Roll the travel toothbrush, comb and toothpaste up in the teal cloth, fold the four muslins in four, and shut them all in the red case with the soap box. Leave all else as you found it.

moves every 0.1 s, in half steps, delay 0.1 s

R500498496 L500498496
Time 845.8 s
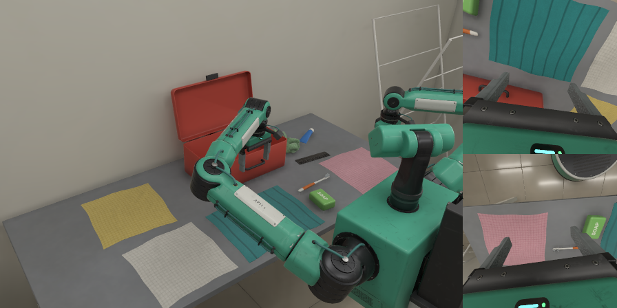C531 R649711614501600499427500432110e734651575 L525710582500600500427500431110e491667496

E509501
E532502
R500498498 E565504
E599506
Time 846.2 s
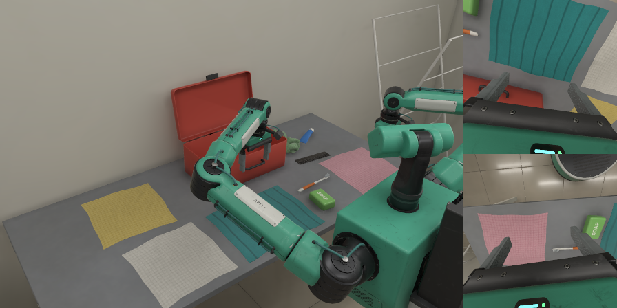C531 R649711614501600499427500432110e734651575 L525710582500600500427500431110e491667496

E625508
E639509
L499498497 E639510
E625509
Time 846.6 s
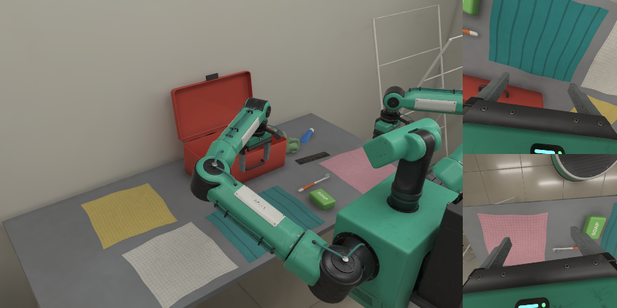C531 R649711614501600499427500432110e734651576 L525710582500600500427500431110e491667496

E597507
E560504
hold
hold
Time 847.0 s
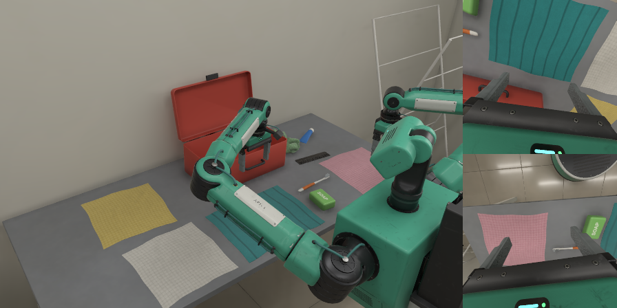C531 R649711614501600499427500432110e734651576 L525710582500600500427500431110e491667496

hold
hold
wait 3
B505494500
B515483500
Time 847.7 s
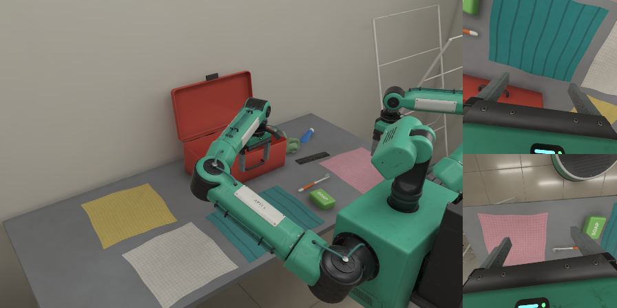C531 R649711615501600499427500432110e734651576 L525709583500600500427500431110e491667497

B525471500
B532463499
B535459499
B532463499
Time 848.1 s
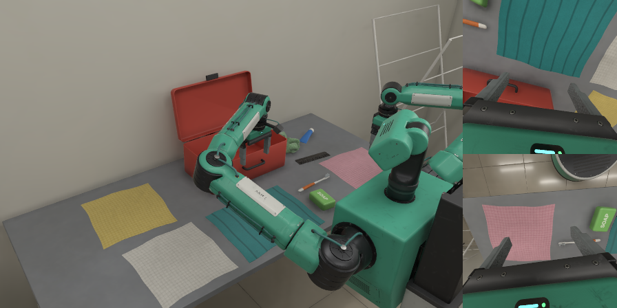C531 R651712632501600499427500432110e736651596 L527710600500600500427500431110e493668517

B524472500
B514484500
hold
hold
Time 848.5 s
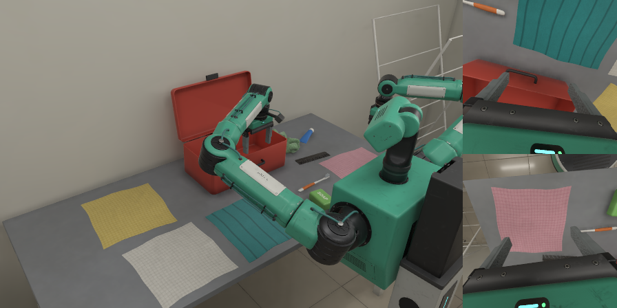C531 R653712645501600499427500432110e737651605 L529710613500600500427500431110e494667527

hold
hold
hold
hold
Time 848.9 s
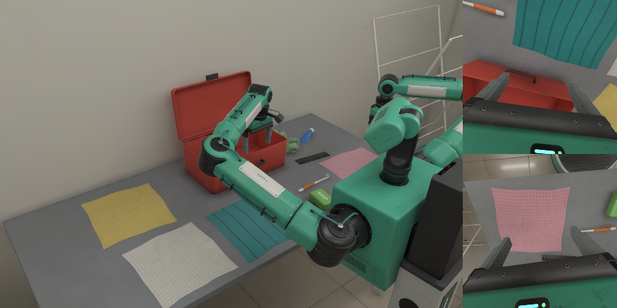C531 R653711644501600499427500432110e737651605 L529710613500600500427500432110e494667527

hold
hold
L501498497 E492500
E468500
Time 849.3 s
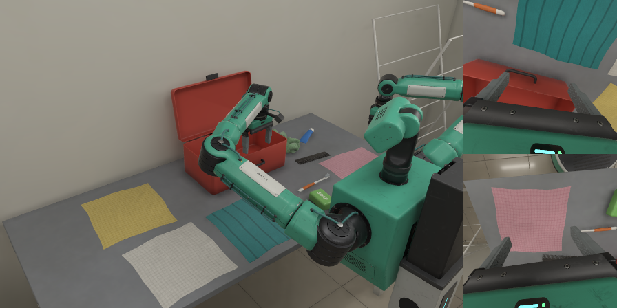C531 R653711644501600499427500432110e737651605 L529710613500600500427500432110e494667527

E435500
E405500
R501498497 E391500
E398500
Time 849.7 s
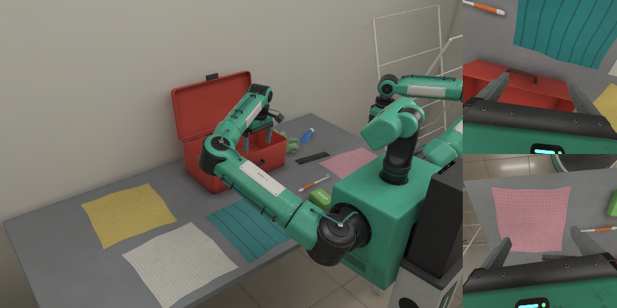C531 R653711645501600499427500432110e737651605 L529710613500600500427500432110e494667527

E424500
R500498497
hold
hold
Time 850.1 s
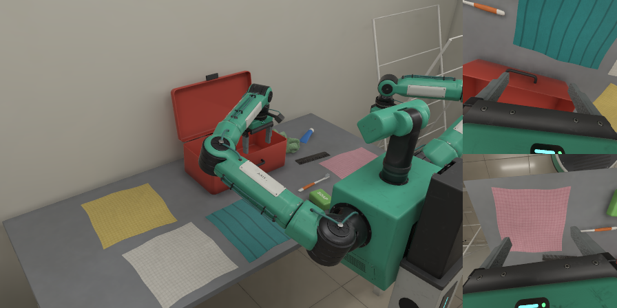C531 R653712645501600499427500432110e737651606 L529710613500600500427500432110e494667527

hold
hold
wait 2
R490498506500494500500 L495498484
R479500518500484500493 L490498469
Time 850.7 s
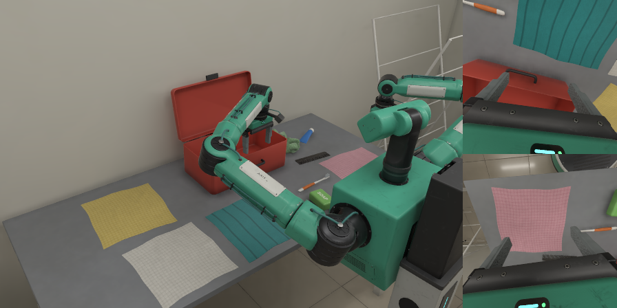C531 R653712645501600499427500432110e736651607 L529710613500600500427500432110e494667526

R466504529500476500500 L481500453500502500500
R456506537502470501495 L477500442
R453508540502466501500 L474500435500502500500
R454510538502466501495 L474498431500502500500
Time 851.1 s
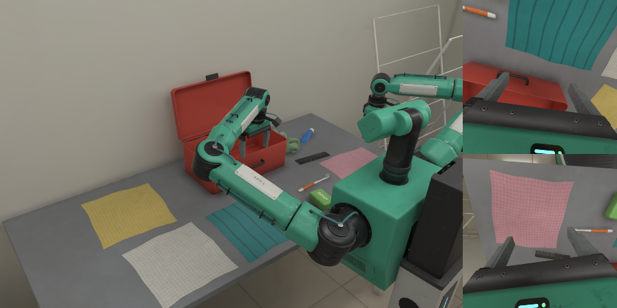C531 R645713652501600499441500419098e729652617 L525710603499600500426500432110e487668516

R452514537502466501500 L474498428e470502438
R452516537502466501495 L472500427501502498500e471504433
R453518536500466500500 L469502428499504497500e473506433
R451518535500466500496 L468502425
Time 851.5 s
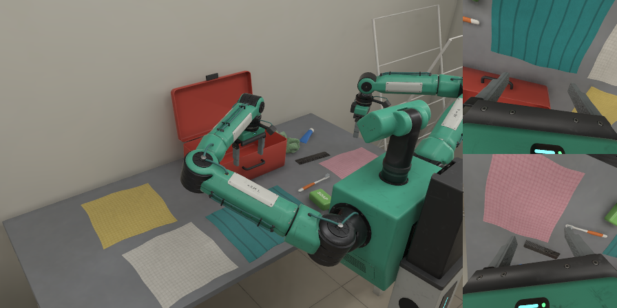C531 R634717661501600500464500407088e718650625 L519710588500600501425500433110e481669501

R452520533501466503500 L468502425500502500500
R455522532501466503495 L468500425500502500500
R456522530502466501500 L468502422
R454524529502468501496 L466504422498502499497
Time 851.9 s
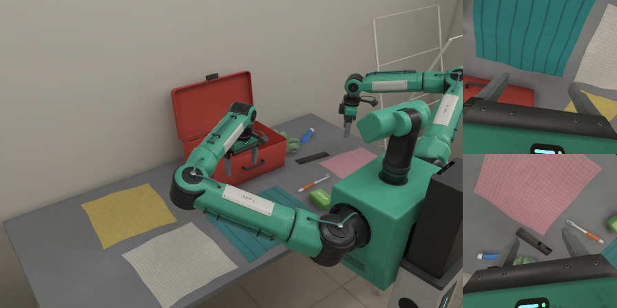C531 R624722668500600499489499401079e707648632 L512711573500600501424501435110e476672485

R454526529502468501500 L462506420500504500500
R455530528502468501496 L463506418500506500493e491518413
R454534525502468501500 L463510415e497516411
R452538524502468501495 L461514414499504502490e500520409
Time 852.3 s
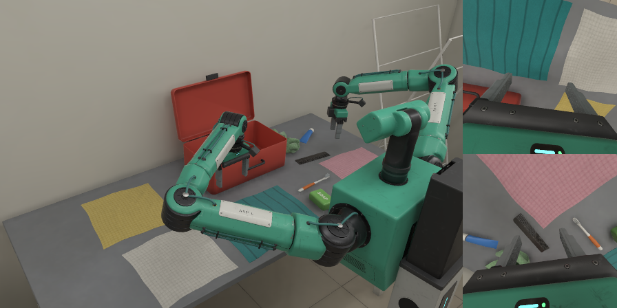C531 R614728675500600499513499401071e695649638 L504713556500600501422501437100e474676466

R453542522502468501500 L457518412499506502500
R454544520502468501497 L457518412498506499493
R459542516502470501500 L462516420498504499500
R465536513500476500500 L468514430500502500497
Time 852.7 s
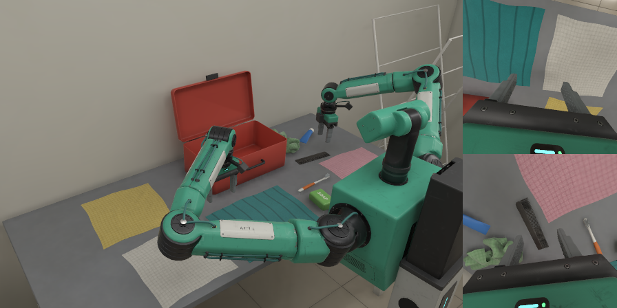C531 R604738680500600500536500407063e684652643 L495717538500600500420500440083e476682447

R475528511500482500500 L476510448500502500500
R484518507502488501500 L484506463
R494508503502494501500 L492502482
hold
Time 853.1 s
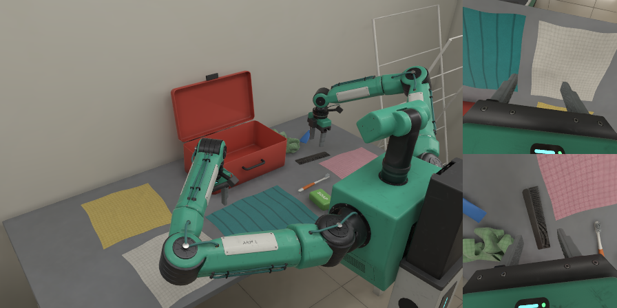C531 R599744682500600500547500412063e679654645 L490719528501600500419501441080e478685438

R501498498
hold
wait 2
L504498497
R504496497
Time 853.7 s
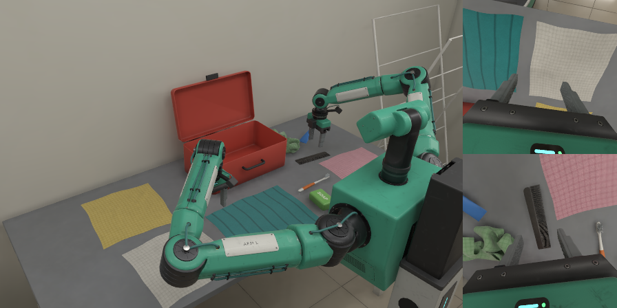C531 R598744682500600500547500412063e679654645 L490719528500600500419500441080e478685438

hold
hold
hold
R500518500500498500497
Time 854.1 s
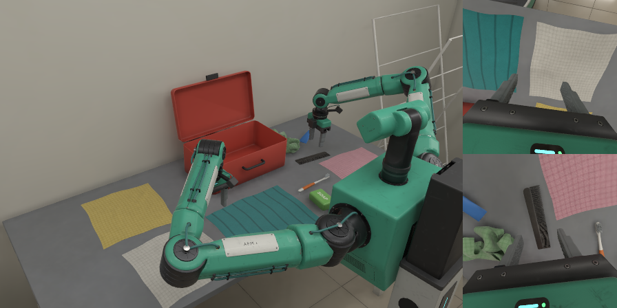C531 R599744681500600500547500412063e679654645 L490719528500600500419500441080e478685438

R499538502
R497556501500496500500
R497564501500494500500
R500558500
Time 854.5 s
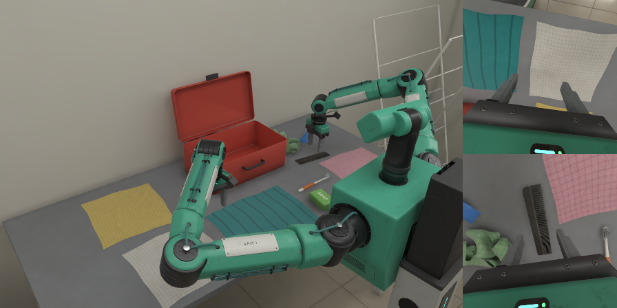C531 R598754682501600500550500413060e676658648 L490719528500600500419500441080e478685438

R500548500
R500534500
R503524499
R501514498
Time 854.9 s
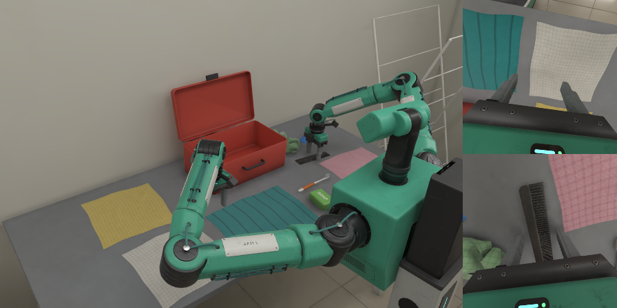C531 R598763682501600500551500414060e673661649 L490719528500600500419500441080e478685438

R501508498
hold
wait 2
R503500499
R503502499
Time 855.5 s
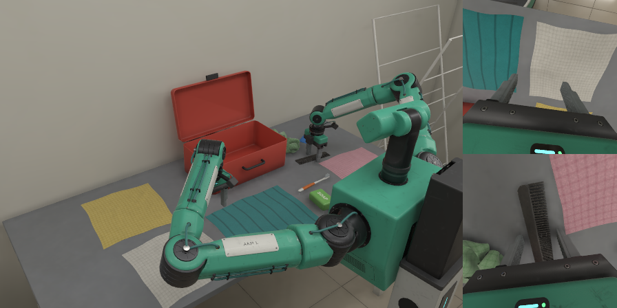C531 R598764682501600500551500414060e673662650 L490719528500600500419500441080e478685438

R501502498
R501500498
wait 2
R501498498499500502497
hold
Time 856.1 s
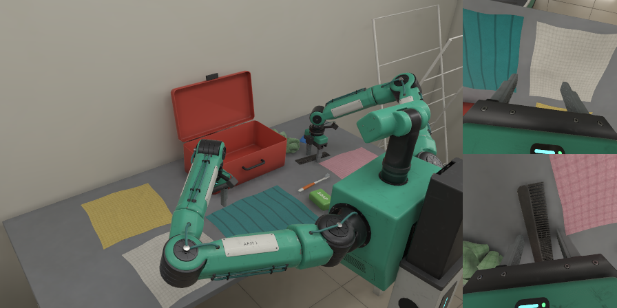C531 R598765682501600500551500414060e673662650 L490719528500600500419500441080e478685438

R501498498500500500497
hold
R501498498502500501497
hold
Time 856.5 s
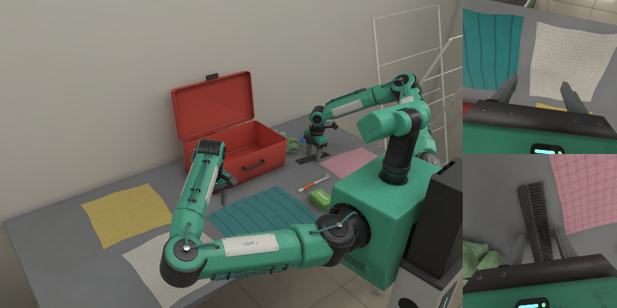C531 R598765682500600500551499414051e673662650 L490719528500600500419500441080e478685438

R503498499500500500497
hold
R500498500500500500497
hold
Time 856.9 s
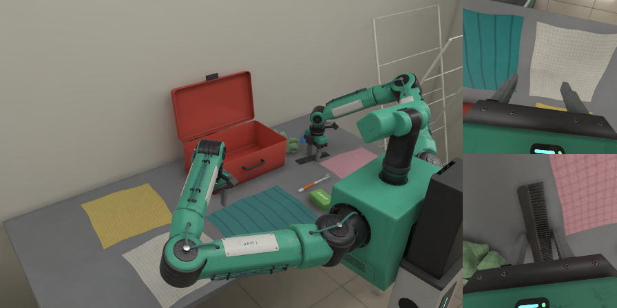C531 R598765682500600500551500414045e673662650 L490719528500600500419500441080e478685438

R501498498500500500497
hold
R503498499500500500497
hold
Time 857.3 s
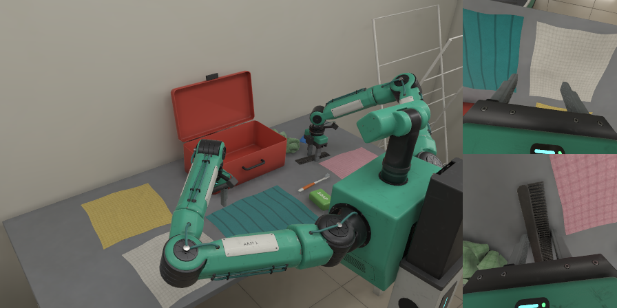C531 R598765682500600500551500414040e673662650 L490719528500600500419500441080e478685438

R501498498500500500497
R501498498
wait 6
R502482497500502500500
R506464494
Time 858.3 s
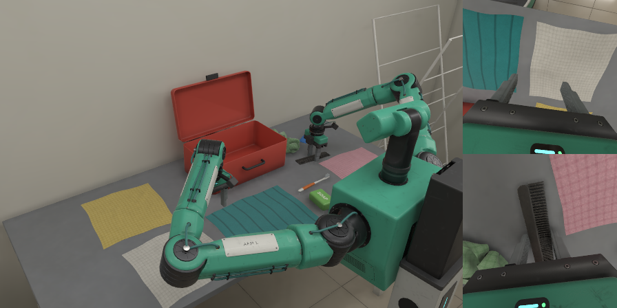C531 R598764682500600500551499414040e674662650 L490719528500600500419500441080e478685438

R509442489502504501500
R514430483500506500500
R519426474500512500500
R524430465500522500500e534462476
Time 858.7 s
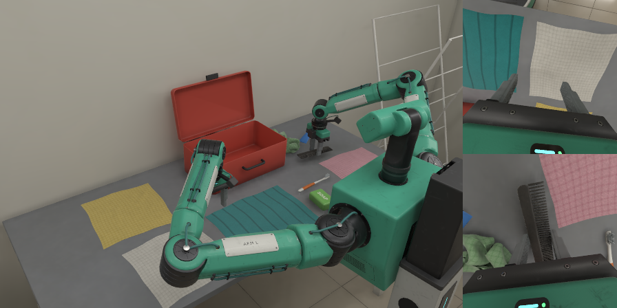C531 R600752680500600500547500412040e680656646 L490719528500600500419500441080e478685438

R530430455500528500500e539460471
R535432446498528499500e547464469
R536442444500526500500
R534454448500522500500
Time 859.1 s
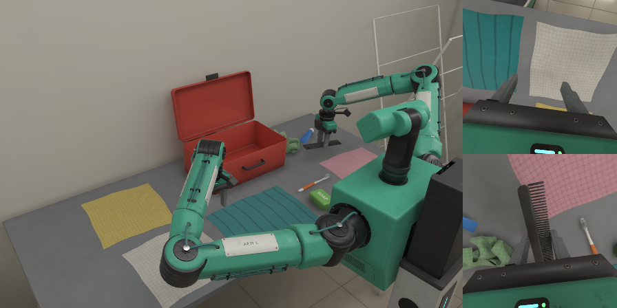C531 R606738670500600500529500404040e691648639 L490719528500600500419501441080e478685438

R525466459498516499500
R518476471498510499500
R510488485498506499500 L500498500
hold
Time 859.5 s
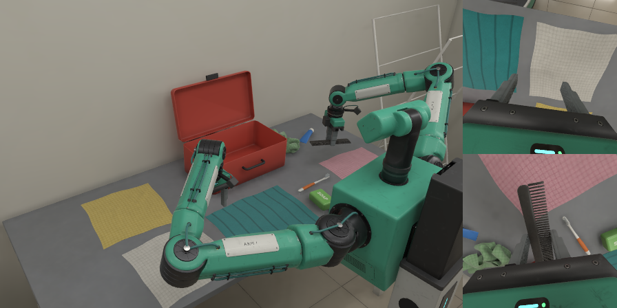C531 R611731662500600500519500402040e697646636 L490719528500600500419500441080e478685438

hold
R501498498
hold
hold
R507496499
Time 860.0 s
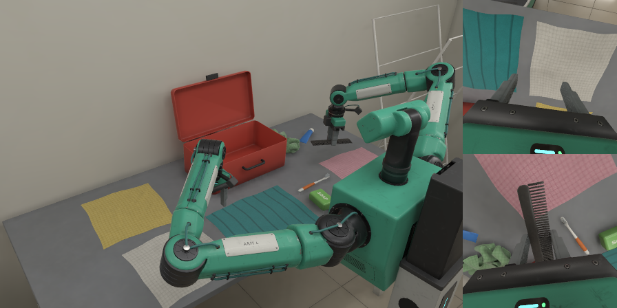C531 R611731662500600500518500402040e697646636 L490719528500600500419500441080e478685438

R512494502502504501500
R517492503502506501500
R521490503500508500500e516498493
R527490506500508500500e517498491
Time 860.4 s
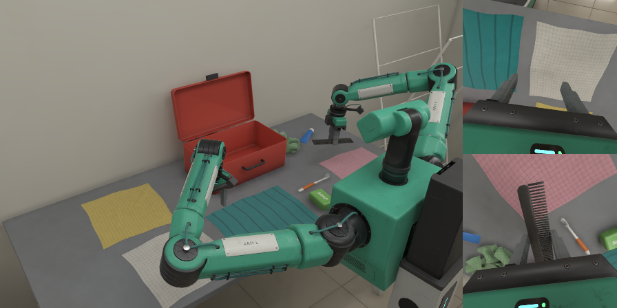C531 R614730663500600500515500401040e700647635 L490719528500600500419500441080e478685438

R533490507500510500500e520498488
R538488505500512500500e527502488
R541486504500514500500e531504485
R544488504500514500500e534506484
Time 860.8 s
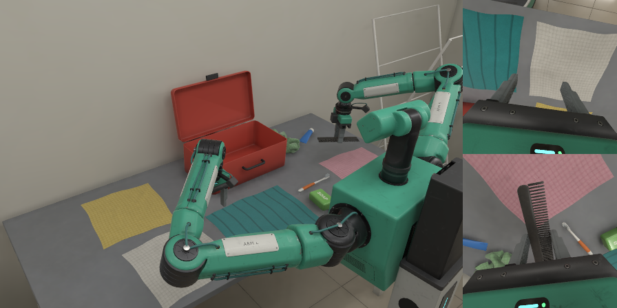C531 R621728664500600500507500400040e707647632 L490719528500600500419500441080e478685438

R545490502500514500500e535506483
R548490499500516500500e537508482
R551492499501518498500e538510480
R550494496501518498500e541514479
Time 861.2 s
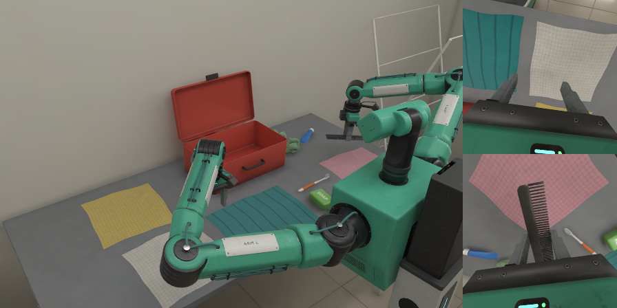C531 R630726665500600500496500400040e716650627 L490719528500600500419500441080e478685438

R551498491500518500500e539518478
R548502488500520500500e541522479
R547506485501520498500e542530482
R542512478501520498500e544546488
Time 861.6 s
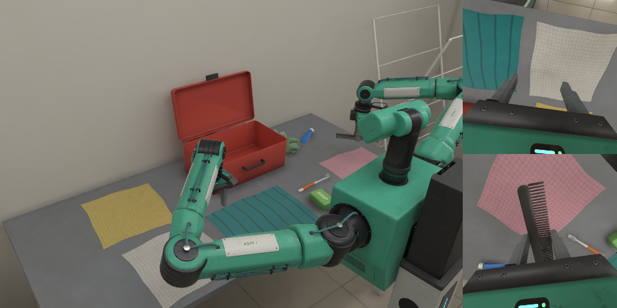C531 R641726663500600501481501402040e725655622 L490719528500600500419500441080e478685438

R533518473500518500500e543568497
R521520470500514500500e538594510
R508518473500510500500e526606519
R501516478e514614524
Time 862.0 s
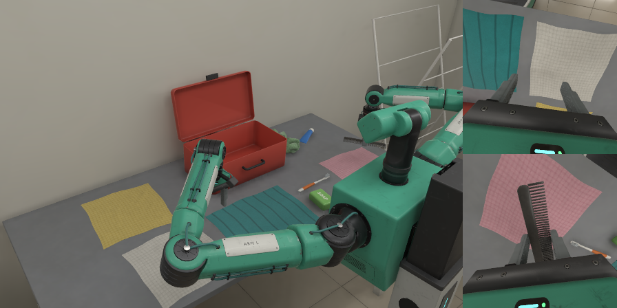C531 R647730658500600501470501405040e734674623 L490719528500600500419500441080e478685438

R497512480499504497500e503614527
R496508482e495600525
R495506484500502500500e492570518
R495506484e491544511
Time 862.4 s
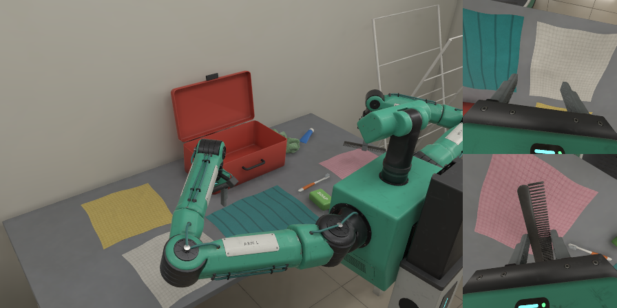C531 R646733654501600500467500406040e734693628 L490719528500600500419500441080e478685438

R493506480e491536509
R488508477e486534513 Le501498503
R483508477e482530515 Le501498503
R479506477500498500500e479528521
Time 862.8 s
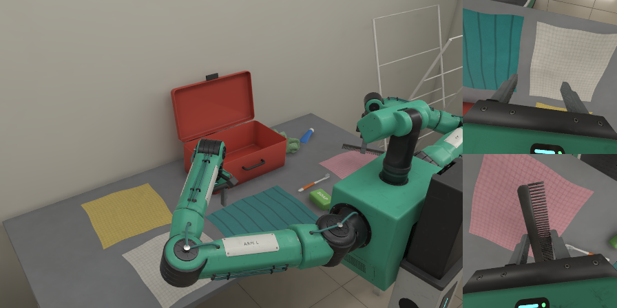C531 R644735650501600500466500406040e732698630 L490719528500600500419500441080e478685438

R475504475500496500500e476526523
R472502473500496500500e472520526
R470500472500494500500e470518525
R468496471500494500500e469512526
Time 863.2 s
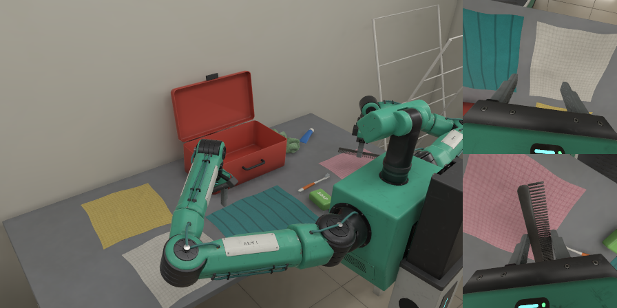C531 R638736645501600500468500405040e726703634 L490719528500600500419500441080e478685438

R468496471500494500500e465508526
R468492471500492500500e462504527
R468492471500492500500e468500525
R470490472499492502500e467496523
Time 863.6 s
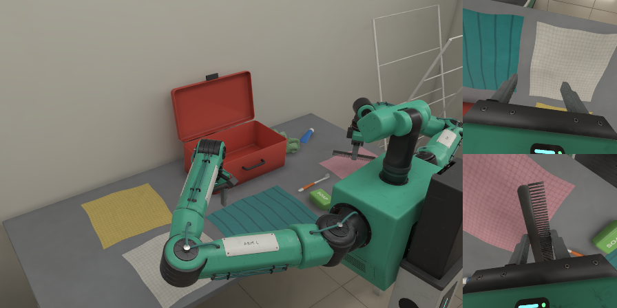C531 R631735640501600500474500404040e719703639 L490719528500600500419500441080e478685438

R470488472499492502500e465490522 Le500496500
R473486474500492500500e465488522
R474484476502492501500e469482519
R478486478500492500500e470484517
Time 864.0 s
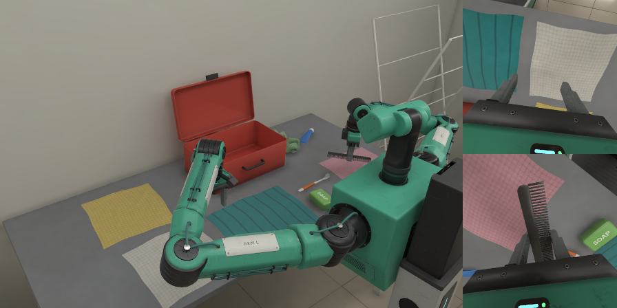C531 R625733634501600500479500402040e712701644 L490719528500600500419500441080e478685438

R480484478500492500500e473482515 Le499500502
R483486481500494500500e477480512 Le499502502
R485484482500494500500e483482511
R488486484500496500500e482482508
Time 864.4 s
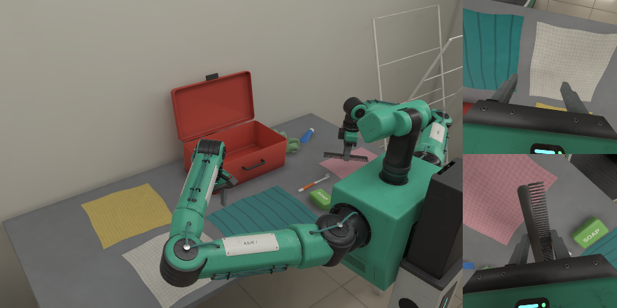C531 R620730630501600500484500401040e708696646 L490719528500600500419500441080e478685438

R492488486500496500500e487484507
R492488489e488482505
R494488490499496502500e492484502
R495490493e492490502
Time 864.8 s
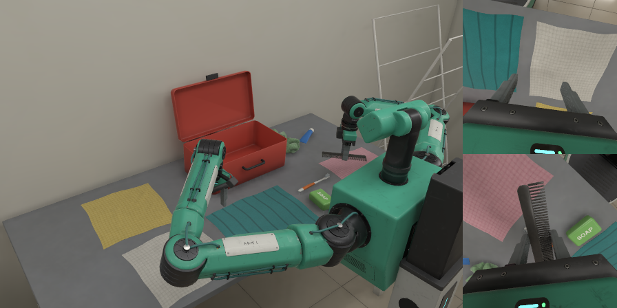C531 R618728628500600500487500401040e705693647 L490719528500600500419500441080e478685438

R497492494500498500500e494492503
R498494495e492490502
hold
R501496498
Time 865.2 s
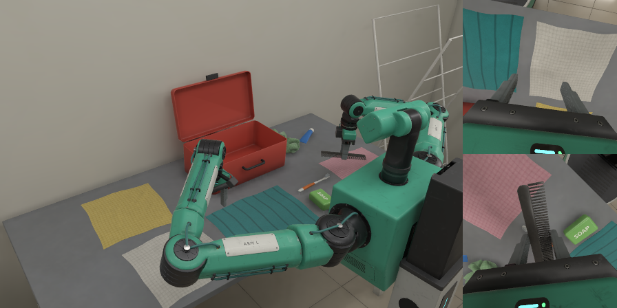C531 R617726627500600500488500401040e704691648 L490719528500600500419500441080e478685438

hold
R501498498
hold
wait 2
R483500486502504501500
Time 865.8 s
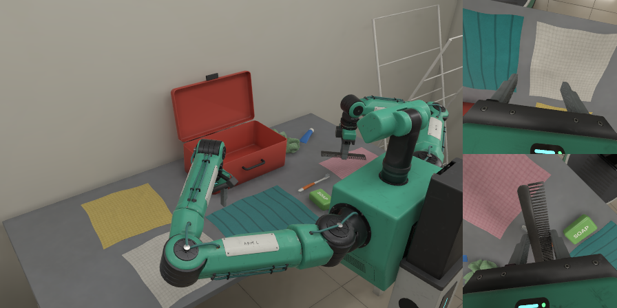C531 R617726627500600500488500401040e704691648 L490719528500600500419500441080e478685438

R461502471502510501500
R434506454500518500500
R417508443499524502500
R411512437499526502500e375486527
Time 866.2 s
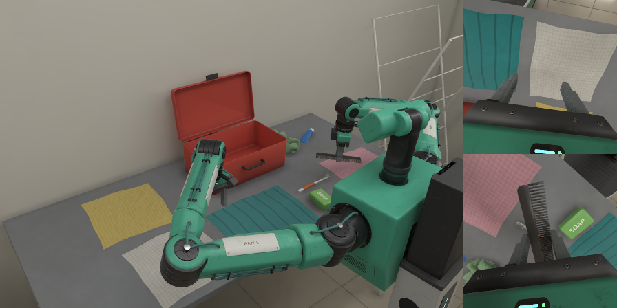C531 R606727620500600500479500402040e687689653 L490719528500600500419500441080e478685438

R411516437499526502500e371486518
R413520438499526502500e375490511
R417524440499528502500e382494503
R422528443499528502500
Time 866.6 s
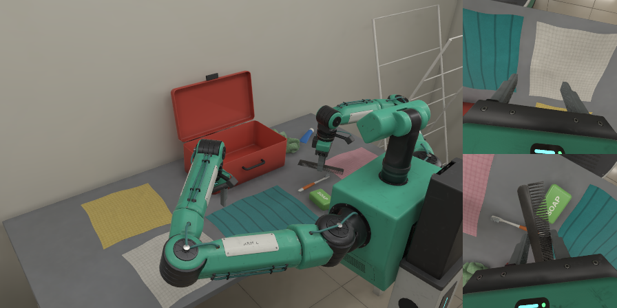C531 R587731607500600500460500408040e661687656 L490719528500600500419500441080e478685438

R426528448499528502500
R431528450499528502500 L503496499
R438532454499528502500
R442534456501528503500
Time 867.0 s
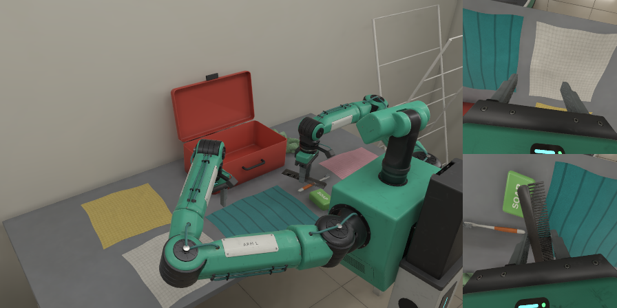C531 R571738597501600500442501419040e640688654 L490719528500600500419500441080e478685438

R444536460501528503500
R450538463499526502500
R453540465499522502500
R457546467499518502500
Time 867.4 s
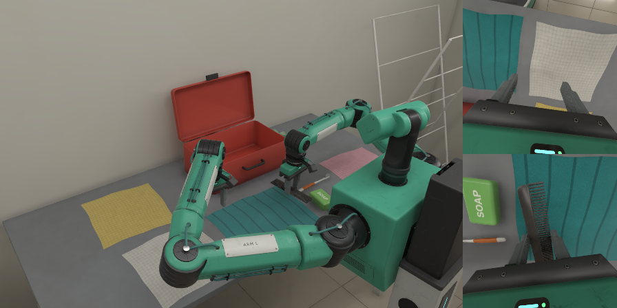C531 R559746588500600500427501432040e625692649 L490719528500600500419500441080e478685438

R460554469499514502500
R468554475499512502500e461528483
R478552481499510502500e475522488
R490538490e486518492
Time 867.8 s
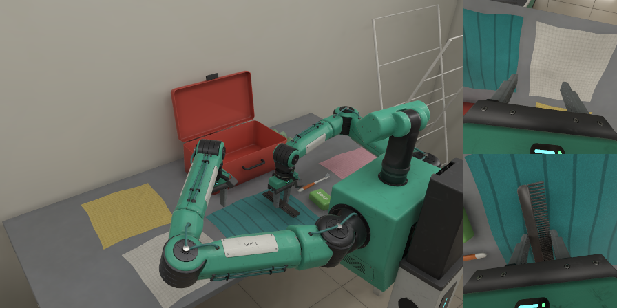C531 R550759582500600500420500440040e617698645 L490719528500600500419501441080e478685438

R499526497e497518498
R502512501e502512501
R503508499
R503502499
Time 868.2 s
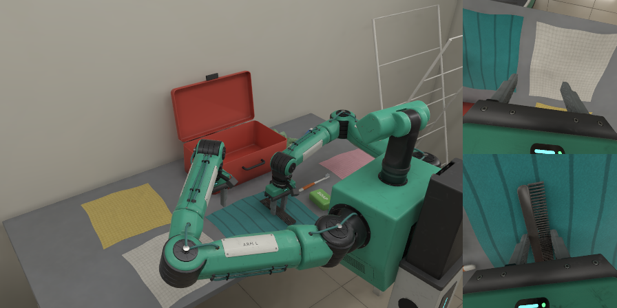C531 R550763582500600500419500441040e616700645 L490719528500600500419501441080e478685438

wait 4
R502498501
hold
hold
hold
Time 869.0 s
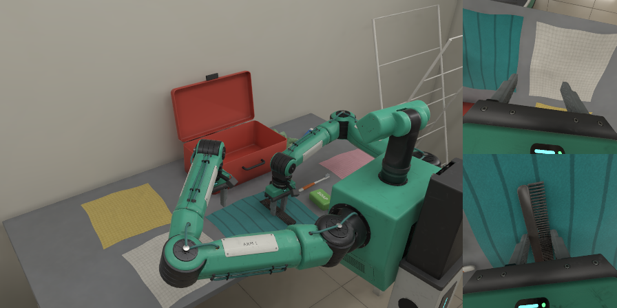C531 R550764582500600500419500441040e616701645 L490719528500600500419501441080e478685438

R504500500500500500513
hold
R502500501
hold
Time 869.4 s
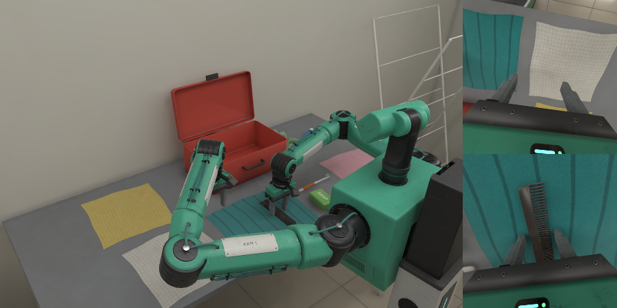C531 R550764582500600500419500441053e616701645 L490719528500600500419501441080e478685438

hold
hold
R504482500500498500500
R506464501500496500500
R509444505502492501500
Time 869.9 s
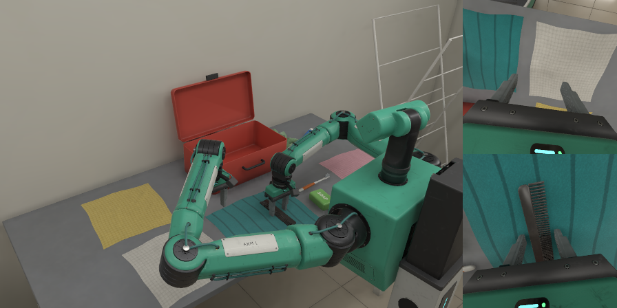C531 R550762582500600500420500440053e617699645 L490719528500600500419501441080e478685438

R510436506502488501500
R513446510500482500500
R514462512500478500500
R518476517501474498500
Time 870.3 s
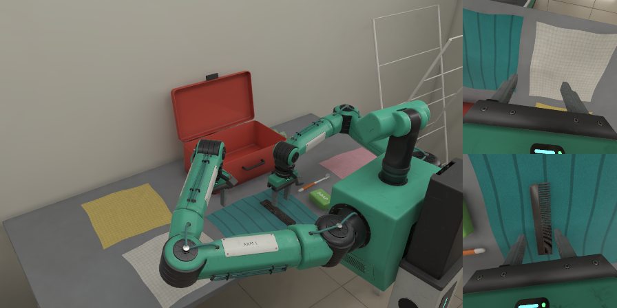C531 R552750584500600500427500432053e620693647 L490719528500600500419501441080e478685438

R521482521501470498500
R526484528500468500500
R528484532500468500497
R531486535500468500500
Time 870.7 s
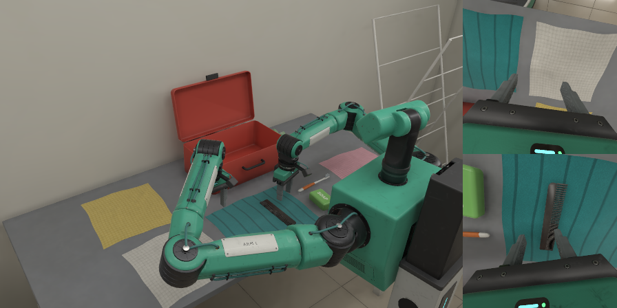C531 R556746589500600500444500417052e627692650 L490719528501600500419501441080e478685438

R532488536501466498500e544492515
R535490540501466498500
R535490540501468498500
R537492544500468500500
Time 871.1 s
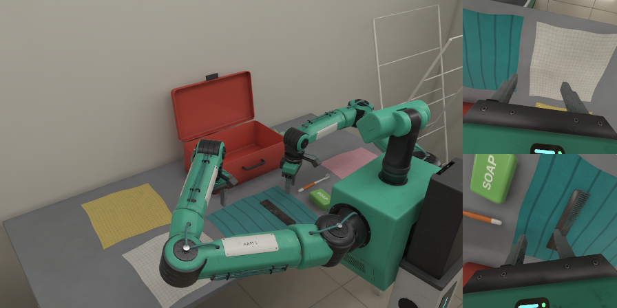C531 R563744597500600500466500406050e637691653 L490719528501600500419501441080e478685438

R536492543500468500497
R536494543500468500500
R535494540503468499500
R535496540503466499500
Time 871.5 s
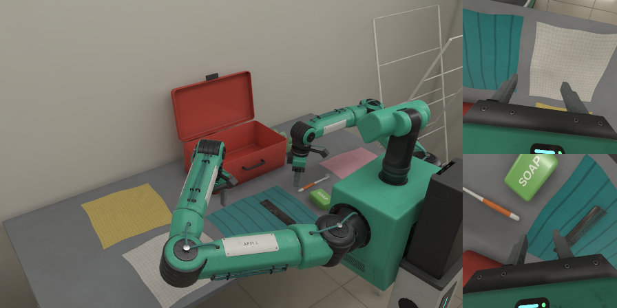C531 R570743606500600500489500401047e649692656 L490719528501600500419501441080e478685438

R534498537501468498500
R532500534500468500500
R530500533500468500497
R528504532501468498500e542500503
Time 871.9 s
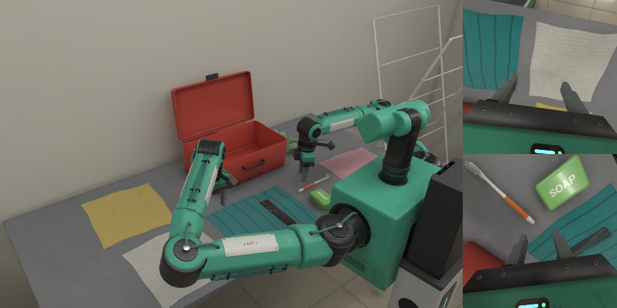C531 R577743613500600500513500401047e659693657 L490719528500600500419501441080e478685438

R528508532501468498500
R527512529500466500500
R527514529500466500500
R527516529503468499500
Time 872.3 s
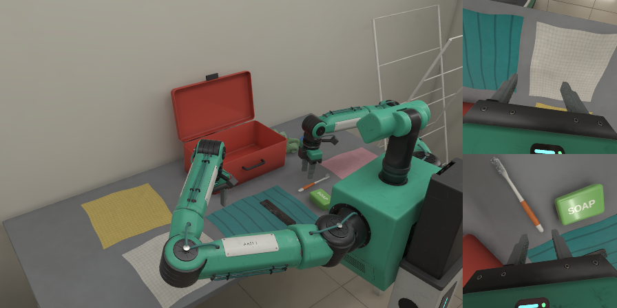C531 R583745620500600500537500407044e668695657 L490719528500600500419501441080e478685438

R527518529503468499497
R525518525500472500500
R521516521500476500500
R515512515500482500500
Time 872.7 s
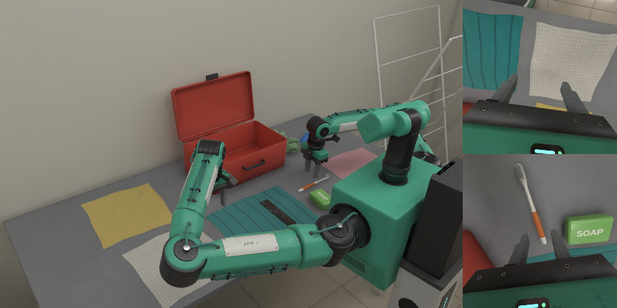C531 R588749626500600500556500417041e676697656 L490719528500600500419501441080e478685438

R510508510500488500500
R506504506500494500500
hold
hold
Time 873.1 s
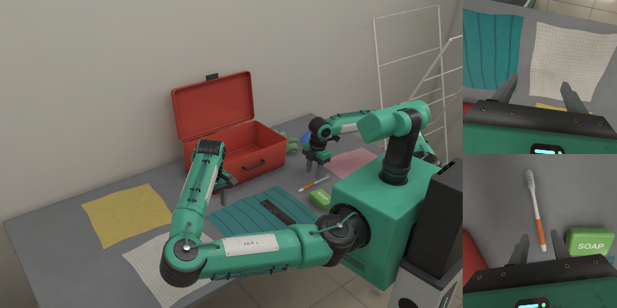C531 R590751628500600500563500422041e678698656 L490719528500600500419500441080e478685438

hold
hold
hold
R501498498
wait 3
R501506498
R501514498500498500497
R501524498
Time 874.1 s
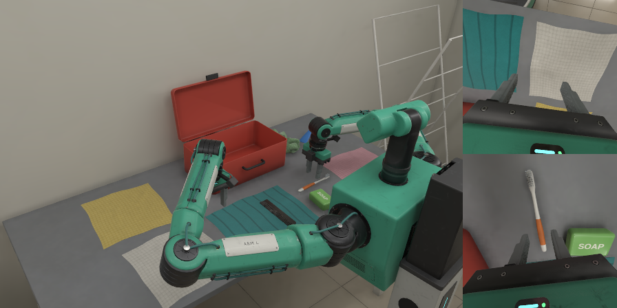C531 R590752628500600500563500422041e677698656 L490719528500600500419500441080e478685438

R500530500
R500534500
R500534500500498500500e497508501
R500530500
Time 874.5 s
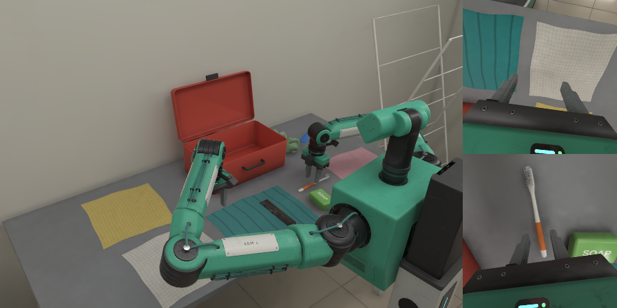C531 R589759628500600500563500423038e677701656 L490719528500600500419500441080e478685438

R500524500
R503518499
R503512499
hold
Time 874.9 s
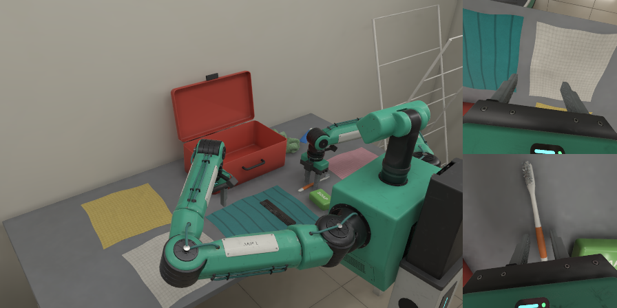C531 R589764628500600500564500423038e677702656 L490719528500600500419500441080e478685438

hold
hold
R501498498502498501497
hold
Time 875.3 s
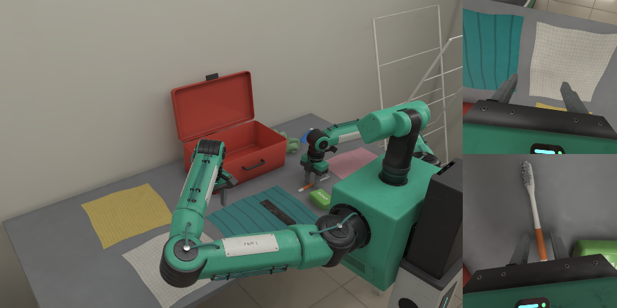C531 R589764628500600500564500423036e677703656 L490719528500600500419500441080e478685438

R501498498500500500500
R502498501500500500497
hold
R503500499500500500497
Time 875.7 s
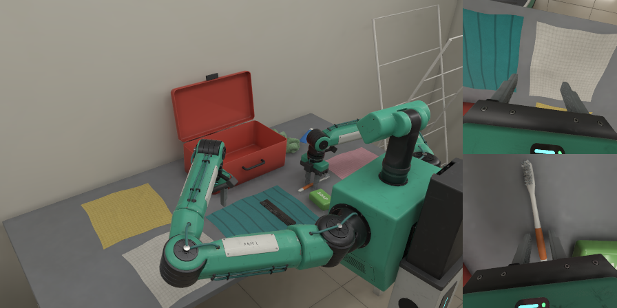C531 R589764628500600501564500424032e677703656 L490719528500600500419500441080e478685438

R501500498
R501498498499500502497
hold
R503498499500500500497
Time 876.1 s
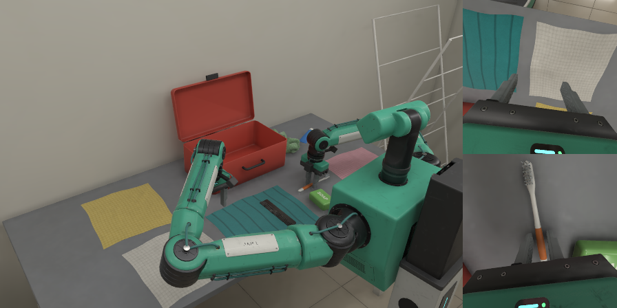C531 R589764628500600500564500423026e677703656 L490719528500600500419500441080e478685438

hold
R500500500500500500497
hold
R501498498500500500497
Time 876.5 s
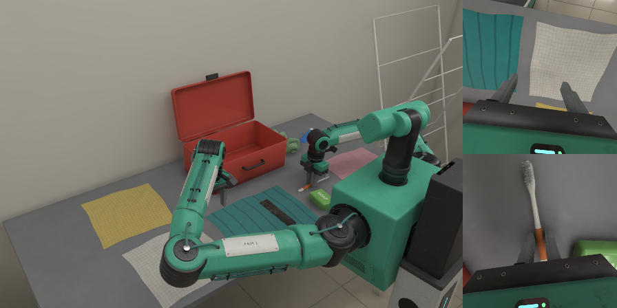C531 R589764628500600500564500424020e677703656 L490719528500600500419500441080e478685438

hold
R503498499500500500497
hold
R503498499500500500497
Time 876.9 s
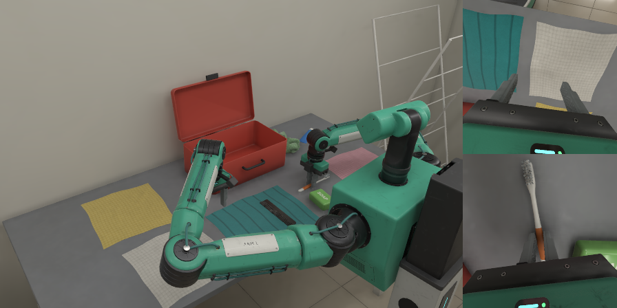C531 R589764628500600500564500424014e677703656 L490719528500600500419500441080e478685438

R501498498
hold
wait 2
R501478498500502500500
R501456498500504500500
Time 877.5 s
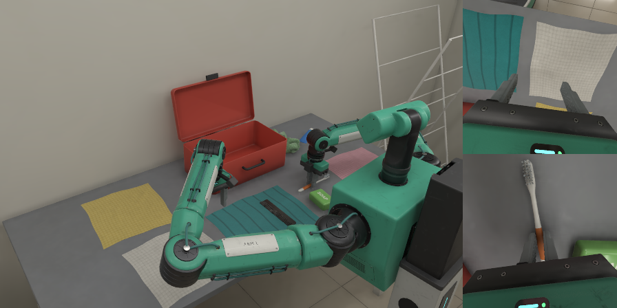C531 R589763628500600500564500423014e677702656 L490719528500600500419500441080e478685438

R499434497502506501500
R498428495502508501500
R496438491500514500500
R494458490498520499500
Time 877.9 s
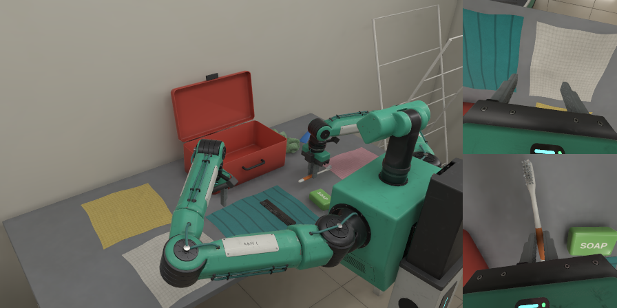C531 R588749627500600501559501419014e676697656 L490719528500600500419500441080e478685438

R488472484500526500500
R482478479500532500500e469484503
R475482470500534500500e461482504
R470484467499534502500
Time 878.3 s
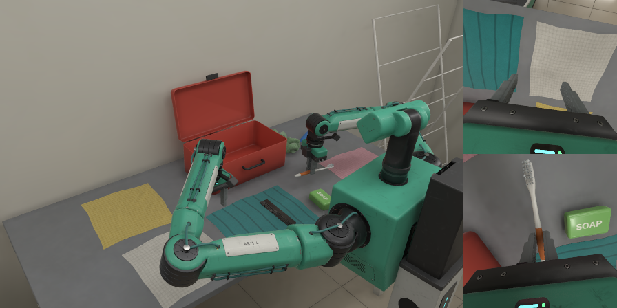C531 R584744623500600500540500408014e670694656 L490719528500600500419500441080e478685438

R468486464499532502500
R467486461499532502500
R467490461500534500500
R466492463500534500500
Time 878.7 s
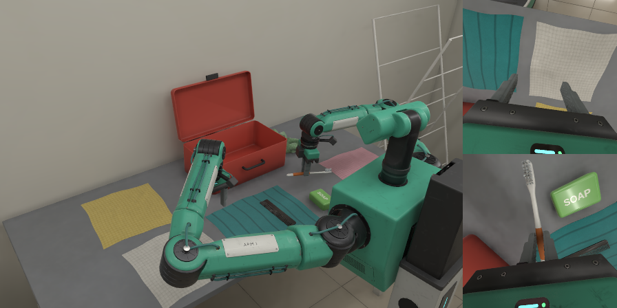C531 R577742615500600500516500401014e658692656 L490719528500600500419500441080e478685438

R466496463499534502500
R468498464499534502500
R469500465499532502500
R468502464499532502500
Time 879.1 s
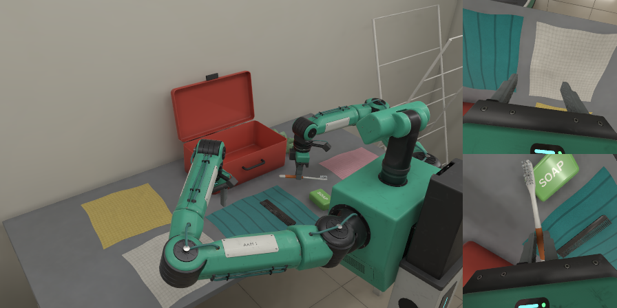C531 R568742606500600500488500401014e647691655 L490719528500600500419500441080e478685438

R464504462499534502500
R464506462499534502500
R465508460499532502500e444496485
R463510459499534502500
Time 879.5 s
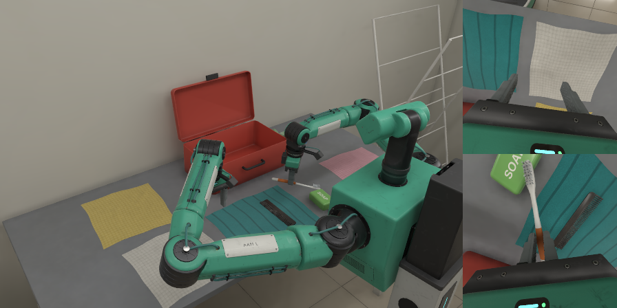C531 R561743599500600500467500406014e636691653 L490719528500600500419501441080e478685438

R463510459499534502500
R466514463500534500500
R467516465500534500500
R468518466499532502500
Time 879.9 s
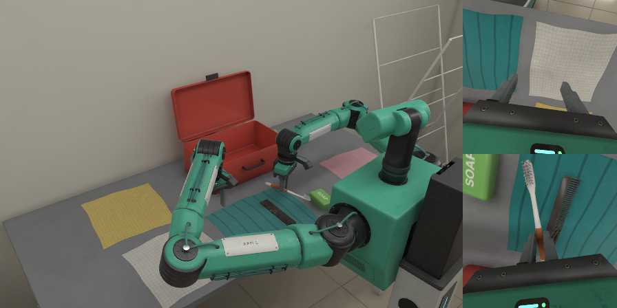C531 R553746591500600501444501417014e624691649 L490719528500600500419501441080e478685438

R474518469499532502500
R478518474499534502500
R481520480499532502500e476510489
R485526485499528502500e479508488
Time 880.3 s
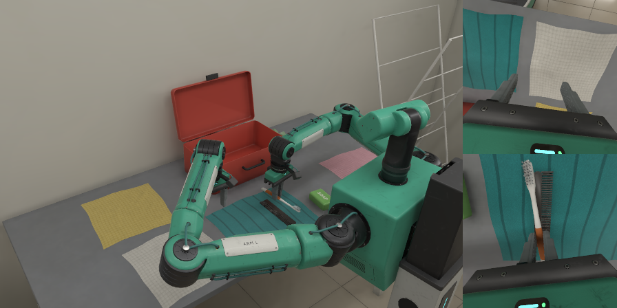C531 R547751586500600500426500433014e617694645 L490719528500600500419501441080e478685438

R491538491499520502500 Le500498504
R495546493499512502500
R498540495
R502532497500502500500
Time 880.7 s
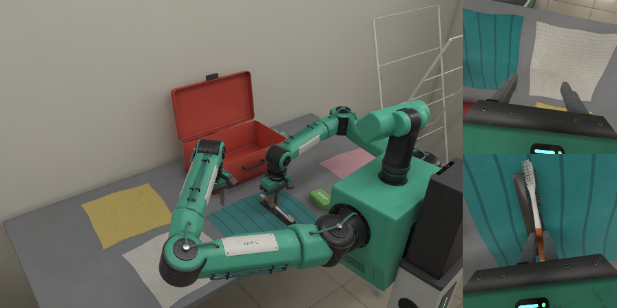C531 R545760584500600500420500441014e615697644 L490719528500600500419501441080e478684438

R500516500
R502508501
hold
hold
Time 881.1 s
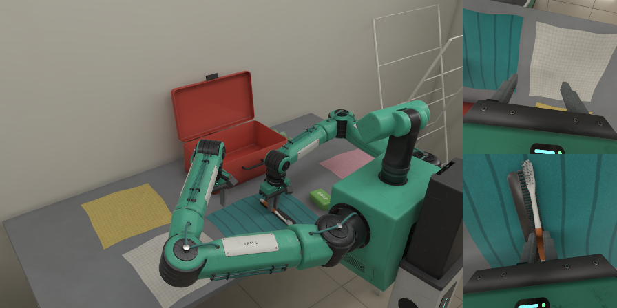C531 R545762584500600500419500441014e614699644 L490719528500600500419501441080e478684438

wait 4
R503498502
hold
hold
hold
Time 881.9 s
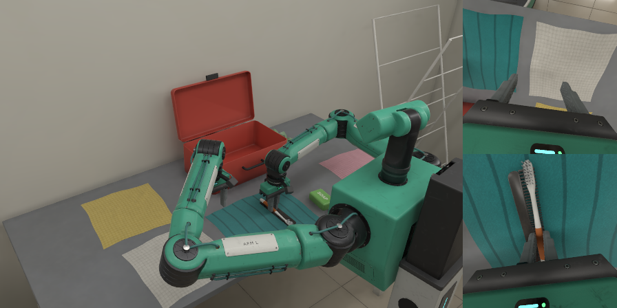C531 R545762584500600500419500441014e615699644 L490719528500600500419501441080e478684438

R503500499500500500510
hold
hold
hold
hold
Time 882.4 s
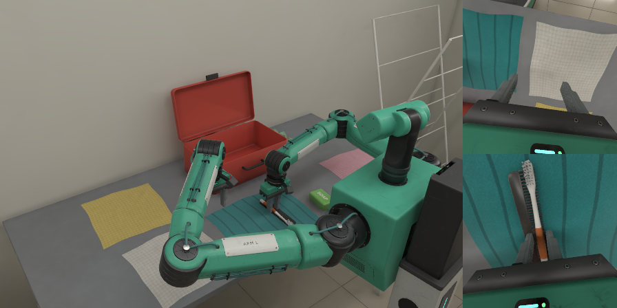C531 R545763584500600500419500441024e615699644 L490719528500600500419501441080e478684438

hold
R503484499
R504464500500502500503
R505446503500504500500
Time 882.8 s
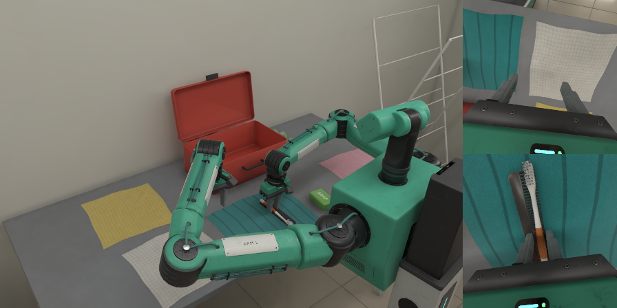C531 R545759584500600500419500441026e615697644 L490719528500600500419501441080e478684438

R507436504500504500500
R510440508500508500500
R514452512500512500500
R523462529500514500500
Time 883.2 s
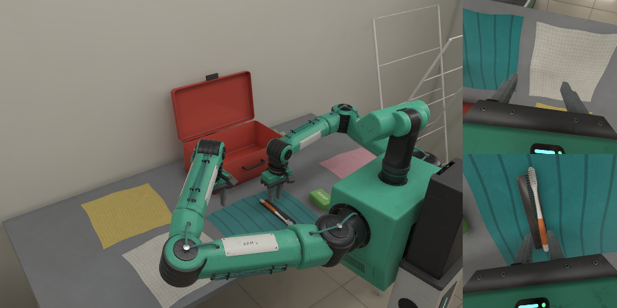C531 R547747586500600500416500446027e617691645 L490719528500600500419501441080e478684438

R531464547500518500504
R540466564500520500500
R549468577500520500503
R551472585500518500500e586490530
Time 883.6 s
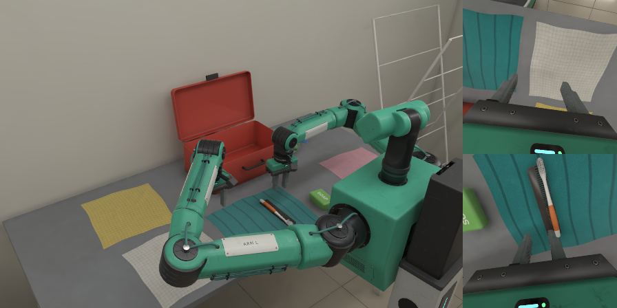C531 R553741596500600500410500457033e630689651 L490719528501600500419501441080e478684438

R552476591500516500500e591490525
R554480592500516500500e590496520
R554482592500516500505e590500516
R552480595502516501500
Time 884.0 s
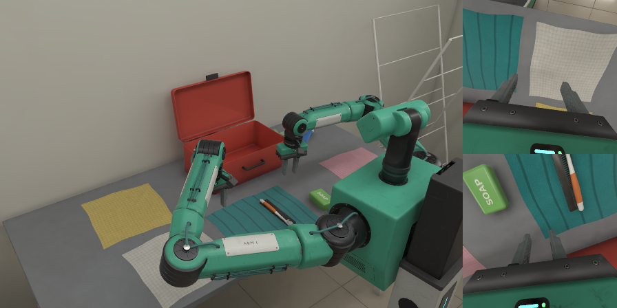C531 R564737615500600500405500468038e650687655 L490719528501600500419501441080e478685437

R552486595502516501500
R550490596500518500500
R550492596501518498504
R546496594501520498500e560504499
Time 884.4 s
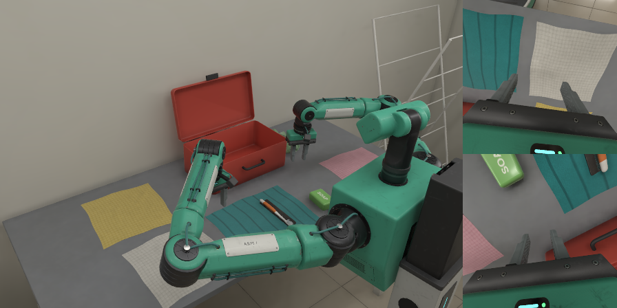C531 R575734636500600500402499480042e667689656 L490719528500600500419501441080e478685438

R544498593500520500503e552502497
R543500595500520500500e546500496
R542500597502522501500
R541500598502522501500
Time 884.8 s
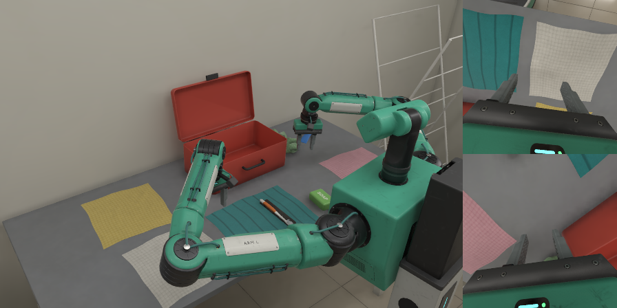C531 R585734656500600500400500495045e678689655 L490719528500600500419500441080e478684438

R540502600500520500504
R539504599500520500500
R536506600502522501503
R532506598502522501500
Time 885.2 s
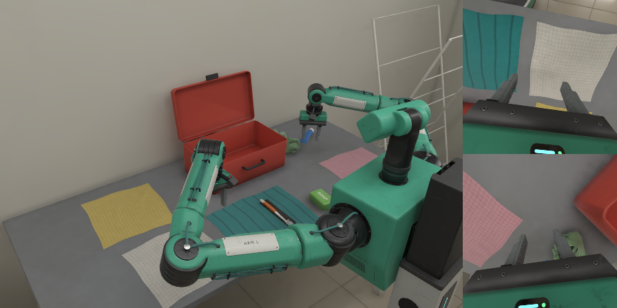C531 R593735677500600499401500510052e683691655 L490719528500600500419500441080e478684438

R531506597503520499500e493496501
R525506594501520498500
R518506590500520500504
R514508586502520501500
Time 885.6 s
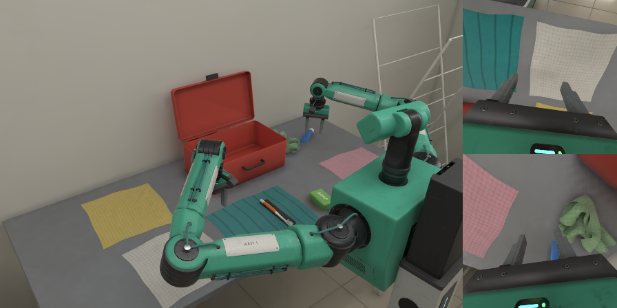C531 R600737698500600499403500525056e680691655 L490719528500600500419500441080e478685438

R510512581502518501500
R503514577502514501500
R498518574502510501503
R493524574503508499500
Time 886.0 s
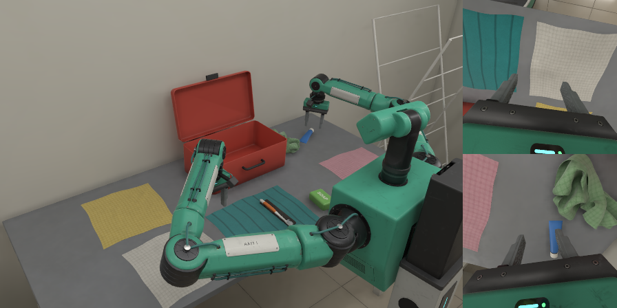C531 R602740715500600499407500537059e671692656 L490719528500600500419500441080e478685438

R491528570503508499500
R487528561502506501500
R486526550500506500500
R488520534
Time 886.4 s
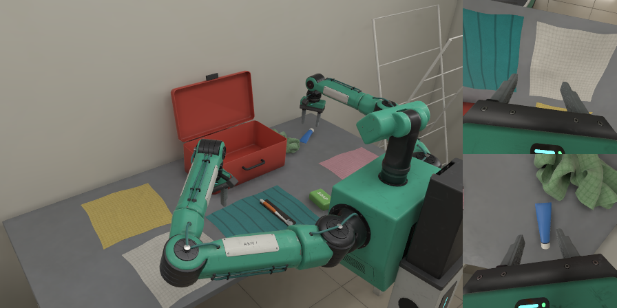C531 R601747730500600499409500542059e656695656 L490719528500600500419500441080e478685438

R490512522503502499500
R494504510
hold
hold
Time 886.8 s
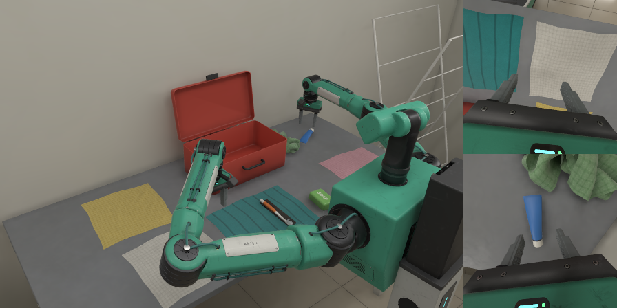C531 R599749734500600500410500543059e649695656 L490719528500600500419500441080e478685438

hold
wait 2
R500498496
R501498494
hold
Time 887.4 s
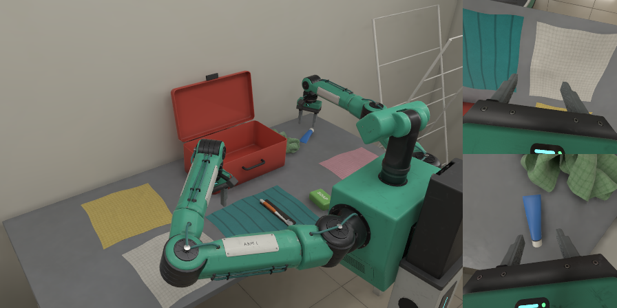C531 R599749734500600500410500543059e650695656 L490719528500600500419500441080e478685438

hold
hold
R507510499500504500500e494502499
R512522500499508502497e501506498
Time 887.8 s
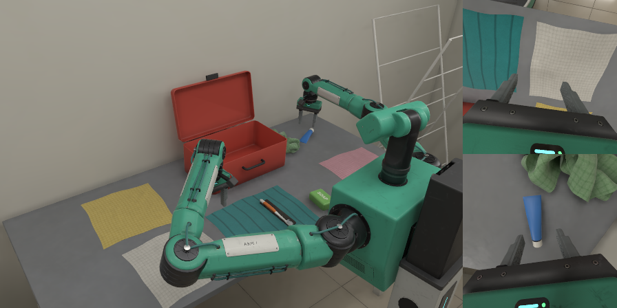C531 R599750734500600500410500544059e650696656 L490719528500600500419500441080e478685438

R518534501499512502500
R518540501500514500497
R512540500500510500500
R505534498502504501497
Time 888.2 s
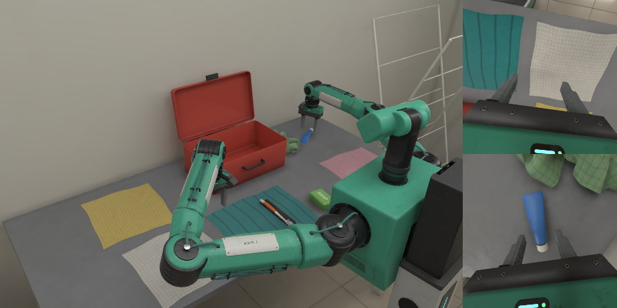C531 R602759735500600500414500552053e653699656 L490719528500600500419500441080e478684437

R501524498502502501500
R501518498
R501512498
hold
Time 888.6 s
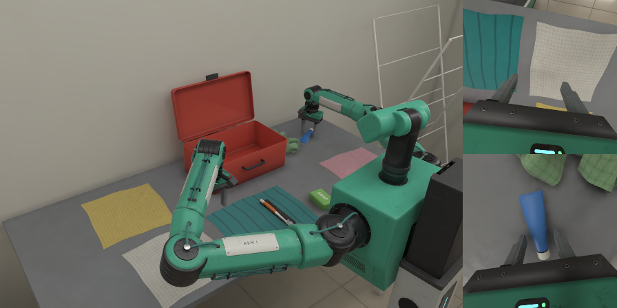C531 R603763735500600500415500552050e653701656 L490719528500600500419500441080e478684437

R502500497
hold
hold
hold
R501498498500500500497
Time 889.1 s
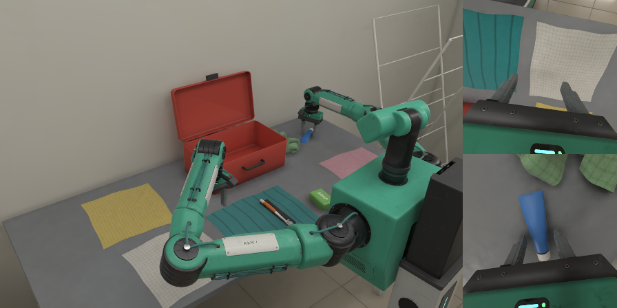C531 R603764735500600501415500552050e653702656 L490719528500600500419500441080e478684437

hold
R499498497500500500497
hold
R502498497500500500497
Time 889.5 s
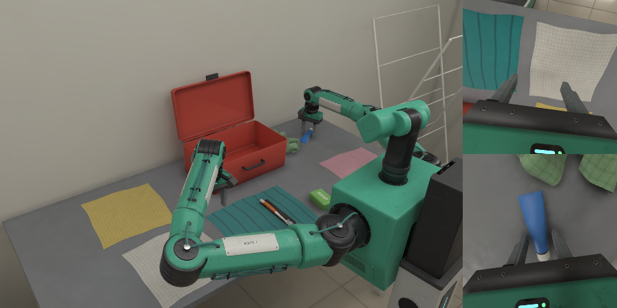C531 R602764735500600500415500552044e652702656 L490719528500600500419500441080e478684437

hold
R502498497500500500497
hold
R501496498500500500497
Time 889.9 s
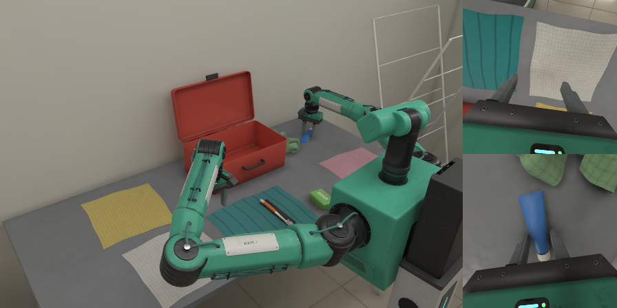C531 R602764735500600500415500552038e653702656 L490719528500600500419500441080e478684437

hold
R501498498500500500497
hold
R502498497500500500497
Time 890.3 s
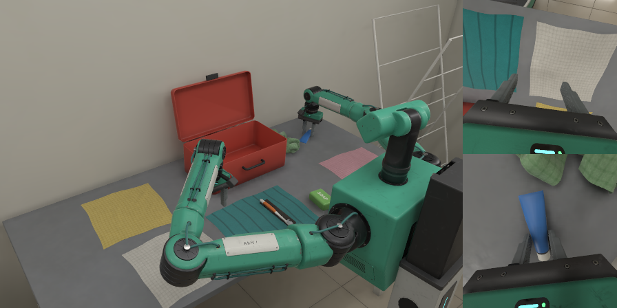C531 R602764735500600500415500552032e652702656 L490719528500600500419500441080e478684437

hold
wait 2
R501496498500500500497
R501498498500500500496
R501498498502500501509
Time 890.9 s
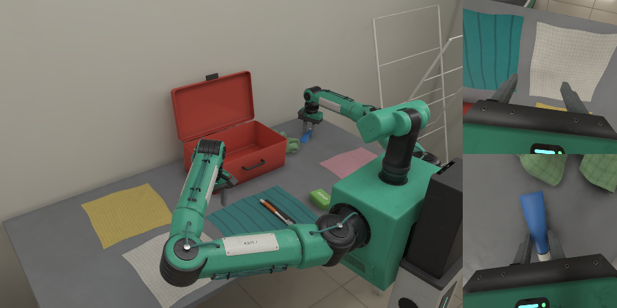C531 R602764735500600500415500552029e652702656 L490719528500600500419500441080e478684437

R502498497502500501497
R502498497500500500509
hold
hold
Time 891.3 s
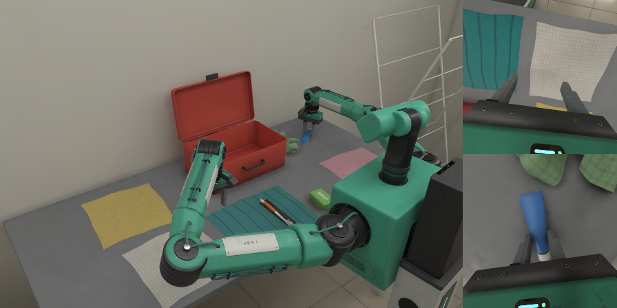C531 R602764735500600500415500552029e652702656 L490719528500600500419500441080e478684437

hold
hold
hold
R504478493
R506456490500498500500
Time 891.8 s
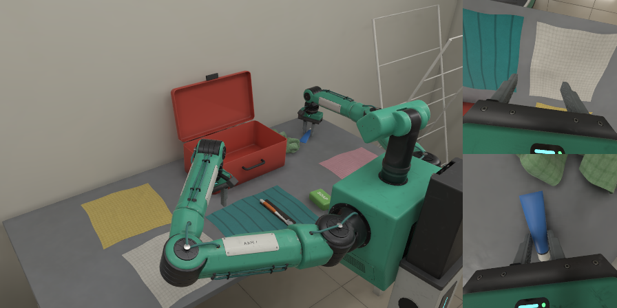C531 R602763734500600500415500552029e653701656 L490719528500600500419500441080e478684437

R510432483500494500500
R510422474500492500500e534464501
R510432466500490500500e538468501
R507448458500488500500e541478500
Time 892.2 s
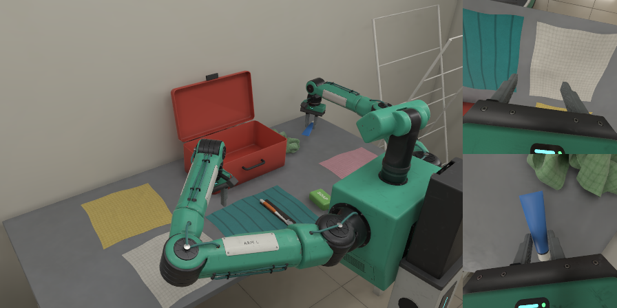C531 R604748730500600501412500548029e662694657 L490719528500600500419500441080e478684437

R502464444500482500500e549488498
R495470431500478500500e547490498
R486472414498478499500
R479476402498478499500
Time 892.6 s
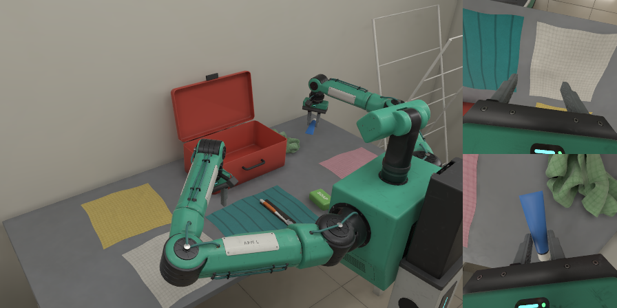C531 R602742716500600501406500535029e673692656 L490719528500600500419500441080e478684437

R472478393499476502500
R472480390499478502500
R470484389498480499500e510494499
R469488391498480499500e503494499
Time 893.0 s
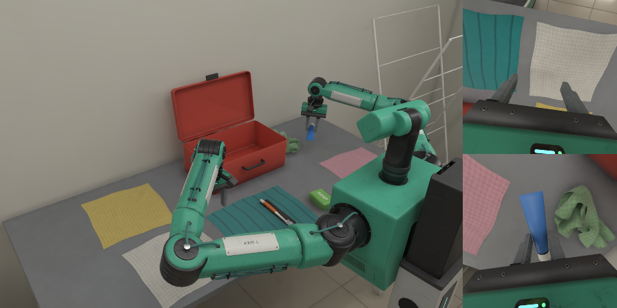C531 R596738694500600501402500519029e680691655 L490719528500600500419500441080e478684437

R464490391498478499500e496494500
R464494391498478499500e486494501
R463494390497478501500
R463496395499478502500
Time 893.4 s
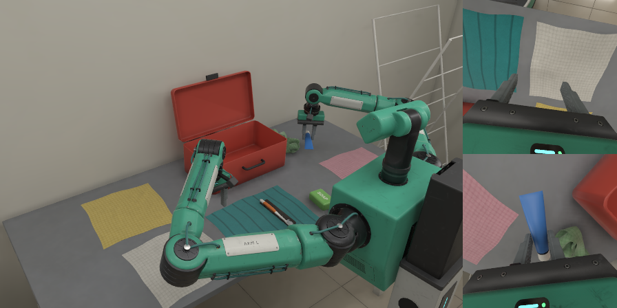C531 R588736672500600501400500503029e679690655 L490719528500600500419500441080e478685438

R463500395500478500500
R461502394500480500500
R460504395498480499500
R458506394497480501500e445498504
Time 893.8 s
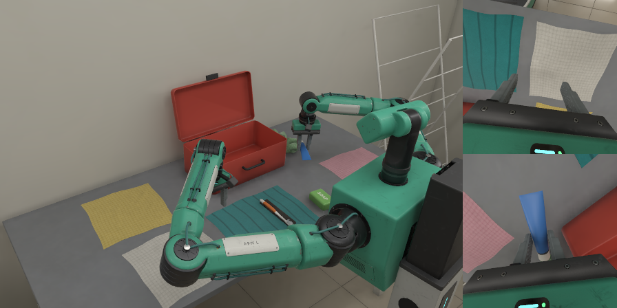C531 R579737649500600501401500488029e671690656 L490719528500600500419500441080e478685438

R459508397499482502500e442494502
R459510397500482500500e429496500
R458512399500482500500e424498497
R455512400500480500500
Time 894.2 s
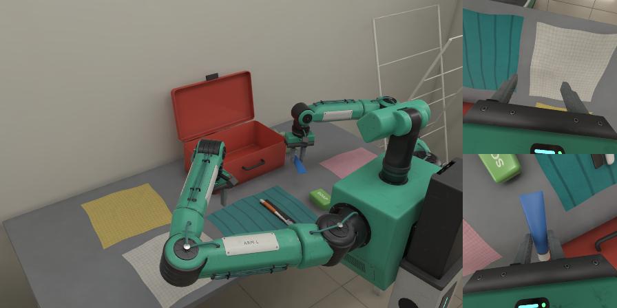C531 R569739628500600501403500474029e657689656 L490719528500600500419500441080e478684438

R457514401500480500500
R459516402499480502500
R461520410497480501500
R463520415498480499500
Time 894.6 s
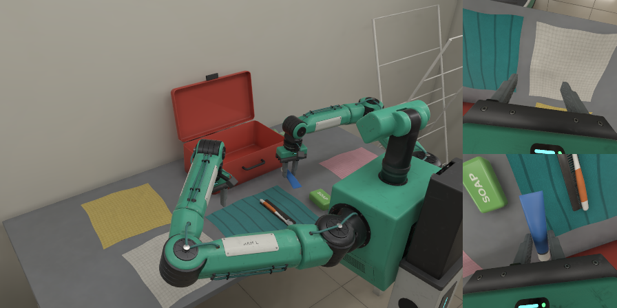C531 R560743607500600500408500460029e639691654 L490719528500600500419500441080e478684438

R466520426500480500500
R471522436499480502500e437506477
R477528446499482502500
R480532454500486500500
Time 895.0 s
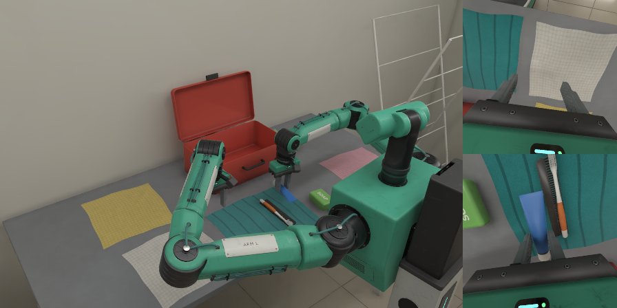C531 R552749592500600500415500447029e626692649 L490719528500600500419500441080e478686438

R482540463500488500500
R486546472500490500500
R494538483499492502500
R501526494
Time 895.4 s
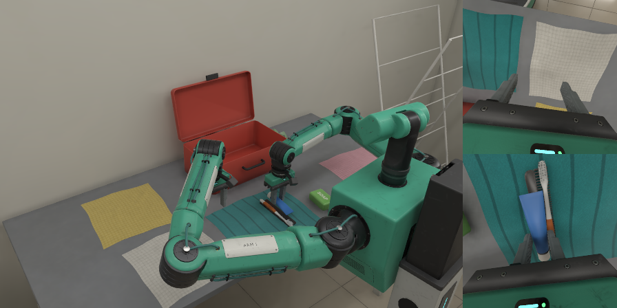C531 R549757587500600500419500441029e619698647 L490719528500600500419501441080e478685438

R503514499
R502508501
hold
hold
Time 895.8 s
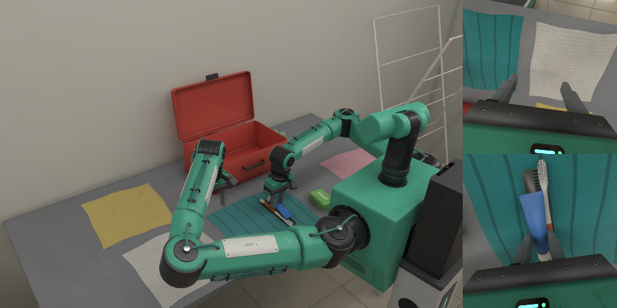C531 R549760587500600500419500441029e619699647 L490719528500600500419501441080e478685438

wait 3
R503498502
R505498503
hold
hold
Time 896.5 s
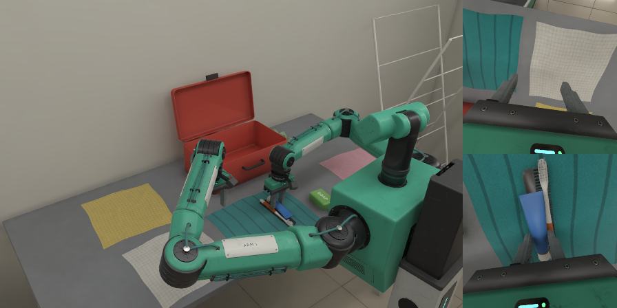C531 R549760587500600500419500441029e620699647 L490719528500600500419501441080e478685438

hold
R503500499500500500510
hold
hold
R500498500
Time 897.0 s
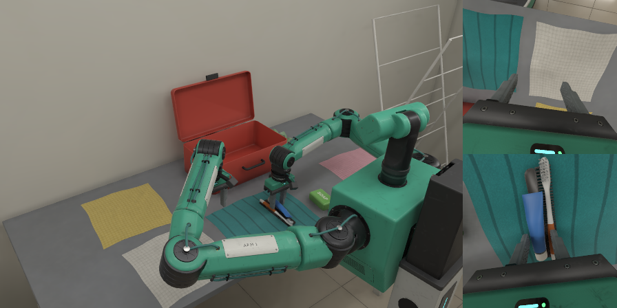C531 R549760587500600500419500441039e620699647 L490719528500600500419501441080e478685438

hold
hold
hold
hold
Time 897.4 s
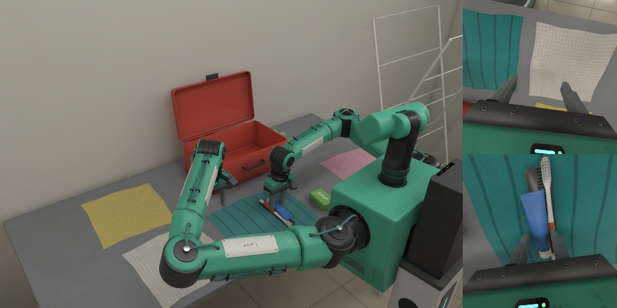C531 R549760587500600500419500441039e619699647 L490719528500600500419501441080e478685438

R504482500 L513500501499502502497
R504464500 L526504503499502502491
R504448500 L542508507
R504444500 L555512512500500500494
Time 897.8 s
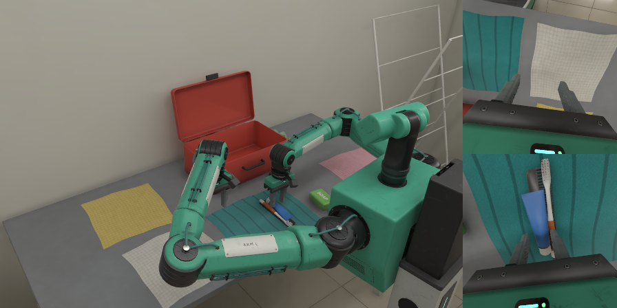C531 R549755587500600500419500441039e620696647 L493720528500600500419500442071e478685439

R503456502 L565514515
R502474508 L573514520500500500495
R500486516 L581514527
R501488523 L590514532500500500495e486482566
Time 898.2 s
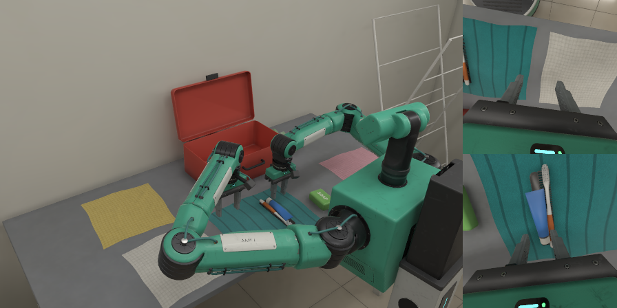C531 R549747589500600500419500441039e621693647 L507723532499600500419499442060e476684448

R500488530 L597514536e487478577
R498490533 L599514537500500500496e491476591
R497492535 L600516538e494478602
R497492537502500501497 L599516539501500498496e502478608
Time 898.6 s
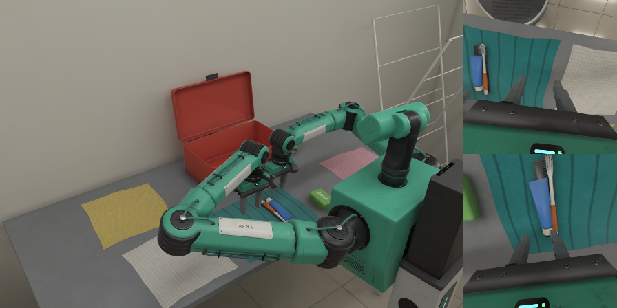C531 R549745595500600500419500441039e624692649 L526727539499600500419499441051e474678467

R498492540502500501496 L600518542
R498494540 L599518544501500498496
R498494540 L598520543
R499494538 L593520543500500500497
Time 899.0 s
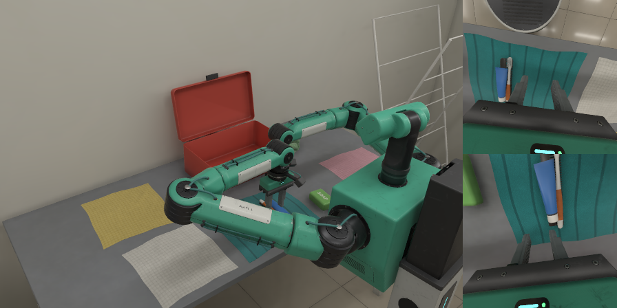C531 R548744604500600500419500441035e628692650 L547731548500600500419499441043e477674492

R502496533 L585522540e536490609
R504498530 L579526539
R505500528 L573530538
R505504524 L565532536501500498496
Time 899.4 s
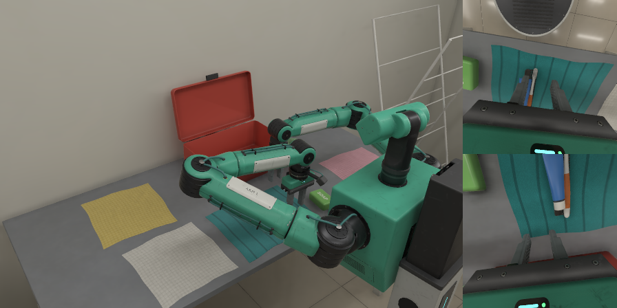C531 R548744611499600500419500441035e631692651 L565736557499600499419499441040e486673515

R506514522 L559536533
R507522520e511510504 L556542531
R508530518e510508503 L554546530
R506532517e511512504 L550548530502500501497
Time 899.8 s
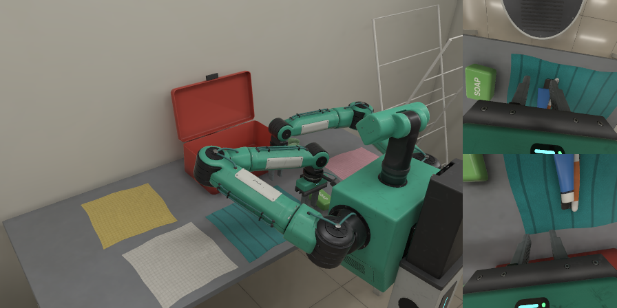C531 R550748616499600500419500441035e635694652 L577745564500600499419499441036e494677531

R507532516e511518504 L543548526
R507530513 L532540520
R505522507 L522530514501500498500
R503514502 L516520509
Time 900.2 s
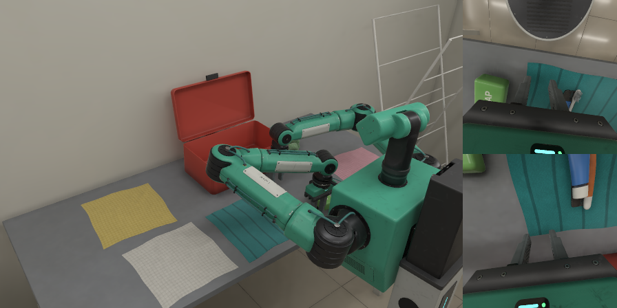C531 R551755620500600500419500441035e637697653 L586755570499600499419499441033e501683540

R503506499 L509510505
hold
hold
hold
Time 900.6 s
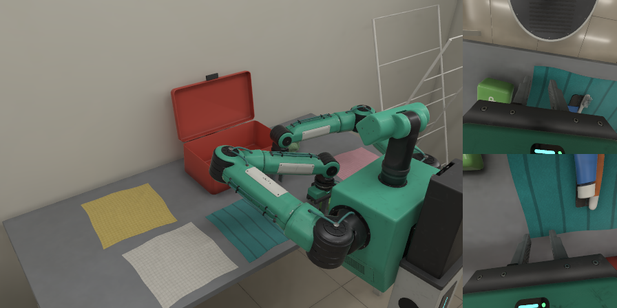C531 R552756620499600500419500441035e637698653 L587757571500600500419500441033e502684541

hold
hold
R497498496 L498498495
hold
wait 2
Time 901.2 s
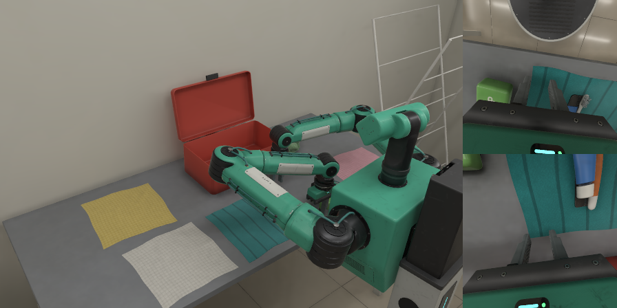C531 R551756620499600500419500441035e637698653 L587757571500600500419500441033e501684540

R503508499 L498508499
R504518500 L497520498
R506526501 L497528498
R507528499 L497530498
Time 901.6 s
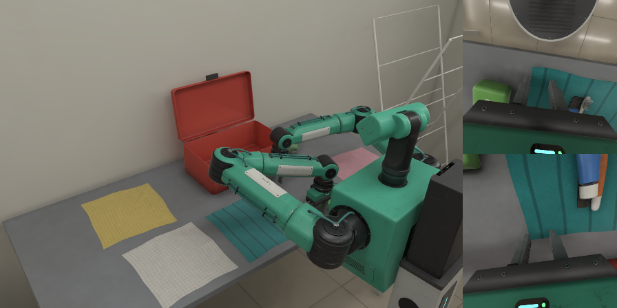C531 R552760620499600500419500441035e638700653 L586760571500600500419500441033e501686541

R505524498 L499524497
R501518498 L501516498
R499510497 L501510498
R499506497
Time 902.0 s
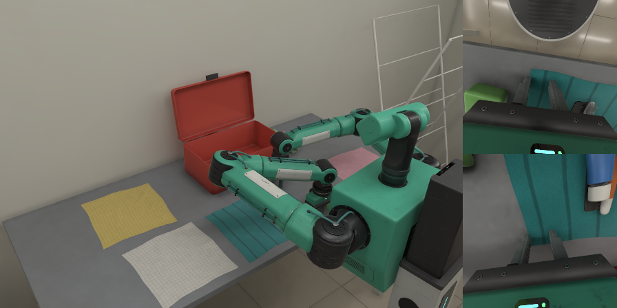C531 R552764620500600501419500441035e638702653 L586763571500600500419500441033e501688541

hold
hold
R501498498500500500497
hold
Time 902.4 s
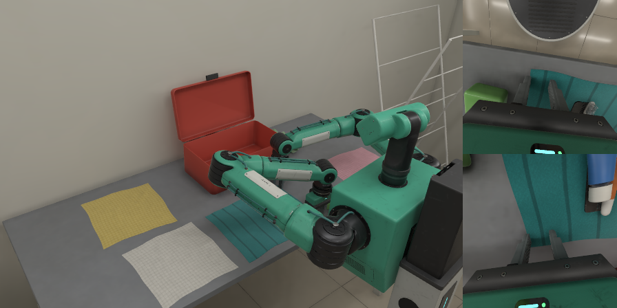C531 R552765620500600501419500441032e638702653 L586763571500600500419500441033e501688541

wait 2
R500500500 L501506498
R500502500 L501504498e502494501
L501502498e500496500
R501502498
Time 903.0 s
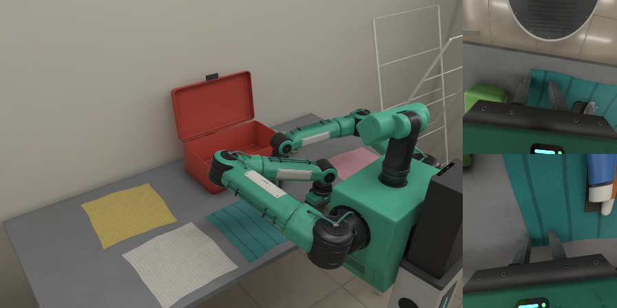C531 R552765620500600500419500441032e638702653 L586763571500600500419500441033e501687541

hold
hold
R499502497500500500495 L497502496500500500495
R496502495 L496502495
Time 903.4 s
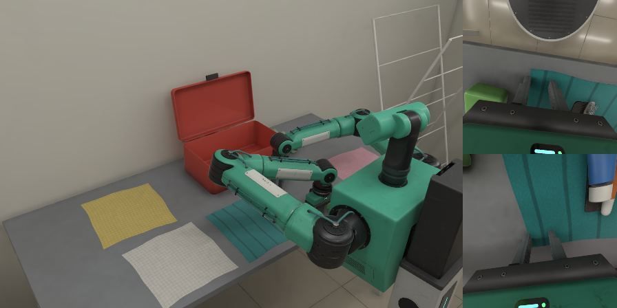C531 R552765620500600500419500441032e638702653 L586763571500600500419500441032e501687541

R494502494500500500495 L495502493500500500495
R493502492 L493502492
R493502492500500500495 L491502491500500500495
R493502492 L491502491
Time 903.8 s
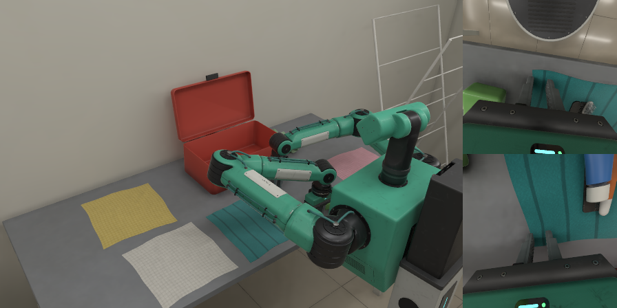C531 R551765619500600500419500441017e636702653 L585763570500600500419500441019e500687540

R490502492500500500495 L491502491499500502495
R490502492 L491502491
R494502494500500500496 L494502494500500500495
hold
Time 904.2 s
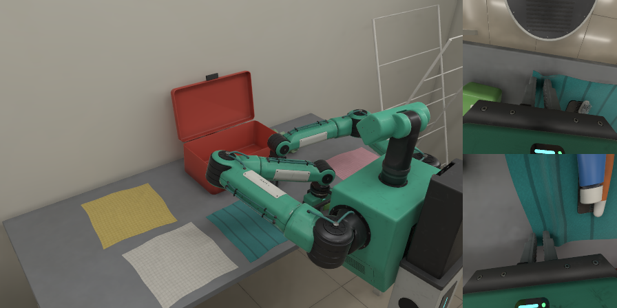C531 R550765618500600500419500441007e634702653 L583763569499600500419500441009e498687538

R499502497500500500497 L500502496500500500497
hold
L499502497500500500497
hold
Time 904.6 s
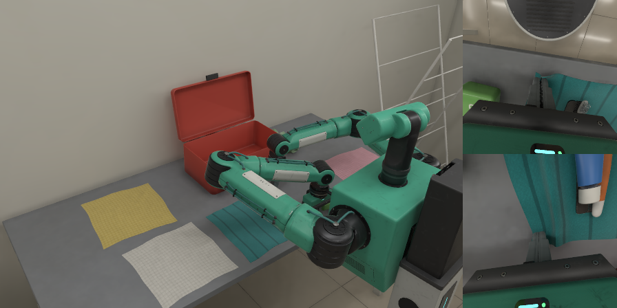C531 R550765618500600500419500441000e634703652 L583763569500600500419500441002e498687538

R501502498500500500515
R504502500 L502502497500500500504
R507502504500500500520
R510500506
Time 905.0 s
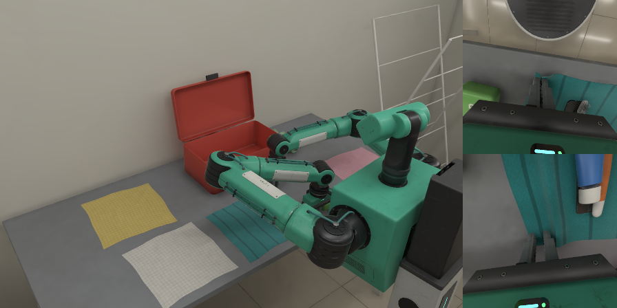C531 R550765618500600500419500441025e635703653 L583763569500600501419500441002e498687538

R512500507500500500509
R509492505
R503484499502500501508
R497484496
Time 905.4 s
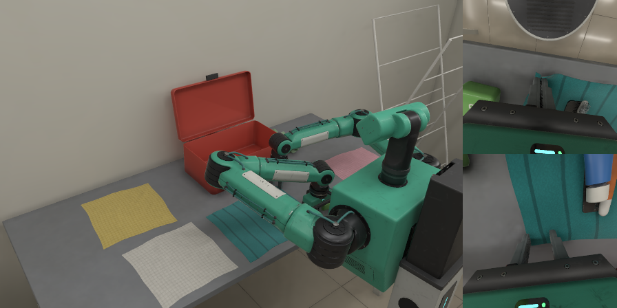C531 R552764620500600500419500441044e637702653 L583763569500600501419500441002e498687538

R497490494500500500500
hold
R499498497
hold
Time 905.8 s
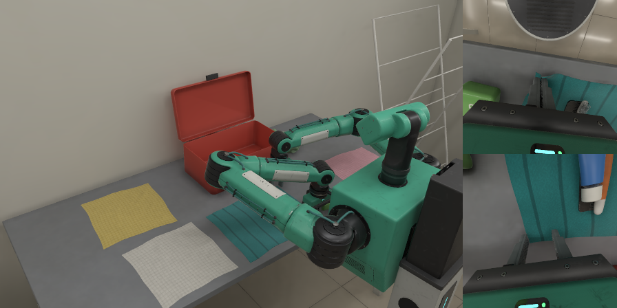C531 R551762619500600500419500441044e636701653 L583763569500600501419500441002e498687538

hold
R500504496500500500497
R502510492
R503512495
R502510497
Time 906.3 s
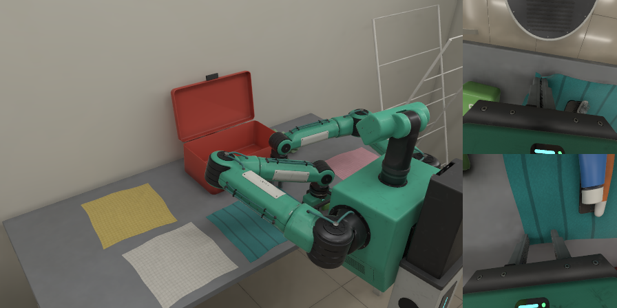C531 R551764618500600500419500441041e636703653 L583763569500600501419500441002e498687538

R501506498
hold
hold
R499500497500500500495
hold
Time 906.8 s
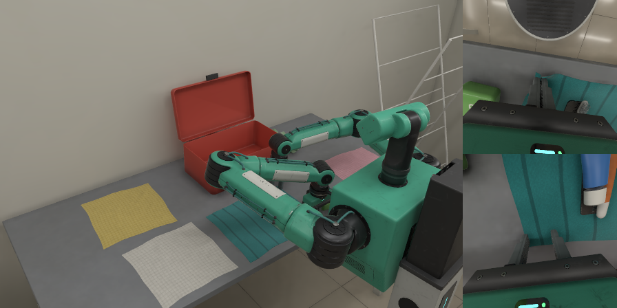C531 R551765618500600500419500441037e636703653 L583763569500600501419500441002e498687538

R501502498500500500497
hold
hold
hold
R501500498500500500496
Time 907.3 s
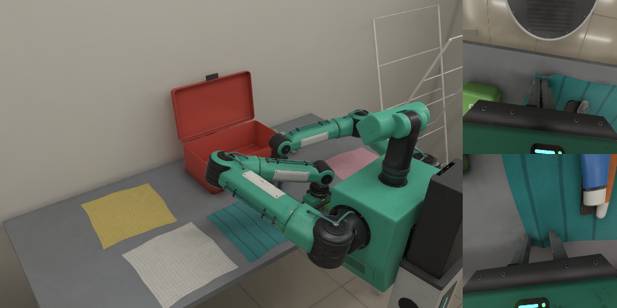C531 R551765618500600500419500441034e636703653 L583763569500600501419500441002e498687538

hold
hold
hold
R501502498500500500495
hold
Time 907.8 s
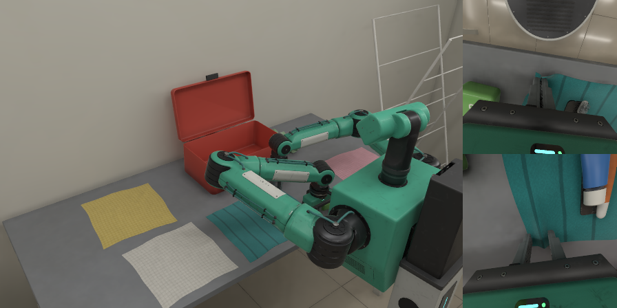C531 R551765618500600500419500441025e636703653 L583763569500600501419500441002e498687538

hold
hold
R501500498500500500495
hold
hold
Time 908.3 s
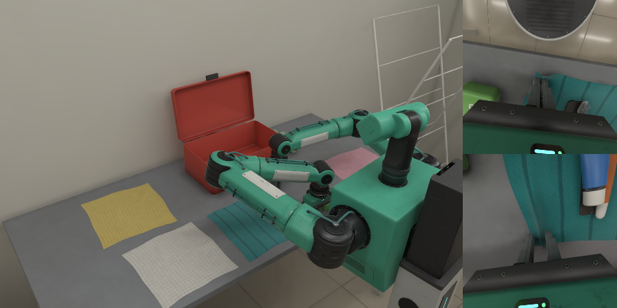C531 R551765618500600500419500441020e636703653 L583763569500600501419500441002e498687538

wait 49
R499500497500502500495
R497500496
R497502496502500501495
R497500496
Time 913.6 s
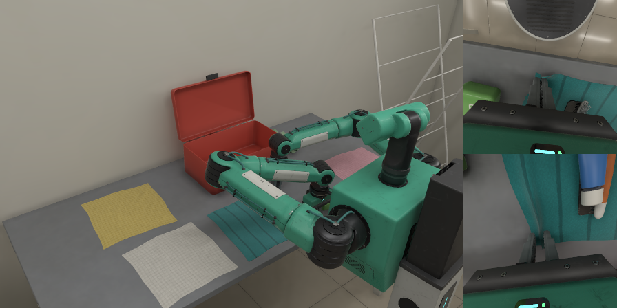C531 R551765618500600500419500441010e636703653 L583763569500600501419500441002e498687538

R497500496500500500497
hold
R498500499500500500497
hold
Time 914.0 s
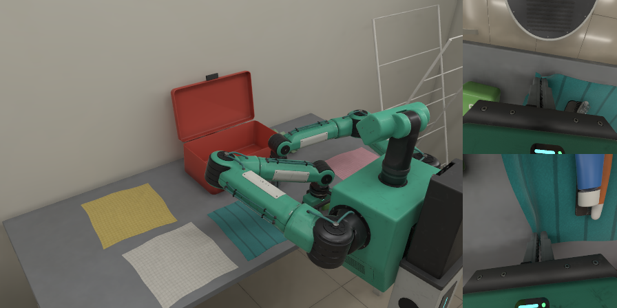C531 R551765618500600500419500441003e635703653 L583763569500600501419500441002e498687538

hold
R499494497e492488498 L497496496
R496484495501500498500e489486496 L496486495501502498500
R490474490504500497504 L492476493502502497500
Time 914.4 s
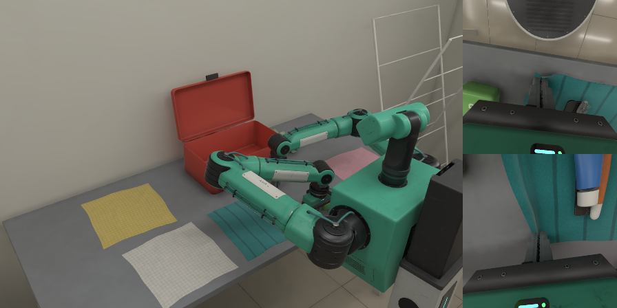C531 R550764618501600500419501441003e634701653 L583762569500600501419501442002e498686537

R485468485505500496500 L489468491503500495500
R484470484507500492500 L484470487504500493500
R481466485507500492500 L483468486507500492500
R480468482509500489500 L481468485509500489500
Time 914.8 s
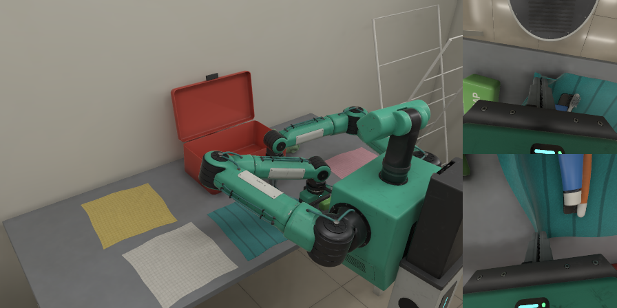C531 R546757615505600504419507441003e627697650 L579756567505600504419506442002e492684531

R480470482510500487500 L480470482510500487500
R478474481512500486500 L477476480510500487500
R477482480511500488500 L475482479510500487500
R477490480510502485500 L477490480510500485500
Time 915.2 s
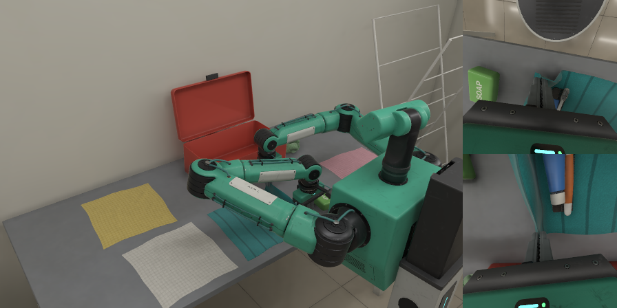C531 R542752611515598511421519442003e616693645 L574751563515598511420518443002e484685517

R477494480511502483500e441482463 L477496480511500483500
R477496480513500484500e441470458 L475498479511500483500
R477498480513500484500e441464454 L475496479511500483500
R478496481513500484500e441458449 L477496483511500483500
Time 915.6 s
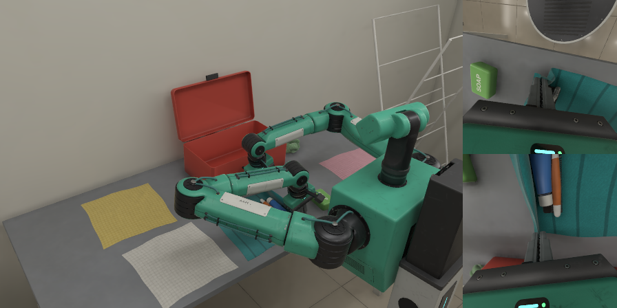C531 R535751607528594521424535445003e604687636 L568750558528594520424534445002e476691500

R480498482513500484500e443460446 L479500484511500483500
R479502484513500484500e445464442 L479502484513500484500
R481508485511500483500e446474440 L480508482513500484500
R483512486511500483500e447482439 L482512483511500483500
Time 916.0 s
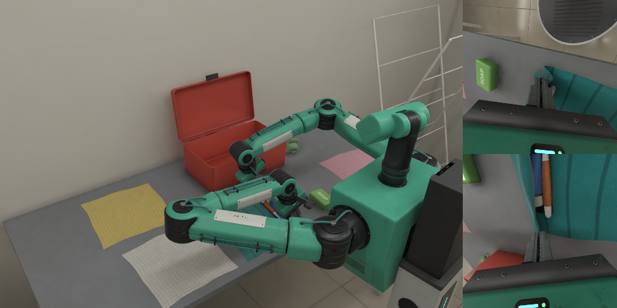C531 R531752604538588528429547448003e592679624 L564751555538588527428547449002e472698481

R484514487513500484500e452488439 L483514486511500483500
R486516488511500488500e457506449 L486516488510498487500
R489516491509500489500e467518461 L490518490509498489500
R494514494505500491500 L494514494507500492500
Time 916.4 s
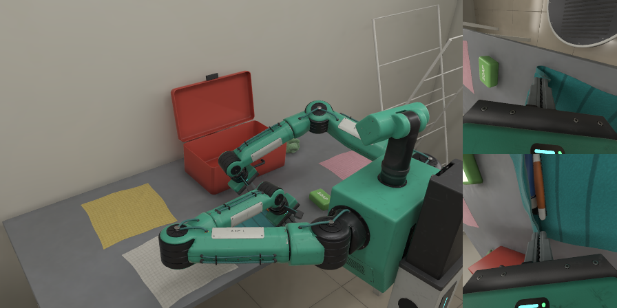C531 R528756601547581534434558452003e583679614 L560754553547582534434558452002e472704467

R497510496505500496500 L497510498503500495500
R499506497 L499506497502500497500
hold
R503498499500500500500 L503498499
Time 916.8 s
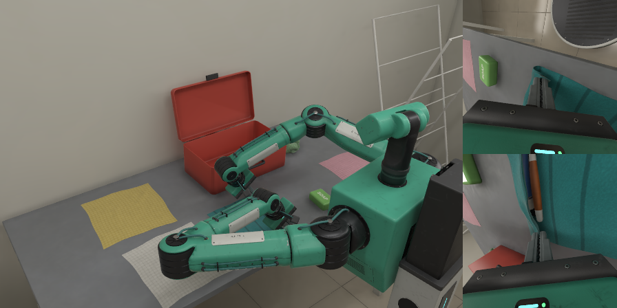C531 R527757600548580536435560453003e581680612 L559756552549579536436561453002e472706463

hold
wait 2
R503498502 L505498503
R505498503
hold
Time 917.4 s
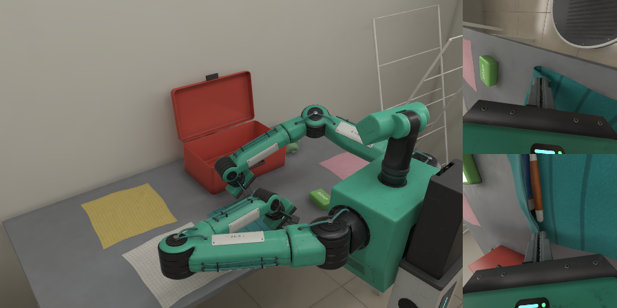C531 R527757601549580536435560453003e582680612 L560756553549580535436561453002e472706464

hold
hold
hold
R497506496503500495500 L497506496502500497500
R492510493505500491512 L495510493507500492513
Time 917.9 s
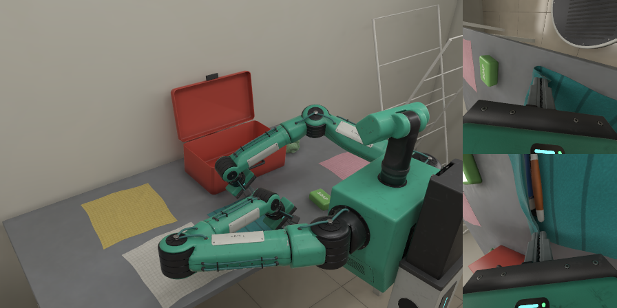C531 R527757601549580536436561453003e581681611 L560756553549579536436561454002e472706462

R498504495506500494500 L498506495
R508494502504500497524 L508496502501500498524
R515488510 L515488510
R515488510500500500515 L517486511500500500515
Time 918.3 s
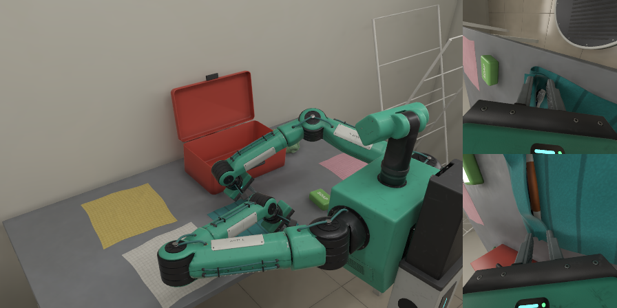C531 R527758600552576538438565455031e580682610 L560757552552577537438564455030e472707461

R514486508 L514486508
R513488505 L511488504
R509492505 L510492503
L505498503
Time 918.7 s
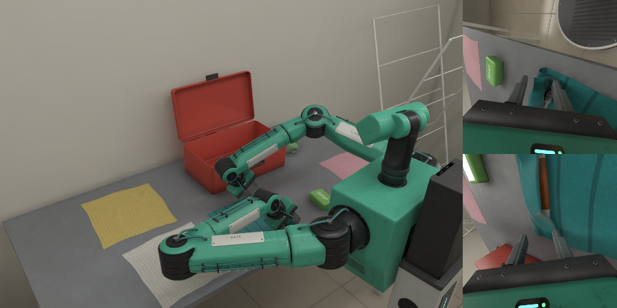C531 R529756602552576538438565455046e582680612 L562754554552577538438564455045e472707464

hold
R503498499
R502496497 L501496498
R498488495499500502500 L495488493498500503500
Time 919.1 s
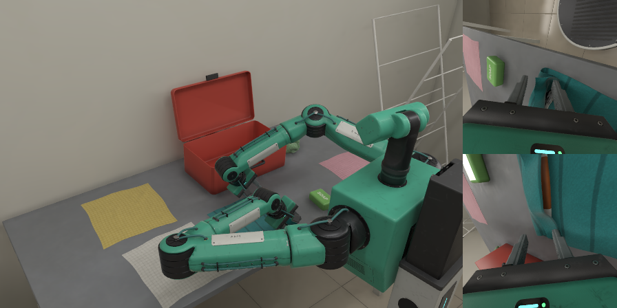C531 R529756602552576538438565455046e582680612 L562754554552577538438564455045e472707464

R491480491498500503500 L487480486496500507500
R483470486496500507500 L482472483492500510500
R475464479493500508500 L479466484490500515500e497458498
R469464474490500513500e496484486 L482472492487500520500
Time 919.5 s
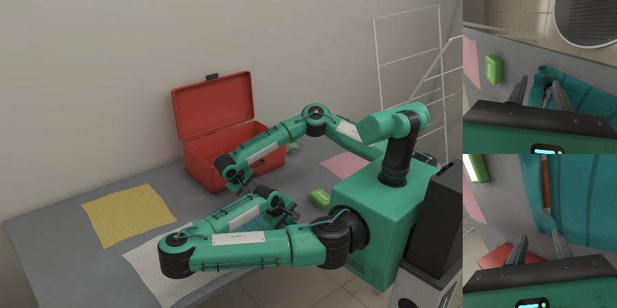C531 R526751600550579537436562454046e581678610 L558750551548581535435559453045e472701462

R465468469485500519500e499484493 L487482499482502524500
R460470469482500524500e503486499 L490486506481500526500
R457472467482500524500e501494498 L490488510481500526500
R454472463482500524500e497494494 L490490513481500526500
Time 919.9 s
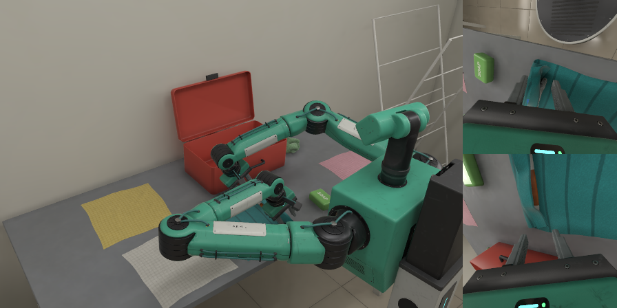C531 R517745594538588527428547448046e582674609 L555746551533591524426541446045e472691474

R450474458482498524497 L490492517480500528500
R448474457482498524500 L493492521480500528500
R448476457482500524500 L494492527481500526500
R451480461483500523500 L498494529483500523500
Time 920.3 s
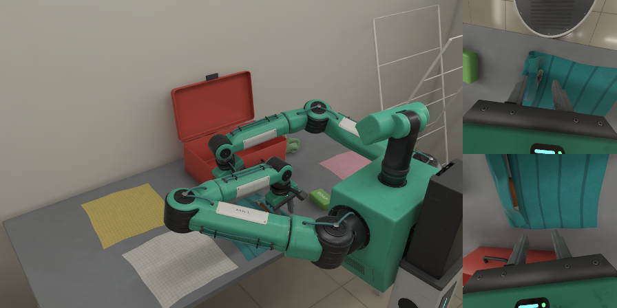C531 R506739585522596516422527443043e581674608 L553744555514598510420517442045e475682492

R458484465487500520500 L501498528487500520500
R465488472490500515500 L502498522490500515500
R478492478494500510500 L503498515494500510500
R490496490497500505500 L504498509497500505500
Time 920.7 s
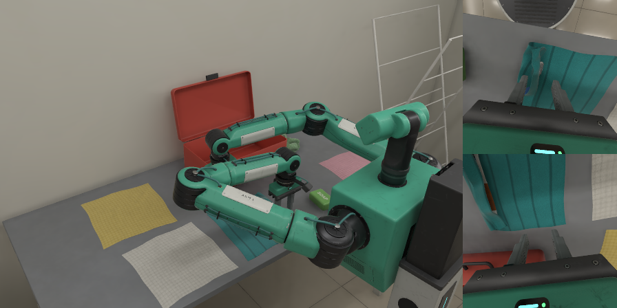C531 R497737579509599507420512442043e579675606 L552744561502600501419502441045e480678504

L503498504
hold
R503498499
R504498500 L501498498
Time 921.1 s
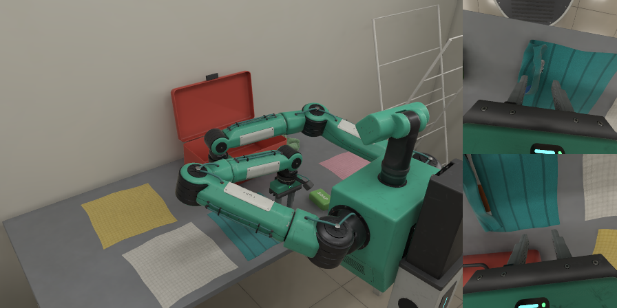C531 R496736578508599506419510442043e579675605 L552744561500600500419500441045e480678505

R512498507499502502500e506496510 L491496483
R522498514498506503503e518492526 L477492462
R535498519497510505500e530490542 L462490440
R547498522496514507505 L450490424
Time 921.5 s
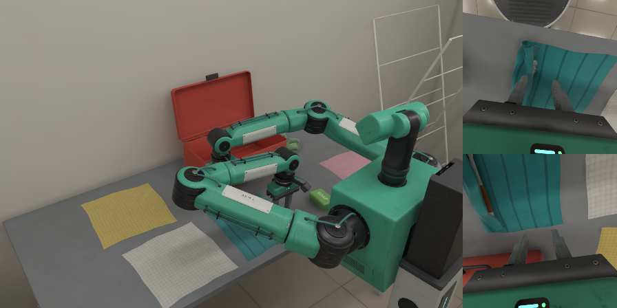C531 R500737580506600505417508445043e583673611 L547743554500600500419500441045e477678495

R555496521496516507500 L449490423
R556498515494514506504 L453492428
R556498510494514506500 L455494436
R558500507497516505500 L458496447499500502497e498510409
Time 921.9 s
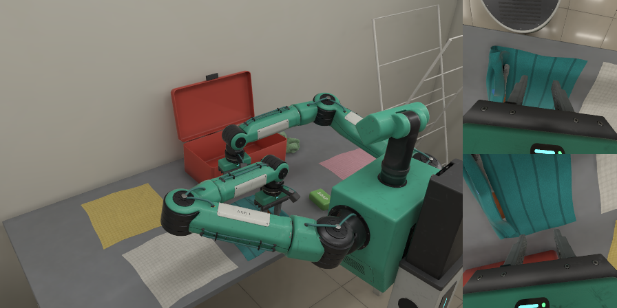C531 R511737584501600501411502454050e593671623 L536742539500600500419501441045e473681471

R559502501498518503500 L463498456e503508424
R565508495497520501505e538488530 L466500463
R570514486497520501500 L468504466
R573520479500520500500 L469508469
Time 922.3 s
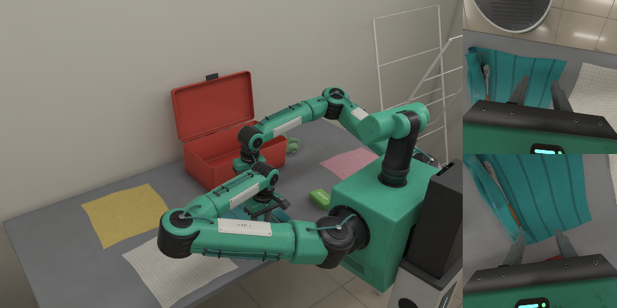C531 R524738583499600500406499467055e602669630 L528742531500600500419500441042e474683455

R580530471500520500500 L473512471
R582534463500520500504 L477512476
R578534463498518499500e518496512 L485510482
R565528465498514499500 L490510490
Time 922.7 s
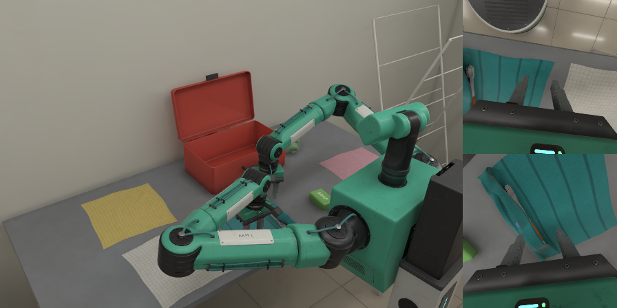C531 R540745575499600500402500481059e607668634 L523745525500600500419500441042e476687446

R549520474500512500500 L494510494
R534514480500508500500 L497506496
R517508489 L501502498
hold
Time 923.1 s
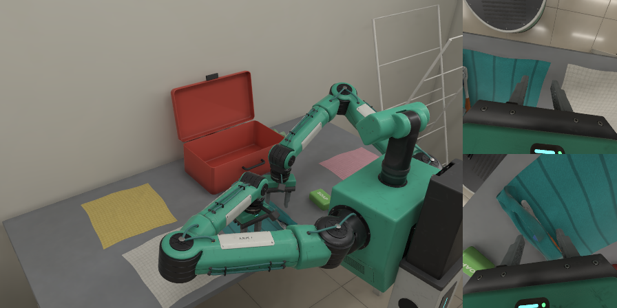C531 R547749571500600500401500487059e608667634 L522746525500600500419500441042e476688444

hold
hold
R503508499
R505520498
R505530498
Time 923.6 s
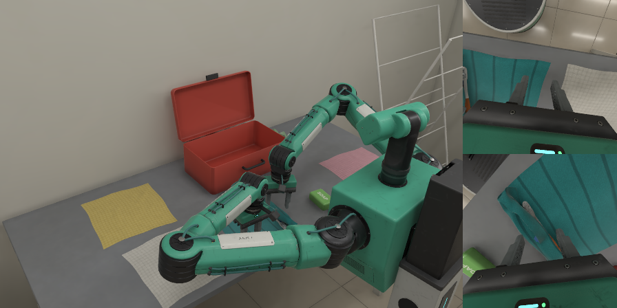C531 R547750570500600500401500487059e608669634 L522746525500600500419500441042e476688444

R503536499
R503530499
R499518497
R490508490
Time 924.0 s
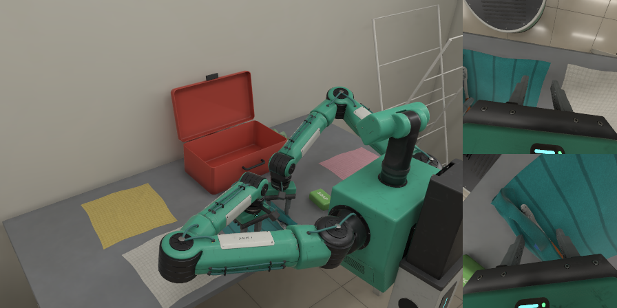C531 R547757570500600500401500487059e606672634 L522746525500600500419500441042e476688444

R477504483
R473500483
R475498488
R480498498
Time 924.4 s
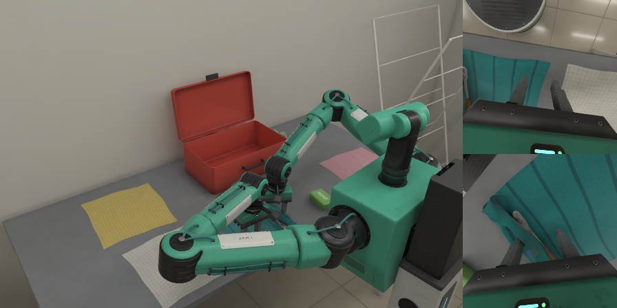C531 R542758567500600501401500487059e601674631 L522746525500600500419500441042e476688444

R484498512e496500495
R484498521
R479496525
R480498528
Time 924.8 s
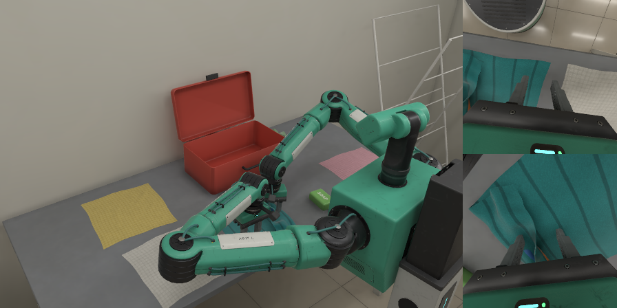C531 R538758570500600500401500487059e601674631 L522746525500600500419500441042e476688444

R481498526
R486498522
R491498516
hold
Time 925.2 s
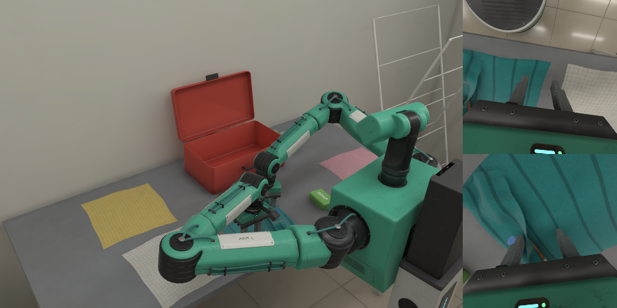C531 R534758575500600500401500487059e602675632 L522746525500600500419500441042e476688444

hold
hold
R497498505
R493498512
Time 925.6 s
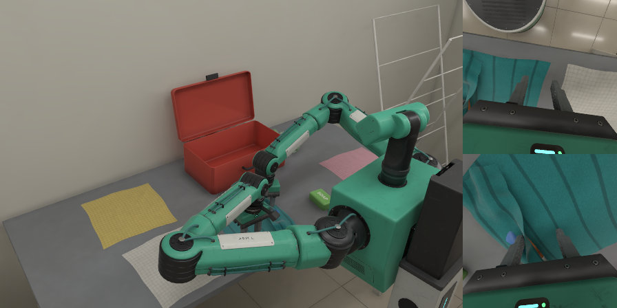C531 R534758576500600500401500487059e602675632 L522746525500600500419500441042e476688444

R488498518
R486498522
R484498525
R484498525
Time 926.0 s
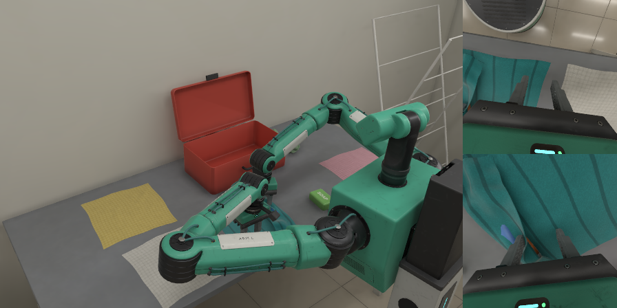C531 R530758580500600500401500487059e602677633 L522746525500600500419500441042e476688444

R482498524e497502498
R480500523
R480500523
R482502524
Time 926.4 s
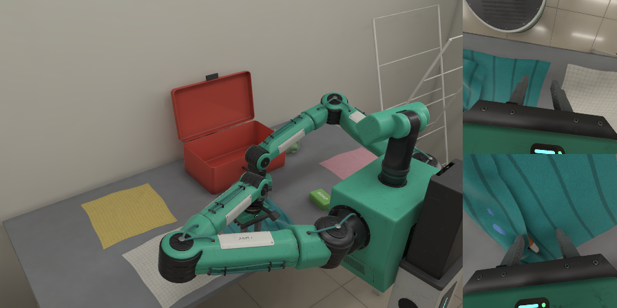C531 R526758585500600500401500487059e601677633 L522746525500600500419500441042e476688444

R482502524
R482504524
R480504523
R480504523
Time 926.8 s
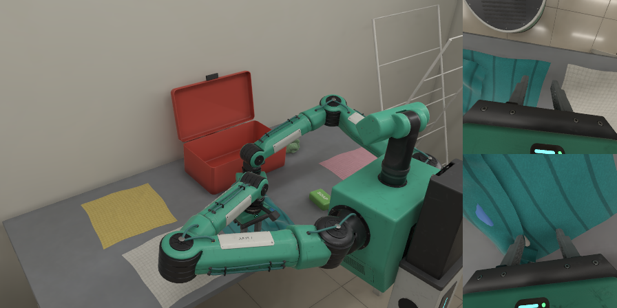C531 R522759591500600500401500487059e601680633 L522746525500600500419500441042e476688444

R478504522
R478506522
R479506521
R478504520e487508490
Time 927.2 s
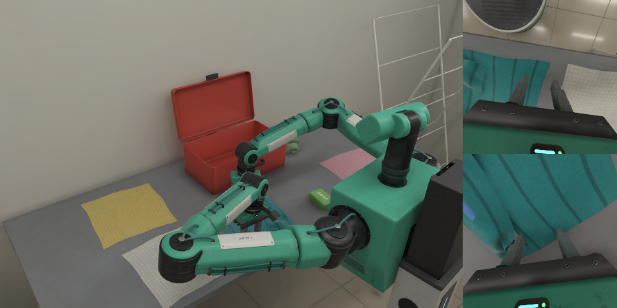C531 R517761596500600500401500487059e599683632 L522746525500600500419500441042e476688444

R478500515e484502487
R478498511e484506487
R478498502
R480498496
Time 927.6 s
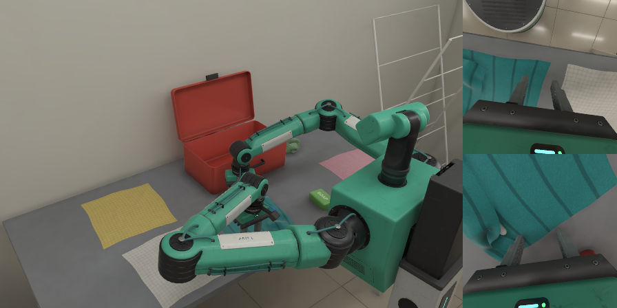C531 R512762599500600500401500487059e596683629 L522746525500600500419500441042e476688444

R482498495
R489498496
hold
R501498498
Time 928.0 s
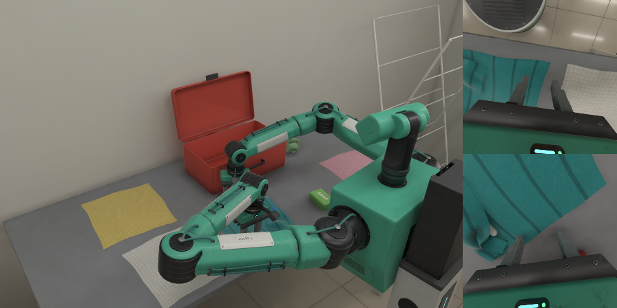C531 R508762598500600500401500487059e593684627 L522746525500600500419500441042e476688444

hold
hold
R513484498500494500497
R524470497500486500495
R538460501500476500494
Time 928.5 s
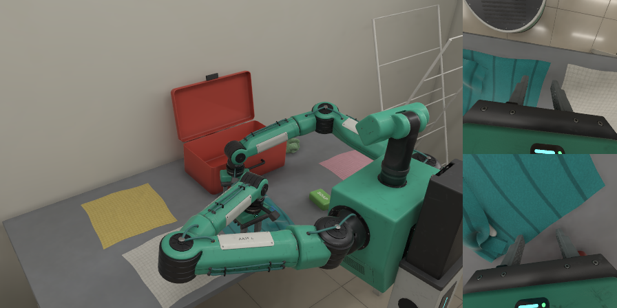C531 R509760597500600500401500484054e595682628 L522747525500600500419500441042e476688444

R550462505500470500500
R558478514500472500495e543482533
R563498526500476500500e549490536
R560512531501478498497
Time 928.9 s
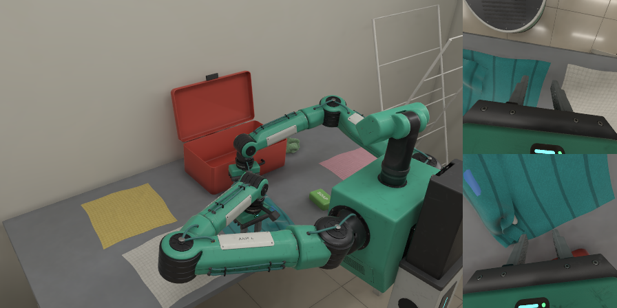C531 R520754599499600500406499465045e605678635 L522746525500600500419500441042e476688444

R551520528501480498500
R530528517500486500500
R512536507
R502528501
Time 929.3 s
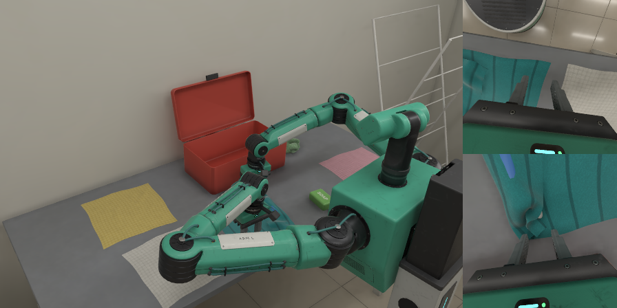C531 R528759604499600500411500454042e610682640 L522746525500600500419500441042e476688444

R497516496
R488504489
R478498481
R473494478
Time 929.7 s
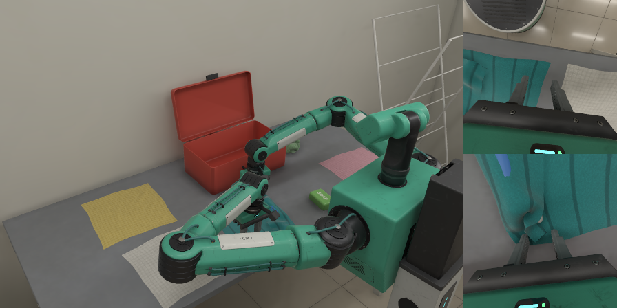C531 R526763603500600500411500454042e607683638 L522746525500600500419500441042e476688444

R473494478e469500478
R473496478e470498476
R475496479500500500500
R478496481
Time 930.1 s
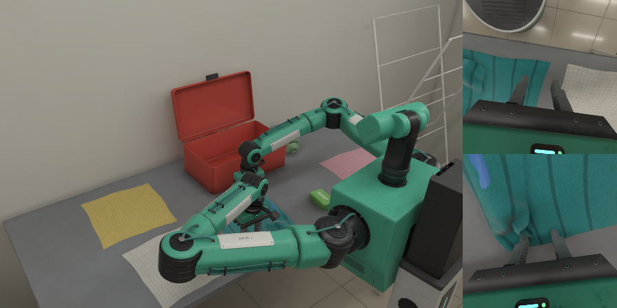C531 R520762598500600500411500454042e601683634 L522747525500600500419500441042e476688444

R480494482
R486496488
R491498491
R496498495
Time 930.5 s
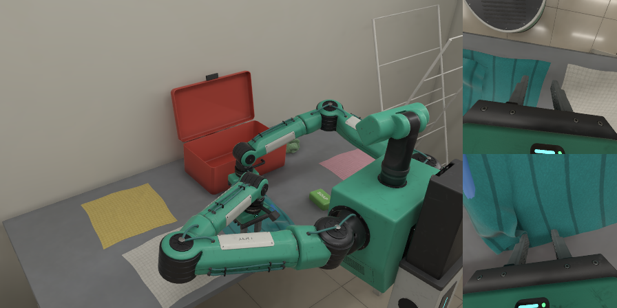C531 R516762595500600500411500454042e598684631 L522746525500600500419500441042e476688444

hold
hold
hold
R493490492500496500500 L502504501
R483480481500492500500 L502508501
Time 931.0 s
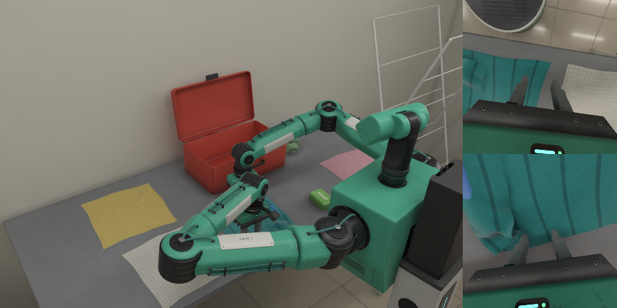C531 R515762594500600500411500454042e597684630 L522746525500600500419500441042e476688444

R469470469500486500500 L501514503
R459468463500482500500 L503518504
R453478460500484500500e457496453 L503520504
R452488459500488500500 L503520504
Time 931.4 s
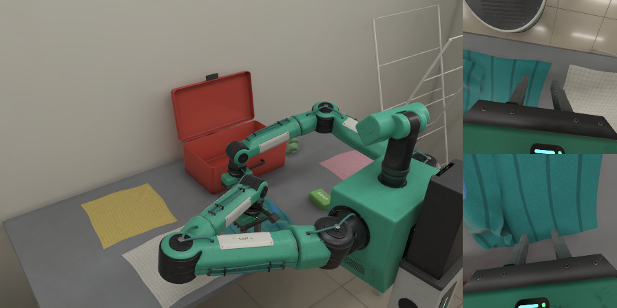C531 R507756588500600500417500444042e590683623 L522750525500600500419500441042e475690445

R450496458 L503518502
R450502458 L503518502
R454506463 L503514502
R460508469 L503512502
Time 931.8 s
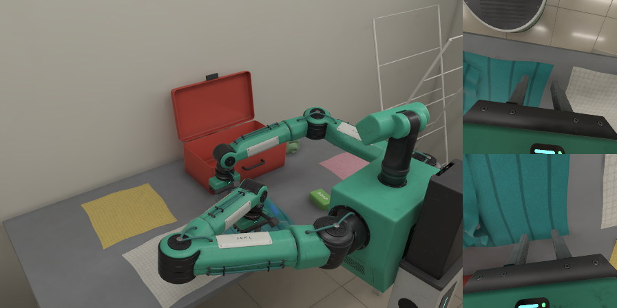C531 R496756579500600500419500441042e580686611 L522755526500600500419500441042e475691447

R471506477 L503508502
R481504485 L503504502
R491502491
R499500497
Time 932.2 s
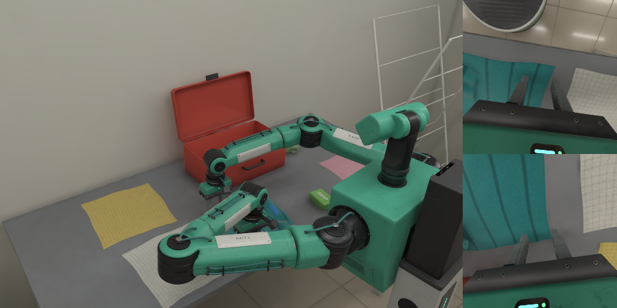C531 R490758575500600500419500441042e576688606 L522756526500600500419500441042e475692447

hold
hold
R507508504 L504508500
R510518508 L506518501
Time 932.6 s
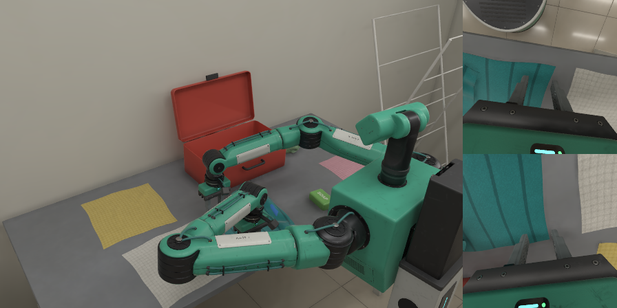C531 R490758575500600500419500441042e577689606 L522757526500600500419500441042e475692447

R510526510e503510506 L506524501
R509526509 L507524499
R506520506 L505520498
R503514502 L503514499
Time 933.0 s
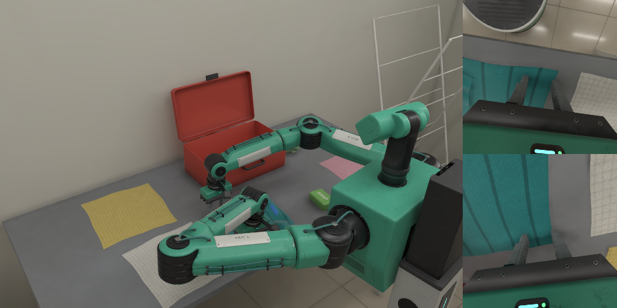C531 R491764577500600500419500441042e577691607 L523762526500600500419500441042e474695449

R503506502 L502508501
R504504500502500501497
hold
R502504501500500500500
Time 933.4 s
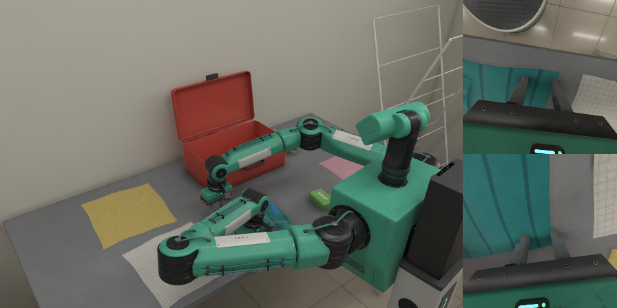C531 R491765577499600501419500441039e577691608 L523763526500600500419500441042e474695449

hold
hold
hold
R503504499500500500503
hold
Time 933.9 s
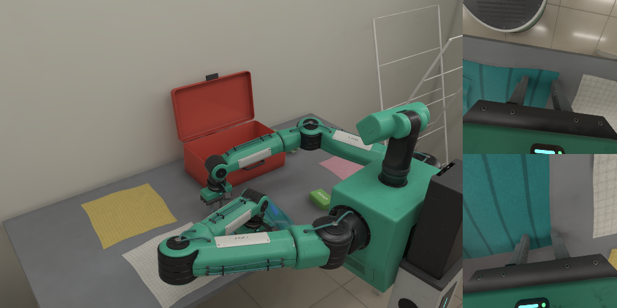C531 R491765577499600500419499441042e577691608 L523763526500600500419500441042e474695449

hold
R503504502500500500495 L503502499500500500495
R505504503 L504502500
R505504503500500500495 L505502503498500499495
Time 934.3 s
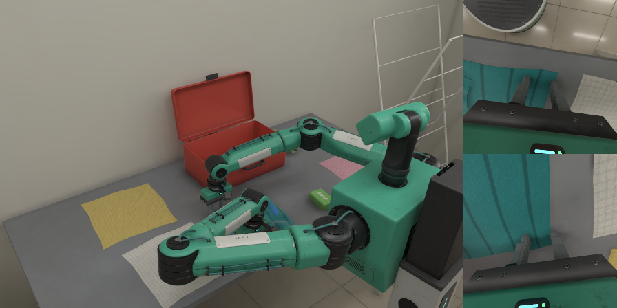C531 R491765577499600500419499441037e577691608 L523763527500600500419500441037e474695449

R507504504
R507504504502500501495 L506502501500500500495
L506502501e500494504
R506504501501500498495 L506502501500500500495
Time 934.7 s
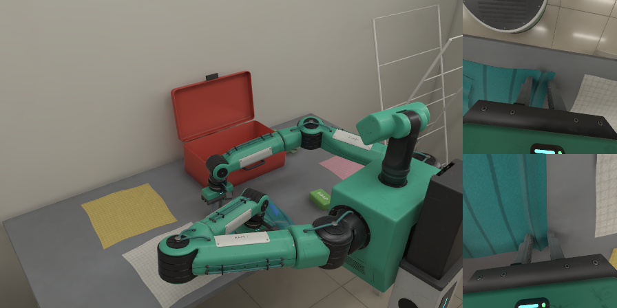C531 R492765578499600500419499441027e578691609 L523763527500600500419500441027e474694450

R508504502 L506502501
R505504503500500500495 L505502503500500500495
R507504504 L505502503
R507504504500500500495 L508502502500500500495
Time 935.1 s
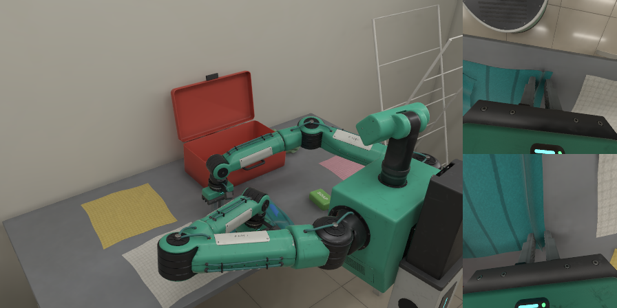C531 R493765578499600500419499441017e578691610 L524763527500600500419500441017e474694451

R507504504 L508502502
R505504503501500498496 L506502501500500500496
hold
R504504500500500500497 L503502499500500500497
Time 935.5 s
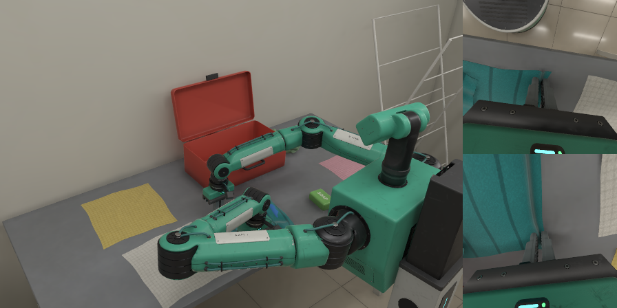C531 R493765578500600500419500441008e579691610 L525763528500600500419500441007e474694452

hold
hold
hold
R503504502500500500497
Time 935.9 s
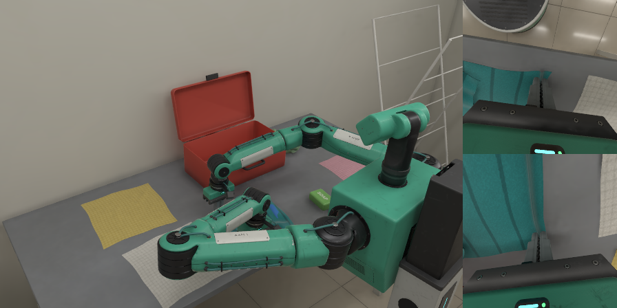C531 R493765579499600500419499441003e579691610 L525763528500600500419500441003e474694452

hold
hold
R503504499501500498504
hold
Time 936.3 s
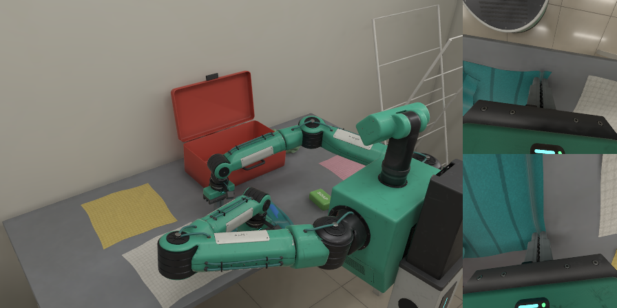C531 R493765579499600500419500441003e579691610 L525763528500600500419500441003e474694452

R504500500 L503500499
R505488503 L504488500
R507474504 L508472502
R510454506e510474508 L511454504
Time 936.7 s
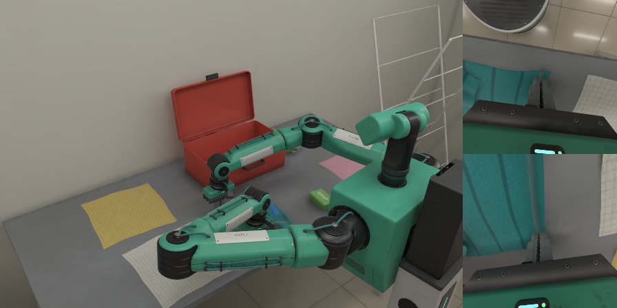C531 R494763579500600500419500441003e579690611 L525761528500600500419500441003e474693452

R516442509501500503500e510462510 L515444506
R518440512498500503500 L519442511496500503500
R522444514497500505500 L522444514495500504500
R526448519495500504500 L524446518494500506500
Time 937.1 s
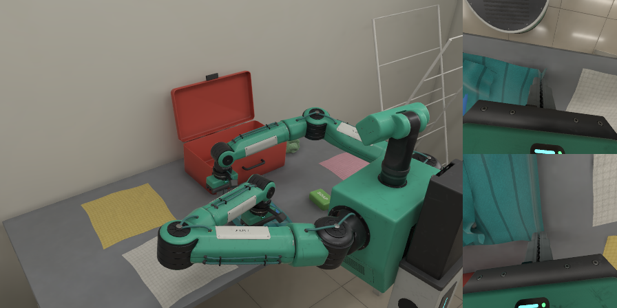C531 R497751581498600499419497441003e584682615 L528749530498600499419498441003e473687458

R528448520495500504500 L528448520494500506500
R531450522497500505500 L530450519496500507500
R533450523496500507500e538472535 L534452521497500505500e506456558
R536454522494500506500 L536454522495500504500
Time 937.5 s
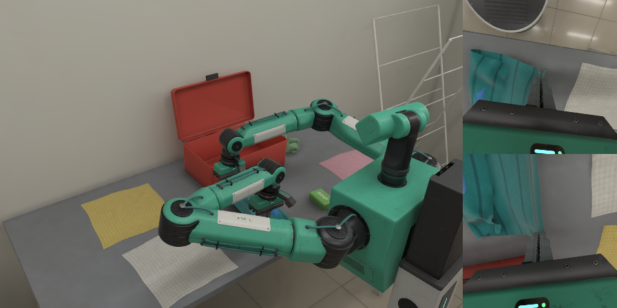C531 R503740586493600496419492441003e592676623 L534739534494600496419492441003e474678470

R538458526495500504500 L538456526495500504500
R539464529497500505500 L539464529494500506500
R541470530497500505500 L542472528496502507500
R545474530494500506500 L545476530497500505500
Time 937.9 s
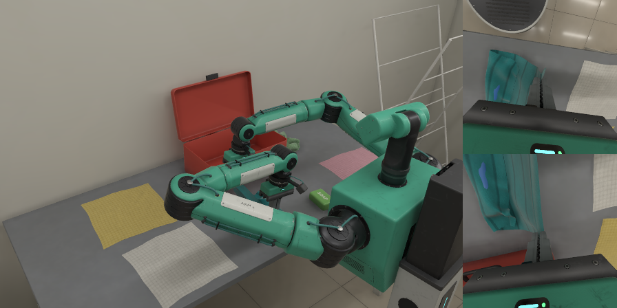C531 R512732592489599493420487442003e602673631 L543730541489599492420486442003e477669485

R547476531494500506500e554494539 L547478531495500504500
R548480533496500507500e555496537 L550480534494500506500
R549486536497500505500e556500536 L550484534496500507500
R550490534495500504500e558504535 L550490534496500507500
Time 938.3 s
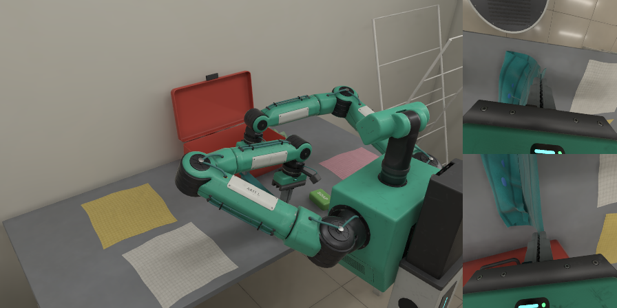C531 R522729599484598490421481442003e614672640 L553727548485598489421481442003e484663502

R548496533494498506500 L548496533494500506500
R548502533493498508500 L549504532494500506500
R548508533493500508500 L549510532496500507500
R546512532493500508500 L549514532496500507500
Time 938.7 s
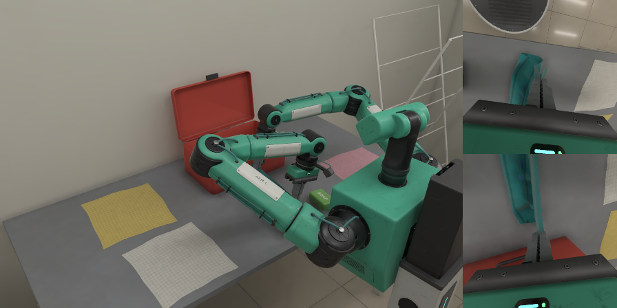C531 R531729606480597486422475443003e628675647 L562728555480597485422475443003e493659518

R544516531496500507500 L547516531494500506500e549494568
R543520531496500507500 L544520529494500506500
R541524530495500504500 L540524527496500507500
R537530528495500504500e550524517 L538532526497500505500
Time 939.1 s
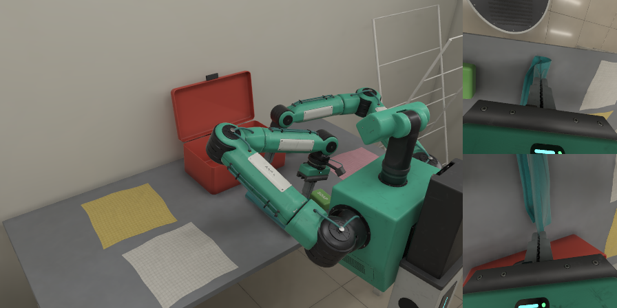C531 R540734613475595482423470444003e640680652 L571732561475595482423469444003e503659532

R534538526497500505500 L537540523498500503500
R533542523498500503500 L535546519498500503500
R528546520498500503500 L529546518498500503500
R522550514 L523550513
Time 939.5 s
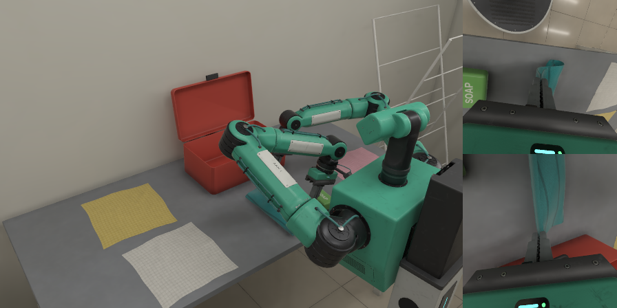C531 R547743618473594480424466444003e650686655 L578741567472594480424466445003e512663543

R517550511 L518552508
R511546509 L513548505
R508538507e510516503 L510540503
R505528503e502510501 L506530501
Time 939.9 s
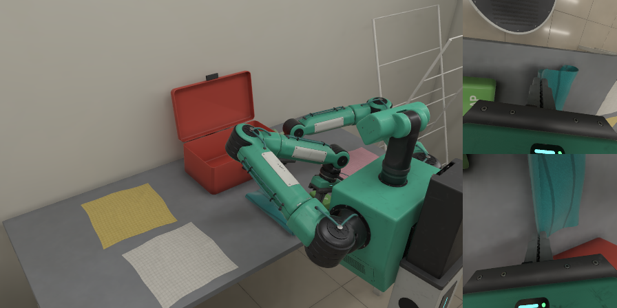C531 R550753620472594480424466445003e653691656 L582751569472594480424465445003e515669548

R502518501e503510502 L504520497
Re497506501 L500510496
hold
hold
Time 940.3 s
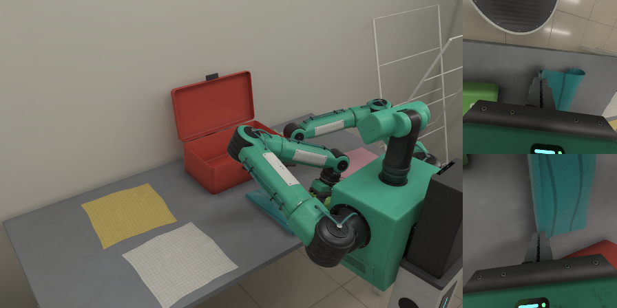C531 R551756620472594480424466444003e654692656 L582754569472594480424466445003e516670550

hold
hold
R500498500504500497500 L502498497502500497500
R502498501506500494500 L504500497504500493500
R501500503508500490500 L504502500507500488500
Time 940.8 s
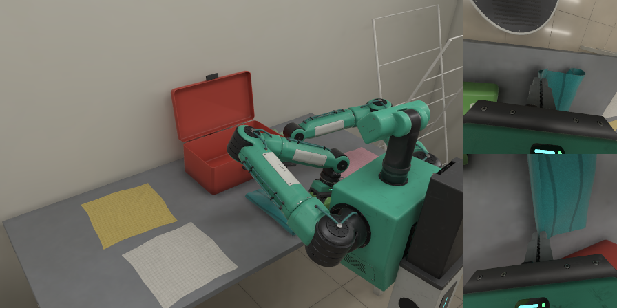C531 R551756620474595481424468444003e653691656 L582754569473594481424467444003e515671549

R501502503511500488500 L506502501510500485500
R503502504513502484500 L506502501511500483500
R503500504513502484500 L507502499511500483500
R503498502512500486500 L507502499510500485500
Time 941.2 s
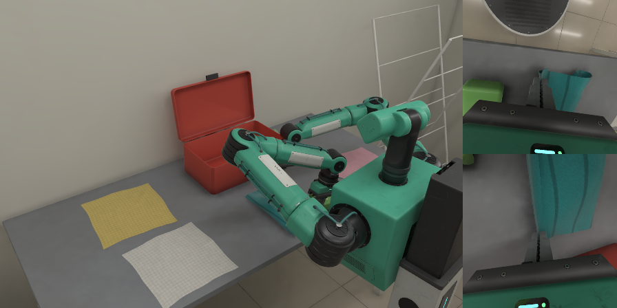C531 R552757621483598488421479442003e647688655 L584755571483598488421479443003e510673546

R503500502511500488500 L506500501508500486500
R502498501508500490500 L505500498506500490500
R499498502506500494500 L504500497504500493500
hold
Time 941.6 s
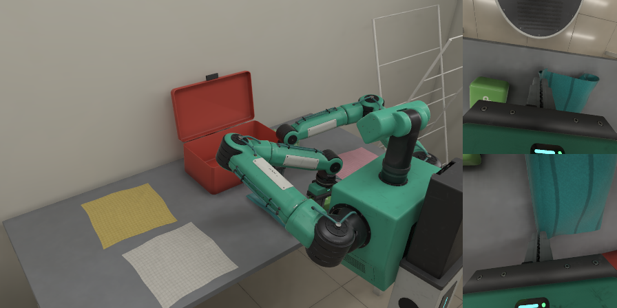C531 R553758622491599493420489441003e643687654 L585756571491599494420489442003e507675544

hold
hold
R498496499503500499523 L500498496501500498523
hold
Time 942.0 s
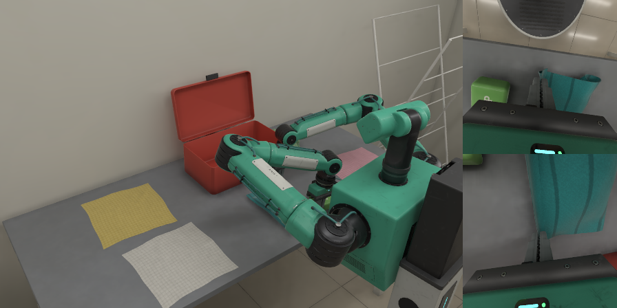C531 R553758622492599494420490441005e643686654 L585756571492599494420490442013e507675544

hold
hold
R499498497500502500525 L499498497500500500525
R500496496 L497496496
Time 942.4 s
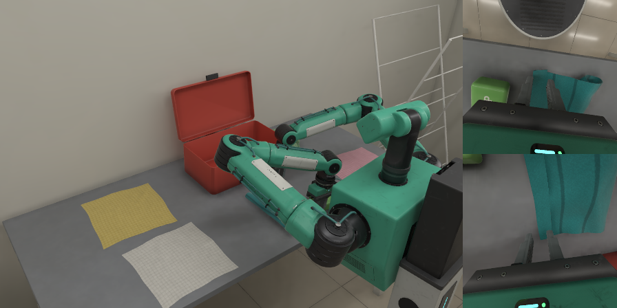C531 R552758622492600495420490441047e643686654 L585756571492600494420490442047e506675543

R500496496500500500500
hold
R499498497
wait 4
R497498496 L497498496
hold
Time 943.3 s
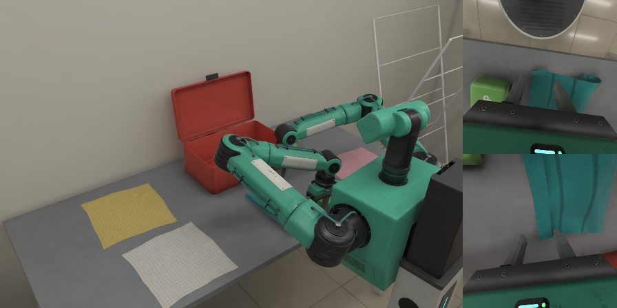C531 R552757622492599494420490441051e642686654 L585756571492600494420490442051e506675543

hold
L500500496
hold
R500494496500500500504 L499496497
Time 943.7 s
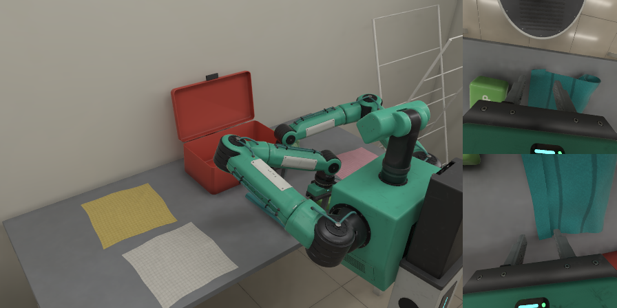C531 R552757621492599494420490441051e642686654 L584756571492600494419490442051e506675543

R498478492502500497500e490482494 L494478494502500497500
R492458486506500494509 L486456488506500494500
R486446481510500490500 L474440476508500490500e454478442
R481446476510500487506 L464436471509500489500e443474425
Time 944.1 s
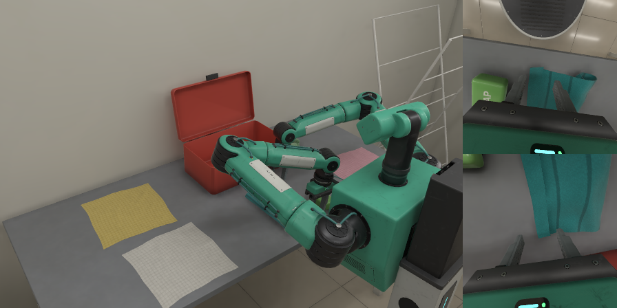C531 R551752620495600497419494441061e638680652 L583750569495600496419494441051e500672536

R482462474 L450446463505500491500e441482417
R488478473502500497504 L439458457502500497500e445488414
R494488469 L429464454e445492405
R496490466500500500504 L423470448e445498396
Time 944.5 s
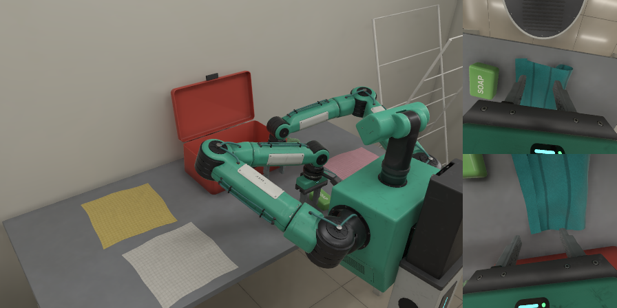C531 R547745615500600500419500441071e631676649 L571739561500600500419500441051e488668517

R498490462 L416474444e447506386
R498492462502500501503 L411476442e453512378
R501494462 L410480443e459516372
R503496463500500500503 L411484446
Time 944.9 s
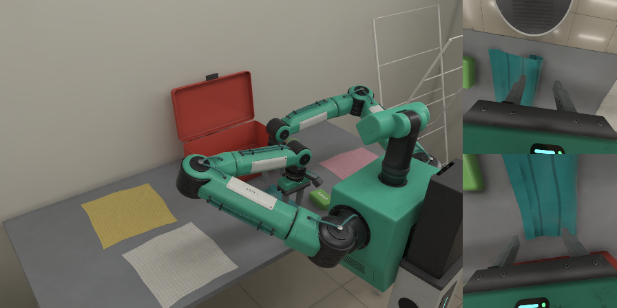C531 R546743607500600501419500441078e628674647 L553734550500600500419500441051e478670491

R502496464 L412488449
R501500466500500500503 L413488454
R499500465 L413488459
R499502465 L413490463
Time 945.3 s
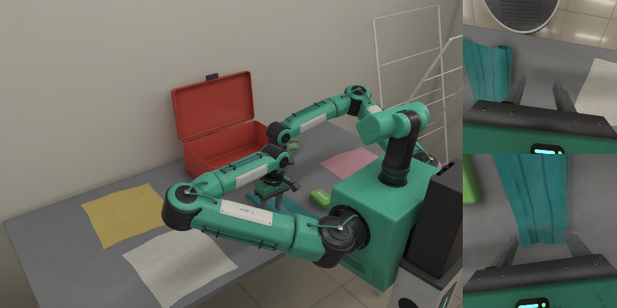C531 R546743600500600501419500441084e624674645 L534731540501600500419501441051e474676465

R500504463 L413492468e506526412
R502506464497500501504 L409492470e510522416
R501506466 L407492474e512520429
R501508466 L408494476
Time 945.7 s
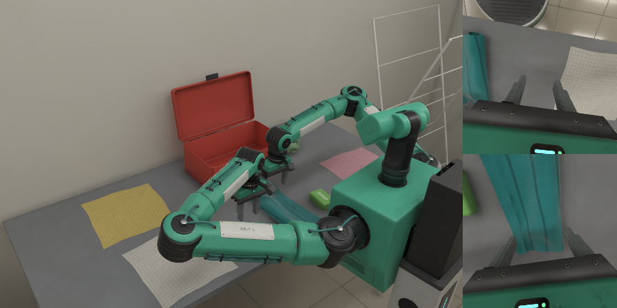C531 R545744592500600500419500441088e620674644 L514730533501600500419501441051e476681447

R502508467 L415496480
R502508471 L429496483
R502506480 L449496490
R502504488 L466498495
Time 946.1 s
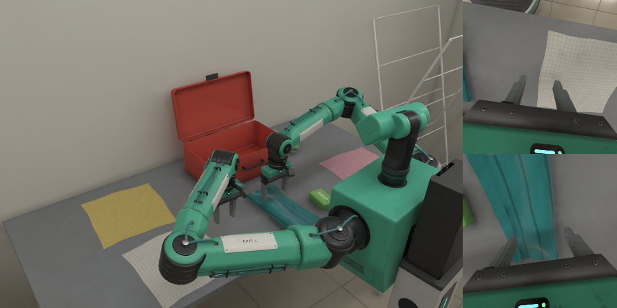C531 R545746585500600500419500441088e616675642 L497729529501600500419501441051e478685438

R503502495 L483498497
hold
hold
R503498499
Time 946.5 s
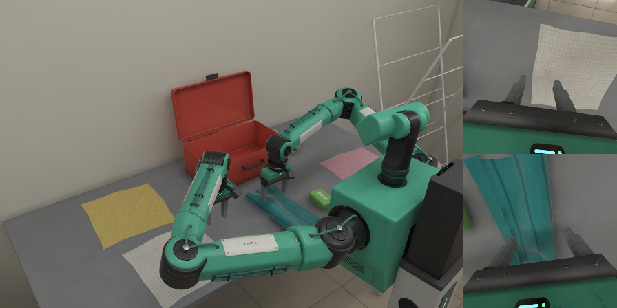C531 R545747584500600500419500441088e616675642 L493729528500600500419500441051e478686437

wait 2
R504498500 L504498500
L505498503
R503498502
hold
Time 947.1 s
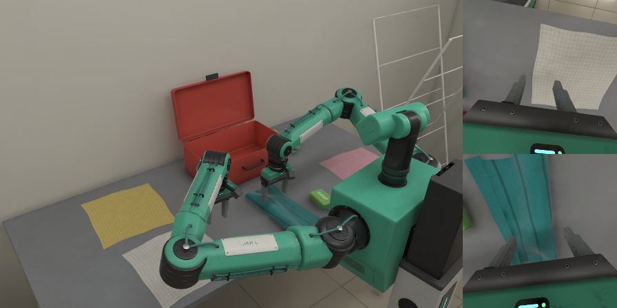C531 R545746584500600500419500441088e616675642 L494729529500600500419500441051e478685438

hold
hold
R503510499
R504524497e492508498
R502538497
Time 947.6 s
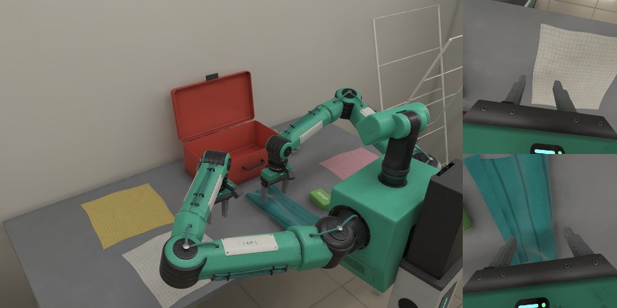C531 R545750584500600500419500441088e616676642 L494729529500600500419500441051e478685438

R502544497502500501497
R502544497 L504498500
R501538498500500500500
R502532501
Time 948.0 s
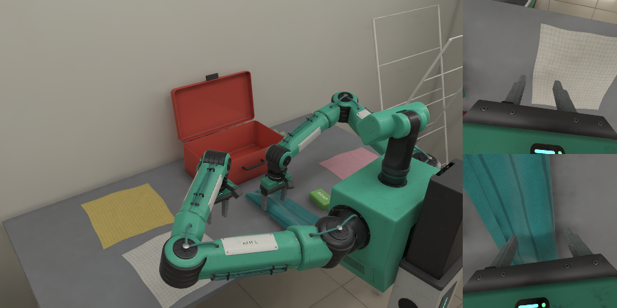C531 R545758584500600501419500441085e613680642 L494729529500600500419500441051e478685438

R502526501
R503520499
R503516499
R502510501
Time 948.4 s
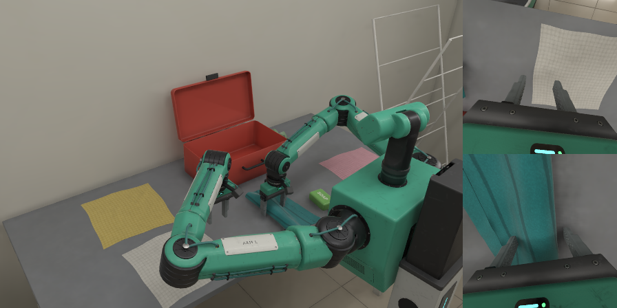C531 R545763584500600500419500441085e613683642 L494729529500600500419500441051e478685438

R502506501
hold
hold
hold
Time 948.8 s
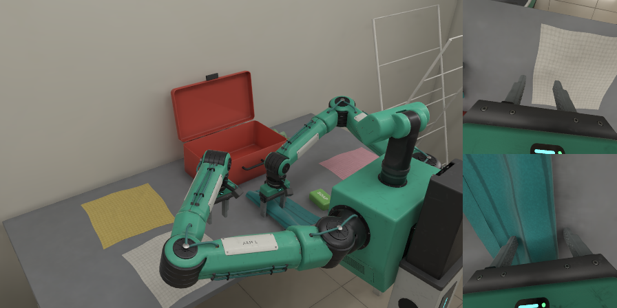C531 R545764584500600501419500441085e612684642 L494729529500600500419500441051e478685438

hold
R503498499499500502497
hold
R503498499500500500497
hold
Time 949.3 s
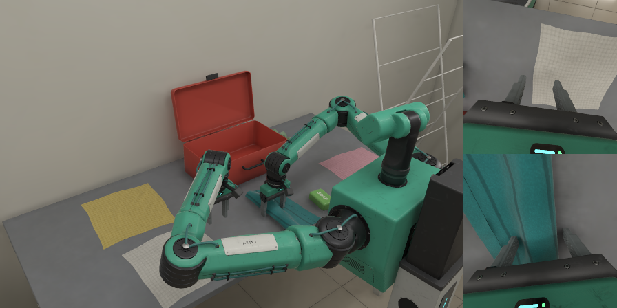C531 R545764584500600500419500441079e613684642 L494729529500600500419500441051e478685438

R502500501500500500497
hold
R502500501499500502497
R501498498
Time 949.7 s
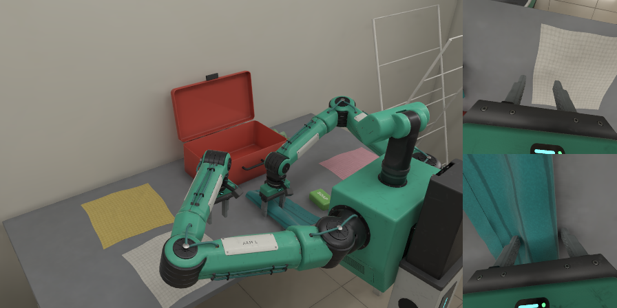C531 R545764584500600500419500441073e613684642 L494729529500600500419500441051e478685438

R501498498500500500497
R501500498
R501500498500500500497
hold
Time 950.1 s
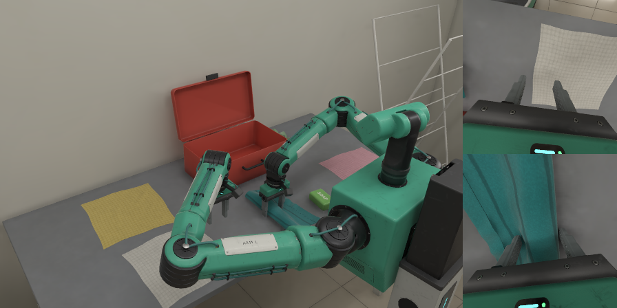C531 R545764584500600500419500441067e612684642 L494729529500600500419500441051e478685438

R501498498499500502497
hold
R502500501500500500497
hold
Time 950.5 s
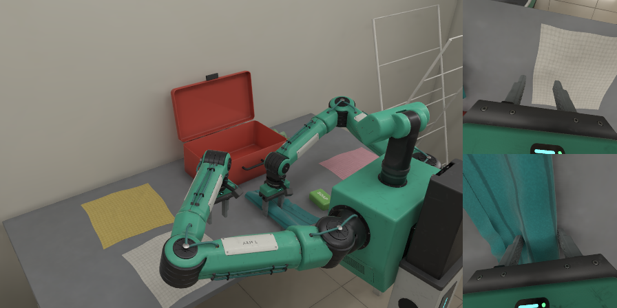C531 R545764584500600500419500441061e612684642 L494729529500600500419500441051e478685438

R503500499500500500497
hold
R503500499499500502497
hold
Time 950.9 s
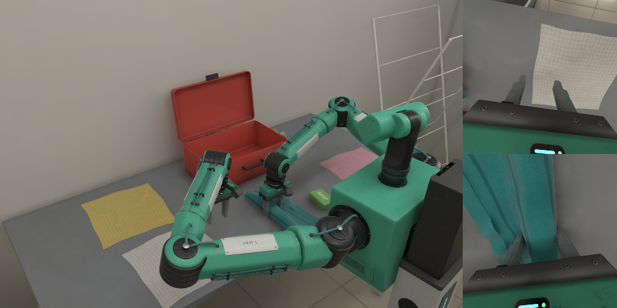C531 R545764584500600500419500441056e612684642 L494729529500600500419500441051e478685438

R502500501500500500497
hold
R503500499500500500497
hold
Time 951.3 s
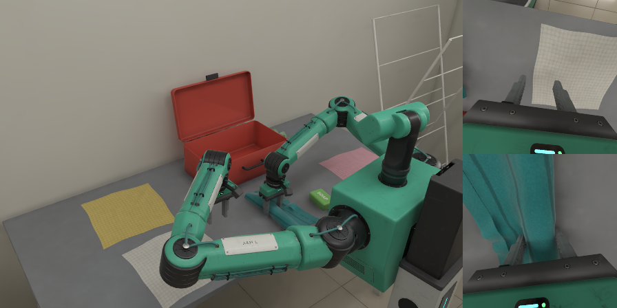C531 R545764584500600500419500441050e612684642 L494729529500600500419500441051e478685438

R503500499501500503497
hold
R502500501500500500497
hold
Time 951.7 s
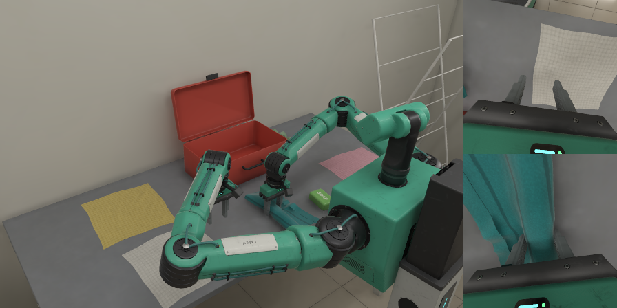C531 R545764584500600501419500441045e612684642 L494729529500600500419500441051e478685438

R503500499500500500497
hold
hold
hold
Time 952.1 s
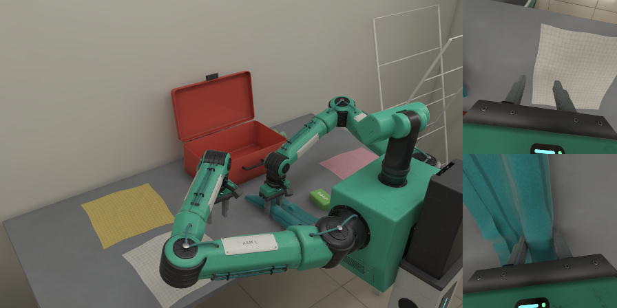C531 R545764584500600501419500441044e612684642 L494729529500600500419500441051e478685438

hold
hold
hold
R502494501
R502488501e501490498
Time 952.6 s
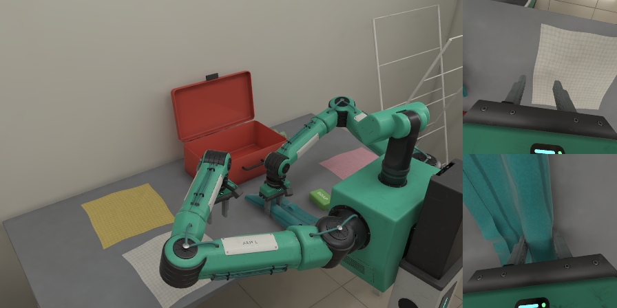C531 R545764584500600501419500441044e612684642 L494729529500600500419500441051e478685438

R503480499
R504474500
R503470502
R504472500
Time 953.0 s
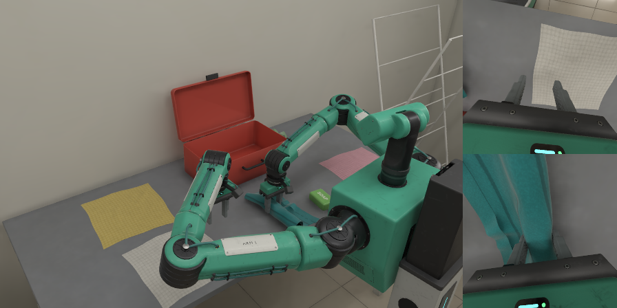C531 R545760584500600501419500441044e613681642 L494729529500600500419500441051e478685438

R504474500
R503476502
R503482502
R504490500500500500497
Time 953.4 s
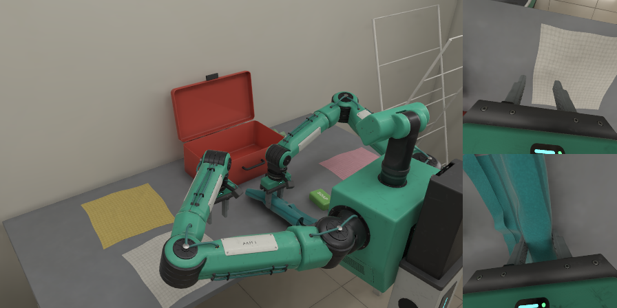C531 R545755584500600500419500441042e614679642 L494729529500600500419500441051e478685438

R503496499500500500496
hold
R503498499500500500497
hold
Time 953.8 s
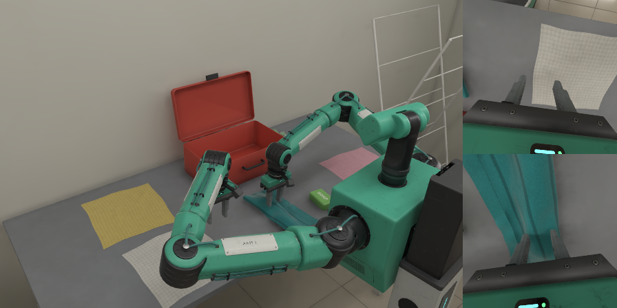C531 R545754584500600500419500441035e614678642 L494729529500600500419500441051e478686438

R503498499500500500497
hold
R503498499500500500497
hold
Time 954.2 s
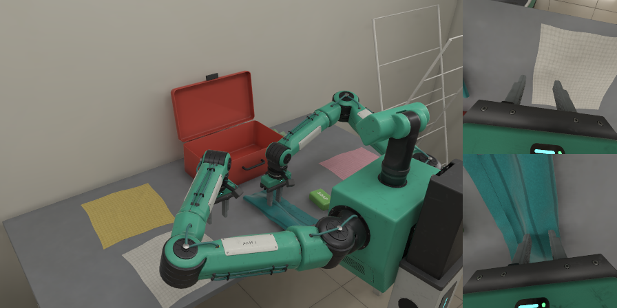C531 R545754584500600500419500441029e614678642 L494729529500600500419500441051e478686438

R502498501500500500497
hold
R503500499500500500497
hold
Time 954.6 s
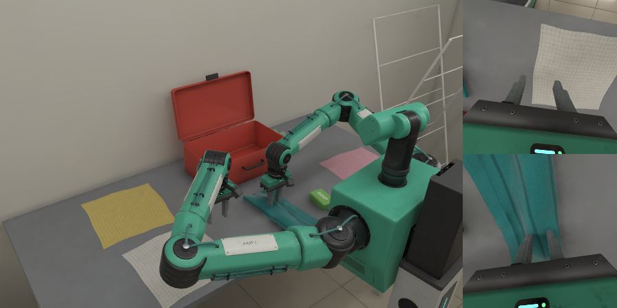C531 R545754584500600500419500441023e614678642 L494729529500600500419500441051e478686438

R503498499499500502497
hold
R502498501500500500497
hold
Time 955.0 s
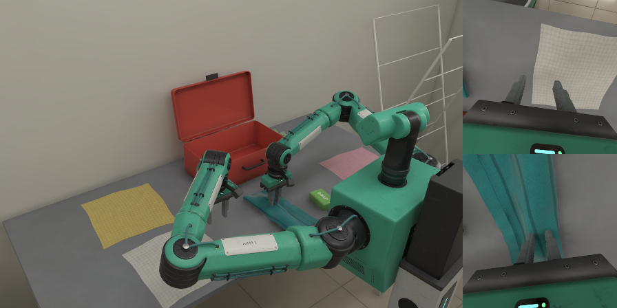C531 R545754584500600500419500441017e615679642 L494729529500600500419500441051e478686438

R503500499500500500497
hold
R504498500500500500497
hold
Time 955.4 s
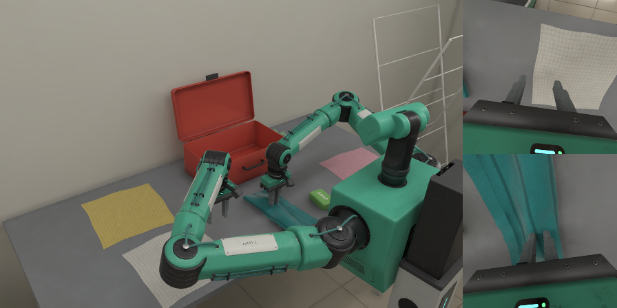C531 R545754584500600500419500441011e615679642 L494729529500600500419500441051e478686438

R503498499502500501497
hold
R503498499500500500497
R502498501
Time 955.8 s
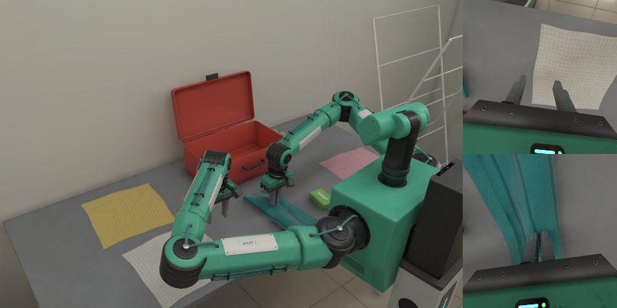C531 R545754584500600501419500441000e614678642 L494729529500600500419500441051e478686438

R502498501500500500540
R499498497500500500540
R497496494497500501540
R497496496497500501540
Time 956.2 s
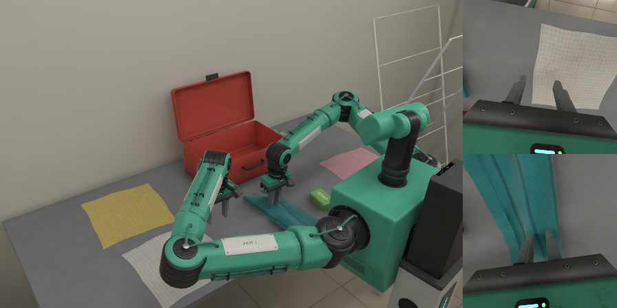C531 R545754584500600500419500441043e614679641 L494729529500600500419500441051e478686438

R500498500500500500533
hold
hold
R503506499
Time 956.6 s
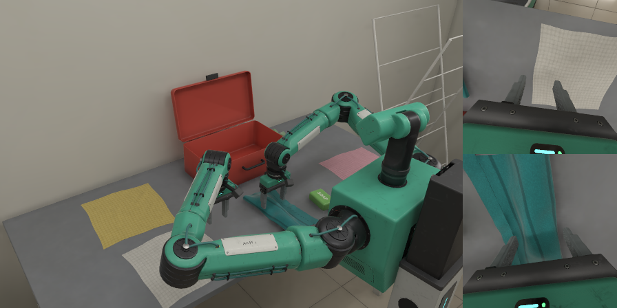C531 R544754583500600500419500441084e614679641 L494729529500600500419500441051e478686438

R503516499
R502526501
R502530501
R502528501
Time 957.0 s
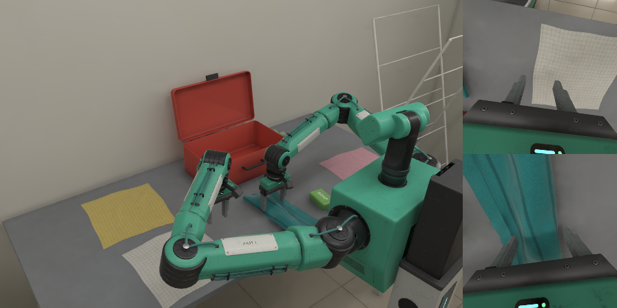C531 R544758583500600500419500441084e613682641 L494729529500600500419500441051e478686438

R503524499
R503520499
R503514499
R503508499
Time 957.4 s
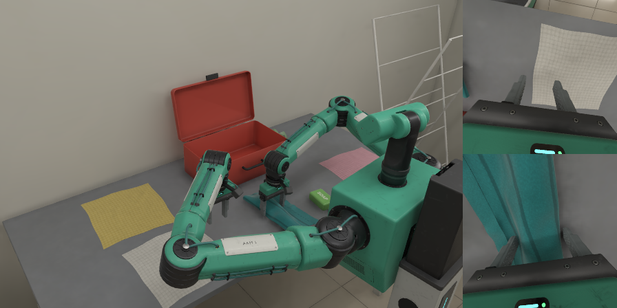C531 R544764583500600500419500441084e612684642 L494729529500600500419500441051e478685438

R503506499
hold
hold
hold
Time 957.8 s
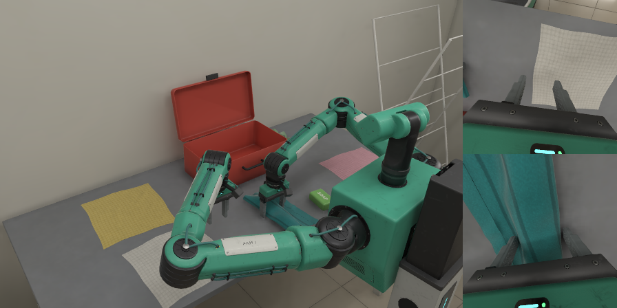C531 R545764583500600500419500441084e612685641 L494729529500600500419500441051e478685438

hold
R502500501499500502497
hold
R503500499499500502497
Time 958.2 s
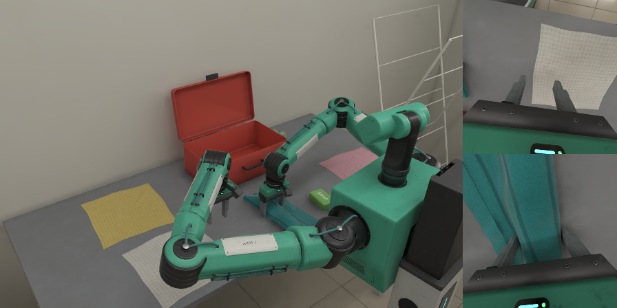C531 R544764583500600500419500441081e612685642 L494729529500600500419500441051e478686438

hold
R503500499500500500497
hold
R502500501500500500497
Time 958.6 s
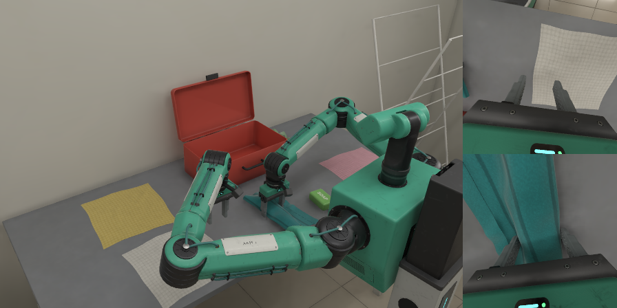C531 R545764583500600500419500441075e612685642 L494729529500600500419500441051e478686438

hold
R503500499499500502500
R503500499499500502497
hold
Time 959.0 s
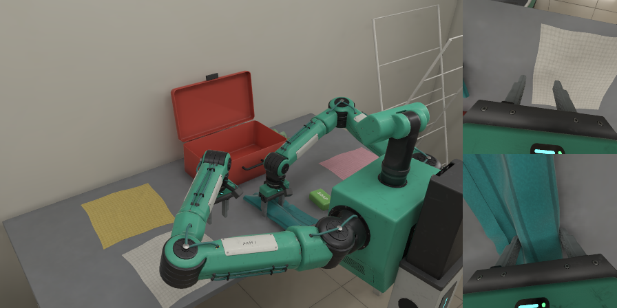C531 R545764583500600500419500441069e612685642 L494729529500600500419500441051e478686438

R501500498500500500497
hold
R500500500499500502497
hold
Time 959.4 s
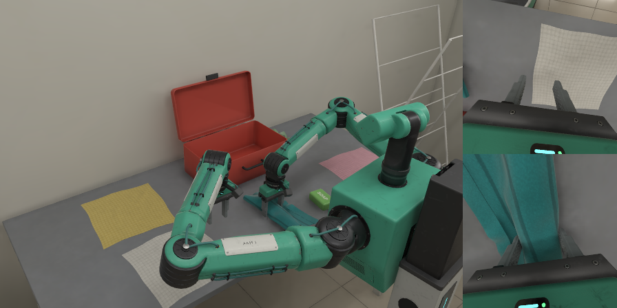C531 R544764583500600500419500441063e612685642 L494729529500600500419500441051e478686438

R503500499499500502497
hold
hold
R503500499500500500497
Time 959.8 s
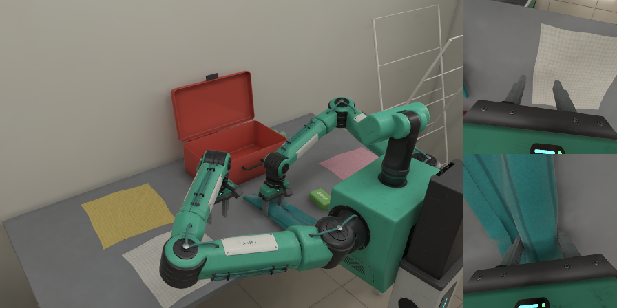C531 R544764583500600500419500441061e612685642 L494729529500600500419500441051e478686438

hold
R502500501500500500497
hold
hold
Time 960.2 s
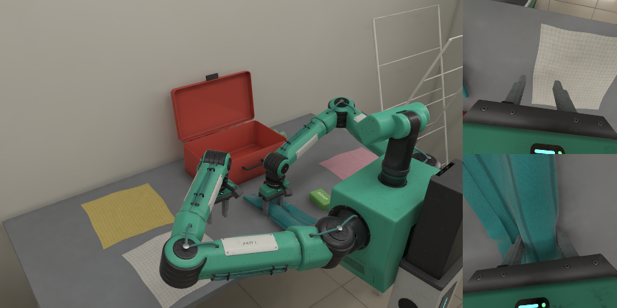C531 R544764583501600500419501441057e612685641 L494729529500600500419500441051e478686438

hold
hold
hold
hold
hold
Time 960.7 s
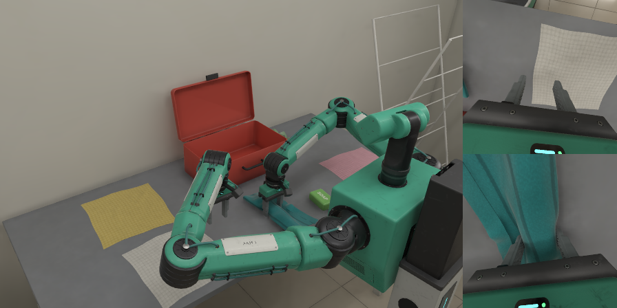C531 R544764583501600500419501441055e612685641 L494729529500600500419500441051e478686438

R501500498499500502497
hold
R503500499499500502497
hold
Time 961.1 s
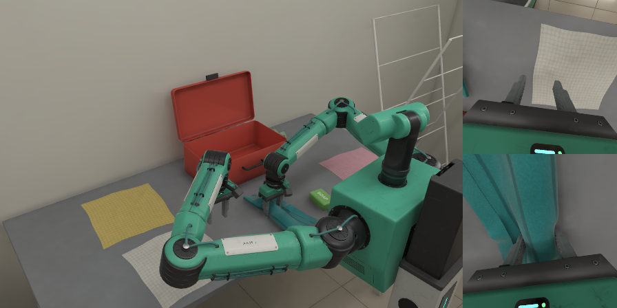C531 R544764583500600500419500441051e612685642 L494729529500600500419500441051e478685438

R503500499500500500497
hold
R502500501500500500497
hold
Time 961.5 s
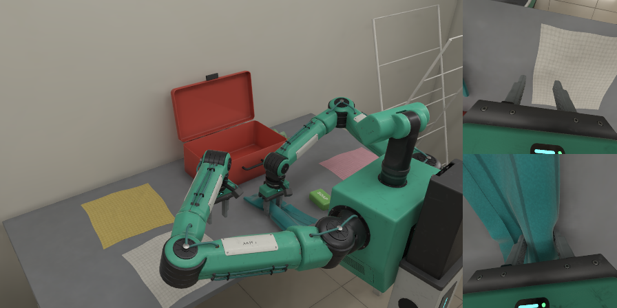C531 R544764583500600500419500441046e612685642 L494729529500600500419500441051e478686438

R503500499499500502497
hold
R503500499500500500497
Re498496499
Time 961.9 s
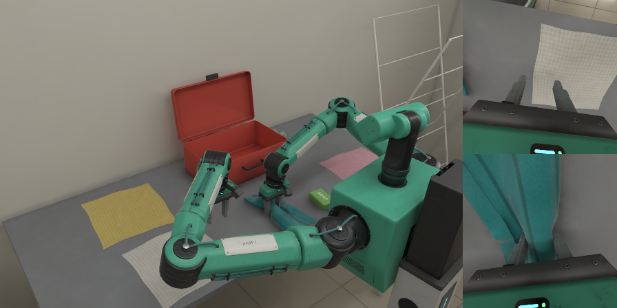C531 R544764583500600500419500441043e612685642 L494729529500600500419500441051e478685438

hold
hold
hold
hold
hold
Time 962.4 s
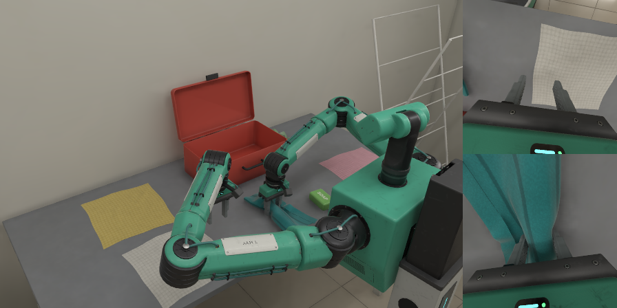C531 R544764583500600500419500441043e612684641 L494729529500600500419500441051e478685438

hold
hold
hold
hold
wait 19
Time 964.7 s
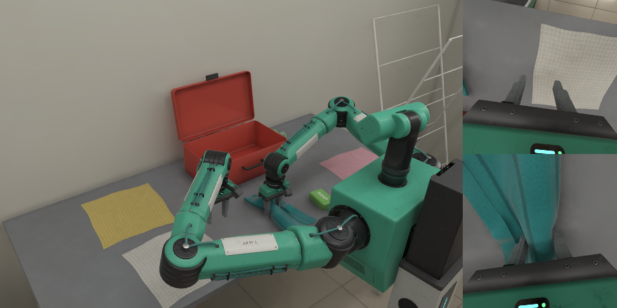C531 R544764583500600500419500441043e612684641 L494729529500600500419500441051e478685438

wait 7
R503496499
R503492499
R502486501
R502482501
R502482501
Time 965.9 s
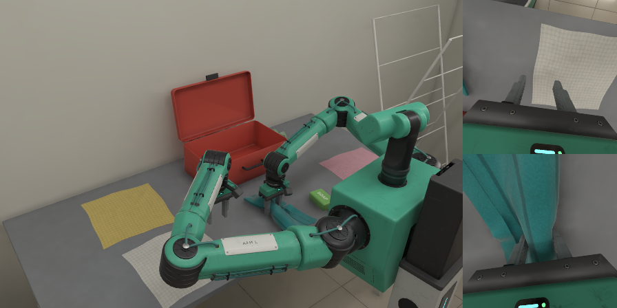C531 R544763583500600500419500441043e612683641 L494729529500600500419500441051e478685438

R503482499
R503482499
R503484499
R502488501
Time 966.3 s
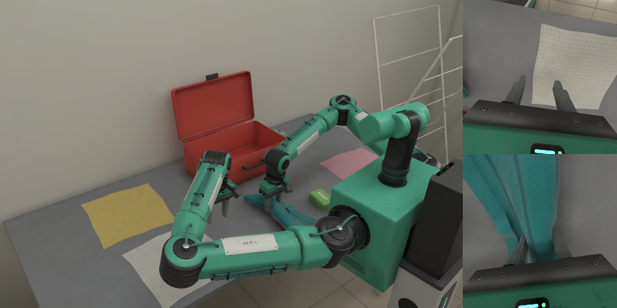C531 R544759583500600500419500441043e613682641 L494729529500600500419500441051e478685438

R502492501
hold
hold
R503498499
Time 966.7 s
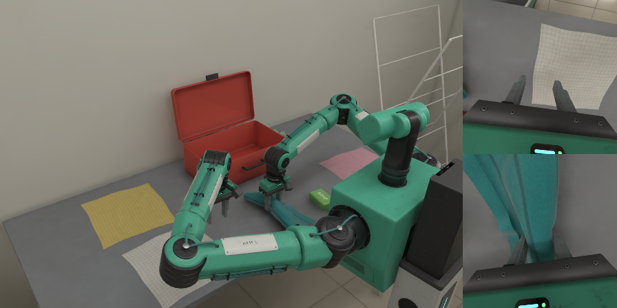C531 R544758583500600500419500441043e613681641 L494729529500600500419500441051e478685438

hold
hold
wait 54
R501486498
R501474498502498501500
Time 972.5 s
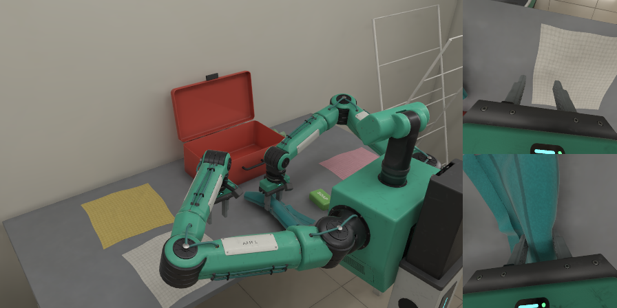C531 R544758583500600500419500441043e613681641 L494729529500600500419500441051e478685438

R500462496502494501500
R499456493500492500500
R498454492500492500500e499476493
R498460495500492500500e499478493
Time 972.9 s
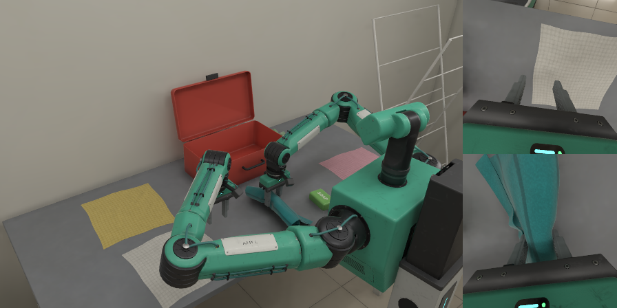C531 R544749582500600500422500437043e613677640 L494729529500600500419500441051e478686438

R499466493500488500500e498484495
R499474493500484500500
R498480492500478500500
R499482490500472500500
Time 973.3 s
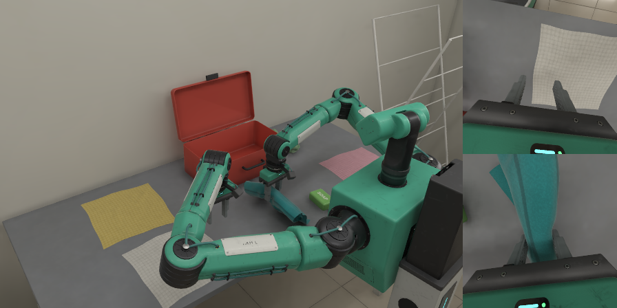C531 R543744581500600500428500430043e613674639 L494729529500600500419500441051e478686438

R499482490500470500500
R499484490500470500500
R500486488500470500500
R500486488500472500500
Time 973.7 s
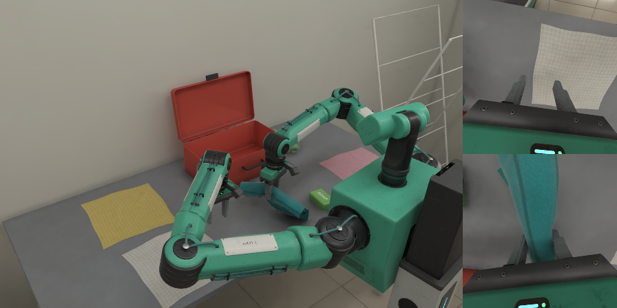C531 R542741579500600500445500416043e611674638 L494729529500600500419500441051e478686438

R500486488500470500500
R501488489500470500500
R501490489500470500500e492496493
R501492489500470500500
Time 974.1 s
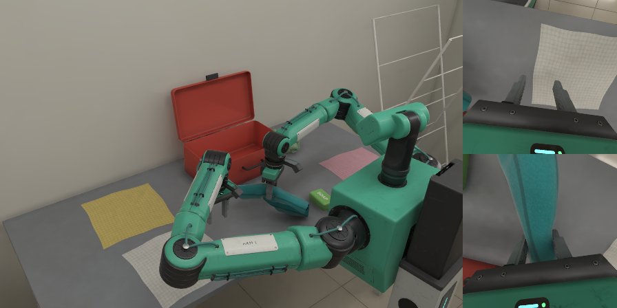C531 R541739576500600500465500406043e610674638 L494729529500600500419500441051e478686438

R501492489500472500500
R500494491500472500500
R500494491502470501500
R502494492503470499500
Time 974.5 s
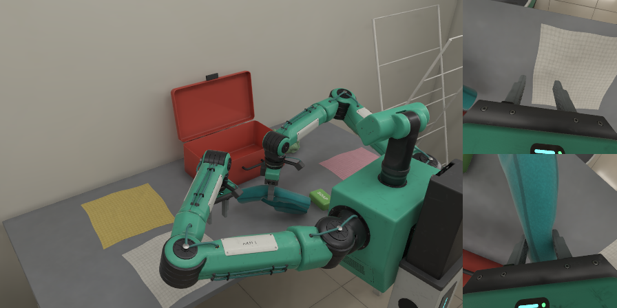C531 R541738574500600500486500401043e608674637 L494729529500600500419500441051e478685438

R502496492501470498500
R502496492500470500500
R502496492500472500500
R502494492500472500500
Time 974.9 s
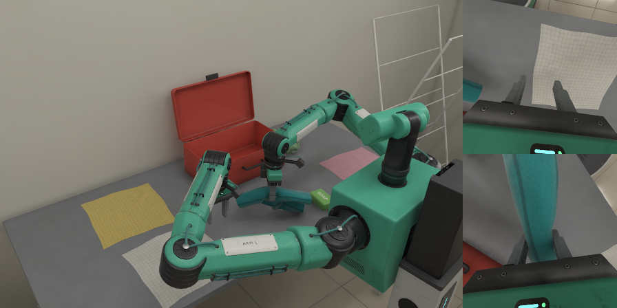C531 R541737573500600500508500400043e607675636 L494729529500600500419500441051e478685438

R502496492500470500500
R502496492500470500500
R502496492500470500500e497500498
R501496494500472500500
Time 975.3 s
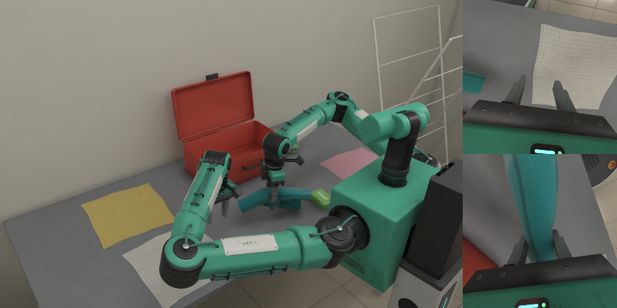C531 R541737571500600500529500404043e606676636 L494729529500600500419500441051e478685438

R504496493500470500500
R504496493500470500500
R503498495502474501500
R503498495502478501500
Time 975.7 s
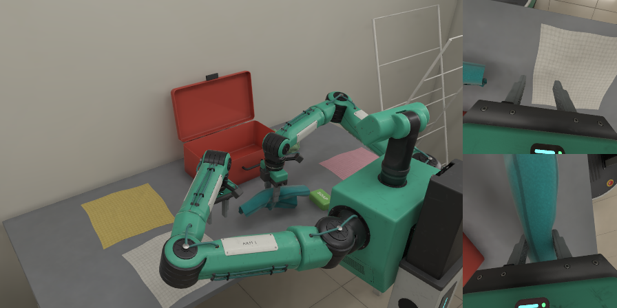C531 R541736570500600500549500413043e605677635 L494729529500600500419500441051e478685438

R504498497500484500500
R504498497500490500500
R503498499500494500500
hold
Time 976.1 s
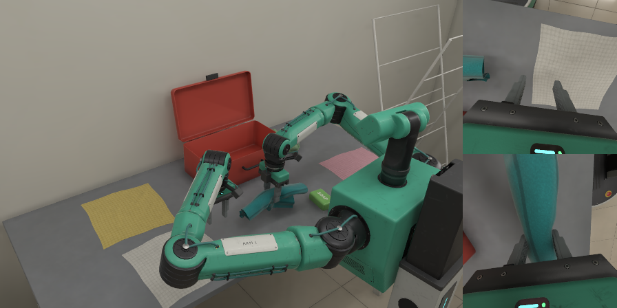C531 R541736569500600500558500419043e605678635 L494729529500600500419500441051e478685438

hold
hold
hold
hold
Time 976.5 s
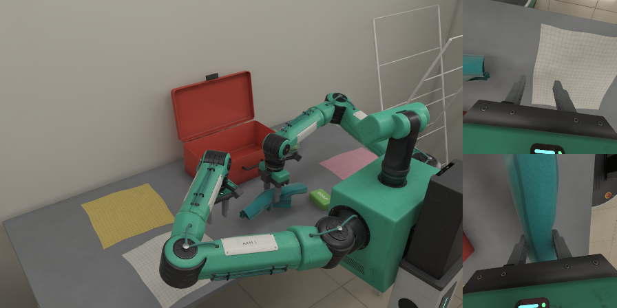C531 R541736569500600500559500419043e605678635 L494729529500600500419500441051e478685438

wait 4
R503486511
R503474523
R502462538
R500456550500498500500
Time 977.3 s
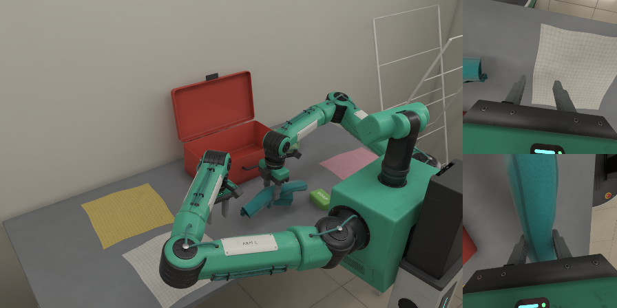C531 R541733572500600500559500419043e608676637 L494729529500600500419500441051e478685438

R498454556
R497458558500498500500e531484515
R496464560
R496472560502498501500
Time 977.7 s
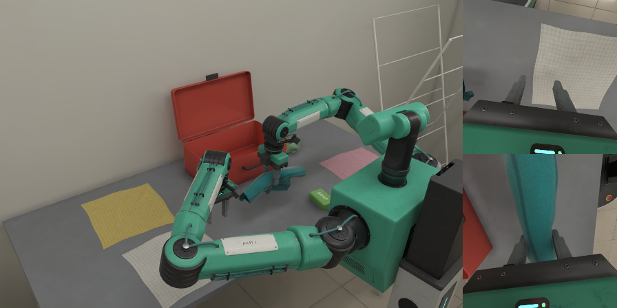C531 R540725584500600500560500420043e614673640 L494729529500600500419500441051e478685438

R496476564
R494480568503500502500
R491480573
R490482575503500502500
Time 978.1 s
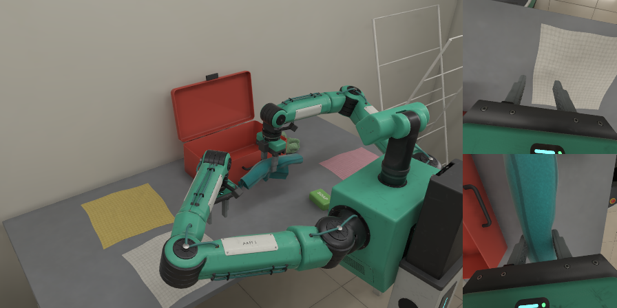C531 R539720598499600501560501420043e620673643 L494729529500600500419500441051e478685438

R489484574503500502500e518496508
R487488568503500502500
R483490564503500502500
R479494559503500502500
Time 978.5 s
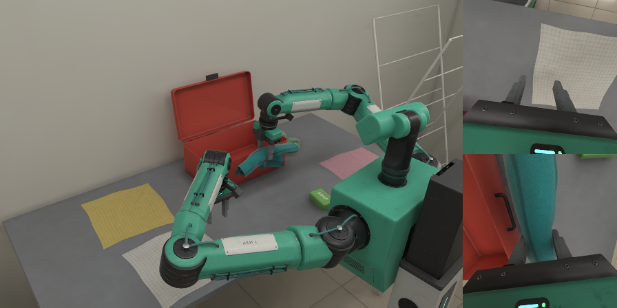C531 R536718614498600503560503420043e623673645 L494729529500600500419500441051e478685438

R475494553503500504500
R474496547503500504500
R472498542505500503500
R470498541e481498489
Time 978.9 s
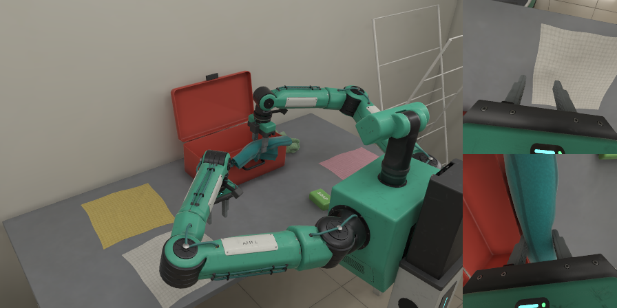C531 R530717625496600504560506421043e621674644 L494729529500600500419500441051e478685438

R471498539503500502500
R470496541503500504500
R470498541503500504500
R470500541503500504500
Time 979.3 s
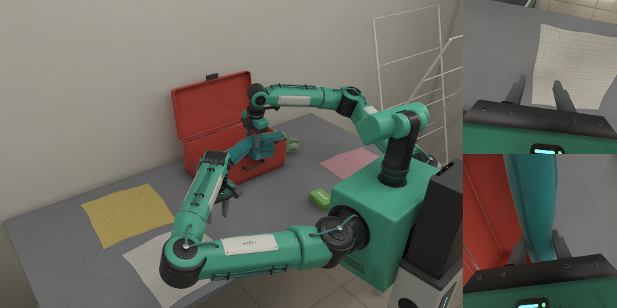C531 R523718634495600506560508421043e617674642 L494729529500600500419500441051e478685438

R470500541505500503500
R469502543509500505500
R469504544508500507500e476502486
R468506546508500507500
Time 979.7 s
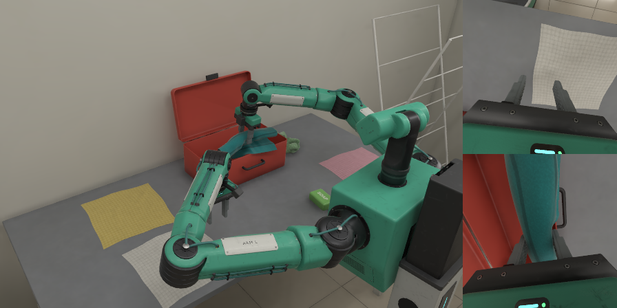C531 R517719643493599510560513421043e612675640 L494729529500600500419500441051e478685438

R471508539508500507500
R474514534508500507500
R480518528508500507500
R485522524508500507500
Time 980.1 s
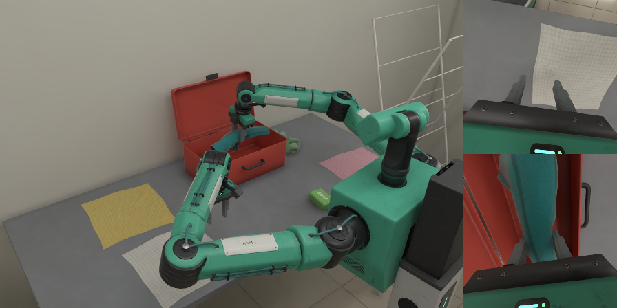C531 R510722651489598515559519422043e609677638 L494729529500600500419500441051e478685438

R489530519506500506500
R490538517506500506500
R493538512504500505500
R496536507504500505500e499514502
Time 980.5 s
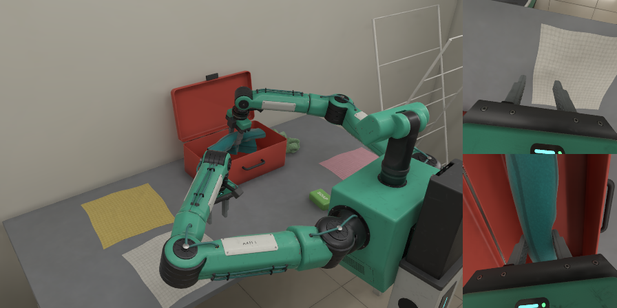C531 R507729655485597520559525423043e608682639 L494729529500600500419500441051e478686438

R498528503
R502518501503500502500
hold
R503500499
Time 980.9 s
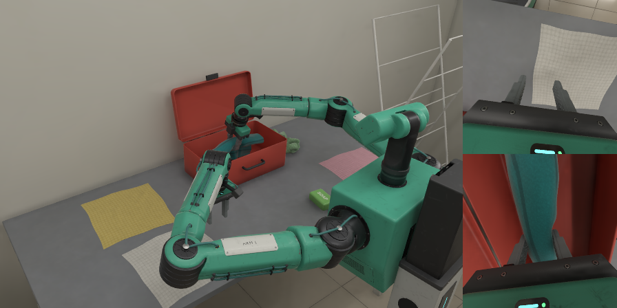C531 R507735656484596522558528423043e609683639 L494729529500600500419500441051e478686438

hold
hold
hold
hold
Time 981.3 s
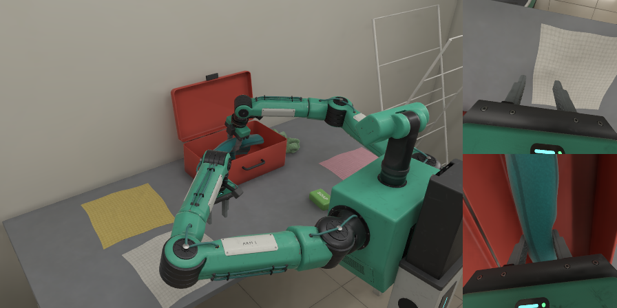C531 R506735656483596522558528423043e608683639 L494729529500600500419500441051e478686438

hold
hold
hold
hold
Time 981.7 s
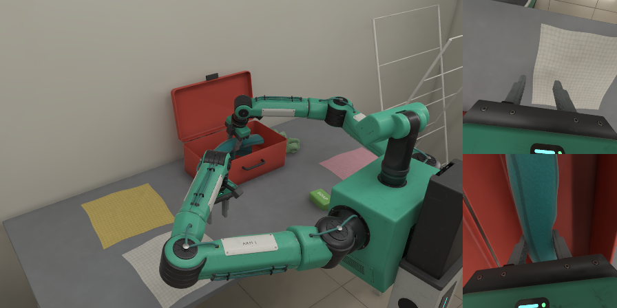C531 R506735656483596522558528423043e608683639 L494729529500600500419500441051e478686438

hold
hold
hold
hold
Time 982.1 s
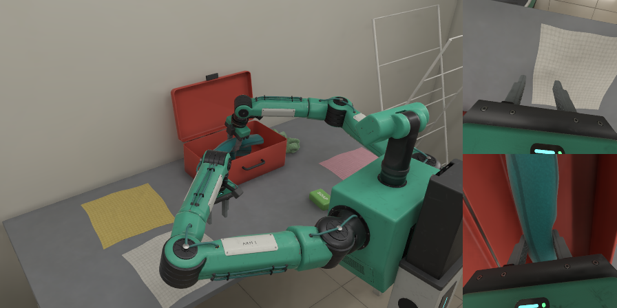C531 R506735656483596522558528423043e608683639 L494729529500600500419500441051e478686438

hold
hold
hold
hold
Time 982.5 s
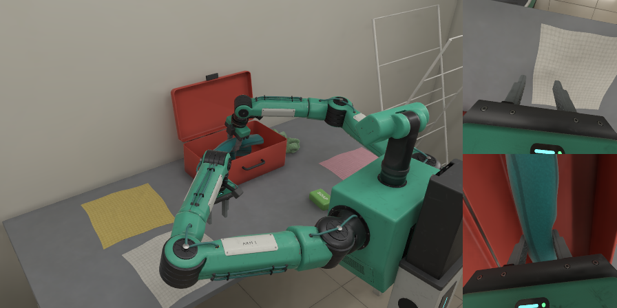C531 R506735656483596522558528423043e608683639 L494729529500600500419500441051e478686438

hold
hold
hold
R500504504
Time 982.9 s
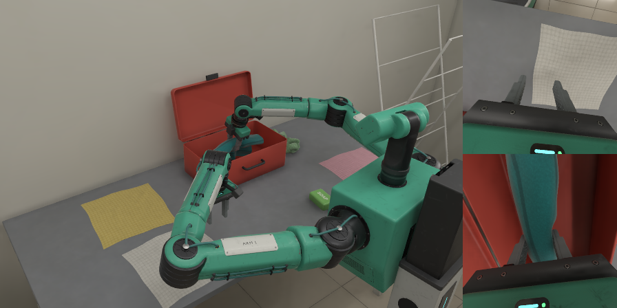C531 R506735656483596522558528423043e608683639 L494729529500600500419500441051e478686438

R497512510501500503500
R492522514
R490526517503500502500
R488528518503500502500
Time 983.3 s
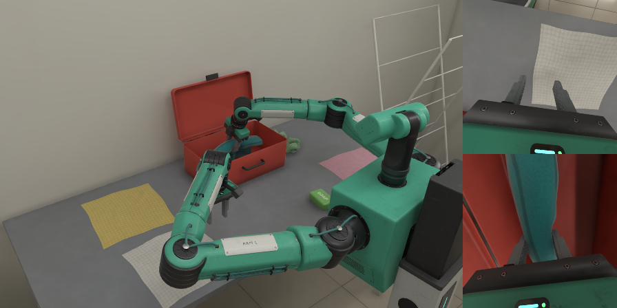C531 R505739658483596523558529424043e607686638 L494729529500600500419500441051e478686438

R488526518504500505500
R488526518
R487526520503500504500
R484524521505500503500
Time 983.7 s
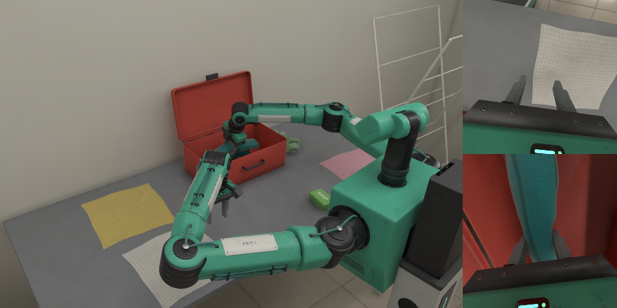C531 R502745663481595525557532424043e604690637 L494729529500600500419500441051e478686438

R485524524505500503500
R484522521503500504500
R487522520503500504500
R491522516503500504500
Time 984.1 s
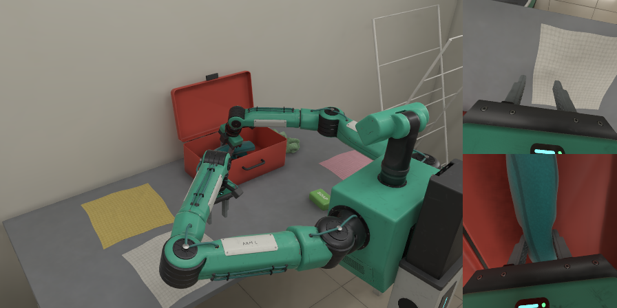C531 R498751667479594528556535425043e601694635 L494729529500600500419500441051e478686438

R494520510503500502500
R498518503503500502500
R501518498
R504518500
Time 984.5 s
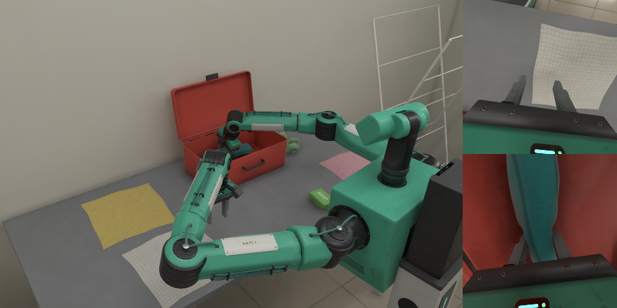C531 R496756669478593530556537426043e600697634 L494729529500600500419500441051e478686438

R503514502
R503508499e494502494 Le498502503
R503504499
hold
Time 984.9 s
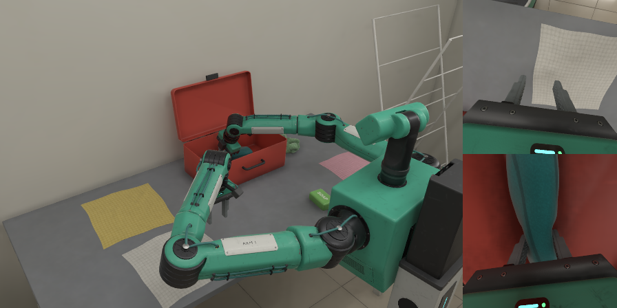C531 R496759669478593530556537426043e599698634 L494729529500600500419500441051e478686438

hold
hold
hold
R503500499495500497500
R503504499491500495500
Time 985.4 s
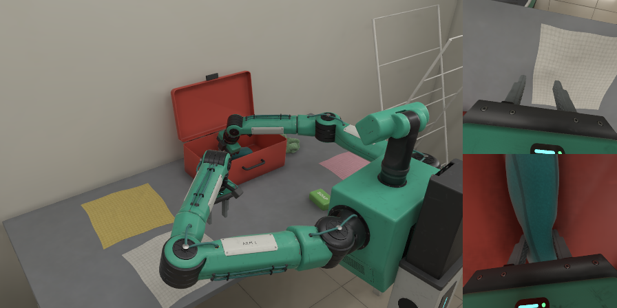C531 R497759670478593529556537426043e599698633 L494729529500600500419500441051e478686438

R503504499
hold
R504498497500500500500
hold
hold
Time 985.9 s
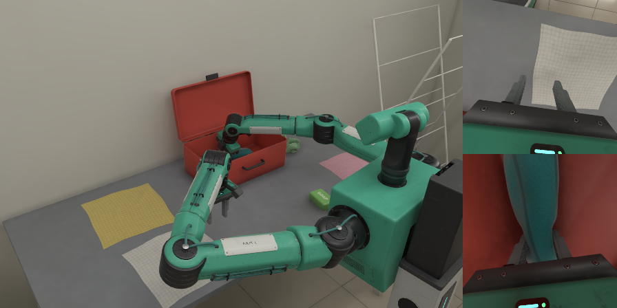C531 R496760669480595526557533424043e597699632 L494729529500600500419500441051e478686438

R504496500500500500509
R504494500500500500519
R503492499
R503492499
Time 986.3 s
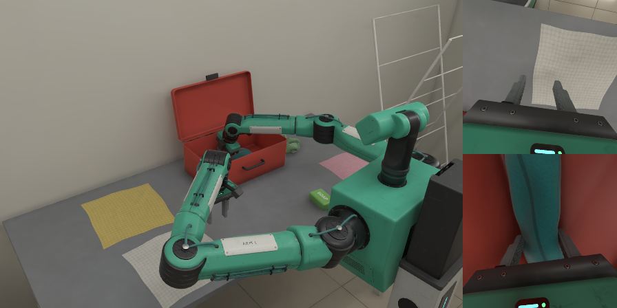C531 R497760669480595526557533424062e597699632 L494729529500600500419500441051e478686438

R503492499
R505492498
hold
hold
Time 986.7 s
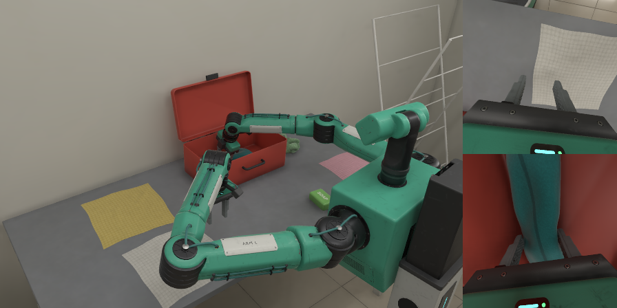C531 R497759669480595526557533424062e598698633 L494729529500600500419500441051e478686438

hold
R504492497
R504484497498500499500
R506474494
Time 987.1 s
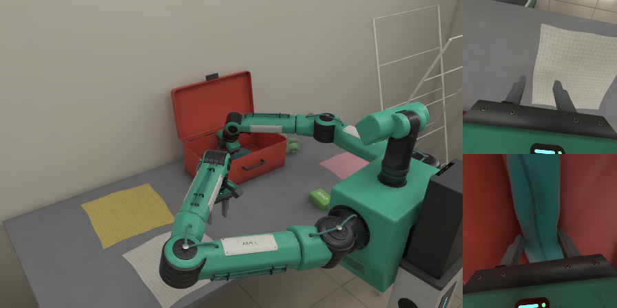C531 R497757669481595525557532424062e598697633 L494729529500600500419500441051e478686438

R507466492498500499500
R511458492
R512456491497500496500
R514454492497500496500
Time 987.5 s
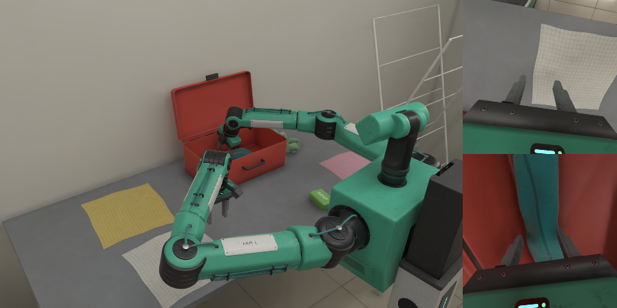C531 R498750667482595524557530424062e599693633 L494729529500600500419500441051e478686438

R515452490495500497500
R523450492493500496500e502472501
R530446496492500493500
R537440500490500492500
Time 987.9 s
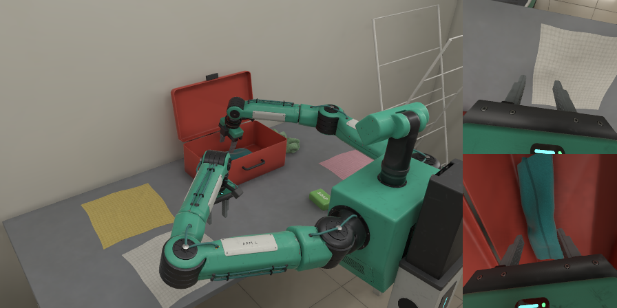C531 R502739666485597520558525423062e601687634 L494729529500600500419500441051e478686438

R542438503490500492500
R544444504492500493500
R539448504494500494500
R529460502494500494500
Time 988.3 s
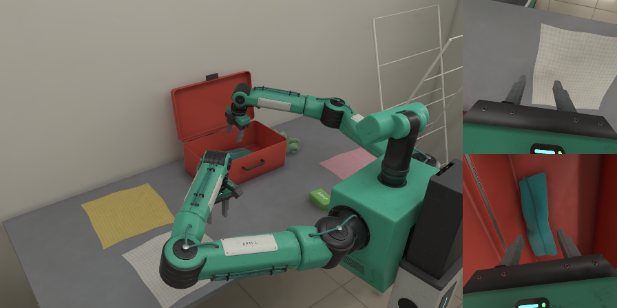C531 R510727666489598514560517422062e605682637 L494729529500600500419500441051e478686438

R521472503
R512486500
hold
hold
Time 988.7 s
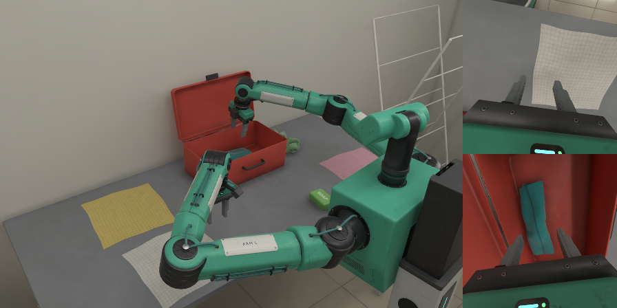C531 R512724667491599512560515421062e607680637 L494729529500600500419500441051e478686438

R520496488498500499500
R540494474497502498505e534492521
R560490458495502497500e551488531
R574490445493502496504e563492535
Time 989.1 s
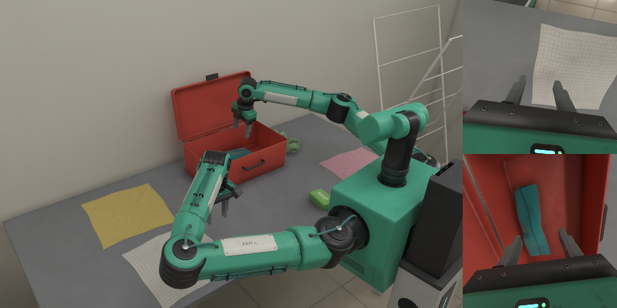C531 R519723662492599510559513420067e614679641 L494729529500600500419500441051e478686438

R580492442491502495500e564496533
R581494440492502493504
R579496441492504493500
R577498440491504495505
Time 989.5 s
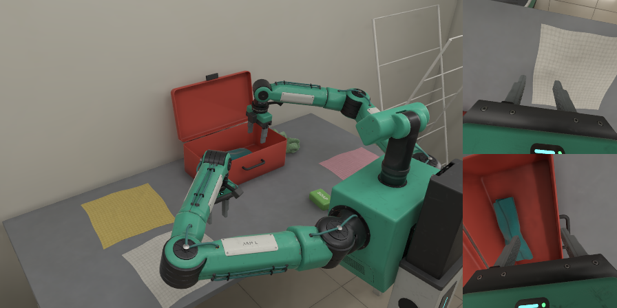C531 R534721649496600506558507419075e628678648 L494729529500600500419500441051e478686438

R579500441490502494500e556502519
R579500441492502493506e553498516
R580502442496504495500e554498514
R580506442497504498509
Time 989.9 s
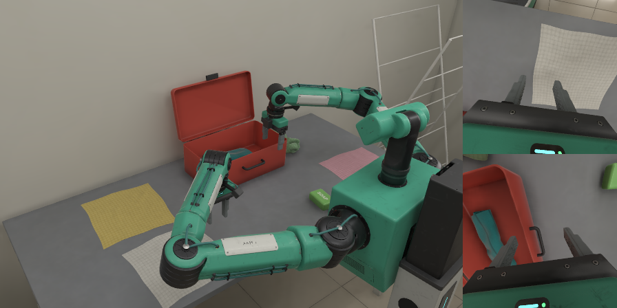C531 R552722635499600501556501417095e641677652 L494729529500600500419500441051e478686438

R581512440497504498500
R581518440498506499508
R581524440
R581528440498506499506e555508508
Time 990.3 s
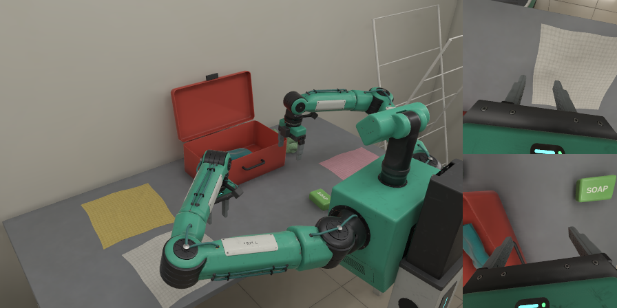C531 R569726622500600501553501415109e653680654 L494729529500600500419500441051e478686438

R577532444498506499500
R571534446498506499500
R562534450
R553532454499504502500
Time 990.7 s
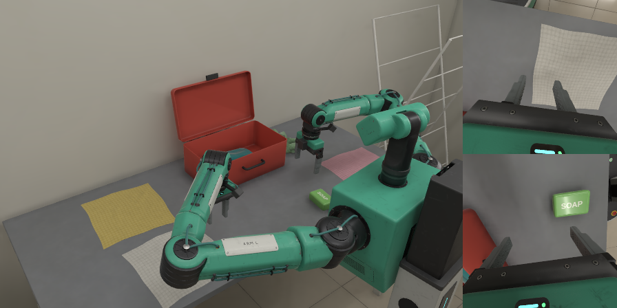C531 R581732612500600500550500414109e662682655 L494729529500600500419500441051e478686438

R548534458
R545538461498500499500
R539542462e510516503
R535544467e508512502
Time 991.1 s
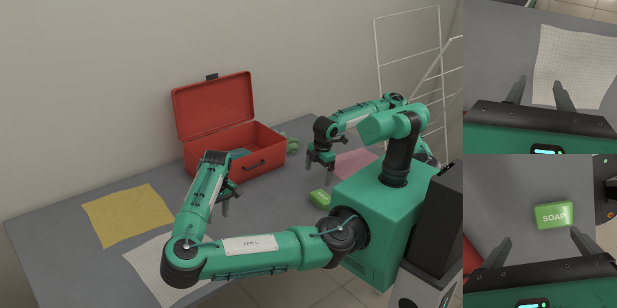C531 R591742602500600500549500413109e666686656 L494729529500600500419500441051e478686438

R529542473e505518503
R523536479e503522504
R517526486e502514501
R512518491
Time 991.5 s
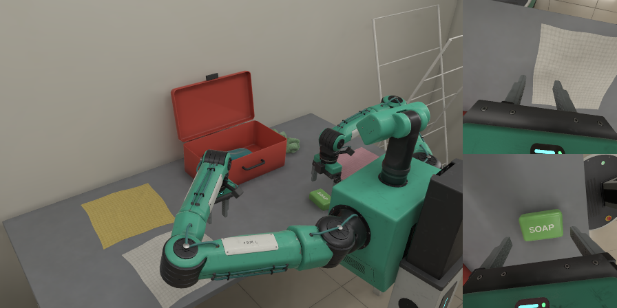C531 R595748599500600500549500413109e667689656 L494729529500600500419500441051e478686438

R505508496
R502502497
hold
hold
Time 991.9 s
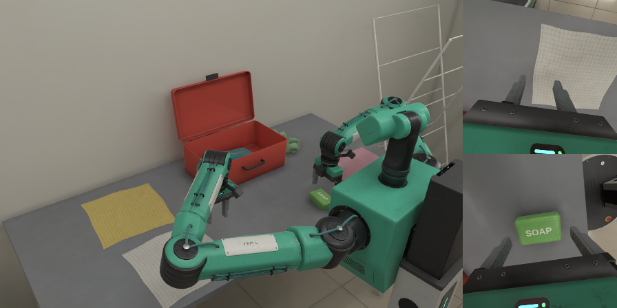C531 R596750598500600500549500413109e667690656 L494729529500600500419500441051e478686438

R502506501
R502516501
R500528500
R500536500
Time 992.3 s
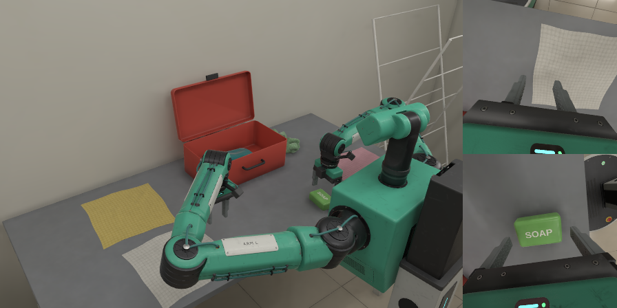C531 R595753598500600500549500413109e667692656 L494729529500600500419500441051e478686438

R500536500
R500530500
R500520500
R501514498
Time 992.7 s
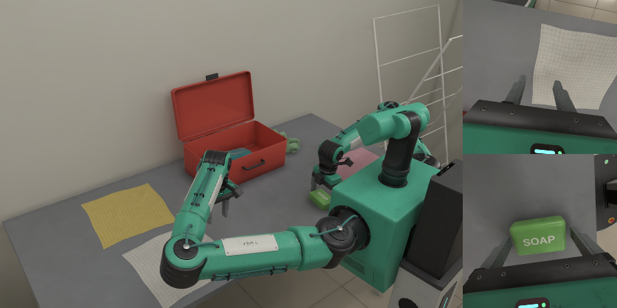C531 R595760598500600500549500413109e666696657 L494729529500600500419500441051e478686438

hold
hold
hold
R502498501499500502497
hold
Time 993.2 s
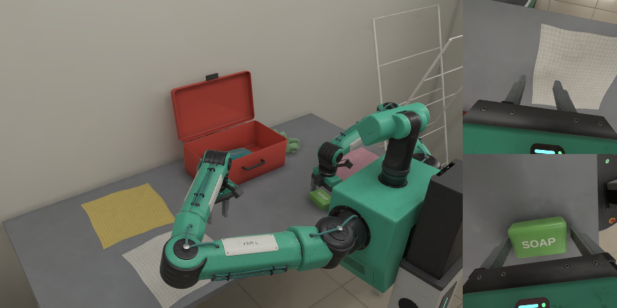C531 R595761598500600500549500413109e666696657 L494729529500600500419500441051e478686438

R503500499500500500497
hold
R501498498500500500497
hold
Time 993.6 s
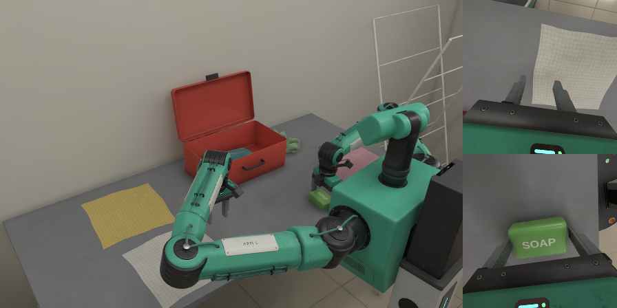C531 R595761598500600500549500413100e666696657 L494729529500600500419500441051e478686438

R502498501500500500497
hold
R503500499500500500497
hold
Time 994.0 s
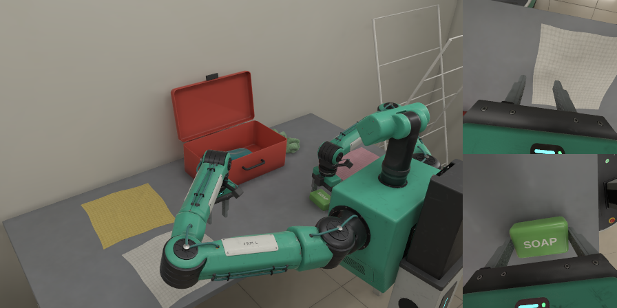C531 R595761599500600500549500413095e666696657 L494729529500600500419500441051e478686438

hold
hold
R501500498502500501497
hold
hold
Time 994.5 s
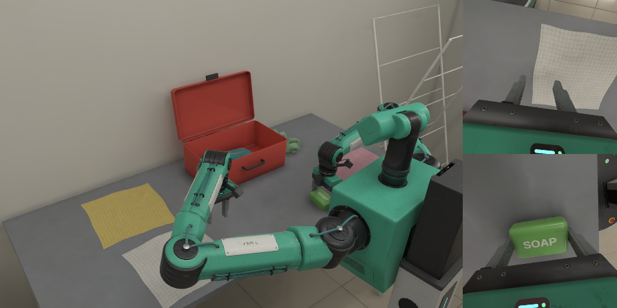C531 R595761598500600500549500413095e666696657 L494729529500600500419500441051e478686438

hold
R502482501
R501460503
R497436505
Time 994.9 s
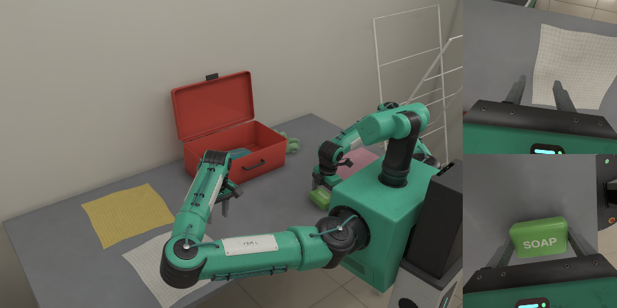C531 R595757599500600500549500413095e666694657 L494729529500600500419500441051e478686438

R493422508e502456497
R489422512e500456496
R486426517e501458494
R480434523500498500500e498468495
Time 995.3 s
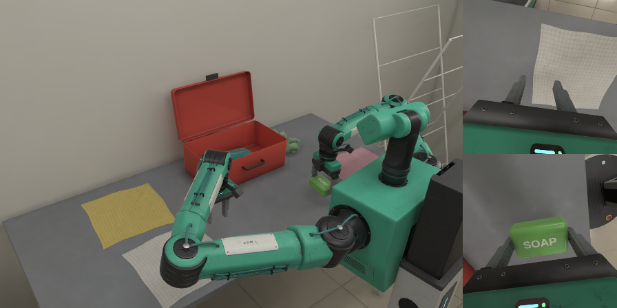C531 R593741601500600500549500413095e667685656 L494729529500600500419500441051e478686438

R475438532
R468440546500496500500
R462444561501494498500
R454446575500494500500
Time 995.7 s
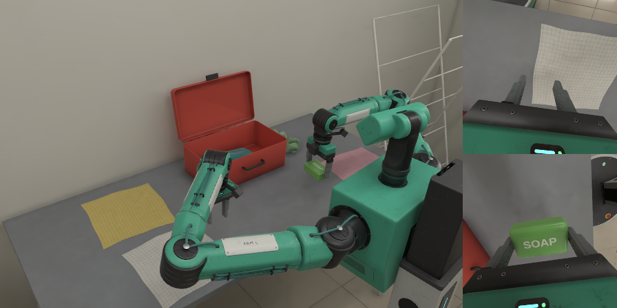C531 R586729611500600500552500415095e666681655 L494729529500600500419500441051e478686438

R448452581500494500500
R446458584502496501500e476488498
R445466586502496501500e471488498
R446476584502496501500e467494498
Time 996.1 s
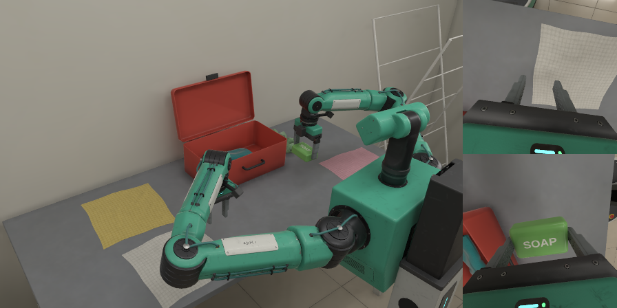C531 R575720629500600499555499417095e662679655 L494729529500600500419500441051e478686438

R445484586502496501500e460500498
R444490588502496501500e455502498
R442496589502496501500e449504497
R440498592e444502494
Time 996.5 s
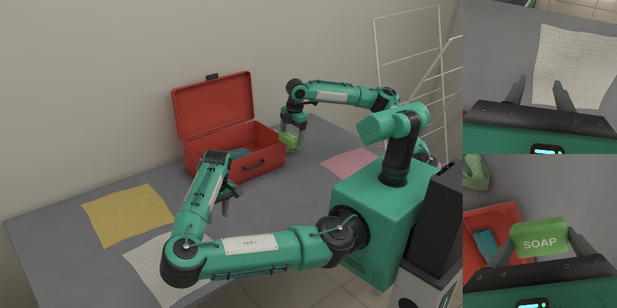C531 R563718648500600499558499418095e653679654 L494729529500600500419500441051e478686438

R440498592503498499500e437500490
R440496588e432500487
R443496583502498501500e428502485
R453498568502496501500e438500484
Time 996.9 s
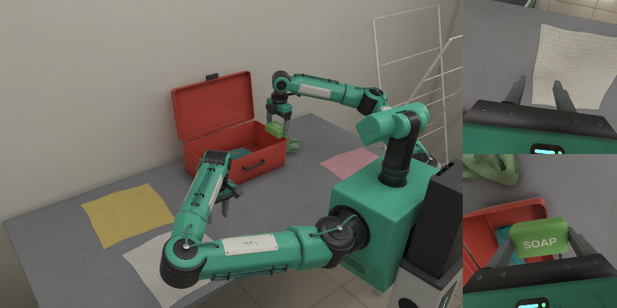C531 R549718669500600499559499420095e640678652 L494729529500600500419500441051e478686438

R466502550
R477514533503498502500
R485532519
R490556513
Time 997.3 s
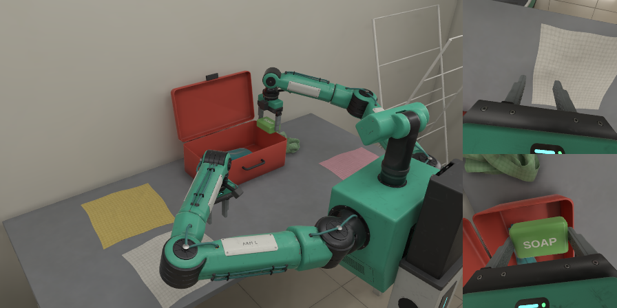C531 R544722675500600500561500420095e633680650 L494729529500600500419500441051e478686438

R492574510
R494580506
R496576503e496534503
R500562500
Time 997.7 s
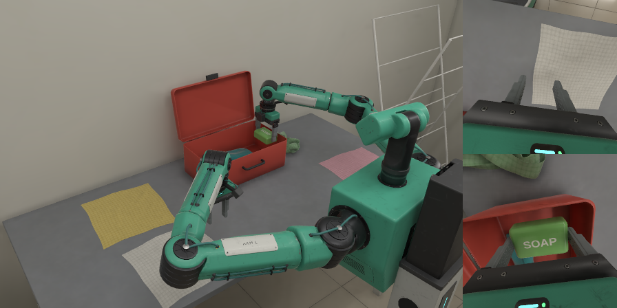C531 R543738677500600500560500420095e632688651 L494729529500600500419500441051e478686438

R503552499
R503548499
R503544499
R501536498
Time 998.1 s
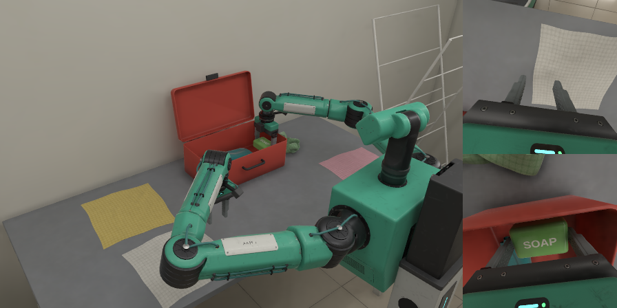C531 R543749677500600500560500420095e632693652 L494729529500600500419500441051e478686438

R501528498
R503520499
R503510499
R503504499
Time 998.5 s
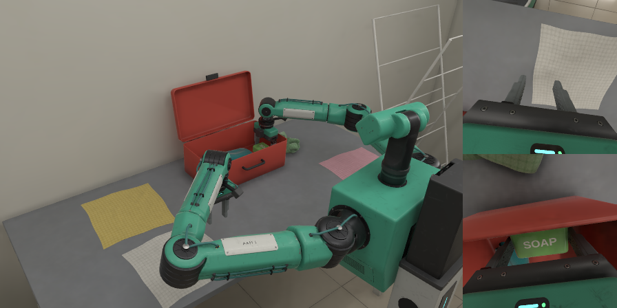C531 R543754677500600500560500420095e632696652 L494729529500600500419500441051e478686438

hold
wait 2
R503500499
R503506499
R505512498
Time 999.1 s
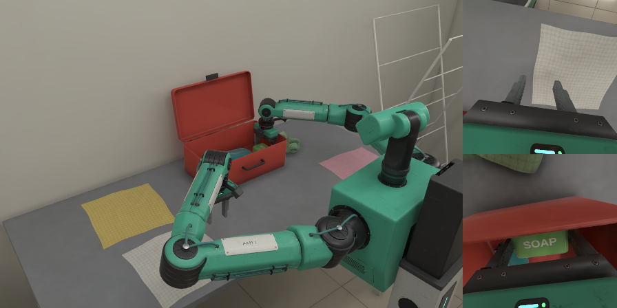C531 R543755677500600500560500420095e632696652 L494729529500600500419500441051e478686438

R508514498
R508514498e500504500
R506512497e496502500
R504508497
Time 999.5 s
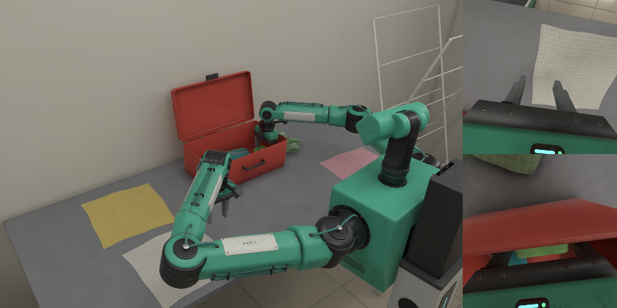C531 R544759676500600500560500420095e633697652 L494729529500600500419500441051e478686438

R504504497
hold
hold
hold
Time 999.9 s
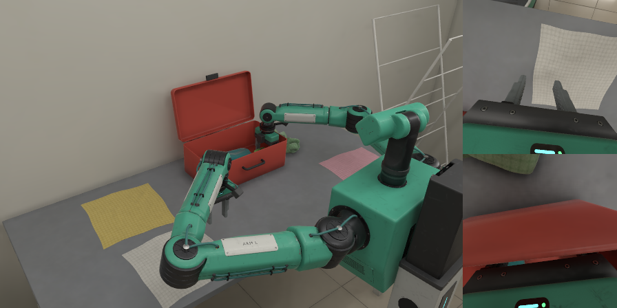C531 R544760676500600500560500420095e634698652 L494729529500600500419500441051e478686438

R501498498500500500508
hold
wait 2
R502498501
hold
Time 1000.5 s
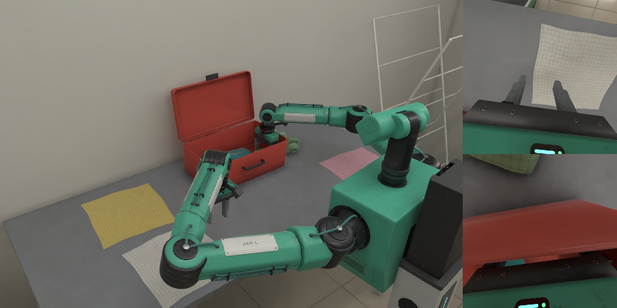C531 R544760676500600500560500420103e633698652 L494729529500600500419500441051e478686438

R503496499
hold
hold
hold
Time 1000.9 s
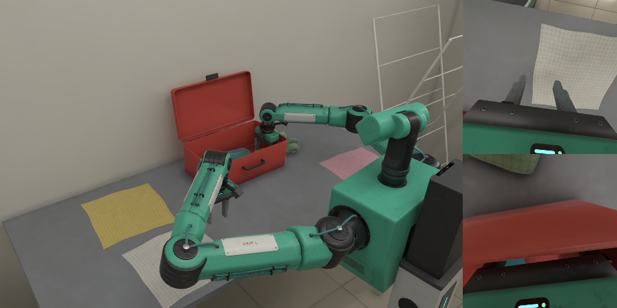C531 R544759676500600500560500420103e634698652 L494729529500600500419500441051e478686438

R503486499 L503498499500504500500
R503468499 L504498500500510500500
R503448499 L506498501500516500500
R503438499 L508498502500520500500
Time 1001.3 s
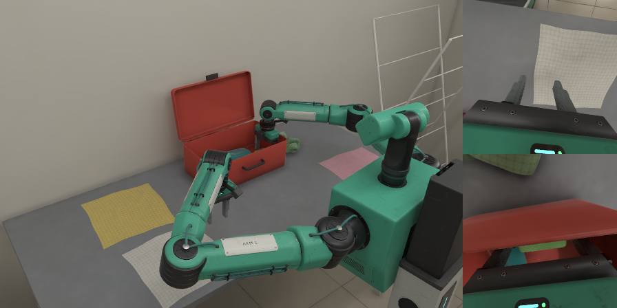C531 R544754676500600500560500420103e634695652 L494729529500600500415500447051e478686438

R503432499 L510498503500522500500
R504430497e496466495 L510498506500524500500
R506424497e496462495 L512498511500528500500
R507418495e497460494 L513498518500532500500
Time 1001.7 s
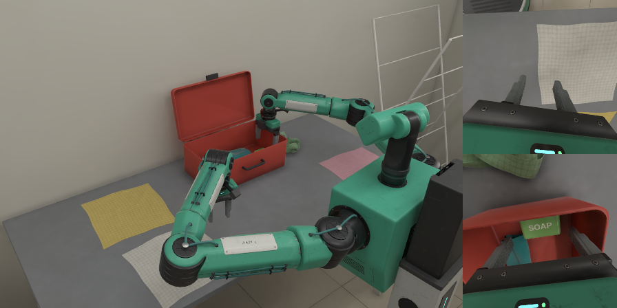C531 R544739676500600500560500420103e634688652 L496729531500600500407500463051e477686440

R512418491 L516498525500534500500
R514422487500500500497 L518498529500534500500e490492538
R518440485 L524498531502532501500e492484539
R520460481 L526498531502532501500e493486542
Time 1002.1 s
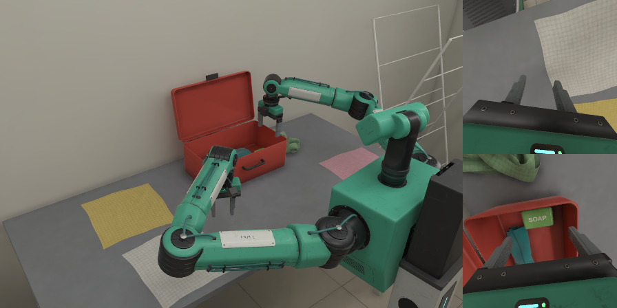C531 R546723674500600500560500420103e636681651 L499729537500600500401500487051e476684447

R523480476 L531500531500534500500
R528494470500498500500 L534500533500534500500
R535502458 L540500536500534500500
R540504449498498499497 L543500538500534500503
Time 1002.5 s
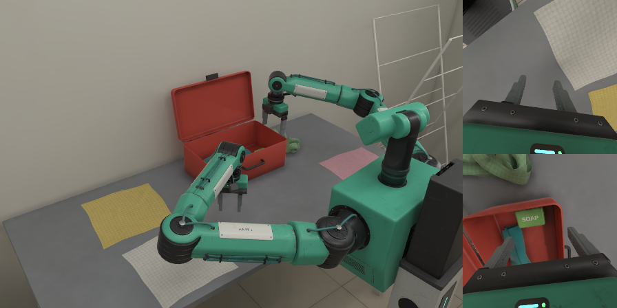C531 R553721666500600501561501421097e642680653 L507729545500600499401500515051e474682457

R543504439 L547502540500532500500
R546506434500498500497e542500507 L548504541501532498500
R550506431500498500500e543496505 L547506542501534498500
R551506428500498500497 L547506542502534501500
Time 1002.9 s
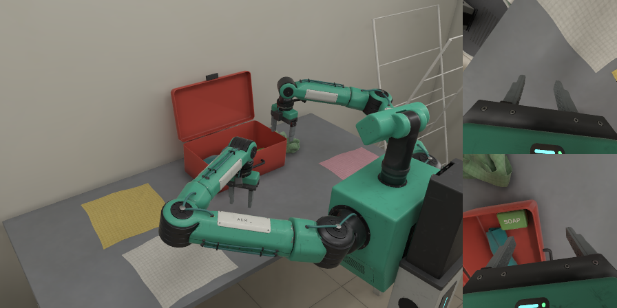C531 R561723654500600501562501422094e652680654 L516730553500600499407501536054e473681470

R550508427 L547506542502532501500
R549510429497498501497 L547506540500530500500e505494565
R547516432497496501500 L547508535500524500500
R549522433498496499497 L548510533500520500500
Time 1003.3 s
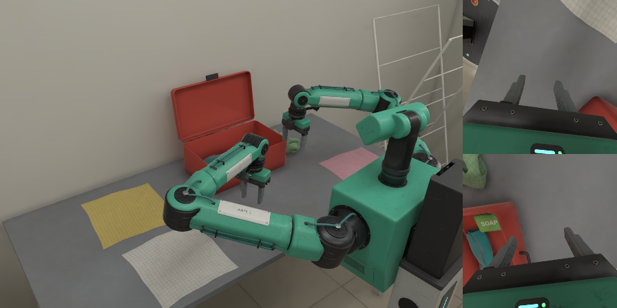C531 R571725639499600500564501423088e661682655 L526732561500600499416500555054e474680484

R549528429e529506502 L551516531501518498500
R551534425498496499497 L553520527501518498500
R551540425 L556522522502520501500
R550544427500498500497 L557524520502520501500
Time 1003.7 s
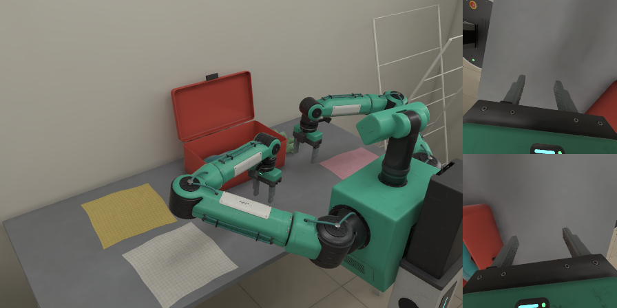C531 R581732624500600500565500424082e667684656 L537736567500600500425500566054e477681497

R547540432500498500500 L552522517500516500500
R540536440498496499497 L543518513500512500500
R530528455e506508501 L532514509501510498500
R519518470500500500497 L522510505501508498500e507504520
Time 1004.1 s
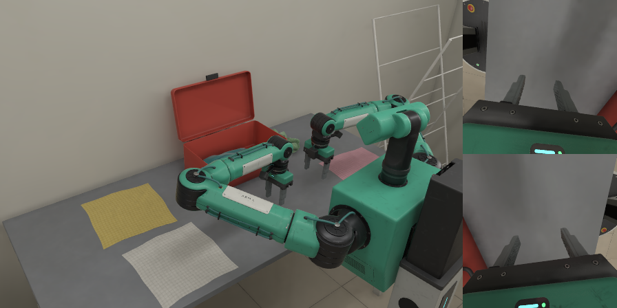C531 R589740611500600500567500426076e669687656 L546741571500600499432500573054e479683506

R511508483500500500500 L512504502e505498512
R504502493500500500497
hold
R499498497500500500497
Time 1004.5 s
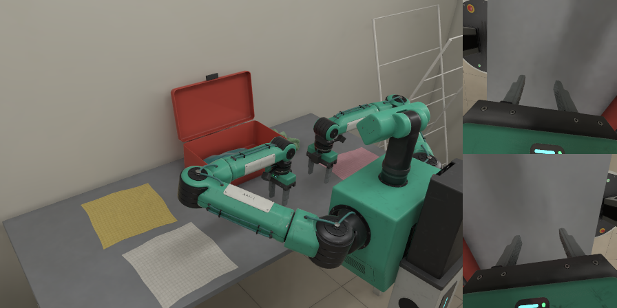C531 R590742609500600500567500425070e670687656 L548741571500600500433500575054e480683508

hold
R501498498500500500497
L500500496
R499498497500500500497 L498500495
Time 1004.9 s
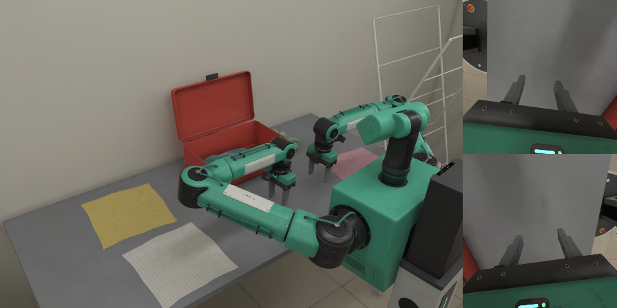C531 R590742609500600500567500425061e670687656 L548742571500600500433500575054e480683508

hold
R499498497500500500497 L499498497
hold
R501498498500500500497
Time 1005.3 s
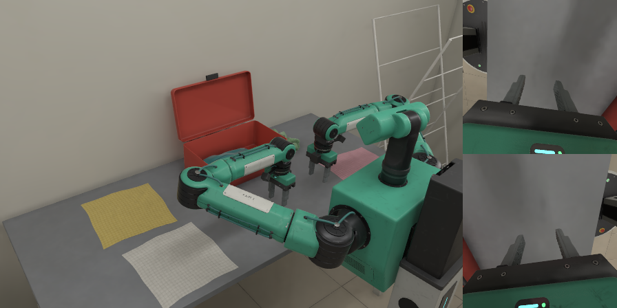C531 R590742609500600500567500425058e669687656 L547742571500600500433500575054e480683507

B500498499
B500491498
B501480496
B502469493
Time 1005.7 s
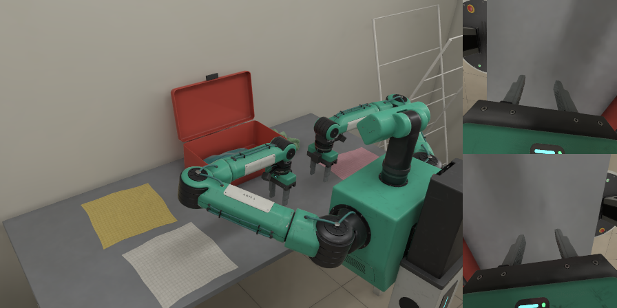C531 R593741611500600500566500425055e673687658 L550741573501600500434500575054e483683511

B502459490
B502450489
B503443487
B503438486
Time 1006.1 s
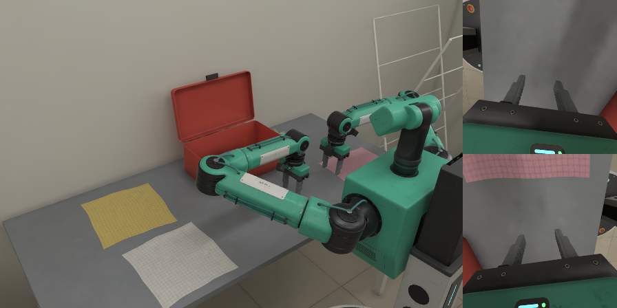C531 R611741627500600500564500423055e692687671 L567741591500600500436500577054e497683530

B503434484
B502432484
B502431484
B503431484
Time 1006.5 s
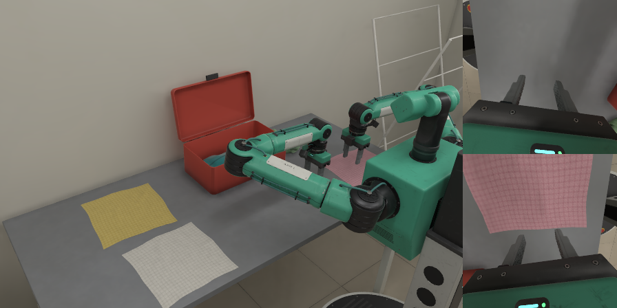C531 R637742649500600500560500420055e720687688 L591742614500600500440501580054e519683556

B503434485
B503439486
B502445487
B502452488
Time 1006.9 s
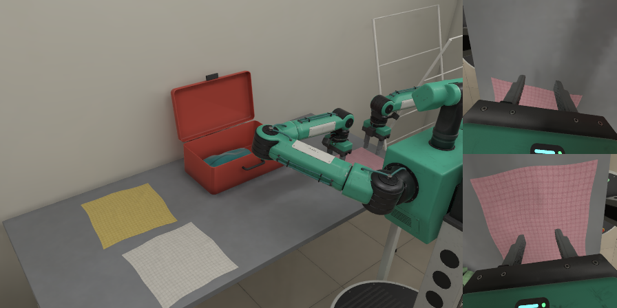C531 R662742667500600500556500417055e747687703 L615742634500600499443501582054e540683579

B501461491
B501471493
B501481495
B501491498
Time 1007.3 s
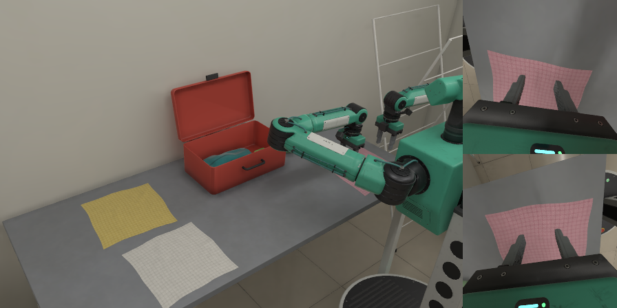C531 R676742676500600500555500416055e760687710 L628741644500600499445500584054e551683591

hold
hold
hold
hold
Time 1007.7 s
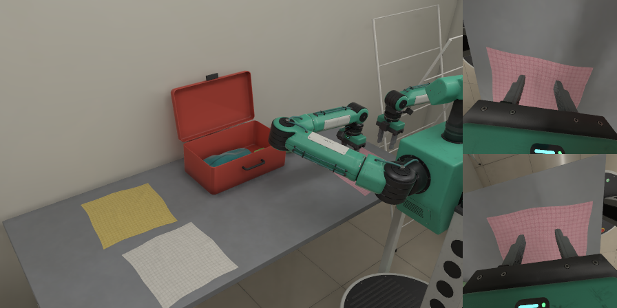C531 R675741676500600500555500416055e761687710 L627742644500600500445500584054e551683591

R502512501 L502512501
R502528501 L500526500
R504544501 L498540499
R506552502500500500497 L500546500
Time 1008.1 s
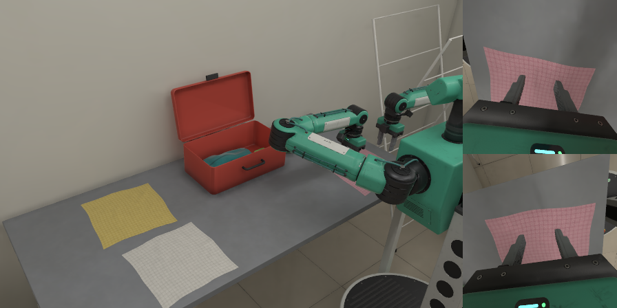C531 R676749676500600500555500416055e761690710 L627748645500600499445501584054e551686592

R506552502 L500548500
R506548502 L500546500
R504542500 L500540500
R503536499 L501534498
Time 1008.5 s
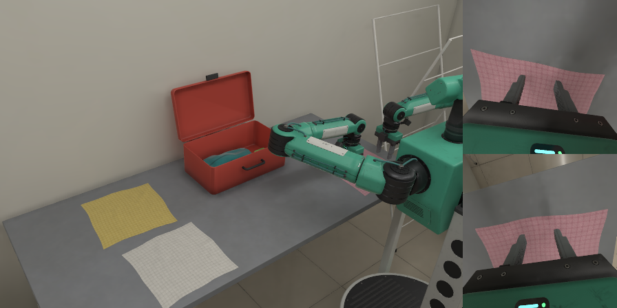C531 R677758677500600500555500416052e763696710 L627756645500600500445501584054e551692593

R501528498 L501528498
R501524498 L501524498
R501520498e497504501 L501520498e501504503
R499514497 L501514498e501500503
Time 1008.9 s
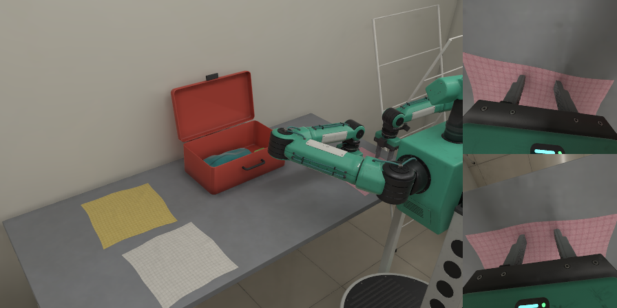C531 R677764677500600500555500416052e762699710 L627762645500600499445501584054e551694594

R499506497 L499506497e500504500
R501504498 L499504497
hold
L501502498500500500497
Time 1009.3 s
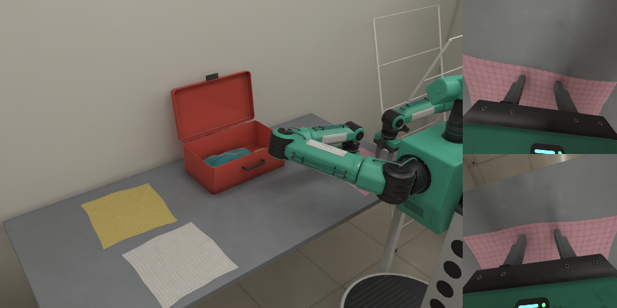C531 R677765677500600500555500416052e762698710 L627763645500600500445500584054e551695594

hold
hold
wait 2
R501504498501500503496 L501502498500500500496
hold
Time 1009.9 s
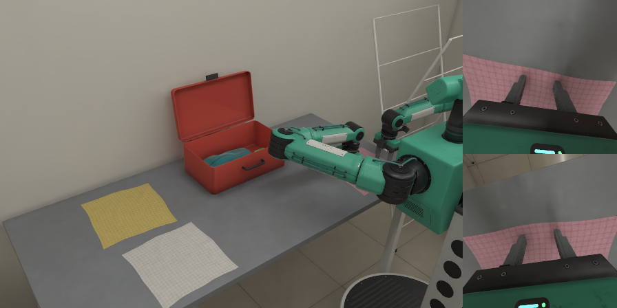C531 R677765677500600500555499416052e762698710 L627763645500600500445500584047e551695594

hold
hold
R500504500500500500496 L499502497500500500496
hold
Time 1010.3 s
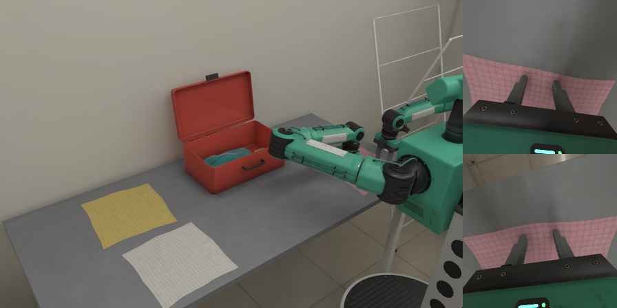C531 R677765677500600499555499416044e762699710 L627763645500600500445499584043e551695594

R500504500502500501497 L499502497500500500497
hold
hold
L501502498
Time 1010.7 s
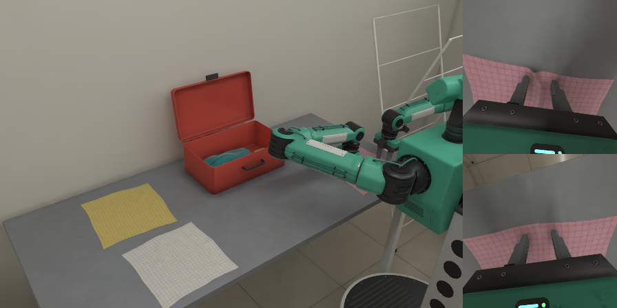C531 R677765677500600499555499416041e762699710 L627763645500600500445499584040e551695594

R500502500502500501496 L501502498498500499496
hold
R500504500502500501497 L499502497500500500500
hold
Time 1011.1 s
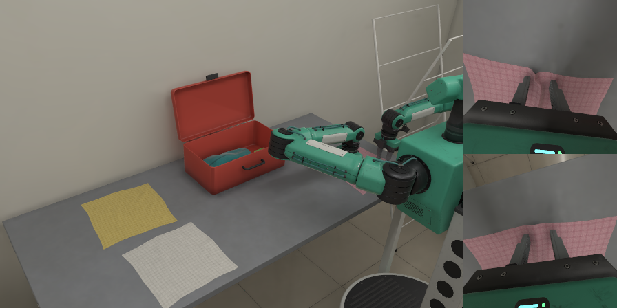C531 R677765677500600500555500416035e762698710 L627763645500600500445500584036e551695594

hold
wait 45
R500504500500500500496 L501502498500500500496
hold
L499502497500500500497
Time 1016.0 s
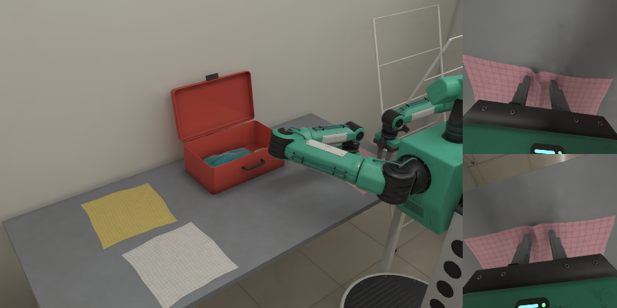C531 R677765677501600499555499416031e762699710 L627763645500600500445500584032e551695594

hold
hold
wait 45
R501502498501500503496 L499502497500500500496
hold
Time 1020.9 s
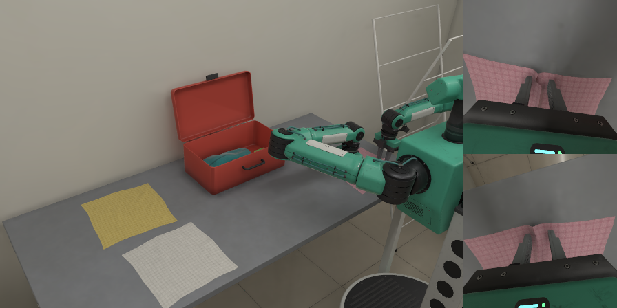C531 R677765677500600499555499416031e762699710 L627763645500600500445500584029e551695594

R500504500502500501496 L500502496500500500497
hold
R500504500500500500497 L501502498
hold
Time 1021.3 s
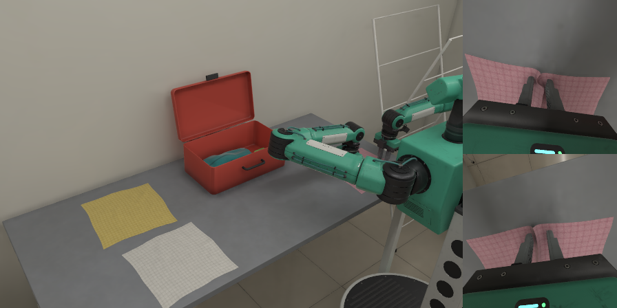C531 R677765677500600500555500416023e762699710 L627763645500600501445499584022e551695593

hold
hold
R503502499502500501496 L499502497500500500496
hold
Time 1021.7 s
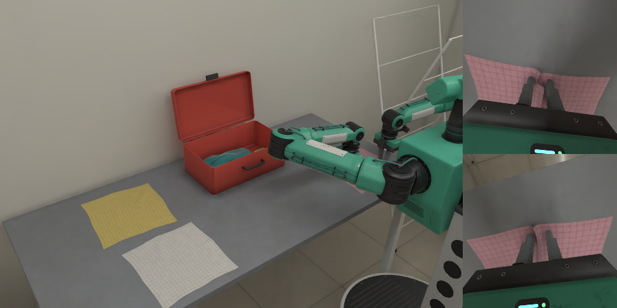C531 R677765677500600500555500416019e763699710 L627763645500600500445499584019e551695593

hold
hold
R500504500500500500496 L501502498500500500496
hold
R501502498500500500497 L499502497498500499497
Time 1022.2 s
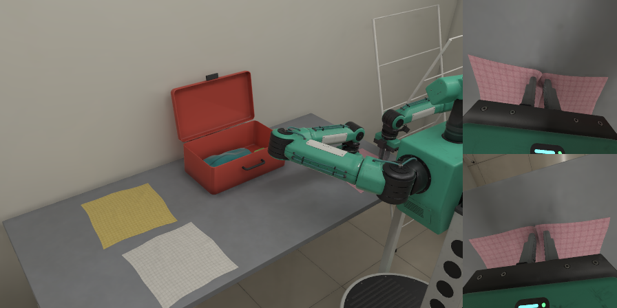C531 R677765677500600500555500416015e763699710 L627763645500600501445499584015e551695593

hold
L499502497500500500500
hold
R503502499502500501497 L499502497500500500497
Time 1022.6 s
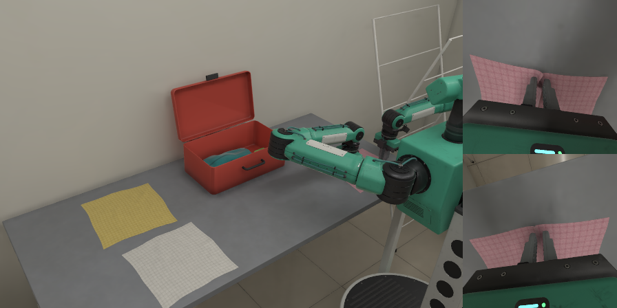C531 R677765677500600500555500416012e763699710 L627763645500600500445500584012e551695593

hold
R503504499500500500497 L499502497500500500497
hold
R503504499501500498497 L499502497499500502497
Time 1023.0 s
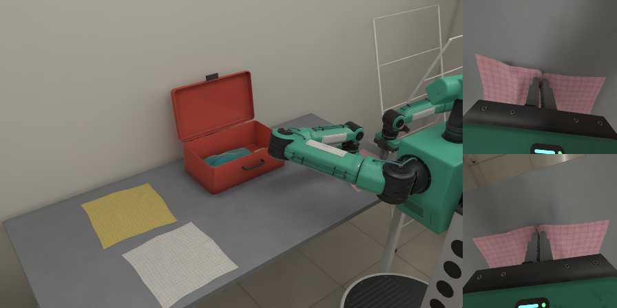C531 R677765677499600500555500416002e763699710 L627763645500600500445500584005e551695593

hold
hold
R503502499500500500505
hold
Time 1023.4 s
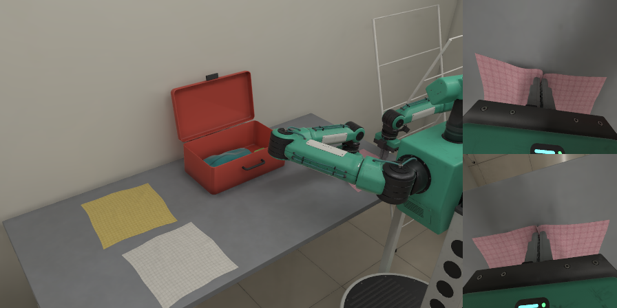C531 R677765677500600500555500416002e763699710 L627763645500600500446500584002e551695594

L499502497500500500505
hold
hold
L497502497
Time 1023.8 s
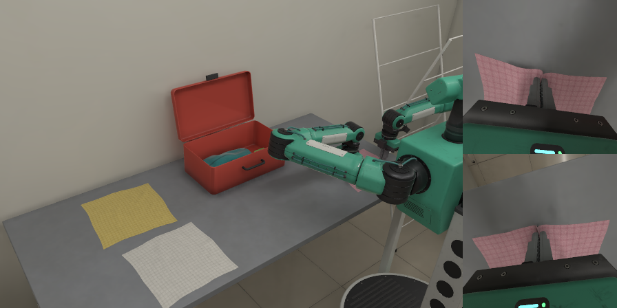C531 R677765677499600500555500416002e763699710 L627763645500600501446500584003e551695593

hold
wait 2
R504490500 L500490496
R505476498 L498474493
R508456496 L498454493
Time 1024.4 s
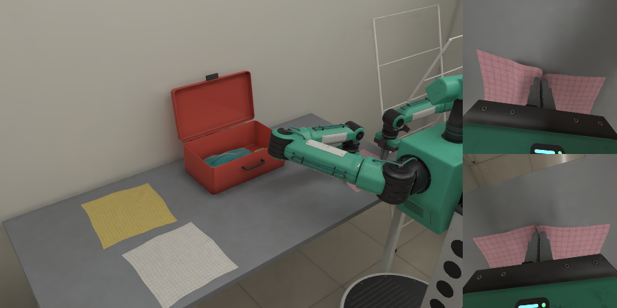C531 R678763677500600500555500416002e763698710 L627761645500600500446500584003e551694593

R508442495 L499442491
R508436495 L502436490
R508436496 L500436489
R508436496 L499436491e503458493
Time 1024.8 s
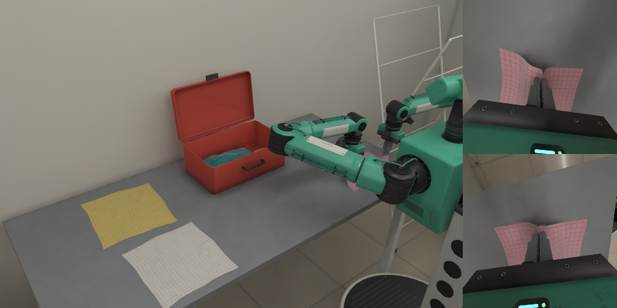C531 R679750676499600500555500416002e765692709 L627748643500600501446500584003e550687591

R507434494 L501434492e503458493
R507436494 L501434492
R507438494e500466496 L501436492
R507444494e498468495 L501444492
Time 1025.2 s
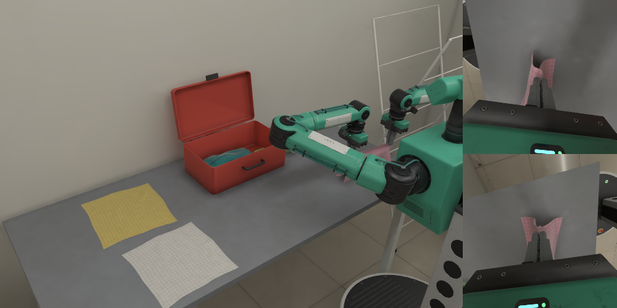C531 R680735675499600499555500416002e766686709 L628733642500600501446499584003e551679590

R507450494e498472495 L501450492
R506462496 L500462494
R503474499 L500474494
R503486499 L498488495
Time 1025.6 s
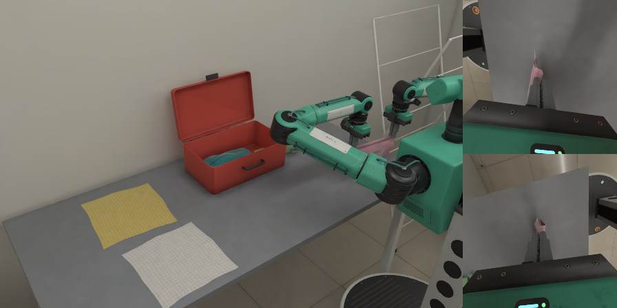C531 R680729675499600499555500416002e766682708 L629727641500600501446500584003e552675589

hold
R503498499
hold
hold
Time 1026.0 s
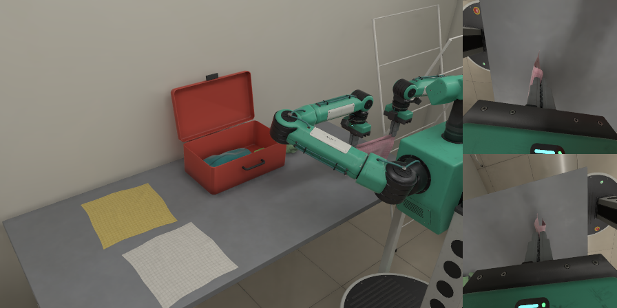C531 R680728675499600499555500416002e766681708 L629727641500600501446500584003e552675589

hold
hold
hold
hold
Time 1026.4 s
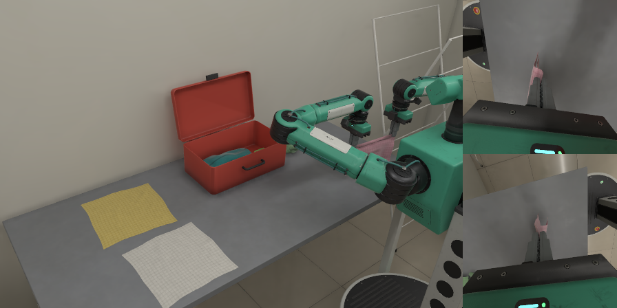C531 R680728675499600499555500416002e766681708 L629727641500600501446500584003e552675589

hold
hold
hold
hold
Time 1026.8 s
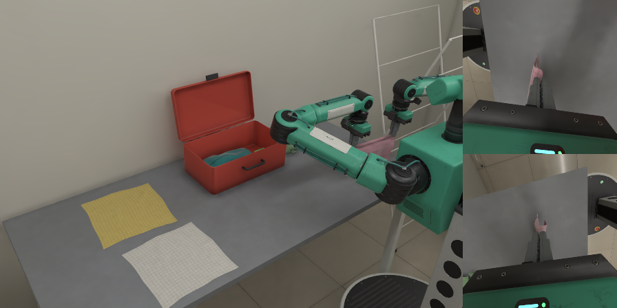C531 R680728675499600499555500416002e766681708 L629727641500600501446500584003e552675589

hold
hold
R497502507500500496500 L492502505496500499500
R489508517498500495500 L486508514494500498500
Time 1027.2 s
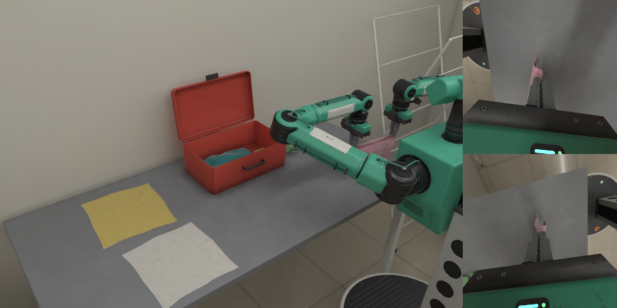C531 R680728675499600499555500416002e766682708 L628727642501600500446500584003e552675589

R481516529494500493500 L478516526491500496500
R478520537492502493500 L473522533489500496500
R477524538490500492500 L472526534489500494500
R478526537491500490500 L475528533489500494500
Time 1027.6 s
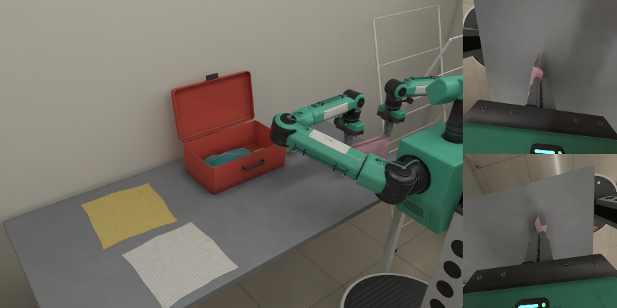C531 R675733682504600492555492417002e762685709 L624731649505600493446509584003e552680591

R479530533489500489500 L475530531489500494500
R479532533488500491500 L475534531488500493500
R479534533488500491500 L476536530488500493500e506524517
R479534533488500491500 L476536530488500493500
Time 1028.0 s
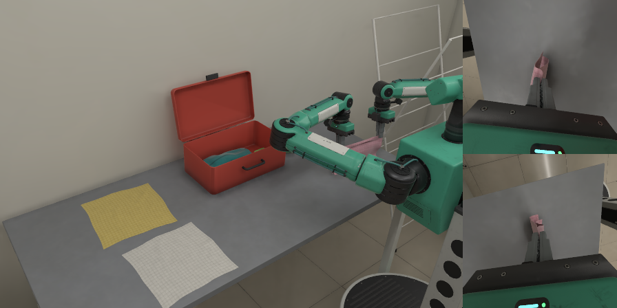C531 R671740689510598484554481418002e756689711 L619738656511598484447519582003e552686594

R480534531488500491500 L476534530488500493500
R480534531489500489500 L477536528486500493500
R480534531487500489500e457514505 L477536528484500492500
R480536531487500489500 L477538528485500490500
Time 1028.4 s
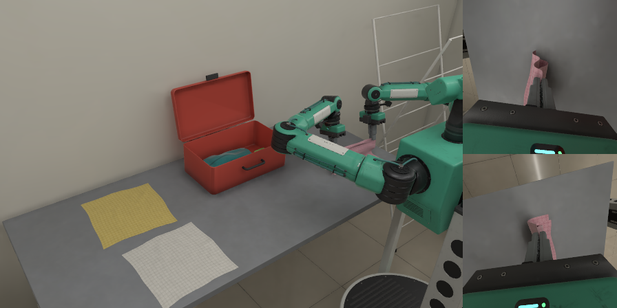C531 R666747696516595474552469420002e749693712 L615746663517595474448531580003e555692599

R480534531486500491500 L477536528486500491500
R480534531486500491500 L477536528486500493500
R479532533487500489500 L476532530486500493500
R479530533487500489500 L478532530486500493500
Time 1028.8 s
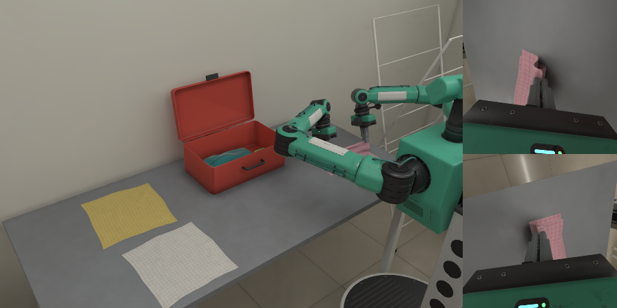C531 R662755703522591464550458424002e741697713 L610753669523591465451542576003e558698604

R481528529488500491500 L479528528486500493500
R485524524490500492500 L481524523488500493500
R489516517492498493500 L486516516493500495500
R493508512495498496500 L490512509495500496500
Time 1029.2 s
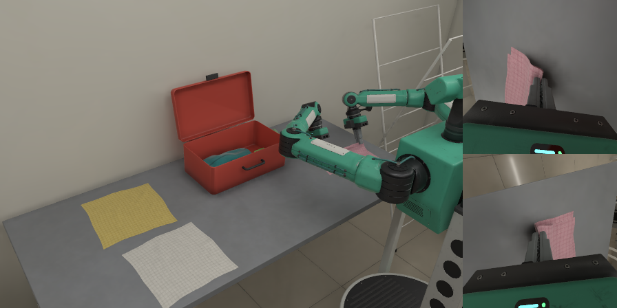C531 R658760708527586457547449428002e733701713 L607758675528586457453551572003e563703610

R498504506499500497500
hold
L497498497
R500498500
R500498500500500500512 L497500497499500502512
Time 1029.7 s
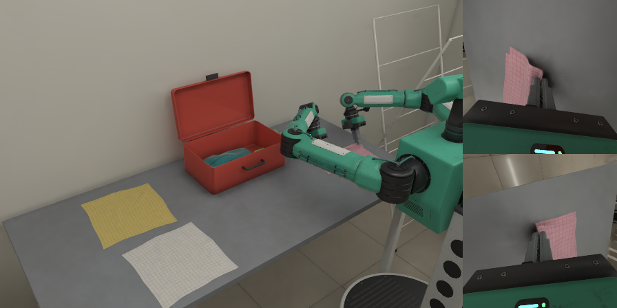C531 R658760709528585456547448429002e732702713 L606759676529585456454552571003e564704610

R504498495 L500498494
R505496491500500500522 L504496491500500500512
R506496489 L506496489500500500500
R505496491 L505498491e501494503
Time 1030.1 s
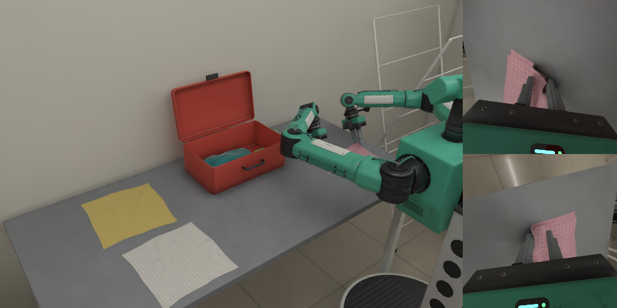C531 R658760708528585456547448429026e733702713 L607758675529585456453552571027e563704610

Re496494500 L502498494
hold
hold
R501498496
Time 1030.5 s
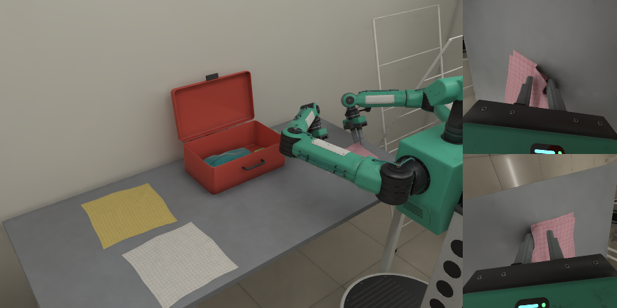C531 R659760708528585456547448429026e733700713 L607758674528585456453552571027e563702610

R501498498 L501498498
R497492503 L496492505
R491484507 L491484512
R488474515 L488476515
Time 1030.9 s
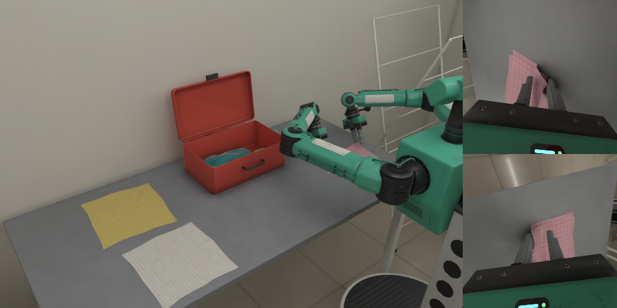C531 R658759709528585456547448429026e732700713 L606757676529585456453552571027e564702610

R488468521504500501503 L491468514504504501503
R492460527512502507500 L500462511512512502500
R498452533520504510508 L513458505520520503506
R506446541523506513500 L522458498524524505500
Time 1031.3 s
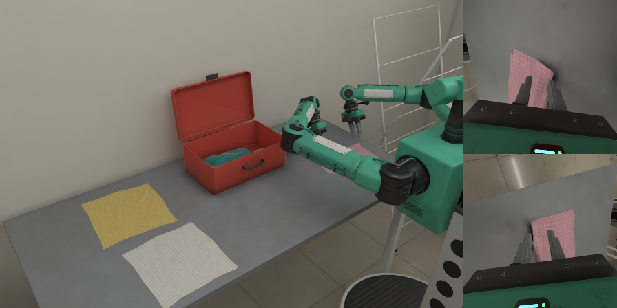C531 R656751715524589462547455424034e733696713 L606750678524589461459546579034e564698611

R511446545525506514505 L527458495526524505505
R515450546525504514500 L529464496526524503500
R516456542523504513500e535470498 L529472496525524503504e492476488
R512464537519504511500 L529482498521526501500
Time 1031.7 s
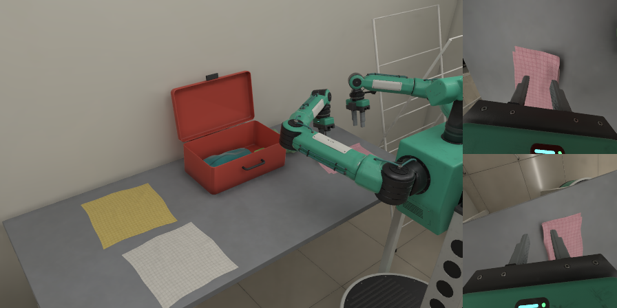C531 R659741725514596478548474416039e741689712 L612743678515595474473529592043e562692608

R511472528515504510504 L526492499516530502503
R509480522511502506500 L524498498513532500500
R509482521507502503500 L524498498509532499504
R508482518506502502500 L524500498507534498500
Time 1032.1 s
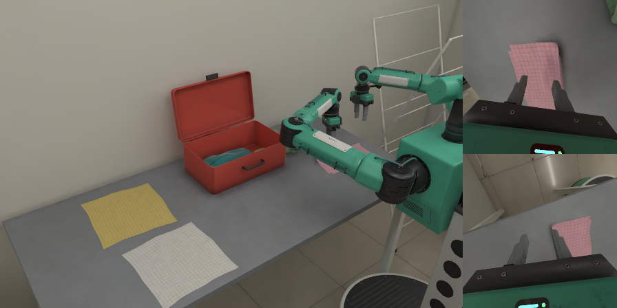C531 R661736731509599486547483413043e745686712 L617742678510598481494519598050e563691609

R510482519503502503503 L524500498507536498503
R511484517503500503500 L524500498506534500500
R509486516506500502500 L524500498508534501503e511494511
R507486515506502502500 L523500500509534499500
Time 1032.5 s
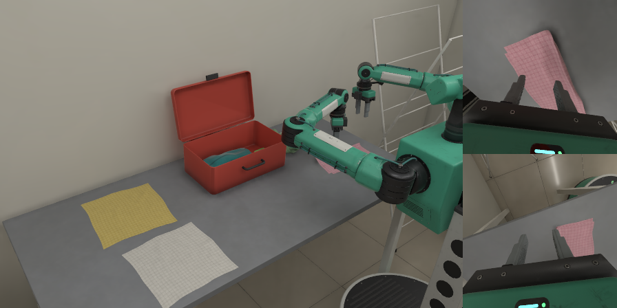C531 R663733735507599489547487413046e747686712 L622742678505599484520515597056e565691611

R507486515506502502500 L522500500507534498503
R508486514505502504500 L522502500507534498500
R507488511505502504503 L521504501509534499503
R507490511506500502500 L523504502509534499500
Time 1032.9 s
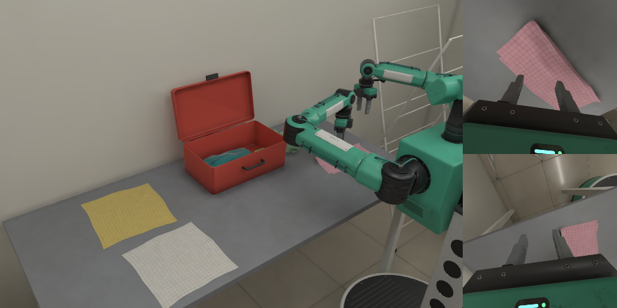C531 R665731738504600492546491411049e749685711 L627743679503599489544509589062e566691613

R505490510506500502500 L523504502508534501503
R503492510505502504500 L523506502506534500500
R504492508505502504500 L522508504507534498503
R504492506506502502500 L522508504509534499500e506506507
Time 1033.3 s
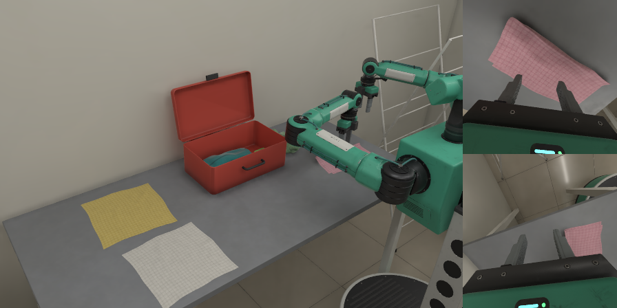C531 R666730741502600496545495411049e751685711 L632745680501600493565505576068e568693615

R503492503506502502500 L520510503509534499500e508500507
R501496503e503496499 L518508503506530500500e510504508
R500498500503500503500 L516508504506524500500e506512507
L512506502504518500500e506510507
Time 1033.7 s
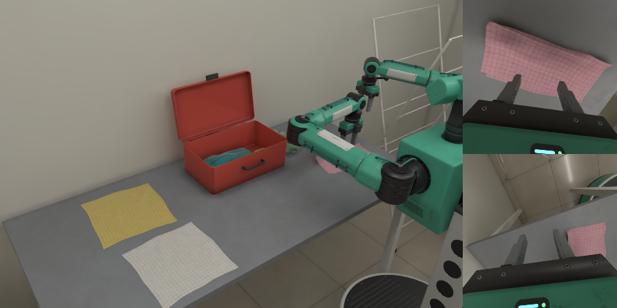C531 R667729742500600499544499410049e753683711 L636747681500600499580501560068e570693616

R501498498502500501500 L506506500503514499503e503506503
L503500499
L501498498
hold
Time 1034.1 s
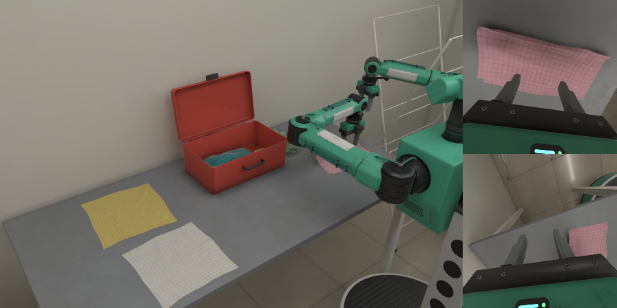C531 R667729742500600500544500410049e753683711 L637748682500600500584500555071e570694617

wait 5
R498496495
hold
hold
hold
L498514499502500501503
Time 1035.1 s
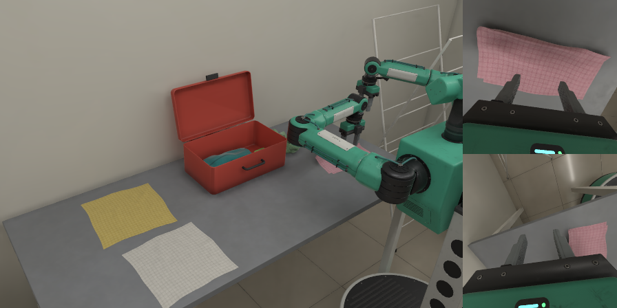C531 R666729742500600500544500410049e753683711 L637748682500600500584500555071e570694617

L496530499502500501508
L494544498
L494550498
L494546498
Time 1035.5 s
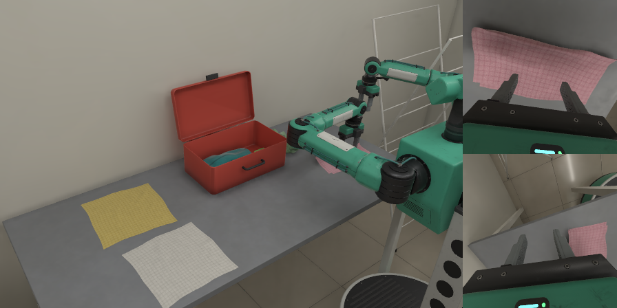C531 R666729742500600500544500410049e753683711 L636755682500600500584500555079e570699616

L496538499
L498528499
L501518498
L501510496
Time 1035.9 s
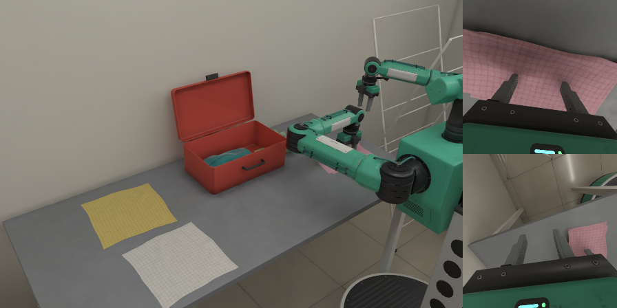C531 R666729742500600500544500410049e753683711 L636763682500600500584500555079e570702616

L499504497
L499504497
hold
hold
L500504496500500500496
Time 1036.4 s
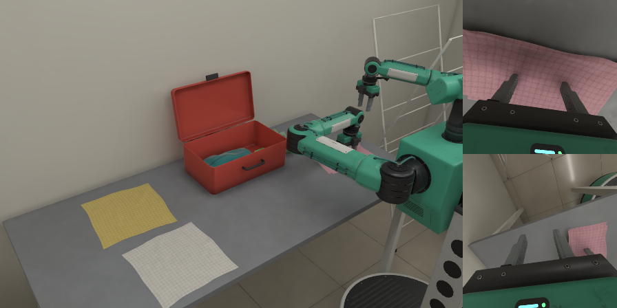C531 R666729742500600500544500410049e753683711 L636763682500600500584500555079e570703616

hold
L502504494500500500496
hold
L503504493500500500496
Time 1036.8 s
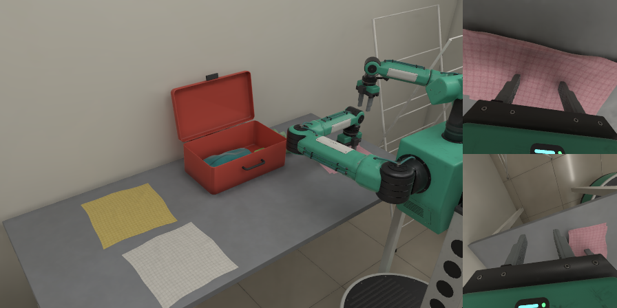C531 R666729742500600500544500410049e753683711 L636763682500600501584500555071e570703616

hold
L503504493500500500496
hold
L502504494500500500496
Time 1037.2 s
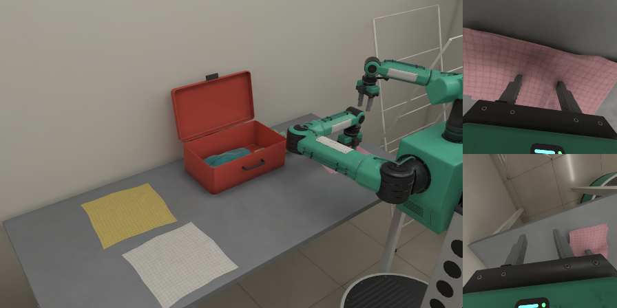C531 R666729742500600500544500410049e753683711 L636763681499600501584500555063e570703616

L502504494
L503504493498500499496
hold
L502504494500500500496
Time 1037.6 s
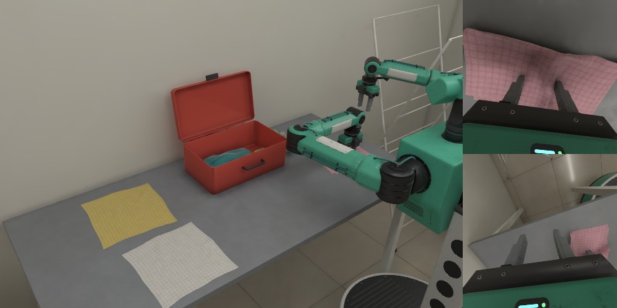C531 R666729742500600500544500410049e753683711 L637763681500600500584500555055e570703616

L503504493
L501504492500500500496
hold
L502504494500500500496
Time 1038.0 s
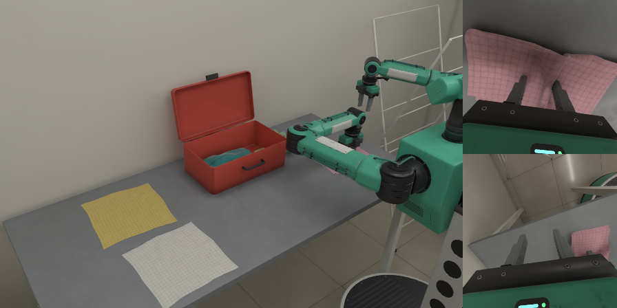C531 R667729742500600500544500410049e753683711 L637763680500600501584500555047e569703616

L503504493
L503504493500500500496
hold
L502504494498500499496
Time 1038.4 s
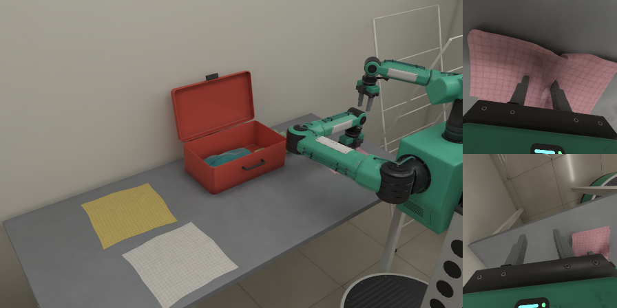C531 R666729742500600500544500410049e753683711 L637763679499600501584500555040e569703616

L503504493
L503504493500500500496e500500500
L503504493e500500500
L503504493500500500496
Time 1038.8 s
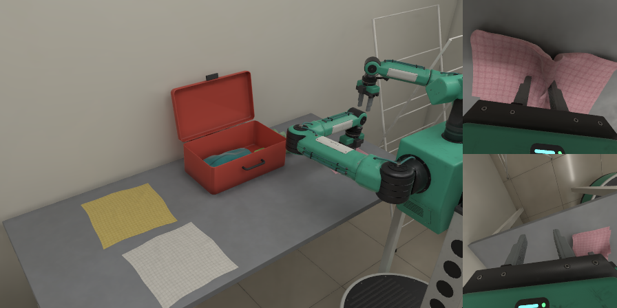C531 R666729742500600500544500410049e753683711 L638763679499600501584500555028e569702616

hold
L501504496500502500496
hold
L501504496498500499496
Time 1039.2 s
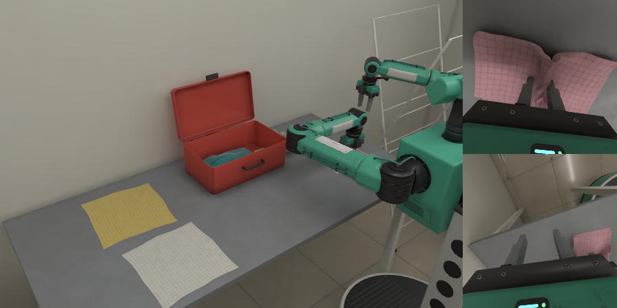C531 R666729742500600500544500410049e753683711 L638763678499600501584500554024e569702616

hold
L500504496500500500496
hold
L499504497500500500496
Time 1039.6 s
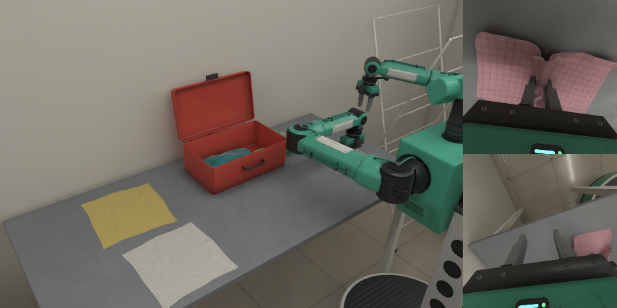C531 R666729742500600500544500410049e753683711 L638763678499600501584500554017e569702616

hold
L499504497500500500496
hold
L500504496500500500497
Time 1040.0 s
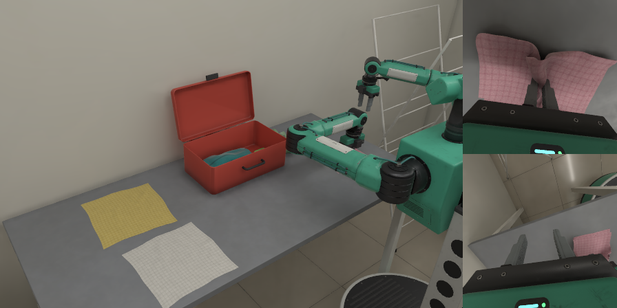C531 R667729742500600500544500410049e753683711 L638763678500600501584500554009e569702616

hold
L499496497500500500497
L499486497
L499468497
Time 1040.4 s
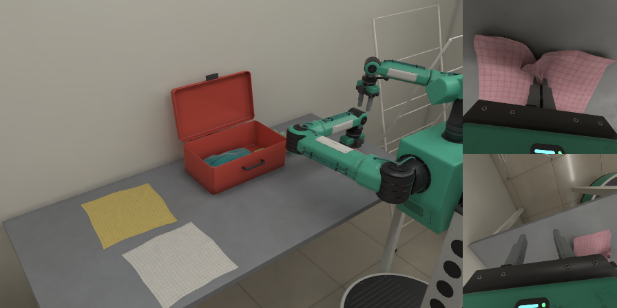C531 R666729742500600500544500410049e753683711 L638762678500600500584500554003e569702616

L501450496
L501444496
L501444498500500500505e502466501
L499444497
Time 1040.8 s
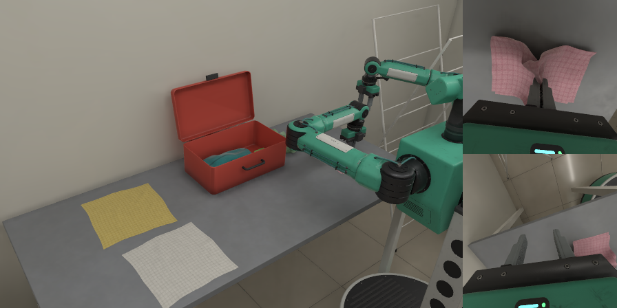C531 R666729742500600500544500410049e753684711 L638751678500600501584500554003e569696616

L499444497
L499444497
L501444498
L501444498
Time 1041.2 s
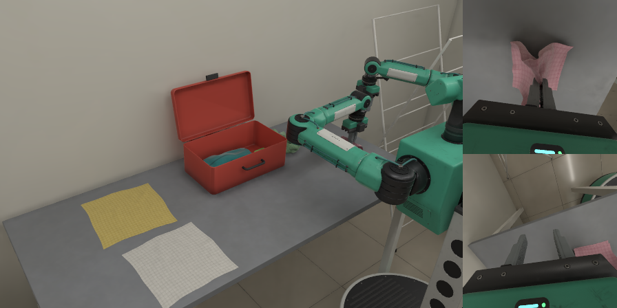C531 R666729742500600500544500410049e753684711 L638740678500600500584500554003e569690615

L501446498
L499452497
L499456497
L500464496e503478499
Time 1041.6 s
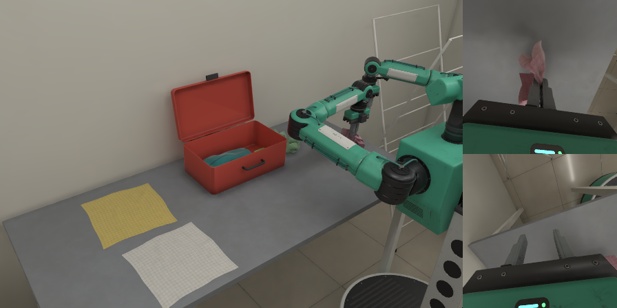C531 R666729742500600500544500410049e753684711 L638730678500600500584500554003e570685615

L499474497
L499486497
hold
hold
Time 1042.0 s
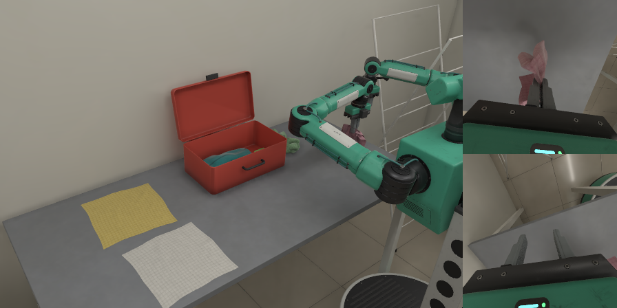C531 R666729742500600500544500410049e753683711 L638726678500600500584500554003e570682615

hold
hold
hold
hold
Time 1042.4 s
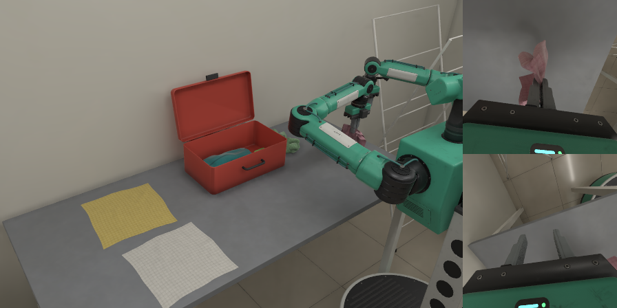C531 R666729742500600500544500410049e753683711 L638726678500600500584500554003e570682615

hold
hold
hold
hold
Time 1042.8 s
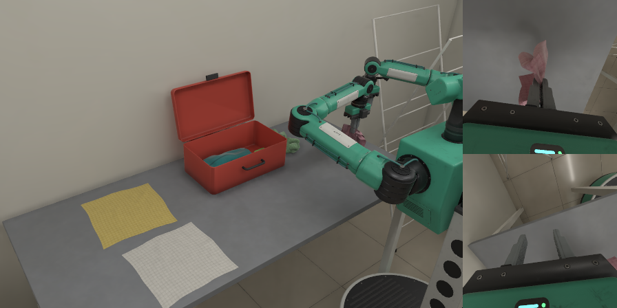C531 R666729742500600500544500410049e753683711 L638726678500600500584500554003e570682615

hold
hold
hold
hold
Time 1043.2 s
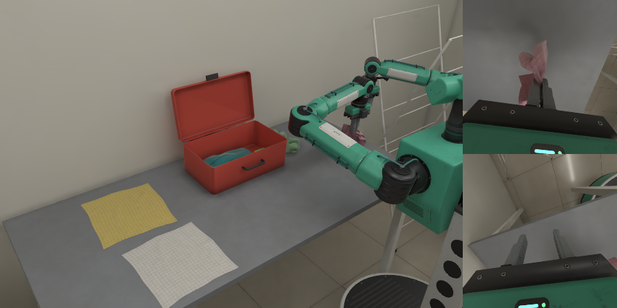C531 R666729742500600500544500410049e753683711 L638726678500600500584500554003e570682615

hold
hold
hold
hold
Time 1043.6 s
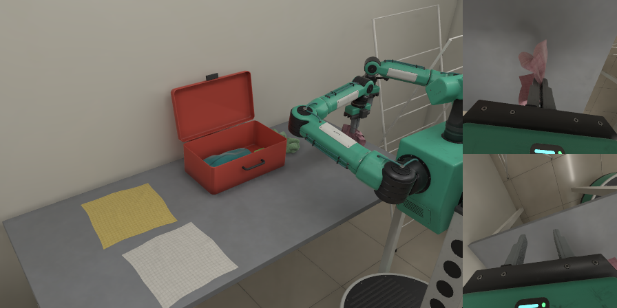C531 R666729742500600500544500410049e753683711 L638726678500600500584500554003e570682615

hold
hold
hold
hold
L488486493
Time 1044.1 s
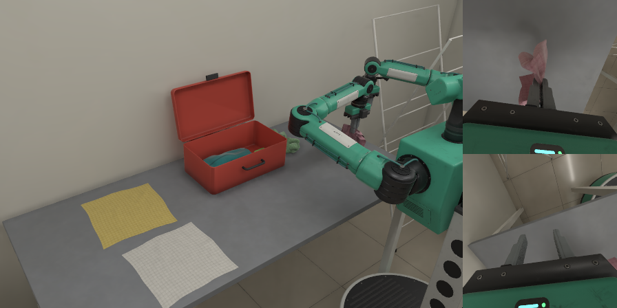C531 R666729742500600500544500410049e753683711 L638726678500600500584500554003e570682615

L473474488
L454462481500498500500
L442454478
L434450477
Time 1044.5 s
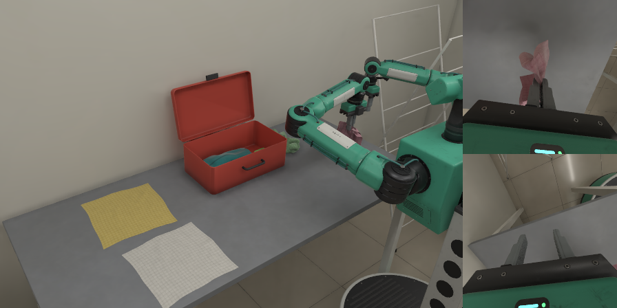C531 R666729742500600500544500410049e753683711 L629719675500600500583500555003e565680609

L431452479e469482458
L429458480500498500500e469482456
L428460482e473472453
L425466483e474466450
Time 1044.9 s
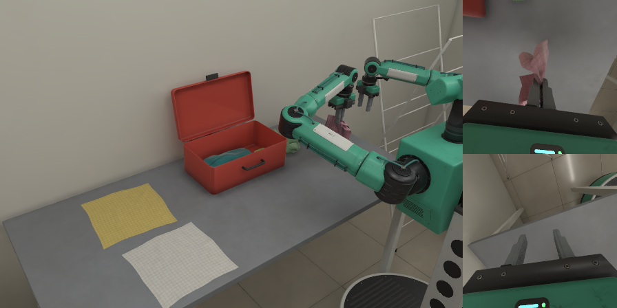C531 R666729742500600500544500410049e753684711 L615710672500600500583500556003e559675600

L425468483e475476452
L423474484500498500500e477492459
L419478487e477502464
L414482491500498500500e480506469
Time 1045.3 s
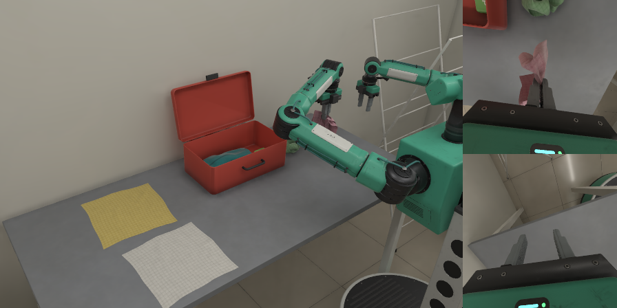C531 R666729742500600500544500410049e753684711 L598705669500600500583500556003e553672590

L412482497e485486465
L409482498499496502500e491476467
L408480500e493484474
L406484499e492500482
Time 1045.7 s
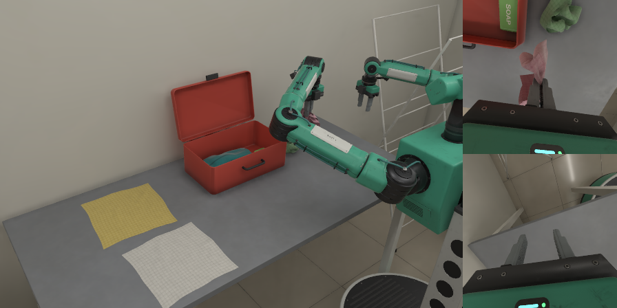C531 R666729742500600500544500410049e753683711 L579701669500600500581500558003e550669583

L404486500502498501500e492506486
R501498498 L402488500e493506489
L407488497499498502500e498504495
L410490494499498502500e498504495
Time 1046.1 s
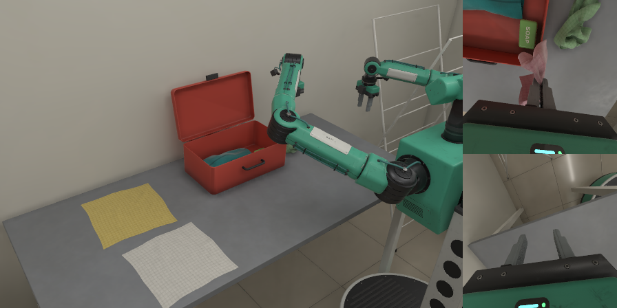C531 R666729742500600500544500410049e753684711 L559699669500600500581500559003e549669580

L412492490e497504497
L416496486500498500500e496506492
L418500480e496506494
L417502477e496506492
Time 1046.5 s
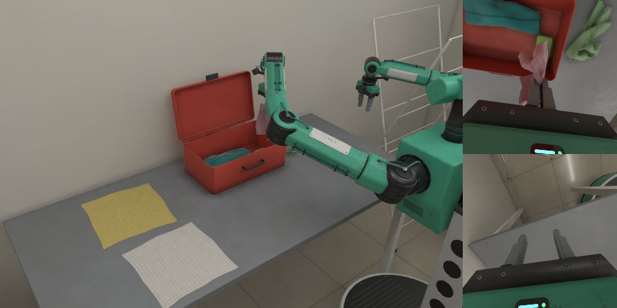C531 R666729742500600500544500410049e753683711 L540698667500600500580500560003e548670578

L414502472
L416504468
L420508468501498503500
L428512469
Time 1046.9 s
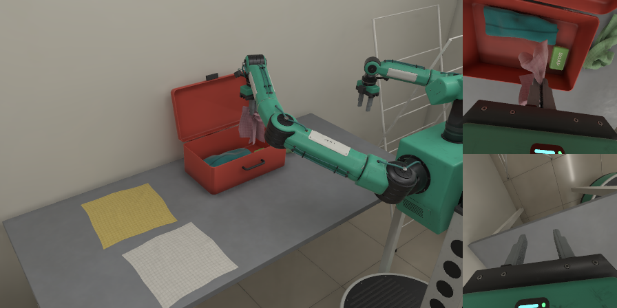C531 R666729742500600500544500410049e753683711 L522700661500600500580500560003e546672575

L437514470
L447518471500500500500
L457524473e496508492
L463536473
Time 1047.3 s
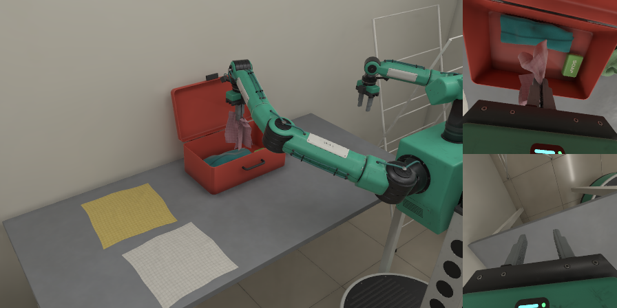C531 R666729742500600500544500410049e753684711 L510704656500600500580500560003e545674572

L467544475
L475552482
L486552486
L495552490
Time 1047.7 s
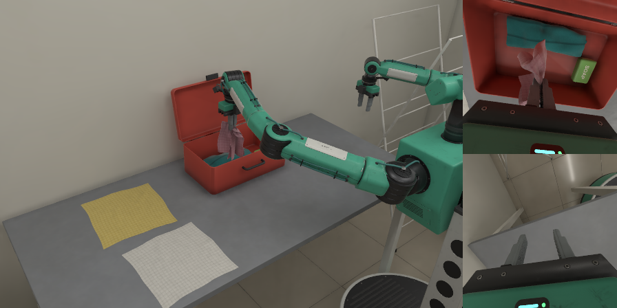C531 R666729742500600500544500410049e753684711 L504715652500600500580500560003e542679568

L504550491
L508546490
L510540491
L507528492e497512490
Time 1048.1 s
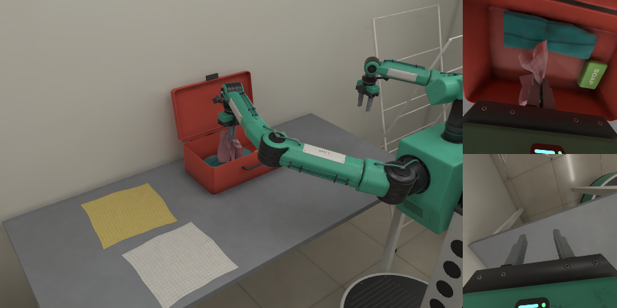C531 R666729742500600500544500410049e753684711 L505725650500600500580500560003e540685564

L507520494e499504497
L506508496
hold
hold
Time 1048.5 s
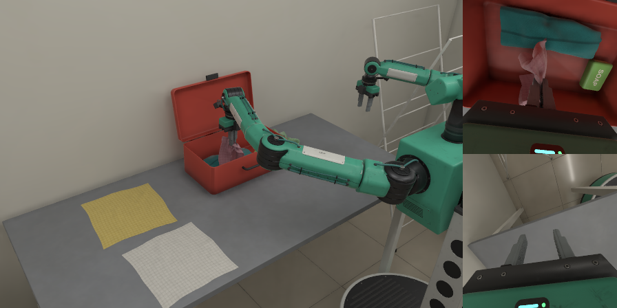C531 R666729742500600500544500410049e753683711 L505728649500600500580500560003e540685563

hold
hold
hold
L503498499
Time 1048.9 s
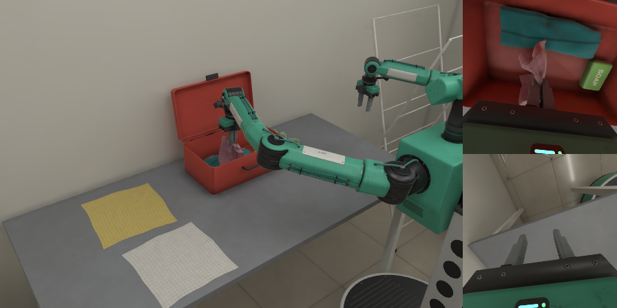C531 R666729742500600500544500410049e753683711 L505728649500600500580500560003e540685563

hold
hold
L503498499
hold
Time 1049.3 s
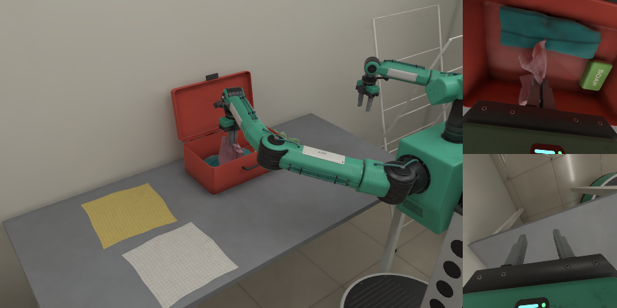C531 R666729742500600500544500410049e753683711 L505728650500600500580500560003e540685563

hold
L505506498
L510518497499500502500
L513528499499500504500
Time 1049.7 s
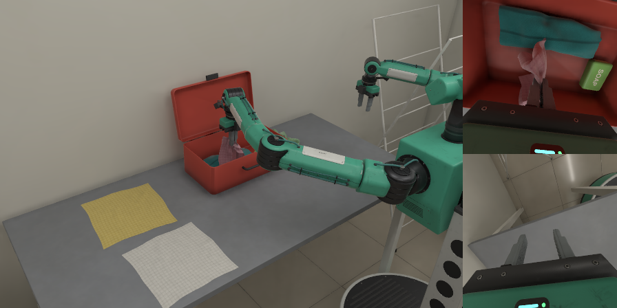C531 R666729742500600500544500410049e753683711 L506730650499600500580500560003e540686562

L517534500497500503500
L519534505496500505500
L522532508495500507500
L525526514495500507500
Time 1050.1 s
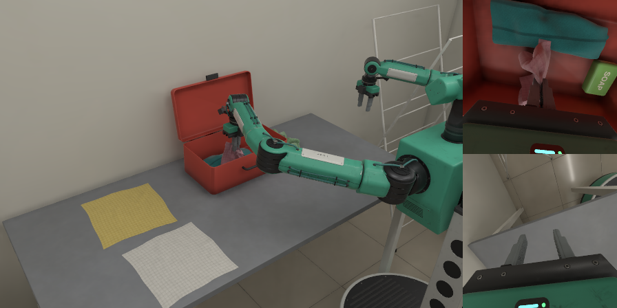C531 R666729742500600500544500410049e753683711 L510738651496600497580505560003e539689563

L528524517495500507500
L528524517495500509500
L528526517495500509500
L527526519493500508500e509502533
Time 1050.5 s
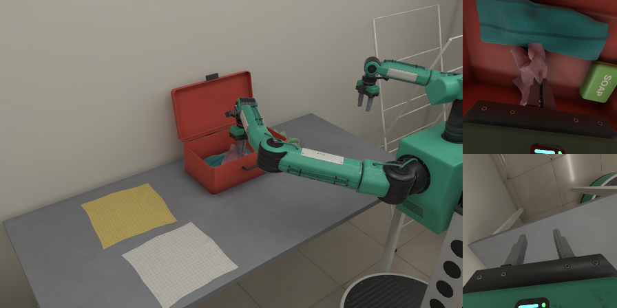C531 R666729742500600500544500410049e753683711 L515743655490599493579512560003e540690566

L525524518493500508500
L527522519495500509500
L528524517495500509500
L528524517495500509500
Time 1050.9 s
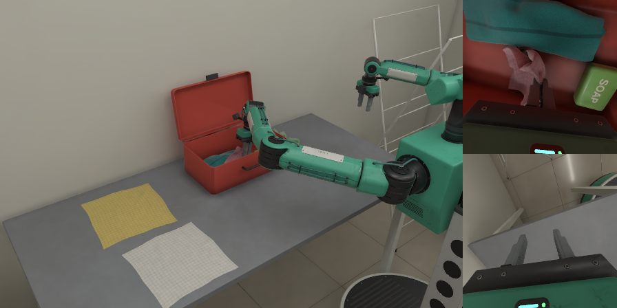C531 R666729742500600500544500410049e753684711 L521749659484598489578520559003e542691572

L525524518493500508500
L527524519493500508500
L527522519495500509500
L526518516495500509500
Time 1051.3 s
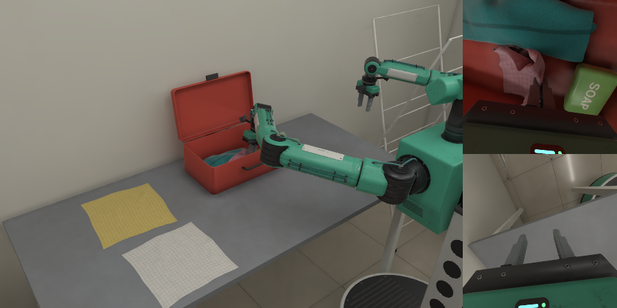C531 R666729742500600500544500410049e753683711 L526754663478596484577527558003e544692579

L521514512495500507500
L515512510496500505500
L509508505
L506502502499500502500
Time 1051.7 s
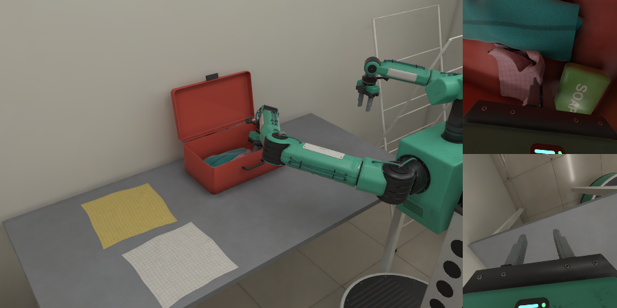C531 R666729742500600500544500410049e753683711 L530757666474595481576532557003e546694583

hold
hold
hold
L498498495500500500511
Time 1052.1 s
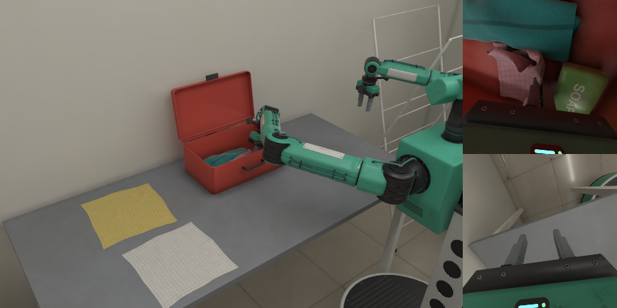C531 R666729742500600500544500410049e753683711 L530757666474595481575532557003e546694583

L493498491500500500523
L491500490e500498500
L492500493e501498503
Le502500505
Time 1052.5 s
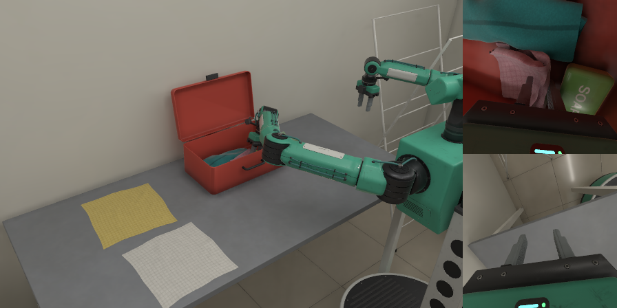C531 R666729742500600500544500410049e753683711 L528758664474595481576532557026e545693582

hold
hold
hold
L504486500503500497500
L506472502505500493500
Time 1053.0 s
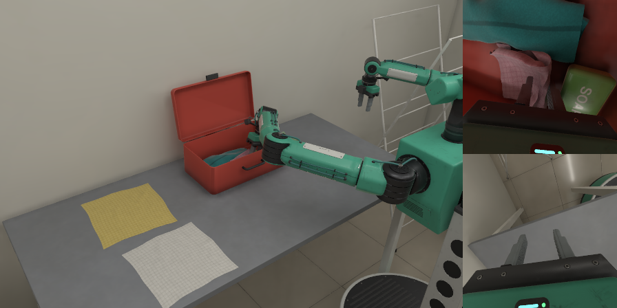C531 R666729742500600500544500410049e753683711 L528758664474595481576532557026e545693582

L507456503508500490500
L507446503509500488500
L506444500511500487500
L503446499512500485500
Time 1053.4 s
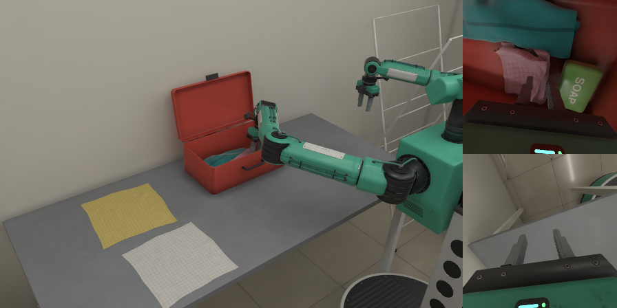C531 R666729742500600500544500410049e753683711 L529748665481597487578523559026e544690578

L494448493513500483500
L486450486513500483500e493484478
L481458482512500485500
L479464482509500486500
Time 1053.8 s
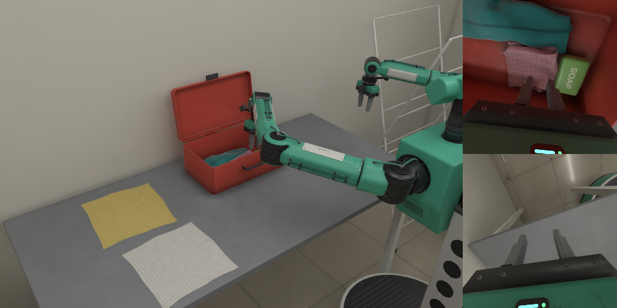C531 R666729742500600500544500410049e753684711 L527737663494600497580507560026e542687572

L484474486506500489500
L489482489505500493500
L494490493
hold
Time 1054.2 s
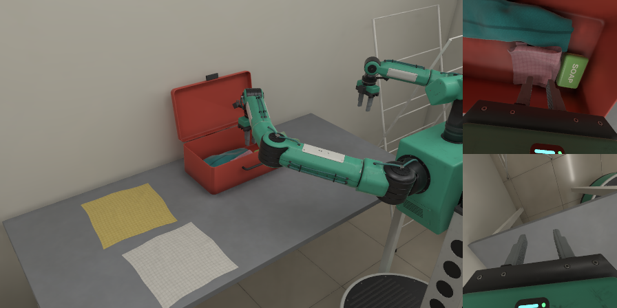C531 R666729742500600500544500410049e753684711 L524733661500600500580500560026e541687569

hold
L506480502500492500500
L511458506500484500504
L517436511500474500500
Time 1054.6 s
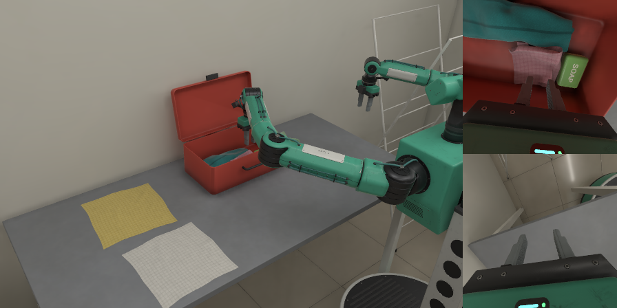C531 R666729742500600500544500410049e753684711 L524731662500600500578500563026e542685570

L522430515500466500505
L523444517500464500500
L525466520500464500500e514480526
L526482522500464500500e514484526
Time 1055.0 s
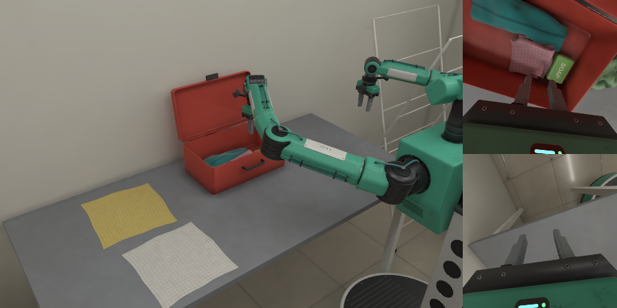C531 R666729742500600500544500410049e753684711 L529718666500600500558500582031e544680575

L528486523500462500500
L530486524500464500503
L529486526500464500500
L531490526500464500500
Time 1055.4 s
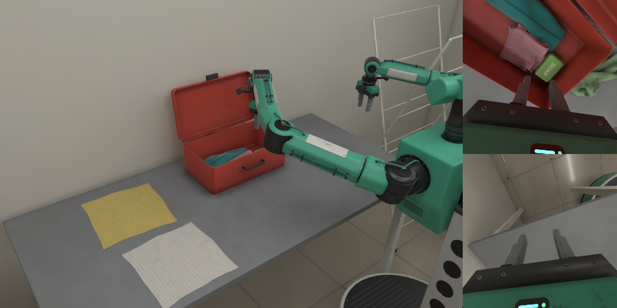C531 R666729742500600500544500410049e753683711 L534716671500600500537500593034e547678580

L531492526502462501500
L531492526502464501500
L531492526500464500500
L532494529500464500500e521490536
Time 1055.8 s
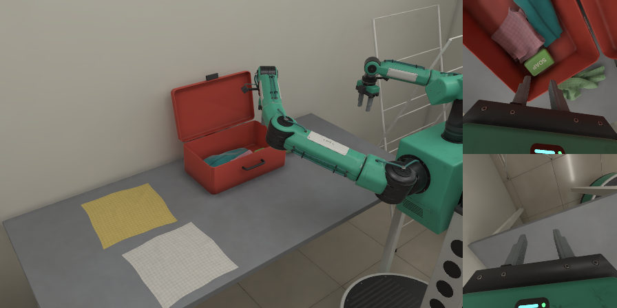C531 R666729742500600500544500410049e753683711 L541714677500600501510499599034e549677585

L532496529500464500503
L534496530500464500500
L532498529500464500500
L532498529500462500500
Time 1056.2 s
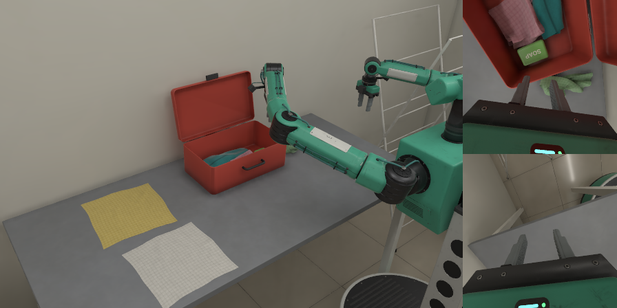C531 R666729742500600500544500410049e753684711 L548714684500600500480500598037e553675592

L531500531500462500500
L529502530500464500500
L529504530502464501500
L530504533502464501500e528498540
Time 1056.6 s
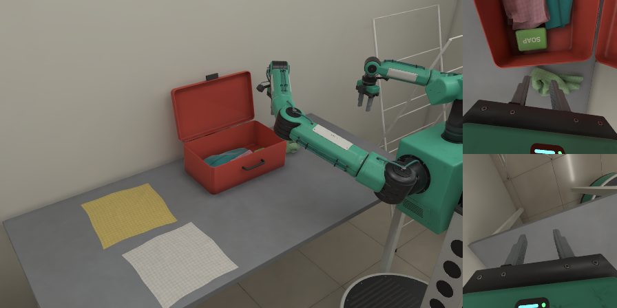C531 R666729742500600500544500410049e753684711 L554714690500600500457500590037e558675599

L530506535500464500503e533498542
L529508536500464500500
L529512536500464500500
L527512536500464500500
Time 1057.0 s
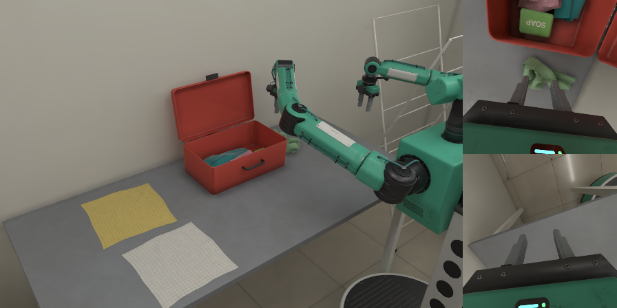C531 R667729742500600500544500410049e753683711 L561716699500600500432500574040e564675607

L529514536502464501500
L528514538502464501500
L528518538500464500500
L528528540500466500500
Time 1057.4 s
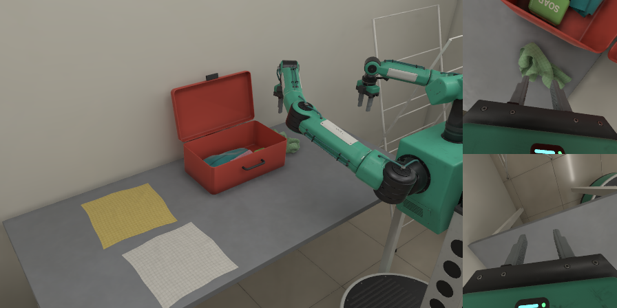C531 R666729742500600500544500410049e753683711 L566719707500600500417500555040e572678615

L528540540502468501500
L525550537502472501500
L522554532500478500500
L517546523500484500500e544526531
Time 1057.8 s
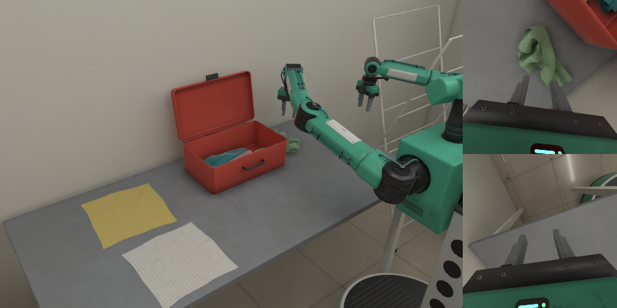C531 R667729742500600500544500410049e753683711 L572729716500600500407500536040e581684624

L511532515502490501500
L504512506502494501500
L501504498
hold
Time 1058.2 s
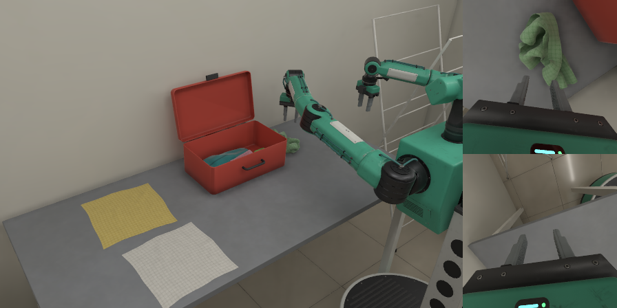C531 R667729742500600500544500410049e753683711 L573735720500600500404500529040e585686626

hold
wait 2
L498498493
hold
L498498493
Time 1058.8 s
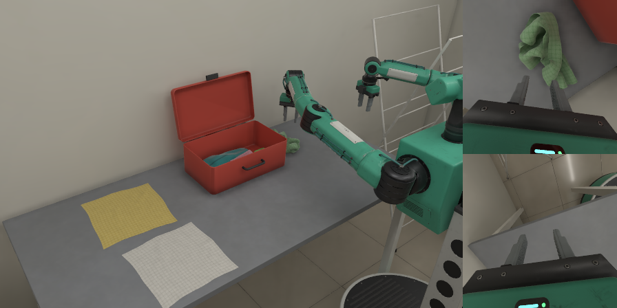C531 R667729742500600500544500410049e753684711 L573735719500600500404499529040e584686626

hold
hold
hold
L499506502503500499500
L499516508505500498500
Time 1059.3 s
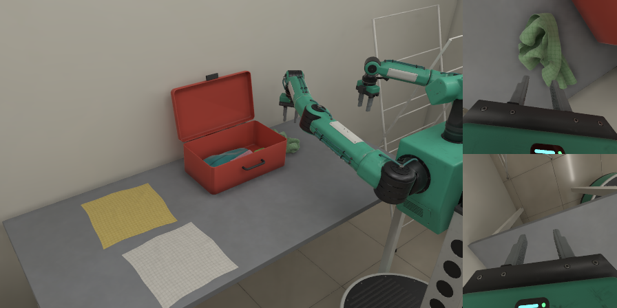C531 R667729742500600500544500410049e753684711 L573735719500600500404499529040e584686626

L500530517507500498500
L500540522507500498500
L501542520510500497500
L499544515510500497500
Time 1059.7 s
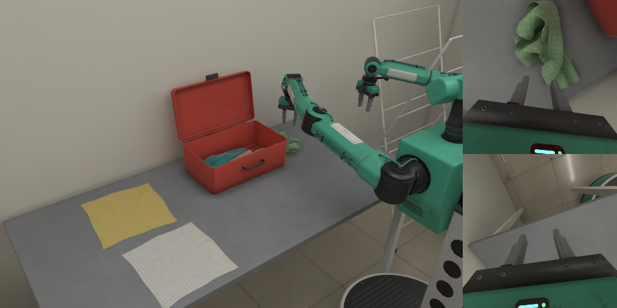C531 R667729742500600500544500410049e753684711 L573742724501600505404500529040e587691628

L498544510510500497500
L500544504510500497500
L500544500
L500546496
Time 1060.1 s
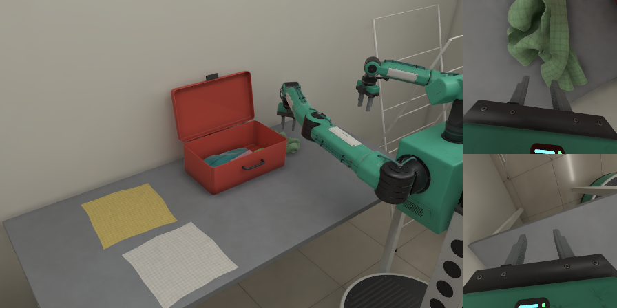C531 R667729742500600500544500410049e753683711 L573752727503599511404500529040e585697627

L501540496
L502534494
L502524494
L500516496
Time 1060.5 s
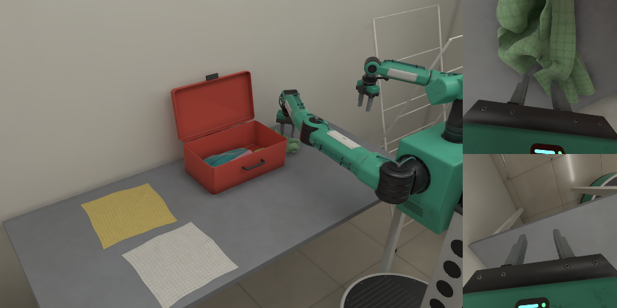C531 R667729742500600500544500410049e753684711 L573760727503599512404500529040e585701627

L500508496500500500497
hold
hold
hold
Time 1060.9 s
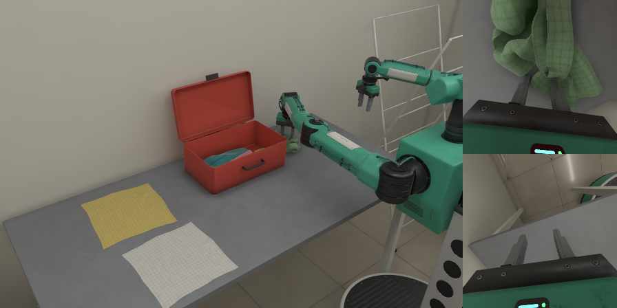C531 R667729742500600500544500410049e753684711 L573762727503599512404500529037e585702628

hold
hold
L500500494504500508500e491492496
L500502494505500515496
L500502496504500512500
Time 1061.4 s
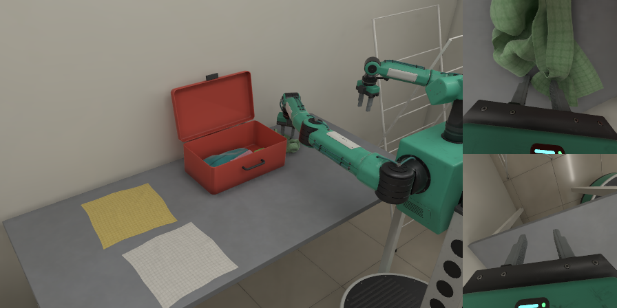C531 R667729742500600500544500410049e753684711 L573762727497599513404494529033e582700626

L499500497502500505496
L496502499500500500500
L496502499500500500496
L494500498
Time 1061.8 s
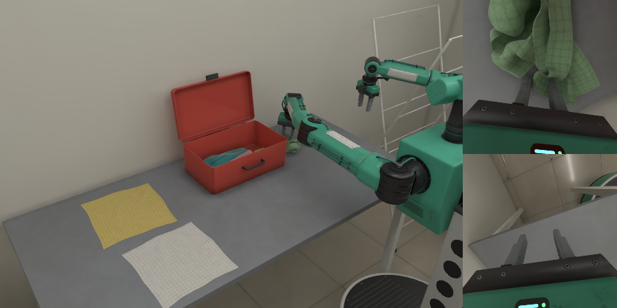C531 R667729742500600500544500410049e753684711 L572762727495599514405491529026e582700626

L494500498500500500496
hold
L497500497500500500496
L497500497
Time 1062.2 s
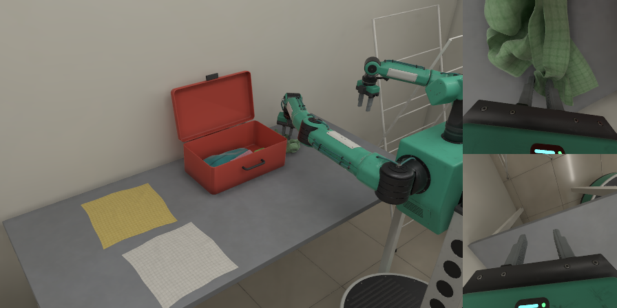C531 R667729742500600500544500410049e753684711 L571762727495599514405492529017e583700626

L497500497503500499496
L497500497
L497500497500500500496
hold
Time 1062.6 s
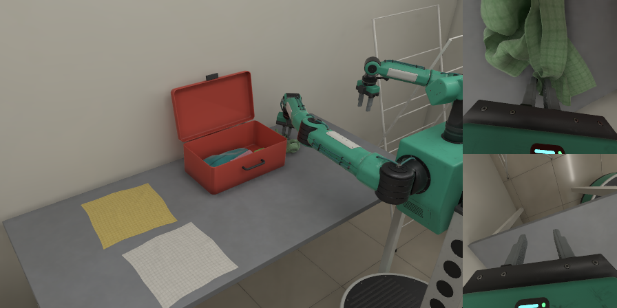C531 R666729742500600500544500410049e753684711 L571762727496599514405491529009e583700626

L501502496500500500497
hold
L500502496500500500497
hold
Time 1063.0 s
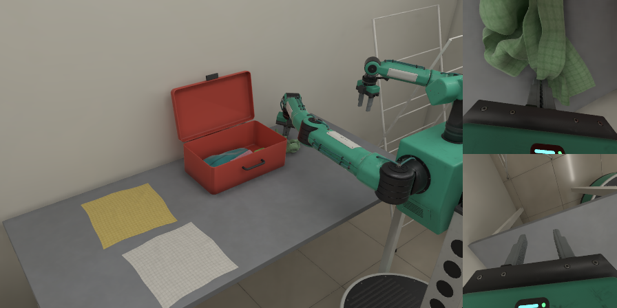C531 R667729742500600500544500410049e753684711 L571762727495599514405491529002e583700627

hold
L503486493500500496505
L504470491498500493500
L505448487497500490500
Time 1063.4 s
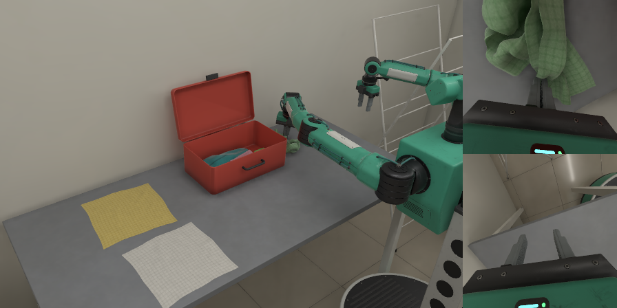C531 R666729742500600500544500410049e753684711 L571760727498599513405494529002e583699626

L508432484496500488500
L507424481495502492500
L507426481494506500500
L506428479492508504500
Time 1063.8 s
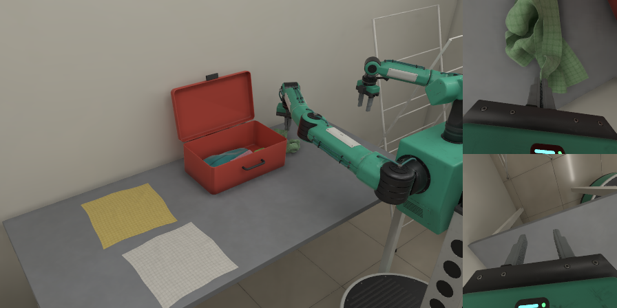C531 R667729742500600500544500410049e753684711 L572745724503599510405499531002e582692625

L507428477490508503500e518460504
L507428477491506501500e519460505
L509428476493508502500
L508432473493508502500
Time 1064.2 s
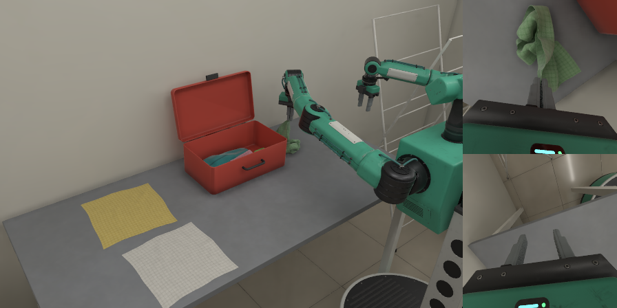C531 R667729742500600500544500410049e753683711 L574730720501600504407500536002e583683625

L509434471493508502500
L511434470495510502500
L514436467499512502500
L516436463500512500500e481464476
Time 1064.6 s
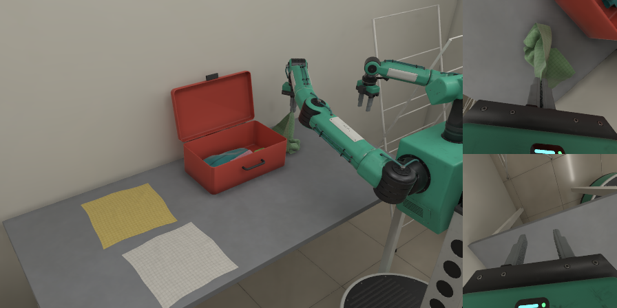C531 R667729742500600499544500410049e753683711 L576717714499600501410499543002e580676621

L515438459501512498500e479464475
L518438458501512498500e480466473
L520440458500512500500
L521440456498510499500
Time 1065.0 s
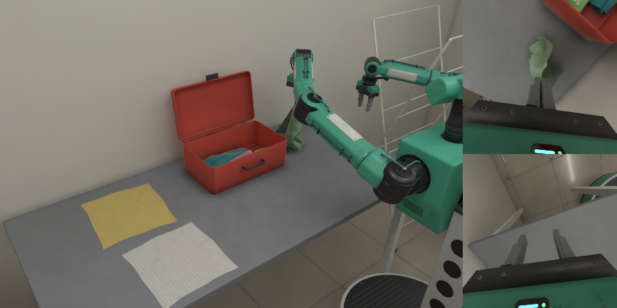C531 R666729742500600500544500410049e753683711 L580704706499600501414499551002e575668614

L521442455498510499500
L524444453500512500500
L522446453500512500500
L523448451500512500500
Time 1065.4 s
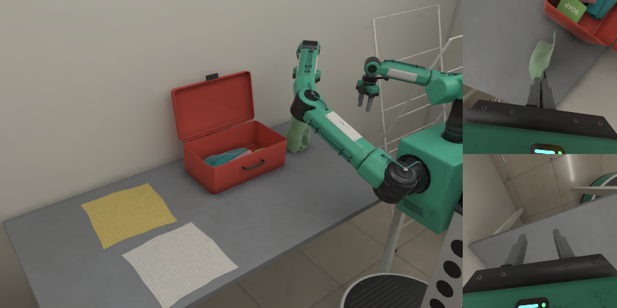C531 R667729742500600500544500410049e753683711 L585692697499600501418499557002e571662608

L523448451501512498500e489474472
L525450452499514497500e491474473
L525452450498514499500e495466473
L526454448500512500500e497458467
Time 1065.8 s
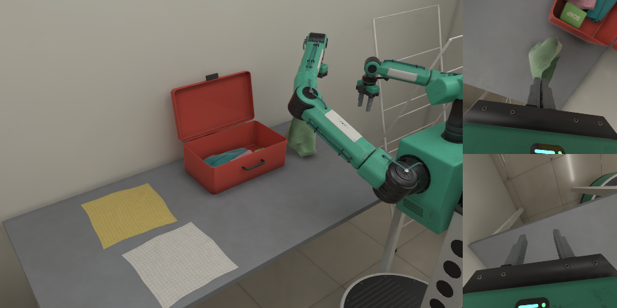C531 R666729742500600500544500410049e753683711 L590682687500600500424500565002e568656600

L527454446500512500500e501454462
L529454447500512500500e502456460
L529456445500514500500e500466466
L527458444500514500500e498470465
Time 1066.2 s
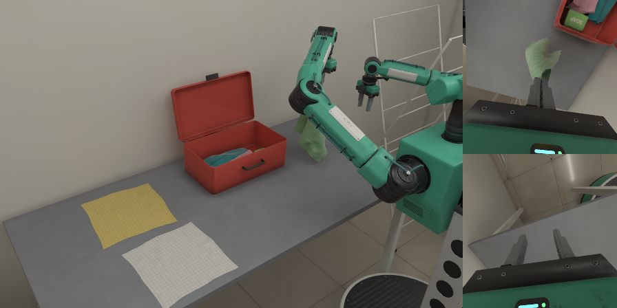C531 R667729742500600500544500410049e753684711 L596673676499600501430499572002e568646591

L527462444498512499500e502464460
L528462442499512497500e502466460
L528464442501512498500e498478465
L527470446500510500500
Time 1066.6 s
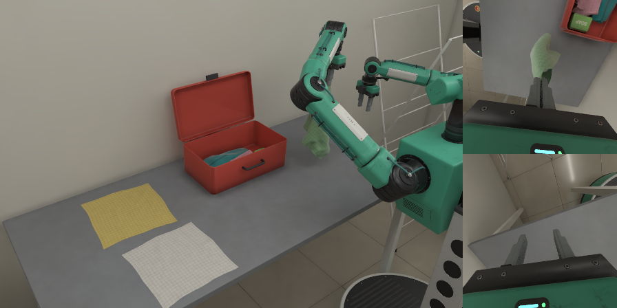C531 R667729742500600500544500410049e753684711 L602665664500600501437499578002e567639582

L521476455500508500500
L517482466500506500500
L512488474498504499500
L506492485
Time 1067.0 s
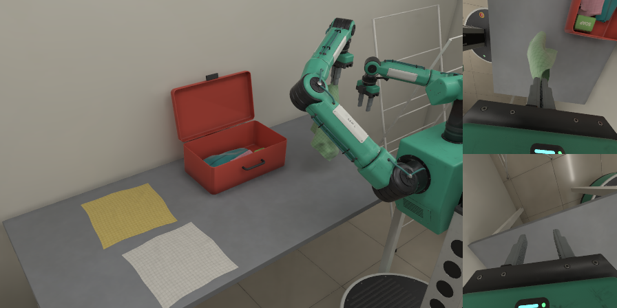C531 R666729742500600500544500410049e753684711 L605662657500600500441500581002e566638578

L500496494500502500500
hold
L501500496
hold
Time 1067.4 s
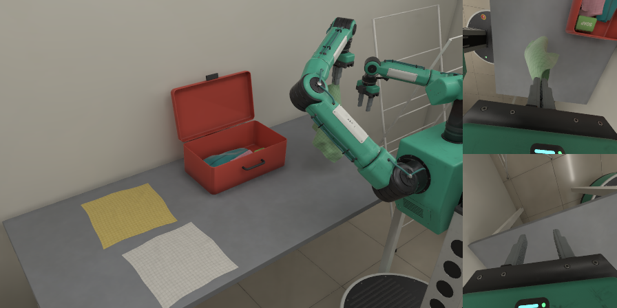C531 R666729742500600500544500410049e753684711 L605661657500600500442500581002e566638578

hold
hold
hold
hold
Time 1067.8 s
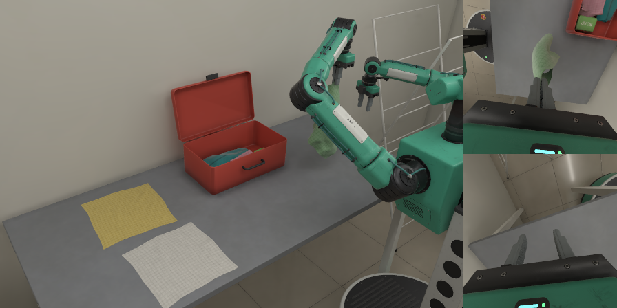C531 R666729742500600500544500410049e753684711 L606661657500600500442500581002e566638578

hold
hold
hold
hold
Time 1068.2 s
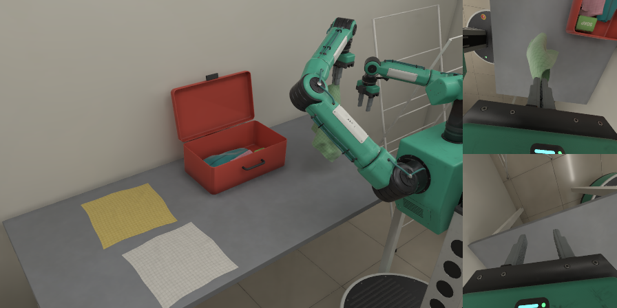C531 R666729742500600500544500410049e753684711 L606661657500600500442500581002e566638578

hold
hold
hold
hold
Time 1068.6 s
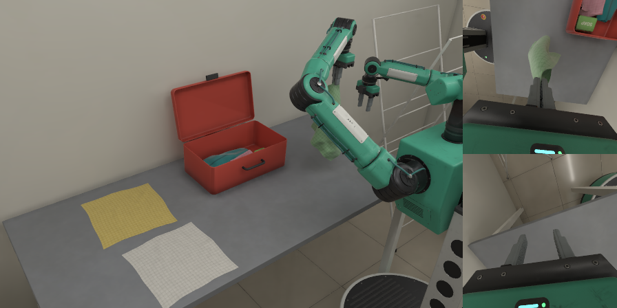C531 R666729742500600500544500410049e753684711 L606661657500600500442500581002e566638578

hold
hold
hold
hold
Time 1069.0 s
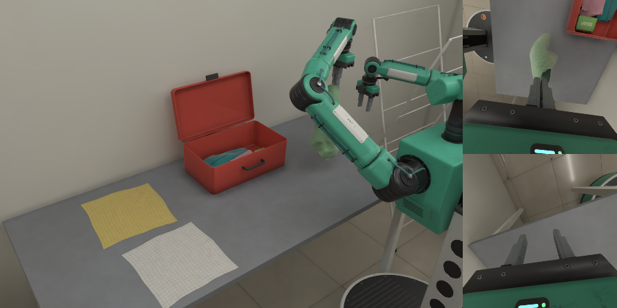C531 R666729742500600500544500410049e753684711 L606661657500600500442500581002e566638578

hold
hold
hold
hold
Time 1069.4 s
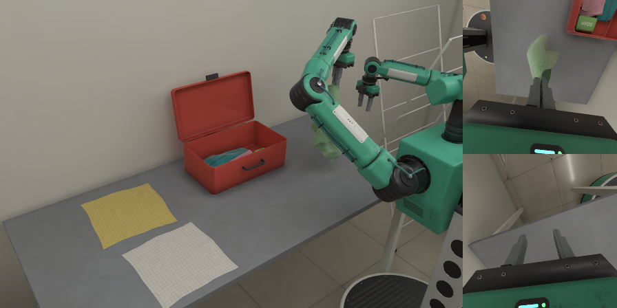C531 R666729742500600500544500410049e753684711 L606661657500600500442500581002e566638578

hold
hold
hold
hold
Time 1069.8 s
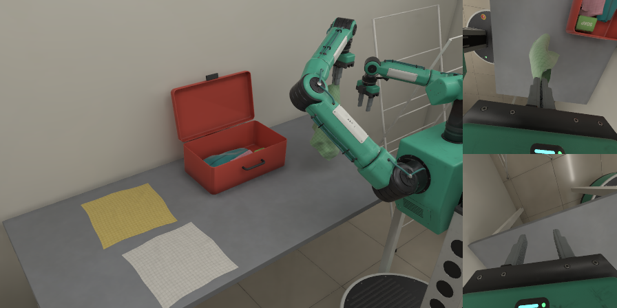C531 R666729742500600500544500410049e753684711 L606661657500600500442500581002e566638578

hold
hold
hold
hold
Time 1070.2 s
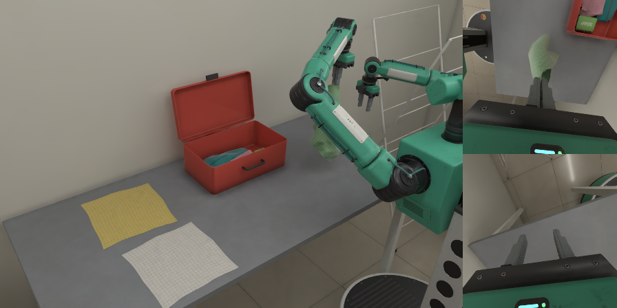C531 R666729742500600500544500410049e753684711 L606661657500600500442500581002e566638578

hold
hold
hold
hold
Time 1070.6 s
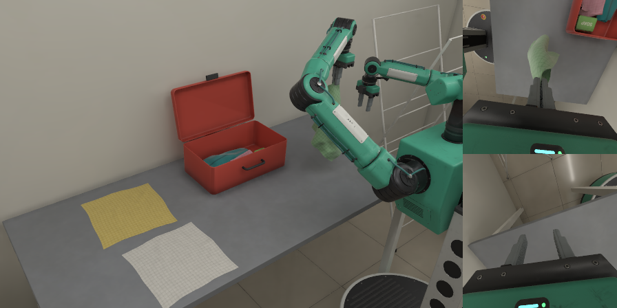C531 R666729742500600500544500410049e753684711 L606661657500600500442500581002e566638578

hold
hold
hold
hold
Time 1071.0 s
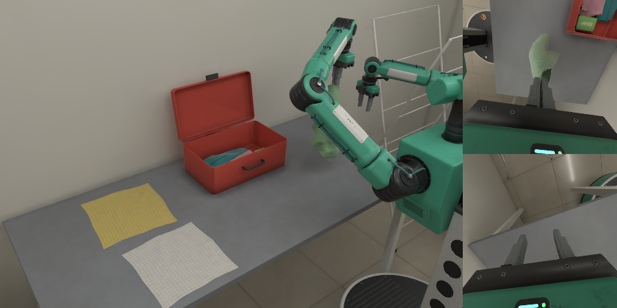C531 R666729742500600500544500410049e753684711 L606661657500600500442500581002e566638578

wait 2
R498498493499502502500 L498498499500492500500
R499496487498504506500 L499500504500484500500
R496496482497506507500 L498500506500474500500e507492503
R496494477496508509500 L497502507500468500500
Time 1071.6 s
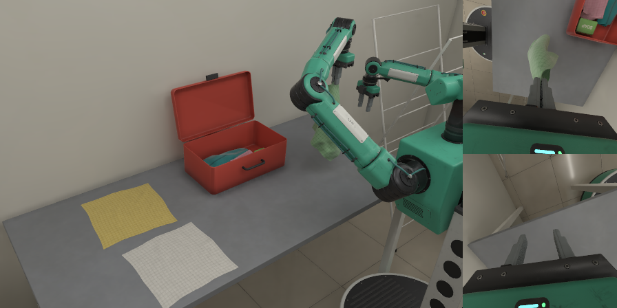C531 R666729740497600498542500409049e754684711 L605662658500600500433500574002e567637578

R493494472496508511500 L496502509502464501500
R493494472495508513500 L496502509502462501500
R492494471496508511500 L496500509500462500500
R490494469496508511500 L496500509500464500500e511492504
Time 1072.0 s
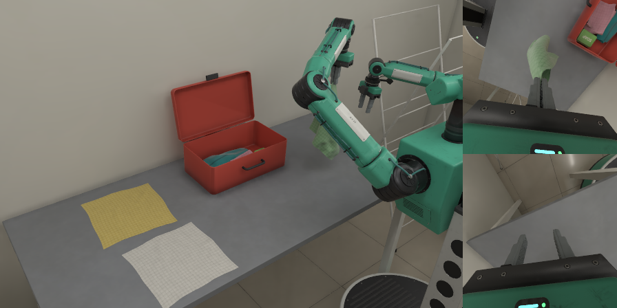C531 R664728735488599496536500407049e758685710 L604662660500600500415499553002e569635579

R490494469496506511500 L497502507500464500500e511490504
R491494467496506511500 L497502507500462500500e511492506
R489492466496508511500 L496502509500462500500e510494508
R489494466496508511500 L495502509502464501500e510496508
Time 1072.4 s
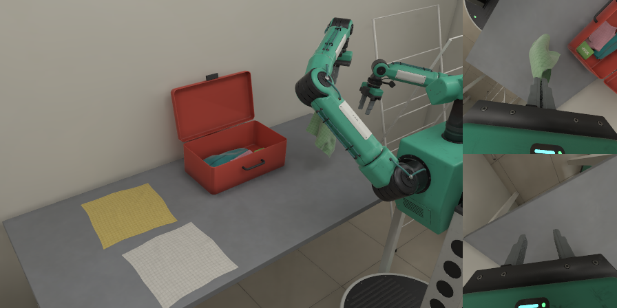C531 R662727728480598494531501405049e762687710 L604663663500600500404500529002e571633579

R489492466495508513500 L495500509502464501500e509496505
R490492464496510511500 L497500507501464498500e510494508
R486492463496512511500 L496502509501464498500
R484492462498512512500 L496502509500464500500
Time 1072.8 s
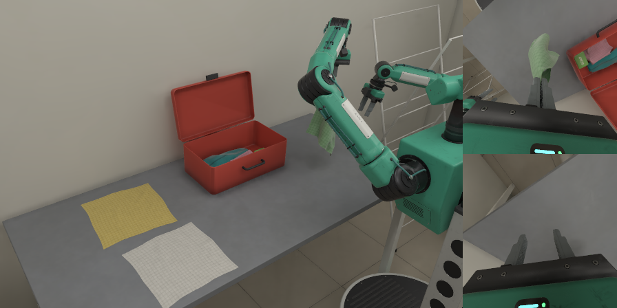C531 R660726722471596493524500403049e765688709 L603664665500600501400500502002e573632580

R485492460497512514500 L495502509500462500500
R486492458497512514500 L497502507500462500500
R484492458498512512500e508498496 L497502507500464500500e514492507
R482490457500512513500 L496500509500464500500
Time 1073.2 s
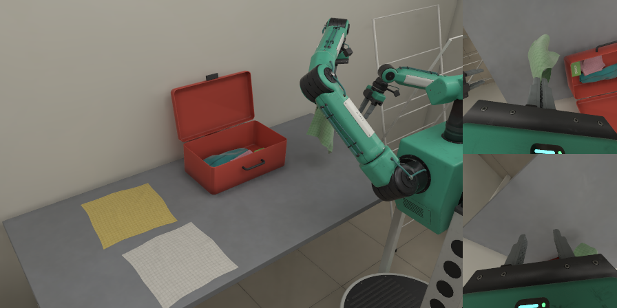C531 R656724714462592495515501401049e767688709 L602664668500600500403500475002e575630581

R483488455500514513500 L495500509502462501500
R481490454497514514497 L495502509502462501500
R480490456498512512500 L496502509500464500500
R482492457498512512500 L496502509500464500500
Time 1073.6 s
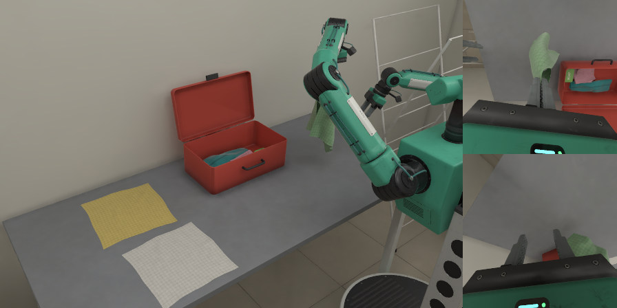C531 R652722705454589498504501400049e768688708 L601665671500600500414500449002e577629582

R482492457500512513500 L496502509500464500500e514492509
R483492460500512513500 L497500507500466500500e514492507
R489494472499506508500 L499498504502478501500
hold
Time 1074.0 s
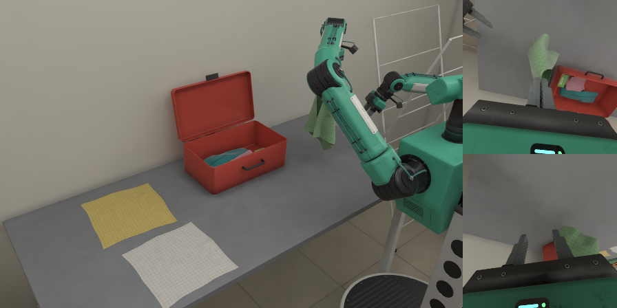C531 R649721697447585502497500400046e768688708 L601665673500600501427500431002e580627583

hold
L500500496
hold
hold
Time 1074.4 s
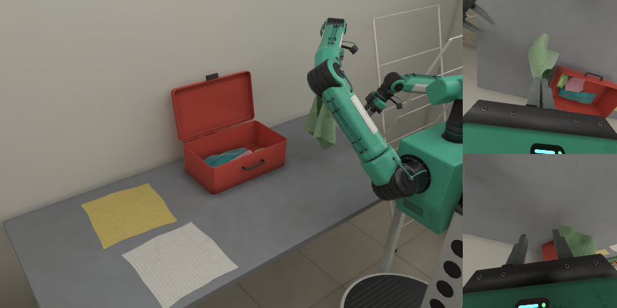C531 R648721698447585502497500400046e768688708 L601666673499600501428500431002e580627583

hold
hold
hold
L498498499
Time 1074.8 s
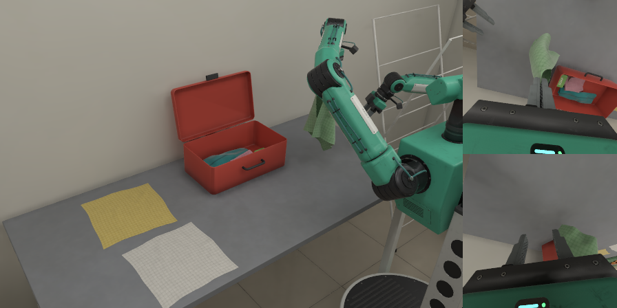C531 R648721698447585502497500400046e768688708 L601665673499600501428500431002e580627583

hold
hold
hold
hold
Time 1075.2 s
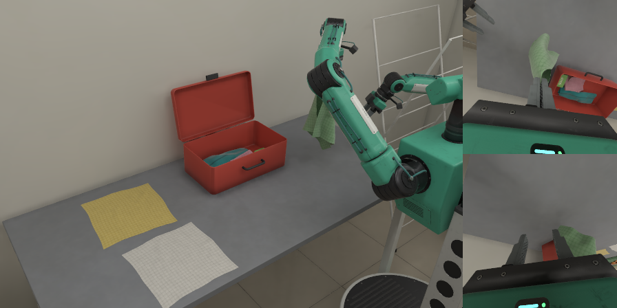C531 R648721698447585502497500400046e768688708 L601665673499600501428500431002e580628583

hold
hold
R492496480500506504500 L499500502500484500500
R484494462501510509500 L497502507500470500500
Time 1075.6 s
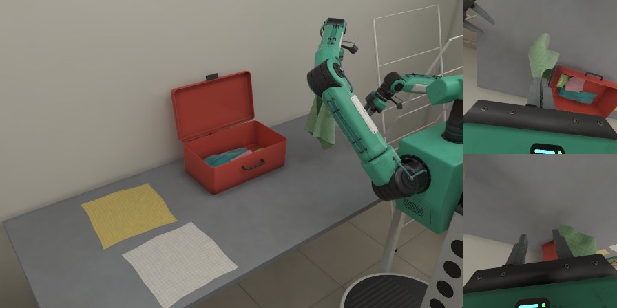C531 R647721695445583503494500400046e768688708 L600666674499600501433500426002e580627583

R479492454502512511500 L496502511500464500500
R479492454501512513500e482490504 L493502512501462498500e516498514
R479492454501512513500 L495502513501464498500
R480492456502512511497 L496502511500464500500
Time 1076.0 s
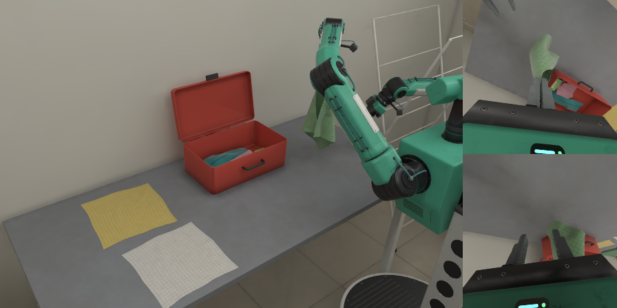C531 R643720687439579509486501401046e764686709 L600666677500600500452500412002e583627586

R480492456502510511500 L496502511500462500500
R481494459501510513500 L494502511500462500500
R481494461501512513500 L496502509502464501500
R482494463501512513500 L498502506502464501500
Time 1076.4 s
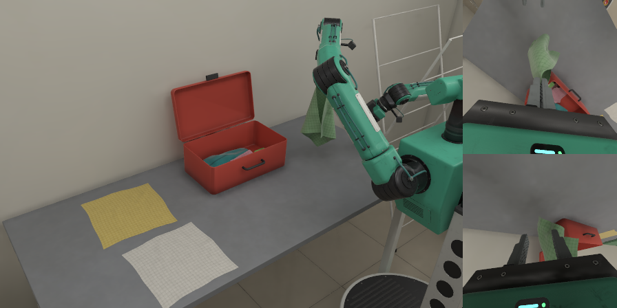C531 R639719679433573516477501403043e758686711 L599667680500600500478500402002e585627588

R482494468502510511500 L497500501500464500500
R483496470502510511500 L499498502500464500500
R482496474503510510500 L499498502500464500500e500506511
R483496477503508510500 L500500500500462500500e492512510
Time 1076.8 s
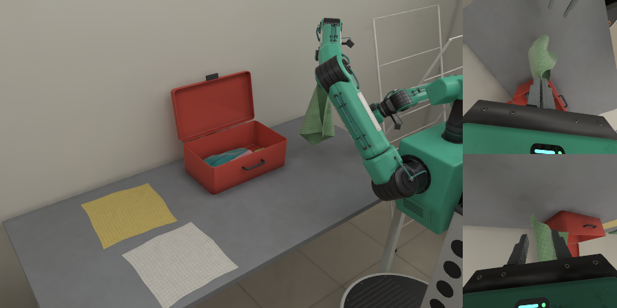C531 R635718673429567523470500405043e750686712 L599667681500600500505500400002e586626589

R483496477503508510500e463496501 L499500497500462500500
R484498479503508510500 L499498497500464500500
R487496478505508510500 L501496498500464500500
R488496481505508510500 L501498498500464500500e498506506
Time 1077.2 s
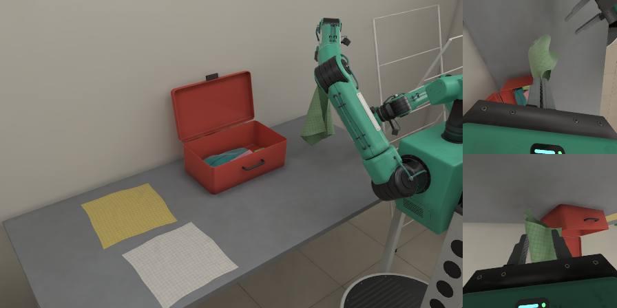C531 R632718669426561529464500407043e742686712 L598667681500600500531500405002e587626589

R487496482503508510500 L501500498500464500500e491510507
R487496482503506510497 L499500497500464500500
R487496482505508510500 L501498498500462500500
R489496485505508510500 L501498496502464501500
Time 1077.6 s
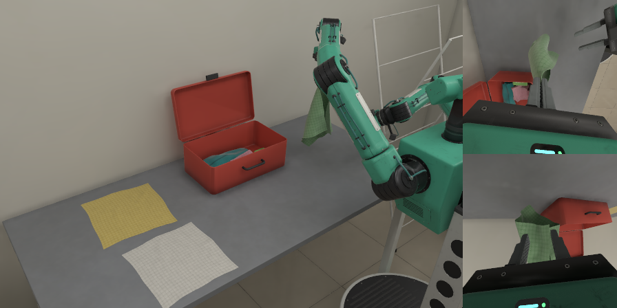C531 R629717666424555535459500409040e735687712 L598668681500600500556500417002e586627589

R492496488504506508500 L501498496502468501500
R493496491502506507500 L501498498500472500500
R496496494502504505500 L500498500500478500500
R497498497500502504500 L501498498500486500500
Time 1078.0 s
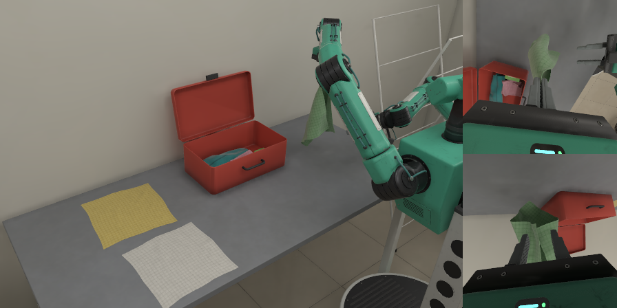C531 R627717664423551539455500411040e729688712 L598668681500600500572501431002e587626589

R499498497501502503500
L501498496500498500500
hold
hold
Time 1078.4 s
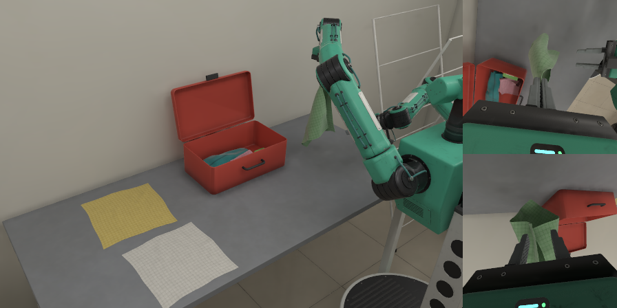C531 R627717664423550540454500411040e729689712 L598668681500600500574500433002e587625589

hold
hold
hold
R503498499
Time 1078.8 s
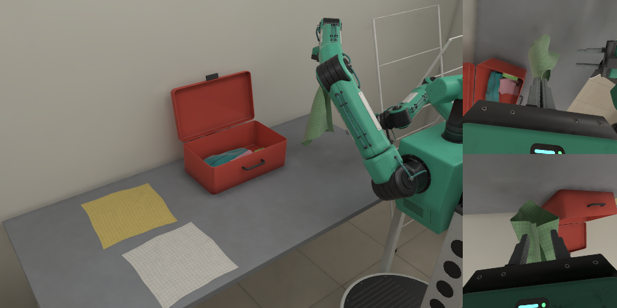C531 R627717664423550540454500411040e729689712 L598668681500600500574500433002e587625589

hold
hold
hold
hold
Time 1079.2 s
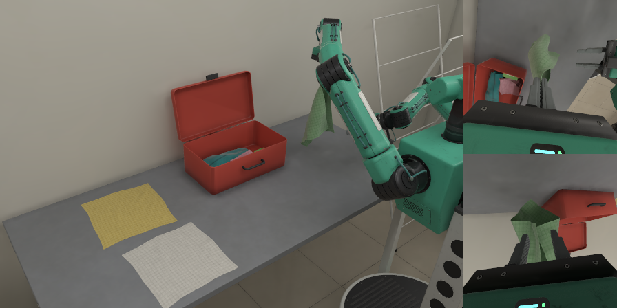C531 R627717665423550540454500411040e729689712 L598668681500600500574500433002e587625589

hold
hold
hold
R492500504501504503500
R483502511502506505500
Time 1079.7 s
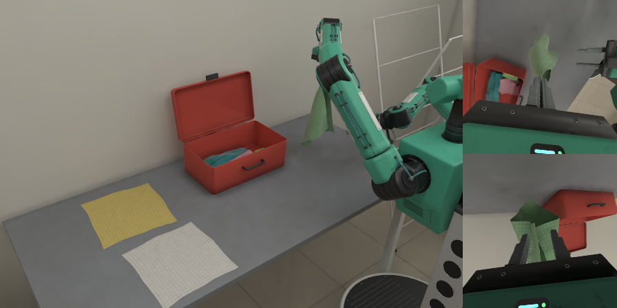C531 R626717665423549541453500412040e728689712 L598667681500600500574500433002e587625589

R474506518504510506500e479508499
R467508524505514508500e468510494
R466508528505516510500e466518494
R466510528505518508500e468520499
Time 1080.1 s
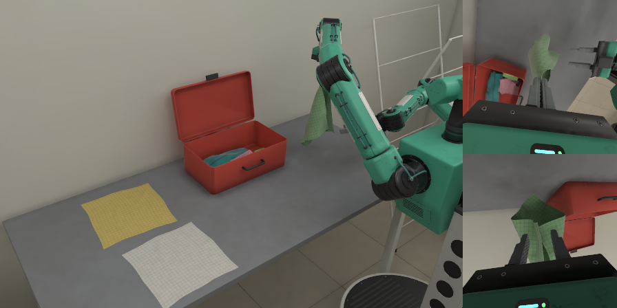C531 R620719670425543549445500416040e723692711 L598668681500600500574500433002e587626589

R469512531504518506500e466518494
R471514527501516503497e472516496
R474514524500514500500e474508495
R479514522500512500500 Le504502506
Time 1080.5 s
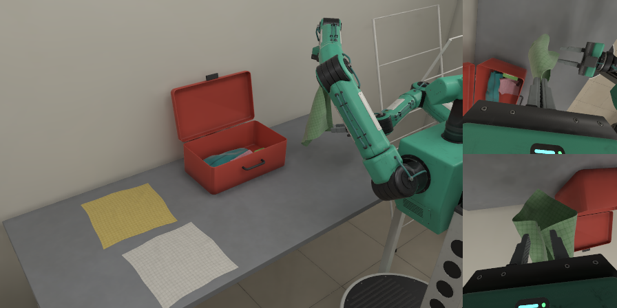C531 R614722677430541559435500424037e716694710 L598668681500600500574500433002e587626589

R484508515500510500500
R490504509500506500500
R497502503
hold
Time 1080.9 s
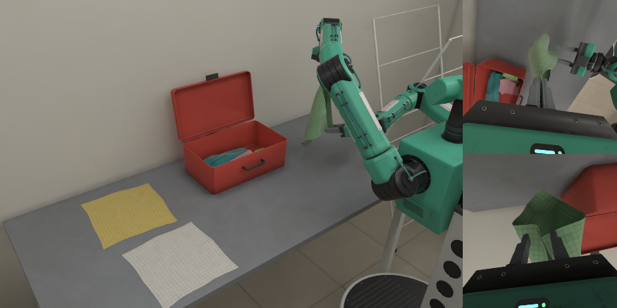C531 R611724680433541562432500427037e713695709 L598668681500600500574500433002e588625589

hold
R501498498
R501498498500502500496
hold
R501498498500500500496
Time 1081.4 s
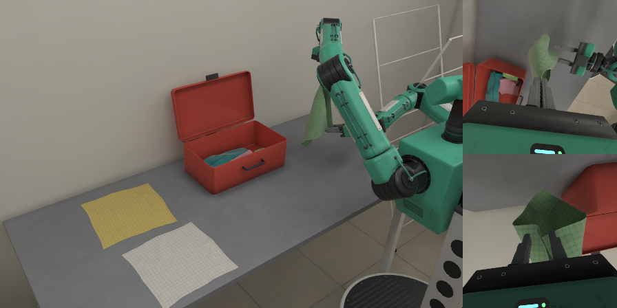C531 R611724680434541563431500427033e713695709 L598668681500600500574500433002e588625589

hold
R501498498500500500496
hold
R501498498502500501496
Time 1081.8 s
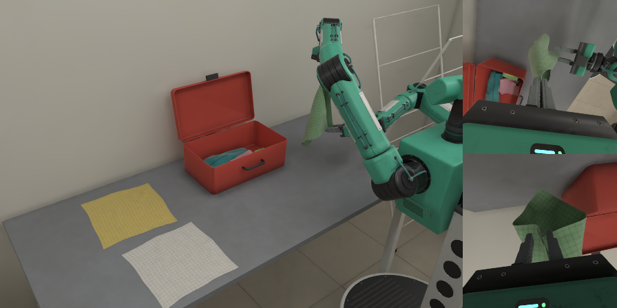C531 R611724680434541563431500427025e713695709 L598668681500600500574500433002e588625589

hold
R501500496500500500496
hold
R501498498500500500496
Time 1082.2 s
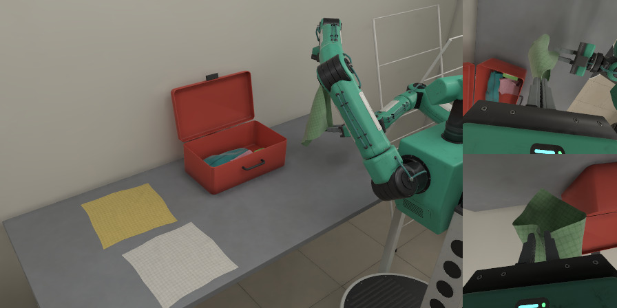C531 R611724679434541563431500427017e713695709 L598668681500600500574500433002e588625589

hold
R503498499500500500497
hold
R501498498500500500497
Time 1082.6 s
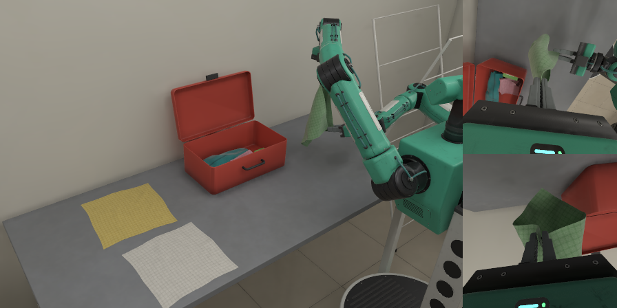C531 R611724680434541563431500427010e713695709 L598668681500600500574500433002e588625589

hold
R501498498500500500497
hold
hold
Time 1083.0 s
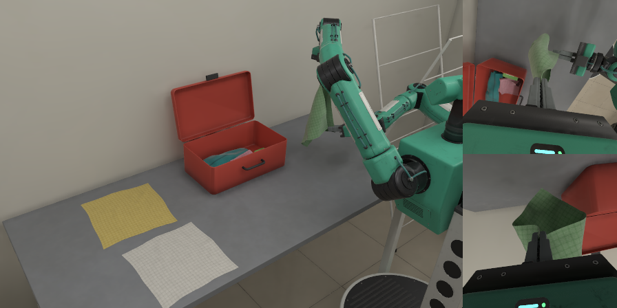C531 R611724680434541563431500427002e713695709 L598668681500600500574500433002e588625589

hold
R508494495499494497500 L498498493501500498500
R516490491496488494505 L497498486503502497500
R524482488493482489500 L495498479505502498500
R530480483492478486500 L493498474506502496500
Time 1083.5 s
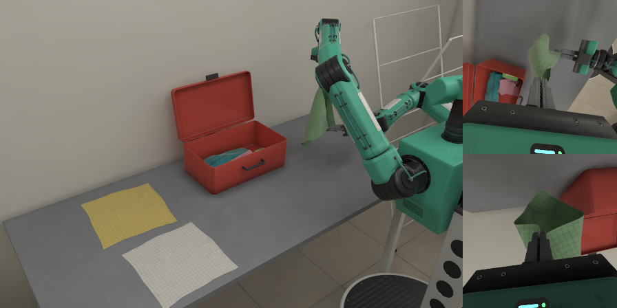C531 R614722678431546556437501422002e718693710 L597668679501600502573501432002e586625586

R532478484493476485500 L492498469504504495500
R531480486491474484500 L492500469504504495500
R528478487491474484500 L494500470504502495500
R528478487491474484500 L495498468505502493500
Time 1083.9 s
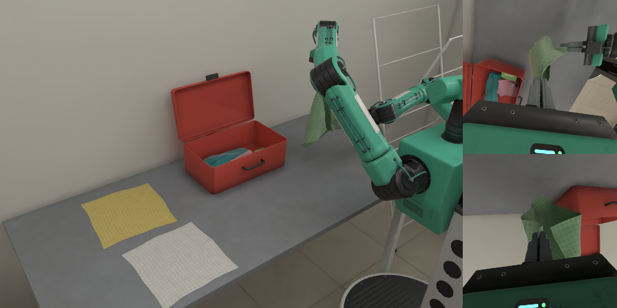C531 R621717675428558537455501411002e731688712 L595668672505600506572500430002e580625578

R526478486493476485500 L496496466507504494500
R524480488494476483500e547472500 L496498464506504496500
R522480491496474482500 L496502464504504495500
R521478495496474482500 L499504463504504495500e480502463
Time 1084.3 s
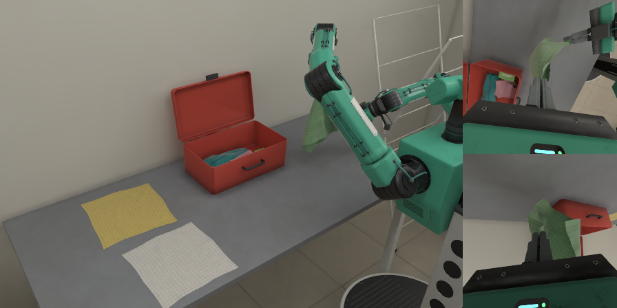C531 R625713673429567523470501405002e740682712 L594668666509599509570500428002e575626570

R520478497496476482500 L499506461505502493500e481504459
R521478495498476482500 L502506460505502493500
R521480495498476482500 L503508458504504495500
R519480494498476482500 L502508460506504496500
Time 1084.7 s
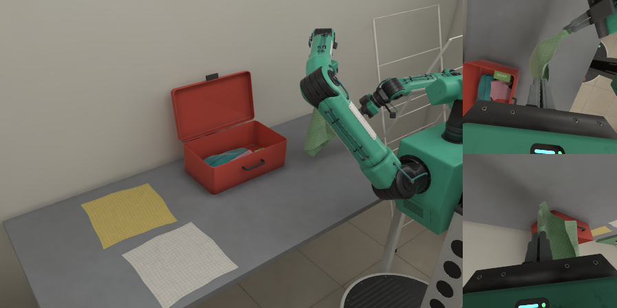C531 R630709672436576508488501401002e745679711 L594670658513598512568500427002e570627560

R520478492498474482500 L504510461506502496500
R518478492498474482500 L504510461505502493500
R516480491501474481500 L506512462505504493500
R514482490504476482500 L505512463504504495500e471524470
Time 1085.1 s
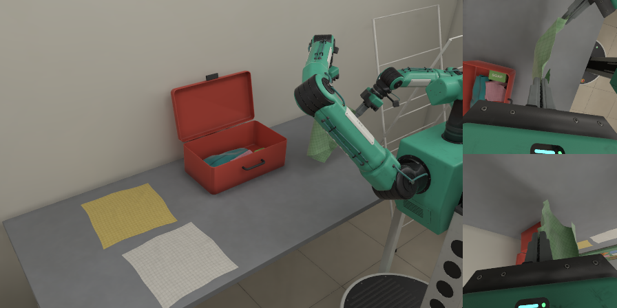C531 R633704671445584496508500400002e745677710 L595673650518597516566500425002e565630551

R514484490506476483500 L504512465504504495500e466534472
R516484491507476481500 L505514463504504495500e470534472
R516484491505474481500 L507516464505504493500
R516482491504474482500 L508516467505502493500
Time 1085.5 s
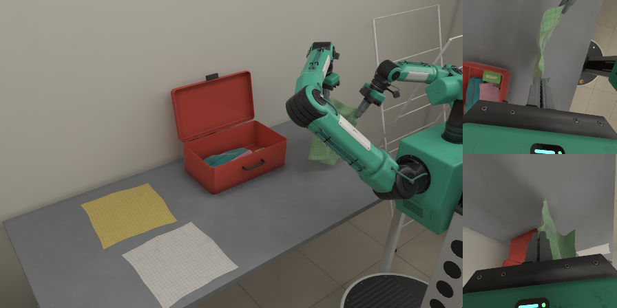C531 R636701669458590490526501403002e741673710 L596676643522596519564500423002e559636544

R516482491504476482500 L509518465504502495500
R517484489505476481500 L509522465504504495500
R518482485508478479500 L509524465505504493500
R521480484512480479500 L507526464505504491500
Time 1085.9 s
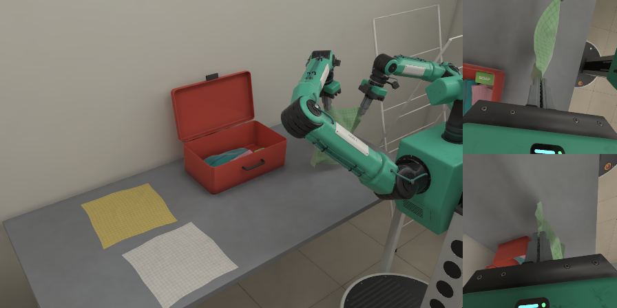C531 R640697667475596487545500411002e736670708 L597681635527594522562500422002e555642536

R523478479514482480500e470460484 L510530463507506492500
R522478474514484480500 L510534463507506492500
R522480474511486481500 L510532467505504493500
R519484477511488483500 L509528471505504493500
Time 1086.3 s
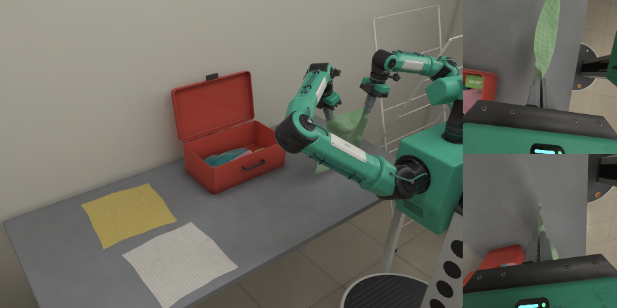C531 R644693661490599494555501416002e730662705 L599689628533591525560500420002e551650528

R515488482507490486500 L508522479e491520478
R511490487505494491500 L506516485501502496500e497510486
L505506493e498504495
R505498498500498500500
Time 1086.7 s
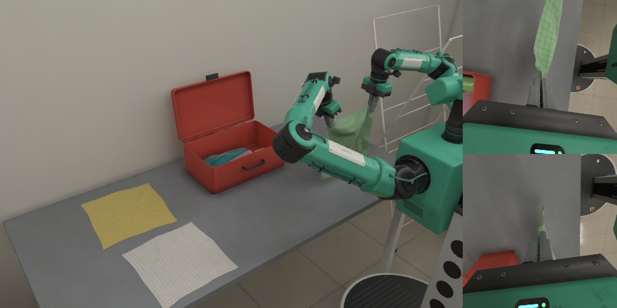C531 R646691659496600497558500419002e726658703 L599692625536590526558500419002e550653524

hold
hold
hold
hold
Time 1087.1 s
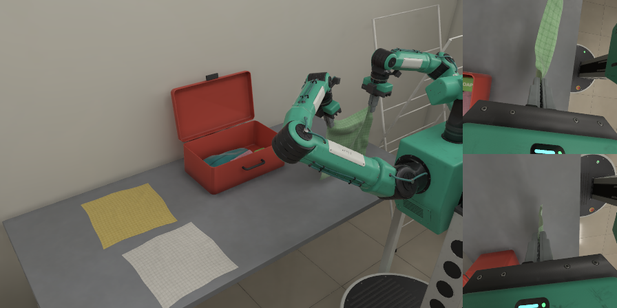C531 R646691659496600497559500419002e726658703 L599692625536590526558500419002e550653524

R504498500 L504498500
hold
L504498500
hold
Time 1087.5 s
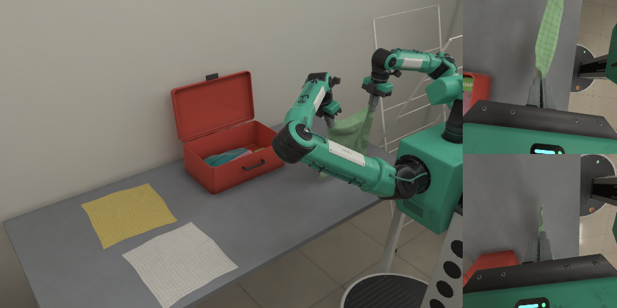C531 R646691659496600497559500419002e727658703 L599692626536590526558500419002e550653524

hold
hold
hold
hold
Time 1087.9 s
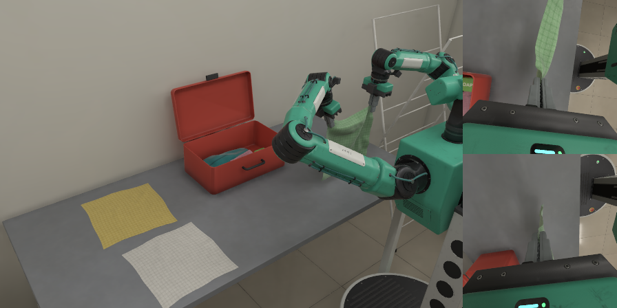C531 R646691659496600497559500419002e727658703 L599692626536590526558500419002e550653524

hold
hold
hold
hold
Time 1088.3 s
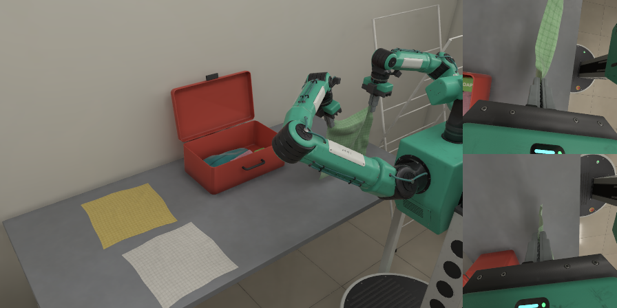C531 R646691659496600497559500419002e727658703 L599692626536590526558500419002e550653524

hold
hold
hold
hold
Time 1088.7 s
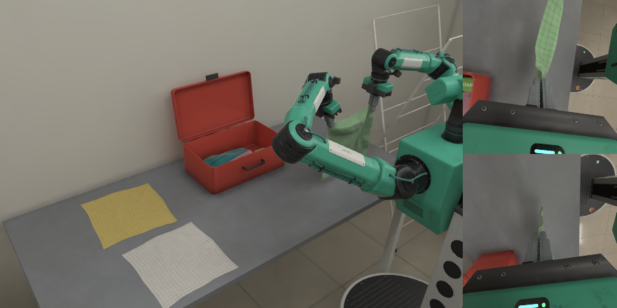C531 R646691659496600497559500419002e727658703 L599692626536590526558500419002e550653524

hold
hold
hold
R508504496 L505506493499500502500
R513510494 L506516489
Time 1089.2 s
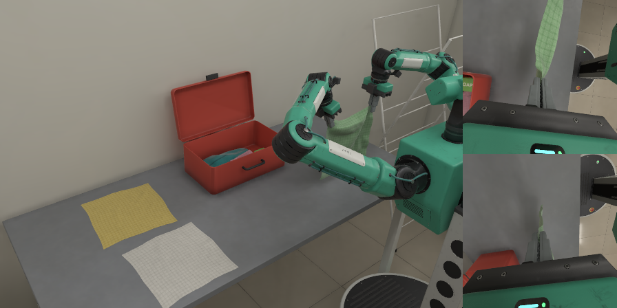C531 R646691659496600497559500419002e727659704 L599692626536590525558500419002e550653524

R515516493 L505528487499500504500
R515522495 L503536486499500504500
R507530503 L498538495499500504500
R501532509 L494538504
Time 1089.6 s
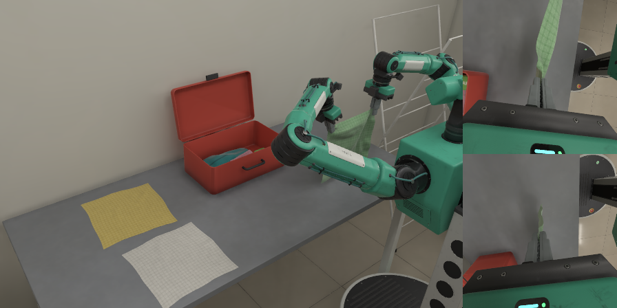C531 R648696658496600497559500419002e728661705 L600698623533591525558501419002e549656523

R494534517 L489538511
R490534520 L487536517
R487532523 L483532522e497500520
R485528522 L485528522
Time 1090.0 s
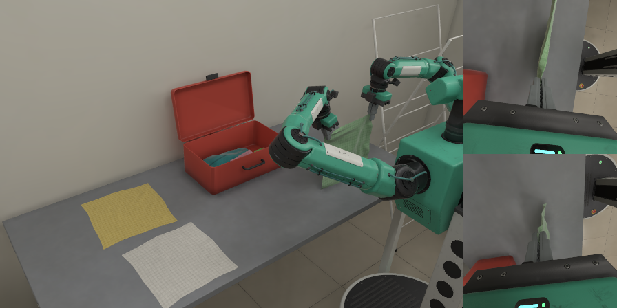C531 R646703662496600497558500419002e728666707 L597706626533591524558500419002e547657526

R485528524e494516504 L485528524
R483528523e494514504 L485528524
R483528523 L485528524
R485528522 L485530524
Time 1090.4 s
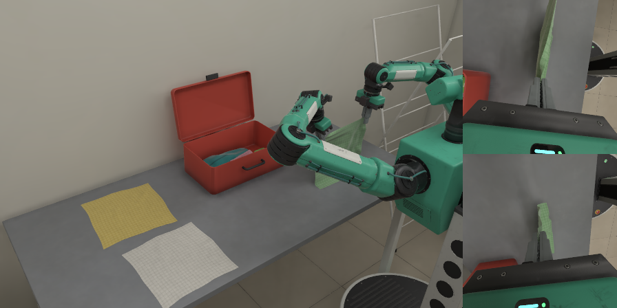C531 R642710667496600497558500419002e727669708 L593713631533591524558500419002e546658530

R485528524 L485530524
R485528524 L485528524
R485528524 L485528522
R485528524 L485528524
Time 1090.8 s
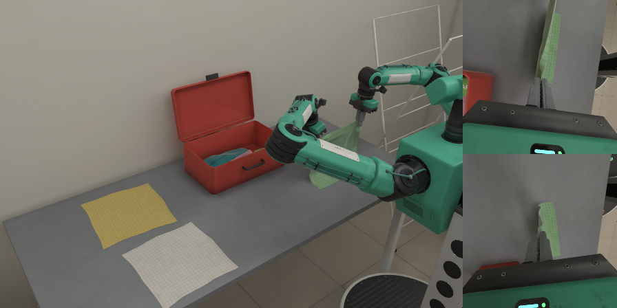C531 R638717673496600497558500419002e725674709 L589720637533591524558500419002e545660535

R483530523 L485530524
R483528522 L485530522
R485528524 L485528522
R485528524 L483528523e500504530
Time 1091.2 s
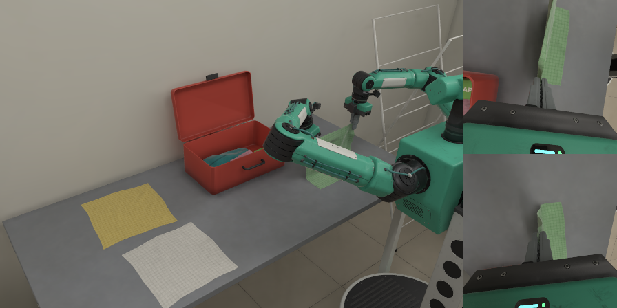C531 R635723678496600497558500419002e724678709 L586726642533591524558500419002e544662540

R485528524e491514501 L483528523
R485528522e489512500 L485528522
R486524520 L488524521
R487522517 L489520517
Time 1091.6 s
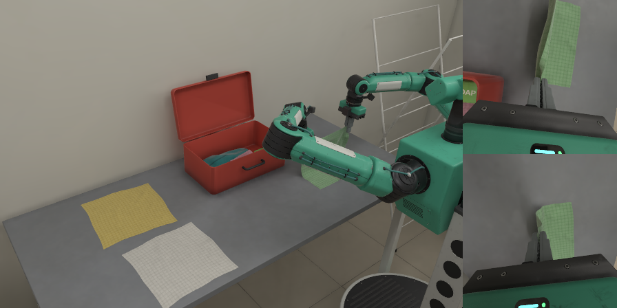C531 R631729683496600497558500419002e722681710 L582732647533591524558500419002e543663545

R491514512 L491514512
R495510507 L495508509
L499504504
R502500501
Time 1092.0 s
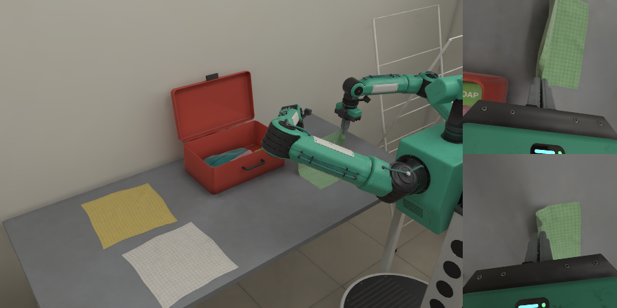C531 R629733685496600497558500419002e721682710 L580736650533591524558500419002e543664548

hold
hold
hold
hold
R507502494503500503500 L507500494503500503500
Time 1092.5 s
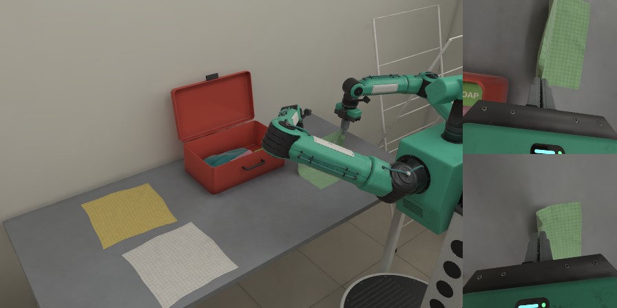C531 R629733686496600497558500419002e721682710 L580736650533591524558501419002e543664548

R511508487506500507500 L511504487506500507500e494514487
R519514477512498509500 L517510478511500511500e492522476
R521518472515498512500 L521514472514500514500e494516470
R522522470517500513500 L524516470513500516500e497506469
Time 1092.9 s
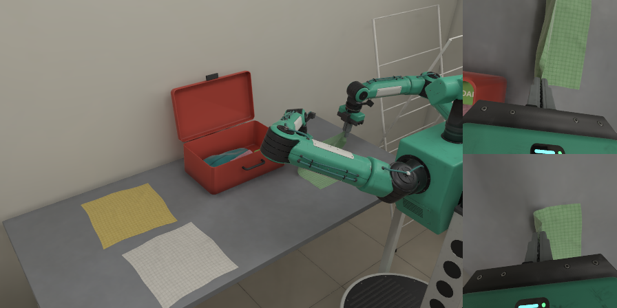C531 R632736682490599505558510419002e724682710 L582738646526591531558511419002e542667542

R523524472515500512500 L524516470513500516500e497512473
R523524472513500511500 L523518472512498513500e495522474
R523524472513500511500 L521520472512498513500e494522476
R521526474514500509500 L521520474512500513500e494524481
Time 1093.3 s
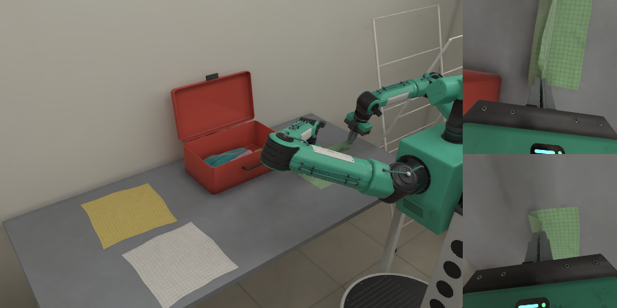C531 R636741676482597516557524421002e727683711 L587742640517590540557524421002e541670536

R520528475514500509500 L520522475510500512500e491534484
R519530477514500509500 L519524477510498512500e492538488
R517532477511500511500 L517528477510498512500e492544488
R517534478511500511500 L517528478510498512500e491546490
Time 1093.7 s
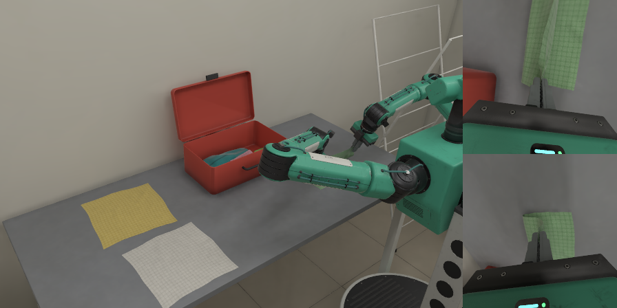C531 R640748671475594525555535424002e727686711 L591748635508588547555536424002e539678532

R517534478512500509500 L516530480508498512500e491546495
R516536480510500508500 L516532480508498512500e493548497
R513536481508500507500 L515532482507500509500e494572493
R512534485507500505500 L514530486505500508500e494584493
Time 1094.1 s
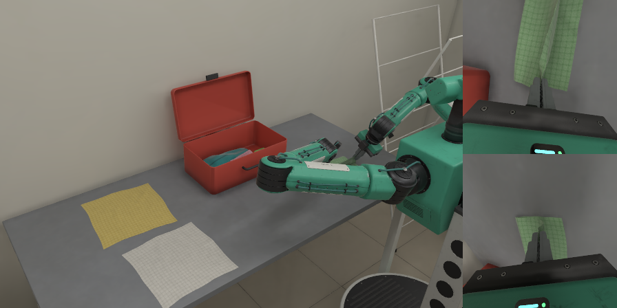C531 R643756667470590532552544427002e725690712 L594755631501585552552544427002e538690530

R511528489507500505500 L509526486504498506500e496576492
R509522493e496514500 L508518490505498504500e501554492
R507514494504500501500e494510500 L505512493503500503500e503536493
R503506497e494502500 L503506497501500503500
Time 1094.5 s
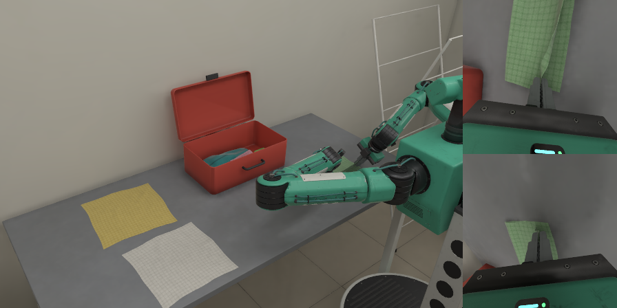C531 R644761665468588536551547428002e723693711 L595759629497584555551548429002e538702528

hold
hold
hold
R499498502499500502512 L499496502500500500512
R497496507499500502524 L497496507500500500524
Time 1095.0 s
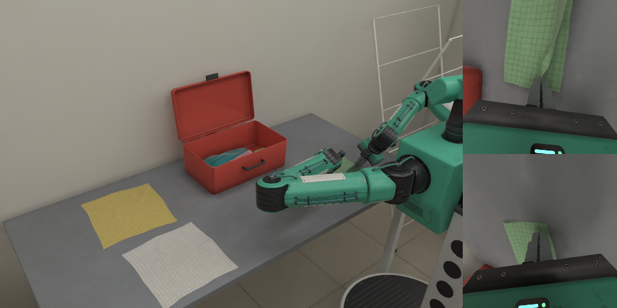C531 R644761665468588536551548429002e723693711 L595760629497584555551548429002e538702528

R496496509 L496496509
R497496507 L497498507
hold
R500498500
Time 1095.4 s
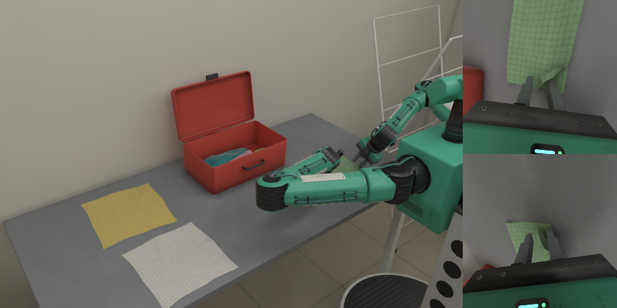C531 R643761666468588536551548428026e723693712 L594759631497584555551548429026e538702529

hold
hold
R506498496495500496500 L503498497494500498500
R509498493489500489500 L507496492485498494500
R514498484480500484500 L514496484476498491500
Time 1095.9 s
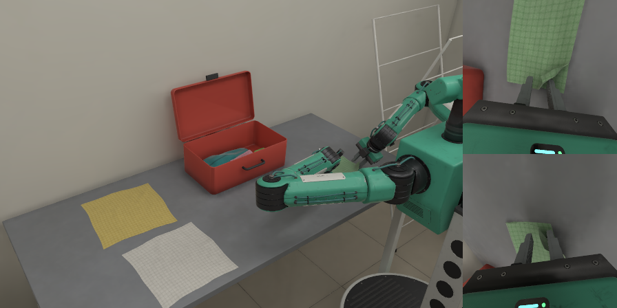C531 R643761666470589534552545427026e724693712 L594759630498585552552545428026e537701530

R521498474475500482500 L522496474471498487500
R532498461473500481500 L532496459466496487500
R540494451474500479500 L538492450465496491500
R540476457478500483500 L533476452470498495500
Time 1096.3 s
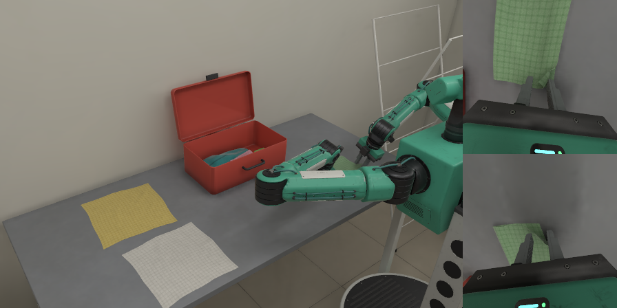C531 R649760658484598514557521421026e725693712 L600759622505596529557521421026e537698536

R533458470483500487500 L521456461477500498500
R525450486489500489500 L513450477483510500500
R518454498492500493503e518470498 L507458492488522504503e500470523
R517460511496500494500 L505468504490530505500e501472530
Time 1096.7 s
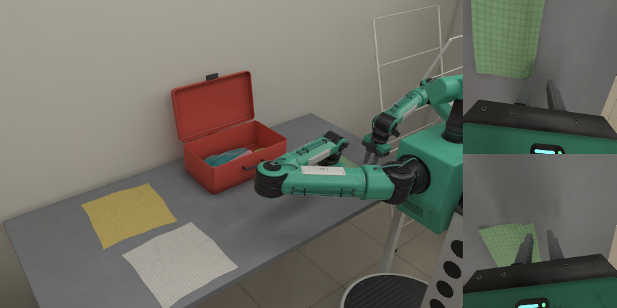C531 R654752654491599505558510419026e729688712 L603751617506598517553511416026e537693540

R521462518498500495503 L507472511492532505506
R523466524498500495500 L507474515493534506500
R524468526498500495500 L508474520493536506505
R527470529498500495500 L509478521493536508500
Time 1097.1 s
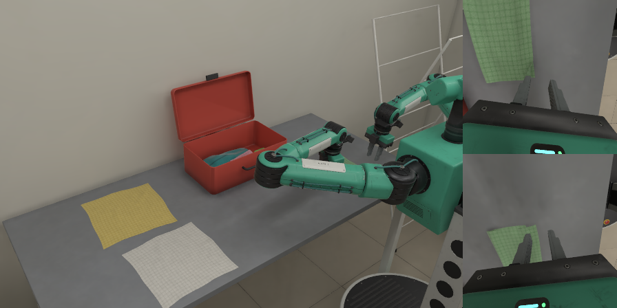C531 R658745658494600503558506419030e736684712 L603745620505599510531507405039e537689548

R529474530498500495505 L510482525493534508505
R529476530498500495500 L510484525493534506500
R527476531498500495500 L510486525493534506503
R525480531500500496500 L508490524494534504500
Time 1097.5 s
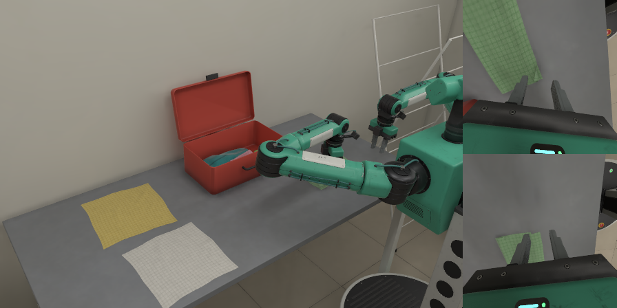C531 R664739665498600500559502419035e745683712 L605741625502600503506503400047e539686559

R524482528500500496504 L510494525497536503504
R524482528 L510496525499536502500
R522482527 L510496525499536502504e509492533
R521484529 L510496525499536502500
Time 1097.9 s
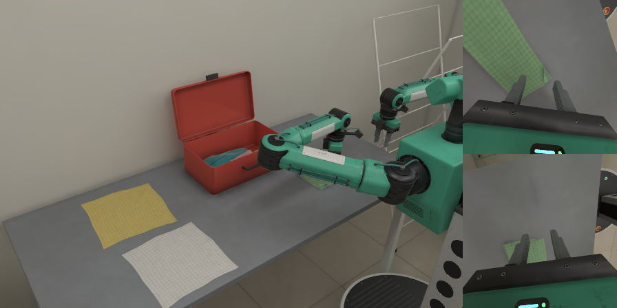C531 R669735671500600499559500419039e753683711 L607740631500600500479500402055e541685566

R521484529502500501505 L511496528500536500504
R521486529 L510496529500536500500
R521486529 L510496529500536500504
R522488532e533494491 L510496529502536501500
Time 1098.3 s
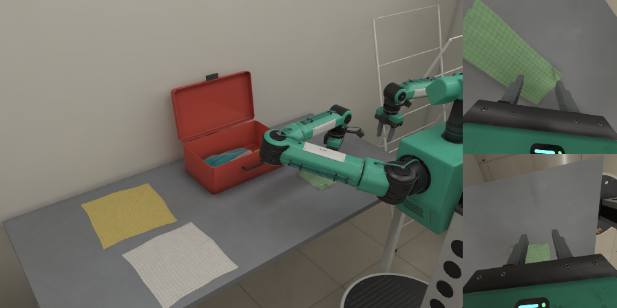C531 R673732678500600500559500419044e760683709 L609740637500600500454500411063e543685573

R520488531500500500505e531498492 L512498530502536501503
R520488533e528506493 L512498530500536500500
R520490533e526506493 L513498535500536500503
R519494530 L510498531500532500500
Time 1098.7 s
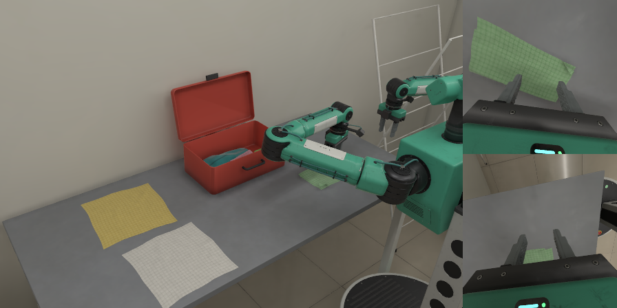C531 R678730685499600500559500419049e768683708 L611739644500600500432500427069e545685580

R516496525501500498503 L510498525500526500500
R511496517 L506498517503520499500
R507496511 L505498510503514499500
L500498504
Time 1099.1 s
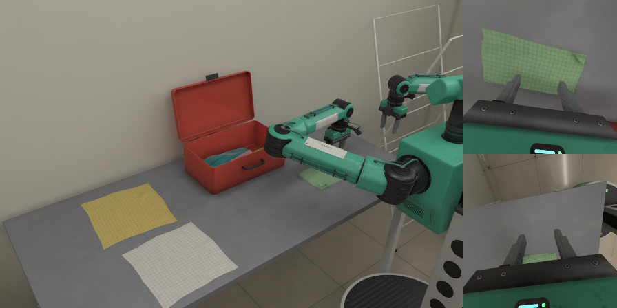C531 R681730690500600500559500419052e771684707 L613739649500600500420500440069e547686584

L500498500500502500500
hold
hold
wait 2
R499498497 L499500497
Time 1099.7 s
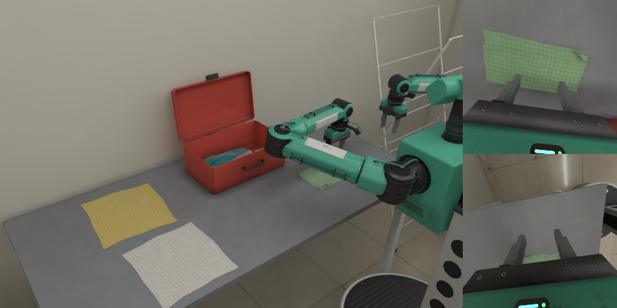C531 R681730691500600500559500419052e771684707 L613740650500600500419500442069e547686584

hold
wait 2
L501514503
L502534507
L502552511
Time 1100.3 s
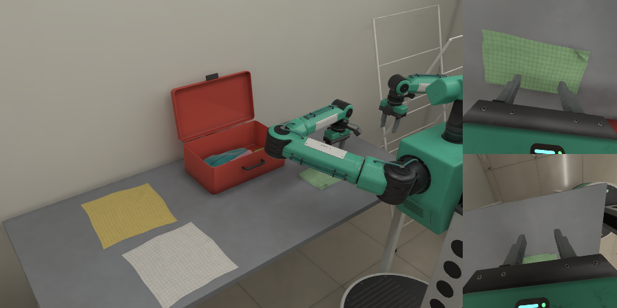C531 R681730691500600500559500419052e771684707 L613743650500600500419500442069e547688585

L503562514e508530520
L503562514e509524521
L502554511500500500500e504526512
L502546507
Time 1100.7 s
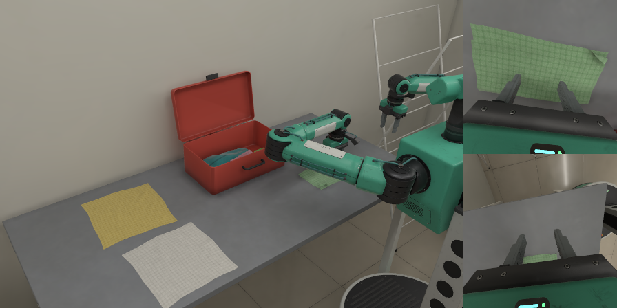C531 R681730691500600500559500419052e771684707 L614756654500600500419500442069e548694588

R499498497 L501536503
L500526500
L501520498
L501512498
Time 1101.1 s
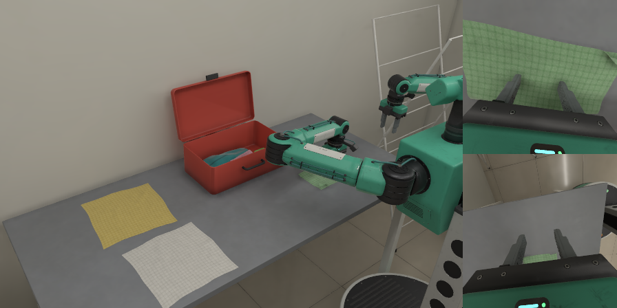C531 R681730691500600500559500419052e771684707 L614762654500600500419500442069e548698589

L501506498
hold
hold
L499502497500500500496
L498502499
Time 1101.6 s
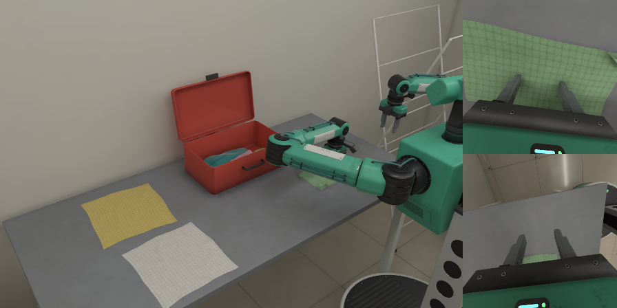C531 R681730691500600500559500419052e771684707 L614763654500600500419500442065e548698589

L497502501500498500496
L497502501
L497502501500500500496
hold
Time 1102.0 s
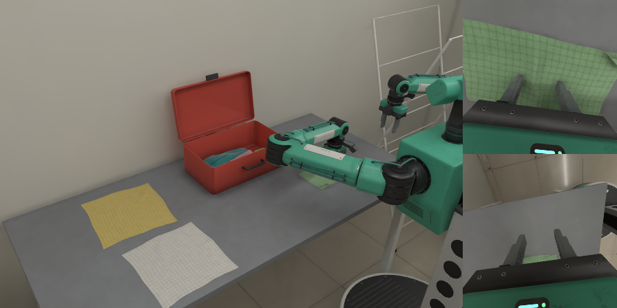C531 R681730691500600500559500419052e771684707 L613763655500600500419500441057e548698589

L497502501500500500496
hold
L497502501500500500496
hold
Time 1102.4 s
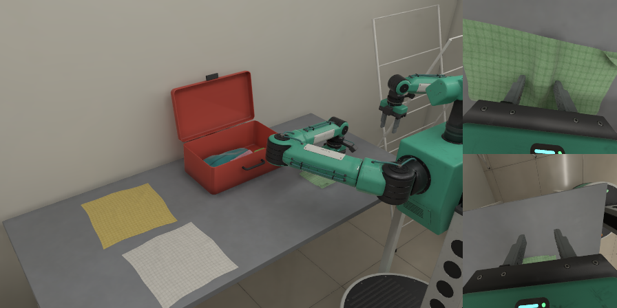C531 R681730691500600500559500419052e771684707 L613763656500600500419500441049e549698589

L496502500500500500496
hold
L498502499500500500496
L497502501
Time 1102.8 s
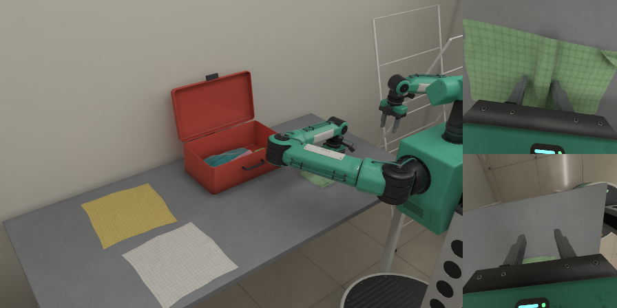C531 R681730691500600500559500419052e771684707 L613763656500600500419500441041e549698589

L497502501500500500496
L497502501
L498502499500500500496
L496502500
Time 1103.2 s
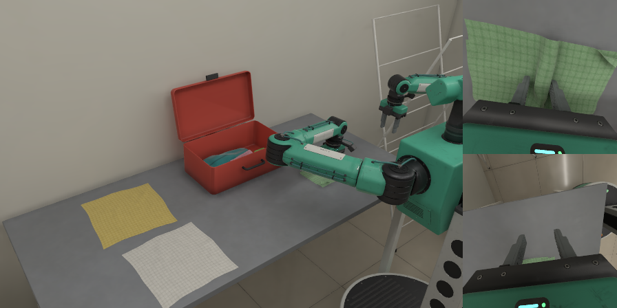C531 R681730691500600500559500419052e771684707 L612763657500600500419500441033e549698589

L496502500500500500496
hold
L497502501500500500496
hold
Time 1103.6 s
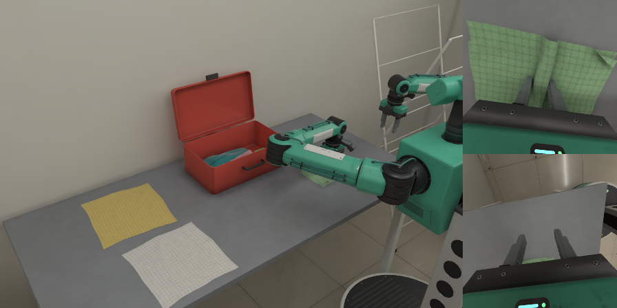C531 R681730691500600500559500419052e771684707 L612763657500600500419500441026e549698589

L498502499500500500496
hold
L499502497500500500496
hold
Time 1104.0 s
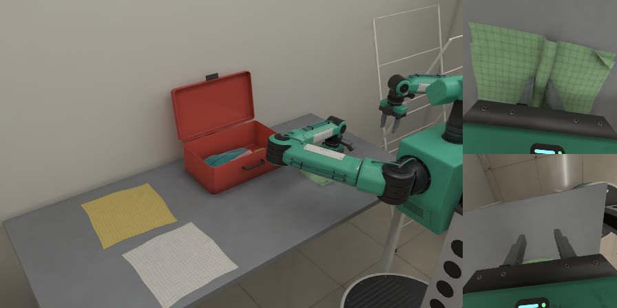C531 R681730691500600500559500419052e771684707 L612763658500600500419500442018e549698590

L499502497500500500496
hold
L498502499500500500496
L498500499
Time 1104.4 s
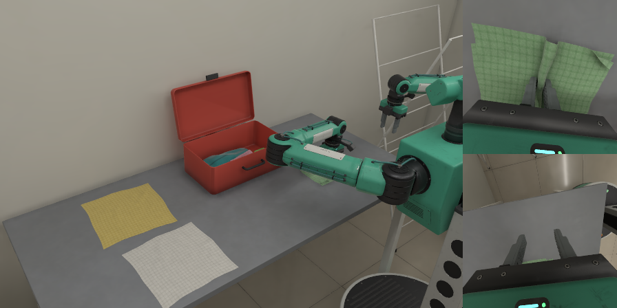C531 R681730691500600500559500419052e771684707 L611763658500600500419500442011e549698590

L499500497500500500497
L499500497
L499500497500500500497
hold
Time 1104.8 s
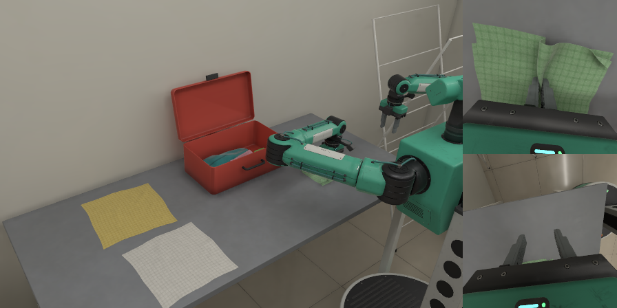C531 R681730691500600500559500419052e771684707 L611763658500600500419500442003e549698589

hold
L501486498
L501470498
L501450498500500500505
L499436497e501464498
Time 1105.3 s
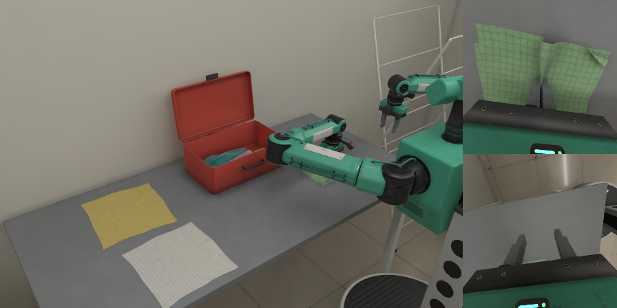C531 R681730691500600500559500419052e771684707 L611759658500600500419500442003e549696589

L499430497
L498428499
L499430497
L496428499
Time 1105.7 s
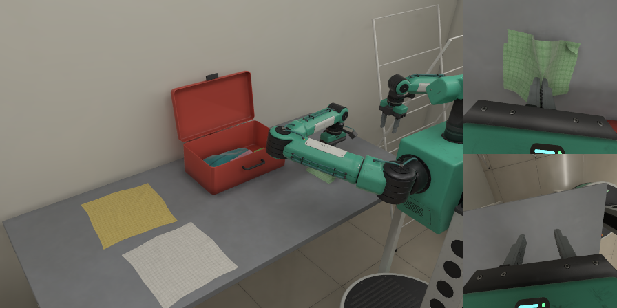C531 R681730691500600500559500419052e771683707 L611745658500600500419500442003e549688588

L494430498
L494432498
L491434496e503464493
L486438497500498500500
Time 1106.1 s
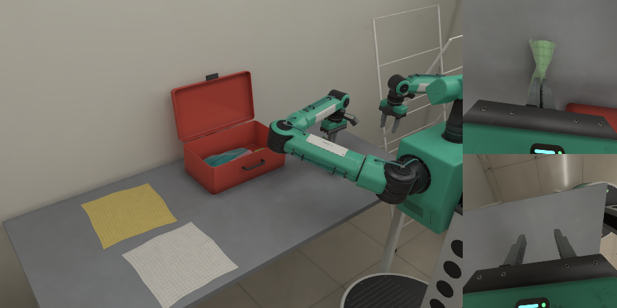C531 R681730691500600500559500419052e771683707 L610730658500600500419500442003e549681587

L476438495
L466440494
L455440494
L450442492500498500500
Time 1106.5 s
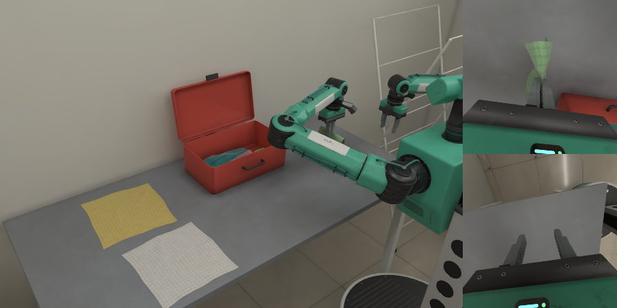C531 R681730691500600500559500419052e771683707 L604717657500600500419500441003e548676583

L446446490
L443450492
L443460492499498502500
L444466490e495484473
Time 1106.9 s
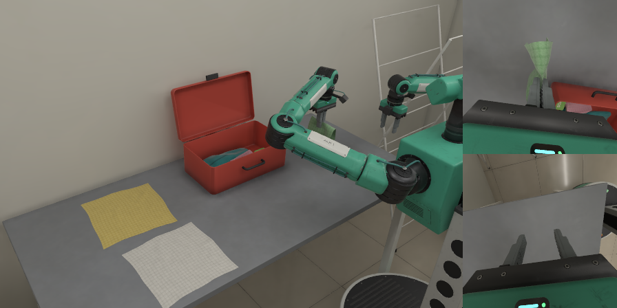C531 R681730691500600500559500419052e771683707 L593706656501600500420500440003e547673577

L445470488e496472464
L445476486e496474464
L442478485e493488467
L441480482e492500471
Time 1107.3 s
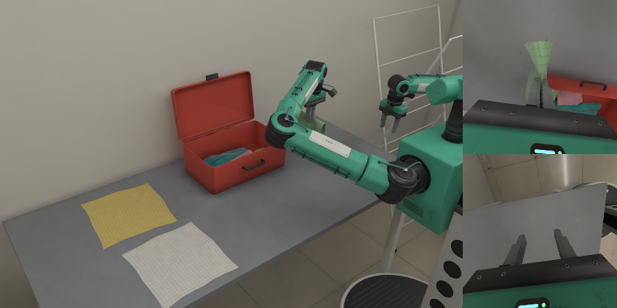C531 R681730691500600500559500419052e771684707 L581701654500600500420500440003e546668569

L437480481e492502471
L439482479e494494470
L463488486e498492482
L488494493
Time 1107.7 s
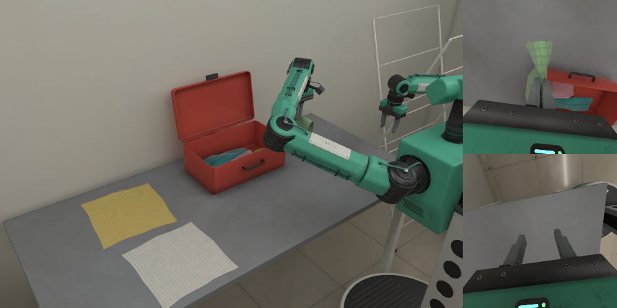C531 R680730691500600500559500419052e771683707 L568697650500600500420500440003e544667563

hold
hold
hold
hold
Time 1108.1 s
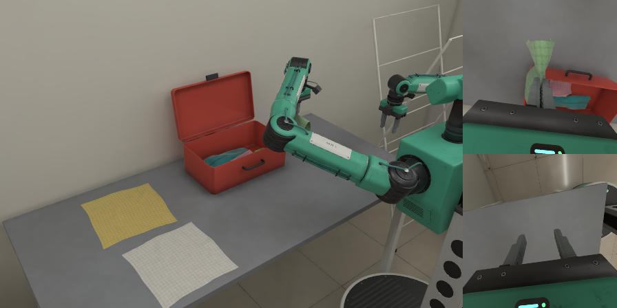C531 R681730691500600500559500419052e771684707 L567697650500600499420499440003e544667563

hold
hold
L472492489
L445486482
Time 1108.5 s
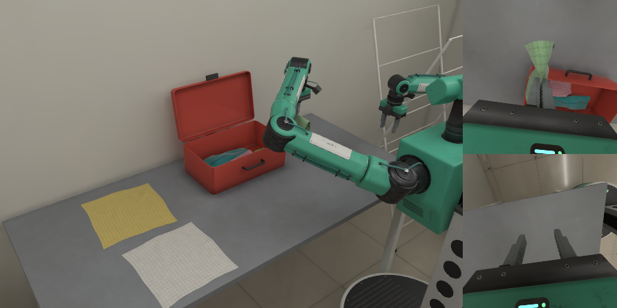C531 R681730691500600500559500419052e771684707 L567697650500600499420499440003e544668563

L429486478e495498473
L431488479e500484470
L432486481e501486479
L434488484e499498487
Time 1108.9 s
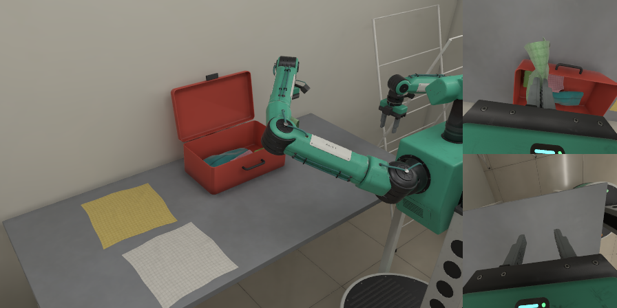C531 R680730691500600500559500419052e771684707 L552694646500600500420500440003e543666556

L434492488e498504493
L433496490e499504497
L436498495
L434498499
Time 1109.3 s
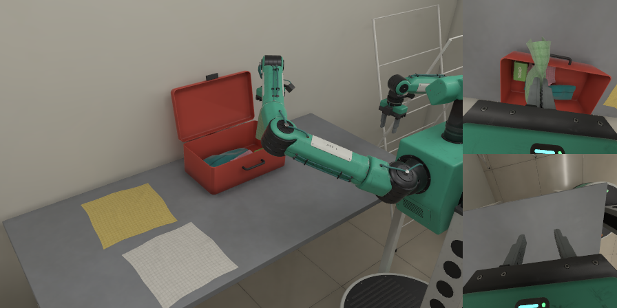C531 R680730691500600500559500419052e771684707 L538693644500600500420500440003e543667555

L431500506
L425502512
L426504515
L432506515
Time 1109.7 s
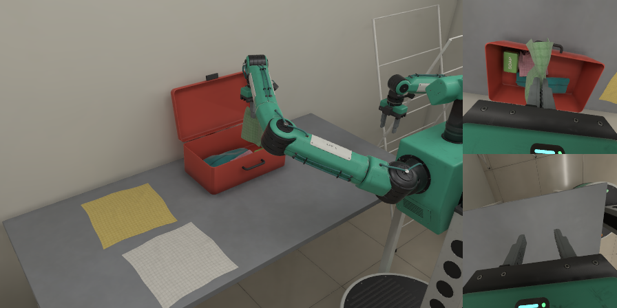C531 R680730691500600500559500419052e771684707 L522694646501600499420500440003e544668561

L444508513
L457510512
L469522510e505508521
L476536506e501510515
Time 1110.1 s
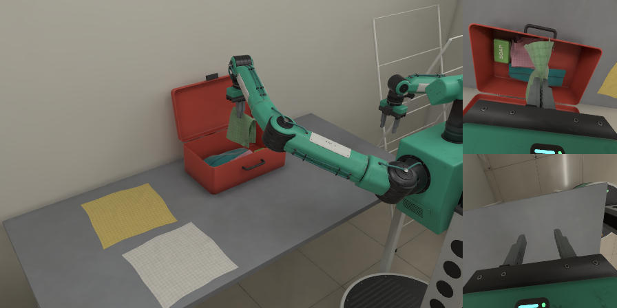C531 R680730691500600500559500419052e771684707 L511696649500600499420500440003e545669567

L482552504
L484562503
L489568502
L493562502
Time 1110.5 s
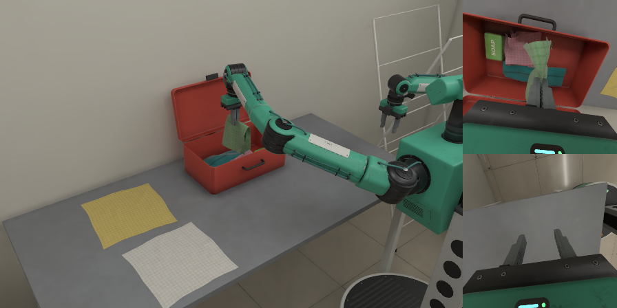C531 R680730691500600500559500419052e771684707 L506708650500600499420500440003e543674567

L498548499
L501532498
L503514499
L503504499
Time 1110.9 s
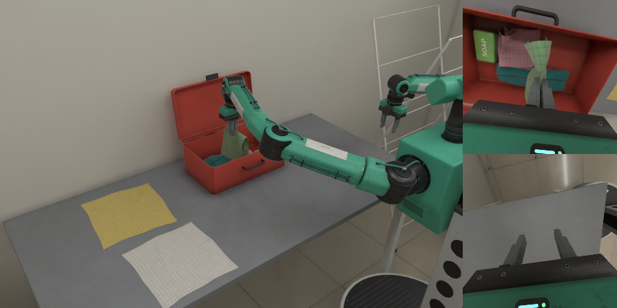C531 R680730691500600500559500419052e771684707 L506718650500600500420500440003e542678566

hold
hold
hold
hold
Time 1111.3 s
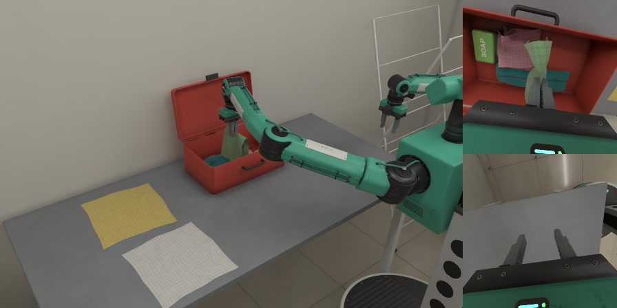C531 R680730691500600500559500419052e771684707 L506718650500600500420500440003e542678566

L504496500
hold
hold
hold
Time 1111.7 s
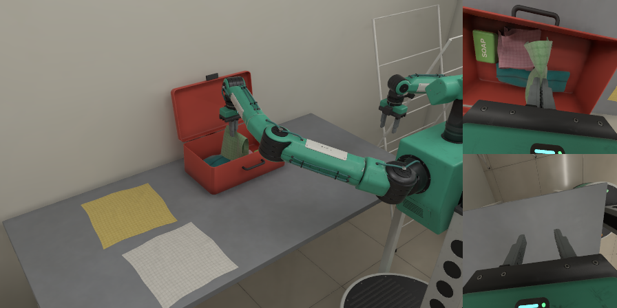C531 R680730691500600500559500419052e771684707 L506718651500600500420500440003e542678566

hold
hold
hold
hold
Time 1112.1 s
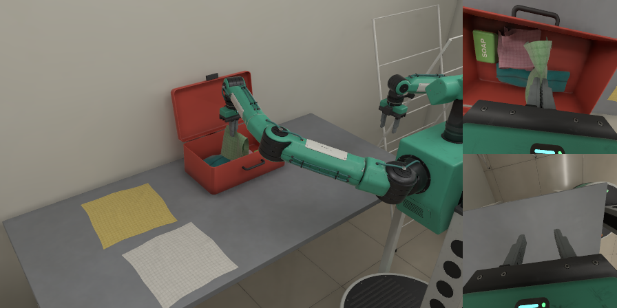C531 R680730691500600500559500419052e771684707 L506718651500600500420500440003e542678566

hold
hold
hold
hold
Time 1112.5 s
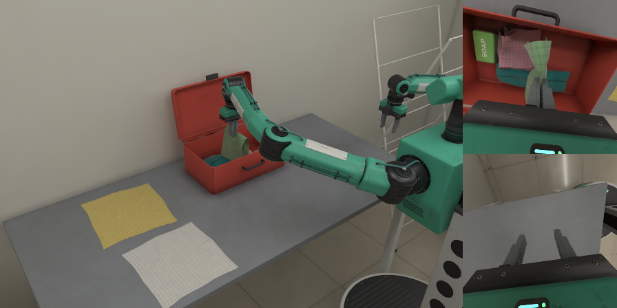C531 R680730691500600500559500419052e771684707 L506718651500600500420500440003e542678566

hold
L500508496
L498520493499500502500
L498532493e498506499
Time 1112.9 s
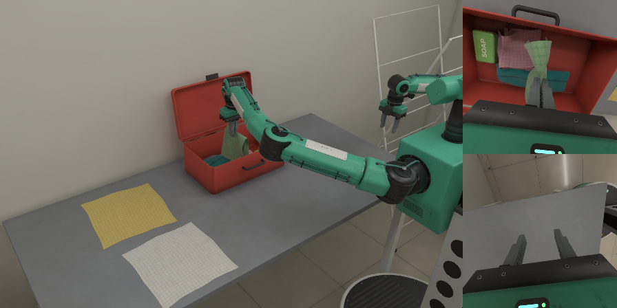C531 R681730691500600500559500419052e771684707 L506720650499600499420499440003e541679565

L502538494499500504500e497506501
L509538499496500505500e499514504
L516536504494500504500e500516513
L522534510494500504500
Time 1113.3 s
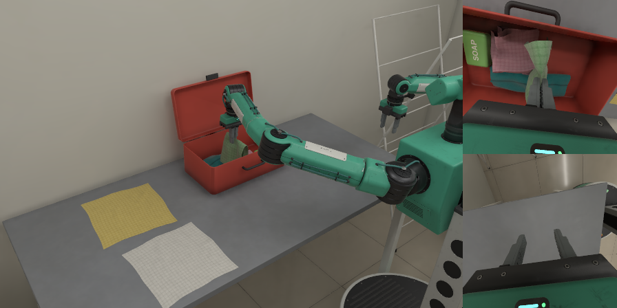C531 R680730691500600500559500419052e771684707 L506727650497600497420496440003e541681564

L526534516492500505500
L528532517491500507500
L528528517493500508500
L528526517493500508500
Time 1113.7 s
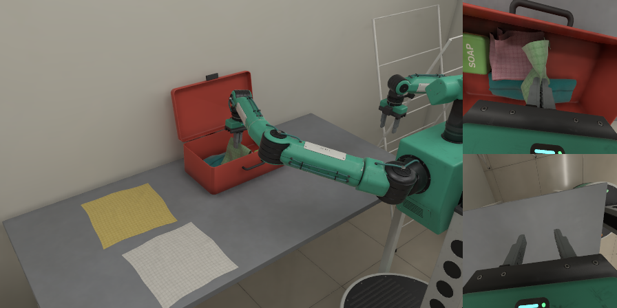C531 R680730691500600500559500419052e771684707 L511735653493599491421489440003e542683569

L527526519493500508500
L529526519491500507500
L527526519491498507500
L529526519493498508500e512504541
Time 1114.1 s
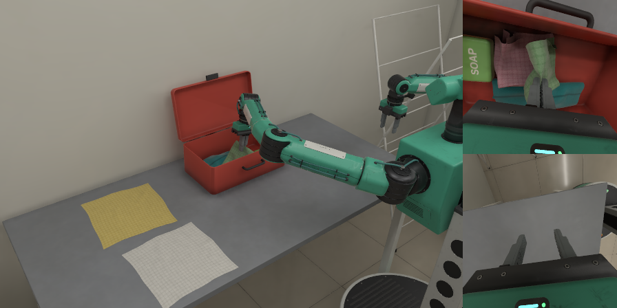C531 R680730691500600500559500419052e771684707 L517741658487598485422481441003e543684575

L529526519493500508500e514504537
L529524519493500508500e515506535
L527526519493500506500
L524522515493500506500
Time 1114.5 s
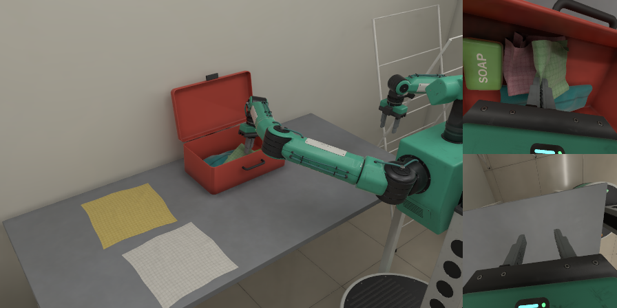C531 R681730691500600500559500419052e771683707 L523747662482596480423473441003e546685582

L523518513494500504500
L517512511497500503500
L511508506499500504500
L506502502
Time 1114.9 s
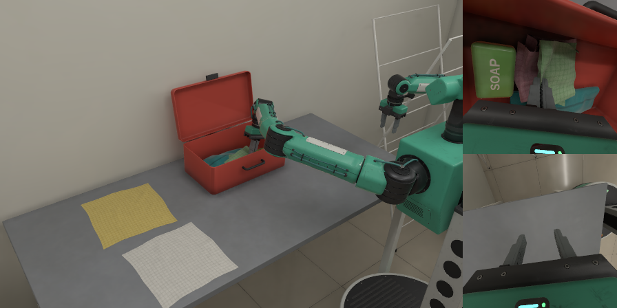C531 R681730691500600500559500419052e771684707 L527751665479595476424469443003e548687586

hold
L501498498
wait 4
L499498497
hold
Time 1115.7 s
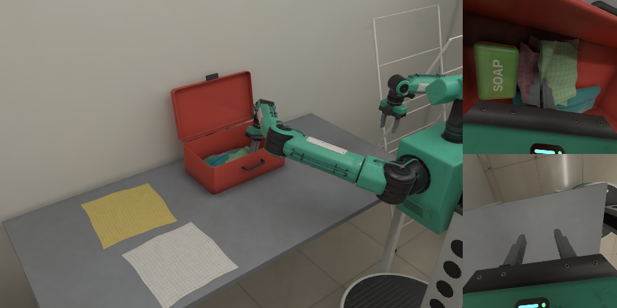C531 R681730691500600500559500419052e771684707 L527751665478595476424468443003e548687586

hold
hold
L498498495500500500511
L494498493500500500523
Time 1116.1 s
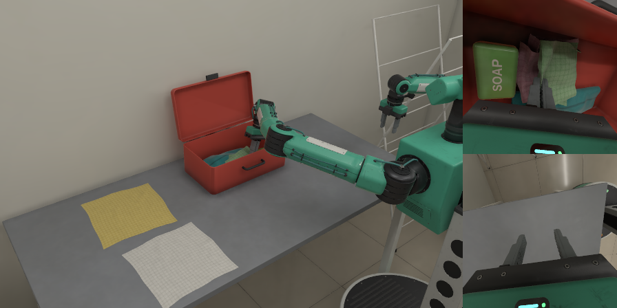C531 R681730691500600500559500419052e771684707 L527751665478595476424468443013e548687586

L493500491
L493500491
hold
hold
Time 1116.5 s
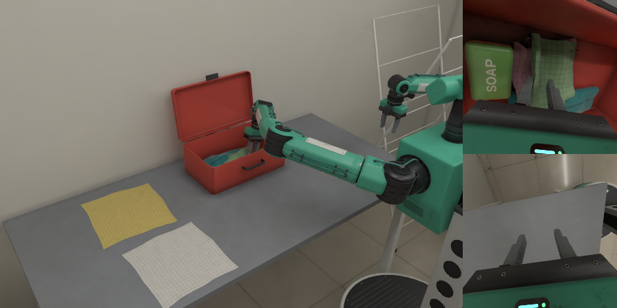C531 R681730691500600500559500419052e771684707 L525751664478595476425468443026e547687585

hold
hold
L507484503503500497500
L513470505506500496500
L516452508509500493500
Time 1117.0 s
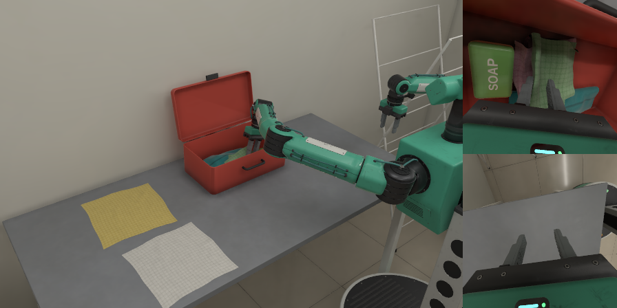C531 R680730691500600500559500419052e771684707 L526748665480596478424471442026e547686584

L517442506512502490503e499476487
L511436504515502489500
L502436501515500489509
L491438496514500486500
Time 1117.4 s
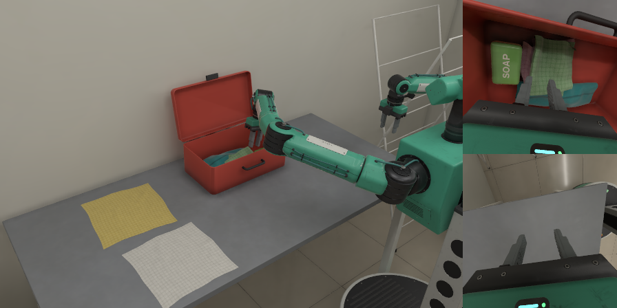C531 R681730691500600500559500419052e771684707 L529736666487598488422483440038e546681580

R501498498 L484440492514500484510
L479446488514500486500
L478452485511500489504
L479464488507500492500
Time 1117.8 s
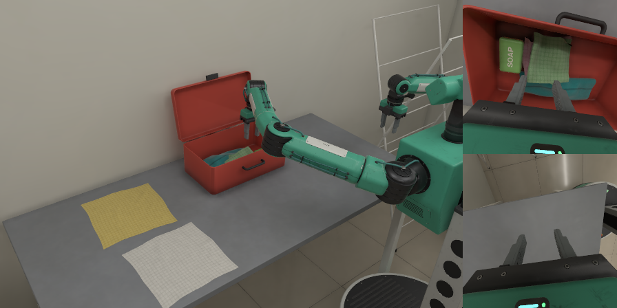C531 R681730690500600500559500419052e771684707 L524725664497600497421496439052e544679574

L486476493506500496500
L493488495
hold
hold
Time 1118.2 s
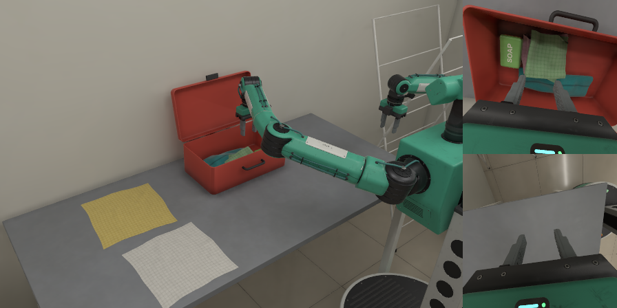C531 R681730691500600500559500419052e771684707 L522722663499600500420499439052e544679573

L501498498
E501500
E514498
E539493
E572488
E604483
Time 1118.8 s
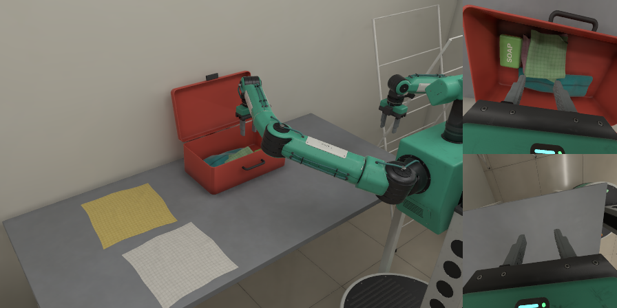C531 R681730691500600500559500419052e771684707 L522722663499600500420499439052e544679573

E630479
L502498497501500498500 E649475
E658474
E657474
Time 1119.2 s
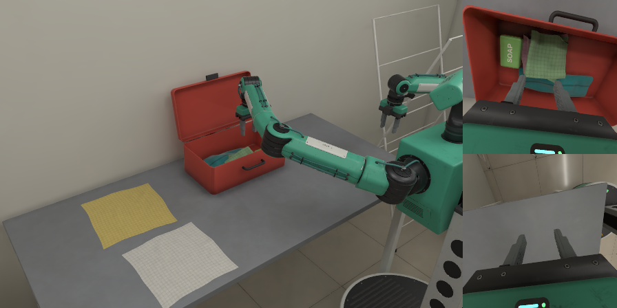C531 R681730691500600500559500419052e771684707 L522722663500600500420500439052e544679573

E646476
E626479
E597484
E562490
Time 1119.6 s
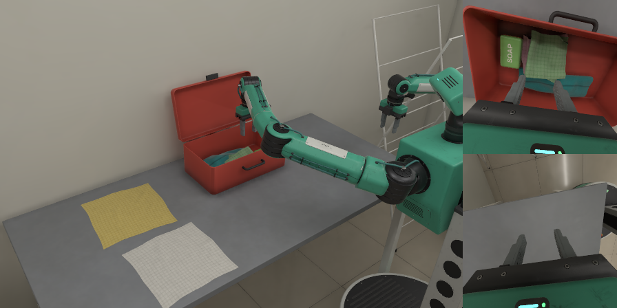C531 R681730691500600500559500419052e771684707 L522722663500600500420500439052e544679573

hold
hold
hold
hold
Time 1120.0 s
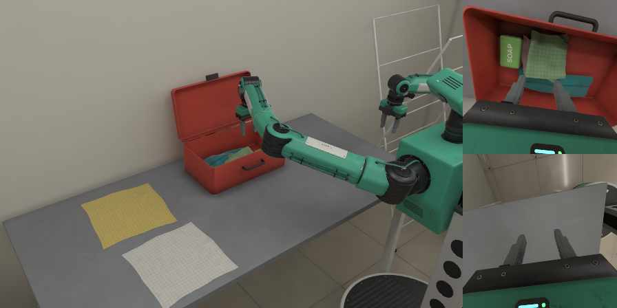C531 R681730691500600500559500419052e771684707 L522722663500600500420500439052e544679573

hold
hold
R497498493 L514492490500508500500e500490498
R492498486 L530486483500516500500
R486496479 L548478474500526502500
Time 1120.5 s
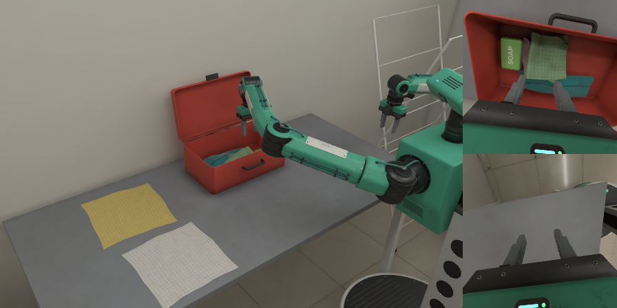C531 R680730689500600500559500419052e770683707 L525720662500600500417500444052e543677571

R482494476 L561474467500534500500
R480494476 L568476464500538500500
R482496476 L569480466500538500500
R482496476 L571486469500538500500
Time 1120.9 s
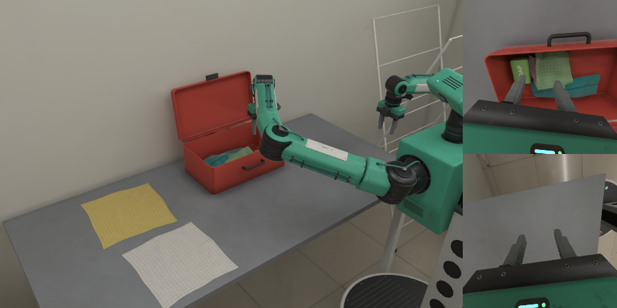C531 R675729685500600500559500419052e764682709 L538716655499600500405499467052e541677563

R484496479 L571492471498538498500e498494479
R486496479 L572496473498538498500
R487496481 L574498475500538500500
R487496483 L577500478500536500500
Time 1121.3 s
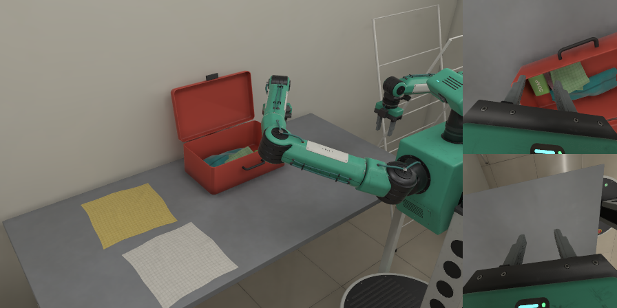C531 R672728681500600500559500419052e759681709 L553715649499600500400499495052e541676558

R489498484 L577502480498538498500
R489498484 L575504480498538498500
R489496484e483492503 L573504479500536500500
R489496484e482488501 L572504477500536500500
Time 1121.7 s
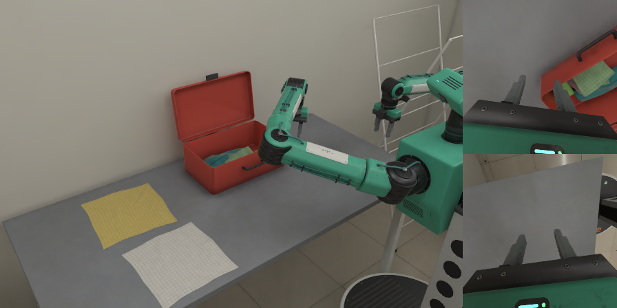C531 R669728677500600500559500419052e755680710 L571717645499600500403499525052e541676558

R489496482 L568506472500538498500
R487496481 L563508467500538498500e499500494
R485496481500502502500 L560508464500538500500
R483496481 L558510462498538500500
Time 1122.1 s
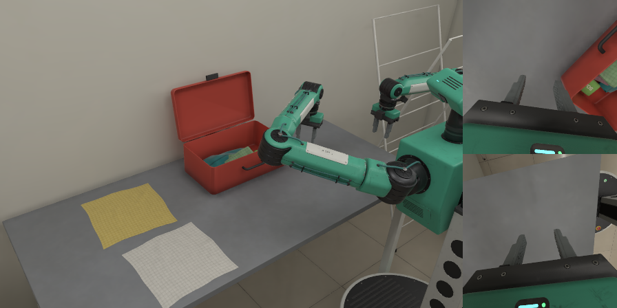C531 R666727674500600500558500419052e750678710 L582718639499600500412499548052e540676557

R484496479 L558516460498538498500
R484496479 L554520459500536498500
R484496477 L551522459500536500500
R484496479 L546522460500534500500
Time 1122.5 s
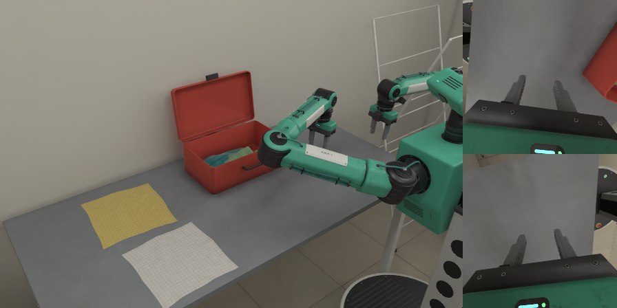C531 R662727670500600500558500419052e744677710 L594723630499600500429499570052e540678556

R487496481 L541520467500528500500
R490498486 L529514475500520500500e498502498
R494498491 L520508481498514500500
L510504488
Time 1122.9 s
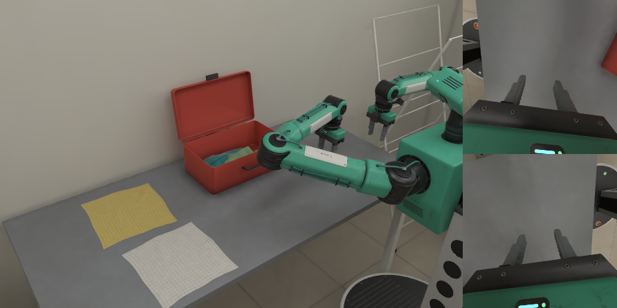C531 R659726667500600500558500419052e740676710 L600726625499600500441500581052e540679555

L505502497500502498500
hold
L502498498500500500500
hold
hold
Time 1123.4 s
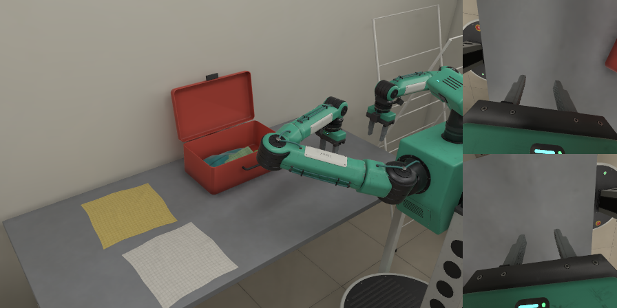C531 R659726667500600500558500419052e740676710 L600727624500600500442500581052e539680555

hold
R504498499 L502498500
hold
hold
hold
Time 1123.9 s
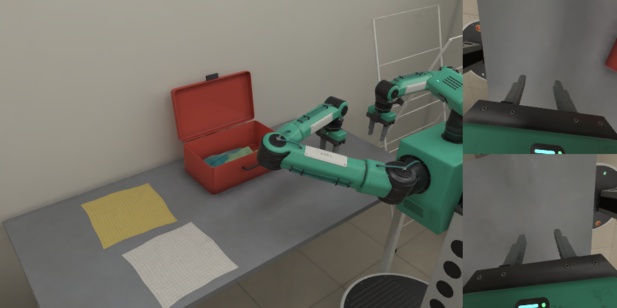C531 R660726667500600500558500419052e741676710 L600727625500600500442500581052e539679555

E498500
E485503
E459507
E427513
E394519
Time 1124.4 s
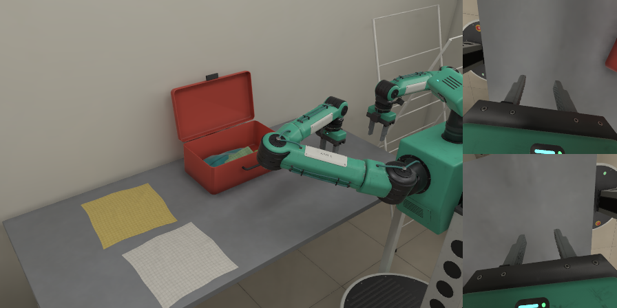C531 R660726667500600500558500419052e741676710 L600727625500600500442500581052e539679555

E368524
E352527
E347528
E353527
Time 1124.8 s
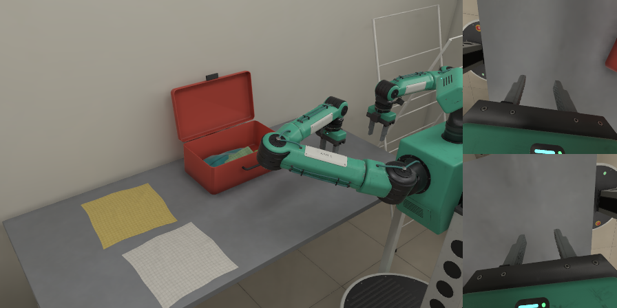C531 R660726667500600500558500419052e741676710 L600727625500600500442500581052e539679555

E369524
E395519
E429513
hold
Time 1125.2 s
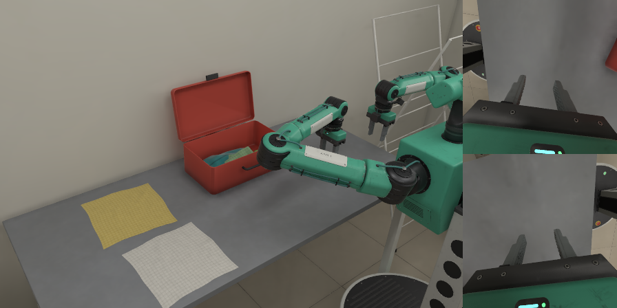C531 R660726667500600500558500419052e741676710 L600727625500600500442500581052e539679555

hold
hold
hold
hold
hold
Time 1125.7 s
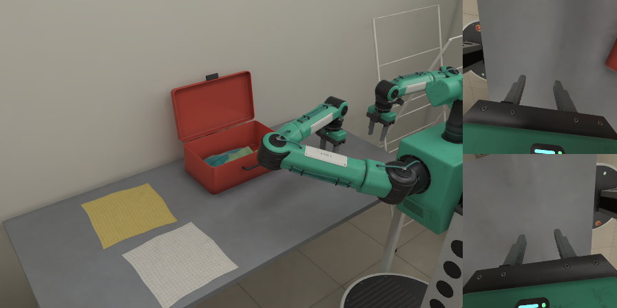C531 R660726667500600500558500419052e741676710 L600727625500600500442500581052e539679555

hold
B500501500
B500505500
B500511500
B499517500
B499523501
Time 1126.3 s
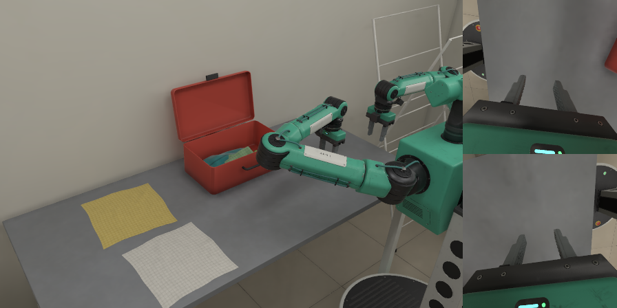C531 R658726665500600500558500419052e737676708 L598726623499600500442500581052e536679553

B499528501
B499533500
B499538500
B499543501
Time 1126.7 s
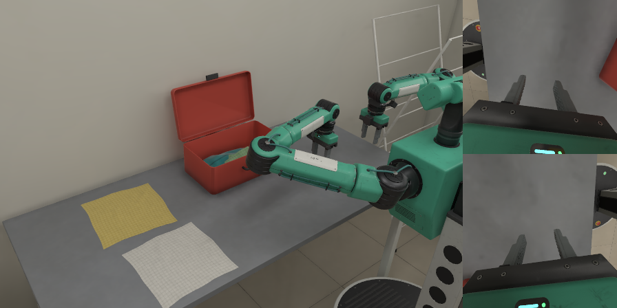C531 R646726656500600500558500419052e726676700 L586727614500600500442500581052e525679545

B499549501
B499552501
B498556501
B498560501
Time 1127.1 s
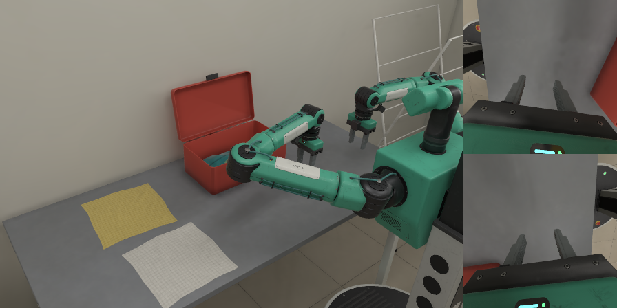C531 R630726645500600500558500419052e708676687 L571727603500600500442500581052e508679531

B498564501
B498567502
B498569502
B498571501
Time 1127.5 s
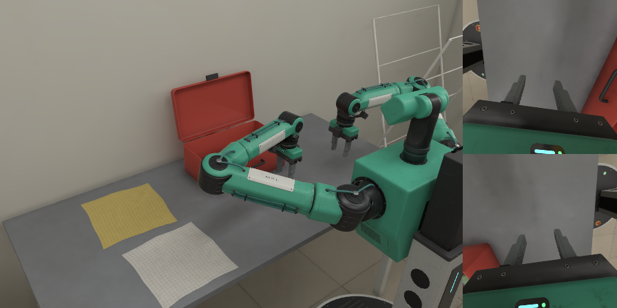C531 R607726628500600500559500419052e685676670 L548727586500600500441500581052e485679513

B498573501
B498574501
B498576502
B498577502
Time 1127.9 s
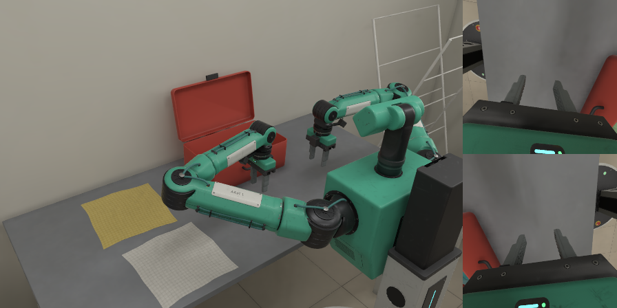C531 R582726610500600500559500419052e659676652 L523727567500600500441500581052e460679494

B497576502
B497575501
B498575501
B498574501
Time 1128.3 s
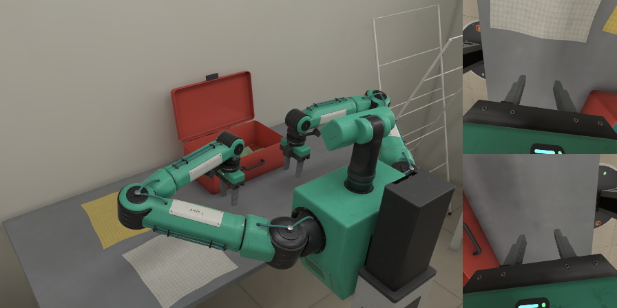C531 R556726590500600500559500420052e633676632 L497727547500600500441500580052e434679474

R498500499 B498571501
B498569501
B498567501
B498564502
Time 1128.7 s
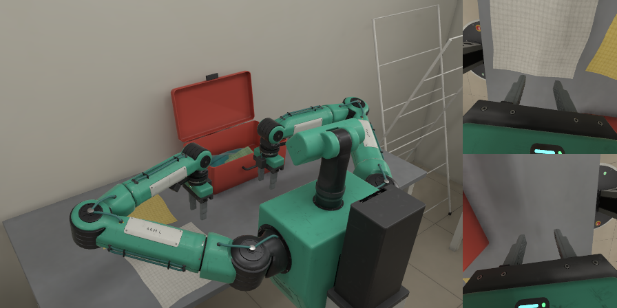C531 R531726572500600500560500420052e609676615 L473727528500600500440500580052e411679456

B498562502
B499557501
B499553500
B499548501
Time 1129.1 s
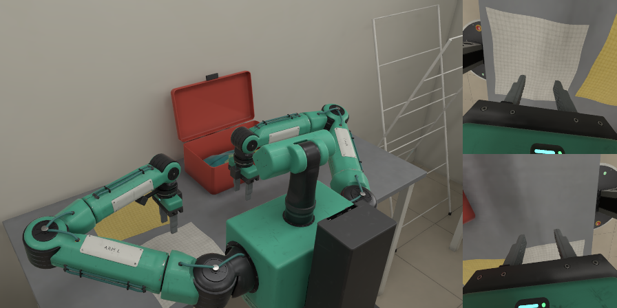C531 R510726556500600500560500420052e588676600 L452727512500600500440500580052e391679440

B498544501
B498538501
B499534501
B500528501
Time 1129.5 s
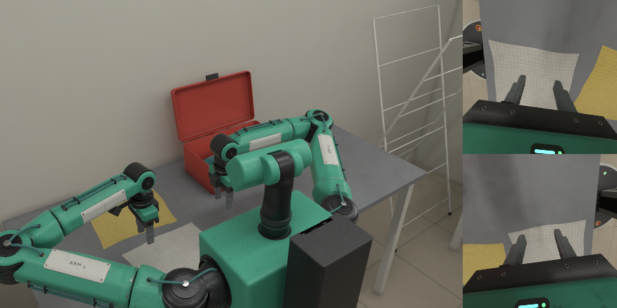C531 R495726544500600500560500420052e575676589 L437727500500600500440500580052e378679429

B500523500
B499517500
B499511500
B500505500
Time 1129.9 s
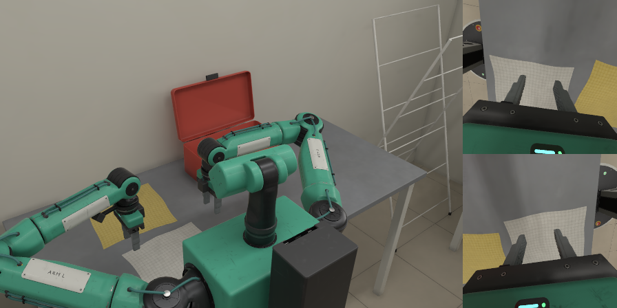C531 R488726539500600500560500420052e568676585 L430727495500600500440500580052e371679424

hold
hold
hold
hold
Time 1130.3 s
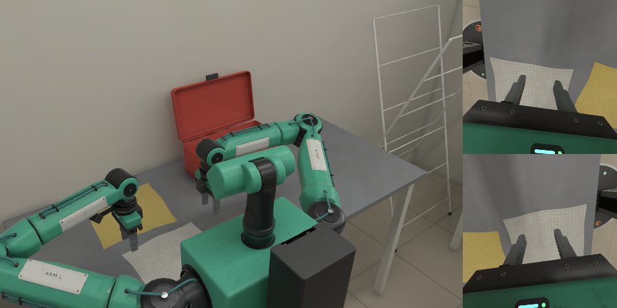C531 R488726539500600500560500420052e568676585 L430727495500600500440500580052e371679424

R501516494 L508516498
R499538493 L515536502
R499560490500498500500 L523556504
R498572487 L528568504500498500500
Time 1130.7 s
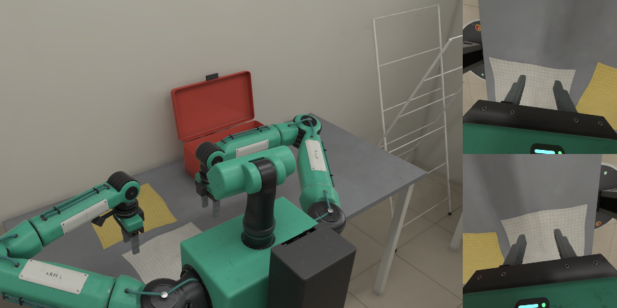C531 R488732538500600500560500420052e567680585 L432732496500600500440500580052e371682427

R499574486 L530570503
R500570488500498500500e488534505 L527566501e500526528
R499562490 L524560502500498500500
R499556490 L520554502
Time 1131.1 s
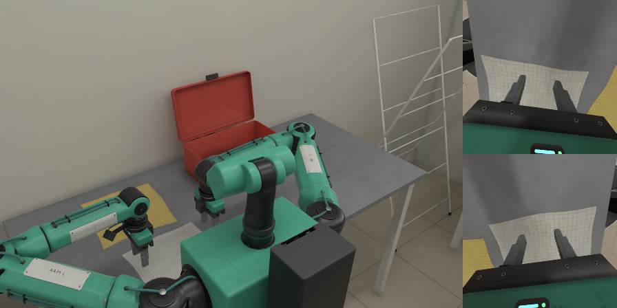C531 R487748536500600500561500421052e563687587 L438747496500600499439500579052e371688433

R500552491499498502500 L515550502
R501548494 L513546501503498499500
R500540496 L510540499
R500534496 L505534498500498500500
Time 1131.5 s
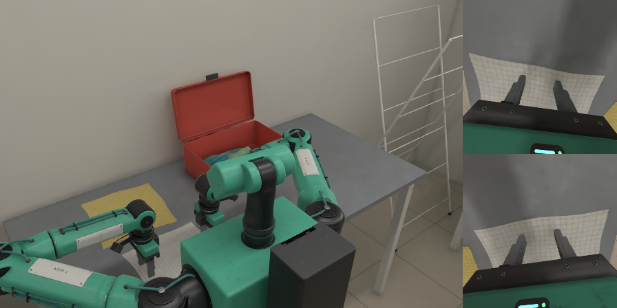C531 R487759534500600500562500422052e562694587 L441757497500600500438500578052e371694436

R501526498 L503526499
R501520498500498500500 L503520499
R501512498 L503512499
R501506498 L501506498
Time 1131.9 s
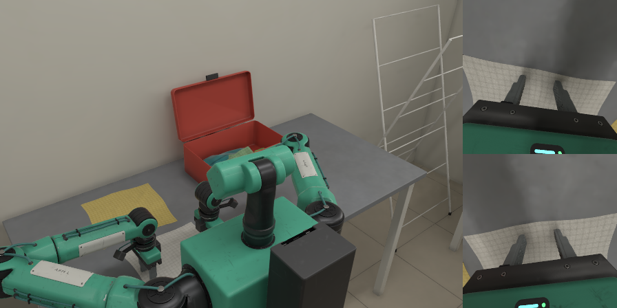C531 R487764534500600500563500422052e561696587 L441763497500600500437500578052e371697437

hold
L501502498
hold
hold
R502504501502500501496 L502502501500500500496
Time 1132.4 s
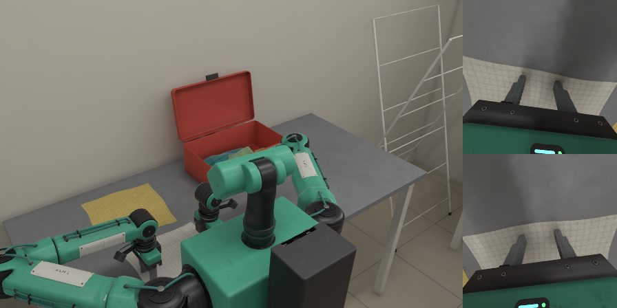C531 R487764534500600499563499422052e561697587 L441763497500600500437500578052e371697437

hold
R503504502502500501496 L504502500500500500496
L504502500500500500496
R505504503502500501496 L503502502500500500496
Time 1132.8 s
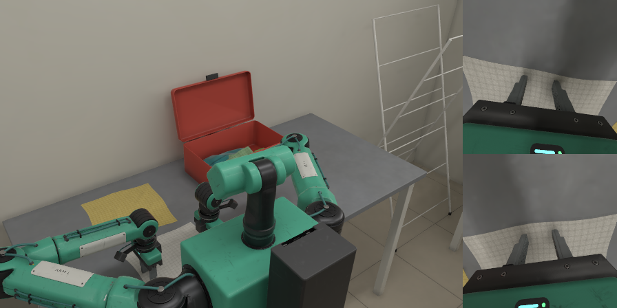C531 R487764534500600500563500422045e562697587 L441763497500600500437500578044e372697437

R505504503 L503502502500500500496
R505504503502500501496 L503502502500500500496
R505504503 L504502500500500500496
R505504503500500500496 L504502500500500500496
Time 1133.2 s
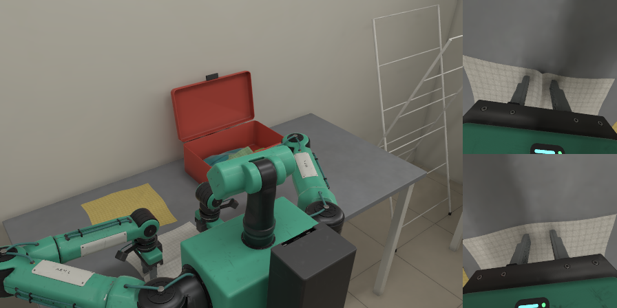C531 R488764535500600500563500422037e562696587 L442763498499600500437500578036e372697438

L504502500500500500496
R503504502501500503496 L503502502500500500496
R505504503 L503502502500500500496
R505504503502500501496 L505502503501500498496
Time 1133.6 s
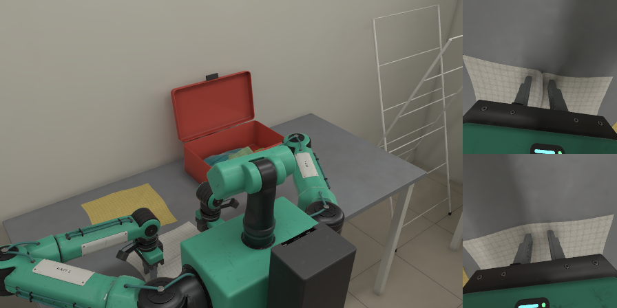C531 R489764535500600500563500422025e564697587 L442763498499600500437500578027e372697439

R505504503 L505502503501500498496
R503504502500500500496 L503502502500500500496
R505504503 L504502500500500500496
R503504502502500501496 L503502499500500500496
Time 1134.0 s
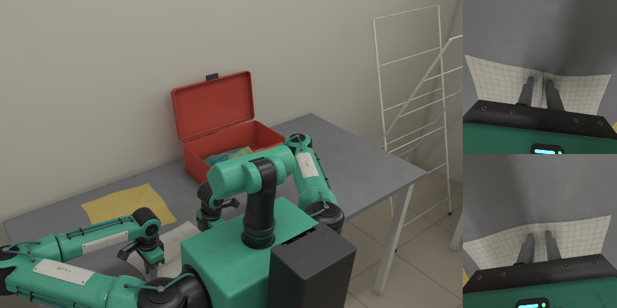C531 R489765536500600499563500422021e564697587 L443763499500600500437500578020e372697440

L503502499500500500496
R502504501500500500496 L500502500500500500496
L500502500500500500496
R502504501502500501497 L500502500500500500496
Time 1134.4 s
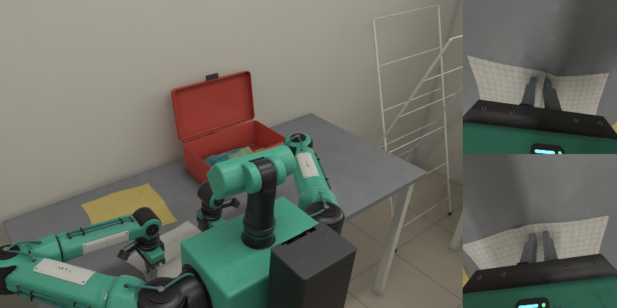C531 R489765536500600500563500422010e565697587 L443763499500600500437500578012e372697440

R500504500502500501500 L501502498500500500497
R500504500500500500497 L501502498500500500497
hold
R502502501502500501497 L500502500500500500497
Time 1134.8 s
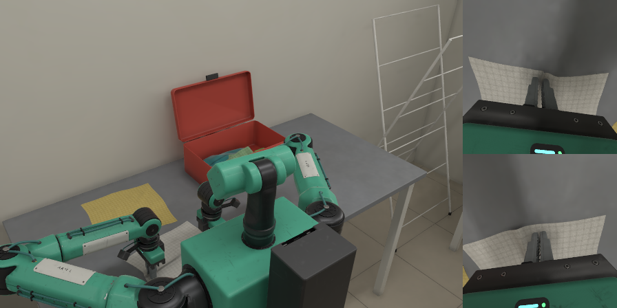C531 R489765536500600500563500422003e564697587 L443763499500600500437500578008e372697440

R502502501502500501504
R501498498e498492499
R501490498500500500512 Le498494499
R500480500 L501502498500500500497
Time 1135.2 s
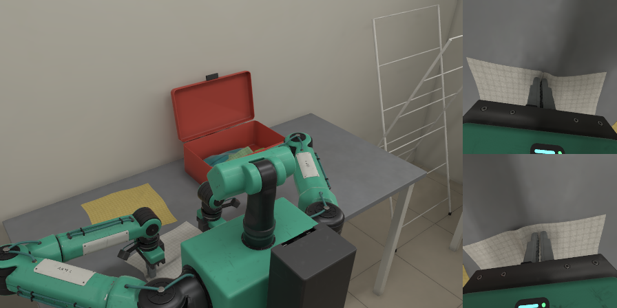C531 R489764536500600500563500422016e564695587 L443763499500600500437500578002e372697440

R499472502500502500517
R497474505
R491476511500500500511 L501502498500500500505
R489484512
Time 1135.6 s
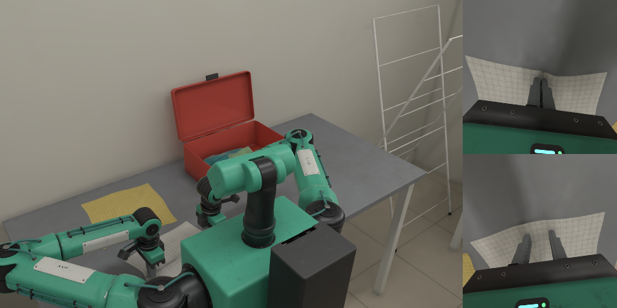C531 R488759537500600500562500422044e565692587 L443763499499600500437500578002e372696440

R490490510500500500504
R492496507
R495498504
hold
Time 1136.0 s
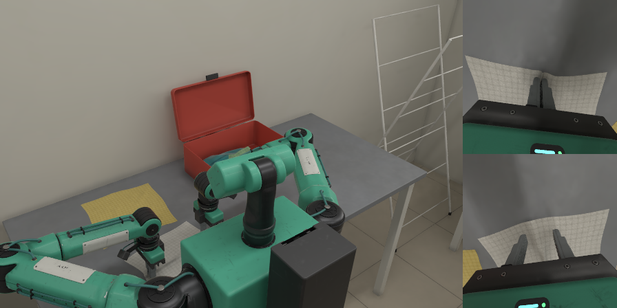C531 R486758539500600500562500422048e564691587 L443763499499600500437500578002e372696440

hold
R503514499
R504530497
R501534498499498502500
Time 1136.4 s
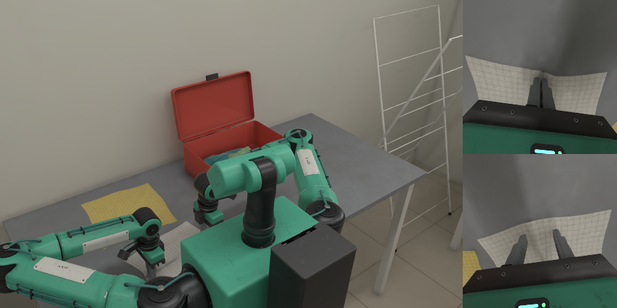C531 R487761539501600500562500422048e564693587 L443763499499600500437500578002e372696440

R501526498
R501518498
R501508498
hold
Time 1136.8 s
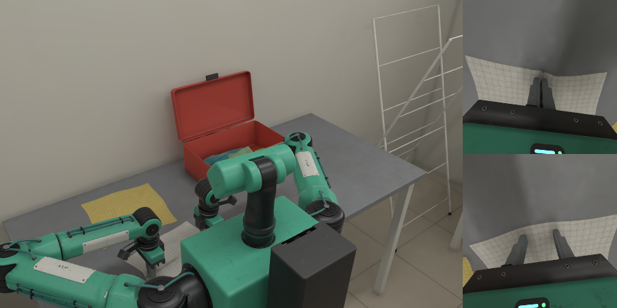C531 R486764539500600499563500422048e564695587 L443763499499600500437499578002e372696440

hold
R501504498500500500496
R502504497
R504504497502500501496
R505504496
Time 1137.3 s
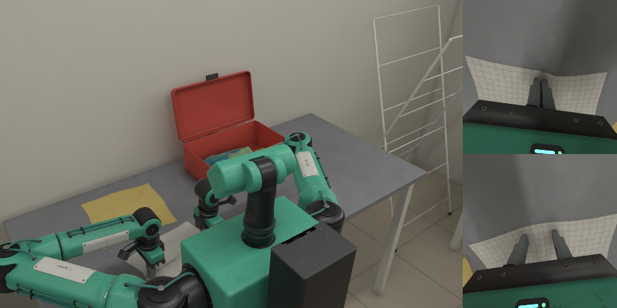C531 R487765539500600499563499423040e564696587 L443763499499600500437500578002e372696440

R505504496500502500496
hold
R504504497502500501496
R505504496
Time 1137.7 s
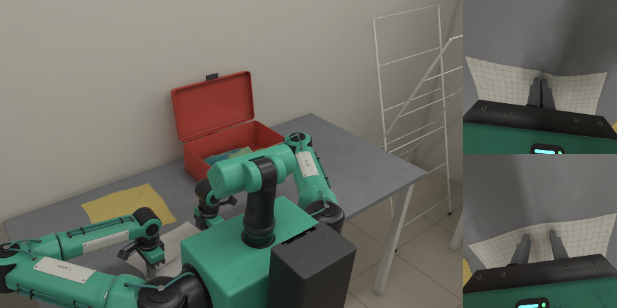C531 R487765539500600499563499422032e564696587 L443763499499600500437500578002e372696440

R505504496500500500496
R505504496
R503504495500500500496
hold
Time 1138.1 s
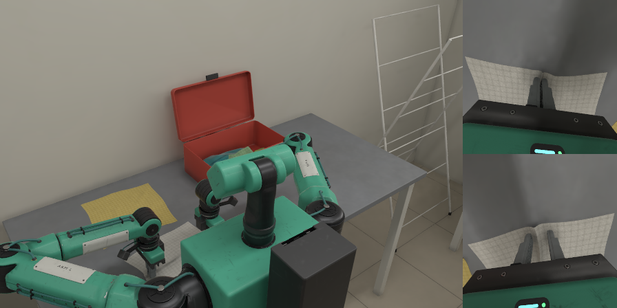C531 R487765538500600499563499422023e564696587 L443763499499600500437500578002e372696440

R505504496502500501496
R505504496
R504504497500500500496
hold
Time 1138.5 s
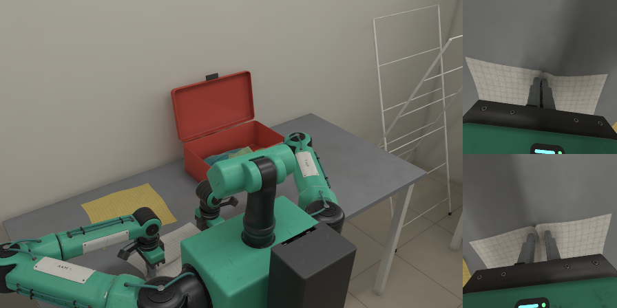C531 R488765537500600500563500422015e564696587 L443763499499600500437500578002e372696440

R501504498499500502496
hold
R503504499500500500497
hold
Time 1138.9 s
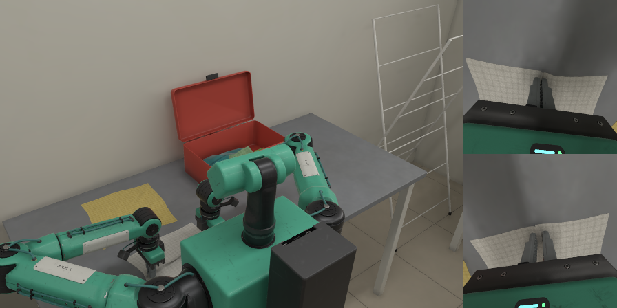C531 R488765537500600499563500422007e564696587 L443763499499600500437500578002e372696440

R501504498500500500497
R502502497
hold
hold
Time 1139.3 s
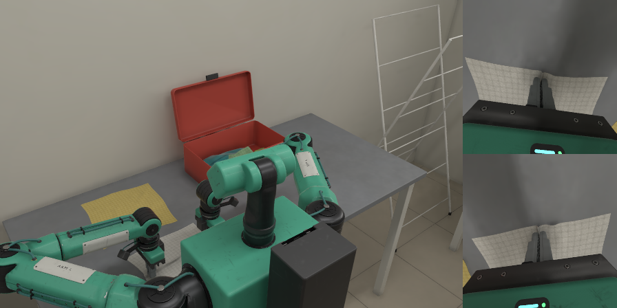C531 R488765537500600500563500422002e564696587 L443763499499600500437500578002e372696440

hold
R504492497 L504492497
R507482495 L505480496
R508466493 L504464493
R510456490502500501500 L505454491
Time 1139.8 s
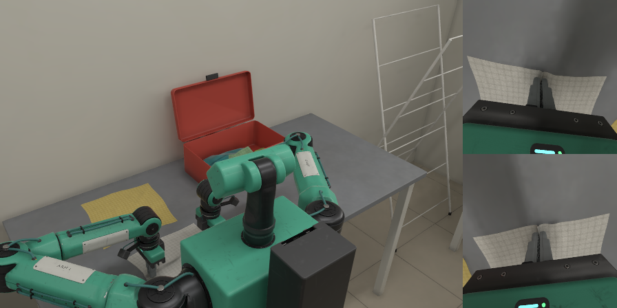C531 R489762537500600499563499422002e565694587 L443761498500600500437500578002e372694440

R511452488 L506450490
R510452490 L508452491
R510452490 L508450491
R511452488 L508450491
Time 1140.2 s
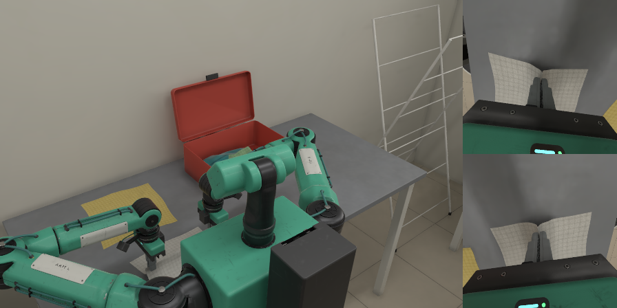C531 R490752535499600500563500422002e566689587 L445751497500600500437500578002e372689439

R513452489 L509450489
R513454489 L507452488e500472491
R511454488e506468494 L509452489e503470495
R512454486 L510454487e503474495
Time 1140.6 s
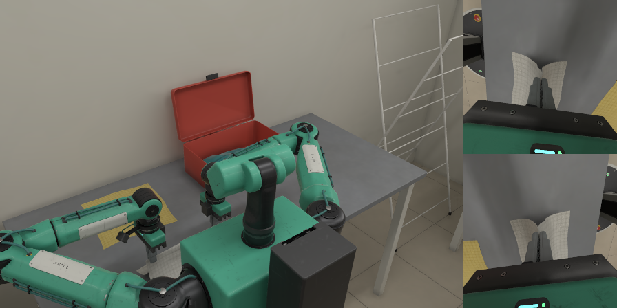C531 R493742532499600500563500422002e568683586 L446740495500600500437500578002e373683438

R512452486 L510452487e501474494
R514456487 L510454487e501476494
R512460491 L509458489e502480497
R510466490 L509466489e502482497
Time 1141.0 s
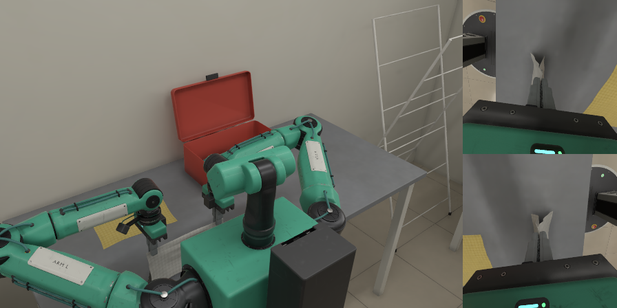C531 R495732530499600500563500422002e569677585 L448730492500600500437500578002e374678437

R508474493 L505474491
R506482494501500498500 L504482493
R504490497 L502490497
hold
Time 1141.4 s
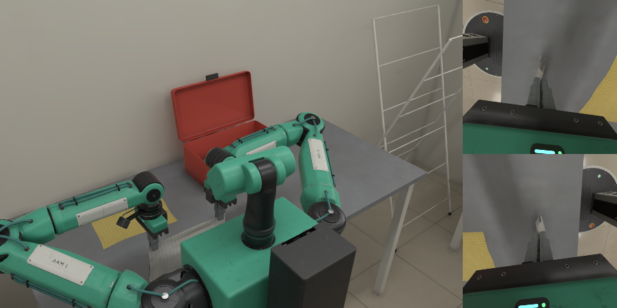C531 R496727528499600500563500422002e569674584 L449726491500600500437500578002e374675436

hold
hold
hold
hold
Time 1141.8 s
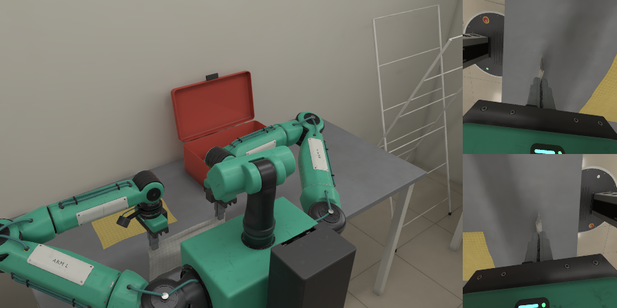C531 R496727528499600500563500422002e569674584 L449725491500600500437500578002e374675436

hold
hold
hold
hold
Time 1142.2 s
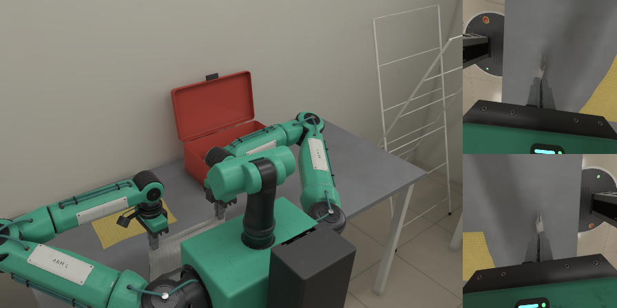C531 R496727528499600500563500422002e569674584 L449725491500600500437500578002e374675436

hold
hold
hold
R496504507 L494506503498500499500
R489510515497500496500 L487510511496500495500
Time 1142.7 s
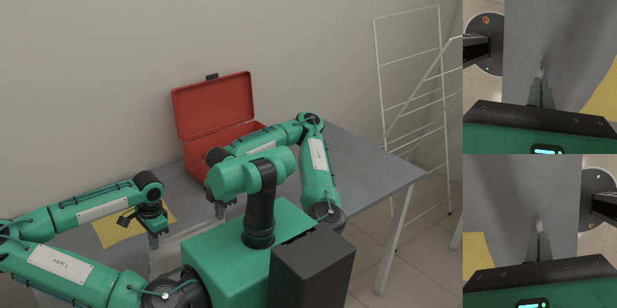C531 R496727529499600500563500422002e569675584 L449726491500600500437500578002e374675436

R483518522494500494500 L479518520492500493500
R479522529491500491500 L475524527491500495500
R478526531491500491500 L474528529490500494500
R478528531491500491500 L475528527491500492500
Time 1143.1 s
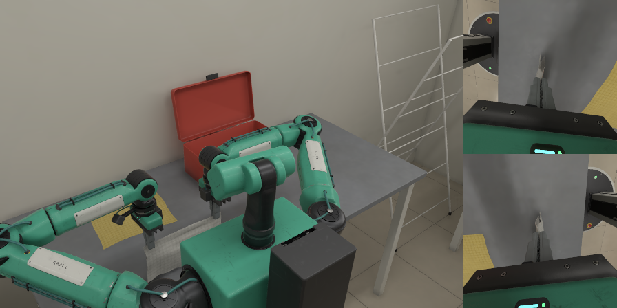C531 R491732534504600494563492423002e567679585 L444730497505600494437508577002e373680437

R479530529491500492500 L476530526491500492500
R478530527491500492500 L476532526490500494500
R478532527491500491500 L476534526490502494500
R480532528491500491500 L477534524491502492500e503518515
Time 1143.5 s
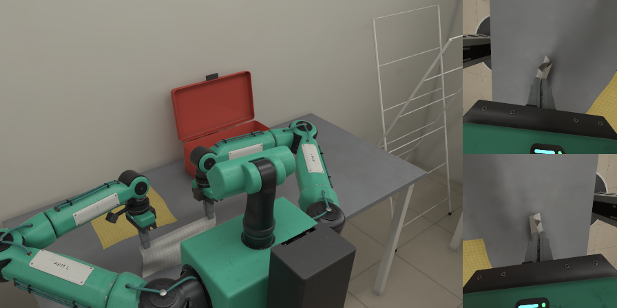C531 R486738540510599486562483424002e564685586 L439736503511598486438517577002e373686439

R480534528491500491500 L477534524489500491500e501520514
R481534526490500490500 L479534525489500491500
R479534525490500490500 L479536525489500491500
R479534525489500491500 L477536524489500491500
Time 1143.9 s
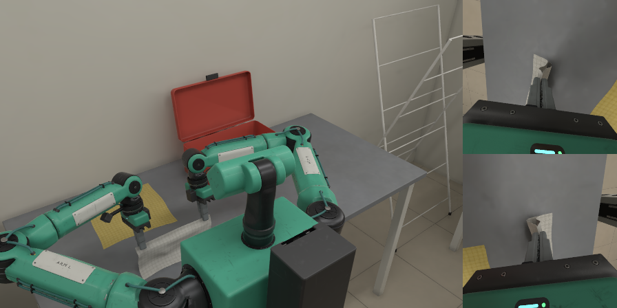C531 R482745546517596479561473425002e560690586 L435743508518596479440528575002e373690443

R480532528489500491500 L478534522489500491500
R481532526490500490500e471522498 L480532523489500491500
R479532525490500490500e470520497 L479532525486500492500
R479532525490500490500e468522496 L479532525486500492500
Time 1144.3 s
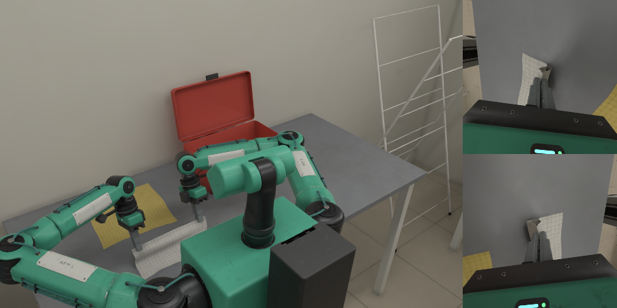C531 R477752552523593470558462428002e555695586 L430750514524592470442539572002e375696447

R480530528488500489500e466526495 L479530525489500491500
R480526528490500490500e463520493 L479528525489500491500
R480524523491500492500 L481524521491500492500
R484518521492500493500 L483520518492500493500
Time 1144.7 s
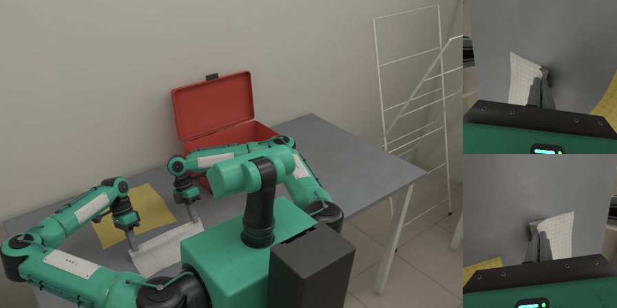C531 R473758557530588463555452432002e548699585 L426757519530587462445548568002e377700453

R489514515494500494500 L488512514494500494500
R492508509496500495500 L492510509495500497500
R498504503
hold
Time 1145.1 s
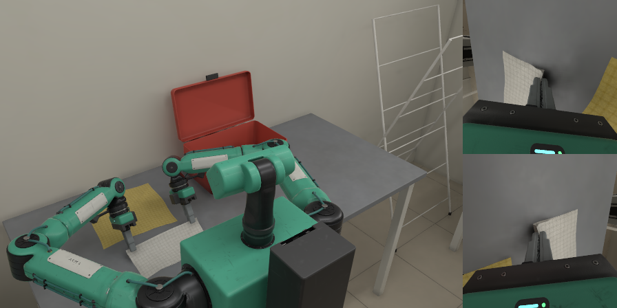C531 R471760560533585459554448434002e545701584 L424759522533585459446552566002e378702456

hold
hold
R504498497502500501512 L503496495500500500512
R506496494500500500524 L507496492500500500524
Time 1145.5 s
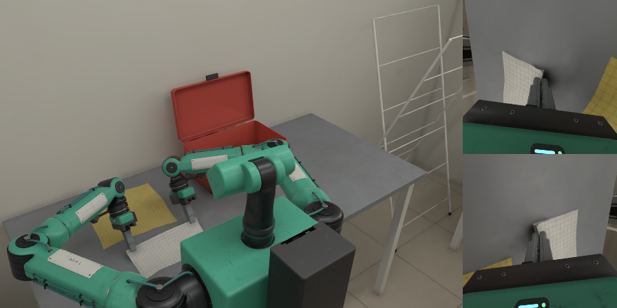C531 R471760560532586460554448433002e545701584 L424759521533585459446552566010e378702455

R508496491500500500500 L507496492
R508496491 L507496492
hold
hold
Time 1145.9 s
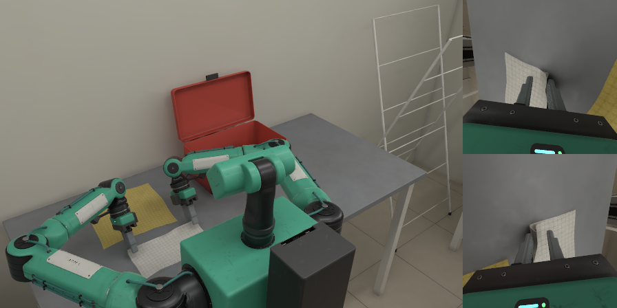C531 R472760558532586460554448433026e546701585 L425758520533585459446552566026e377702454

hold
R499482502504500505500 L499484502505500503500
R498466503511500509500 L498466503511500509500
R498452503518504513500 L495452504517500514500e496464491
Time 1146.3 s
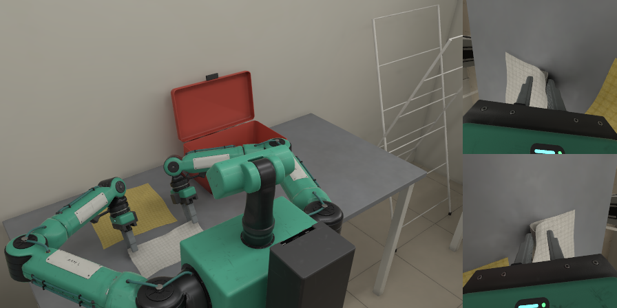C531 R472757559530588463555452432026e547699585 L424755521530588463445548568026e377700453

R498452503520510513503 L491450504519500515503e494460485
R497456501521520512500 L483452502517500514500
R497466494519526506504 L478458499515500513500
R496470486519530506500 L472464493514500512500
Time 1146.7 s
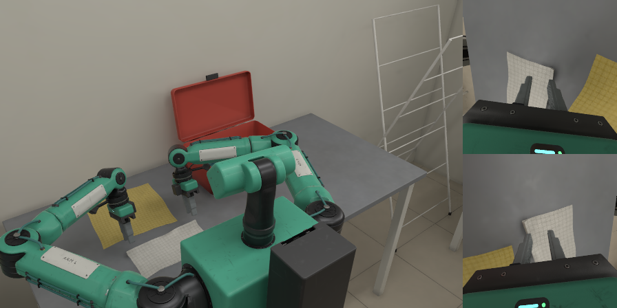C531 R471748559519594474548467419033e551692585 L421746521521594474441533573029e375692449

R496474482519530506505e510468499 L469468490514500512506
R496478479519530506500 L469472490515500511500
R494480478518530505504 L469474490515500511500
R494484478516532504500 L467476493512500511500
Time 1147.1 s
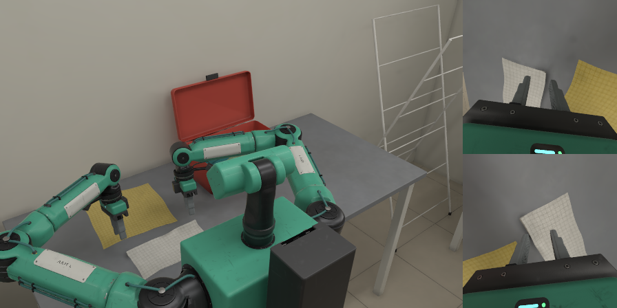C531 R469743555511598484530482406042e553685585 L414740520513598485438520576035e373689441

R493486480514532503503 L470478497510502510504
R493488480511532504500 L468480500509502508500
R492488477509534505504 L466480504509504505500e497490485
R491488475509536505500 L462480506508504507500e498490487
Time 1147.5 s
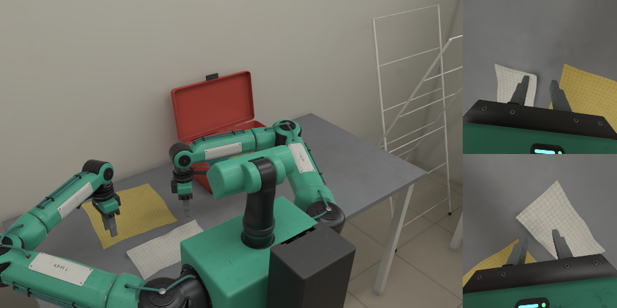C531 R467741551506599491506491401049e552681584 L407736520507599492439511578039e372687436

R490488474507534504503 L461480508506502506504e499492493
R490490474507534504500e484480491 L461484512506502506500e500492500
R490492474507534504504 L460484519508504507500
R488494473509536505500 L462486522508504507500
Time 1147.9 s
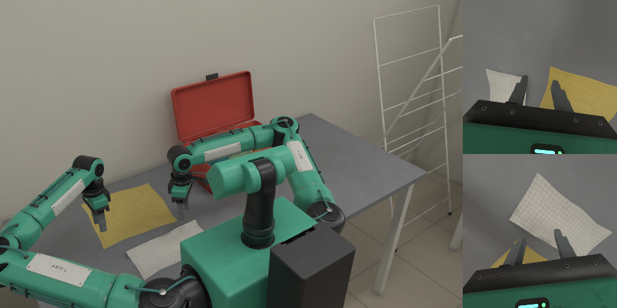C531 R464739545502600496481497402056e549677583 L398732523503600496440504580043e372685435

R488496473507536504503 L465488526506502506504
R488498473505534503500 L466490532505502503500
R488498473501536503504 L468490537503504502500
R489500471499536502500 L468490541
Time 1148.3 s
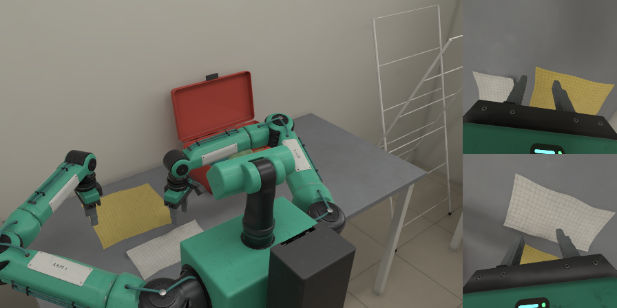C531 R461738540500600500456500410063e544674581 L390730529501600500442500582047e373685438

R489500471499536502503e475486488 L465490547501504503503
R488500473500536500500e473486487 L463490550
R486502472500534500503 L463492553500504500500
R487502474499532502500 L468494553e521496553
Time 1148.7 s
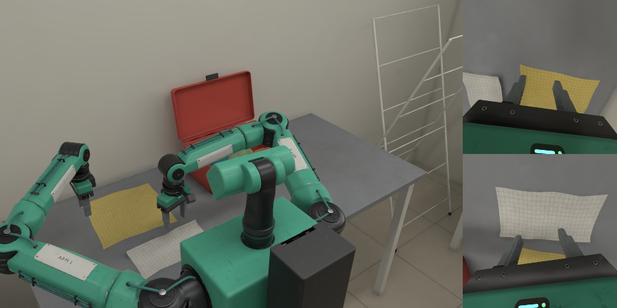C531 R458739534500600500434500425069e538672578 L382729540500600500444500583050e376684448

R489502478499528502500 L473496549e521496548
R495502484500520500500 L479494537501502503500e518496538
R498502487500512500500 L487496523
R499498493 L496496511
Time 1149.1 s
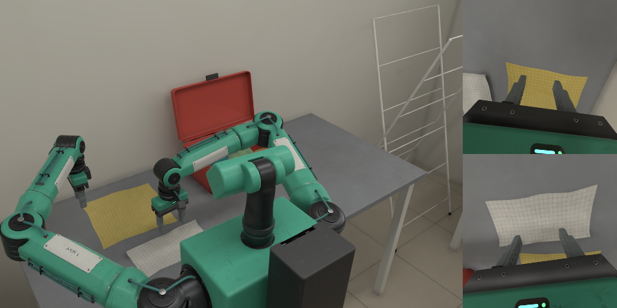C531 R456740530500600500423500436069e534671577 L377728548500600500446500584050e379683456

R499498497499502502500
R501498498
L503498499
R503502499
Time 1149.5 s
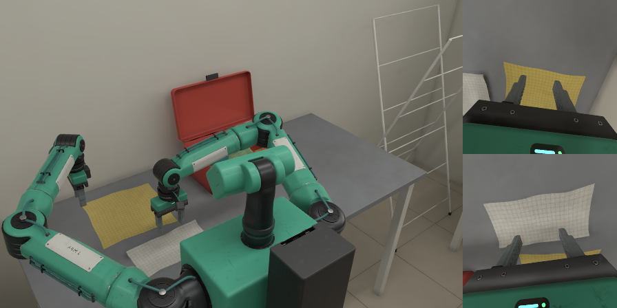C531 R456740530499600500422499437069e534671577 L377728549500600500446500584050e379683456

R502516501
R499534502
R496552503
R495566504
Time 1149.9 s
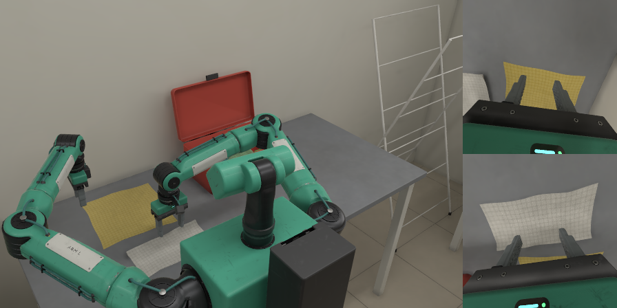C531 R455747530500600500422500437069e533675577 L377728549500600500446500584050e379683456

R495564504
R498558503e489532503
R499546502e491520500
R500538500e491522500
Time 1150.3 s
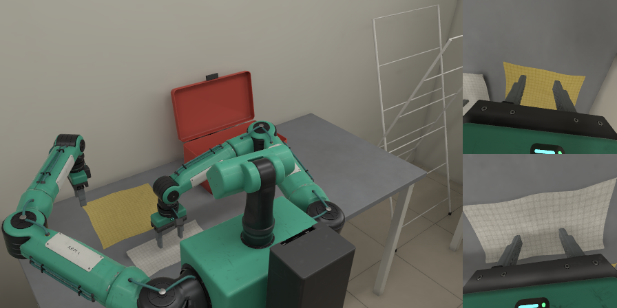C531 R454759531500600500422500437069e531681578 L377728549500600500446500584050e379683456

R500530500e495522502
R502520501
R503512499
R503506499
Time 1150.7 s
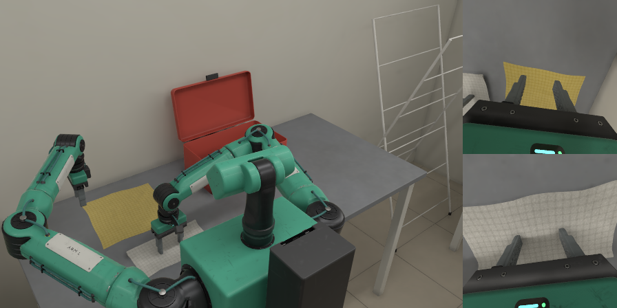C531 R454764531500600500422500437069e530684578 L377728549500600500446500584050e379683456

hold
hold
R500504500500500500496
hold
R501504503500500500496
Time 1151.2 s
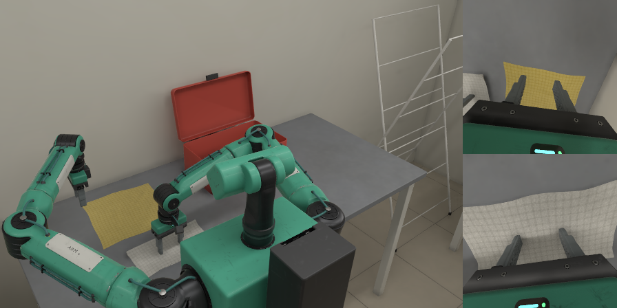C531 R454764532499600500422500437065e530684578 L377728549500600500446500584050e379683456

R501504503
R501504503500500500496
R499504502
R499504502500500500496
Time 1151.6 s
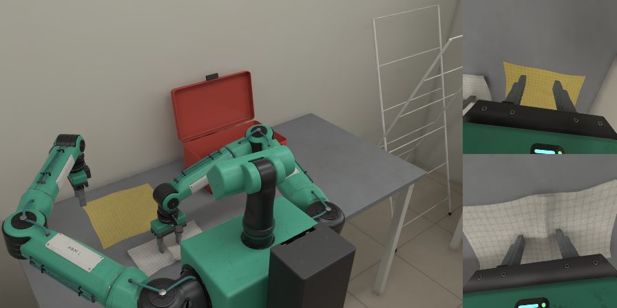C531 R454764532500600500422500437057e530684578 L377728549500600500446500584050e379683456

R501504503
R501504503500500500496
R500504504
R501504503500500500496
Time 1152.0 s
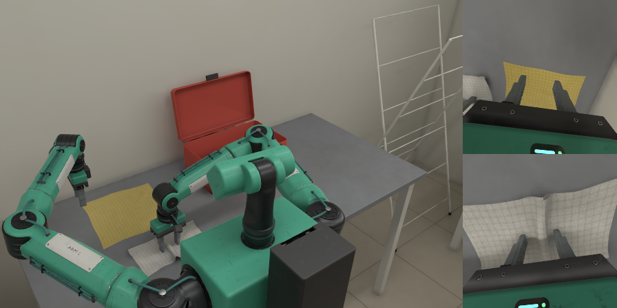C531 R453764533500600500422500437050e530685578 L377728549500600500446500584050e379683456

R501504503
R499504502500500500496
R499504502
R501504503502500501496
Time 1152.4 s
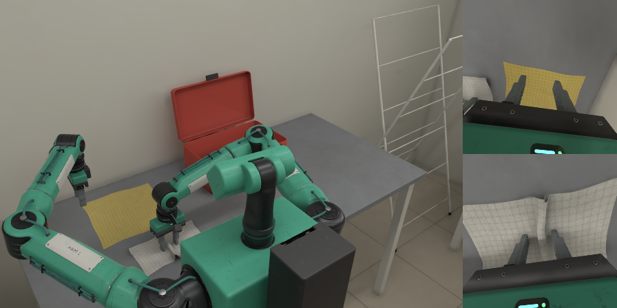C531 R453764533500600500422500437042e530685578 L377728549500600500446500584050e379683456

R500502504
R500504504500500500496
hold
R501502503500500500496
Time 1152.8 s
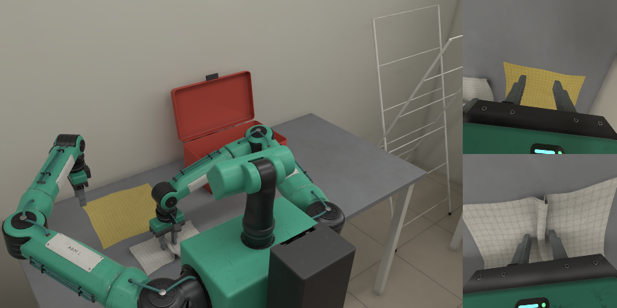C531 R452764534500600500422500437034e530685578 L377728549500600500446500584050e379683456

R499502502
R499504502502500501496
R499502502
R501502503500500500496
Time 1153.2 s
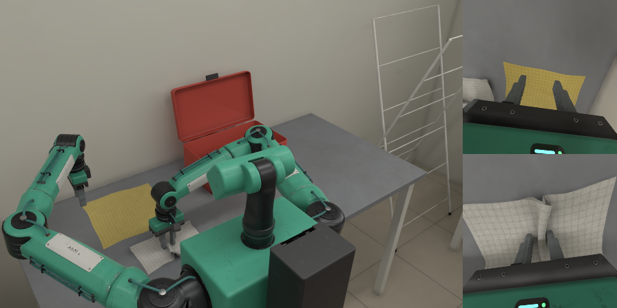C531 R452764534500600500422500437026e529685578 L377728549500600500446500584050e379683456

R502504501
R503504499500500500496
hold
R503502499500500500496
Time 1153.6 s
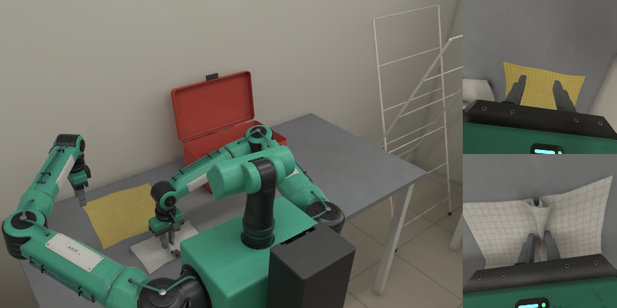C531 R452764534500600500422500437019e529685578 L377728549500600500446500584050e379683456

hold
R503504499500500500496
hold
R503502499500500500497
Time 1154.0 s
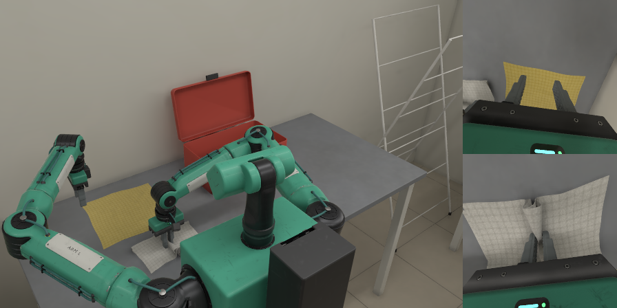C531 R451764534500600500422500437012e530685578 L377728549500600500446500584050e379683456

R502500501
R502500501500500500497
hold
hold
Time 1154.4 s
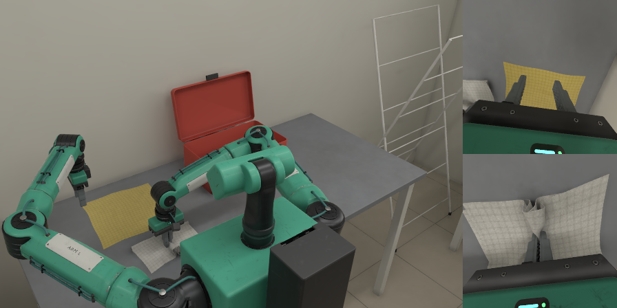C531 R451764535500600500422500437003e530685578 L377728549500600500446500584050e379683456

hold
R503486499
R503470499
R503450499
R504436497e505466496
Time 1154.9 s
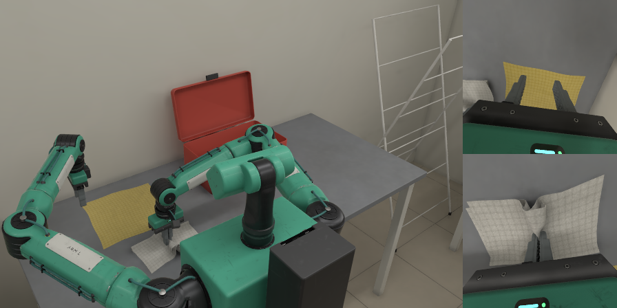C531 R452759535500600500422500437003e530682578 L377728549500600500446500584050e379683456

R503428499503500499500e506458494
R503430499e506464494
R503430502e509470496
R503428504e512466495
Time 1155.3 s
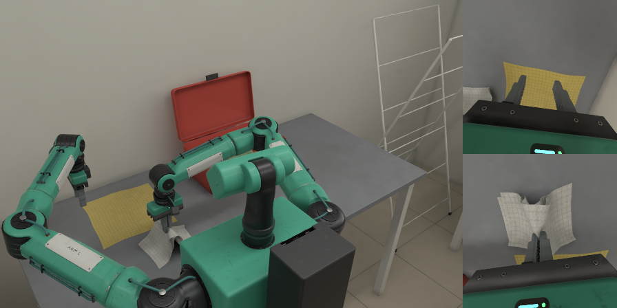C531 R452744535500600501422500437003e532674577 L377728549500600500445500584050e379683456

R505430503
R507434504
R507436508
R507438516500502500500
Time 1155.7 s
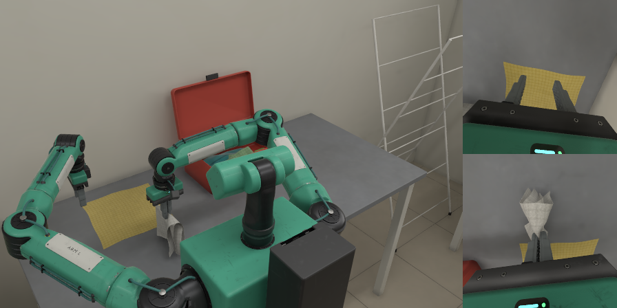C531 R452730536500600500422500437003e535667576 L377728549500600500446500584050e379683456

R510438524
R514438533500502500500
R519440540e531476502
R520442546500502500500
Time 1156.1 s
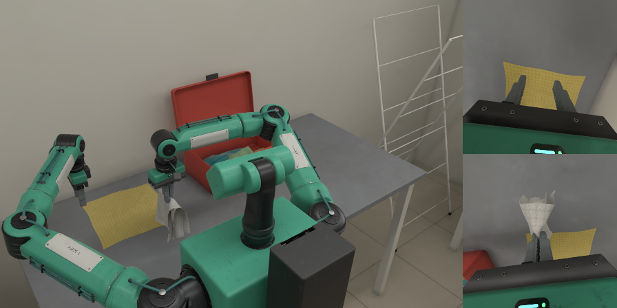C531 R455717543500600500421500438003e541662576 L377728549500600500446500584050e379683456

R522446551
R521452553
R520458555501502498500
R518464554
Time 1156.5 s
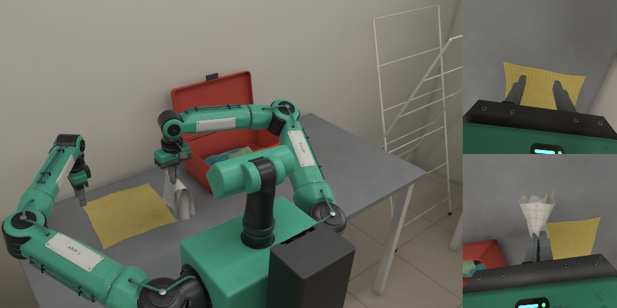C531 R459707554500600500421500439003e548660577 L377728549500600500446500584050e379683456

R518468554
R518474554
R518476558
R517476560e517498503
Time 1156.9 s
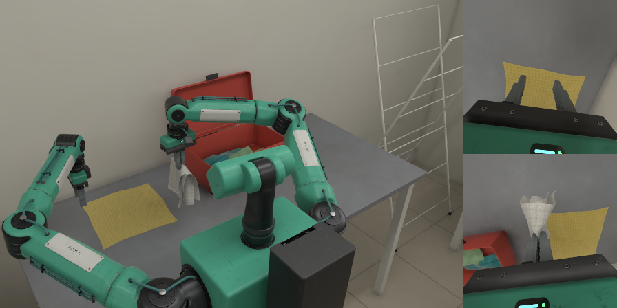C531 R462701566500600500421500439003e553660578 L377728549500600500446500584050e379683456

R518478563e517498503
R517478564e512502502
R516480566e510504503
R516482566
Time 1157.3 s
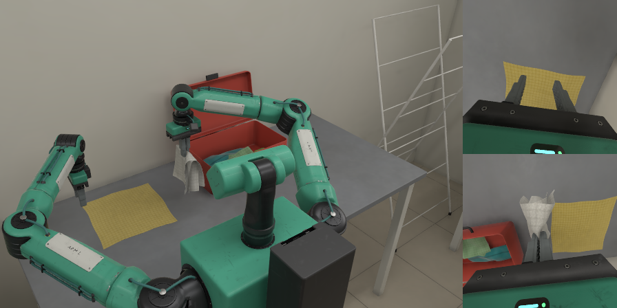C531 R466697580500600500421500439003e557659578 L377728549500600500446500584050e379683456

R516484566
R517488567
R517490567
R517492567
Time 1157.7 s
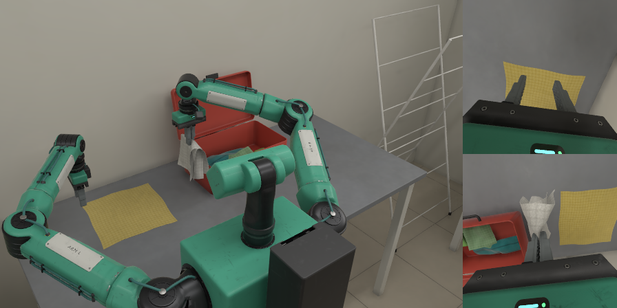C531 R470695597500600500421500439003e558661579 L377728549500600500446500584050e379683456

R519496568
R521498569
R523502573e495506502
R524504575e493506501
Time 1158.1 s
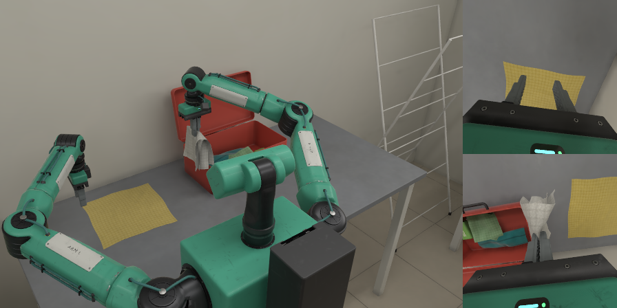C531 R474695610500600500421500439003e558662580 L377728549499600500446500584050e379683456

R524504575e488508500
R521508569
R515510554
R510514540
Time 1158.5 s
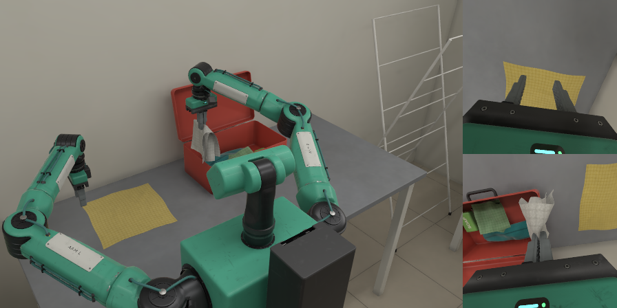C531 R478697625500600500421500439003e557664580 L377728549499600500445500584050e379683456

R504524525
R501536514
R499552511
R500564509
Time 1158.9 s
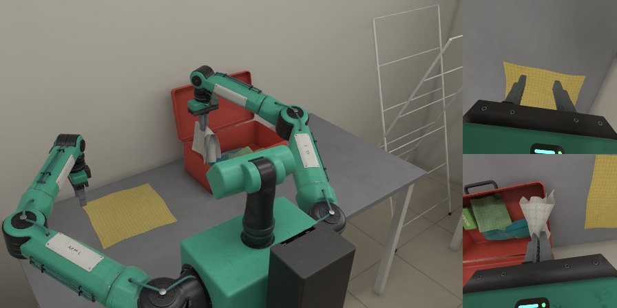C531 R478705629500600500421500439003e556668582 L377728549499600500446500584050e379683456

R501566507e502530508
R501562503e503524506
R501548498
R501534498
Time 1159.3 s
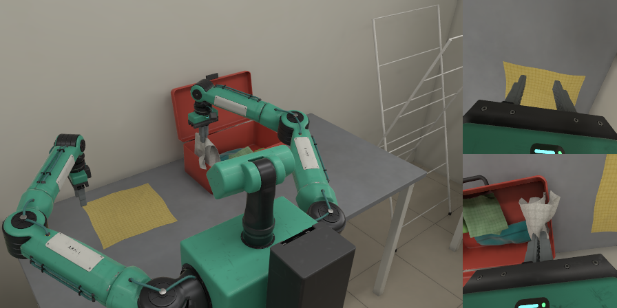C531 R478718631500600500421500439003e558674583 L377728549499600500446500584050e379683456

R501516498
hold
hold
hold
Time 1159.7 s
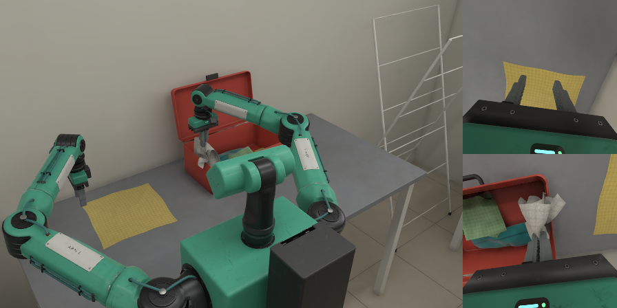C531 R478721631500600500421501439003e558675584 L377728549500600500446500584050e379683456

hold
hold
hold
hold
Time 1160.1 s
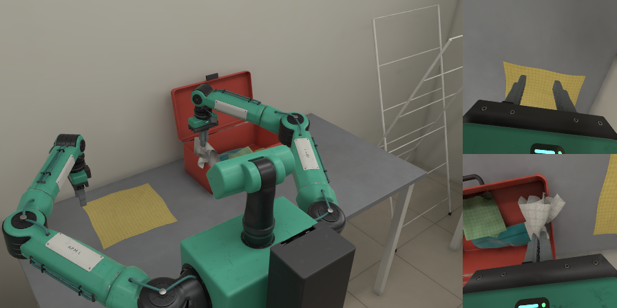C531 R478721631500600500421500439003e558675584 L377728549500600500445500584050e379683456

hold
hold
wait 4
R504490500
R509482505
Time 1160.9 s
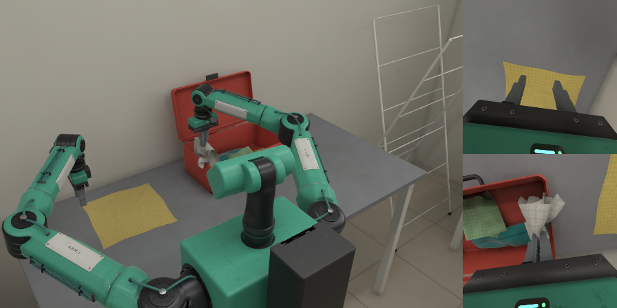C531 R478721631500600500421500439003e558675584 L377728549500600500446500584050e379683456

R514474508
R517468510
R521466512
R523470513
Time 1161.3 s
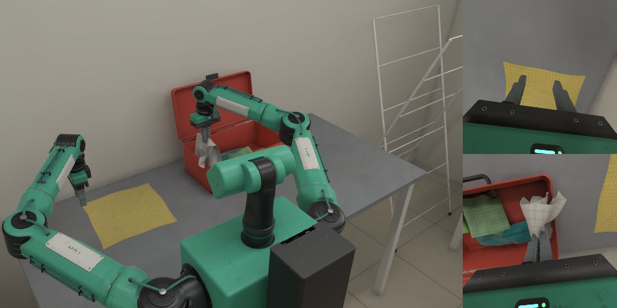C531 R481715633500600500421500439003e559673583 L377728549500600500446500584050e379683456

R525474516
R525476516
R523480515
R521482512
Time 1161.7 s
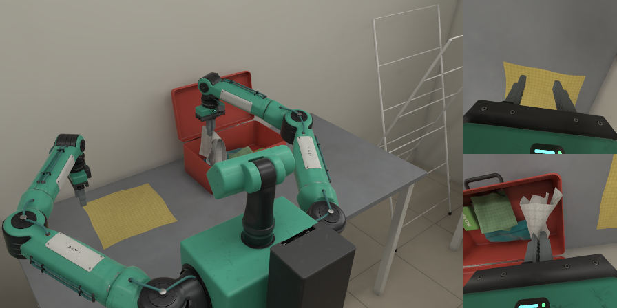C531 R486710637500600500421500439003e561671583 L377728549499600500446500584050e379683456

R517488510
R512492507
R507494504
R503496499
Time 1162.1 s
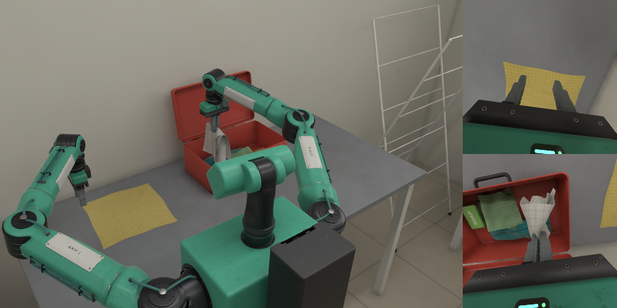C531 R489708639500600500421500439003e562671583 L377728549499600500445500584050e379683456

hold
hold
hold
hold
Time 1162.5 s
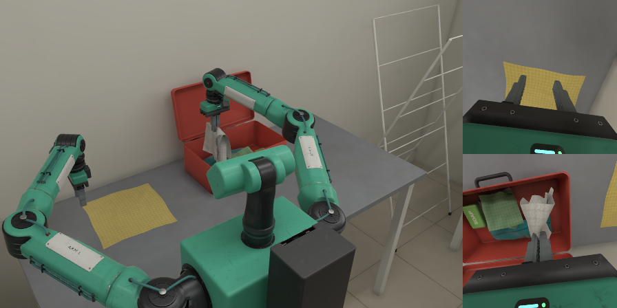C531 R489708639500600500421500439003e562671583 L377728549499600500446500584050e379683456

hold
R500498496
hold
hold
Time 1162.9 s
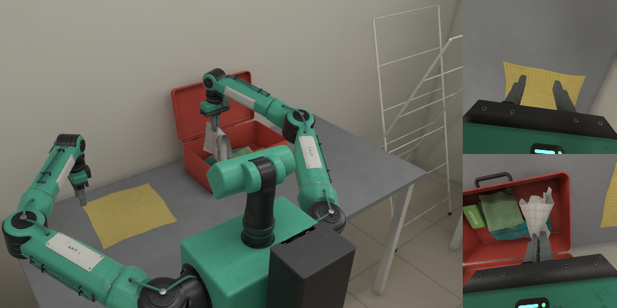C531 R489708639500600500421500439003e562671583 L377728549499600500446500584050e379683456

hold
hold
hold
hold
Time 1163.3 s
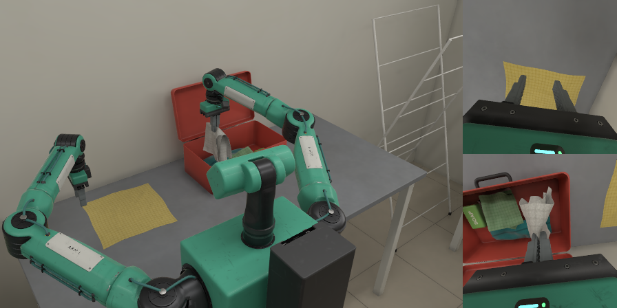C531 R489708639500600500421500439003e562671583 L377728549499600500446500584050e379683456

hold
hold
hold
hold
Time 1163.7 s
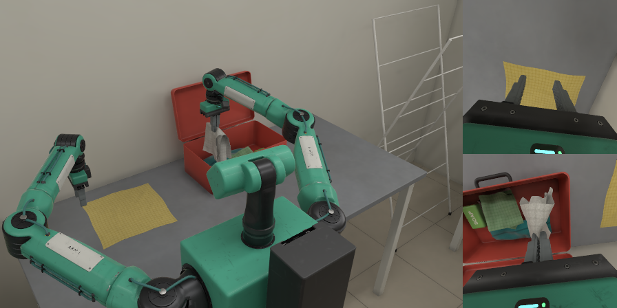C531 R489708639500600500421500439003e562671583 L377728549499600500446500584050e379683456

hold
hold
hold
hold
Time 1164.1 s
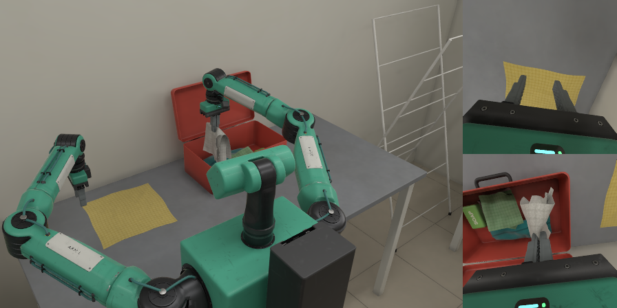C531 R489708639500600500421500439003e562671583 L377728549499600500446500584050e379683456

hold
hold
hold
hold
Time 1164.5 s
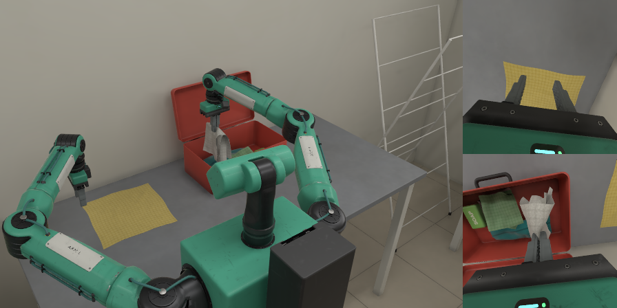C531 R489708639500600500421500439003e562671583 L377728549499600500446500584050e379683456

hold
hold
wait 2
R495504493
R488512489
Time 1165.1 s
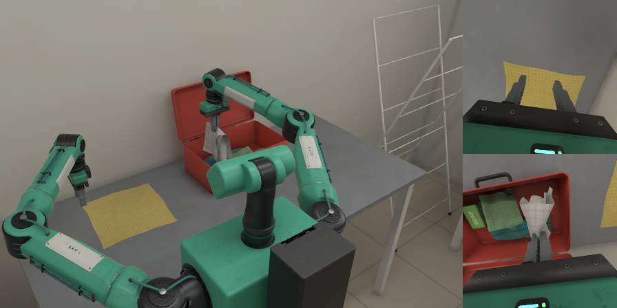C531 R489708639500600500421500439003e562671583 L377728549499600500446500584050e379683456

R481522485
R479528481e486508501
R477532480
R479534481
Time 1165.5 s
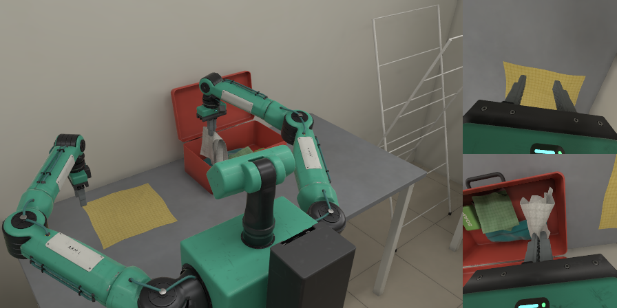C531 R484714635500600500421501439003e560673583 L377728549499600500446500584050e379683456

R480536482
R482538483
R486538485
R489540487499500502500
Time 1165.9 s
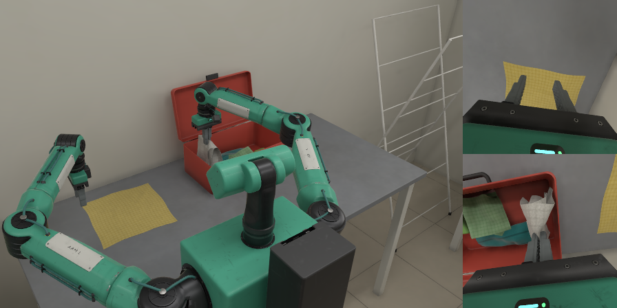C531 R480722633500600500420501439003e559677584 L377728549500600500446500584050e379683456

R495542493
R501544498496500503500e493522505
R506542501494500503500e495520504
R513536505494500503500
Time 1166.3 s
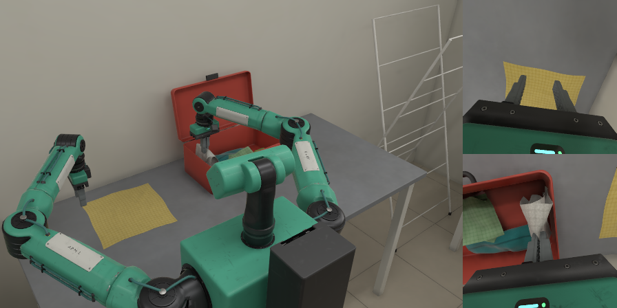C531 R479731632499600498420498439003e560681585 L377728549499600500446500584050e379683456

R522532510493500505500
R527528517490500506500
R529526518489500508500
R529526518492500507500
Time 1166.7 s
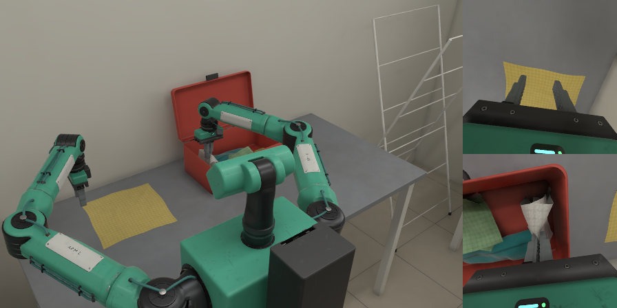C531 R484738635496600492421492440003e564686586 L377728549499600500446500584050e379683456

R529526518492500507500
R527526517492498507500
R527524517492498507500
R527526517490500506500
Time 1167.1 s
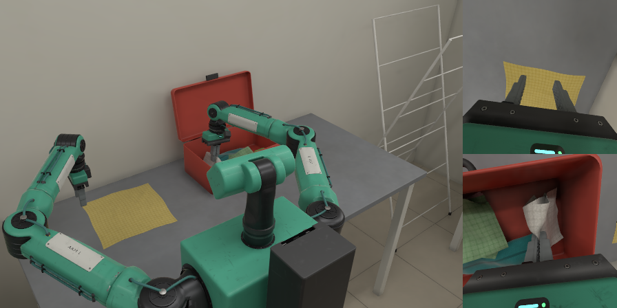C531 R490744639490599486422484440003e567690587 L377728549499600500446500584050e379683456

R527526517492500507500
R527526517492500507500
R527524517492500507500
R527526517492498507500
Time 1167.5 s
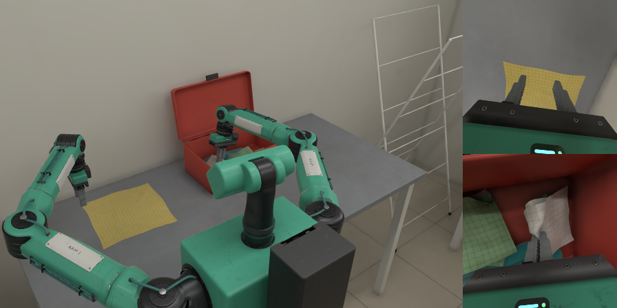C531 R496750643485597479423476442003e568695587 L377728549499600500446500584050e379683456

R523522515493498505500
R519518511495500504500e486510501
R514512508496500503500
R510506506498500503500
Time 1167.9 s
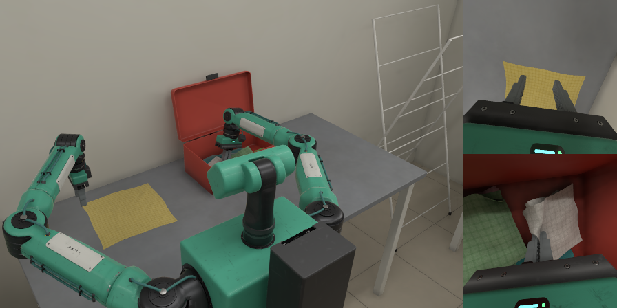C531 R500755646482595474424470442003e568698587 L377728549499600500445500584050e379684456

R504502500
hold
hold
hold
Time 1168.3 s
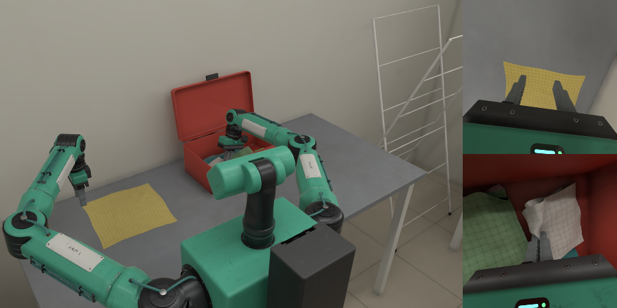C531 R501756647481595474425469442003e568698587 L377728549499600500446500584050e379684456

hold
R504498500
R510498503
R514496508
R517496510497500501500
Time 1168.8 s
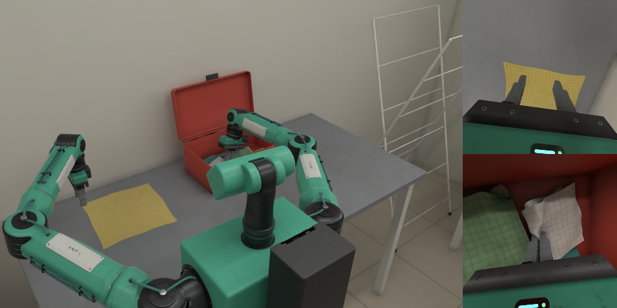C531 R503756648481595474424469442003e568698587 L377728549499600500446500584050e379684456

R516496509
R514498508
R511498504
R508498502
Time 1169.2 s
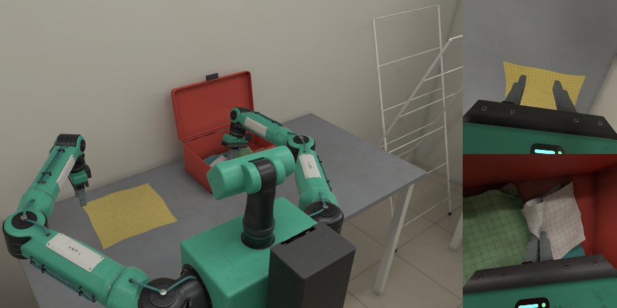C531 R506756651481594472425468443003e567699587 L377728549499600500446500584050e379684456

hold
hold
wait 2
R498496495500500500511
R494498490500500500523
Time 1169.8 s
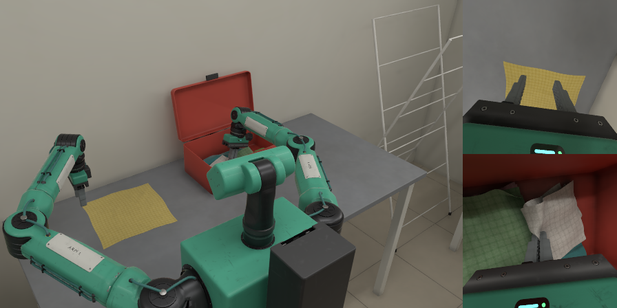C531 R506756651481594472425468443005e567699587 L377728549499600500446500584050e379684456

R492498489
R493498492
hold
R498498495
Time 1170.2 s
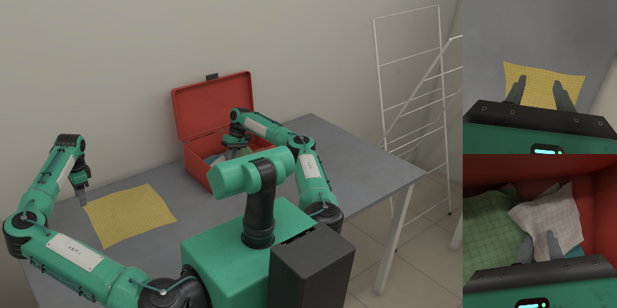C531 R505756650481594472425468443026e567699587 L377728549499600500446500584050e379684456

hold
hold
hold
R504484500504500500500
R510468503508500498500
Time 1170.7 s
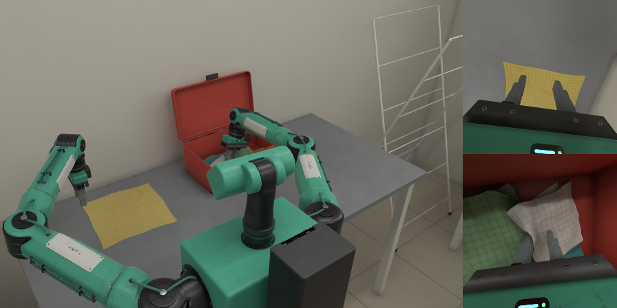C531 R505755650481594473425468442026e568698587 L377728549499600500446500584050e379684456

R513450505510502494500
R511438504514502492500
R508434502515502490500e505458496
R501438498515502490506e497456496
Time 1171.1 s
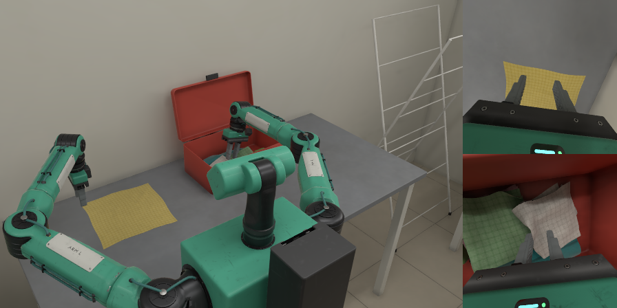C531 R507745651485597481423476441026e571691587 L377728549499600500446500584050e379683456

R493440496515502490500
R483440493513500489511
R474440490513500489500
R467442486512500491508
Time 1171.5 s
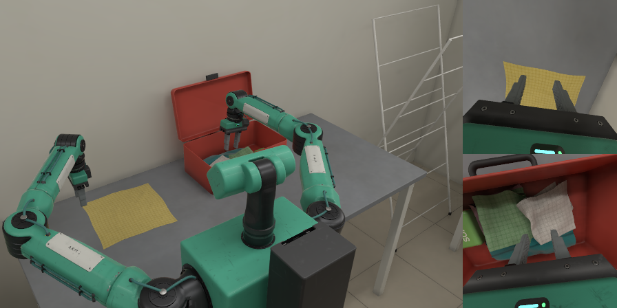C531 R503732651493599492421490440040e569683586 L377728549499600500446500584050e379683456

R468450484512500491500
R468458484511500492504
R473470487507500495500
R481478489505500496500
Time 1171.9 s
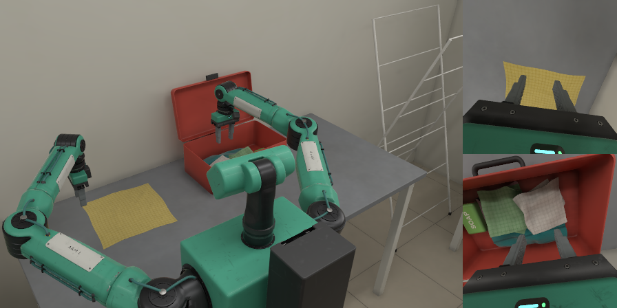C531 R497724648499600499421498439052e564678585 L377728549499600500446500584050e379683456

R491490492
hold
R501498498
hold
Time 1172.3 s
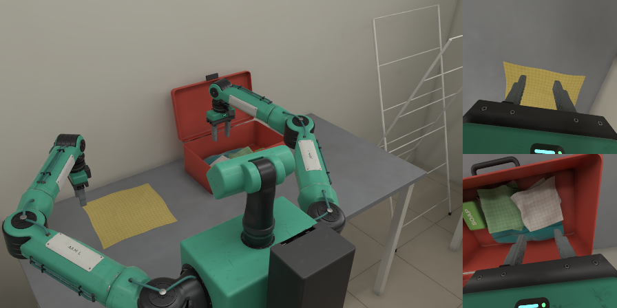C531 R495722648500600500420500439052e563678585 L377728549499600500446500584050e379683456

R500496496
R492492486500494500500
R484488475500484500500
R473482462500474500500
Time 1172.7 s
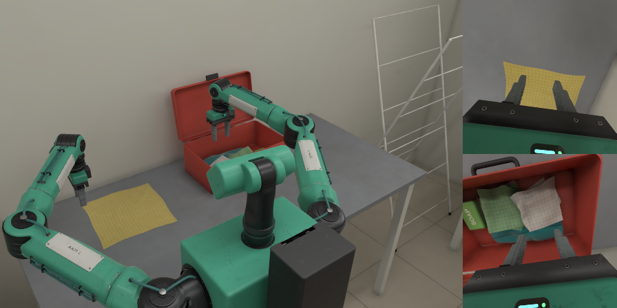C531 R494721646500600500422500437052e563677585 L377728549499600500446500584050e379683456

R466478454500468500500e487486495
R462480449501466498500
R462482449501466498500
R461488451500466500500
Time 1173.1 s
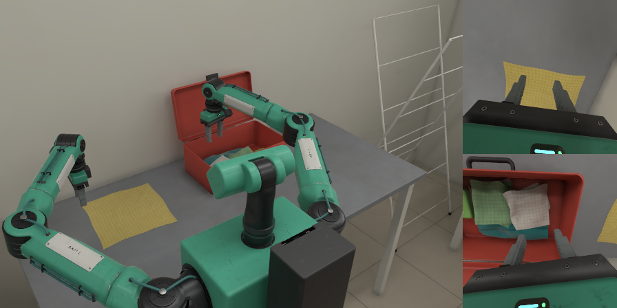C531 R486717637501600500439501421052e561674584 L377728549499600500445500584050e379683456

R462492453500466500500
R459496454500466500500
R457498455500464500500e468498496
R458500456500464500500e468498496
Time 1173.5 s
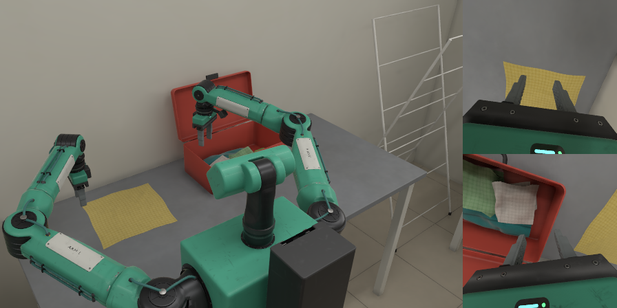C531 R477716628500600500461500408052e558674583 L377728549499600500446500584050e379683456

R458502456500466500500e468502496
R458504456500466500500e466502495
R458504456500464500500
R458504456500464500500
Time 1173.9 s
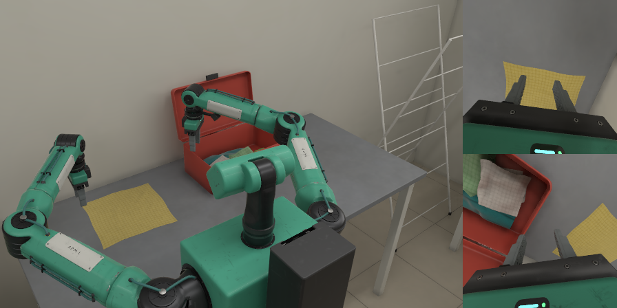C531 R467717618500600501490501401052e552673582 L377728549499600500446500584050e379683456

R458506456500466500500
R458508456500466500500
R457508455500466500500
R456508457500466500500
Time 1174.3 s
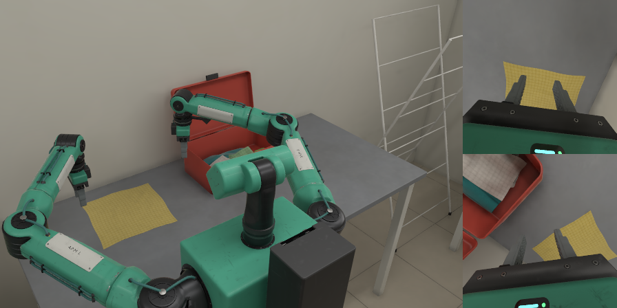C531 R458719610500600500512500401052e545675581 L377728549500600500446500584050e379683456

R453512457500464500500e454504488
R452516459501464498500
R452518459501466498500
R456520464500470500500
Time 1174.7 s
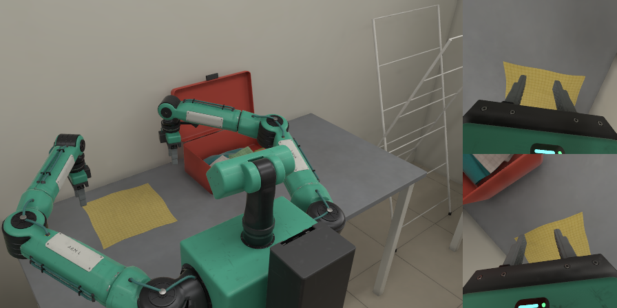C531 R448722602500600501538500407052e536676579 L377728549500600500446500584050e379683456

R462516470500474500500
R473512478500482500500
R482508483500488500500
R493502492499494502500
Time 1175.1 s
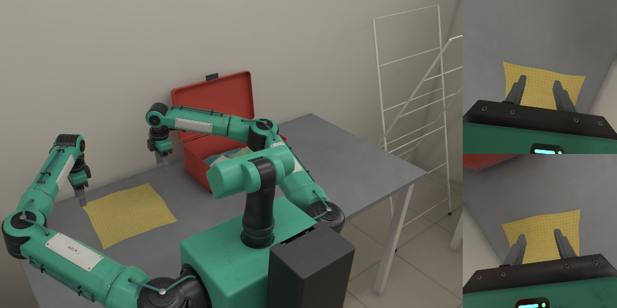C531 R440726596501600500553500415052e530678577 L377728549500600500446500584050e379683456

R499498497
hold
hold
hold
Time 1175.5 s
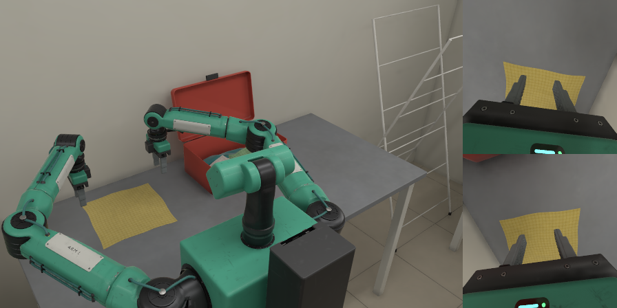C531 R439726595500600500554500416052e530678577 L377728549500600500445500584050e379683456

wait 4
R501510498 L506508506500500500503
R497522498 L510518515
R495538497e488514498 L514532524
R493548496 L518540529
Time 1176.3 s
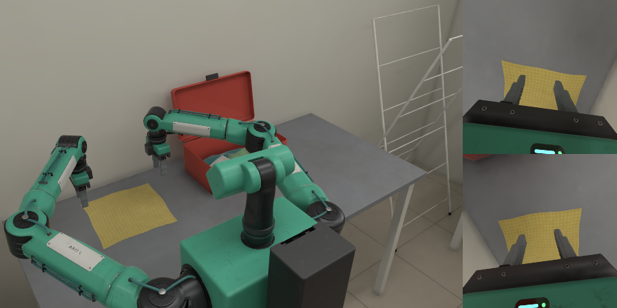C531 R438730595500600500554500416052e529680577 L378732552500600500446500584053e381685459

R491554495500498500500 L518544526
R491554495 L519546524
R493554496500500500500 L516548520
R495554497 L514548519
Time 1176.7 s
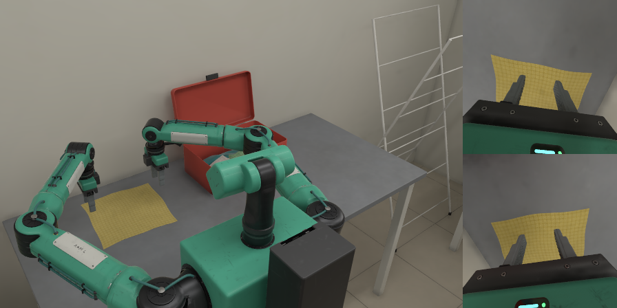C531 R436742595500600500555500416052e527686577 L382742557500600500446500584053e383690464

R497554496 L512548516e512522520
R499554497 L509550512
R498552499500500500500 L507550508
R498552499498500499500e487528495 L506550506
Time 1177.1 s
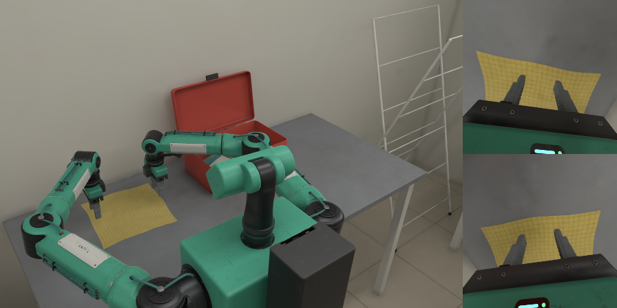C531 R435754594501600500554500416052e526693577 L383753561500600500445500584053e384695467

R499548497e491524495 L503544502
R502540497e490524497 L503538499
R502528497e495522497 L502528497
R501516498e493510496 L503518499
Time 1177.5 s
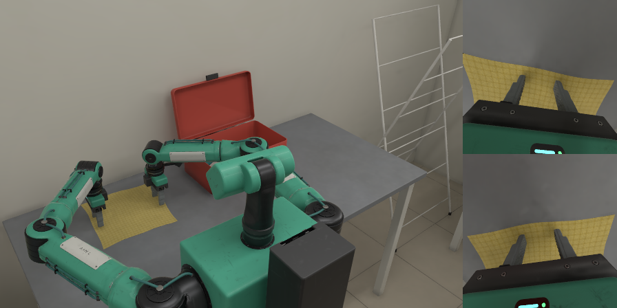C531 R435764594501600499554499416052e525697577 L384762561500600500445500584053e385699468

R501508498e493510496
Re493508496
L501504498
R502498501
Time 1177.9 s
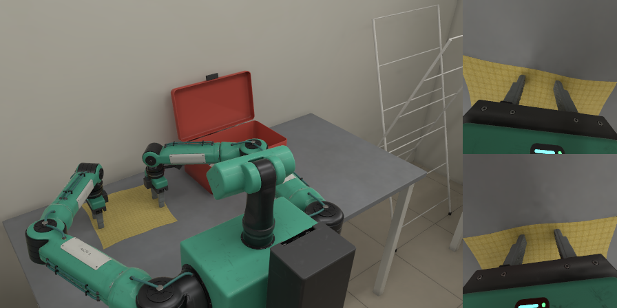C531 R435765594501600499554499416052e525697577 L384763561499600500445500584053e385700468

hold
hold
hold
R500500500
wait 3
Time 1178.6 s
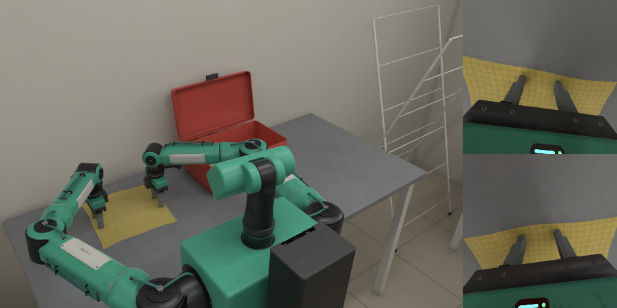C531 R435765594501600499554499416052e525698577 L384763561499600500445500584053e385700468

R503502499
R503504499
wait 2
R501502498500500500496 L502504497500500500496
R499502497 L500504496
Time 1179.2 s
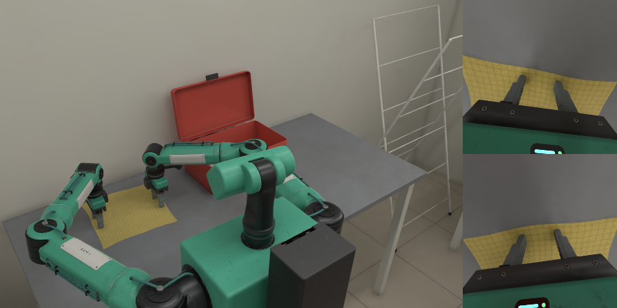C531 R435765594501600499554499416052e525698577 L384763561499600500445500584053e385700468

R497502496502500501496 L497504496500500500496
hold
R499502497500500500496 L497504496500500500496
R497502496 L497504496
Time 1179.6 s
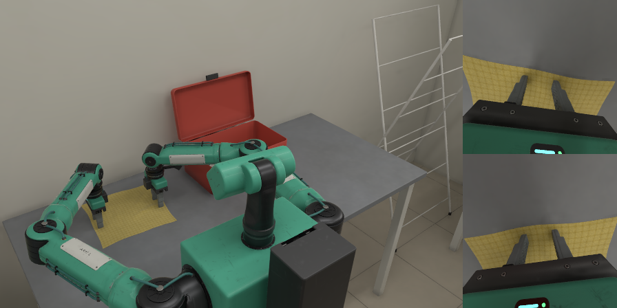C531 R435765594501600500554499416040e524698577 L383763561499600500445500584042e384700467

R497502496499500502496 L497504496500500500496
R497502496 L496504495
R498502499500500500496 L496504495500500500496
R497502496
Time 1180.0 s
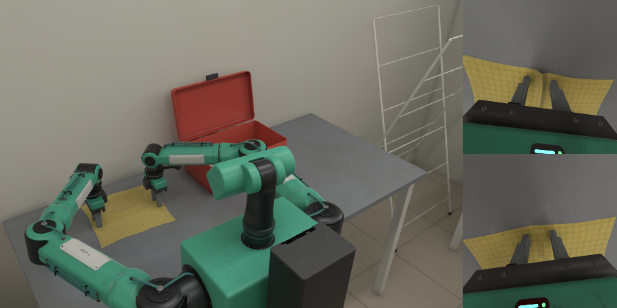C531 R434765593501600499554499416033e524698576 L383763561499600500446500584034e384700467

R497502496502500501496 L498504495500500500496
L498504495
R499502497500500500496 L497504496500500500496
L497504496
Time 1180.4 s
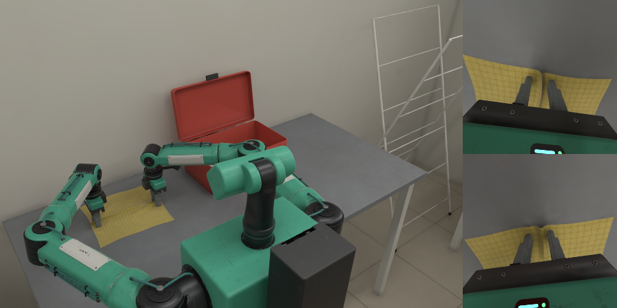C531 R434765593501600500554499416025e523698576 L382763560500600500446499584026e384700467

R497502496500500500496 L496504495500500500496
hold
R497502496500500500496 L497502496500500500496
L497502496
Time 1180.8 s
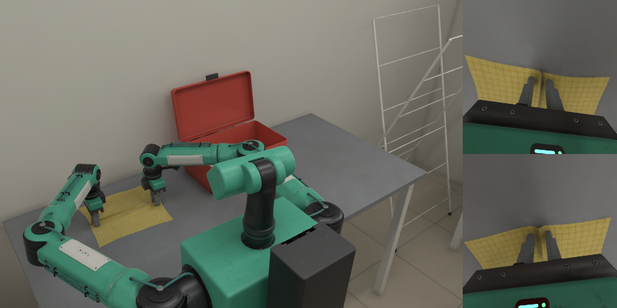C531 R433765593501600499554499416017e523698576 L382763560500600500446499584018e384700466

R497502496500500500496 L497502496500500500496
L498502495
R499502497500500500497 L500502496500500500496
hold
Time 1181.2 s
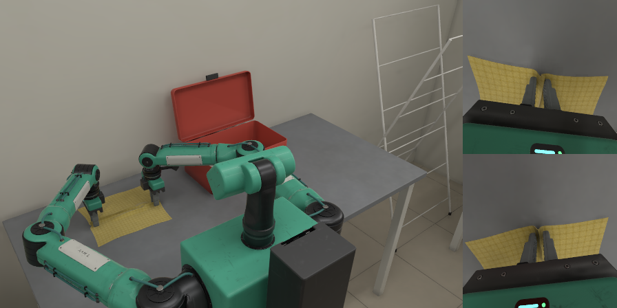C531 R432765592501600499554499416009e522698575 L381763559500600500446499584010e383700466

R501502498501500503497 L501502498500500500497
hold
R503502499500500500497 L501502498500500500497
hold
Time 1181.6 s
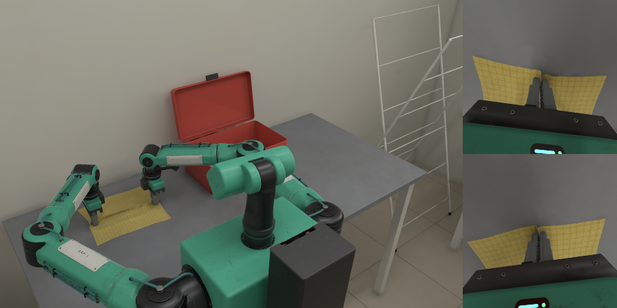C531 R432765592500600500554500416002e523698576 L381763559500600501446499584002e383700466

hold
R503490499500500500505 L500492500
R502476501 L498478499
R502458501 L500460500500500500505
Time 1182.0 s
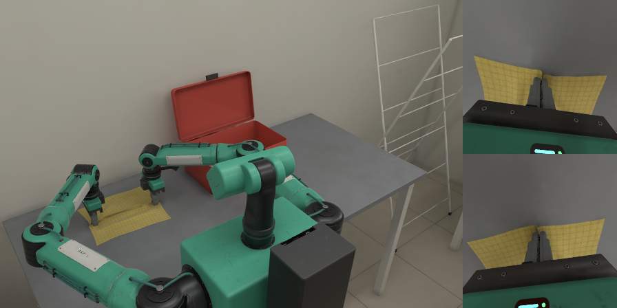C531 R432764592501600499554499416002e523697576 L381762559500600500446500584002e383700466

R503446499e497470496 L500448500e507474508
R503440502502500501500 L500444500
R503442502 L500442500
R502444501 L500444500
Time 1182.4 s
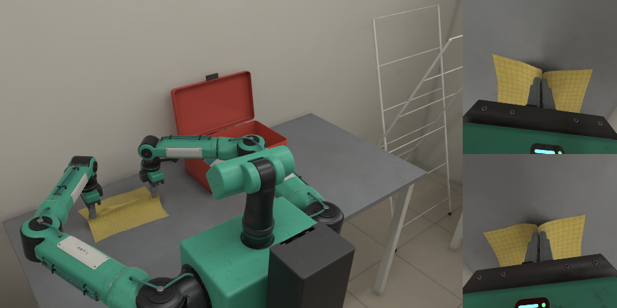C531 R432753593500600500554500416002e523691575 L380752559500600501446500584002e383694466

R501442503 L499444502
R502444501 L499446502
R503442504 L497442501
R503442502 L497440501e511470513
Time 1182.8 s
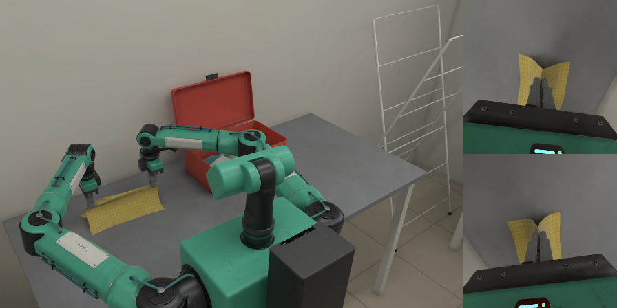C531 R432741594500600500554500416002e523686575 L380740560500600501446500584002e384689466

R502444501 L498444499
R502448501503500499500 L500448500
R503458502e490478490 L500456500
R503466504 L500466500
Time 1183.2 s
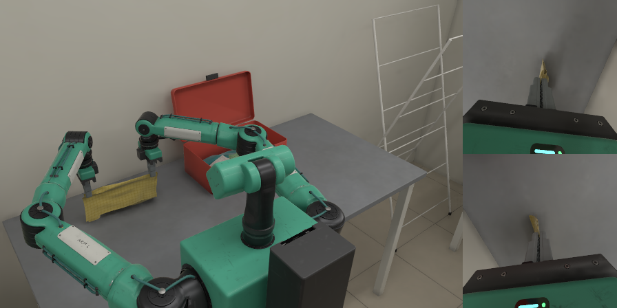C531 R431730594500600500554500416002e522680573 L380729561500600501446500584002e386684467

R502478501 L500476500
R503488499
hold
L501498498
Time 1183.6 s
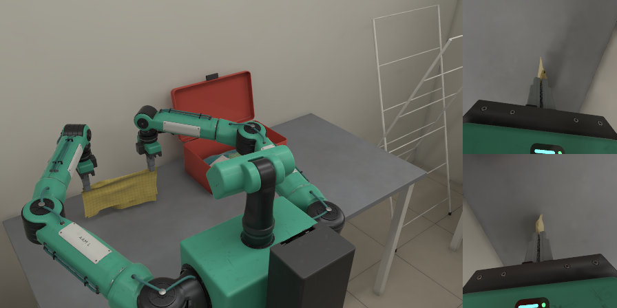C531 R431726594500600500554500416002e522678573 L379725561500600500446500584002e386682468

hold
hold
hold
hold
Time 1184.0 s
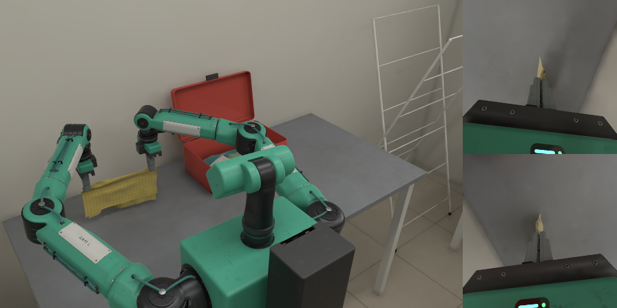C531 R431726594500600500554500416002e522678573 L379725561500600500446500584002e386682468

hold
hold
hold
hold
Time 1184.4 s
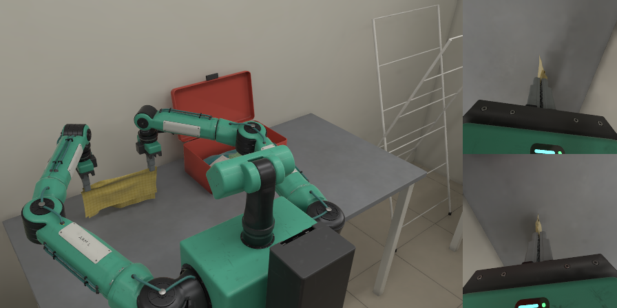C531 R431726594500600500554500416002e522678573 L379725561500600500446500584002e386682468

hold
hold
hold
hold
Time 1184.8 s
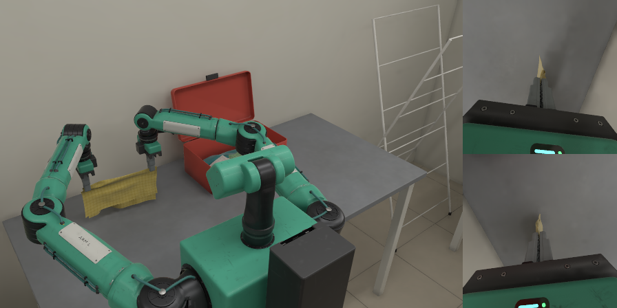C531 R431726594500600500554500416002e522678573 L379725561500600500446500584002e386682468

hold
hold
hold
L502498497
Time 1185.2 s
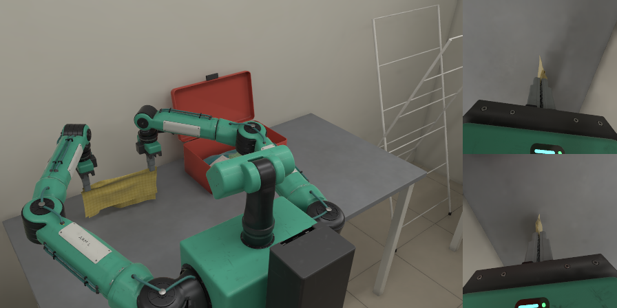C531 R431726594500600500554500416002e522678573 L379725561500600500446500584002e386682468

R509498491 L507498488
R517498482 L512496479
R523496472 L519494470
R530496464 L524492461
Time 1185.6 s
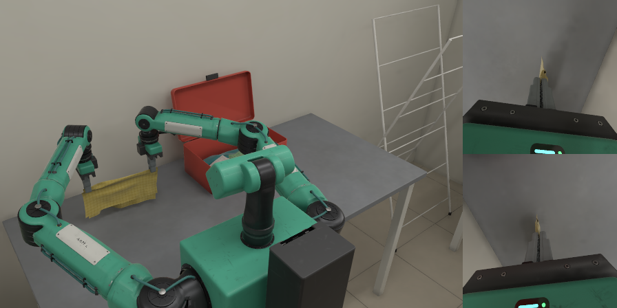C531 R433726591500600501554501416002e525678574 L382725557500600501446499584002e384682464

R534496455 L528494454e480496461
R536496452e532492513 L531494449
R537496450e533492511 L535496446
R538498448e533496511 L535496446
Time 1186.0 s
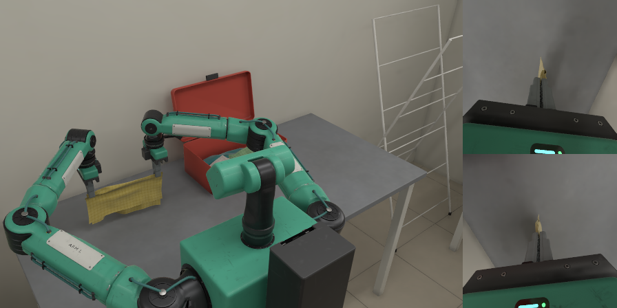C531 R441725580500600501554501416002e532676577 L389724546500600501446499584002e379681455

R540498449e526498510 L532498447
R539498451e525498509 L532496447
R537500450e523500508 L532498447
R537502450e521500507 L533498445
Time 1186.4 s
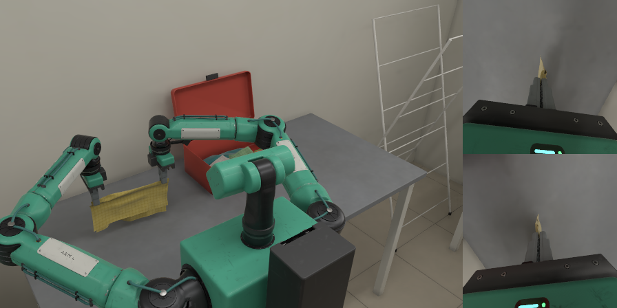C531 R447725571500600501554501416002e539675579 L395724537500600501446499584002e376681446

R540502449e524498507 L535500446
R540504449e524498507 L533500445
R539504451 L532502447
R539504451 L532504447497500501500
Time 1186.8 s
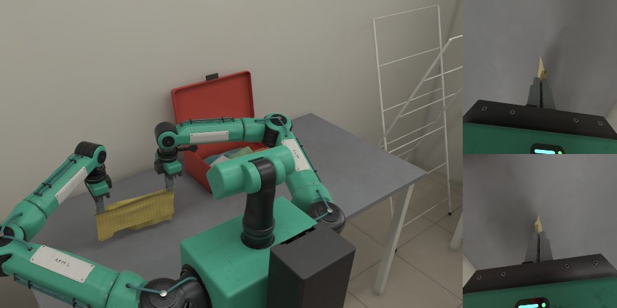C531 R454726560500600501554501416002e544674581 L402724526500600501446499584002e373681438

R537506454 L530506450
R532506459 L528504454
R529504466 L523504463
R525504473 L518504469
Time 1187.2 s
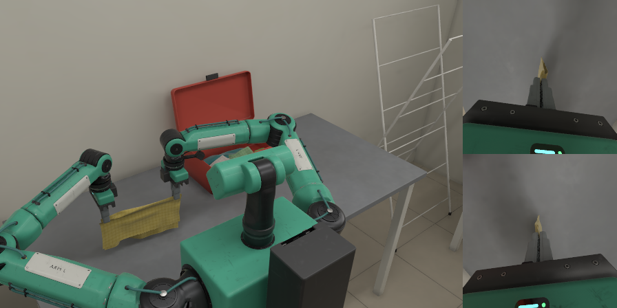C531 R459727551500600501554501416002e546674581 L407725518500600501446499584002e372682432

R518504480 L514502476
R514502487 L510500483
R510500494e503496499 L503500490
Re503494499
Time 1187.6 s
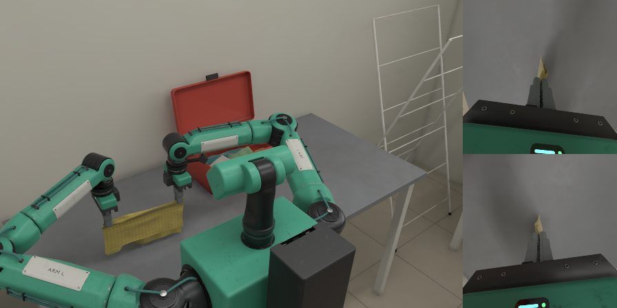C531 R461727548500600500554500416002e547674582 L410725514500600500446500584002e371683430

hold
hold
L500500496
hold
hold
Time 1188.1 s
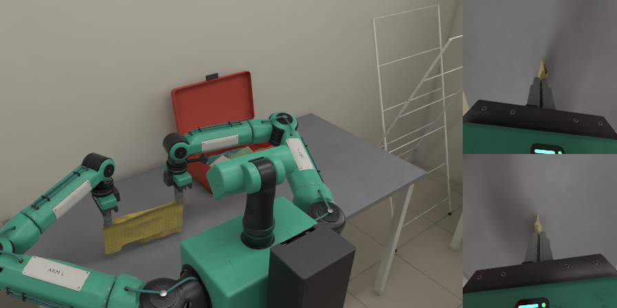C531 R461727548500600500554500416002e547674581 L410725514500600500446500584002e371683430

hold
hold
R503510502498500499500 L497508501497500501500
R502520505497500498500 L496520503497500498500
R499532511494500494500 L492532507493500496500e500510512
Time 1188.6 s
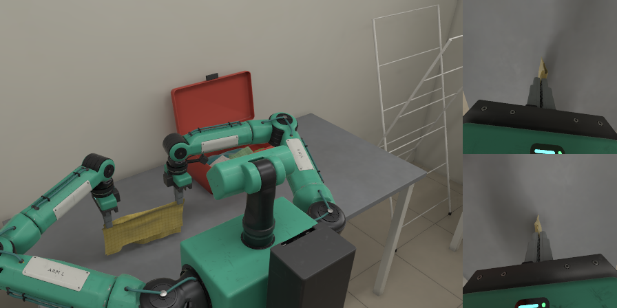C531 R461729548500600499554499416002e547675582 L409727515501600499446501584002e371684431

R495538513492500493500 L490538510490500497500
R494540515491500492500 L489540512489500496500
R494538519491500492500 L489540515490498494500
R492536523489500491500 L486536517488498493500
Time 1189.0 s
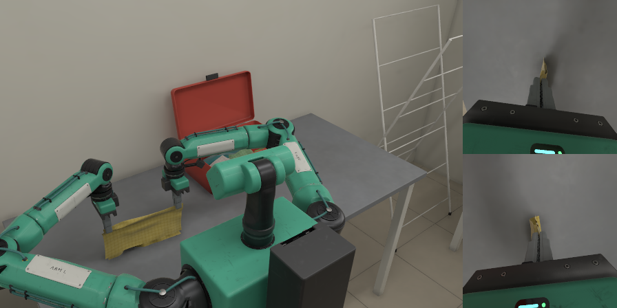C531 R459737552505600492554491416002e545681583 L407736518506600492446510584002e372687435

R489534524487500490500 L484532521486500492500
R488532525488500489500 L483530522486500492500
R486530529490500490500 L482532524487500495500
R485528526487500490500 L482530524485500494500
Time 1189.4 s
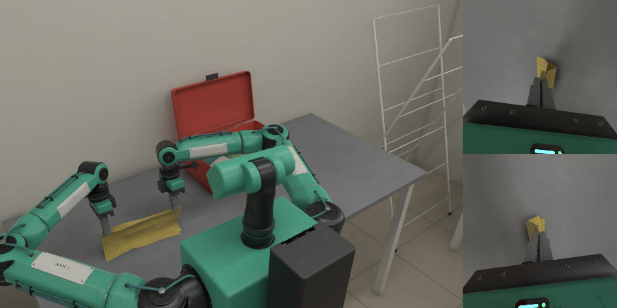C531 R456744557511598483553480418002e541687582 L404742523512598483447521582002e373691442

R487530527485500489500 L483528522484500491500
R487530527485500489500 L483530522484500491500
R485530526485500489500e466520490 L482530524486500492500e519512547
R486528524488500489500e464520487 L483530522486500492500
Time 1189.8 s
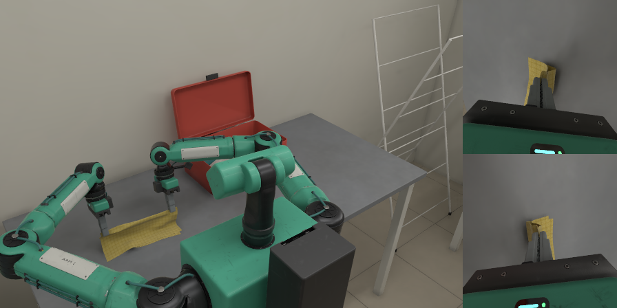C531 R452750562518594472551467421002e535692581 L400748529519594473449533579002e376694451

R487528527488500489500 L483528522484500491500
R487530527485500489500 L483530522484500491500
R487530527485500489500 L483530522483502493500
R488528521487500490500 L487528520485502494500
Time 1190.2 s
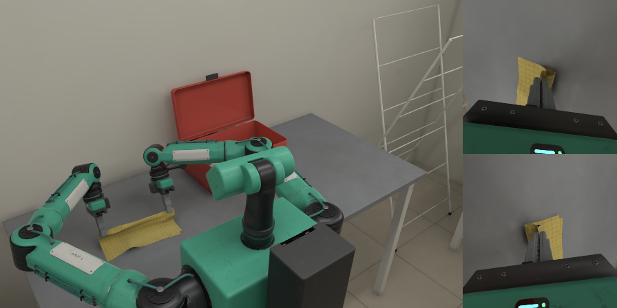C531 R448757569525589461548454426002e527698578 L396755535525589461452546574002e381698461

R490522517491498492500 L488522516488500493500
R495516513492498493500 L492516509491500495500e522512538
R497512510496500495500 L494512506495500497500e518500526
hold
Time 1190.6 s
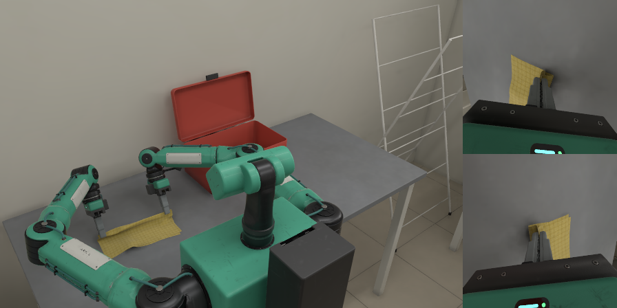C531 R446760571528586457547448428002e521702575 L394759537529585457453552572002e385700468

hold
hold
R504500500
R504500500498500499512 L499500497497500501512
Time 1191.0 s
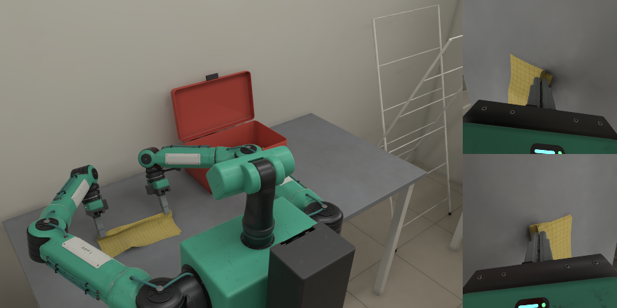C531 R446760571528586457546448428002e521702575 L394759538529586457453552572002e385700468

R506500497 L503500495
R507498492500500500522 L508498491500502500513
R508496491 L509496489
R508496491 L508496491500500500500
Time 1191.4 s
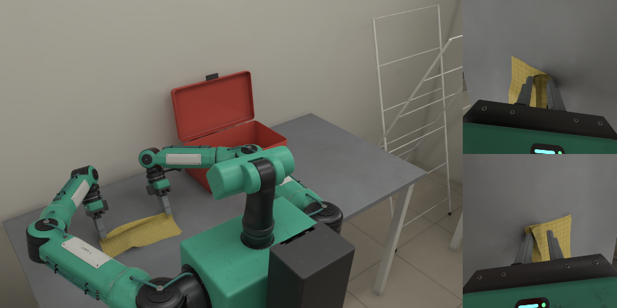C531 R447760570528585456546448428026e522702575 L395758536528585456454552572026e384700467

hold
hold
hold
R499498502507498504500 L498498503506500506500
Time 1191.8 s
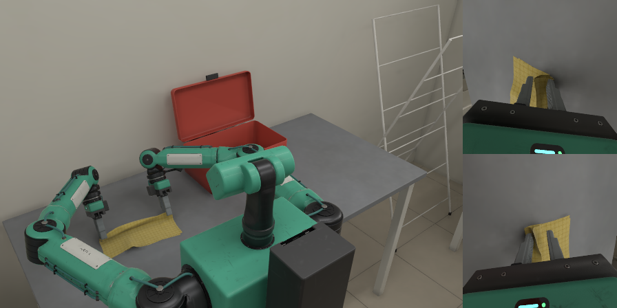C531 R448760570528586457546448428026e523702576 L395759536528585456454552572026e384700467

R495498509513498510500 L494496510515500511500
R486494524522500514500 L486494524523500515500
R478488536528500520500e507474504 L478490536529500518500
R476474539528500520500e505466503 L474476538527500517500
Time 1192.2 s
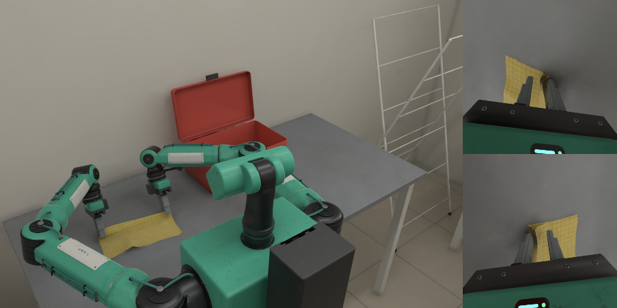C531 R445759575520593470551464422026e525698577 L392758541520593469449536578026e382697464

R482460536523502515500e506462501 L475460532523500515500
R489448524519506511500 L482446520520500513500
R496442511516512509504 L485438506516500509504
R497448498513522505500 L484438488510500506500
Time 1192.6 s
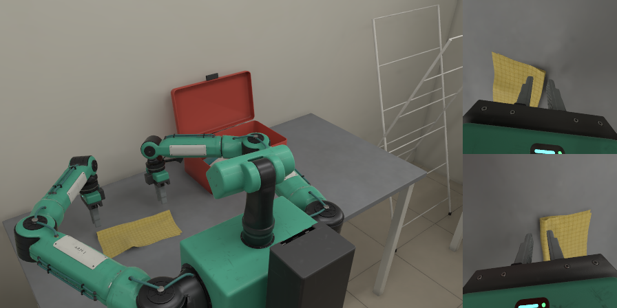C531 R441749580511598483550480416030e528690578 L387748545511598483447520582030e381691461

R495458488511532501506 L479444477509500505504e488470473
R489466478509536500500 L472452468506500506500
R488470473509536500504 L467454461506500506500
R489478471509536500500e489478491 L466460458507500504500
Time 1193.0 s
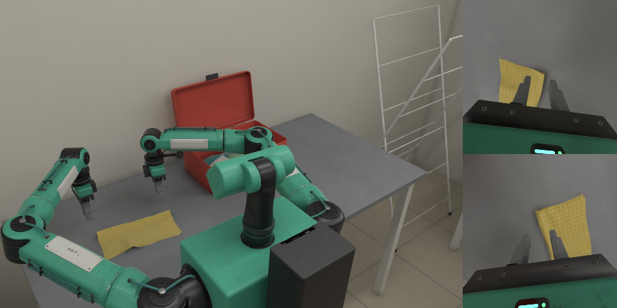C531 R439741576507599489524488404040e528685577 L381736538506599489446512583034e377685452

R488482473509536500504 L468466459507500504504
R487486470508536502500 L475472459505500503500
R487488470507538504504 L482476458505500503500
R486490467505538503500 L489480455505500503500
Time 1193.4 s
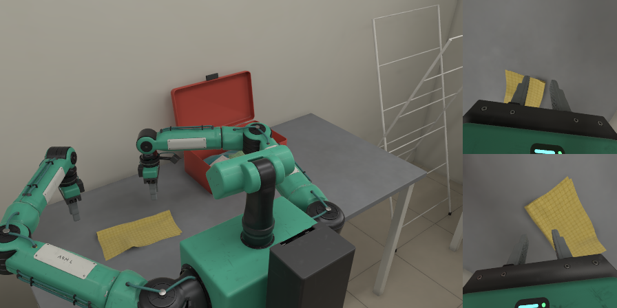C531 R436739571504600494500494400048e526681576 L375731531505600494446508584038e374683441

R484492463505536503503 L492480452504500505503
R483494461505536503500e478486486 L494482449504500505500
R482494462505536503504 L498482446505500503500e491494442
R484494463505536503500 L503484446505500503500
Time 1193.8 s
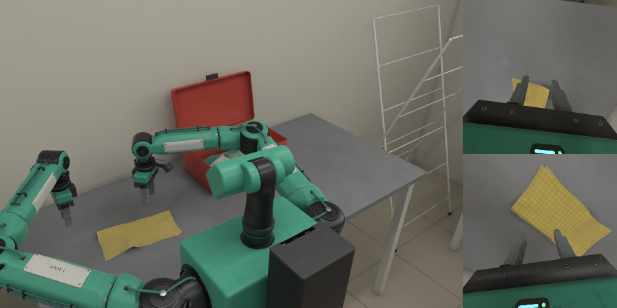C531 R431738563501600497474498404055e523677573 L374728520502600498446503584041e371683428

R487496463505538503504 L507482447503500502503
R489498466503538502500 L509484448501500503500
R488498468502536501504 L511484451501500503500
R490500469502536501500 L514484451
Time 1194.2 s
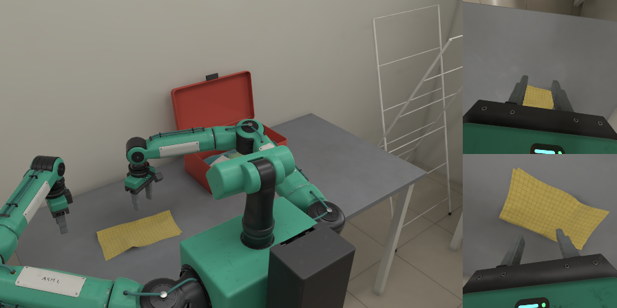C531 R428737556500600500448500414063e519676570 L375725509500600500446500584044e370682417

R492502470501538503503 L518484448500500500504
R493504471499538502500e482494487 L521484446
R493506471499536502503 L524486445
R494506474499532502500 L526488450
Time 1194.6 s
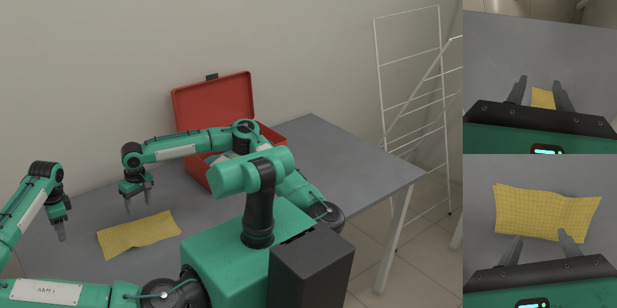C531 R425738550500600500427500432069e516674568 L378722497499600500445500584048e370683406

R497506477500528500500 L524488458
R499504486500522500500 L519490470e504496477
R500502491500514500500 L514494478500500500503
L509496489
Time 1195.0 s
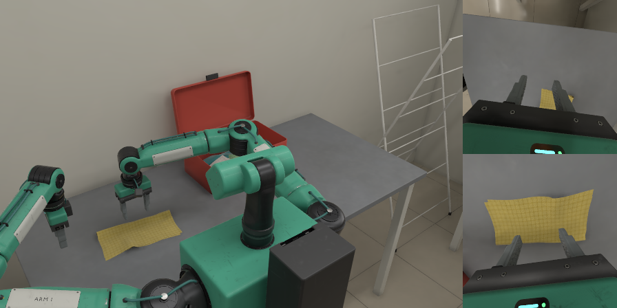C531 R424740546500600500417500445069e514674567 L382721490499600500446499584049e371683399

R501498498500502500500
hold
R503500499
hold
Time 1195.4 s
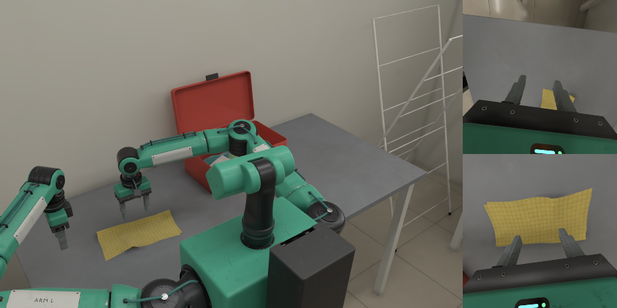C531 R424740546501600500416501446069e514674566 L382721490500600500446500584051e371683399

hold
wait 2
R502508501
R500520504499502502500
R500536509
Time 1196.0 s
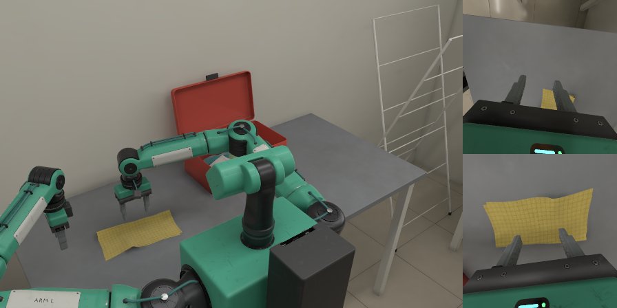C531 R424742546500600500416500446069e514676567 L382721490500600500446500584051e371683399

R499546511500504500500
R500550509500504500500e491524500
R499550506
R499550506501502503500
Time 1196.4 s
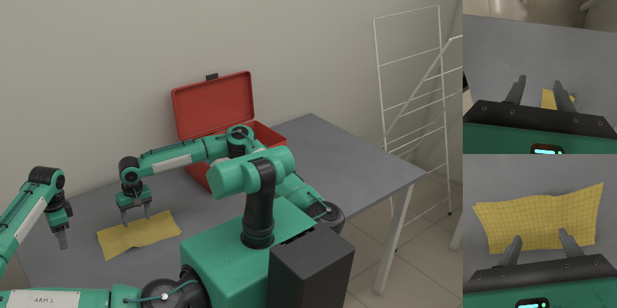C531 R423753548500600500415500448069e513681567 L382721490500600500446500584051e371683399

R500550504499504502500
R501544503
R502536501
R503528499
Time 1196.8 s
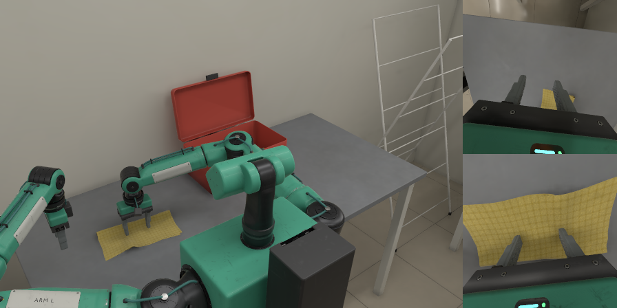C531 R423763549500600500414500449069e512687568 L382721490500600500446500584051e371683399

R503518499
R503508499
hold
hold
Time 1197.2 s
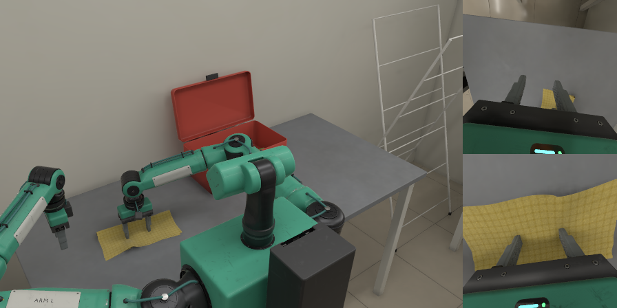C531 R423765549500600500414500449069e511688568 L382721490500600500446500584051e371683399

R502504501500500500496
hold
R501504503
R501504503502500501496
R501504503
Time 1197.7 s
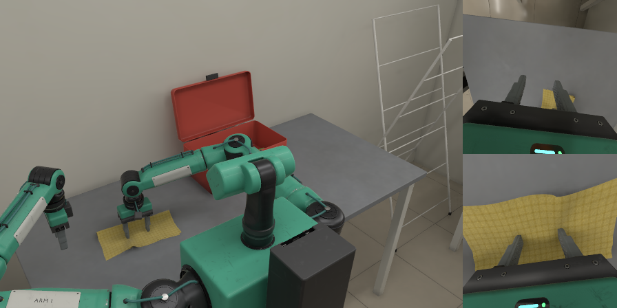C531 R423765549500600500414500450061e511688568 L382721490500600500446500584051e371683399

R501504503500500500496
R501504503
R501504503500500500496
R500504504
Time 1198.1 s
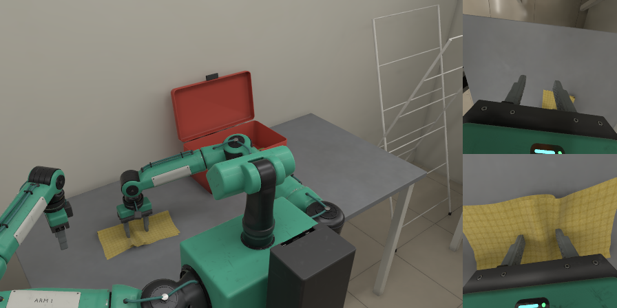C531 R422765550500600500414500449053e511688568 L382721490500600500446500584051e371683399

R502504505500500500496
hold
R503504504502500501496
R500504504e496496495
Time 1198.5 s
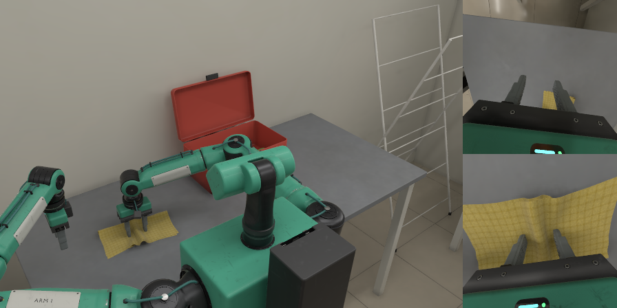C531 R422765550500600500414500449046e511688568 L382721490500600500446500584051e371683399

R500504504500502500496e497498496
hold
R503504504500500500496
R501504503
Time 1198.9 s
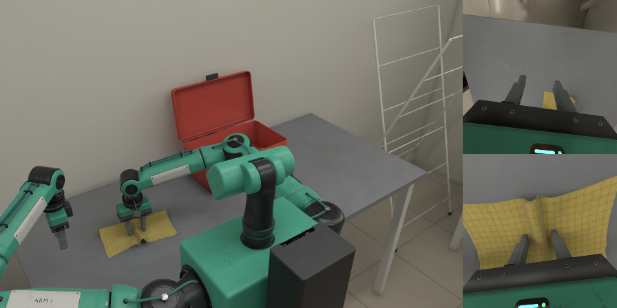C531 R422765551500600500414500450038e511688567 L382721490500600500446500584051e371683399

R501504503500500500496
R501504503 L503498499
R503504504500500500496
R503502504
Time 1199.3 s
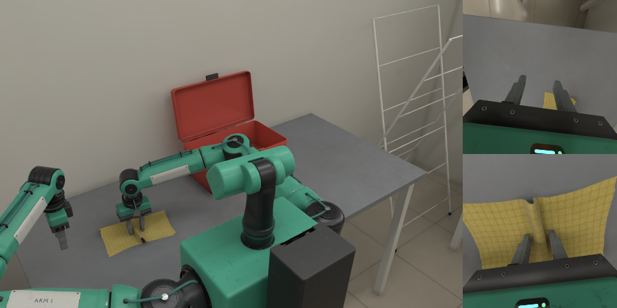C531 R421765551500600500414500450030e510688567 L382721490500600500446500584051e371683399

R501502503502500501496
R501502503
R501502503500500500496
hold
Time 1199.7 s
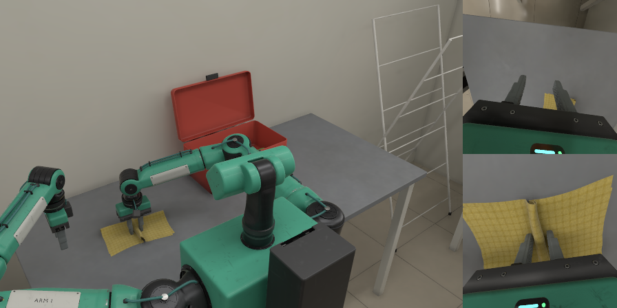C531 R421765552500600500414500450022e510688567 L382721490500600500446500584051e371683399

R501502503500500500496
hold
R502502501500500500496
hold
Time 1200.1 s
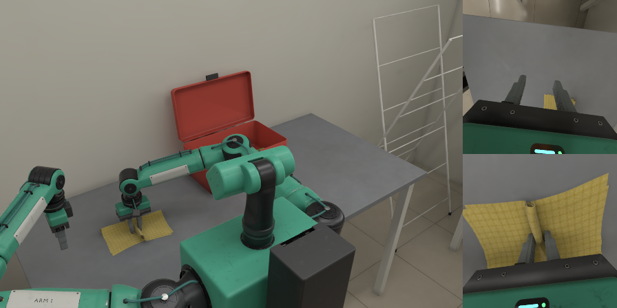C531 R421765552500600500414500450015e510688567 L382721490500600500446500584051e371683399

R504502500500500500496
hold
R503500499500500500497
R502500501
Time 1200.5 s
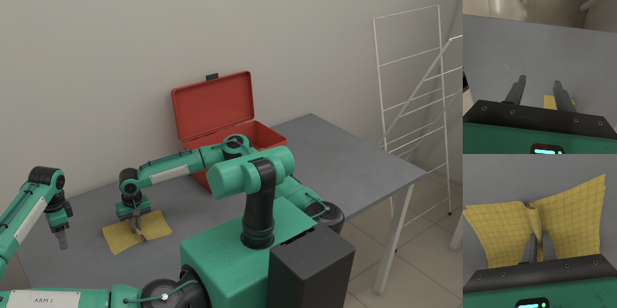C531 R421765552500600500413500450007e510688567 L382721490500600500446500584051e371683399

R502500501500500500497
hold
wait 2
R503486499
R503470499500500500505
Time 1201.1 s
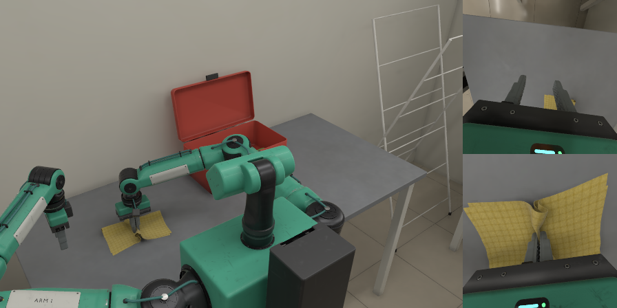C531 R421765553500600500414500450003e510688567 L382721490500600500446500584051e371683399

R504448497
R504434497
R504428500e501462494
R504428500501500498500
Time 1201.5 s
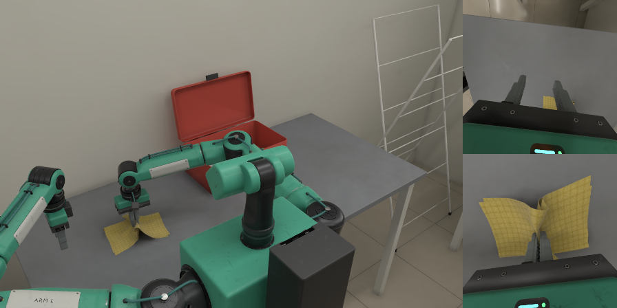C531 R421753552500600500414500450003e511681567 L382721490500600500446500584051e371683399

R503426502
R503426502
R507430504
R509432505
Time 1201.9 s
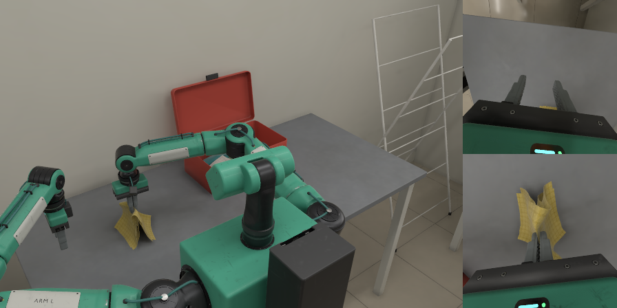C531 R421738553500600500414500450003e513674566 L382721490500600500446500584051e371683399

R511436509e507468495
R511438513500498500500
R518440521
R525442530500496500500
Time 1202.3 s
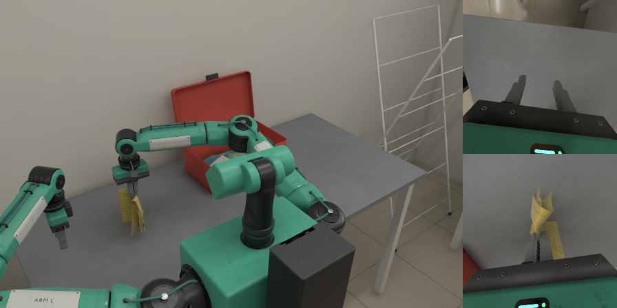C531 R423725555500600500414500449003e515668565 L382721490500600500446500584051e371683399

R531444538
R536446543502496501500
R538448547e532478509
R539452549500498500500e530478508
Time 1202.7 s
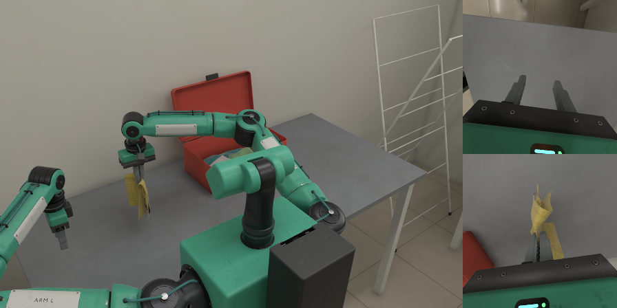C531 R429713564500600500415500447003e523663568 L382721490500600500446500584051e371683399

R539456549500498500500
R539462549500496500500
R539468549
R537474548501498498500
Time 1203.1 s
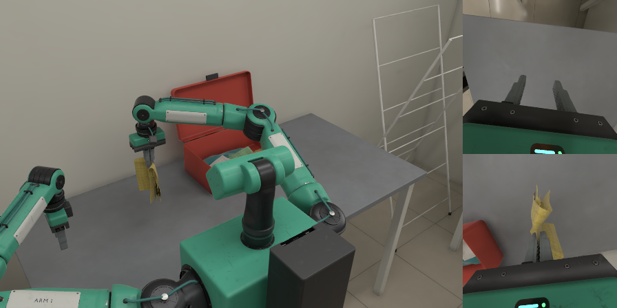C531 R437705574500600500417500445003e530660571 L382721490500600500446500584051e371683399

R537476548501498498500
R538474551500498500500
R539476554500498500500e523496508
R540478555500496500500e524494507
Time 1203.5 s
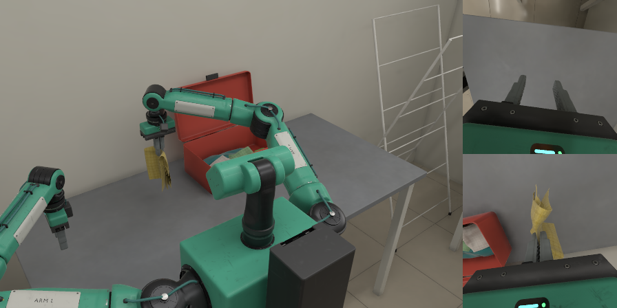C531 R444700585500600500417500444003e536660573 L382721490500600500446500584051e371683399

R540478555
R541478558500498500500
R541482558
R543484558501498498500
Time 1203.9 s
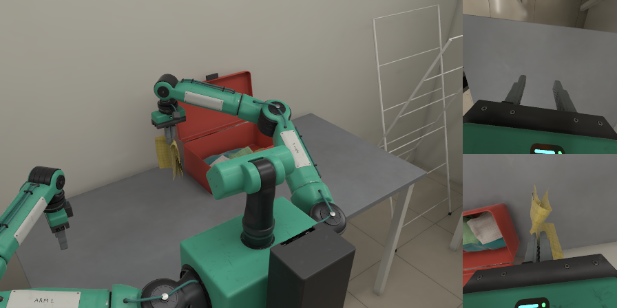C531 R452696597500600500419500442003e541659575 L382721490500600500446500584051e371683399

R544486557
R545488555502496501500e519500506
R546492553e521500507
R547492552500498500500e517504507
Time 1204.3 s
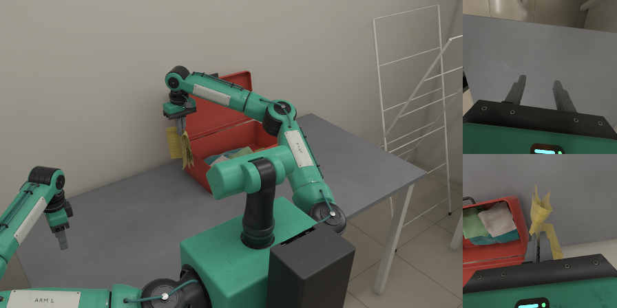C531 R461694609500600500420500440003e547659576 L382721490500600500446500584051e371683399

R550496553e517508507
R553500557e518508508
R558500560
R560502561
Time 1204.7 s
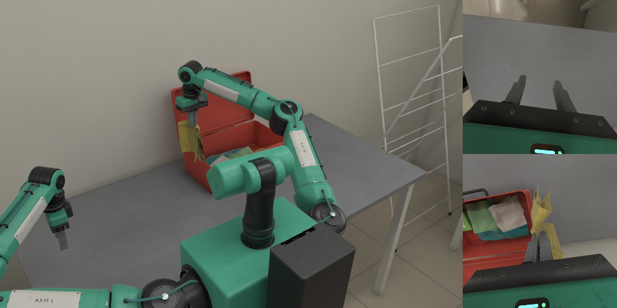C531 R472693621500600500420500440003e552661578 L382721490500600500446500584051e371683399

R557504557
R549506551
R537508539
R528512527
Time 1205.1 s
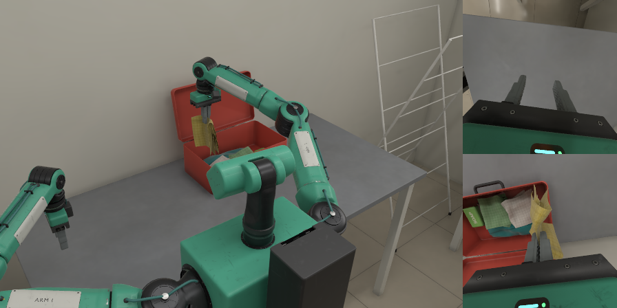C531 R483695633500600500420500440003e556663580 L382721490500600500446500584051e371683399

R517528514e506512506
R510546506e509518508
R507556504e510526510
R503558502e508528511
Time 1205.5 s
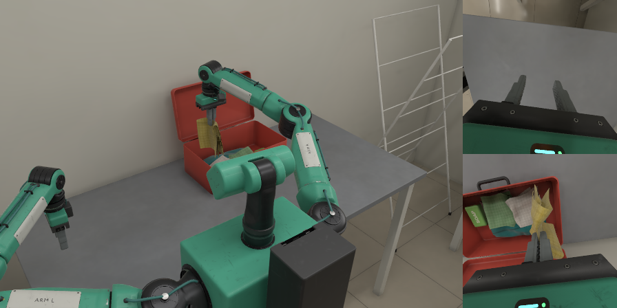C531 R486702636500600500420501440003e559667581 L382721490500600500446500584051e371683399

R503548499
R503534499
R503514499
R502504497500498500500
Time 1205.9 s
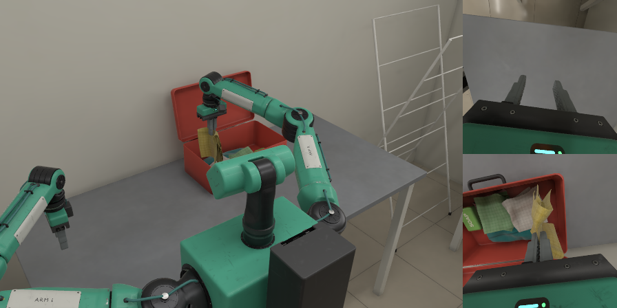C531 R486712636500600500420501440003e561670583 L382721490500600500446500584051e371683399

hold
hold
hold
hold
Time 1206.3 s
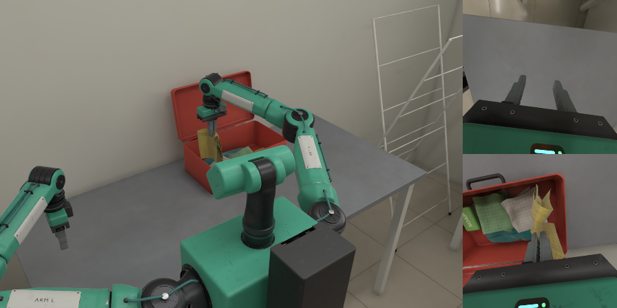C531 R486712636500600500421501439003e561670583 L382721490500600500446500584051e371683399

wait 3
R497504498501504503500
R488514500503510504500
R484526500504516505500
R481532501506518506500
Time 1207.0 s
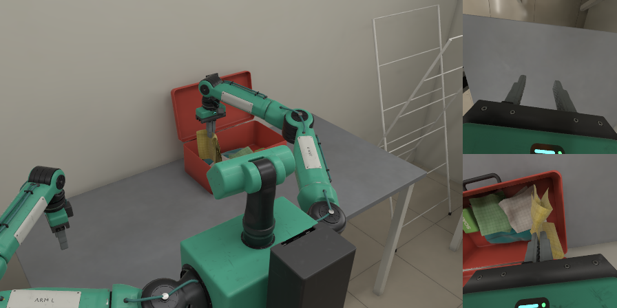C531 R484715636499600502417500445003e561672583 L382721490500600500446500584051e371683399

R487536499507518508500
R489538499507518508500
R497538498505514507500e509514505
R501538498502510505500e507514504
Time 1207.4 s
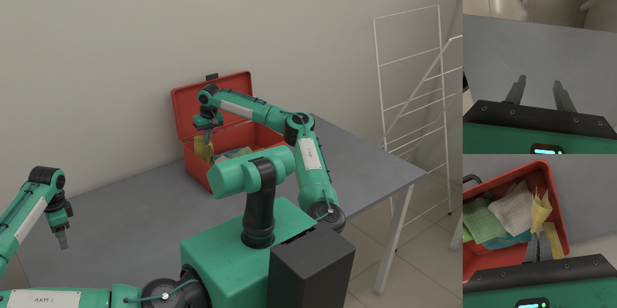C531 R481723637495600507410498456003e564675584 L382721490500600500446500584051e371683399

R511538497497506505500e513518505
R523536497494502506500
R529532502493500505500
R528530504491496504500
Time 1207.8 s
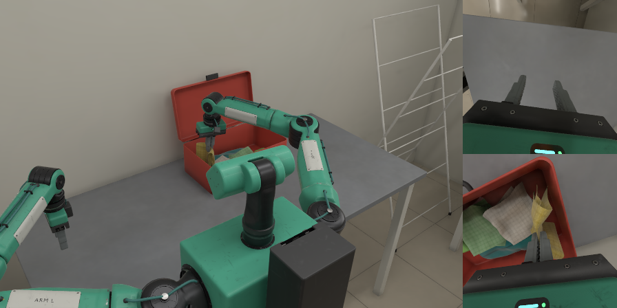C531 R485731636491600504409494458003e569679585 L382721490500600500446500584051e371683399

R526530508491494504500
R525528512490494506500
R526526515490494506500
R526526515490492506500
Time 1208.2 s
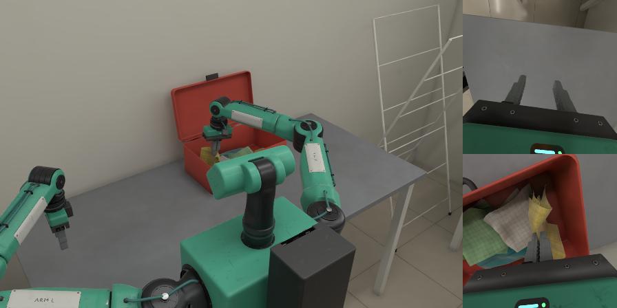C531 R490738639487599496412487455003e572684586 L382721490500600500446500584051e371683399

R526524515490492506500
R525526516490494506500
R525526516492494507500
R525526516490494506500
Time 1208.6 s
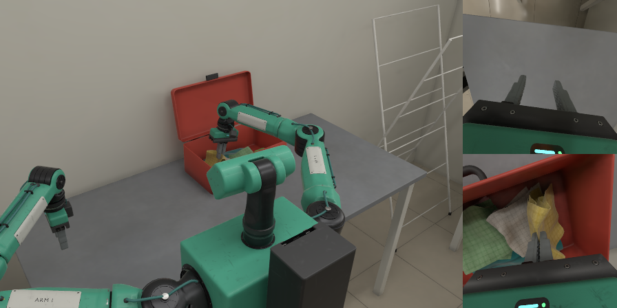C531 R495744642483598488415480451003e574689587 L382721490500600500446500584051e371683399

R524524518490494506500
R522524517490494506500
R523520515492494507500
R520516513493496505500
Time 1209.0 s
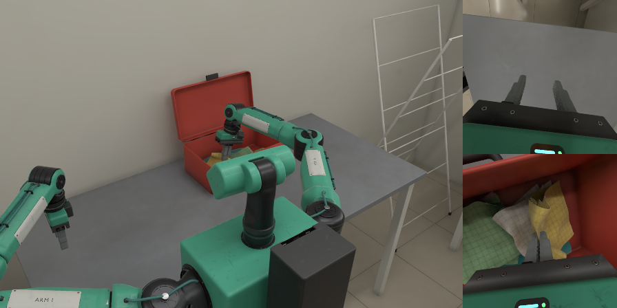C531 R501749647479596480419471449003e573693587 L382721490500600500446500584051e371683399

R515512511494496503500
R509508505
R506502501
hold
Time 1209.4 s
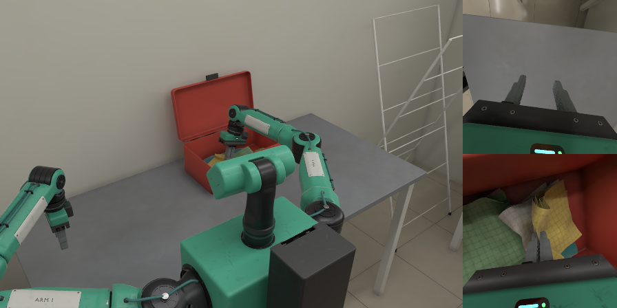C531 R502751648478595477420470449003e572695587 L382721490500600500446500584051e371683399

hold
R501498498
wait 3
R496498495499500502511
R493498492499500502523e487498502
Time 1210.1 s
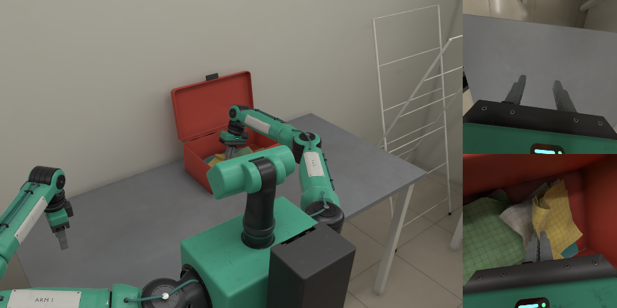C531 R502751648478595477420469449022e572695587 L382721490499600500446500584051e371683399

R491500491500500500500e488496500
R493498492
hold
hold
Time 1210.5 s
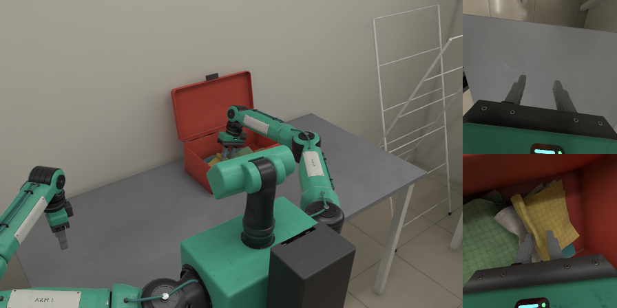C531 R500751647478595477420469449026e571695587 L382721490499600500446500584051e371683399

hold
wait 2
R509498508505500496500
R520498518507500492500
R533494528510498487500
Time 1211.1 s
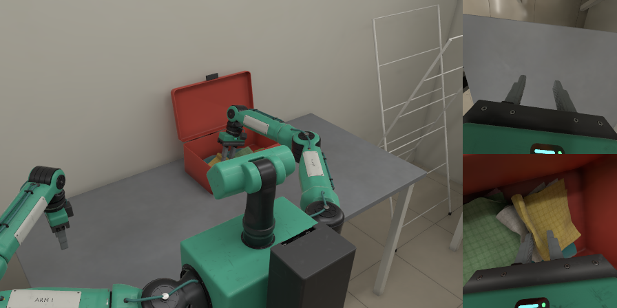C531 R503751650482596480419474448026e571694587 L382721490499600500446500584051e371683399

R542492535513498485500
R540484534515498486500
R534476526514496487500
R527460517513494489500
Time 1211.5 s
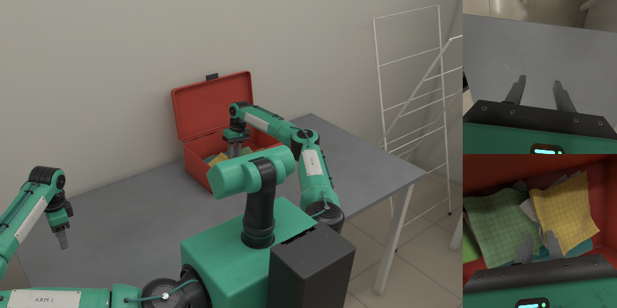C531 R510748656491599488418486445026e570691587 L382721490499600500446500584051e371683399

R519448511511496492500e497470498
R511440504508496493500e494464494
R505444498507498495500
R499446497506498497500
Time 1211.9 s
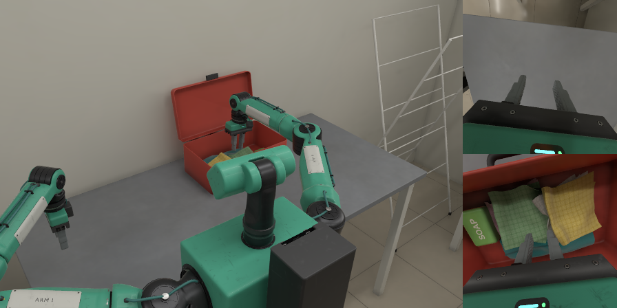C531 R513737657497600495419494441026e571684586 L382721490499600500446500584051e371683399

R499446497504498497500
R496444495504498497500
R494446494506498497500
R493452492
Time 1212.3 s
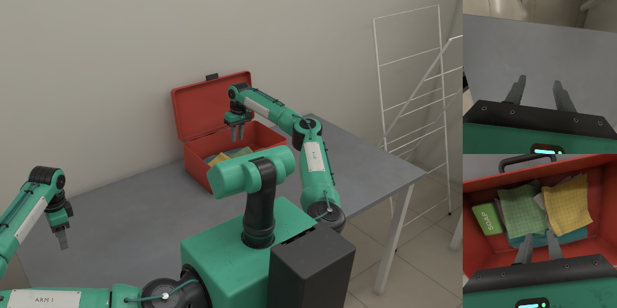C531 R511726657499600498420498440026e570679585 L382721490500600500446500584051e371683399

R491458491504498497500
R493468492
R495478493503500499500
R498490495
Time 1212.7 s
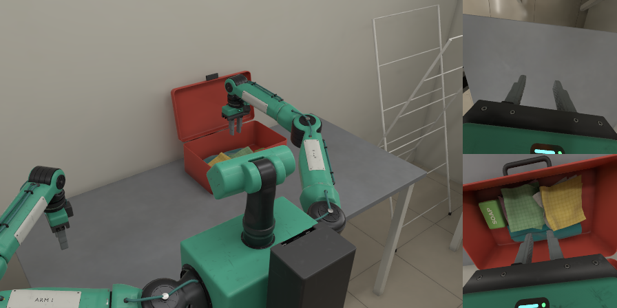C531 R510720656500600500420500439026e569676585 L382721490500600500446500584051e371683399

R501496498
hold
R501498498
hold
hold
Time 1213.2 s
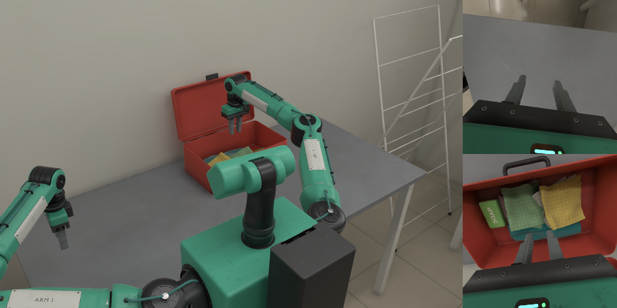C531 R510719656500600500420500440026e569676585 L382721490500600500446500584051e371683399

R500488500505500503504
R498474503511500509510e513486498
R496456507517500514500e529480493
R495446509521500519506
R493442512525500521500
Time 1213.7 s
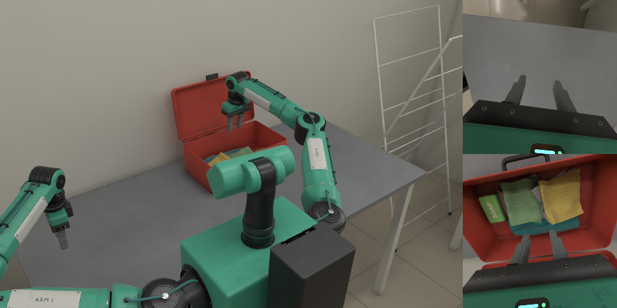C531 R509713657493599510420500440042e576673584 L382721490500600500446500584051e371683399

R489442515525500521507
R488440516526498519500
R487438515526498519506
R488438516525500521500e522488494
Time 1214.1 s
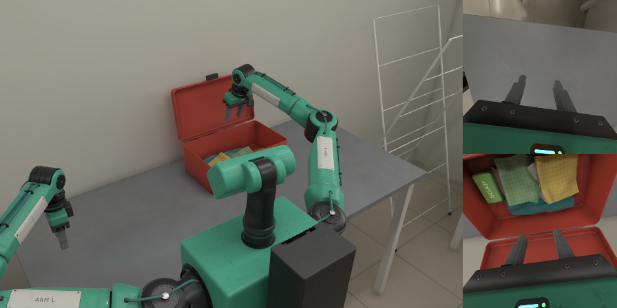C531 R506701661479594528421500439055e583671582 L382721490500600500446500584051e371683399

R487436518525500521506e520488493
R485436519525500521500e515492494
R484434521526500519506e509494496
R483436522526500519500e506496497
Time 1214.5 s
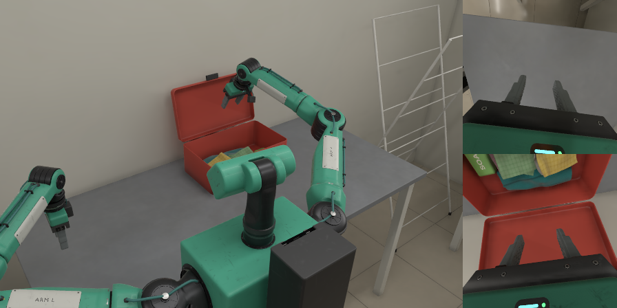C531 R503688666466583544420500440067e588668581 L382721490499600500446500584051e371683399

R479438525525498521507e501498498
R477442528525498521500
R475446532526500519506
R470450538526500519500
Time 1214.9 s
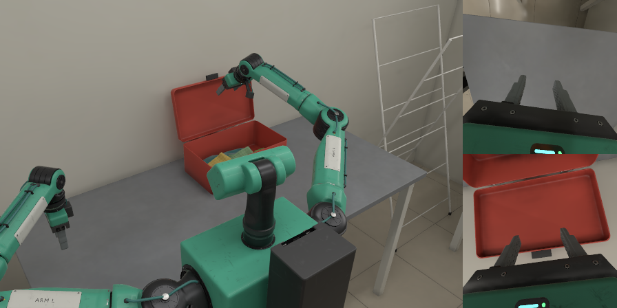C531 R498676672455568558421500439080e588668581 L382721490499600500446500584051e371683399

R464454544525500521504
R463460546523500520500
R468468541519500515500
R475476532515500511500e466500504
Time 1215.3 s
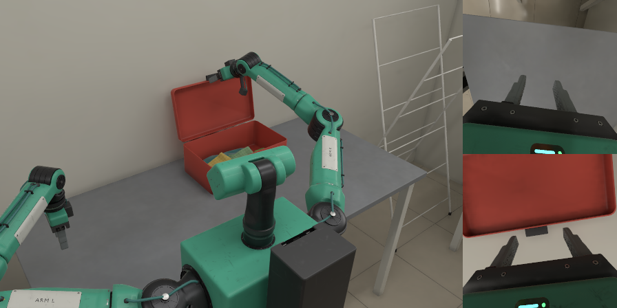C531 R491667682448550569420500439084e581669582 L382721490499600500446500584051e371683399

R484484521511500509500
R492488509
R502496501502500501503
hold
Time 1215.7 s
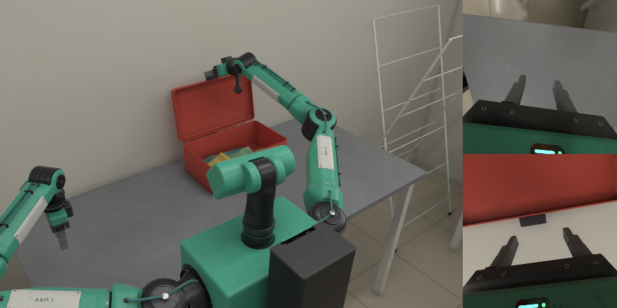C531 R488665686446544572420500439086e579669582 L382721490499600500446500584051e371683399

hold
hold
R501498498
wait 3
R503504504502500501500
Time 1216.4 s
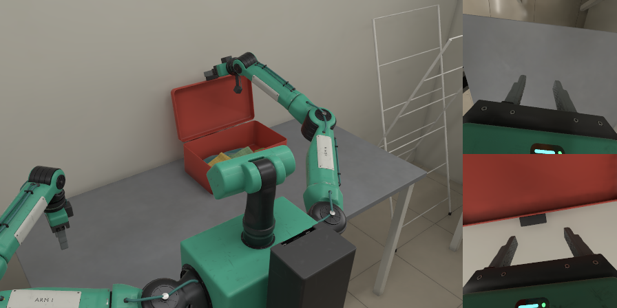C531 R488665686446543572420500439087e579669582 L382721490499600500446500584051e371683399

R503512511502500501497
R501520519501500503500
R498522524503500504500
R492522527
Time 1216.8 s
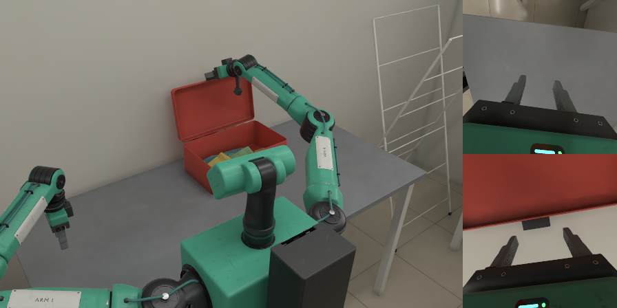C531 R488669690445542572420500439084e577672583 L382721490499600500446500584051e371683399

R488518525503500502500
R484514521503500502500
R486510517503500502496
R488506514
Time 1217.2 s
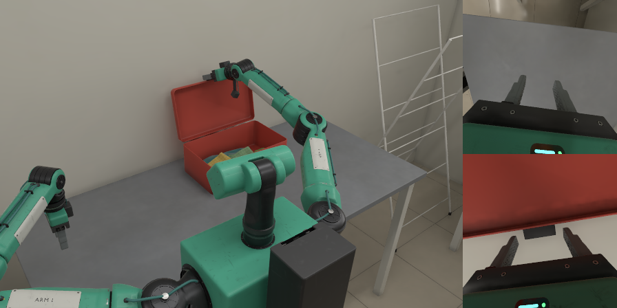C531 R485672695444540573421500439080e570675584 L382721490499600500446500584051e371683399

R492502509502500501500
R496500503
hold
hold
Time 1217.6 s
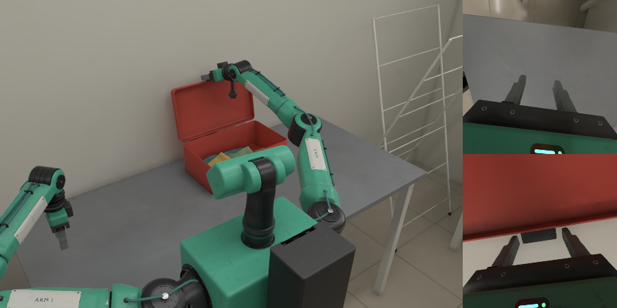C531 R483673697444539573421500439080e568675584 L382721490500600500446500584051e371683399

R502498497
hold
hold
R500496496
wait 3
R504500497500500500497
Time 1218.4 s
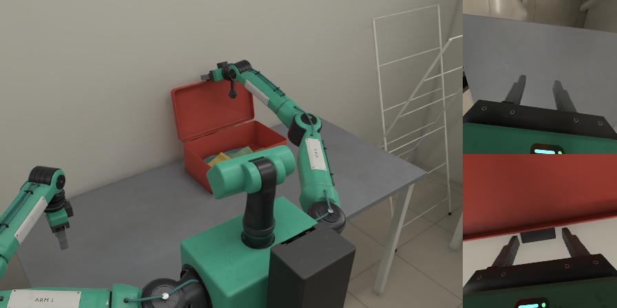C531 R483673697444539573421500439080e568675584 L382721490500600500446500584051e371683399

R504502497
R504502497500500500497
hold
R501498498500500500497
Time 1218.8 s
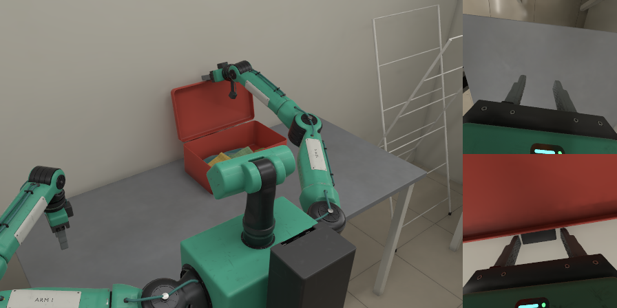C531 R483673697444539573421500439074e568675585 L382721490500600500446500584051e371683399

hold
R502498497500500500497
hold
R504498497502500501497
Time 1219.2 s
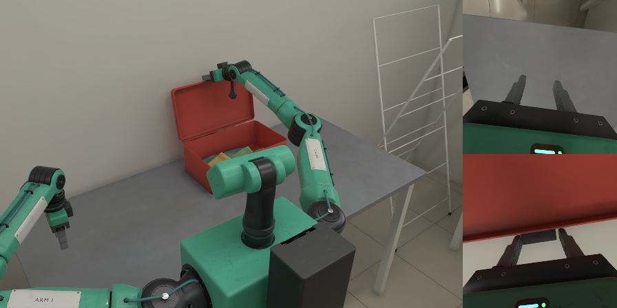C531 R483673697444539573421500439065e568675585 L382721490500600500446500584051e371683399

hold
R502498497500500500497
hold
R502496497500500500497
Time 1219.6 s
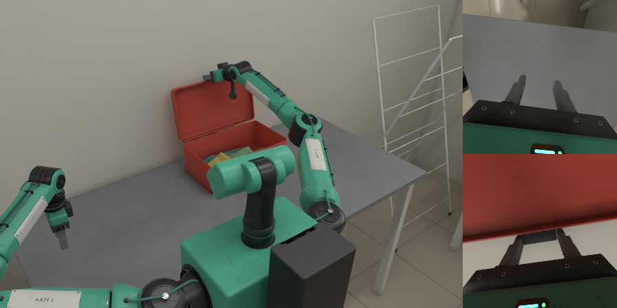C531 R483673697444539573421500439062e568675585 L382721490499600500446500584051e371683399

hold
R502498497500500500497
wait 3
R502498497500500500497
hold
hold
R505496491
R512494484
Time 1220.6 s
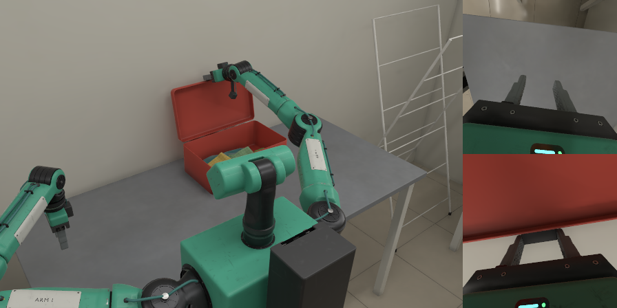C531 R484673697444539573420500439060e569675585 L382721490500600500446500584051e371683399

R518490476
R522490469e539492496
R526490466
R526492466
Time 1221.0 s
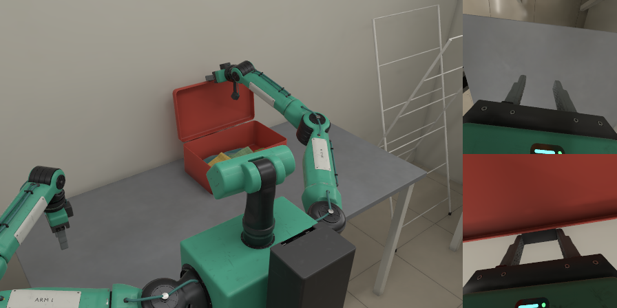C531 R488672691445539574420500440060e578674584 L382721490500600500446500584051e371683399

R525494468500498500500
R525496468
R526496466
R526498466
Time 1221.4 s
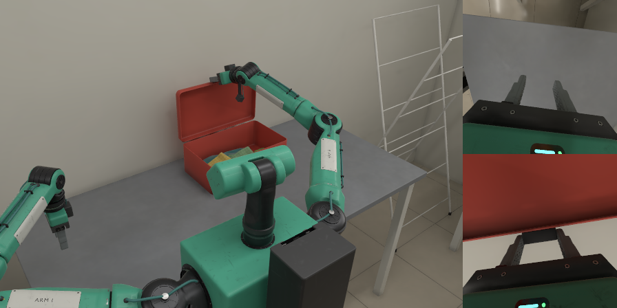C531 R493671685445539574420500441060e587674583 L382721490500600500446500584051e371683399

R525500468
R524502470e534500492
R523502472
R520502477
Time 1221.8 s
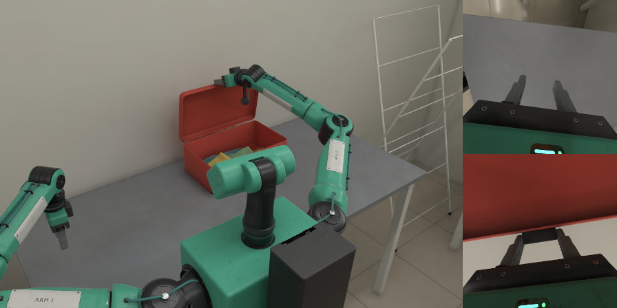C531 R497671679445538574420500441060e595674581 L382721490500600500446500584051e371683399

R514502483
R511502488
R507500492
hold
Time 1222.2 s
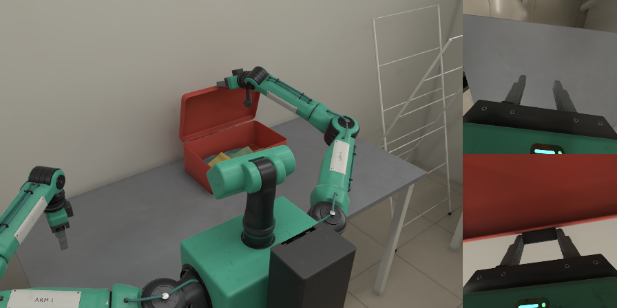C531 R499672677445538574420500440060e599675580 L382721490500600500446500584051e371683399

R503500499500498500497
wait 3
R510502490
R518506480
R528510467500498500500
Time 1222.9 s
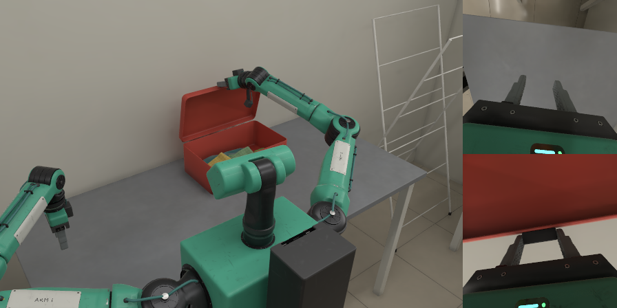C531 R500672675445538574420500440060e601676579 L382721490500600500446500584051e371683399

R534516460502498501500
R536520456
R536524456500498500500
R535528458500498500500e545514482
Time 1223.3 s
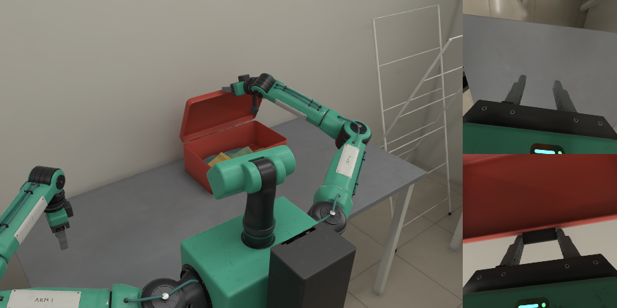C531 R506675667444536575420500440060e612680576 L382721490500600500446500584051e371683399

R534530460
R533534461500500500500
R532536463499500502500
R531540465499500502500
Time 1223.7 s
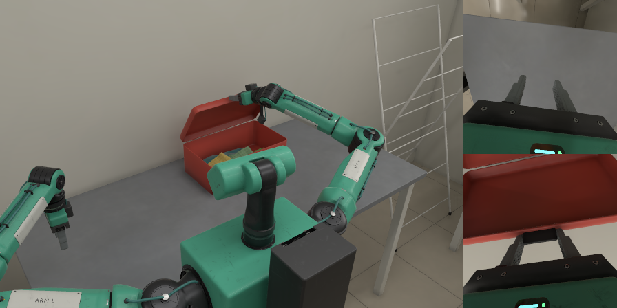C531 R512681658444534575420501440060e622684571 L382721490500600500446500584051e371683399

R529542468499500502500
R528544470499500502500
R527548472499500502500
R524550474499500502500
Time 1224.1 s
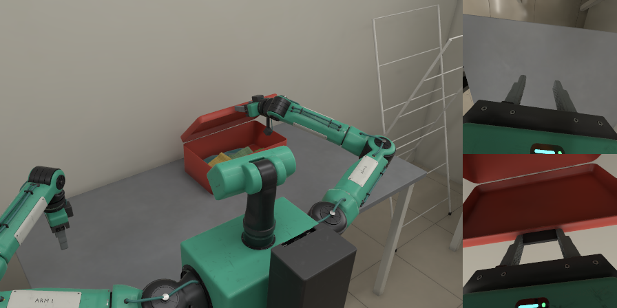C531 R518689650443533575420501439060e631689566 L382721490500600500446500584051e371683399

R523552476499500502500
R522554478
R518554480498500503500
R515556481
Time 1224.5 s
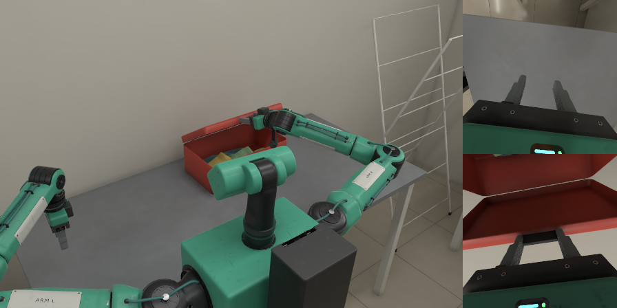C531 R523698645443531576420501440060e637694562 L382721490499600500446500584051e371683399

R514558483499498502500
R512556484501498503500
R511556485
R507556488
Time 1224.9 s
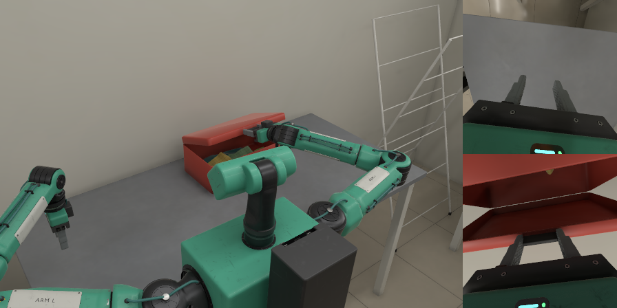C531 R527710641443529577420502440060e641697558 L383721490499600500446500584051e371683399

R505554491
R502548492
R501538494
R500526496
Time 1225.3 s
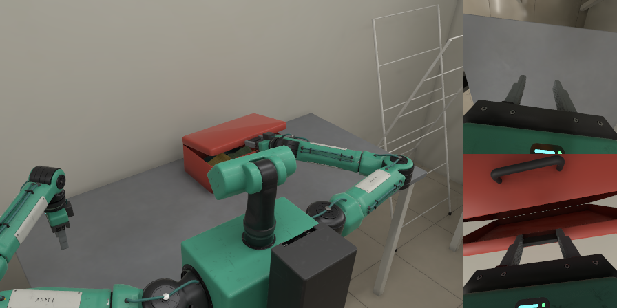C531 R528720639443530576420501440060e642699556 L383721490499600500446500584051e371683399

R499518497499498502500
R498510499
hold
hold
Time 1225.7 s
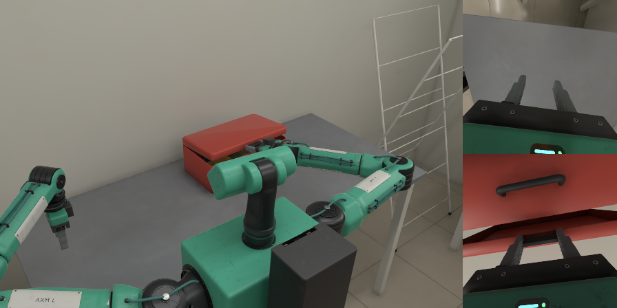C531 R529724638443529577420501440060e643699556 L383721490499600500446500584051e371683399

hold
R498502499
R498506499
R499514497
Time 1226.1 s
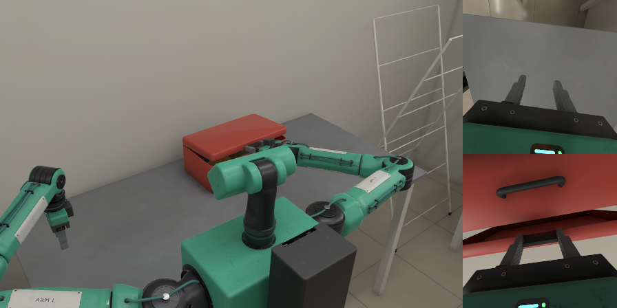C531 R529725638443529576420500440060e643699556 L382721490499600500446500584051e371683399

R499518497
R497520496
R497520498
R497520498
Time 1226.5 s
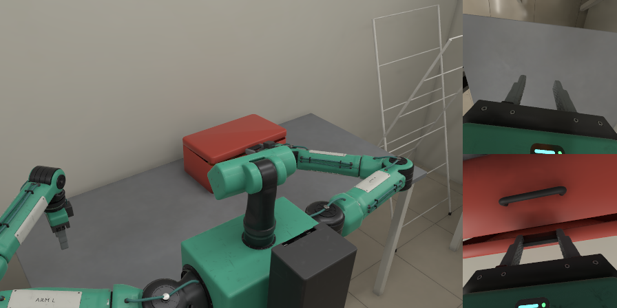C531 R529728638443529577420501440060e643700556 L383720490499600500446500584051e371683399

R497520498
R497518498
R498510499
hold
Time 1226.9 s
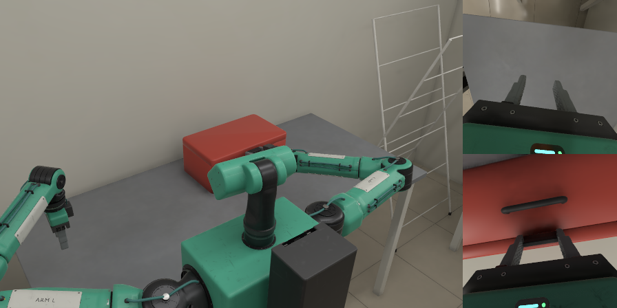C531 R529731638443529577420501440060e642700556 L383721490499600500446500584051e371683399

hold
hold
R498506499
R498502499498498499520
R498500499
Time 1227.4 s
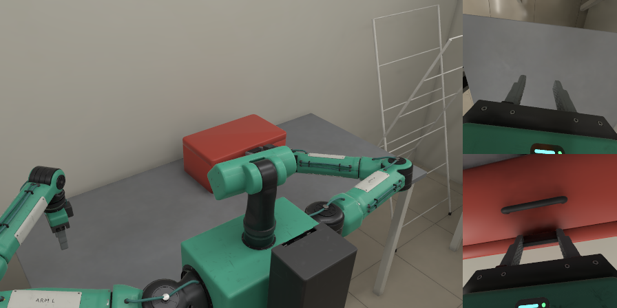C531 R529731638443529577420500440070e642700556 L382721490499600500446500584051e371683399

R499496497
hold
hold
hold
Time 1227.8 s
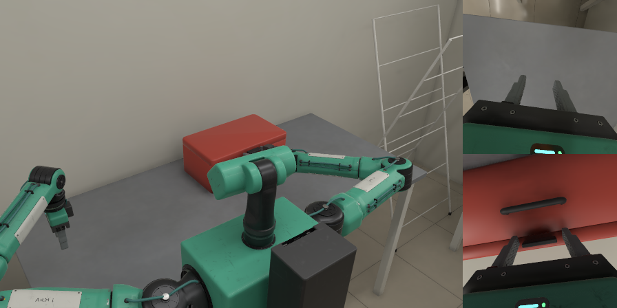C531 R529731638442529576420500439080e642700556 L382721490499600500446500584051e371683399

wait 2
R509494489500500500503
R517490478500500500506
R526486466
R531482458500500500505
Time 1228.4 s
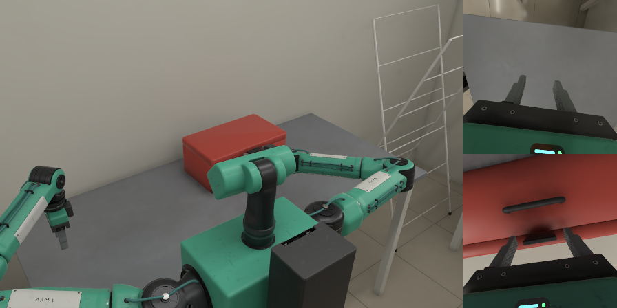C531 R531730635442529576420500439086e646700552 L382721490499600500446500584051e371683399

R533478457497500498500
R532476459496500495505
R531472460496500495500e528504463
R531472460494500494507e525510464 Le498504503
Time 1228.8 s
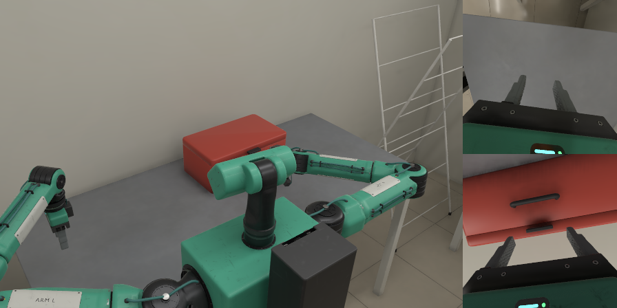C531 R538725626443532576420501440096e653700544 L382721490499600500446500584051e371683399

R530468459494500494500
R529466461494500494505
R526470466494500494500
R520470472495500497500
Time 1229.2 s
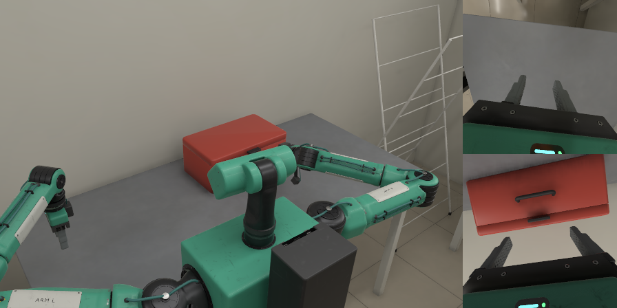C531 R544719618444538574420500440108e657701536 L383721490499600500446500584051e371684399

R514476478497500498500
R511482485
R507490492
hold
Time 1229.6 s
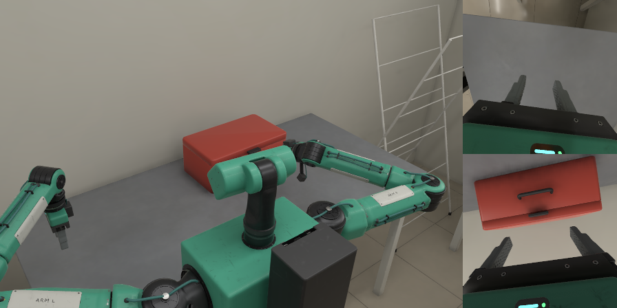C531 R546714614445540573420500439108e659702533 L382721490499600500446500584051e371684399

hold
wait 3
R500498500
hold
hold
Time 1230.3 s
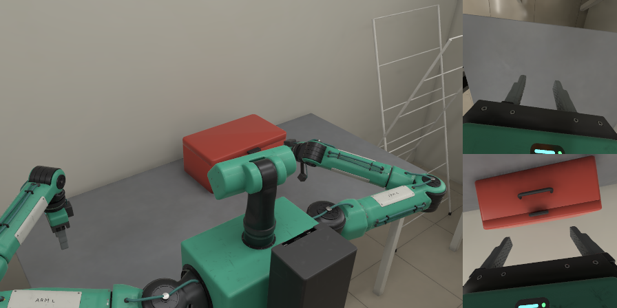C531 R546714614445540573420500440108e659702533 L382721490499600500446500584051e371684399

hold
R507492492497500498500 L511494492500500500511
R512484486492500493500 L524490486500500500535
R520474477490500490500 L538484478
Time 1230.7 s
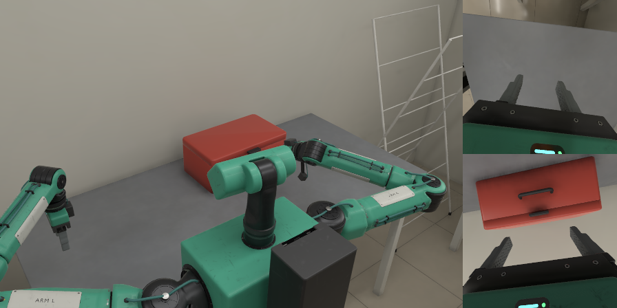C531 R547713613445543572420500440108e659702532 L385720489499600500446500584083e371684399

R524470470488500489500 L547482474501500498520e504490484
R522470469487500490500 L547482474
R519474474489500491500 L541484477500500500507
R514480483491500492500 L529488484
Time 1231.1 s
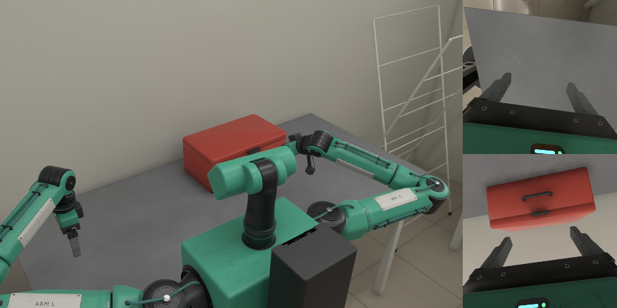C531 R552707607449553567421500439108e660702531 L394716484500600501446499584110e372682396

R509486489494500494500 L520492488
R504492493 L509496491
L503498495
hold
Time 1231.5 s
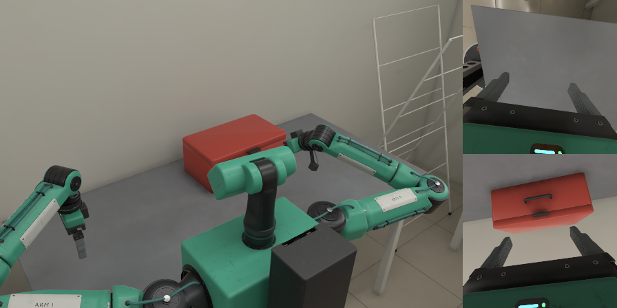C531 R553706606450556566421500439108e660702531 L396716482500600500446500584110e372682395

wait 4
L498500499
hold
hold
hold
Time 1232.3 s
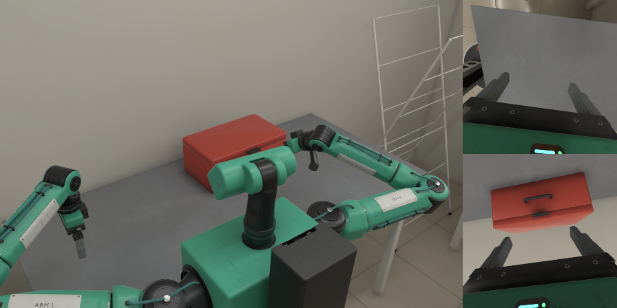C531 R553706606450556566421500439108e660702531 L396716483500600500446500584110e372682395

hold
hold
hold
hold
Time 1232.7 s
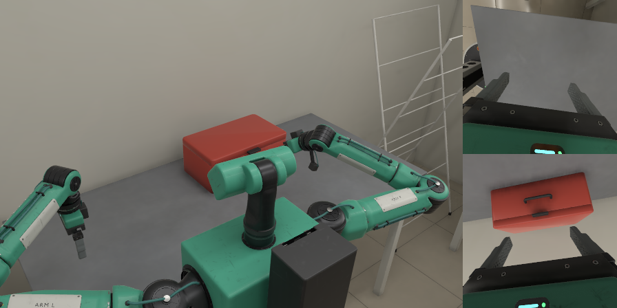C531 R553706606450556566421500439108e660702531 L396716483500600500446500584110e372682395

hold
hold
hold
hold
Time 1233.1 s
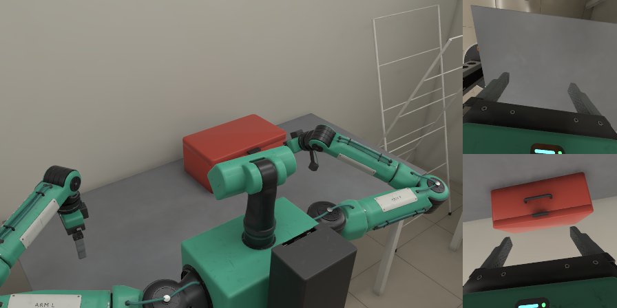C531 R553706606450556566421500439108e660702531 L396716483500600500446500584110e372682395

done
